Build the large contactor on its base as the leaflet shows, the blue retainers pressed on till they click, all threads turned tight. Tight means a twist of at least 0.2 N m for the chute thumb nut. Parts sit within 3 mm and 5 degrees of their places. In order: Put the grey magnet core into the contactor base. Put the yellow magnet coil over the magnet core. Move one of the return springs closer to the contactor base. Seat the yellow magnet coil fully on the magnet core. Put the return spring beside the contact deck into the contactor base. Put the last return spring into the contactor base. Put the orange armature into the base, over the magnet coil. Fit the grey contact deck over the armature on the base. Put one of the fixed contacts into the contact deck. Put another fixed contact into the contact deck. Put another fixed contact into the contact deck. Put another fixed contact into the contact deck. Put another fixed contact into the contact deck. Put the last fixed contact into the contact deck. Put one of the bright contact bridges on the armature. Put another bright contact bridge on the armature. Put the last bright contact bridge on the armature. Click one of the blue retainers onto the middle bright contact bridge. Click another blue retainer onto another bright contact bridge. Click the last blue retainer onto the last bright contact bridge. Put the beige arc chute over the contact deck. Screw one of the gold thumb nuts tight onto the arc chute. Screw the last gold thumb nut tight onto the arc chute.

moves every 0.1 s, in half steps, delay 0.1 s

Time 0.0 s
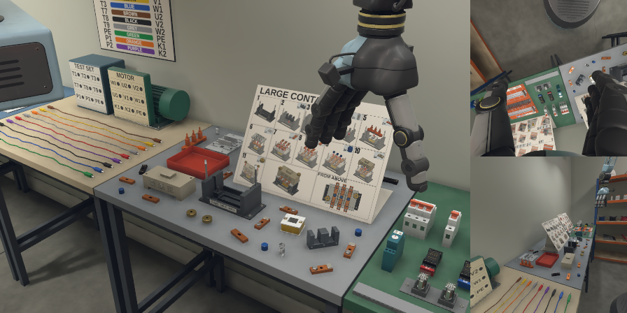C527 R549578400500600500449500586152t500408676i530590678m500590678r470590678e496406392

hold
R500498500
Re494502500
Re488504498
Re482508498
R500498500e478510496
Re476514496
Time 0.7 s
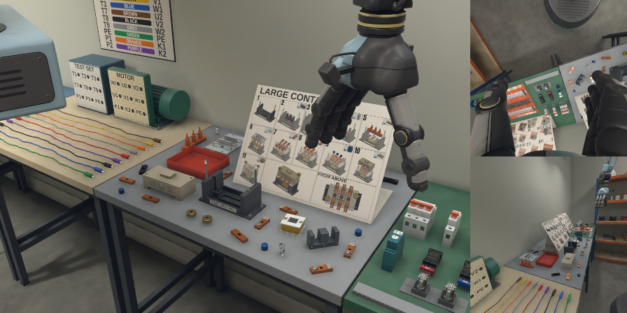C527 R549578400501600500449500586152t500408676i530590678m500590678r470590678e494407391

Re472516496
Re470518496
Re468520496
Re468520496
Re470520496
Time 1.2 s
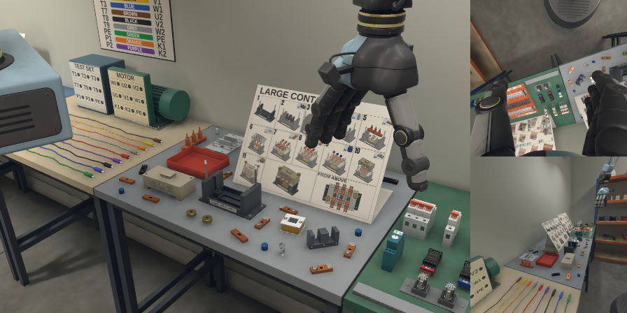C527 R548578400501600500449500586152t500408676i530590678m500590678r470590678e487411390

Re472520496
Re476520496
Re480518498
R500502500e486514498
Re490510500
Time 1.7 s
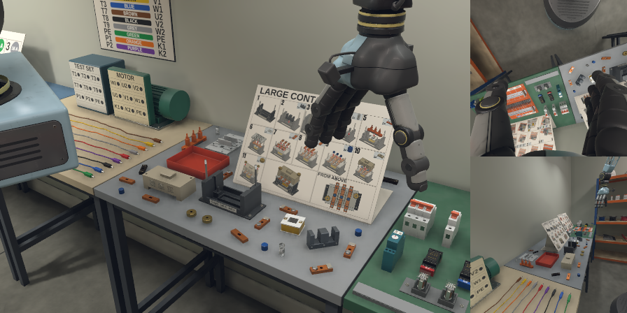C527 R548578400501600500449500586152t500408676i530590678m500590678r470590678e480416389

hold
hold
hold
hold
B500500501
B500500509
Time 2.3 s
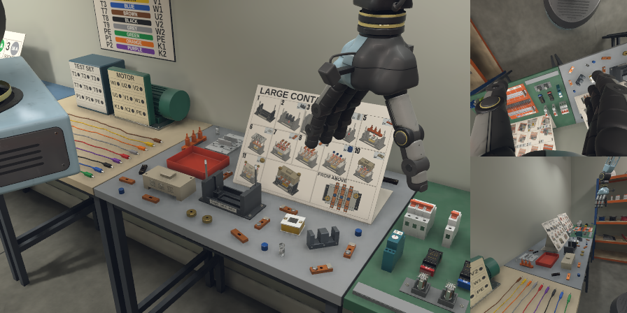C527 R549578400500600500449500586152t500408676i530590678m500590678r470590678e479417389

B500500523
R500500502 B500500539
B500500552
R498500504 B500500563
B500500570
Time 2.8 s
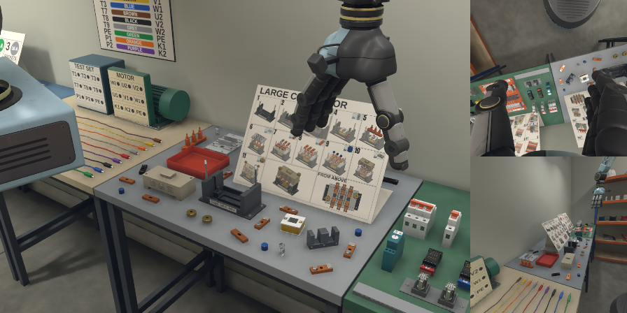C527 R545578418500600500440500580152t500408676i530590678m500590678r470590678e477417397

B500500572
B500500570
R500500500 B500500564
B500500554
B500500542
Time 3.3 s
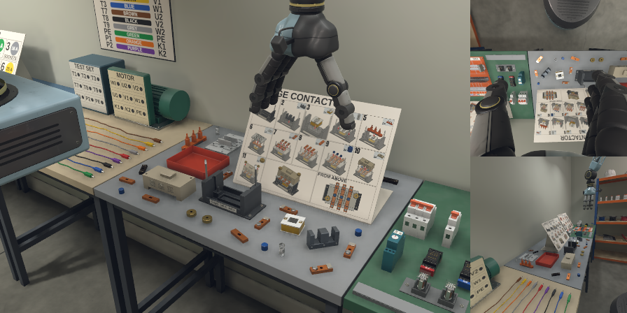C527 R530578452500600500422500563152t500408676i530590678m500590678r470590678e470417415

R502500498 B500500527
R502500496 B501500512
R504500496 B509500502
B523500499
B539500499
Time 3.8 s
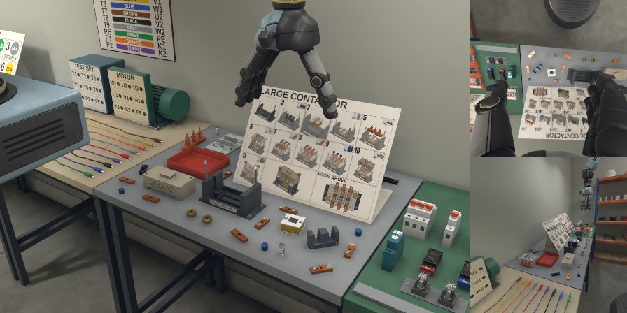C527 R526578461501600500418500558152t500408676i530590678m500590678r470590678e467417422

R502504506 B552500500
B560500500
B562500501
B559500500
B551500501
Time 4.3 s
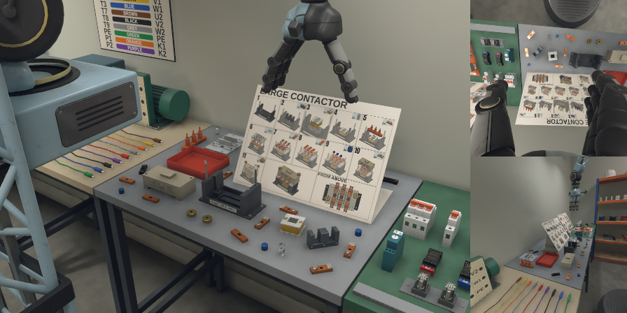C527 R542578484500600500418500558152t500408676i530590678m500590678r470590678e481417443

B540500500
B525500500
hold
hold
hold
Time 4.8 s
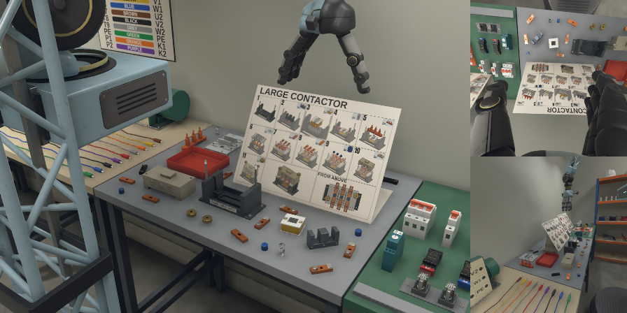C527 R550578496500600500418500558152t500408676i530590678m500590678r470590678e491417457

hold
hold
hold
hold
Ri500501499r500501499
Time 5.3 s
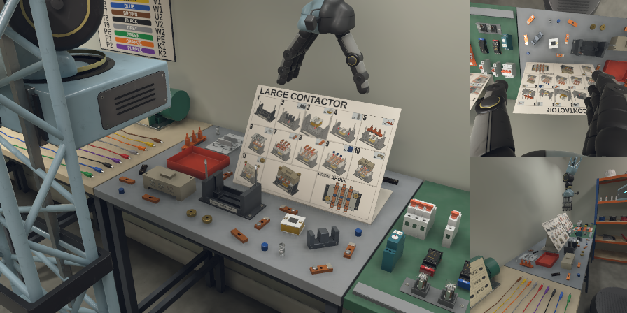C527 R550578496500600500418500558152t500408676i530590678m500590678r470590678e491417457

Ri500509496r500509496
Ri500517491r500517491
Ri500527485r500527485
Ri500520488r500520488
Ri500516489r500516489
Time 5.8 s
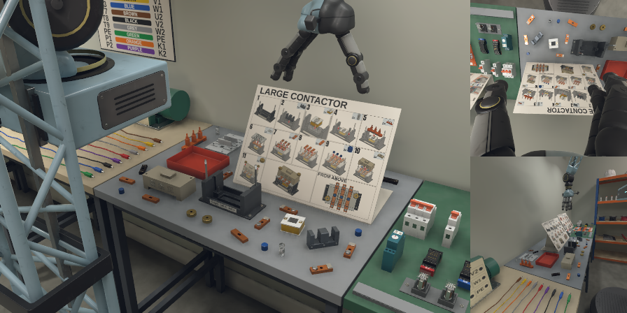C527 R550578496500600500418500558152t500407676i530612667m500590678r470612667e491417457

Ri500510492r500510492
hold
hold
R500496500
R498492498t500502500m500499500
R498490498t500505500m500495500
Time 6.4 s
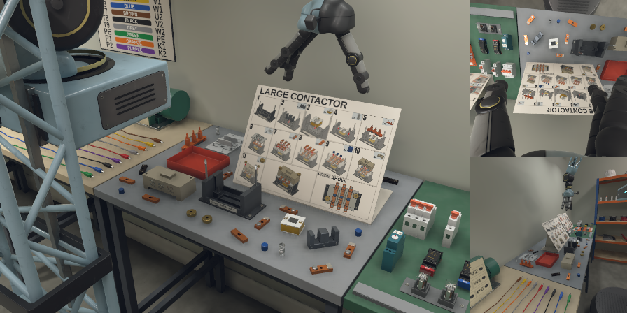C527 R550578496500600500418500558152t500407676i530623659m500590678r470623659e491417457

R498490498t500508500m500492500
R500498498500502500500t500510500m500490500
R498506496t500510499m500490499
R498512496500504500500t500509499m500490499
R498514494500504500500t500507500m500490500
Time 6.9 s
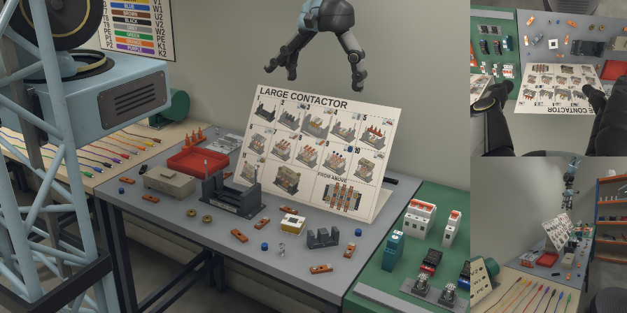C527 R550577495500600500419500559133t500420676i530623659m500576678r470623659e490416456

R496516494500504500500t500506500m500489500
R496518494500504500500t500506500m500489500
R496520494500506500500t500507500m500488500
R496522494500506500500t500508500m500489500
R496522492500506500500t500508499m500488500
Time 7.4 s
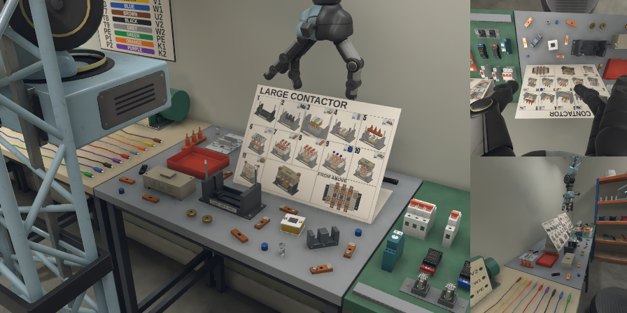C527 R549582493500600500422500562107t500430676i530623659m500560678r470623659e492418457

R496522492500506500500t500509500m500488500
R496522492500508500500t500509500m500488500
R496522492500508500500t500509500m500489500
R494522492500508500500t500509500m500495500
R494520492500506500500t500509500m500496500
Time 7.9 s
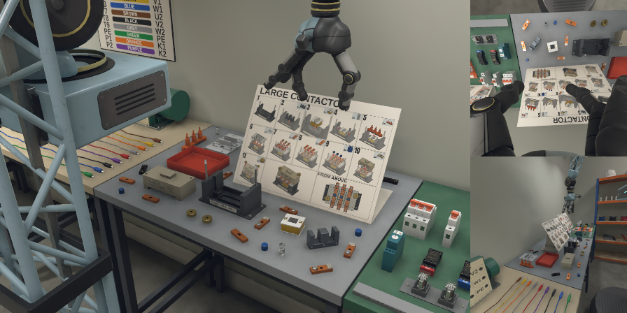C527 R548587491500600500426500567079t500441676i530623659m500543678r470623659e495420459

R494518490500506500500t500509500
R494514490500506500500t500510500
R494514490500506500500t500500499m500498500
R494514490500504500500t500509499i500499500m500485497r500499500
R496514494t500501500i500502498m500499500r500502498
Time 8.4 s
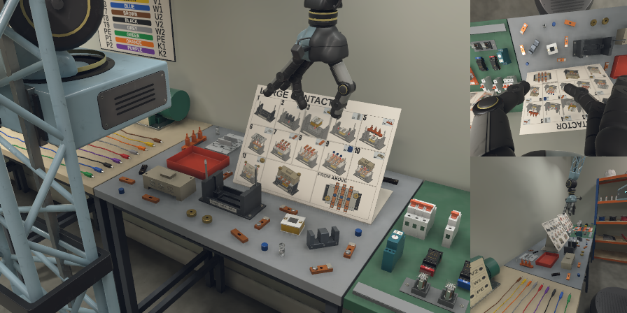C527 R546592489500600500429500571066t500451676i530623659m500540678r470623659e497422460

R498512496500502500500t500505500i500502498m500503500r500502498
R498510498500504500500t500503500i500503497r500503497
R498510498i500505496r500505496
R498510500
R500508500
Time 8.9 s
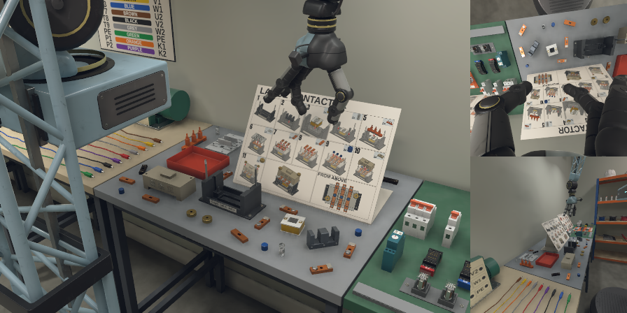C527 R546595488500600500431500572061t500456676i530621660m500540678r470621660e499423461

R500506500500502500500
R500506500
hold
hold
hold
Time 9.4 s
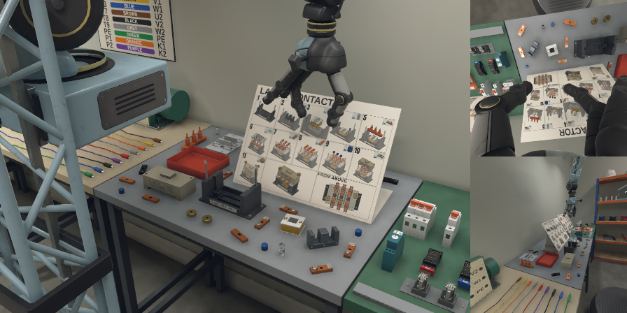C527 R546596488500600500432500573061t500456676i530623658m500540678r470623658e500424462

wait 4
R500506492500502500500t500503500i500501499m500497500r500501499
R502518484500506500500t500507500m500494500
R504550474502514502500t500510500m500490500
R506578468502522502500t500503500m500499500
R506598462502526502500t500509498i500500499m500487497r500500499
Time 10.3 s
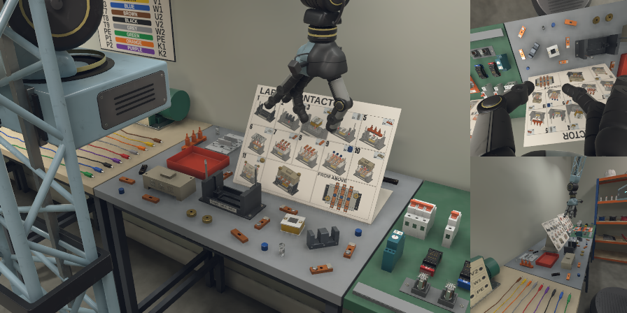C527 R546600486500600500435500576050t500461676i530623659m500535678r470623659e503427462

R507602458502530500500t500501500i500502498m500500501r500502498
R507602456504532500500t500504500m500497501
R507600454504532500500t500501501
R507598454502532500500t500514496i500502498m500478493r500502498
R507598454502530500500t500500501i500503497m500499500r500503497
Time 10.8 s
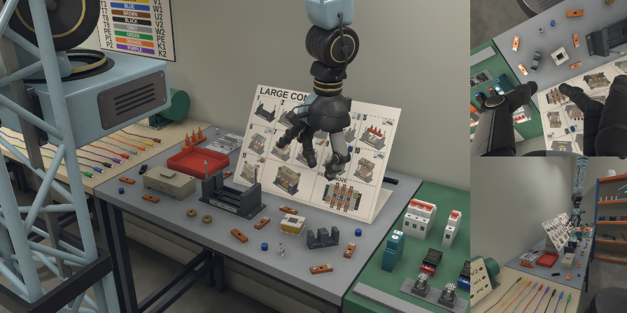C527 R548626475499600503457497590040t500467675i530621660m500530678r470621660e523445461

R507594458502528500500t500501500m500498500
R506590462504524500500t500496502i500505496m500510503r500505496
R504572476502516500500
R502552488502510498500
R500526498
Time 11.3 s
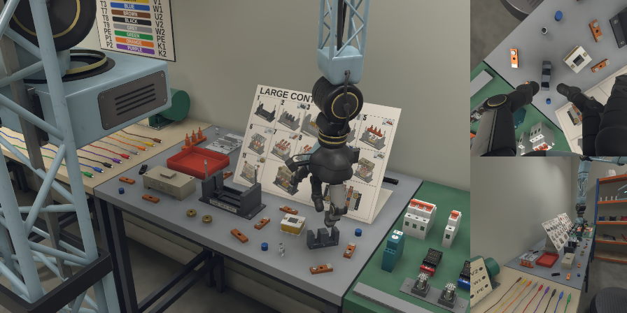C527 R550649465499600504478495598034t500469676i530623659m500527678r470623659e539465454

hold
R500498500500500500500
hold
hold
R500500500
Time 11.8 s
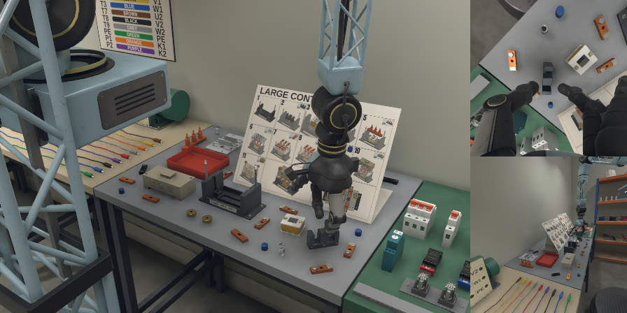C527 R550652465499600505480495598036t500469676i530625657m500528678r470625657e541468453

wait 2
R500512498
R500524498
R500534498500502498500
R500534498t500502500m500499500
R500528498t500501500m500499500
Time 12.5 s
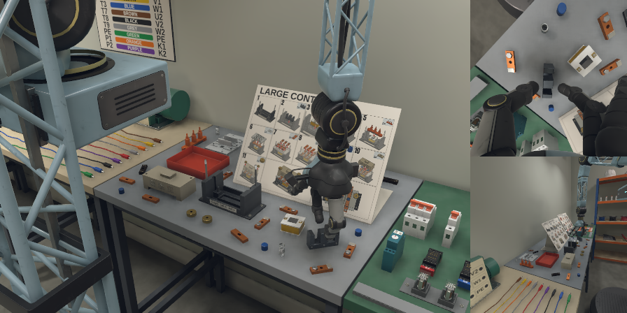C527 R550656465500600505481495598036t500469676i530625657m500528678r470625657e543472454

R498520500t500505498i500498502m500492498r500498502
R500510500t500501500i500499500m500499500r500499500
Rt500501500m500499500
Rt500507498i500498501m500491497r500498501
Rt500500501i500503497m500500501r500503497
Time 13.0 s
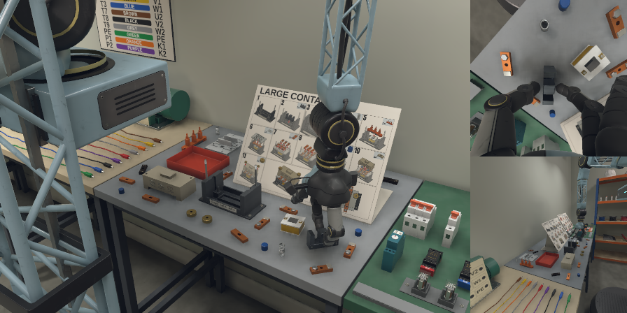C527 R550661464500600505481495598031t500471675i530621660m500525677r470621660e545477454

Rt500503500m500498501
Rt500502501m500504502
Rt500504501m500503501
Rt500504500
Rt500504500
Rt500505500
Rt500505500
Rt500504498i500504497m500491497r500504497
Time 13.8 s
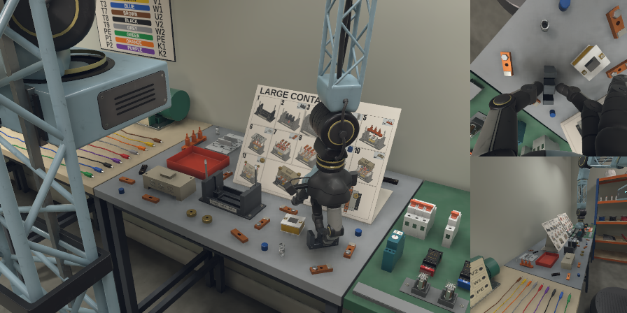C527 R550661464500600505481495598024t500478676i530620661m500525678r470620661e545477454

Rt500510495i500501500m500481493r500501500
Rt500516492i500496503m500472488r500496503
Rt500516493i500491507r500491507
Rt500517493i500491507m500474489r500491507
Ri500495504m500475490r500495504
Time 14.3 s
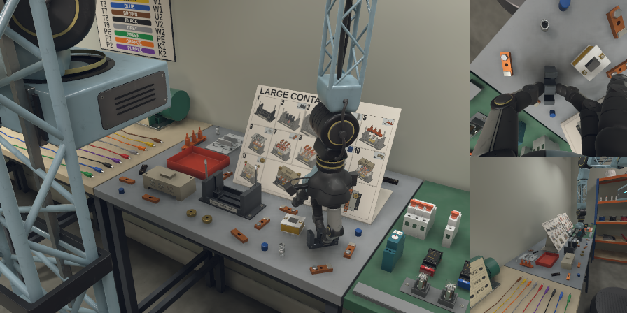C527 R550661464500600505481495598016t500481675i530615665m500521677r470615665e545477454

Ri500498501r500498501
Ri500498501r500498501
hold
Ri500496503r500496503
Ri500495503r500495503
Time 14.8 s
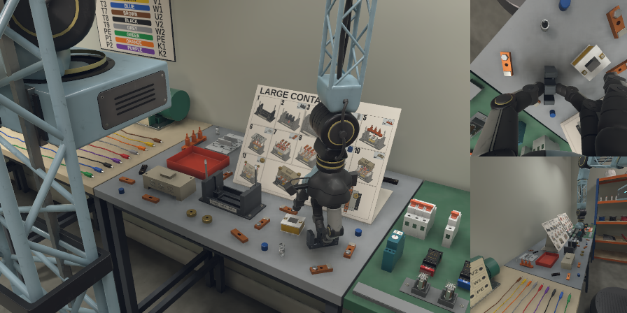C527 R550661464500600505481495598016t500482675i530608670m500521677r470608670e545477454

Ri500496502r500496502
R500496502i500501499r500501499
Ri500499500r500499500
Ri500497502m500474489r500497502
hold
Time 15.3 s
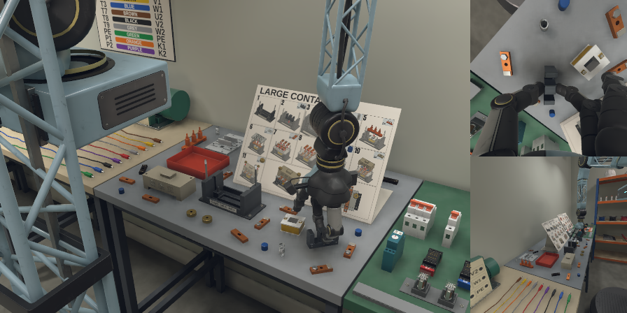C527 R550661465500600505481495598016t500482675i530604672m500521677r470604672e544477454

Ri500496502r500496502
Ri500499500r500499500
R496488500
R488472502i500498500r500498500
R468458510
R438448521i500496502r500496502
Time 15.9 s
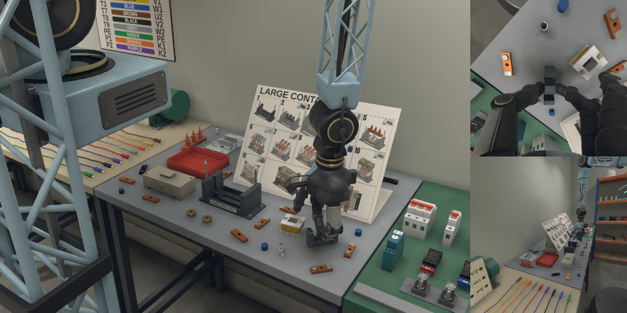C527 R549659465500600505481495598016t500482675i530600674m500521677r470600674e544475454

R416448535498500502500i500496502r500496502
R405450545e457454549
R403458553e459462551
R403462555500504500500e457466555
R407464561500516500500e453470563
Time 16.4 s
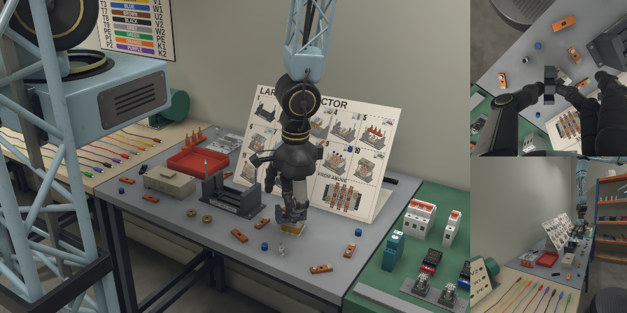C527 R529647474500600504481496598016t500482675i530595676m500521677r470595676e535463464

R409466569500532502500e449474563
R415472577500544502500
R421478583500552502500
R429488589500556502500
R435504595502558502500
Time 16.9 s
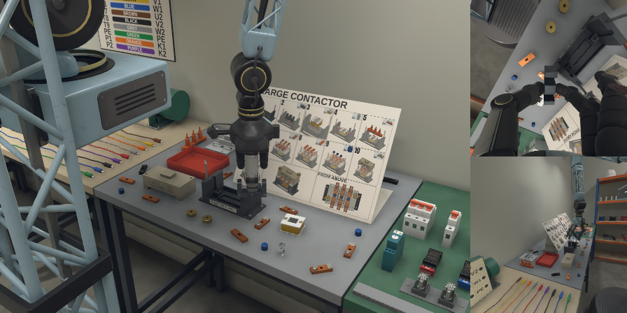C527 R507640492501600504510496599016t500482675i530595676m500521677r470595676e522457481

R449530589502556502500
R465556576500550502500e509572548
R481570554500540500500e532586530
R494566528502530500500e542582511
R500544508502516500500e536558494
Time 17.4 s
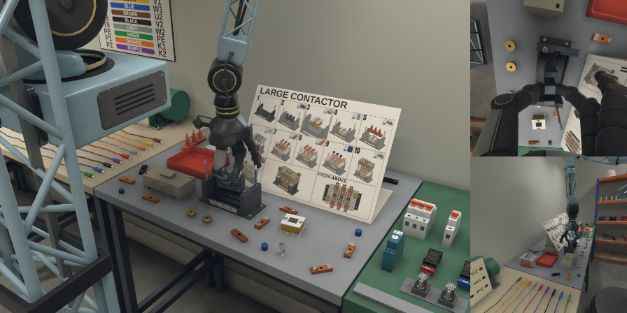C527 R496650512502600503553496584016t500482675i530595676m500521677r470595676e518468496

R500520500502506500500e524530488
Re510508492
R500496500502500500500
hold
hold
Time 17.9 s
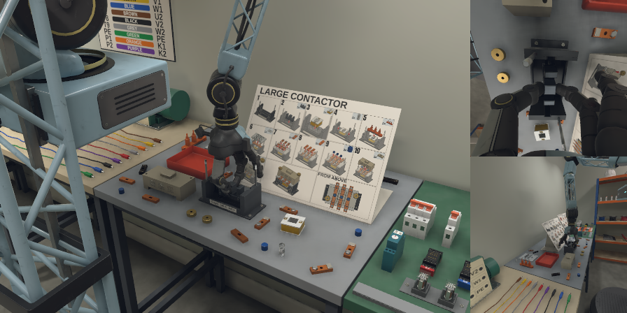C527 R496656513503600503560496580016t500482675i530595676m500521677r470595676e523476496

hold
hold
hold
hold
R498498496502500498500
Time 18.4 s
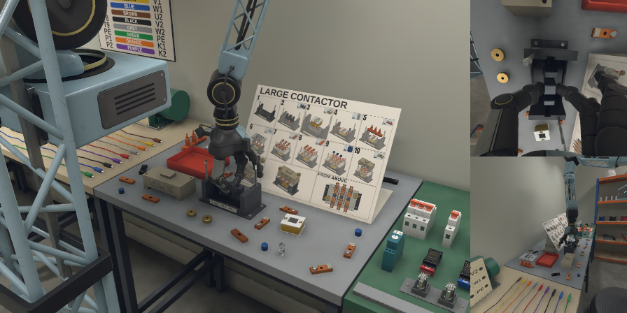C527 R496656513503600504560495580016t500482675i530595676m500521677r470595676e523476496

R498502496506500496500
R498504496
R500508498504500498500
R498508502
R498510500
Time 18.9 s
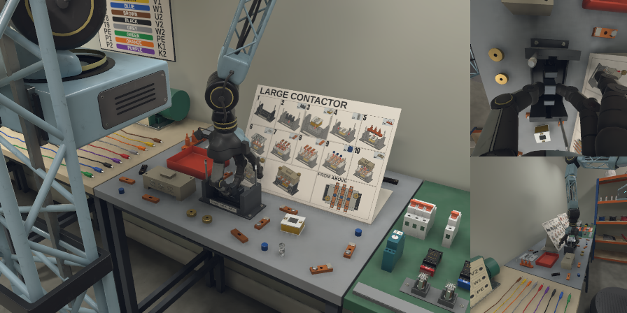C527 R495657513505600507560492580016t500482675i530595676m500521677r470594676e528479492

R500510500
R500508500
R500504500
hold
hold
Rt500510496m500484494
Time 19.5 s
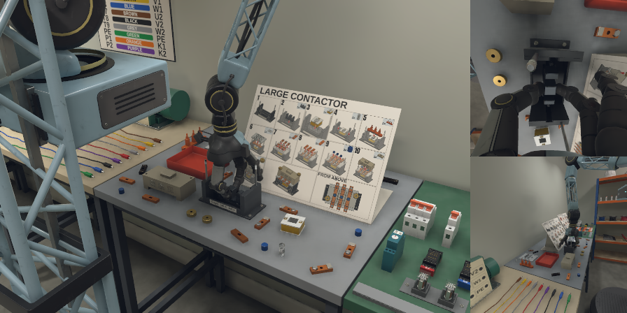C527 R496659513505600507560492580016t500482675i530595676m500521677r470594676e529482492

Rt500502499m500497499
Rt500499500m500501500
R500496500m500499500
R500476500500504500500m500499500
R498450496500510500500t500499500m500499500
R496424484498526500500t500497500m500503500
R496414466498542500500t500490500i500513494m500507500r500513494e485416456
R507426442498556502500t500486501i500519489m500511500r500519489e511434424
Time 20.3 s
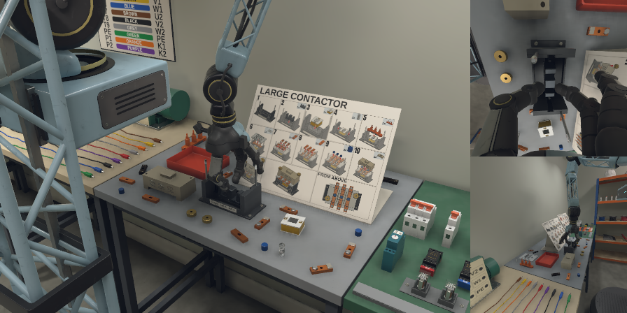C527 R495650511505600506566492575020t500479675i530594676m500523678r470594676e526473490

R521450420498562502500t500485501i500522486m500513500r500522486e537462400
R545480415498566504500t500485501i500517487m500513501r500517487e549490395
R563504421498568504500t500488500i500512491m500510500r500512491e551508399
R577522437500570504500t500492500i500507494r500507494
R585528447500568502500i500504497m500502500r500504497
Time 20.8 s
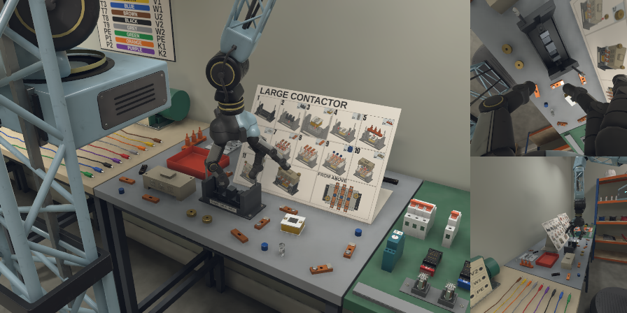C527 R502640494506600502595494530056t500461676i530620660m500540678r470620660e534464466

R593534457500568502500
R596538465500566502500i500501499r500501499e531528442
R594542473500560502500e527534456
R586544481500550502500e524538466
R564542489500534502500i500503497r500503497e520538478
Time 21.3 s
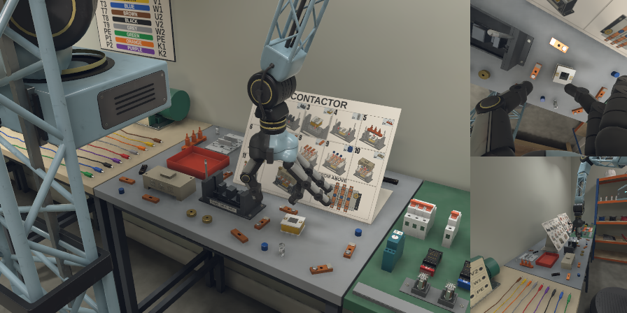C527 R525649483504600499596496472062t500457676i530623659m500542678r470623659e543471450

R538536494500522500500
R516522498
R504508500i500505496r500505496
hold
Ri500503497r500503497
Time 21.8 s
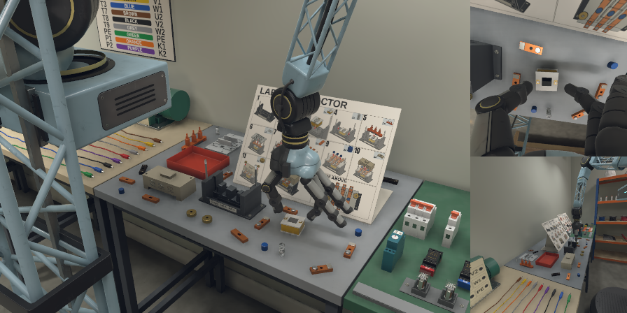C527 R534656481503600499589497455062t500457676i530622659m500542678r470622659e547478447

R500498500500500500500
hold
R500500500
Ri500499501
Rr500499501
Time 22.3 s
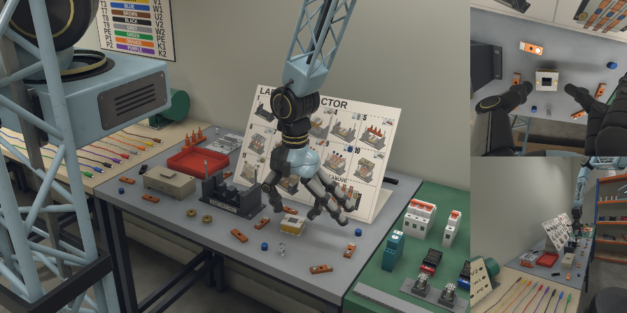C527 R534656481503600499589497455062t500457676i530625656m500542678r470625656e547478447

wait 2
R498510500
R496522500
R496532500498500502500
R498534500t500502500m500498500
R498530502t500501500m500499500
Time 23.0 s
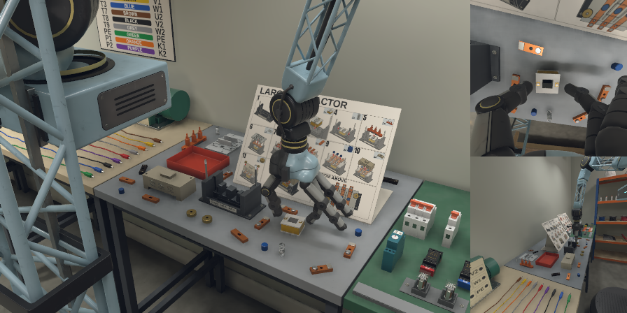C527 R534660481503600498589497455062t500457676i530624657m500542678r470624657e548482447

R498520500t500504500i500498501m500493499r500498501
R500510500t500501500i500500499m500499500r500501500
Rt500502500i500501499m500497500
R500500500t500508499i500498502m500489498r500497503
Rt500503500i500501500m500498500r500501500
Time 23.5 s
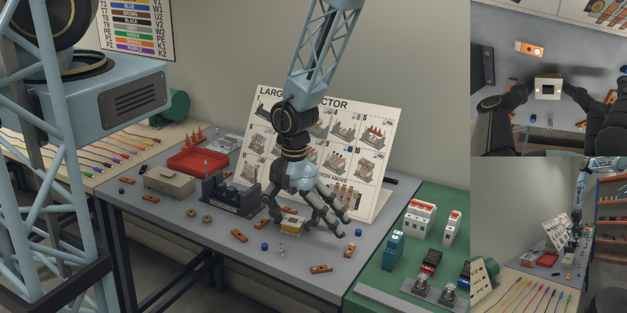C527 R534664481502600498589497455056t500459676i530624657m500538678r470624657e549487448

Rt500505500m500497500
Rt500502500m500498500
Rt500508499i500497503m500488498r500496503
Rt500512497i500493506m500480495r500493506
Rt500514496i500491508m500479494r500493506
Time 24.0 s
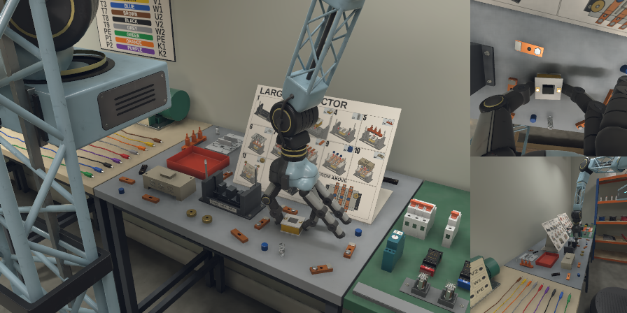C527 R534664481502600498589497455046t500464676i530623658m500532678r470622659e549487448

Rt500515496i500492507m500478494r500492506
Rt500515496i500492506r500492506
Ri500492505r500492506
Ri500494504r500492505
Ri500493504r500492505
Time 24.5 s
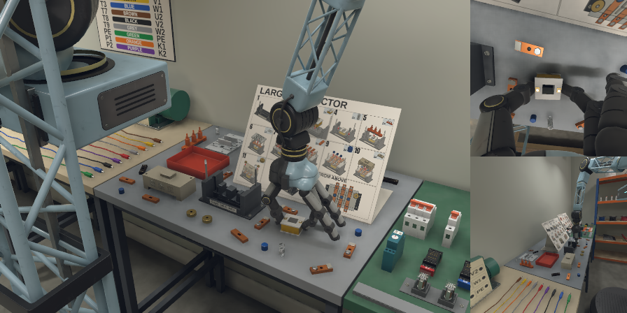C527 R534664481502600498589497455044t500464675i530610669m500532678r470611668e549487448

Ri500492505r500493504
R498490500500498500500r500493504
R496472500500494500500i500494503r500494503
R482450504500480500500e482448508
R460432509500464500500r500496502e472432518
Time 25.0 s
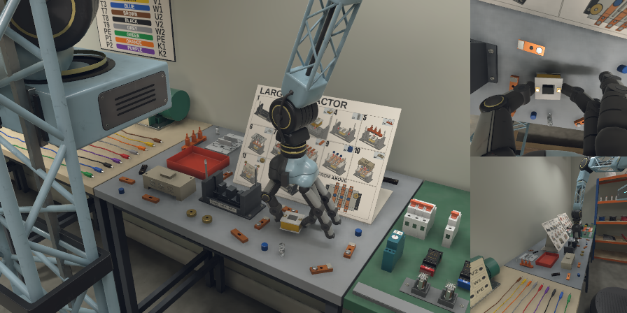C527 R533661481502600498591497458044t500464675i530600674m500532678r470600674e548484449

R436428515500450500500i500497501r500496501e464430532
R422438521500438500500e459436547
R414450527500432500500i500496501r500497501
R414460531500432500500
R416468537500432500500
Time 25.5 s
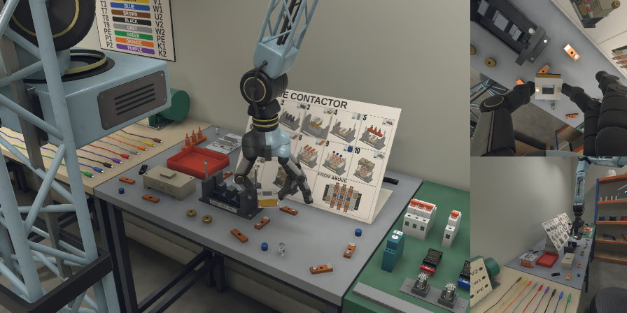C527 R516646486504600500600496506044t500464675i530595676m500532678r470595676e540469457

R417476545500432502500
R423484557498434502500e447482593
R433492571498434500500e445490595
R451506579500438500500e439498601
R473524584500444502500e437510605
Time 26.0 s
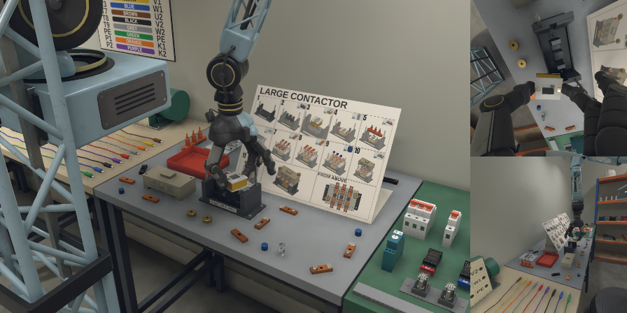C527 R497641501503600501579497561044t500464675i530595676m500532678r470594676e528463478

R491538572500458502500e451524589
R501544546500474500500e479538556
R504536518500488500500
R504518504
hold
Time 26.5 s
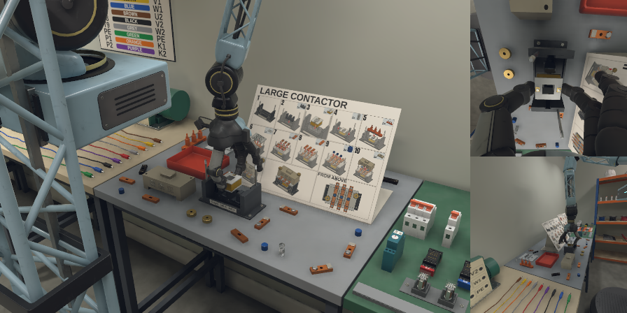C527 R496651513502600501560498580044t500464675i530595676m500532678r470594676e519469497

hold
hold
hold
hold
hold
hold
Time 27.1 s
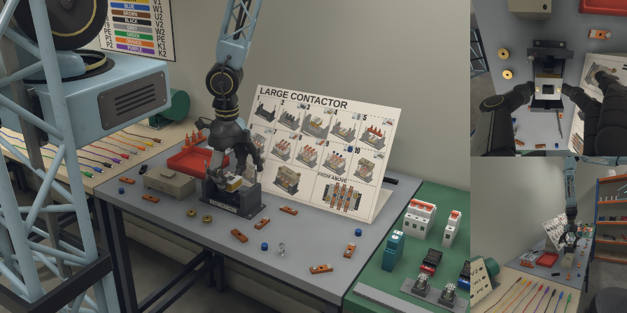C527 R496651513502600501560498580044t500464675i530595676m500532678r470594676e519470497

hold
R502500500
R502502500502500502500
R502504500
R502508498
R500512500
R500512500
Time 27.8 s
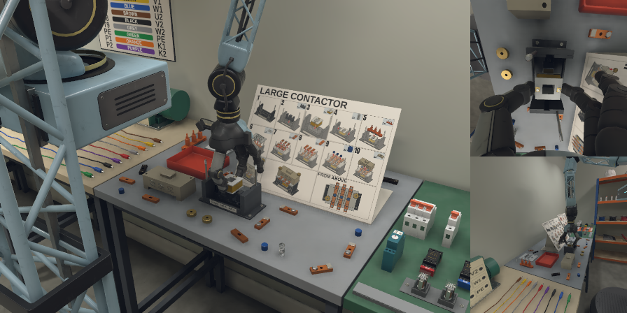C527 R496652513501600502560498580044t500464675i530595676m500532678r470594676e521471496

R500510500
R500510500
R498512500
R500512500
R500510500
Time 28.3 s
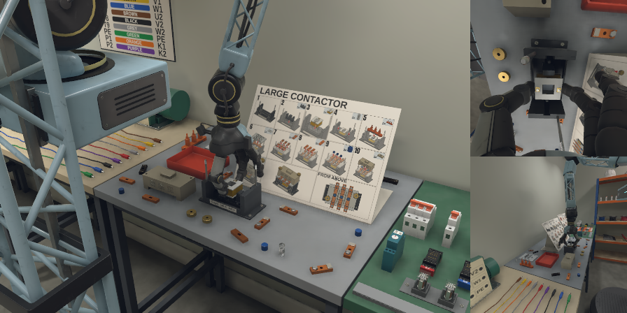C527 R496655513501600502560498580044t500464675i530595676m500532678r470594676e523475496

R500510500
R500512500
R500512500
R500512500
R500510500
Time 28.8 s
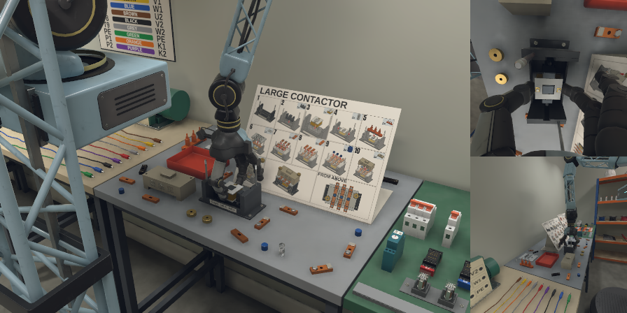C527 R496658513501600502560498580044t500464675i530595676m500532678r470594676e524478496

hold
R500500500
hold
R500500500
hold
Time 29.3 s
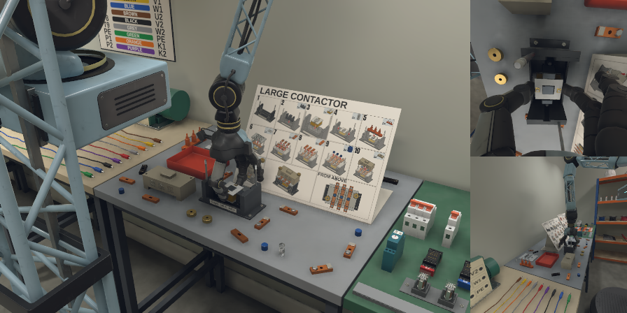C527 R496659513501600502560497580044t500465675i530595676m500532678r470594676e525479496

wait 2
Rt500509498m500485496
R500498500t500502500m500496500
Rt500499500m500501500
R500494500m500500499
R500478500m500500499
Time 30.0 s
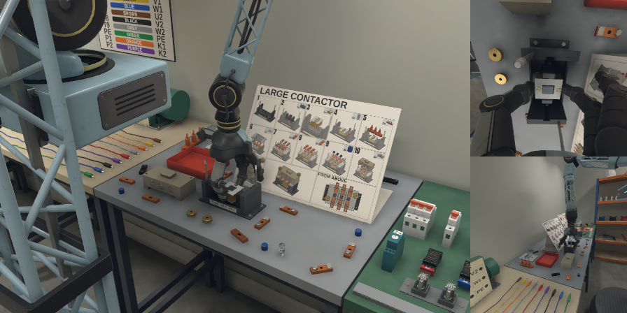C527 R496658513501600502560497580047t500463676i530595676m500533678r470594676e525479496

R500456498t500500499
R500428492500504500500t500498499i500502499m500502500r500502499
R502412480502508502500t500498500i500510495m500503501r500510495
R511416456504516502500i500519489r500519489e499416428
R519434430504522504500t500500501i500528482m500499501r500528482e531438396
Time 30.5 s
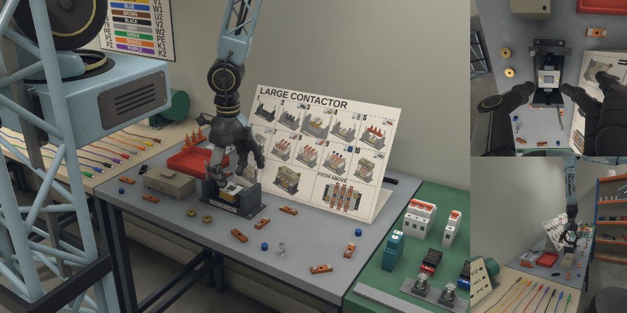C527 R496645512501600503562497578050t500462675i530597675m500535678r470597675e518464493

R529460412506528506500t500504501m500495500e551468385
R533484408506530506500t500508501i500512491m500491500e557488387
R535504408506532506500t500511500m500494500e561510387
R537516410508532506500t500505500m500495500e561522387
R541524411508534506500t500506500m500496500e559530383
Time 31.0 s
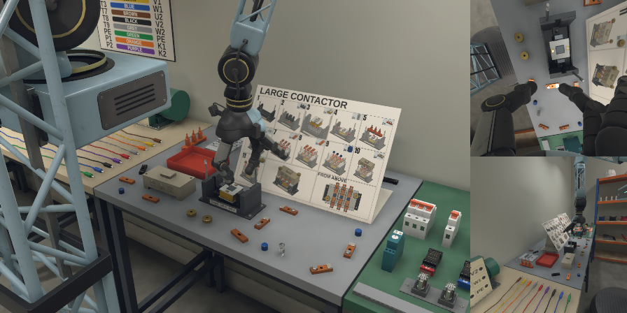C527 R503636492499600508579496562038t500467676i530624657m500529678r470624658e530457465

R545530411508536504500t500503499i500499500m500494499r500501499e558538377
R551538411508536502500t500501500i500500499m500499500e552546375
R555542411510534502500t500502499i500501500m500498499e542548381
R555546417510532502500t500501500m500501500r500502498e536550380
R553548425508528502500
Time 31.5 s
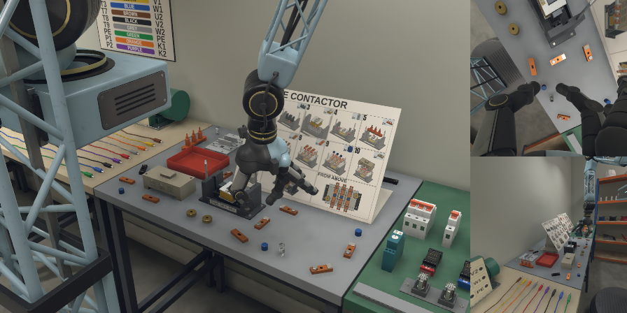C527 R515644469499599516594495535029t500472676i530624657m500524678r470623659e543467435

R545546441506522500500
R533540460504514500500
R518528480502508498500
R508514492r500503497
hold
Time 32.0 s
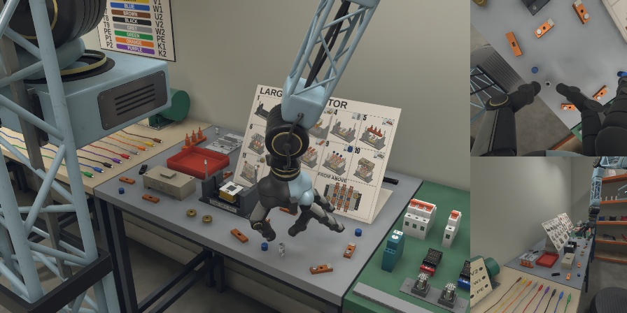C527 R524655456501598521598495518029t500473676i530625657m500525678r470623659e549478413

hold
hold
hold
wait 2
R498510500
R498522500
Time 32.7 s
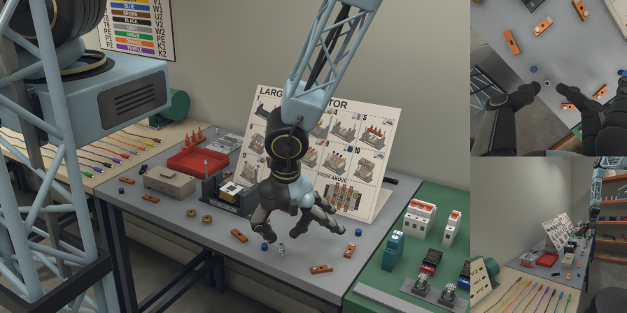C527 R525655455502598521598494518029t500473676i530625657m500525678r470622659e549479412

R498530500
R498530500t500501500m500499500r500502498
R498526500m500499500
R498518500t500503499i500498502m500496499r500501499
R500510500t500501500i500501500m500499500r500503497
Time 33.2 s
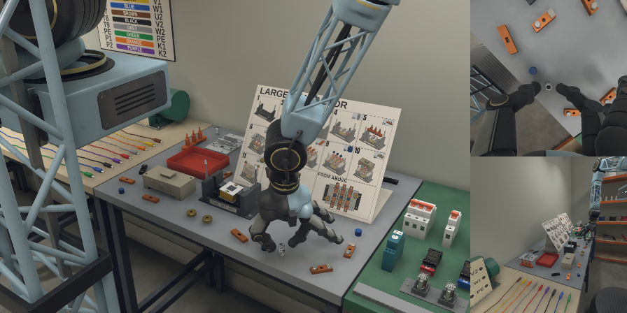C527 R524662456502598521598494518027t500473676i530625657m500524678r470622660e551486412

Rm500501500
Rt500502500i500499501m500497500r500503497
Rt500500501i500499500m500500501r500504497
Rt500503501m500496501
Rt500504500m500496500
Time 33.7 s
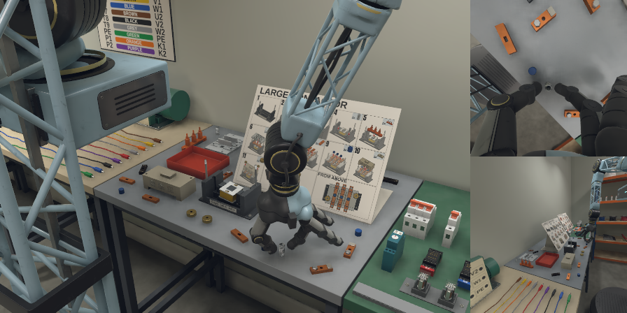C527 R524663455502598521598494518024t500475676i530622660m500522678r470622659e552487412

Rt500505500m500495500
Rt500505500m500494500
Rt500505500m500495500
Rt500505500m500495500
Rt500505500m500494500
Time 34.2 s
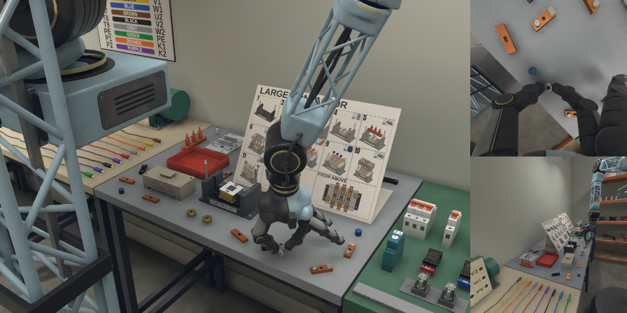C527 R524663455502598521598494518011t500481676i530619662m500515678r470625657e552487412

Rt500502499i500505496m500495498r500499501
Rt500504498i500502498m500491496r500495505
Rt500507497i500497502m500487494r500493506
Ri500493506m500489495r500493506
Rt500509497i500493505m500488495r500492506
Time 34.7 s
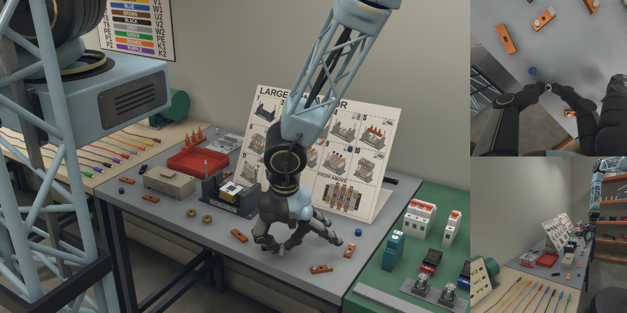C527 R524663455502598521598494518008t500482676i530616665m500513678r470620661e552487412

Ri500496503r500492506
Ri500496502r500492506
Rt500508497i500495503r500492505
R500490500r500493505
R498472502500498500500i500494504
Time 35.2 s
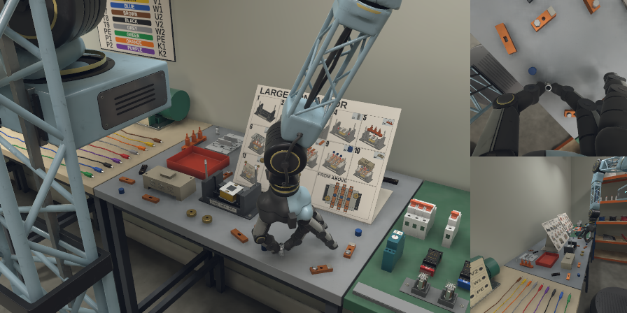C527 R524663455502598521598494518008t500482676i530607670m500513678r470608670e552487412

R492452516500492500500i500494503r500496502
R480438538500486500500r500501499
R463436562500480502500
R455444577498474502500i500496502r500498501
R449458587498470500500
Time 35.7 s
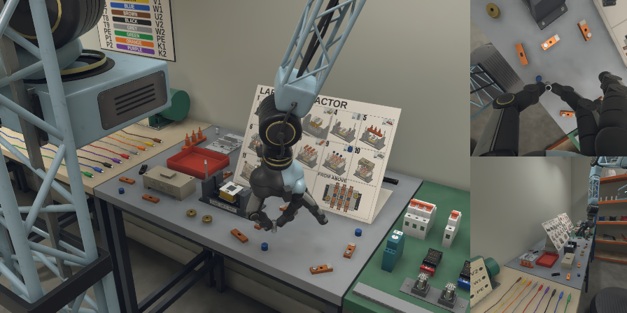C527 R519650464499598521596495529008t500482676i530601674m500513678r470606671e548475421

R445468593500470500500i500495502
R445476595500468500500
R445482595500468500500r500498501
R445488597500466502500
R443494595500466502500
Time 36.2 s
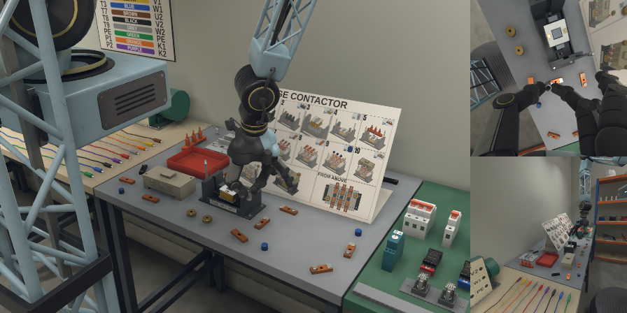C527 R506643488494598519584494554008t500482676i530595676m500513678r470602674e540466452

R445500595500468500500i500499500r500498501
R443506595500470500500
R447514593500474500500
R449526583500476500500
R461534566502482500500
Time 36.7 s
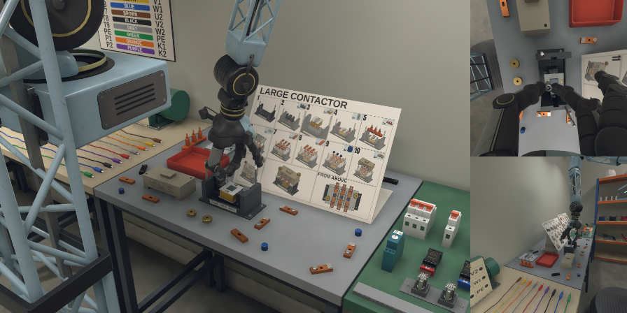C527 R492645512489598517567495574008t500482676i530594676m500513678r470600675e526465482

R473538542502486500500
R490530520
R496516506e506518506
R500502502500500500500e508506494
Re504500494
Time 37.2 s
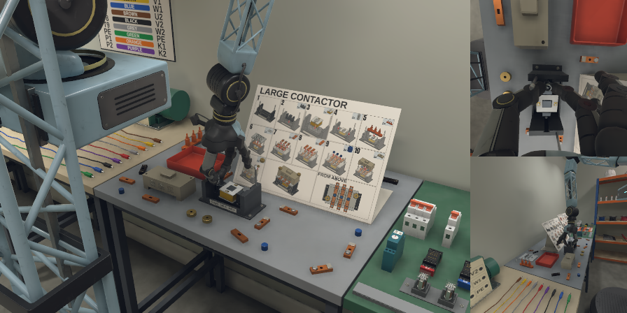C527 R487652520487598516561495579008t500482676i530594676m500513678r470600675e522472495

hold
hold
hold
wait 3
R502480496500506500500
R508460488502514500500
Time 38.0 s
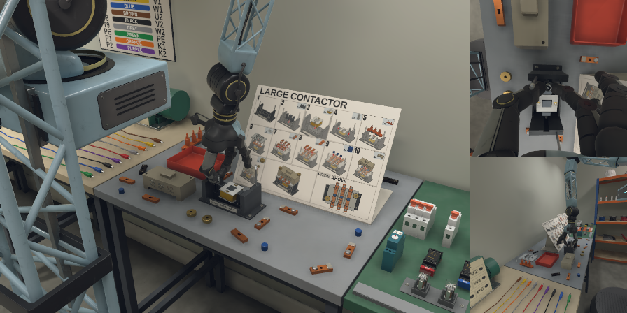C527 R487651520487598516561495579008t500482676i530594676m500513678r470600675e523472494

R526448464502532500500
R541452439500550500500
R547466421498564500500
R541486415500568502500
R523514414500570502500
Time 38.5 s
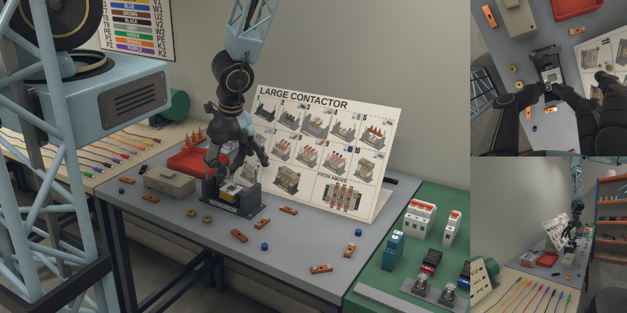C527 R495641507495598519586495550008t500482676i530594676m500513678r470600675e529463477

R509538414500570500500
R487564428498570500500e571612443
R471578446500564500500e552622491
R470576468500550500500e534614514
R480560486500532498500e524594508
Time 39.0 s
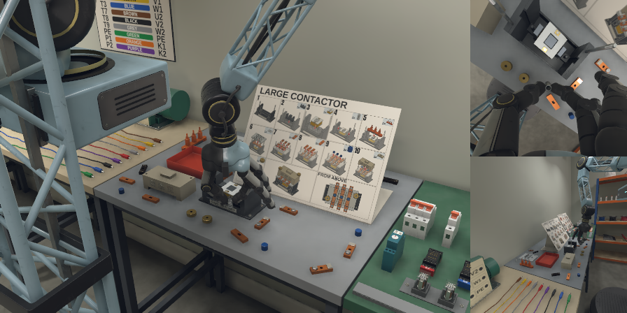C527 R494654489506598519600495494008t500482676i530594676m500513678r470600675e546484458

R494534494500516498500
R498514498500506500500
hold
hold
hold
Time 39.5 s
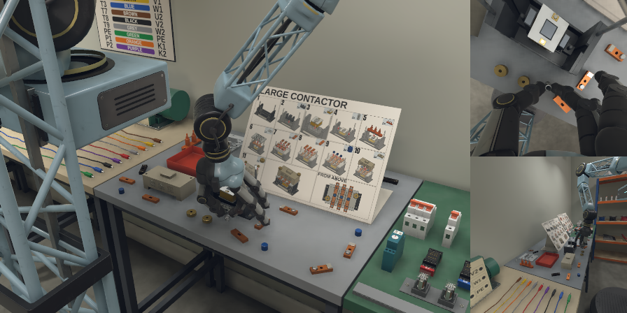C527 R493660488508598519598495483008t500482676i530594676m500513678r470600675e550497458

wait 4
R500502500
R500506500
R500510500
R500512500
R500512500502500498500
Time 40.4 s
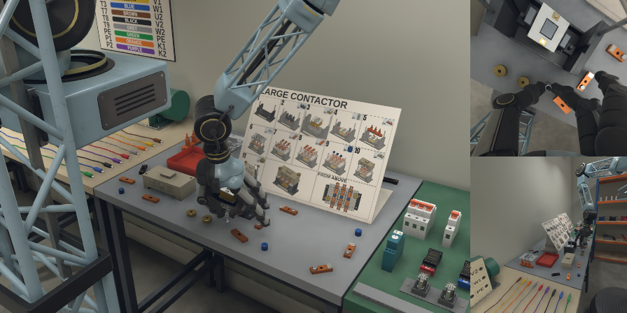C527 R493661488508598519598495483008t500482676i530594676m500513678r470600675e550498458

R500512500
R500508498
R500504500
hold
hold
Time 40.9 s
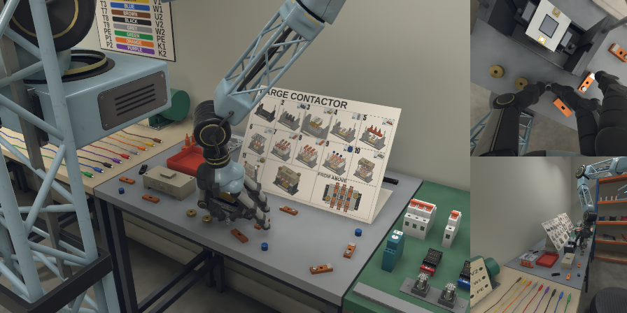C527 R493663488509598519598494483008t500482676i530594676m500513678r470600675e551501457

Rm500490496r500499500
Rt500503499m500495499
R500500500t500499500m500499500r500501500
Rm500501500r500501500
R500500500t500499500
Rt500499500
Rt500498500i500502499m500502500r500501499
Rt500494500i500507497m500507500r500506497
Rt500494500i500518490r500514491
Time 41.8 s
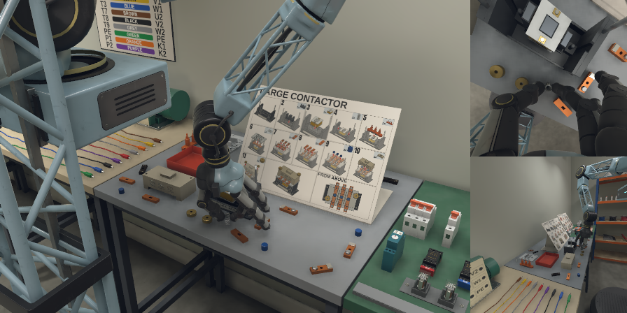C527 R493663488509598519598494483012t500480676i530595676m500516678r470600675e551501457

Rt500496500i500520489r500514491
Rt500499500i500519487r500511492
Ri500513491r500512491
Ri500509493r500510492
Rr500507494
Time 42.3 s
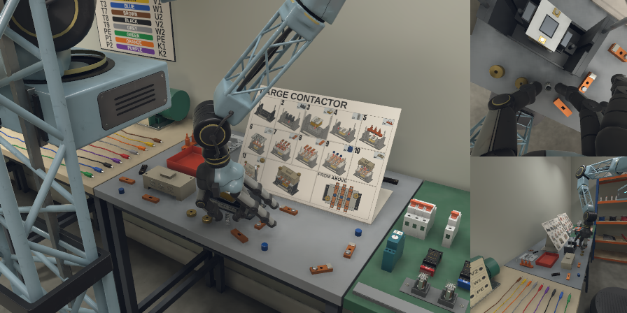C527 R493663488509598519598494483024t500475676i530619662m500522678r470617664e551501457

R500498500i500502498
R500486500498506500500t500497500m500503500r500502498
R500472502496514502500t500493500m500507500r500503497
R498462508494532502500t500490500i500503497m500510500r500504496
R498458512492550504500t500488500m500511500
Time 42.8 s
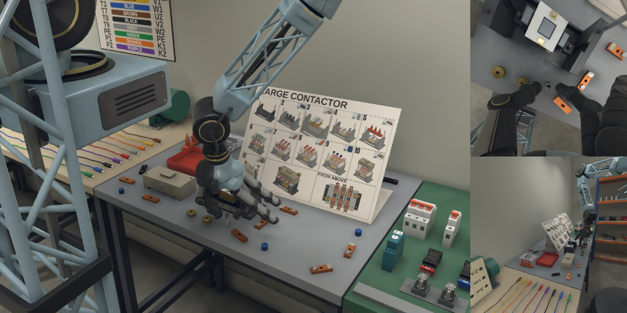C527 R493661488510598518598494479028t500473676i530622659m500525679r470622660e550498458

R498462520488562506500t500488500m500512500r500504496
R498468526488566508500t500490500e484466522
R498476532488568508500e490474516
R498484532490568510500
R502488534492566512500
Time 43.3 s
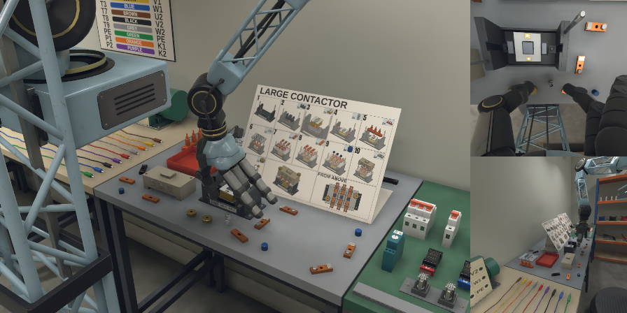C527 R492652493511599504574495433057t500459676i530622659m500539679r470622660e547490462

R502490536494566512500
R504490534494566514500
R504492532496566514500e512508470
R506492534498566514500
R504494532500568514500
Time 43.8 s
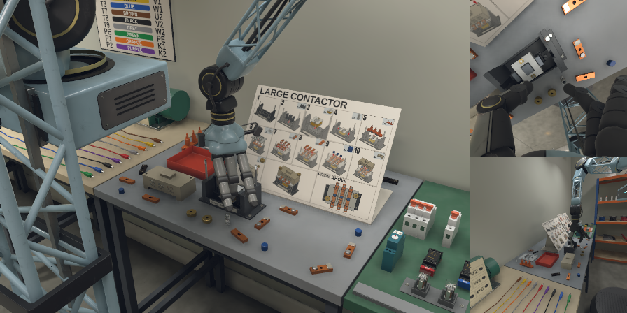C527 R492649501499600495525495403059t500457676i530622659m500540679r470622660e547488460

R504494534502566514500
R506496534504566514500
R508498534506564514500e521530444
R510500536508562512500e521538442
R506508528508552510500e517538454
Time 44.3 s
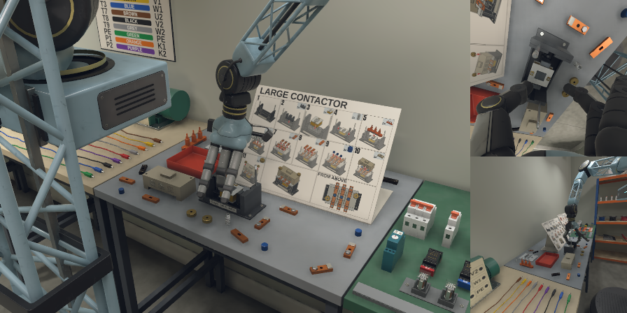C527 R493648510486599501467496406059t500457676i530622659m500540679r470622660e551493449

R504516518506538506500e512534470
R500514508504522504500e508526480
hold
hold
R500500500
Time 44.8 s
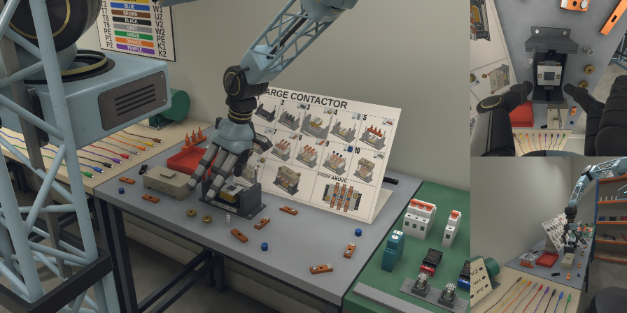C527 R494651514482598510440497420059t500457676i530622659m500540679r470622660e554501442

hold
hold
hold
R498512500
R498524500
R498532500
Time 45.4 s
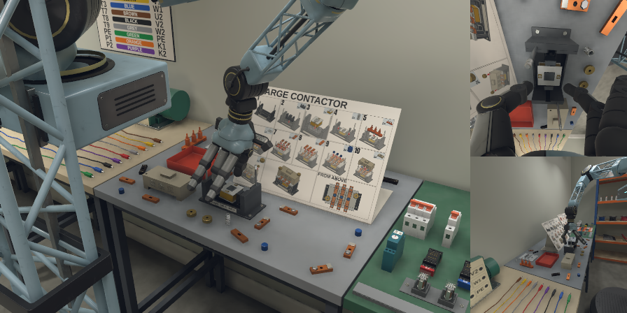C527 R494651514482598510441497420059t500457676i530622659m500540679r470622660e554501442

R500532500t500502500i500502498m500498500r500503497
R500528500t500503499m500495499r500502498
R500520500t500509498i500499500m500487497r500499500
R500510500t500502499i500503497m500498499r500503497
Ri500505496m500503500r500505496
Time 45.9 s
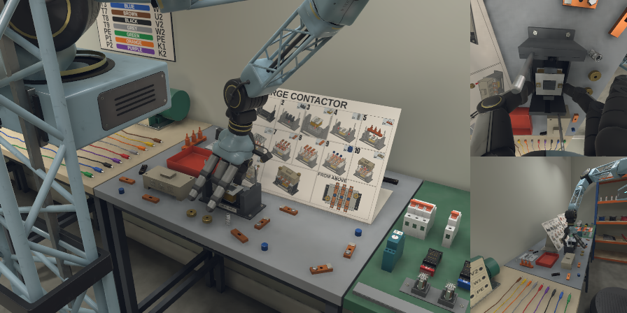C527 R494659514482598510441497419052t500460676i530620661m500535678r470620661e555508444

Rt500498501m500505501r500509492
Rt500501501m500500501r500505495
Rt500504501m500496501
hold
Rt500505500m500495500
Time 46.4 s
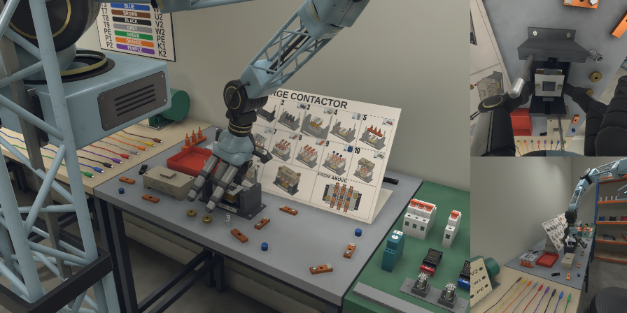C527 R494659514482598510441497419051t500462676i530625657m500536678r470624657e555508444

Rt500501499m500498499
Rt500507498i500497503m500488497r500497503
Rt500514496i500493506m500478493r500494505
Rt500518495i500493506m500472491r500493506
Ri500492506m500474491r500492506
Rt500518495i500492506m500473491r500492506
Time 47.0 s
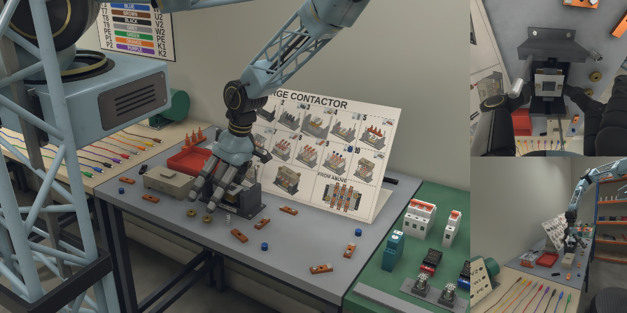C527 R494659514482598510441497419044t500465676i530620661m500532678r470620661e555508444

Ri500492506r500492506
Ri500492505r500492505
Ri500492505r500492505
Ri500492505r500492505
Ri500492505r500492505
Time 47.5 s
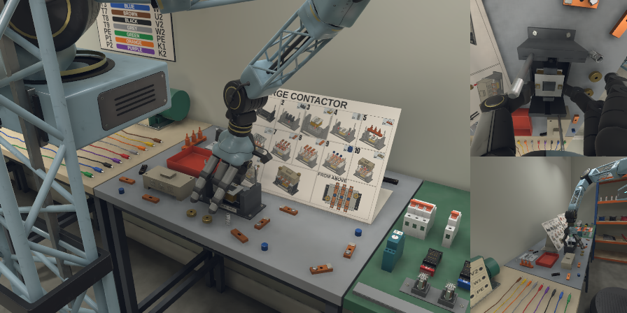C527 R494659514482598510441497419044t500465675i530608670m500532678r470608669e555508444

R502500498i500493504r500492504
Rr500493504
R504500496
R504500496i500498501r500496502
R504500496
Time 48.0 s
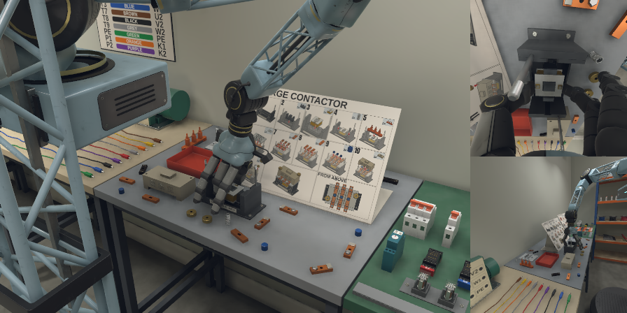C527 R494659514482598510441497419044t500465675i530599675m500532678r470597675e555508444

R504500496
R506500496
hold
R506502496
hold
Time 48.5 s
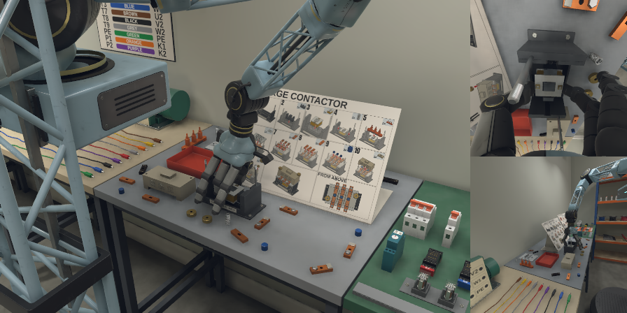C527 R494659514482598510441497419044t500465675i530598675m500532678r470594677e555508443

hold
hold
hold
R504502498
hold
R502502500
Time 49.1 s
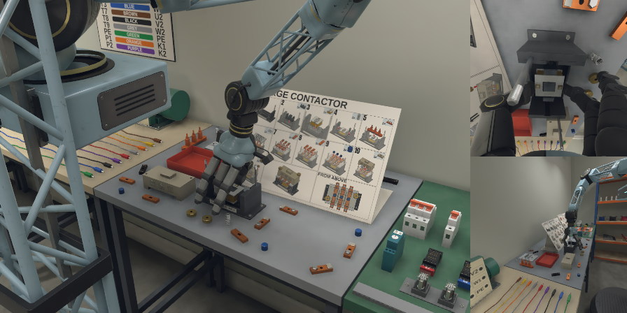C527 R494659514482598510441497419044t500465675i530598675m500532678r470595677e555508443

R500504500
R500504500
R500504500
R500504500
hold
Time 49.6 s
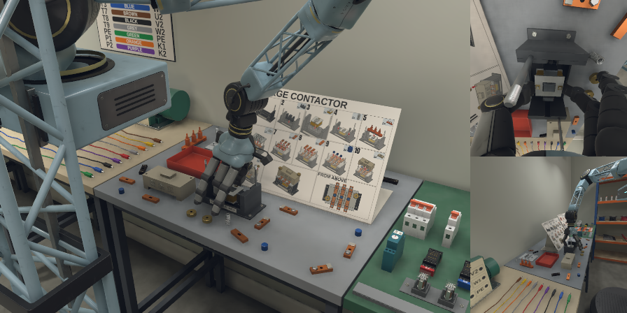C527 R494660514482598510441497419044t500465675i530598675m500532678r470595677e555509444

R500502500
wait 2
R500500500t500509498m500486497
Rt500501500m500499500
R500498500t500499500m500501500
R500494500
R500476500t500499500m500500499e500482490
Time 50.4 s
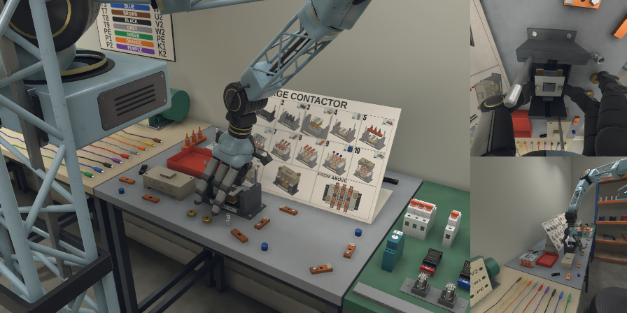C527 R494660514483598510441497419047t500464676i530598675m500534678r470595677e555509444

R498454502m500499500e496462492
R496432518t500498500m500501500e490444504
R491422542500498500500t500501500i500527482m500499500r500530480e484434524
R485432572496488498500t500505500m500496500e479448558
R479450592494478494500t500509500m500492500e473468590
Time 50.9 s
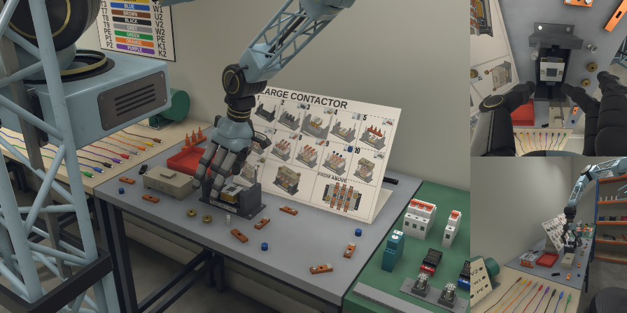C527 R493648518483598510441498419049t500463676i530603673m500535678r470600674e553499445

R477470608492466492500t500501500m500499500r500509493e467490614
R479480612492460490500t500505499i500501500m500492498r500501500e463504618
R479488612492454486500t500501500i500501499m500499500r500501499e456512621
R479494612492450484500t500504500m500496500
R479500612492446482500t500504500m500497501r500501499
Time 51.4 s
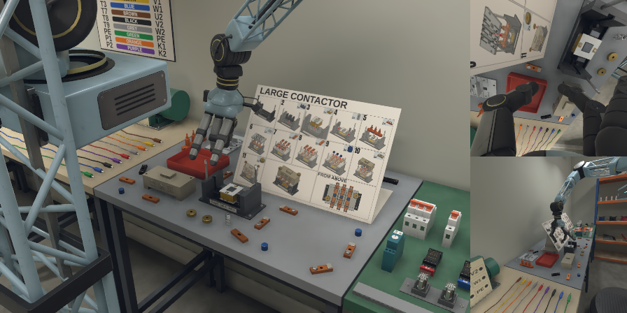C527 R489640543489599499467495406035t500469675i530624657m500527677r470624658e545496471

R483504614494444482500t500504499i500502498m500493498r500499501
R485506612496444480500t500511497i500499501m500484495r500494505
R485508610500442480500t500501501i500504496m500500501r500500501
R485510610502440478500t500504499i500503497m500495499r500499501
R487514608504440478500t500496502i500505496m500508503r500504497
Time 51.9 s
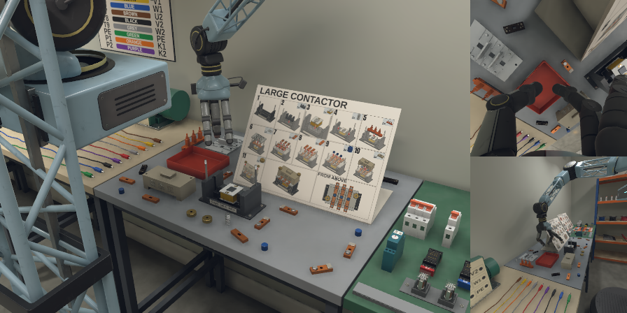C527 R485640572506600492515491401017t500477674i530620661m500517675r470621660e529501500

R491516608506442478500i500503497e435524573
R493518606508444480500t500497501i500505496
R495520606508446482500i500502498
R497520608510448482500
R499524606512452484500
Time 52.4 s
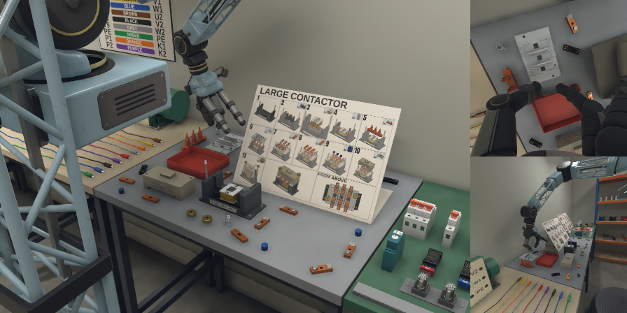C527 R482644599523597503559488420027t500474676i530624657m500524678r470625657e513507518

R503528604512456486500
R507532598512462490500
R507536590510470492500
R509538566508482496500
R508534538
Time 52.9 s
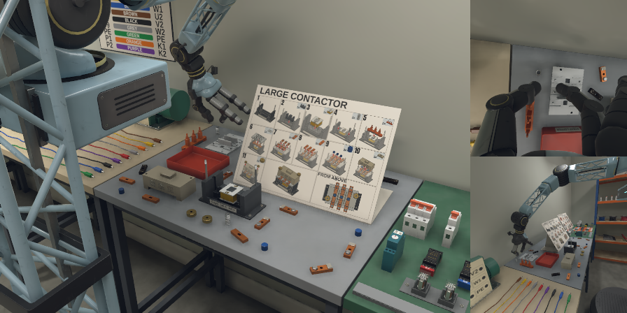C527 R482651626529594519583486446028t500473676i530624657m500524678r470625657e501517528

R508520516
R506508504
hold
hold
hold
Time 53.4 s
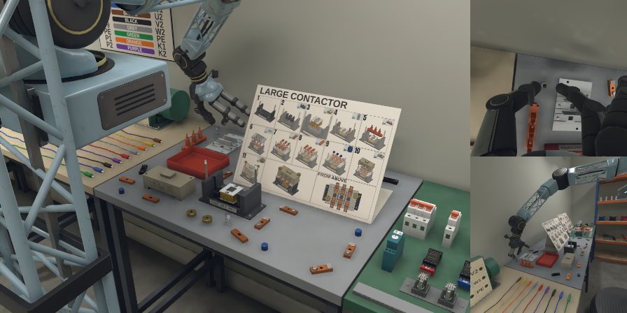C527 R483656631529593522584486448028t500473676i530624657m500524678r470625657e498523530

hold
hold
R496510502
R492520502
R492530502
R496530502t500502500m500499500
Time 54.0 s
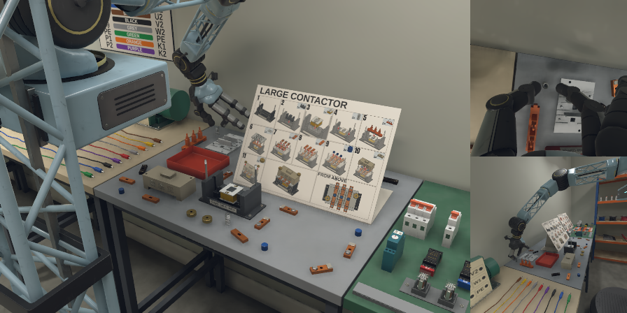C527 R483658631529593522584486448028t500473676i530624657m500524678r470625657e498524531

R498526500t500501500
R498516500t500504499i500498502m500494498r500498502
R498508498t500501500i500501500m500499500r500499500
Rm500499500
Rt500503499i500499501m500496499r500499500
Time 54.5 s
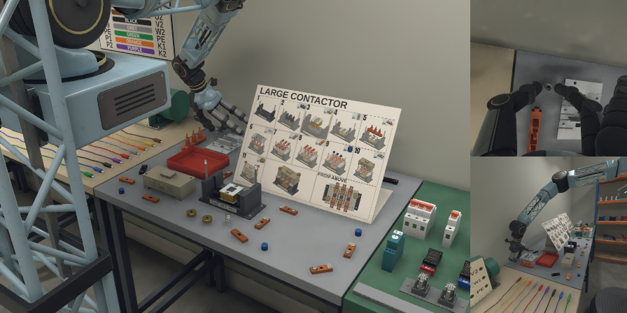C527 R482663631529593522584486448023t500475675i530625657m500521677r470622659e496528531

R502500500t500502500i500499500m500499500r500503497
Rt500504501i500500499m500497501
Rt500503501m500498501
Rt500504501m500497501
Rt500505500m500495500
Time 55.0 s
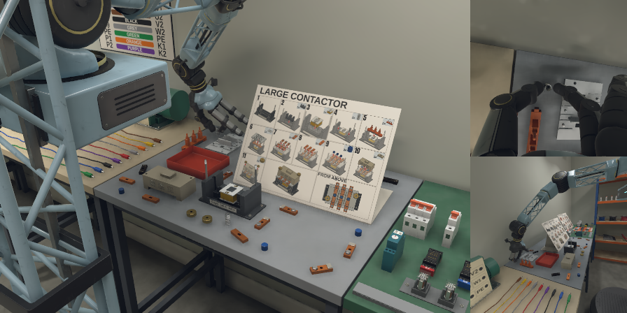C527 R482663632529593522584486448016t500479676i530620662m500518678r470620661e496528531

Rt500506500m500495500
Rt500506500m500495500
Rt500502499m500497499
Rt500504498i500504497m500493497r500503497
Rt500506497i500499500m500488495r500499501
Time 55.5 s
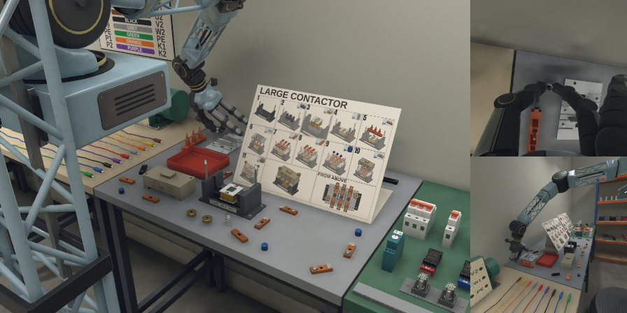C527 R482663632529593522584486448010t500483677i530619662m500516679r470620661e496528531

Rt500508497i500495504m500488495r500495504
Rt500508497i500492506m500487495r500493505
Ri500492506m500488495r500493505
Ri500492506r500493505
Ri500492505r500492505
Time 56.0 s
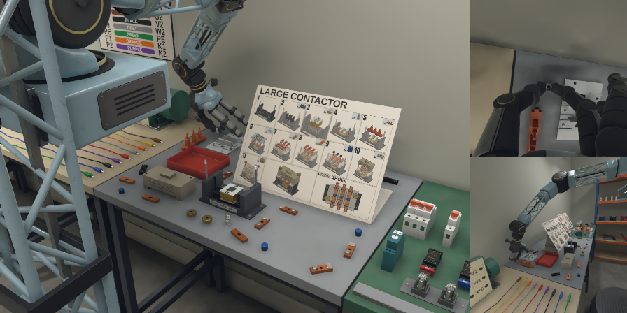C527 R482663632529593522584486448008t500483676i530612667m500514678r470612668e496528531

Ri500493505
R500490496500498500500
R498474488500494500500i500497502r500496502
R498458466500484500500i500502499r500496502
R497450434500472500500e559428461
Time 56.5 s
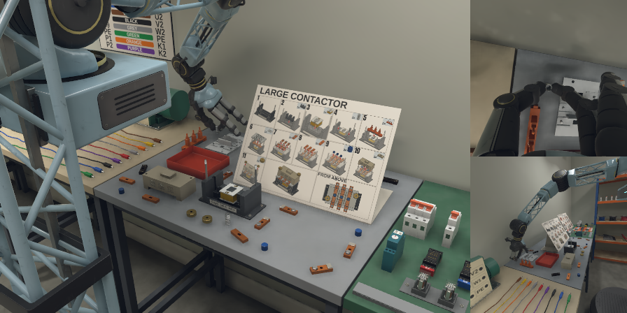C527 R482660630528593523586486450008t500483676i530604673m500514678r470603673e497526531

R499448408500462500500i500502498r500496502e575422445
R499450394500454500500
R499454390498448500500
R501456388498442502500i500495503r500497501
R501458388498440502500i500493504
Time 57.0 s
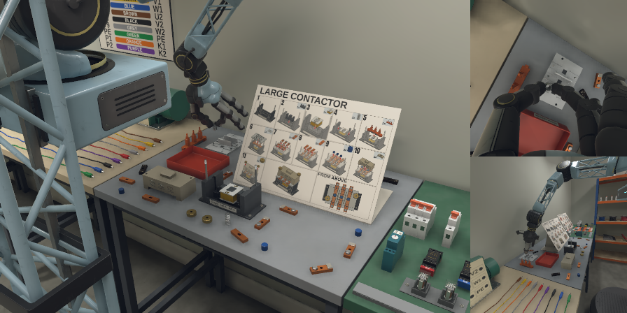C527 R481648606519593532598485485008t500483676i530606671m500514678r470599675e513506517

R505458386498438502500e557420417
R503458388498438502500i500497501r500498501e547422419
R505458388498438502500i500498501
R505458388498438500500
R507458388498440500500i500497501
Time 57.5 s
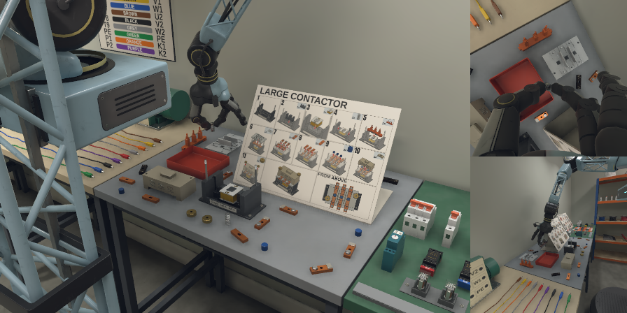C527 R482637578500593536592486537008t500483676i530599675m500514678r470595676e526486497

R507460388498444502500
R509462388498450502500
R509464386498458502500t500509497i500498500
R509468386498468502500
R511476386498480502500e521462420
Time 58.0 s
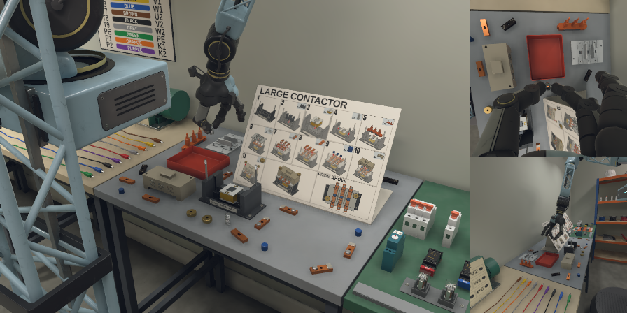C527 R483627550485593533568486572008t500483676i530595676m500514678r470595676e526464482

R515488388e541488407
R517512394e557522405
R515546410500498500500e567564417
R511580432e569596443
R511600458e558612477
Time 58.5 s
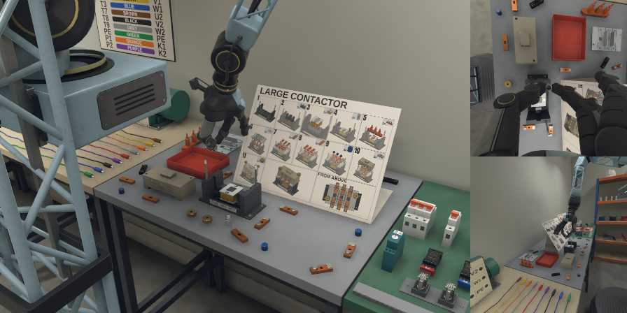C527 R486631524482593531563486576008t500483676i530594676m500514678r470595677e538466459

R506598478
R502584492
R502560496
R502530498
R500508500
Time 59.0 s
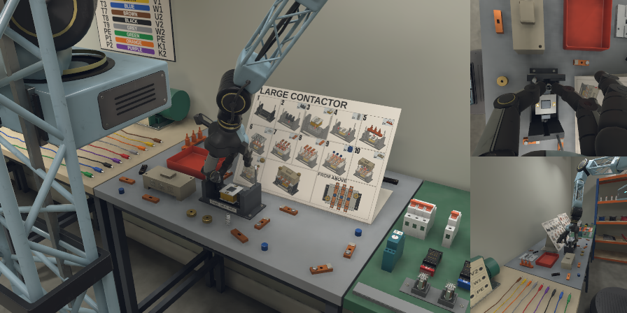C527 R488651519482593531563487577008t500484676i530594676m500515678r470595677e549490456

hold
hold
hold
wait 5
R498504498
R496508498
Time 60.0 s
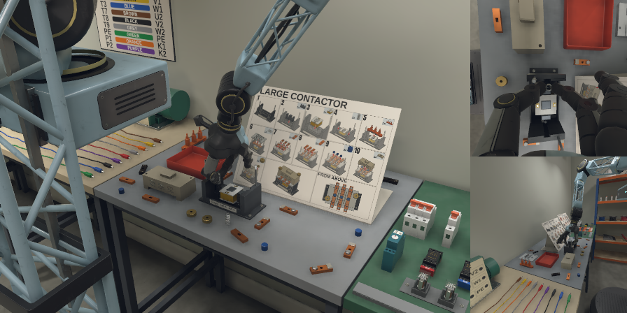C527 R487652520482593531563487577008t500484676i530594676m500515678r470595677e549492456

R498510498
R500510500
R500512500
R498512500
R500512500
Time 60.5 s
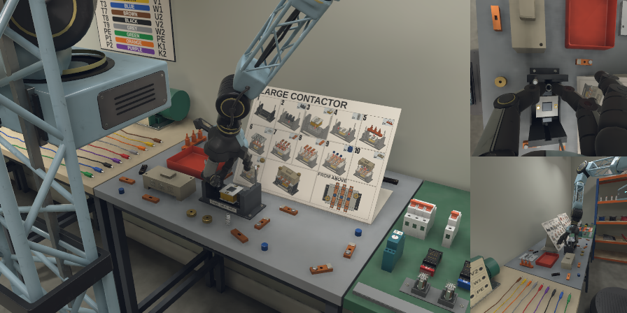C527 R487654519482593531563487577008t500484676i530594676m500515678r470595677e550495456

R500498500
hold
hold
hold
hold
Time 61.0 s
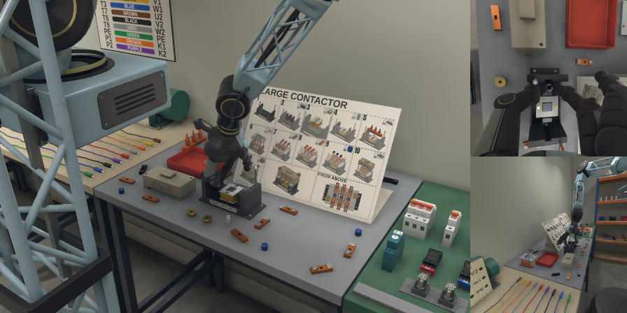C527 R487654519482593531563487577008t500484676i530594676m500515678r470595677e550494456

hold
R498494500
R500490500
hold
hold
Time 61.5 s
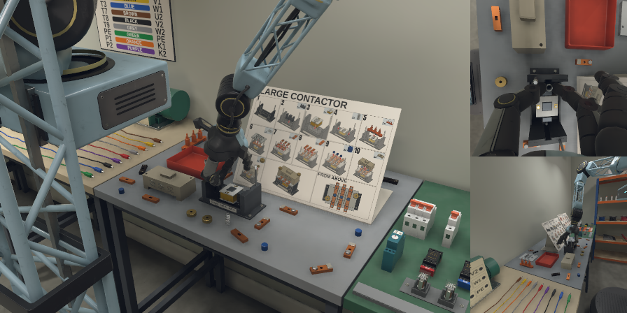C527 R487653519482593531563487577008t500484676i530594676m500515678r470595677e549493456

hold
hold
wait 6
R498500498502500502500
R498502498
R498506498
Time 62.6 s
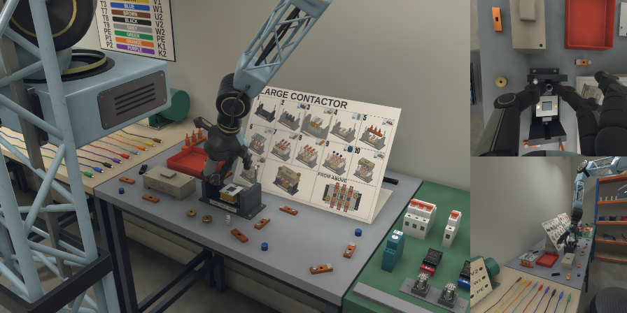C527 R487653519482593531563487576008t500484676i530594676m500515678r470595677e550493455

R500512500
R500514500
R500512500
R500512500
R500512502
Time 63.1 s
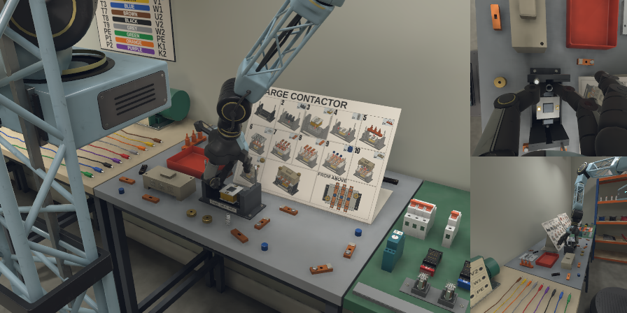C527 R487655519481593532563487576008t500484676i530594676m500515678r470595677e551496454

R500512500
hold
hold
hold
Rt500504498m500493498
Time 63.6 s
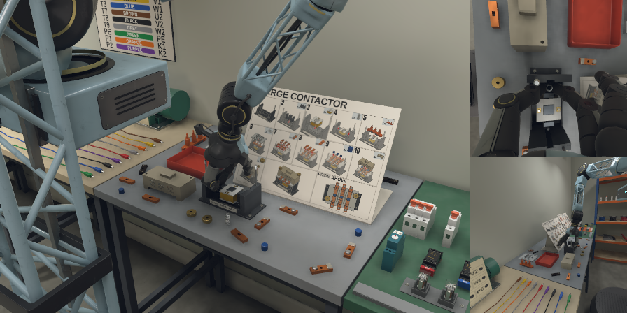C527 R487657519481593532563487577008t500484676i530594676m500515678r470595677e551499454

Rt500501500m500499500
Rt500499500m500501500
hold
Rt500499500m500500499
Rt500499500m500501500
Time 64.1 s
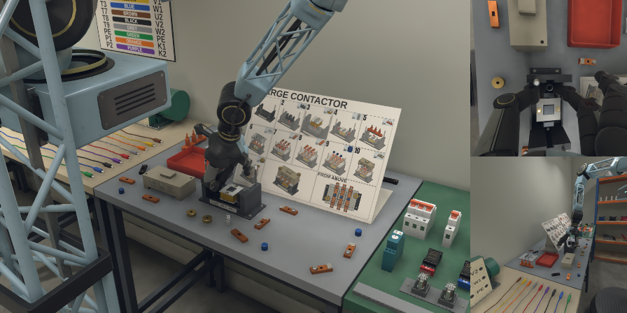C527 R487657519481593532563487576011t500483676i530594676m500517678r470595677e551499454

Rt500494500i500504498m500504500r500504498
Rt500491499i500514493m500507499r500516491
Rt500493500i500522488m500505500r500519489
Rt500496500i500520488m500502500r500519488
Rt500499500i500514490r500515489
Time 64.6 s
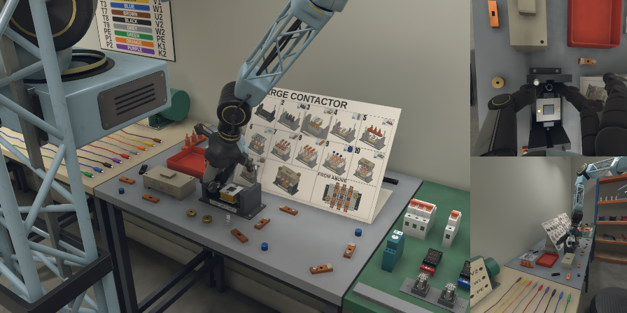C527 R487657519481593532563487576024t500476676i530611668m500523678r470610668e551499454

R498498500i500510492r500511491
R498488500r500507494
R498466500i500505496r500504497
R504444494498506498500t500497500m500502500
R514428480492522492500e482420488
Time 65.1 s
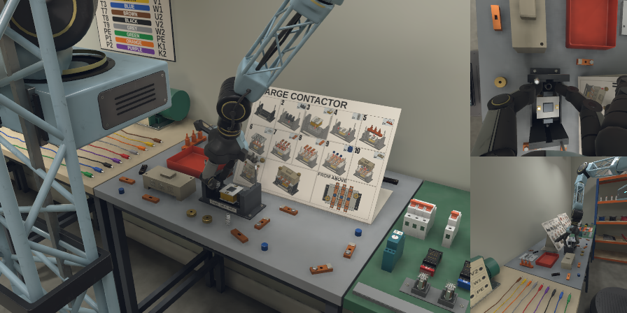C527 R487653519482593532563487576024t500475676i530624658m500522678r470625657e550496454

R526432462484538486500t500498500e482424484
R537454444480552482500e486448488
R539480432474558482500e488470502
R533492428472562482500
R521498428468562484500
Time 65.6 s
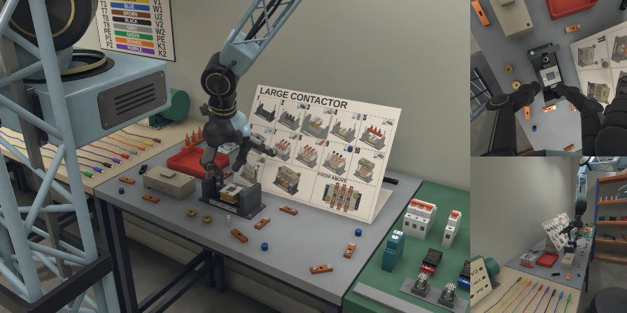C527 R495641506504598519586487549028t500473676i530625657m500524678r470624657e547481451

R503506428468562488500
R489524436466562492500e495532558
R479552454466560496500e501568568
R480568474470552498500e501584570
R486568490476540500500e501578556
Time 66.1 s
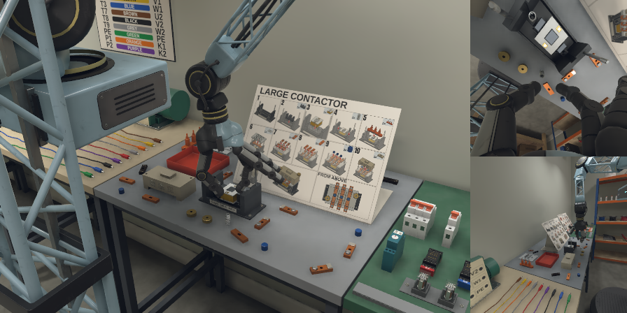C527 R494647491514598488599486501028t500473676i530625657m500524678r470624657e546486461

R494550496484526500500e502556534
R498526498
hold
hold
hold
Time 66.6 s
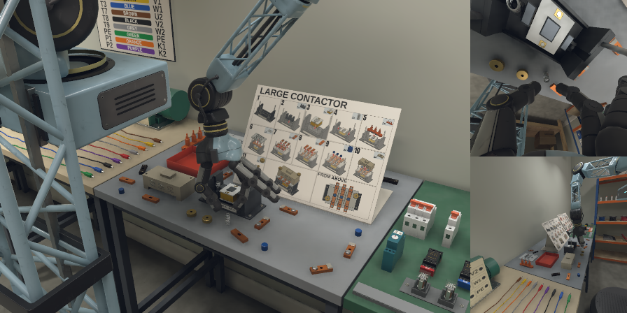C527 R493655489511597477598486487028t500473676i530625657m500524678r470624657e546498469

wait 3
R500510500
R500520498
R500530498
R500530498t500502500m500498500
R500526500500500500500t500501500
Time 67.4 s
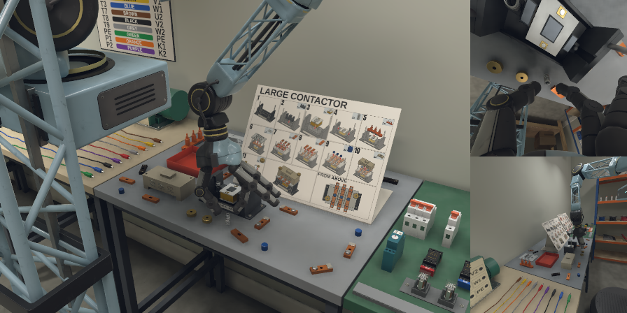C527 R493659489511597477598486488028t500473676i530625657m500524678r470624657e546501470

R500518500t500504499i500497503m500494498r500499501
Rt500503500i500500501m500498500r500500499
R500502500t500503499i500499501m500497499r500500499
Rt500501500i500501499m500501501
Rt500503500m500497500
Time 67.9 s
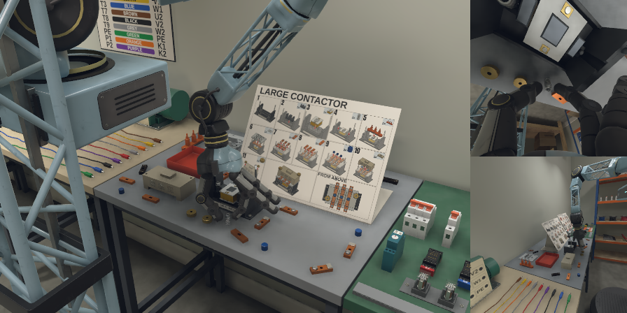C527 R493663489511597476598486488021t500476676i530624658m500520677r470621660e546505471

Rt500504501m500497501
Rm500496500
Rt500504500m500496500
Rt500505500m500495500
Rt500505500
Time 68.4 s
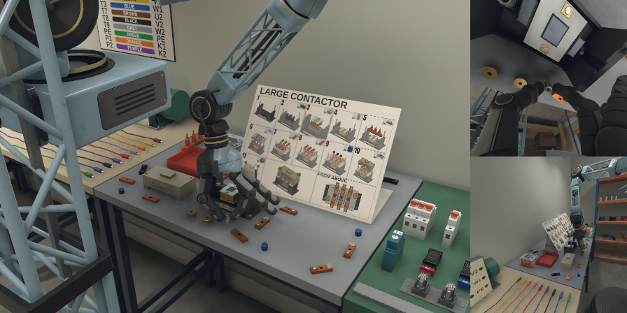C527 R493663489511597477598486488013t500480676i530623659m500517678r470619662e546505471

Rt500501500m500499500
Rt500503498i500500499m500495497r500504496
Rt500505497i500497503m500490495r500501500
Rt500507497i500493506m500488495r500496503
Ri500492506m500490496r500494505
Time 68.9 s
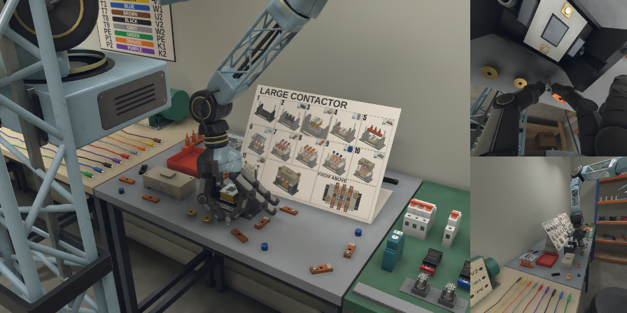C527 R493663489511597477598486488009t500482676i530620661m500514677r470619662e546505471

Rt500507497i500491506r500492506
Ri500493505r500492506
Ri500492505r500493504
Ri500492505r500496503
R500496500
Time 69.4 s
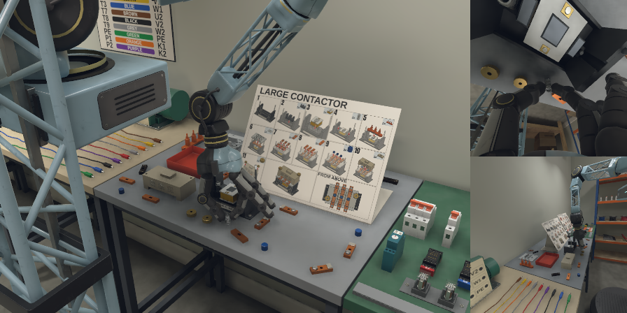C527 R493663489511597477598486488008t500483675i530609669m500514677r470609670e546505471

R500482500i500495503r500496502e502486490
R500460500500498500500i500496502r500499500
R500432500500490500500
R498410502500480500500e480406494
R492398504500460500500i500497501r500507496e470392500
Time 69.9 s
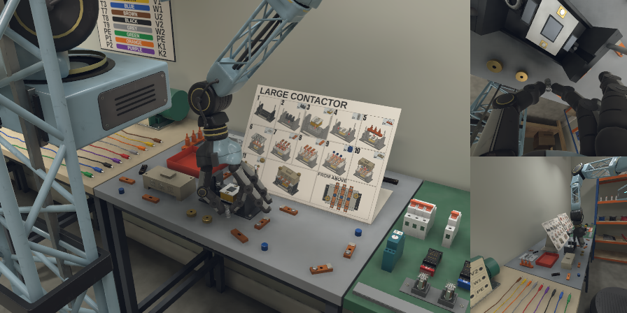C527 R493655489512597477598486490008t500483675i530600674m500514677r470601674e546497470

R488400508500444500500e460390507
R496424528500434500500i500497501e456408521
R509458548498432500500i500497501e462440530
R529500556498432500500e476480534
R545536555498432500500e492512530
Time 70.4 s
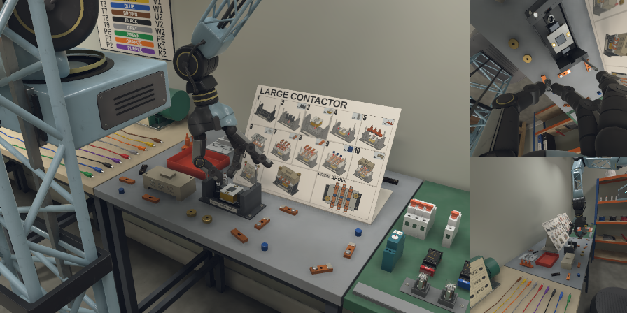C527 R492635495521597485592486536008t500483675i530596676m500514677r470606671e537474473

R551560547500436500500e504536526
R550568539500442500500e510548520
R534564524502456500500
R518550512502470500500
R506528504
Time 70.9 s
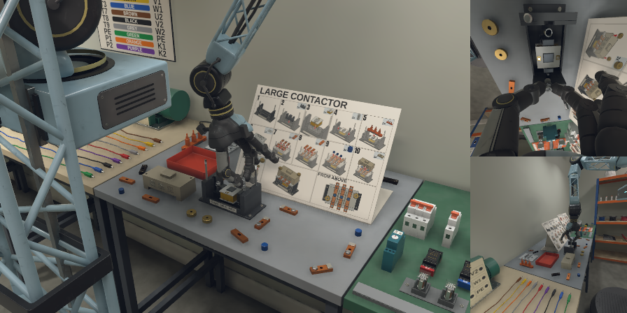C527 R504648506525597496562487577008t500483675i530595676m500514677r470607671e537481479

hold
hold
R500500498500500500500
hold
hold
hold
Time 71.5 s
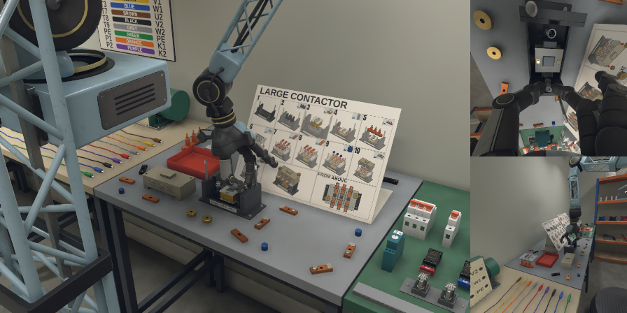C527 R504652507525597498557487581008t500483675i530595676m500514677r470607671e537485480

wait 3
R500502498498500500500
R500506498
R500510498
R500512498
R500512500
R500512500
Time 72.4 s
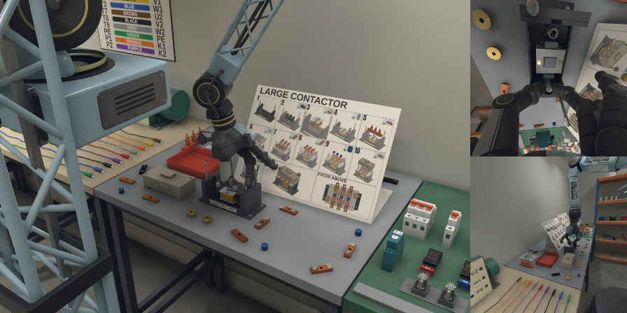C527 R504653506525597497557488581008t500483675i530595676m500514677r470607671e537486481

R500512500
R500512500
R500512500
R500510500
hold
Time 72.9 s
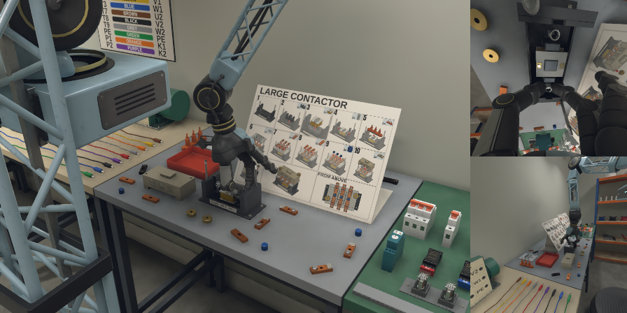C527 R504656506525597497557488581008t500483675i530595676m500514677r470607671e538489482

hold
hold
Rt500504499m500493498
Rt500501500m500498500r500501500
R500498500t500499500m500501500
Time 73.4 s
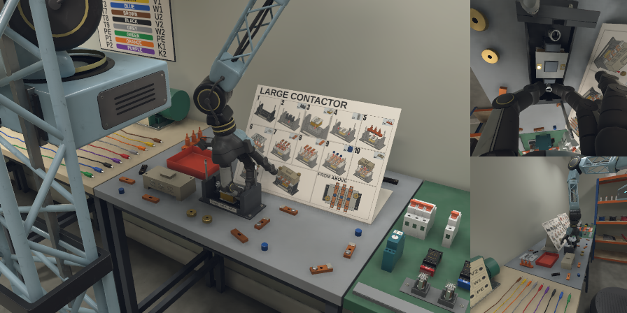C527 R504657506525597497557488581008t500483675i530595676m500515677r470607671e538490482

hold
Rt500499499m500500499r500501500
Rt500499500m500501500
Rt500496500m500503500
Rt500494500m500504500
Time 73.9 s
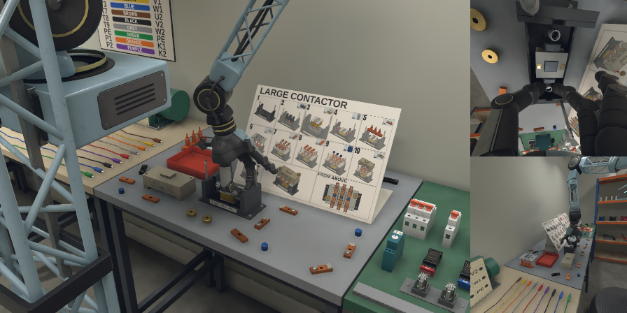C527 R504657506525597497557488581012t500481675i530595676m500517678r470607671e538490482

Rt500494500
Rt500495500
hold
hold
R500492500e502492494
R500472500e498474488
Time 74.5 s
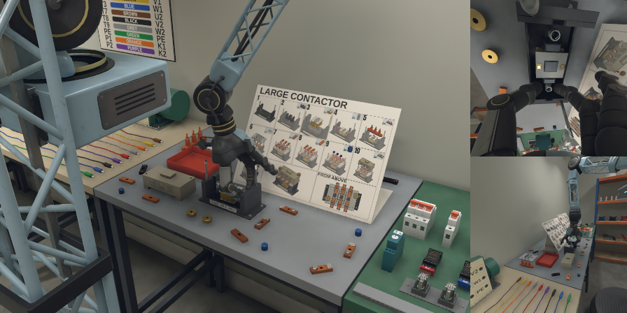C527 R504657506525597497557488581021t500476675i530595676m500520678r470605672e538490482

R500458500e488454494
R500470498t500501501e474452516
Re464462538
Rt500502500e461472546
Re459472545
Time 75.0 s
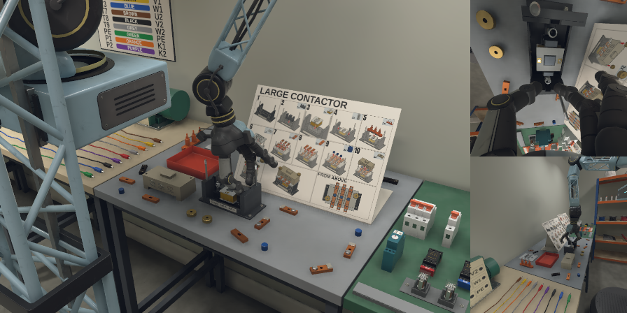C527 R504651506525597497557487581021t500476676i530595676m500520678r470605672e534481484

Re459474545
Rt500501500e457476543
Rt500501500e457478543
R498500498498500500500e457480541
Re457482539
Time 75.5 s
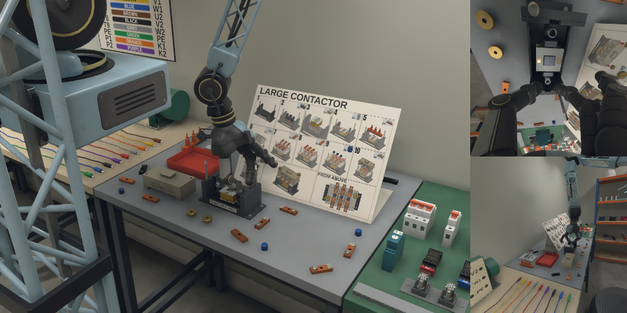C527 R504651506525597497557487581020t500477675i530595676m500520678r470605672e524475495

Re457484539
Re455486539
Re458488537
Re460488533
R486482516500488502500t500496500i500514493m500503500r500508495
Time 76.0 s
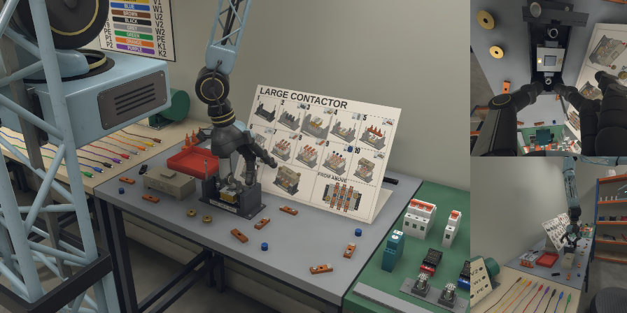C527 R504651506525597497557488581020t500477675i530595676m500520678r470605672e513471504

R463458540500472504500i500520489m500504500r500514490
R445454563500456506500i500522486r500511492
R435468581500446508500i500515489r500507494
R437486591500440510500i500511491r500506494
R441492597500436510500r500508493
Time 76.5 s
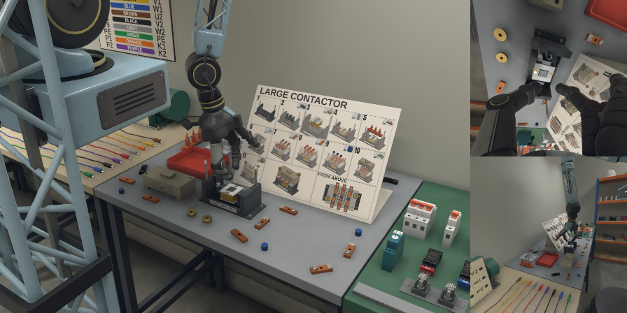C527 R495643518521598503534489594027t500474675i530617663m500524678r470617664e498462512

R445496597498432510500i500504496
R447498599496430510500i500502498
R451502599496430510500
R455504601496430510500
R459506603494432508500i500501500
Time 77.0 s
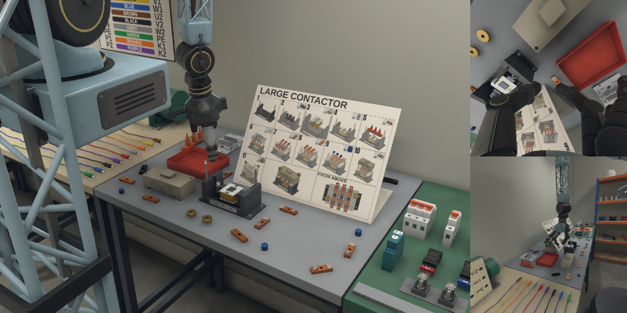C527 R480642543508599510476493597027t500474675i530624657m500524678r470625657e475459523

R461506608492434506500
R461508612494440504500
R465510612494446504500
R471512610496460504500
R473512612498474502500
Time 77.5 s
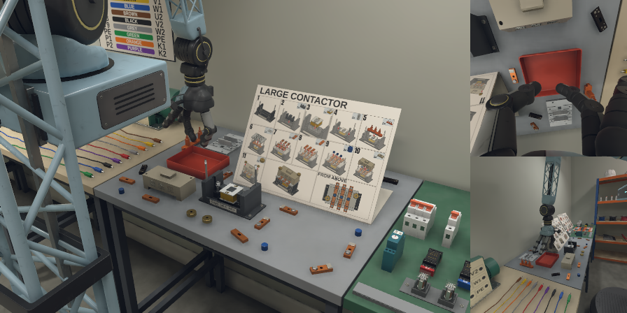C527 R470644571498600505428495569027t500474675i530625657m500524678r470625657e455466533

R475516612500488500500
R479518612
R483524610e458570531
R487528604
R491532582502500500500
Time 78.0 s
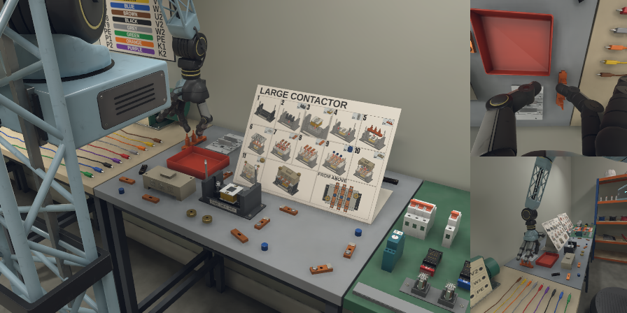C527 R464648599497600502420496560027t500474675i530625657m500524678r470625657e444481542

R497532554
R500524526
hold
hold
hold
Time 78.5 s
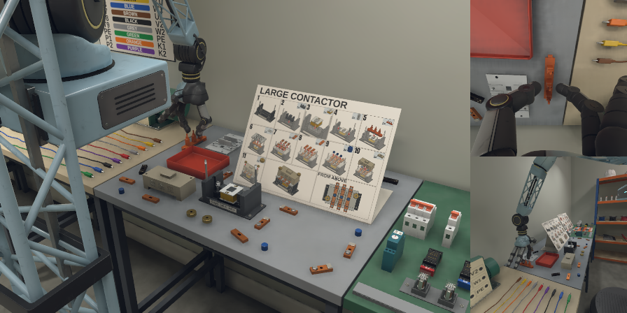C527 R463655612497600502420496560027t500474675i530625657m500524678r470625657e441493545

hold
hold
hold
R502508504
R502518508
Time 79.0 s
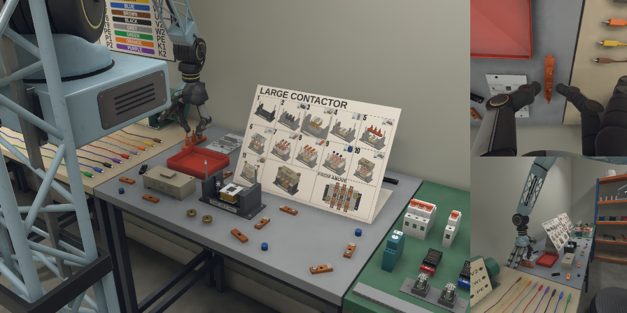C527 R463655612497600503420496560027t500474675i530625657m500524678r470625657e441493545

R502528506
R500528504t500501500m500499500
R500524500t500504500m500496500
R500514502
R502508500t500501500r500499501
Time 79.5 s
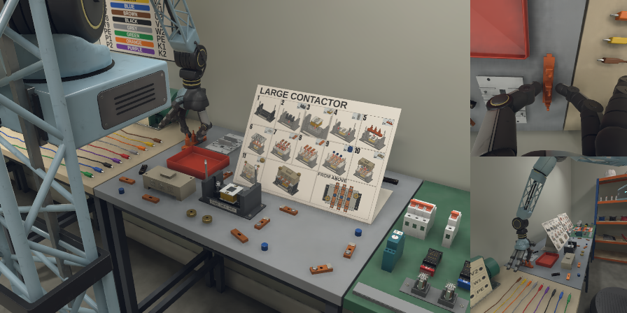C527 R463661613497600503420496560024t500475675i530625657m500522678r470625657e442499546

Rt500507498i500497503m500488496r500495504
Rt500501500i500500499m500499500r500500499
Rt500504499i500498501m500494498r500498502
Rt500509498i500496504m500488496r500494505
Rt500515494i500492506m500478490
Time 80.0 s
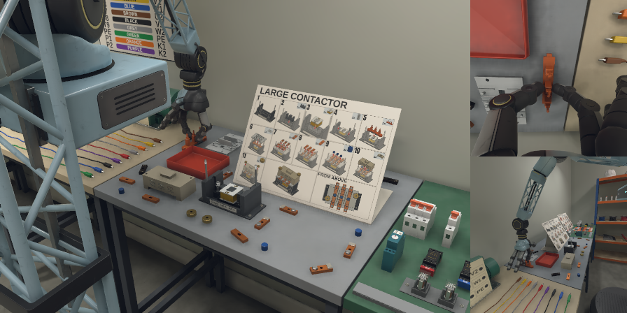C527 R463662613497600503420496560012t500480675i530623658m500515676r470623658e442500547

Rt500515494m500479490r500492506
Rt500516494i500492506m500478490r500492506
Ri500492505r500492505
Ri500492505r500492505
Ri500492505r500492505
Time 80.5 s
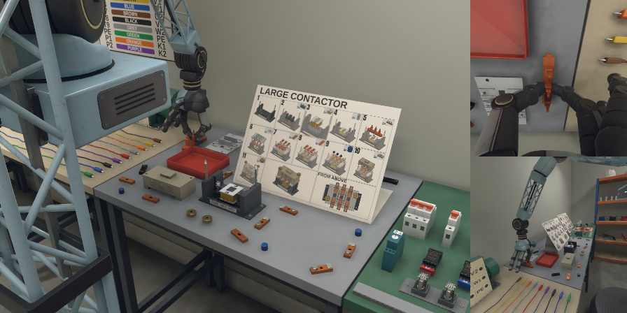C527 R463662613497600503420496560006t500483674i530611667m500512676r470610668e442500547

Ri500492505r500492505
Ri500492504r500492505
R500490496i500492504r500493503
R500472492i500493504r500496502
R502454474
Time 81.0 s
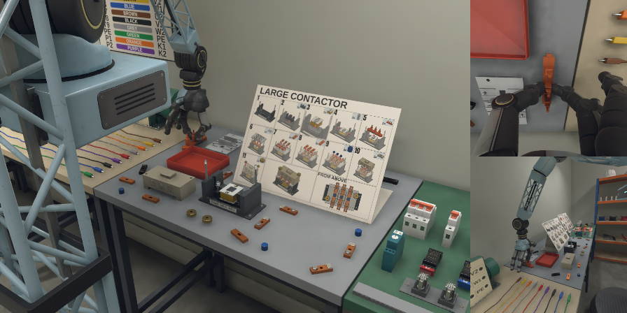C527 R463661613497600503420496560006t500483674i530599674m500512676r470598675e442499547

R509446444i500496502r500497501
R515450414e514414474
R519458398
R521468390498510500500
R525474388498524500500
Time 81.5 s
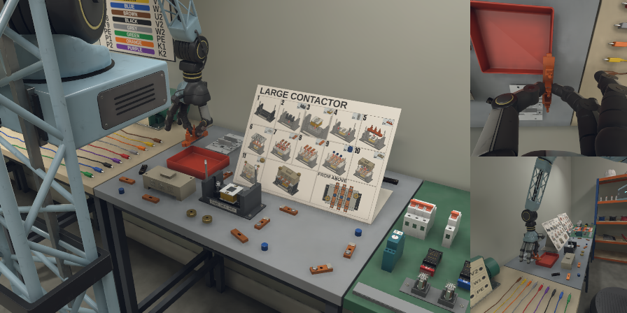C527 R466649595497600504420495560006t500483674i530594676m500512676r470595676e445481541

R529478386498540500500
R531478388498552502500
R531482388498560502500
R535482390498566500500
R537484390498568500500
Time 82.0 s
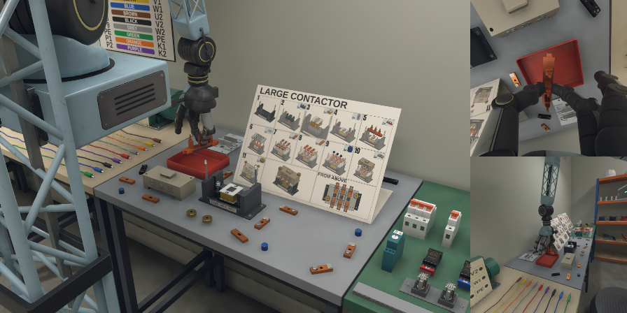C527 R474644566498600505452495587006t500483674i530594676m500512676r470595676e456466533

R537484394500570500500
R539488396500570500500
R539488400498568500500
R539490400498566502500
R543492401498564500500
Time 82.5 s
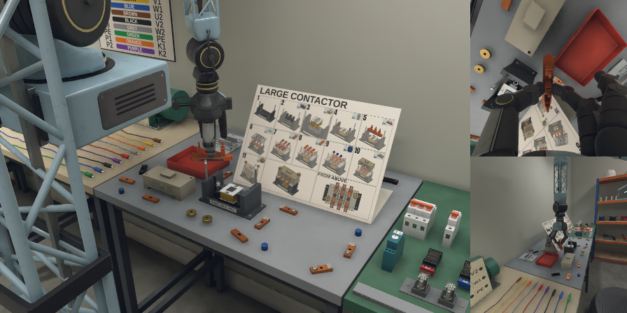C527 R483641540502600505511495599006t500483674i530594676m500512676r470595676e474458523

R547494399500560500500e599492437
R545500405500552500500
R539506416500544502500
R531516438498532502500e569518459
R520518462500520500500e544522479
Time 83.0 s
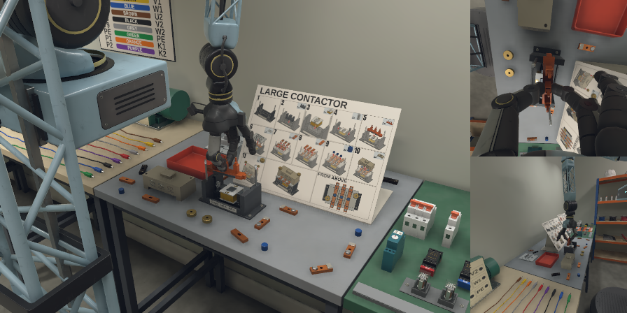C527 R494641516503600504555495584006t500483674i530594676m500512676r470595676e499457507

R508512484500510500500e518514494
Re504506500
R502500500
hold
hold
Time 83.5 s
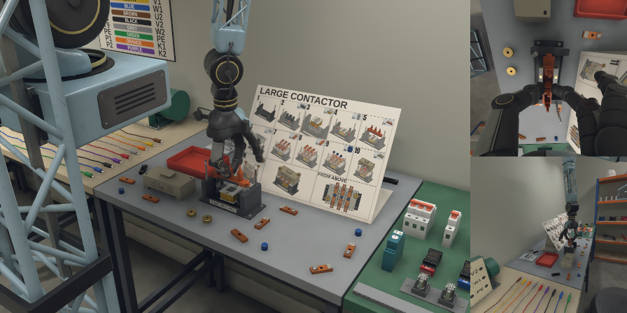C527 R496643513503600504560495580006t500483674i530594676m500512676r470595676e505460504

hold
hold
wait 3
R502500500504500506500
R506500500508500510500
R508500500
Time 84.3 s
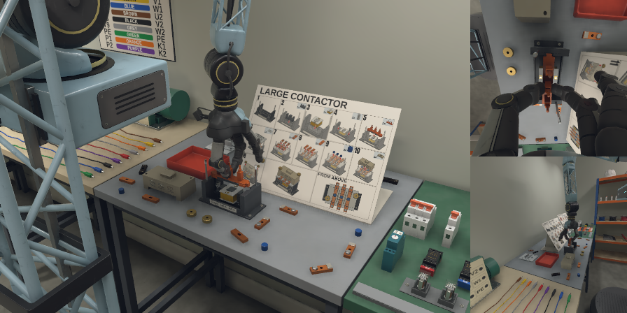C527 R496643513502600504560495580006t500483674i530594676m500512676r470595676e507460503

R504502500
R496504504502500500500
R498506502
R504502496
R504502496
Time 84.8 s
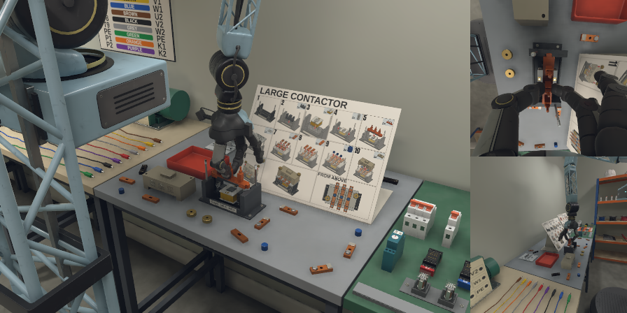C527 R496644514499600507560494580006t500483674i530594676m500512676r470595676e513462497

R500500500498500498500
R498504500498500496500
R498506502496500496500
R498508500496500496500
R498510502
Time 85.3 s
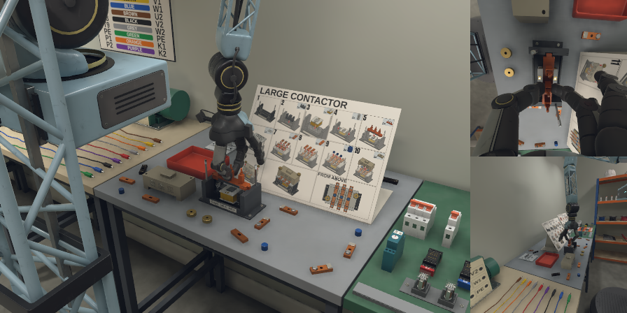C527 R497646513501600506560495580006t500483674i530594676m500512676r470595676e512462500

R498512500
R500512500
R500508500
hold
hold
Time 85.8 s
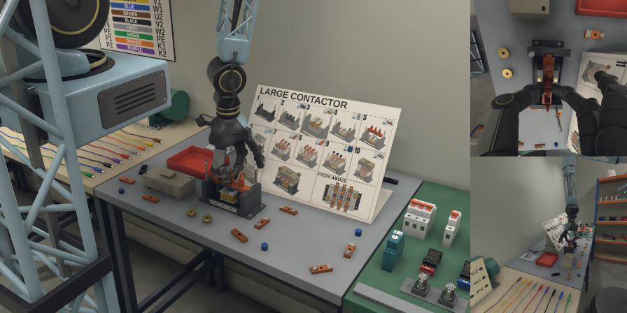C527 R496648513502600505560495580006t500483674i530594676m500512676r470595676e511465503

hold
R500500500
hold
R500502500
hold
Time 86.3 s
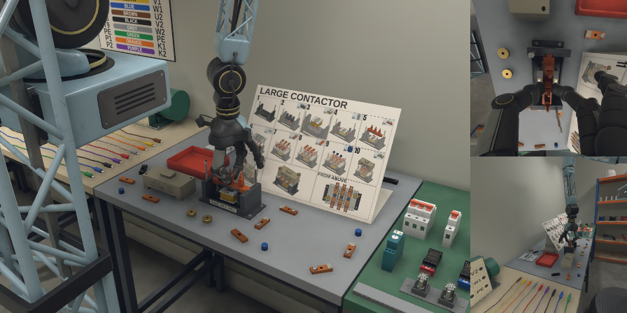C527 R496649513502600505560495580006t500483674i530594676m500512676r470595676e511465503

hold
R500500500t500512495m500481492
Rt500504498m500493497
R500498500t500499500m500500501
R500494500t500500499m500499500
R498476502500492500500t500501500m500500499
R496456508500480500500t500500499m500500499
R488440530502460498500t500498500m500502499
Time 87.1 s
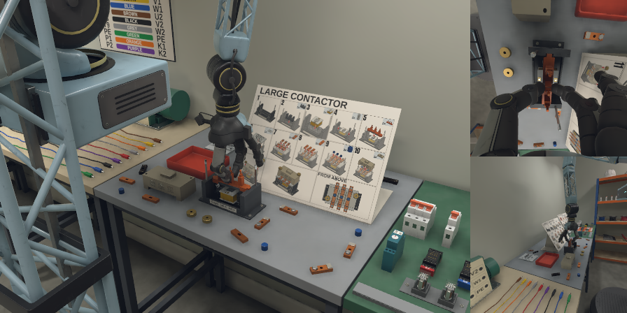C527 R496646514502600505557495582010t500481675i530594676m500514676r470595676e510464503

R477438552502444498500t500494500i500506497m500506500r500505497
R471452572502434498500t500489501i500516491m500512501r500516492
R471470580502430498500t500487501i500517491m500515502r500517491
R477488582502430500500t500486501i500516490m500515502r500520487
R481494580502430500500t500489501i500513491m500512501r500515489
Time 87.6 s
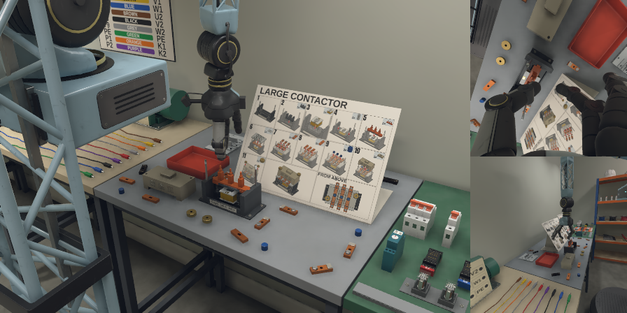C527 R490634529500600508508492599033t500471675i530609669m500527677r470610668e491451508

R485500576502430500500i500512491r500512491
R487502574502430500500t500496500
R491506574502430500500i500506495r500503497
R493508572504430502500e500524516
R495510572504430502500r500501499e510528514
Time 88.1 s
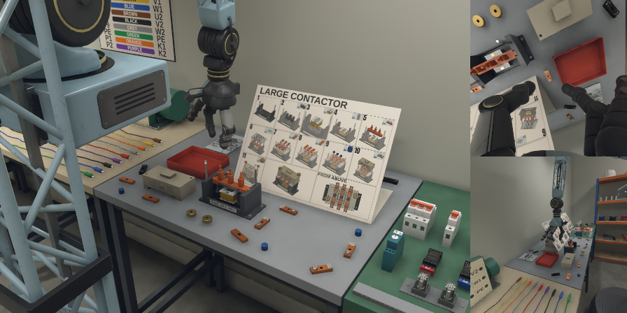C527 R487634549495600507449491585051t500462676i530623658m500536678r470623658e483453515

R497510572504430502500r500504496e518530512
R501510572502430502500e524536512
R503514570502430502500r500504496e526540510
R505514570502430504500e530546510
R507516570502432504500r500504496
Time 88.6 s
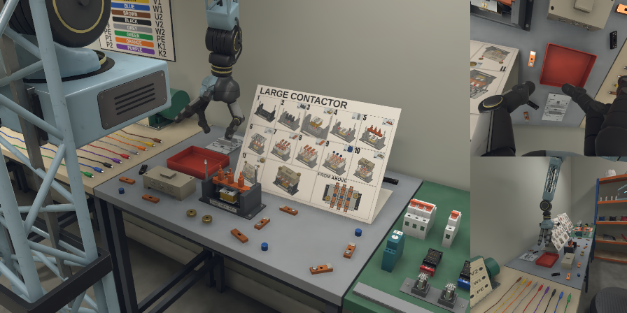C527 R487637567489599503408489538051t500462676i530624657m500536678r470622659e487462519

R509516572502432504500
R511520574502430502500
R515522574502430502500
R517524576500430504500
R521528576500432504500
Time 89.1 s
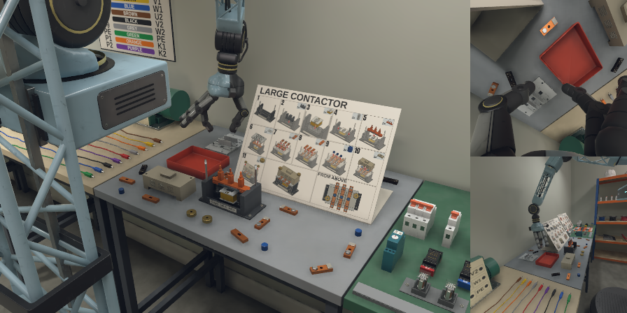C527 R489642585487599495404486478051t500462676i530624657m500536678r470622659e494477522

R525532578500432502500
R527542576500434502500
R529548572500438502500
R525550552500450500500
R516542532502466500500
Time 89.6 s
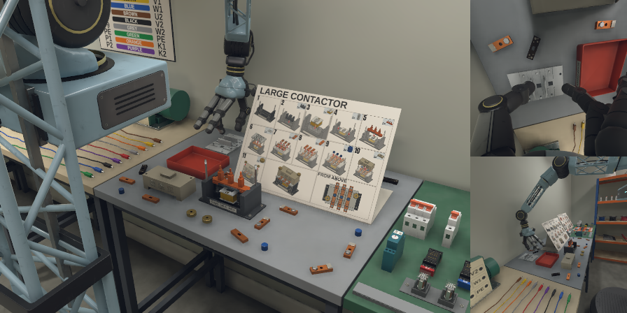C527 R496652604489598486432482429051t500462676i530624657m500536678r470622659e498503528

R506526512502482500500
hold
hold
hold
hold
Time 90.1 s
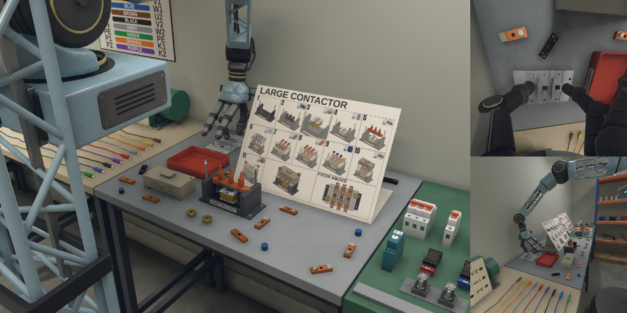C527 R498657606490598485441482421051t500462676i530624657m500536678r470622659e497512530

hold
R500500500
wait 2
R498510502
R494520504
R494530504
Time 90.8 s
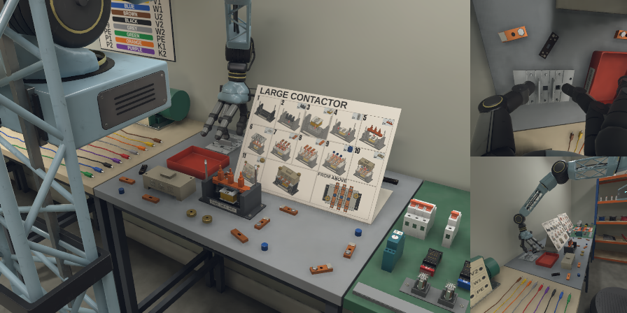C527 R497658606490598485441482421051t500462676i530624657m500536678r470622659e497512531

R496528504
R498520500
hold
hold
R500506500t500498501
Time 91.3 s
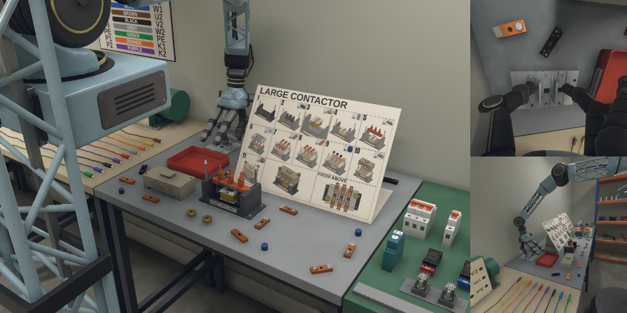C527 R497662607490599486441483421051t500462675i530624657m500536678r470622659e496517532

R502510498
R500500500500500500500
R500500498
Rt500497501
hold
hold
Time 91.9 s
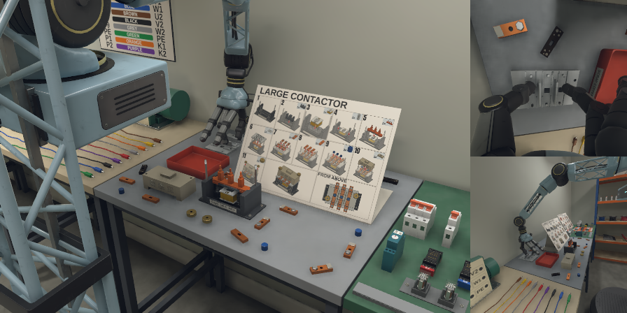C527 R497662607491599486441484421051t500462676i530624657m500536678r470622659e496516532

hold
Rt500500501m500499500r500503497
R502500498498500500500t500501500m500499500
Rt500507498i500498502m500490498r500502499
Rt500517495i500494505m500475493r500499501
R500500498t500527492i500493506m500462486r500495504
Rt500498501i500502498m500506502r500501499
Rt500494502m500513505r500504496
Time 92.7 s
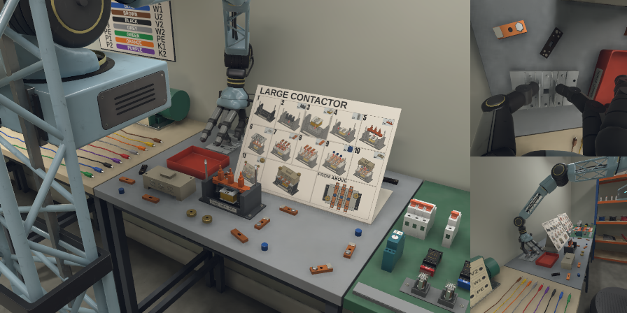C527 R497662607491599486441483421028t500470674i530620661m500522674r470621661e496517532

R500502500500500500500t500493502m500516505
Rt500495501m500514503
Rt500499500m500503500
Rt500499500m500498499
Rt500503500m500494499
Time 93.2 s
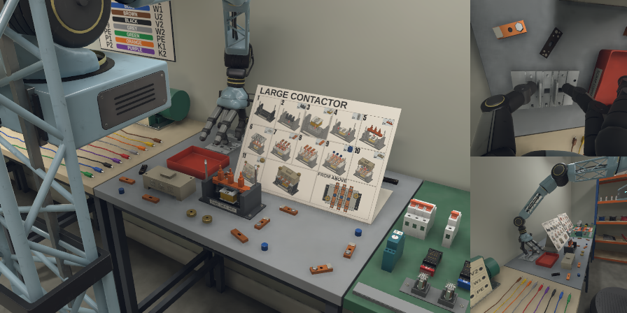C527 R497662607491598485441483421049t500465676i530624657m500537679r470625657e496517532

Rt500505500m500494499
Rm500495500
Rt500505500m500495500
Rm500495500
Rm500497499r500499501
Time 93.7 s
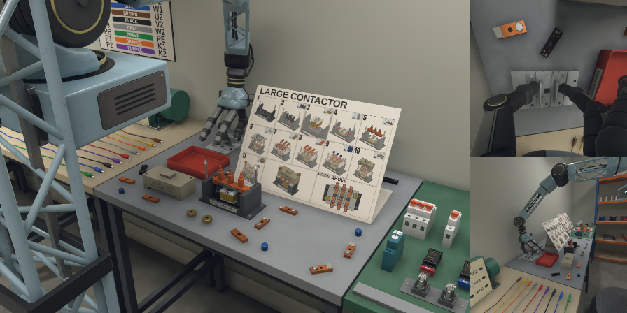C527 R497662607491598485441483421037t500470676i530624657m500530678r470625657e496517532

Rt500510497i500497503m500485495r500495504
Rt500518494i500494505m500473490r500493506
Rt500520493i500493506m500472489r500492506
Ri500492506m500474490r500492506
Rt500517494i500492506m500480493r500492506
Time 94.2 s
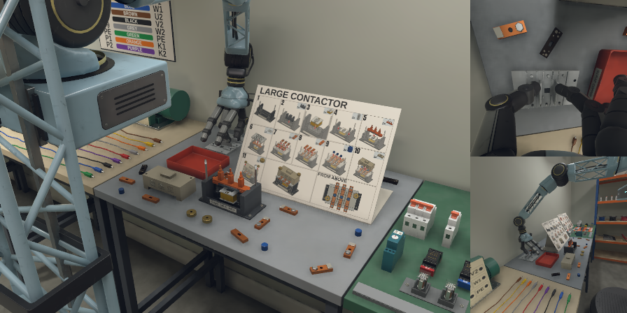C527 R497661607490598485441482421026t500473676i530619662m500522675r470617663e496517532

Rt500514495i500492506m500483495r500492505
Rt500512496i500492505m500486496r500492505
Rt500510497i500492505m500489497r500492505
R498488496t500509497i500492505m500490498r500492505
R496470492500502500500i500492505m500491498r500492504
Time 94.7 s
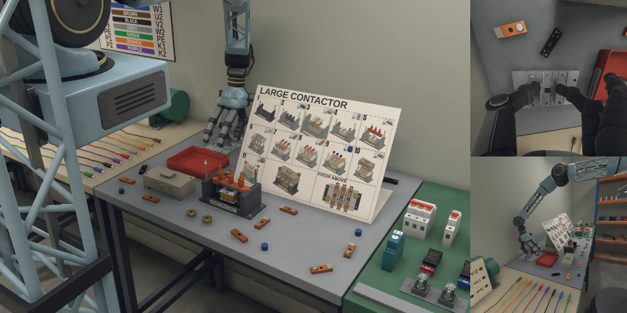C527 R497661607490598485441482421026t500473676i530607670m500522676r470606670e496517532

R484448472500510500500t500507498i500492504m500492498r500492504
R471440446500522500500t500504499i500493504m500494498r500493504
R463438422500532500500t500502500i500495502m500496499r500496502
R465446406500540500500t500501500i500501500m500497499r500501500
R469454398500546502500i500506497m500499500r500507497
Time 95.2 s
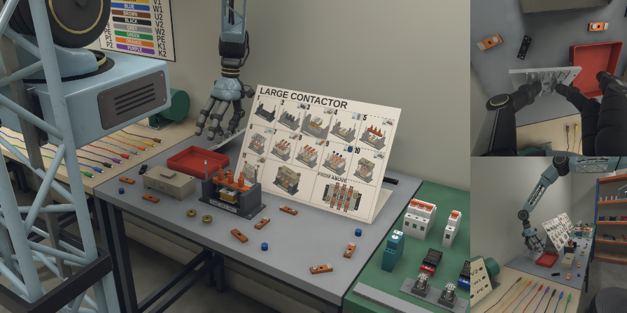C527 R491649595488598487428483432026t500474675i530596676m500523677r470596676e498499528

R469458394498550502500t500501500i500510494m500500501r500511494
R475462392498552502500t500498500i500525483m500503501r500526483
R479464390498554502500t500497501m500503501
R487470400498548502500i500516488
R495482442498530502500r500506495
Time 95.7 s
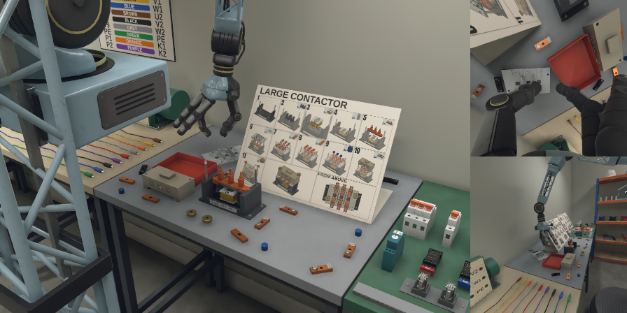C527 R484639569484599494406483470029t500473676i530622660m500525678r470621660e499473517

hold
R500502502
hold
hold
hold
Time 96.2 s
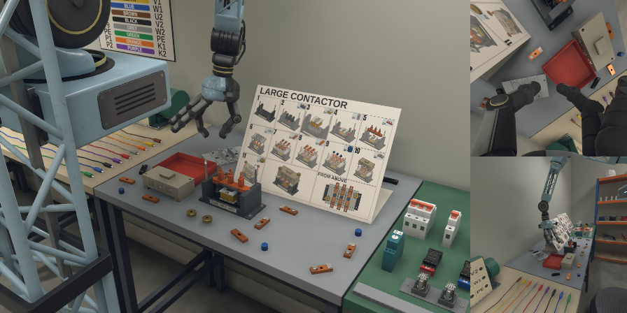C527 R484638564483598495404482479030t500472676i530624657m500525678r470625657e500468514

hold
R500486500500512500500t500497500m500503500
R500474502500526498500t500493500m500507500
R504474510500546498500t500490500m500510500
R506488520500560496500t500491500m500509500
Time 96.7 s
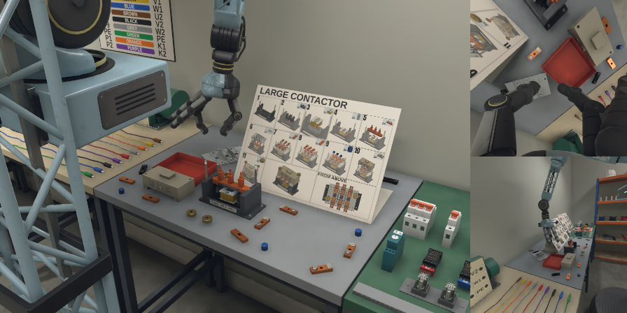C527 R484635564483598497402483490038t500469676i530624657m500529678r470625657e499465513

R508504526500568496500
R506514526500570496500
R504518524500570496500
R506518524498570496500
R504518522498570496500
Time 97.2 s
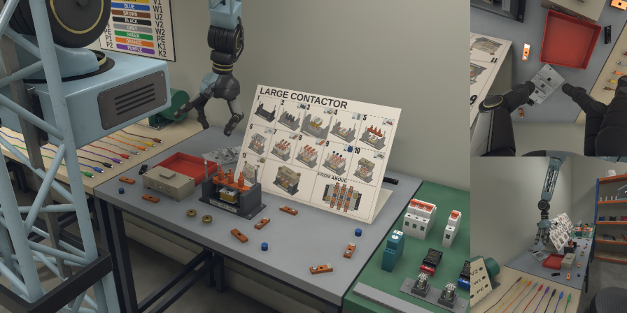C527 R486636571487599506413486548052t500461676i530624657m500537678r470625657e491463517

R504518520498570496500
R504518520498570496500
R504518520498570496500
R502518520496568498500
R502516520496568498500e430516537
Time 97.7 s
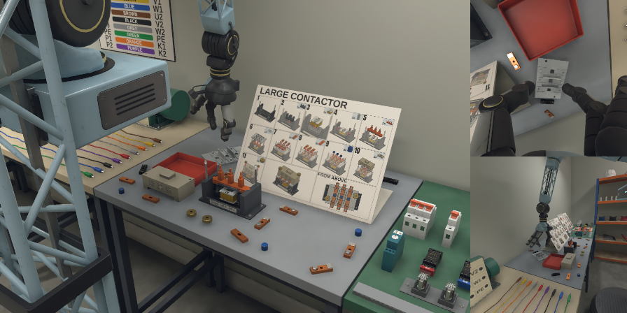C527 R487641576495599510458489590052t500461676i530624657m500537678r470625657e478466525

R504516520496570498500
R502516520496570496500
R504518520496570498500
R504518522496570498500
R504520522496570500500
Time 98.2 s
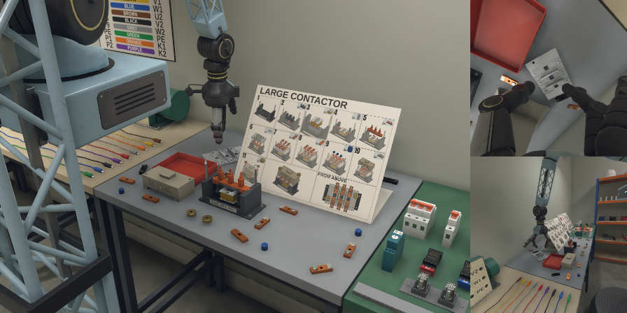C527 R488645582501600508519492598052t500461676i530624657m500537678r470625657e461471534

R502520524496568500500
R504522522496570500500
R506524520496570500500
R504528518496568500500
R504532514498564500500
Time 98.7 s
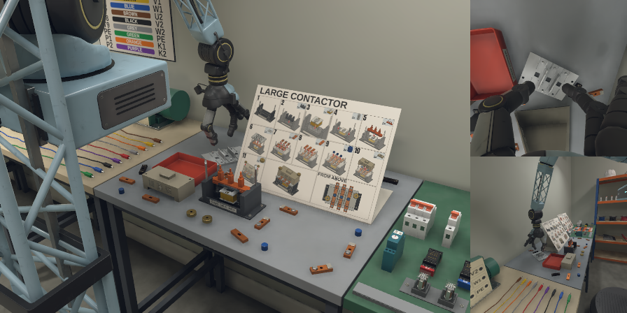C527 R489651587503600502572496569052t500461676i530624657m500537678r470625657e446482542

R502530510500552500500
R502524504500538500500e476532510
R500512502500522500500
R500506500
hold
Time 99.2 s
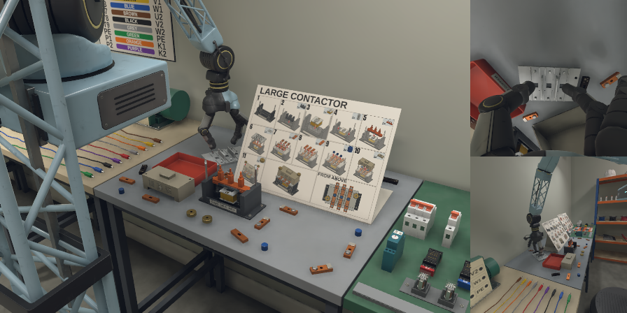C527 R489657589503600500592497539052t500461676i530624657m500537678r470625657e438492545

hold
hold
hold
hold
hold
hold
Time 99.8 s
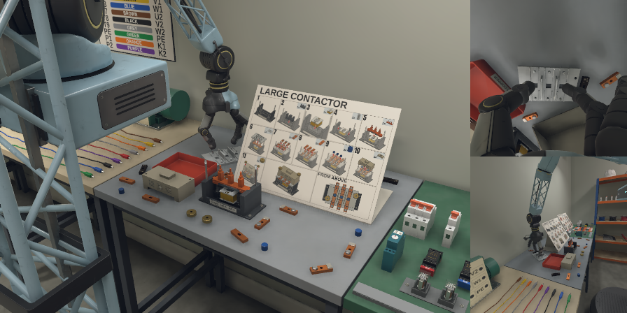C527 R490657589503600500592497539052t500461676i530624657m500537678r470625657e438492545

R500508502
R502518502
R502526502500498500500
R502524502
R500516498
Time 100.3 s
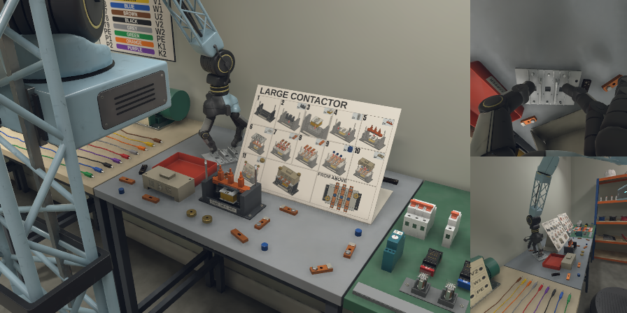C527 R490660590503600500592497540052t500461676i530624657m500537678r470625657e439495546

R500506498502500500500
hold
hold
hold
R500502500
R502506500
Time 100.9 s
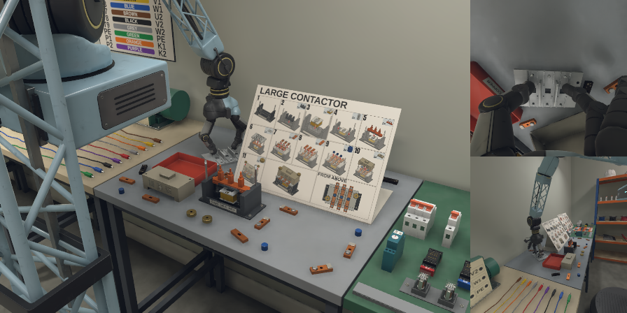C527 R490662590504600501592496540052t500461676i530624657m500537678r470625657e440496546

R502512500
R500512500
R498508500
R500500500
hold
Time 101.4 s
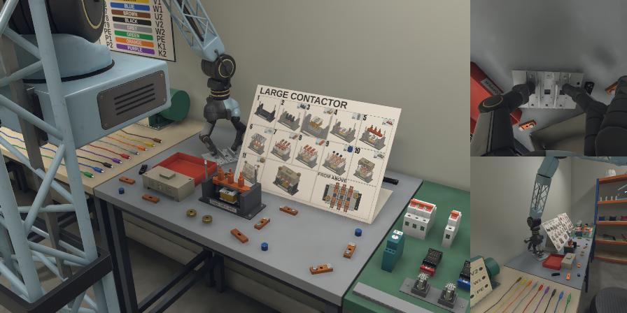C527 R490663590503600501592497540052t500462676i530624657m500537678r470625657e441497546

hold
hold
hold
hold
Rt500503500m500496500
R498500500t500504499i500499501m500493499r500499501
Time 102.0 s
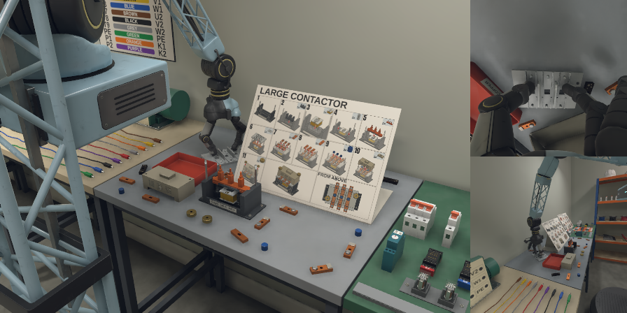C527 R490663590503600501592497540052t500461676i530624657m500537678r470625657e441497546

Rt500515496i500495504m500478494r500497503
Rt500521494i500493506m500470490r500493506
Rt500520494i500492506m500473490r500491507
R502498500t500520495i500492506m500475491r500492506
Rt500520494i500492506m500474490r500493505
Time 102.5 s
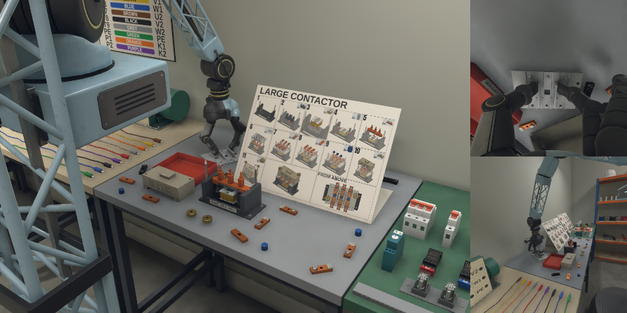C527 R490663590503600501592496540032t500469674i530617663m500525676r470617663e441497546

Rt500521494i500492505m500472489r500493505
Ri500493505m500470488r500493505
Rt500521493i500494503m500469487
Rt500522492i500495503m500467486r500496502
hold
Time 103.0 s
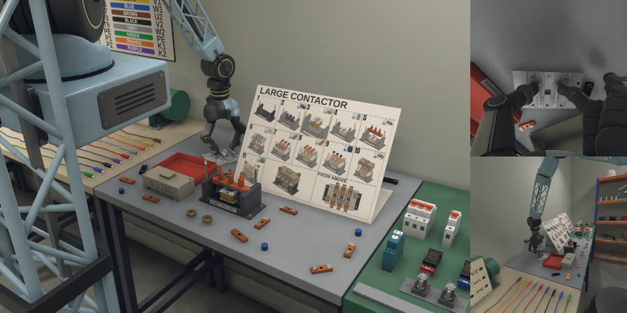C527 R490663590503600501592496540031t500471675i530605671m500526676r470607670e441497546

Rt500523492i500497502m500465485r500497501
Rt500524491i500496502m500464484r500495503
R500498500t500525491i500496502r500494503
Rt500525490i500496502m500463483r500494503
Rt500526490i500496502m500462482r500495502
Ri500496502m500461482r500496502
Ri500496502m500462482r500497502
Rr500497501
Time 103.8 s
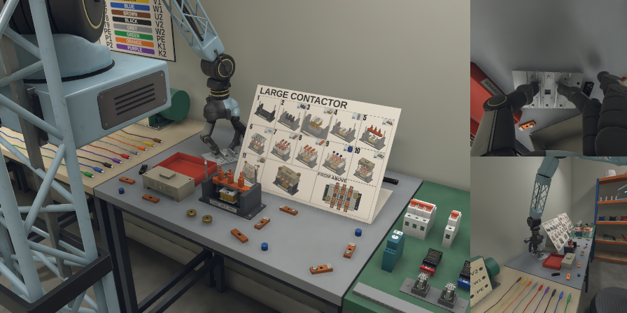C527 R490663590503600501592496540031t500471675i530598675m500525676r470597675e441497546

R500488498t500525490i500498501m500463483r500498501
R498468498
R490444492500506500500
R480424478500514500500
R469416460500524500500
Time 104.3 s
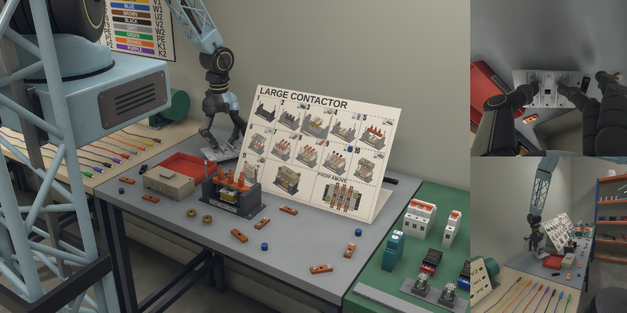C527 R489655589503600501593496538031t500471675i530595676m500525676r470595676e439492545

R459420439498530500500
R455432423498536500500e450422471
R457442411498540500500e456424467
R465452402498542500500e472432468
R475460396498542502500e488436468
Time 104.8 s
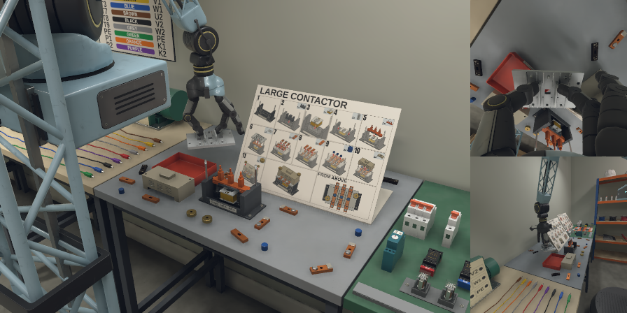C527 R479638571504600501600496509031t500471675i530595676m500525676r470595676e430470538

R489464392498544502500
R503468390498544502500
R517472390498544502500
R533476392498544502500
R547480397498542500500e562466473
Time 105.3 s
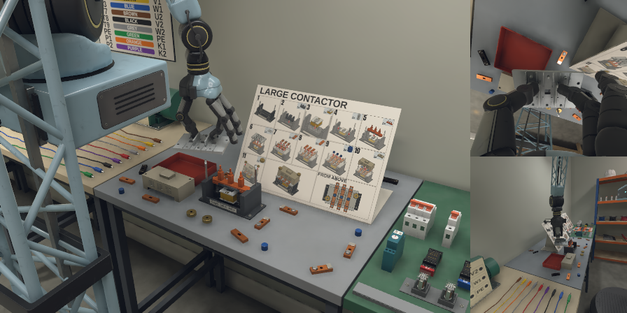C527 R478630544503600500596497471031t500471675i530595676m500525676r470595676e435454529

R559482403498538500500e570474473
R565486411498534502500e576482475
R571492421498530502500e578490477
R565502439500522500500e570500483
R549512459e556510491
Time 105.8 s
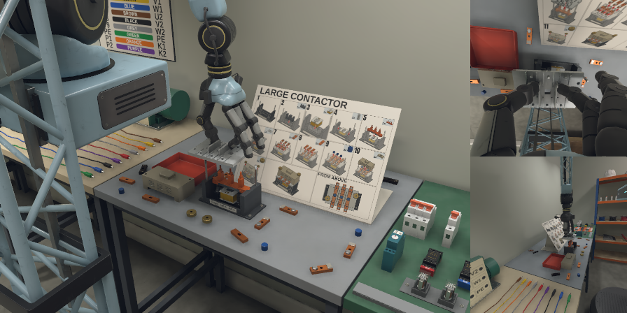C527 R494626521502600499582498443031t500471675i530595676m500525676r470595676e455447521

R528514478498504500500e536512498
Re516508502
Re502502502
Re496500502
Re496502502
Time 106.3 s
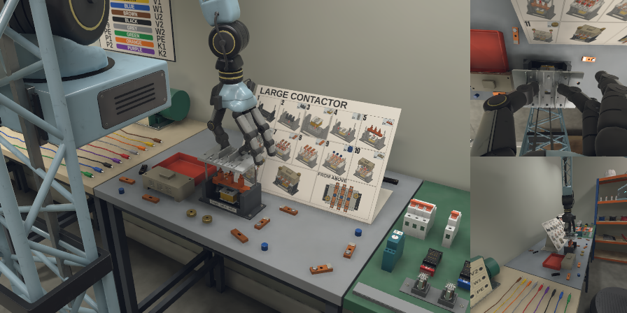C527 R499628517502600498580497440031t500471675i530595676m500525676r470595676e464449520

Re498500500
Re498500500
Re498500500
Re498500500
Re498500500
Re498500500
Re498500502
Re500500500
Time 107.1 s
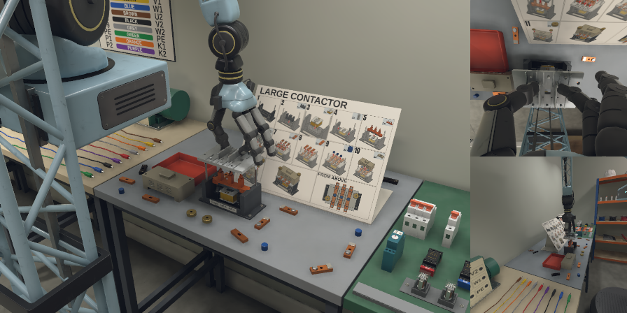C527 R499628517502600498580497440031t500471675i530595676m500525676r470595676e464449520

Re500500500
Re498500500
R500500500
R500504502498502502500
R502506504496502504500
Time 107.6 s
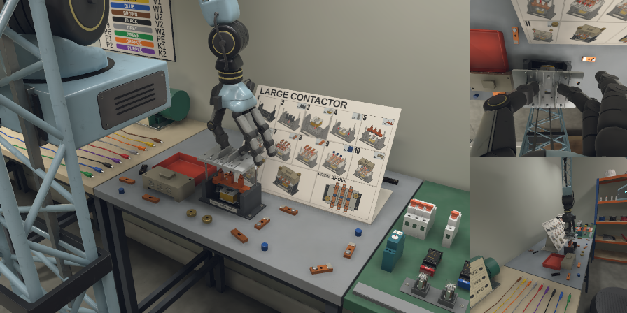C527 R499629517502600498580497440031t500471675i530595676m500525676r470595676e464449520

R502508504
R500510502
R502510500
R502512498
R500512500
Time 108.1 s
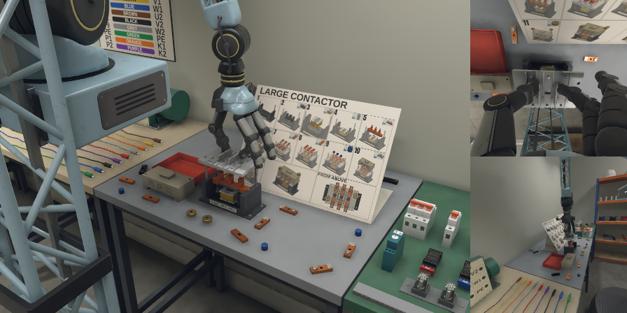C527 R499631518500600496580497440031t500471675i530595676m500525676r470595676e462452523

R498512500
R500510500
R500510500
R500510500
R500510500
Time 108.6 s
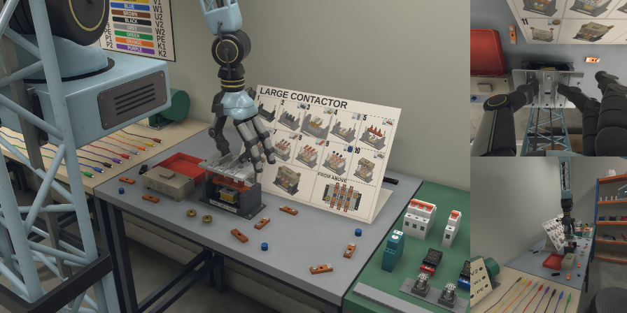C527 R499634518500600496580497440031t500471675i530595676m500525676r470595676e465455524

R500510498
R500512498
R500512500
R500512500
R500510500
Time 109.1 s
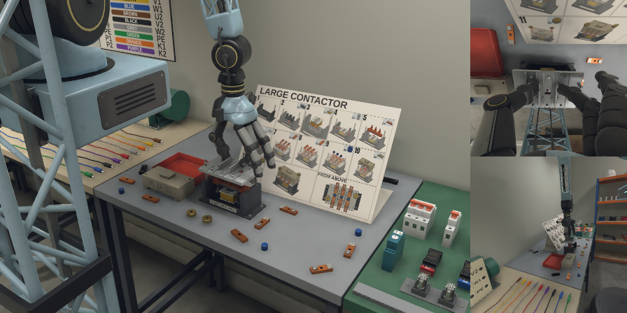C527 R499638518500600496580497440031t500471675i530595676m500525676r470595676e468457524

R500510500
R500510500
R500512500
R500512500
R500510500
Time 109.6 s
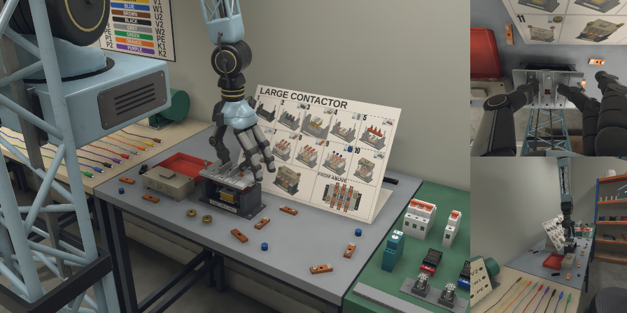C527 R499641518500600496580497440031t500471675i530595676m500525676r470595676e471459524

R500510498
R500510498
R500512500
R498512500
R498512500e502512506
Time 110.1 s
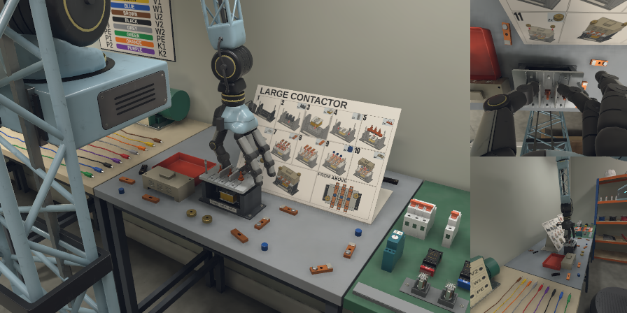C527 R499644518500600496580497440031t500471675i530595676m500525676r470595676e475461525

R500510498e494512510
R500510500
R500510500
hold
R500498500500500500500
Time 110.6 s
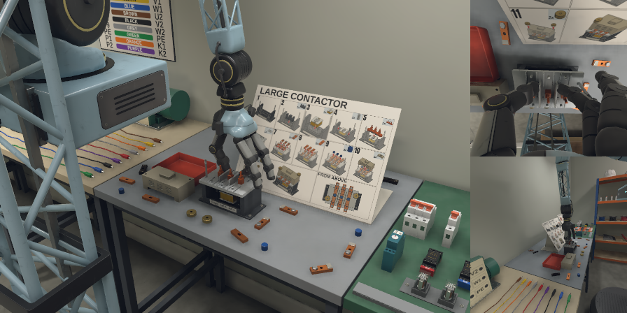C527 R499646518501600496580496440031t500471675i530595676m500525676r470595676e475464526

R502498500
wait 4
Rt500523492i500499500m500467486
Rt500511497m500484495
R502500500502500502500t500499500i500501500m500499500
Ri500501500m500501500
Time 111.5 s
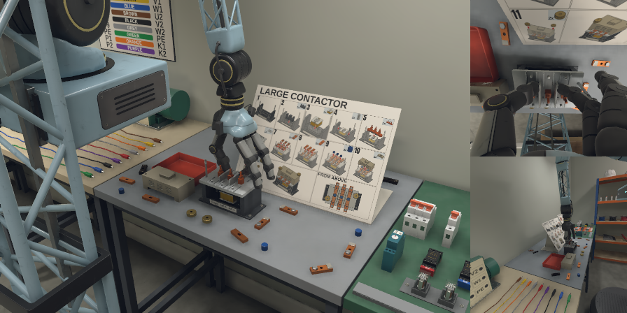C527 R499646518501600496580496439032t500471675i530594676m500526677r470595676e474464526

R502500498t500499500
hold
Rt500499500m500502500
R502500498t500498499m500502499
hold
hold
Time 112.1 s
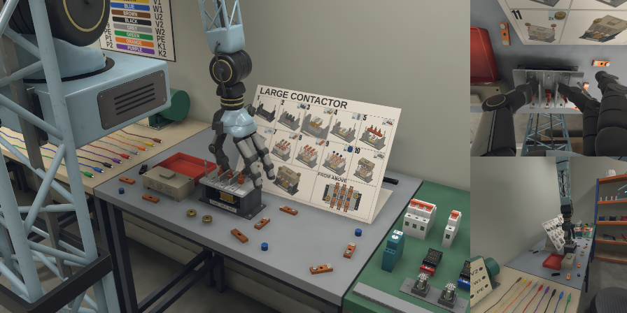C527 R499646518501600496580497439036t500468675i530596676m500527677r470595676e475464526

Rt500501500m500502499
Rt500501500m500502499
R504498498
R504494498
R504490498m500503499
R504486498m500502500
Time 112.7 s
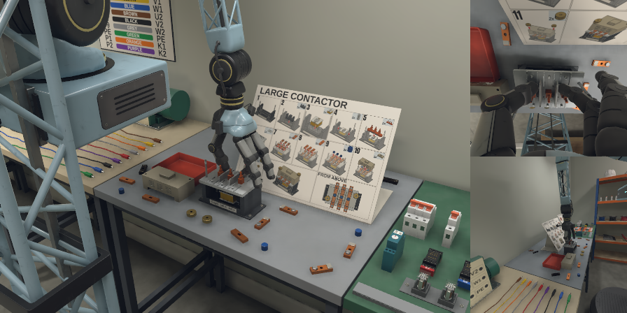C527 R499645518501600496579497439037t500468674i530596676m500528676r470595676e475464526

R502484496m500503500
R500484496
R500484498
R500488500m500502501
Rm500501501
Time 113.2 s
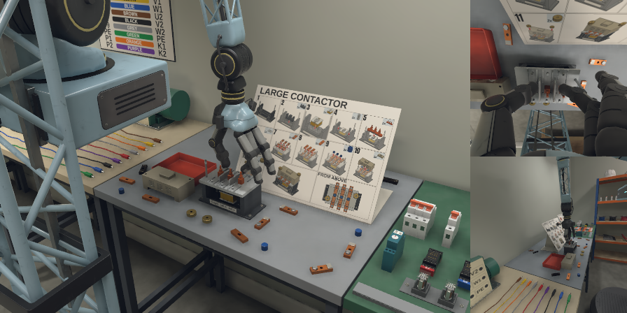C527 R499642518501600497579497439039t500468674i530596676m500530676r470595676e473460524

Rt500499501i500512494r500512494
Rt500498501i500517491m500501501r500517491
Ri500518489r500517490
Rt500497501i500512492m500502501r500516489
Rt500487505i500508494m500512504r500512491
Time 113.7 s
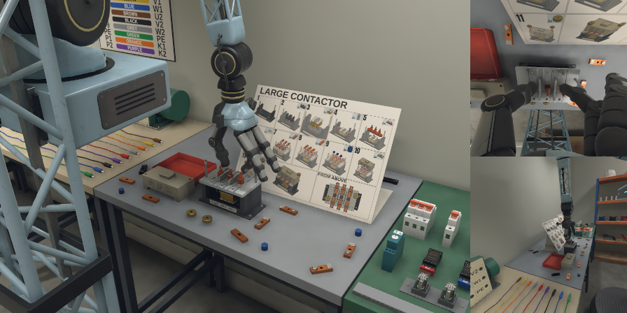C527 R499641518500600496580498439042t500467675i530613667m500532677r470611667e473460524

Rt500467507i500509493m500531506r500509493
Rt500456504m500544503r500506495
Rt500453497i500505496m500547498r500504496
Ri500504496m500545494
Rt500480494m500541492
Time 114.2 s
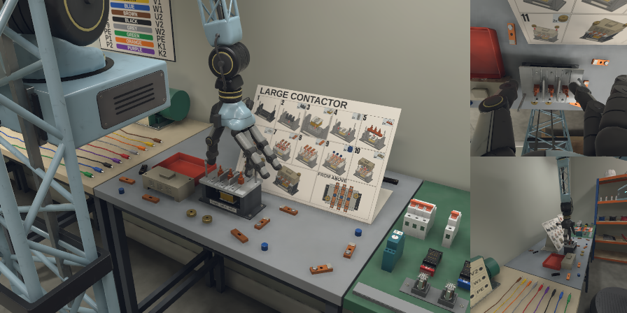C527 R497642519500600497580498440110t500420681i530622659m500554686r470623658e472460525

Rm500544487
R518496488m500547484
R516494490t500501499m500534488
R508490496t500505500m500525491
R500482502t500509500m500519491
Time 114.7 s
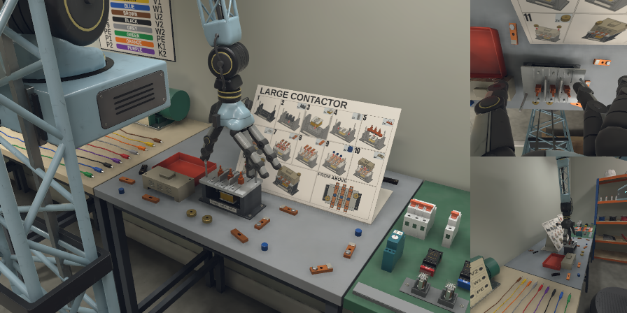C527 R496641519500600497580498440129t500409676i530624657m500561686r470624657e472460525

R492472510498500498500t500510499m500517492
R486464514t500511499m500511494
R482456520t500511499m500503496
R484444518t500511500m500494499
R488426510t500512500m500491500
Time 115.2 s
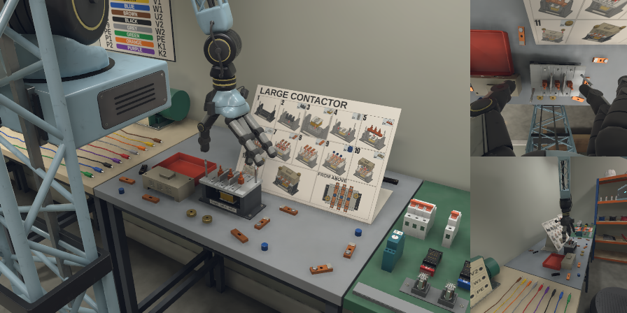C527 R493633523500600496579497439123t500424676i530624657m500571678r470625657e460455525

R496408504t500510500m500490500
R506394504m500489500e410436465
R516388510t500506500m500489500
R530390518t500506500m500489500
R542394527498500498500t500507500m500489499
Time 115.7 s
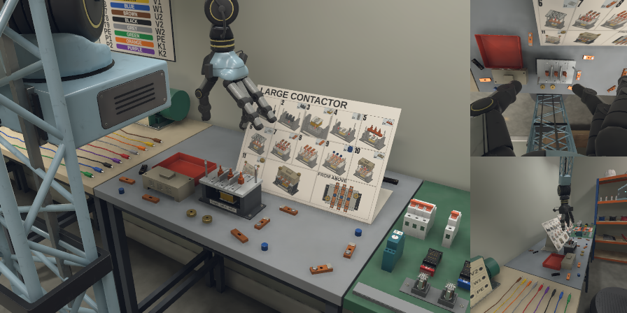C527 R494608525500600497580498439097t500436676i530624657m500556678r470625657e440440518

R554398533498498498500t500508500m500488494
R556402539498488498500t500509500m500488489
R555408541498468498500t500509500m500489485
R554416539496448498500t500509499m500490487e498476472
R550424535498434496500t500509495m500497493e506474470
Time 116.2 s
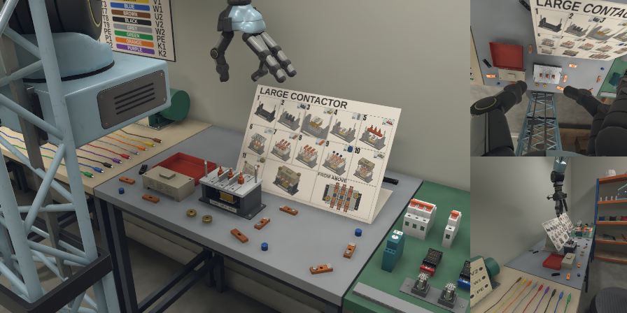C527 R506583534502600496587496451067t500447676i530624657m500536665r470625657e432430509

R544434533498428496500t500510490m500497497e516472468
R542440533500428496500t500511485m500498499e524470464
R540446531500428496500t500511486
R538448528500428498500t500508493m500498499
R536448528502428498500t500505502i500496503m500488496r500497503
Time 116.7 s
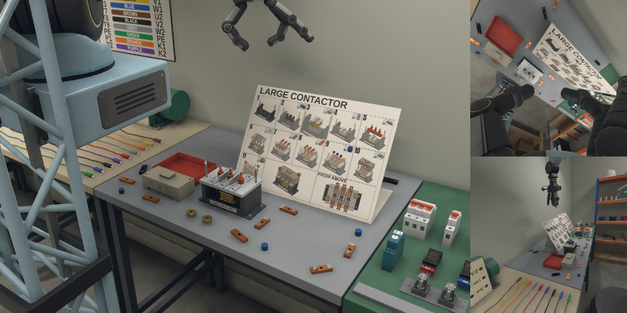C527 R517567541508600498599493512045t500464660i530624657m500532660r470625657e436423500

R538450528502428498500t500495504i500501500m500499500r500500501
R538452526502428498500t500498498
R536452526502428498500t500501496r500501499
R536452530504428498500t500501498i500500501m500499500
R538452530504428498500t500508497i500494505m500486494r500496504e538490472
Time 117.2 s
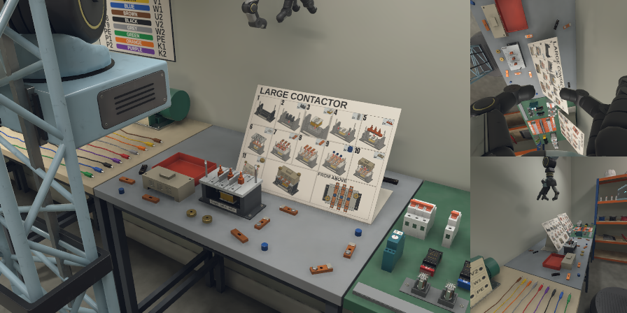C527 R526555549509599505572490569042t500465659i530625656m500530660r470624657e446417490

R540452531504428500500t500500499i500499501m500501500r500501500e540494479
R542452535504428500500t500502500i500501499m500503502
R544450537504428502500t500499500m500509503
R545448541504430502500
R545452549504432502500i500503497
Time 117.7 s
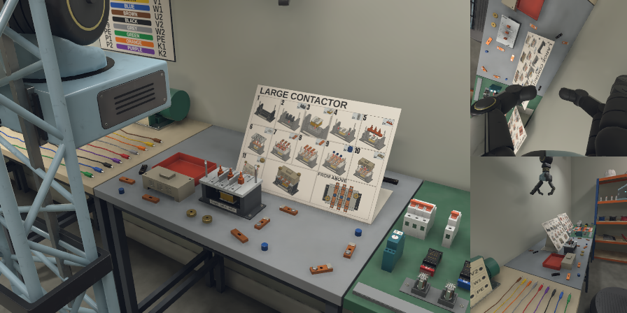C527 R537542557504599512516488598039t500467658i530622659m500529660r470624658e457416485

R539466563504438502500
R523494566502452502500
R489542546502474500500i500503497
R456584517e496516526
R436602495502500500500e486510522
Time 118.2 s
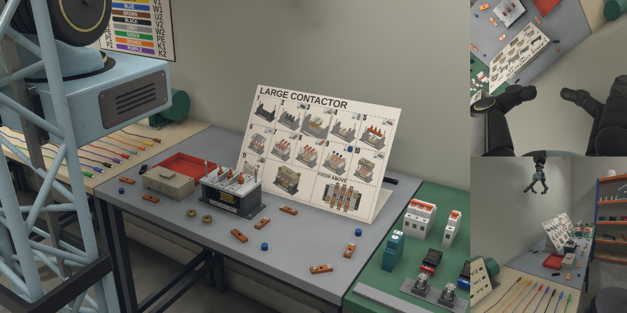C527 R541542570497599513476487596041t500467657i530622659m500531660r470624658e468422489

R436602487i500504496
R440602483
R440602481
R440602479
R442602481
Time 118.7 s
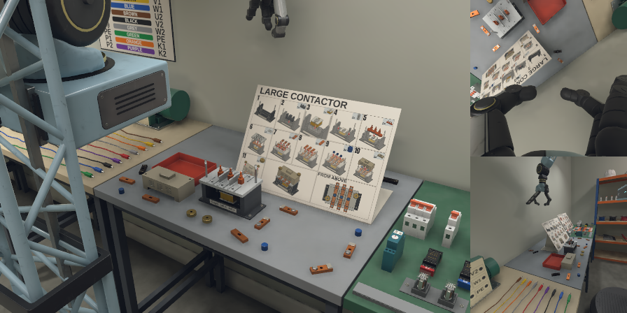C527 R526568567498599514476486596041t500467658i530622659m500531660r470624658e466424494

R446602479e504526530
R446602479e508530534
R446604477e516534534
R448604479e524538534
R450606479e530544534
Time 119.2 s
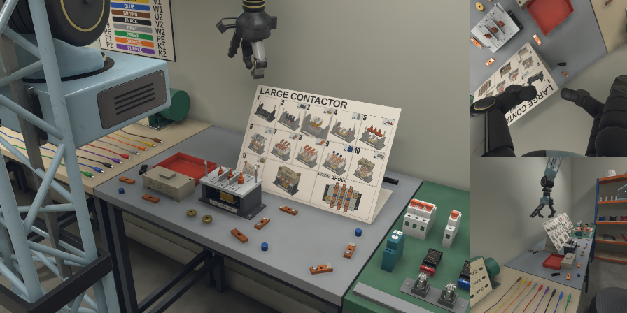C527 R512595562498599514476486596041t500467658i530622659m500531660r470624658e468431502

R450606479e536550534
R452608479e542556535
R456608481e548562535
R460608481e554570533
R462610484e558578531
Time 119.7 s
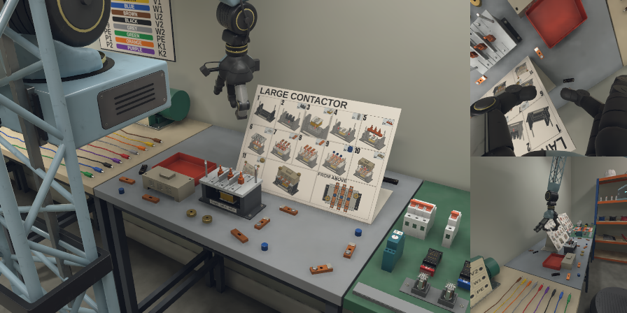C527 R500622558498599513476487596041t500467658i530622659m500531660r470624658e477445511

R466612484e562586531
R472612488e562592529
R476610490
R482606492
R488596494502500500500e552592515
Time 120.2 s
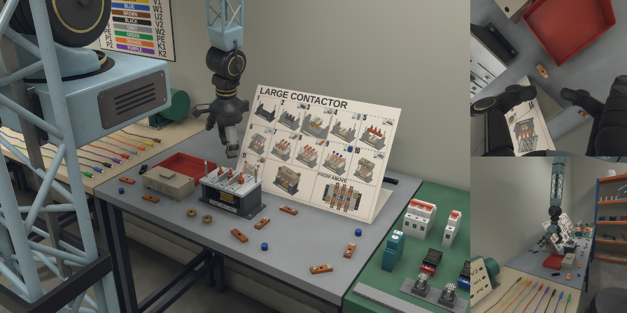C527 R493651554498599513476487596041t500467658i530622659m500531660r470624658e490467520

R494578496e548576505
R500550496e536550498
Re518526498
hold
hold
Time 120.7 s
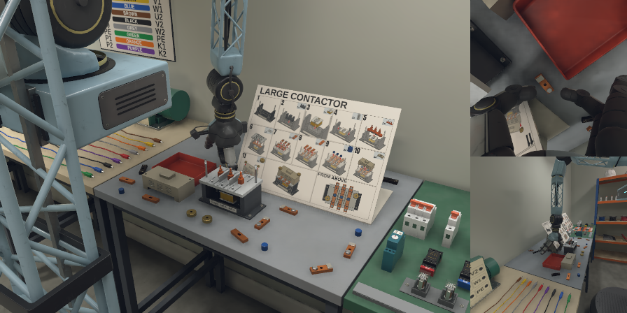C527 R492664553498599514476486596041t500467658i530622659m500531660r470624658e498482523

hold
hold
hold
R502508500
R504516500
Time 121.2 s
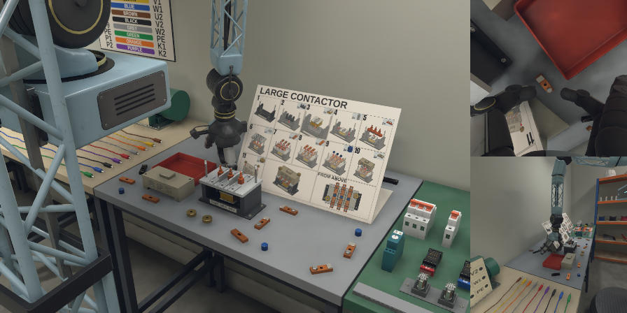C527 R492664553498599514476486596041t500467658i530622659m500531660r470624658e498482522

R504522500
R504522500t500501500i500503498m500499500
R502520500t500502500i500502498m500498500r500501499
R500516500t500505499i500499501m500494498r500498501
R500508500502500500500t500507498i500493506m500489496r500494505
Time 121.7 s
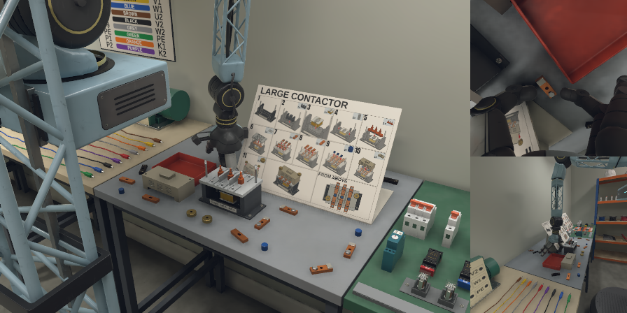C527 R492669553498599513476486596039t500468657i530624658m500530660r470623658e500487523

Rt500500501i500501499m500500501r500503497
Rm500504502r500505496
Rt500499501m500502502r500508493
Rt500503501m500496501
R500500500t500505500m500496500
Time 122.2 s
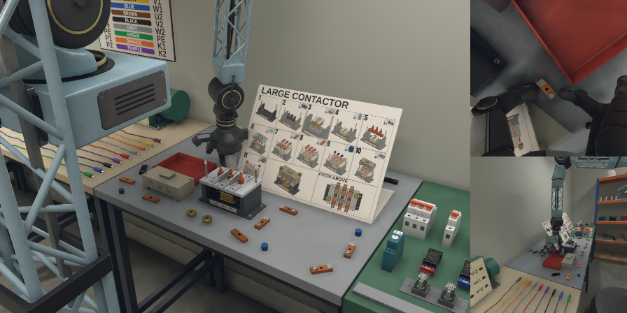C527 R492670553498599514476486596033t500471658i530624657m500527660r470623658e501488522

Rt500505500m500495500r500501499
Rt500504500m500495500
Rt500503500
Rt500503500m500495500
Rt500503500m500495500
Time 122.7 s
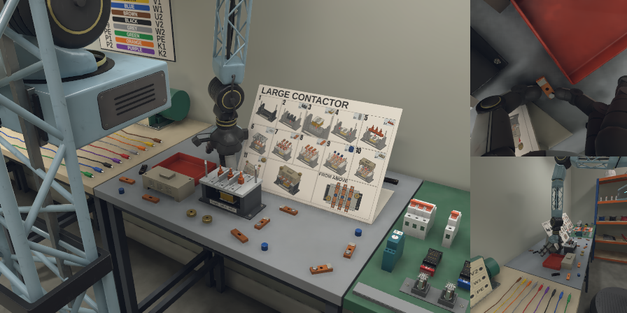C527 R492670553498599514476486596021t500476658i530624657m500520660r470625657e501488522

Rt500504500m500495500
Rt500504500m500495500
Rt500504499m500495500
Rt500505499m500495500
Rt500501498m500497498r500499501
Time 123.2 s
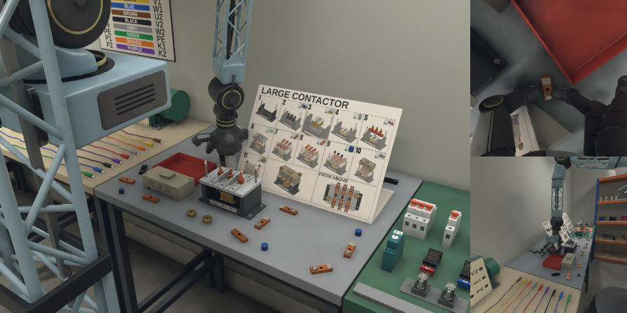C527 R492670553498599514476486596011t500480658i530624657m500514660r470625657e501488522

Rt500504497i500494505m500493495r500495504
Rt500503498i500493506m500494496r500493506
Rt500505498i500493506m500493496r500493506
Ri500492506m500492496r500492506
Rt500506498i500492506m500491496r500492506
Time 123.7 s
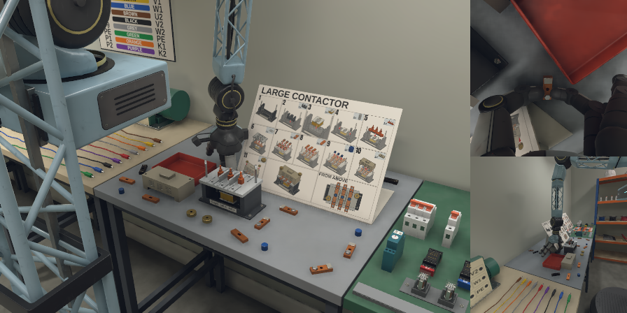C527 R492670553498599514476486596009t500481658i530618663m500513660r470618663e501488522

Rt500506497i500493505m500490495
Rt500507497i500493505m500489494r500493505
R500500500i500494504m500487493r500494504
R500496500
R500484498t500508496i500496502m500486492r500496502
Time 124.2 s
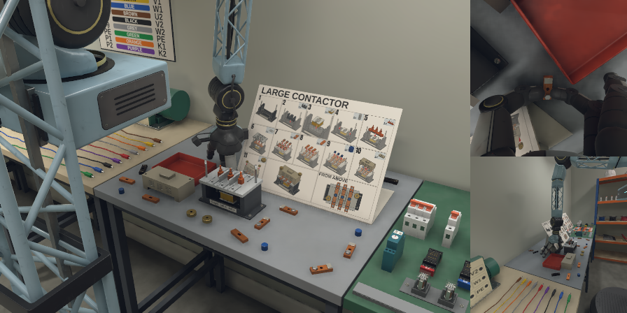C527 R493669553498599514476486596009t500481658i530607670m500513660r470608670e501488522

R500466498500494500500t500509495i500496502m500486492r500496502
R504442486500484500500t500510495i500496502m500485491r500495502
R512422468500472500500i500495503r500494503
R523418444500462502500t500511494i500495503m500483490r500494503
R533426424500454502500i500496502m500482489r500494503
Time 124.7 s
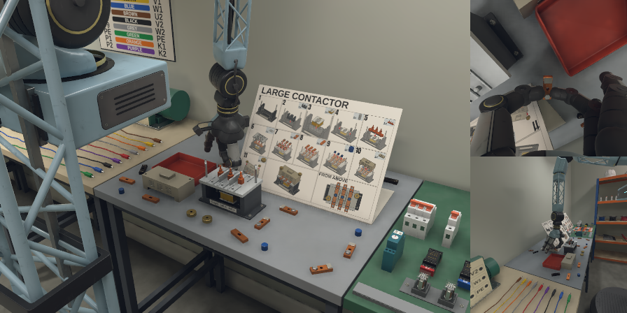C527 R494657549496599514463486592008t500481658i530601674m500513660r470600674e500477519

R541440411498450502500t500512494i500499500r500496501
R545450405498450500500t500512493i500499500m500481488
R545464403498454500500i500498500m500480488
R547480403500458500500i500497501
R539502420500468502500
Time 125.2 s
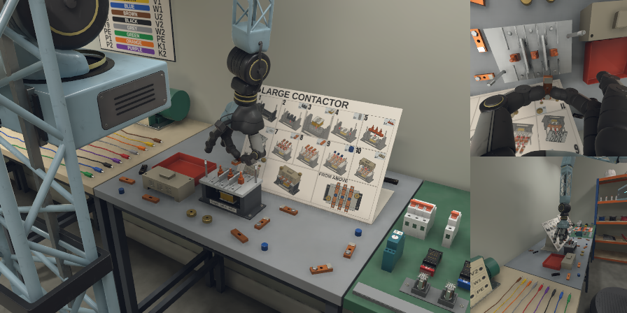C527 R504644526491599511429486569008t500481658i530597675m500513661r470595675e511462500

R527522450498480502500m500480487r500499501
R512528478498492500500
R502518494
hold
hold
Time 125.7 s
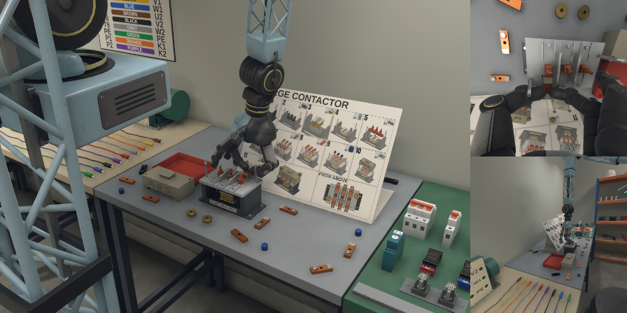C527 R508648517489599509421486559008t500481659i530596676m500513661r470595676e520465492

hold
R500500502
hold
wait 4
R502500504502502496500
hold
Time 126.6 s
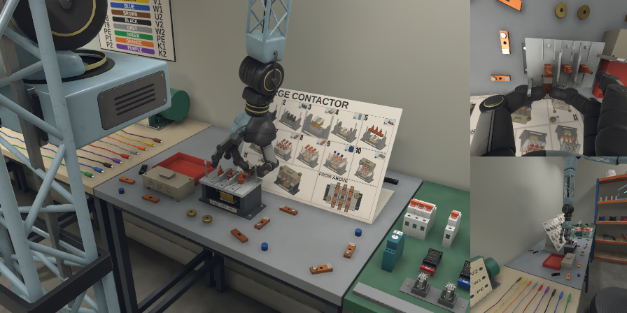C527 R508647517489599509421486560008t500481659i530596676m500513661r470595676e519465493

hold
R500504500
R500508500
R500512500
R500512500
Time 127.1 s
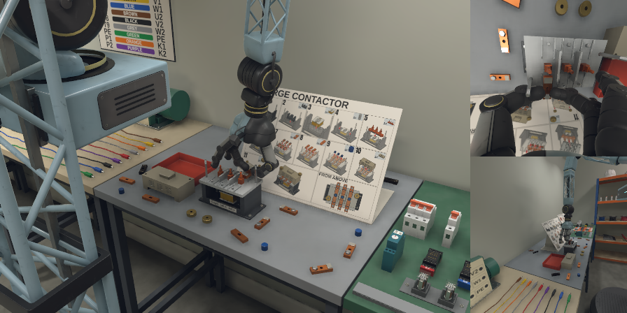C527 R509648517491599510421487560008t500481659i530596676m500513661r470594676e519466494

R500512500
R500508500
hold
R500500500
hold
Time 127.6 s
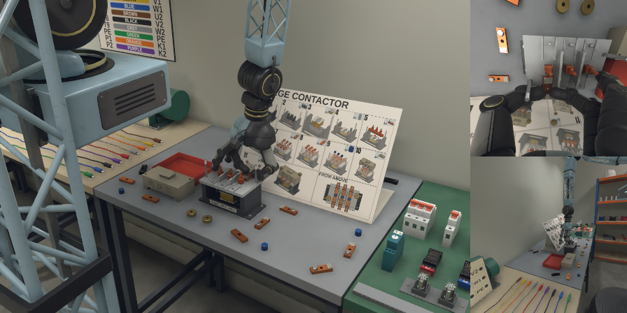C527 R509650517491599510421487560008t500481658i530596676m500513661r470594676e520468494

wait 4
R500498500t500506497m500489494
Rt500500499m500499500
R500496500t500499500m500501500
R500494500m500501500
R496480504
R488468514t500497500i500512494m500504500r500513494
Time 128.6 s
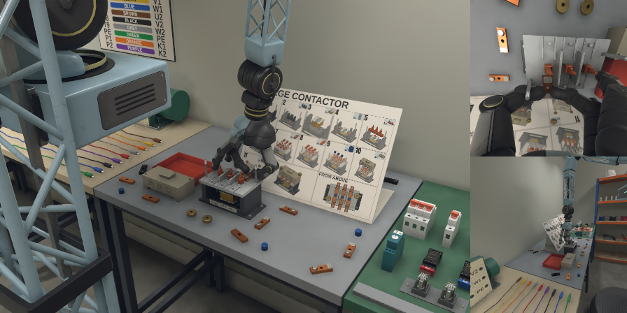C527 R509650518491599510421487560009t500481658i530596676m500513661r470594676e520467494

R467472540498500498500t500495500i500520489m500507500r500520489
R445486563t500492499i500520488m500510499r500520488
R429504581496498498500i500516489m500508499r500515489
R427512583496498496500t500497500i500511491r500512491
R427520581496498496500t500499500r500508493
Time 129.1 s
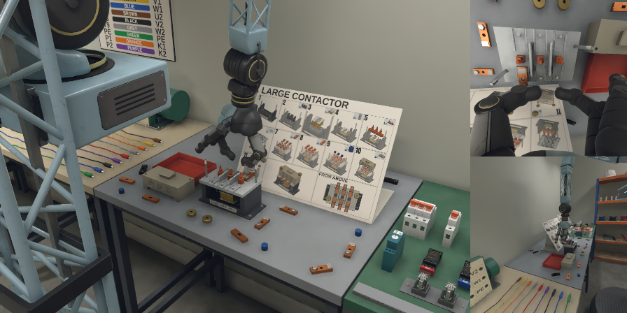C527 R499645529492599509421488560024t500474658i530617664m500522660r470615664e507463504

R427522581496500496500i500503497m500501500r500505496
R427526579496500496500i500505496
R427528579496498494500r500504496
R427532575496498494500i500504496r500503497
R427532575496498496500i500501499
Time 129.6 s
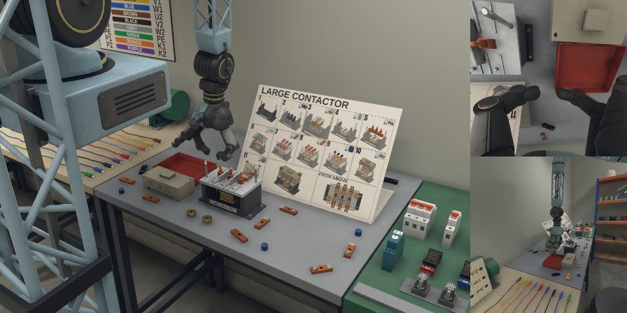C527 R481651549495600505420493560028t500473658i530624658m500524660r470623659e481469526

R431536569498500496500r500503497
R439536563498500496500e405542545
R453536545e428542535
R472530528e458532521
R488518510e488518510
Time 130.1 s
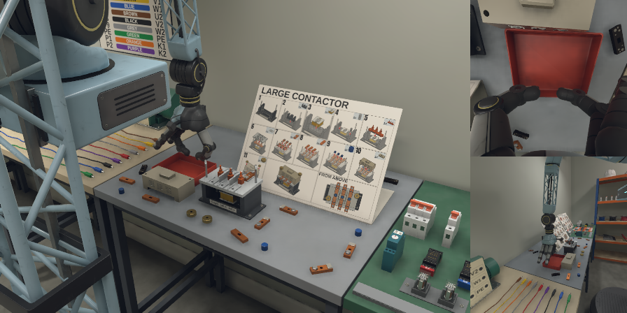C527 R465660566498600502420497560028t500473658i530625657m500524660r470622659e457479539

R498506502e500506502
Re504500500
hold
hold
hold
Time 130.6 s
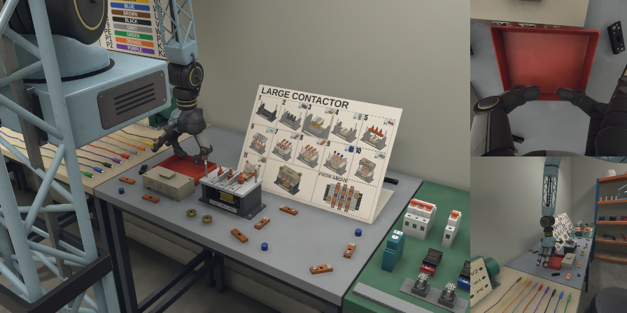C527 R463662568498600502420497560028t500473658i530625657m500524660r470622659e455481540

hold
R502512500
R504524500
R506530502
R506524506
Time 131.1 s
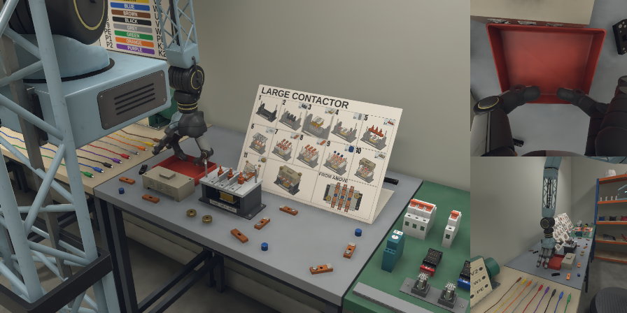C527 R464665568498600502420497560028t500473658i530625657m500524660r470622659e456484541

R508514510
R512506516
R516500520
R518500520
R522498528
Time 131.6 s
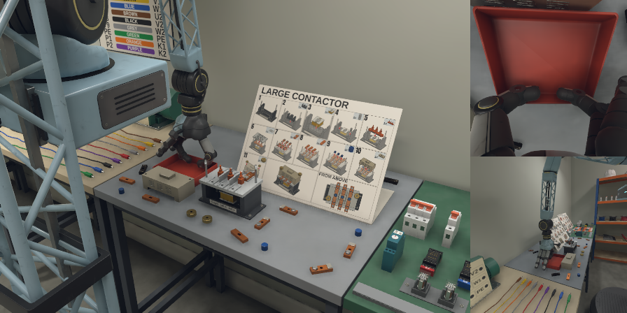C527 R467668571498600502420497560028t500473658i530625657m500524660r470622659e457488542

R526500530
R528500532
R526500530
R524498530
R520500526
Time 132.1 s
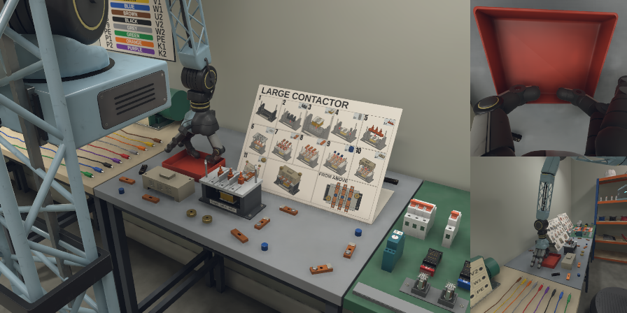C527 R473668579498600502420497560028t500473658i530625657m500524660r470622659e458490542

R516500518
R510500512
hold
R500498500
R498494496
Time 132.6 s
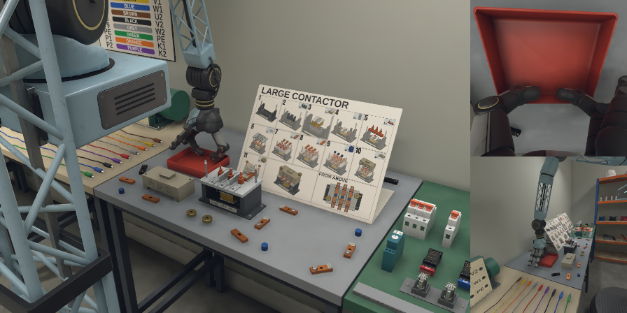C527 R476668583498600502420497560028t500473658i530625657m500524660r470622659e459492542

R496490492
R496492494
hold
R500498500
hold
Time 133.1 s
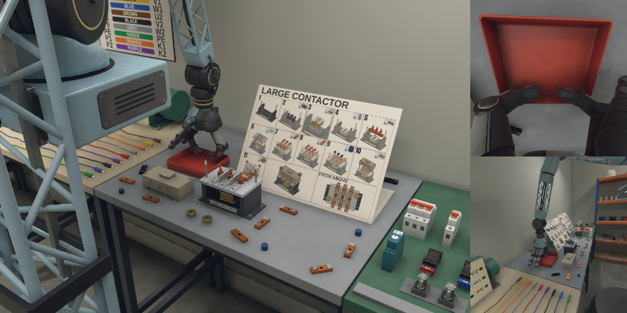C527 R475667582498600502420497560028t500473658i530625657m500524660r470622659e459490542

hold
R506482504
R518466508502496500500
R546462521504492500500
R572474529504488500500
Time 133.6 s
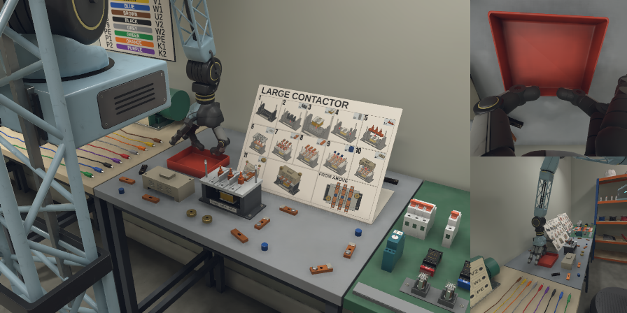C527 R477662583498600503419497558028t500473658i530625657m500524660r470622659e460487541

R589484541506486498500
R593492541506484498500
R593498541508484500500
R593502541508482500500
R595506541508482500500e568536481
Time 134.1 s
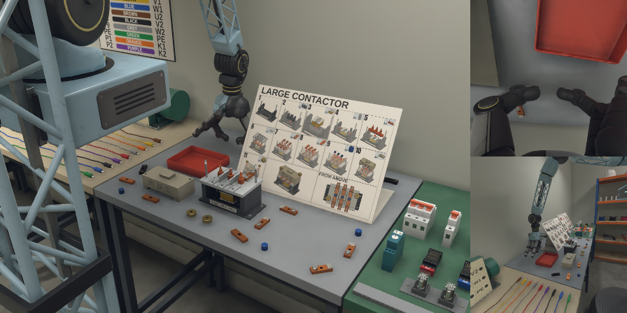C527 R500659593498600508412495547028t500473658i530625657m500524660r470622659e474489537

R591506543510484500500e562540483
R587508541508486500500e560546483
R582510537506488498500
R562516527506492498500
R536518516504496500500
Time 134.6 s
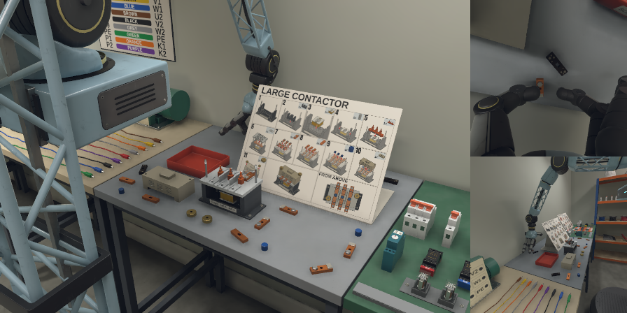C527 R522661603497599513406493534028t500473658i530625657m500524660r470622659e490500533

R516512506
hold
R500500500
hold
hold
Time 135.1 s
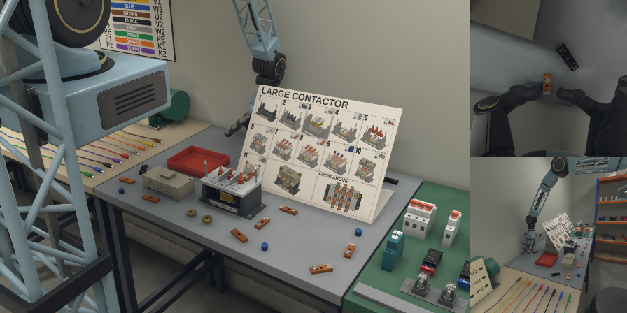C527 R525664604497599514406492533028t500473658i530625657m500524660r470622659e493505531

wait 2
R500506500
R502514502
R502522502
R502522502t500502500m500498500r500503497
R500520500t500501500m500499500
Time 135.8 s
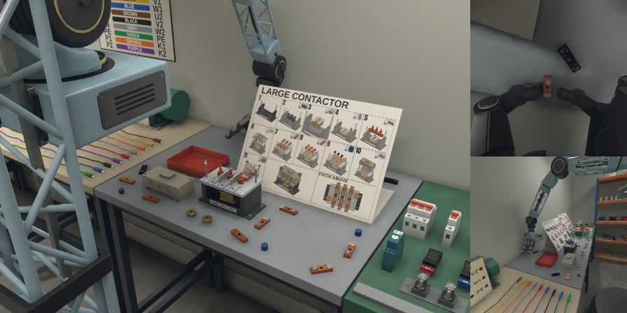C527 R525666604497599514406492533028t500473658i530625657m500524660r470622659e494507532

R500514498t500503499i500498502m500495498r500502498
R500506500t500501500i500500499m500499500r500503497
hold
R500500500t500503499i500498502m500495498r500501499
Rt500500501i500503497m500499501r500504496
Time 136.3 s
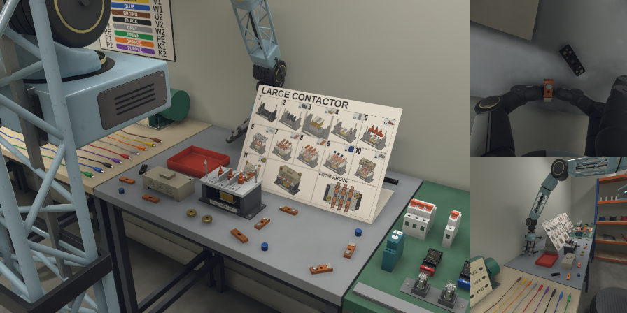C527 R525669604497599514406492533023t500475657i530622659m500522660r470621660e494510532

Rt500504501i500504496m500496501r500504496
Rt500504501m500497502
Rt500505500m500495500
Rt500504500m500495500
Rt500504500m500495500
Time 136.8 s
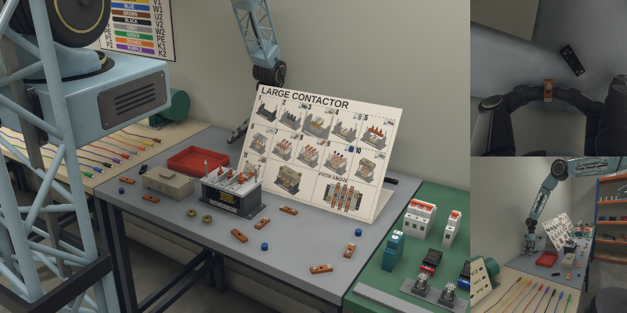C527 R525669604497599514406492533014t500479658i530620661m500517660r470620661e494510532

Rt500504500m500495500
Rt500500499m500498499
Rt500502498i500503497m500495497r500503497
Ri500502499r500501499
Rt500504498i500501499m500494497r500501499
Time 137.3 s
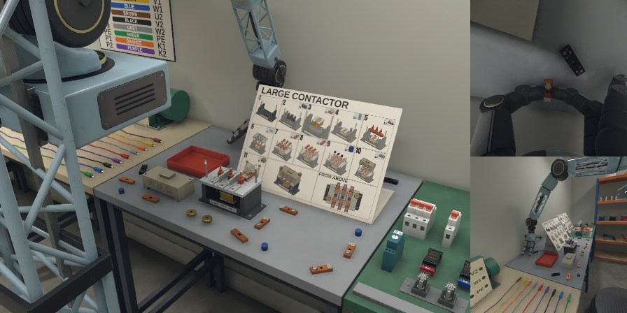C527 R525669604497599514406492533009t500481658i530619662m500513660r470619662e494510532

Ri500500499m500493497r500501499
Rt500505498i500497502r500501499
Ri500494505m500492496r500500499
hold
R500498500t500506497i500493505m500490495r500501499
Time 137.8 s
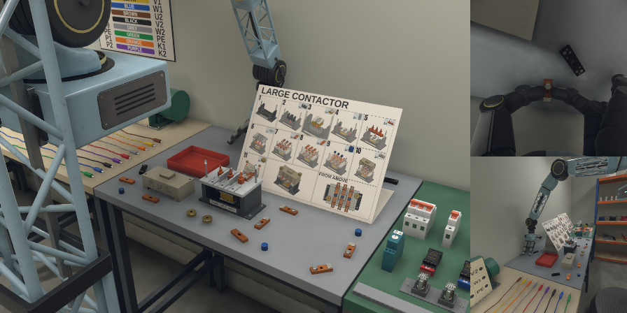C527 R525669604497599514406492533008t500481658i530617664m500513660r470615666e494510532

R500496500i500497502m500489494
R498484498502504500500t500507496i500498501r500503498
R492464496502512500500t500508496i500497502m500488493r500502498
R474442490500526500500
R450430479498544500500t500509495i500495503m500486492r500500499
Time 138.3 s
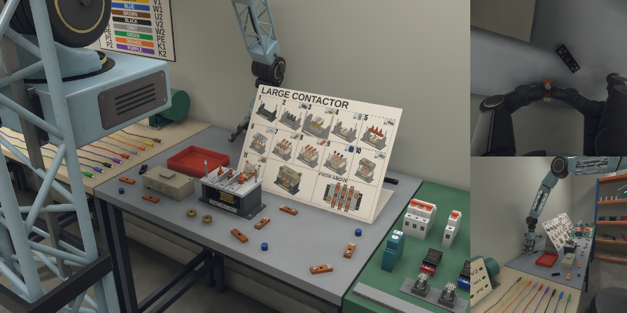C527 R524664604498599515408492539008t500481658i530611668m500513660r470614666e494506532

R430426467498560500500r500495503
R425430459500568500500i500496502m500485491r500492505
R425438455500572500500t500510494i500495503m500484491r500492505e388414517
R429448453498572500500i500495503r500492505
R431452453496572500500t500511494i500495503m500483490r500493504
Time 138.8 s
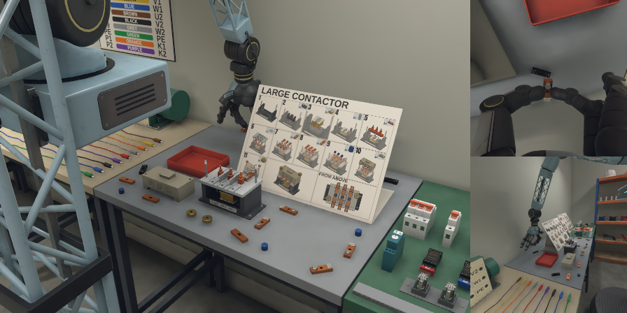C527 R508648595505599515442491581008t500481658i530604672m500513660r470606670e474482535

R435454451498572500500
R441458449498572500500t500512493i500496502m500481488r500495502
R445462447498572500500
R447464445496572500500t500513493i500496501m500480488r500496502
R451466441496572500500e378480498
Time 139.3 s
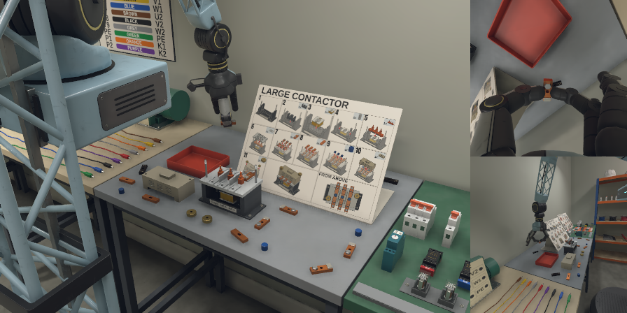C527 R492637582513599509502490600008t500481659i530599675m500513661r470598674e446468536

R457468437498572498500i500497501r500497502e384484495
R463470434498572498500e396488491
R471474432498572500500e410492489
R477476428498572500500
R487480424498570500500
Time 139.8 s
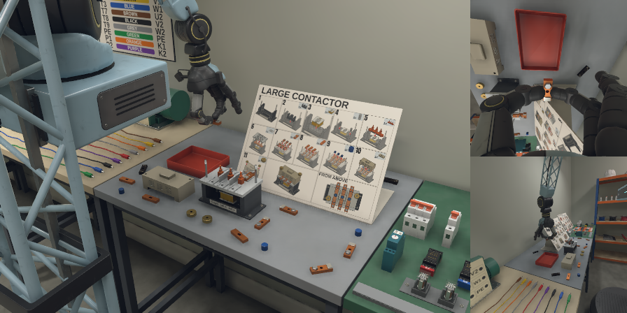C527 R483629566515599500561491579008t500482659i530595676m500513661r470595676e421463534

R497484420498570500500
R509492418498572500500
R521500416498572500500e484514506
R529508418498572500500e500522512
R539514420498572500500
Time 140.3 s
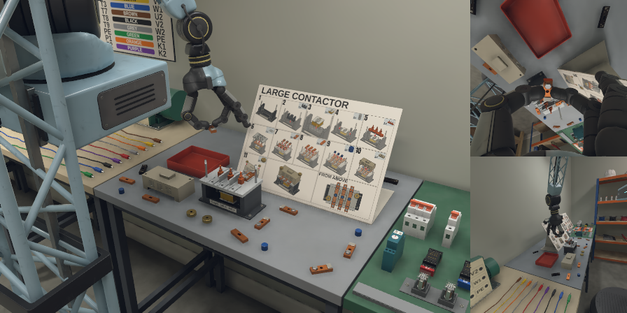C527 R484626545512599491596491527008t500482659i530595676m500513661r470595676e413462532

R549524425498572500500
R557538425498570500500
R561552435498568500500e570558535
R559566443500566500500e578572535
R549572459500558500500
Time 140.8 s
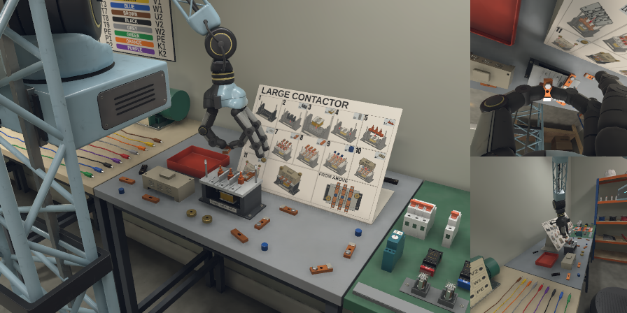C527 R496636527504599485593491466008t500482659i530595676m500513661r470595676e424472538

R530566474500542500500
R514544488500526498500
R502520496
R500504498
hold
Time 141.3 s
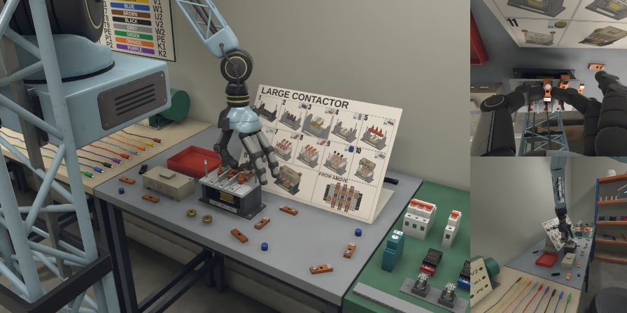C527 R502647522500599485580491441008t500482659i530595676m500513661r470595676e436485543

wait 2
Rt500509494i500499501m500485490r500499500
Rt500508495m500487492
Rt500509495m500485491
Rt500506496i500499500m500490494r500499500
Rm500489493r500501500
Rt500508495m500487492r500501500
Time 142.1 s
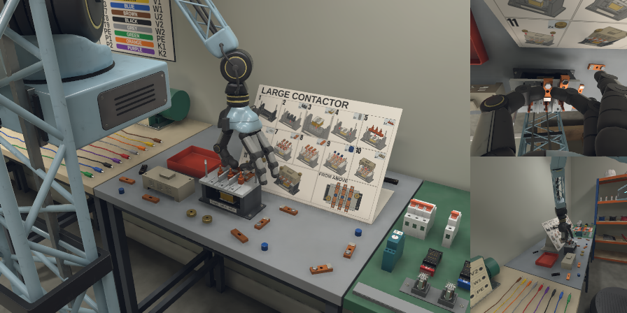C527 R502647522500599485581491442008t500482659i530594677m500513661r470593677e436485543

Rt500506497m500490494
Rr500499500
R498500502500502500500t500507496i500501500m500488493
Rt500508495m500486491
R498504502m500487492
R500510500t500506496i500499500m500490494
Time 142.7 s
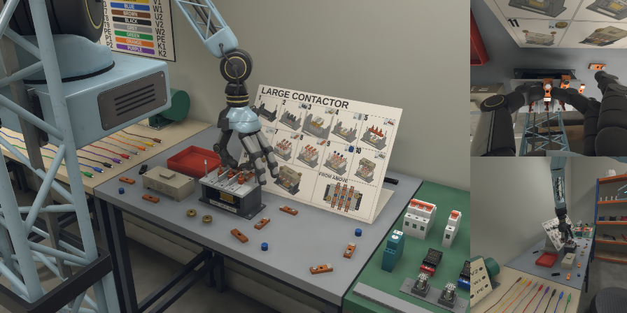C527 R502647522500599485580491441008t500482659i530595676m500513661r470593677e436485543

R500512500
R500514500t500507496m500488493r500501500
R500496500t500509495i500501500m500485491
hold
hold
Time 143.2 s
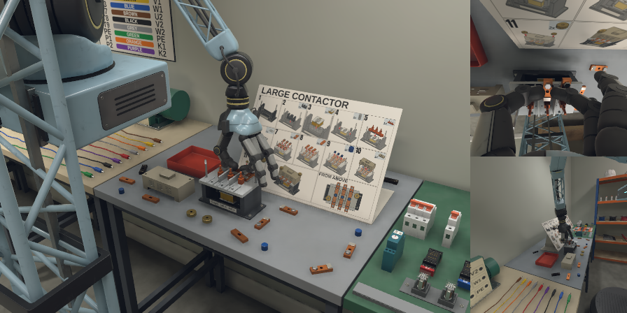C527 R502648522500599485580491441008t500481659i530594676m500513661r470595676e437486544

hold
hold
hold
R500496500
R500494500
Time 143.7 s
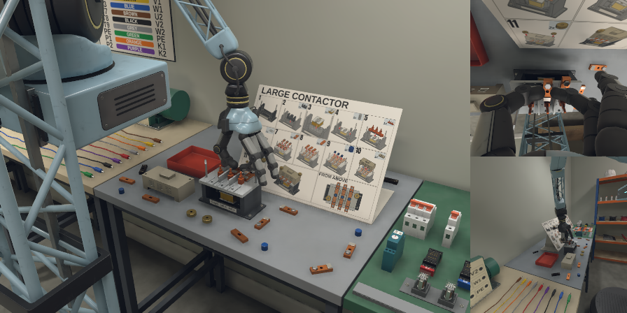C527 R502648522500599485580491441008t500481659i530595676m500513661r470595676e436485543

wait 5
Rt500510494m500484490
hold
Rm500483490
Rt500511494
Rm500483489
Rm500482489
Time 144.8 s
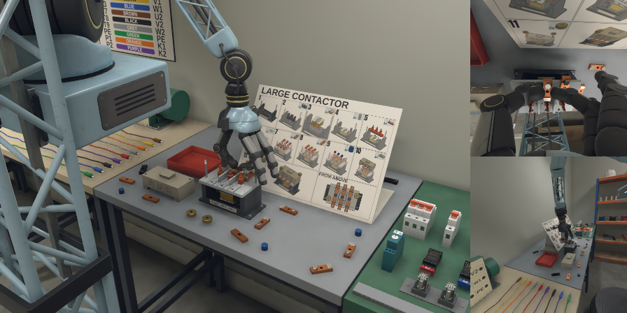C527 R502648522500599485580491441008t500481659i530595676m500513661r470595676e436485543

hold
Rt500512493m500482488
Rm500481488
R500500500502502500500
R500502500
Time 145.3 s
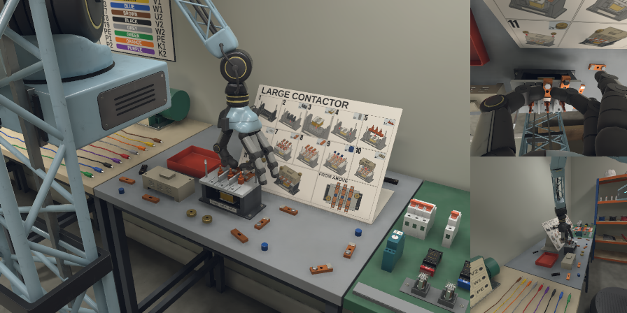C527 R502648522500599485580491441008t500481659i530595676m500513661r470595676e436485543

R502506498m500480487
R500510498
R500512500
R500510500502500500500
hold
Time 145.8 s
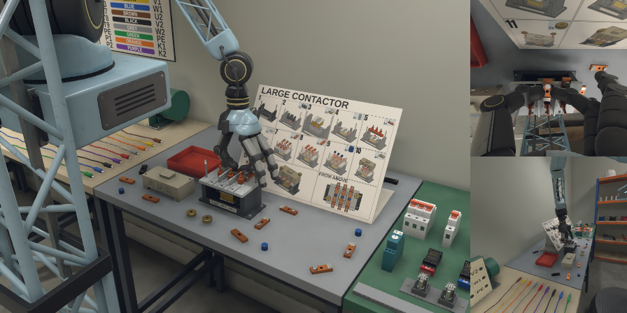C527 R502649522500599485580491440008t500481659i530595676m500513661r470595676e438485543

R500500500500500500500
hold
hold
hold
hold
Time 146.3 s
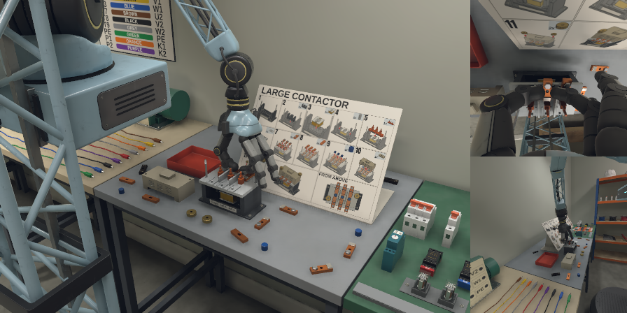C527 R502650522500599486580491440008t500481659i530595676m500513661r470595676e438485543

hold
R500498500t500510494m500484490
Rt500504498m500493497
R500496500t500499500m500500501
R500494500m500501500
R504480498500504500500
R516468496502510498500t500499500m500501499
R546472487502522498500t500497500i500514493m500505500r500514493
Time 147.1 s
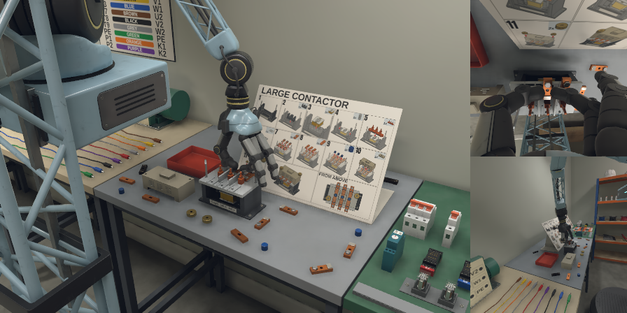C527 R502648522500599486579491439009t500481659i530595676m500513661r470595677e438484543

R576490475502536496500t500494500i500517491m500508500r500519489e554508499
R594512463502548494500t500491500i500517490m500511500r500522486e572532503
R591530453502556492500t500489499i500515490m500511499r500515490e580546503
R583542445502558492500t500488501i500513490m500511500r500512491e580554503
R573552441502558492500t500492501i500510492m500508500r500507494
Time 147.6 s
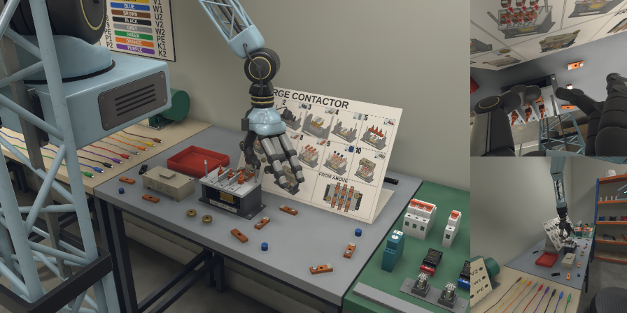C527 R520647515500599488555490417027t500473658i530614666m500524660r470617663e451487542

R561558441502552492500t500496500i500506495m500505500r500504496
R545562443500544492500i500503497
R527554458500532492500e540550499
R512542478500520494500r500503497
R502522492r500503497
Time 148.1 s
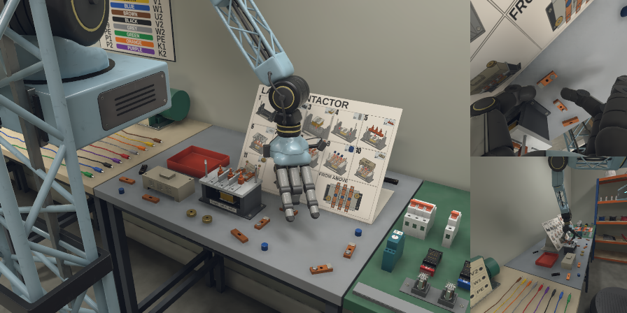C527 R534661501501599488515489402043t500466658i530622659m500532660r470620661e469502542

Ri500503497r500503497
Ri500503497r500503497
Rr500506494
Ri500503497
Ri500503497
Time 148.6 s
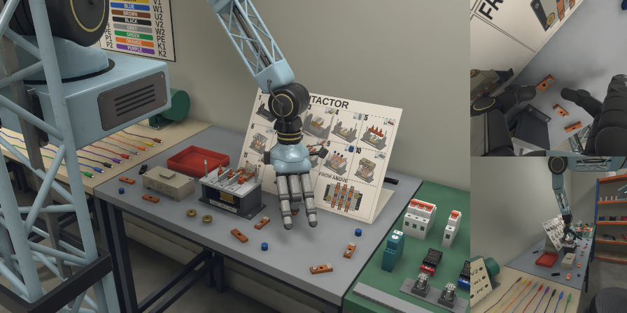C527 R534664500502599489511488401043t500466658i530619662m500532660r470618663e470504542

Ri500503497
Ri500503497
hold
Ri500505496
Ri500506495
R502504500
R504510504i500505496
R504518504i500505496
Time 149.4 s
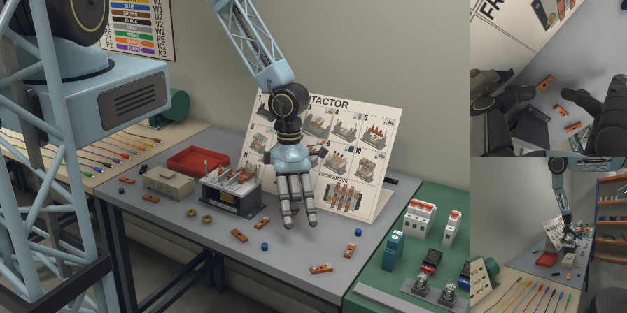C527 R534664500502599489512488401043t500466658i530619662m500532660r470619662e470504542

R504520504502502500500i500505496
R502520502t500501500i500503497m500499500
R500514500
R500510500
hold
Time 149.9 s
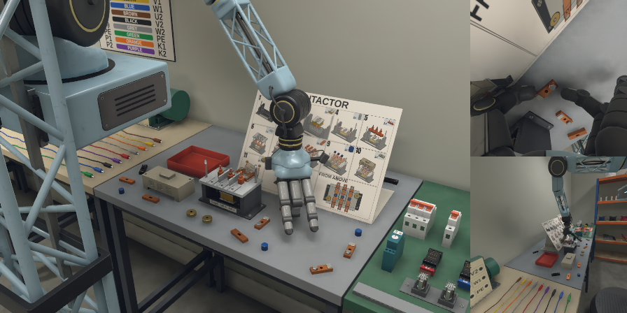C527 R535669501502599489511489401042t500466658i530624658m500531660r470619662e472508541

hold
R500500500
Rt500504500m500496500
Rt500505500m500495500
Rt500505500m500495500
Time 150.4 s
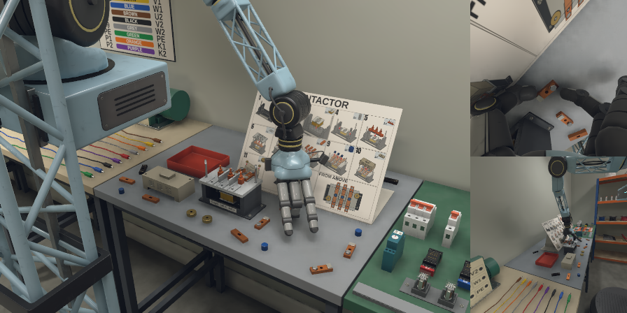C527 R535669501502599489511489401038t500468658i530625657m500529660r470619662e473508541

Rt500504500m500495500
Rt500503500m500495500
Rt500503500m500495500
Rt500503500m500495500
Rt500504500m500495500
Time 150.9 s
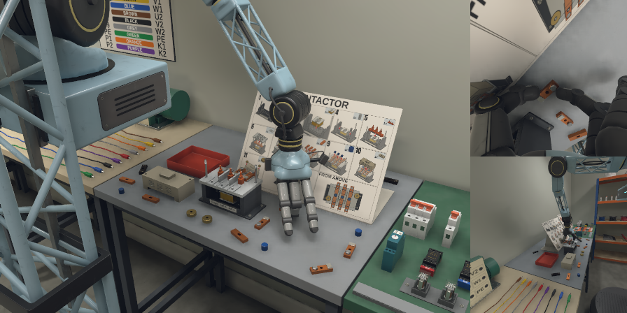C527 R535669501502599489511489401026t500473658i530625657m500522660r470619662e473508541

Rt500504500m500495500
Rt500504500m500495500
Rt500504500m500495500
Rt500505499m500495500
Rt500505499m500494500
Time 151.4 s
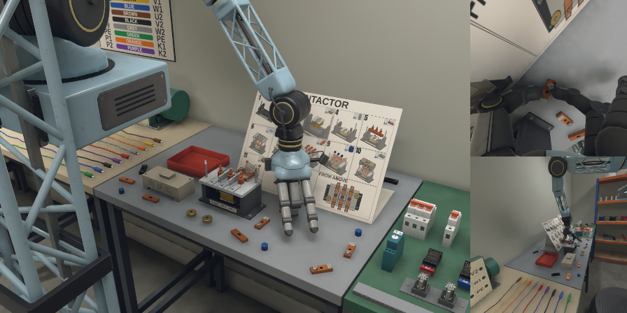C527 R535669501502599489511489401014t500478659i530625657m500515661r470619662e473508541

Rt500500499m500499499
Rt500504497i500497503m500492495r500504496
Rt500507495i500493506m500487492r500501500
Rt500506496m500490494r500498501
Rt500508496i500492506m500489494r500497502
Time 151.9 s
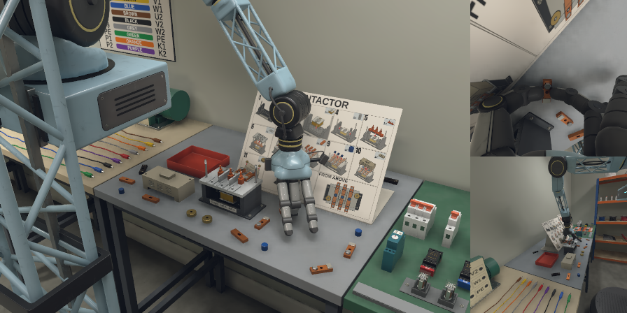C527 R535669501502599489511489401009t500480658i530621661m500512659r470618663e473508541

Ri500492506m500488494r500494504
Rt500509496i500492506m500487493r500492505
Ri500492505m500486493r500492505
Rt500510495i500494504m500485492r500492505
R500498500i500494503m500484491r500492505
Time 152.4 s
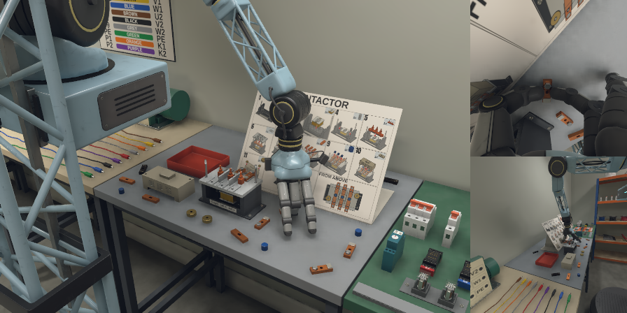C527 R535669501502599489511489401009t500480658i530609669m500512660r470609669e473508541

R500492500t500511494i500494504m500483490r500492504
R500476500i500494503r500493504e488484502
R498456502500498500500t500512494i500494503m500482489r500495503
R488434516500486500500
R478420536500474500500i500495502m500481488r500496502e444430503
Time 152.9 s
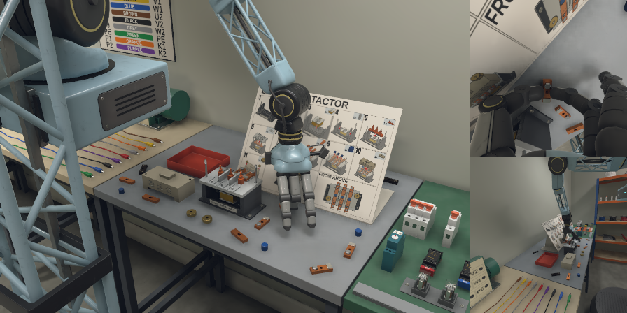C527 R534663502502599489512489401008t500480658i530600674m500512660r470599674e471504542

R457420553498464500500e416428507
R439432563498456500500e408434505
R427444565498452500500e404436501
R419452561500450500500t500512493i500498501r500499500e404442497
R409460555500448500500e404446493
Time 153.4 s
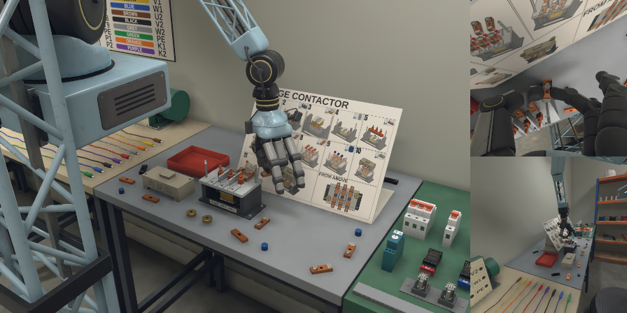C527 R521645516506599490545488412008t500481658i530596675m500512660r470596676e452487542

R401470549500450500500e410452489
R401492541500454500500e422468491
R410512531500462500500e436488495
R438530517500472502500e464512504
R468538508500482502500e488524510
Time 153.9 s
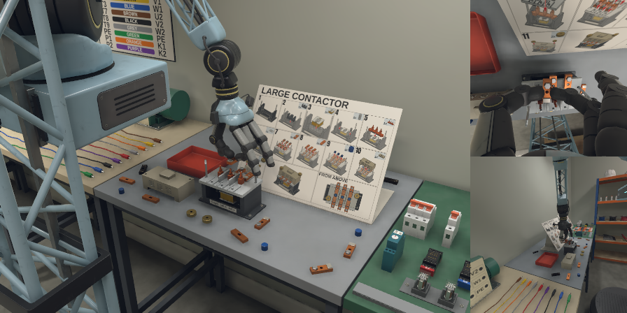C527 R498643527510599493576488436008t500481658i530595676m500512660r470595676e430477540

R492528502
hold
hold
hold
hold
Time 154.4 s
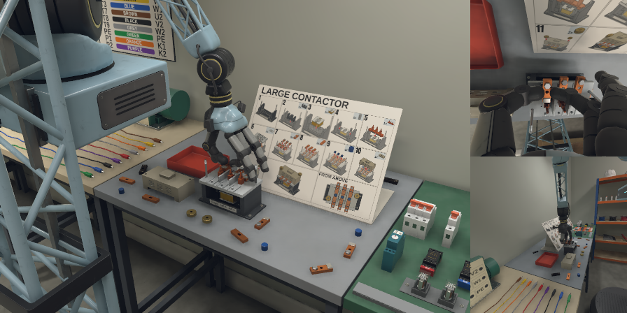C527 R495647527510599494579488440008t500481658i530595676m500512660r470595676e429480542

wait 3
R500500500
hold
hold
R500500500504498498500
R500500500510496494500
R500502498512496492500
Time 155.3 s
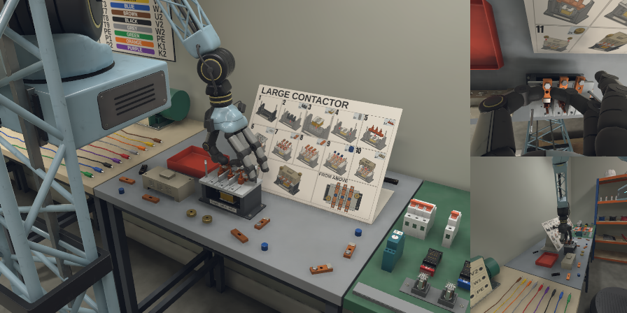C527 R495647527510599494580489441008t500481658i530595676m500512660r470595676e429480542

R500506498
R500510500
R502512502
R502512500
R500510500
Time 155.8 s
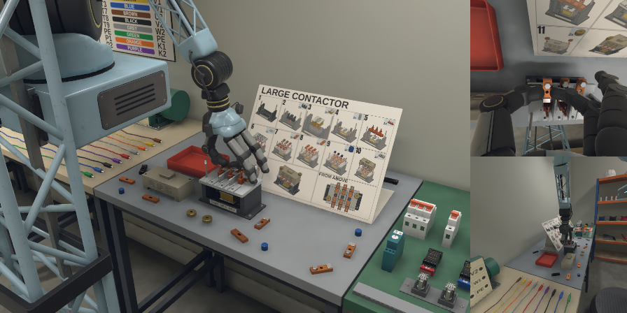C527 R495649527514599500580489441008t500481658i530595676m500512660r470595676e426483543

hold
R500500500
hold
hold
hold
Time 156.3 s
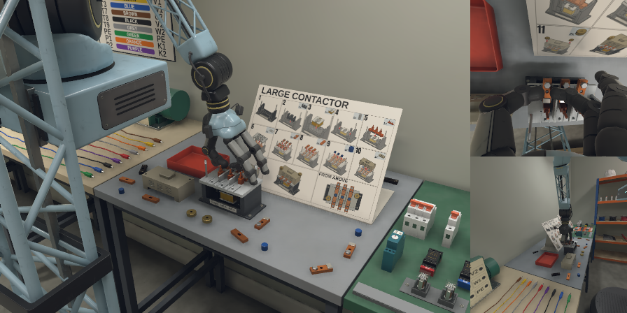C527 R495650527514599499580488441008t500481658i530595676m500512660r470596675e426483543

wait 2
R500500500500500500500t500508495m500486492
R500498500t500502499m500496498
Rt500499500m500501500
R500492500
R500474500t500498500
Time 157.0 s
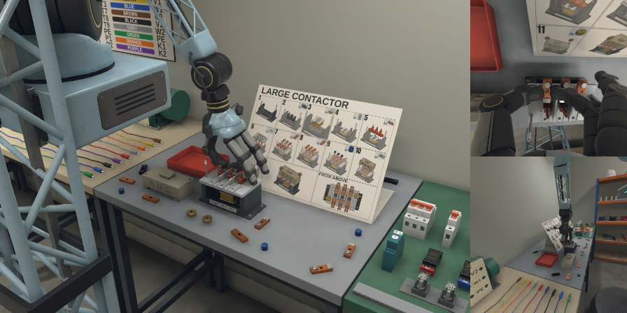C527 R495650527514599499580488441009t500480658i530595676m500512660r470596676e426483543

R502452498t500499500
R506428490500502500500t500497500m500502500r500501500
R514420474500504500500t500495500i500505497m500507500r500506497
R533446444498510502500t500492500i500516491m500511500r500516491
R549488415498516502500t500494500i500517491r500520489e548504503
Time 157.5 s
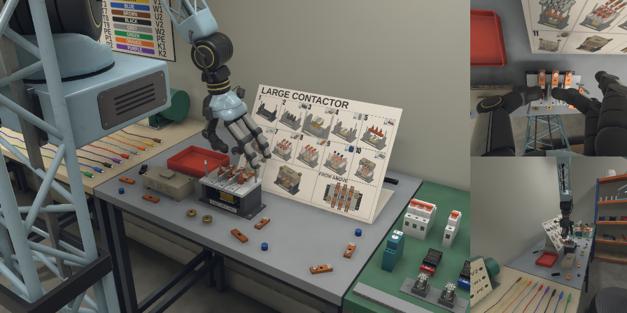C527 R497635524514599500579489439017t500477658i530597675m500517660r470598674e428469537

R559518399498522502500t500497500i500521487m500506500r500519487e560542519
R557528397498524502500i500516489r500514490e570554521
R557530397498526504500t500501500i500511491r500509493e584554517
R557534399498528504500t500501500
R557534401498530502500i500502498r500502498
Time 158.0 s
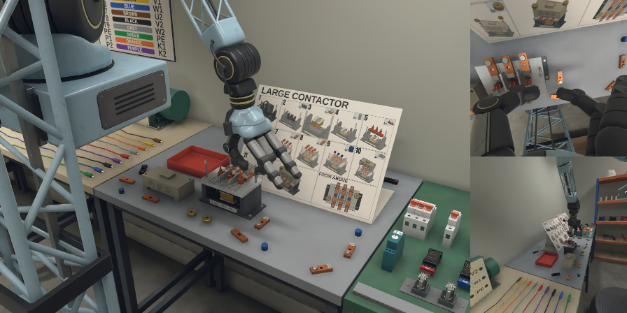C527 R511639499511599495565489425028t500473658i530622659m500524660r470623658e444476540

R557534401498530502500i500503497
R557534399498530502500i500503497
R557536401500528502500i500505496r500503497e608562485
R555536401500528502500e608562477
R555536401500528502500i500505496e610560469
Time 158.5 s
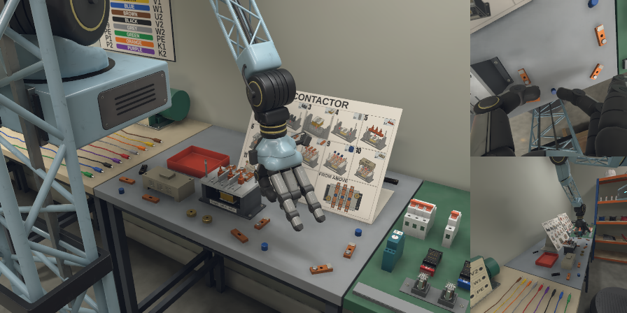C527 R525649473507599493544490411028t500473658i530620661m500524660r470622660e471491538

R557538401498528502500i500504496
R557540403498526502500i500502498
R553540407500522502500
R549542415500518502500e591556451
R537540436500514500500e564550463
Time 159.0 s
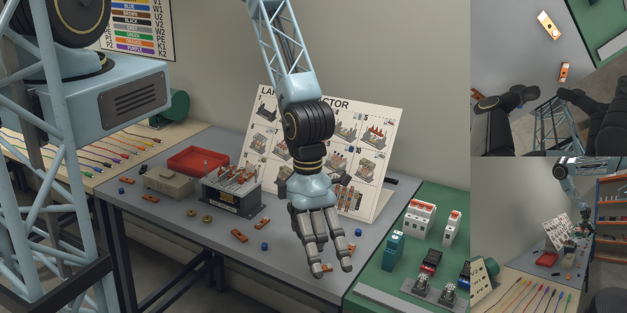C527 R539659449503600491524491403028t500473658i530624657m500524660r470622659e500505528

R523536460500508500500e538540478
R508520484500504500500
hold
R500500500
hold
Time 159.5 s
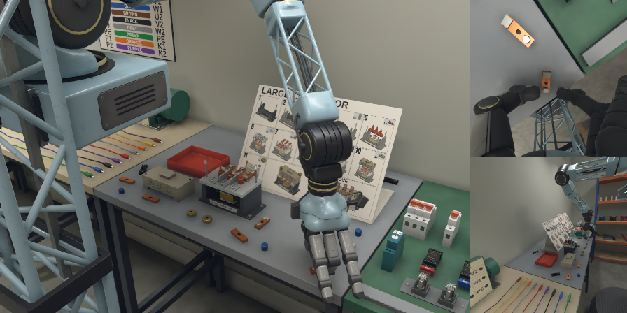C527 R543664441501600491518491402028t500473658i530624657m500524660r470622659e510513521

hold
hold
hold
R502506502
R504514504
R504520504
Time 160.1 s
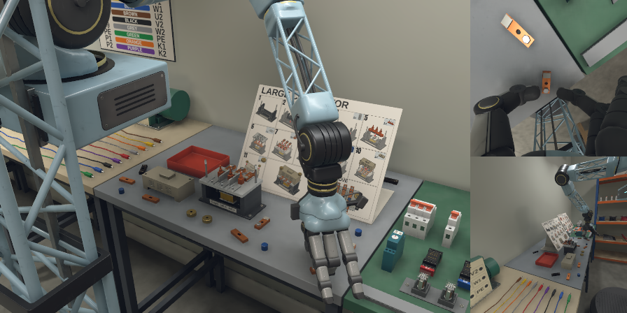C527 R544665441502600491519491402028t500473658i530624657m500524660r470622659e510513521

R504520504t500502500m500498500r500503497
R502516502t500501500m500499500
R500510500500502500500t500503499i500498502m500495498r500502498
Rt500501500i500500499m500499500r500503497
R500502500i500500499
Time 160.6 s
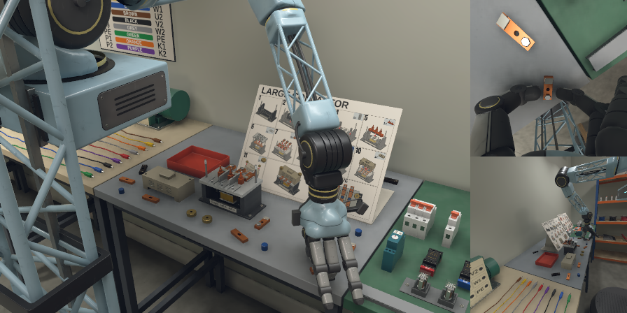C527 R544669442501600491518491402023t500475658i530624658m500522659r470621660e511517521

Rt500504498i500498502m500493497r500502498
Rt500501500i500501499m500499500r500504496
Rt500504500m500496500r500504496
Rt500504501m500497502
hold
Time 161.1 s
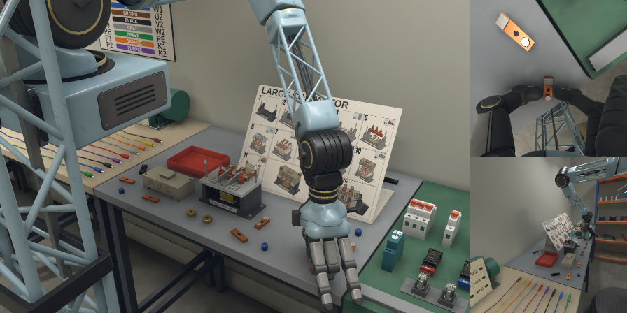C527 R544669442501600491518491402017t500478657i530621660m500518659r470620661e511517521

Rt500504500m500496500
Rt500504500m500495500
Rt500499500m500495500
Rt500502498i500504496m500495497r500503497
Ri500503498r500502498
Rt500505498i500502498m500495497r500501499
Ri500502499m500496499
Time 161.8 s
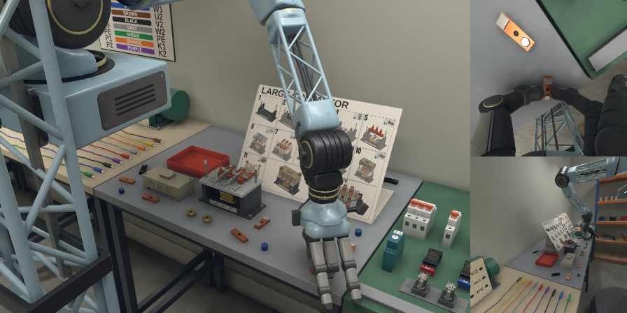C527 R544669442501600491518491402009t500481657i530620662m500513659r470618662e511517521

Rt500504499r500502499
Ri500497502
Ri500498501
Rr500499500
Rr500498502
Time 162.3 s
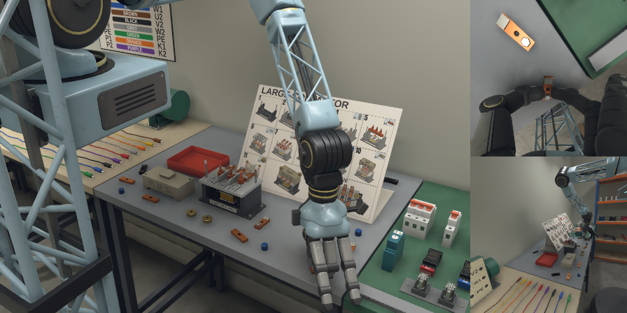C527 R544669442501600491518491402009t500481658i530615665m500513660r470619662e511517521

R500498500r500497503
R498494500
R494478506500496500500m500495498r500501499
R484462516500492500500t500504498i500505496m500494497
R463454540500486500500t500505498m500493496r500502499e443458539
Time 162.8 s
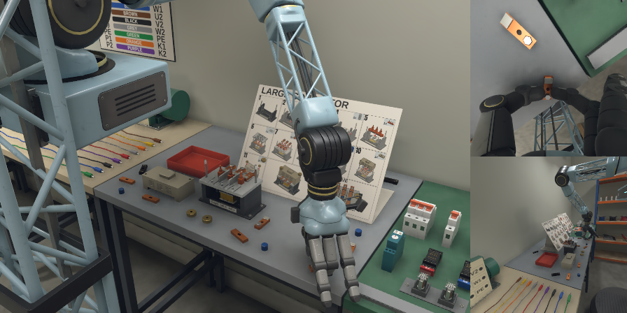C527 R543666443502600491519491402009t500482658i530614666m500514660r470617664e510515521

R441456561500478500500i500504497m500492496r500498501e413460557
R427460579500470500500e393462563
R421464583500466500500t500506497i500501499m500490495r500498501e385460559
R423468585500464500500e377462554
R425472585500464500500t500507496i500499501m500489494r500504497e375464546
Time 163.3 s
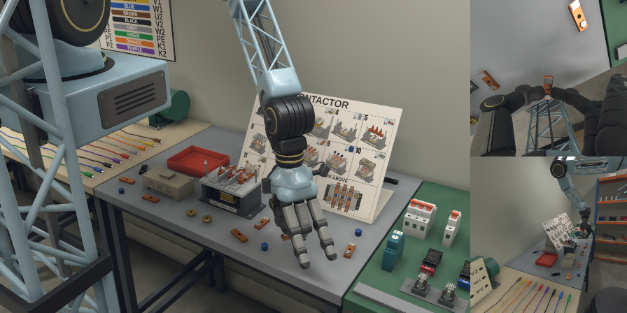C527 R528656460504600491541490409008t500482658i530615665m500513660r470611668e489505534

R425472589500462502500e374462538
R425472587500462502500t500509495i500501499m500487493r500503497
R427474589502464500500
R429476589502466500500i500499501m500486492r500502499
R433478589500470500500t500510494i500496502m500485491r500503498
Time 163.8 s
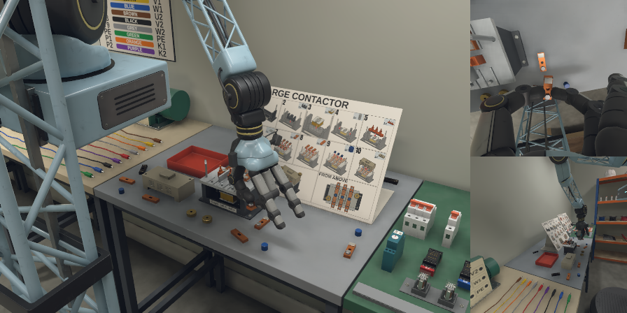C527 R509649483507600493568490427008t500482658i530614666m500513661r470609669e456495544

R437482583500474502500
R451494565500482502500t500511494i500496503m500484491r500500499e432472497
R469502544500488500500i500493504m500483490r500499501e454492499
R486506522500494500500t500512493m500482489r500498501
Ri500496502m500481489r500494504
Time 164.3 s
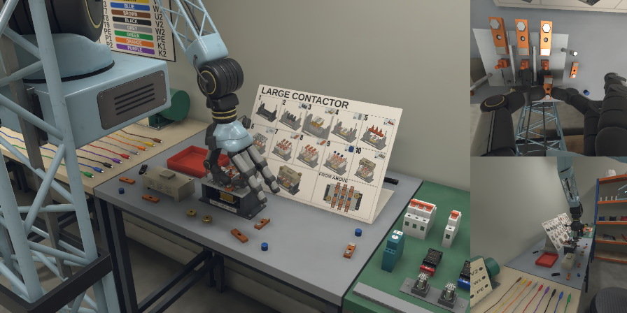C527 R496647499508600494580490440008t500482659i530607671m500513661r470611668e435486544

Ri500495502m500481488r500495503
Rt500513492i500494503m500480488r500494503
hold
Ri500494503r500495503
Rr500494503
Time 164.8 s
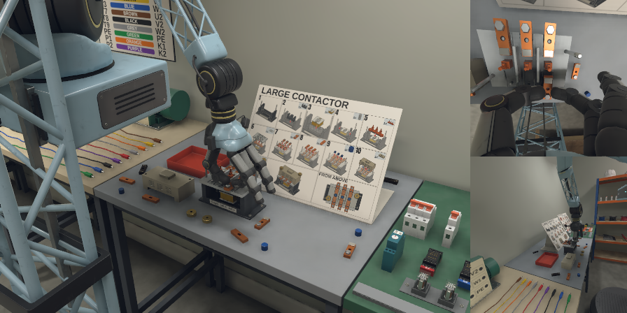C527 R496647500508600494580490441008t500482659i530599675m500513661r470603672e435486544

hold
R500500500
Rr500496501
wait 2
R500500502
R502500506500498500500
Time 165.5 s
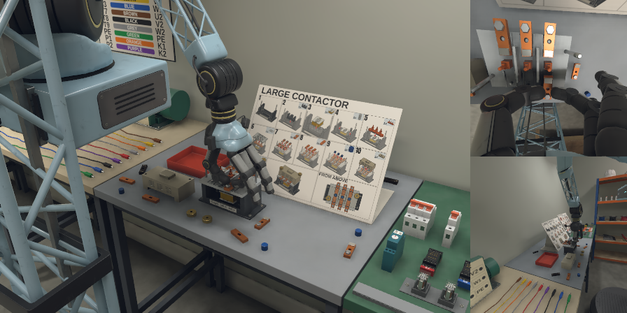C527 R496647500508600494580490441008t500482659i530595676m500513661r470595676e435486544

R502500506500496500500
hold
R500504500
R500508500
R500512500
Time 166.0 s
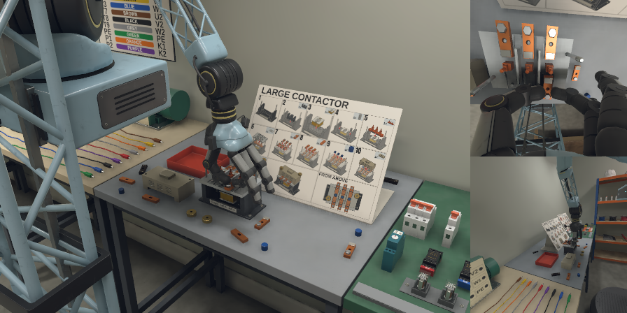C527 R497648501508600494581490442008t500482659i530595676m500513661r470595676e435486544

R500512500
R500510500
hold
R500500500
hold
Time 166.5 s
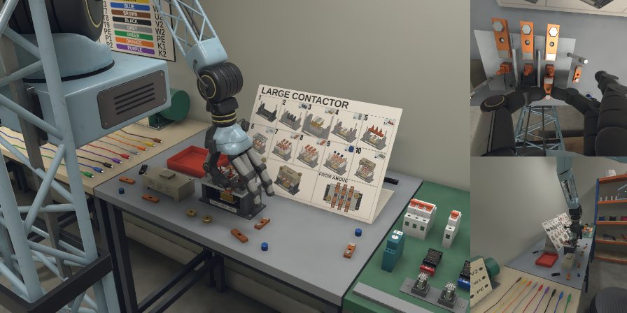C527 R497650501508600494581491442008t500482658i530595676m500514661r470595676e435489545

hold
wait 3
R500498500t500509495m500486492
Rt500503499m500495498
R502496500t500499500m500501500
R502494498m500501500
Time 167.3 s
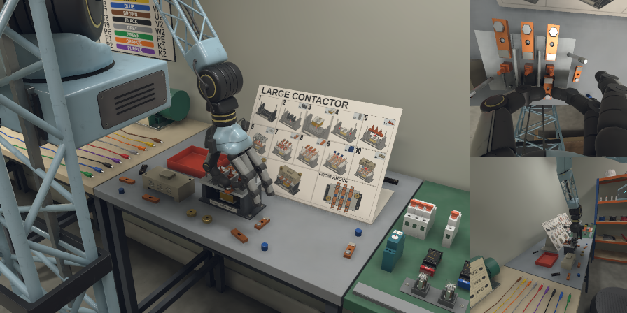C527 R497650501508600494581490442008t500482659i530595676m500513661r470595676e435488544

R500482492502498500500
R502472480504492498500t500499500m500501500
R511482452506482494500t500497500i500507497m500504500r500507497
R523502428510474492500t500494499i500517491m500507499r500518490
R541524429514466492500t500492499i500519489m500510499r500520489e520616526
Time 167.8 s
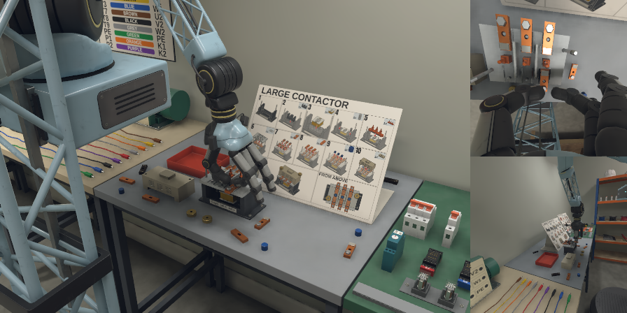C527 R497645496509600497584490447011t500481659i530596676m500515661r470596675e432489545

R557538445516464490500t500490499i500516490m500511499r500519487e574602517
R564552465516464490500t500491500i500512491m500509500r500512491e598594507
R562562489516464492500i500510492m500506500r500509493e582606501
R548564505514470494500i500507494
R530556510510480496500t500499500r500503497
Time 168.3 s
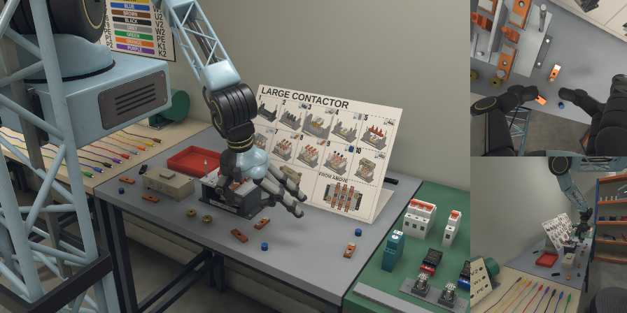C527 R511656485515598513596489474035t500470658i530620661m500528660r470621660e446515548

R514538506508490498500i500502498r500501499
R504518502
hold
Ri500503497
hold
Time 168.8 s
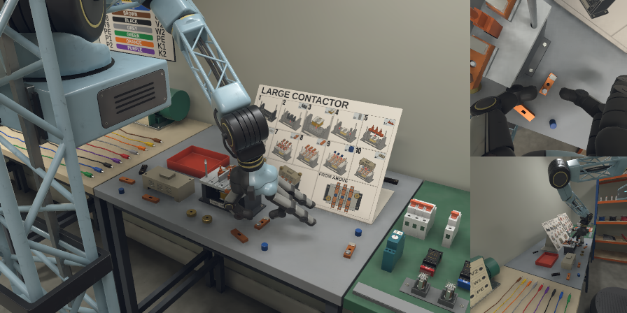C527 R515664487515597520598488483038t500468657i530622659m500529660r470625657e450527548

R500500500
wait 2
R502506504
R504514506
R504522506
R502524504t500502500i500503498m500498500
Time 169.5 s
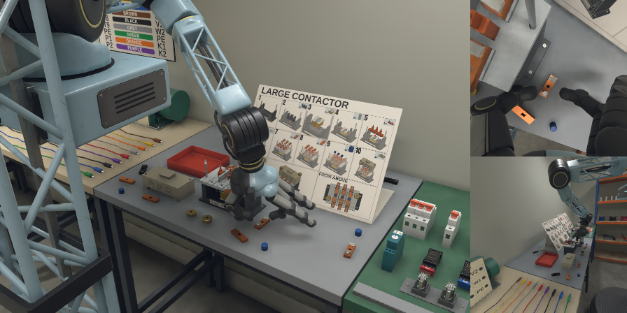C527 R515666488515597520598488482038t500468657i530622659m500529660r470625657e450528548

R500518502i500502498m500497499r500499501
R500512500t500505499i500499501m500492497r500495504
Rt500501500i500501499m500499500r500501500
Ri500501499
Rt500499501m500503502
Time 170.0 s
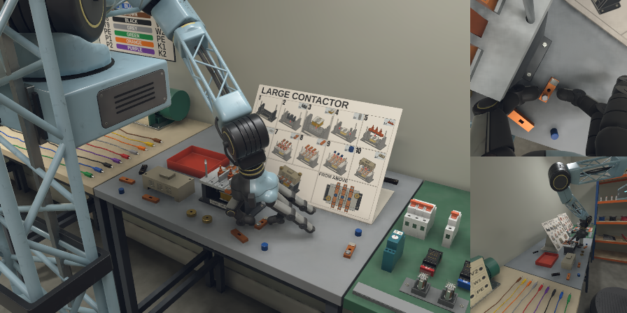C527 R515669488515597520598488482030t500471657i530623658m500525659r470623659e451531547

Rt500502501m500497501
Rt500505500m500495500
Rt500505500m500495500
Rt500504500m500495500
Rt500503500m500495500
Rt500503500m500495500
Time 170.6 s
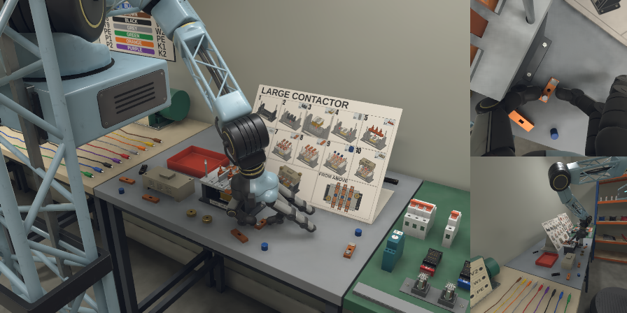C527 R515669488515597520598488483023t500475658i530622660m500521660r470625657e451531547

Rt500503500m500495500
Rt500504500m500495500
Rt500504500m500495500
Rt500500499m500499499
Rt500503497i500501499m500494496r500497503
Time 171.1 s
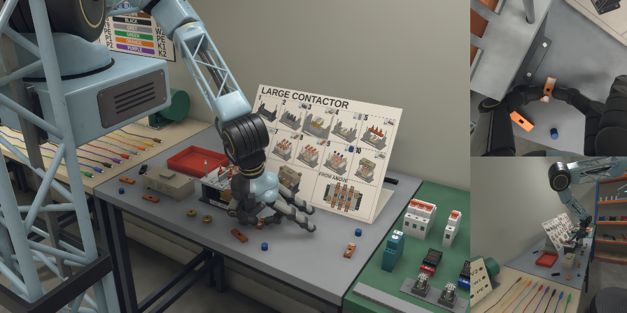C527 R515669488515597520598488483012t500479658i530622660m500515660r470625657e451531547

Rt500507495i500498502m500487492r500493506
Rt500512494i500494505m500482490
Ri500492506r500492506
Ri500491507r500492506
Ri500493505m500482490r500492506
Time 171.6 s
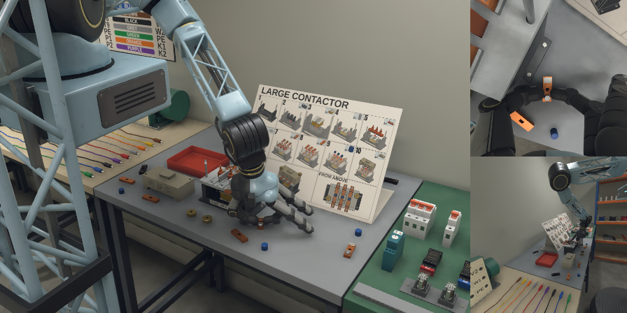C527 R515669488515597520598488483009t500481657i530616664m500513659r470618663e451531547

Ri500493504r500492505
Ri500496502r500492505
Ri500495503r500492505
Ri500493504r500492505
R500500500i500493504r500492505
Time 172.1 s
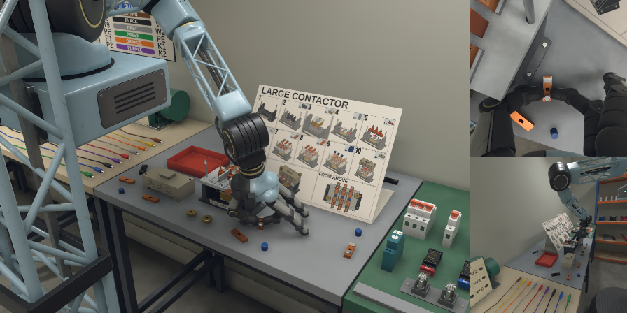C527 R515669488515597520598488482009t500481658i530607670m500513660r470606670e451531547

R500494500
R500480500i500497502r500494503
R498462500
R494436502
R486420504i500500499r500497501
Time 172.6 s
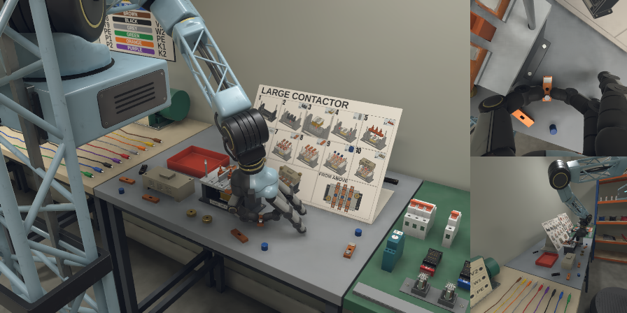C527 R515665488516597520598488483009t500481658i530600675m500512660r470599675e450527548

R466416512e458418501
R444424519500504500500i500500499r500497501e430414501
R428440535500516500500i500496501r500498501e414406495
R419456547500530500500
R417474557500542500500
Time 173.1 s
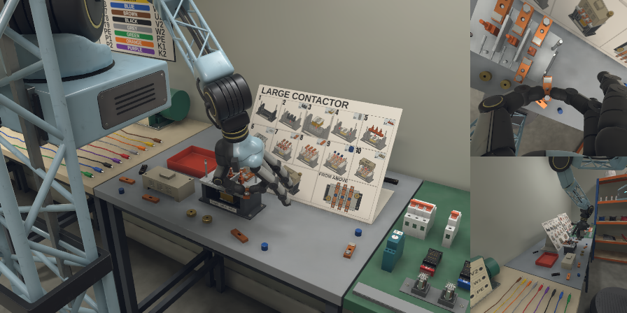C527 R505646492517597520597488478009t500481658i530598675m500512660r470595676e437506548

R419484563500546500500
R427498565500544500500
R437510563500538502500
R457522545498526502500
R478526528500516500500e474508500
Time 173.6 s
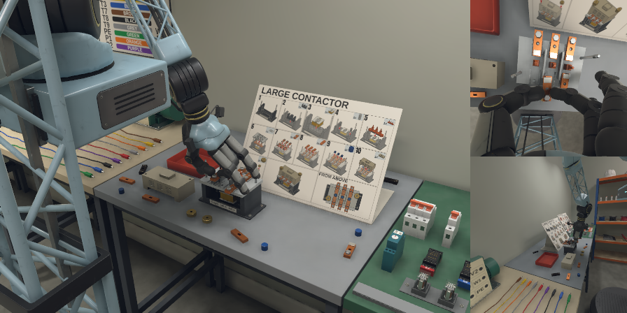C527 R486644507522597513582488444009t500481658i530595676m500512660r470595676e418484542

R492520510e480520504
R498508504500502500500e490512502
Re500502500
R502498498
hold
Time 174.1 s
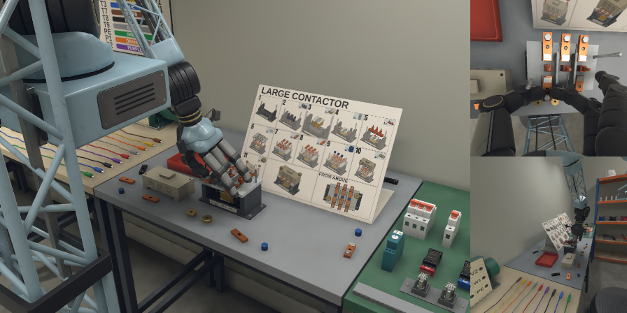C527 R483647511523597511578488438009t500481658i530595676m500512660r470595676e414486542

hold
hold
hold
hold
hold
R500500500502502498500e484510500
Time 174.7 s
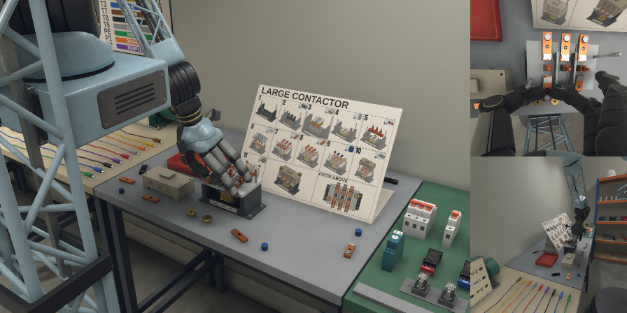C527 R483647511523597511578488438009t500481658i530595676m500512660r470595676e414486542

R502500500504502498500e470522502
R500504500504502498500e470528502
R500510500e478524504
R500512500e486524502
R500512500e488524502
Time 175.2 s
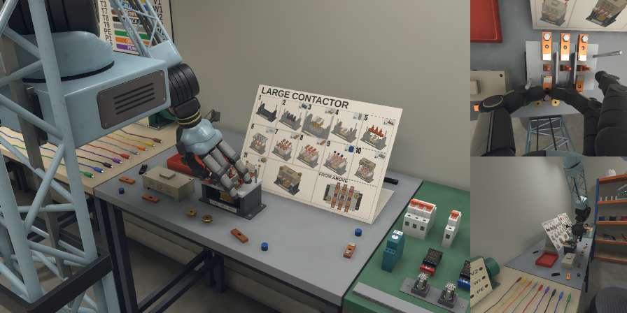C527 R483648511524596513577489437009t500481658i530595676m500512660r470595676e409490543

R500508500
hold
hold
hold
hold
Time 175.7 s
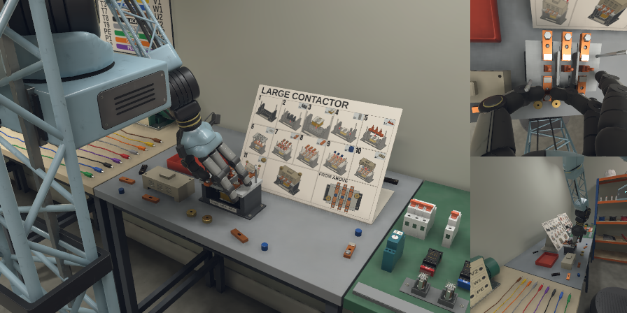C527 R483650511524596513577489437009t500481658i530595676m500512660r470595676e407493543

hold
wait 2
R500498500t500508496m500487492
Rt500502499m500496498
R502498500t500499500m500501500
R502494498m500501500
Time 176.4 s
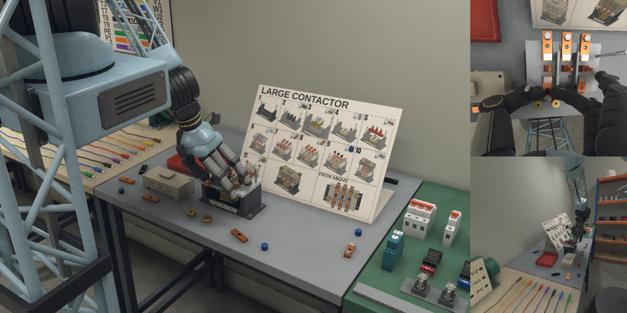C527 R483650511525596513577489437009t500480658i530595676m500512660r470595676e407492543

R506478494500496500500
R514462486500490502500t500499500m500501500
R542462467498476502500t500497500i500505498m500504500r500505497
R573472445496462504500t500494500i500515492m500508500r500517491
R593490431494452506500t500491500i500517491m500511500r500523486
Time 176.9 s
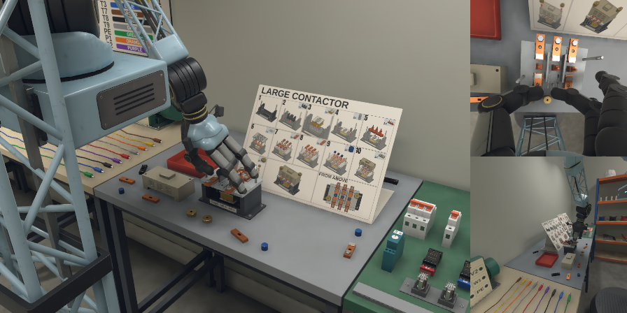C527 R489643506522596514584489447013t500478658i530597675m500515660r470597675e411489543

R599502427494446506500t500489501i500519488m500512500r500519488
R599510427492442504500t500489500i500516489m500512500r500514490
R597514431492438502500t500488505i500512491m500512502r500508493
R597518433492436502500t500490506m500511505r500505496
R599522433490434502500t500494504i500503497m500507504r500504497
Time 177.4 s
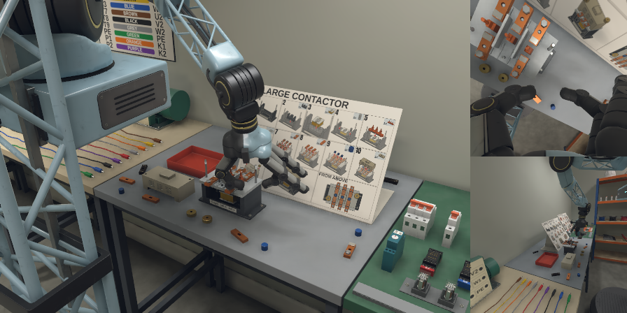C527 R513644489511598516599490495045t500464660i530622659m500532661r470621660e437510548

R601524435490434500500t500498501e592606489
R599526437490434498500t500501499r500503497e586604481
R599528437492436496500e582602475
R599530439492438496500e578598469
R599532441492440494500t500499500e577594461
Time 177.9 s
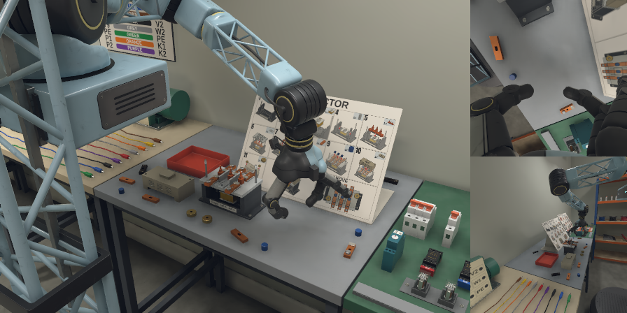C527 R538651472503599511585492551053t500461662i530624657m500537664r470625657e461536545

R597536443494444494500t500499500e571586461
R593540447496450494500e567580457
R585542453496458494500e559572457
R562540467498470494500e542556465
R540534479498482494500
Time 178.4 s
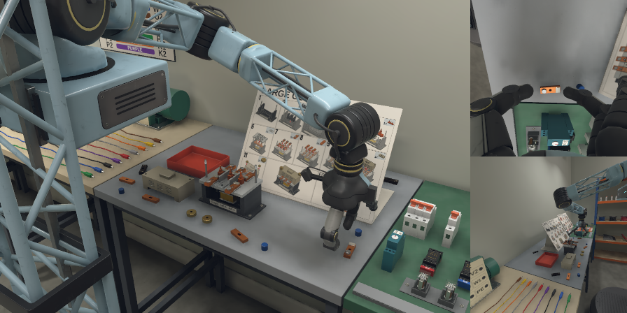C527 R561660459503600506554493584054t500460662i530624657m500537664r470625657e479558534

R518520490
R506508498500498498500
hold
R500500502
hold
hold
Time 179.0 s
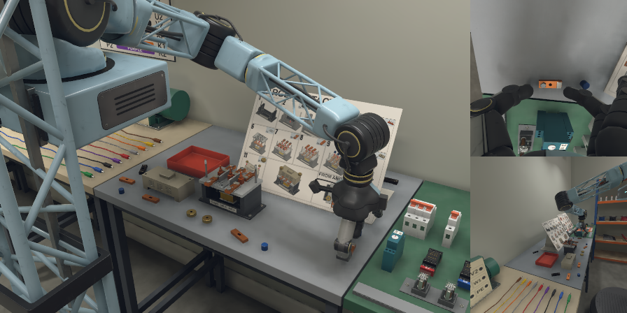C527 R564664457504600506549493587054t500460662i530624657m500537664r470625657e483563531

hold
R500502502
R502504504
R502510506500498500500
R502514506
R500514504
R500510502
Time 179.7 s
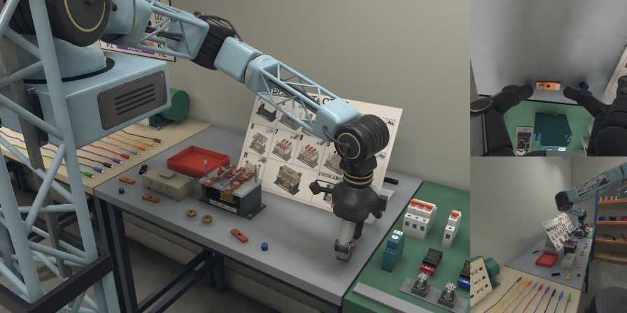C527 R565666458504600506548493587054t500460662i530624657m500537664r470625657e483563531

R500508502
R500506500t500502498m500499498
R500506500t500503499i500499501m500496499r500499501
R500506500t500502498i500501500m500499498r500500501
R500508500t500502499i500500501m500498499
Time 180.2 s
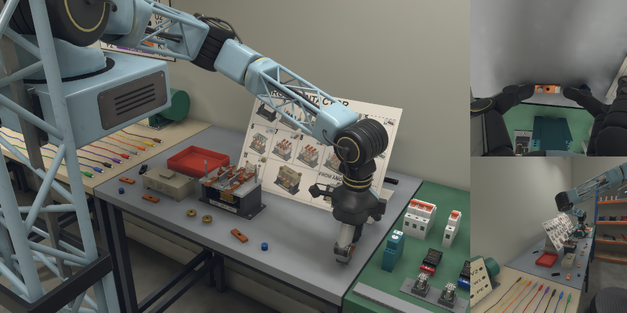C527 R565668459504600506548493587051t500462661i530624657m500536663r470625657e483564531

R500508500t500505499i500495504m500491497r500496504
Rt500510497i500493506m500483494r500493506e494512498
Rt500511497i500492506m500482493r500490508
Rt500507498i500492506m500488494
Rt500505497i500495504m500494497r500496503
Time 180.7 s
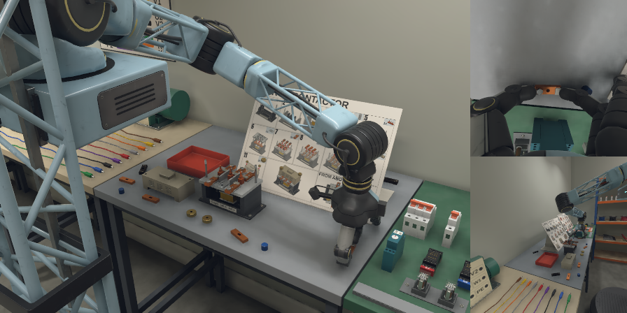C527 R565669459504600506548493587039t500466659i530619662m500529660r470618662e482566530

Rt500502499i500502499m500498499r500502498
Rt500500501i500505496m500500501r500505496
Rm500500501
hold
hold
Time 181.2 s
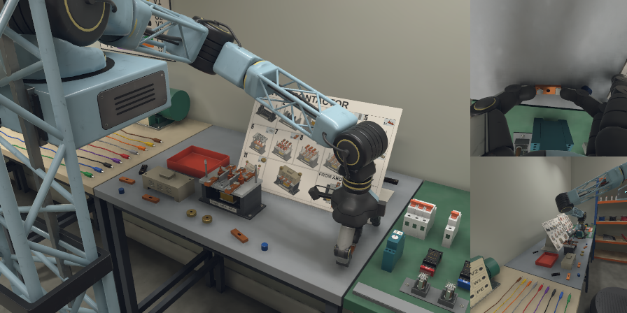C527 R565669459504600506548493587042t500466659i530618663m500530661r470618662e482566530

hold
hold
hold
hold
hold
hold
Rt500500499m500498499
hold
hold
Rt500501499
Rt500502498
hold
Rt500502498m500498500
Rt500502498
Rt500502498
hold
hold
hold
hold
hold
hold
hold
Rm500497501
Rt500503499
hold
Rm500497500
hold
Rm500497499
hold
hold
hold
hold
Rm500497499
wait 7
Rt500504498
hold
hold
Rt500504499
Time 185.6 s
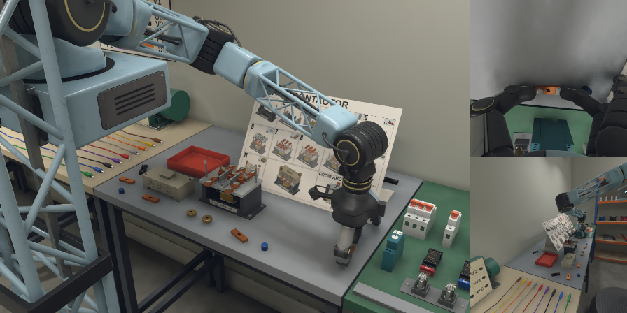C527 R565669459504600506548492587041t500466656i530619661m500530660r470619662e482566530

Rt500505499i500505496m500495498r500505496
Rt500508499i500501500m500488495r500500499
Rt500512497i500493505m500482492r500495504
Rt500513496i500492506m500480491r500492506
Rt500513496i500492506r500492506
Ri500492505r500492506
Ri500492505r500492505
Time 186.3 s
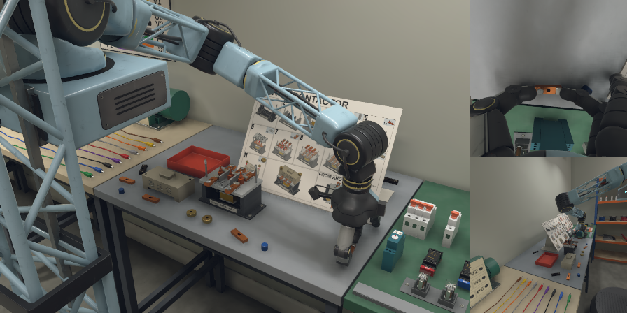C527 R565669459504600506548493587040t500467657i530614665m500530660r470615665e482566530

Ri500492505r500492505
Ri500492505r500492505
Ri500492505r500492505
R500502500i500492504r500493504
R500500500
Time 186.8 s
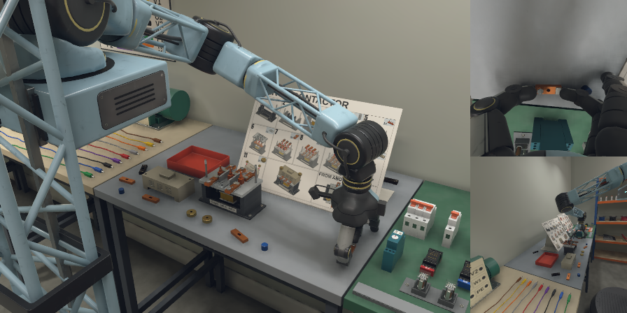C527 R565669459504600506548493587040t500467657i530603672m500530660r470604672e482566530

R500498498
R500494498i500494503m500480492
R496484500
R488470504
R464468510500500498500t500513494r500498501
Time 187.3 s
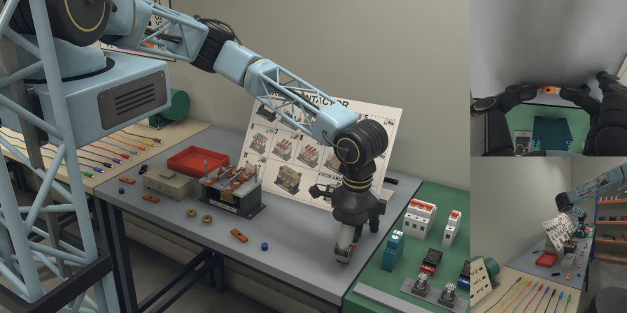C527 R565667459504600507548492587039t500467658i530596676m500529660r470599675e482565531

R432480515502500498500e444486529
R406496521504500498500e426492531
R398504523506500498500e422494529
R414510517e434496521
R440518509504500500500
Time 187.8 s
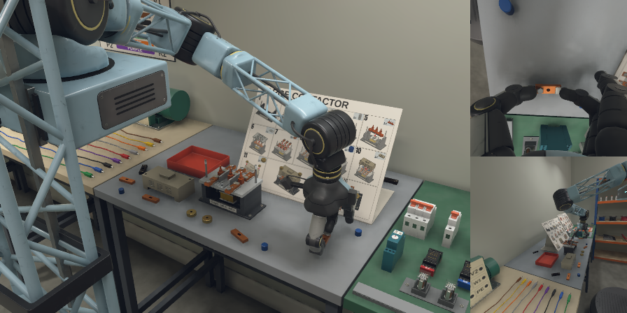C527 R547663463506599509548489587039t500467658i530595677m500529660r470597676e468561538

R468518506502500500500
hold
hold
hold
hold
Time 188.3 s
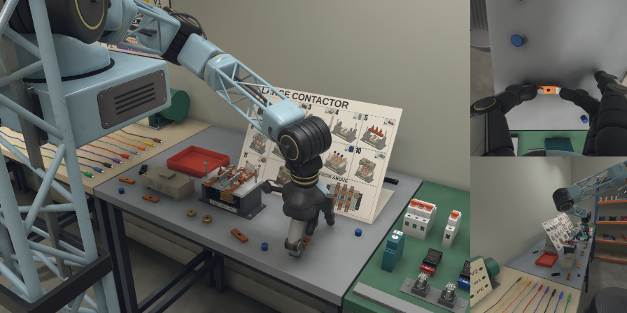C527 R539666464507599511548487587039t500467658i530595677m500529660r470597676e462561539

hold
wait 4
R500500502
R502502504t500514493m500481492r500499500
R502504506
R502508502
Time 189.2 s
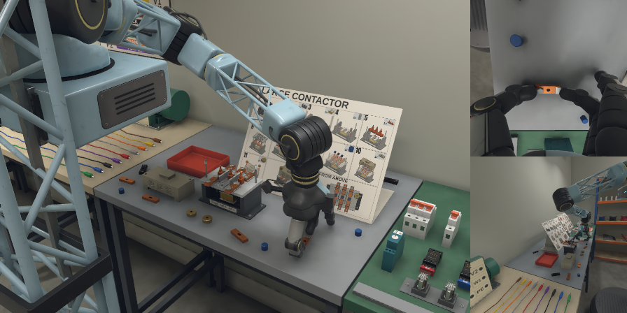C527 R539667465507599511548487587039t500467658i530595677m500529660r470597676e462561539

R500512500r500498500
R500512500
R500508500
hold
R500500500
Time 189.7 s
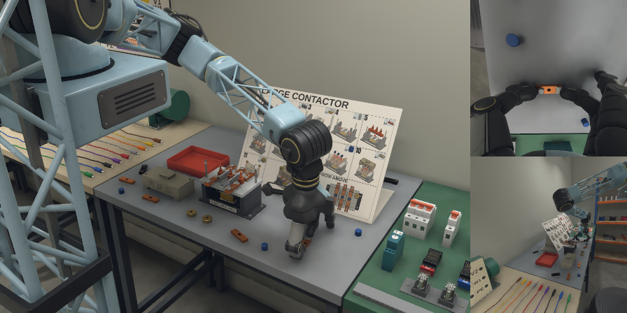C527 R540669465507599511548487587039t500468657i530595677m500530661r470594676e462562539

hold
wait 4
R500498500t500510495m500483493
Rt500504498m500493498
R500494500t500499500m500500501
R500490500m500501500
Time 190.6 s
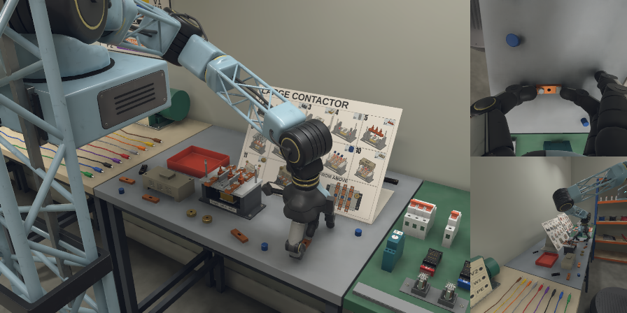C527 R540668465507599511548487587039t500468657i530595677m500530661r470594676e462562539

R500486500500508500500
R500484500498522500500t500497500i500510495m500503499r500510495
R500484500498540502500t500496501i500517491m500504499r500516491
R498484502498554502500i500523486r500522488e512446512
R498486500498562502500i500519487r500516490
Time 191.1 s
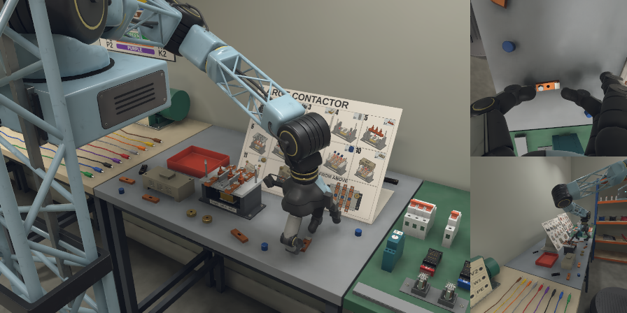C527 R539665465508599509564488576045t500465657i530606671m500533661r470605670e463556541

R498488500498564502500t500499500i500512491r500512491
R498488500498566502500i500507494r500507494
R498488500498566502500i500504496r500510491e520436504
R498488498498566502500r500509492e520440502
R496490498498566504500i500504496r500505496e526442498
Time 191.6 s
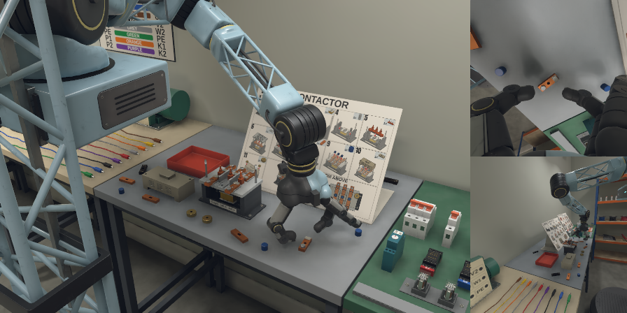C527 R539662465510599503595490528048t500464658i530621660m500534661r470621660e468539542

R498496496498566504500r500504496
R500502496498566502500t500501500i500505496m500499499r500502498
R502508498498564502500t500504500m500495499
R502510502500560502500t500508500m500492500
R502512502500550502500t500509500m500495500e532474488
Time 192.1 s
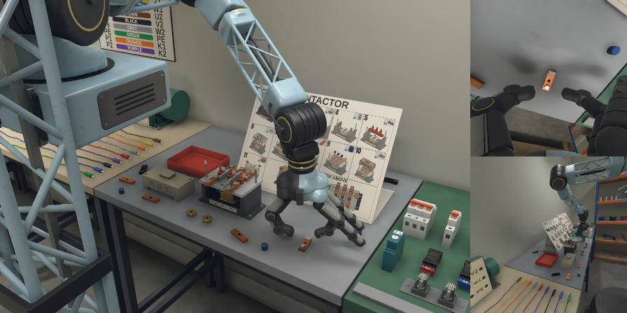C527 R539662464507600497595492471044t500465658i530624658m500532660r470625657e477526541

R500510500500538502500t500506500m500495500
R500506502500522502500t500501500m500499500
R500502502500508500500t500500499i500499501m500495498r500498502
R500500500t500499500i500500499m500499500r500501500
Rt500499500i500500499
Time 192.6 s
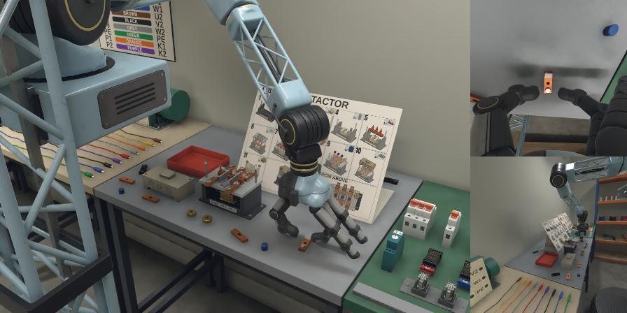C527 R539664464506600496586493450031t500471658i530625657m500525659r470624658e483521538

Rt500504499i500498502m500493498r500499501
Rt500501500i500501499m500499500r500500499
Rt500503499i500499501m500497499r500500499
Rt500500501i500499500m500503501r500502498
Ri500504496m500502501r500503497
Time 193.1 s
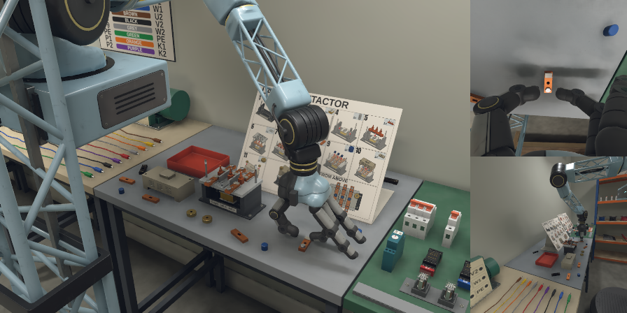C527 R539664464506600496586493450026t500473657i530621661m500522659r470621661e482521539

Ri500505496r500503497
Rr500505496
R502504500i500505496r500503497
R502512502500498500500i500502498
R504518502500496500500r500505496
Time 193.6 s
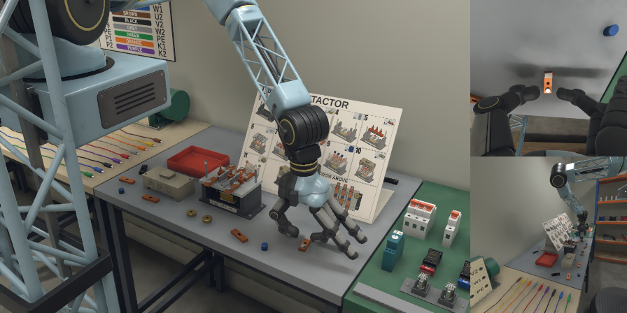C527 R539664464506600496586493450028t500473658i530625657m500524660r470621660e482521538

R502522502r500505496
R502520500t500504499m500497500
R500516500t500502499i500502498m500498499r500502498
R500510500t500506498i500499500m500492497r500498502
Rt500502500i500502498m500498500r500500499
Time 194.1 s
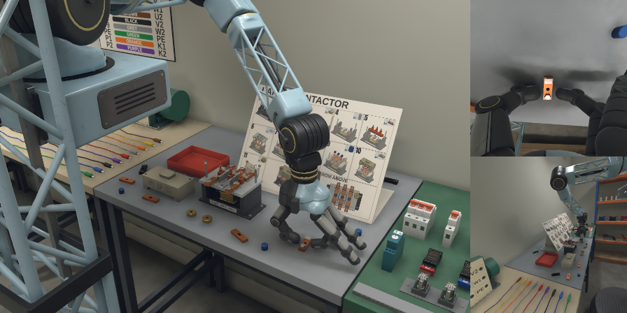C527 R539669464506600496587493452024t500475658i530622659m500522659r470624657e483525538

Rt500501500m500497500r500499500
Rt500505498i500501499m500493498r500496503
Rt500501500i500504496m500499501r500503497
Rt500504501m500497502
Rt500503501m500498502r500508493
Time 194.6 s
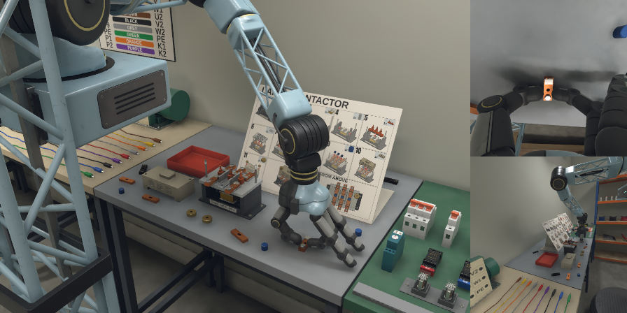C527 R539669464506600496587493452014t500479657i530619662m500516658r470618663e483526538

Rt500504501m500496501
Rt500504500m500495500
Rt500501499m500497498
Rt500502498i500503497m500495497r500501499
Rt500504498i500502498m500494497r500499500
Ri500501499r500499501
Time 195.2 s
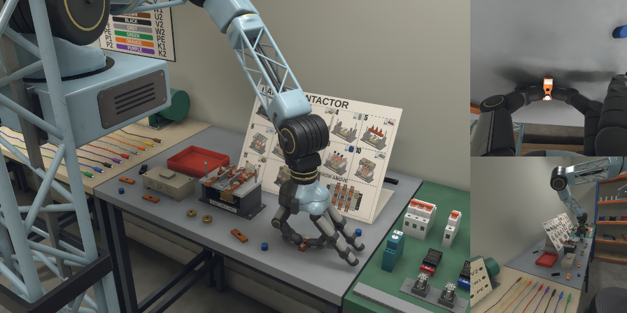C527 R539669464506600496587493452009t500481658i530619662m500513660r470621660e483525538

hold
Rr500502499
Ri500503498
hold
Rr500498501
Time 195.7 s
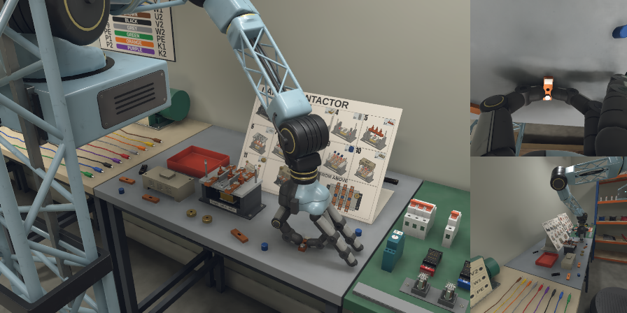C527 R539669464506600496587493452009t500482658i530618663m500514660r470619662e483525538

Rr500497502
R502500500r500496503
R502498500
R500486502
R496468502e490476506
R484448512t500504498i500499501m500493497r500499501e476454510
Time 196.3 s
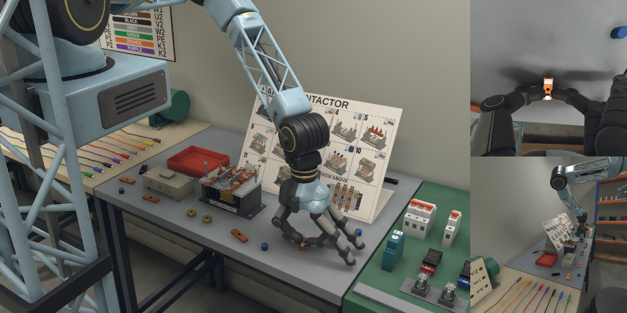C527 R539667465506600496587493452009t500482658i530620662m500514660r470615665e483525538

R464438528500502500500t500505497i500498502m500492496r500498502e454434517
R441438547500504500500r500497502e432424521
R425448557500506500500t500506497i500498502m500490495e416424523
R419456565500506500500e412428517
R419464565500508502500t500507496i500498502m500489494r500497502e410430515
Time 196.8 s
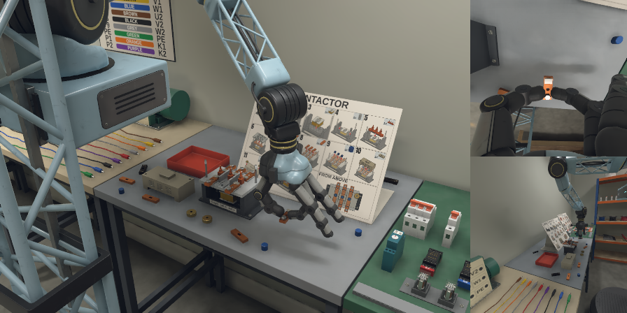C527 R527653474507600497585493449008t500482658i530618663m500513660r470612667e470509543

R419468567500508502500i500498501m500488494r500496503
R417470569500506502500
R417472569500506500500t500509495i500498501m500487492r500496502
R415474569500506500500i500494504m500486492r500498501e412430491
R417480569500506500500i500492505r500497501e418442487
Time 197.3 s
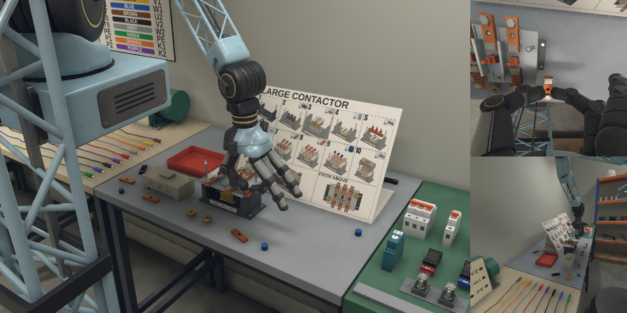C527 R506646492506600496582493443008t500482658i530614666m500513661r470607670e447491544

R421490567500504502500t500510494i500493505m500485491r500496502e430450487
R437504553500504502500i500494504m500484490r500496502
R460520535t500511494i500495503m500483490r500496502
R480524518i500497501m500483489r500496502
R494514506t500512493i500498501m500482489r500496502
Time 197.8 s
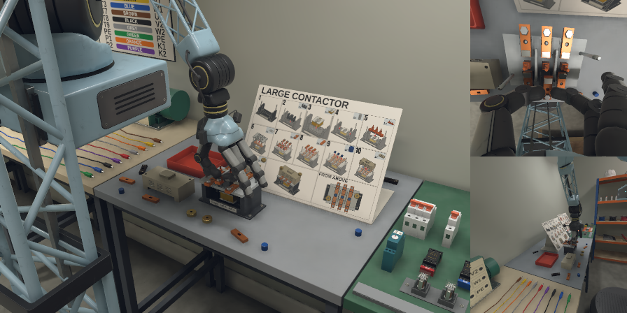C527 R490646505506600496580493441008t500482658i530604672m500513661r470602673e431482542

Ri500496502r500496502
Rt500513492i500495503m500481488r500496502
hold
hold
Ri500498501r500498501
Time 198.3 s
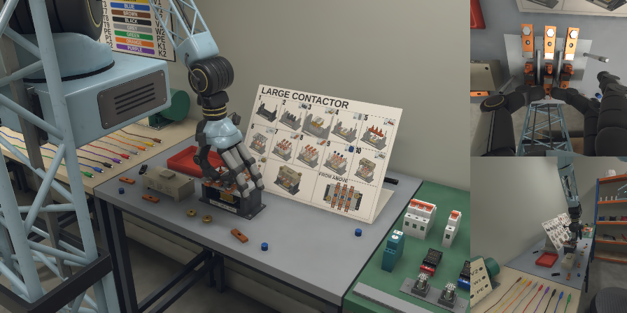C527 R490647506505600497580494441008t500482659i530598675m500513661r470596675e430483543

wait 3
R500500500
R500500502
R500504502498502500500
R500508502
R500512500
R500512500
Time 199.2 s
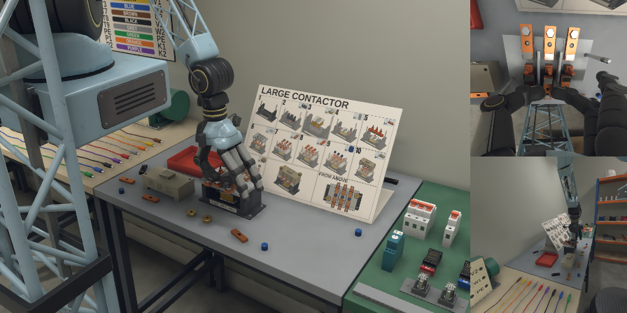C527 R490648506505600495580493440008t500482659i530597676m500513661r470595676e431483543

R500510500
R500500500
hold
hold
hold
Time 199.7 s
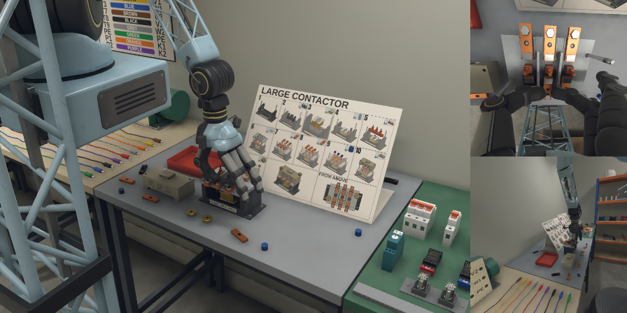C527 R490649506505600496580493440008t500482658i530597676m500513661r470595676e431485543

hold
hold
R500498500t500511494i500499500m500483490
Rt500505497m500492496
R500496500t500499500i500501500m500500501
R500492500i500501500m500501500
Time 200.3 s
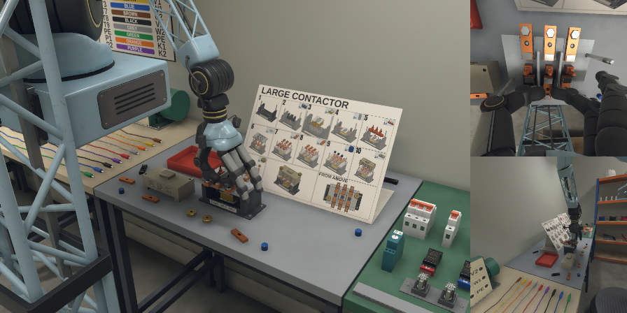C527 R490649506505600496580493440008t500482658i530596676m500513661r470595676e431485543

R500476500
R496456502500496500500t500499500
R478436512500480500500t500497500i500510494m500504500r500511494
R458428525500460498500t500494500i500515491m500507500r500519489
R431448541498444498500t500491500i500516490m500510500r500520488
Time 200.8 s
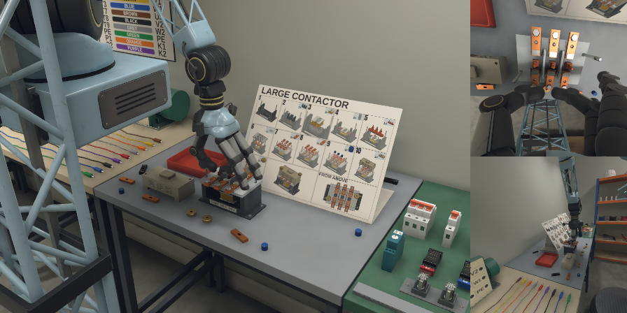C527 R487639508506600496585493447012t500480658i530602673m500516661r470600673e429475540

R415480549498436498500t500494499i500516489m500508499r500518488e378480474
R411508551498432498500i500513490r500511492e370514482
R413520549500432498500t500499500i500509492r500507494e372532484
R417524547500432498500i500505495r500504497
R421528545500432498500
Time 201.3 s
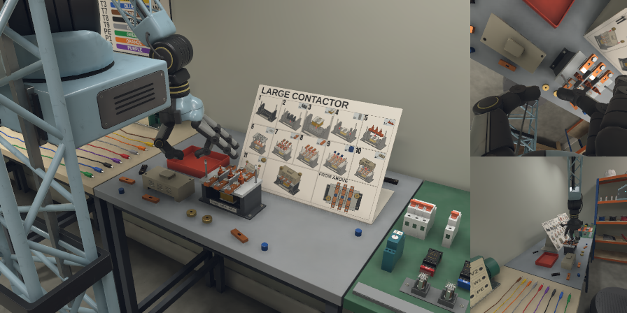C527 R467637520509600499600491501028t500473657i530622659m500525660r470622659e400471534

R423532545502430498500
R421534545502432498500
R419536545502432498500i500501500e390558463
R417538547502432500500e396556461
R415540549502436500500e407558459
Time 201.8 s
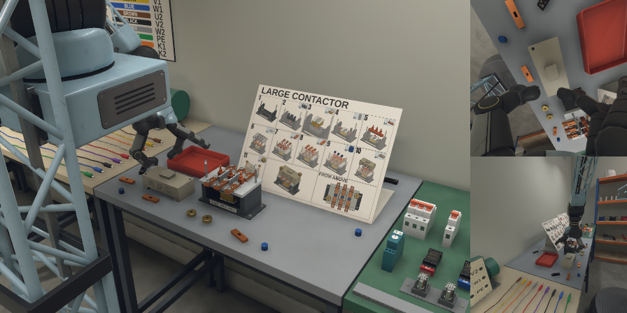C527 R447645532510599505581489558028t500473658i530625656m500525660r470624657e372483527

R411540551502442500500
R411542549502458500500
R411542549502476500500
R415544549502490500500
R421544545
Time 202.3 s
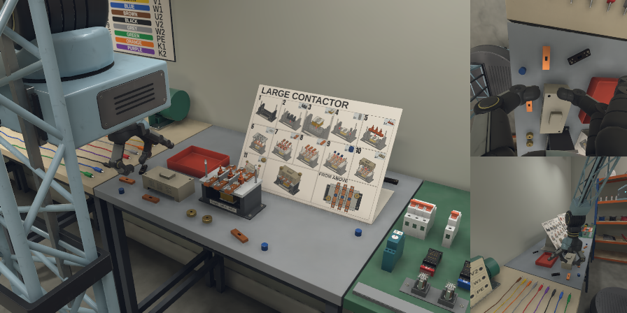C527 R424656545508599509553488584028t500473658i530625657m500525660r470624657e354494518

R442540533
R464532520e490524498
R486518510
hold
R500500500
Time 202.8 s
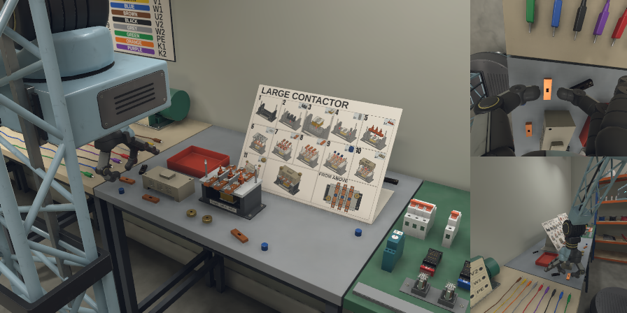C527 R413663552508599510553487584028t500473658i530625657m500525660r470624657e351498517

hold
hold
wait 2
R500506502
R498514504502500500500
R498520504
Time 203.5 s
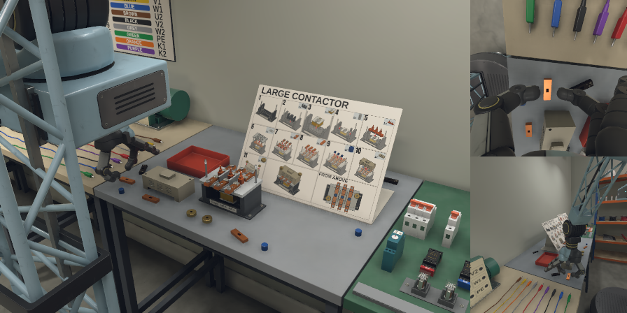C527 R413664552508599510553487584028t500473658i530625657m500525660r470624657e351498517

R498520502t500502500m500498500
R500516500t500504500m500495500
R500512500t500503499i500499501m500495499r500499501
R500506500t500501500i500499500m500499500r500500499
Rt500499500i500500499m500499500
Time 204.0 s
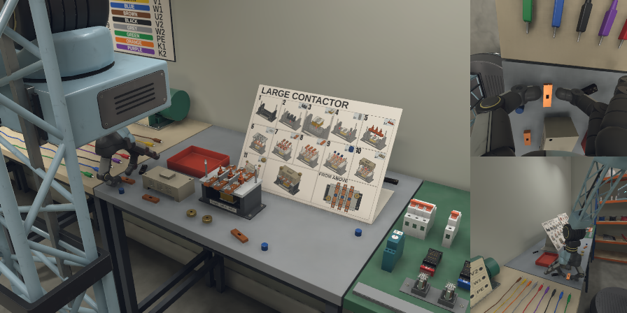C527 R413668552508599511553487584022t500476658i530625657m500521660r470624657e351503517

Rt500503498i500498501m500493497r500498502
Rt500501500i500502499m500499500r500502499
R500500500t500504500m500497501
Rt500504501m500497502
hold
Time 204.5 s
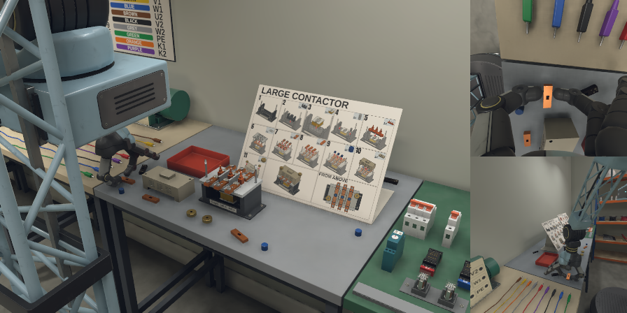C527 R413669552508599511553487584017t500477657i530625656m500518659r470625657e350503517

Rt500504500m500495500
Rt500504500m500495500
Rt500499500m500499500
Rt500502498i500498502m500495497r500498501
Ri500496503r500497503
Rt500504498i500496504m500494497r500497503
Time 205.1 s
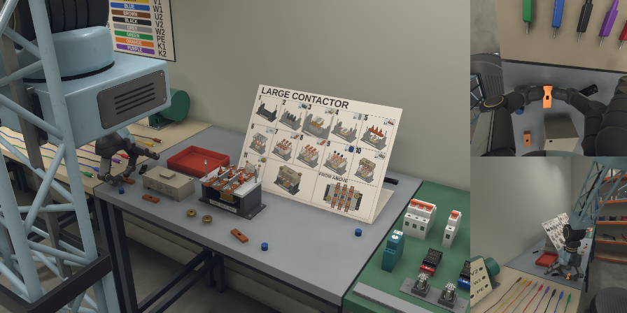C527 R413669552508599511553487584010t500481658i530625657m500514660r470624658e350503517

Ri500497503m500495498r500499501
Ri500495504m500494498
Rt500504498i500497503m500494497r500498501
Rt500505498m500493497r500498502
hold
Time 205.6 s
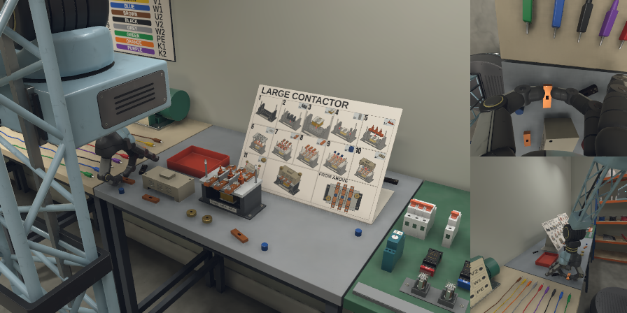C527 R413669552508599511552487584009t500481658i530616665m500513660r470619662e350503517

Ri500501499m500491496r500495504
Rt500506497m500490495r500496503
Ri500499500
Rt500507496m500489494r500498502
R500498500i500501499m500488494r500497502
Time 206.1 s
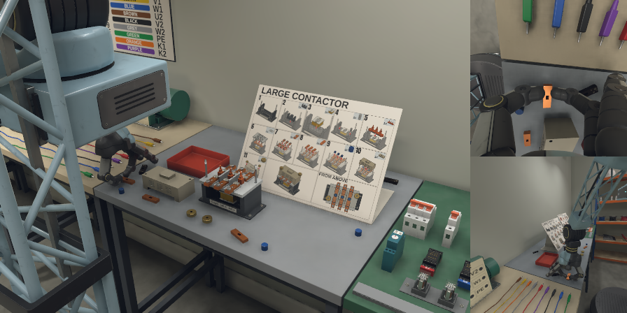C527 R413668552508599511553487584009t500481658i530612667m500513660r470614665e350503517

R500496500
R500490500t500508496m500487493
R502480498500502500500t500509495i500503498m500486492r500496502
R506464498500506500500r500495503
R522450490500516500500t500510494i500502498m500485491r500494503
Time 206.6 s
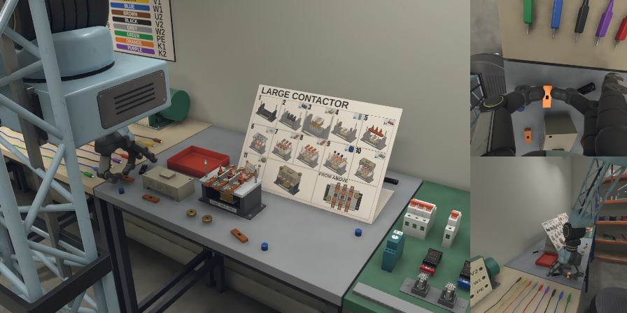C527 R413666552508599511553487584008t500481658i530610669m500513660r470609669e351501517

R544438483500528500500r500493504
R568436473500540500500t500511494i500499500m500484490r500493504
R582440467500548500500m500483490r500494503e562436525
R590448463500554500500t500512493i500503498m500482489r500495503e574444531
R592454463498558500500e586446535
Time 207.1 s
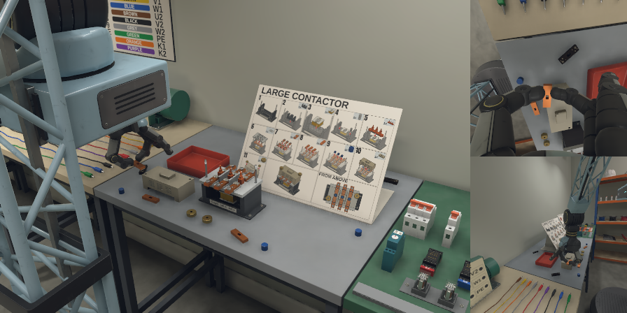C527 R427651546510599509576486563008t500481658i530605672m500513660r470600674e360486520

R596456465498562500500i500504498r500496502
R598460463500564500500
R598462463500564500500
R598466463498564500500i500499500r500498500
R600468465498562500500i500497501
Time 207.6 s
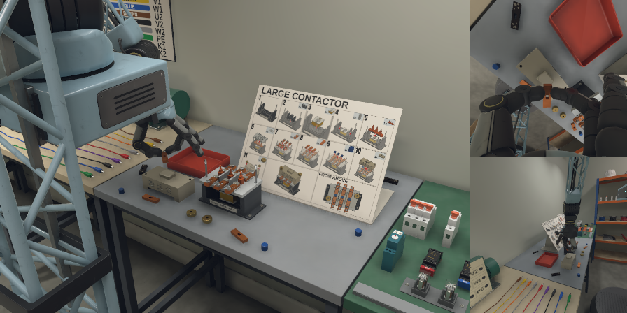C527 R452641536513599503598487514008t500481658i530608670m500513660r470596676e384473528

R604470463500562500500i500496502e616464517
R602474463500560500500i500494503e608472513
R602478465500558500500i500493504e602482511
R602488467498552500500e594496515
R598502467498546500500e584514519
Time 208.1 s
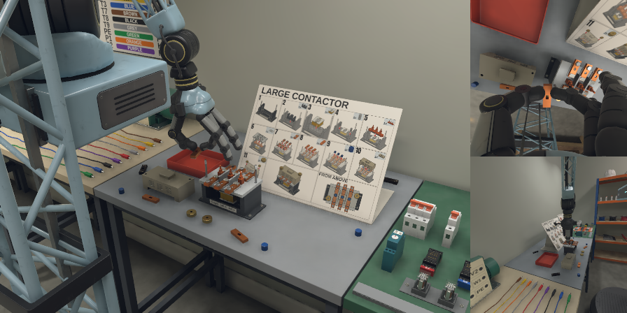C527 R478634527512599496592488462008t500481658i530600674m500513660r470594676e413464533

R578516473500536500500e566528521
R548530483500524498500e544538521
R522528494500514498500e524530514
R506516498e508518508
hold
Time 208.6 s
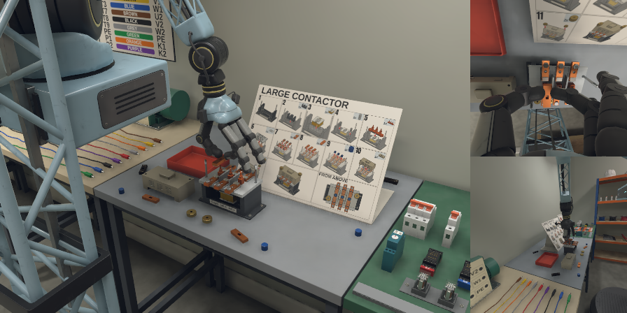C527 R492639522510599493579487441008t500481658i530598675m500513660r470594676e428470538

R498498500
R498500500
hold
hold
hold
hold
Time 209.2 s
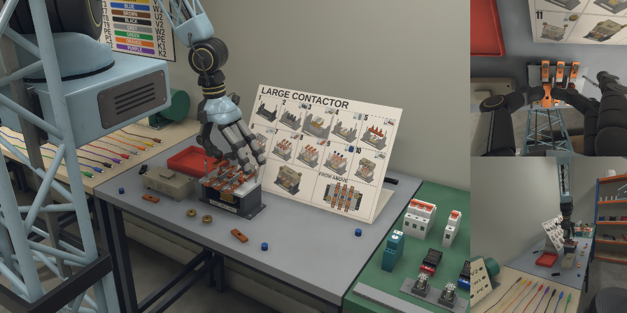C527 R492639522511599493580487441008t500481658i530598675m500513660r470594676e428470538

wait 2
R500500502
R500502502
R500508502
R500510500
R500512500
R500512500
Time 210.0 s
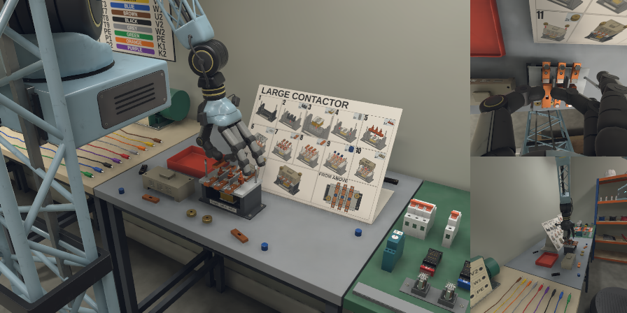C527 R492641522511599493580487441008t500481658i530598675m500513660r470594676e429472538

R500512500
R500512500
R500512500
R500512498
R500510498
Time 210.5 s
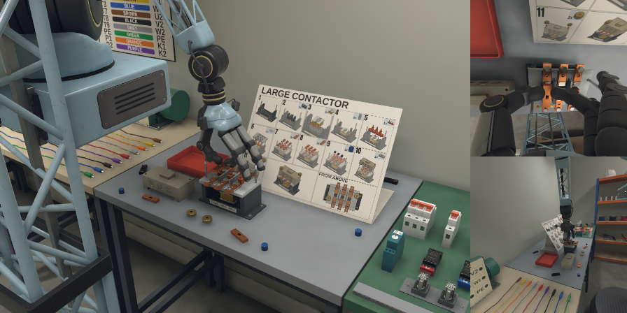C527 R492644523511599493580487441008t500482658i530598675m500513660r470594676e429475540

R500510498
R500506500
hold
R500500500
hold
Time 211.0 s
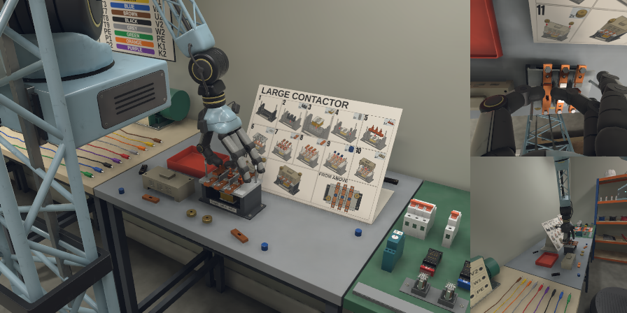C527 R492646522511599493580487441008t500482658i530598675m500513660r470594676e429476540

hold
Rt500506497m500490495
R500498500t500500499m500499500
Rt500499500m500501500
R502494500m500500499
R502476496m500501500
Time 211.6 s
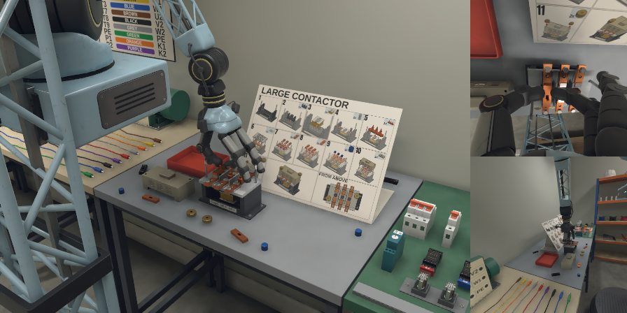C527 R492646522511599493580487441009t500481658i530598675m500513660r470594676e429476540

R506458488500498500500t500498500i500510494m500504500r500511495e490466486
R516462464500486500500t500494500i500514492m500508500r500516492e472492496
R529478442500472500500t500491500i500516490m500510500r500520489e452536511
R533496430498464500500t500493500i500515490m500508500r500518488e446572523
R529508432500458500500t500497500i500511491r500514490e458584527
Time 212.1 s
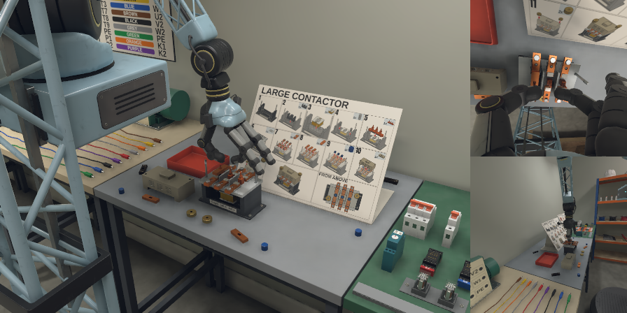C527 R496639514511599494587487452023t500475658i530612667m500521660r470612667e425475540

R525520432500454500500i500509492r500509493e478590528
R523528432500452500500i500506495r500505496e490598526
R521532430498448500500r500502498e488612524
R519534428500444500500
R513538424500442500500r500501499
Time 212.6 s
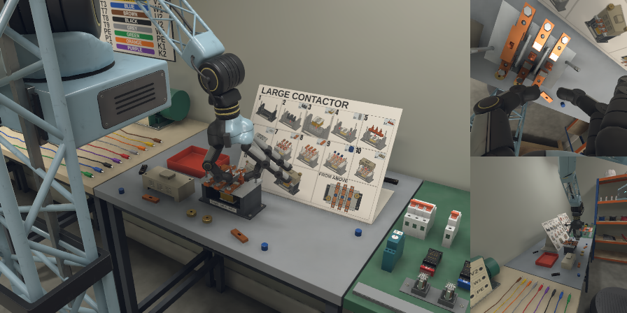C527 R501644497513599498599487492028t500473658i530625657m500524660r470623658e419498546

R511542426500444500500r500503497
R507546426500444500500
R505550426500446500500r500503497e536614500
R501552424500448500500i500500499r500503497e568584499
R497552438500458502500e564566497
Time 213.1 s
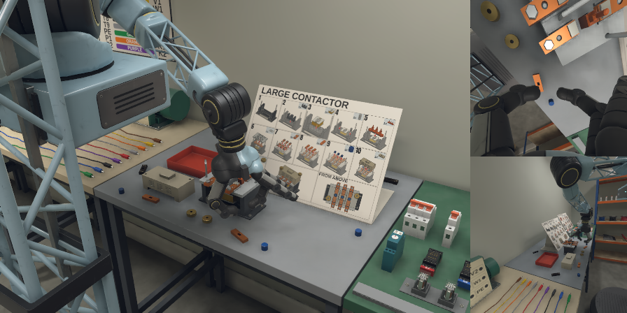C527 R503656479512599504591487540028t500473658i530624657m500524660r470622659e420532548

R495546456500468502500i500501499e536566492
R494532478500482500500i500503497
R498514490500492500500i500503497
Ri500505496
hold
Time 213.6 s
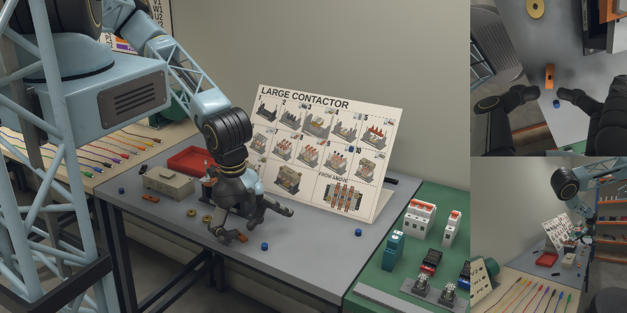C527 R503664471511599506581488558028t500473658i530620661m500524660r470622659e429545547

Ri500505496
hold
Ri500501499
hold
hold
R500506504
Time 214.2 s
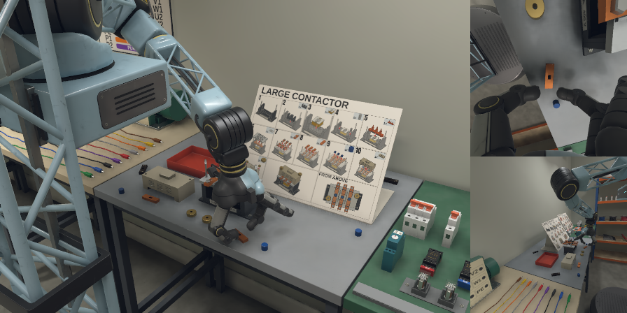C527 R503664471511599506581488557028t500473658i530625657m500524660r470622659e429545547

R502514508
R502520508502500500500
R502520504t500502500m500498500r500502498
R502516500t500501500m500499500
R500510500t500503499i500498502m500494498r500501499
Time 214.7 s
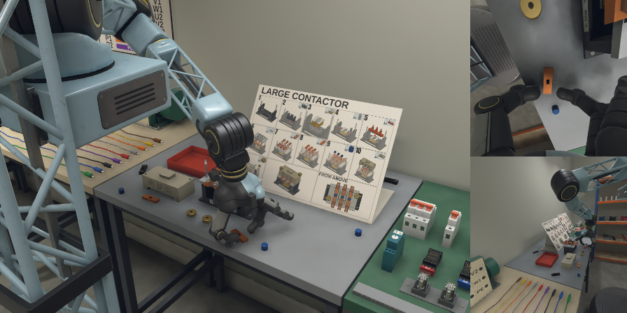C527 R503668472511599507581487557026t500474658i530625657m500524660r470622660e429547547

R500506500t500501500i500500499m500499500r500503497
Rm500499500
Rt500505498i500498501m500493497r500502498
Rt500501500i500503497m500499500r500504496
Rt500503500m500497501
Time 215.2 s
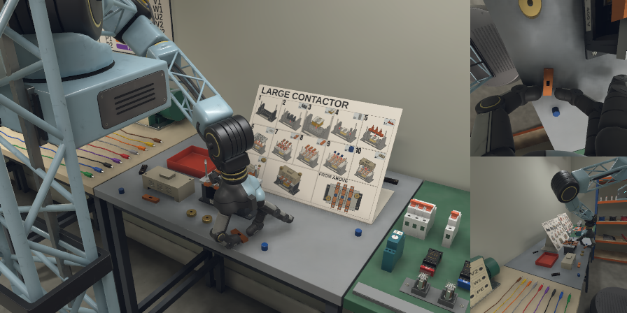C527 R503669472511599507581487557018t500477657i530619662m500518658r470620661e430548547

Rt500503501m500497502
Rt500504501
Rt500504500m500495500
Rt500504500m500495500
Rt500504500m500495500
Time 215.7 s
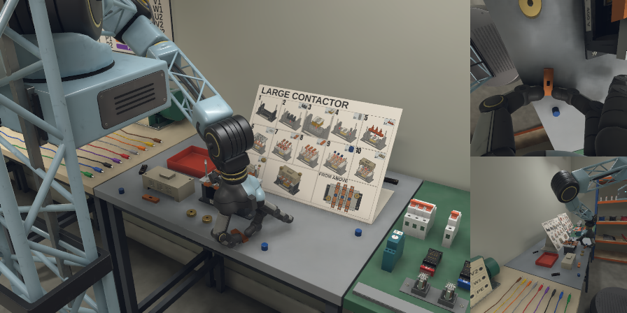C527 R503669472511599507581487557010t500481658i530620661m500514660r470620661e430548547

Rt500502498i500504497m500496497r500504496
Ri500502498m500495497r500502498
Ri500500499r500501499
Rt500503498i500498502m500494497r500501499
Rt500504498i500494505r500501499
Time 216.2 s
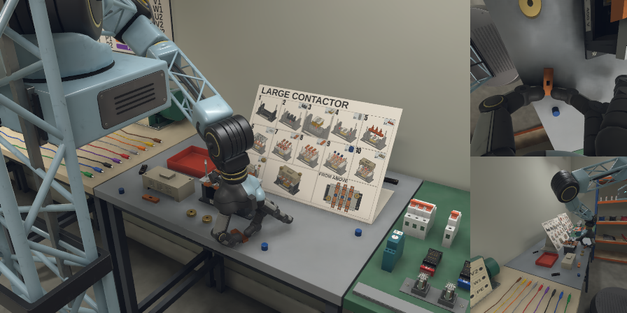C527 R503669472511599507581487557009t500481658i530621660m500513660r470618663e430548547

Rt500505498i500493506m500493497r500501499
Ri500497503m500492496r500501499
Ri500501499m500491496r500501499
hold
Rt500506497i500500499m500490495r500501499
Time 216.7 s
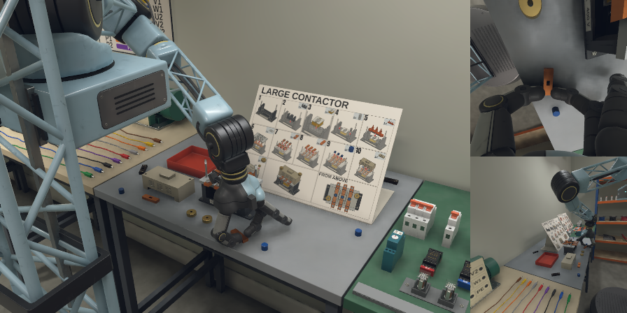C527 R503669472511599507581487557009t500481658i530616665m500513660r470614666e430548547

Rt500507497i500496502m500489495r500501499
R500500500i500494504m500488494
R500498500t500508496i500492505m500488493r500502499
R500496500
R500490500t500509495i500493504m500485492r500502499
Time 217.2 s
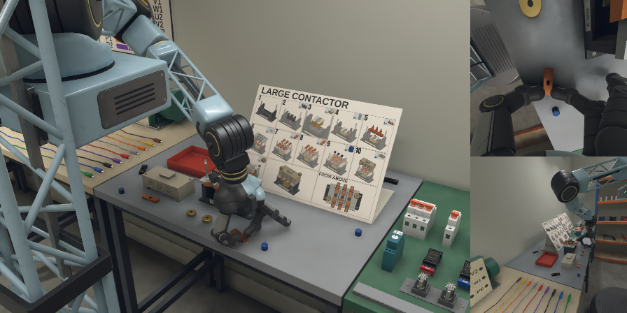C527 R503668472511599507581487557009t500481658i530609668m500513660r470612668e430547547

R500480500500504500500
R498466502500510500500t500510495i500495503m500484491r500498501
R498448510500524500500e480452508
R496430522500542500500t500511494i500496502m500483490e442450505
R490428534500554500500t500512493i500496502m500482489r500502499e434430505
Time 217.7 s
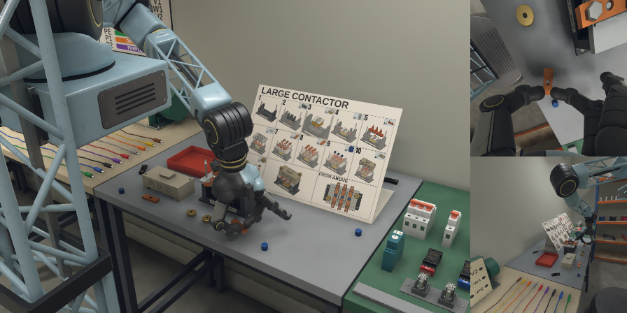C527 R503660474511599506587487548008t500481658i530602672m500513661r470607671e429541548

R489436544500558498500e462394504
R493448548500558500500t500513493i500496502m500481488r500502498e490368504
R493454552498558500500
R493458556498560500500i500496502r500498501
R495460560500560500500r500494503
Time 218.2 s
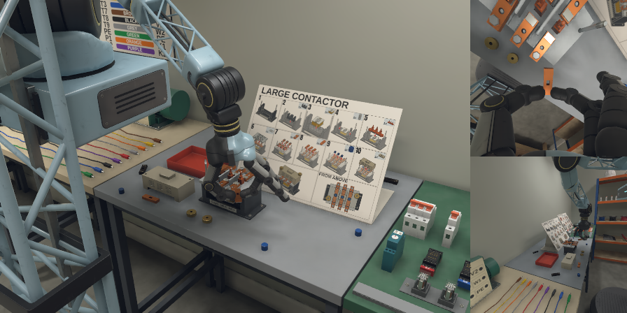C527 R500646485513599500599487499008t500482659i530597675m500513661r470608670e420515548

R497462562500560500500r500493504
R499468564500556500500
R501472568500550500500r500494503e538392468
R503486560500542500500e546418473
R505504546500534500500e550450481
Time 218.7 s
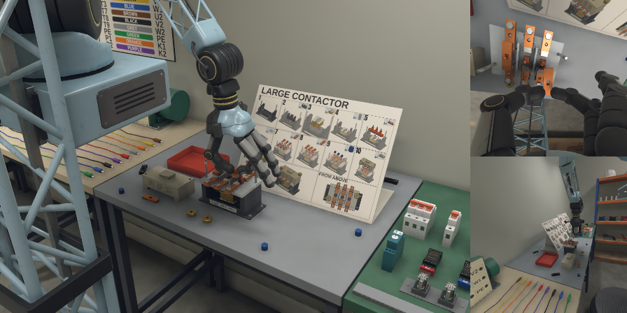C527 R500637501512599494587487452008t500482659i530595676m500513661r470600674e428482542

R504516526500522500500r500496501
R502512512
R498504502500502502500
hold
hold
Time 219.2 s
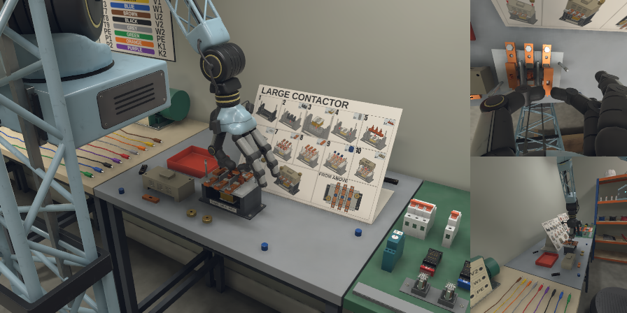C527 R500640505510599493580487441008t500482659i530595676m500513661r470595676e435476540

hold
hold
hold
hold
hold
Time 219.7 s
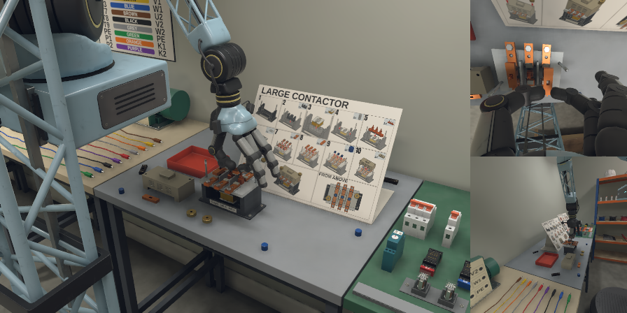C527 R501640505510599493580488441008t500482659i530595676m500513661r470595676e435476540

hold
R500500500502500498500
R498502502504500498500
R498504502504498498500
R500508502
R502512500
R500512500
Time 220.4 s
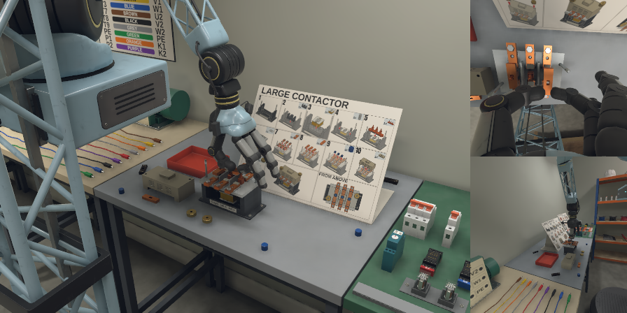C527 R500640506511599495580488441008t500482659i530595676m500513661r470595676e434478541

R500512500
R500512500
R500512500
R500512500
R500512498
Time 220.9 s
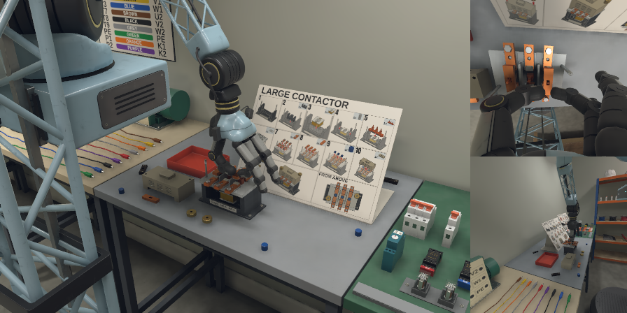C527 R501644506511599495580488441008t500482659i530595676m500513661r470595676e434481542

R500512498
R500508498
hold
R500500500
hold
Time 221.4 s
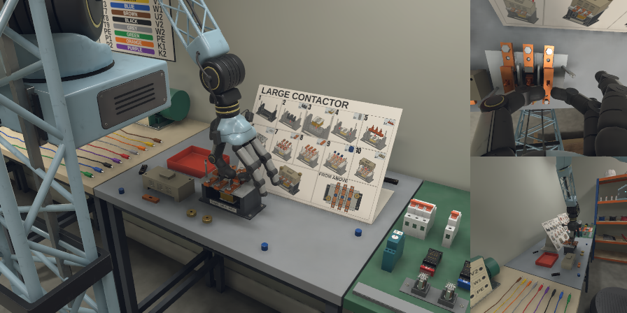C527 R500646506511599495580488441008t500482658i530595676m500513661r470595676e434484543

hold
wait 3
Rt500507496m500489494
R500498500t500501500m500499500
R500496500t500499500m500501500
R500492500m500501500
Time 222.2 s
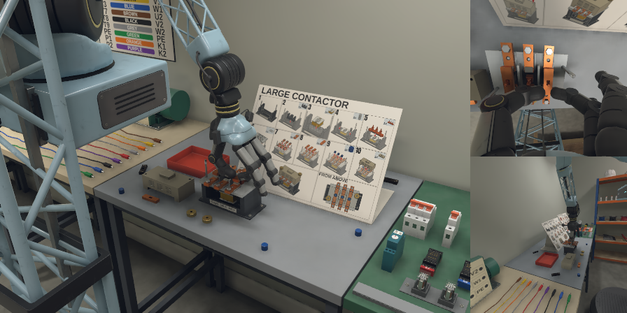C527 R500646506511599495580488441008t500482659i530595676m500513661r470595676e434484543

R498478500500492500500
R494460500500480500500t500498500i500510495m500503500r500510495
R478446504500458500500t500495499i500517491m500506499r500520489
R458444509500442500500t500492499i500517490m500509499r500518490
R442458513498432500500t500490500i500516489m500511499r500515490e392488485
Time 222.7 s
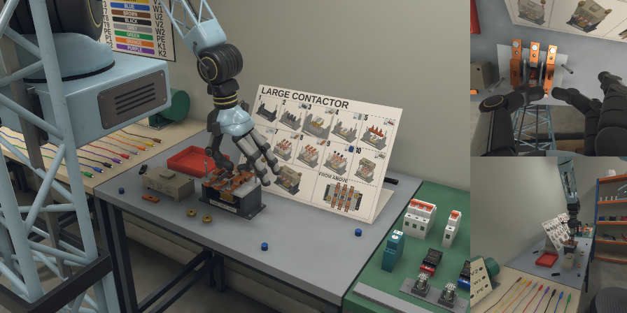C527 R499638506512599497588488453013t500480658i530603672m500516661r470604672e429478541

R436474515498430500500t500489500i500514490m500512500r500512491e384508487
R436490513498428500500t500488501i500511492m500512500r500510492
R438496513500428500500t500488506m500512505
R442502511500430500500t500489510i500502498m500511509
R442504513500430500500t500493507r500502499
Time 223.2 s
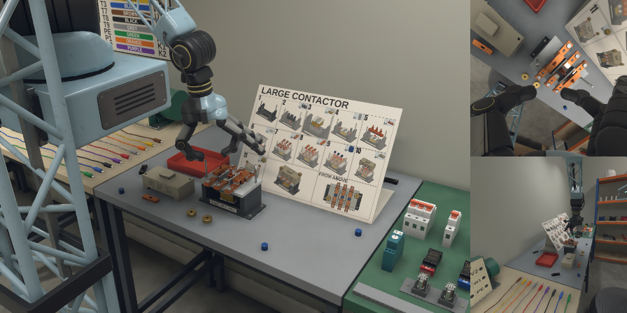C527 R483632510512599503598487513045t500465659i530624658m500533661r470623658e401479537

R444508511500430500500i500502498e406548483
R446510511500430500500i500504496e410552481
R448512511502430500500e416556479
R450514511502430500500i500504496e420556475
R450516509500430500500i500504496e428554473
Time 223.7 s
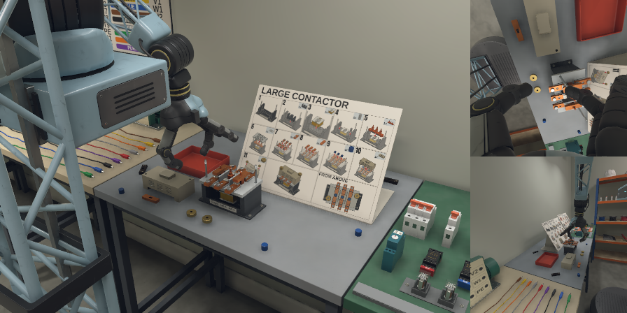C527 R469634514509599509572487568060t500458667i530622659m500541669r470625657e378491533

R450518509500430500500e434552473
R450518511500430502500e434558471
R452522511500430502500t500499500e438558471
R452526511500430500500e442560467
R452530511502430500500e448560467
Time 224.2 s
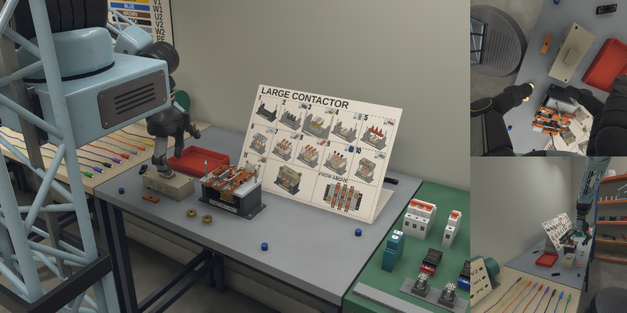C527 R456638517503599512518487597059t500458666i530622659m500541669r470625657e360505525

R454534511502430502500e448566467
R456538509500430502500e452572465
R460546509500430500500
R462552510502430502500
R468562508502432502500
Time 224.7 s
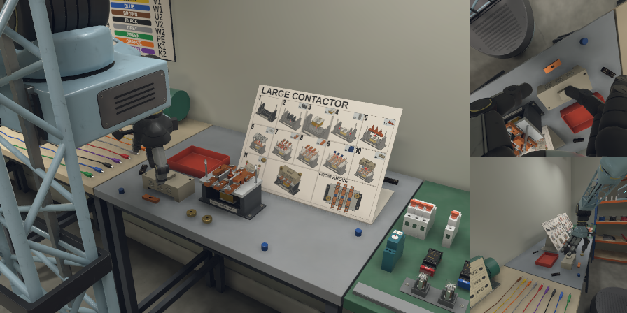C527 R444647520495599512458488590060t500457667i530622659m500541669r470625657e347522516

R476566508500436502500e478590470
R484562504500446500500e486584472
R492552500502460502500e492570480
R498530500502478502500
hold
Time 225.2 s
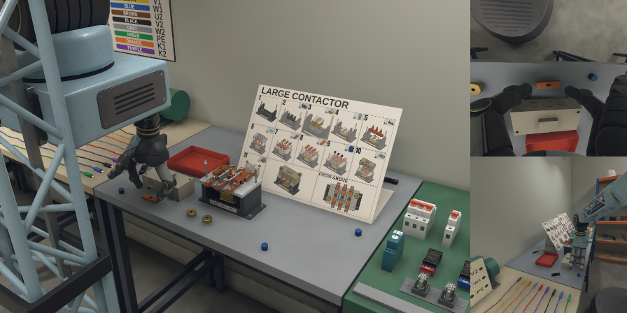C527 R438663521490599508419487557060t500457667i530622659m500541669r470625657e342543509

hold
hold
hold
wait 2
R500498502
R500498504500498500500
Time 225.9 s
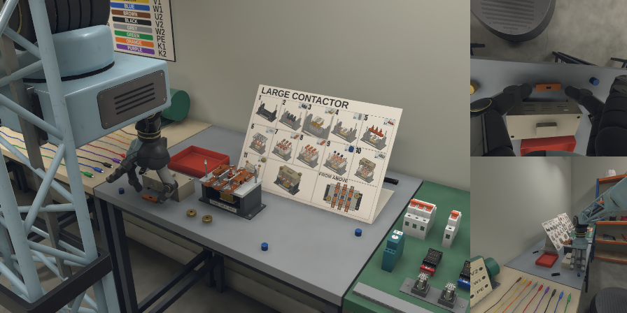C527 R438664521489599508417487554060t500457667i530622659m500541669r470625657e342545508

R498500506502498500500
R498504506
R500508504
R500508502
R500508500
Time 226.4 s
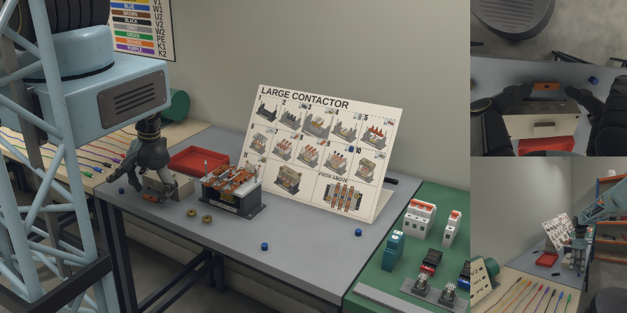C527 R438665523489599508417486553060t500457667i530622659m500541669r470625657e342545508

R500506500t500502498i500503497m500498498
R502506500t500503499i500502498m500495499r500499501
R502506500t500501498i500503497m500499498r500500499
R500506500t500502499i500503497m500498499r500499500
R500506500t500506500i500500499m500492498r500496503
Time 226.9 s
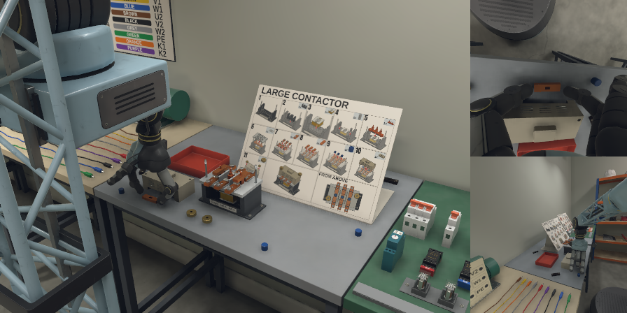C527 R438666523489599508417486553055t500459665i530621660m500538667r470624658e343546509

R500508500t500510498i500497503m500484495r500494505
R500508500t500510497i500493505m500484494r500492506
R500510500t500509497i500493505m500486494r500492506
R500510500t500510497i500493505m500485493r500492506
R500508500t500509497i500492505m500484492r500492505
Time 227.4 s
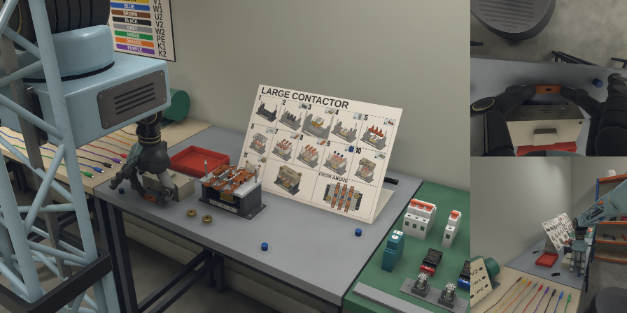C527 R438668523489599508417486553042t500465662i530612667m500531665r470615664e343547508

Rt500510496i500492505m500484491r500492505
Rt500510495r500492505
Ri500494503m500483491r500493504
Rm500483491r500493504
Ri500495502r500493504
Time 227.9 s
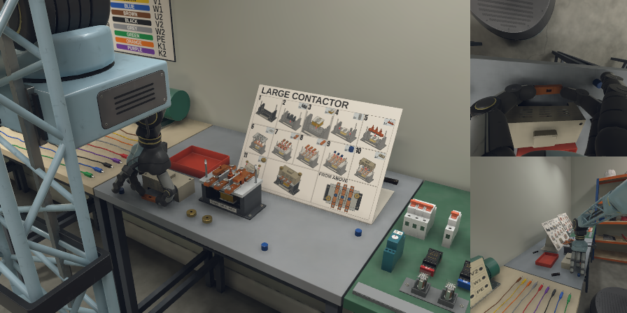C527 R438668523489599509417486553042t500466660i530602673m500531663r470603671e343547509

Ri500495502r500494503
Ri500495502r500494503
hold
R500500500
R500498500
R500494500
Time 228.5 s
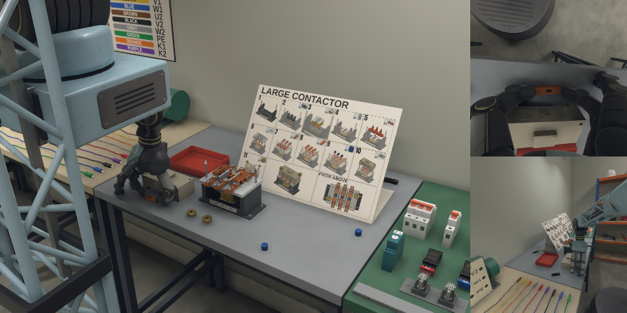C527 R438668523489599509417486553043t500466660i530596676m500531662r470595676e343547509

R502486498
R502472498500506500500
R506456498500512500500e500466508
R520436498500528500500e508446520
R536424492500542500500e522432534
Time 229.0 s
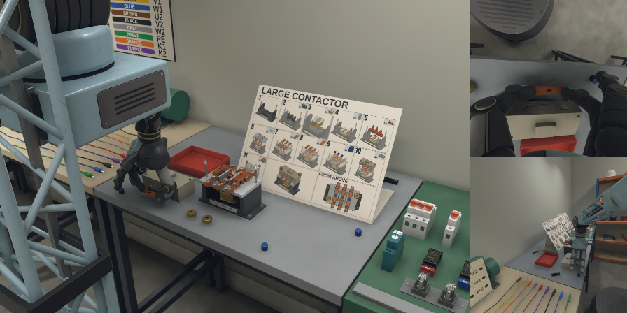C527 R438663523489599509419486557042t500466660i530596676m500531662r470595676e343543509

R554420491500556500500e543422551
R568428487498562500500e553428557
R574436487498566500500e565432559
R576446487498566500500
R578454487500566500500
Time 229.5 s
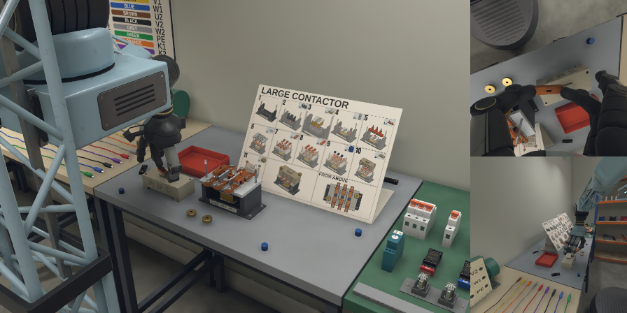C527 R452645520494599513454486588042t500466660i530595676m500531662r470595676e353525521

R582462487498566500500e577456551
R584466489498566500500
R586470489498566498500
R592476487500566498500
R596484485500564498500e593474541
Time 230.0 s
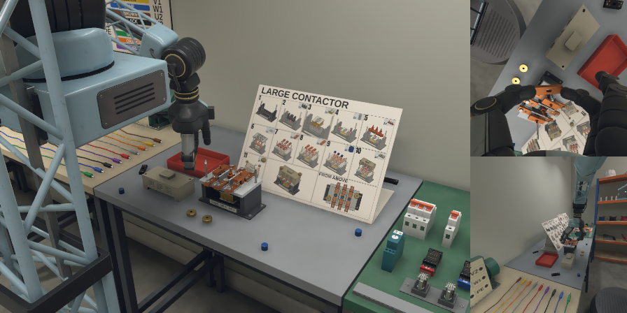C527 R473635517502599514511486598042t500466660i530595676m500531662r470595676e374512534

R596502487500560498500e592492539
R586520491498552498500e586512531
R558532495498538500500
R530536496500524500500
R508522498
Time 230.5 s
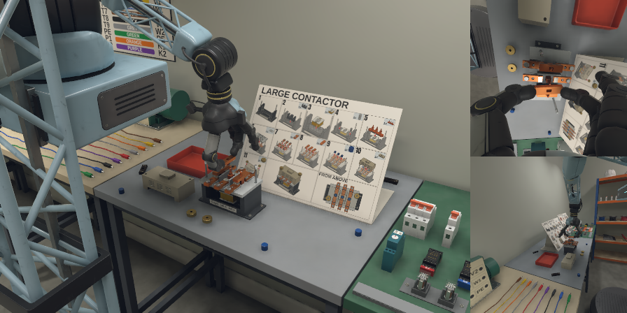C527 R495637514508599511556487582042t500466660i530595676m500531662r470595676e396511543

R500510498500502498500
hold
hold
hold
hold
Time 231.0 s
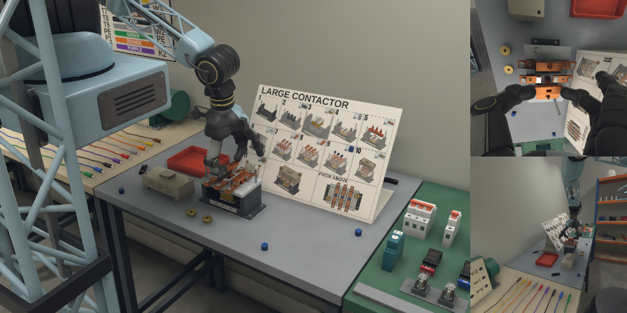C527 R496640514509599511559486579042t500466660i530595676m500531662r470595676e398513544

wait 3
R500500502502502500500
R498500506504504500500
R496500506504504500500
R496502502
R498504500t500509498i500499501m500482491
R500508500
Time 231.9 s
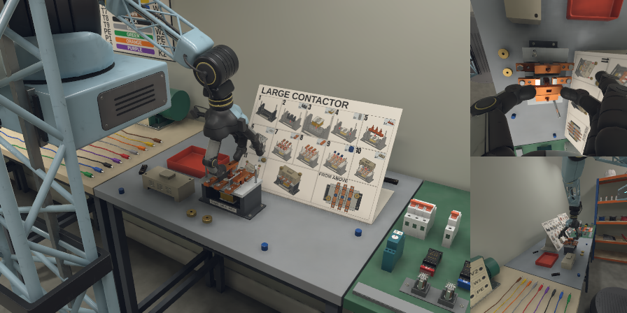C527 R495640515509599513561484578042t500466660i530595676m500531662r470595676e398512544

R502512500
R502512500t500510495m500480487
R500512500t500511494m500480488
R500512500
R500512498
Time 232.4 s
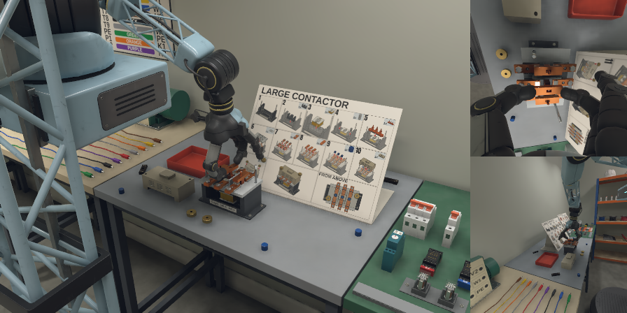C527 R495643515509599513561484578042t500466659i530595677m500532662r470595676e398515544

R500512500
R500512500
R500510500
hold
hold
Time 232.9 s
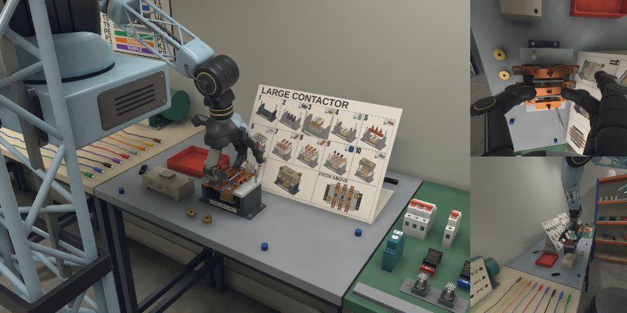C527 R496646515509599513561484578042t500466658i530595677m500532662r470595676e399517545

hold
Rt500506498m500485492
R500496500t500502499m500495498
R500490500t500499500m500501500
R500480500
R504474498500496500500e496490498
R512470496500490500500t500499500i500502499m500501500r500502499
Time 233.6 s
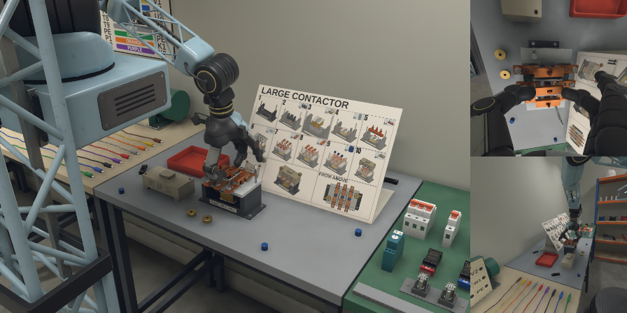C527 R496644515509599513561484578044t500465658i530595677m500533662r470595676e398515544

R540466485498478500500t500496503i500516491m500504501r500515492
R564464475498472502500i500517491m500504502r500520489
R556476479500478502500i500516490r500520488e572488517
Ri500515489r500516489e556462509
Ri500512490r500511492e540440503
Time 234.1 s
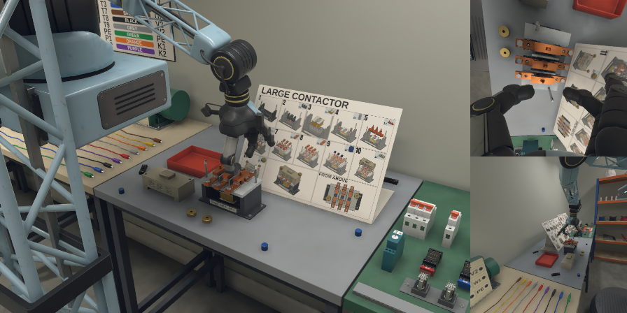C527 R505636511507599513547485587051t500462660i530611668m500537663r470613666e408515547

Ri500510492e540438499
Rr500503497e540436499
Ri500503498e542440497
Rr500503497e542442495
Rr500504496e544442493
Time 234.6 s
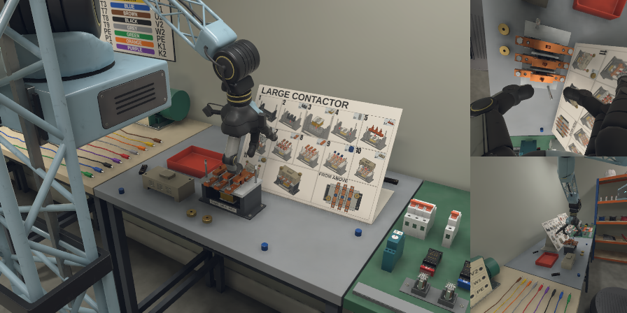C527 R505636511507599513547485587052t500462661i530624657m500537664r470622660e419500546

R500498502e544444491
Re544446489
Rr500503497e548448487
Re546450487
Re548452485
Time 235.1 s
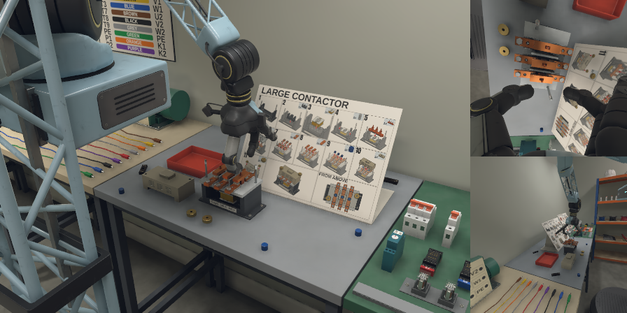C527 R505636511507599513547485587052t500462661i530624657m500537664r470622660e431487544

Re546456485
R500498500500498500500r500503497e550456481
Re548458481
R500500500500500500500e548460481
R500500502r500503497e548464479
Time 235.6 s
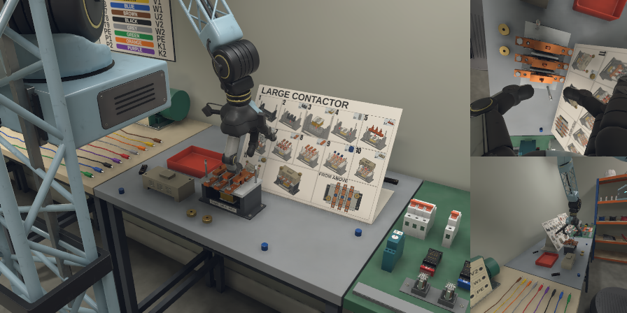C527 R505636511507599513546485587052t500462661i530624657m500537664r470620661e443476540

Re548466477
Rr500503497e548466477
Rr500503497e546468477
Rr500503497e546472477
Rr500503497e544474477
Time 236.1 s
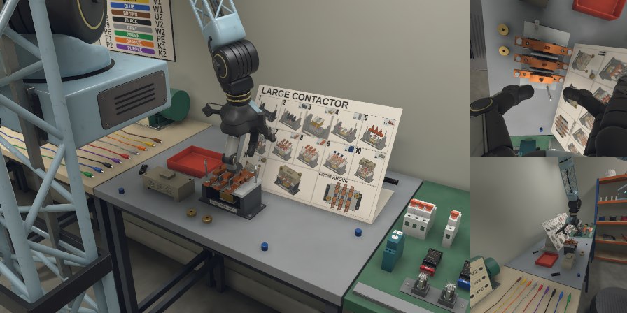C527 R505636511507599513546485587052t500462661i530624657m500537664r470618663e454467534

R502498500e546474475
R500498500e544476475
R500498502e542478475
Re540482477
Re540484477
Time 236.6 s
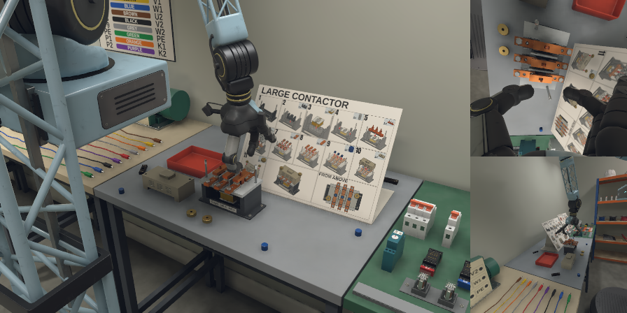C527 R505636511507599513546485587052t500462661i530624657m500537664r470616665e465461528

Re540484475
Re538486474
Re536486476
Re534488476
Re532488478
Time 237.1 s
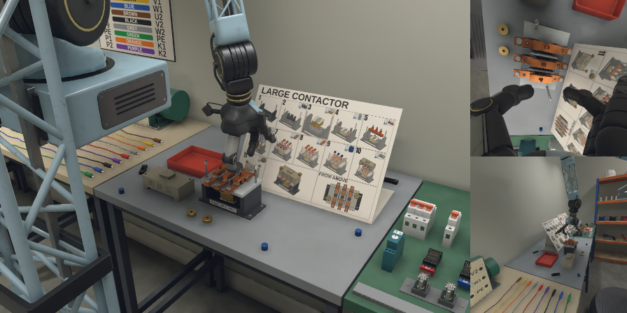C527 R505636511507599513547486587052t500462661i530624657m500537664r470616665e474457522

Re532490478
R500498502502500500500e532490478
R520502492500490500500t500503497m500496496r500509492e538498478
R556502475500472500500t500507497m500493496e560502467
R586508463498458500500t500510497m500490497e585508453
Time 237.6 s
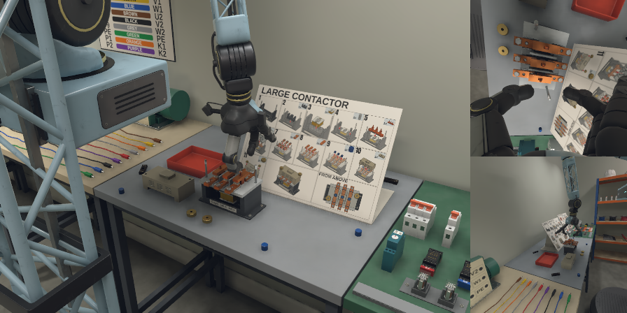C527 R506636510507599513545485588051t500462660i530624657m500536663r470616664e482455517

R601512455498448500500t500499501m500499499
R603518453498444500500t500501499i500498501m500495498r500503497
R601522451498442500500t500496500i500500499m500498500r500505496e593528445
R601526451498442500500t500501500i500501499m500496501e581534455
R599528449498442500500t500504500m500497501e566542469
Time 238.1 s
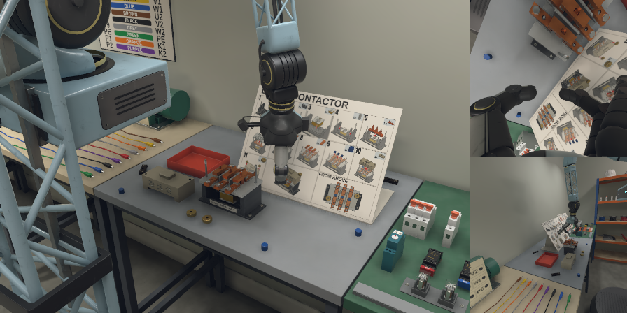C527 R530640500501599512502488599038t500467658i530622659m500528659r470619662e504460505

R593530451498442498500t500507500e560544471
R591532451498442498500e558548471
R595536447498444498500t500503499i500498502m500494498r500501499e554554477
R593540445498446498500t500499500i500499500m500499500r500502498e556556471
R587544449498450498500t500501500i500500499e569550443
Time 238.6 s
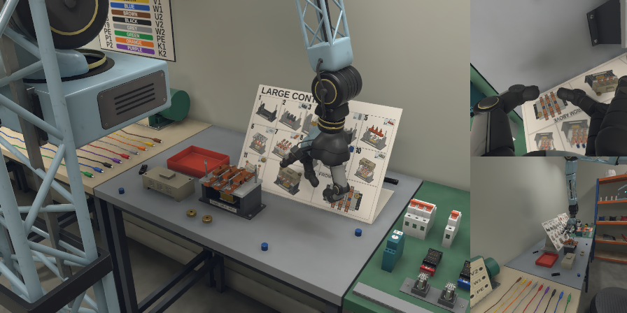C527 R554648486495599509452489587029t500472658i530625657m500524660r470623659e520471497

R581548451500456496500i500501499m500503501e577544419
R571550455500464496500m500501501r500503497e573542415
R546546471500474498500m500501500e557536429
R524536486500484498500e539528450
R510518496e518514474
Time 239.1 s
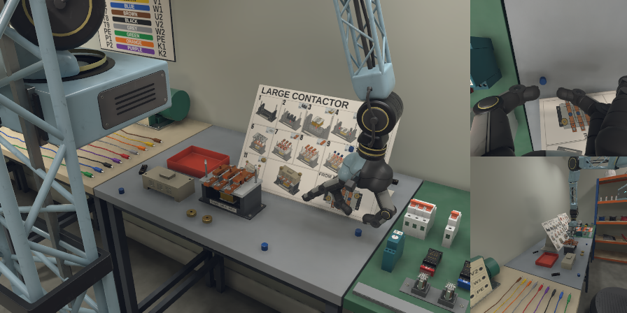C527 R572660475493600506424491565029t500473658i530625657m500524660r470622659e536484481

hold
hold
hold
R498500500
hold
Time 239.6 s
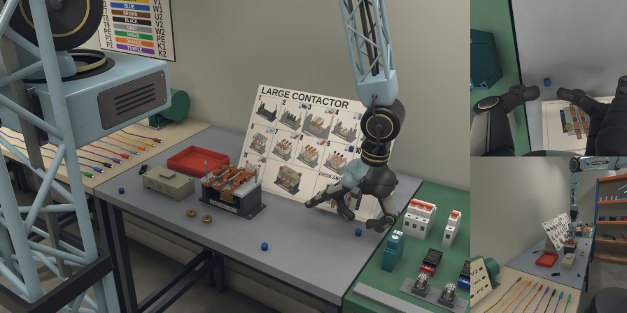C527 R574662474494600506422491562029t500473658i530625657m500525660r470622659e539485478

hold
R498506498
R496514496e512512484
R496520494e516516478
R500520496t500502500m500498500r500502498e514514480
R500516498t500505500m500495500e512512482
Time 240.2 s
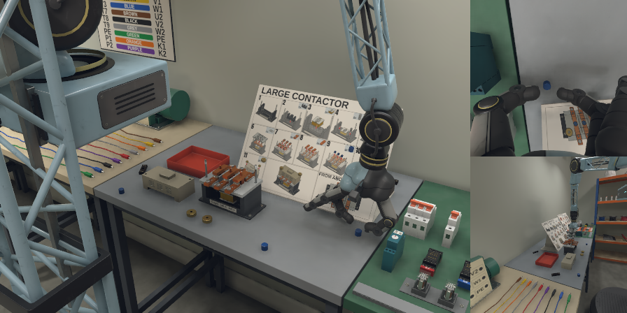C527 R573665474494600506422492562029t500473658i530625657m500525660r470622659e540487475

R500512500t500503499i500498502m500496499r500502498e510510484
R500506498t500501500i500499500m500499500r500503497
Rt500502500i500500499m500499500
Rt500503499i500498501m500494498r500502498
Rt500501500i500502499m500499501r500504496
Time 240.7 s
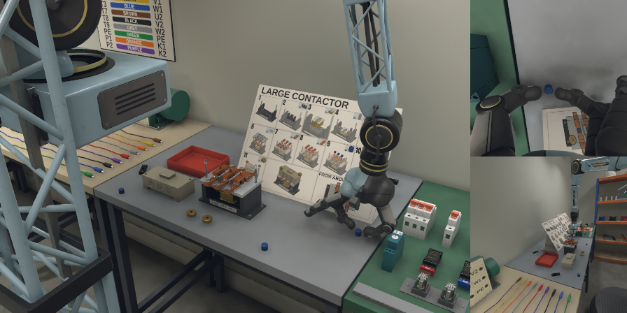C527 R573668473494600506422492562022t500476658i530623658m500521660r470621660e542489472

Rt500503500m500497501r500504496
Rt500504500m500497501
Rt500504500m500495500
Rt500504500m500495500
Rt500504500m500495500
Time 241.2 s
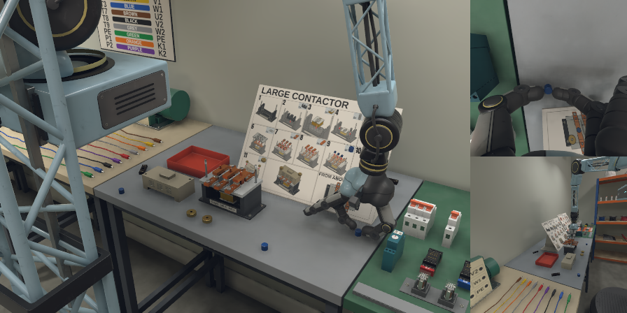C527 R573668473494600506422491562012t500480658i530625657m500516660r470620661e542489472

Rt500504500m500495500
Rt500501499m500497498
Rt500505497i500497503m500489494r500502498
Rt500509494i500493506m500483489r500498502
Rt500512493i500491508m500481488r500494504
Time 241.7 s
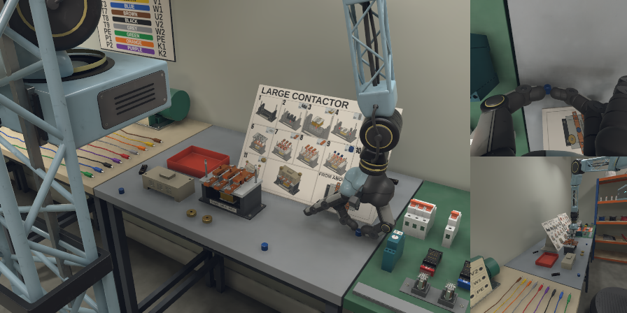C527 R573668473494600506422492562007t500482658i530625657m500513660r470620661e542489472

Ri500492506r500493505
Ri500492506r500493505
Rt500513492i500492506r500492505
Ri500492505r500492505
Ri500492505r500493504
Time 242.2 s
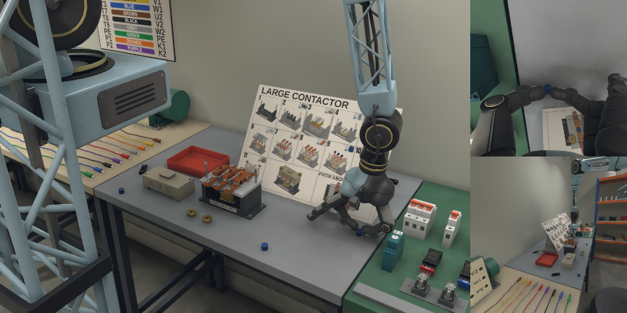C527 R573667473494600506422492562007t500482658i530612667m500512660r470610669e542489473

Ri500496503r500493504
R500496500i500494503r500494503e502496492
R496484500i500496502r500495503e500484488
R492466500500498500500i500501499m500481489r500496502e496466482
R472450504500492500500e490444476
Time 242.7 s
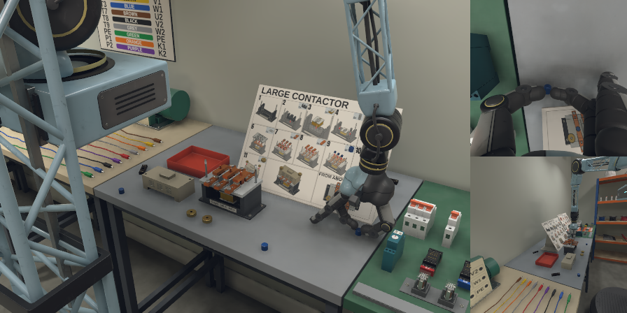C527 R573666473494600506422491562007t500482659i530600675m500512660r470600674e542487471

R446438507500488500500e486428468
R420436513498484500500r500498501e480424474
R406442521498480498500e474430488
R398452529498478498500e468440506
R396456535500476500500e462448522
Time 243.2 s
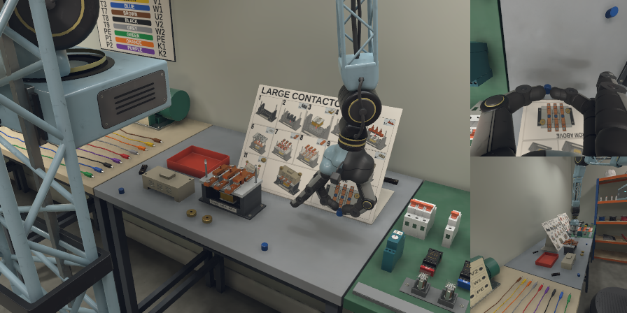C527 R558652476495600505416493553007t500482659i530602674m500512660r470597676e538471465

R397458539500476500500e456452537
R397460541498476500500e449454549
R397462545498476500500e443458557
R401462551498474500500
R403464553498476498500
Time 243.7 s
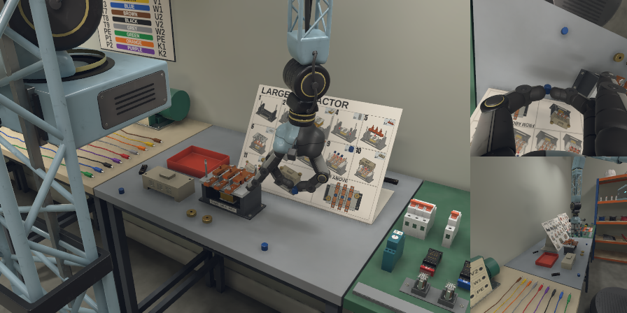C527 R532642486495600503406495534007t500482659i530602674m500512660r470596676e527458475

R405466559500476498500
R405470563500480500500
R407474567498482500500
R413484571498486500500
R419500573500490500500
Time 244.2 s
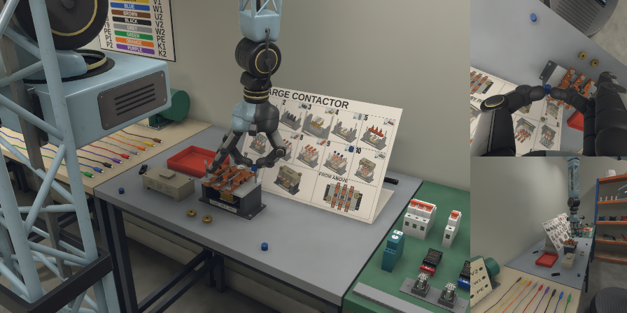C527 R508634501497600501401496516007t500482659i530602674m500512660r470596676e507450492

R439518561
R466534538
R484534516
R496520506
hold
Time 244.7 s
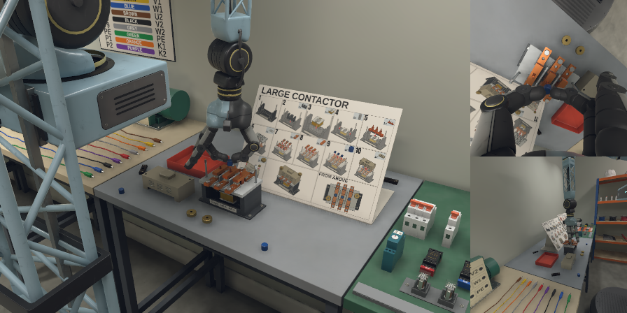C527 R495638514497600501401497511007t500482659i530602674m500512660r470596676e497454506

hold
hold
hold
hold
hold
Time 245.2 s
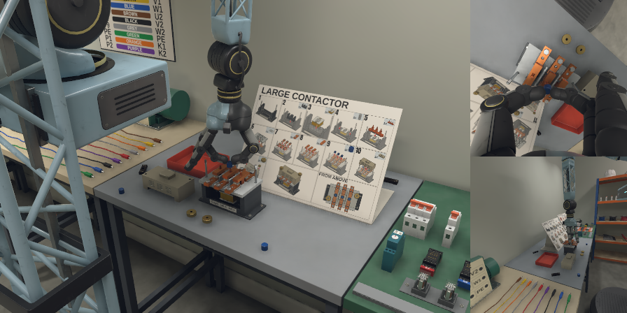C527 R495639514497600501401496511007t500482659i530602674m500512660r470596676e498455506

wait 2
R502500498
R502500496498500500500
R502502496498500498500
R500506500
R500512500
R500512500
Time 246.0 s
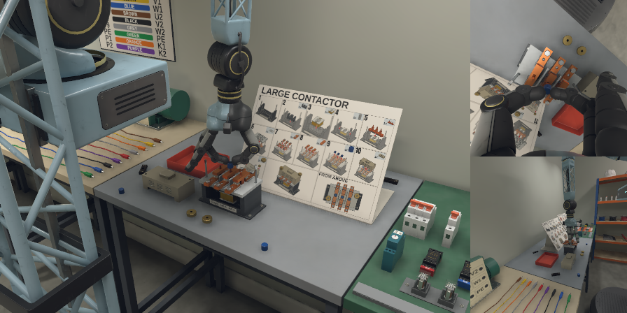C527 R495639514497600500401497511007t500482659i530602674m500512660r470596676e497455507

R500512498
R498512500
R500512500
R500512500
R500500500
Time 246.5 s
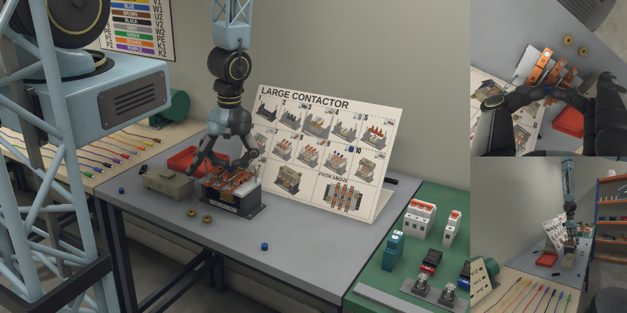C527 R495643514497600500401497511007t500482658i530602674m500513660r470596676e499458508

hold
hold
hold
hold
hold
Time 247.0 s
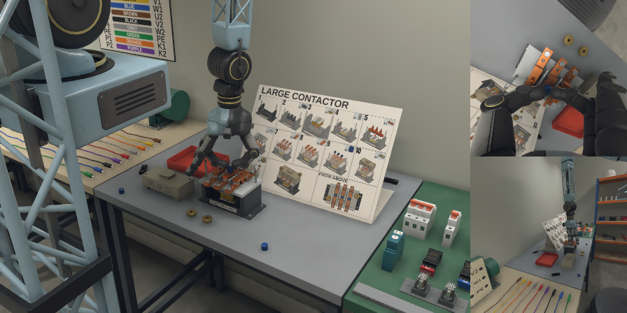C527 R495642514497600500401497511007t500482658i530602674m500513661r470596676e499458508

R500506500
R500512500t500516489m500476485
R500518500t500517489m500475484
R500524500
Rm500473483
hold
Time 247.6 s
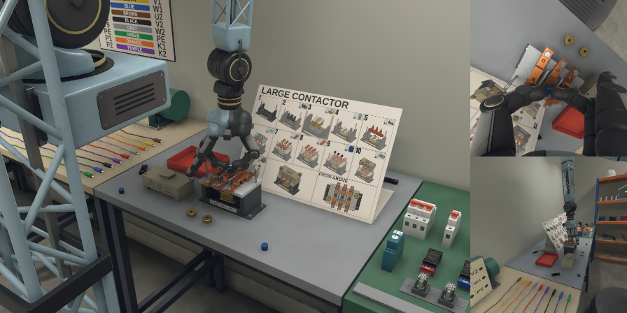C527 R495643514498600501401498511008t500483657i530602674m500514659r470596676e499459508

R498510500
R500502500
R500496500
R500492500
R500492500
hold
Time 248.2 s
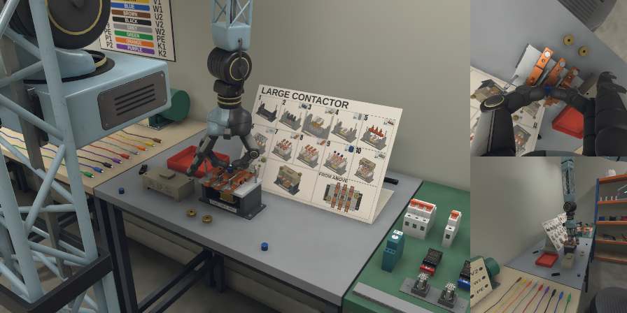C527 R495643514497600500401497511007t500482659i530602674m500512661r470596676e499458508

hold
hold
hold
R500498500t500509495i500503498m500486492
R500500500t500499500i500501500m500499500
Rm500501500
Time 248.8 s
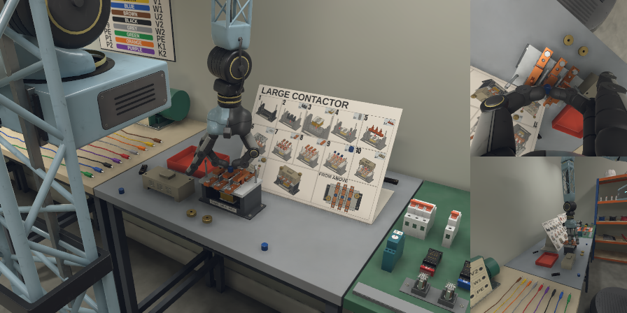C527 R495642514497600500401497511007t500482659i530602674m500512661r470596676e498458508

R500494498m500501500
R498480488500502500500
R498470474500506500500t500499500m500501500r500502499
R503480440500512502500t500496498i500503498m500505499r500505497
R509500410500520502500t500494498i500511493m500508499r500515492
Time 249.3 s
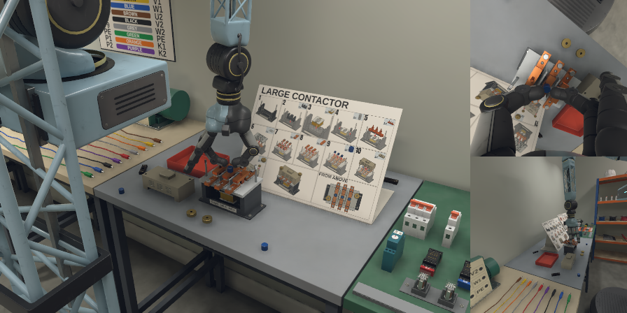C527 R495639511497600500401497514009t500481659i530603673m500513661r470597676e498455506

R515522394502526502500t500491499i500513491m500511499r500517490
R523532394502530502500t500494500i500511492r500519487e601538425
R531536396502534504500t500497500r500514489e593544427
R539538400502534504500i500505496e585546425
R547542407502534504500i500505496r500506495e587550413
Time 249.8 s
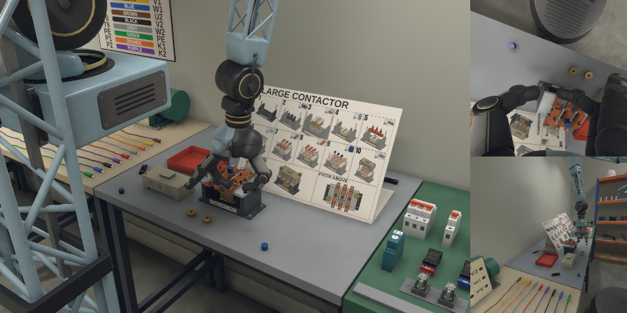C527 R500645485495600503408495538028t500473658i530614666m500524660r470620661e519461489

R553546413500532502500i500505496e587554399
R555552425502528502500t500501500i500505496e581558399
R551558437502524502500i500505496e569562411
R539554458500518502500i500505496e549556439
R522546478500512500500i500505495e530548468
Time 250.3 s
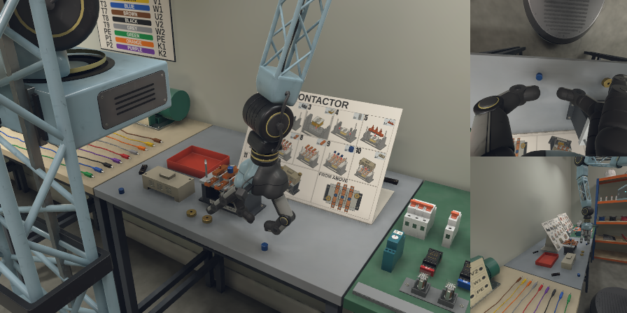C527 R513658465494600505420492560028t500473658i530619662m500525660r470625657e540475465

R508526492i500505496
hold
hold
Ri500504496
hold
hold
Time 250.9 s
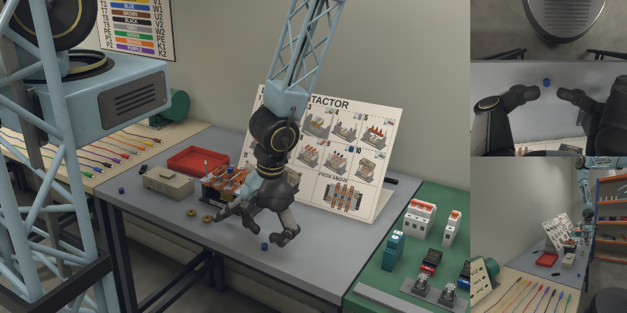C527 R515663463494600506422492562028t500473658i530622659m500525660r470625657e544481461

Ri500504496
Ri500503497
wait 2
R500508498
R500516496i500503497
R500524496
R500524498t500502500i500504496m500498500
R500520500t500501500m500499500
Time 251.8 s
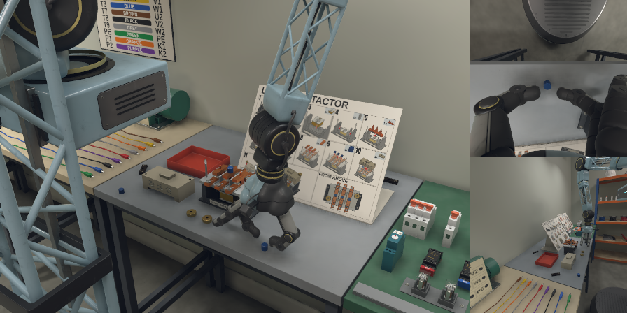C527 R515665463494600506422492562028t500473658i530620661m500525660r470625657e545484461

R500514500t500503499i500504496m500495498r500499501
R500506500t500501500i500505495m500498500r500500499
Rm500499500
Rt500504498i500504497m500493497r500499501
Rt500501500i500506495m500499500r500503497
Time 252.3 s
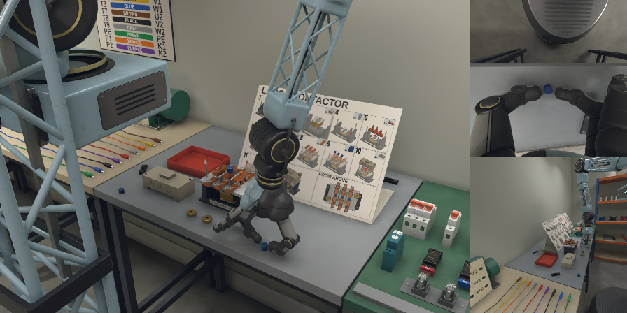C527 R515668463494600506422492562023t500475658i530619662m500521660r470622660e546487462

Rt500504501m500496501
Rt500503501m500497502
Rt500504501
Rt500504500m500495500
Rt500505500m500495500
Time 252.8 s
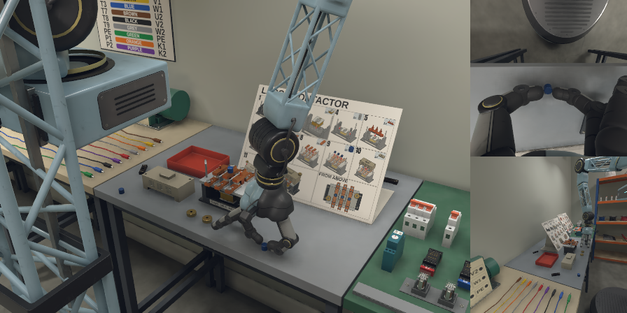C527 R515668463494600506422492562013t500479658i530625657m500516660r470620661e546487462

Rm500495500
Rt500501498m500496498
Rt500502497i500498502m500495496r500502498
Rt500503497i500497503m500493496r500501499
Rt500504498i500496504r500500499
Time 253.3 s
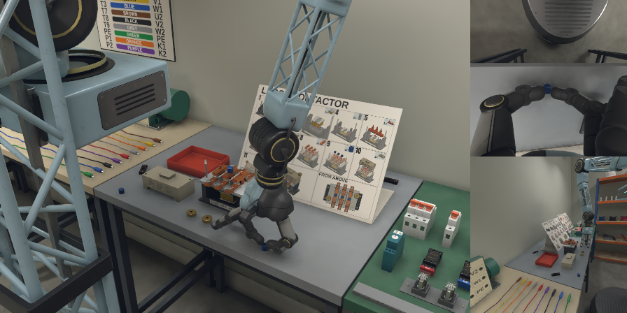C527 R515668463494600506422492562009t500481658i530624657m500513660r470620661e546487462

Rt500505498i500496503m500493497r500500499
Ri500496503m500492496r500500499
hold
Rt500506497i500501500m500490495r500502498
hold
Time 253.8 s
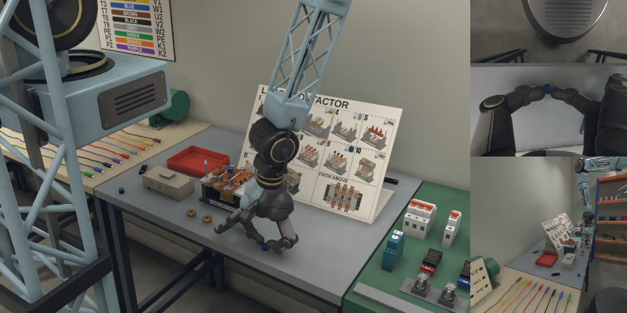C527 R515668463494600506422492562008t500482658i530614666m500513660r470613666e546487462

Rt500507497i500501499m500489494r500503498
R500502500i500497502m500488494
Rt500508496i500495504m500487493r500503498
hold
Rt500509496i500496503m500486492r500499501
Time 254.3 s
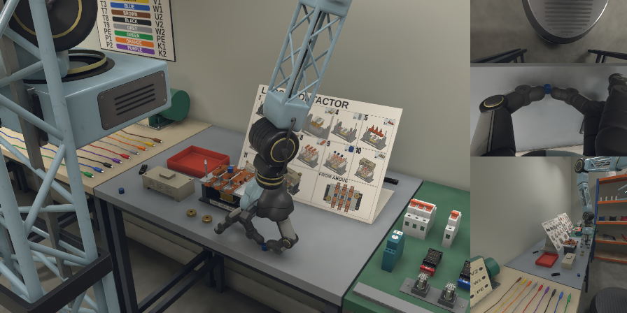C527 R515668463494600506422492562008t500482658i530614666m500513660r470614666e546487462

Ri500499500m500485492
Rm500484491r500498501
Rt500510495i500499501m500483490r500498501
R500500502i500494504r500498501
R500494502t500511494i500494504m500482489r500495503
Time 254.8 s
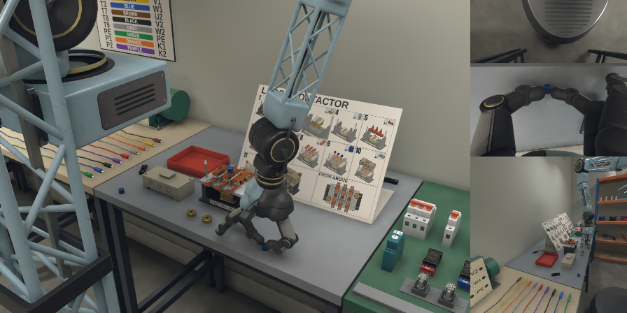C527 R515668463494600506422492562008t500482658i530611668m500513660r470612668e546487462

R498476500i500498501m500481489r500493504
R498454500i500498501m500481488r500493504
R498428508t500512493i500497501m500480488r500493504
R494412522i500496502r500493504
R487410548i500496502r500494503
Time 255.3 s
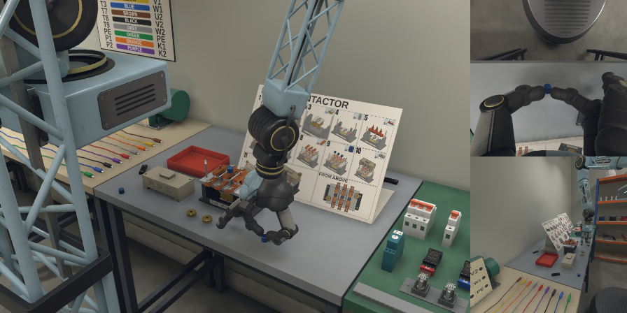C527 R514660463494600506422492562008t500482658i530604672m500513660r470604672e543478461

R479420572498498500500i500495503
R473438592498492500500r500497501
R471452602498486498500i500496502r500497501
R471466604498482498500
R471474604498480498500
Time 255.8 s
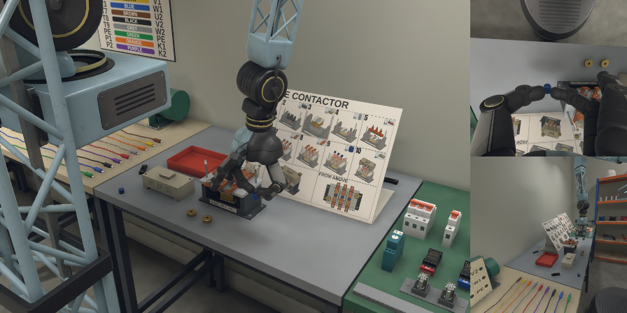C527 R509641481495600505419493559008t500482658i530598675m500513661r470596676e525458476

R471484602498482498500
R473490598498484498500
R479502578498488498500
R485512552500492498500
R492512522
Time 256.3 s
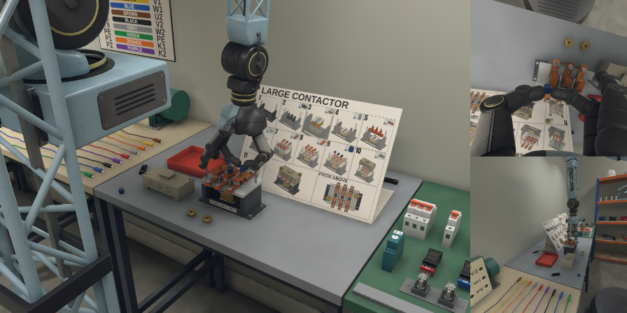C527 R503637506496600502411496546008t500482658i530597676m500513661r470595676e506453497

hold
R500500500
hold
hold
hold
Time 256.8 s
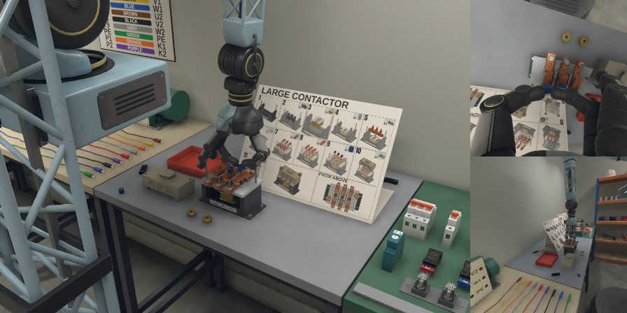C527 R502639509497600503411496545008t500482658i530597676m500513661r470595676e504455500

hold
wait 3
R502500498
R502502498
R502508500
R500512500
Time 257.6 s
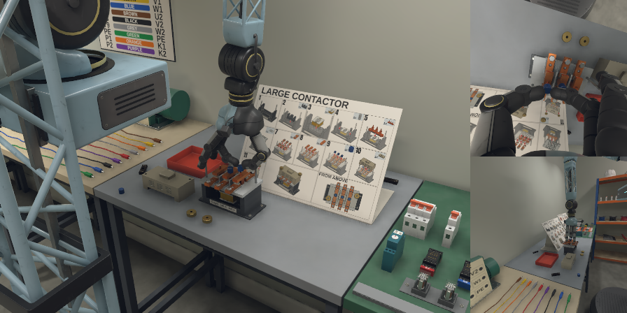C527 R502639509497600503411496545008t500482658i530597676m500513661r470595676e505455500

R500512500
R500512500
R500512500502500500500
R500512500
R500510498
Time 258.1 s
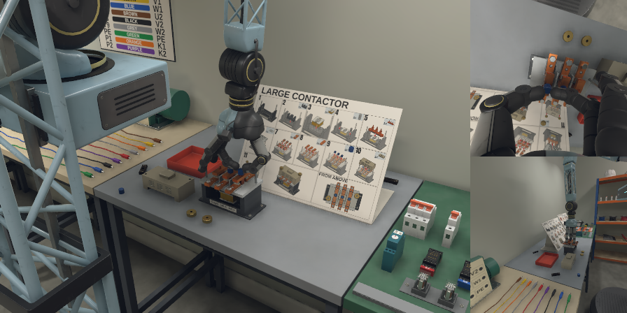C527 R502642509497600503411496545008t500482658i530597676m500513661r470595676e506458501

R500500500
hold
hold
hold
hold
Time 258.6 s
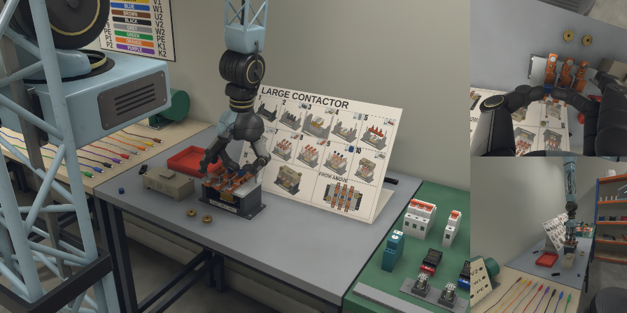C527 R502643509497600503411496545008t500482658i530597676m500513661r470595676e507458501

hold
R500506500
R500512500t500515491i500499500m500475483
R500518500t500516491m500474482
R500524500i500499500
Rt500517490i500499500m500474483r500499500
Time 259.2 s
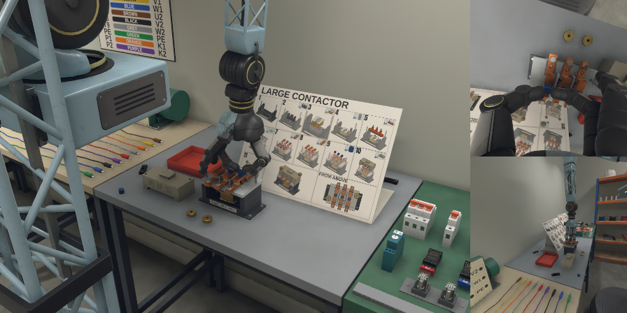C527 R502643509497600504411496545008t500482658i530596676m500513660r470595676e507459501

R500520500
R500512500
R498504500
R500496500
R500492500
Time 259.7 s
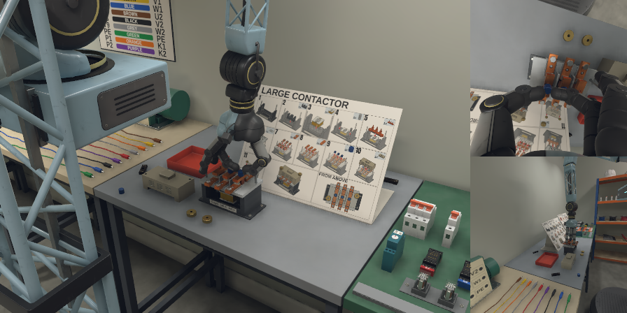C527 R502643509497600504411495545008t500482658i530595676m500513660r470594676e508459500

R500492500
hold
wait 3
R500498500t500509495m500486492
R500500500t500500499m500499500
R500498500t500499500m500501500
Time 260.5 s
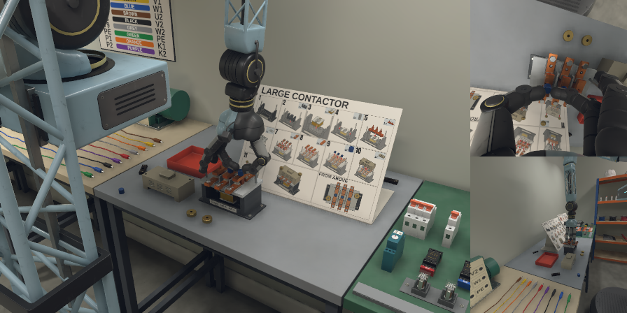C527 R502642509497600503411496545008t500482659i530595676m500513661r470594676e507458501

R500494500m500501500
R496476502500496500500
R486458504500490500500t500498500i500510495m500503500r500510495
R454452515500478500500t500495499i500519489m500506499r500520489
R422462529500468500500t500492499i500520488m500509499r500518490
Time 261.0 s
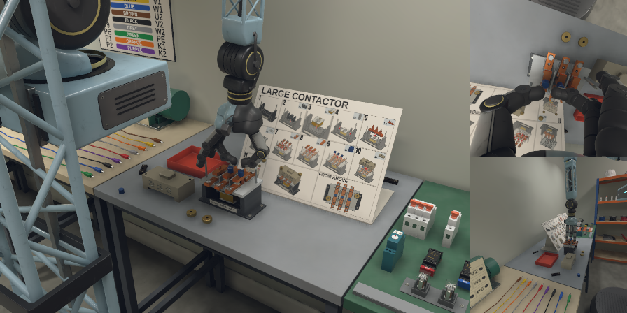C527 R501637510497600504409496541011t500481659i530599674m500515661r470599674e504454500

R397482539500458502500t500492499i500519487m500509499r500519488
R391498541500452502500t500495500i500513491r500513490
R390512537500446502500i500508494r500509493
R390520537500444502500i500504497m500501500r500504497
R390526537500442502500i500501499r500505496
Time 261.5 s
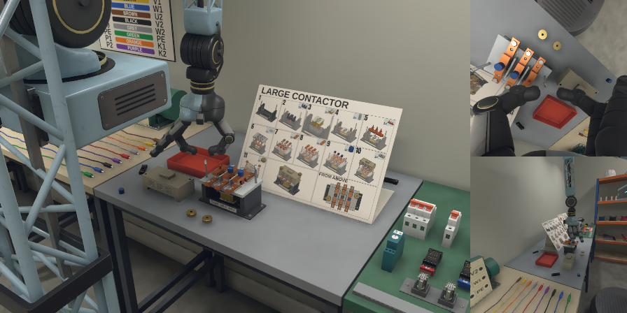C527 R475635519495600502400495501028t500473658i530623658m500525660r470620661e485450511

R392530535500442500500i500502498
R392532531500440500500
R390536529498440502500
R394538529498442502500i500503497
R396542527500444502500
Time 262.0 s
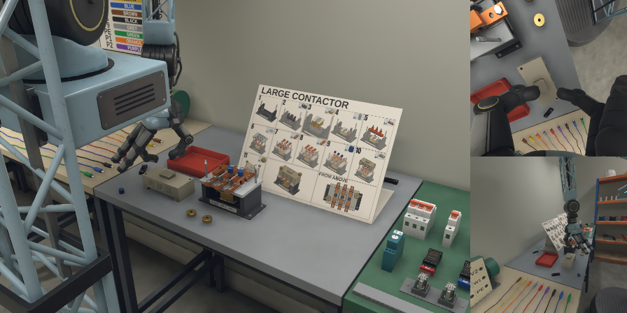C527 R447643528494600497413493451029t500473658i530622659m500525660r470623658e459457527

R394546525500446500500
R396548521500450500500
R402552517500456500500
R414554513500462500500
R438550507500472500500
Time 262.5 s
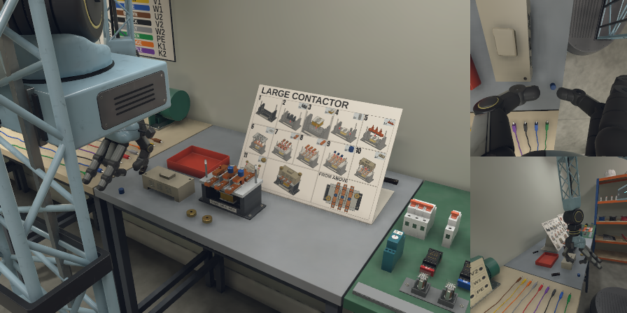C527 R421655534496600494442493419029t500473658i530622659m500525660r470623658e431469537

R462540506500482502500
R486524502
hold
R500500500502500500500
hold
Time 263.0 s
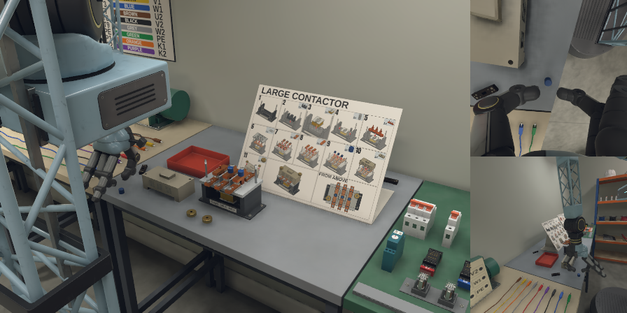C527 R414662535496600493452492413029t500473658i530622659m500525660r470623658e421478540

hold
hold
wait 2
R502508496
R506518494
R506524494
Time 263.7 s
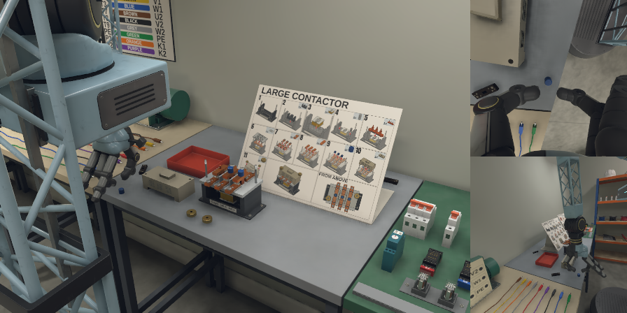C527 R414663535496600494452493413029t500473658i530622659m500525660r470623658e420478540

R504524498498502500500t500502500i500502498m500498500
R502520498t500505500m500495500
R502516498t500503499i500502498m500495498r500500499
Rt500501500i500503497m500499500r500501499
Rt500502500m500499500r500502498
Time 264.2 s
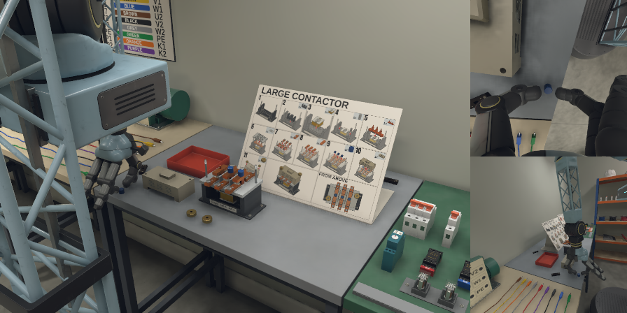C527 R415668534496600493451492413022t500476658i530621660m500521660r470623659e420484542

Rt500503499i500502498m500494498r500502498
R500500500t500501500i500504497m500499500r500504497
Rt500503500m500497501
Rt500504501m500497502
Rm500496501
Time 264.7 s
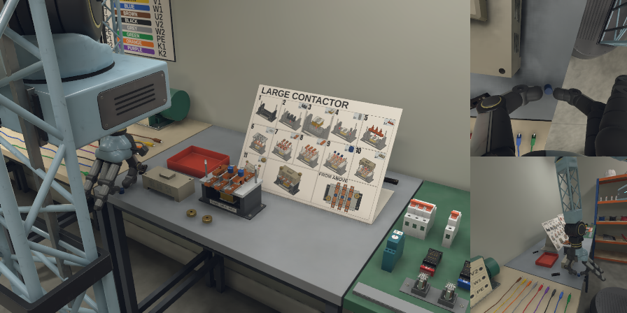C527 R415668534496600493451492413017t500478658i530623659m500518659r470623659e420484543

Rt500504500m500495500
Rt500504500m500495500
Rt500500499m500498499
Rt500502498i500497503m500495497r500497503
Rt500503498i500495504m500493497r500494505
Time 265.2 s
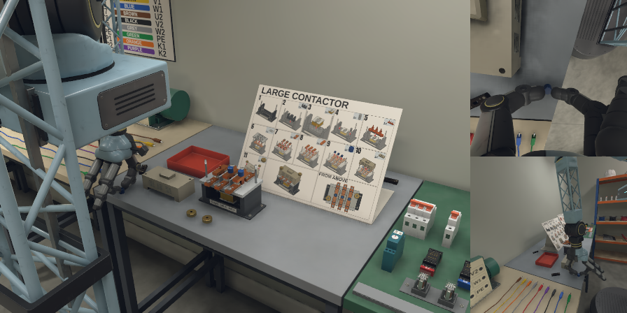C527 R415668534496600493451492413009t500482659i530625657m500514661r470625657e420484542

Ri500495504m500495498
Rt500504499m500494498
Rt500504498i500495504m500494497r500495503
Ri500494504m500493497r500495504
hold
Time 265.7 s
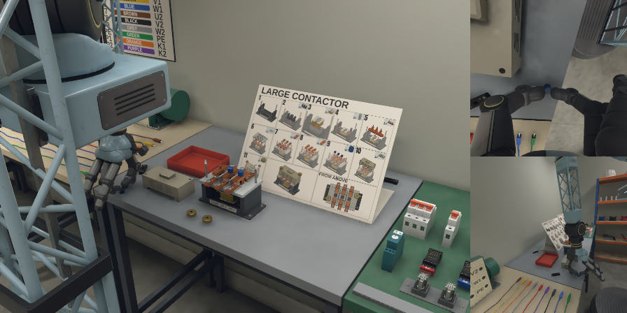C527 R415668534496600493451492413008t500482658i530619662m500513660r470618663e420484542

R500498500t500504498i500496503r500496503
R500492500
R504476498t500505498i500498502m500492496
R514458496502504500500t500506497i500497502m500492495r500498501
R538442490502510500500
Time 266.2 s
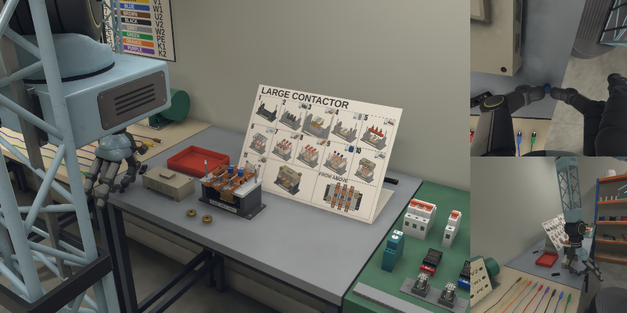C527 R415666534496600493451492413007t500482658i530613667m500512660r470612667e421482542

R562434485500516500500t500507497i500497502m500490495r500498502
R584436481500522500500
R594440481500524498500t500508496i500497502m500488494r500497502
R600446479500526498500
R602450479500526498500t500509495i500496502m500486492
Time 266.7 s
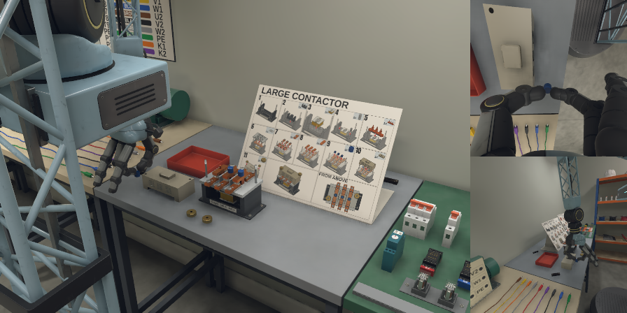C527 R431651530496600495439493421007t500482658i530609669m500513660r470609669e436467536

R604454479500528500500i500496502r500497502
R604456479500528498500t500510494i500496502m500485491r500496502
R604460479502530498500
R604462479502528498500t500511493i500497502m500484490r500496502
R608466479500528498500i500496502m500483490r500496502
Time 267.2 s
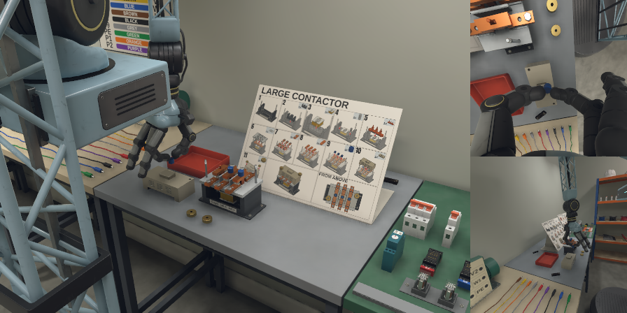C527 R457639525496600497421495438007t500482658i530604672m500512660r470604672e461455525

R610472479500526498500
R606488481500522498500t500512493i500496502m500481489r500496502
R596504485500518498500t500513492i500496502m500481488r500496502
R566522491500514500500
R534534494500510500500i500497501r500497502
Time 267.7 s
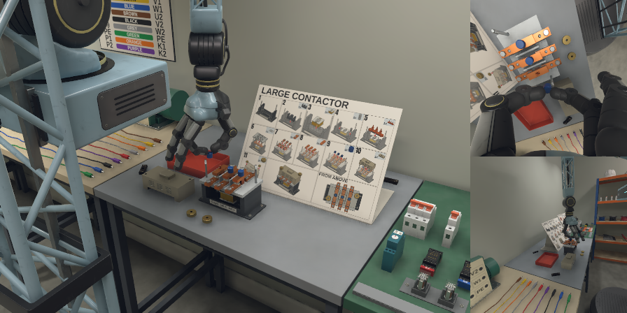C527 R484634519496600498410496456007t500482659i530599674m500512660r470599674e485450511

R510526498
hold
hold
hold
R500500500i500499501
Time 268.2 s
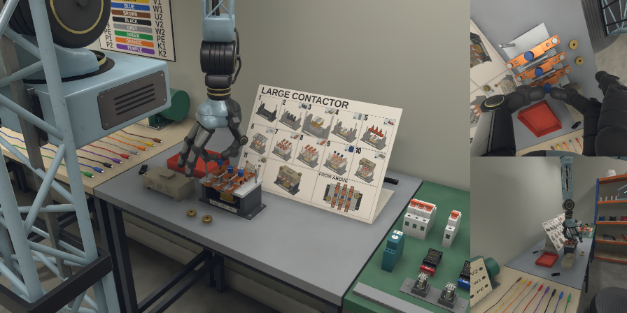C527 R488639519496600499408496460007t500482659i530595676m500512660r470596676e489455512

hold
hold
hold
hold
R500500500502500498500
R500500502
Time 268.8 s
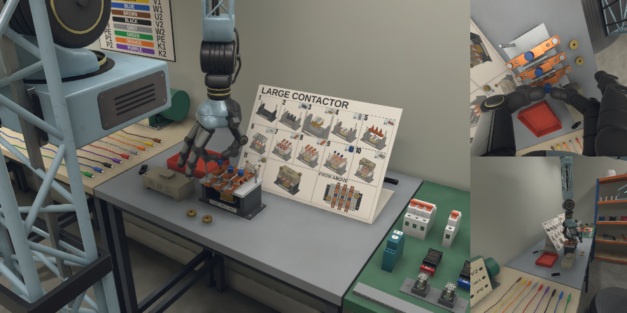C527 R488639519496600499408496460007t500482659i530595676m500512660r470596676e489455512

R500502502502500498500
R502508502
R500512498
R500512500
R498512500
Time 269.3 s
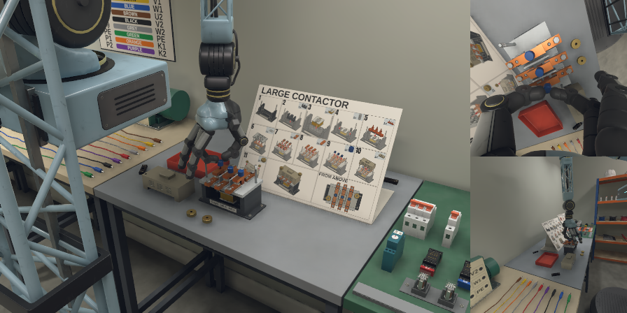C527 R489640519498600500408498460007t500482659i530594676m500512660r470596676e487456514

R500512500
R500512500
R500510500
R500500500
hold
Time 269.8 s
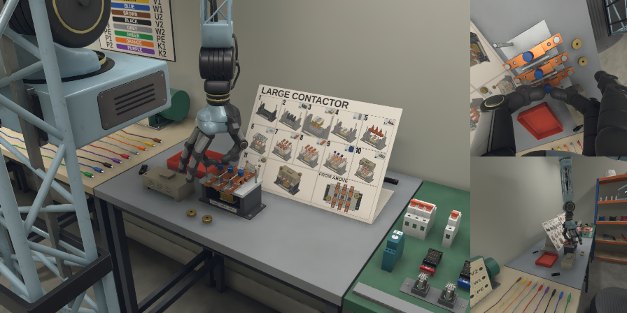C527 R488643519498600500408498460007t500482658i530594676m500513660r470596676e487458516

hold
hold
hold
hold
R500506500t500515491m500478486
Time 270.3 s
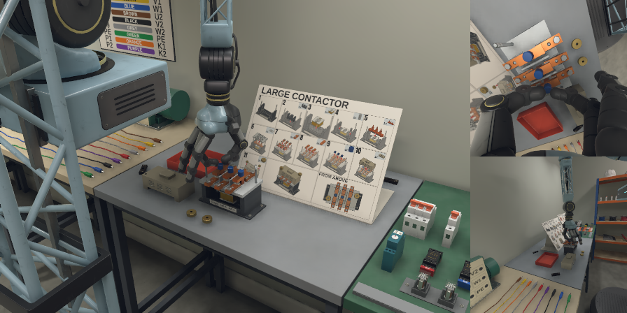C527 R488642519498600500408498460007t500482658i530594676m500512660r470596676e487458516

R500512500t500517489m500475483
R500518500
R500524500m500474483
hold
hold
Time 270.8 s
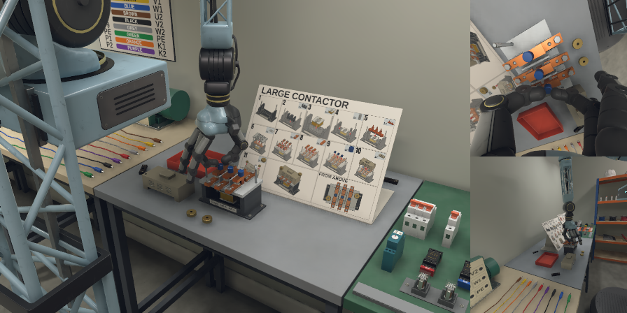C527 R489643519498600500408498460008t500483657i530594676m500514659r470596676e487459516

R500510498
R500502498
R500496498
R500492498
R500492500
hold
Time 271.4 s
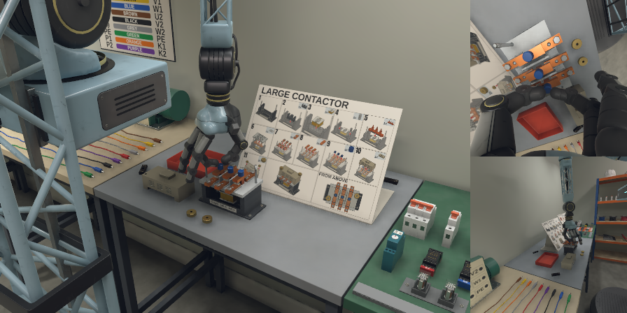C527 R488643519498600500408498460007t500482658i530594676m500512661r470596676e487458516

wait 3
Rt500509495m500486492
R500498500t500500499m500499500
Rt500499500m500501500
R500494500t500500499m500501500
R496476500500506500500t500499500
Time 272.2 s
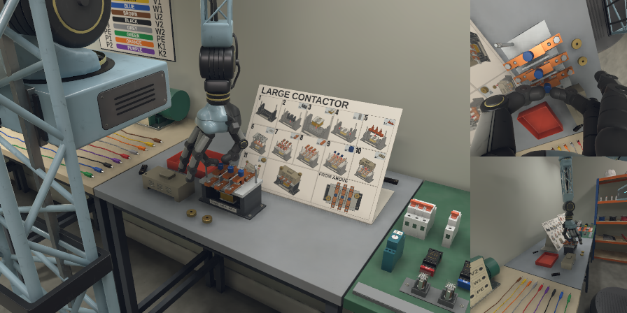C527 R488642519498600500408498460007t500482659i530594676m500512661r470596676e487458515

R488458504500514500500m500501500
R458462517500532500500t500496499m500504500
R426482535500550500500t500495497i500513494m500508499r500512493
R405508543500564500500t500493495i500519489m500511499r500517490
R407526541498570500500t500491499i500522486m500512499r500518489
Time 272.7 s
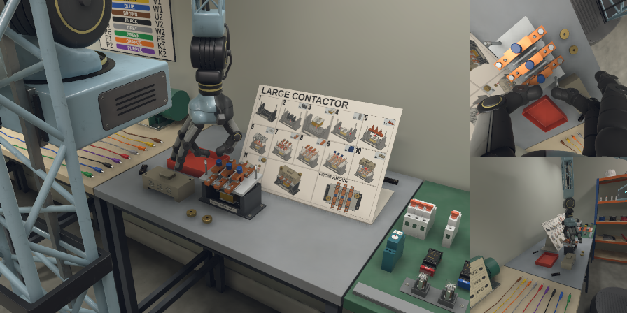C527 R481636522497600501402497480016t500477660i530597676m500516661r470598675e481452515

R414534535498572502500t500490501i500517487m500512500r500516489
R414534535500570502500t500491501i500512491m500511500r500513490
R414538535500566500500t500495500i500507494m500507500
R416542531500558500500i500504497r500505495
R438542523500544500500
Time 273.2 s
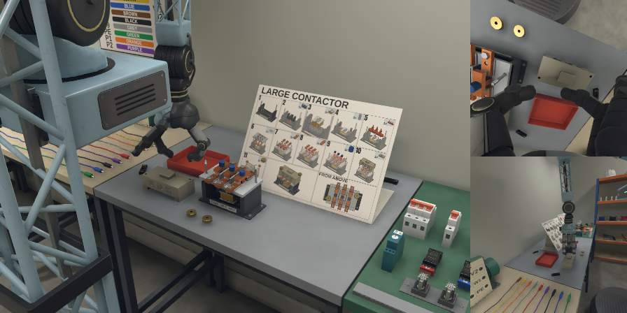C527 R459644532498600502409497540044t500465658i530623659m500532660r470622659e463460528

R464536514502528502500i500501499
R486522504502512502500r500501499
hold
Ri500503497r500501500
R500498500500500500500
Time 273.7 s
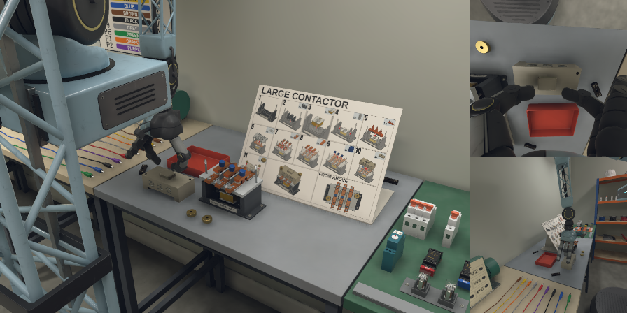C527 R449651536498600503420497560046t500464658i530621660m500533660r470624657e457467533

hold
hold
hold
R504478498500510500500t500502500i500503497m500496500
R508456496500524500500t500506500m500495500
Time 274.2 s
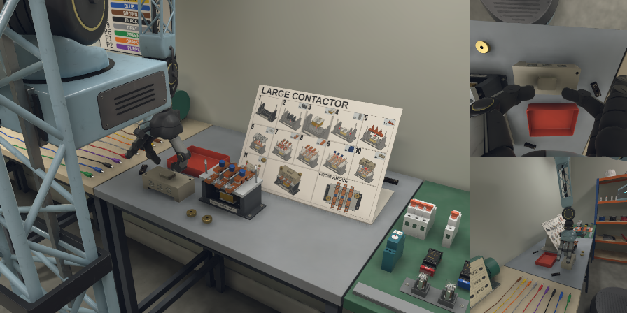C527 R449651536498600503421497561046t500464658i530622659m500533660r470625657e457467533

R524444490502542500500t500509500m500495500
R542448481502554502500t500506500i500503497m500495500
R558460477502562502500t500505500m500495500
R562472475502566502500t500500499i500503497m500497499e579474457
R562482473502568502500t500505497i500501499m500489495r500497503
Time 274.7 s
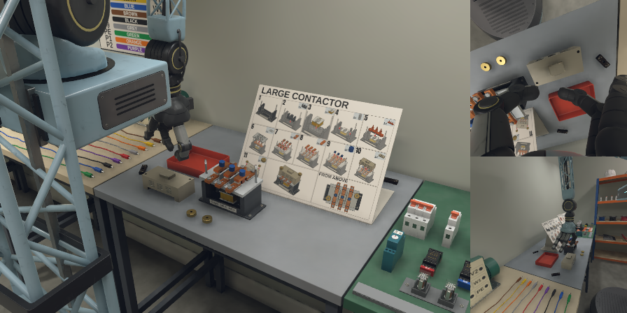C527 R459639532499600505453495588031t500472658i530621661m500526660r470625657e464456525

R560486475502568502500t500501500i500504496m500499500r500499500
R562488475502566500500t500501499i500504496m500496499
R558488475502566500500t500499501m500504502r500502498
R560488475502566500500i500505496
R564486475502566500500t500500501
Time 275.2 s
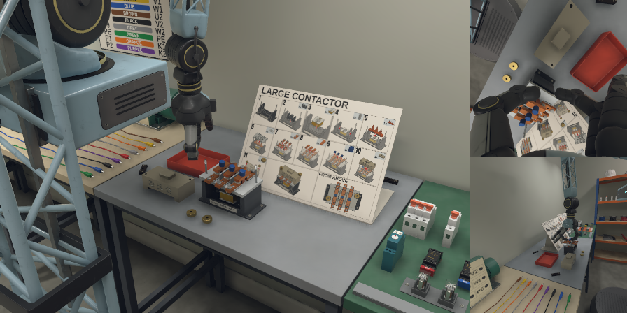C527 R474636525502600507511493599026t500473657i530620662m500522659r470624657e483452514

R566486473502562500500m500502501
R564490475502558500500i500504496
R552502479502546500500e552506465
R538514486500532500500e544516479
R518514492i500504496e526516490
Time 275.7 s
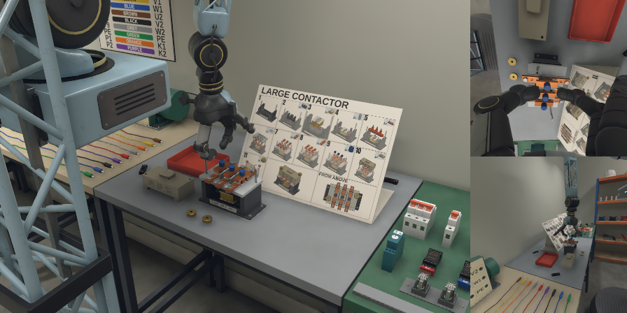C527 R489634519505600507556491582028t500473658i530622660m500525660r470625657e497451503

R506506498500504498500e508506498
R498500500
hold
hold
hold
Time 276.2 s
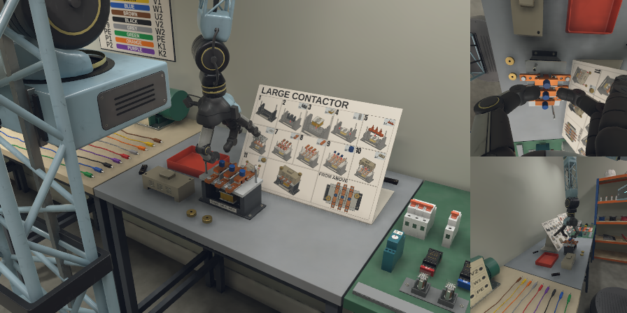C527 R490635519506600507560491580028t500473658i530622659m500525660r470625657e500453502

hold
R500506498
R502514498
R502522498
R502522498t500502500i500503497m500498500
R500518498t500501500m500499500
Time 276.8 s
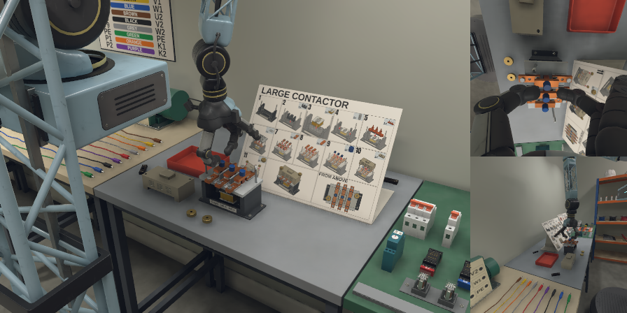C527 R491639518506600507559491580028t500473658i530622659m500525660r470625657e502455503

R500512498t500503499i500502498m500495498r500498502
R500506500t500501500i500503497m500499500r500500501
Rm500499500
Rt500504498i500502498m500493497r500498502
Rt500501500i500504496m500499501r500500499
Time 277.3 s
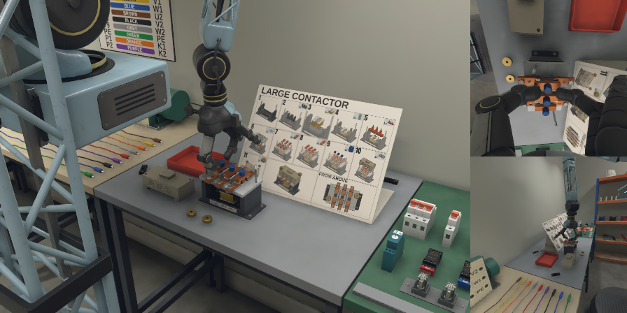C527 R491641518506600507559491580023t500475658i530621661m500522660r470624658e504458504

Rt500504500m500497501r500501499
Rt500504501m500497502r500502498
hold
Rt500504500m500495500
Rt500504500m500495500
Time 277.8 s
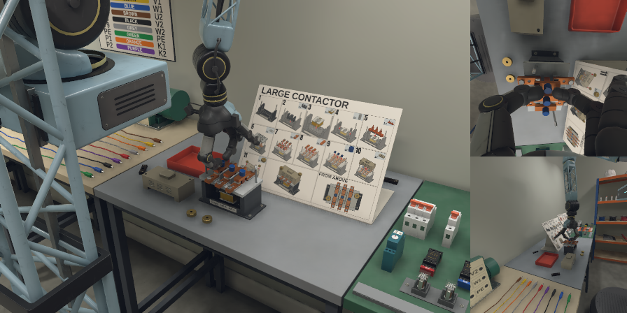C527 R491641518506600507559491580012t500480658i530620661m500516660r470622660e504458503

Rt500504500m500495500
Rt500501499m500497498
Rt500502498i500503498m500495497r500501499
Rt500503498i500501499m500493497r500499500
Rm500494497r500499501
Ri500499501
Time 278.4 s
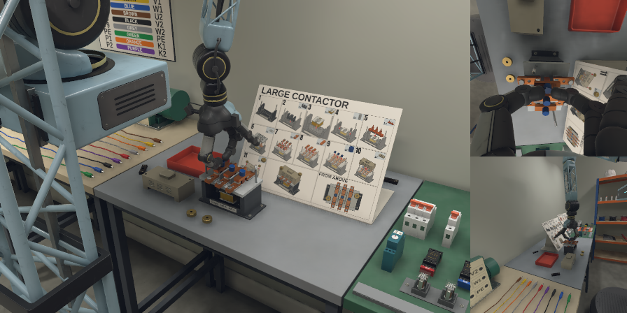C527 R491641518506600507559491580009t500482658i530621660m500513660r470619662e504458503

Ri500497503r500502499
hold
Ri500499501
Rr500498501
Rr500497502
hold
R502500498
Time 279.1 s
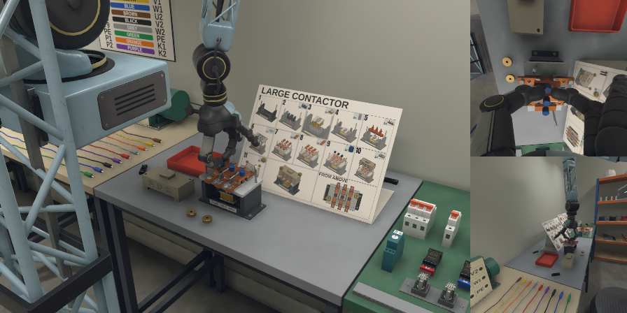C527 R491641518506600507559491580009t500482658i530619662m500513660r470617663e504458503

hold
R502502498
R500504500t500504498m500493497r500498502
R500506500
R498508502t500505498i500498501m500492496r500496503
R496512502
R494514504t500506497i500498502m500490495
R500500500i500494504r500497502
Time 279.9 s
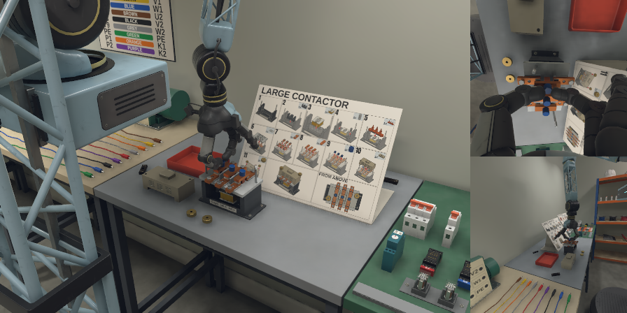C527 R491641518507600507559490580009t500482657i530617663m500514659r470613667e504459504

R502500500i500493505m500488495r500496502
Rt500507497i500495504m500488494r500496503
Ri500495503m500487494r500496502
Rt500508496m500486493r500496502
Ri500498501
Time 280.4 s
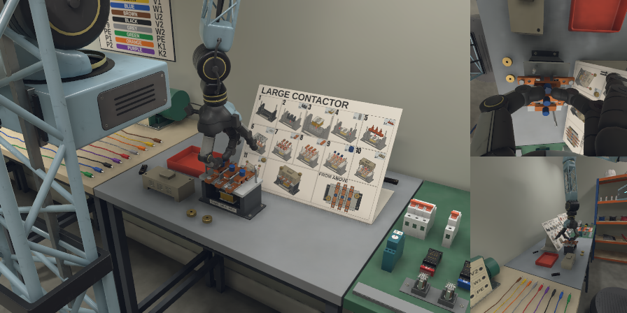C527 R491641518506600507559491580009t500482658i530608669m500514660r470606670e504458504

R500500500t500509495i500496502m500485492r500497502
Ri500495503r500497502
Rt500510495i500494503m500484491r500496502
Ri500495503m500483490r500496502
Rt500511494i500495502m500482490r500496502
Rt500506497i500499501m500491495r500499500
Rt500499500i500503499m500499500r500502499
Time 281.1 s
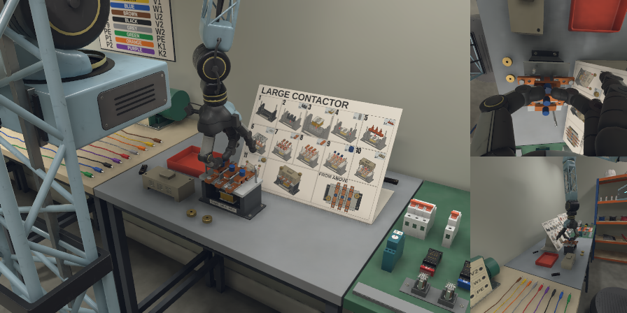C527 R491641518506600507559491580008t500482658i530600674m500514660r470600674e504458504

Rm500501500
Ri500502499
Rt500498500m500502500
Rm500502500
Rt500494500i500501499m500506500r500502499
Rt500492500i500511493m500509500r500512493
Rt500494500i500515490r500516489
Rt500497500i500515489r500515489
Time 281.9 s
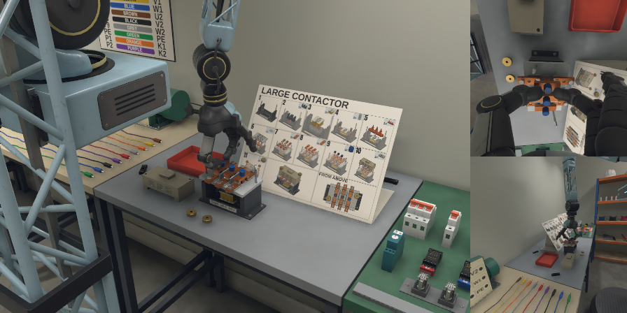C527 R491641518506600507559491580019t500477658i530606671m500519660r470606671e504458504

Ri500511491r500511491
Ri500507494r500507494
R502498498r500505497
R508498492i500502498r500503498
R518498486
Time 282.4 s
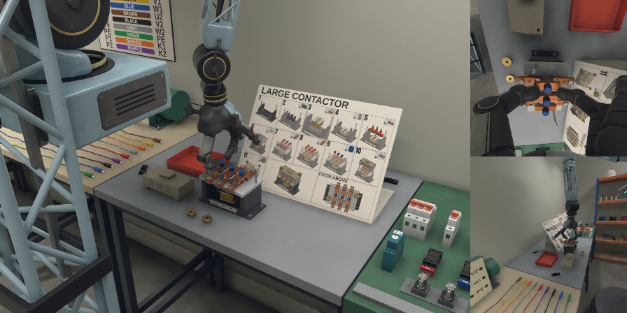C527 R491641518506600507559491580027t500474657i530623658m500524660r470623658e504458503

R528498478i500501499
R528500478t500501500m500498499
R524504480t500504499i500497502m500494498r500497503
R514506488t500501500i500501500m500499500r500499500
Rt500503499i500497503m500495498r500497502
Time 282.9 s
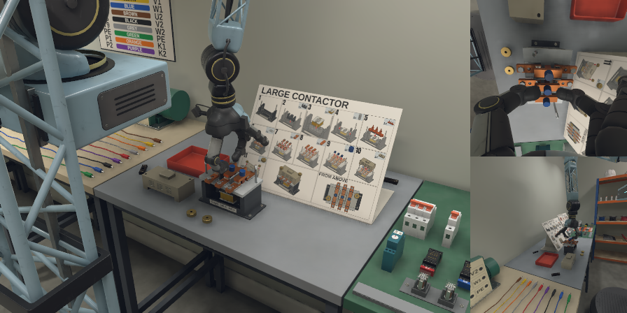C527 R496641513506600507559491580024t500474657i530624657m500522659r470624657e509458499

Rt500500501i500502499m500502501r500501499
Rm500500501
R500500500t500500501m500500501
Rt500503498i500498502m500494498r500502498
Rt500502500i500500499m500499500r500503497
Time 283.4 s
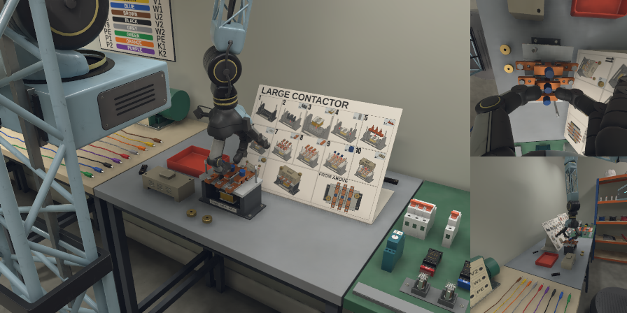C527 R497641513506600507559491580022t500476658i530625657m500521660r470622659e510459498

Rt500501500m500501501
Rr500505496
Ri500503497
Ri500503497m500501500r500503497
Rt500502500i500503497m500499500
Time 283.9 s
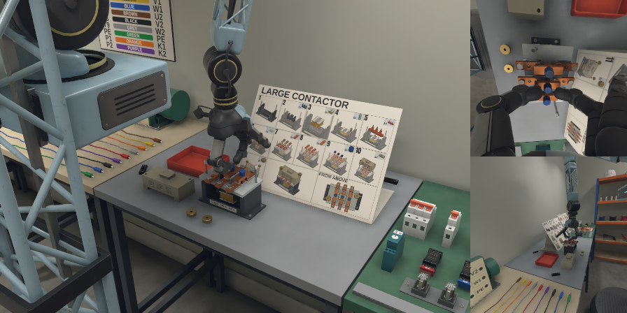C527 R497641513506600507559491580019t500477658i530620661m500520660r470624658e510459498

R500502500
Rt500504500i500506495m500496500
Rt500505500m500495500
Rm500495500
Rt500504500m500495500
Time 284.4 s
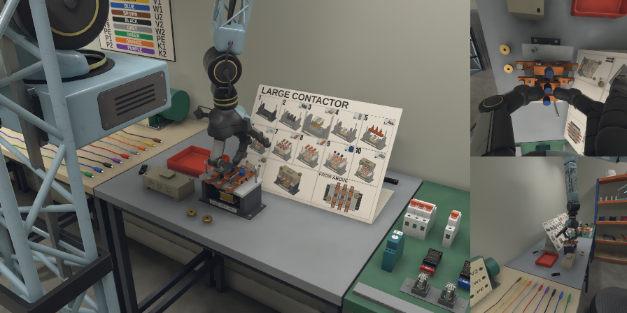C527 R497642513506600507559491580013t500481658i530622659m500517660r470625657e510459498

Rt500499500i500501499m500495500
Rt500499500m500499500
Rt500505496i500498502m500490494r500496503
Rt500512493i500495504m500482488r500493506
Rt500516490i500492507m500476483r500493506
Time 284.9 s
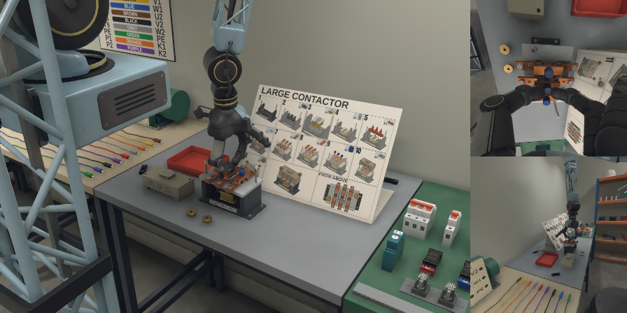C527 R497641513506600507559491580008t500482658i530623658m500513661r470624657e510459498

Ri500492507r500492506
Rt500517490i500492506m500474482r500492506
Ri500492506r500492506
Rr500492505
Ri500499501r500492505
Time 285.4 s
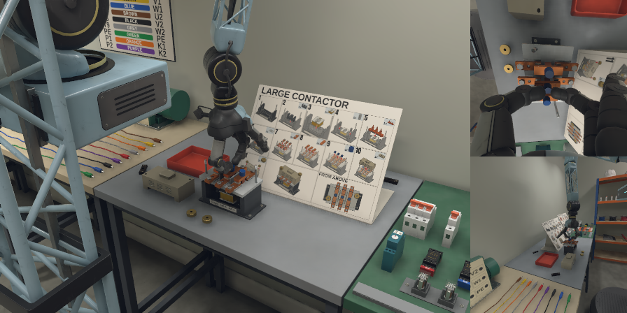C527 R497641513506600507559491580008t500482658i530610669m500514661r470612667e510459499

Rr500492505
R500500500i500499500r500492505
Rr500492504
Ri500499501
Ri500495503
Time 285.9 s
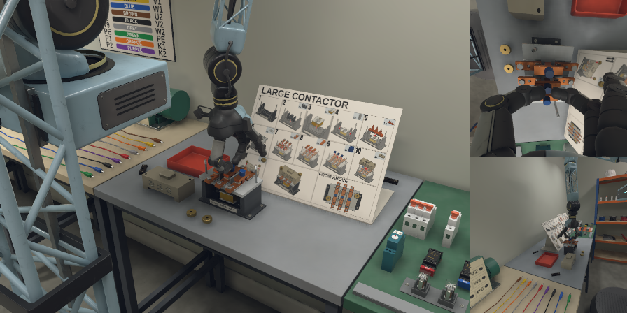C527 R497641513506600507559491580008t500483658i530607670m500514661r470600674e510459499

Rr500497501
Ri500498501
Ri500498501r500498501
R500498500
R500496500
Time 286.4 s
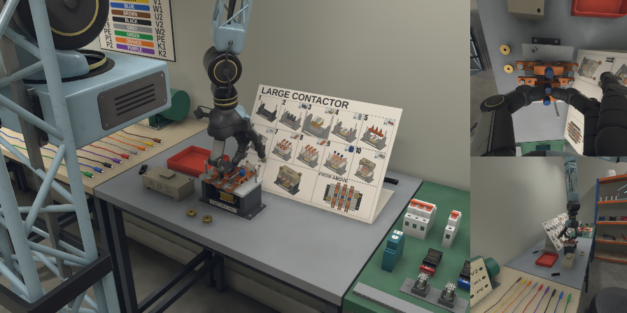C527 R497641513506600507559491580008t500483658i530603673m500514661r470595676e510459499

R498494502
Ri500498501
R498492502
R498492500
hold
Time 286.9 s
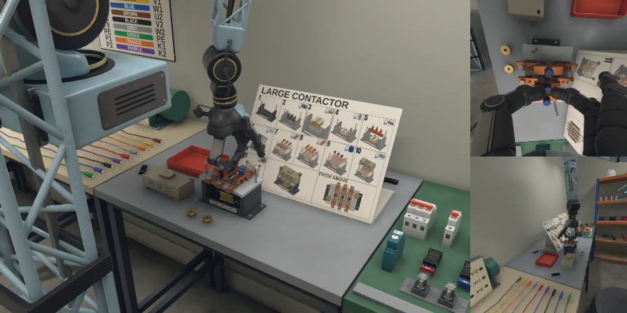C527 R497641513506600507559491580008t500483659i530601674m500513661r470595676e509458499

R498494500
hold
Ri500498501m500474481
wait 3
R498496500
R496496500
R496498500
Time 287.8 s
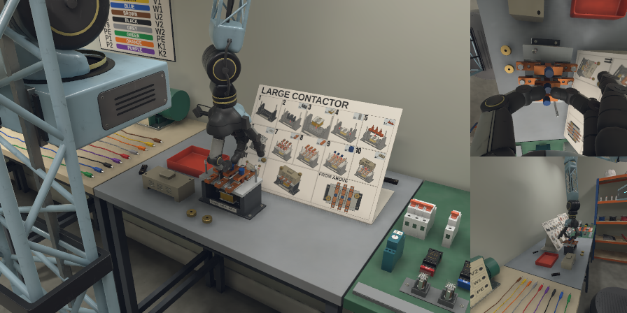C527 R497641513507600507559491580007t500482659i530599675m500513661r470595676e508458499

R496502502
R496506502
R494508502500500502500
R494512504
R500500500500500500500
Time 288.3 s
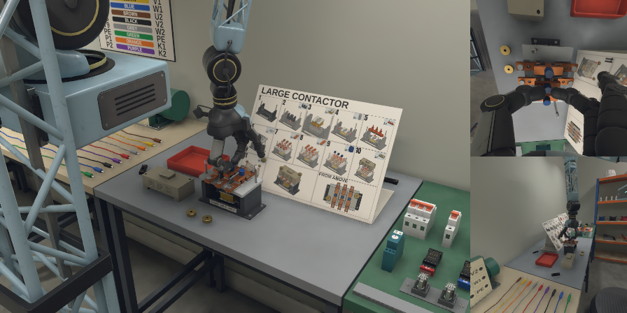C527 R497641513506600507560491580008t500483659i530599675m500513661r470595676e509458499

hold
hold
hold
hold
hold
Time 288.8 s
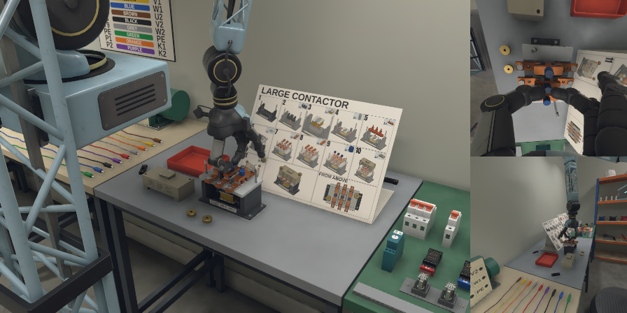C527 R497641513506600507560491580008t500483659i530599675m500513661r470595676e509458499

R498500500
R500502498
R500500498
R500498498
R500494500
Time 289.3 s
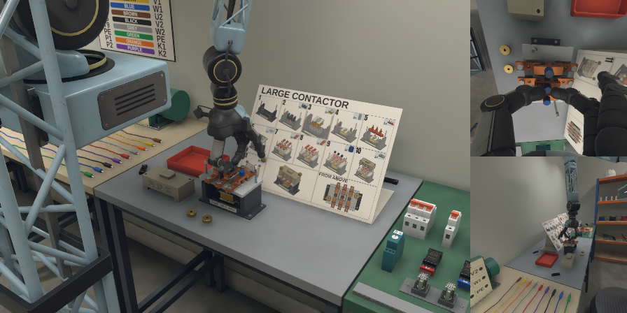C527 R497641513506600507560491580008t500483659i530599675m500513661r470595676e509459499

R498490500
R498488500498500500500
R498490500498500502500
R498490502498500502500
R498490502498500502500
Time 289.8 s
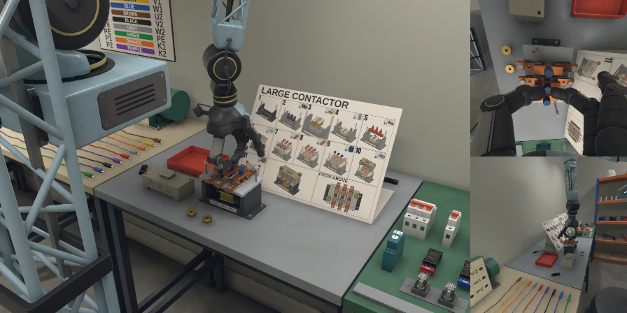C527 R497640513506600506560492580007t500482659i530599675m500513661r470595676e507457500

hold
hold
hold
R500496498494492504500
R498496498490486508500
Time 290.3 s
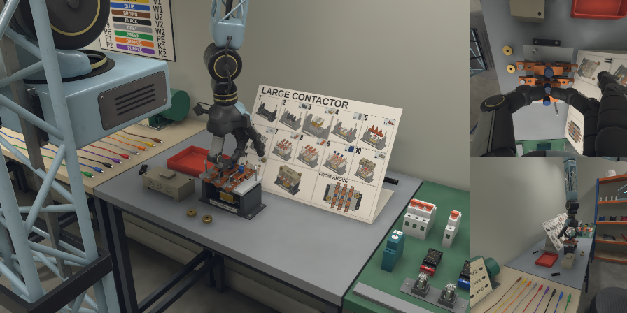C527 R497640513505600505560493580007t500482659i530599675m500513661r470595676e505456501

R498494500492488506500
R500494498498494502500
hold
R500494498t500518487i500499500m500475482
hold
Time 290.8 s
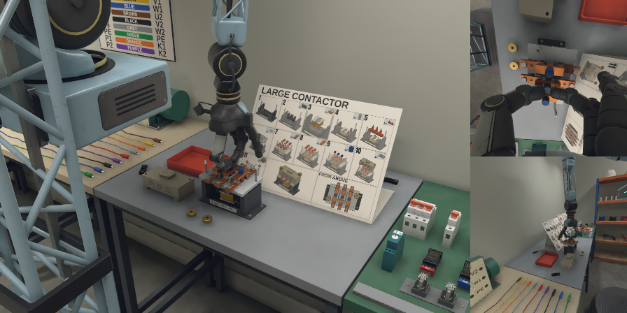C527 R497640513501600501554498584007t500482660i530599675m500512661r470595676e499455505

hold
Ri500498501
R500496500
R500498500
R500500500
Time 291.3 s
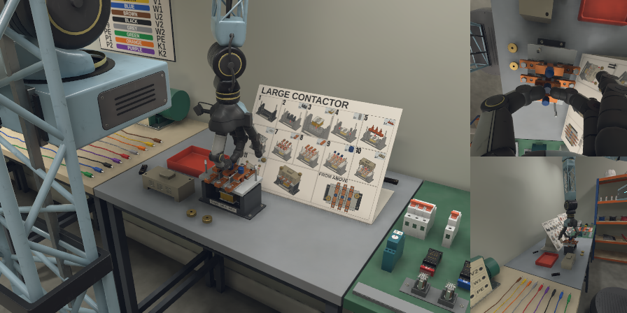C527 R496640513502600501554498584007t500482660i530596676m500512661r470595676e499455505

R500500498
R498502500500502500500
R498502502502504498500
R496504502504504496500
R494508504506506496500
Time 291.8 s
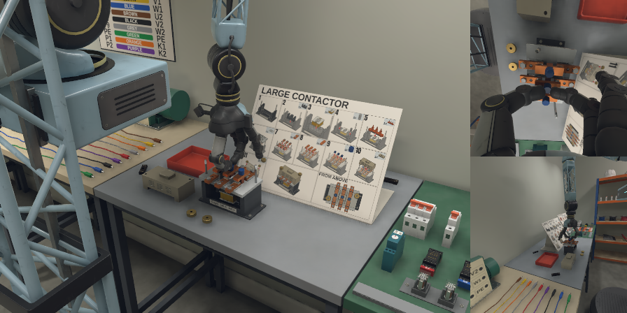C527 R497641513503600502556497583007t500482659i530596676m500513661r470595676e500456505

R492510504506508498500
R492512506504508498500
R500498502498498500500
R500498502
hold
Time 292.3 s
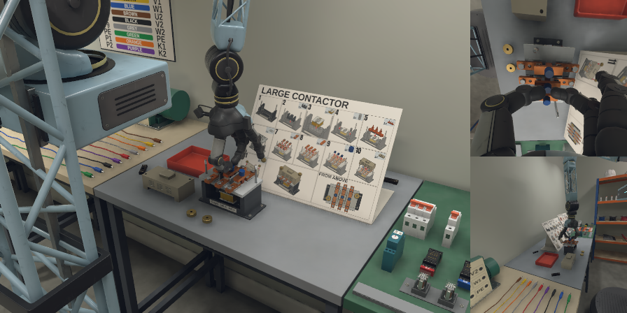C527 R497641513504600504557495582008t500483659i530596676m500513661r470595676e505458502

hold
hold
hold
hold
hold
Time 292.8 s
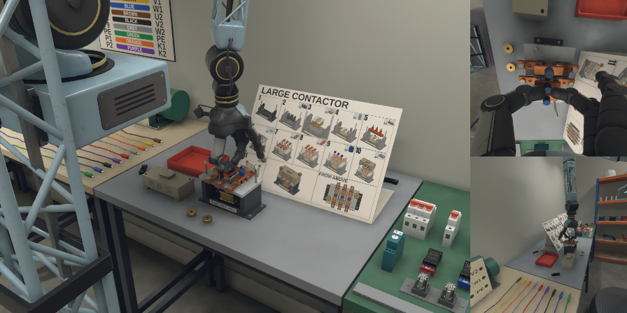C527 R497641513504600503557495582008t500483659i530596676m500513661r470595676e503457503

hold
R500498500
R500498498
R500494498496500496500
R498490500492500492500
R494488502490500486500
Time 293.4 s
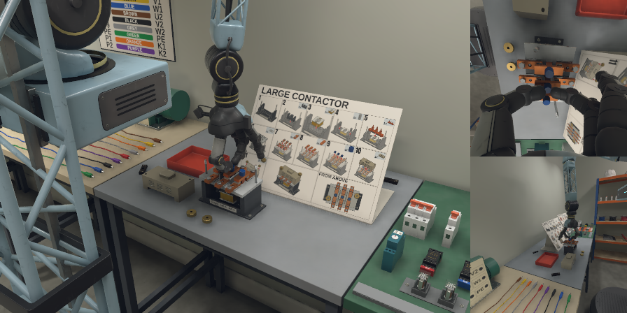C527 R497641513506600502557495582007t500483659i530596676m500513661r470595676e502457504

R494488502490500486500
R496488500490500488500
R496490502492500488500
hold
R498494500
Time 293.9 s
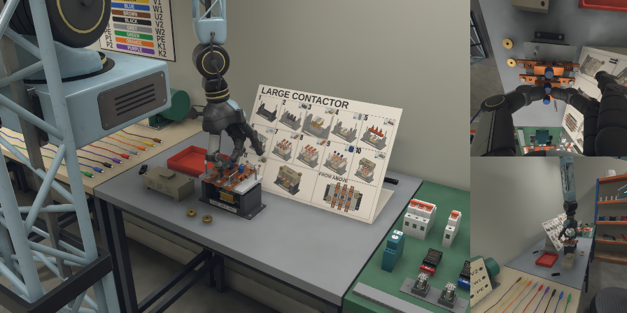C527 R496639514516599495557495582007t500482659i530596676m500513661r470595676e481456517

hold
hold
hold
R498496500
hold
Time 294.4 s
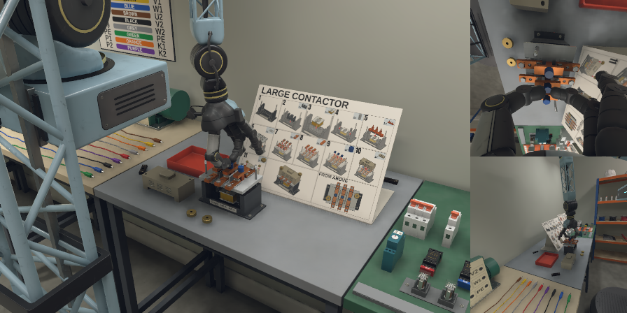C527 R496639514517598494557495582007t500482659i530596676m500513661r470595676e479456519

R498496500
R496498502
R496500502502500504500
R496500502504500508500
R498498500508500512500
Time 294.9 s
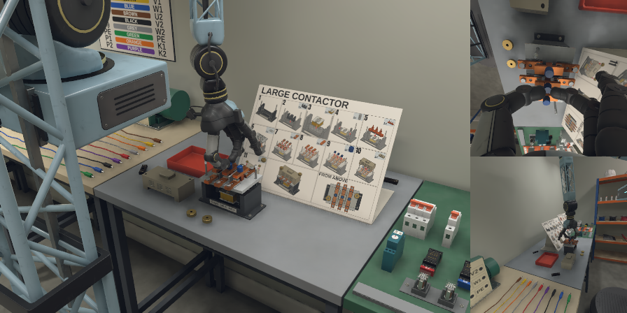C527 R495640514515599495557495582007t500483659i530596676m500513661r470595676e480456519

R498494502510500514500
R500492502510500512500
hold
R498494500
hold
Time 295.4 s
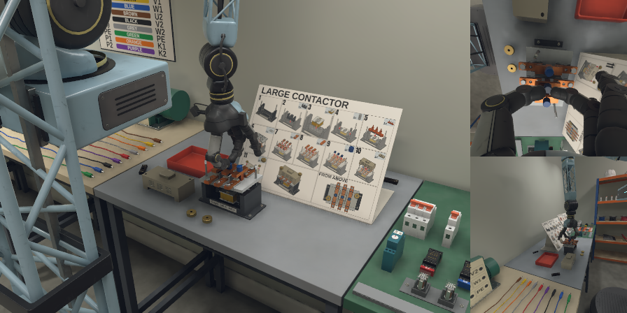C527 R495640515507600501557495582007t500483659i530596676m500513662r470595676e495456509

hold
hold
R500492500502500502500
hold
R504490498504500504500
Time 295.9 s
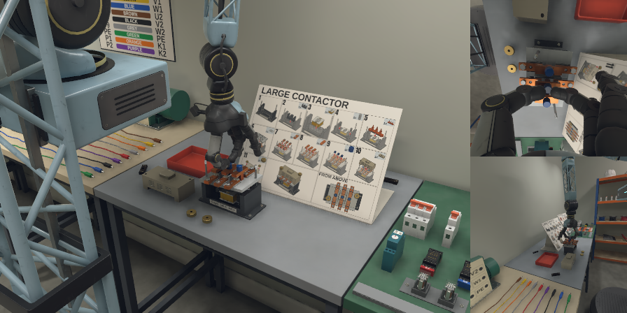C527 R495640515506600502557495582007t500483659i530596676m500513662r470595676e496456508

R504492496504500504500
hold
hold
hold
hold
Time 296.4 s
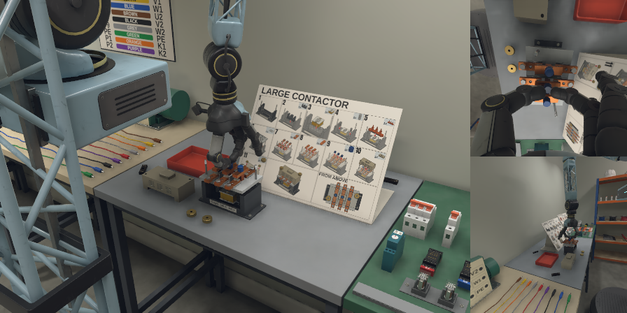C527 R496639514504600503557495582007t500483659i530596676m500513662r470595676e501455504

hold
hold
R500498500
R500502500
R500504500
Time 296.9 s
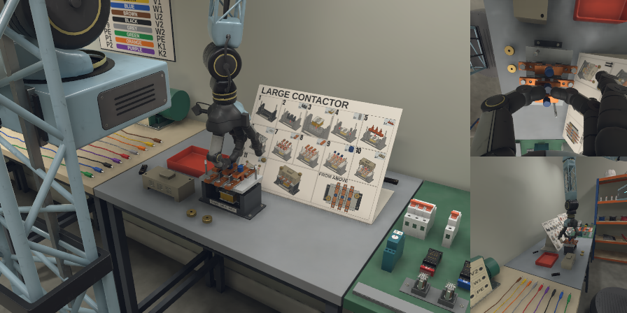C527 R496640514505600503557495582007t500483659i530596676m500513662r470595676e501456504

R500504500
R498506500
hold
R500502498
R498502500
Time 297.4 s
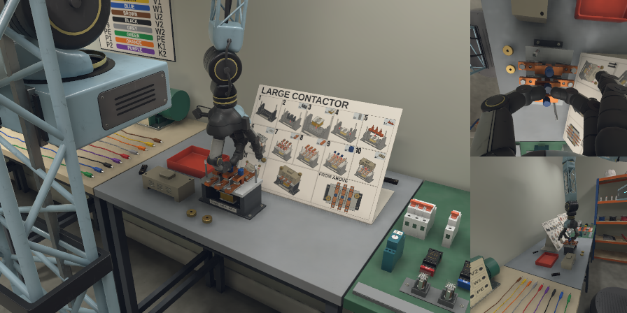C527 R496642514505600503557495582007t500483659i530596676m500513662r470595676e503458504

R498504500
R500506500
hold
hold
R500496500
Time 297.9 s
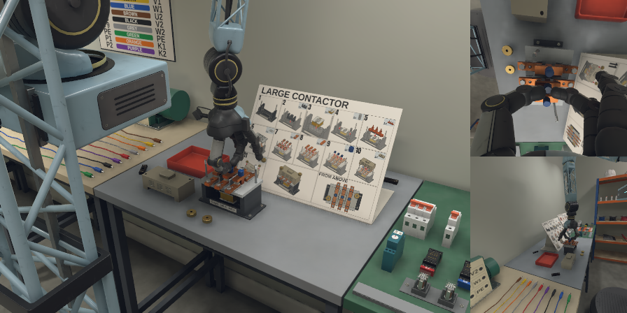C527 R496643514505600504557494582007t500483659i530596676m500514662r470595676e504459504

hold
hold
hold
hold
R500494500t500516489i500499500m500473480
hold
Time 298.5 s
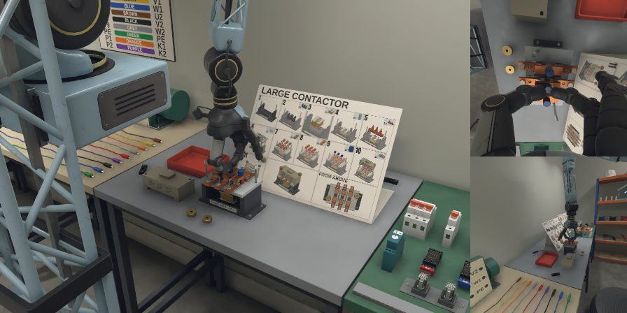C527 R496642514504600503557495582007t500483659i530596676m500514662r470595676e503459504

hold
hold
R500494500
hold
hold
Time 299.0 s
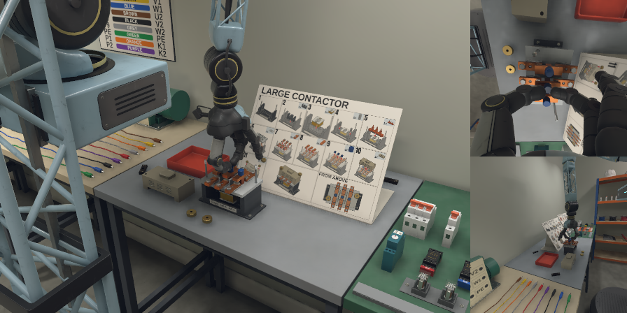C527 R496642514504600503557495582007t500483659i530595676m500513662r470595676e503458504

R500496500
hold
R500500500t500510494m500484490
Rt500501499m500498499
Rt500499500m500501500
Rt500499500
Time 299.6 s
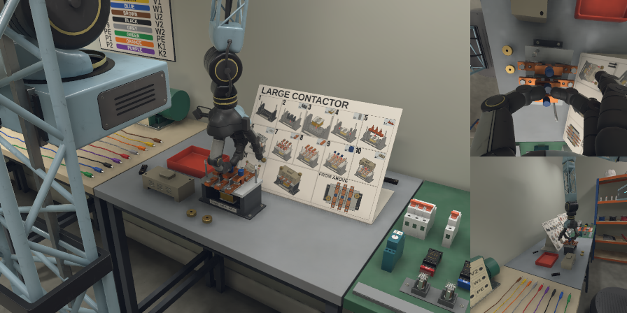C527 R496642514504600503557495582007t500483659i530595676m500513662r470595676e503458504

Rt500498500m500502500
Rt500498500m500502500
Rt500495500m500505500
Rt500493499i500514492m500507499r500515492
Ri500520489m500507498r500520489
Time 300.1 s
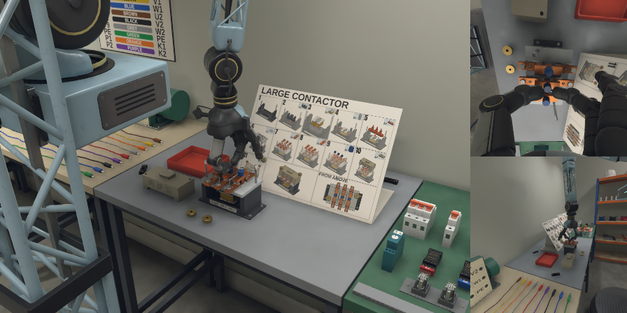C527 R496642514504600503557495582014t500479659i530595676m500517662r470595676e503458504

Rt500497499i500522486r500520488
Ri500517488r500516489
Ri500511492r500511491
R500502500i500507495
R498508500r500504496
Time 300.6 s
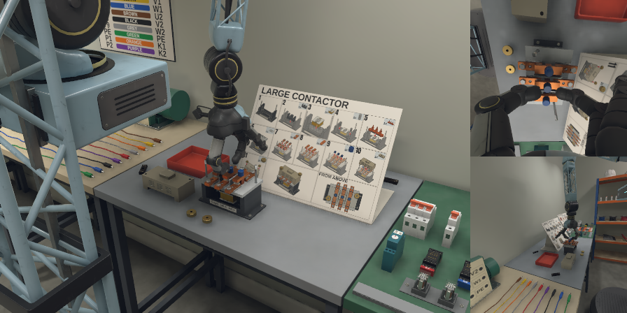C527 R496642514504600503557495582024t500475658i530623659m500523660r470621660e503458504

R498498500500498500500t500497500i500501499m500503500
R498468500500494500500t500494500m500506500
R484448506500480500500t500491500m500509500
R454448519500460500500t500491500m500508500
R432470531498442500500
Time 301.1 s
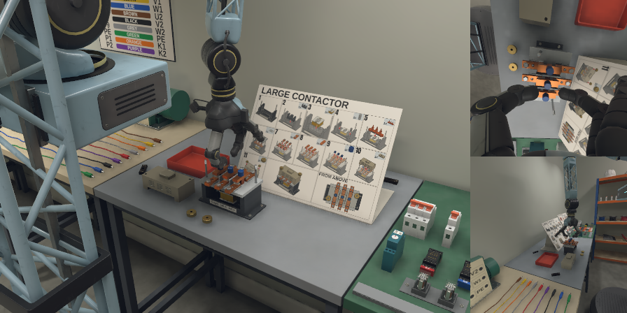C527 R494636515504600504549494587037t500469658i530624657m500529660r470624657e499453504

R424494537498434500500m500503500
R424512535498432502500
R428518533500432502500
R430520531500432502500
R432522531500432500500
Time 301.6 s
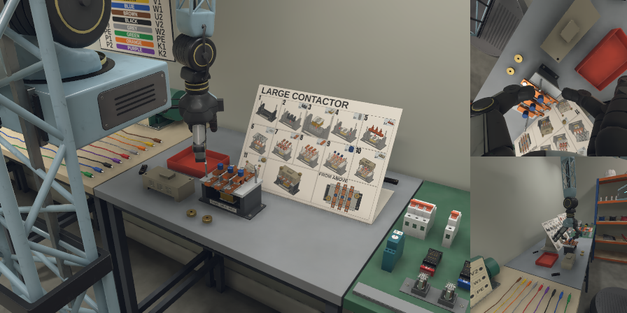C527 R475636524501600504493496600046t500464658i530624657m500533660r470624657e482451514

R432526531500432500500
R430530531500432500500
R430534531500432500500
R428540529500436500500
R438542527500446500500
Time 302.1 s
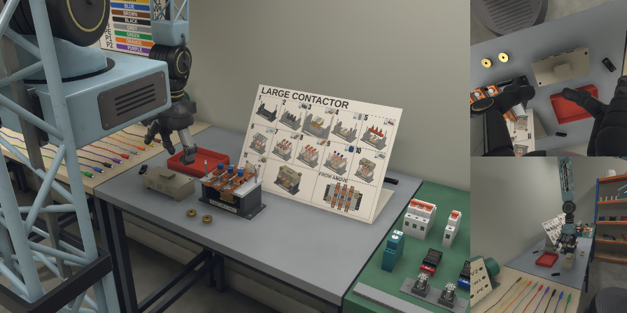C527 R457644532498600503438497578046t500464658i530624657m500534660r470624657e465458526

R458542517500462500500
R480532510500476500500
R492518502
hold
hold
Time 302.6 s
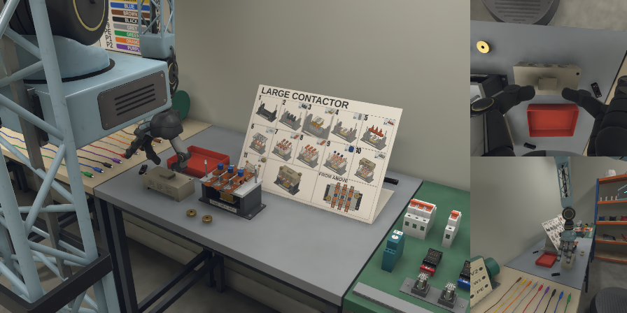C527 R449651536498600502420497560046t500464658i530624657m500534660r470624657e455467534

hold
hold
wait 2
R502506498
R502514498
R502522500
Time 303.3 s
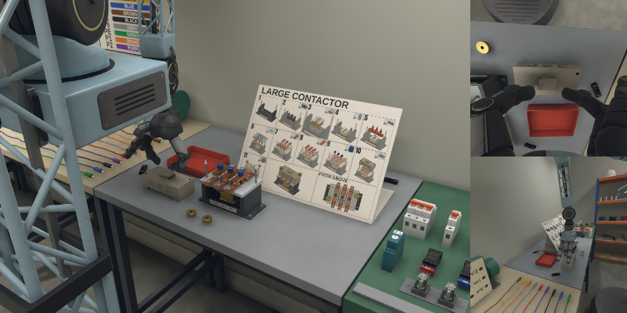C527 R449652536498600502420497560046t500464658i530624657m500534660r470624657e456467534

R502522500m500498500
R502518498t500503500m500496500
R500514498i500498501m500494498r500498502
Rt500499500i500500499m500499500r500501500
Rt500502500i500501499m500500501
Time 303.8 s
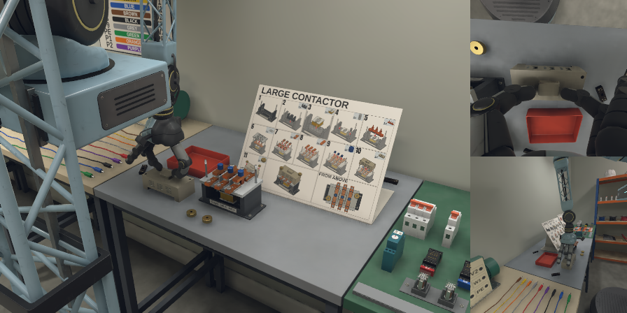C527 R450657535498600502420497560041t500466658i530624658m500530660r470624657e457472536

Rm500501501
Rt500505500m500497500
Rt500506500m500495500
Rm500495500
Rt500504500m500495500
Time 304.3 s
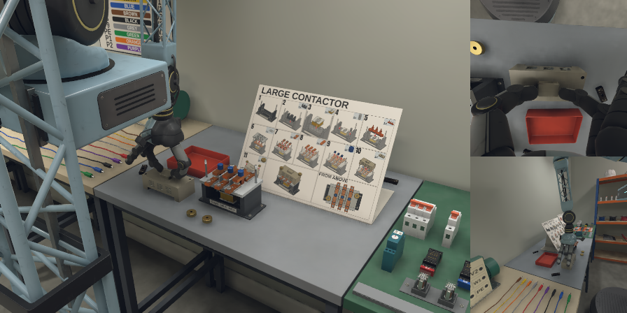C527 R450657535498600502420497560034t500470658i530625657m500527660r470625657e457472536

Rt500498500m500499500
Rt500503498i500497503m500492496r500497503
Rt500501498i500494505m500495497r500496504
Rt500503499i500494505m500494498
Rt500504499m500493498r500497503
Ri500495504r500497502
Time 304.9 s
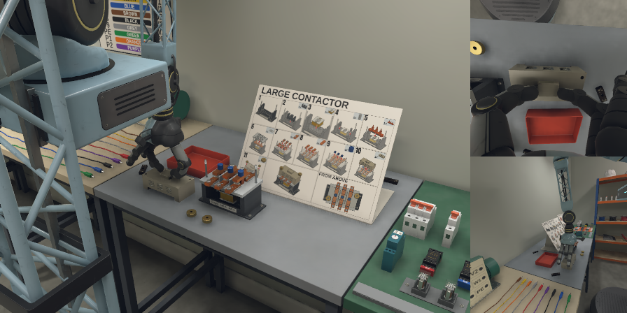C527 R450657535498600502420497560032t500470658i530620661m500525660r470622660e457472536

Rt500505498i500495504m500492497r500497502
Rt500506498i500495504m500491496r500498501
Ri500496503m500490496
hold
Rt500507497i500498501m500488495r500504497
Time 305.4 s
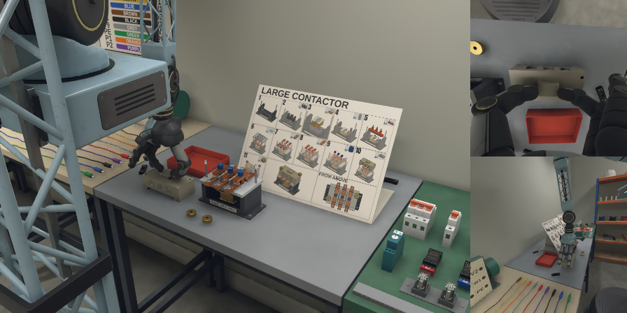C527 R450657535498600502420497560032t500470658i530613666m500525660r470612667e457472536

Rt500508497i500498501m500487495r500504497
R502498500i500497502m500487494r500503497
R502496500t500509497i500497502m500486494r500502498
R500492500t500510496i500496502m500485493r500502499
R500486500
R500470500t500511495i500497502m500483492r500503498
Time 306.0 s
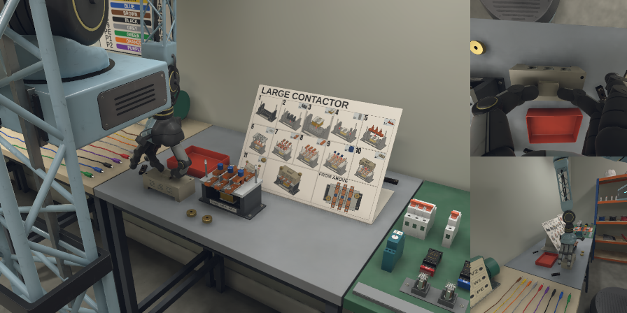C527 R450656535498600502420497560031t500470659i530609669m500525661r470611668e457472536

R502454498
R504426496t500512494i500497502m500482491r500499501
R508406496
R520394492t500513494i500497502m500480490r500498501
R536398486500500498500
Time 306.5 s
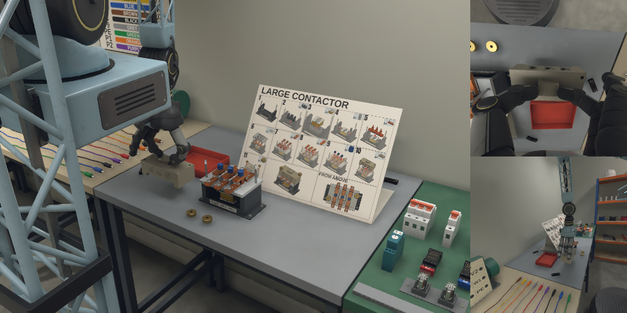C527 R451642535498600503420497560031t500470659i530605671m500525661r470613666e455458528

R558410477t500514493i500497502m500479489r500498501
R574426469i500497501m500478489r500495503
R590444463498500500500t500515492m500477488r500493504
R599462459i500497501r500493504
R601478455498500498500t500516492i500497501m500476487r500493504
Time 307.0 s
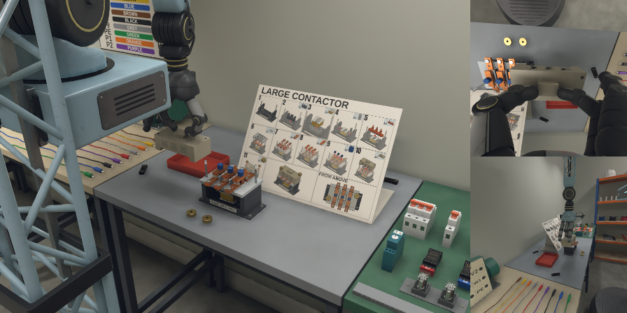C527 R466621529499600503420497560031t500470659i530600674m500525661r470608670e463438511

R601490453i500497502m500475487r500493504
R597498455
R589506457t500517491i500497502m500475486r500496502
R566514467
R542518481r500497501
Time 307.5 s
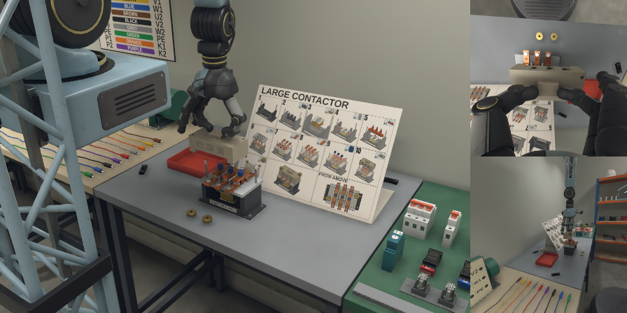C527 R490619517499600502420498560031t500470659i530597676m500525661r470599675e482436499

R520512492
R506504498
R500498500500500498500i500499500r500498501
R498498500
hold
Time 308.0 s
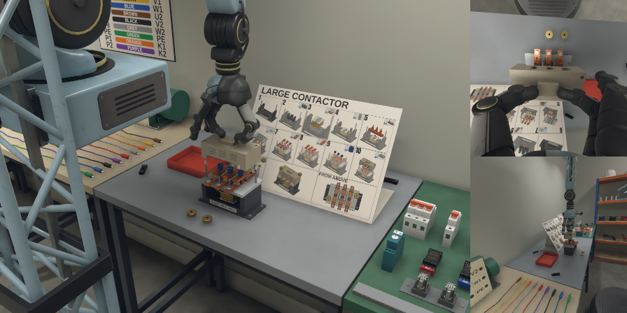C527 R496622514500600502420499560031t500470659i530595676m500525661r470596676e488438498

hold
hold
hold
hold
R500500500
R500506498
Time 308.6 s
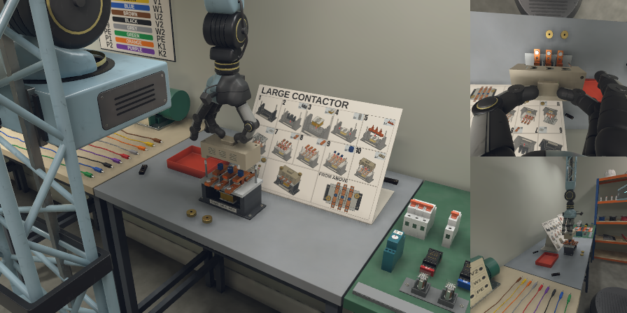C527 R496622514500600502420499560031t500470659i530594676m500525661r470594677e487438498

R500510498500500502500
R500510498
R502510498
R500510498
R498512500
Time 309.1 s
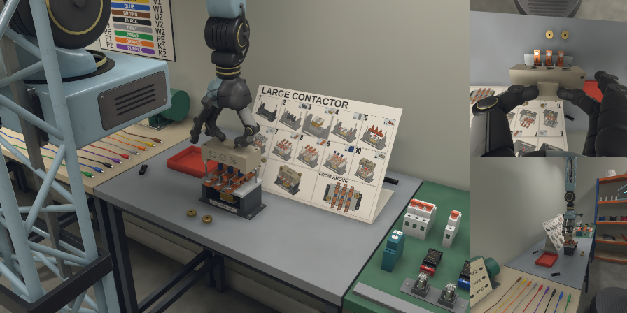C527 R496624514499600502420498560031t500471659i530594676m500525661r470594677e489440499

R500498500
hold
hold
hold
hold
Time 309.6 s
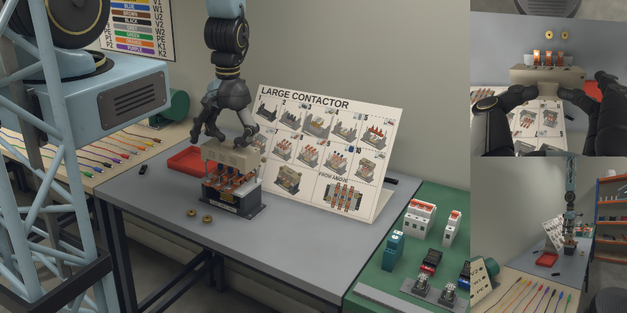C527 R496624514499600502420498560031t500471659i530594676m500525661r470594677e489441499

hold
R500490498
R500484500
R500486500
R500492500
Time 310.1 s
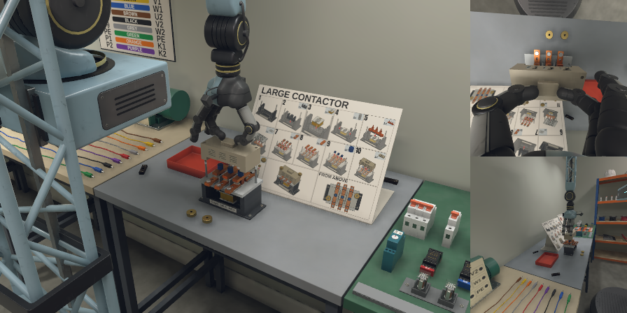C527 R496623514499600502420498560031t500471659i530594676m500525661r470594677e489440498

hold
hold
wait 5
R500502500
R500506500502500498500
R498508500502500496500
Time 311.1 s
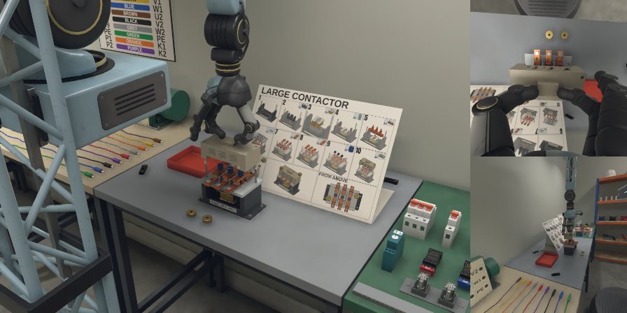C527 R496622514499600502420498560031t500471659i530594676m500525661r470594677e489439498

R498510498
R498510498
R502512500
R502512500
R500510500
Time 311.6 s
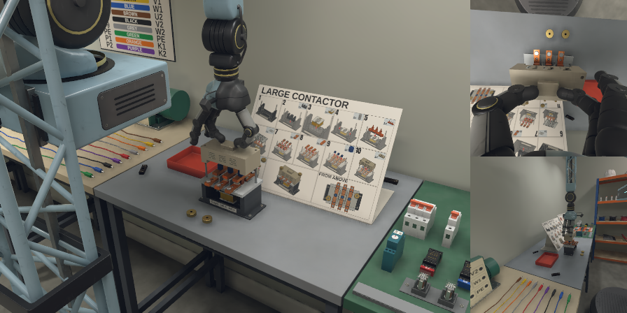C527 R496625514501600503420499560031t500471659i530594676m500525661r470594677e488441501

R500510500
R500510500
R500512500
R500512500
R500512500
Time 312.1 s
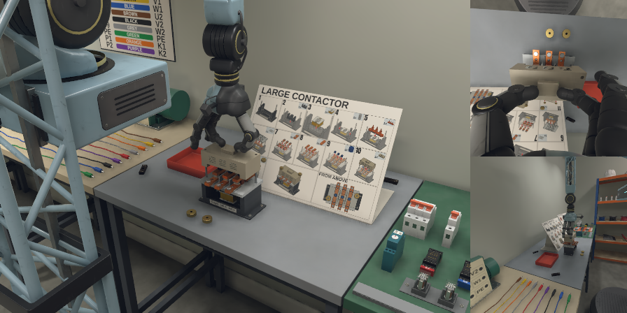C527 R496628514501600502420499560031t500471659i530594676m500525661r470594677e489444503

R500510500
R500510500
R500510500
R500510500
R500510500
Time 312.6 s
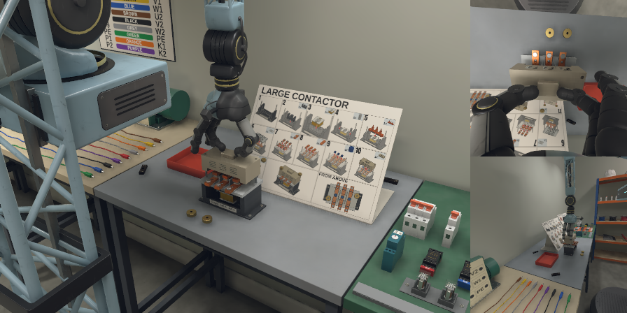C527 R496632514501600502420499560031t500471659i530594676m500525661r470594677e490447505

R500512500
R500512500
R500510500
R500510500
R500510500
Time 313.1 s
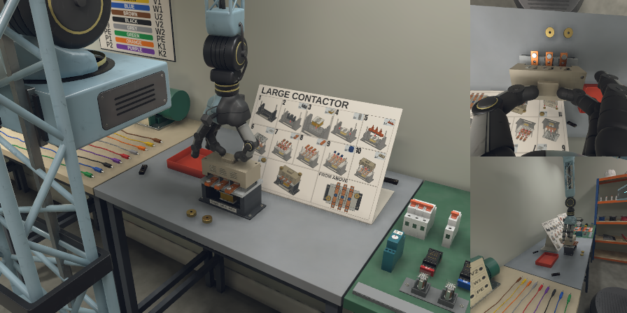C527 R496635514501600502420499560031t500471659i530594676m500525661r470594677e491450507

R500510500
R500510500
R500510498
hold
R500498500
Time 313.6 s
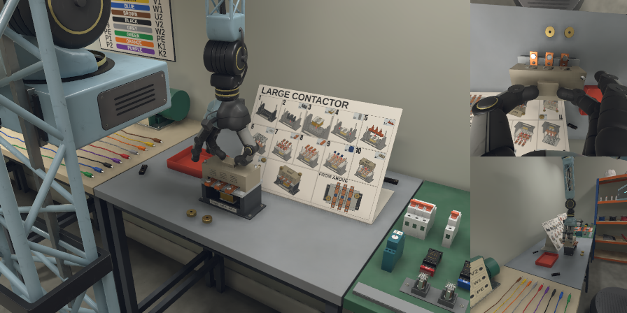C527 R496637514501600502420499560031t500471659i530594676m500525661r470594677e492453509

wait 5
Rt500514493m500480490
Rt500505498m500492497
R500496500t500499500m500500501
R498494498m500501500
R494484490
R484478476500498500500t500499500
R469500452500486502500t500498500i500510495m500504500r500510495
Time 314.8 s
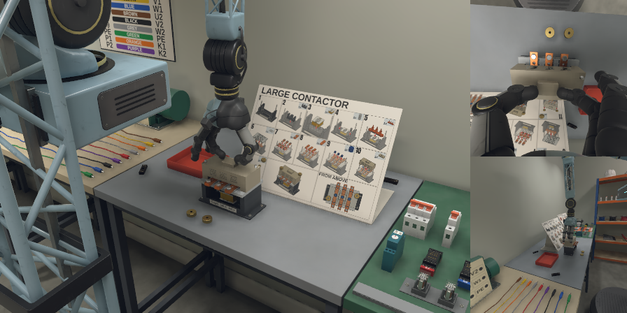C527 R495636513501600502420499560032t500470659i530594676m500525661r470594677e491452508

R451534431500472502500t500497499i500517491m500505499r500517491
R445564423498460502500t500498499i500517490m500504499r500523486
R447576431500454502500t500499499i500516489
R455588445500456504500i500514489r500513490
R467592458498460504500t500501500i500511492r500508493e503616562
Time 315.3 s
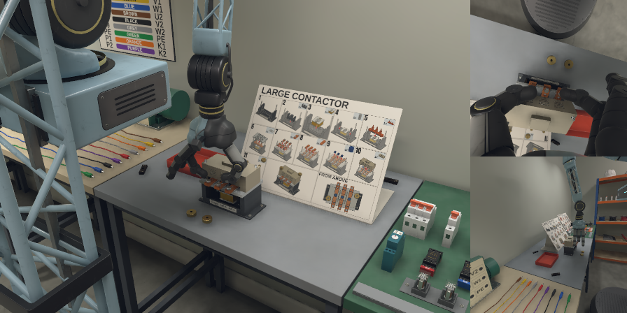C527 R484645498499600502407498538039t500468658i530612666m500530660r470616664e491462516

R482580476498470502500i500507495r500506495e499598548
R492558490500482500500i500503497e498570532
R498530498500492500500e498538516
R500512498i500501499e500514506
Ri500503497e498502502
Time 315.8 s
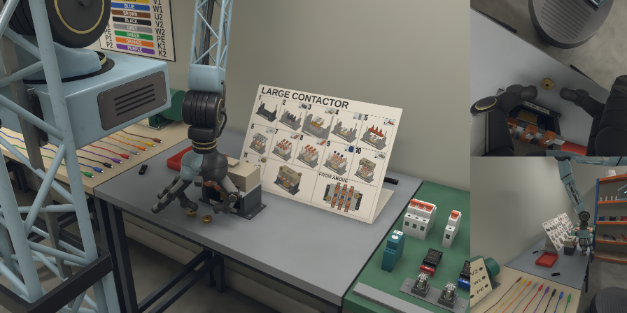C527 R479662492497600501401497515038t500468658i530622660m500530660r470625657e491484527

Ri500503497
Ri500505496
Ri500503497
hold
Ri500504496
Ri500503497
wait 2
R500506500i500503497
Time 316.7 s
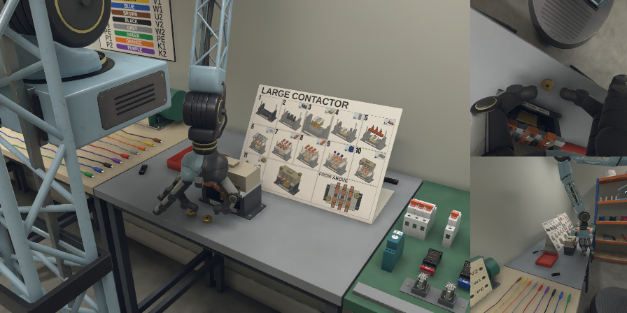C527 R480663492497600501401497515038t500468658i530620661m500530660r470625657e491484527

R502514502
R502522502i500503497
R502522500t500502500i500506495m500498500
R500518500t500504500m500495500
R500512500t500503499i500505495m500495498r500499501
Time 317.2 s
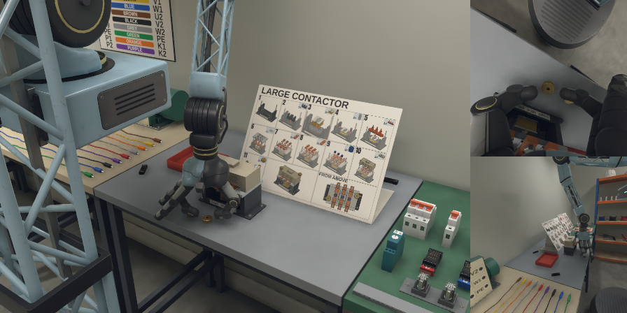C527 R480667493497600501401497515037t500469658i530620661m500529660r470625657e492488528

Rt500501500i500503497m500499500r500500499
Rt500499500m500499500
Rt500503498i500498502m500492497r500499501
Rt500501500i500501499m500499500r500503497
Rt500504500m500497501
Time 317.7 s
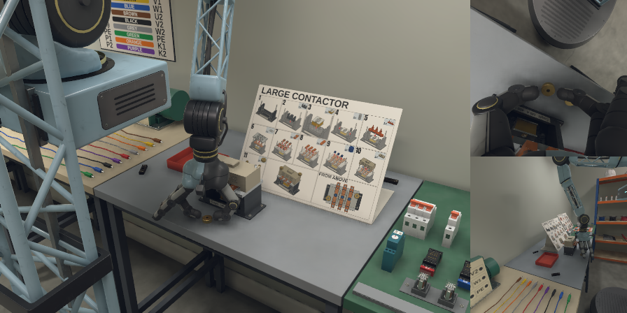C527 R480668493497600501401497515027t500472657i530623658m500522658r470621661e492490529

Rt500504501m500498502
Rm500496501
Rt500504500m500495500
Rt500504500m500495500
Rt500504500m500495500
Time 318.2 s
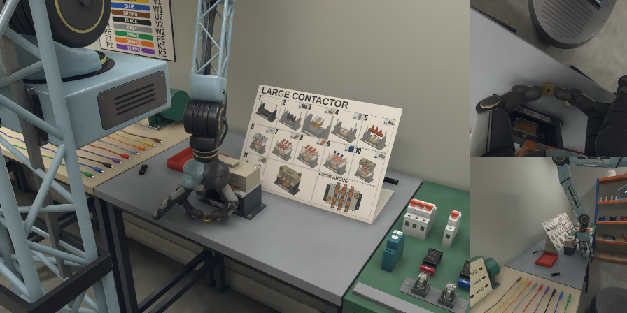C527 R480668493497600501401497515019t500476658i530625657m500519660r470621661e492490529

Rt500500499m500498499
Rt500504497i500496504m500491495r500502498
Rt500508495i500493506m500484491r500498502
Rt500511494i500493506m500481489r500494504
Ri500492506r500493505
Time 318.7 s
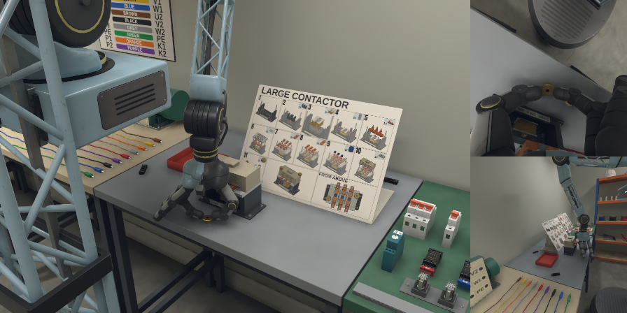C527 R480668493497600501401497515018t500477658i530620661m500518660r470618663e492490529

Rt500513493i500492506m500480489r500493505
Ri500492506r500492505
Ri500492505r500492505
Ri500492505r500492505
Ri500492505r500492505
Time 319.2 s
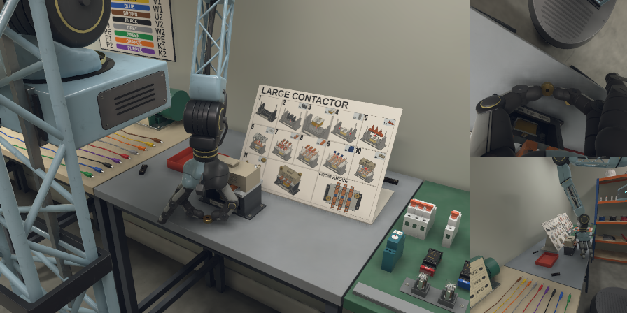C527 R480668493497600501401497515018t500477658i530609669m500517660r470607670e492489529

Ri500492505r500493504
R500498500
R500492500
R500478500500500502500
R502458500i500499500r500498501
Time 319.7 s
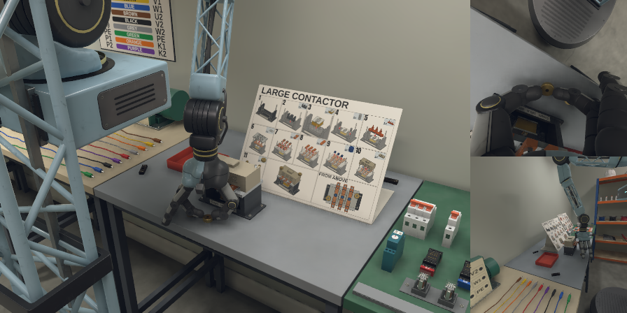C527 R480667493497600501401497515017t500476659i530600675m500517660r470599675e491489529

R506434500
R508414502500496500500
R518404504500484500500i500497501
R532404508502468500500
R552416519502454498500i500496501
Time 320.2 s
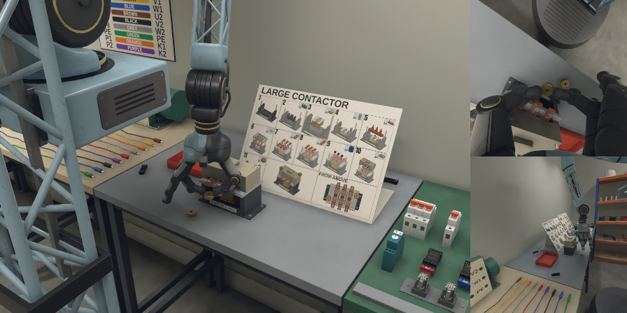C527 R482648493496600501400496508017t500476659i530597675m500517660r470598676e491469521

R570432529500446498500
R582454539500444498500
R589468543500446500500
R587482545500450500500
R579488545500458498500
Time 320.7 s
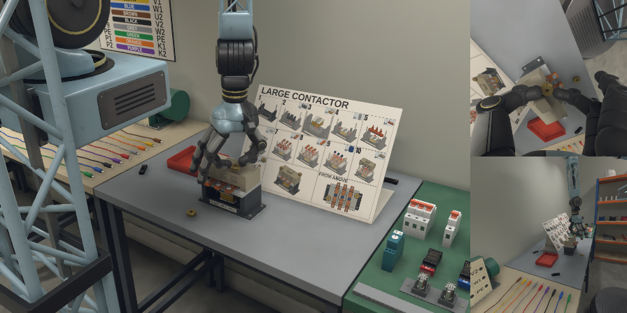C527 R501634502497600499407497463017t500476659i530594676m500517660r470597676e497450502

R558500537502470498500
R538506526502484500500
R518508512500494500500
hold
hold
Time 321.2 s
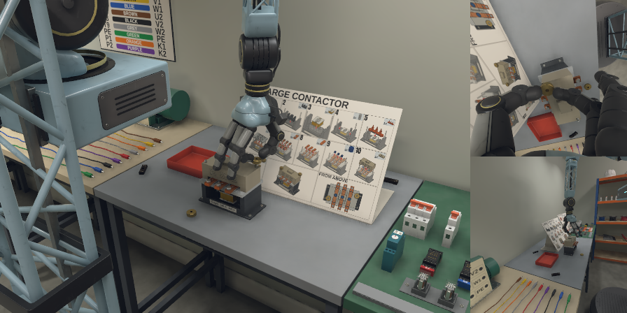C527 R512634508497600498416497445017t500476659i530594676m500517660r470597676e511451490

R498498500502500500500
hold
hold
hold
hold
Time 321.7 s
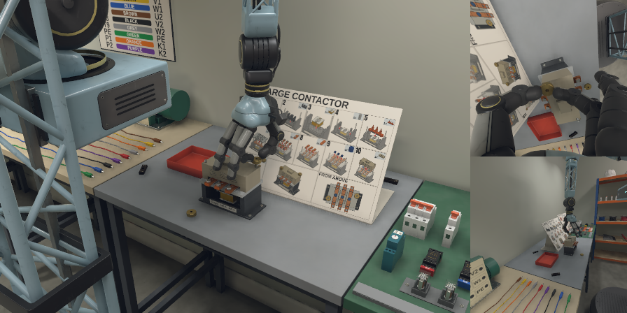C527 R512634508497600499416497445017t500476659i530594676m500517660r470597676e510451490

R500500500
hold
hold
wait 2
R500498500e494500494
Re494500488
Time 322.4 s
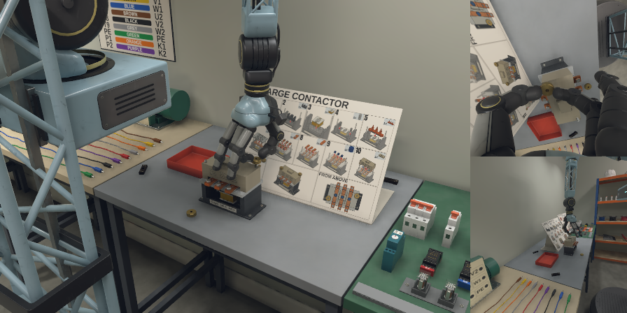C527 R512634508497600499416497445017t500476659i530594676m500517660r470597676e510451490

Re498502480
Rt500514492m500481490e502504474
Re500506470
R500498500e500506466
Re500508462
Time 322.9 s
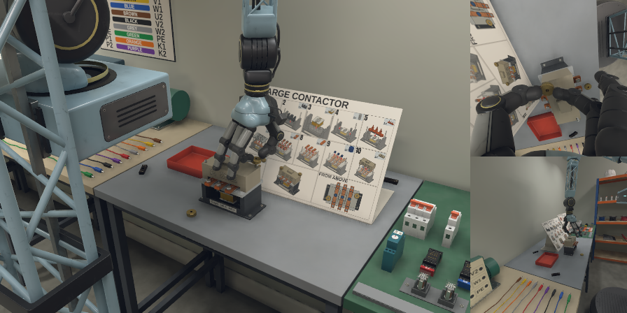C527 R512634508498600499416498446017t500477659i530594676m500517661r470597676e509452486

R502498500e499508458
Re499512456
Re497512454
Re497514454
Re495514454
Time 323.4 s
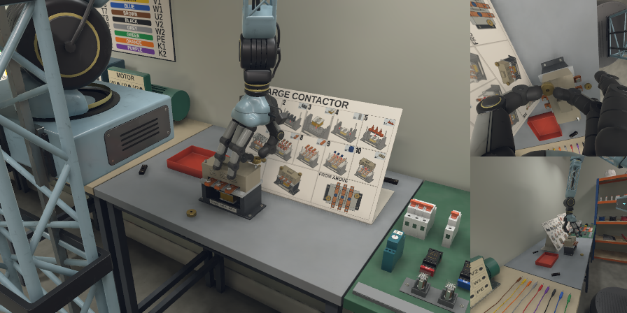C527 R512634508498600499416498445017t500477659i530594676m500518661r470597676e508454476

Re495516456
Re493516458
Re491516460
Re489516460
R500500500e488518462
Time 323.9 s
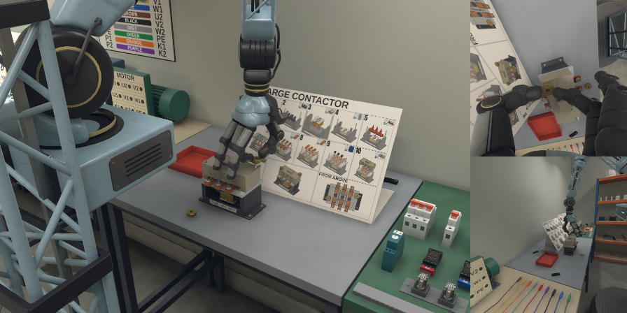C527 R512634508498600499416498445017t500477659i530594676m500518661r470597676e506458466

Re486518464
Re484518466
Re484520466
Re484520468
Re486516474
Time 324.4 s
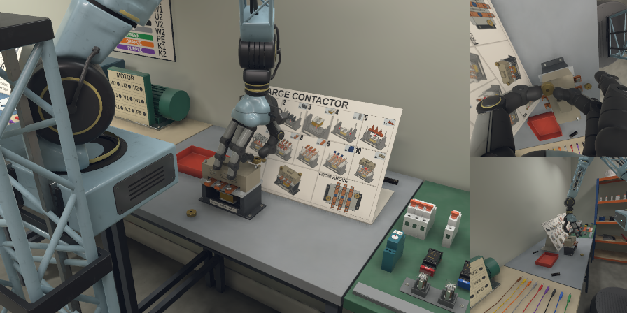C527 R512634508497600499416497446017t500477659i530594676m500518661r470597676e502462457

Re490514482
Re492510486
R500502500
Re498506494
hold
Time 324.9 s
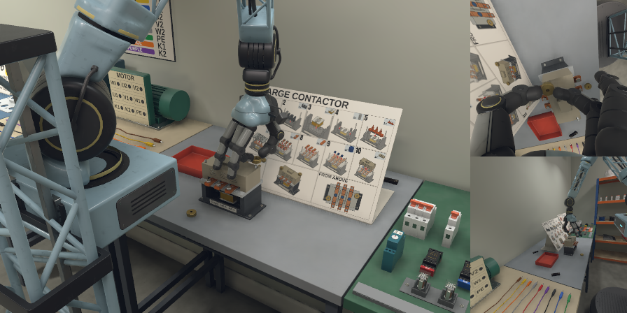C527 R512634508497600499416497445017t500477659i530594676m500518661r470597676e499465452

hold
hold
hold
hold
R500502502498500500500
R498504504
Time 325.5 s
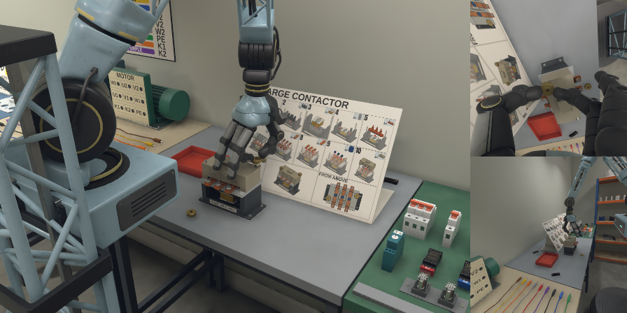C527 R512634508497600499416497446017t500477659i530594676m500518661r470597676e499466452

R498508504
R498510500
R500512500
R500512500
R500512500
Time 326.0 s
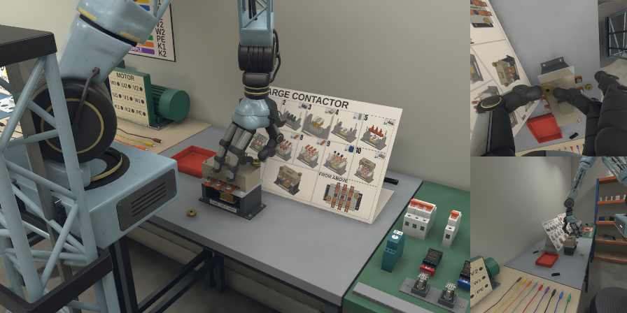C527 R512636509497600498416497446017t500477658i530594676m500518661r470597676e500467454

R500500500
hold
hold
hold
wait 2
R500500500500548500500
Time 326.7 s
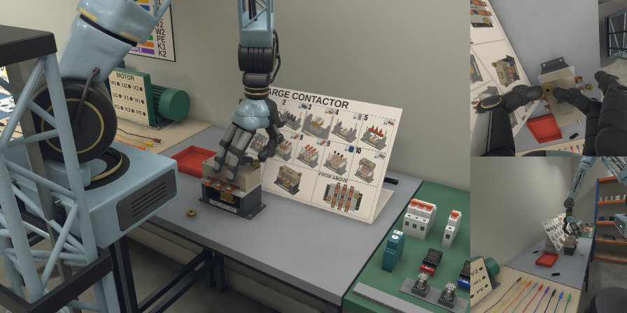C527 R512636509497600498416497446017t500477659i530594676m500518661r470597676e500467454

R500500500500594502500
R500500500500620504500
R500500498500622506500
R500502498500622506500t500513493m500480488
R500502498498622506500
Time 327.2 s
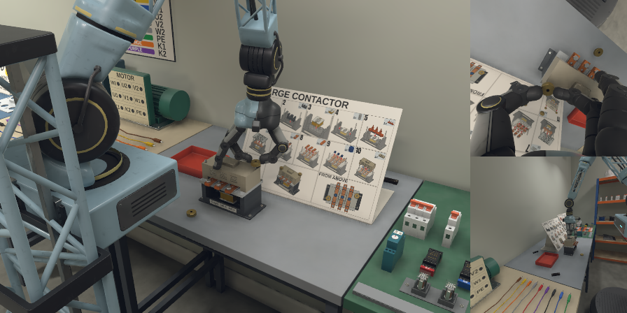C527 R512636509494600502404494526017t500477658i530594676m500518661r470597676e496465458

R500502498496622506500
R500502498494622506500
R500502498494622504500
R500504498494622504500
R500504496494622504500
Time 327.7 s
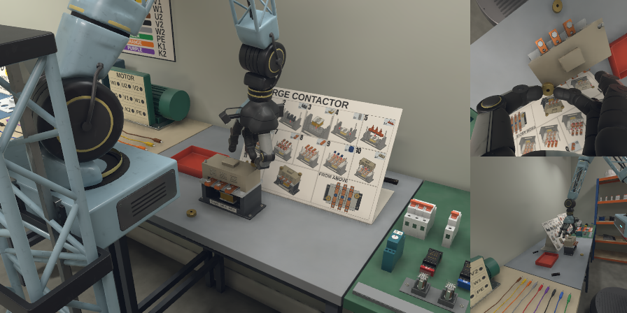C527 R512636509495600506478493597017t500478658i530594676m500518661r470597676e488463465

R500504496492622502500e451498549
R500504496492620502500
R500504496492618502500
R500504496492616502500
R498504496492614502500
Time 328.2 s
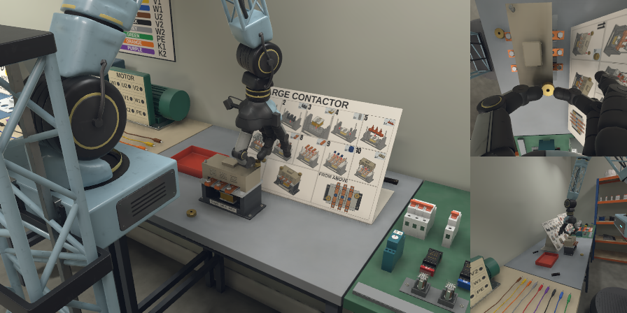C527 R512636509498600505574498567017t500478659i530594676m500518661r470597676e477462475

R498504494492612502500e445512557
R498504494492610502500
R498504494492608500500
R498504494492608500500
R496504494492606502500
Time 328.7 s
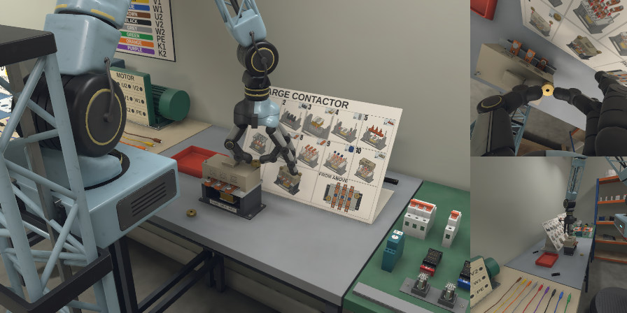C527 R513636509499600501597501476017t500477659i530594676m500518660r470597676e464465488

R496504494492606502500
R496504494492606502500
R496504494492606500500
R496504496492606500500
R496504496494606500500
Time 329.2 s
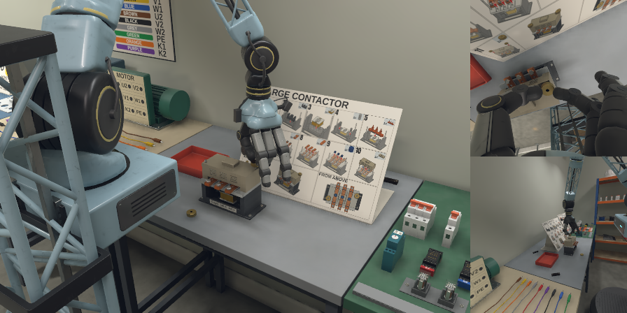C527 R512636509496600498538499408017t500477659i530594676m500518660r470597676e453470500

R496504496494606502500
R496504496492604502500
R496504496492604502500
R496504496492598500500
R496504496494566502500e478528532
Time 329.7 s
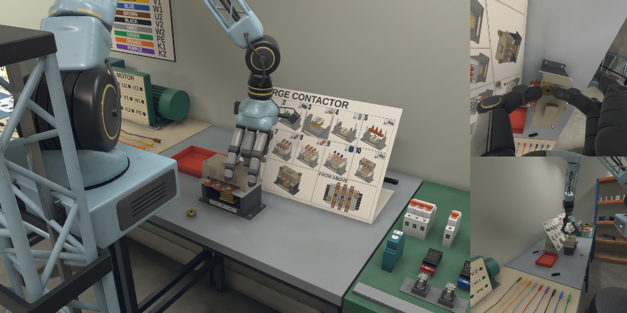C527 R512636509493600499449495414017t500477659i530594676m500518661r470597676e444477510

hold
hold
hold
R498504498t500507497m500488494
R498502498500490502500t500501500m500499500
R498502498502456500500t500499500m500501500
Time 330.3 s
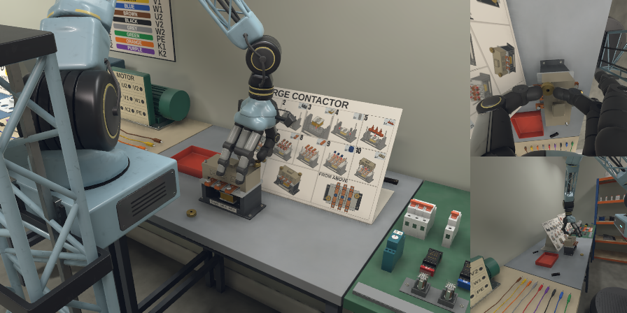C527 R512636509492600499433494426017t500477658i530594676m500518661r470597676e441480514

R500504498504420500500
R500502498506400500500t500498500m500502500
R500500498506396500500m500502500
R500500498506396500500t500495500i500502499m500505500r500502499e530472462
R500500500506396498500t500493499i500516492m500508499r500514492
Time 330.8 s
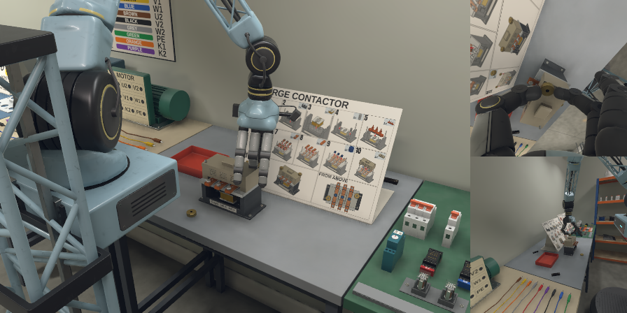C527 R512637509494600497490497401021t500475658i530594676m500519661r470597676e447475507

R502500500508394498500t500495500i500520489m500506499r500520487
R502500500508392500500t500498500r500519487
R502500498506394500500t500501500i500516489r500513490
R500500500506394498500r500509493
R500500500506394498500i500508493r500506495
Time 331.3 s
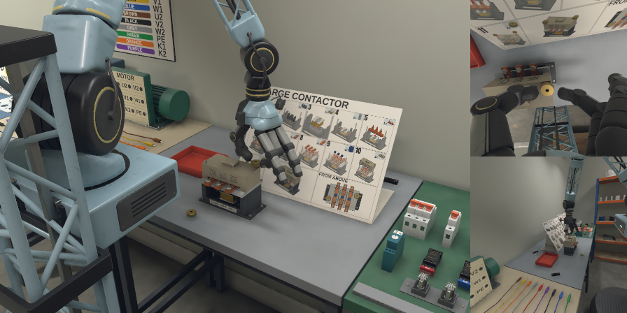C527 R513637508498600498575501433033t500470658i530616664m500526660r470618662e457468496

R500498500508394500500i500503497
R500500500506394500500i500502498
R500500500506394500500i500503497r500501499
R500500500508392500500
R500500500508390500500i500505496
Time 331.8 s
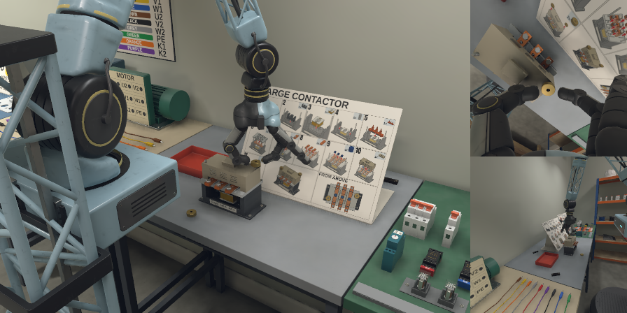C527 R512637509499600502598500521032t500471658i530621660m500526660r470624657e468464484

R500498500508388498500i500503497
R498498502508386498500i500505496e545496459
R498500500508384500500i500502498
R500500500506384500500
R500500500506382498500
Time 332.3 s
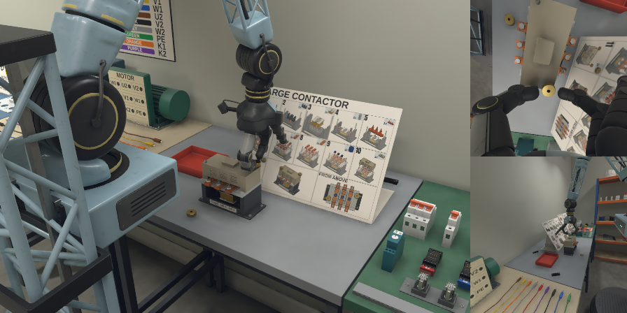C527 R512637509497600506534496594032t500471658i530624657m500526660r470625657e480462473

R500498500508380498500
R500500500508378500500
R502500498508378500500
R500500500508378498500
R498500500508378498500
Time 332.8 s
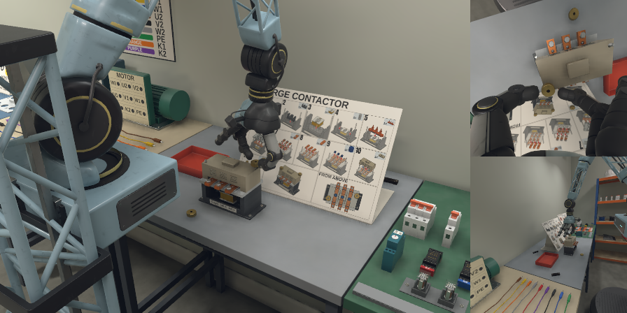C527 R512637509492600505434491575032t500471658i530625657m500526660r470625657e492464462

R498498500508378498500
R500500500506380498500m500499500e536516466
R500500500506410498500t500504500m500496500
R500500500502456500500t500505500m500495500
Rm500495500
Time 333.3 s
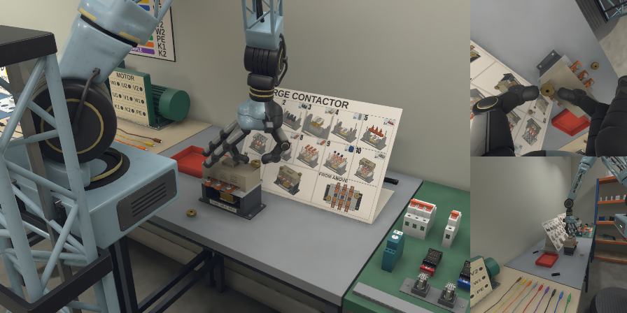C527 R511637509491600501402491483030t500472658i530625657m500525660r470625657e502468453

R500500500500500500500t500504500m500495500
Rm500495500
Rt500503500m500495500
Rt500498500m500495500
Rt500500499m500499499
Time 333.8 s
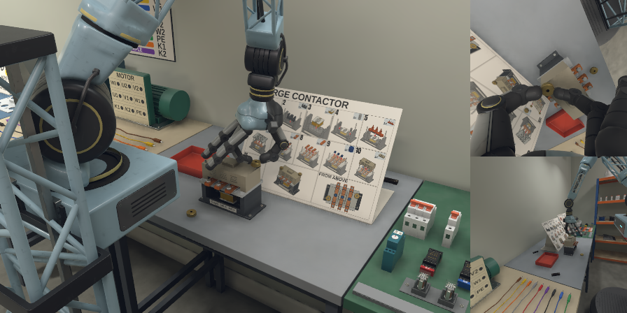C527 R511637509491600501403491478018t500476658i530625657m500517661r470625657e502468452

Rt500503498i500497503m500494496r500497503
Rt500507496i500493506m500489493r500493506
Rt500509496m500485492r500493506
Ri500492506r500492506
R500500500498530502500t500510496i500492506r500492506
R500500500496576502500i500492506m500484492r500492506
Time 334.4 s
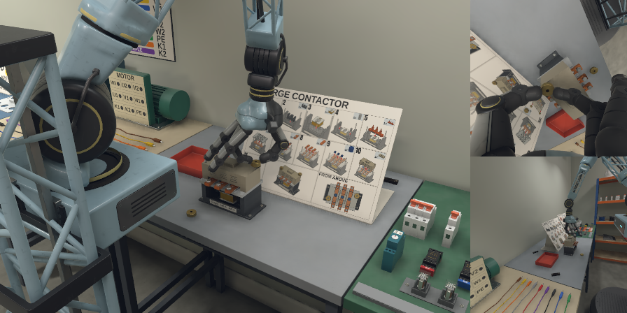C527 R511637509491600501403491479017t500477658i530616664m500517661r470616664e502468452

R500502500494612502500i500492505r500492505
R500502500492624502500i500492505m500484491r500492505
R500502500492624502500i500492505r500492505
R500502498492624502500i500492505r500492505
R500502498492624502500e453490545
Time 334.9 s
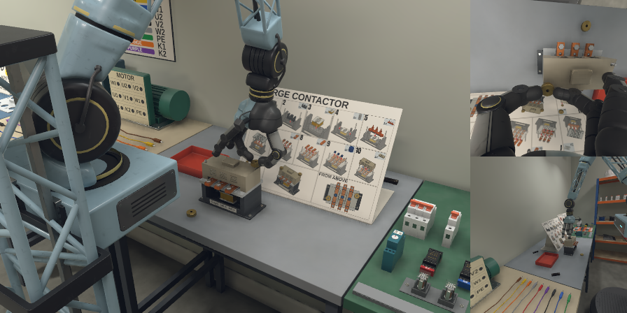C527 R512637509492600505429491570017t500477658i530604672m500518661r470604672e494465459

R500504498492624502500
R500504498492622502500
R500504496492620502500
R500504496492618502500
R500504496492618502500
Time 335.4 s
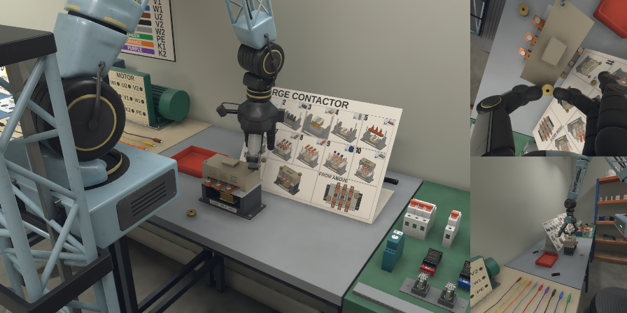C527 R512637509496600506528495596017t500477659i530600675m500518660r470600675e483463470

R500504494492616502500
R500504494492614502500
R500504494492612502500e449508553
R498504494492610502500
R498504494492608502500t500510494i500499500m500485493
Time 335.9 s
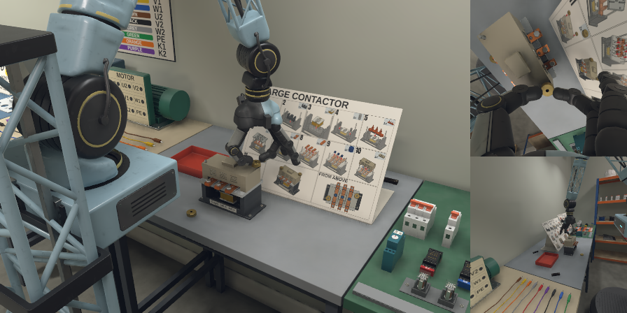C527 R513637509499600503596500527017t500477659i530600675m500517660r470600675e471463482

R498504494492606502500
R496502496492606502500
R496502496492608500500i500497501m500485494
R496502496492608500500
R496502498492606502500
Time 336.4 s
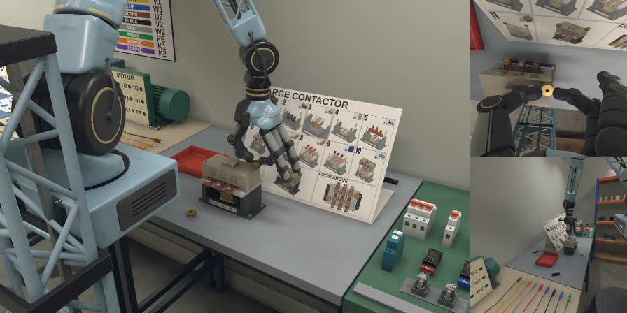C527 R513636509498600499578501437017t500477659i530597675m500517660r470600675e459467494

R496504498494606502500i500498501e455530551
R496504498494606502500
R496502500492606500500
R496502500492604502500
R496504500492602502500
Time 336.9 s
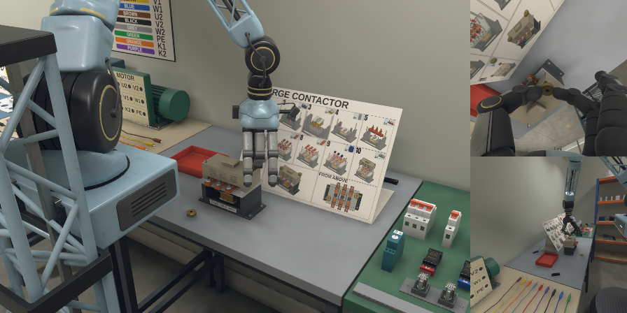C527 R512636509495600497495497400017t500477659i530595676m500517661r470600675e448474506

R496504500494602502500
R496504500494590500500
R498502500496554500500
R498502500498520502500
hold
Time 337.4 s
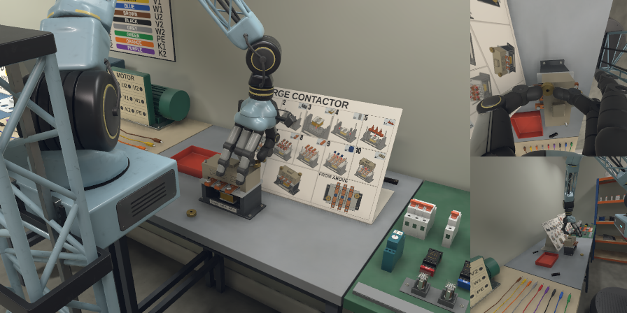C527 R512636509492600499433494426017t500477658i530595676m500518661r470600675e441481514

hold
R498504500500496500500t500506496m500490495
R498504500500488500500t500501499m500497499
R498504500502454500500t500499500m500501500
R498502500506420500500e520478476
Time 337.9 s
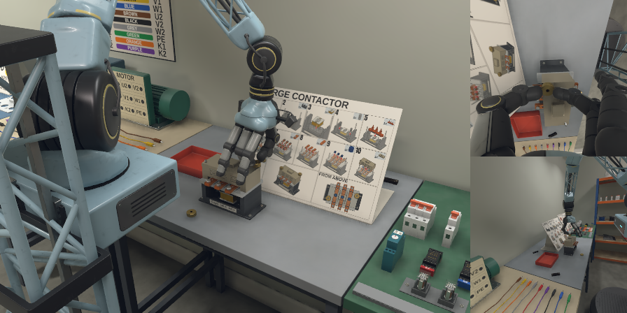C527 R512636509492600498436493423017t500477658i530595676m500517661r470600675e442481514

R500502498508400500500t500499500m500502500
R500502498506396498500t500498500
R500500498506396498500t500495500m500504500
R500500500506396498500t500491501i500512494m500508500r500510494
R502500498508394500500t500494500i500517491m500507499r500514491
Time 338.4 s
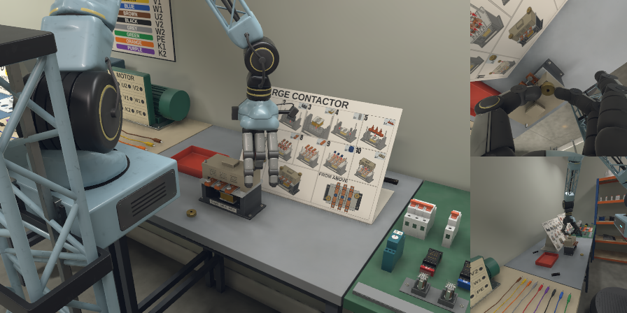C527 R512637509495600497518498402024t500474658i530595676m500521661r470600675e448474506

R502500500508394500500t500498500i500521487m500504499r500515490
R502498500508394498500t500501499i500515489r500513490
R500500500506394498500t500502500i500513490r500512491
R500500500506394498500i500509493r500509493
R500500500506394500500
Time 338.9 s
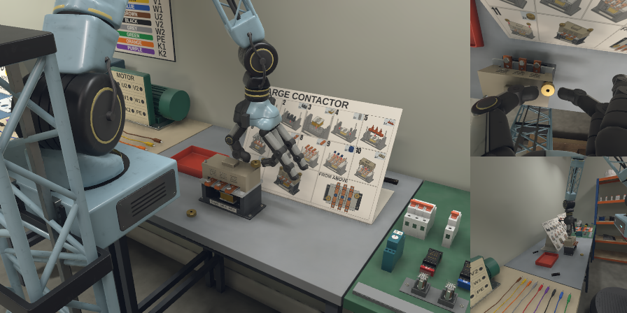C527 R512637509498600499590501457032t500471658i530621660m500526660r470621660e459467494

R500498498508394500500i500502498r500502498
R500500500508394500500e545488455
R500500500508392500500
R498500502506390498500i500503497r500503497
R500498500508386498500
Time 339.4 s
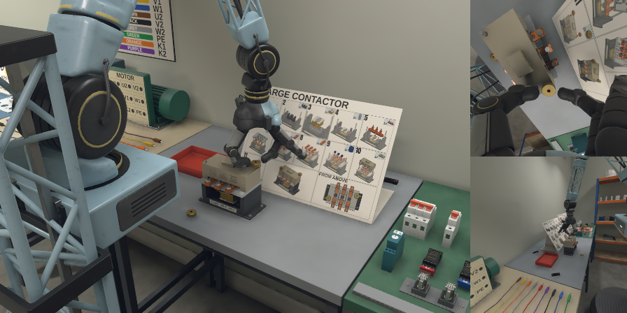C527 R512637509498600503587500549031t500471658i530621660m500526660r470622660e470464482

R500498500508384498500
R500500500508384500500
R500500500508384500500
R500500500508382500500i500504496
R500500500508380498500
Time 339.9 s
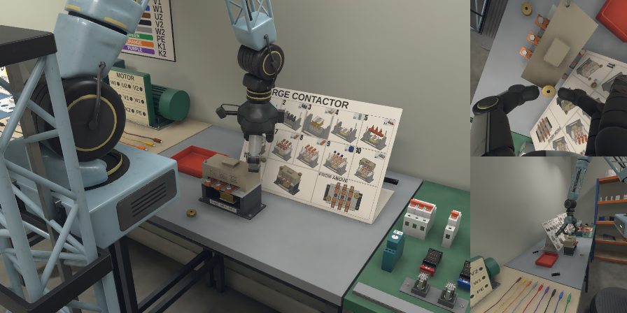C527 R512637509495600506503494600031t500471658i530622660m500526660r470622659e483463470

R498500500508380498500
R498498500508378498500
R500498498508378498500
R500500498508378498500e540512469
R500500500506378498500i500505496
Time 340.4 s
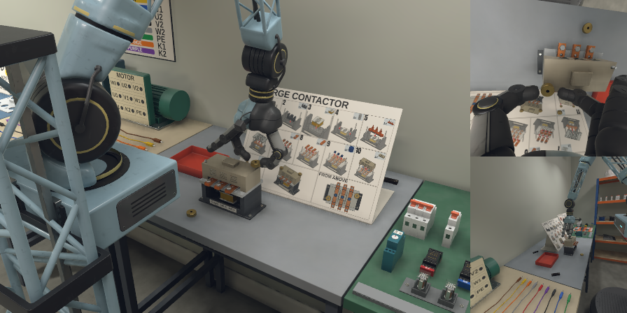C527 R512637509491600504414490550031t500471658i530622660m500526660r470622659e494465459

R500500500506380498500i500503497m500499500r500502498
R500500500506410498500t500504500m500496500
R500500500504456500500t500505500m500495500
R498500502500488500500m500495500r500503497
Rt500504500m500495500
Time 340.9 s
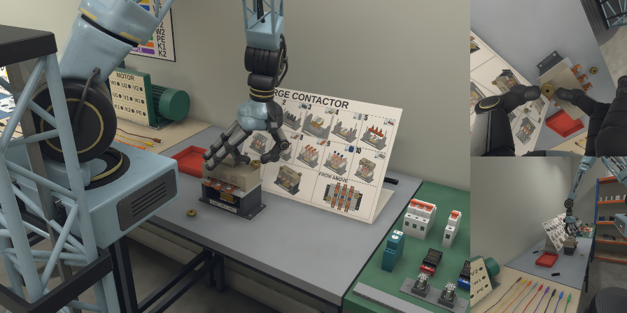C527 R511637509490600501403491478025t500475658i530624657m500522660r470621660e502468453

Rt500498500m500495500
R500500498m500495500
Rm500495500
Rm500495500
Rt500503499i500499501m500497498r500503497
Rt500506498i500494505m500493496r500500499
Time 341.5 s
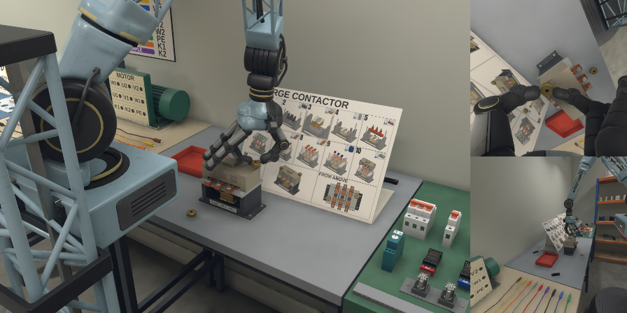C527 R511637509490600501403491478020t500474658i530625657m500516661r470621660e502468454

Rt500509496i500493506m500488493r500497503
Rt500509496i500492506m500486492r500494505
R500500500500530500500t500510495i500492506m500484491r500494505
R500500500496578502500i500492506r500493505
R500500500494612502500t500510496i500492505r500494504
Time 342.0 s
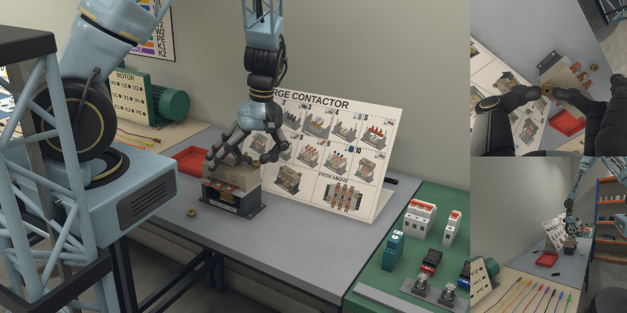C527 R511637509491600502401491491018t500476658i530615665m500517661r470613666e501467454

R500500500492624502500i500492505r500496503
R500502498492624502500i500492505r500495503
R500502498492624504500i500492505
R500502496492624504500i500492505r500498501
R500502496492624502500i500492504r500497501
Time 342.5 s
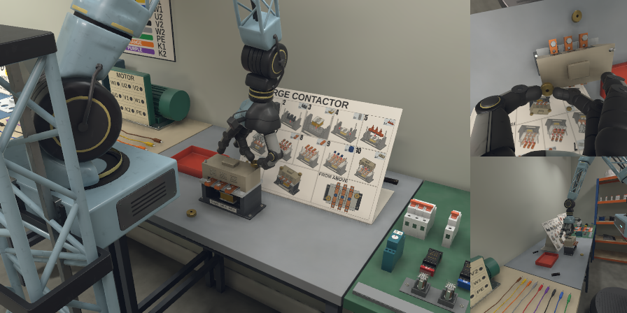C527 R512637509492600506446491583018t500476658i530603672m500517661r470605672e492464462

R500502496492622502500
R500504496492620502500r500496502
R500504496492618502500i500497501r500494503
R498504496492618502500e445502553
R498504494492616502500
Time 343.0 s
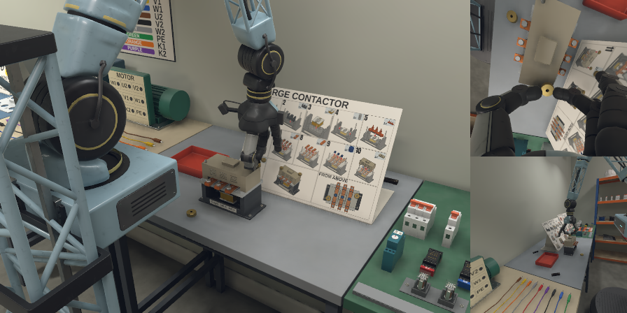C527 R513637509497600506547496588018t500476659i530595676m500517660r470600674e481463472

R498504494492614502500m500484492r500496501
R498504494490612502500
R496502496492610502500
R496504496492608502500
R496504496492608502500
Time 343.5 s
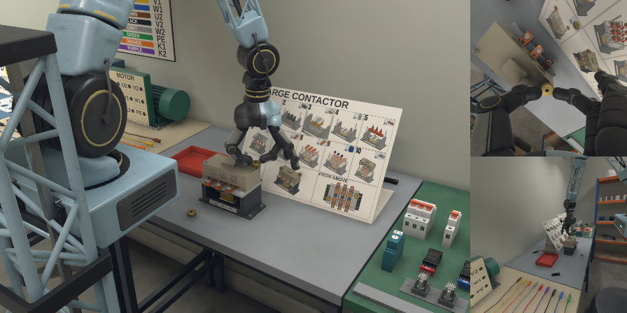C527 R513637509499600503600501509018t500476659i530594676m500517660r470595676e468464485

R496502496492608502500
R496502498492608502500
R496502498492608502500
R496502500492606502500
R496502500494604502500
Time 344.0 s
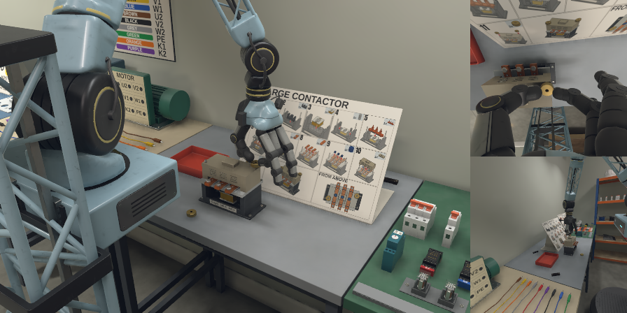C527 R513637509497600498565501424017t500476659i530594676m500517660r470595676e456469497

R496502500494604502500
R496502500492602502500e457534549
R496502502492602502500t500510494r500500501
R496502502492602502500
R498502502494602502500
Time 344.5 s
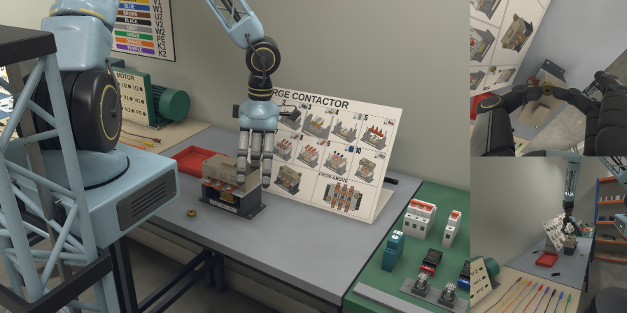C527 R512637509493600498480496402018t500477659i530594676m500517661r470595676e446476508

R498502502494594500500
R498502502496558500500
R498502500498522500500
hold
hold
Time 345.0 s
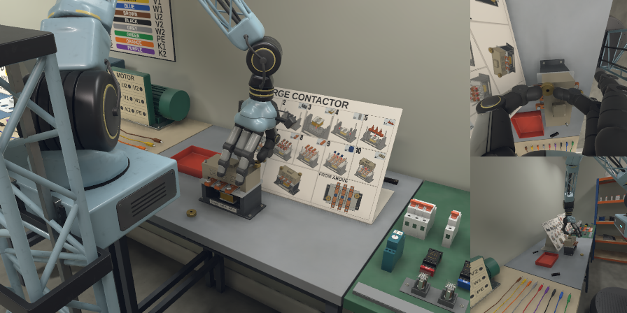C527 R512637509492600499432494427018t500477658i530594676m500518661r470595677e441481514

R498502500500496502500t500507496m500488494
R498502500500488502500t500502499m500496499
R498502500502456500500t500499500m500501500e508492492
R498502500504420498500
R500502500506400498500t500498500m500502500
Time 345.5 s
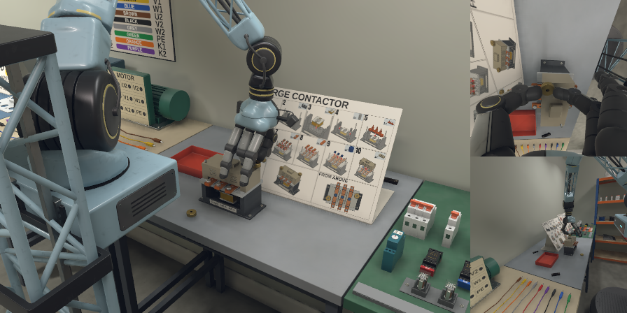C527 R512637509492600498448494415018t500477658i530594676m500518661r470595677e442480513

R502502498508396500500t500498500m500502500
R502500498508396500500t500496500m500504500
R502500498506398498500t500493500i500511494m500509499r500511494
R500500498506398498500t500496500i500520489m500507499r500517491
R500500500506396498500t500498500i500520489m500504499r500522486e535476458
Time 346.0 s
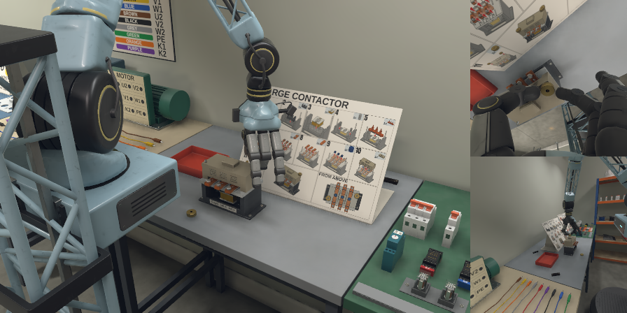C527 R512637509496600498535499406029t500472658i530599674m500524661r470600674e451473504

R502500500508394500500t500501500i500515490r500518487
R500498500508394500500t500501500i500512491r500511491
R500498500508394500500i500509493r500510491
R500500500506394498500i500506495r500507494
R500500500506394498500
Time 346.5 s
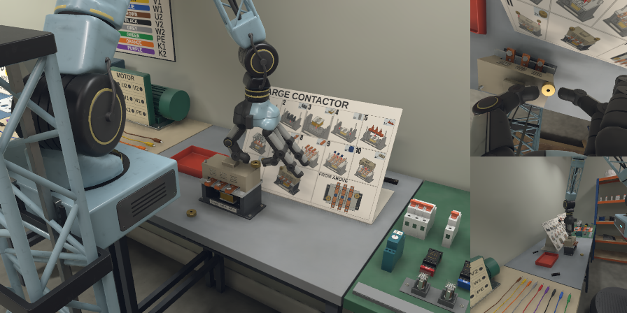C527 R512637509498600500596502473032t500472658i530623658m500526660r470619662e461467492

R500500500508394498500i500501499r500503497
R502500500508392500500i500504497r500505496
R502500500508390500500
R500500502508388500500i500502498
R498498500508386500500e545496457
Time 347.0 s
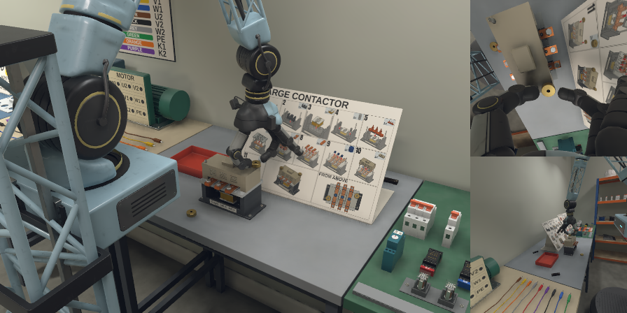C527 R512638509498600504577499564032t500472658i530625657m500526660r470622659e473464480

R498498498508384498500
R498500500508384498500
R500500500508382498500
R500500500508380500500
R500498500508378498500
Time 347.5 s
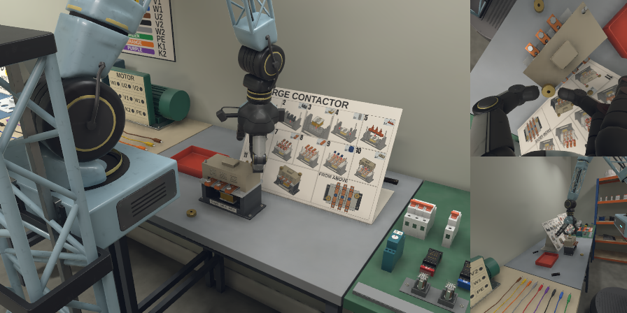C527 R512637509494600506484493599032t500472658i530625657m500526660r470623658e484463469

R500498500508378498500
R498500500508378498500
R498500500508380500500
R500500498508380498500
R502500498508378498500
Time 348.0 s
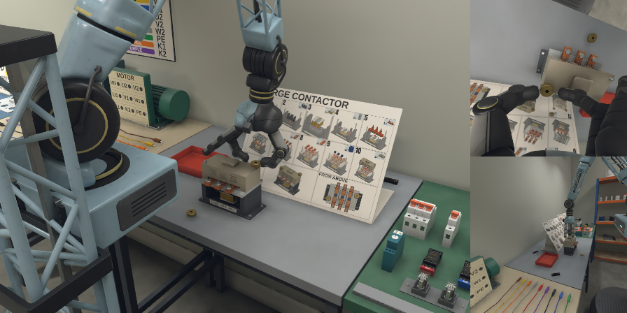C527 R511637509490599503406490532032t500472658i530625657m500526660r470623658e496466459

R500500500506404498500t500503500m500497500r500501499e528512478
R500500502502450500500t500505500m500495500
hold
Rt500504500m500495500r500502498
Rt500498500m500495500
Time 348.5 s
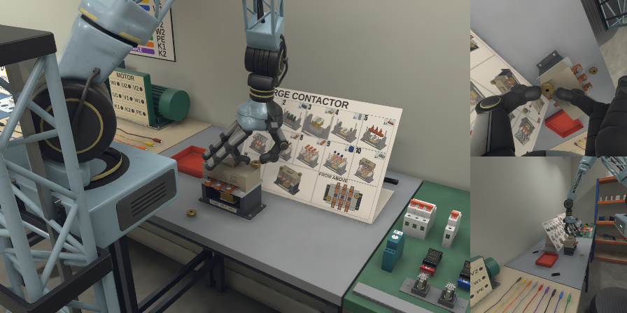C527 R511637509490599501403490477024t500475658i530625657m500522660r470623659e502468454

Rm500495500
Rm500495500
Rm500495500
Rt500501500m500499500
Rt500504499i500498502m500496498r500502498
Rt500507497i500493506m500492495r500498501
Rt500509496i500493506m500487492r500495504
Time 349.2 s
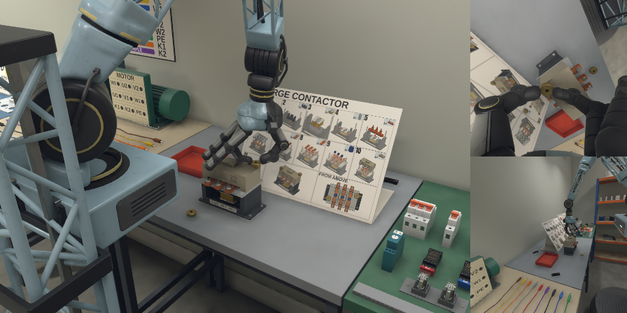C527 R511637509490599501403490478018t500475658i530624657m500517660r470622660e502468454

Rt500509496i500493506m500486492r500492506
Rt500510496i500492506m500484492r500494504
R500500500498526500500i500492506r500496503
R500500500496572500500i500492506r500499500
R500502500494608502500i500492505m500484491r500501499
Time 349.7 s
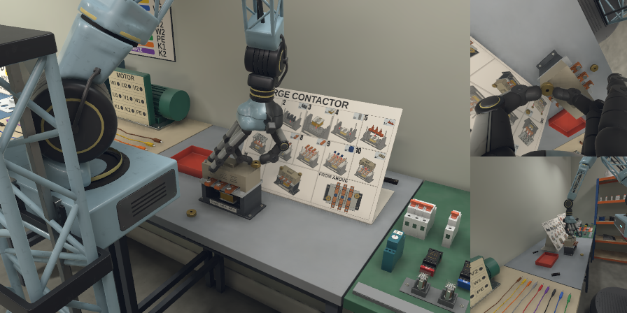C527 R511637509490599501401490490018t500476658i530612667m500517661r470607671e501468454

R500502498492622502500
R500502498492624502500i500497502
R500502498492624502500i500496502r500504497
R500502496492624502500
R500502496492624504500
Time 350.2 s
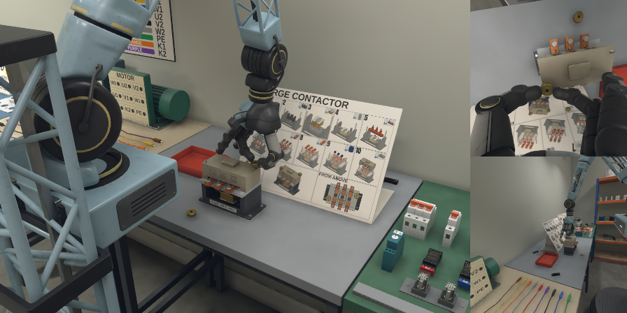C527 R512637509492600506443491582018t500476658i530604672m500517661r470603674e492464462

R500504496492624502500i500497501
R498504496492622502500i500496502
R498504496492618502500e447498551
R498504496492618502500i500496502
R498504496490618502500
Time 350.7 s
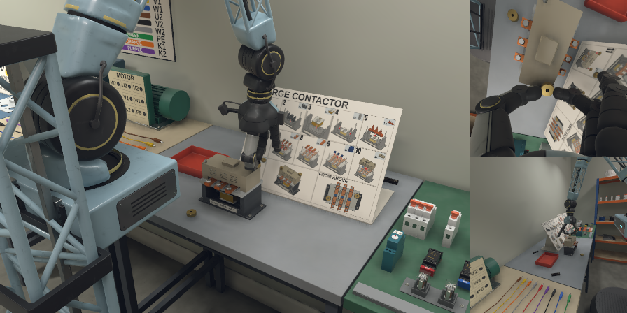C527 R513637509496600506545496589018t500476658i530599675m500517660r470602674e481463472

R498504496490616502500
R496504496492612502500
R496502496492610502500
R496502496492608502500i500498500m500485493
R496504496492608502500
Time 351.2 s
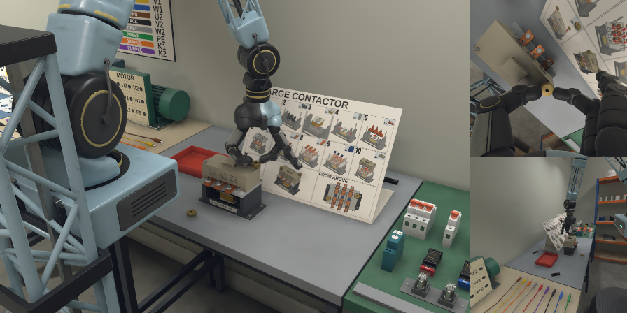C527 R513637509499600502599501511018t500476659i530596676m500517660r470602674e468464485

R494502498492608502500
R494502498492608502500
R494502498492608502500
R496502500492606502500
R496502500494604502500
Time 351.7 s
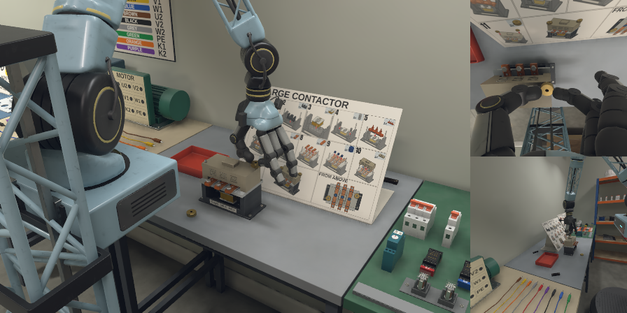C527 R513637508497600499566501425018t500476659i530594676m500517660r470602674e456469497

R496502500494604502500e457532549
R496502502494604502500
R496502502492602502500
R496502502492602502500
R498502502492602502500
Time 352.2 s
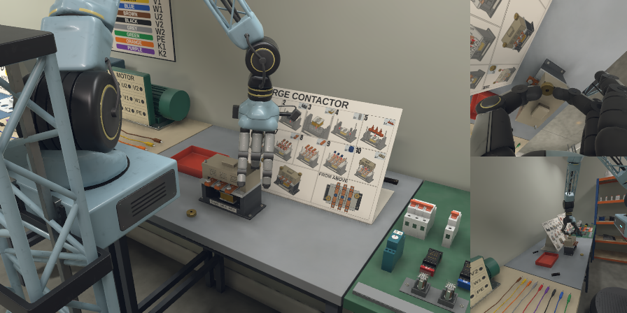C527 R512637509493600498482497402018t500476659i530594676m500517661r470602674e446476508

R498502502492596502500
R498502502496562502500
R498502502498526500500
hold
hold
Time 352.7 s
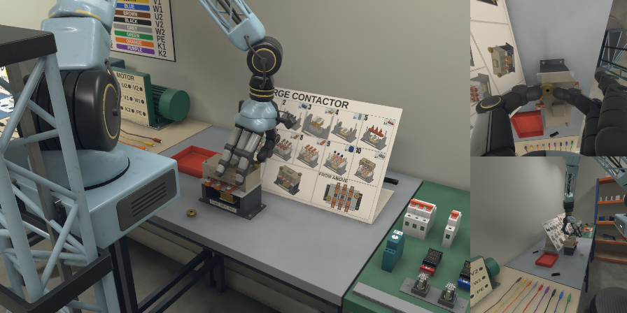C527 R512637509491600499432493427018t500477658i530594676m500518661r470602674e441482515

R500500500500500500500
hold
hold
hold
R500502502500496500500t500508496m500486493r500506497
R498502502500488500500t500503498m500494497r500502499
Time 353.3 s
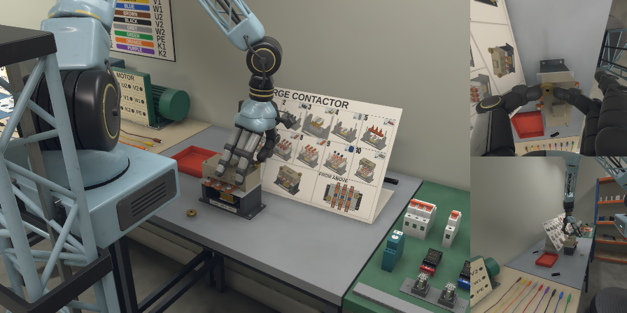C527 R512637509492600499432493427018t500477658i530594676m500518661r470602674e441482515

R498502500504456500500t500499500m500500501r500499500
R500502500506420500500m500501500
R500502498506400500500t500499500r500498501
R502502498506396498500t500498500m500502500
R500500500506396498500t500497500i500506498m500504500r500505498
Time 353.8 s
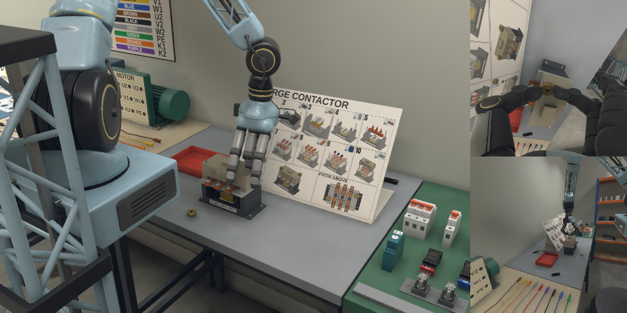C527 R512637509493600498473496404019t500476658i530594676m500518661r470601674e445477510

R502500500508398498500t500493500i500511495m500508499r500508495e532472462
R502500500506398500500t500495500i500517491m500508499r500513491
R502500498506396500500t500498500i500516490m500505499r500508494
R500500500506394498500i500516489m500501500r500513490
R500498500508394498500i500513490r500510492
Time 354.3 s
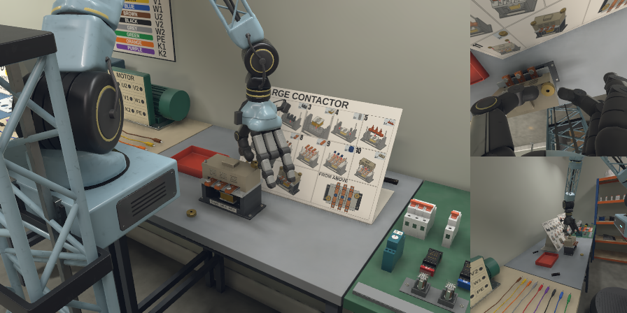C527 R512638509496600498560500420033t500471658i530610668m500527660r470610669e454471500

R500500500508394500500i500509493
R500500498508394500500i500505496
R502500498508394500500i500502498r500505496
R500498500508394498500i500501499
R500498502508392498500r500505496
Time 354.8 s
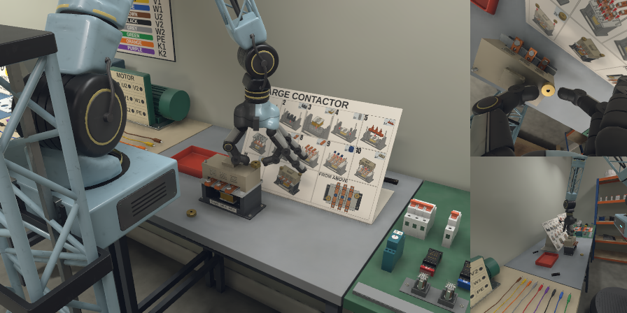C527 R512638509498600502600502501032t500471658i530624658m500526660r470617664e466465488

R500500502506390498500i500503497r500505495
R500500500506388500500r500504496
R498500500508386500500r500504496
R500498500508384500500
R500498500508384498500
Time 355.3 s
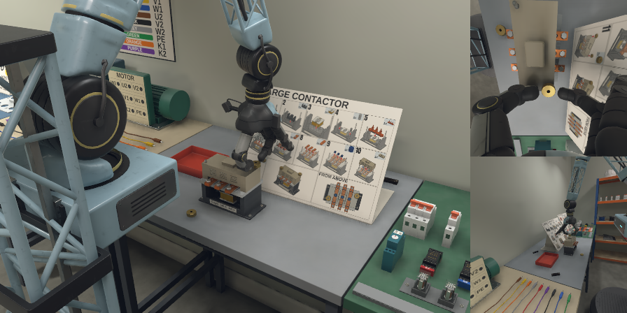C527 R512638509497600505554498584032t500471658i530622659m500526660r470620661e478463476

R500500502508382498500i500504496e545504459
R498500500508380500500
R500500498508380500500
R500500498508378498500
R498500500508378498500r500505496
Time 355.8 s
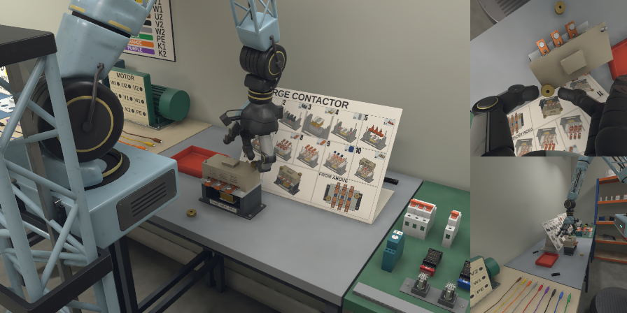C527 R512638509493600505454492588032t500471658i530622659m500526660r470621660e490464465

R498500500508378498500
R500500500508378500500e540514465
R500500500508378500500r500501499
R500500500506404498500t500504500i500502498m500496500
R500498500504452498500t500505500m500495500
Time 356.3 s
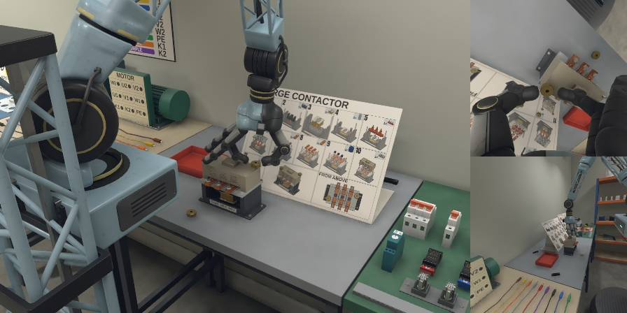C527 R511638509490599502401490499032t500471658i530622659m500526660r470625657e500467456

R500500500500488500500m500495500
Rt500504500i500503497m500495500
R500500500m500495500
Rt500503500m500495500
Rt500498500m500495500
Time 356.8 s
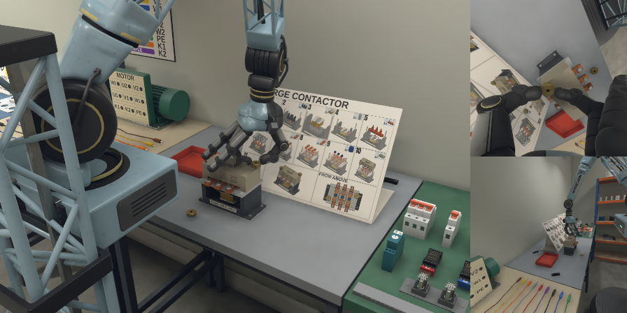C527 R512638509490599501403490478020t500476658i530621661m500519660r470625657e502468454

Rm500498500
Rt500506496i500502498m500490494r500497502
Rt500513493i500499501m500481488r500494505
Rt500518490i500495504m500474482r500493506
Ri500493505r500492506
R500500500500524500500t500519490i500492506m500473482r500492506
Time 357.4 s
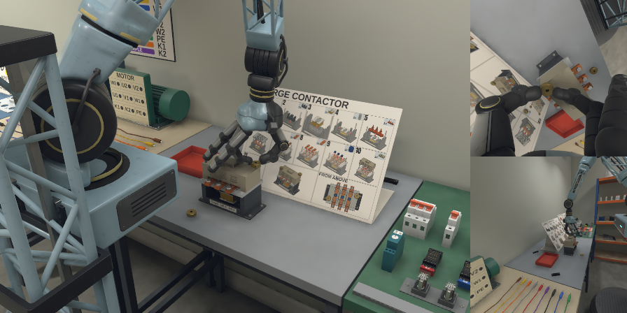C527 R511637509490599501403490478017t500476658i530617664m500517661r470619662e502468454

R500500500496566502500i500492505r500492506
R500502500494602502500i500492505r500492505
R500502500492614502500t500518490m500472481r500492505
R498502498492616502500i500493504r500492505
R500502498492616502500i500494503r500492505
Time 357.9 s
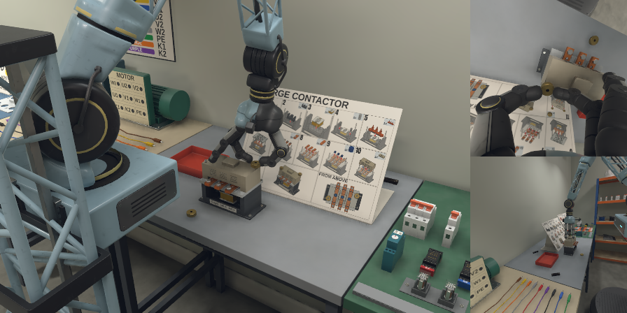C527 R512637509491600504412490546017t500477658i530606671m500517661r470607670e496466458

R500502498492616502500i500495503r500492505
R498504498494616502500i500496502r500494503
R498504496494616504500i500496502
R498504496492616504500
R498504496492616504500r500498501
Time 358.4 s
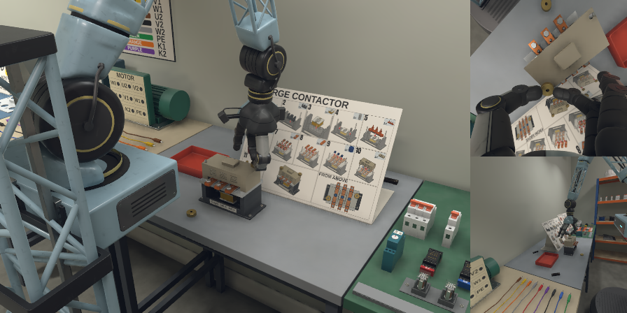C527 R512637509494600507493493599017t500477658i530598675m500518661r470597675e487463467

R498504496492616502500e447500555
R498504496490616502500i500498501m500472482r500498501
R498504496490618502500
R498504496490618502500
R496504496492614502500
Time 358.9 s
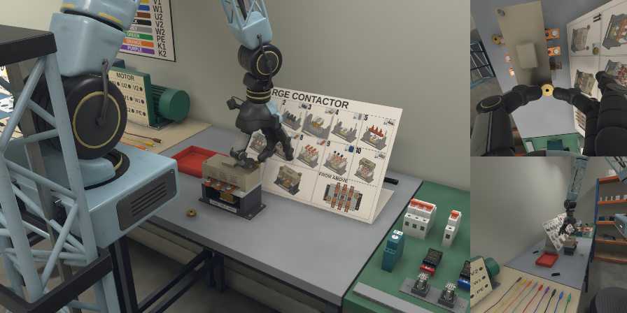C527 R513637509498600505581499559017t500477659i530596676m500517660r470596676e475463479

R496504496492612502500
R496504496492610502500
R496504498492594502500
R496504498494554502500
R496504498498520500500
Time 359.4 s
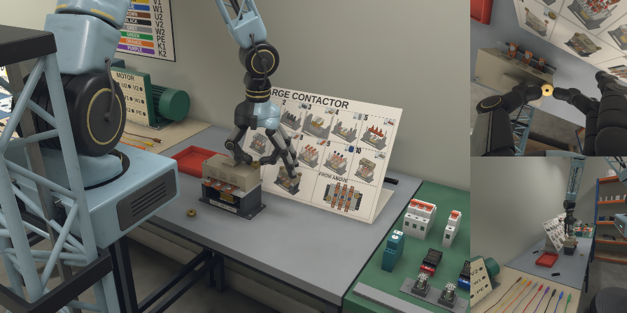C527 R513637509498600501596502473017t500477659i530596676m500517660r470595676e463466490

hold
hold
R496504498496542502500
R496504498494584502500
R494504500492606502500
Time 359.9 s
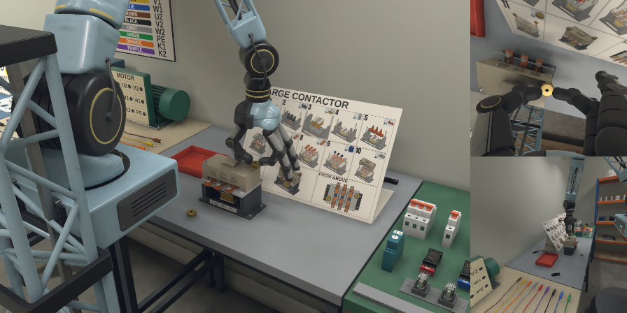C527 R513637509498600500588502453017t500477659i530596676m500517660r470595676e460467493

R496504500492606502500
R496504500494604502500
R496502502494604502500t500519488m500473484r500499500
R496502502492606502500
R498502502492606502500
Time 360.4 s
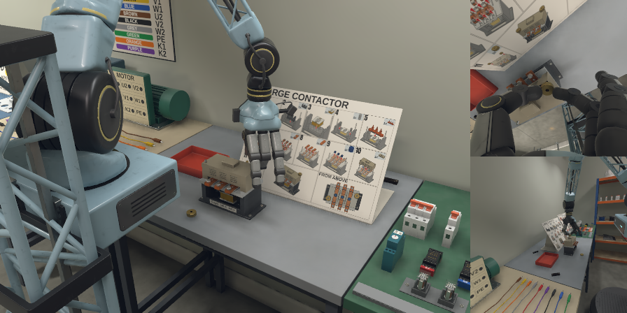C527 R512637508495600498518499402017t500477659i530596676m500517661r470595677e451473504

R498502502492606500500e461538548
R500504502492606502500
R500504502494598502500
R500502500496562500500
R500502500498526500500
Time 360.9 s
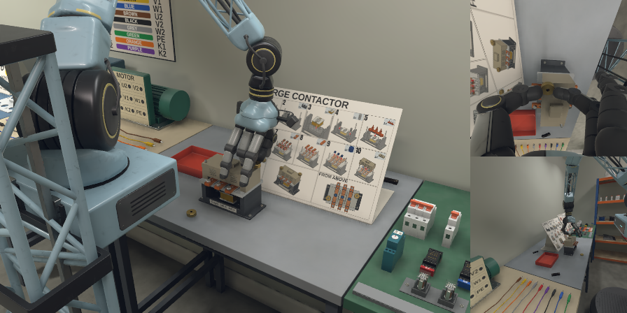C527 R512637509492600499437494423017t500477659i530596676m500518662r470594676e442481514

Rm500471481
hold
R500500500500500500500
hold
hold
hold
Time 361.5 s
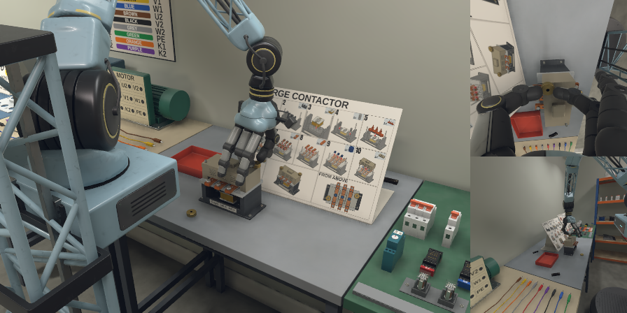C527 R512637509491600499434493425017t500477659i530596676m500518662r470594676e441481515

hold
Rt500510494m500483490
R500502500500502500500t500501499m500498499
R498502500t500499500m500501500
hold
Rt500498500m500502500
Rt500498500
Rt500494500m500505500
Rt500493500i500514492m500508499r500515492
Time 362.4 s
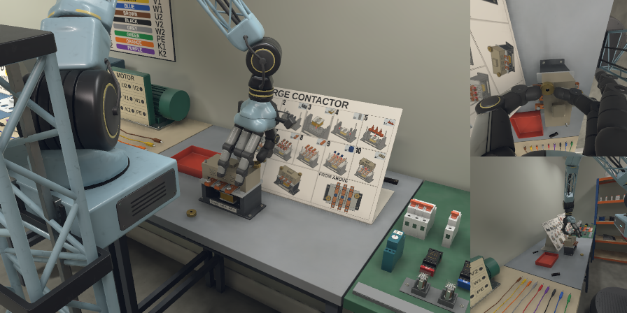C527 R512637509491600499433493426021t500475658i530596676m500520662r470594676e441482515

Rt500496500i500517490m500506499r500517491
Rt500499500i500516490r500517490
Rt500501500i500516489m500501499r500516489
Ri500513490m500500499r500514490
Ri500510492r500510492
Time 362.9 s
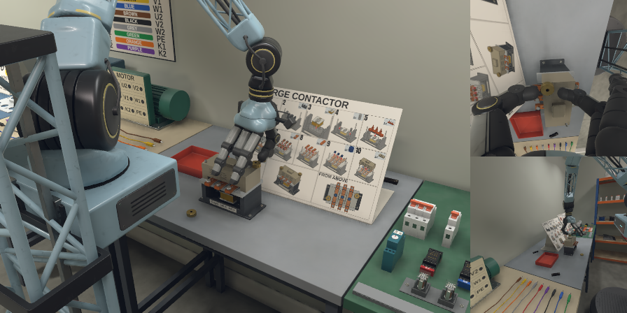C527 R512637509491600499433493426032t500471658i530618663m500526661r470617664e441482515

Rt500501500r500505496
R500490500500496500500t500497500i500504496m500503500r500503498
R500474500500486500500m500504500
R494458504500470500500r500501499
R484452510498450498500i500504496
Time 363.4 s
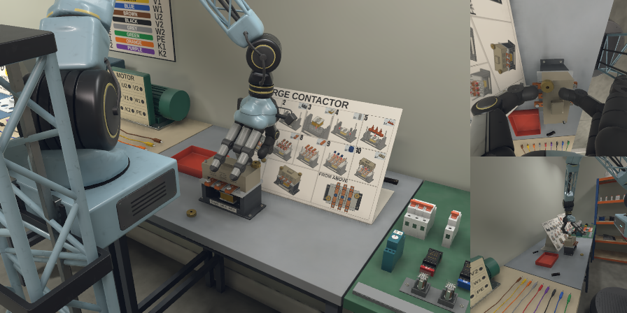C527 R512634509492600498438493422036t500469658i530622660m500528660r470624658e440480513

R472458518498436498500r500501499
R464468522498428496500
R460478521500428498500
R460486519500428498500
R458492517500428498500
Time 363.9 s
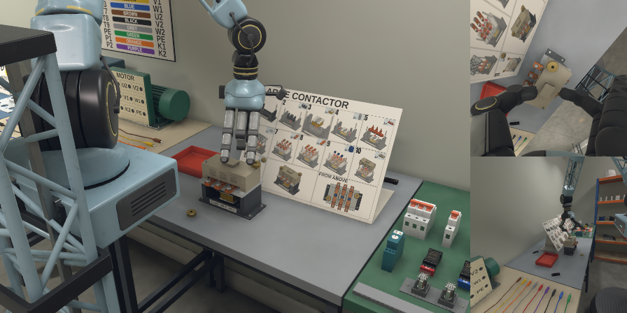C527 R504625513496600494491494401038t500469658i530621660m500530660r470623659e432470503

R460496517500428498500
R460500517500430498500
R462502516502430498500
R460504513502430498500
R462506510502430498500e500482472
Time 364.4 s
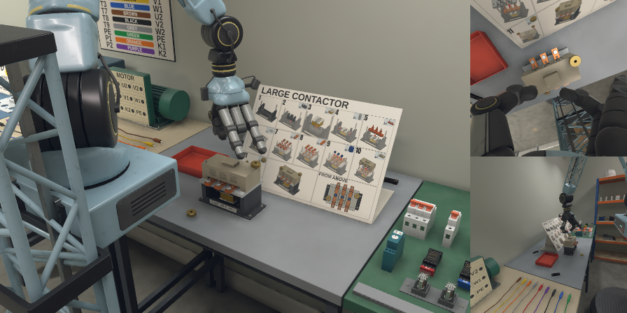C527 R494625518503600494552493415038t500468658i530621660m500530660r470623659e429464495

R462508508502430500500e504484474
R464510508502428500500
R464510506502428500500
R464512502502428500500
R466512502504430502500
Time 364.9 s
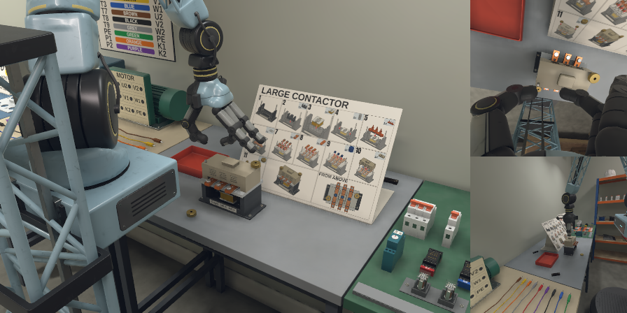C527 R484627520507600498592493462038t500468658i530621660m500530660r470623659e430460488

R466514498504430502500
R468516496504430502500
R468518494502430502500
R470520492502430504500
R472520488502428504500
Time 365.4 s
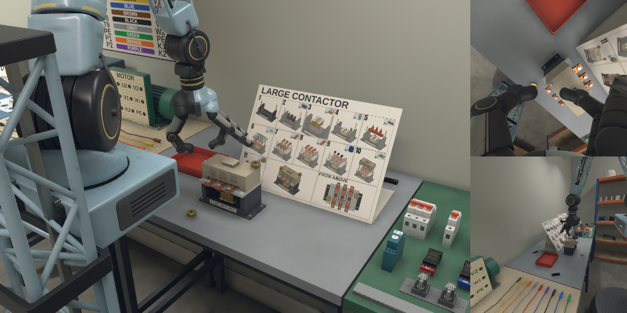C527 R476632520506600504597493523038t500468658i530621660m500530660r470623659e439457483

R476520484504430504500
R480520484504434504500
R482522482502434504500
R484524480502432504500
R486526476502430504500
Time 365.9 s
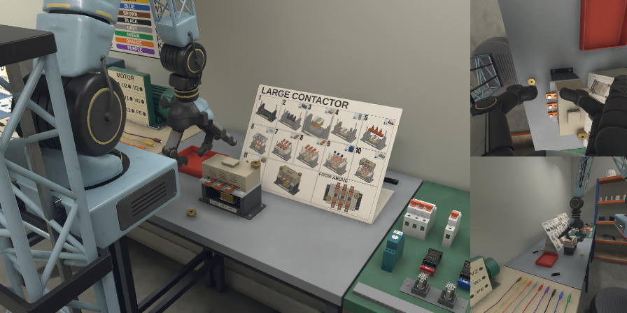C527 R470637516500600507566494575038t500468658i530621660m500530660r470623659e454458480

R490528472500430504500
R494528472500430504500
R494530474500430504500
R498532474500430506500
R498534472500430506500
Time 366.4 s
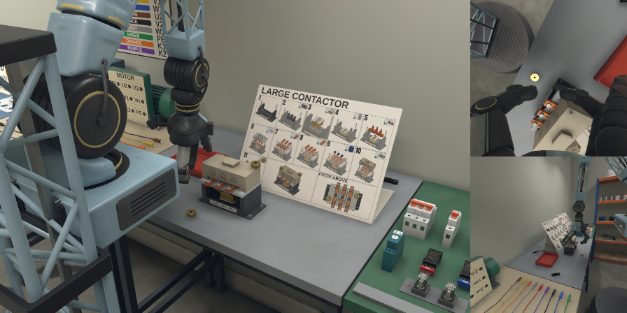C527 R468645509493600505509495599038t500468658i530621660m500530660r470623659e469462481

R500534472498430504500
R502538472498430502500
R502542474498430502500
R504546478498432502500
R504546482498436502500
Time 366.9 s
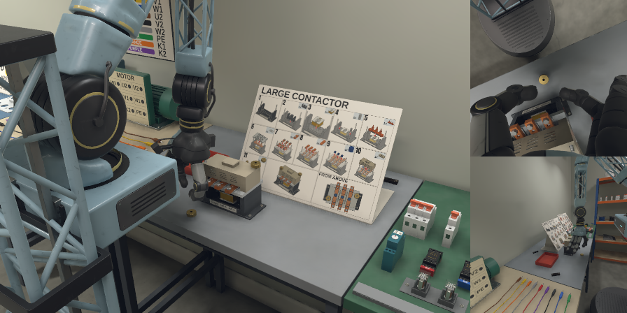C527 R468654502489599498449496586038t500468658i530621660m500530660r470623659e481470487

R502544490498446502500
R502536494498462500500
R500520498500480500500
hold
R500498500
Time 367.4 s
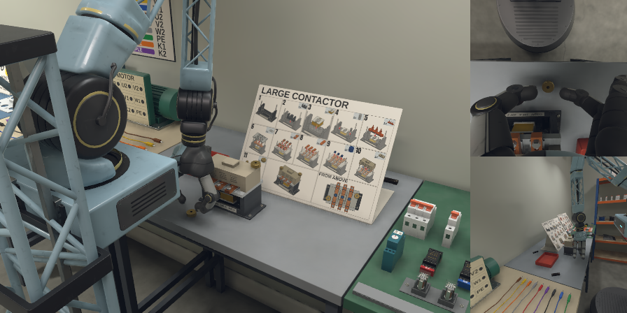C527 R468663500489599493422496563038t500468658i530621660m500530660r470623659e483479497

hold
hold
hold
hold
R500508500500502500500
R500514500
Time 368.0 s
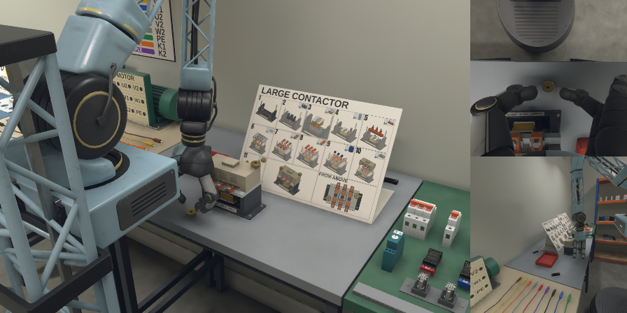C527 R468663500489599493422496563038t500468658i530621660m500530660r470623659e483479497

R500520502
R500520502t500502500i500503497m500498500
R500518500t500501500m500499500
R500514498t500504499i500502498m500495498r500500499
Rt500501500i500504496m500499500r500502498
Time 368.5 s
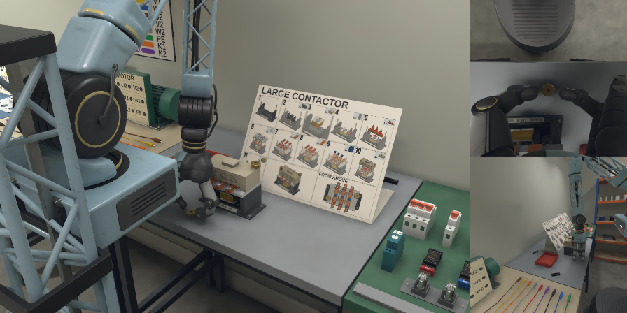C527 R468668500489599493423496563036t500470658i530621661m500528660r470623659e483483502

R500502500t500501499i500504496m500498499r500502498
Rt500505498i500502498m500492497r500501499
Rt500501500i500505496m500499501r500504497
Rt500503501m500497502
Rt500503501m500497502
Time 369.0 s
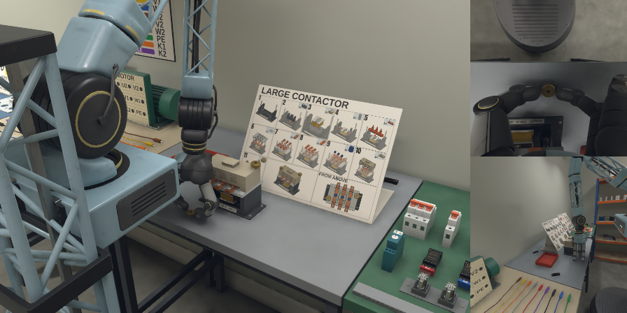C527 R469668500489599493423496563027t500473657i530620661m500523659r470622660e483484503

hold
Rt500504500m500495500
Rt500504500m500495500
Rt500504500m500495500
Rt500504500m500498500
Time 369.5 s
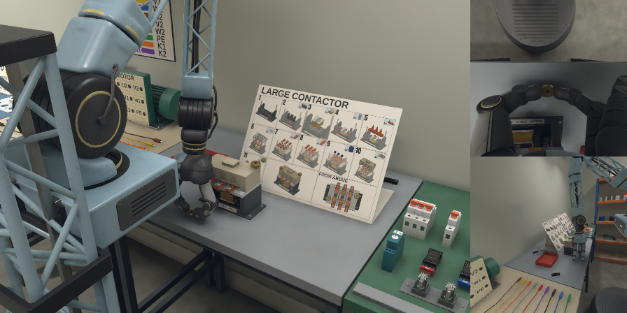C527 R468668500489599493423496563018t500477658i530623659m500518660r470625657e483484503

R500500500t500503497i500500499m500493496r500498502
Rt500507495i500497503m500486492r500493506
Rt500511493i500493506m500480488
Ri500492506r500492506
Rt500512494i500492506m500480489r500492506
Rt500513493i500493505r500492506
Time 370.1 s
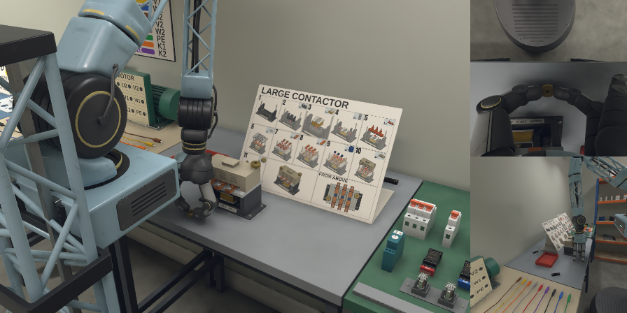C527 R468668500489599493423496563017t500477658i530616664m500518660r470618663e483484503

Ri500493505r500492505
Ri500493504r500492505
Ri500496503r500492505
Ri500498501r500492505
R500498500i500497501r500492504
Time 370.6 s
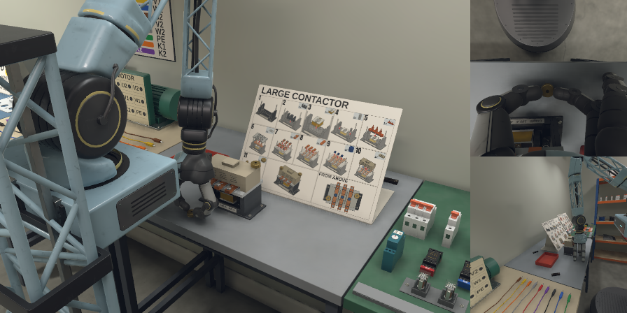C527 R468668500489599493423496563017t500477658i530606671m500518660r470606671e483484503

R500492500i500501499
R500476500500494500500
R500458500500484500500r500495502
R502438502500466500500
R504424506500448500500
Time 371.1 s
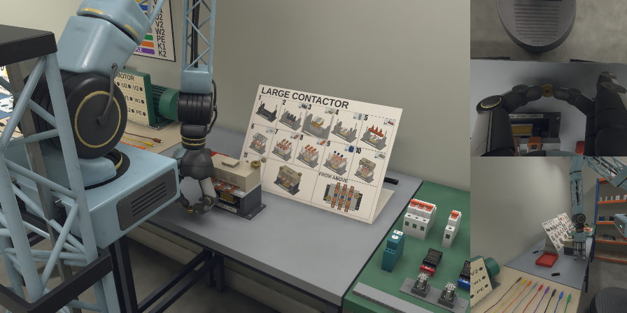C527 R468664500490599493420496560017t500477659i530603674m500518660r470598675e482480498

R506422510500438498500
R508426514500436498500
R512432520500436500500
R516436526500434500500
R522444534500434500500
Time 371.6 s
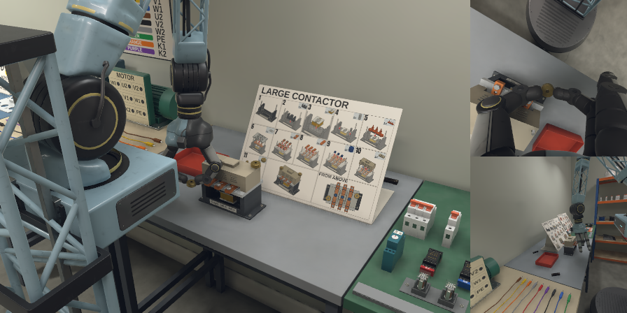C527 R470645503496599489401497513017t500477659i530603673m500518660r470595676e480466478

R523450544500436500500
R527458552500438500500
R531468556500444500500
R525490548500458500500
R518508534500472500500
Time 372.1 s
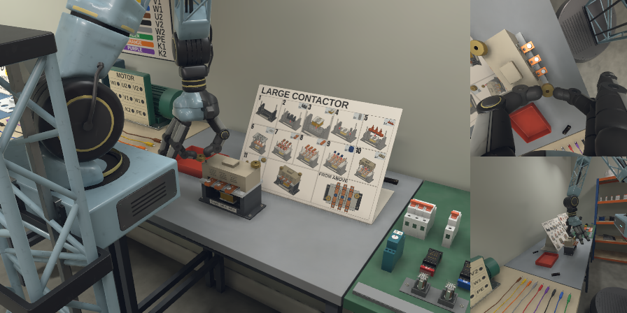C527 R476633514502599488409497458017t500477659i530603673m500518660r470595676e484462468

R508512516500486498500
hold
hold
hold
hold
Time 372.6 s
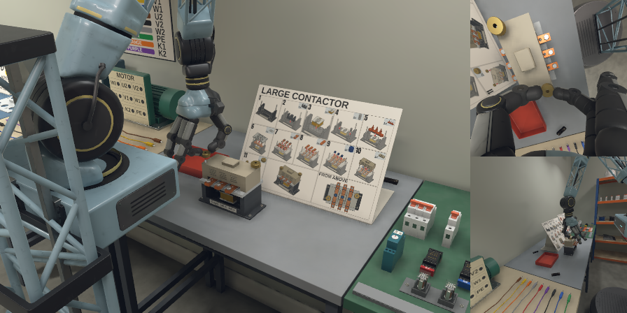C527 R479634519505599489416498446017t500477659i530603673m500517660r470595676e486465471

hold
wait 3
R498502500
R498504500
R498508498
R498510498
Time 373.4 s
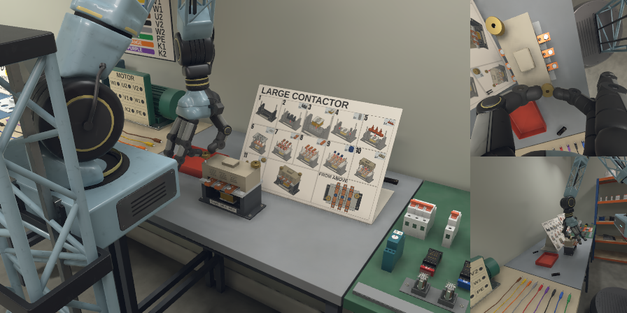C527 R478635519505599489415498447017t500477659i530603673m500517660r470595676e486465471

R500512500
R500512500
R500512500
R500500500
hold
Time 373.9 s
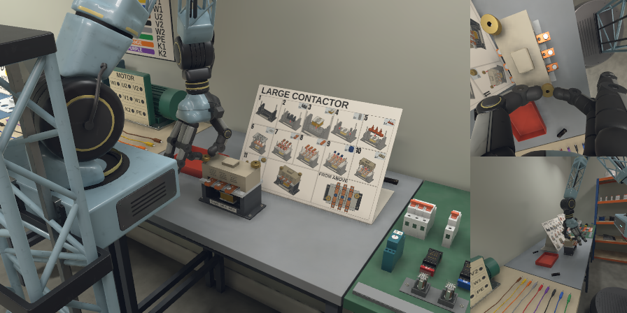C527 R478637518505599489415498447017t500477658i530603673m500518660r470595676e487466473

R500500500
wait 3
R500500500504542498500
R500500502508584494500
R500500502512606492500
R502500502512608492500
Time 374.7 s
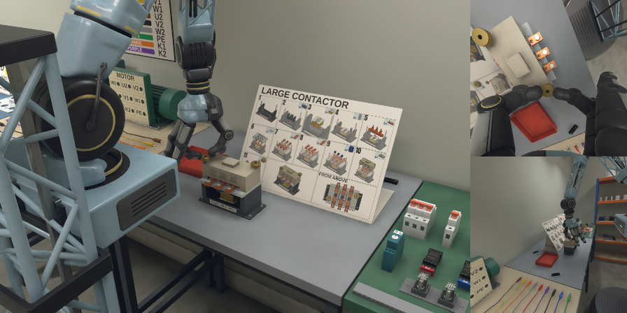C527 R478637518503599490404500472017t500477659i530603673m500518660r470595676e484465474

R502500502512608492500
R504500502512610492500
R504502500512612492500
R504502500512616494500
R506502500512618496500
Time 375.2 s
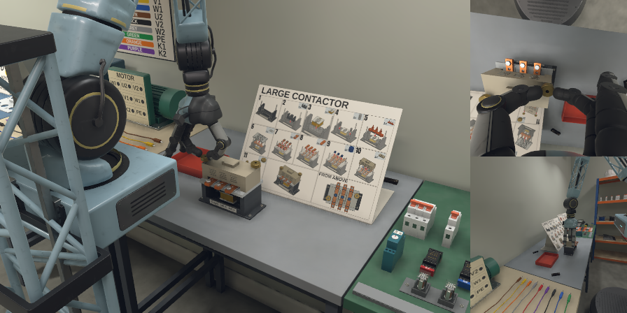C527 R478637519504600498422504562017t500477659i530603673m500518660r470595676e470461477

R506502498512620496500
R506502498510622496500
R506502496508624496500
R506502496506624496500
R504504496506624496500
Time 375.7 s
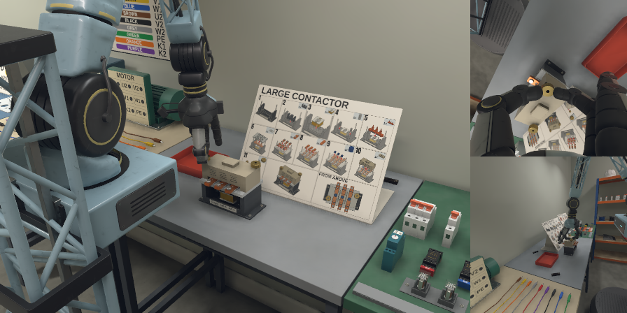C527 R479637519507600502516497599017t500478659i530603673m500518660r470595676e456459482

R504504494506624496500
R504504494508624496500
R504504492508624496500
R504504492506624494500
R502504492506624496500
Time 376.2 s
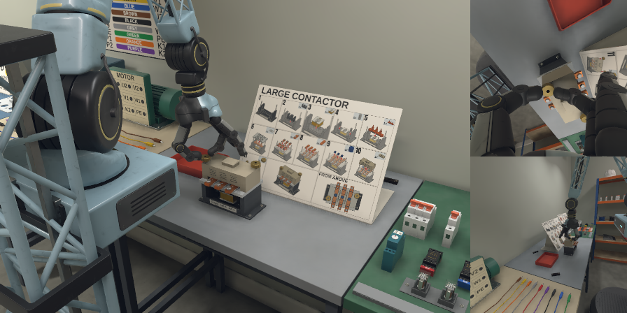C527 R479637519510599499594490532017t500478658i530603673m500518661r470595676e442461489

R502504492506624496500
R500504490508624494500
R500504492506624494500
R498504492506624494500
R498504492506622496500
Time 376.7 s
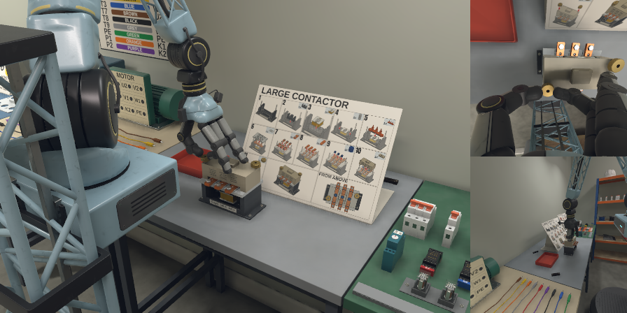C527 R479636519510599495571489431017t500477658i530603673m500518661r470595676e427465496

R496504494508620496500
R496504494508618496500
R496504496506612496500
R496504496502576496500
R498504498500532498500
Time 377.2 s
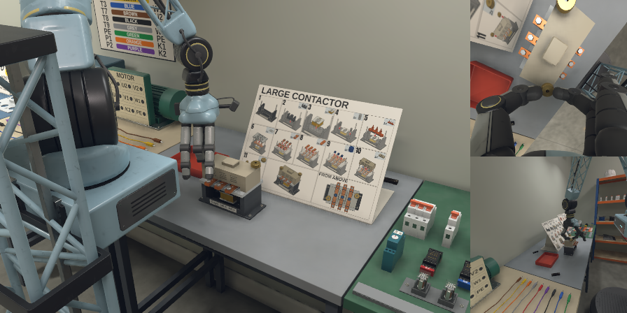C527 R479636519505600494476495403017t500477658i530603673m500517661r470595676e414472503

R498504498500506500500
hold
hold
R498502500500496500500t500507496i500503498m500488494
R500502500500488502500t500501500i500501500m500499500
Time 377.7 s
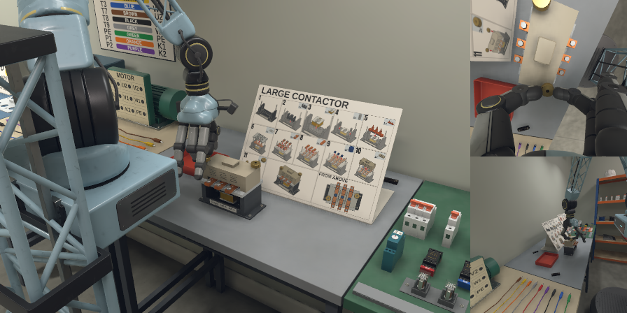C527 R479636519505600494461496408017t500477658i530603673m500517661r470595676e411473504

R500502500498450502500t500499500m500501500
R500502500496410502500
R500502500494386504500t500498500m500501500
R502500498492384504500t500498500m500502500
R502500498492384502500t500495500i500501500m500506500r500504498
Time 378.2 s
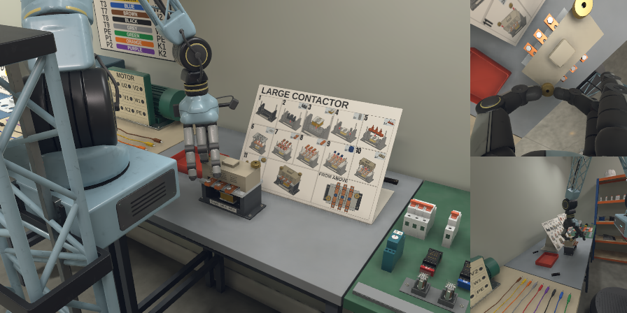C527 R479637519507600494513493401019t500476658i530604673m500518661r470595676e419469500

R500500498492384502500t500492500i500511492m500508499r500515492
R500500500492384504500t500492500i500511492r500520488
R502500502492384504500t500497500i500516488m500503500r500519488
R500500500494384504500t500502500i500515488m500501500r500515489
R500500498494386504500i500511491
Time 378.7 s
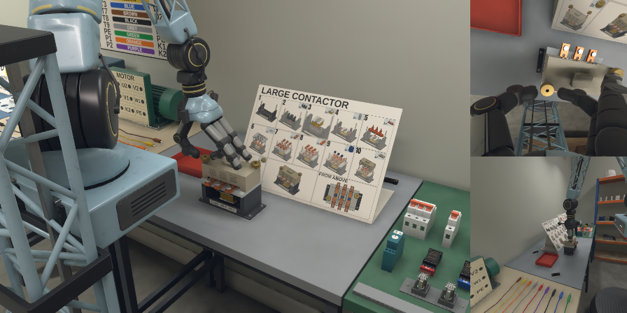C527 R479637519511599496591489461034t500468658i530611668m500526660r470613665e431464494

R500500500494386504500i500507493r500506495
R500500502492386504500i500505496r500504497
R500500500492384504500
R500498500494384504500i500505496
R500498500494386504500i500504496
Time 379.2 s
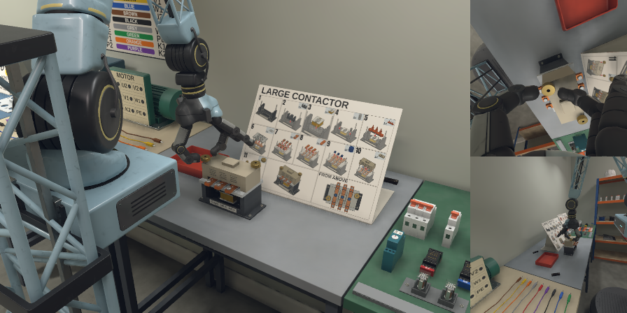C527 R479637519510599500581492558031t500471658i530621661m500526660r470625657e445460488

R500500500494386504500
R500500502492386502500
R500500500492386502500
R500498500492386504500
R500500500492386504500
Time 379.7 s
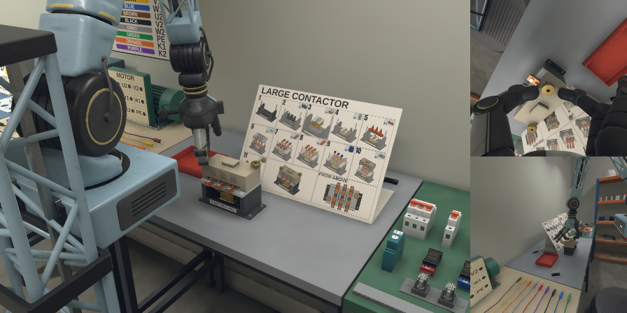C527 R479637519507600502492499600031t500471658i530624657m500526660r470625657e458459482

R502500500494384504500
R498500500494384504500
R500500500492386504500
R500500500492386504500
R500500500492388504500
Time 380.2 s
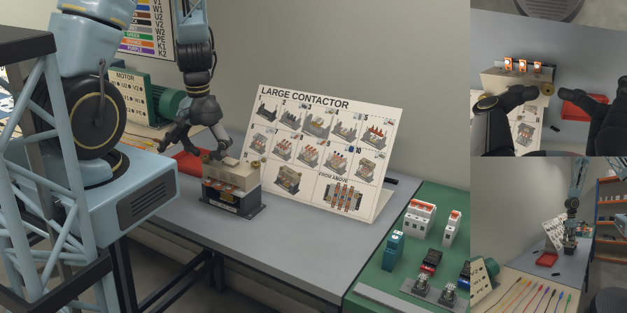C527 R479637519503600500411503545031t500471658i530625657m500526660r470625657e473461475

R500500500494390502500
R502500500494390502500
R500500500494392502500t500501500m500499500
R500500500496426502500t500505500m500495500
R500500500498468502500
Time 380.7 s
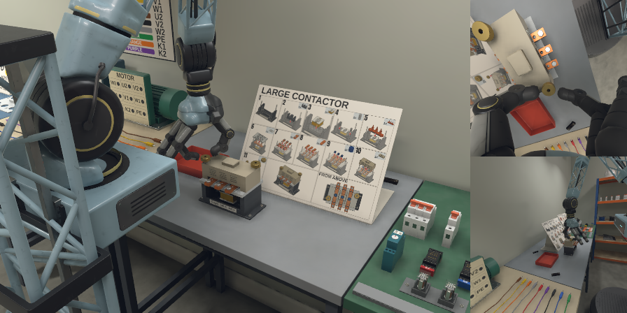C527 R479637519503600496413501450031t500472658i530625657m500526660r470625657e487465470

Rm500495500
Rt500503500m500495500
Rt500503500m500495500
Rt500503500m500495500
Rt500504500m500500499
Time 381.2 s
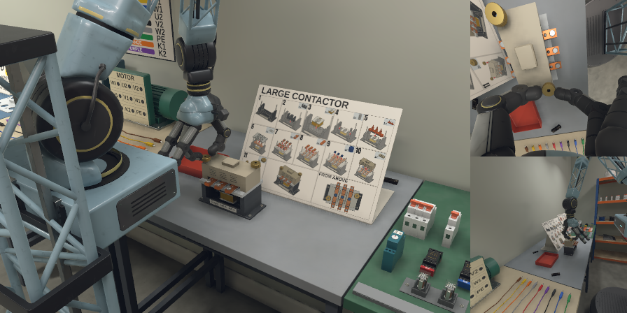C527 R479637519503600496421500438020t500477658i530625657m500520660r470625657e489465469

Rt500499499m500499499
Rt500502498i500498502m500494497r500498502
Rt500505496i500494505m500488494r500494505
Rt500508495i500493506m500484492r500493506
R500500500500502500500i500492506r500493506
R500500500502534498500i500492506r500492506
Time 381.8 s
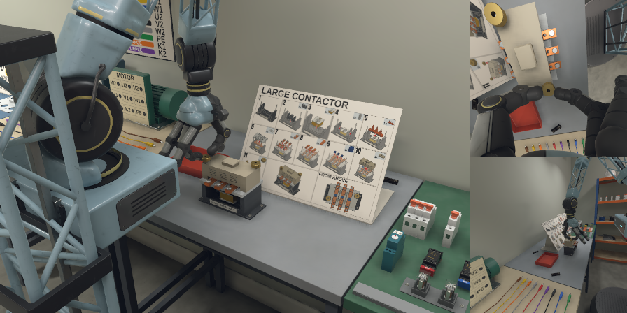C527 R479637519503600496421500438018t500478658i530620661m500519660r470620661e489465469

R500500500504576498500i500492506r500492506
R500500500506604498500i500492505r500492506
R502500500508612498500t500509495i500492505r500492505
R502500500508614498500i500492505
R502500500506614498500i500492505r500497502
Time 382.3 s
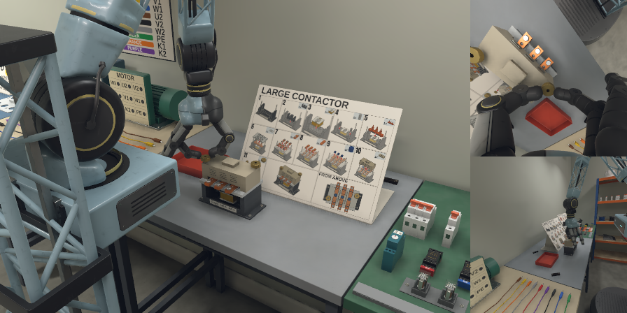C527 R478637519502600498400502497018t500478658i530608669m500519660r470609669e481463472

R502502500506616498500i500492505r500496502
R502502500506616496500i500493504r500496502
R502502500506616496500r500497501
R502502498506616496500r500497501
R502502498508616496500r500496502
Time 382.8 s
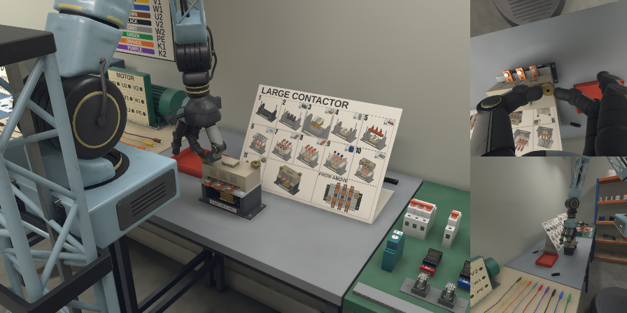C527 R479637519505600502446501584018t500478658i530598675m500519660r470602673e466460478

R502502498508616496500i500499500r500495502
R502502498508616498500r500495502
R502502498506616498500
R502502498506616496500i500498500r500498501
R502502498506616496500
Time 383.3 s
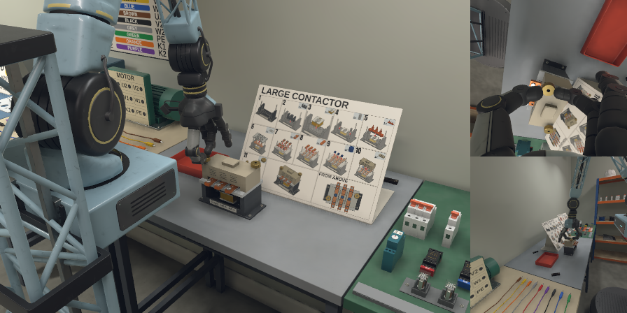C527 R479637519508600502544495590018t500478657i530596676m500519661r470596676e452459484

R504502498508616496500
R504502498508616496500
R504502496506616496500
R502502496506616496500
R502504496506616496500
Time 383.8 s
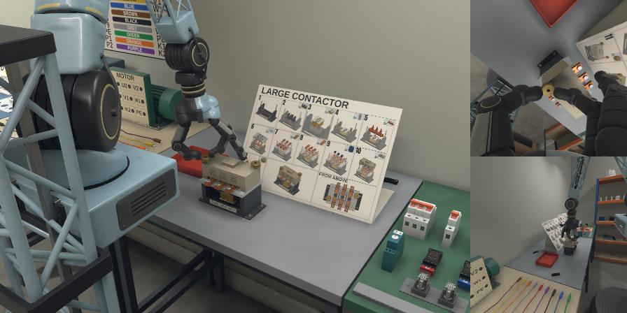C527 R479637519510599498599490509018t500478657i530594676m500519661r470595676e439461490

R502504496508616496500
R502502496508616496500
R502502496506616496500
R500502498506616496500
R500502498506616496500
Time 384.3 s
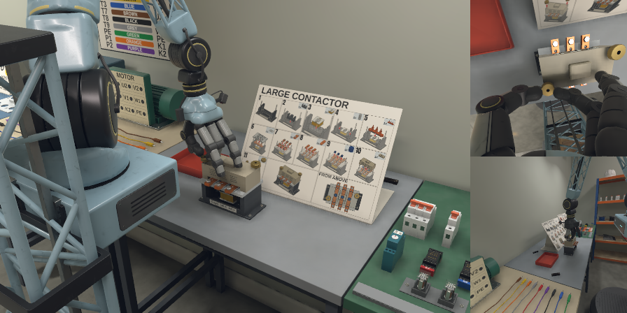C527 R479637519508600495558491419018t500477657i530595676m500518661r470595676e426466497

R500502498506616498500
R500502500506616498500
R500502500504588498500
R500502500502544498500
hold
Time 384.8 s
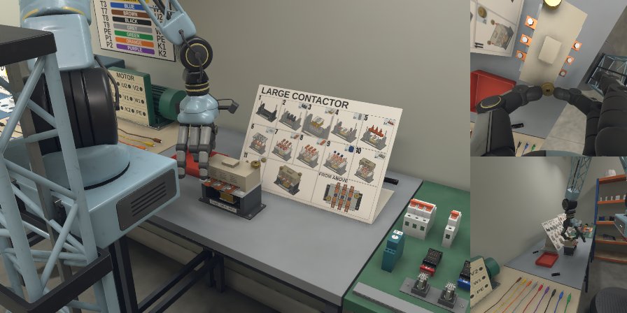C527 R479637519505600495466497406018t500477658i530595676m500518661r470595676e413472503

hold
R502502500500496500500t500506498m500489494
R502502500498486500500t500502499m500496498
R502502498496450502500t500499500m500500501
R502502498494410502500m500501500
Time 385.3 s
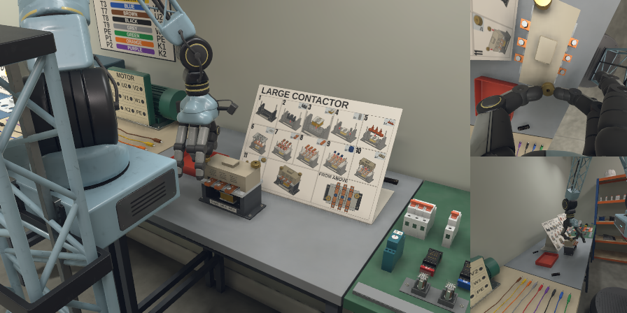C527 R479637519505600495464497407018t500477658i530595676m500519661r470595676e413472503

R502502498494386502500t500498500
R502500498492382502500t500498500m500502500
R500500498492382504500t500496500i500504498m500505500r500504498
R500500500492384504500t500493500i500513494m500507499r500513493
R502500500492384504500t500494500i500520489r500517491
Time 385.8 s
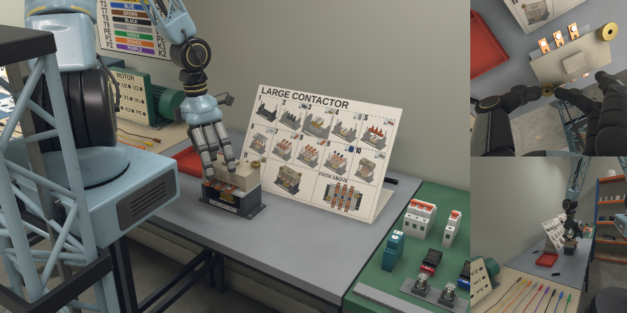C527 R479637519509599494552491415022t500475658i530595675m500521661r470595676e424467498

R500500500492384502500t500498500r500516490
R500500500494384504500i500515490m500501500r500516489
R500500498494386504500i500511491r500513490
R502500498492386504500i500509493
R500500500492386504500r500504496
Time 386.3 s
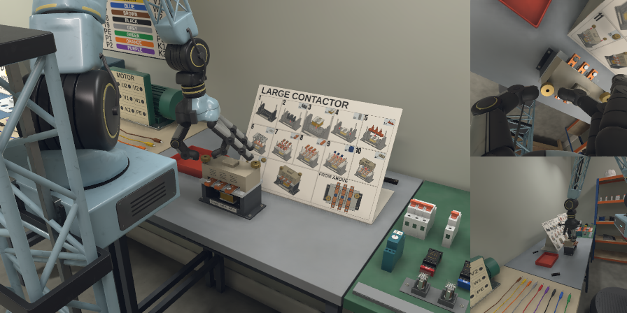C527 R480637519511599498599489501032t500471657i530621661m500526660r470621661e437462491

R498500502492386504500i500505496
R500500500494386504500i500502498r500503497
R500498500494384504500i500501499r500503497
R500498500494384504500i500502498
R500500502492386504500
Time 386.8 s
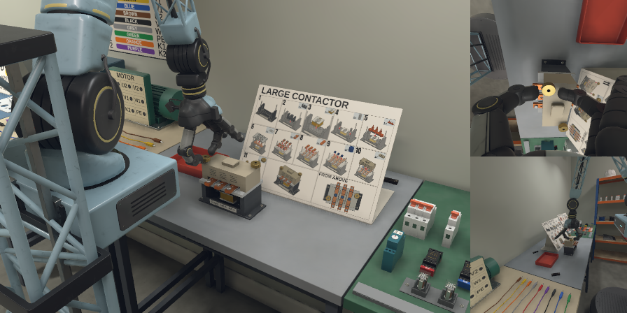C527 R479637519509600501551494586032t500471658i530623659m500526660r470621660e450460485

R500500500492386504500
R500500500494386504500r500503497
R500498500494386504500
R500500500494386502500
R500500502492384502500r500503497
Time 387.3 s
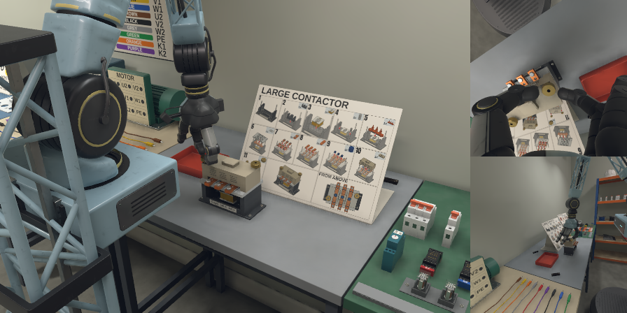C527 R479637519505600502453501588032t500471658i530623659m500526660r470620661e465460479

R500500500492384504500
R500500498492386504500r500503497
R500500498494388504500r500503497
R498500500494390502500r500503497
R500500500494390502500
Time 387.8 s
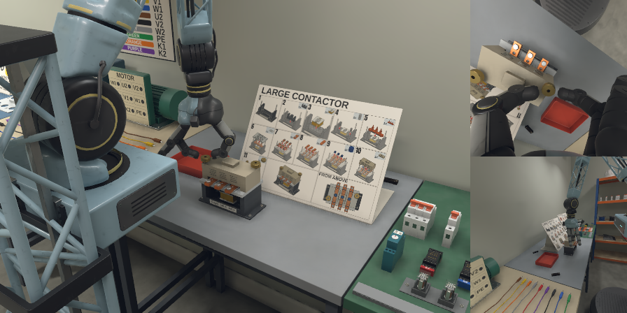C527 R479637519503600499400503506032t500471658i530623659m500526660r470617663e479462473

R500500500492394502500t500501500i500502498m500499500r500508493
R500500500494426502500t500505500m500496500
R502500502498466502500m500495500
R500500500m500495500
Rt500503500m500495500
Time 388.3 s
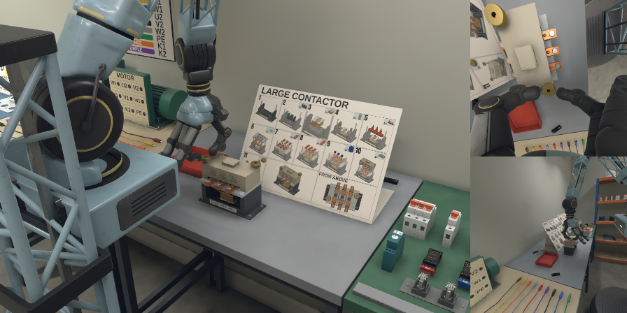C527 R479637519503600496422500438026t500474658i530622660m500523660r470620661e489466470

Rt500503500m500495500
Rt500503500m500495500
Rt500503500m500501500
Rt500504500m500501500
Rt500501498i500502498m500495497r500503497
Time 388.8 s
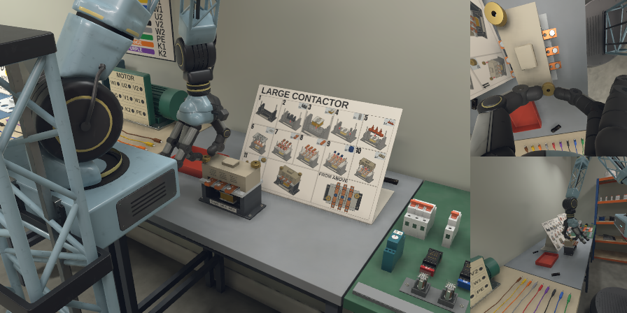C527 R479637519503600496421500438018t500478658i530622660m500520661r470621660e489466469

Rt500504497i500499501m500488495r500499500
Rt500507495i500495504m500483491r500495504
R500500500500504500500i500492506m500484492r500493505
R500500500502536498500i500491507m500484492r500494504
R500500500504576498500i500492506r500496502
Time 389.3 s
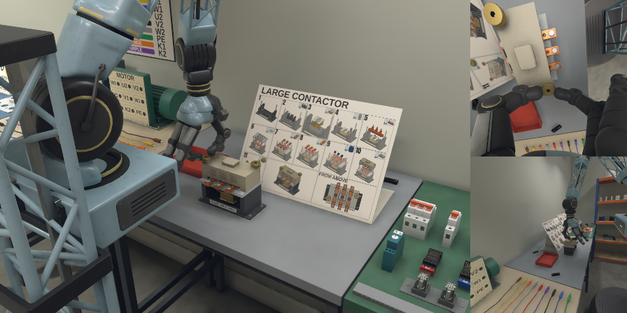C527 R479637519503600496420500440018t500478658i530615665m500519660r470611668e489466469

R500500500506604498500i500492505
R502500500508612498500t500509495i500496503r500502498
R502502500508612496500i500497502
R502502500506614496500i500496502
R502502500506616498500i500499500
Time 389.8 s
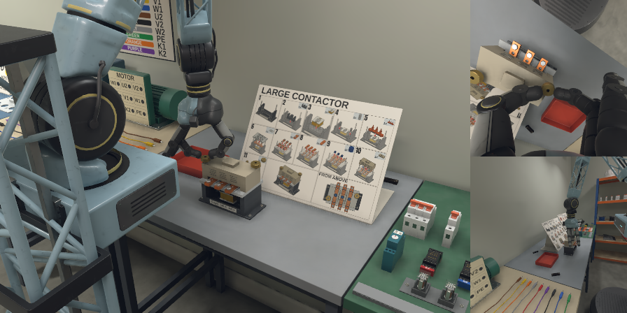C527 R478637519503600500404503527018t500477658i530608671m500519660r470602674e478462474

R502502500508616498500i500499500
R502502498508616498500i500496502
R502502498506616496500
R502502498506616498500i500494503
R502502498506616496500
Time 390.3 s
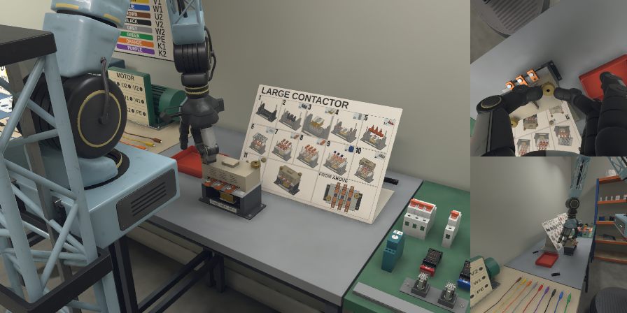C527 R479637519506600502473499596018t500478658i530602673m500519660r470602674e464460479

R502502498506616496500i500496502r500506496
R502502498506616496500
R502504498508616498500i500496501
R502504498508616496500
R504504498506616496500
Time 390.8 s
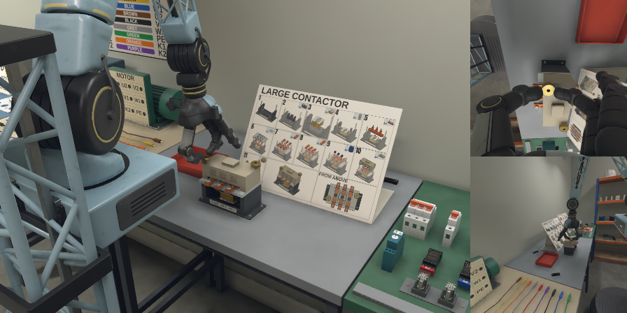C527 R479637519509600501569493572018t500478657i530596676m500519661r470603673e450460485

R504502498506616496500
R504502498508616496500
R502502496508616496500
R502504496506616496500
R502504496506616496500
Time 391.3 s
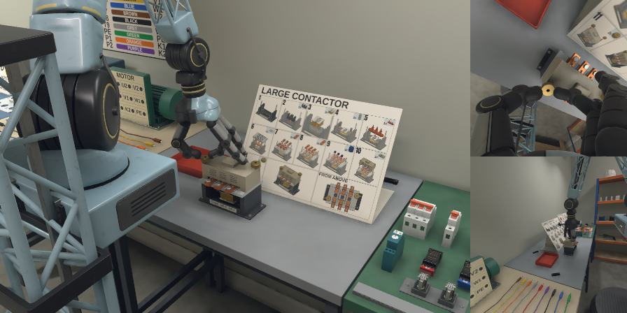C527 R479637519510599497597489478018t500477657i530595676m500518661r470603673e436462492

R502502498506616496500
R502502498506618496500
R502502498506618496500
R502502498506616496500
R502502500508616496500
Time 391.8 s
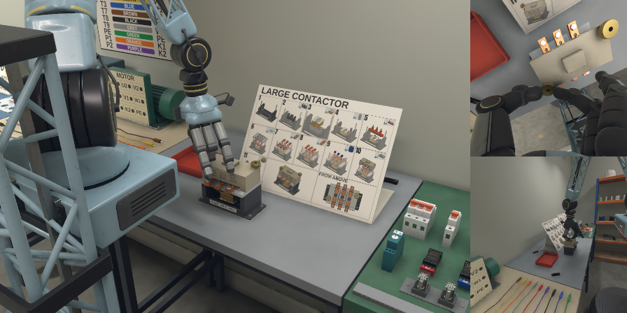C527 R479637519507600494531492405018t500477657i530595675m500518661r470603673e423467498

R500502500506616496500
R502502500504588498500
R502502500502542500500
R502502500502510500500
hold
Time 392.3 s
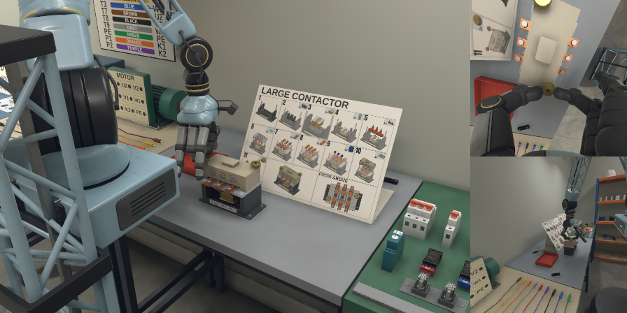C527 R479637519504600495462497408018t500477658i530595675m500519661r470603673e413473504

hold
R500500500500500500500
hold
hold
hold
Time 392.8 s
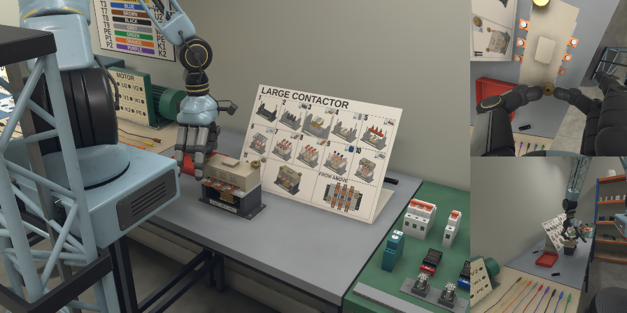C527 R479637519505600495460498408018t500477658i530595675m500519661r470603673e413472503

R500500500500500500500
hold
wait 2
R502500500498494500500t500508497i500499501m500485492
R502502500498484500500t500504499m500493497r500502499
R502502500496446502500t500499500i500500499m500499500r500501500
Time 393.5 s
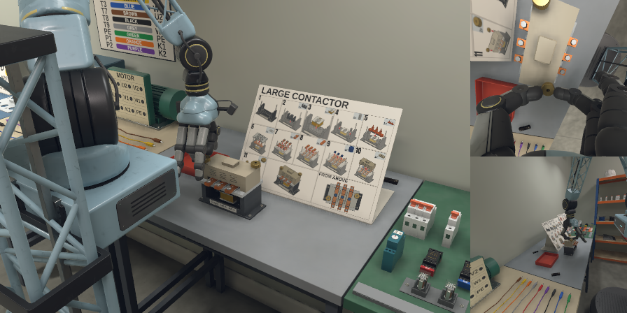C527 R479637519505600495462497408018t500478658i530595676m500519661r470603673e413472503

R502502498494408502500i500500499m500501500
R502504498492386504500t500498500
R500502498492382504500t500498500i500501500m500502500r500499500
R500500498492382502500t500497500i500504499m500504500r500502499
R500500498492382502500t500493500i500510496m500507499r500508495
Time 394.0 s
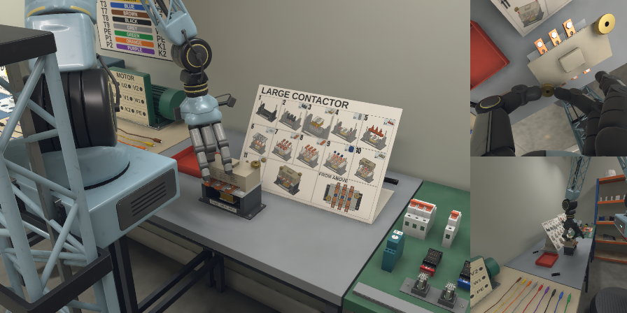C527 R479637519508600495542492410021t500476658i530595675m500520661r470603673e422468499

R500500498492384502500i500515492r500515490
R502500500492386504500t500496500i500516490r500509493
R502500500492386504500t500499500i500516489m500501500r500506495
R500500500492384504500t500501500i500512491r500505496
R498500500492384504500i500509494r500507494
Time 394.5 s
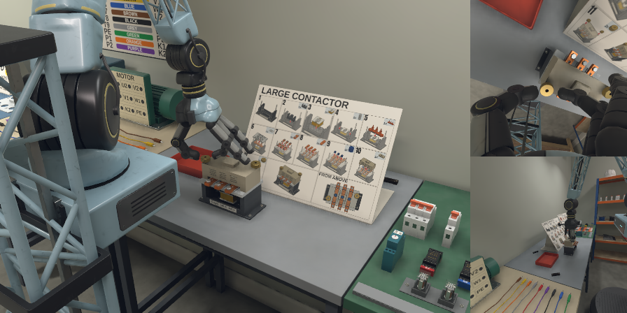C527 R480637519511599497599489490033t500470658i530616664m500526660r470612668e435463493

R500500500494386504500i500506495r500506495
R500500500494386504500i500504497r500505496
R500500500492386504500r500513489
R500498500492384504500i500504496r500513489
R500498500492384504500i500502498r500509492
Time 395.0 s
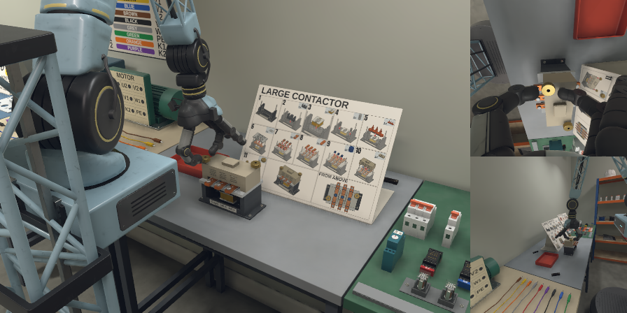C527 R479637519510600501559494580032t500471658i530623658m500526660r470620662e448460487

R500500500494386504500r500502498
R500500502494386504500i500503497
R500500502494386504500i500503497
R500500500492386504500
R500500498492386502500
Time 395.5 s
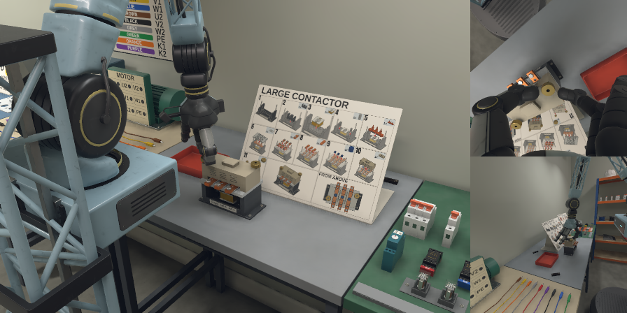C527 R479637519506600502462500593032t500471658i530623659m500526660r470624657e462460480

R500500500492384502500
R500500500494384504500
R500500500492386504500
R500500498492388504500
R498500500494390504500
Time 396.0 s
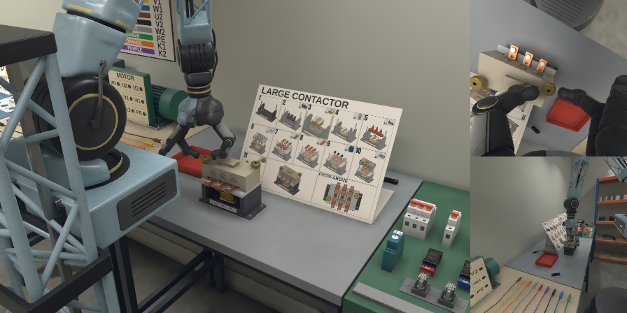C527 R479637519503600499401503516032t500471658i530622659m500526660r470624657e477462474

R500498500494390504500
R502498500494394502500t500501500i500502498m500499500
R500500502496426502500t500505500m500495500
R500502502498468500500
R500500498500494500500i500503497m500495500
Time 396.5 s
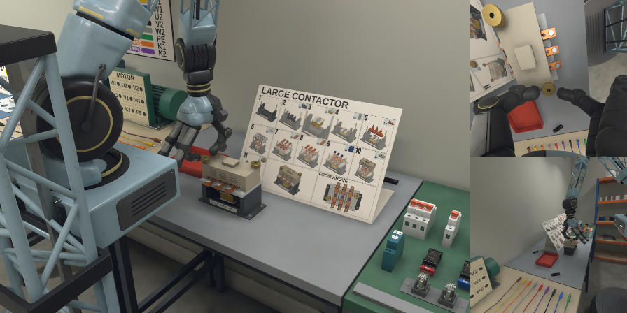C527 R479637519503600496421500439027t500473658i530621660m500524660r470624657e489466470

Rt500503500m500495500
Rt500503500m500495500
Rt500503500m500495500
Rt500504500m500499500
Rt500504500m500500499
R500502502t500502498i500503497m500494497r500499501
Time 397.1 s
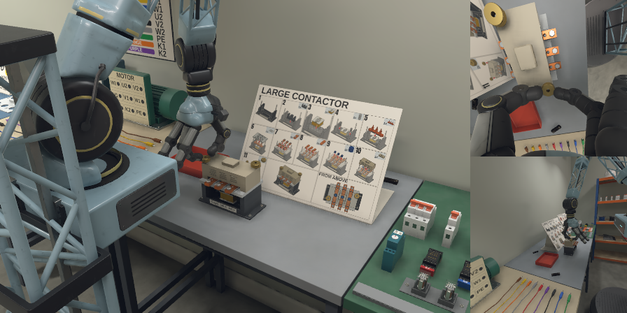C527 R479637519503600496421500438018t500478658i530621660m500519661r470624657e489466469

Rt500504497i500499500m500488494r500494505
Rt500507495i500496504m500483491r500493506
R500500502500502500500i500494505r500492506
R500500502502534500500i500494504r500492506
R500500502504576498500i500494504r500492506
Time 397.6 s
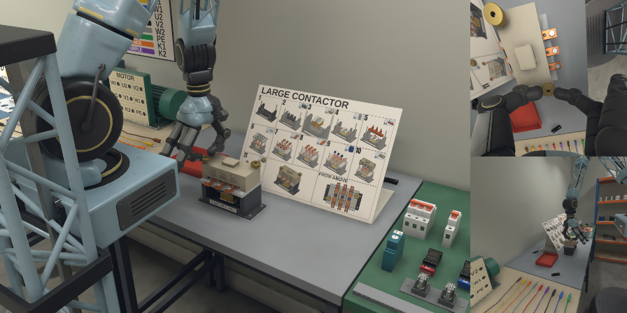C527 R479637519503600496421500439018t500478658i530616665m500519660r470618663e489466470

R500500502506606498500i500494504r500492505
R500502502508612498500t500509495i500493505r500492505
R502502502508612498500i500493504m500484492r500492505
R502502502506612496500i500496502r500492505
R502502502506614498500i500500499r500492505
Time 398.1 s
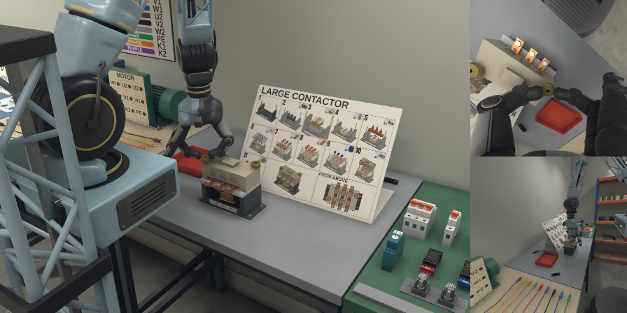C527 R478637519502600499401502516018t500478658i530606672m500519660r470606671e479462473

R502502500508616498500i500497501r500494503
R502502500508616496500i500495503r500497501
R502502500506618496500i500493504
R502502500506618498500i500494503r500498501
R504502498508618498500i500497501r500497501
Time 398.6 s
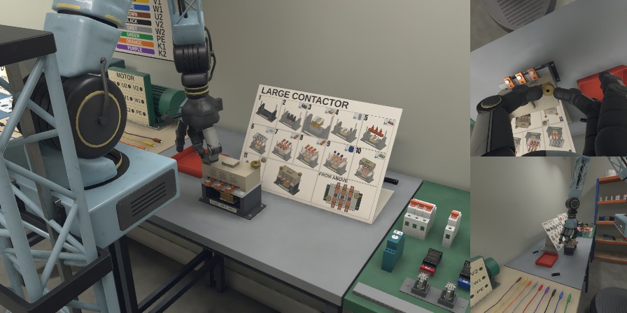C527 R479637519505600502461500592018t500478658i530600674m500518660r470598675e464460480

R504502498508616496500
R504502498506618496500i500498500
R504502498506618496500
R504504498508618496500
R502504498508616496500
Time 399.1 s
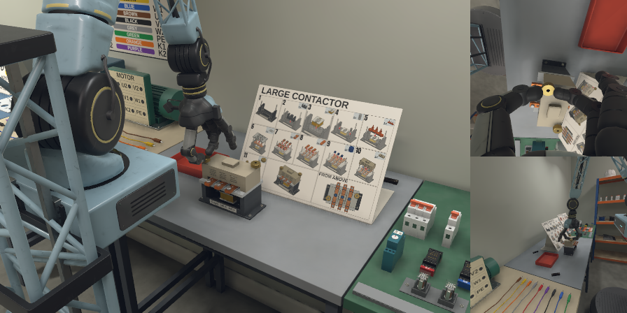C527 R479637519509600501559494580017t500478658i530595676m500518661r470595676e450460486

R502502498508616496500
R504502498508618496500
R502502498508618496500
R502502498508618496500
R502502498508616496500
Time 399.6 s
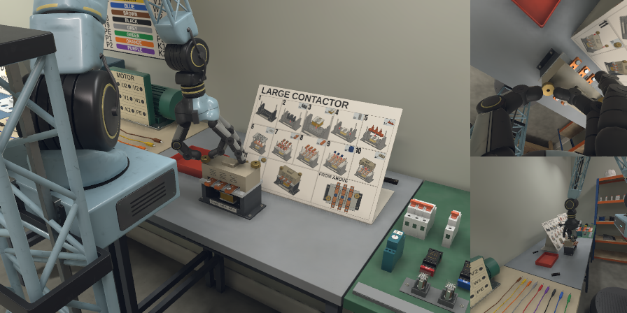C527 R479637519511599498599489491017t500478657i530595676m500518661r470595676e436462492

R502502498508616496500
R502502498506618498500
R502502498506618498500
R502502498506618496500
R502502500508616496500
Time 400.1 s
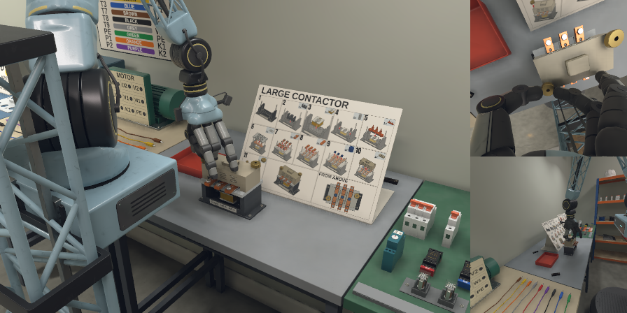C527 R479637519507600494543492410017t500478658i530595676m500518661r470595676e423467498

R500502500508616496500
R502502500506592498500
R502502500502550498500
hold
hold
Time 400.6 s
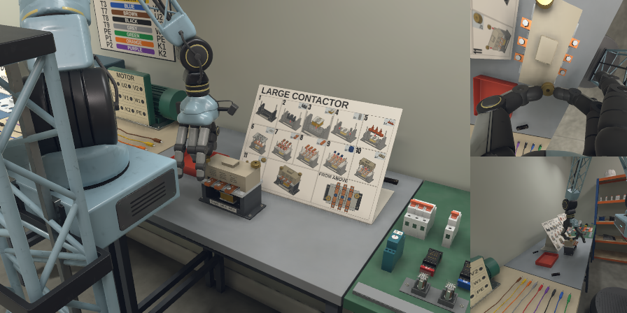C527 R479637519505600495462497408017t500478658i530595676m500518661r470595676e413472504

hold
R500500500500500500500
hold
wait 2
R502500500500496500500t500505497m500490495
R502502500500486500500t500501499m500498499
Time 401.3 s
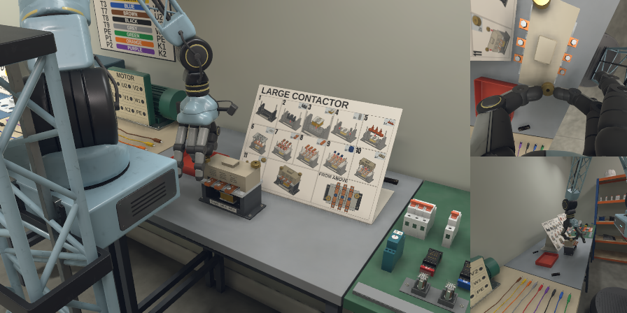C527 R479637519505600495461497408017t500478658i530595676m500518661r470595676e413473504

R502502500496450500500t500499500m500501500
R502502500494410502500
R502502498492388502500t500498500m500501500
R502500498492384502500t500498500m500501500
R502500498492384502500t500495500i500502499m500505500r500502499
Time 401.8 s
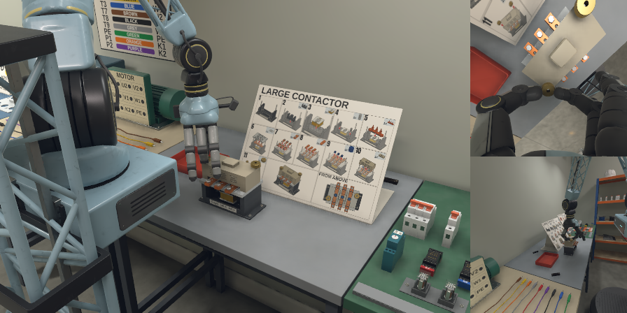C527 R479637519507600494513493401019t500477658i530595676m500519661r470595676e419469501

R500500500492384504500t500492501i500513493m500508500r500514493
R502500498492384504500t500495500i500520489m500506499r500520489
R500500500492384504500t500498500i500517490r500519488
R500500500494386504500t500501500i500516489r500515489
R500500500494386504500i500511492r500511491
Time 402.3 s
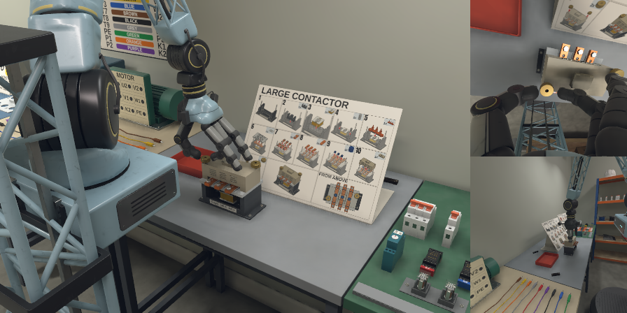C527 R479637519511599496591488461032t500471658i530612667m500526660r470613667e432464495

R502500498492386504500i500508494
R500500500492384504500i500505496r500504496
R500500502492384504500
R500500500494386504500r500502499
R500498500494386504500
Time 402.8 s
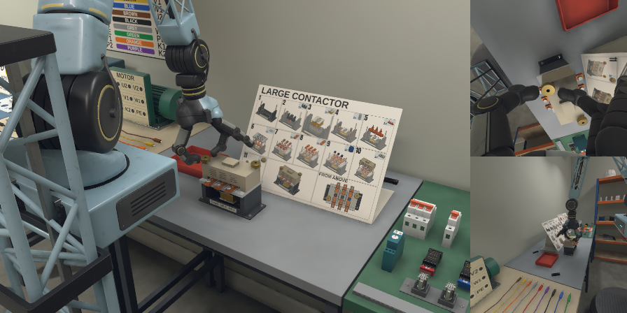C527 R479638519510599500580492559031t500472658i530624657m500526660r470623657e445461488

R500498500494386504500
R500500502492386504500
R500500500492386504500
R500500500494386504500
R500498500494386504500
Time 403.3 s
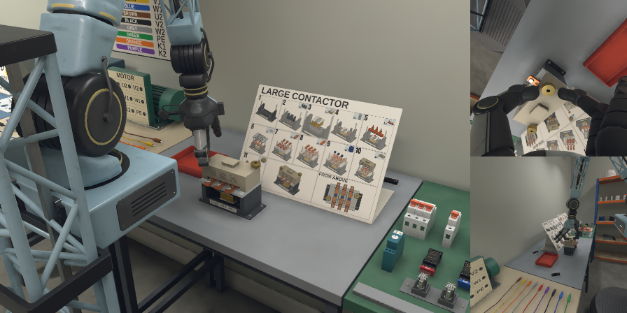C527 R479638519507600502492499600031t500472658i530625657m500526660r470625657e459460482

R500500500494384502500
R498500500492384502500
R498500500492386504500
R500500500492386504500
R502500500494388504500
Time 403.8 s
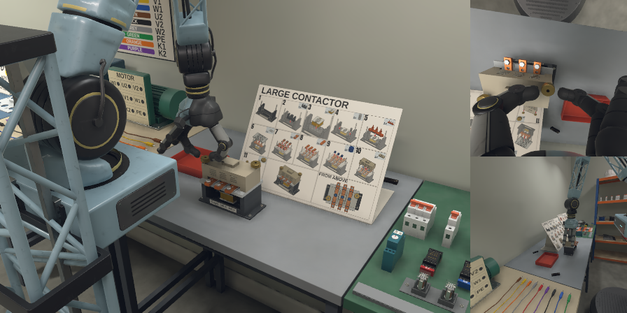C527 R478637519504600500411503545031t500472658i530625657m500526660r470625657e474461476

R500500500494390502500
R500500500494390502500
R500500500492392502500t500501500m500499500
R502500500494426502500t500505500m500496500
R500500500498468502500m500495500
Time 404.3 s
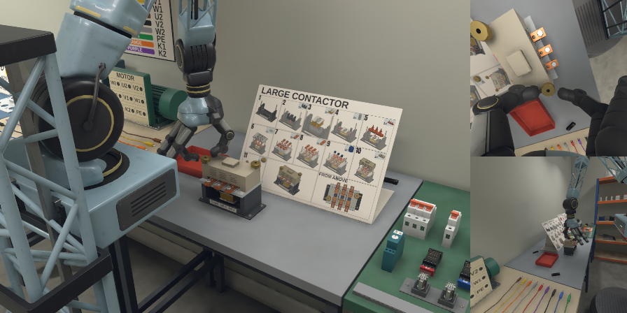C527 R479638519503600496413501450031t500472658i530625657m500526660r470625657e487465471

Rm500495500
Rt500503500m500495500
Rt500503500m500495500
Rt500503500m500495500
Rt500504500m500500499
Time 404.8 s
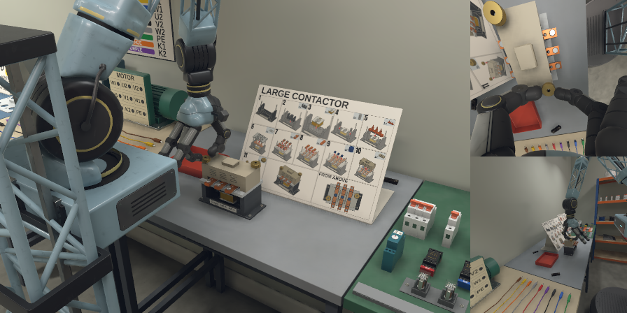C527 R479638519503600496421500438019t500477658i530625657m500520660r470625657e490466470

R502500500t500500499m500497499
Rt500507495i500497503m500487493r500497503
Rt500512492i500493506m500477487r500493506
Rt500516490i500493506m500473483r500492507
R500500500500502500500i500492506r500492506
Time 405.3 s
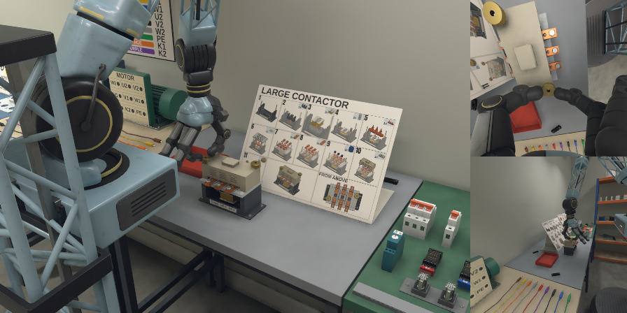C527 R479638519503600496421500438018t500478658i530621661m500519660r470621660e490466470

R500500500502534498500i500492506m500472483r500492506
R500500500504574498500i500492506r500492506
R500500500506602498500i500492505r500492505
R502500500508610498500t500517490i500492505r500492505
R502500500508612498500i500492505r500495503
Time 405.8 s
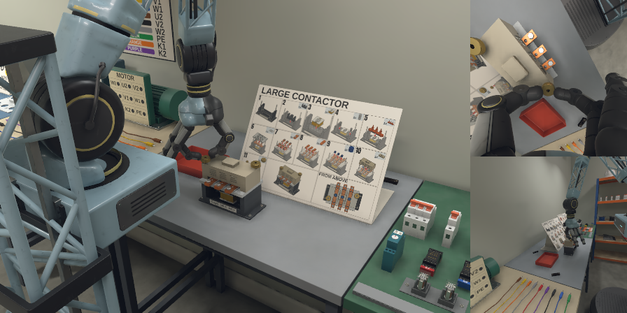C527 R479637519502600498401502486017t500478658i530609669m500519660r470608670e484464472

R502502500506612498500i500492505r500494503
R502502500506614498500
R502502500506616496500i500497502r500495503
R502502500508618496500i500499500r500495502
R502502500508618496500
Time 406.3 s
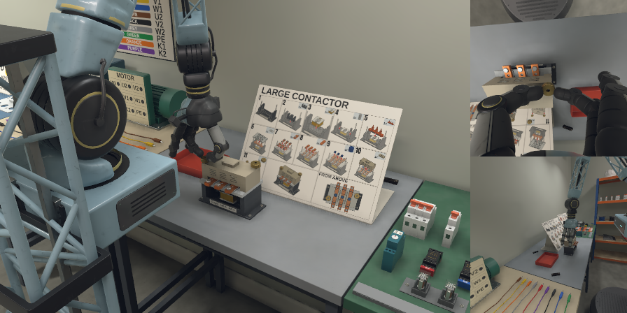C527 R479637519504600501436502576017t500478658i530600675m500519660r470601674e470461477

R502502500508618498500
R502504500508618498500i500498501r500497501
R502504500508618498500i500497501m500472482
R502504500506618496500
R502504500506618496500
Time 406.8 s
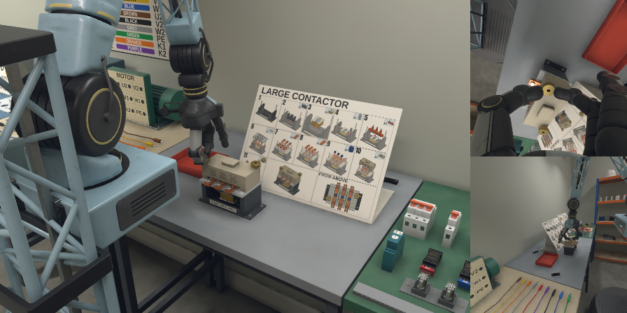C527 R479637519508600502534495594017t500479658i530597675m500519661r470595676e456460483

R504504498508618496500t500516491i500498501
R504504498508616496500
R504504498508616496500
R504504498506596496500
R504504498502554496500
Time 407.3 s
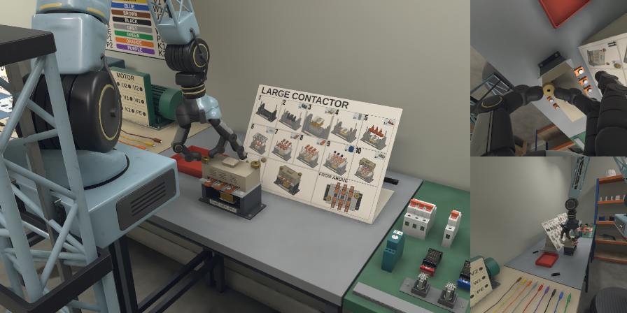C527 R479637519510599499598490519017t500479658i530595676m500519662r470595676e442461489

R504504498500518498500m500471480
hold
hold
R504504498502542498500
R504504496504588498500
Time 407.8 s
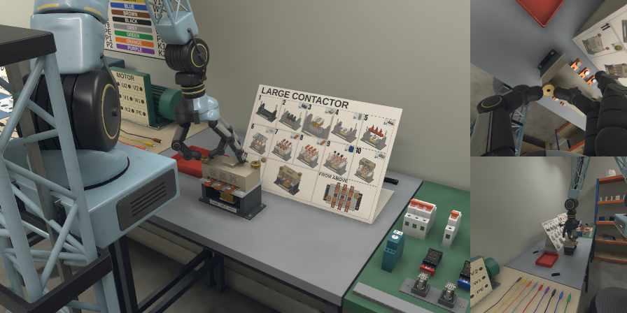C527 R479637519511599498599489503017t500478658i530595676m500519662r470596675e438462491

R504504496506612496500
R502504496506614496500
R502504498506614496500
R502504498506616496500
R502502498506616496500
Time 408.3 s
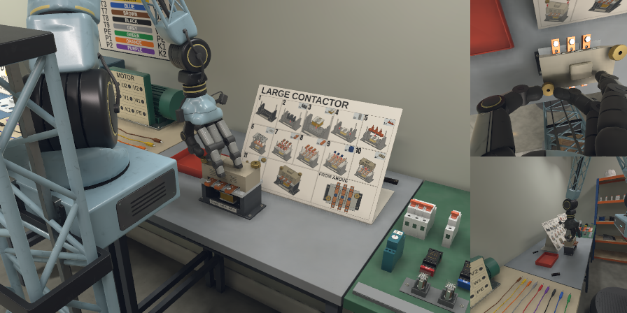C527 R479637519508600495559491419017t500478658i530595676m500518662r470595676e428465496

R502502498506614496500
R502502500506614498500
R498502500506608498500
R498502500504572498500
hold
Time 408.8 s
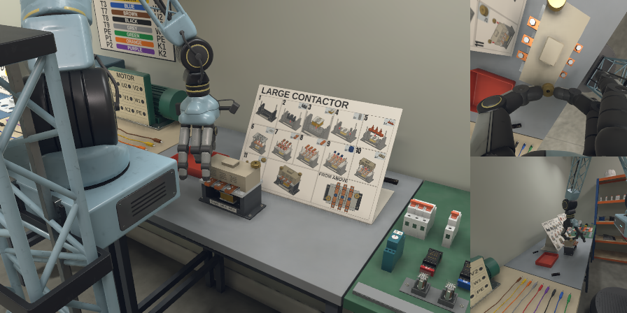C527 R479637519505600495467497406017t500478658i530595676m500518661r470595676e415472503

hold
hold
Rt500509496m500484491
Rt500499500m500499500
Rm500501500
Rt500499500
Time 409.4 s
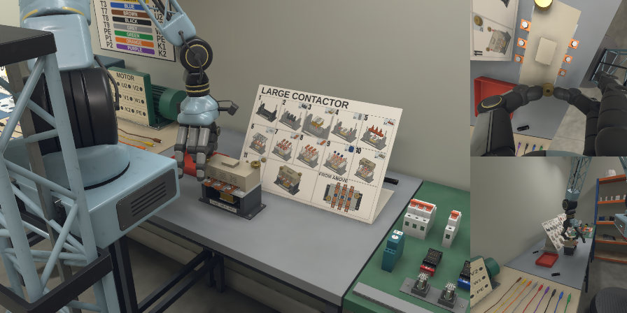C527 R479637519505600495462497407017t500478659i530595676m500518662r470595676e413472504

Rt500498500m500502500
hold
Rt500495500i500502499m500506500r500502499
Rt500494499i500515492m500507499r500514492
Rt500496500i500517491r500520489
Rt500498500i500516490m500502499r500518489
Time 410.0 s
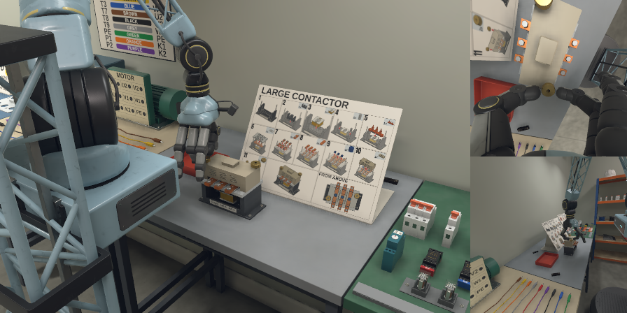C527 R479637519505600495462497407029t500473658i530603673m500525661r470602672e413473504

Ri500514490r500513491
Ri500511491r500511491
Ri500510492
R500498500t500501500r500506496
R500488500500496500500t500497500m500503500r500503498
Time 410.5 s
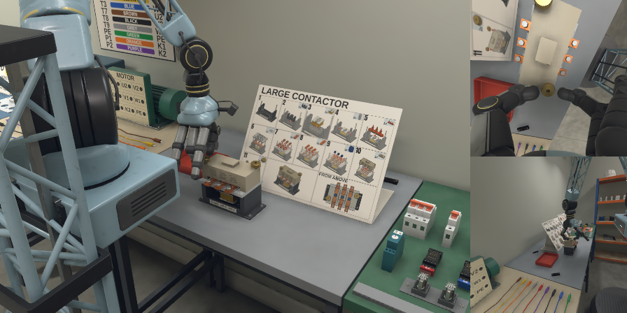C527 R479637519505600495462497407031t500472658i530623659m500526660r470622659e413473504

R500468498500488500500t500494500i500501499m500507500
R500448498502474502500t500490502m500510502
R500438498502456502500t500489507m500511507
R502434498502442502500t500491507m500509508
R500438498502434504500t500494506
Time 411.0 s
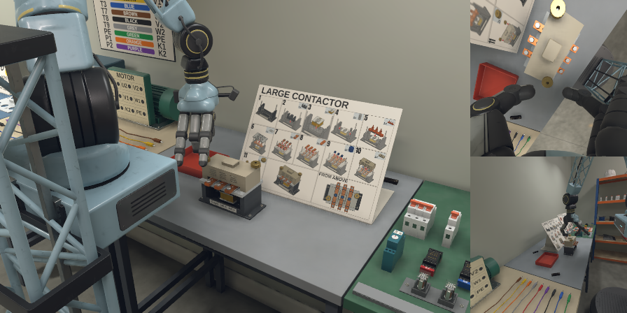C527 R479627519505600497485498401052t500462662i530625657m500537665r470624657e413465494

R500440498502434504500t500498503
R500440498502434504500
R500440498500436504500
R498440498500440504500
R500450498500450504500t500499499
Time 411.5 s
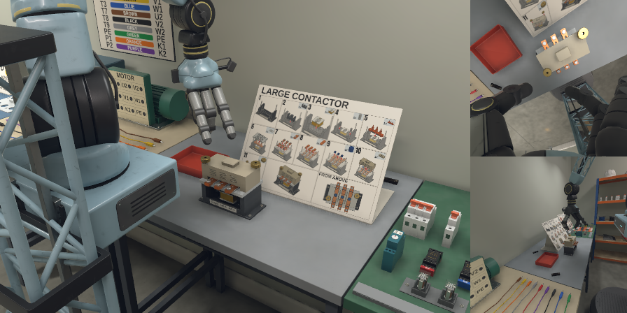C527 R479611518502600501542500409060t500458667i530625657m500541669r470624657e420453474

R500468496500464504500t500499500
R500488496498478502500
R500498500
hold
hold
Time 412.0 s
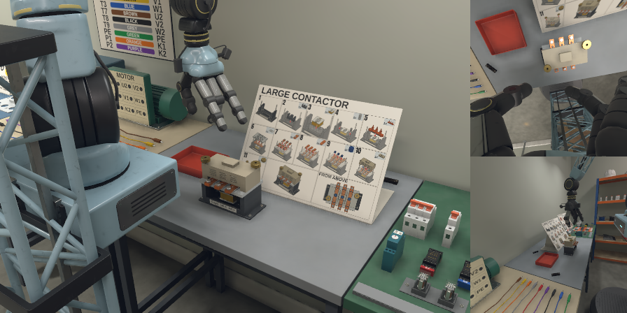C527 R478606518500600501562500421060t500457667i530625657m500541669r470624657e424449464

hold
hold
hold
hold
hold
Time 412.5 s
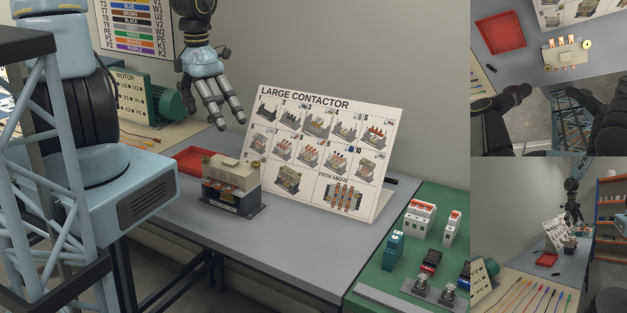C527 R478606518500600501561500421060t500457667i530625657m500541669r470624657e424449464

hold
hold
hold
hold
hold
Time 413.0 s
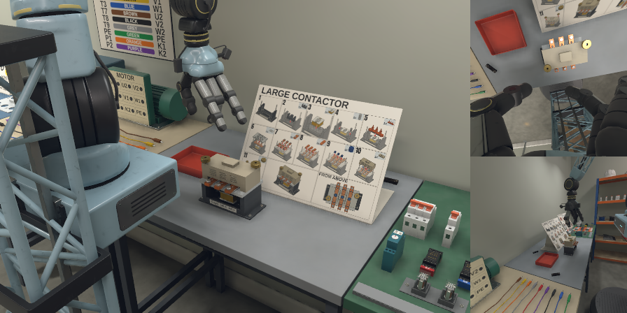C527 R478606518500600501561500421060t500457667i530625657m500541669r470624657e424449464

done
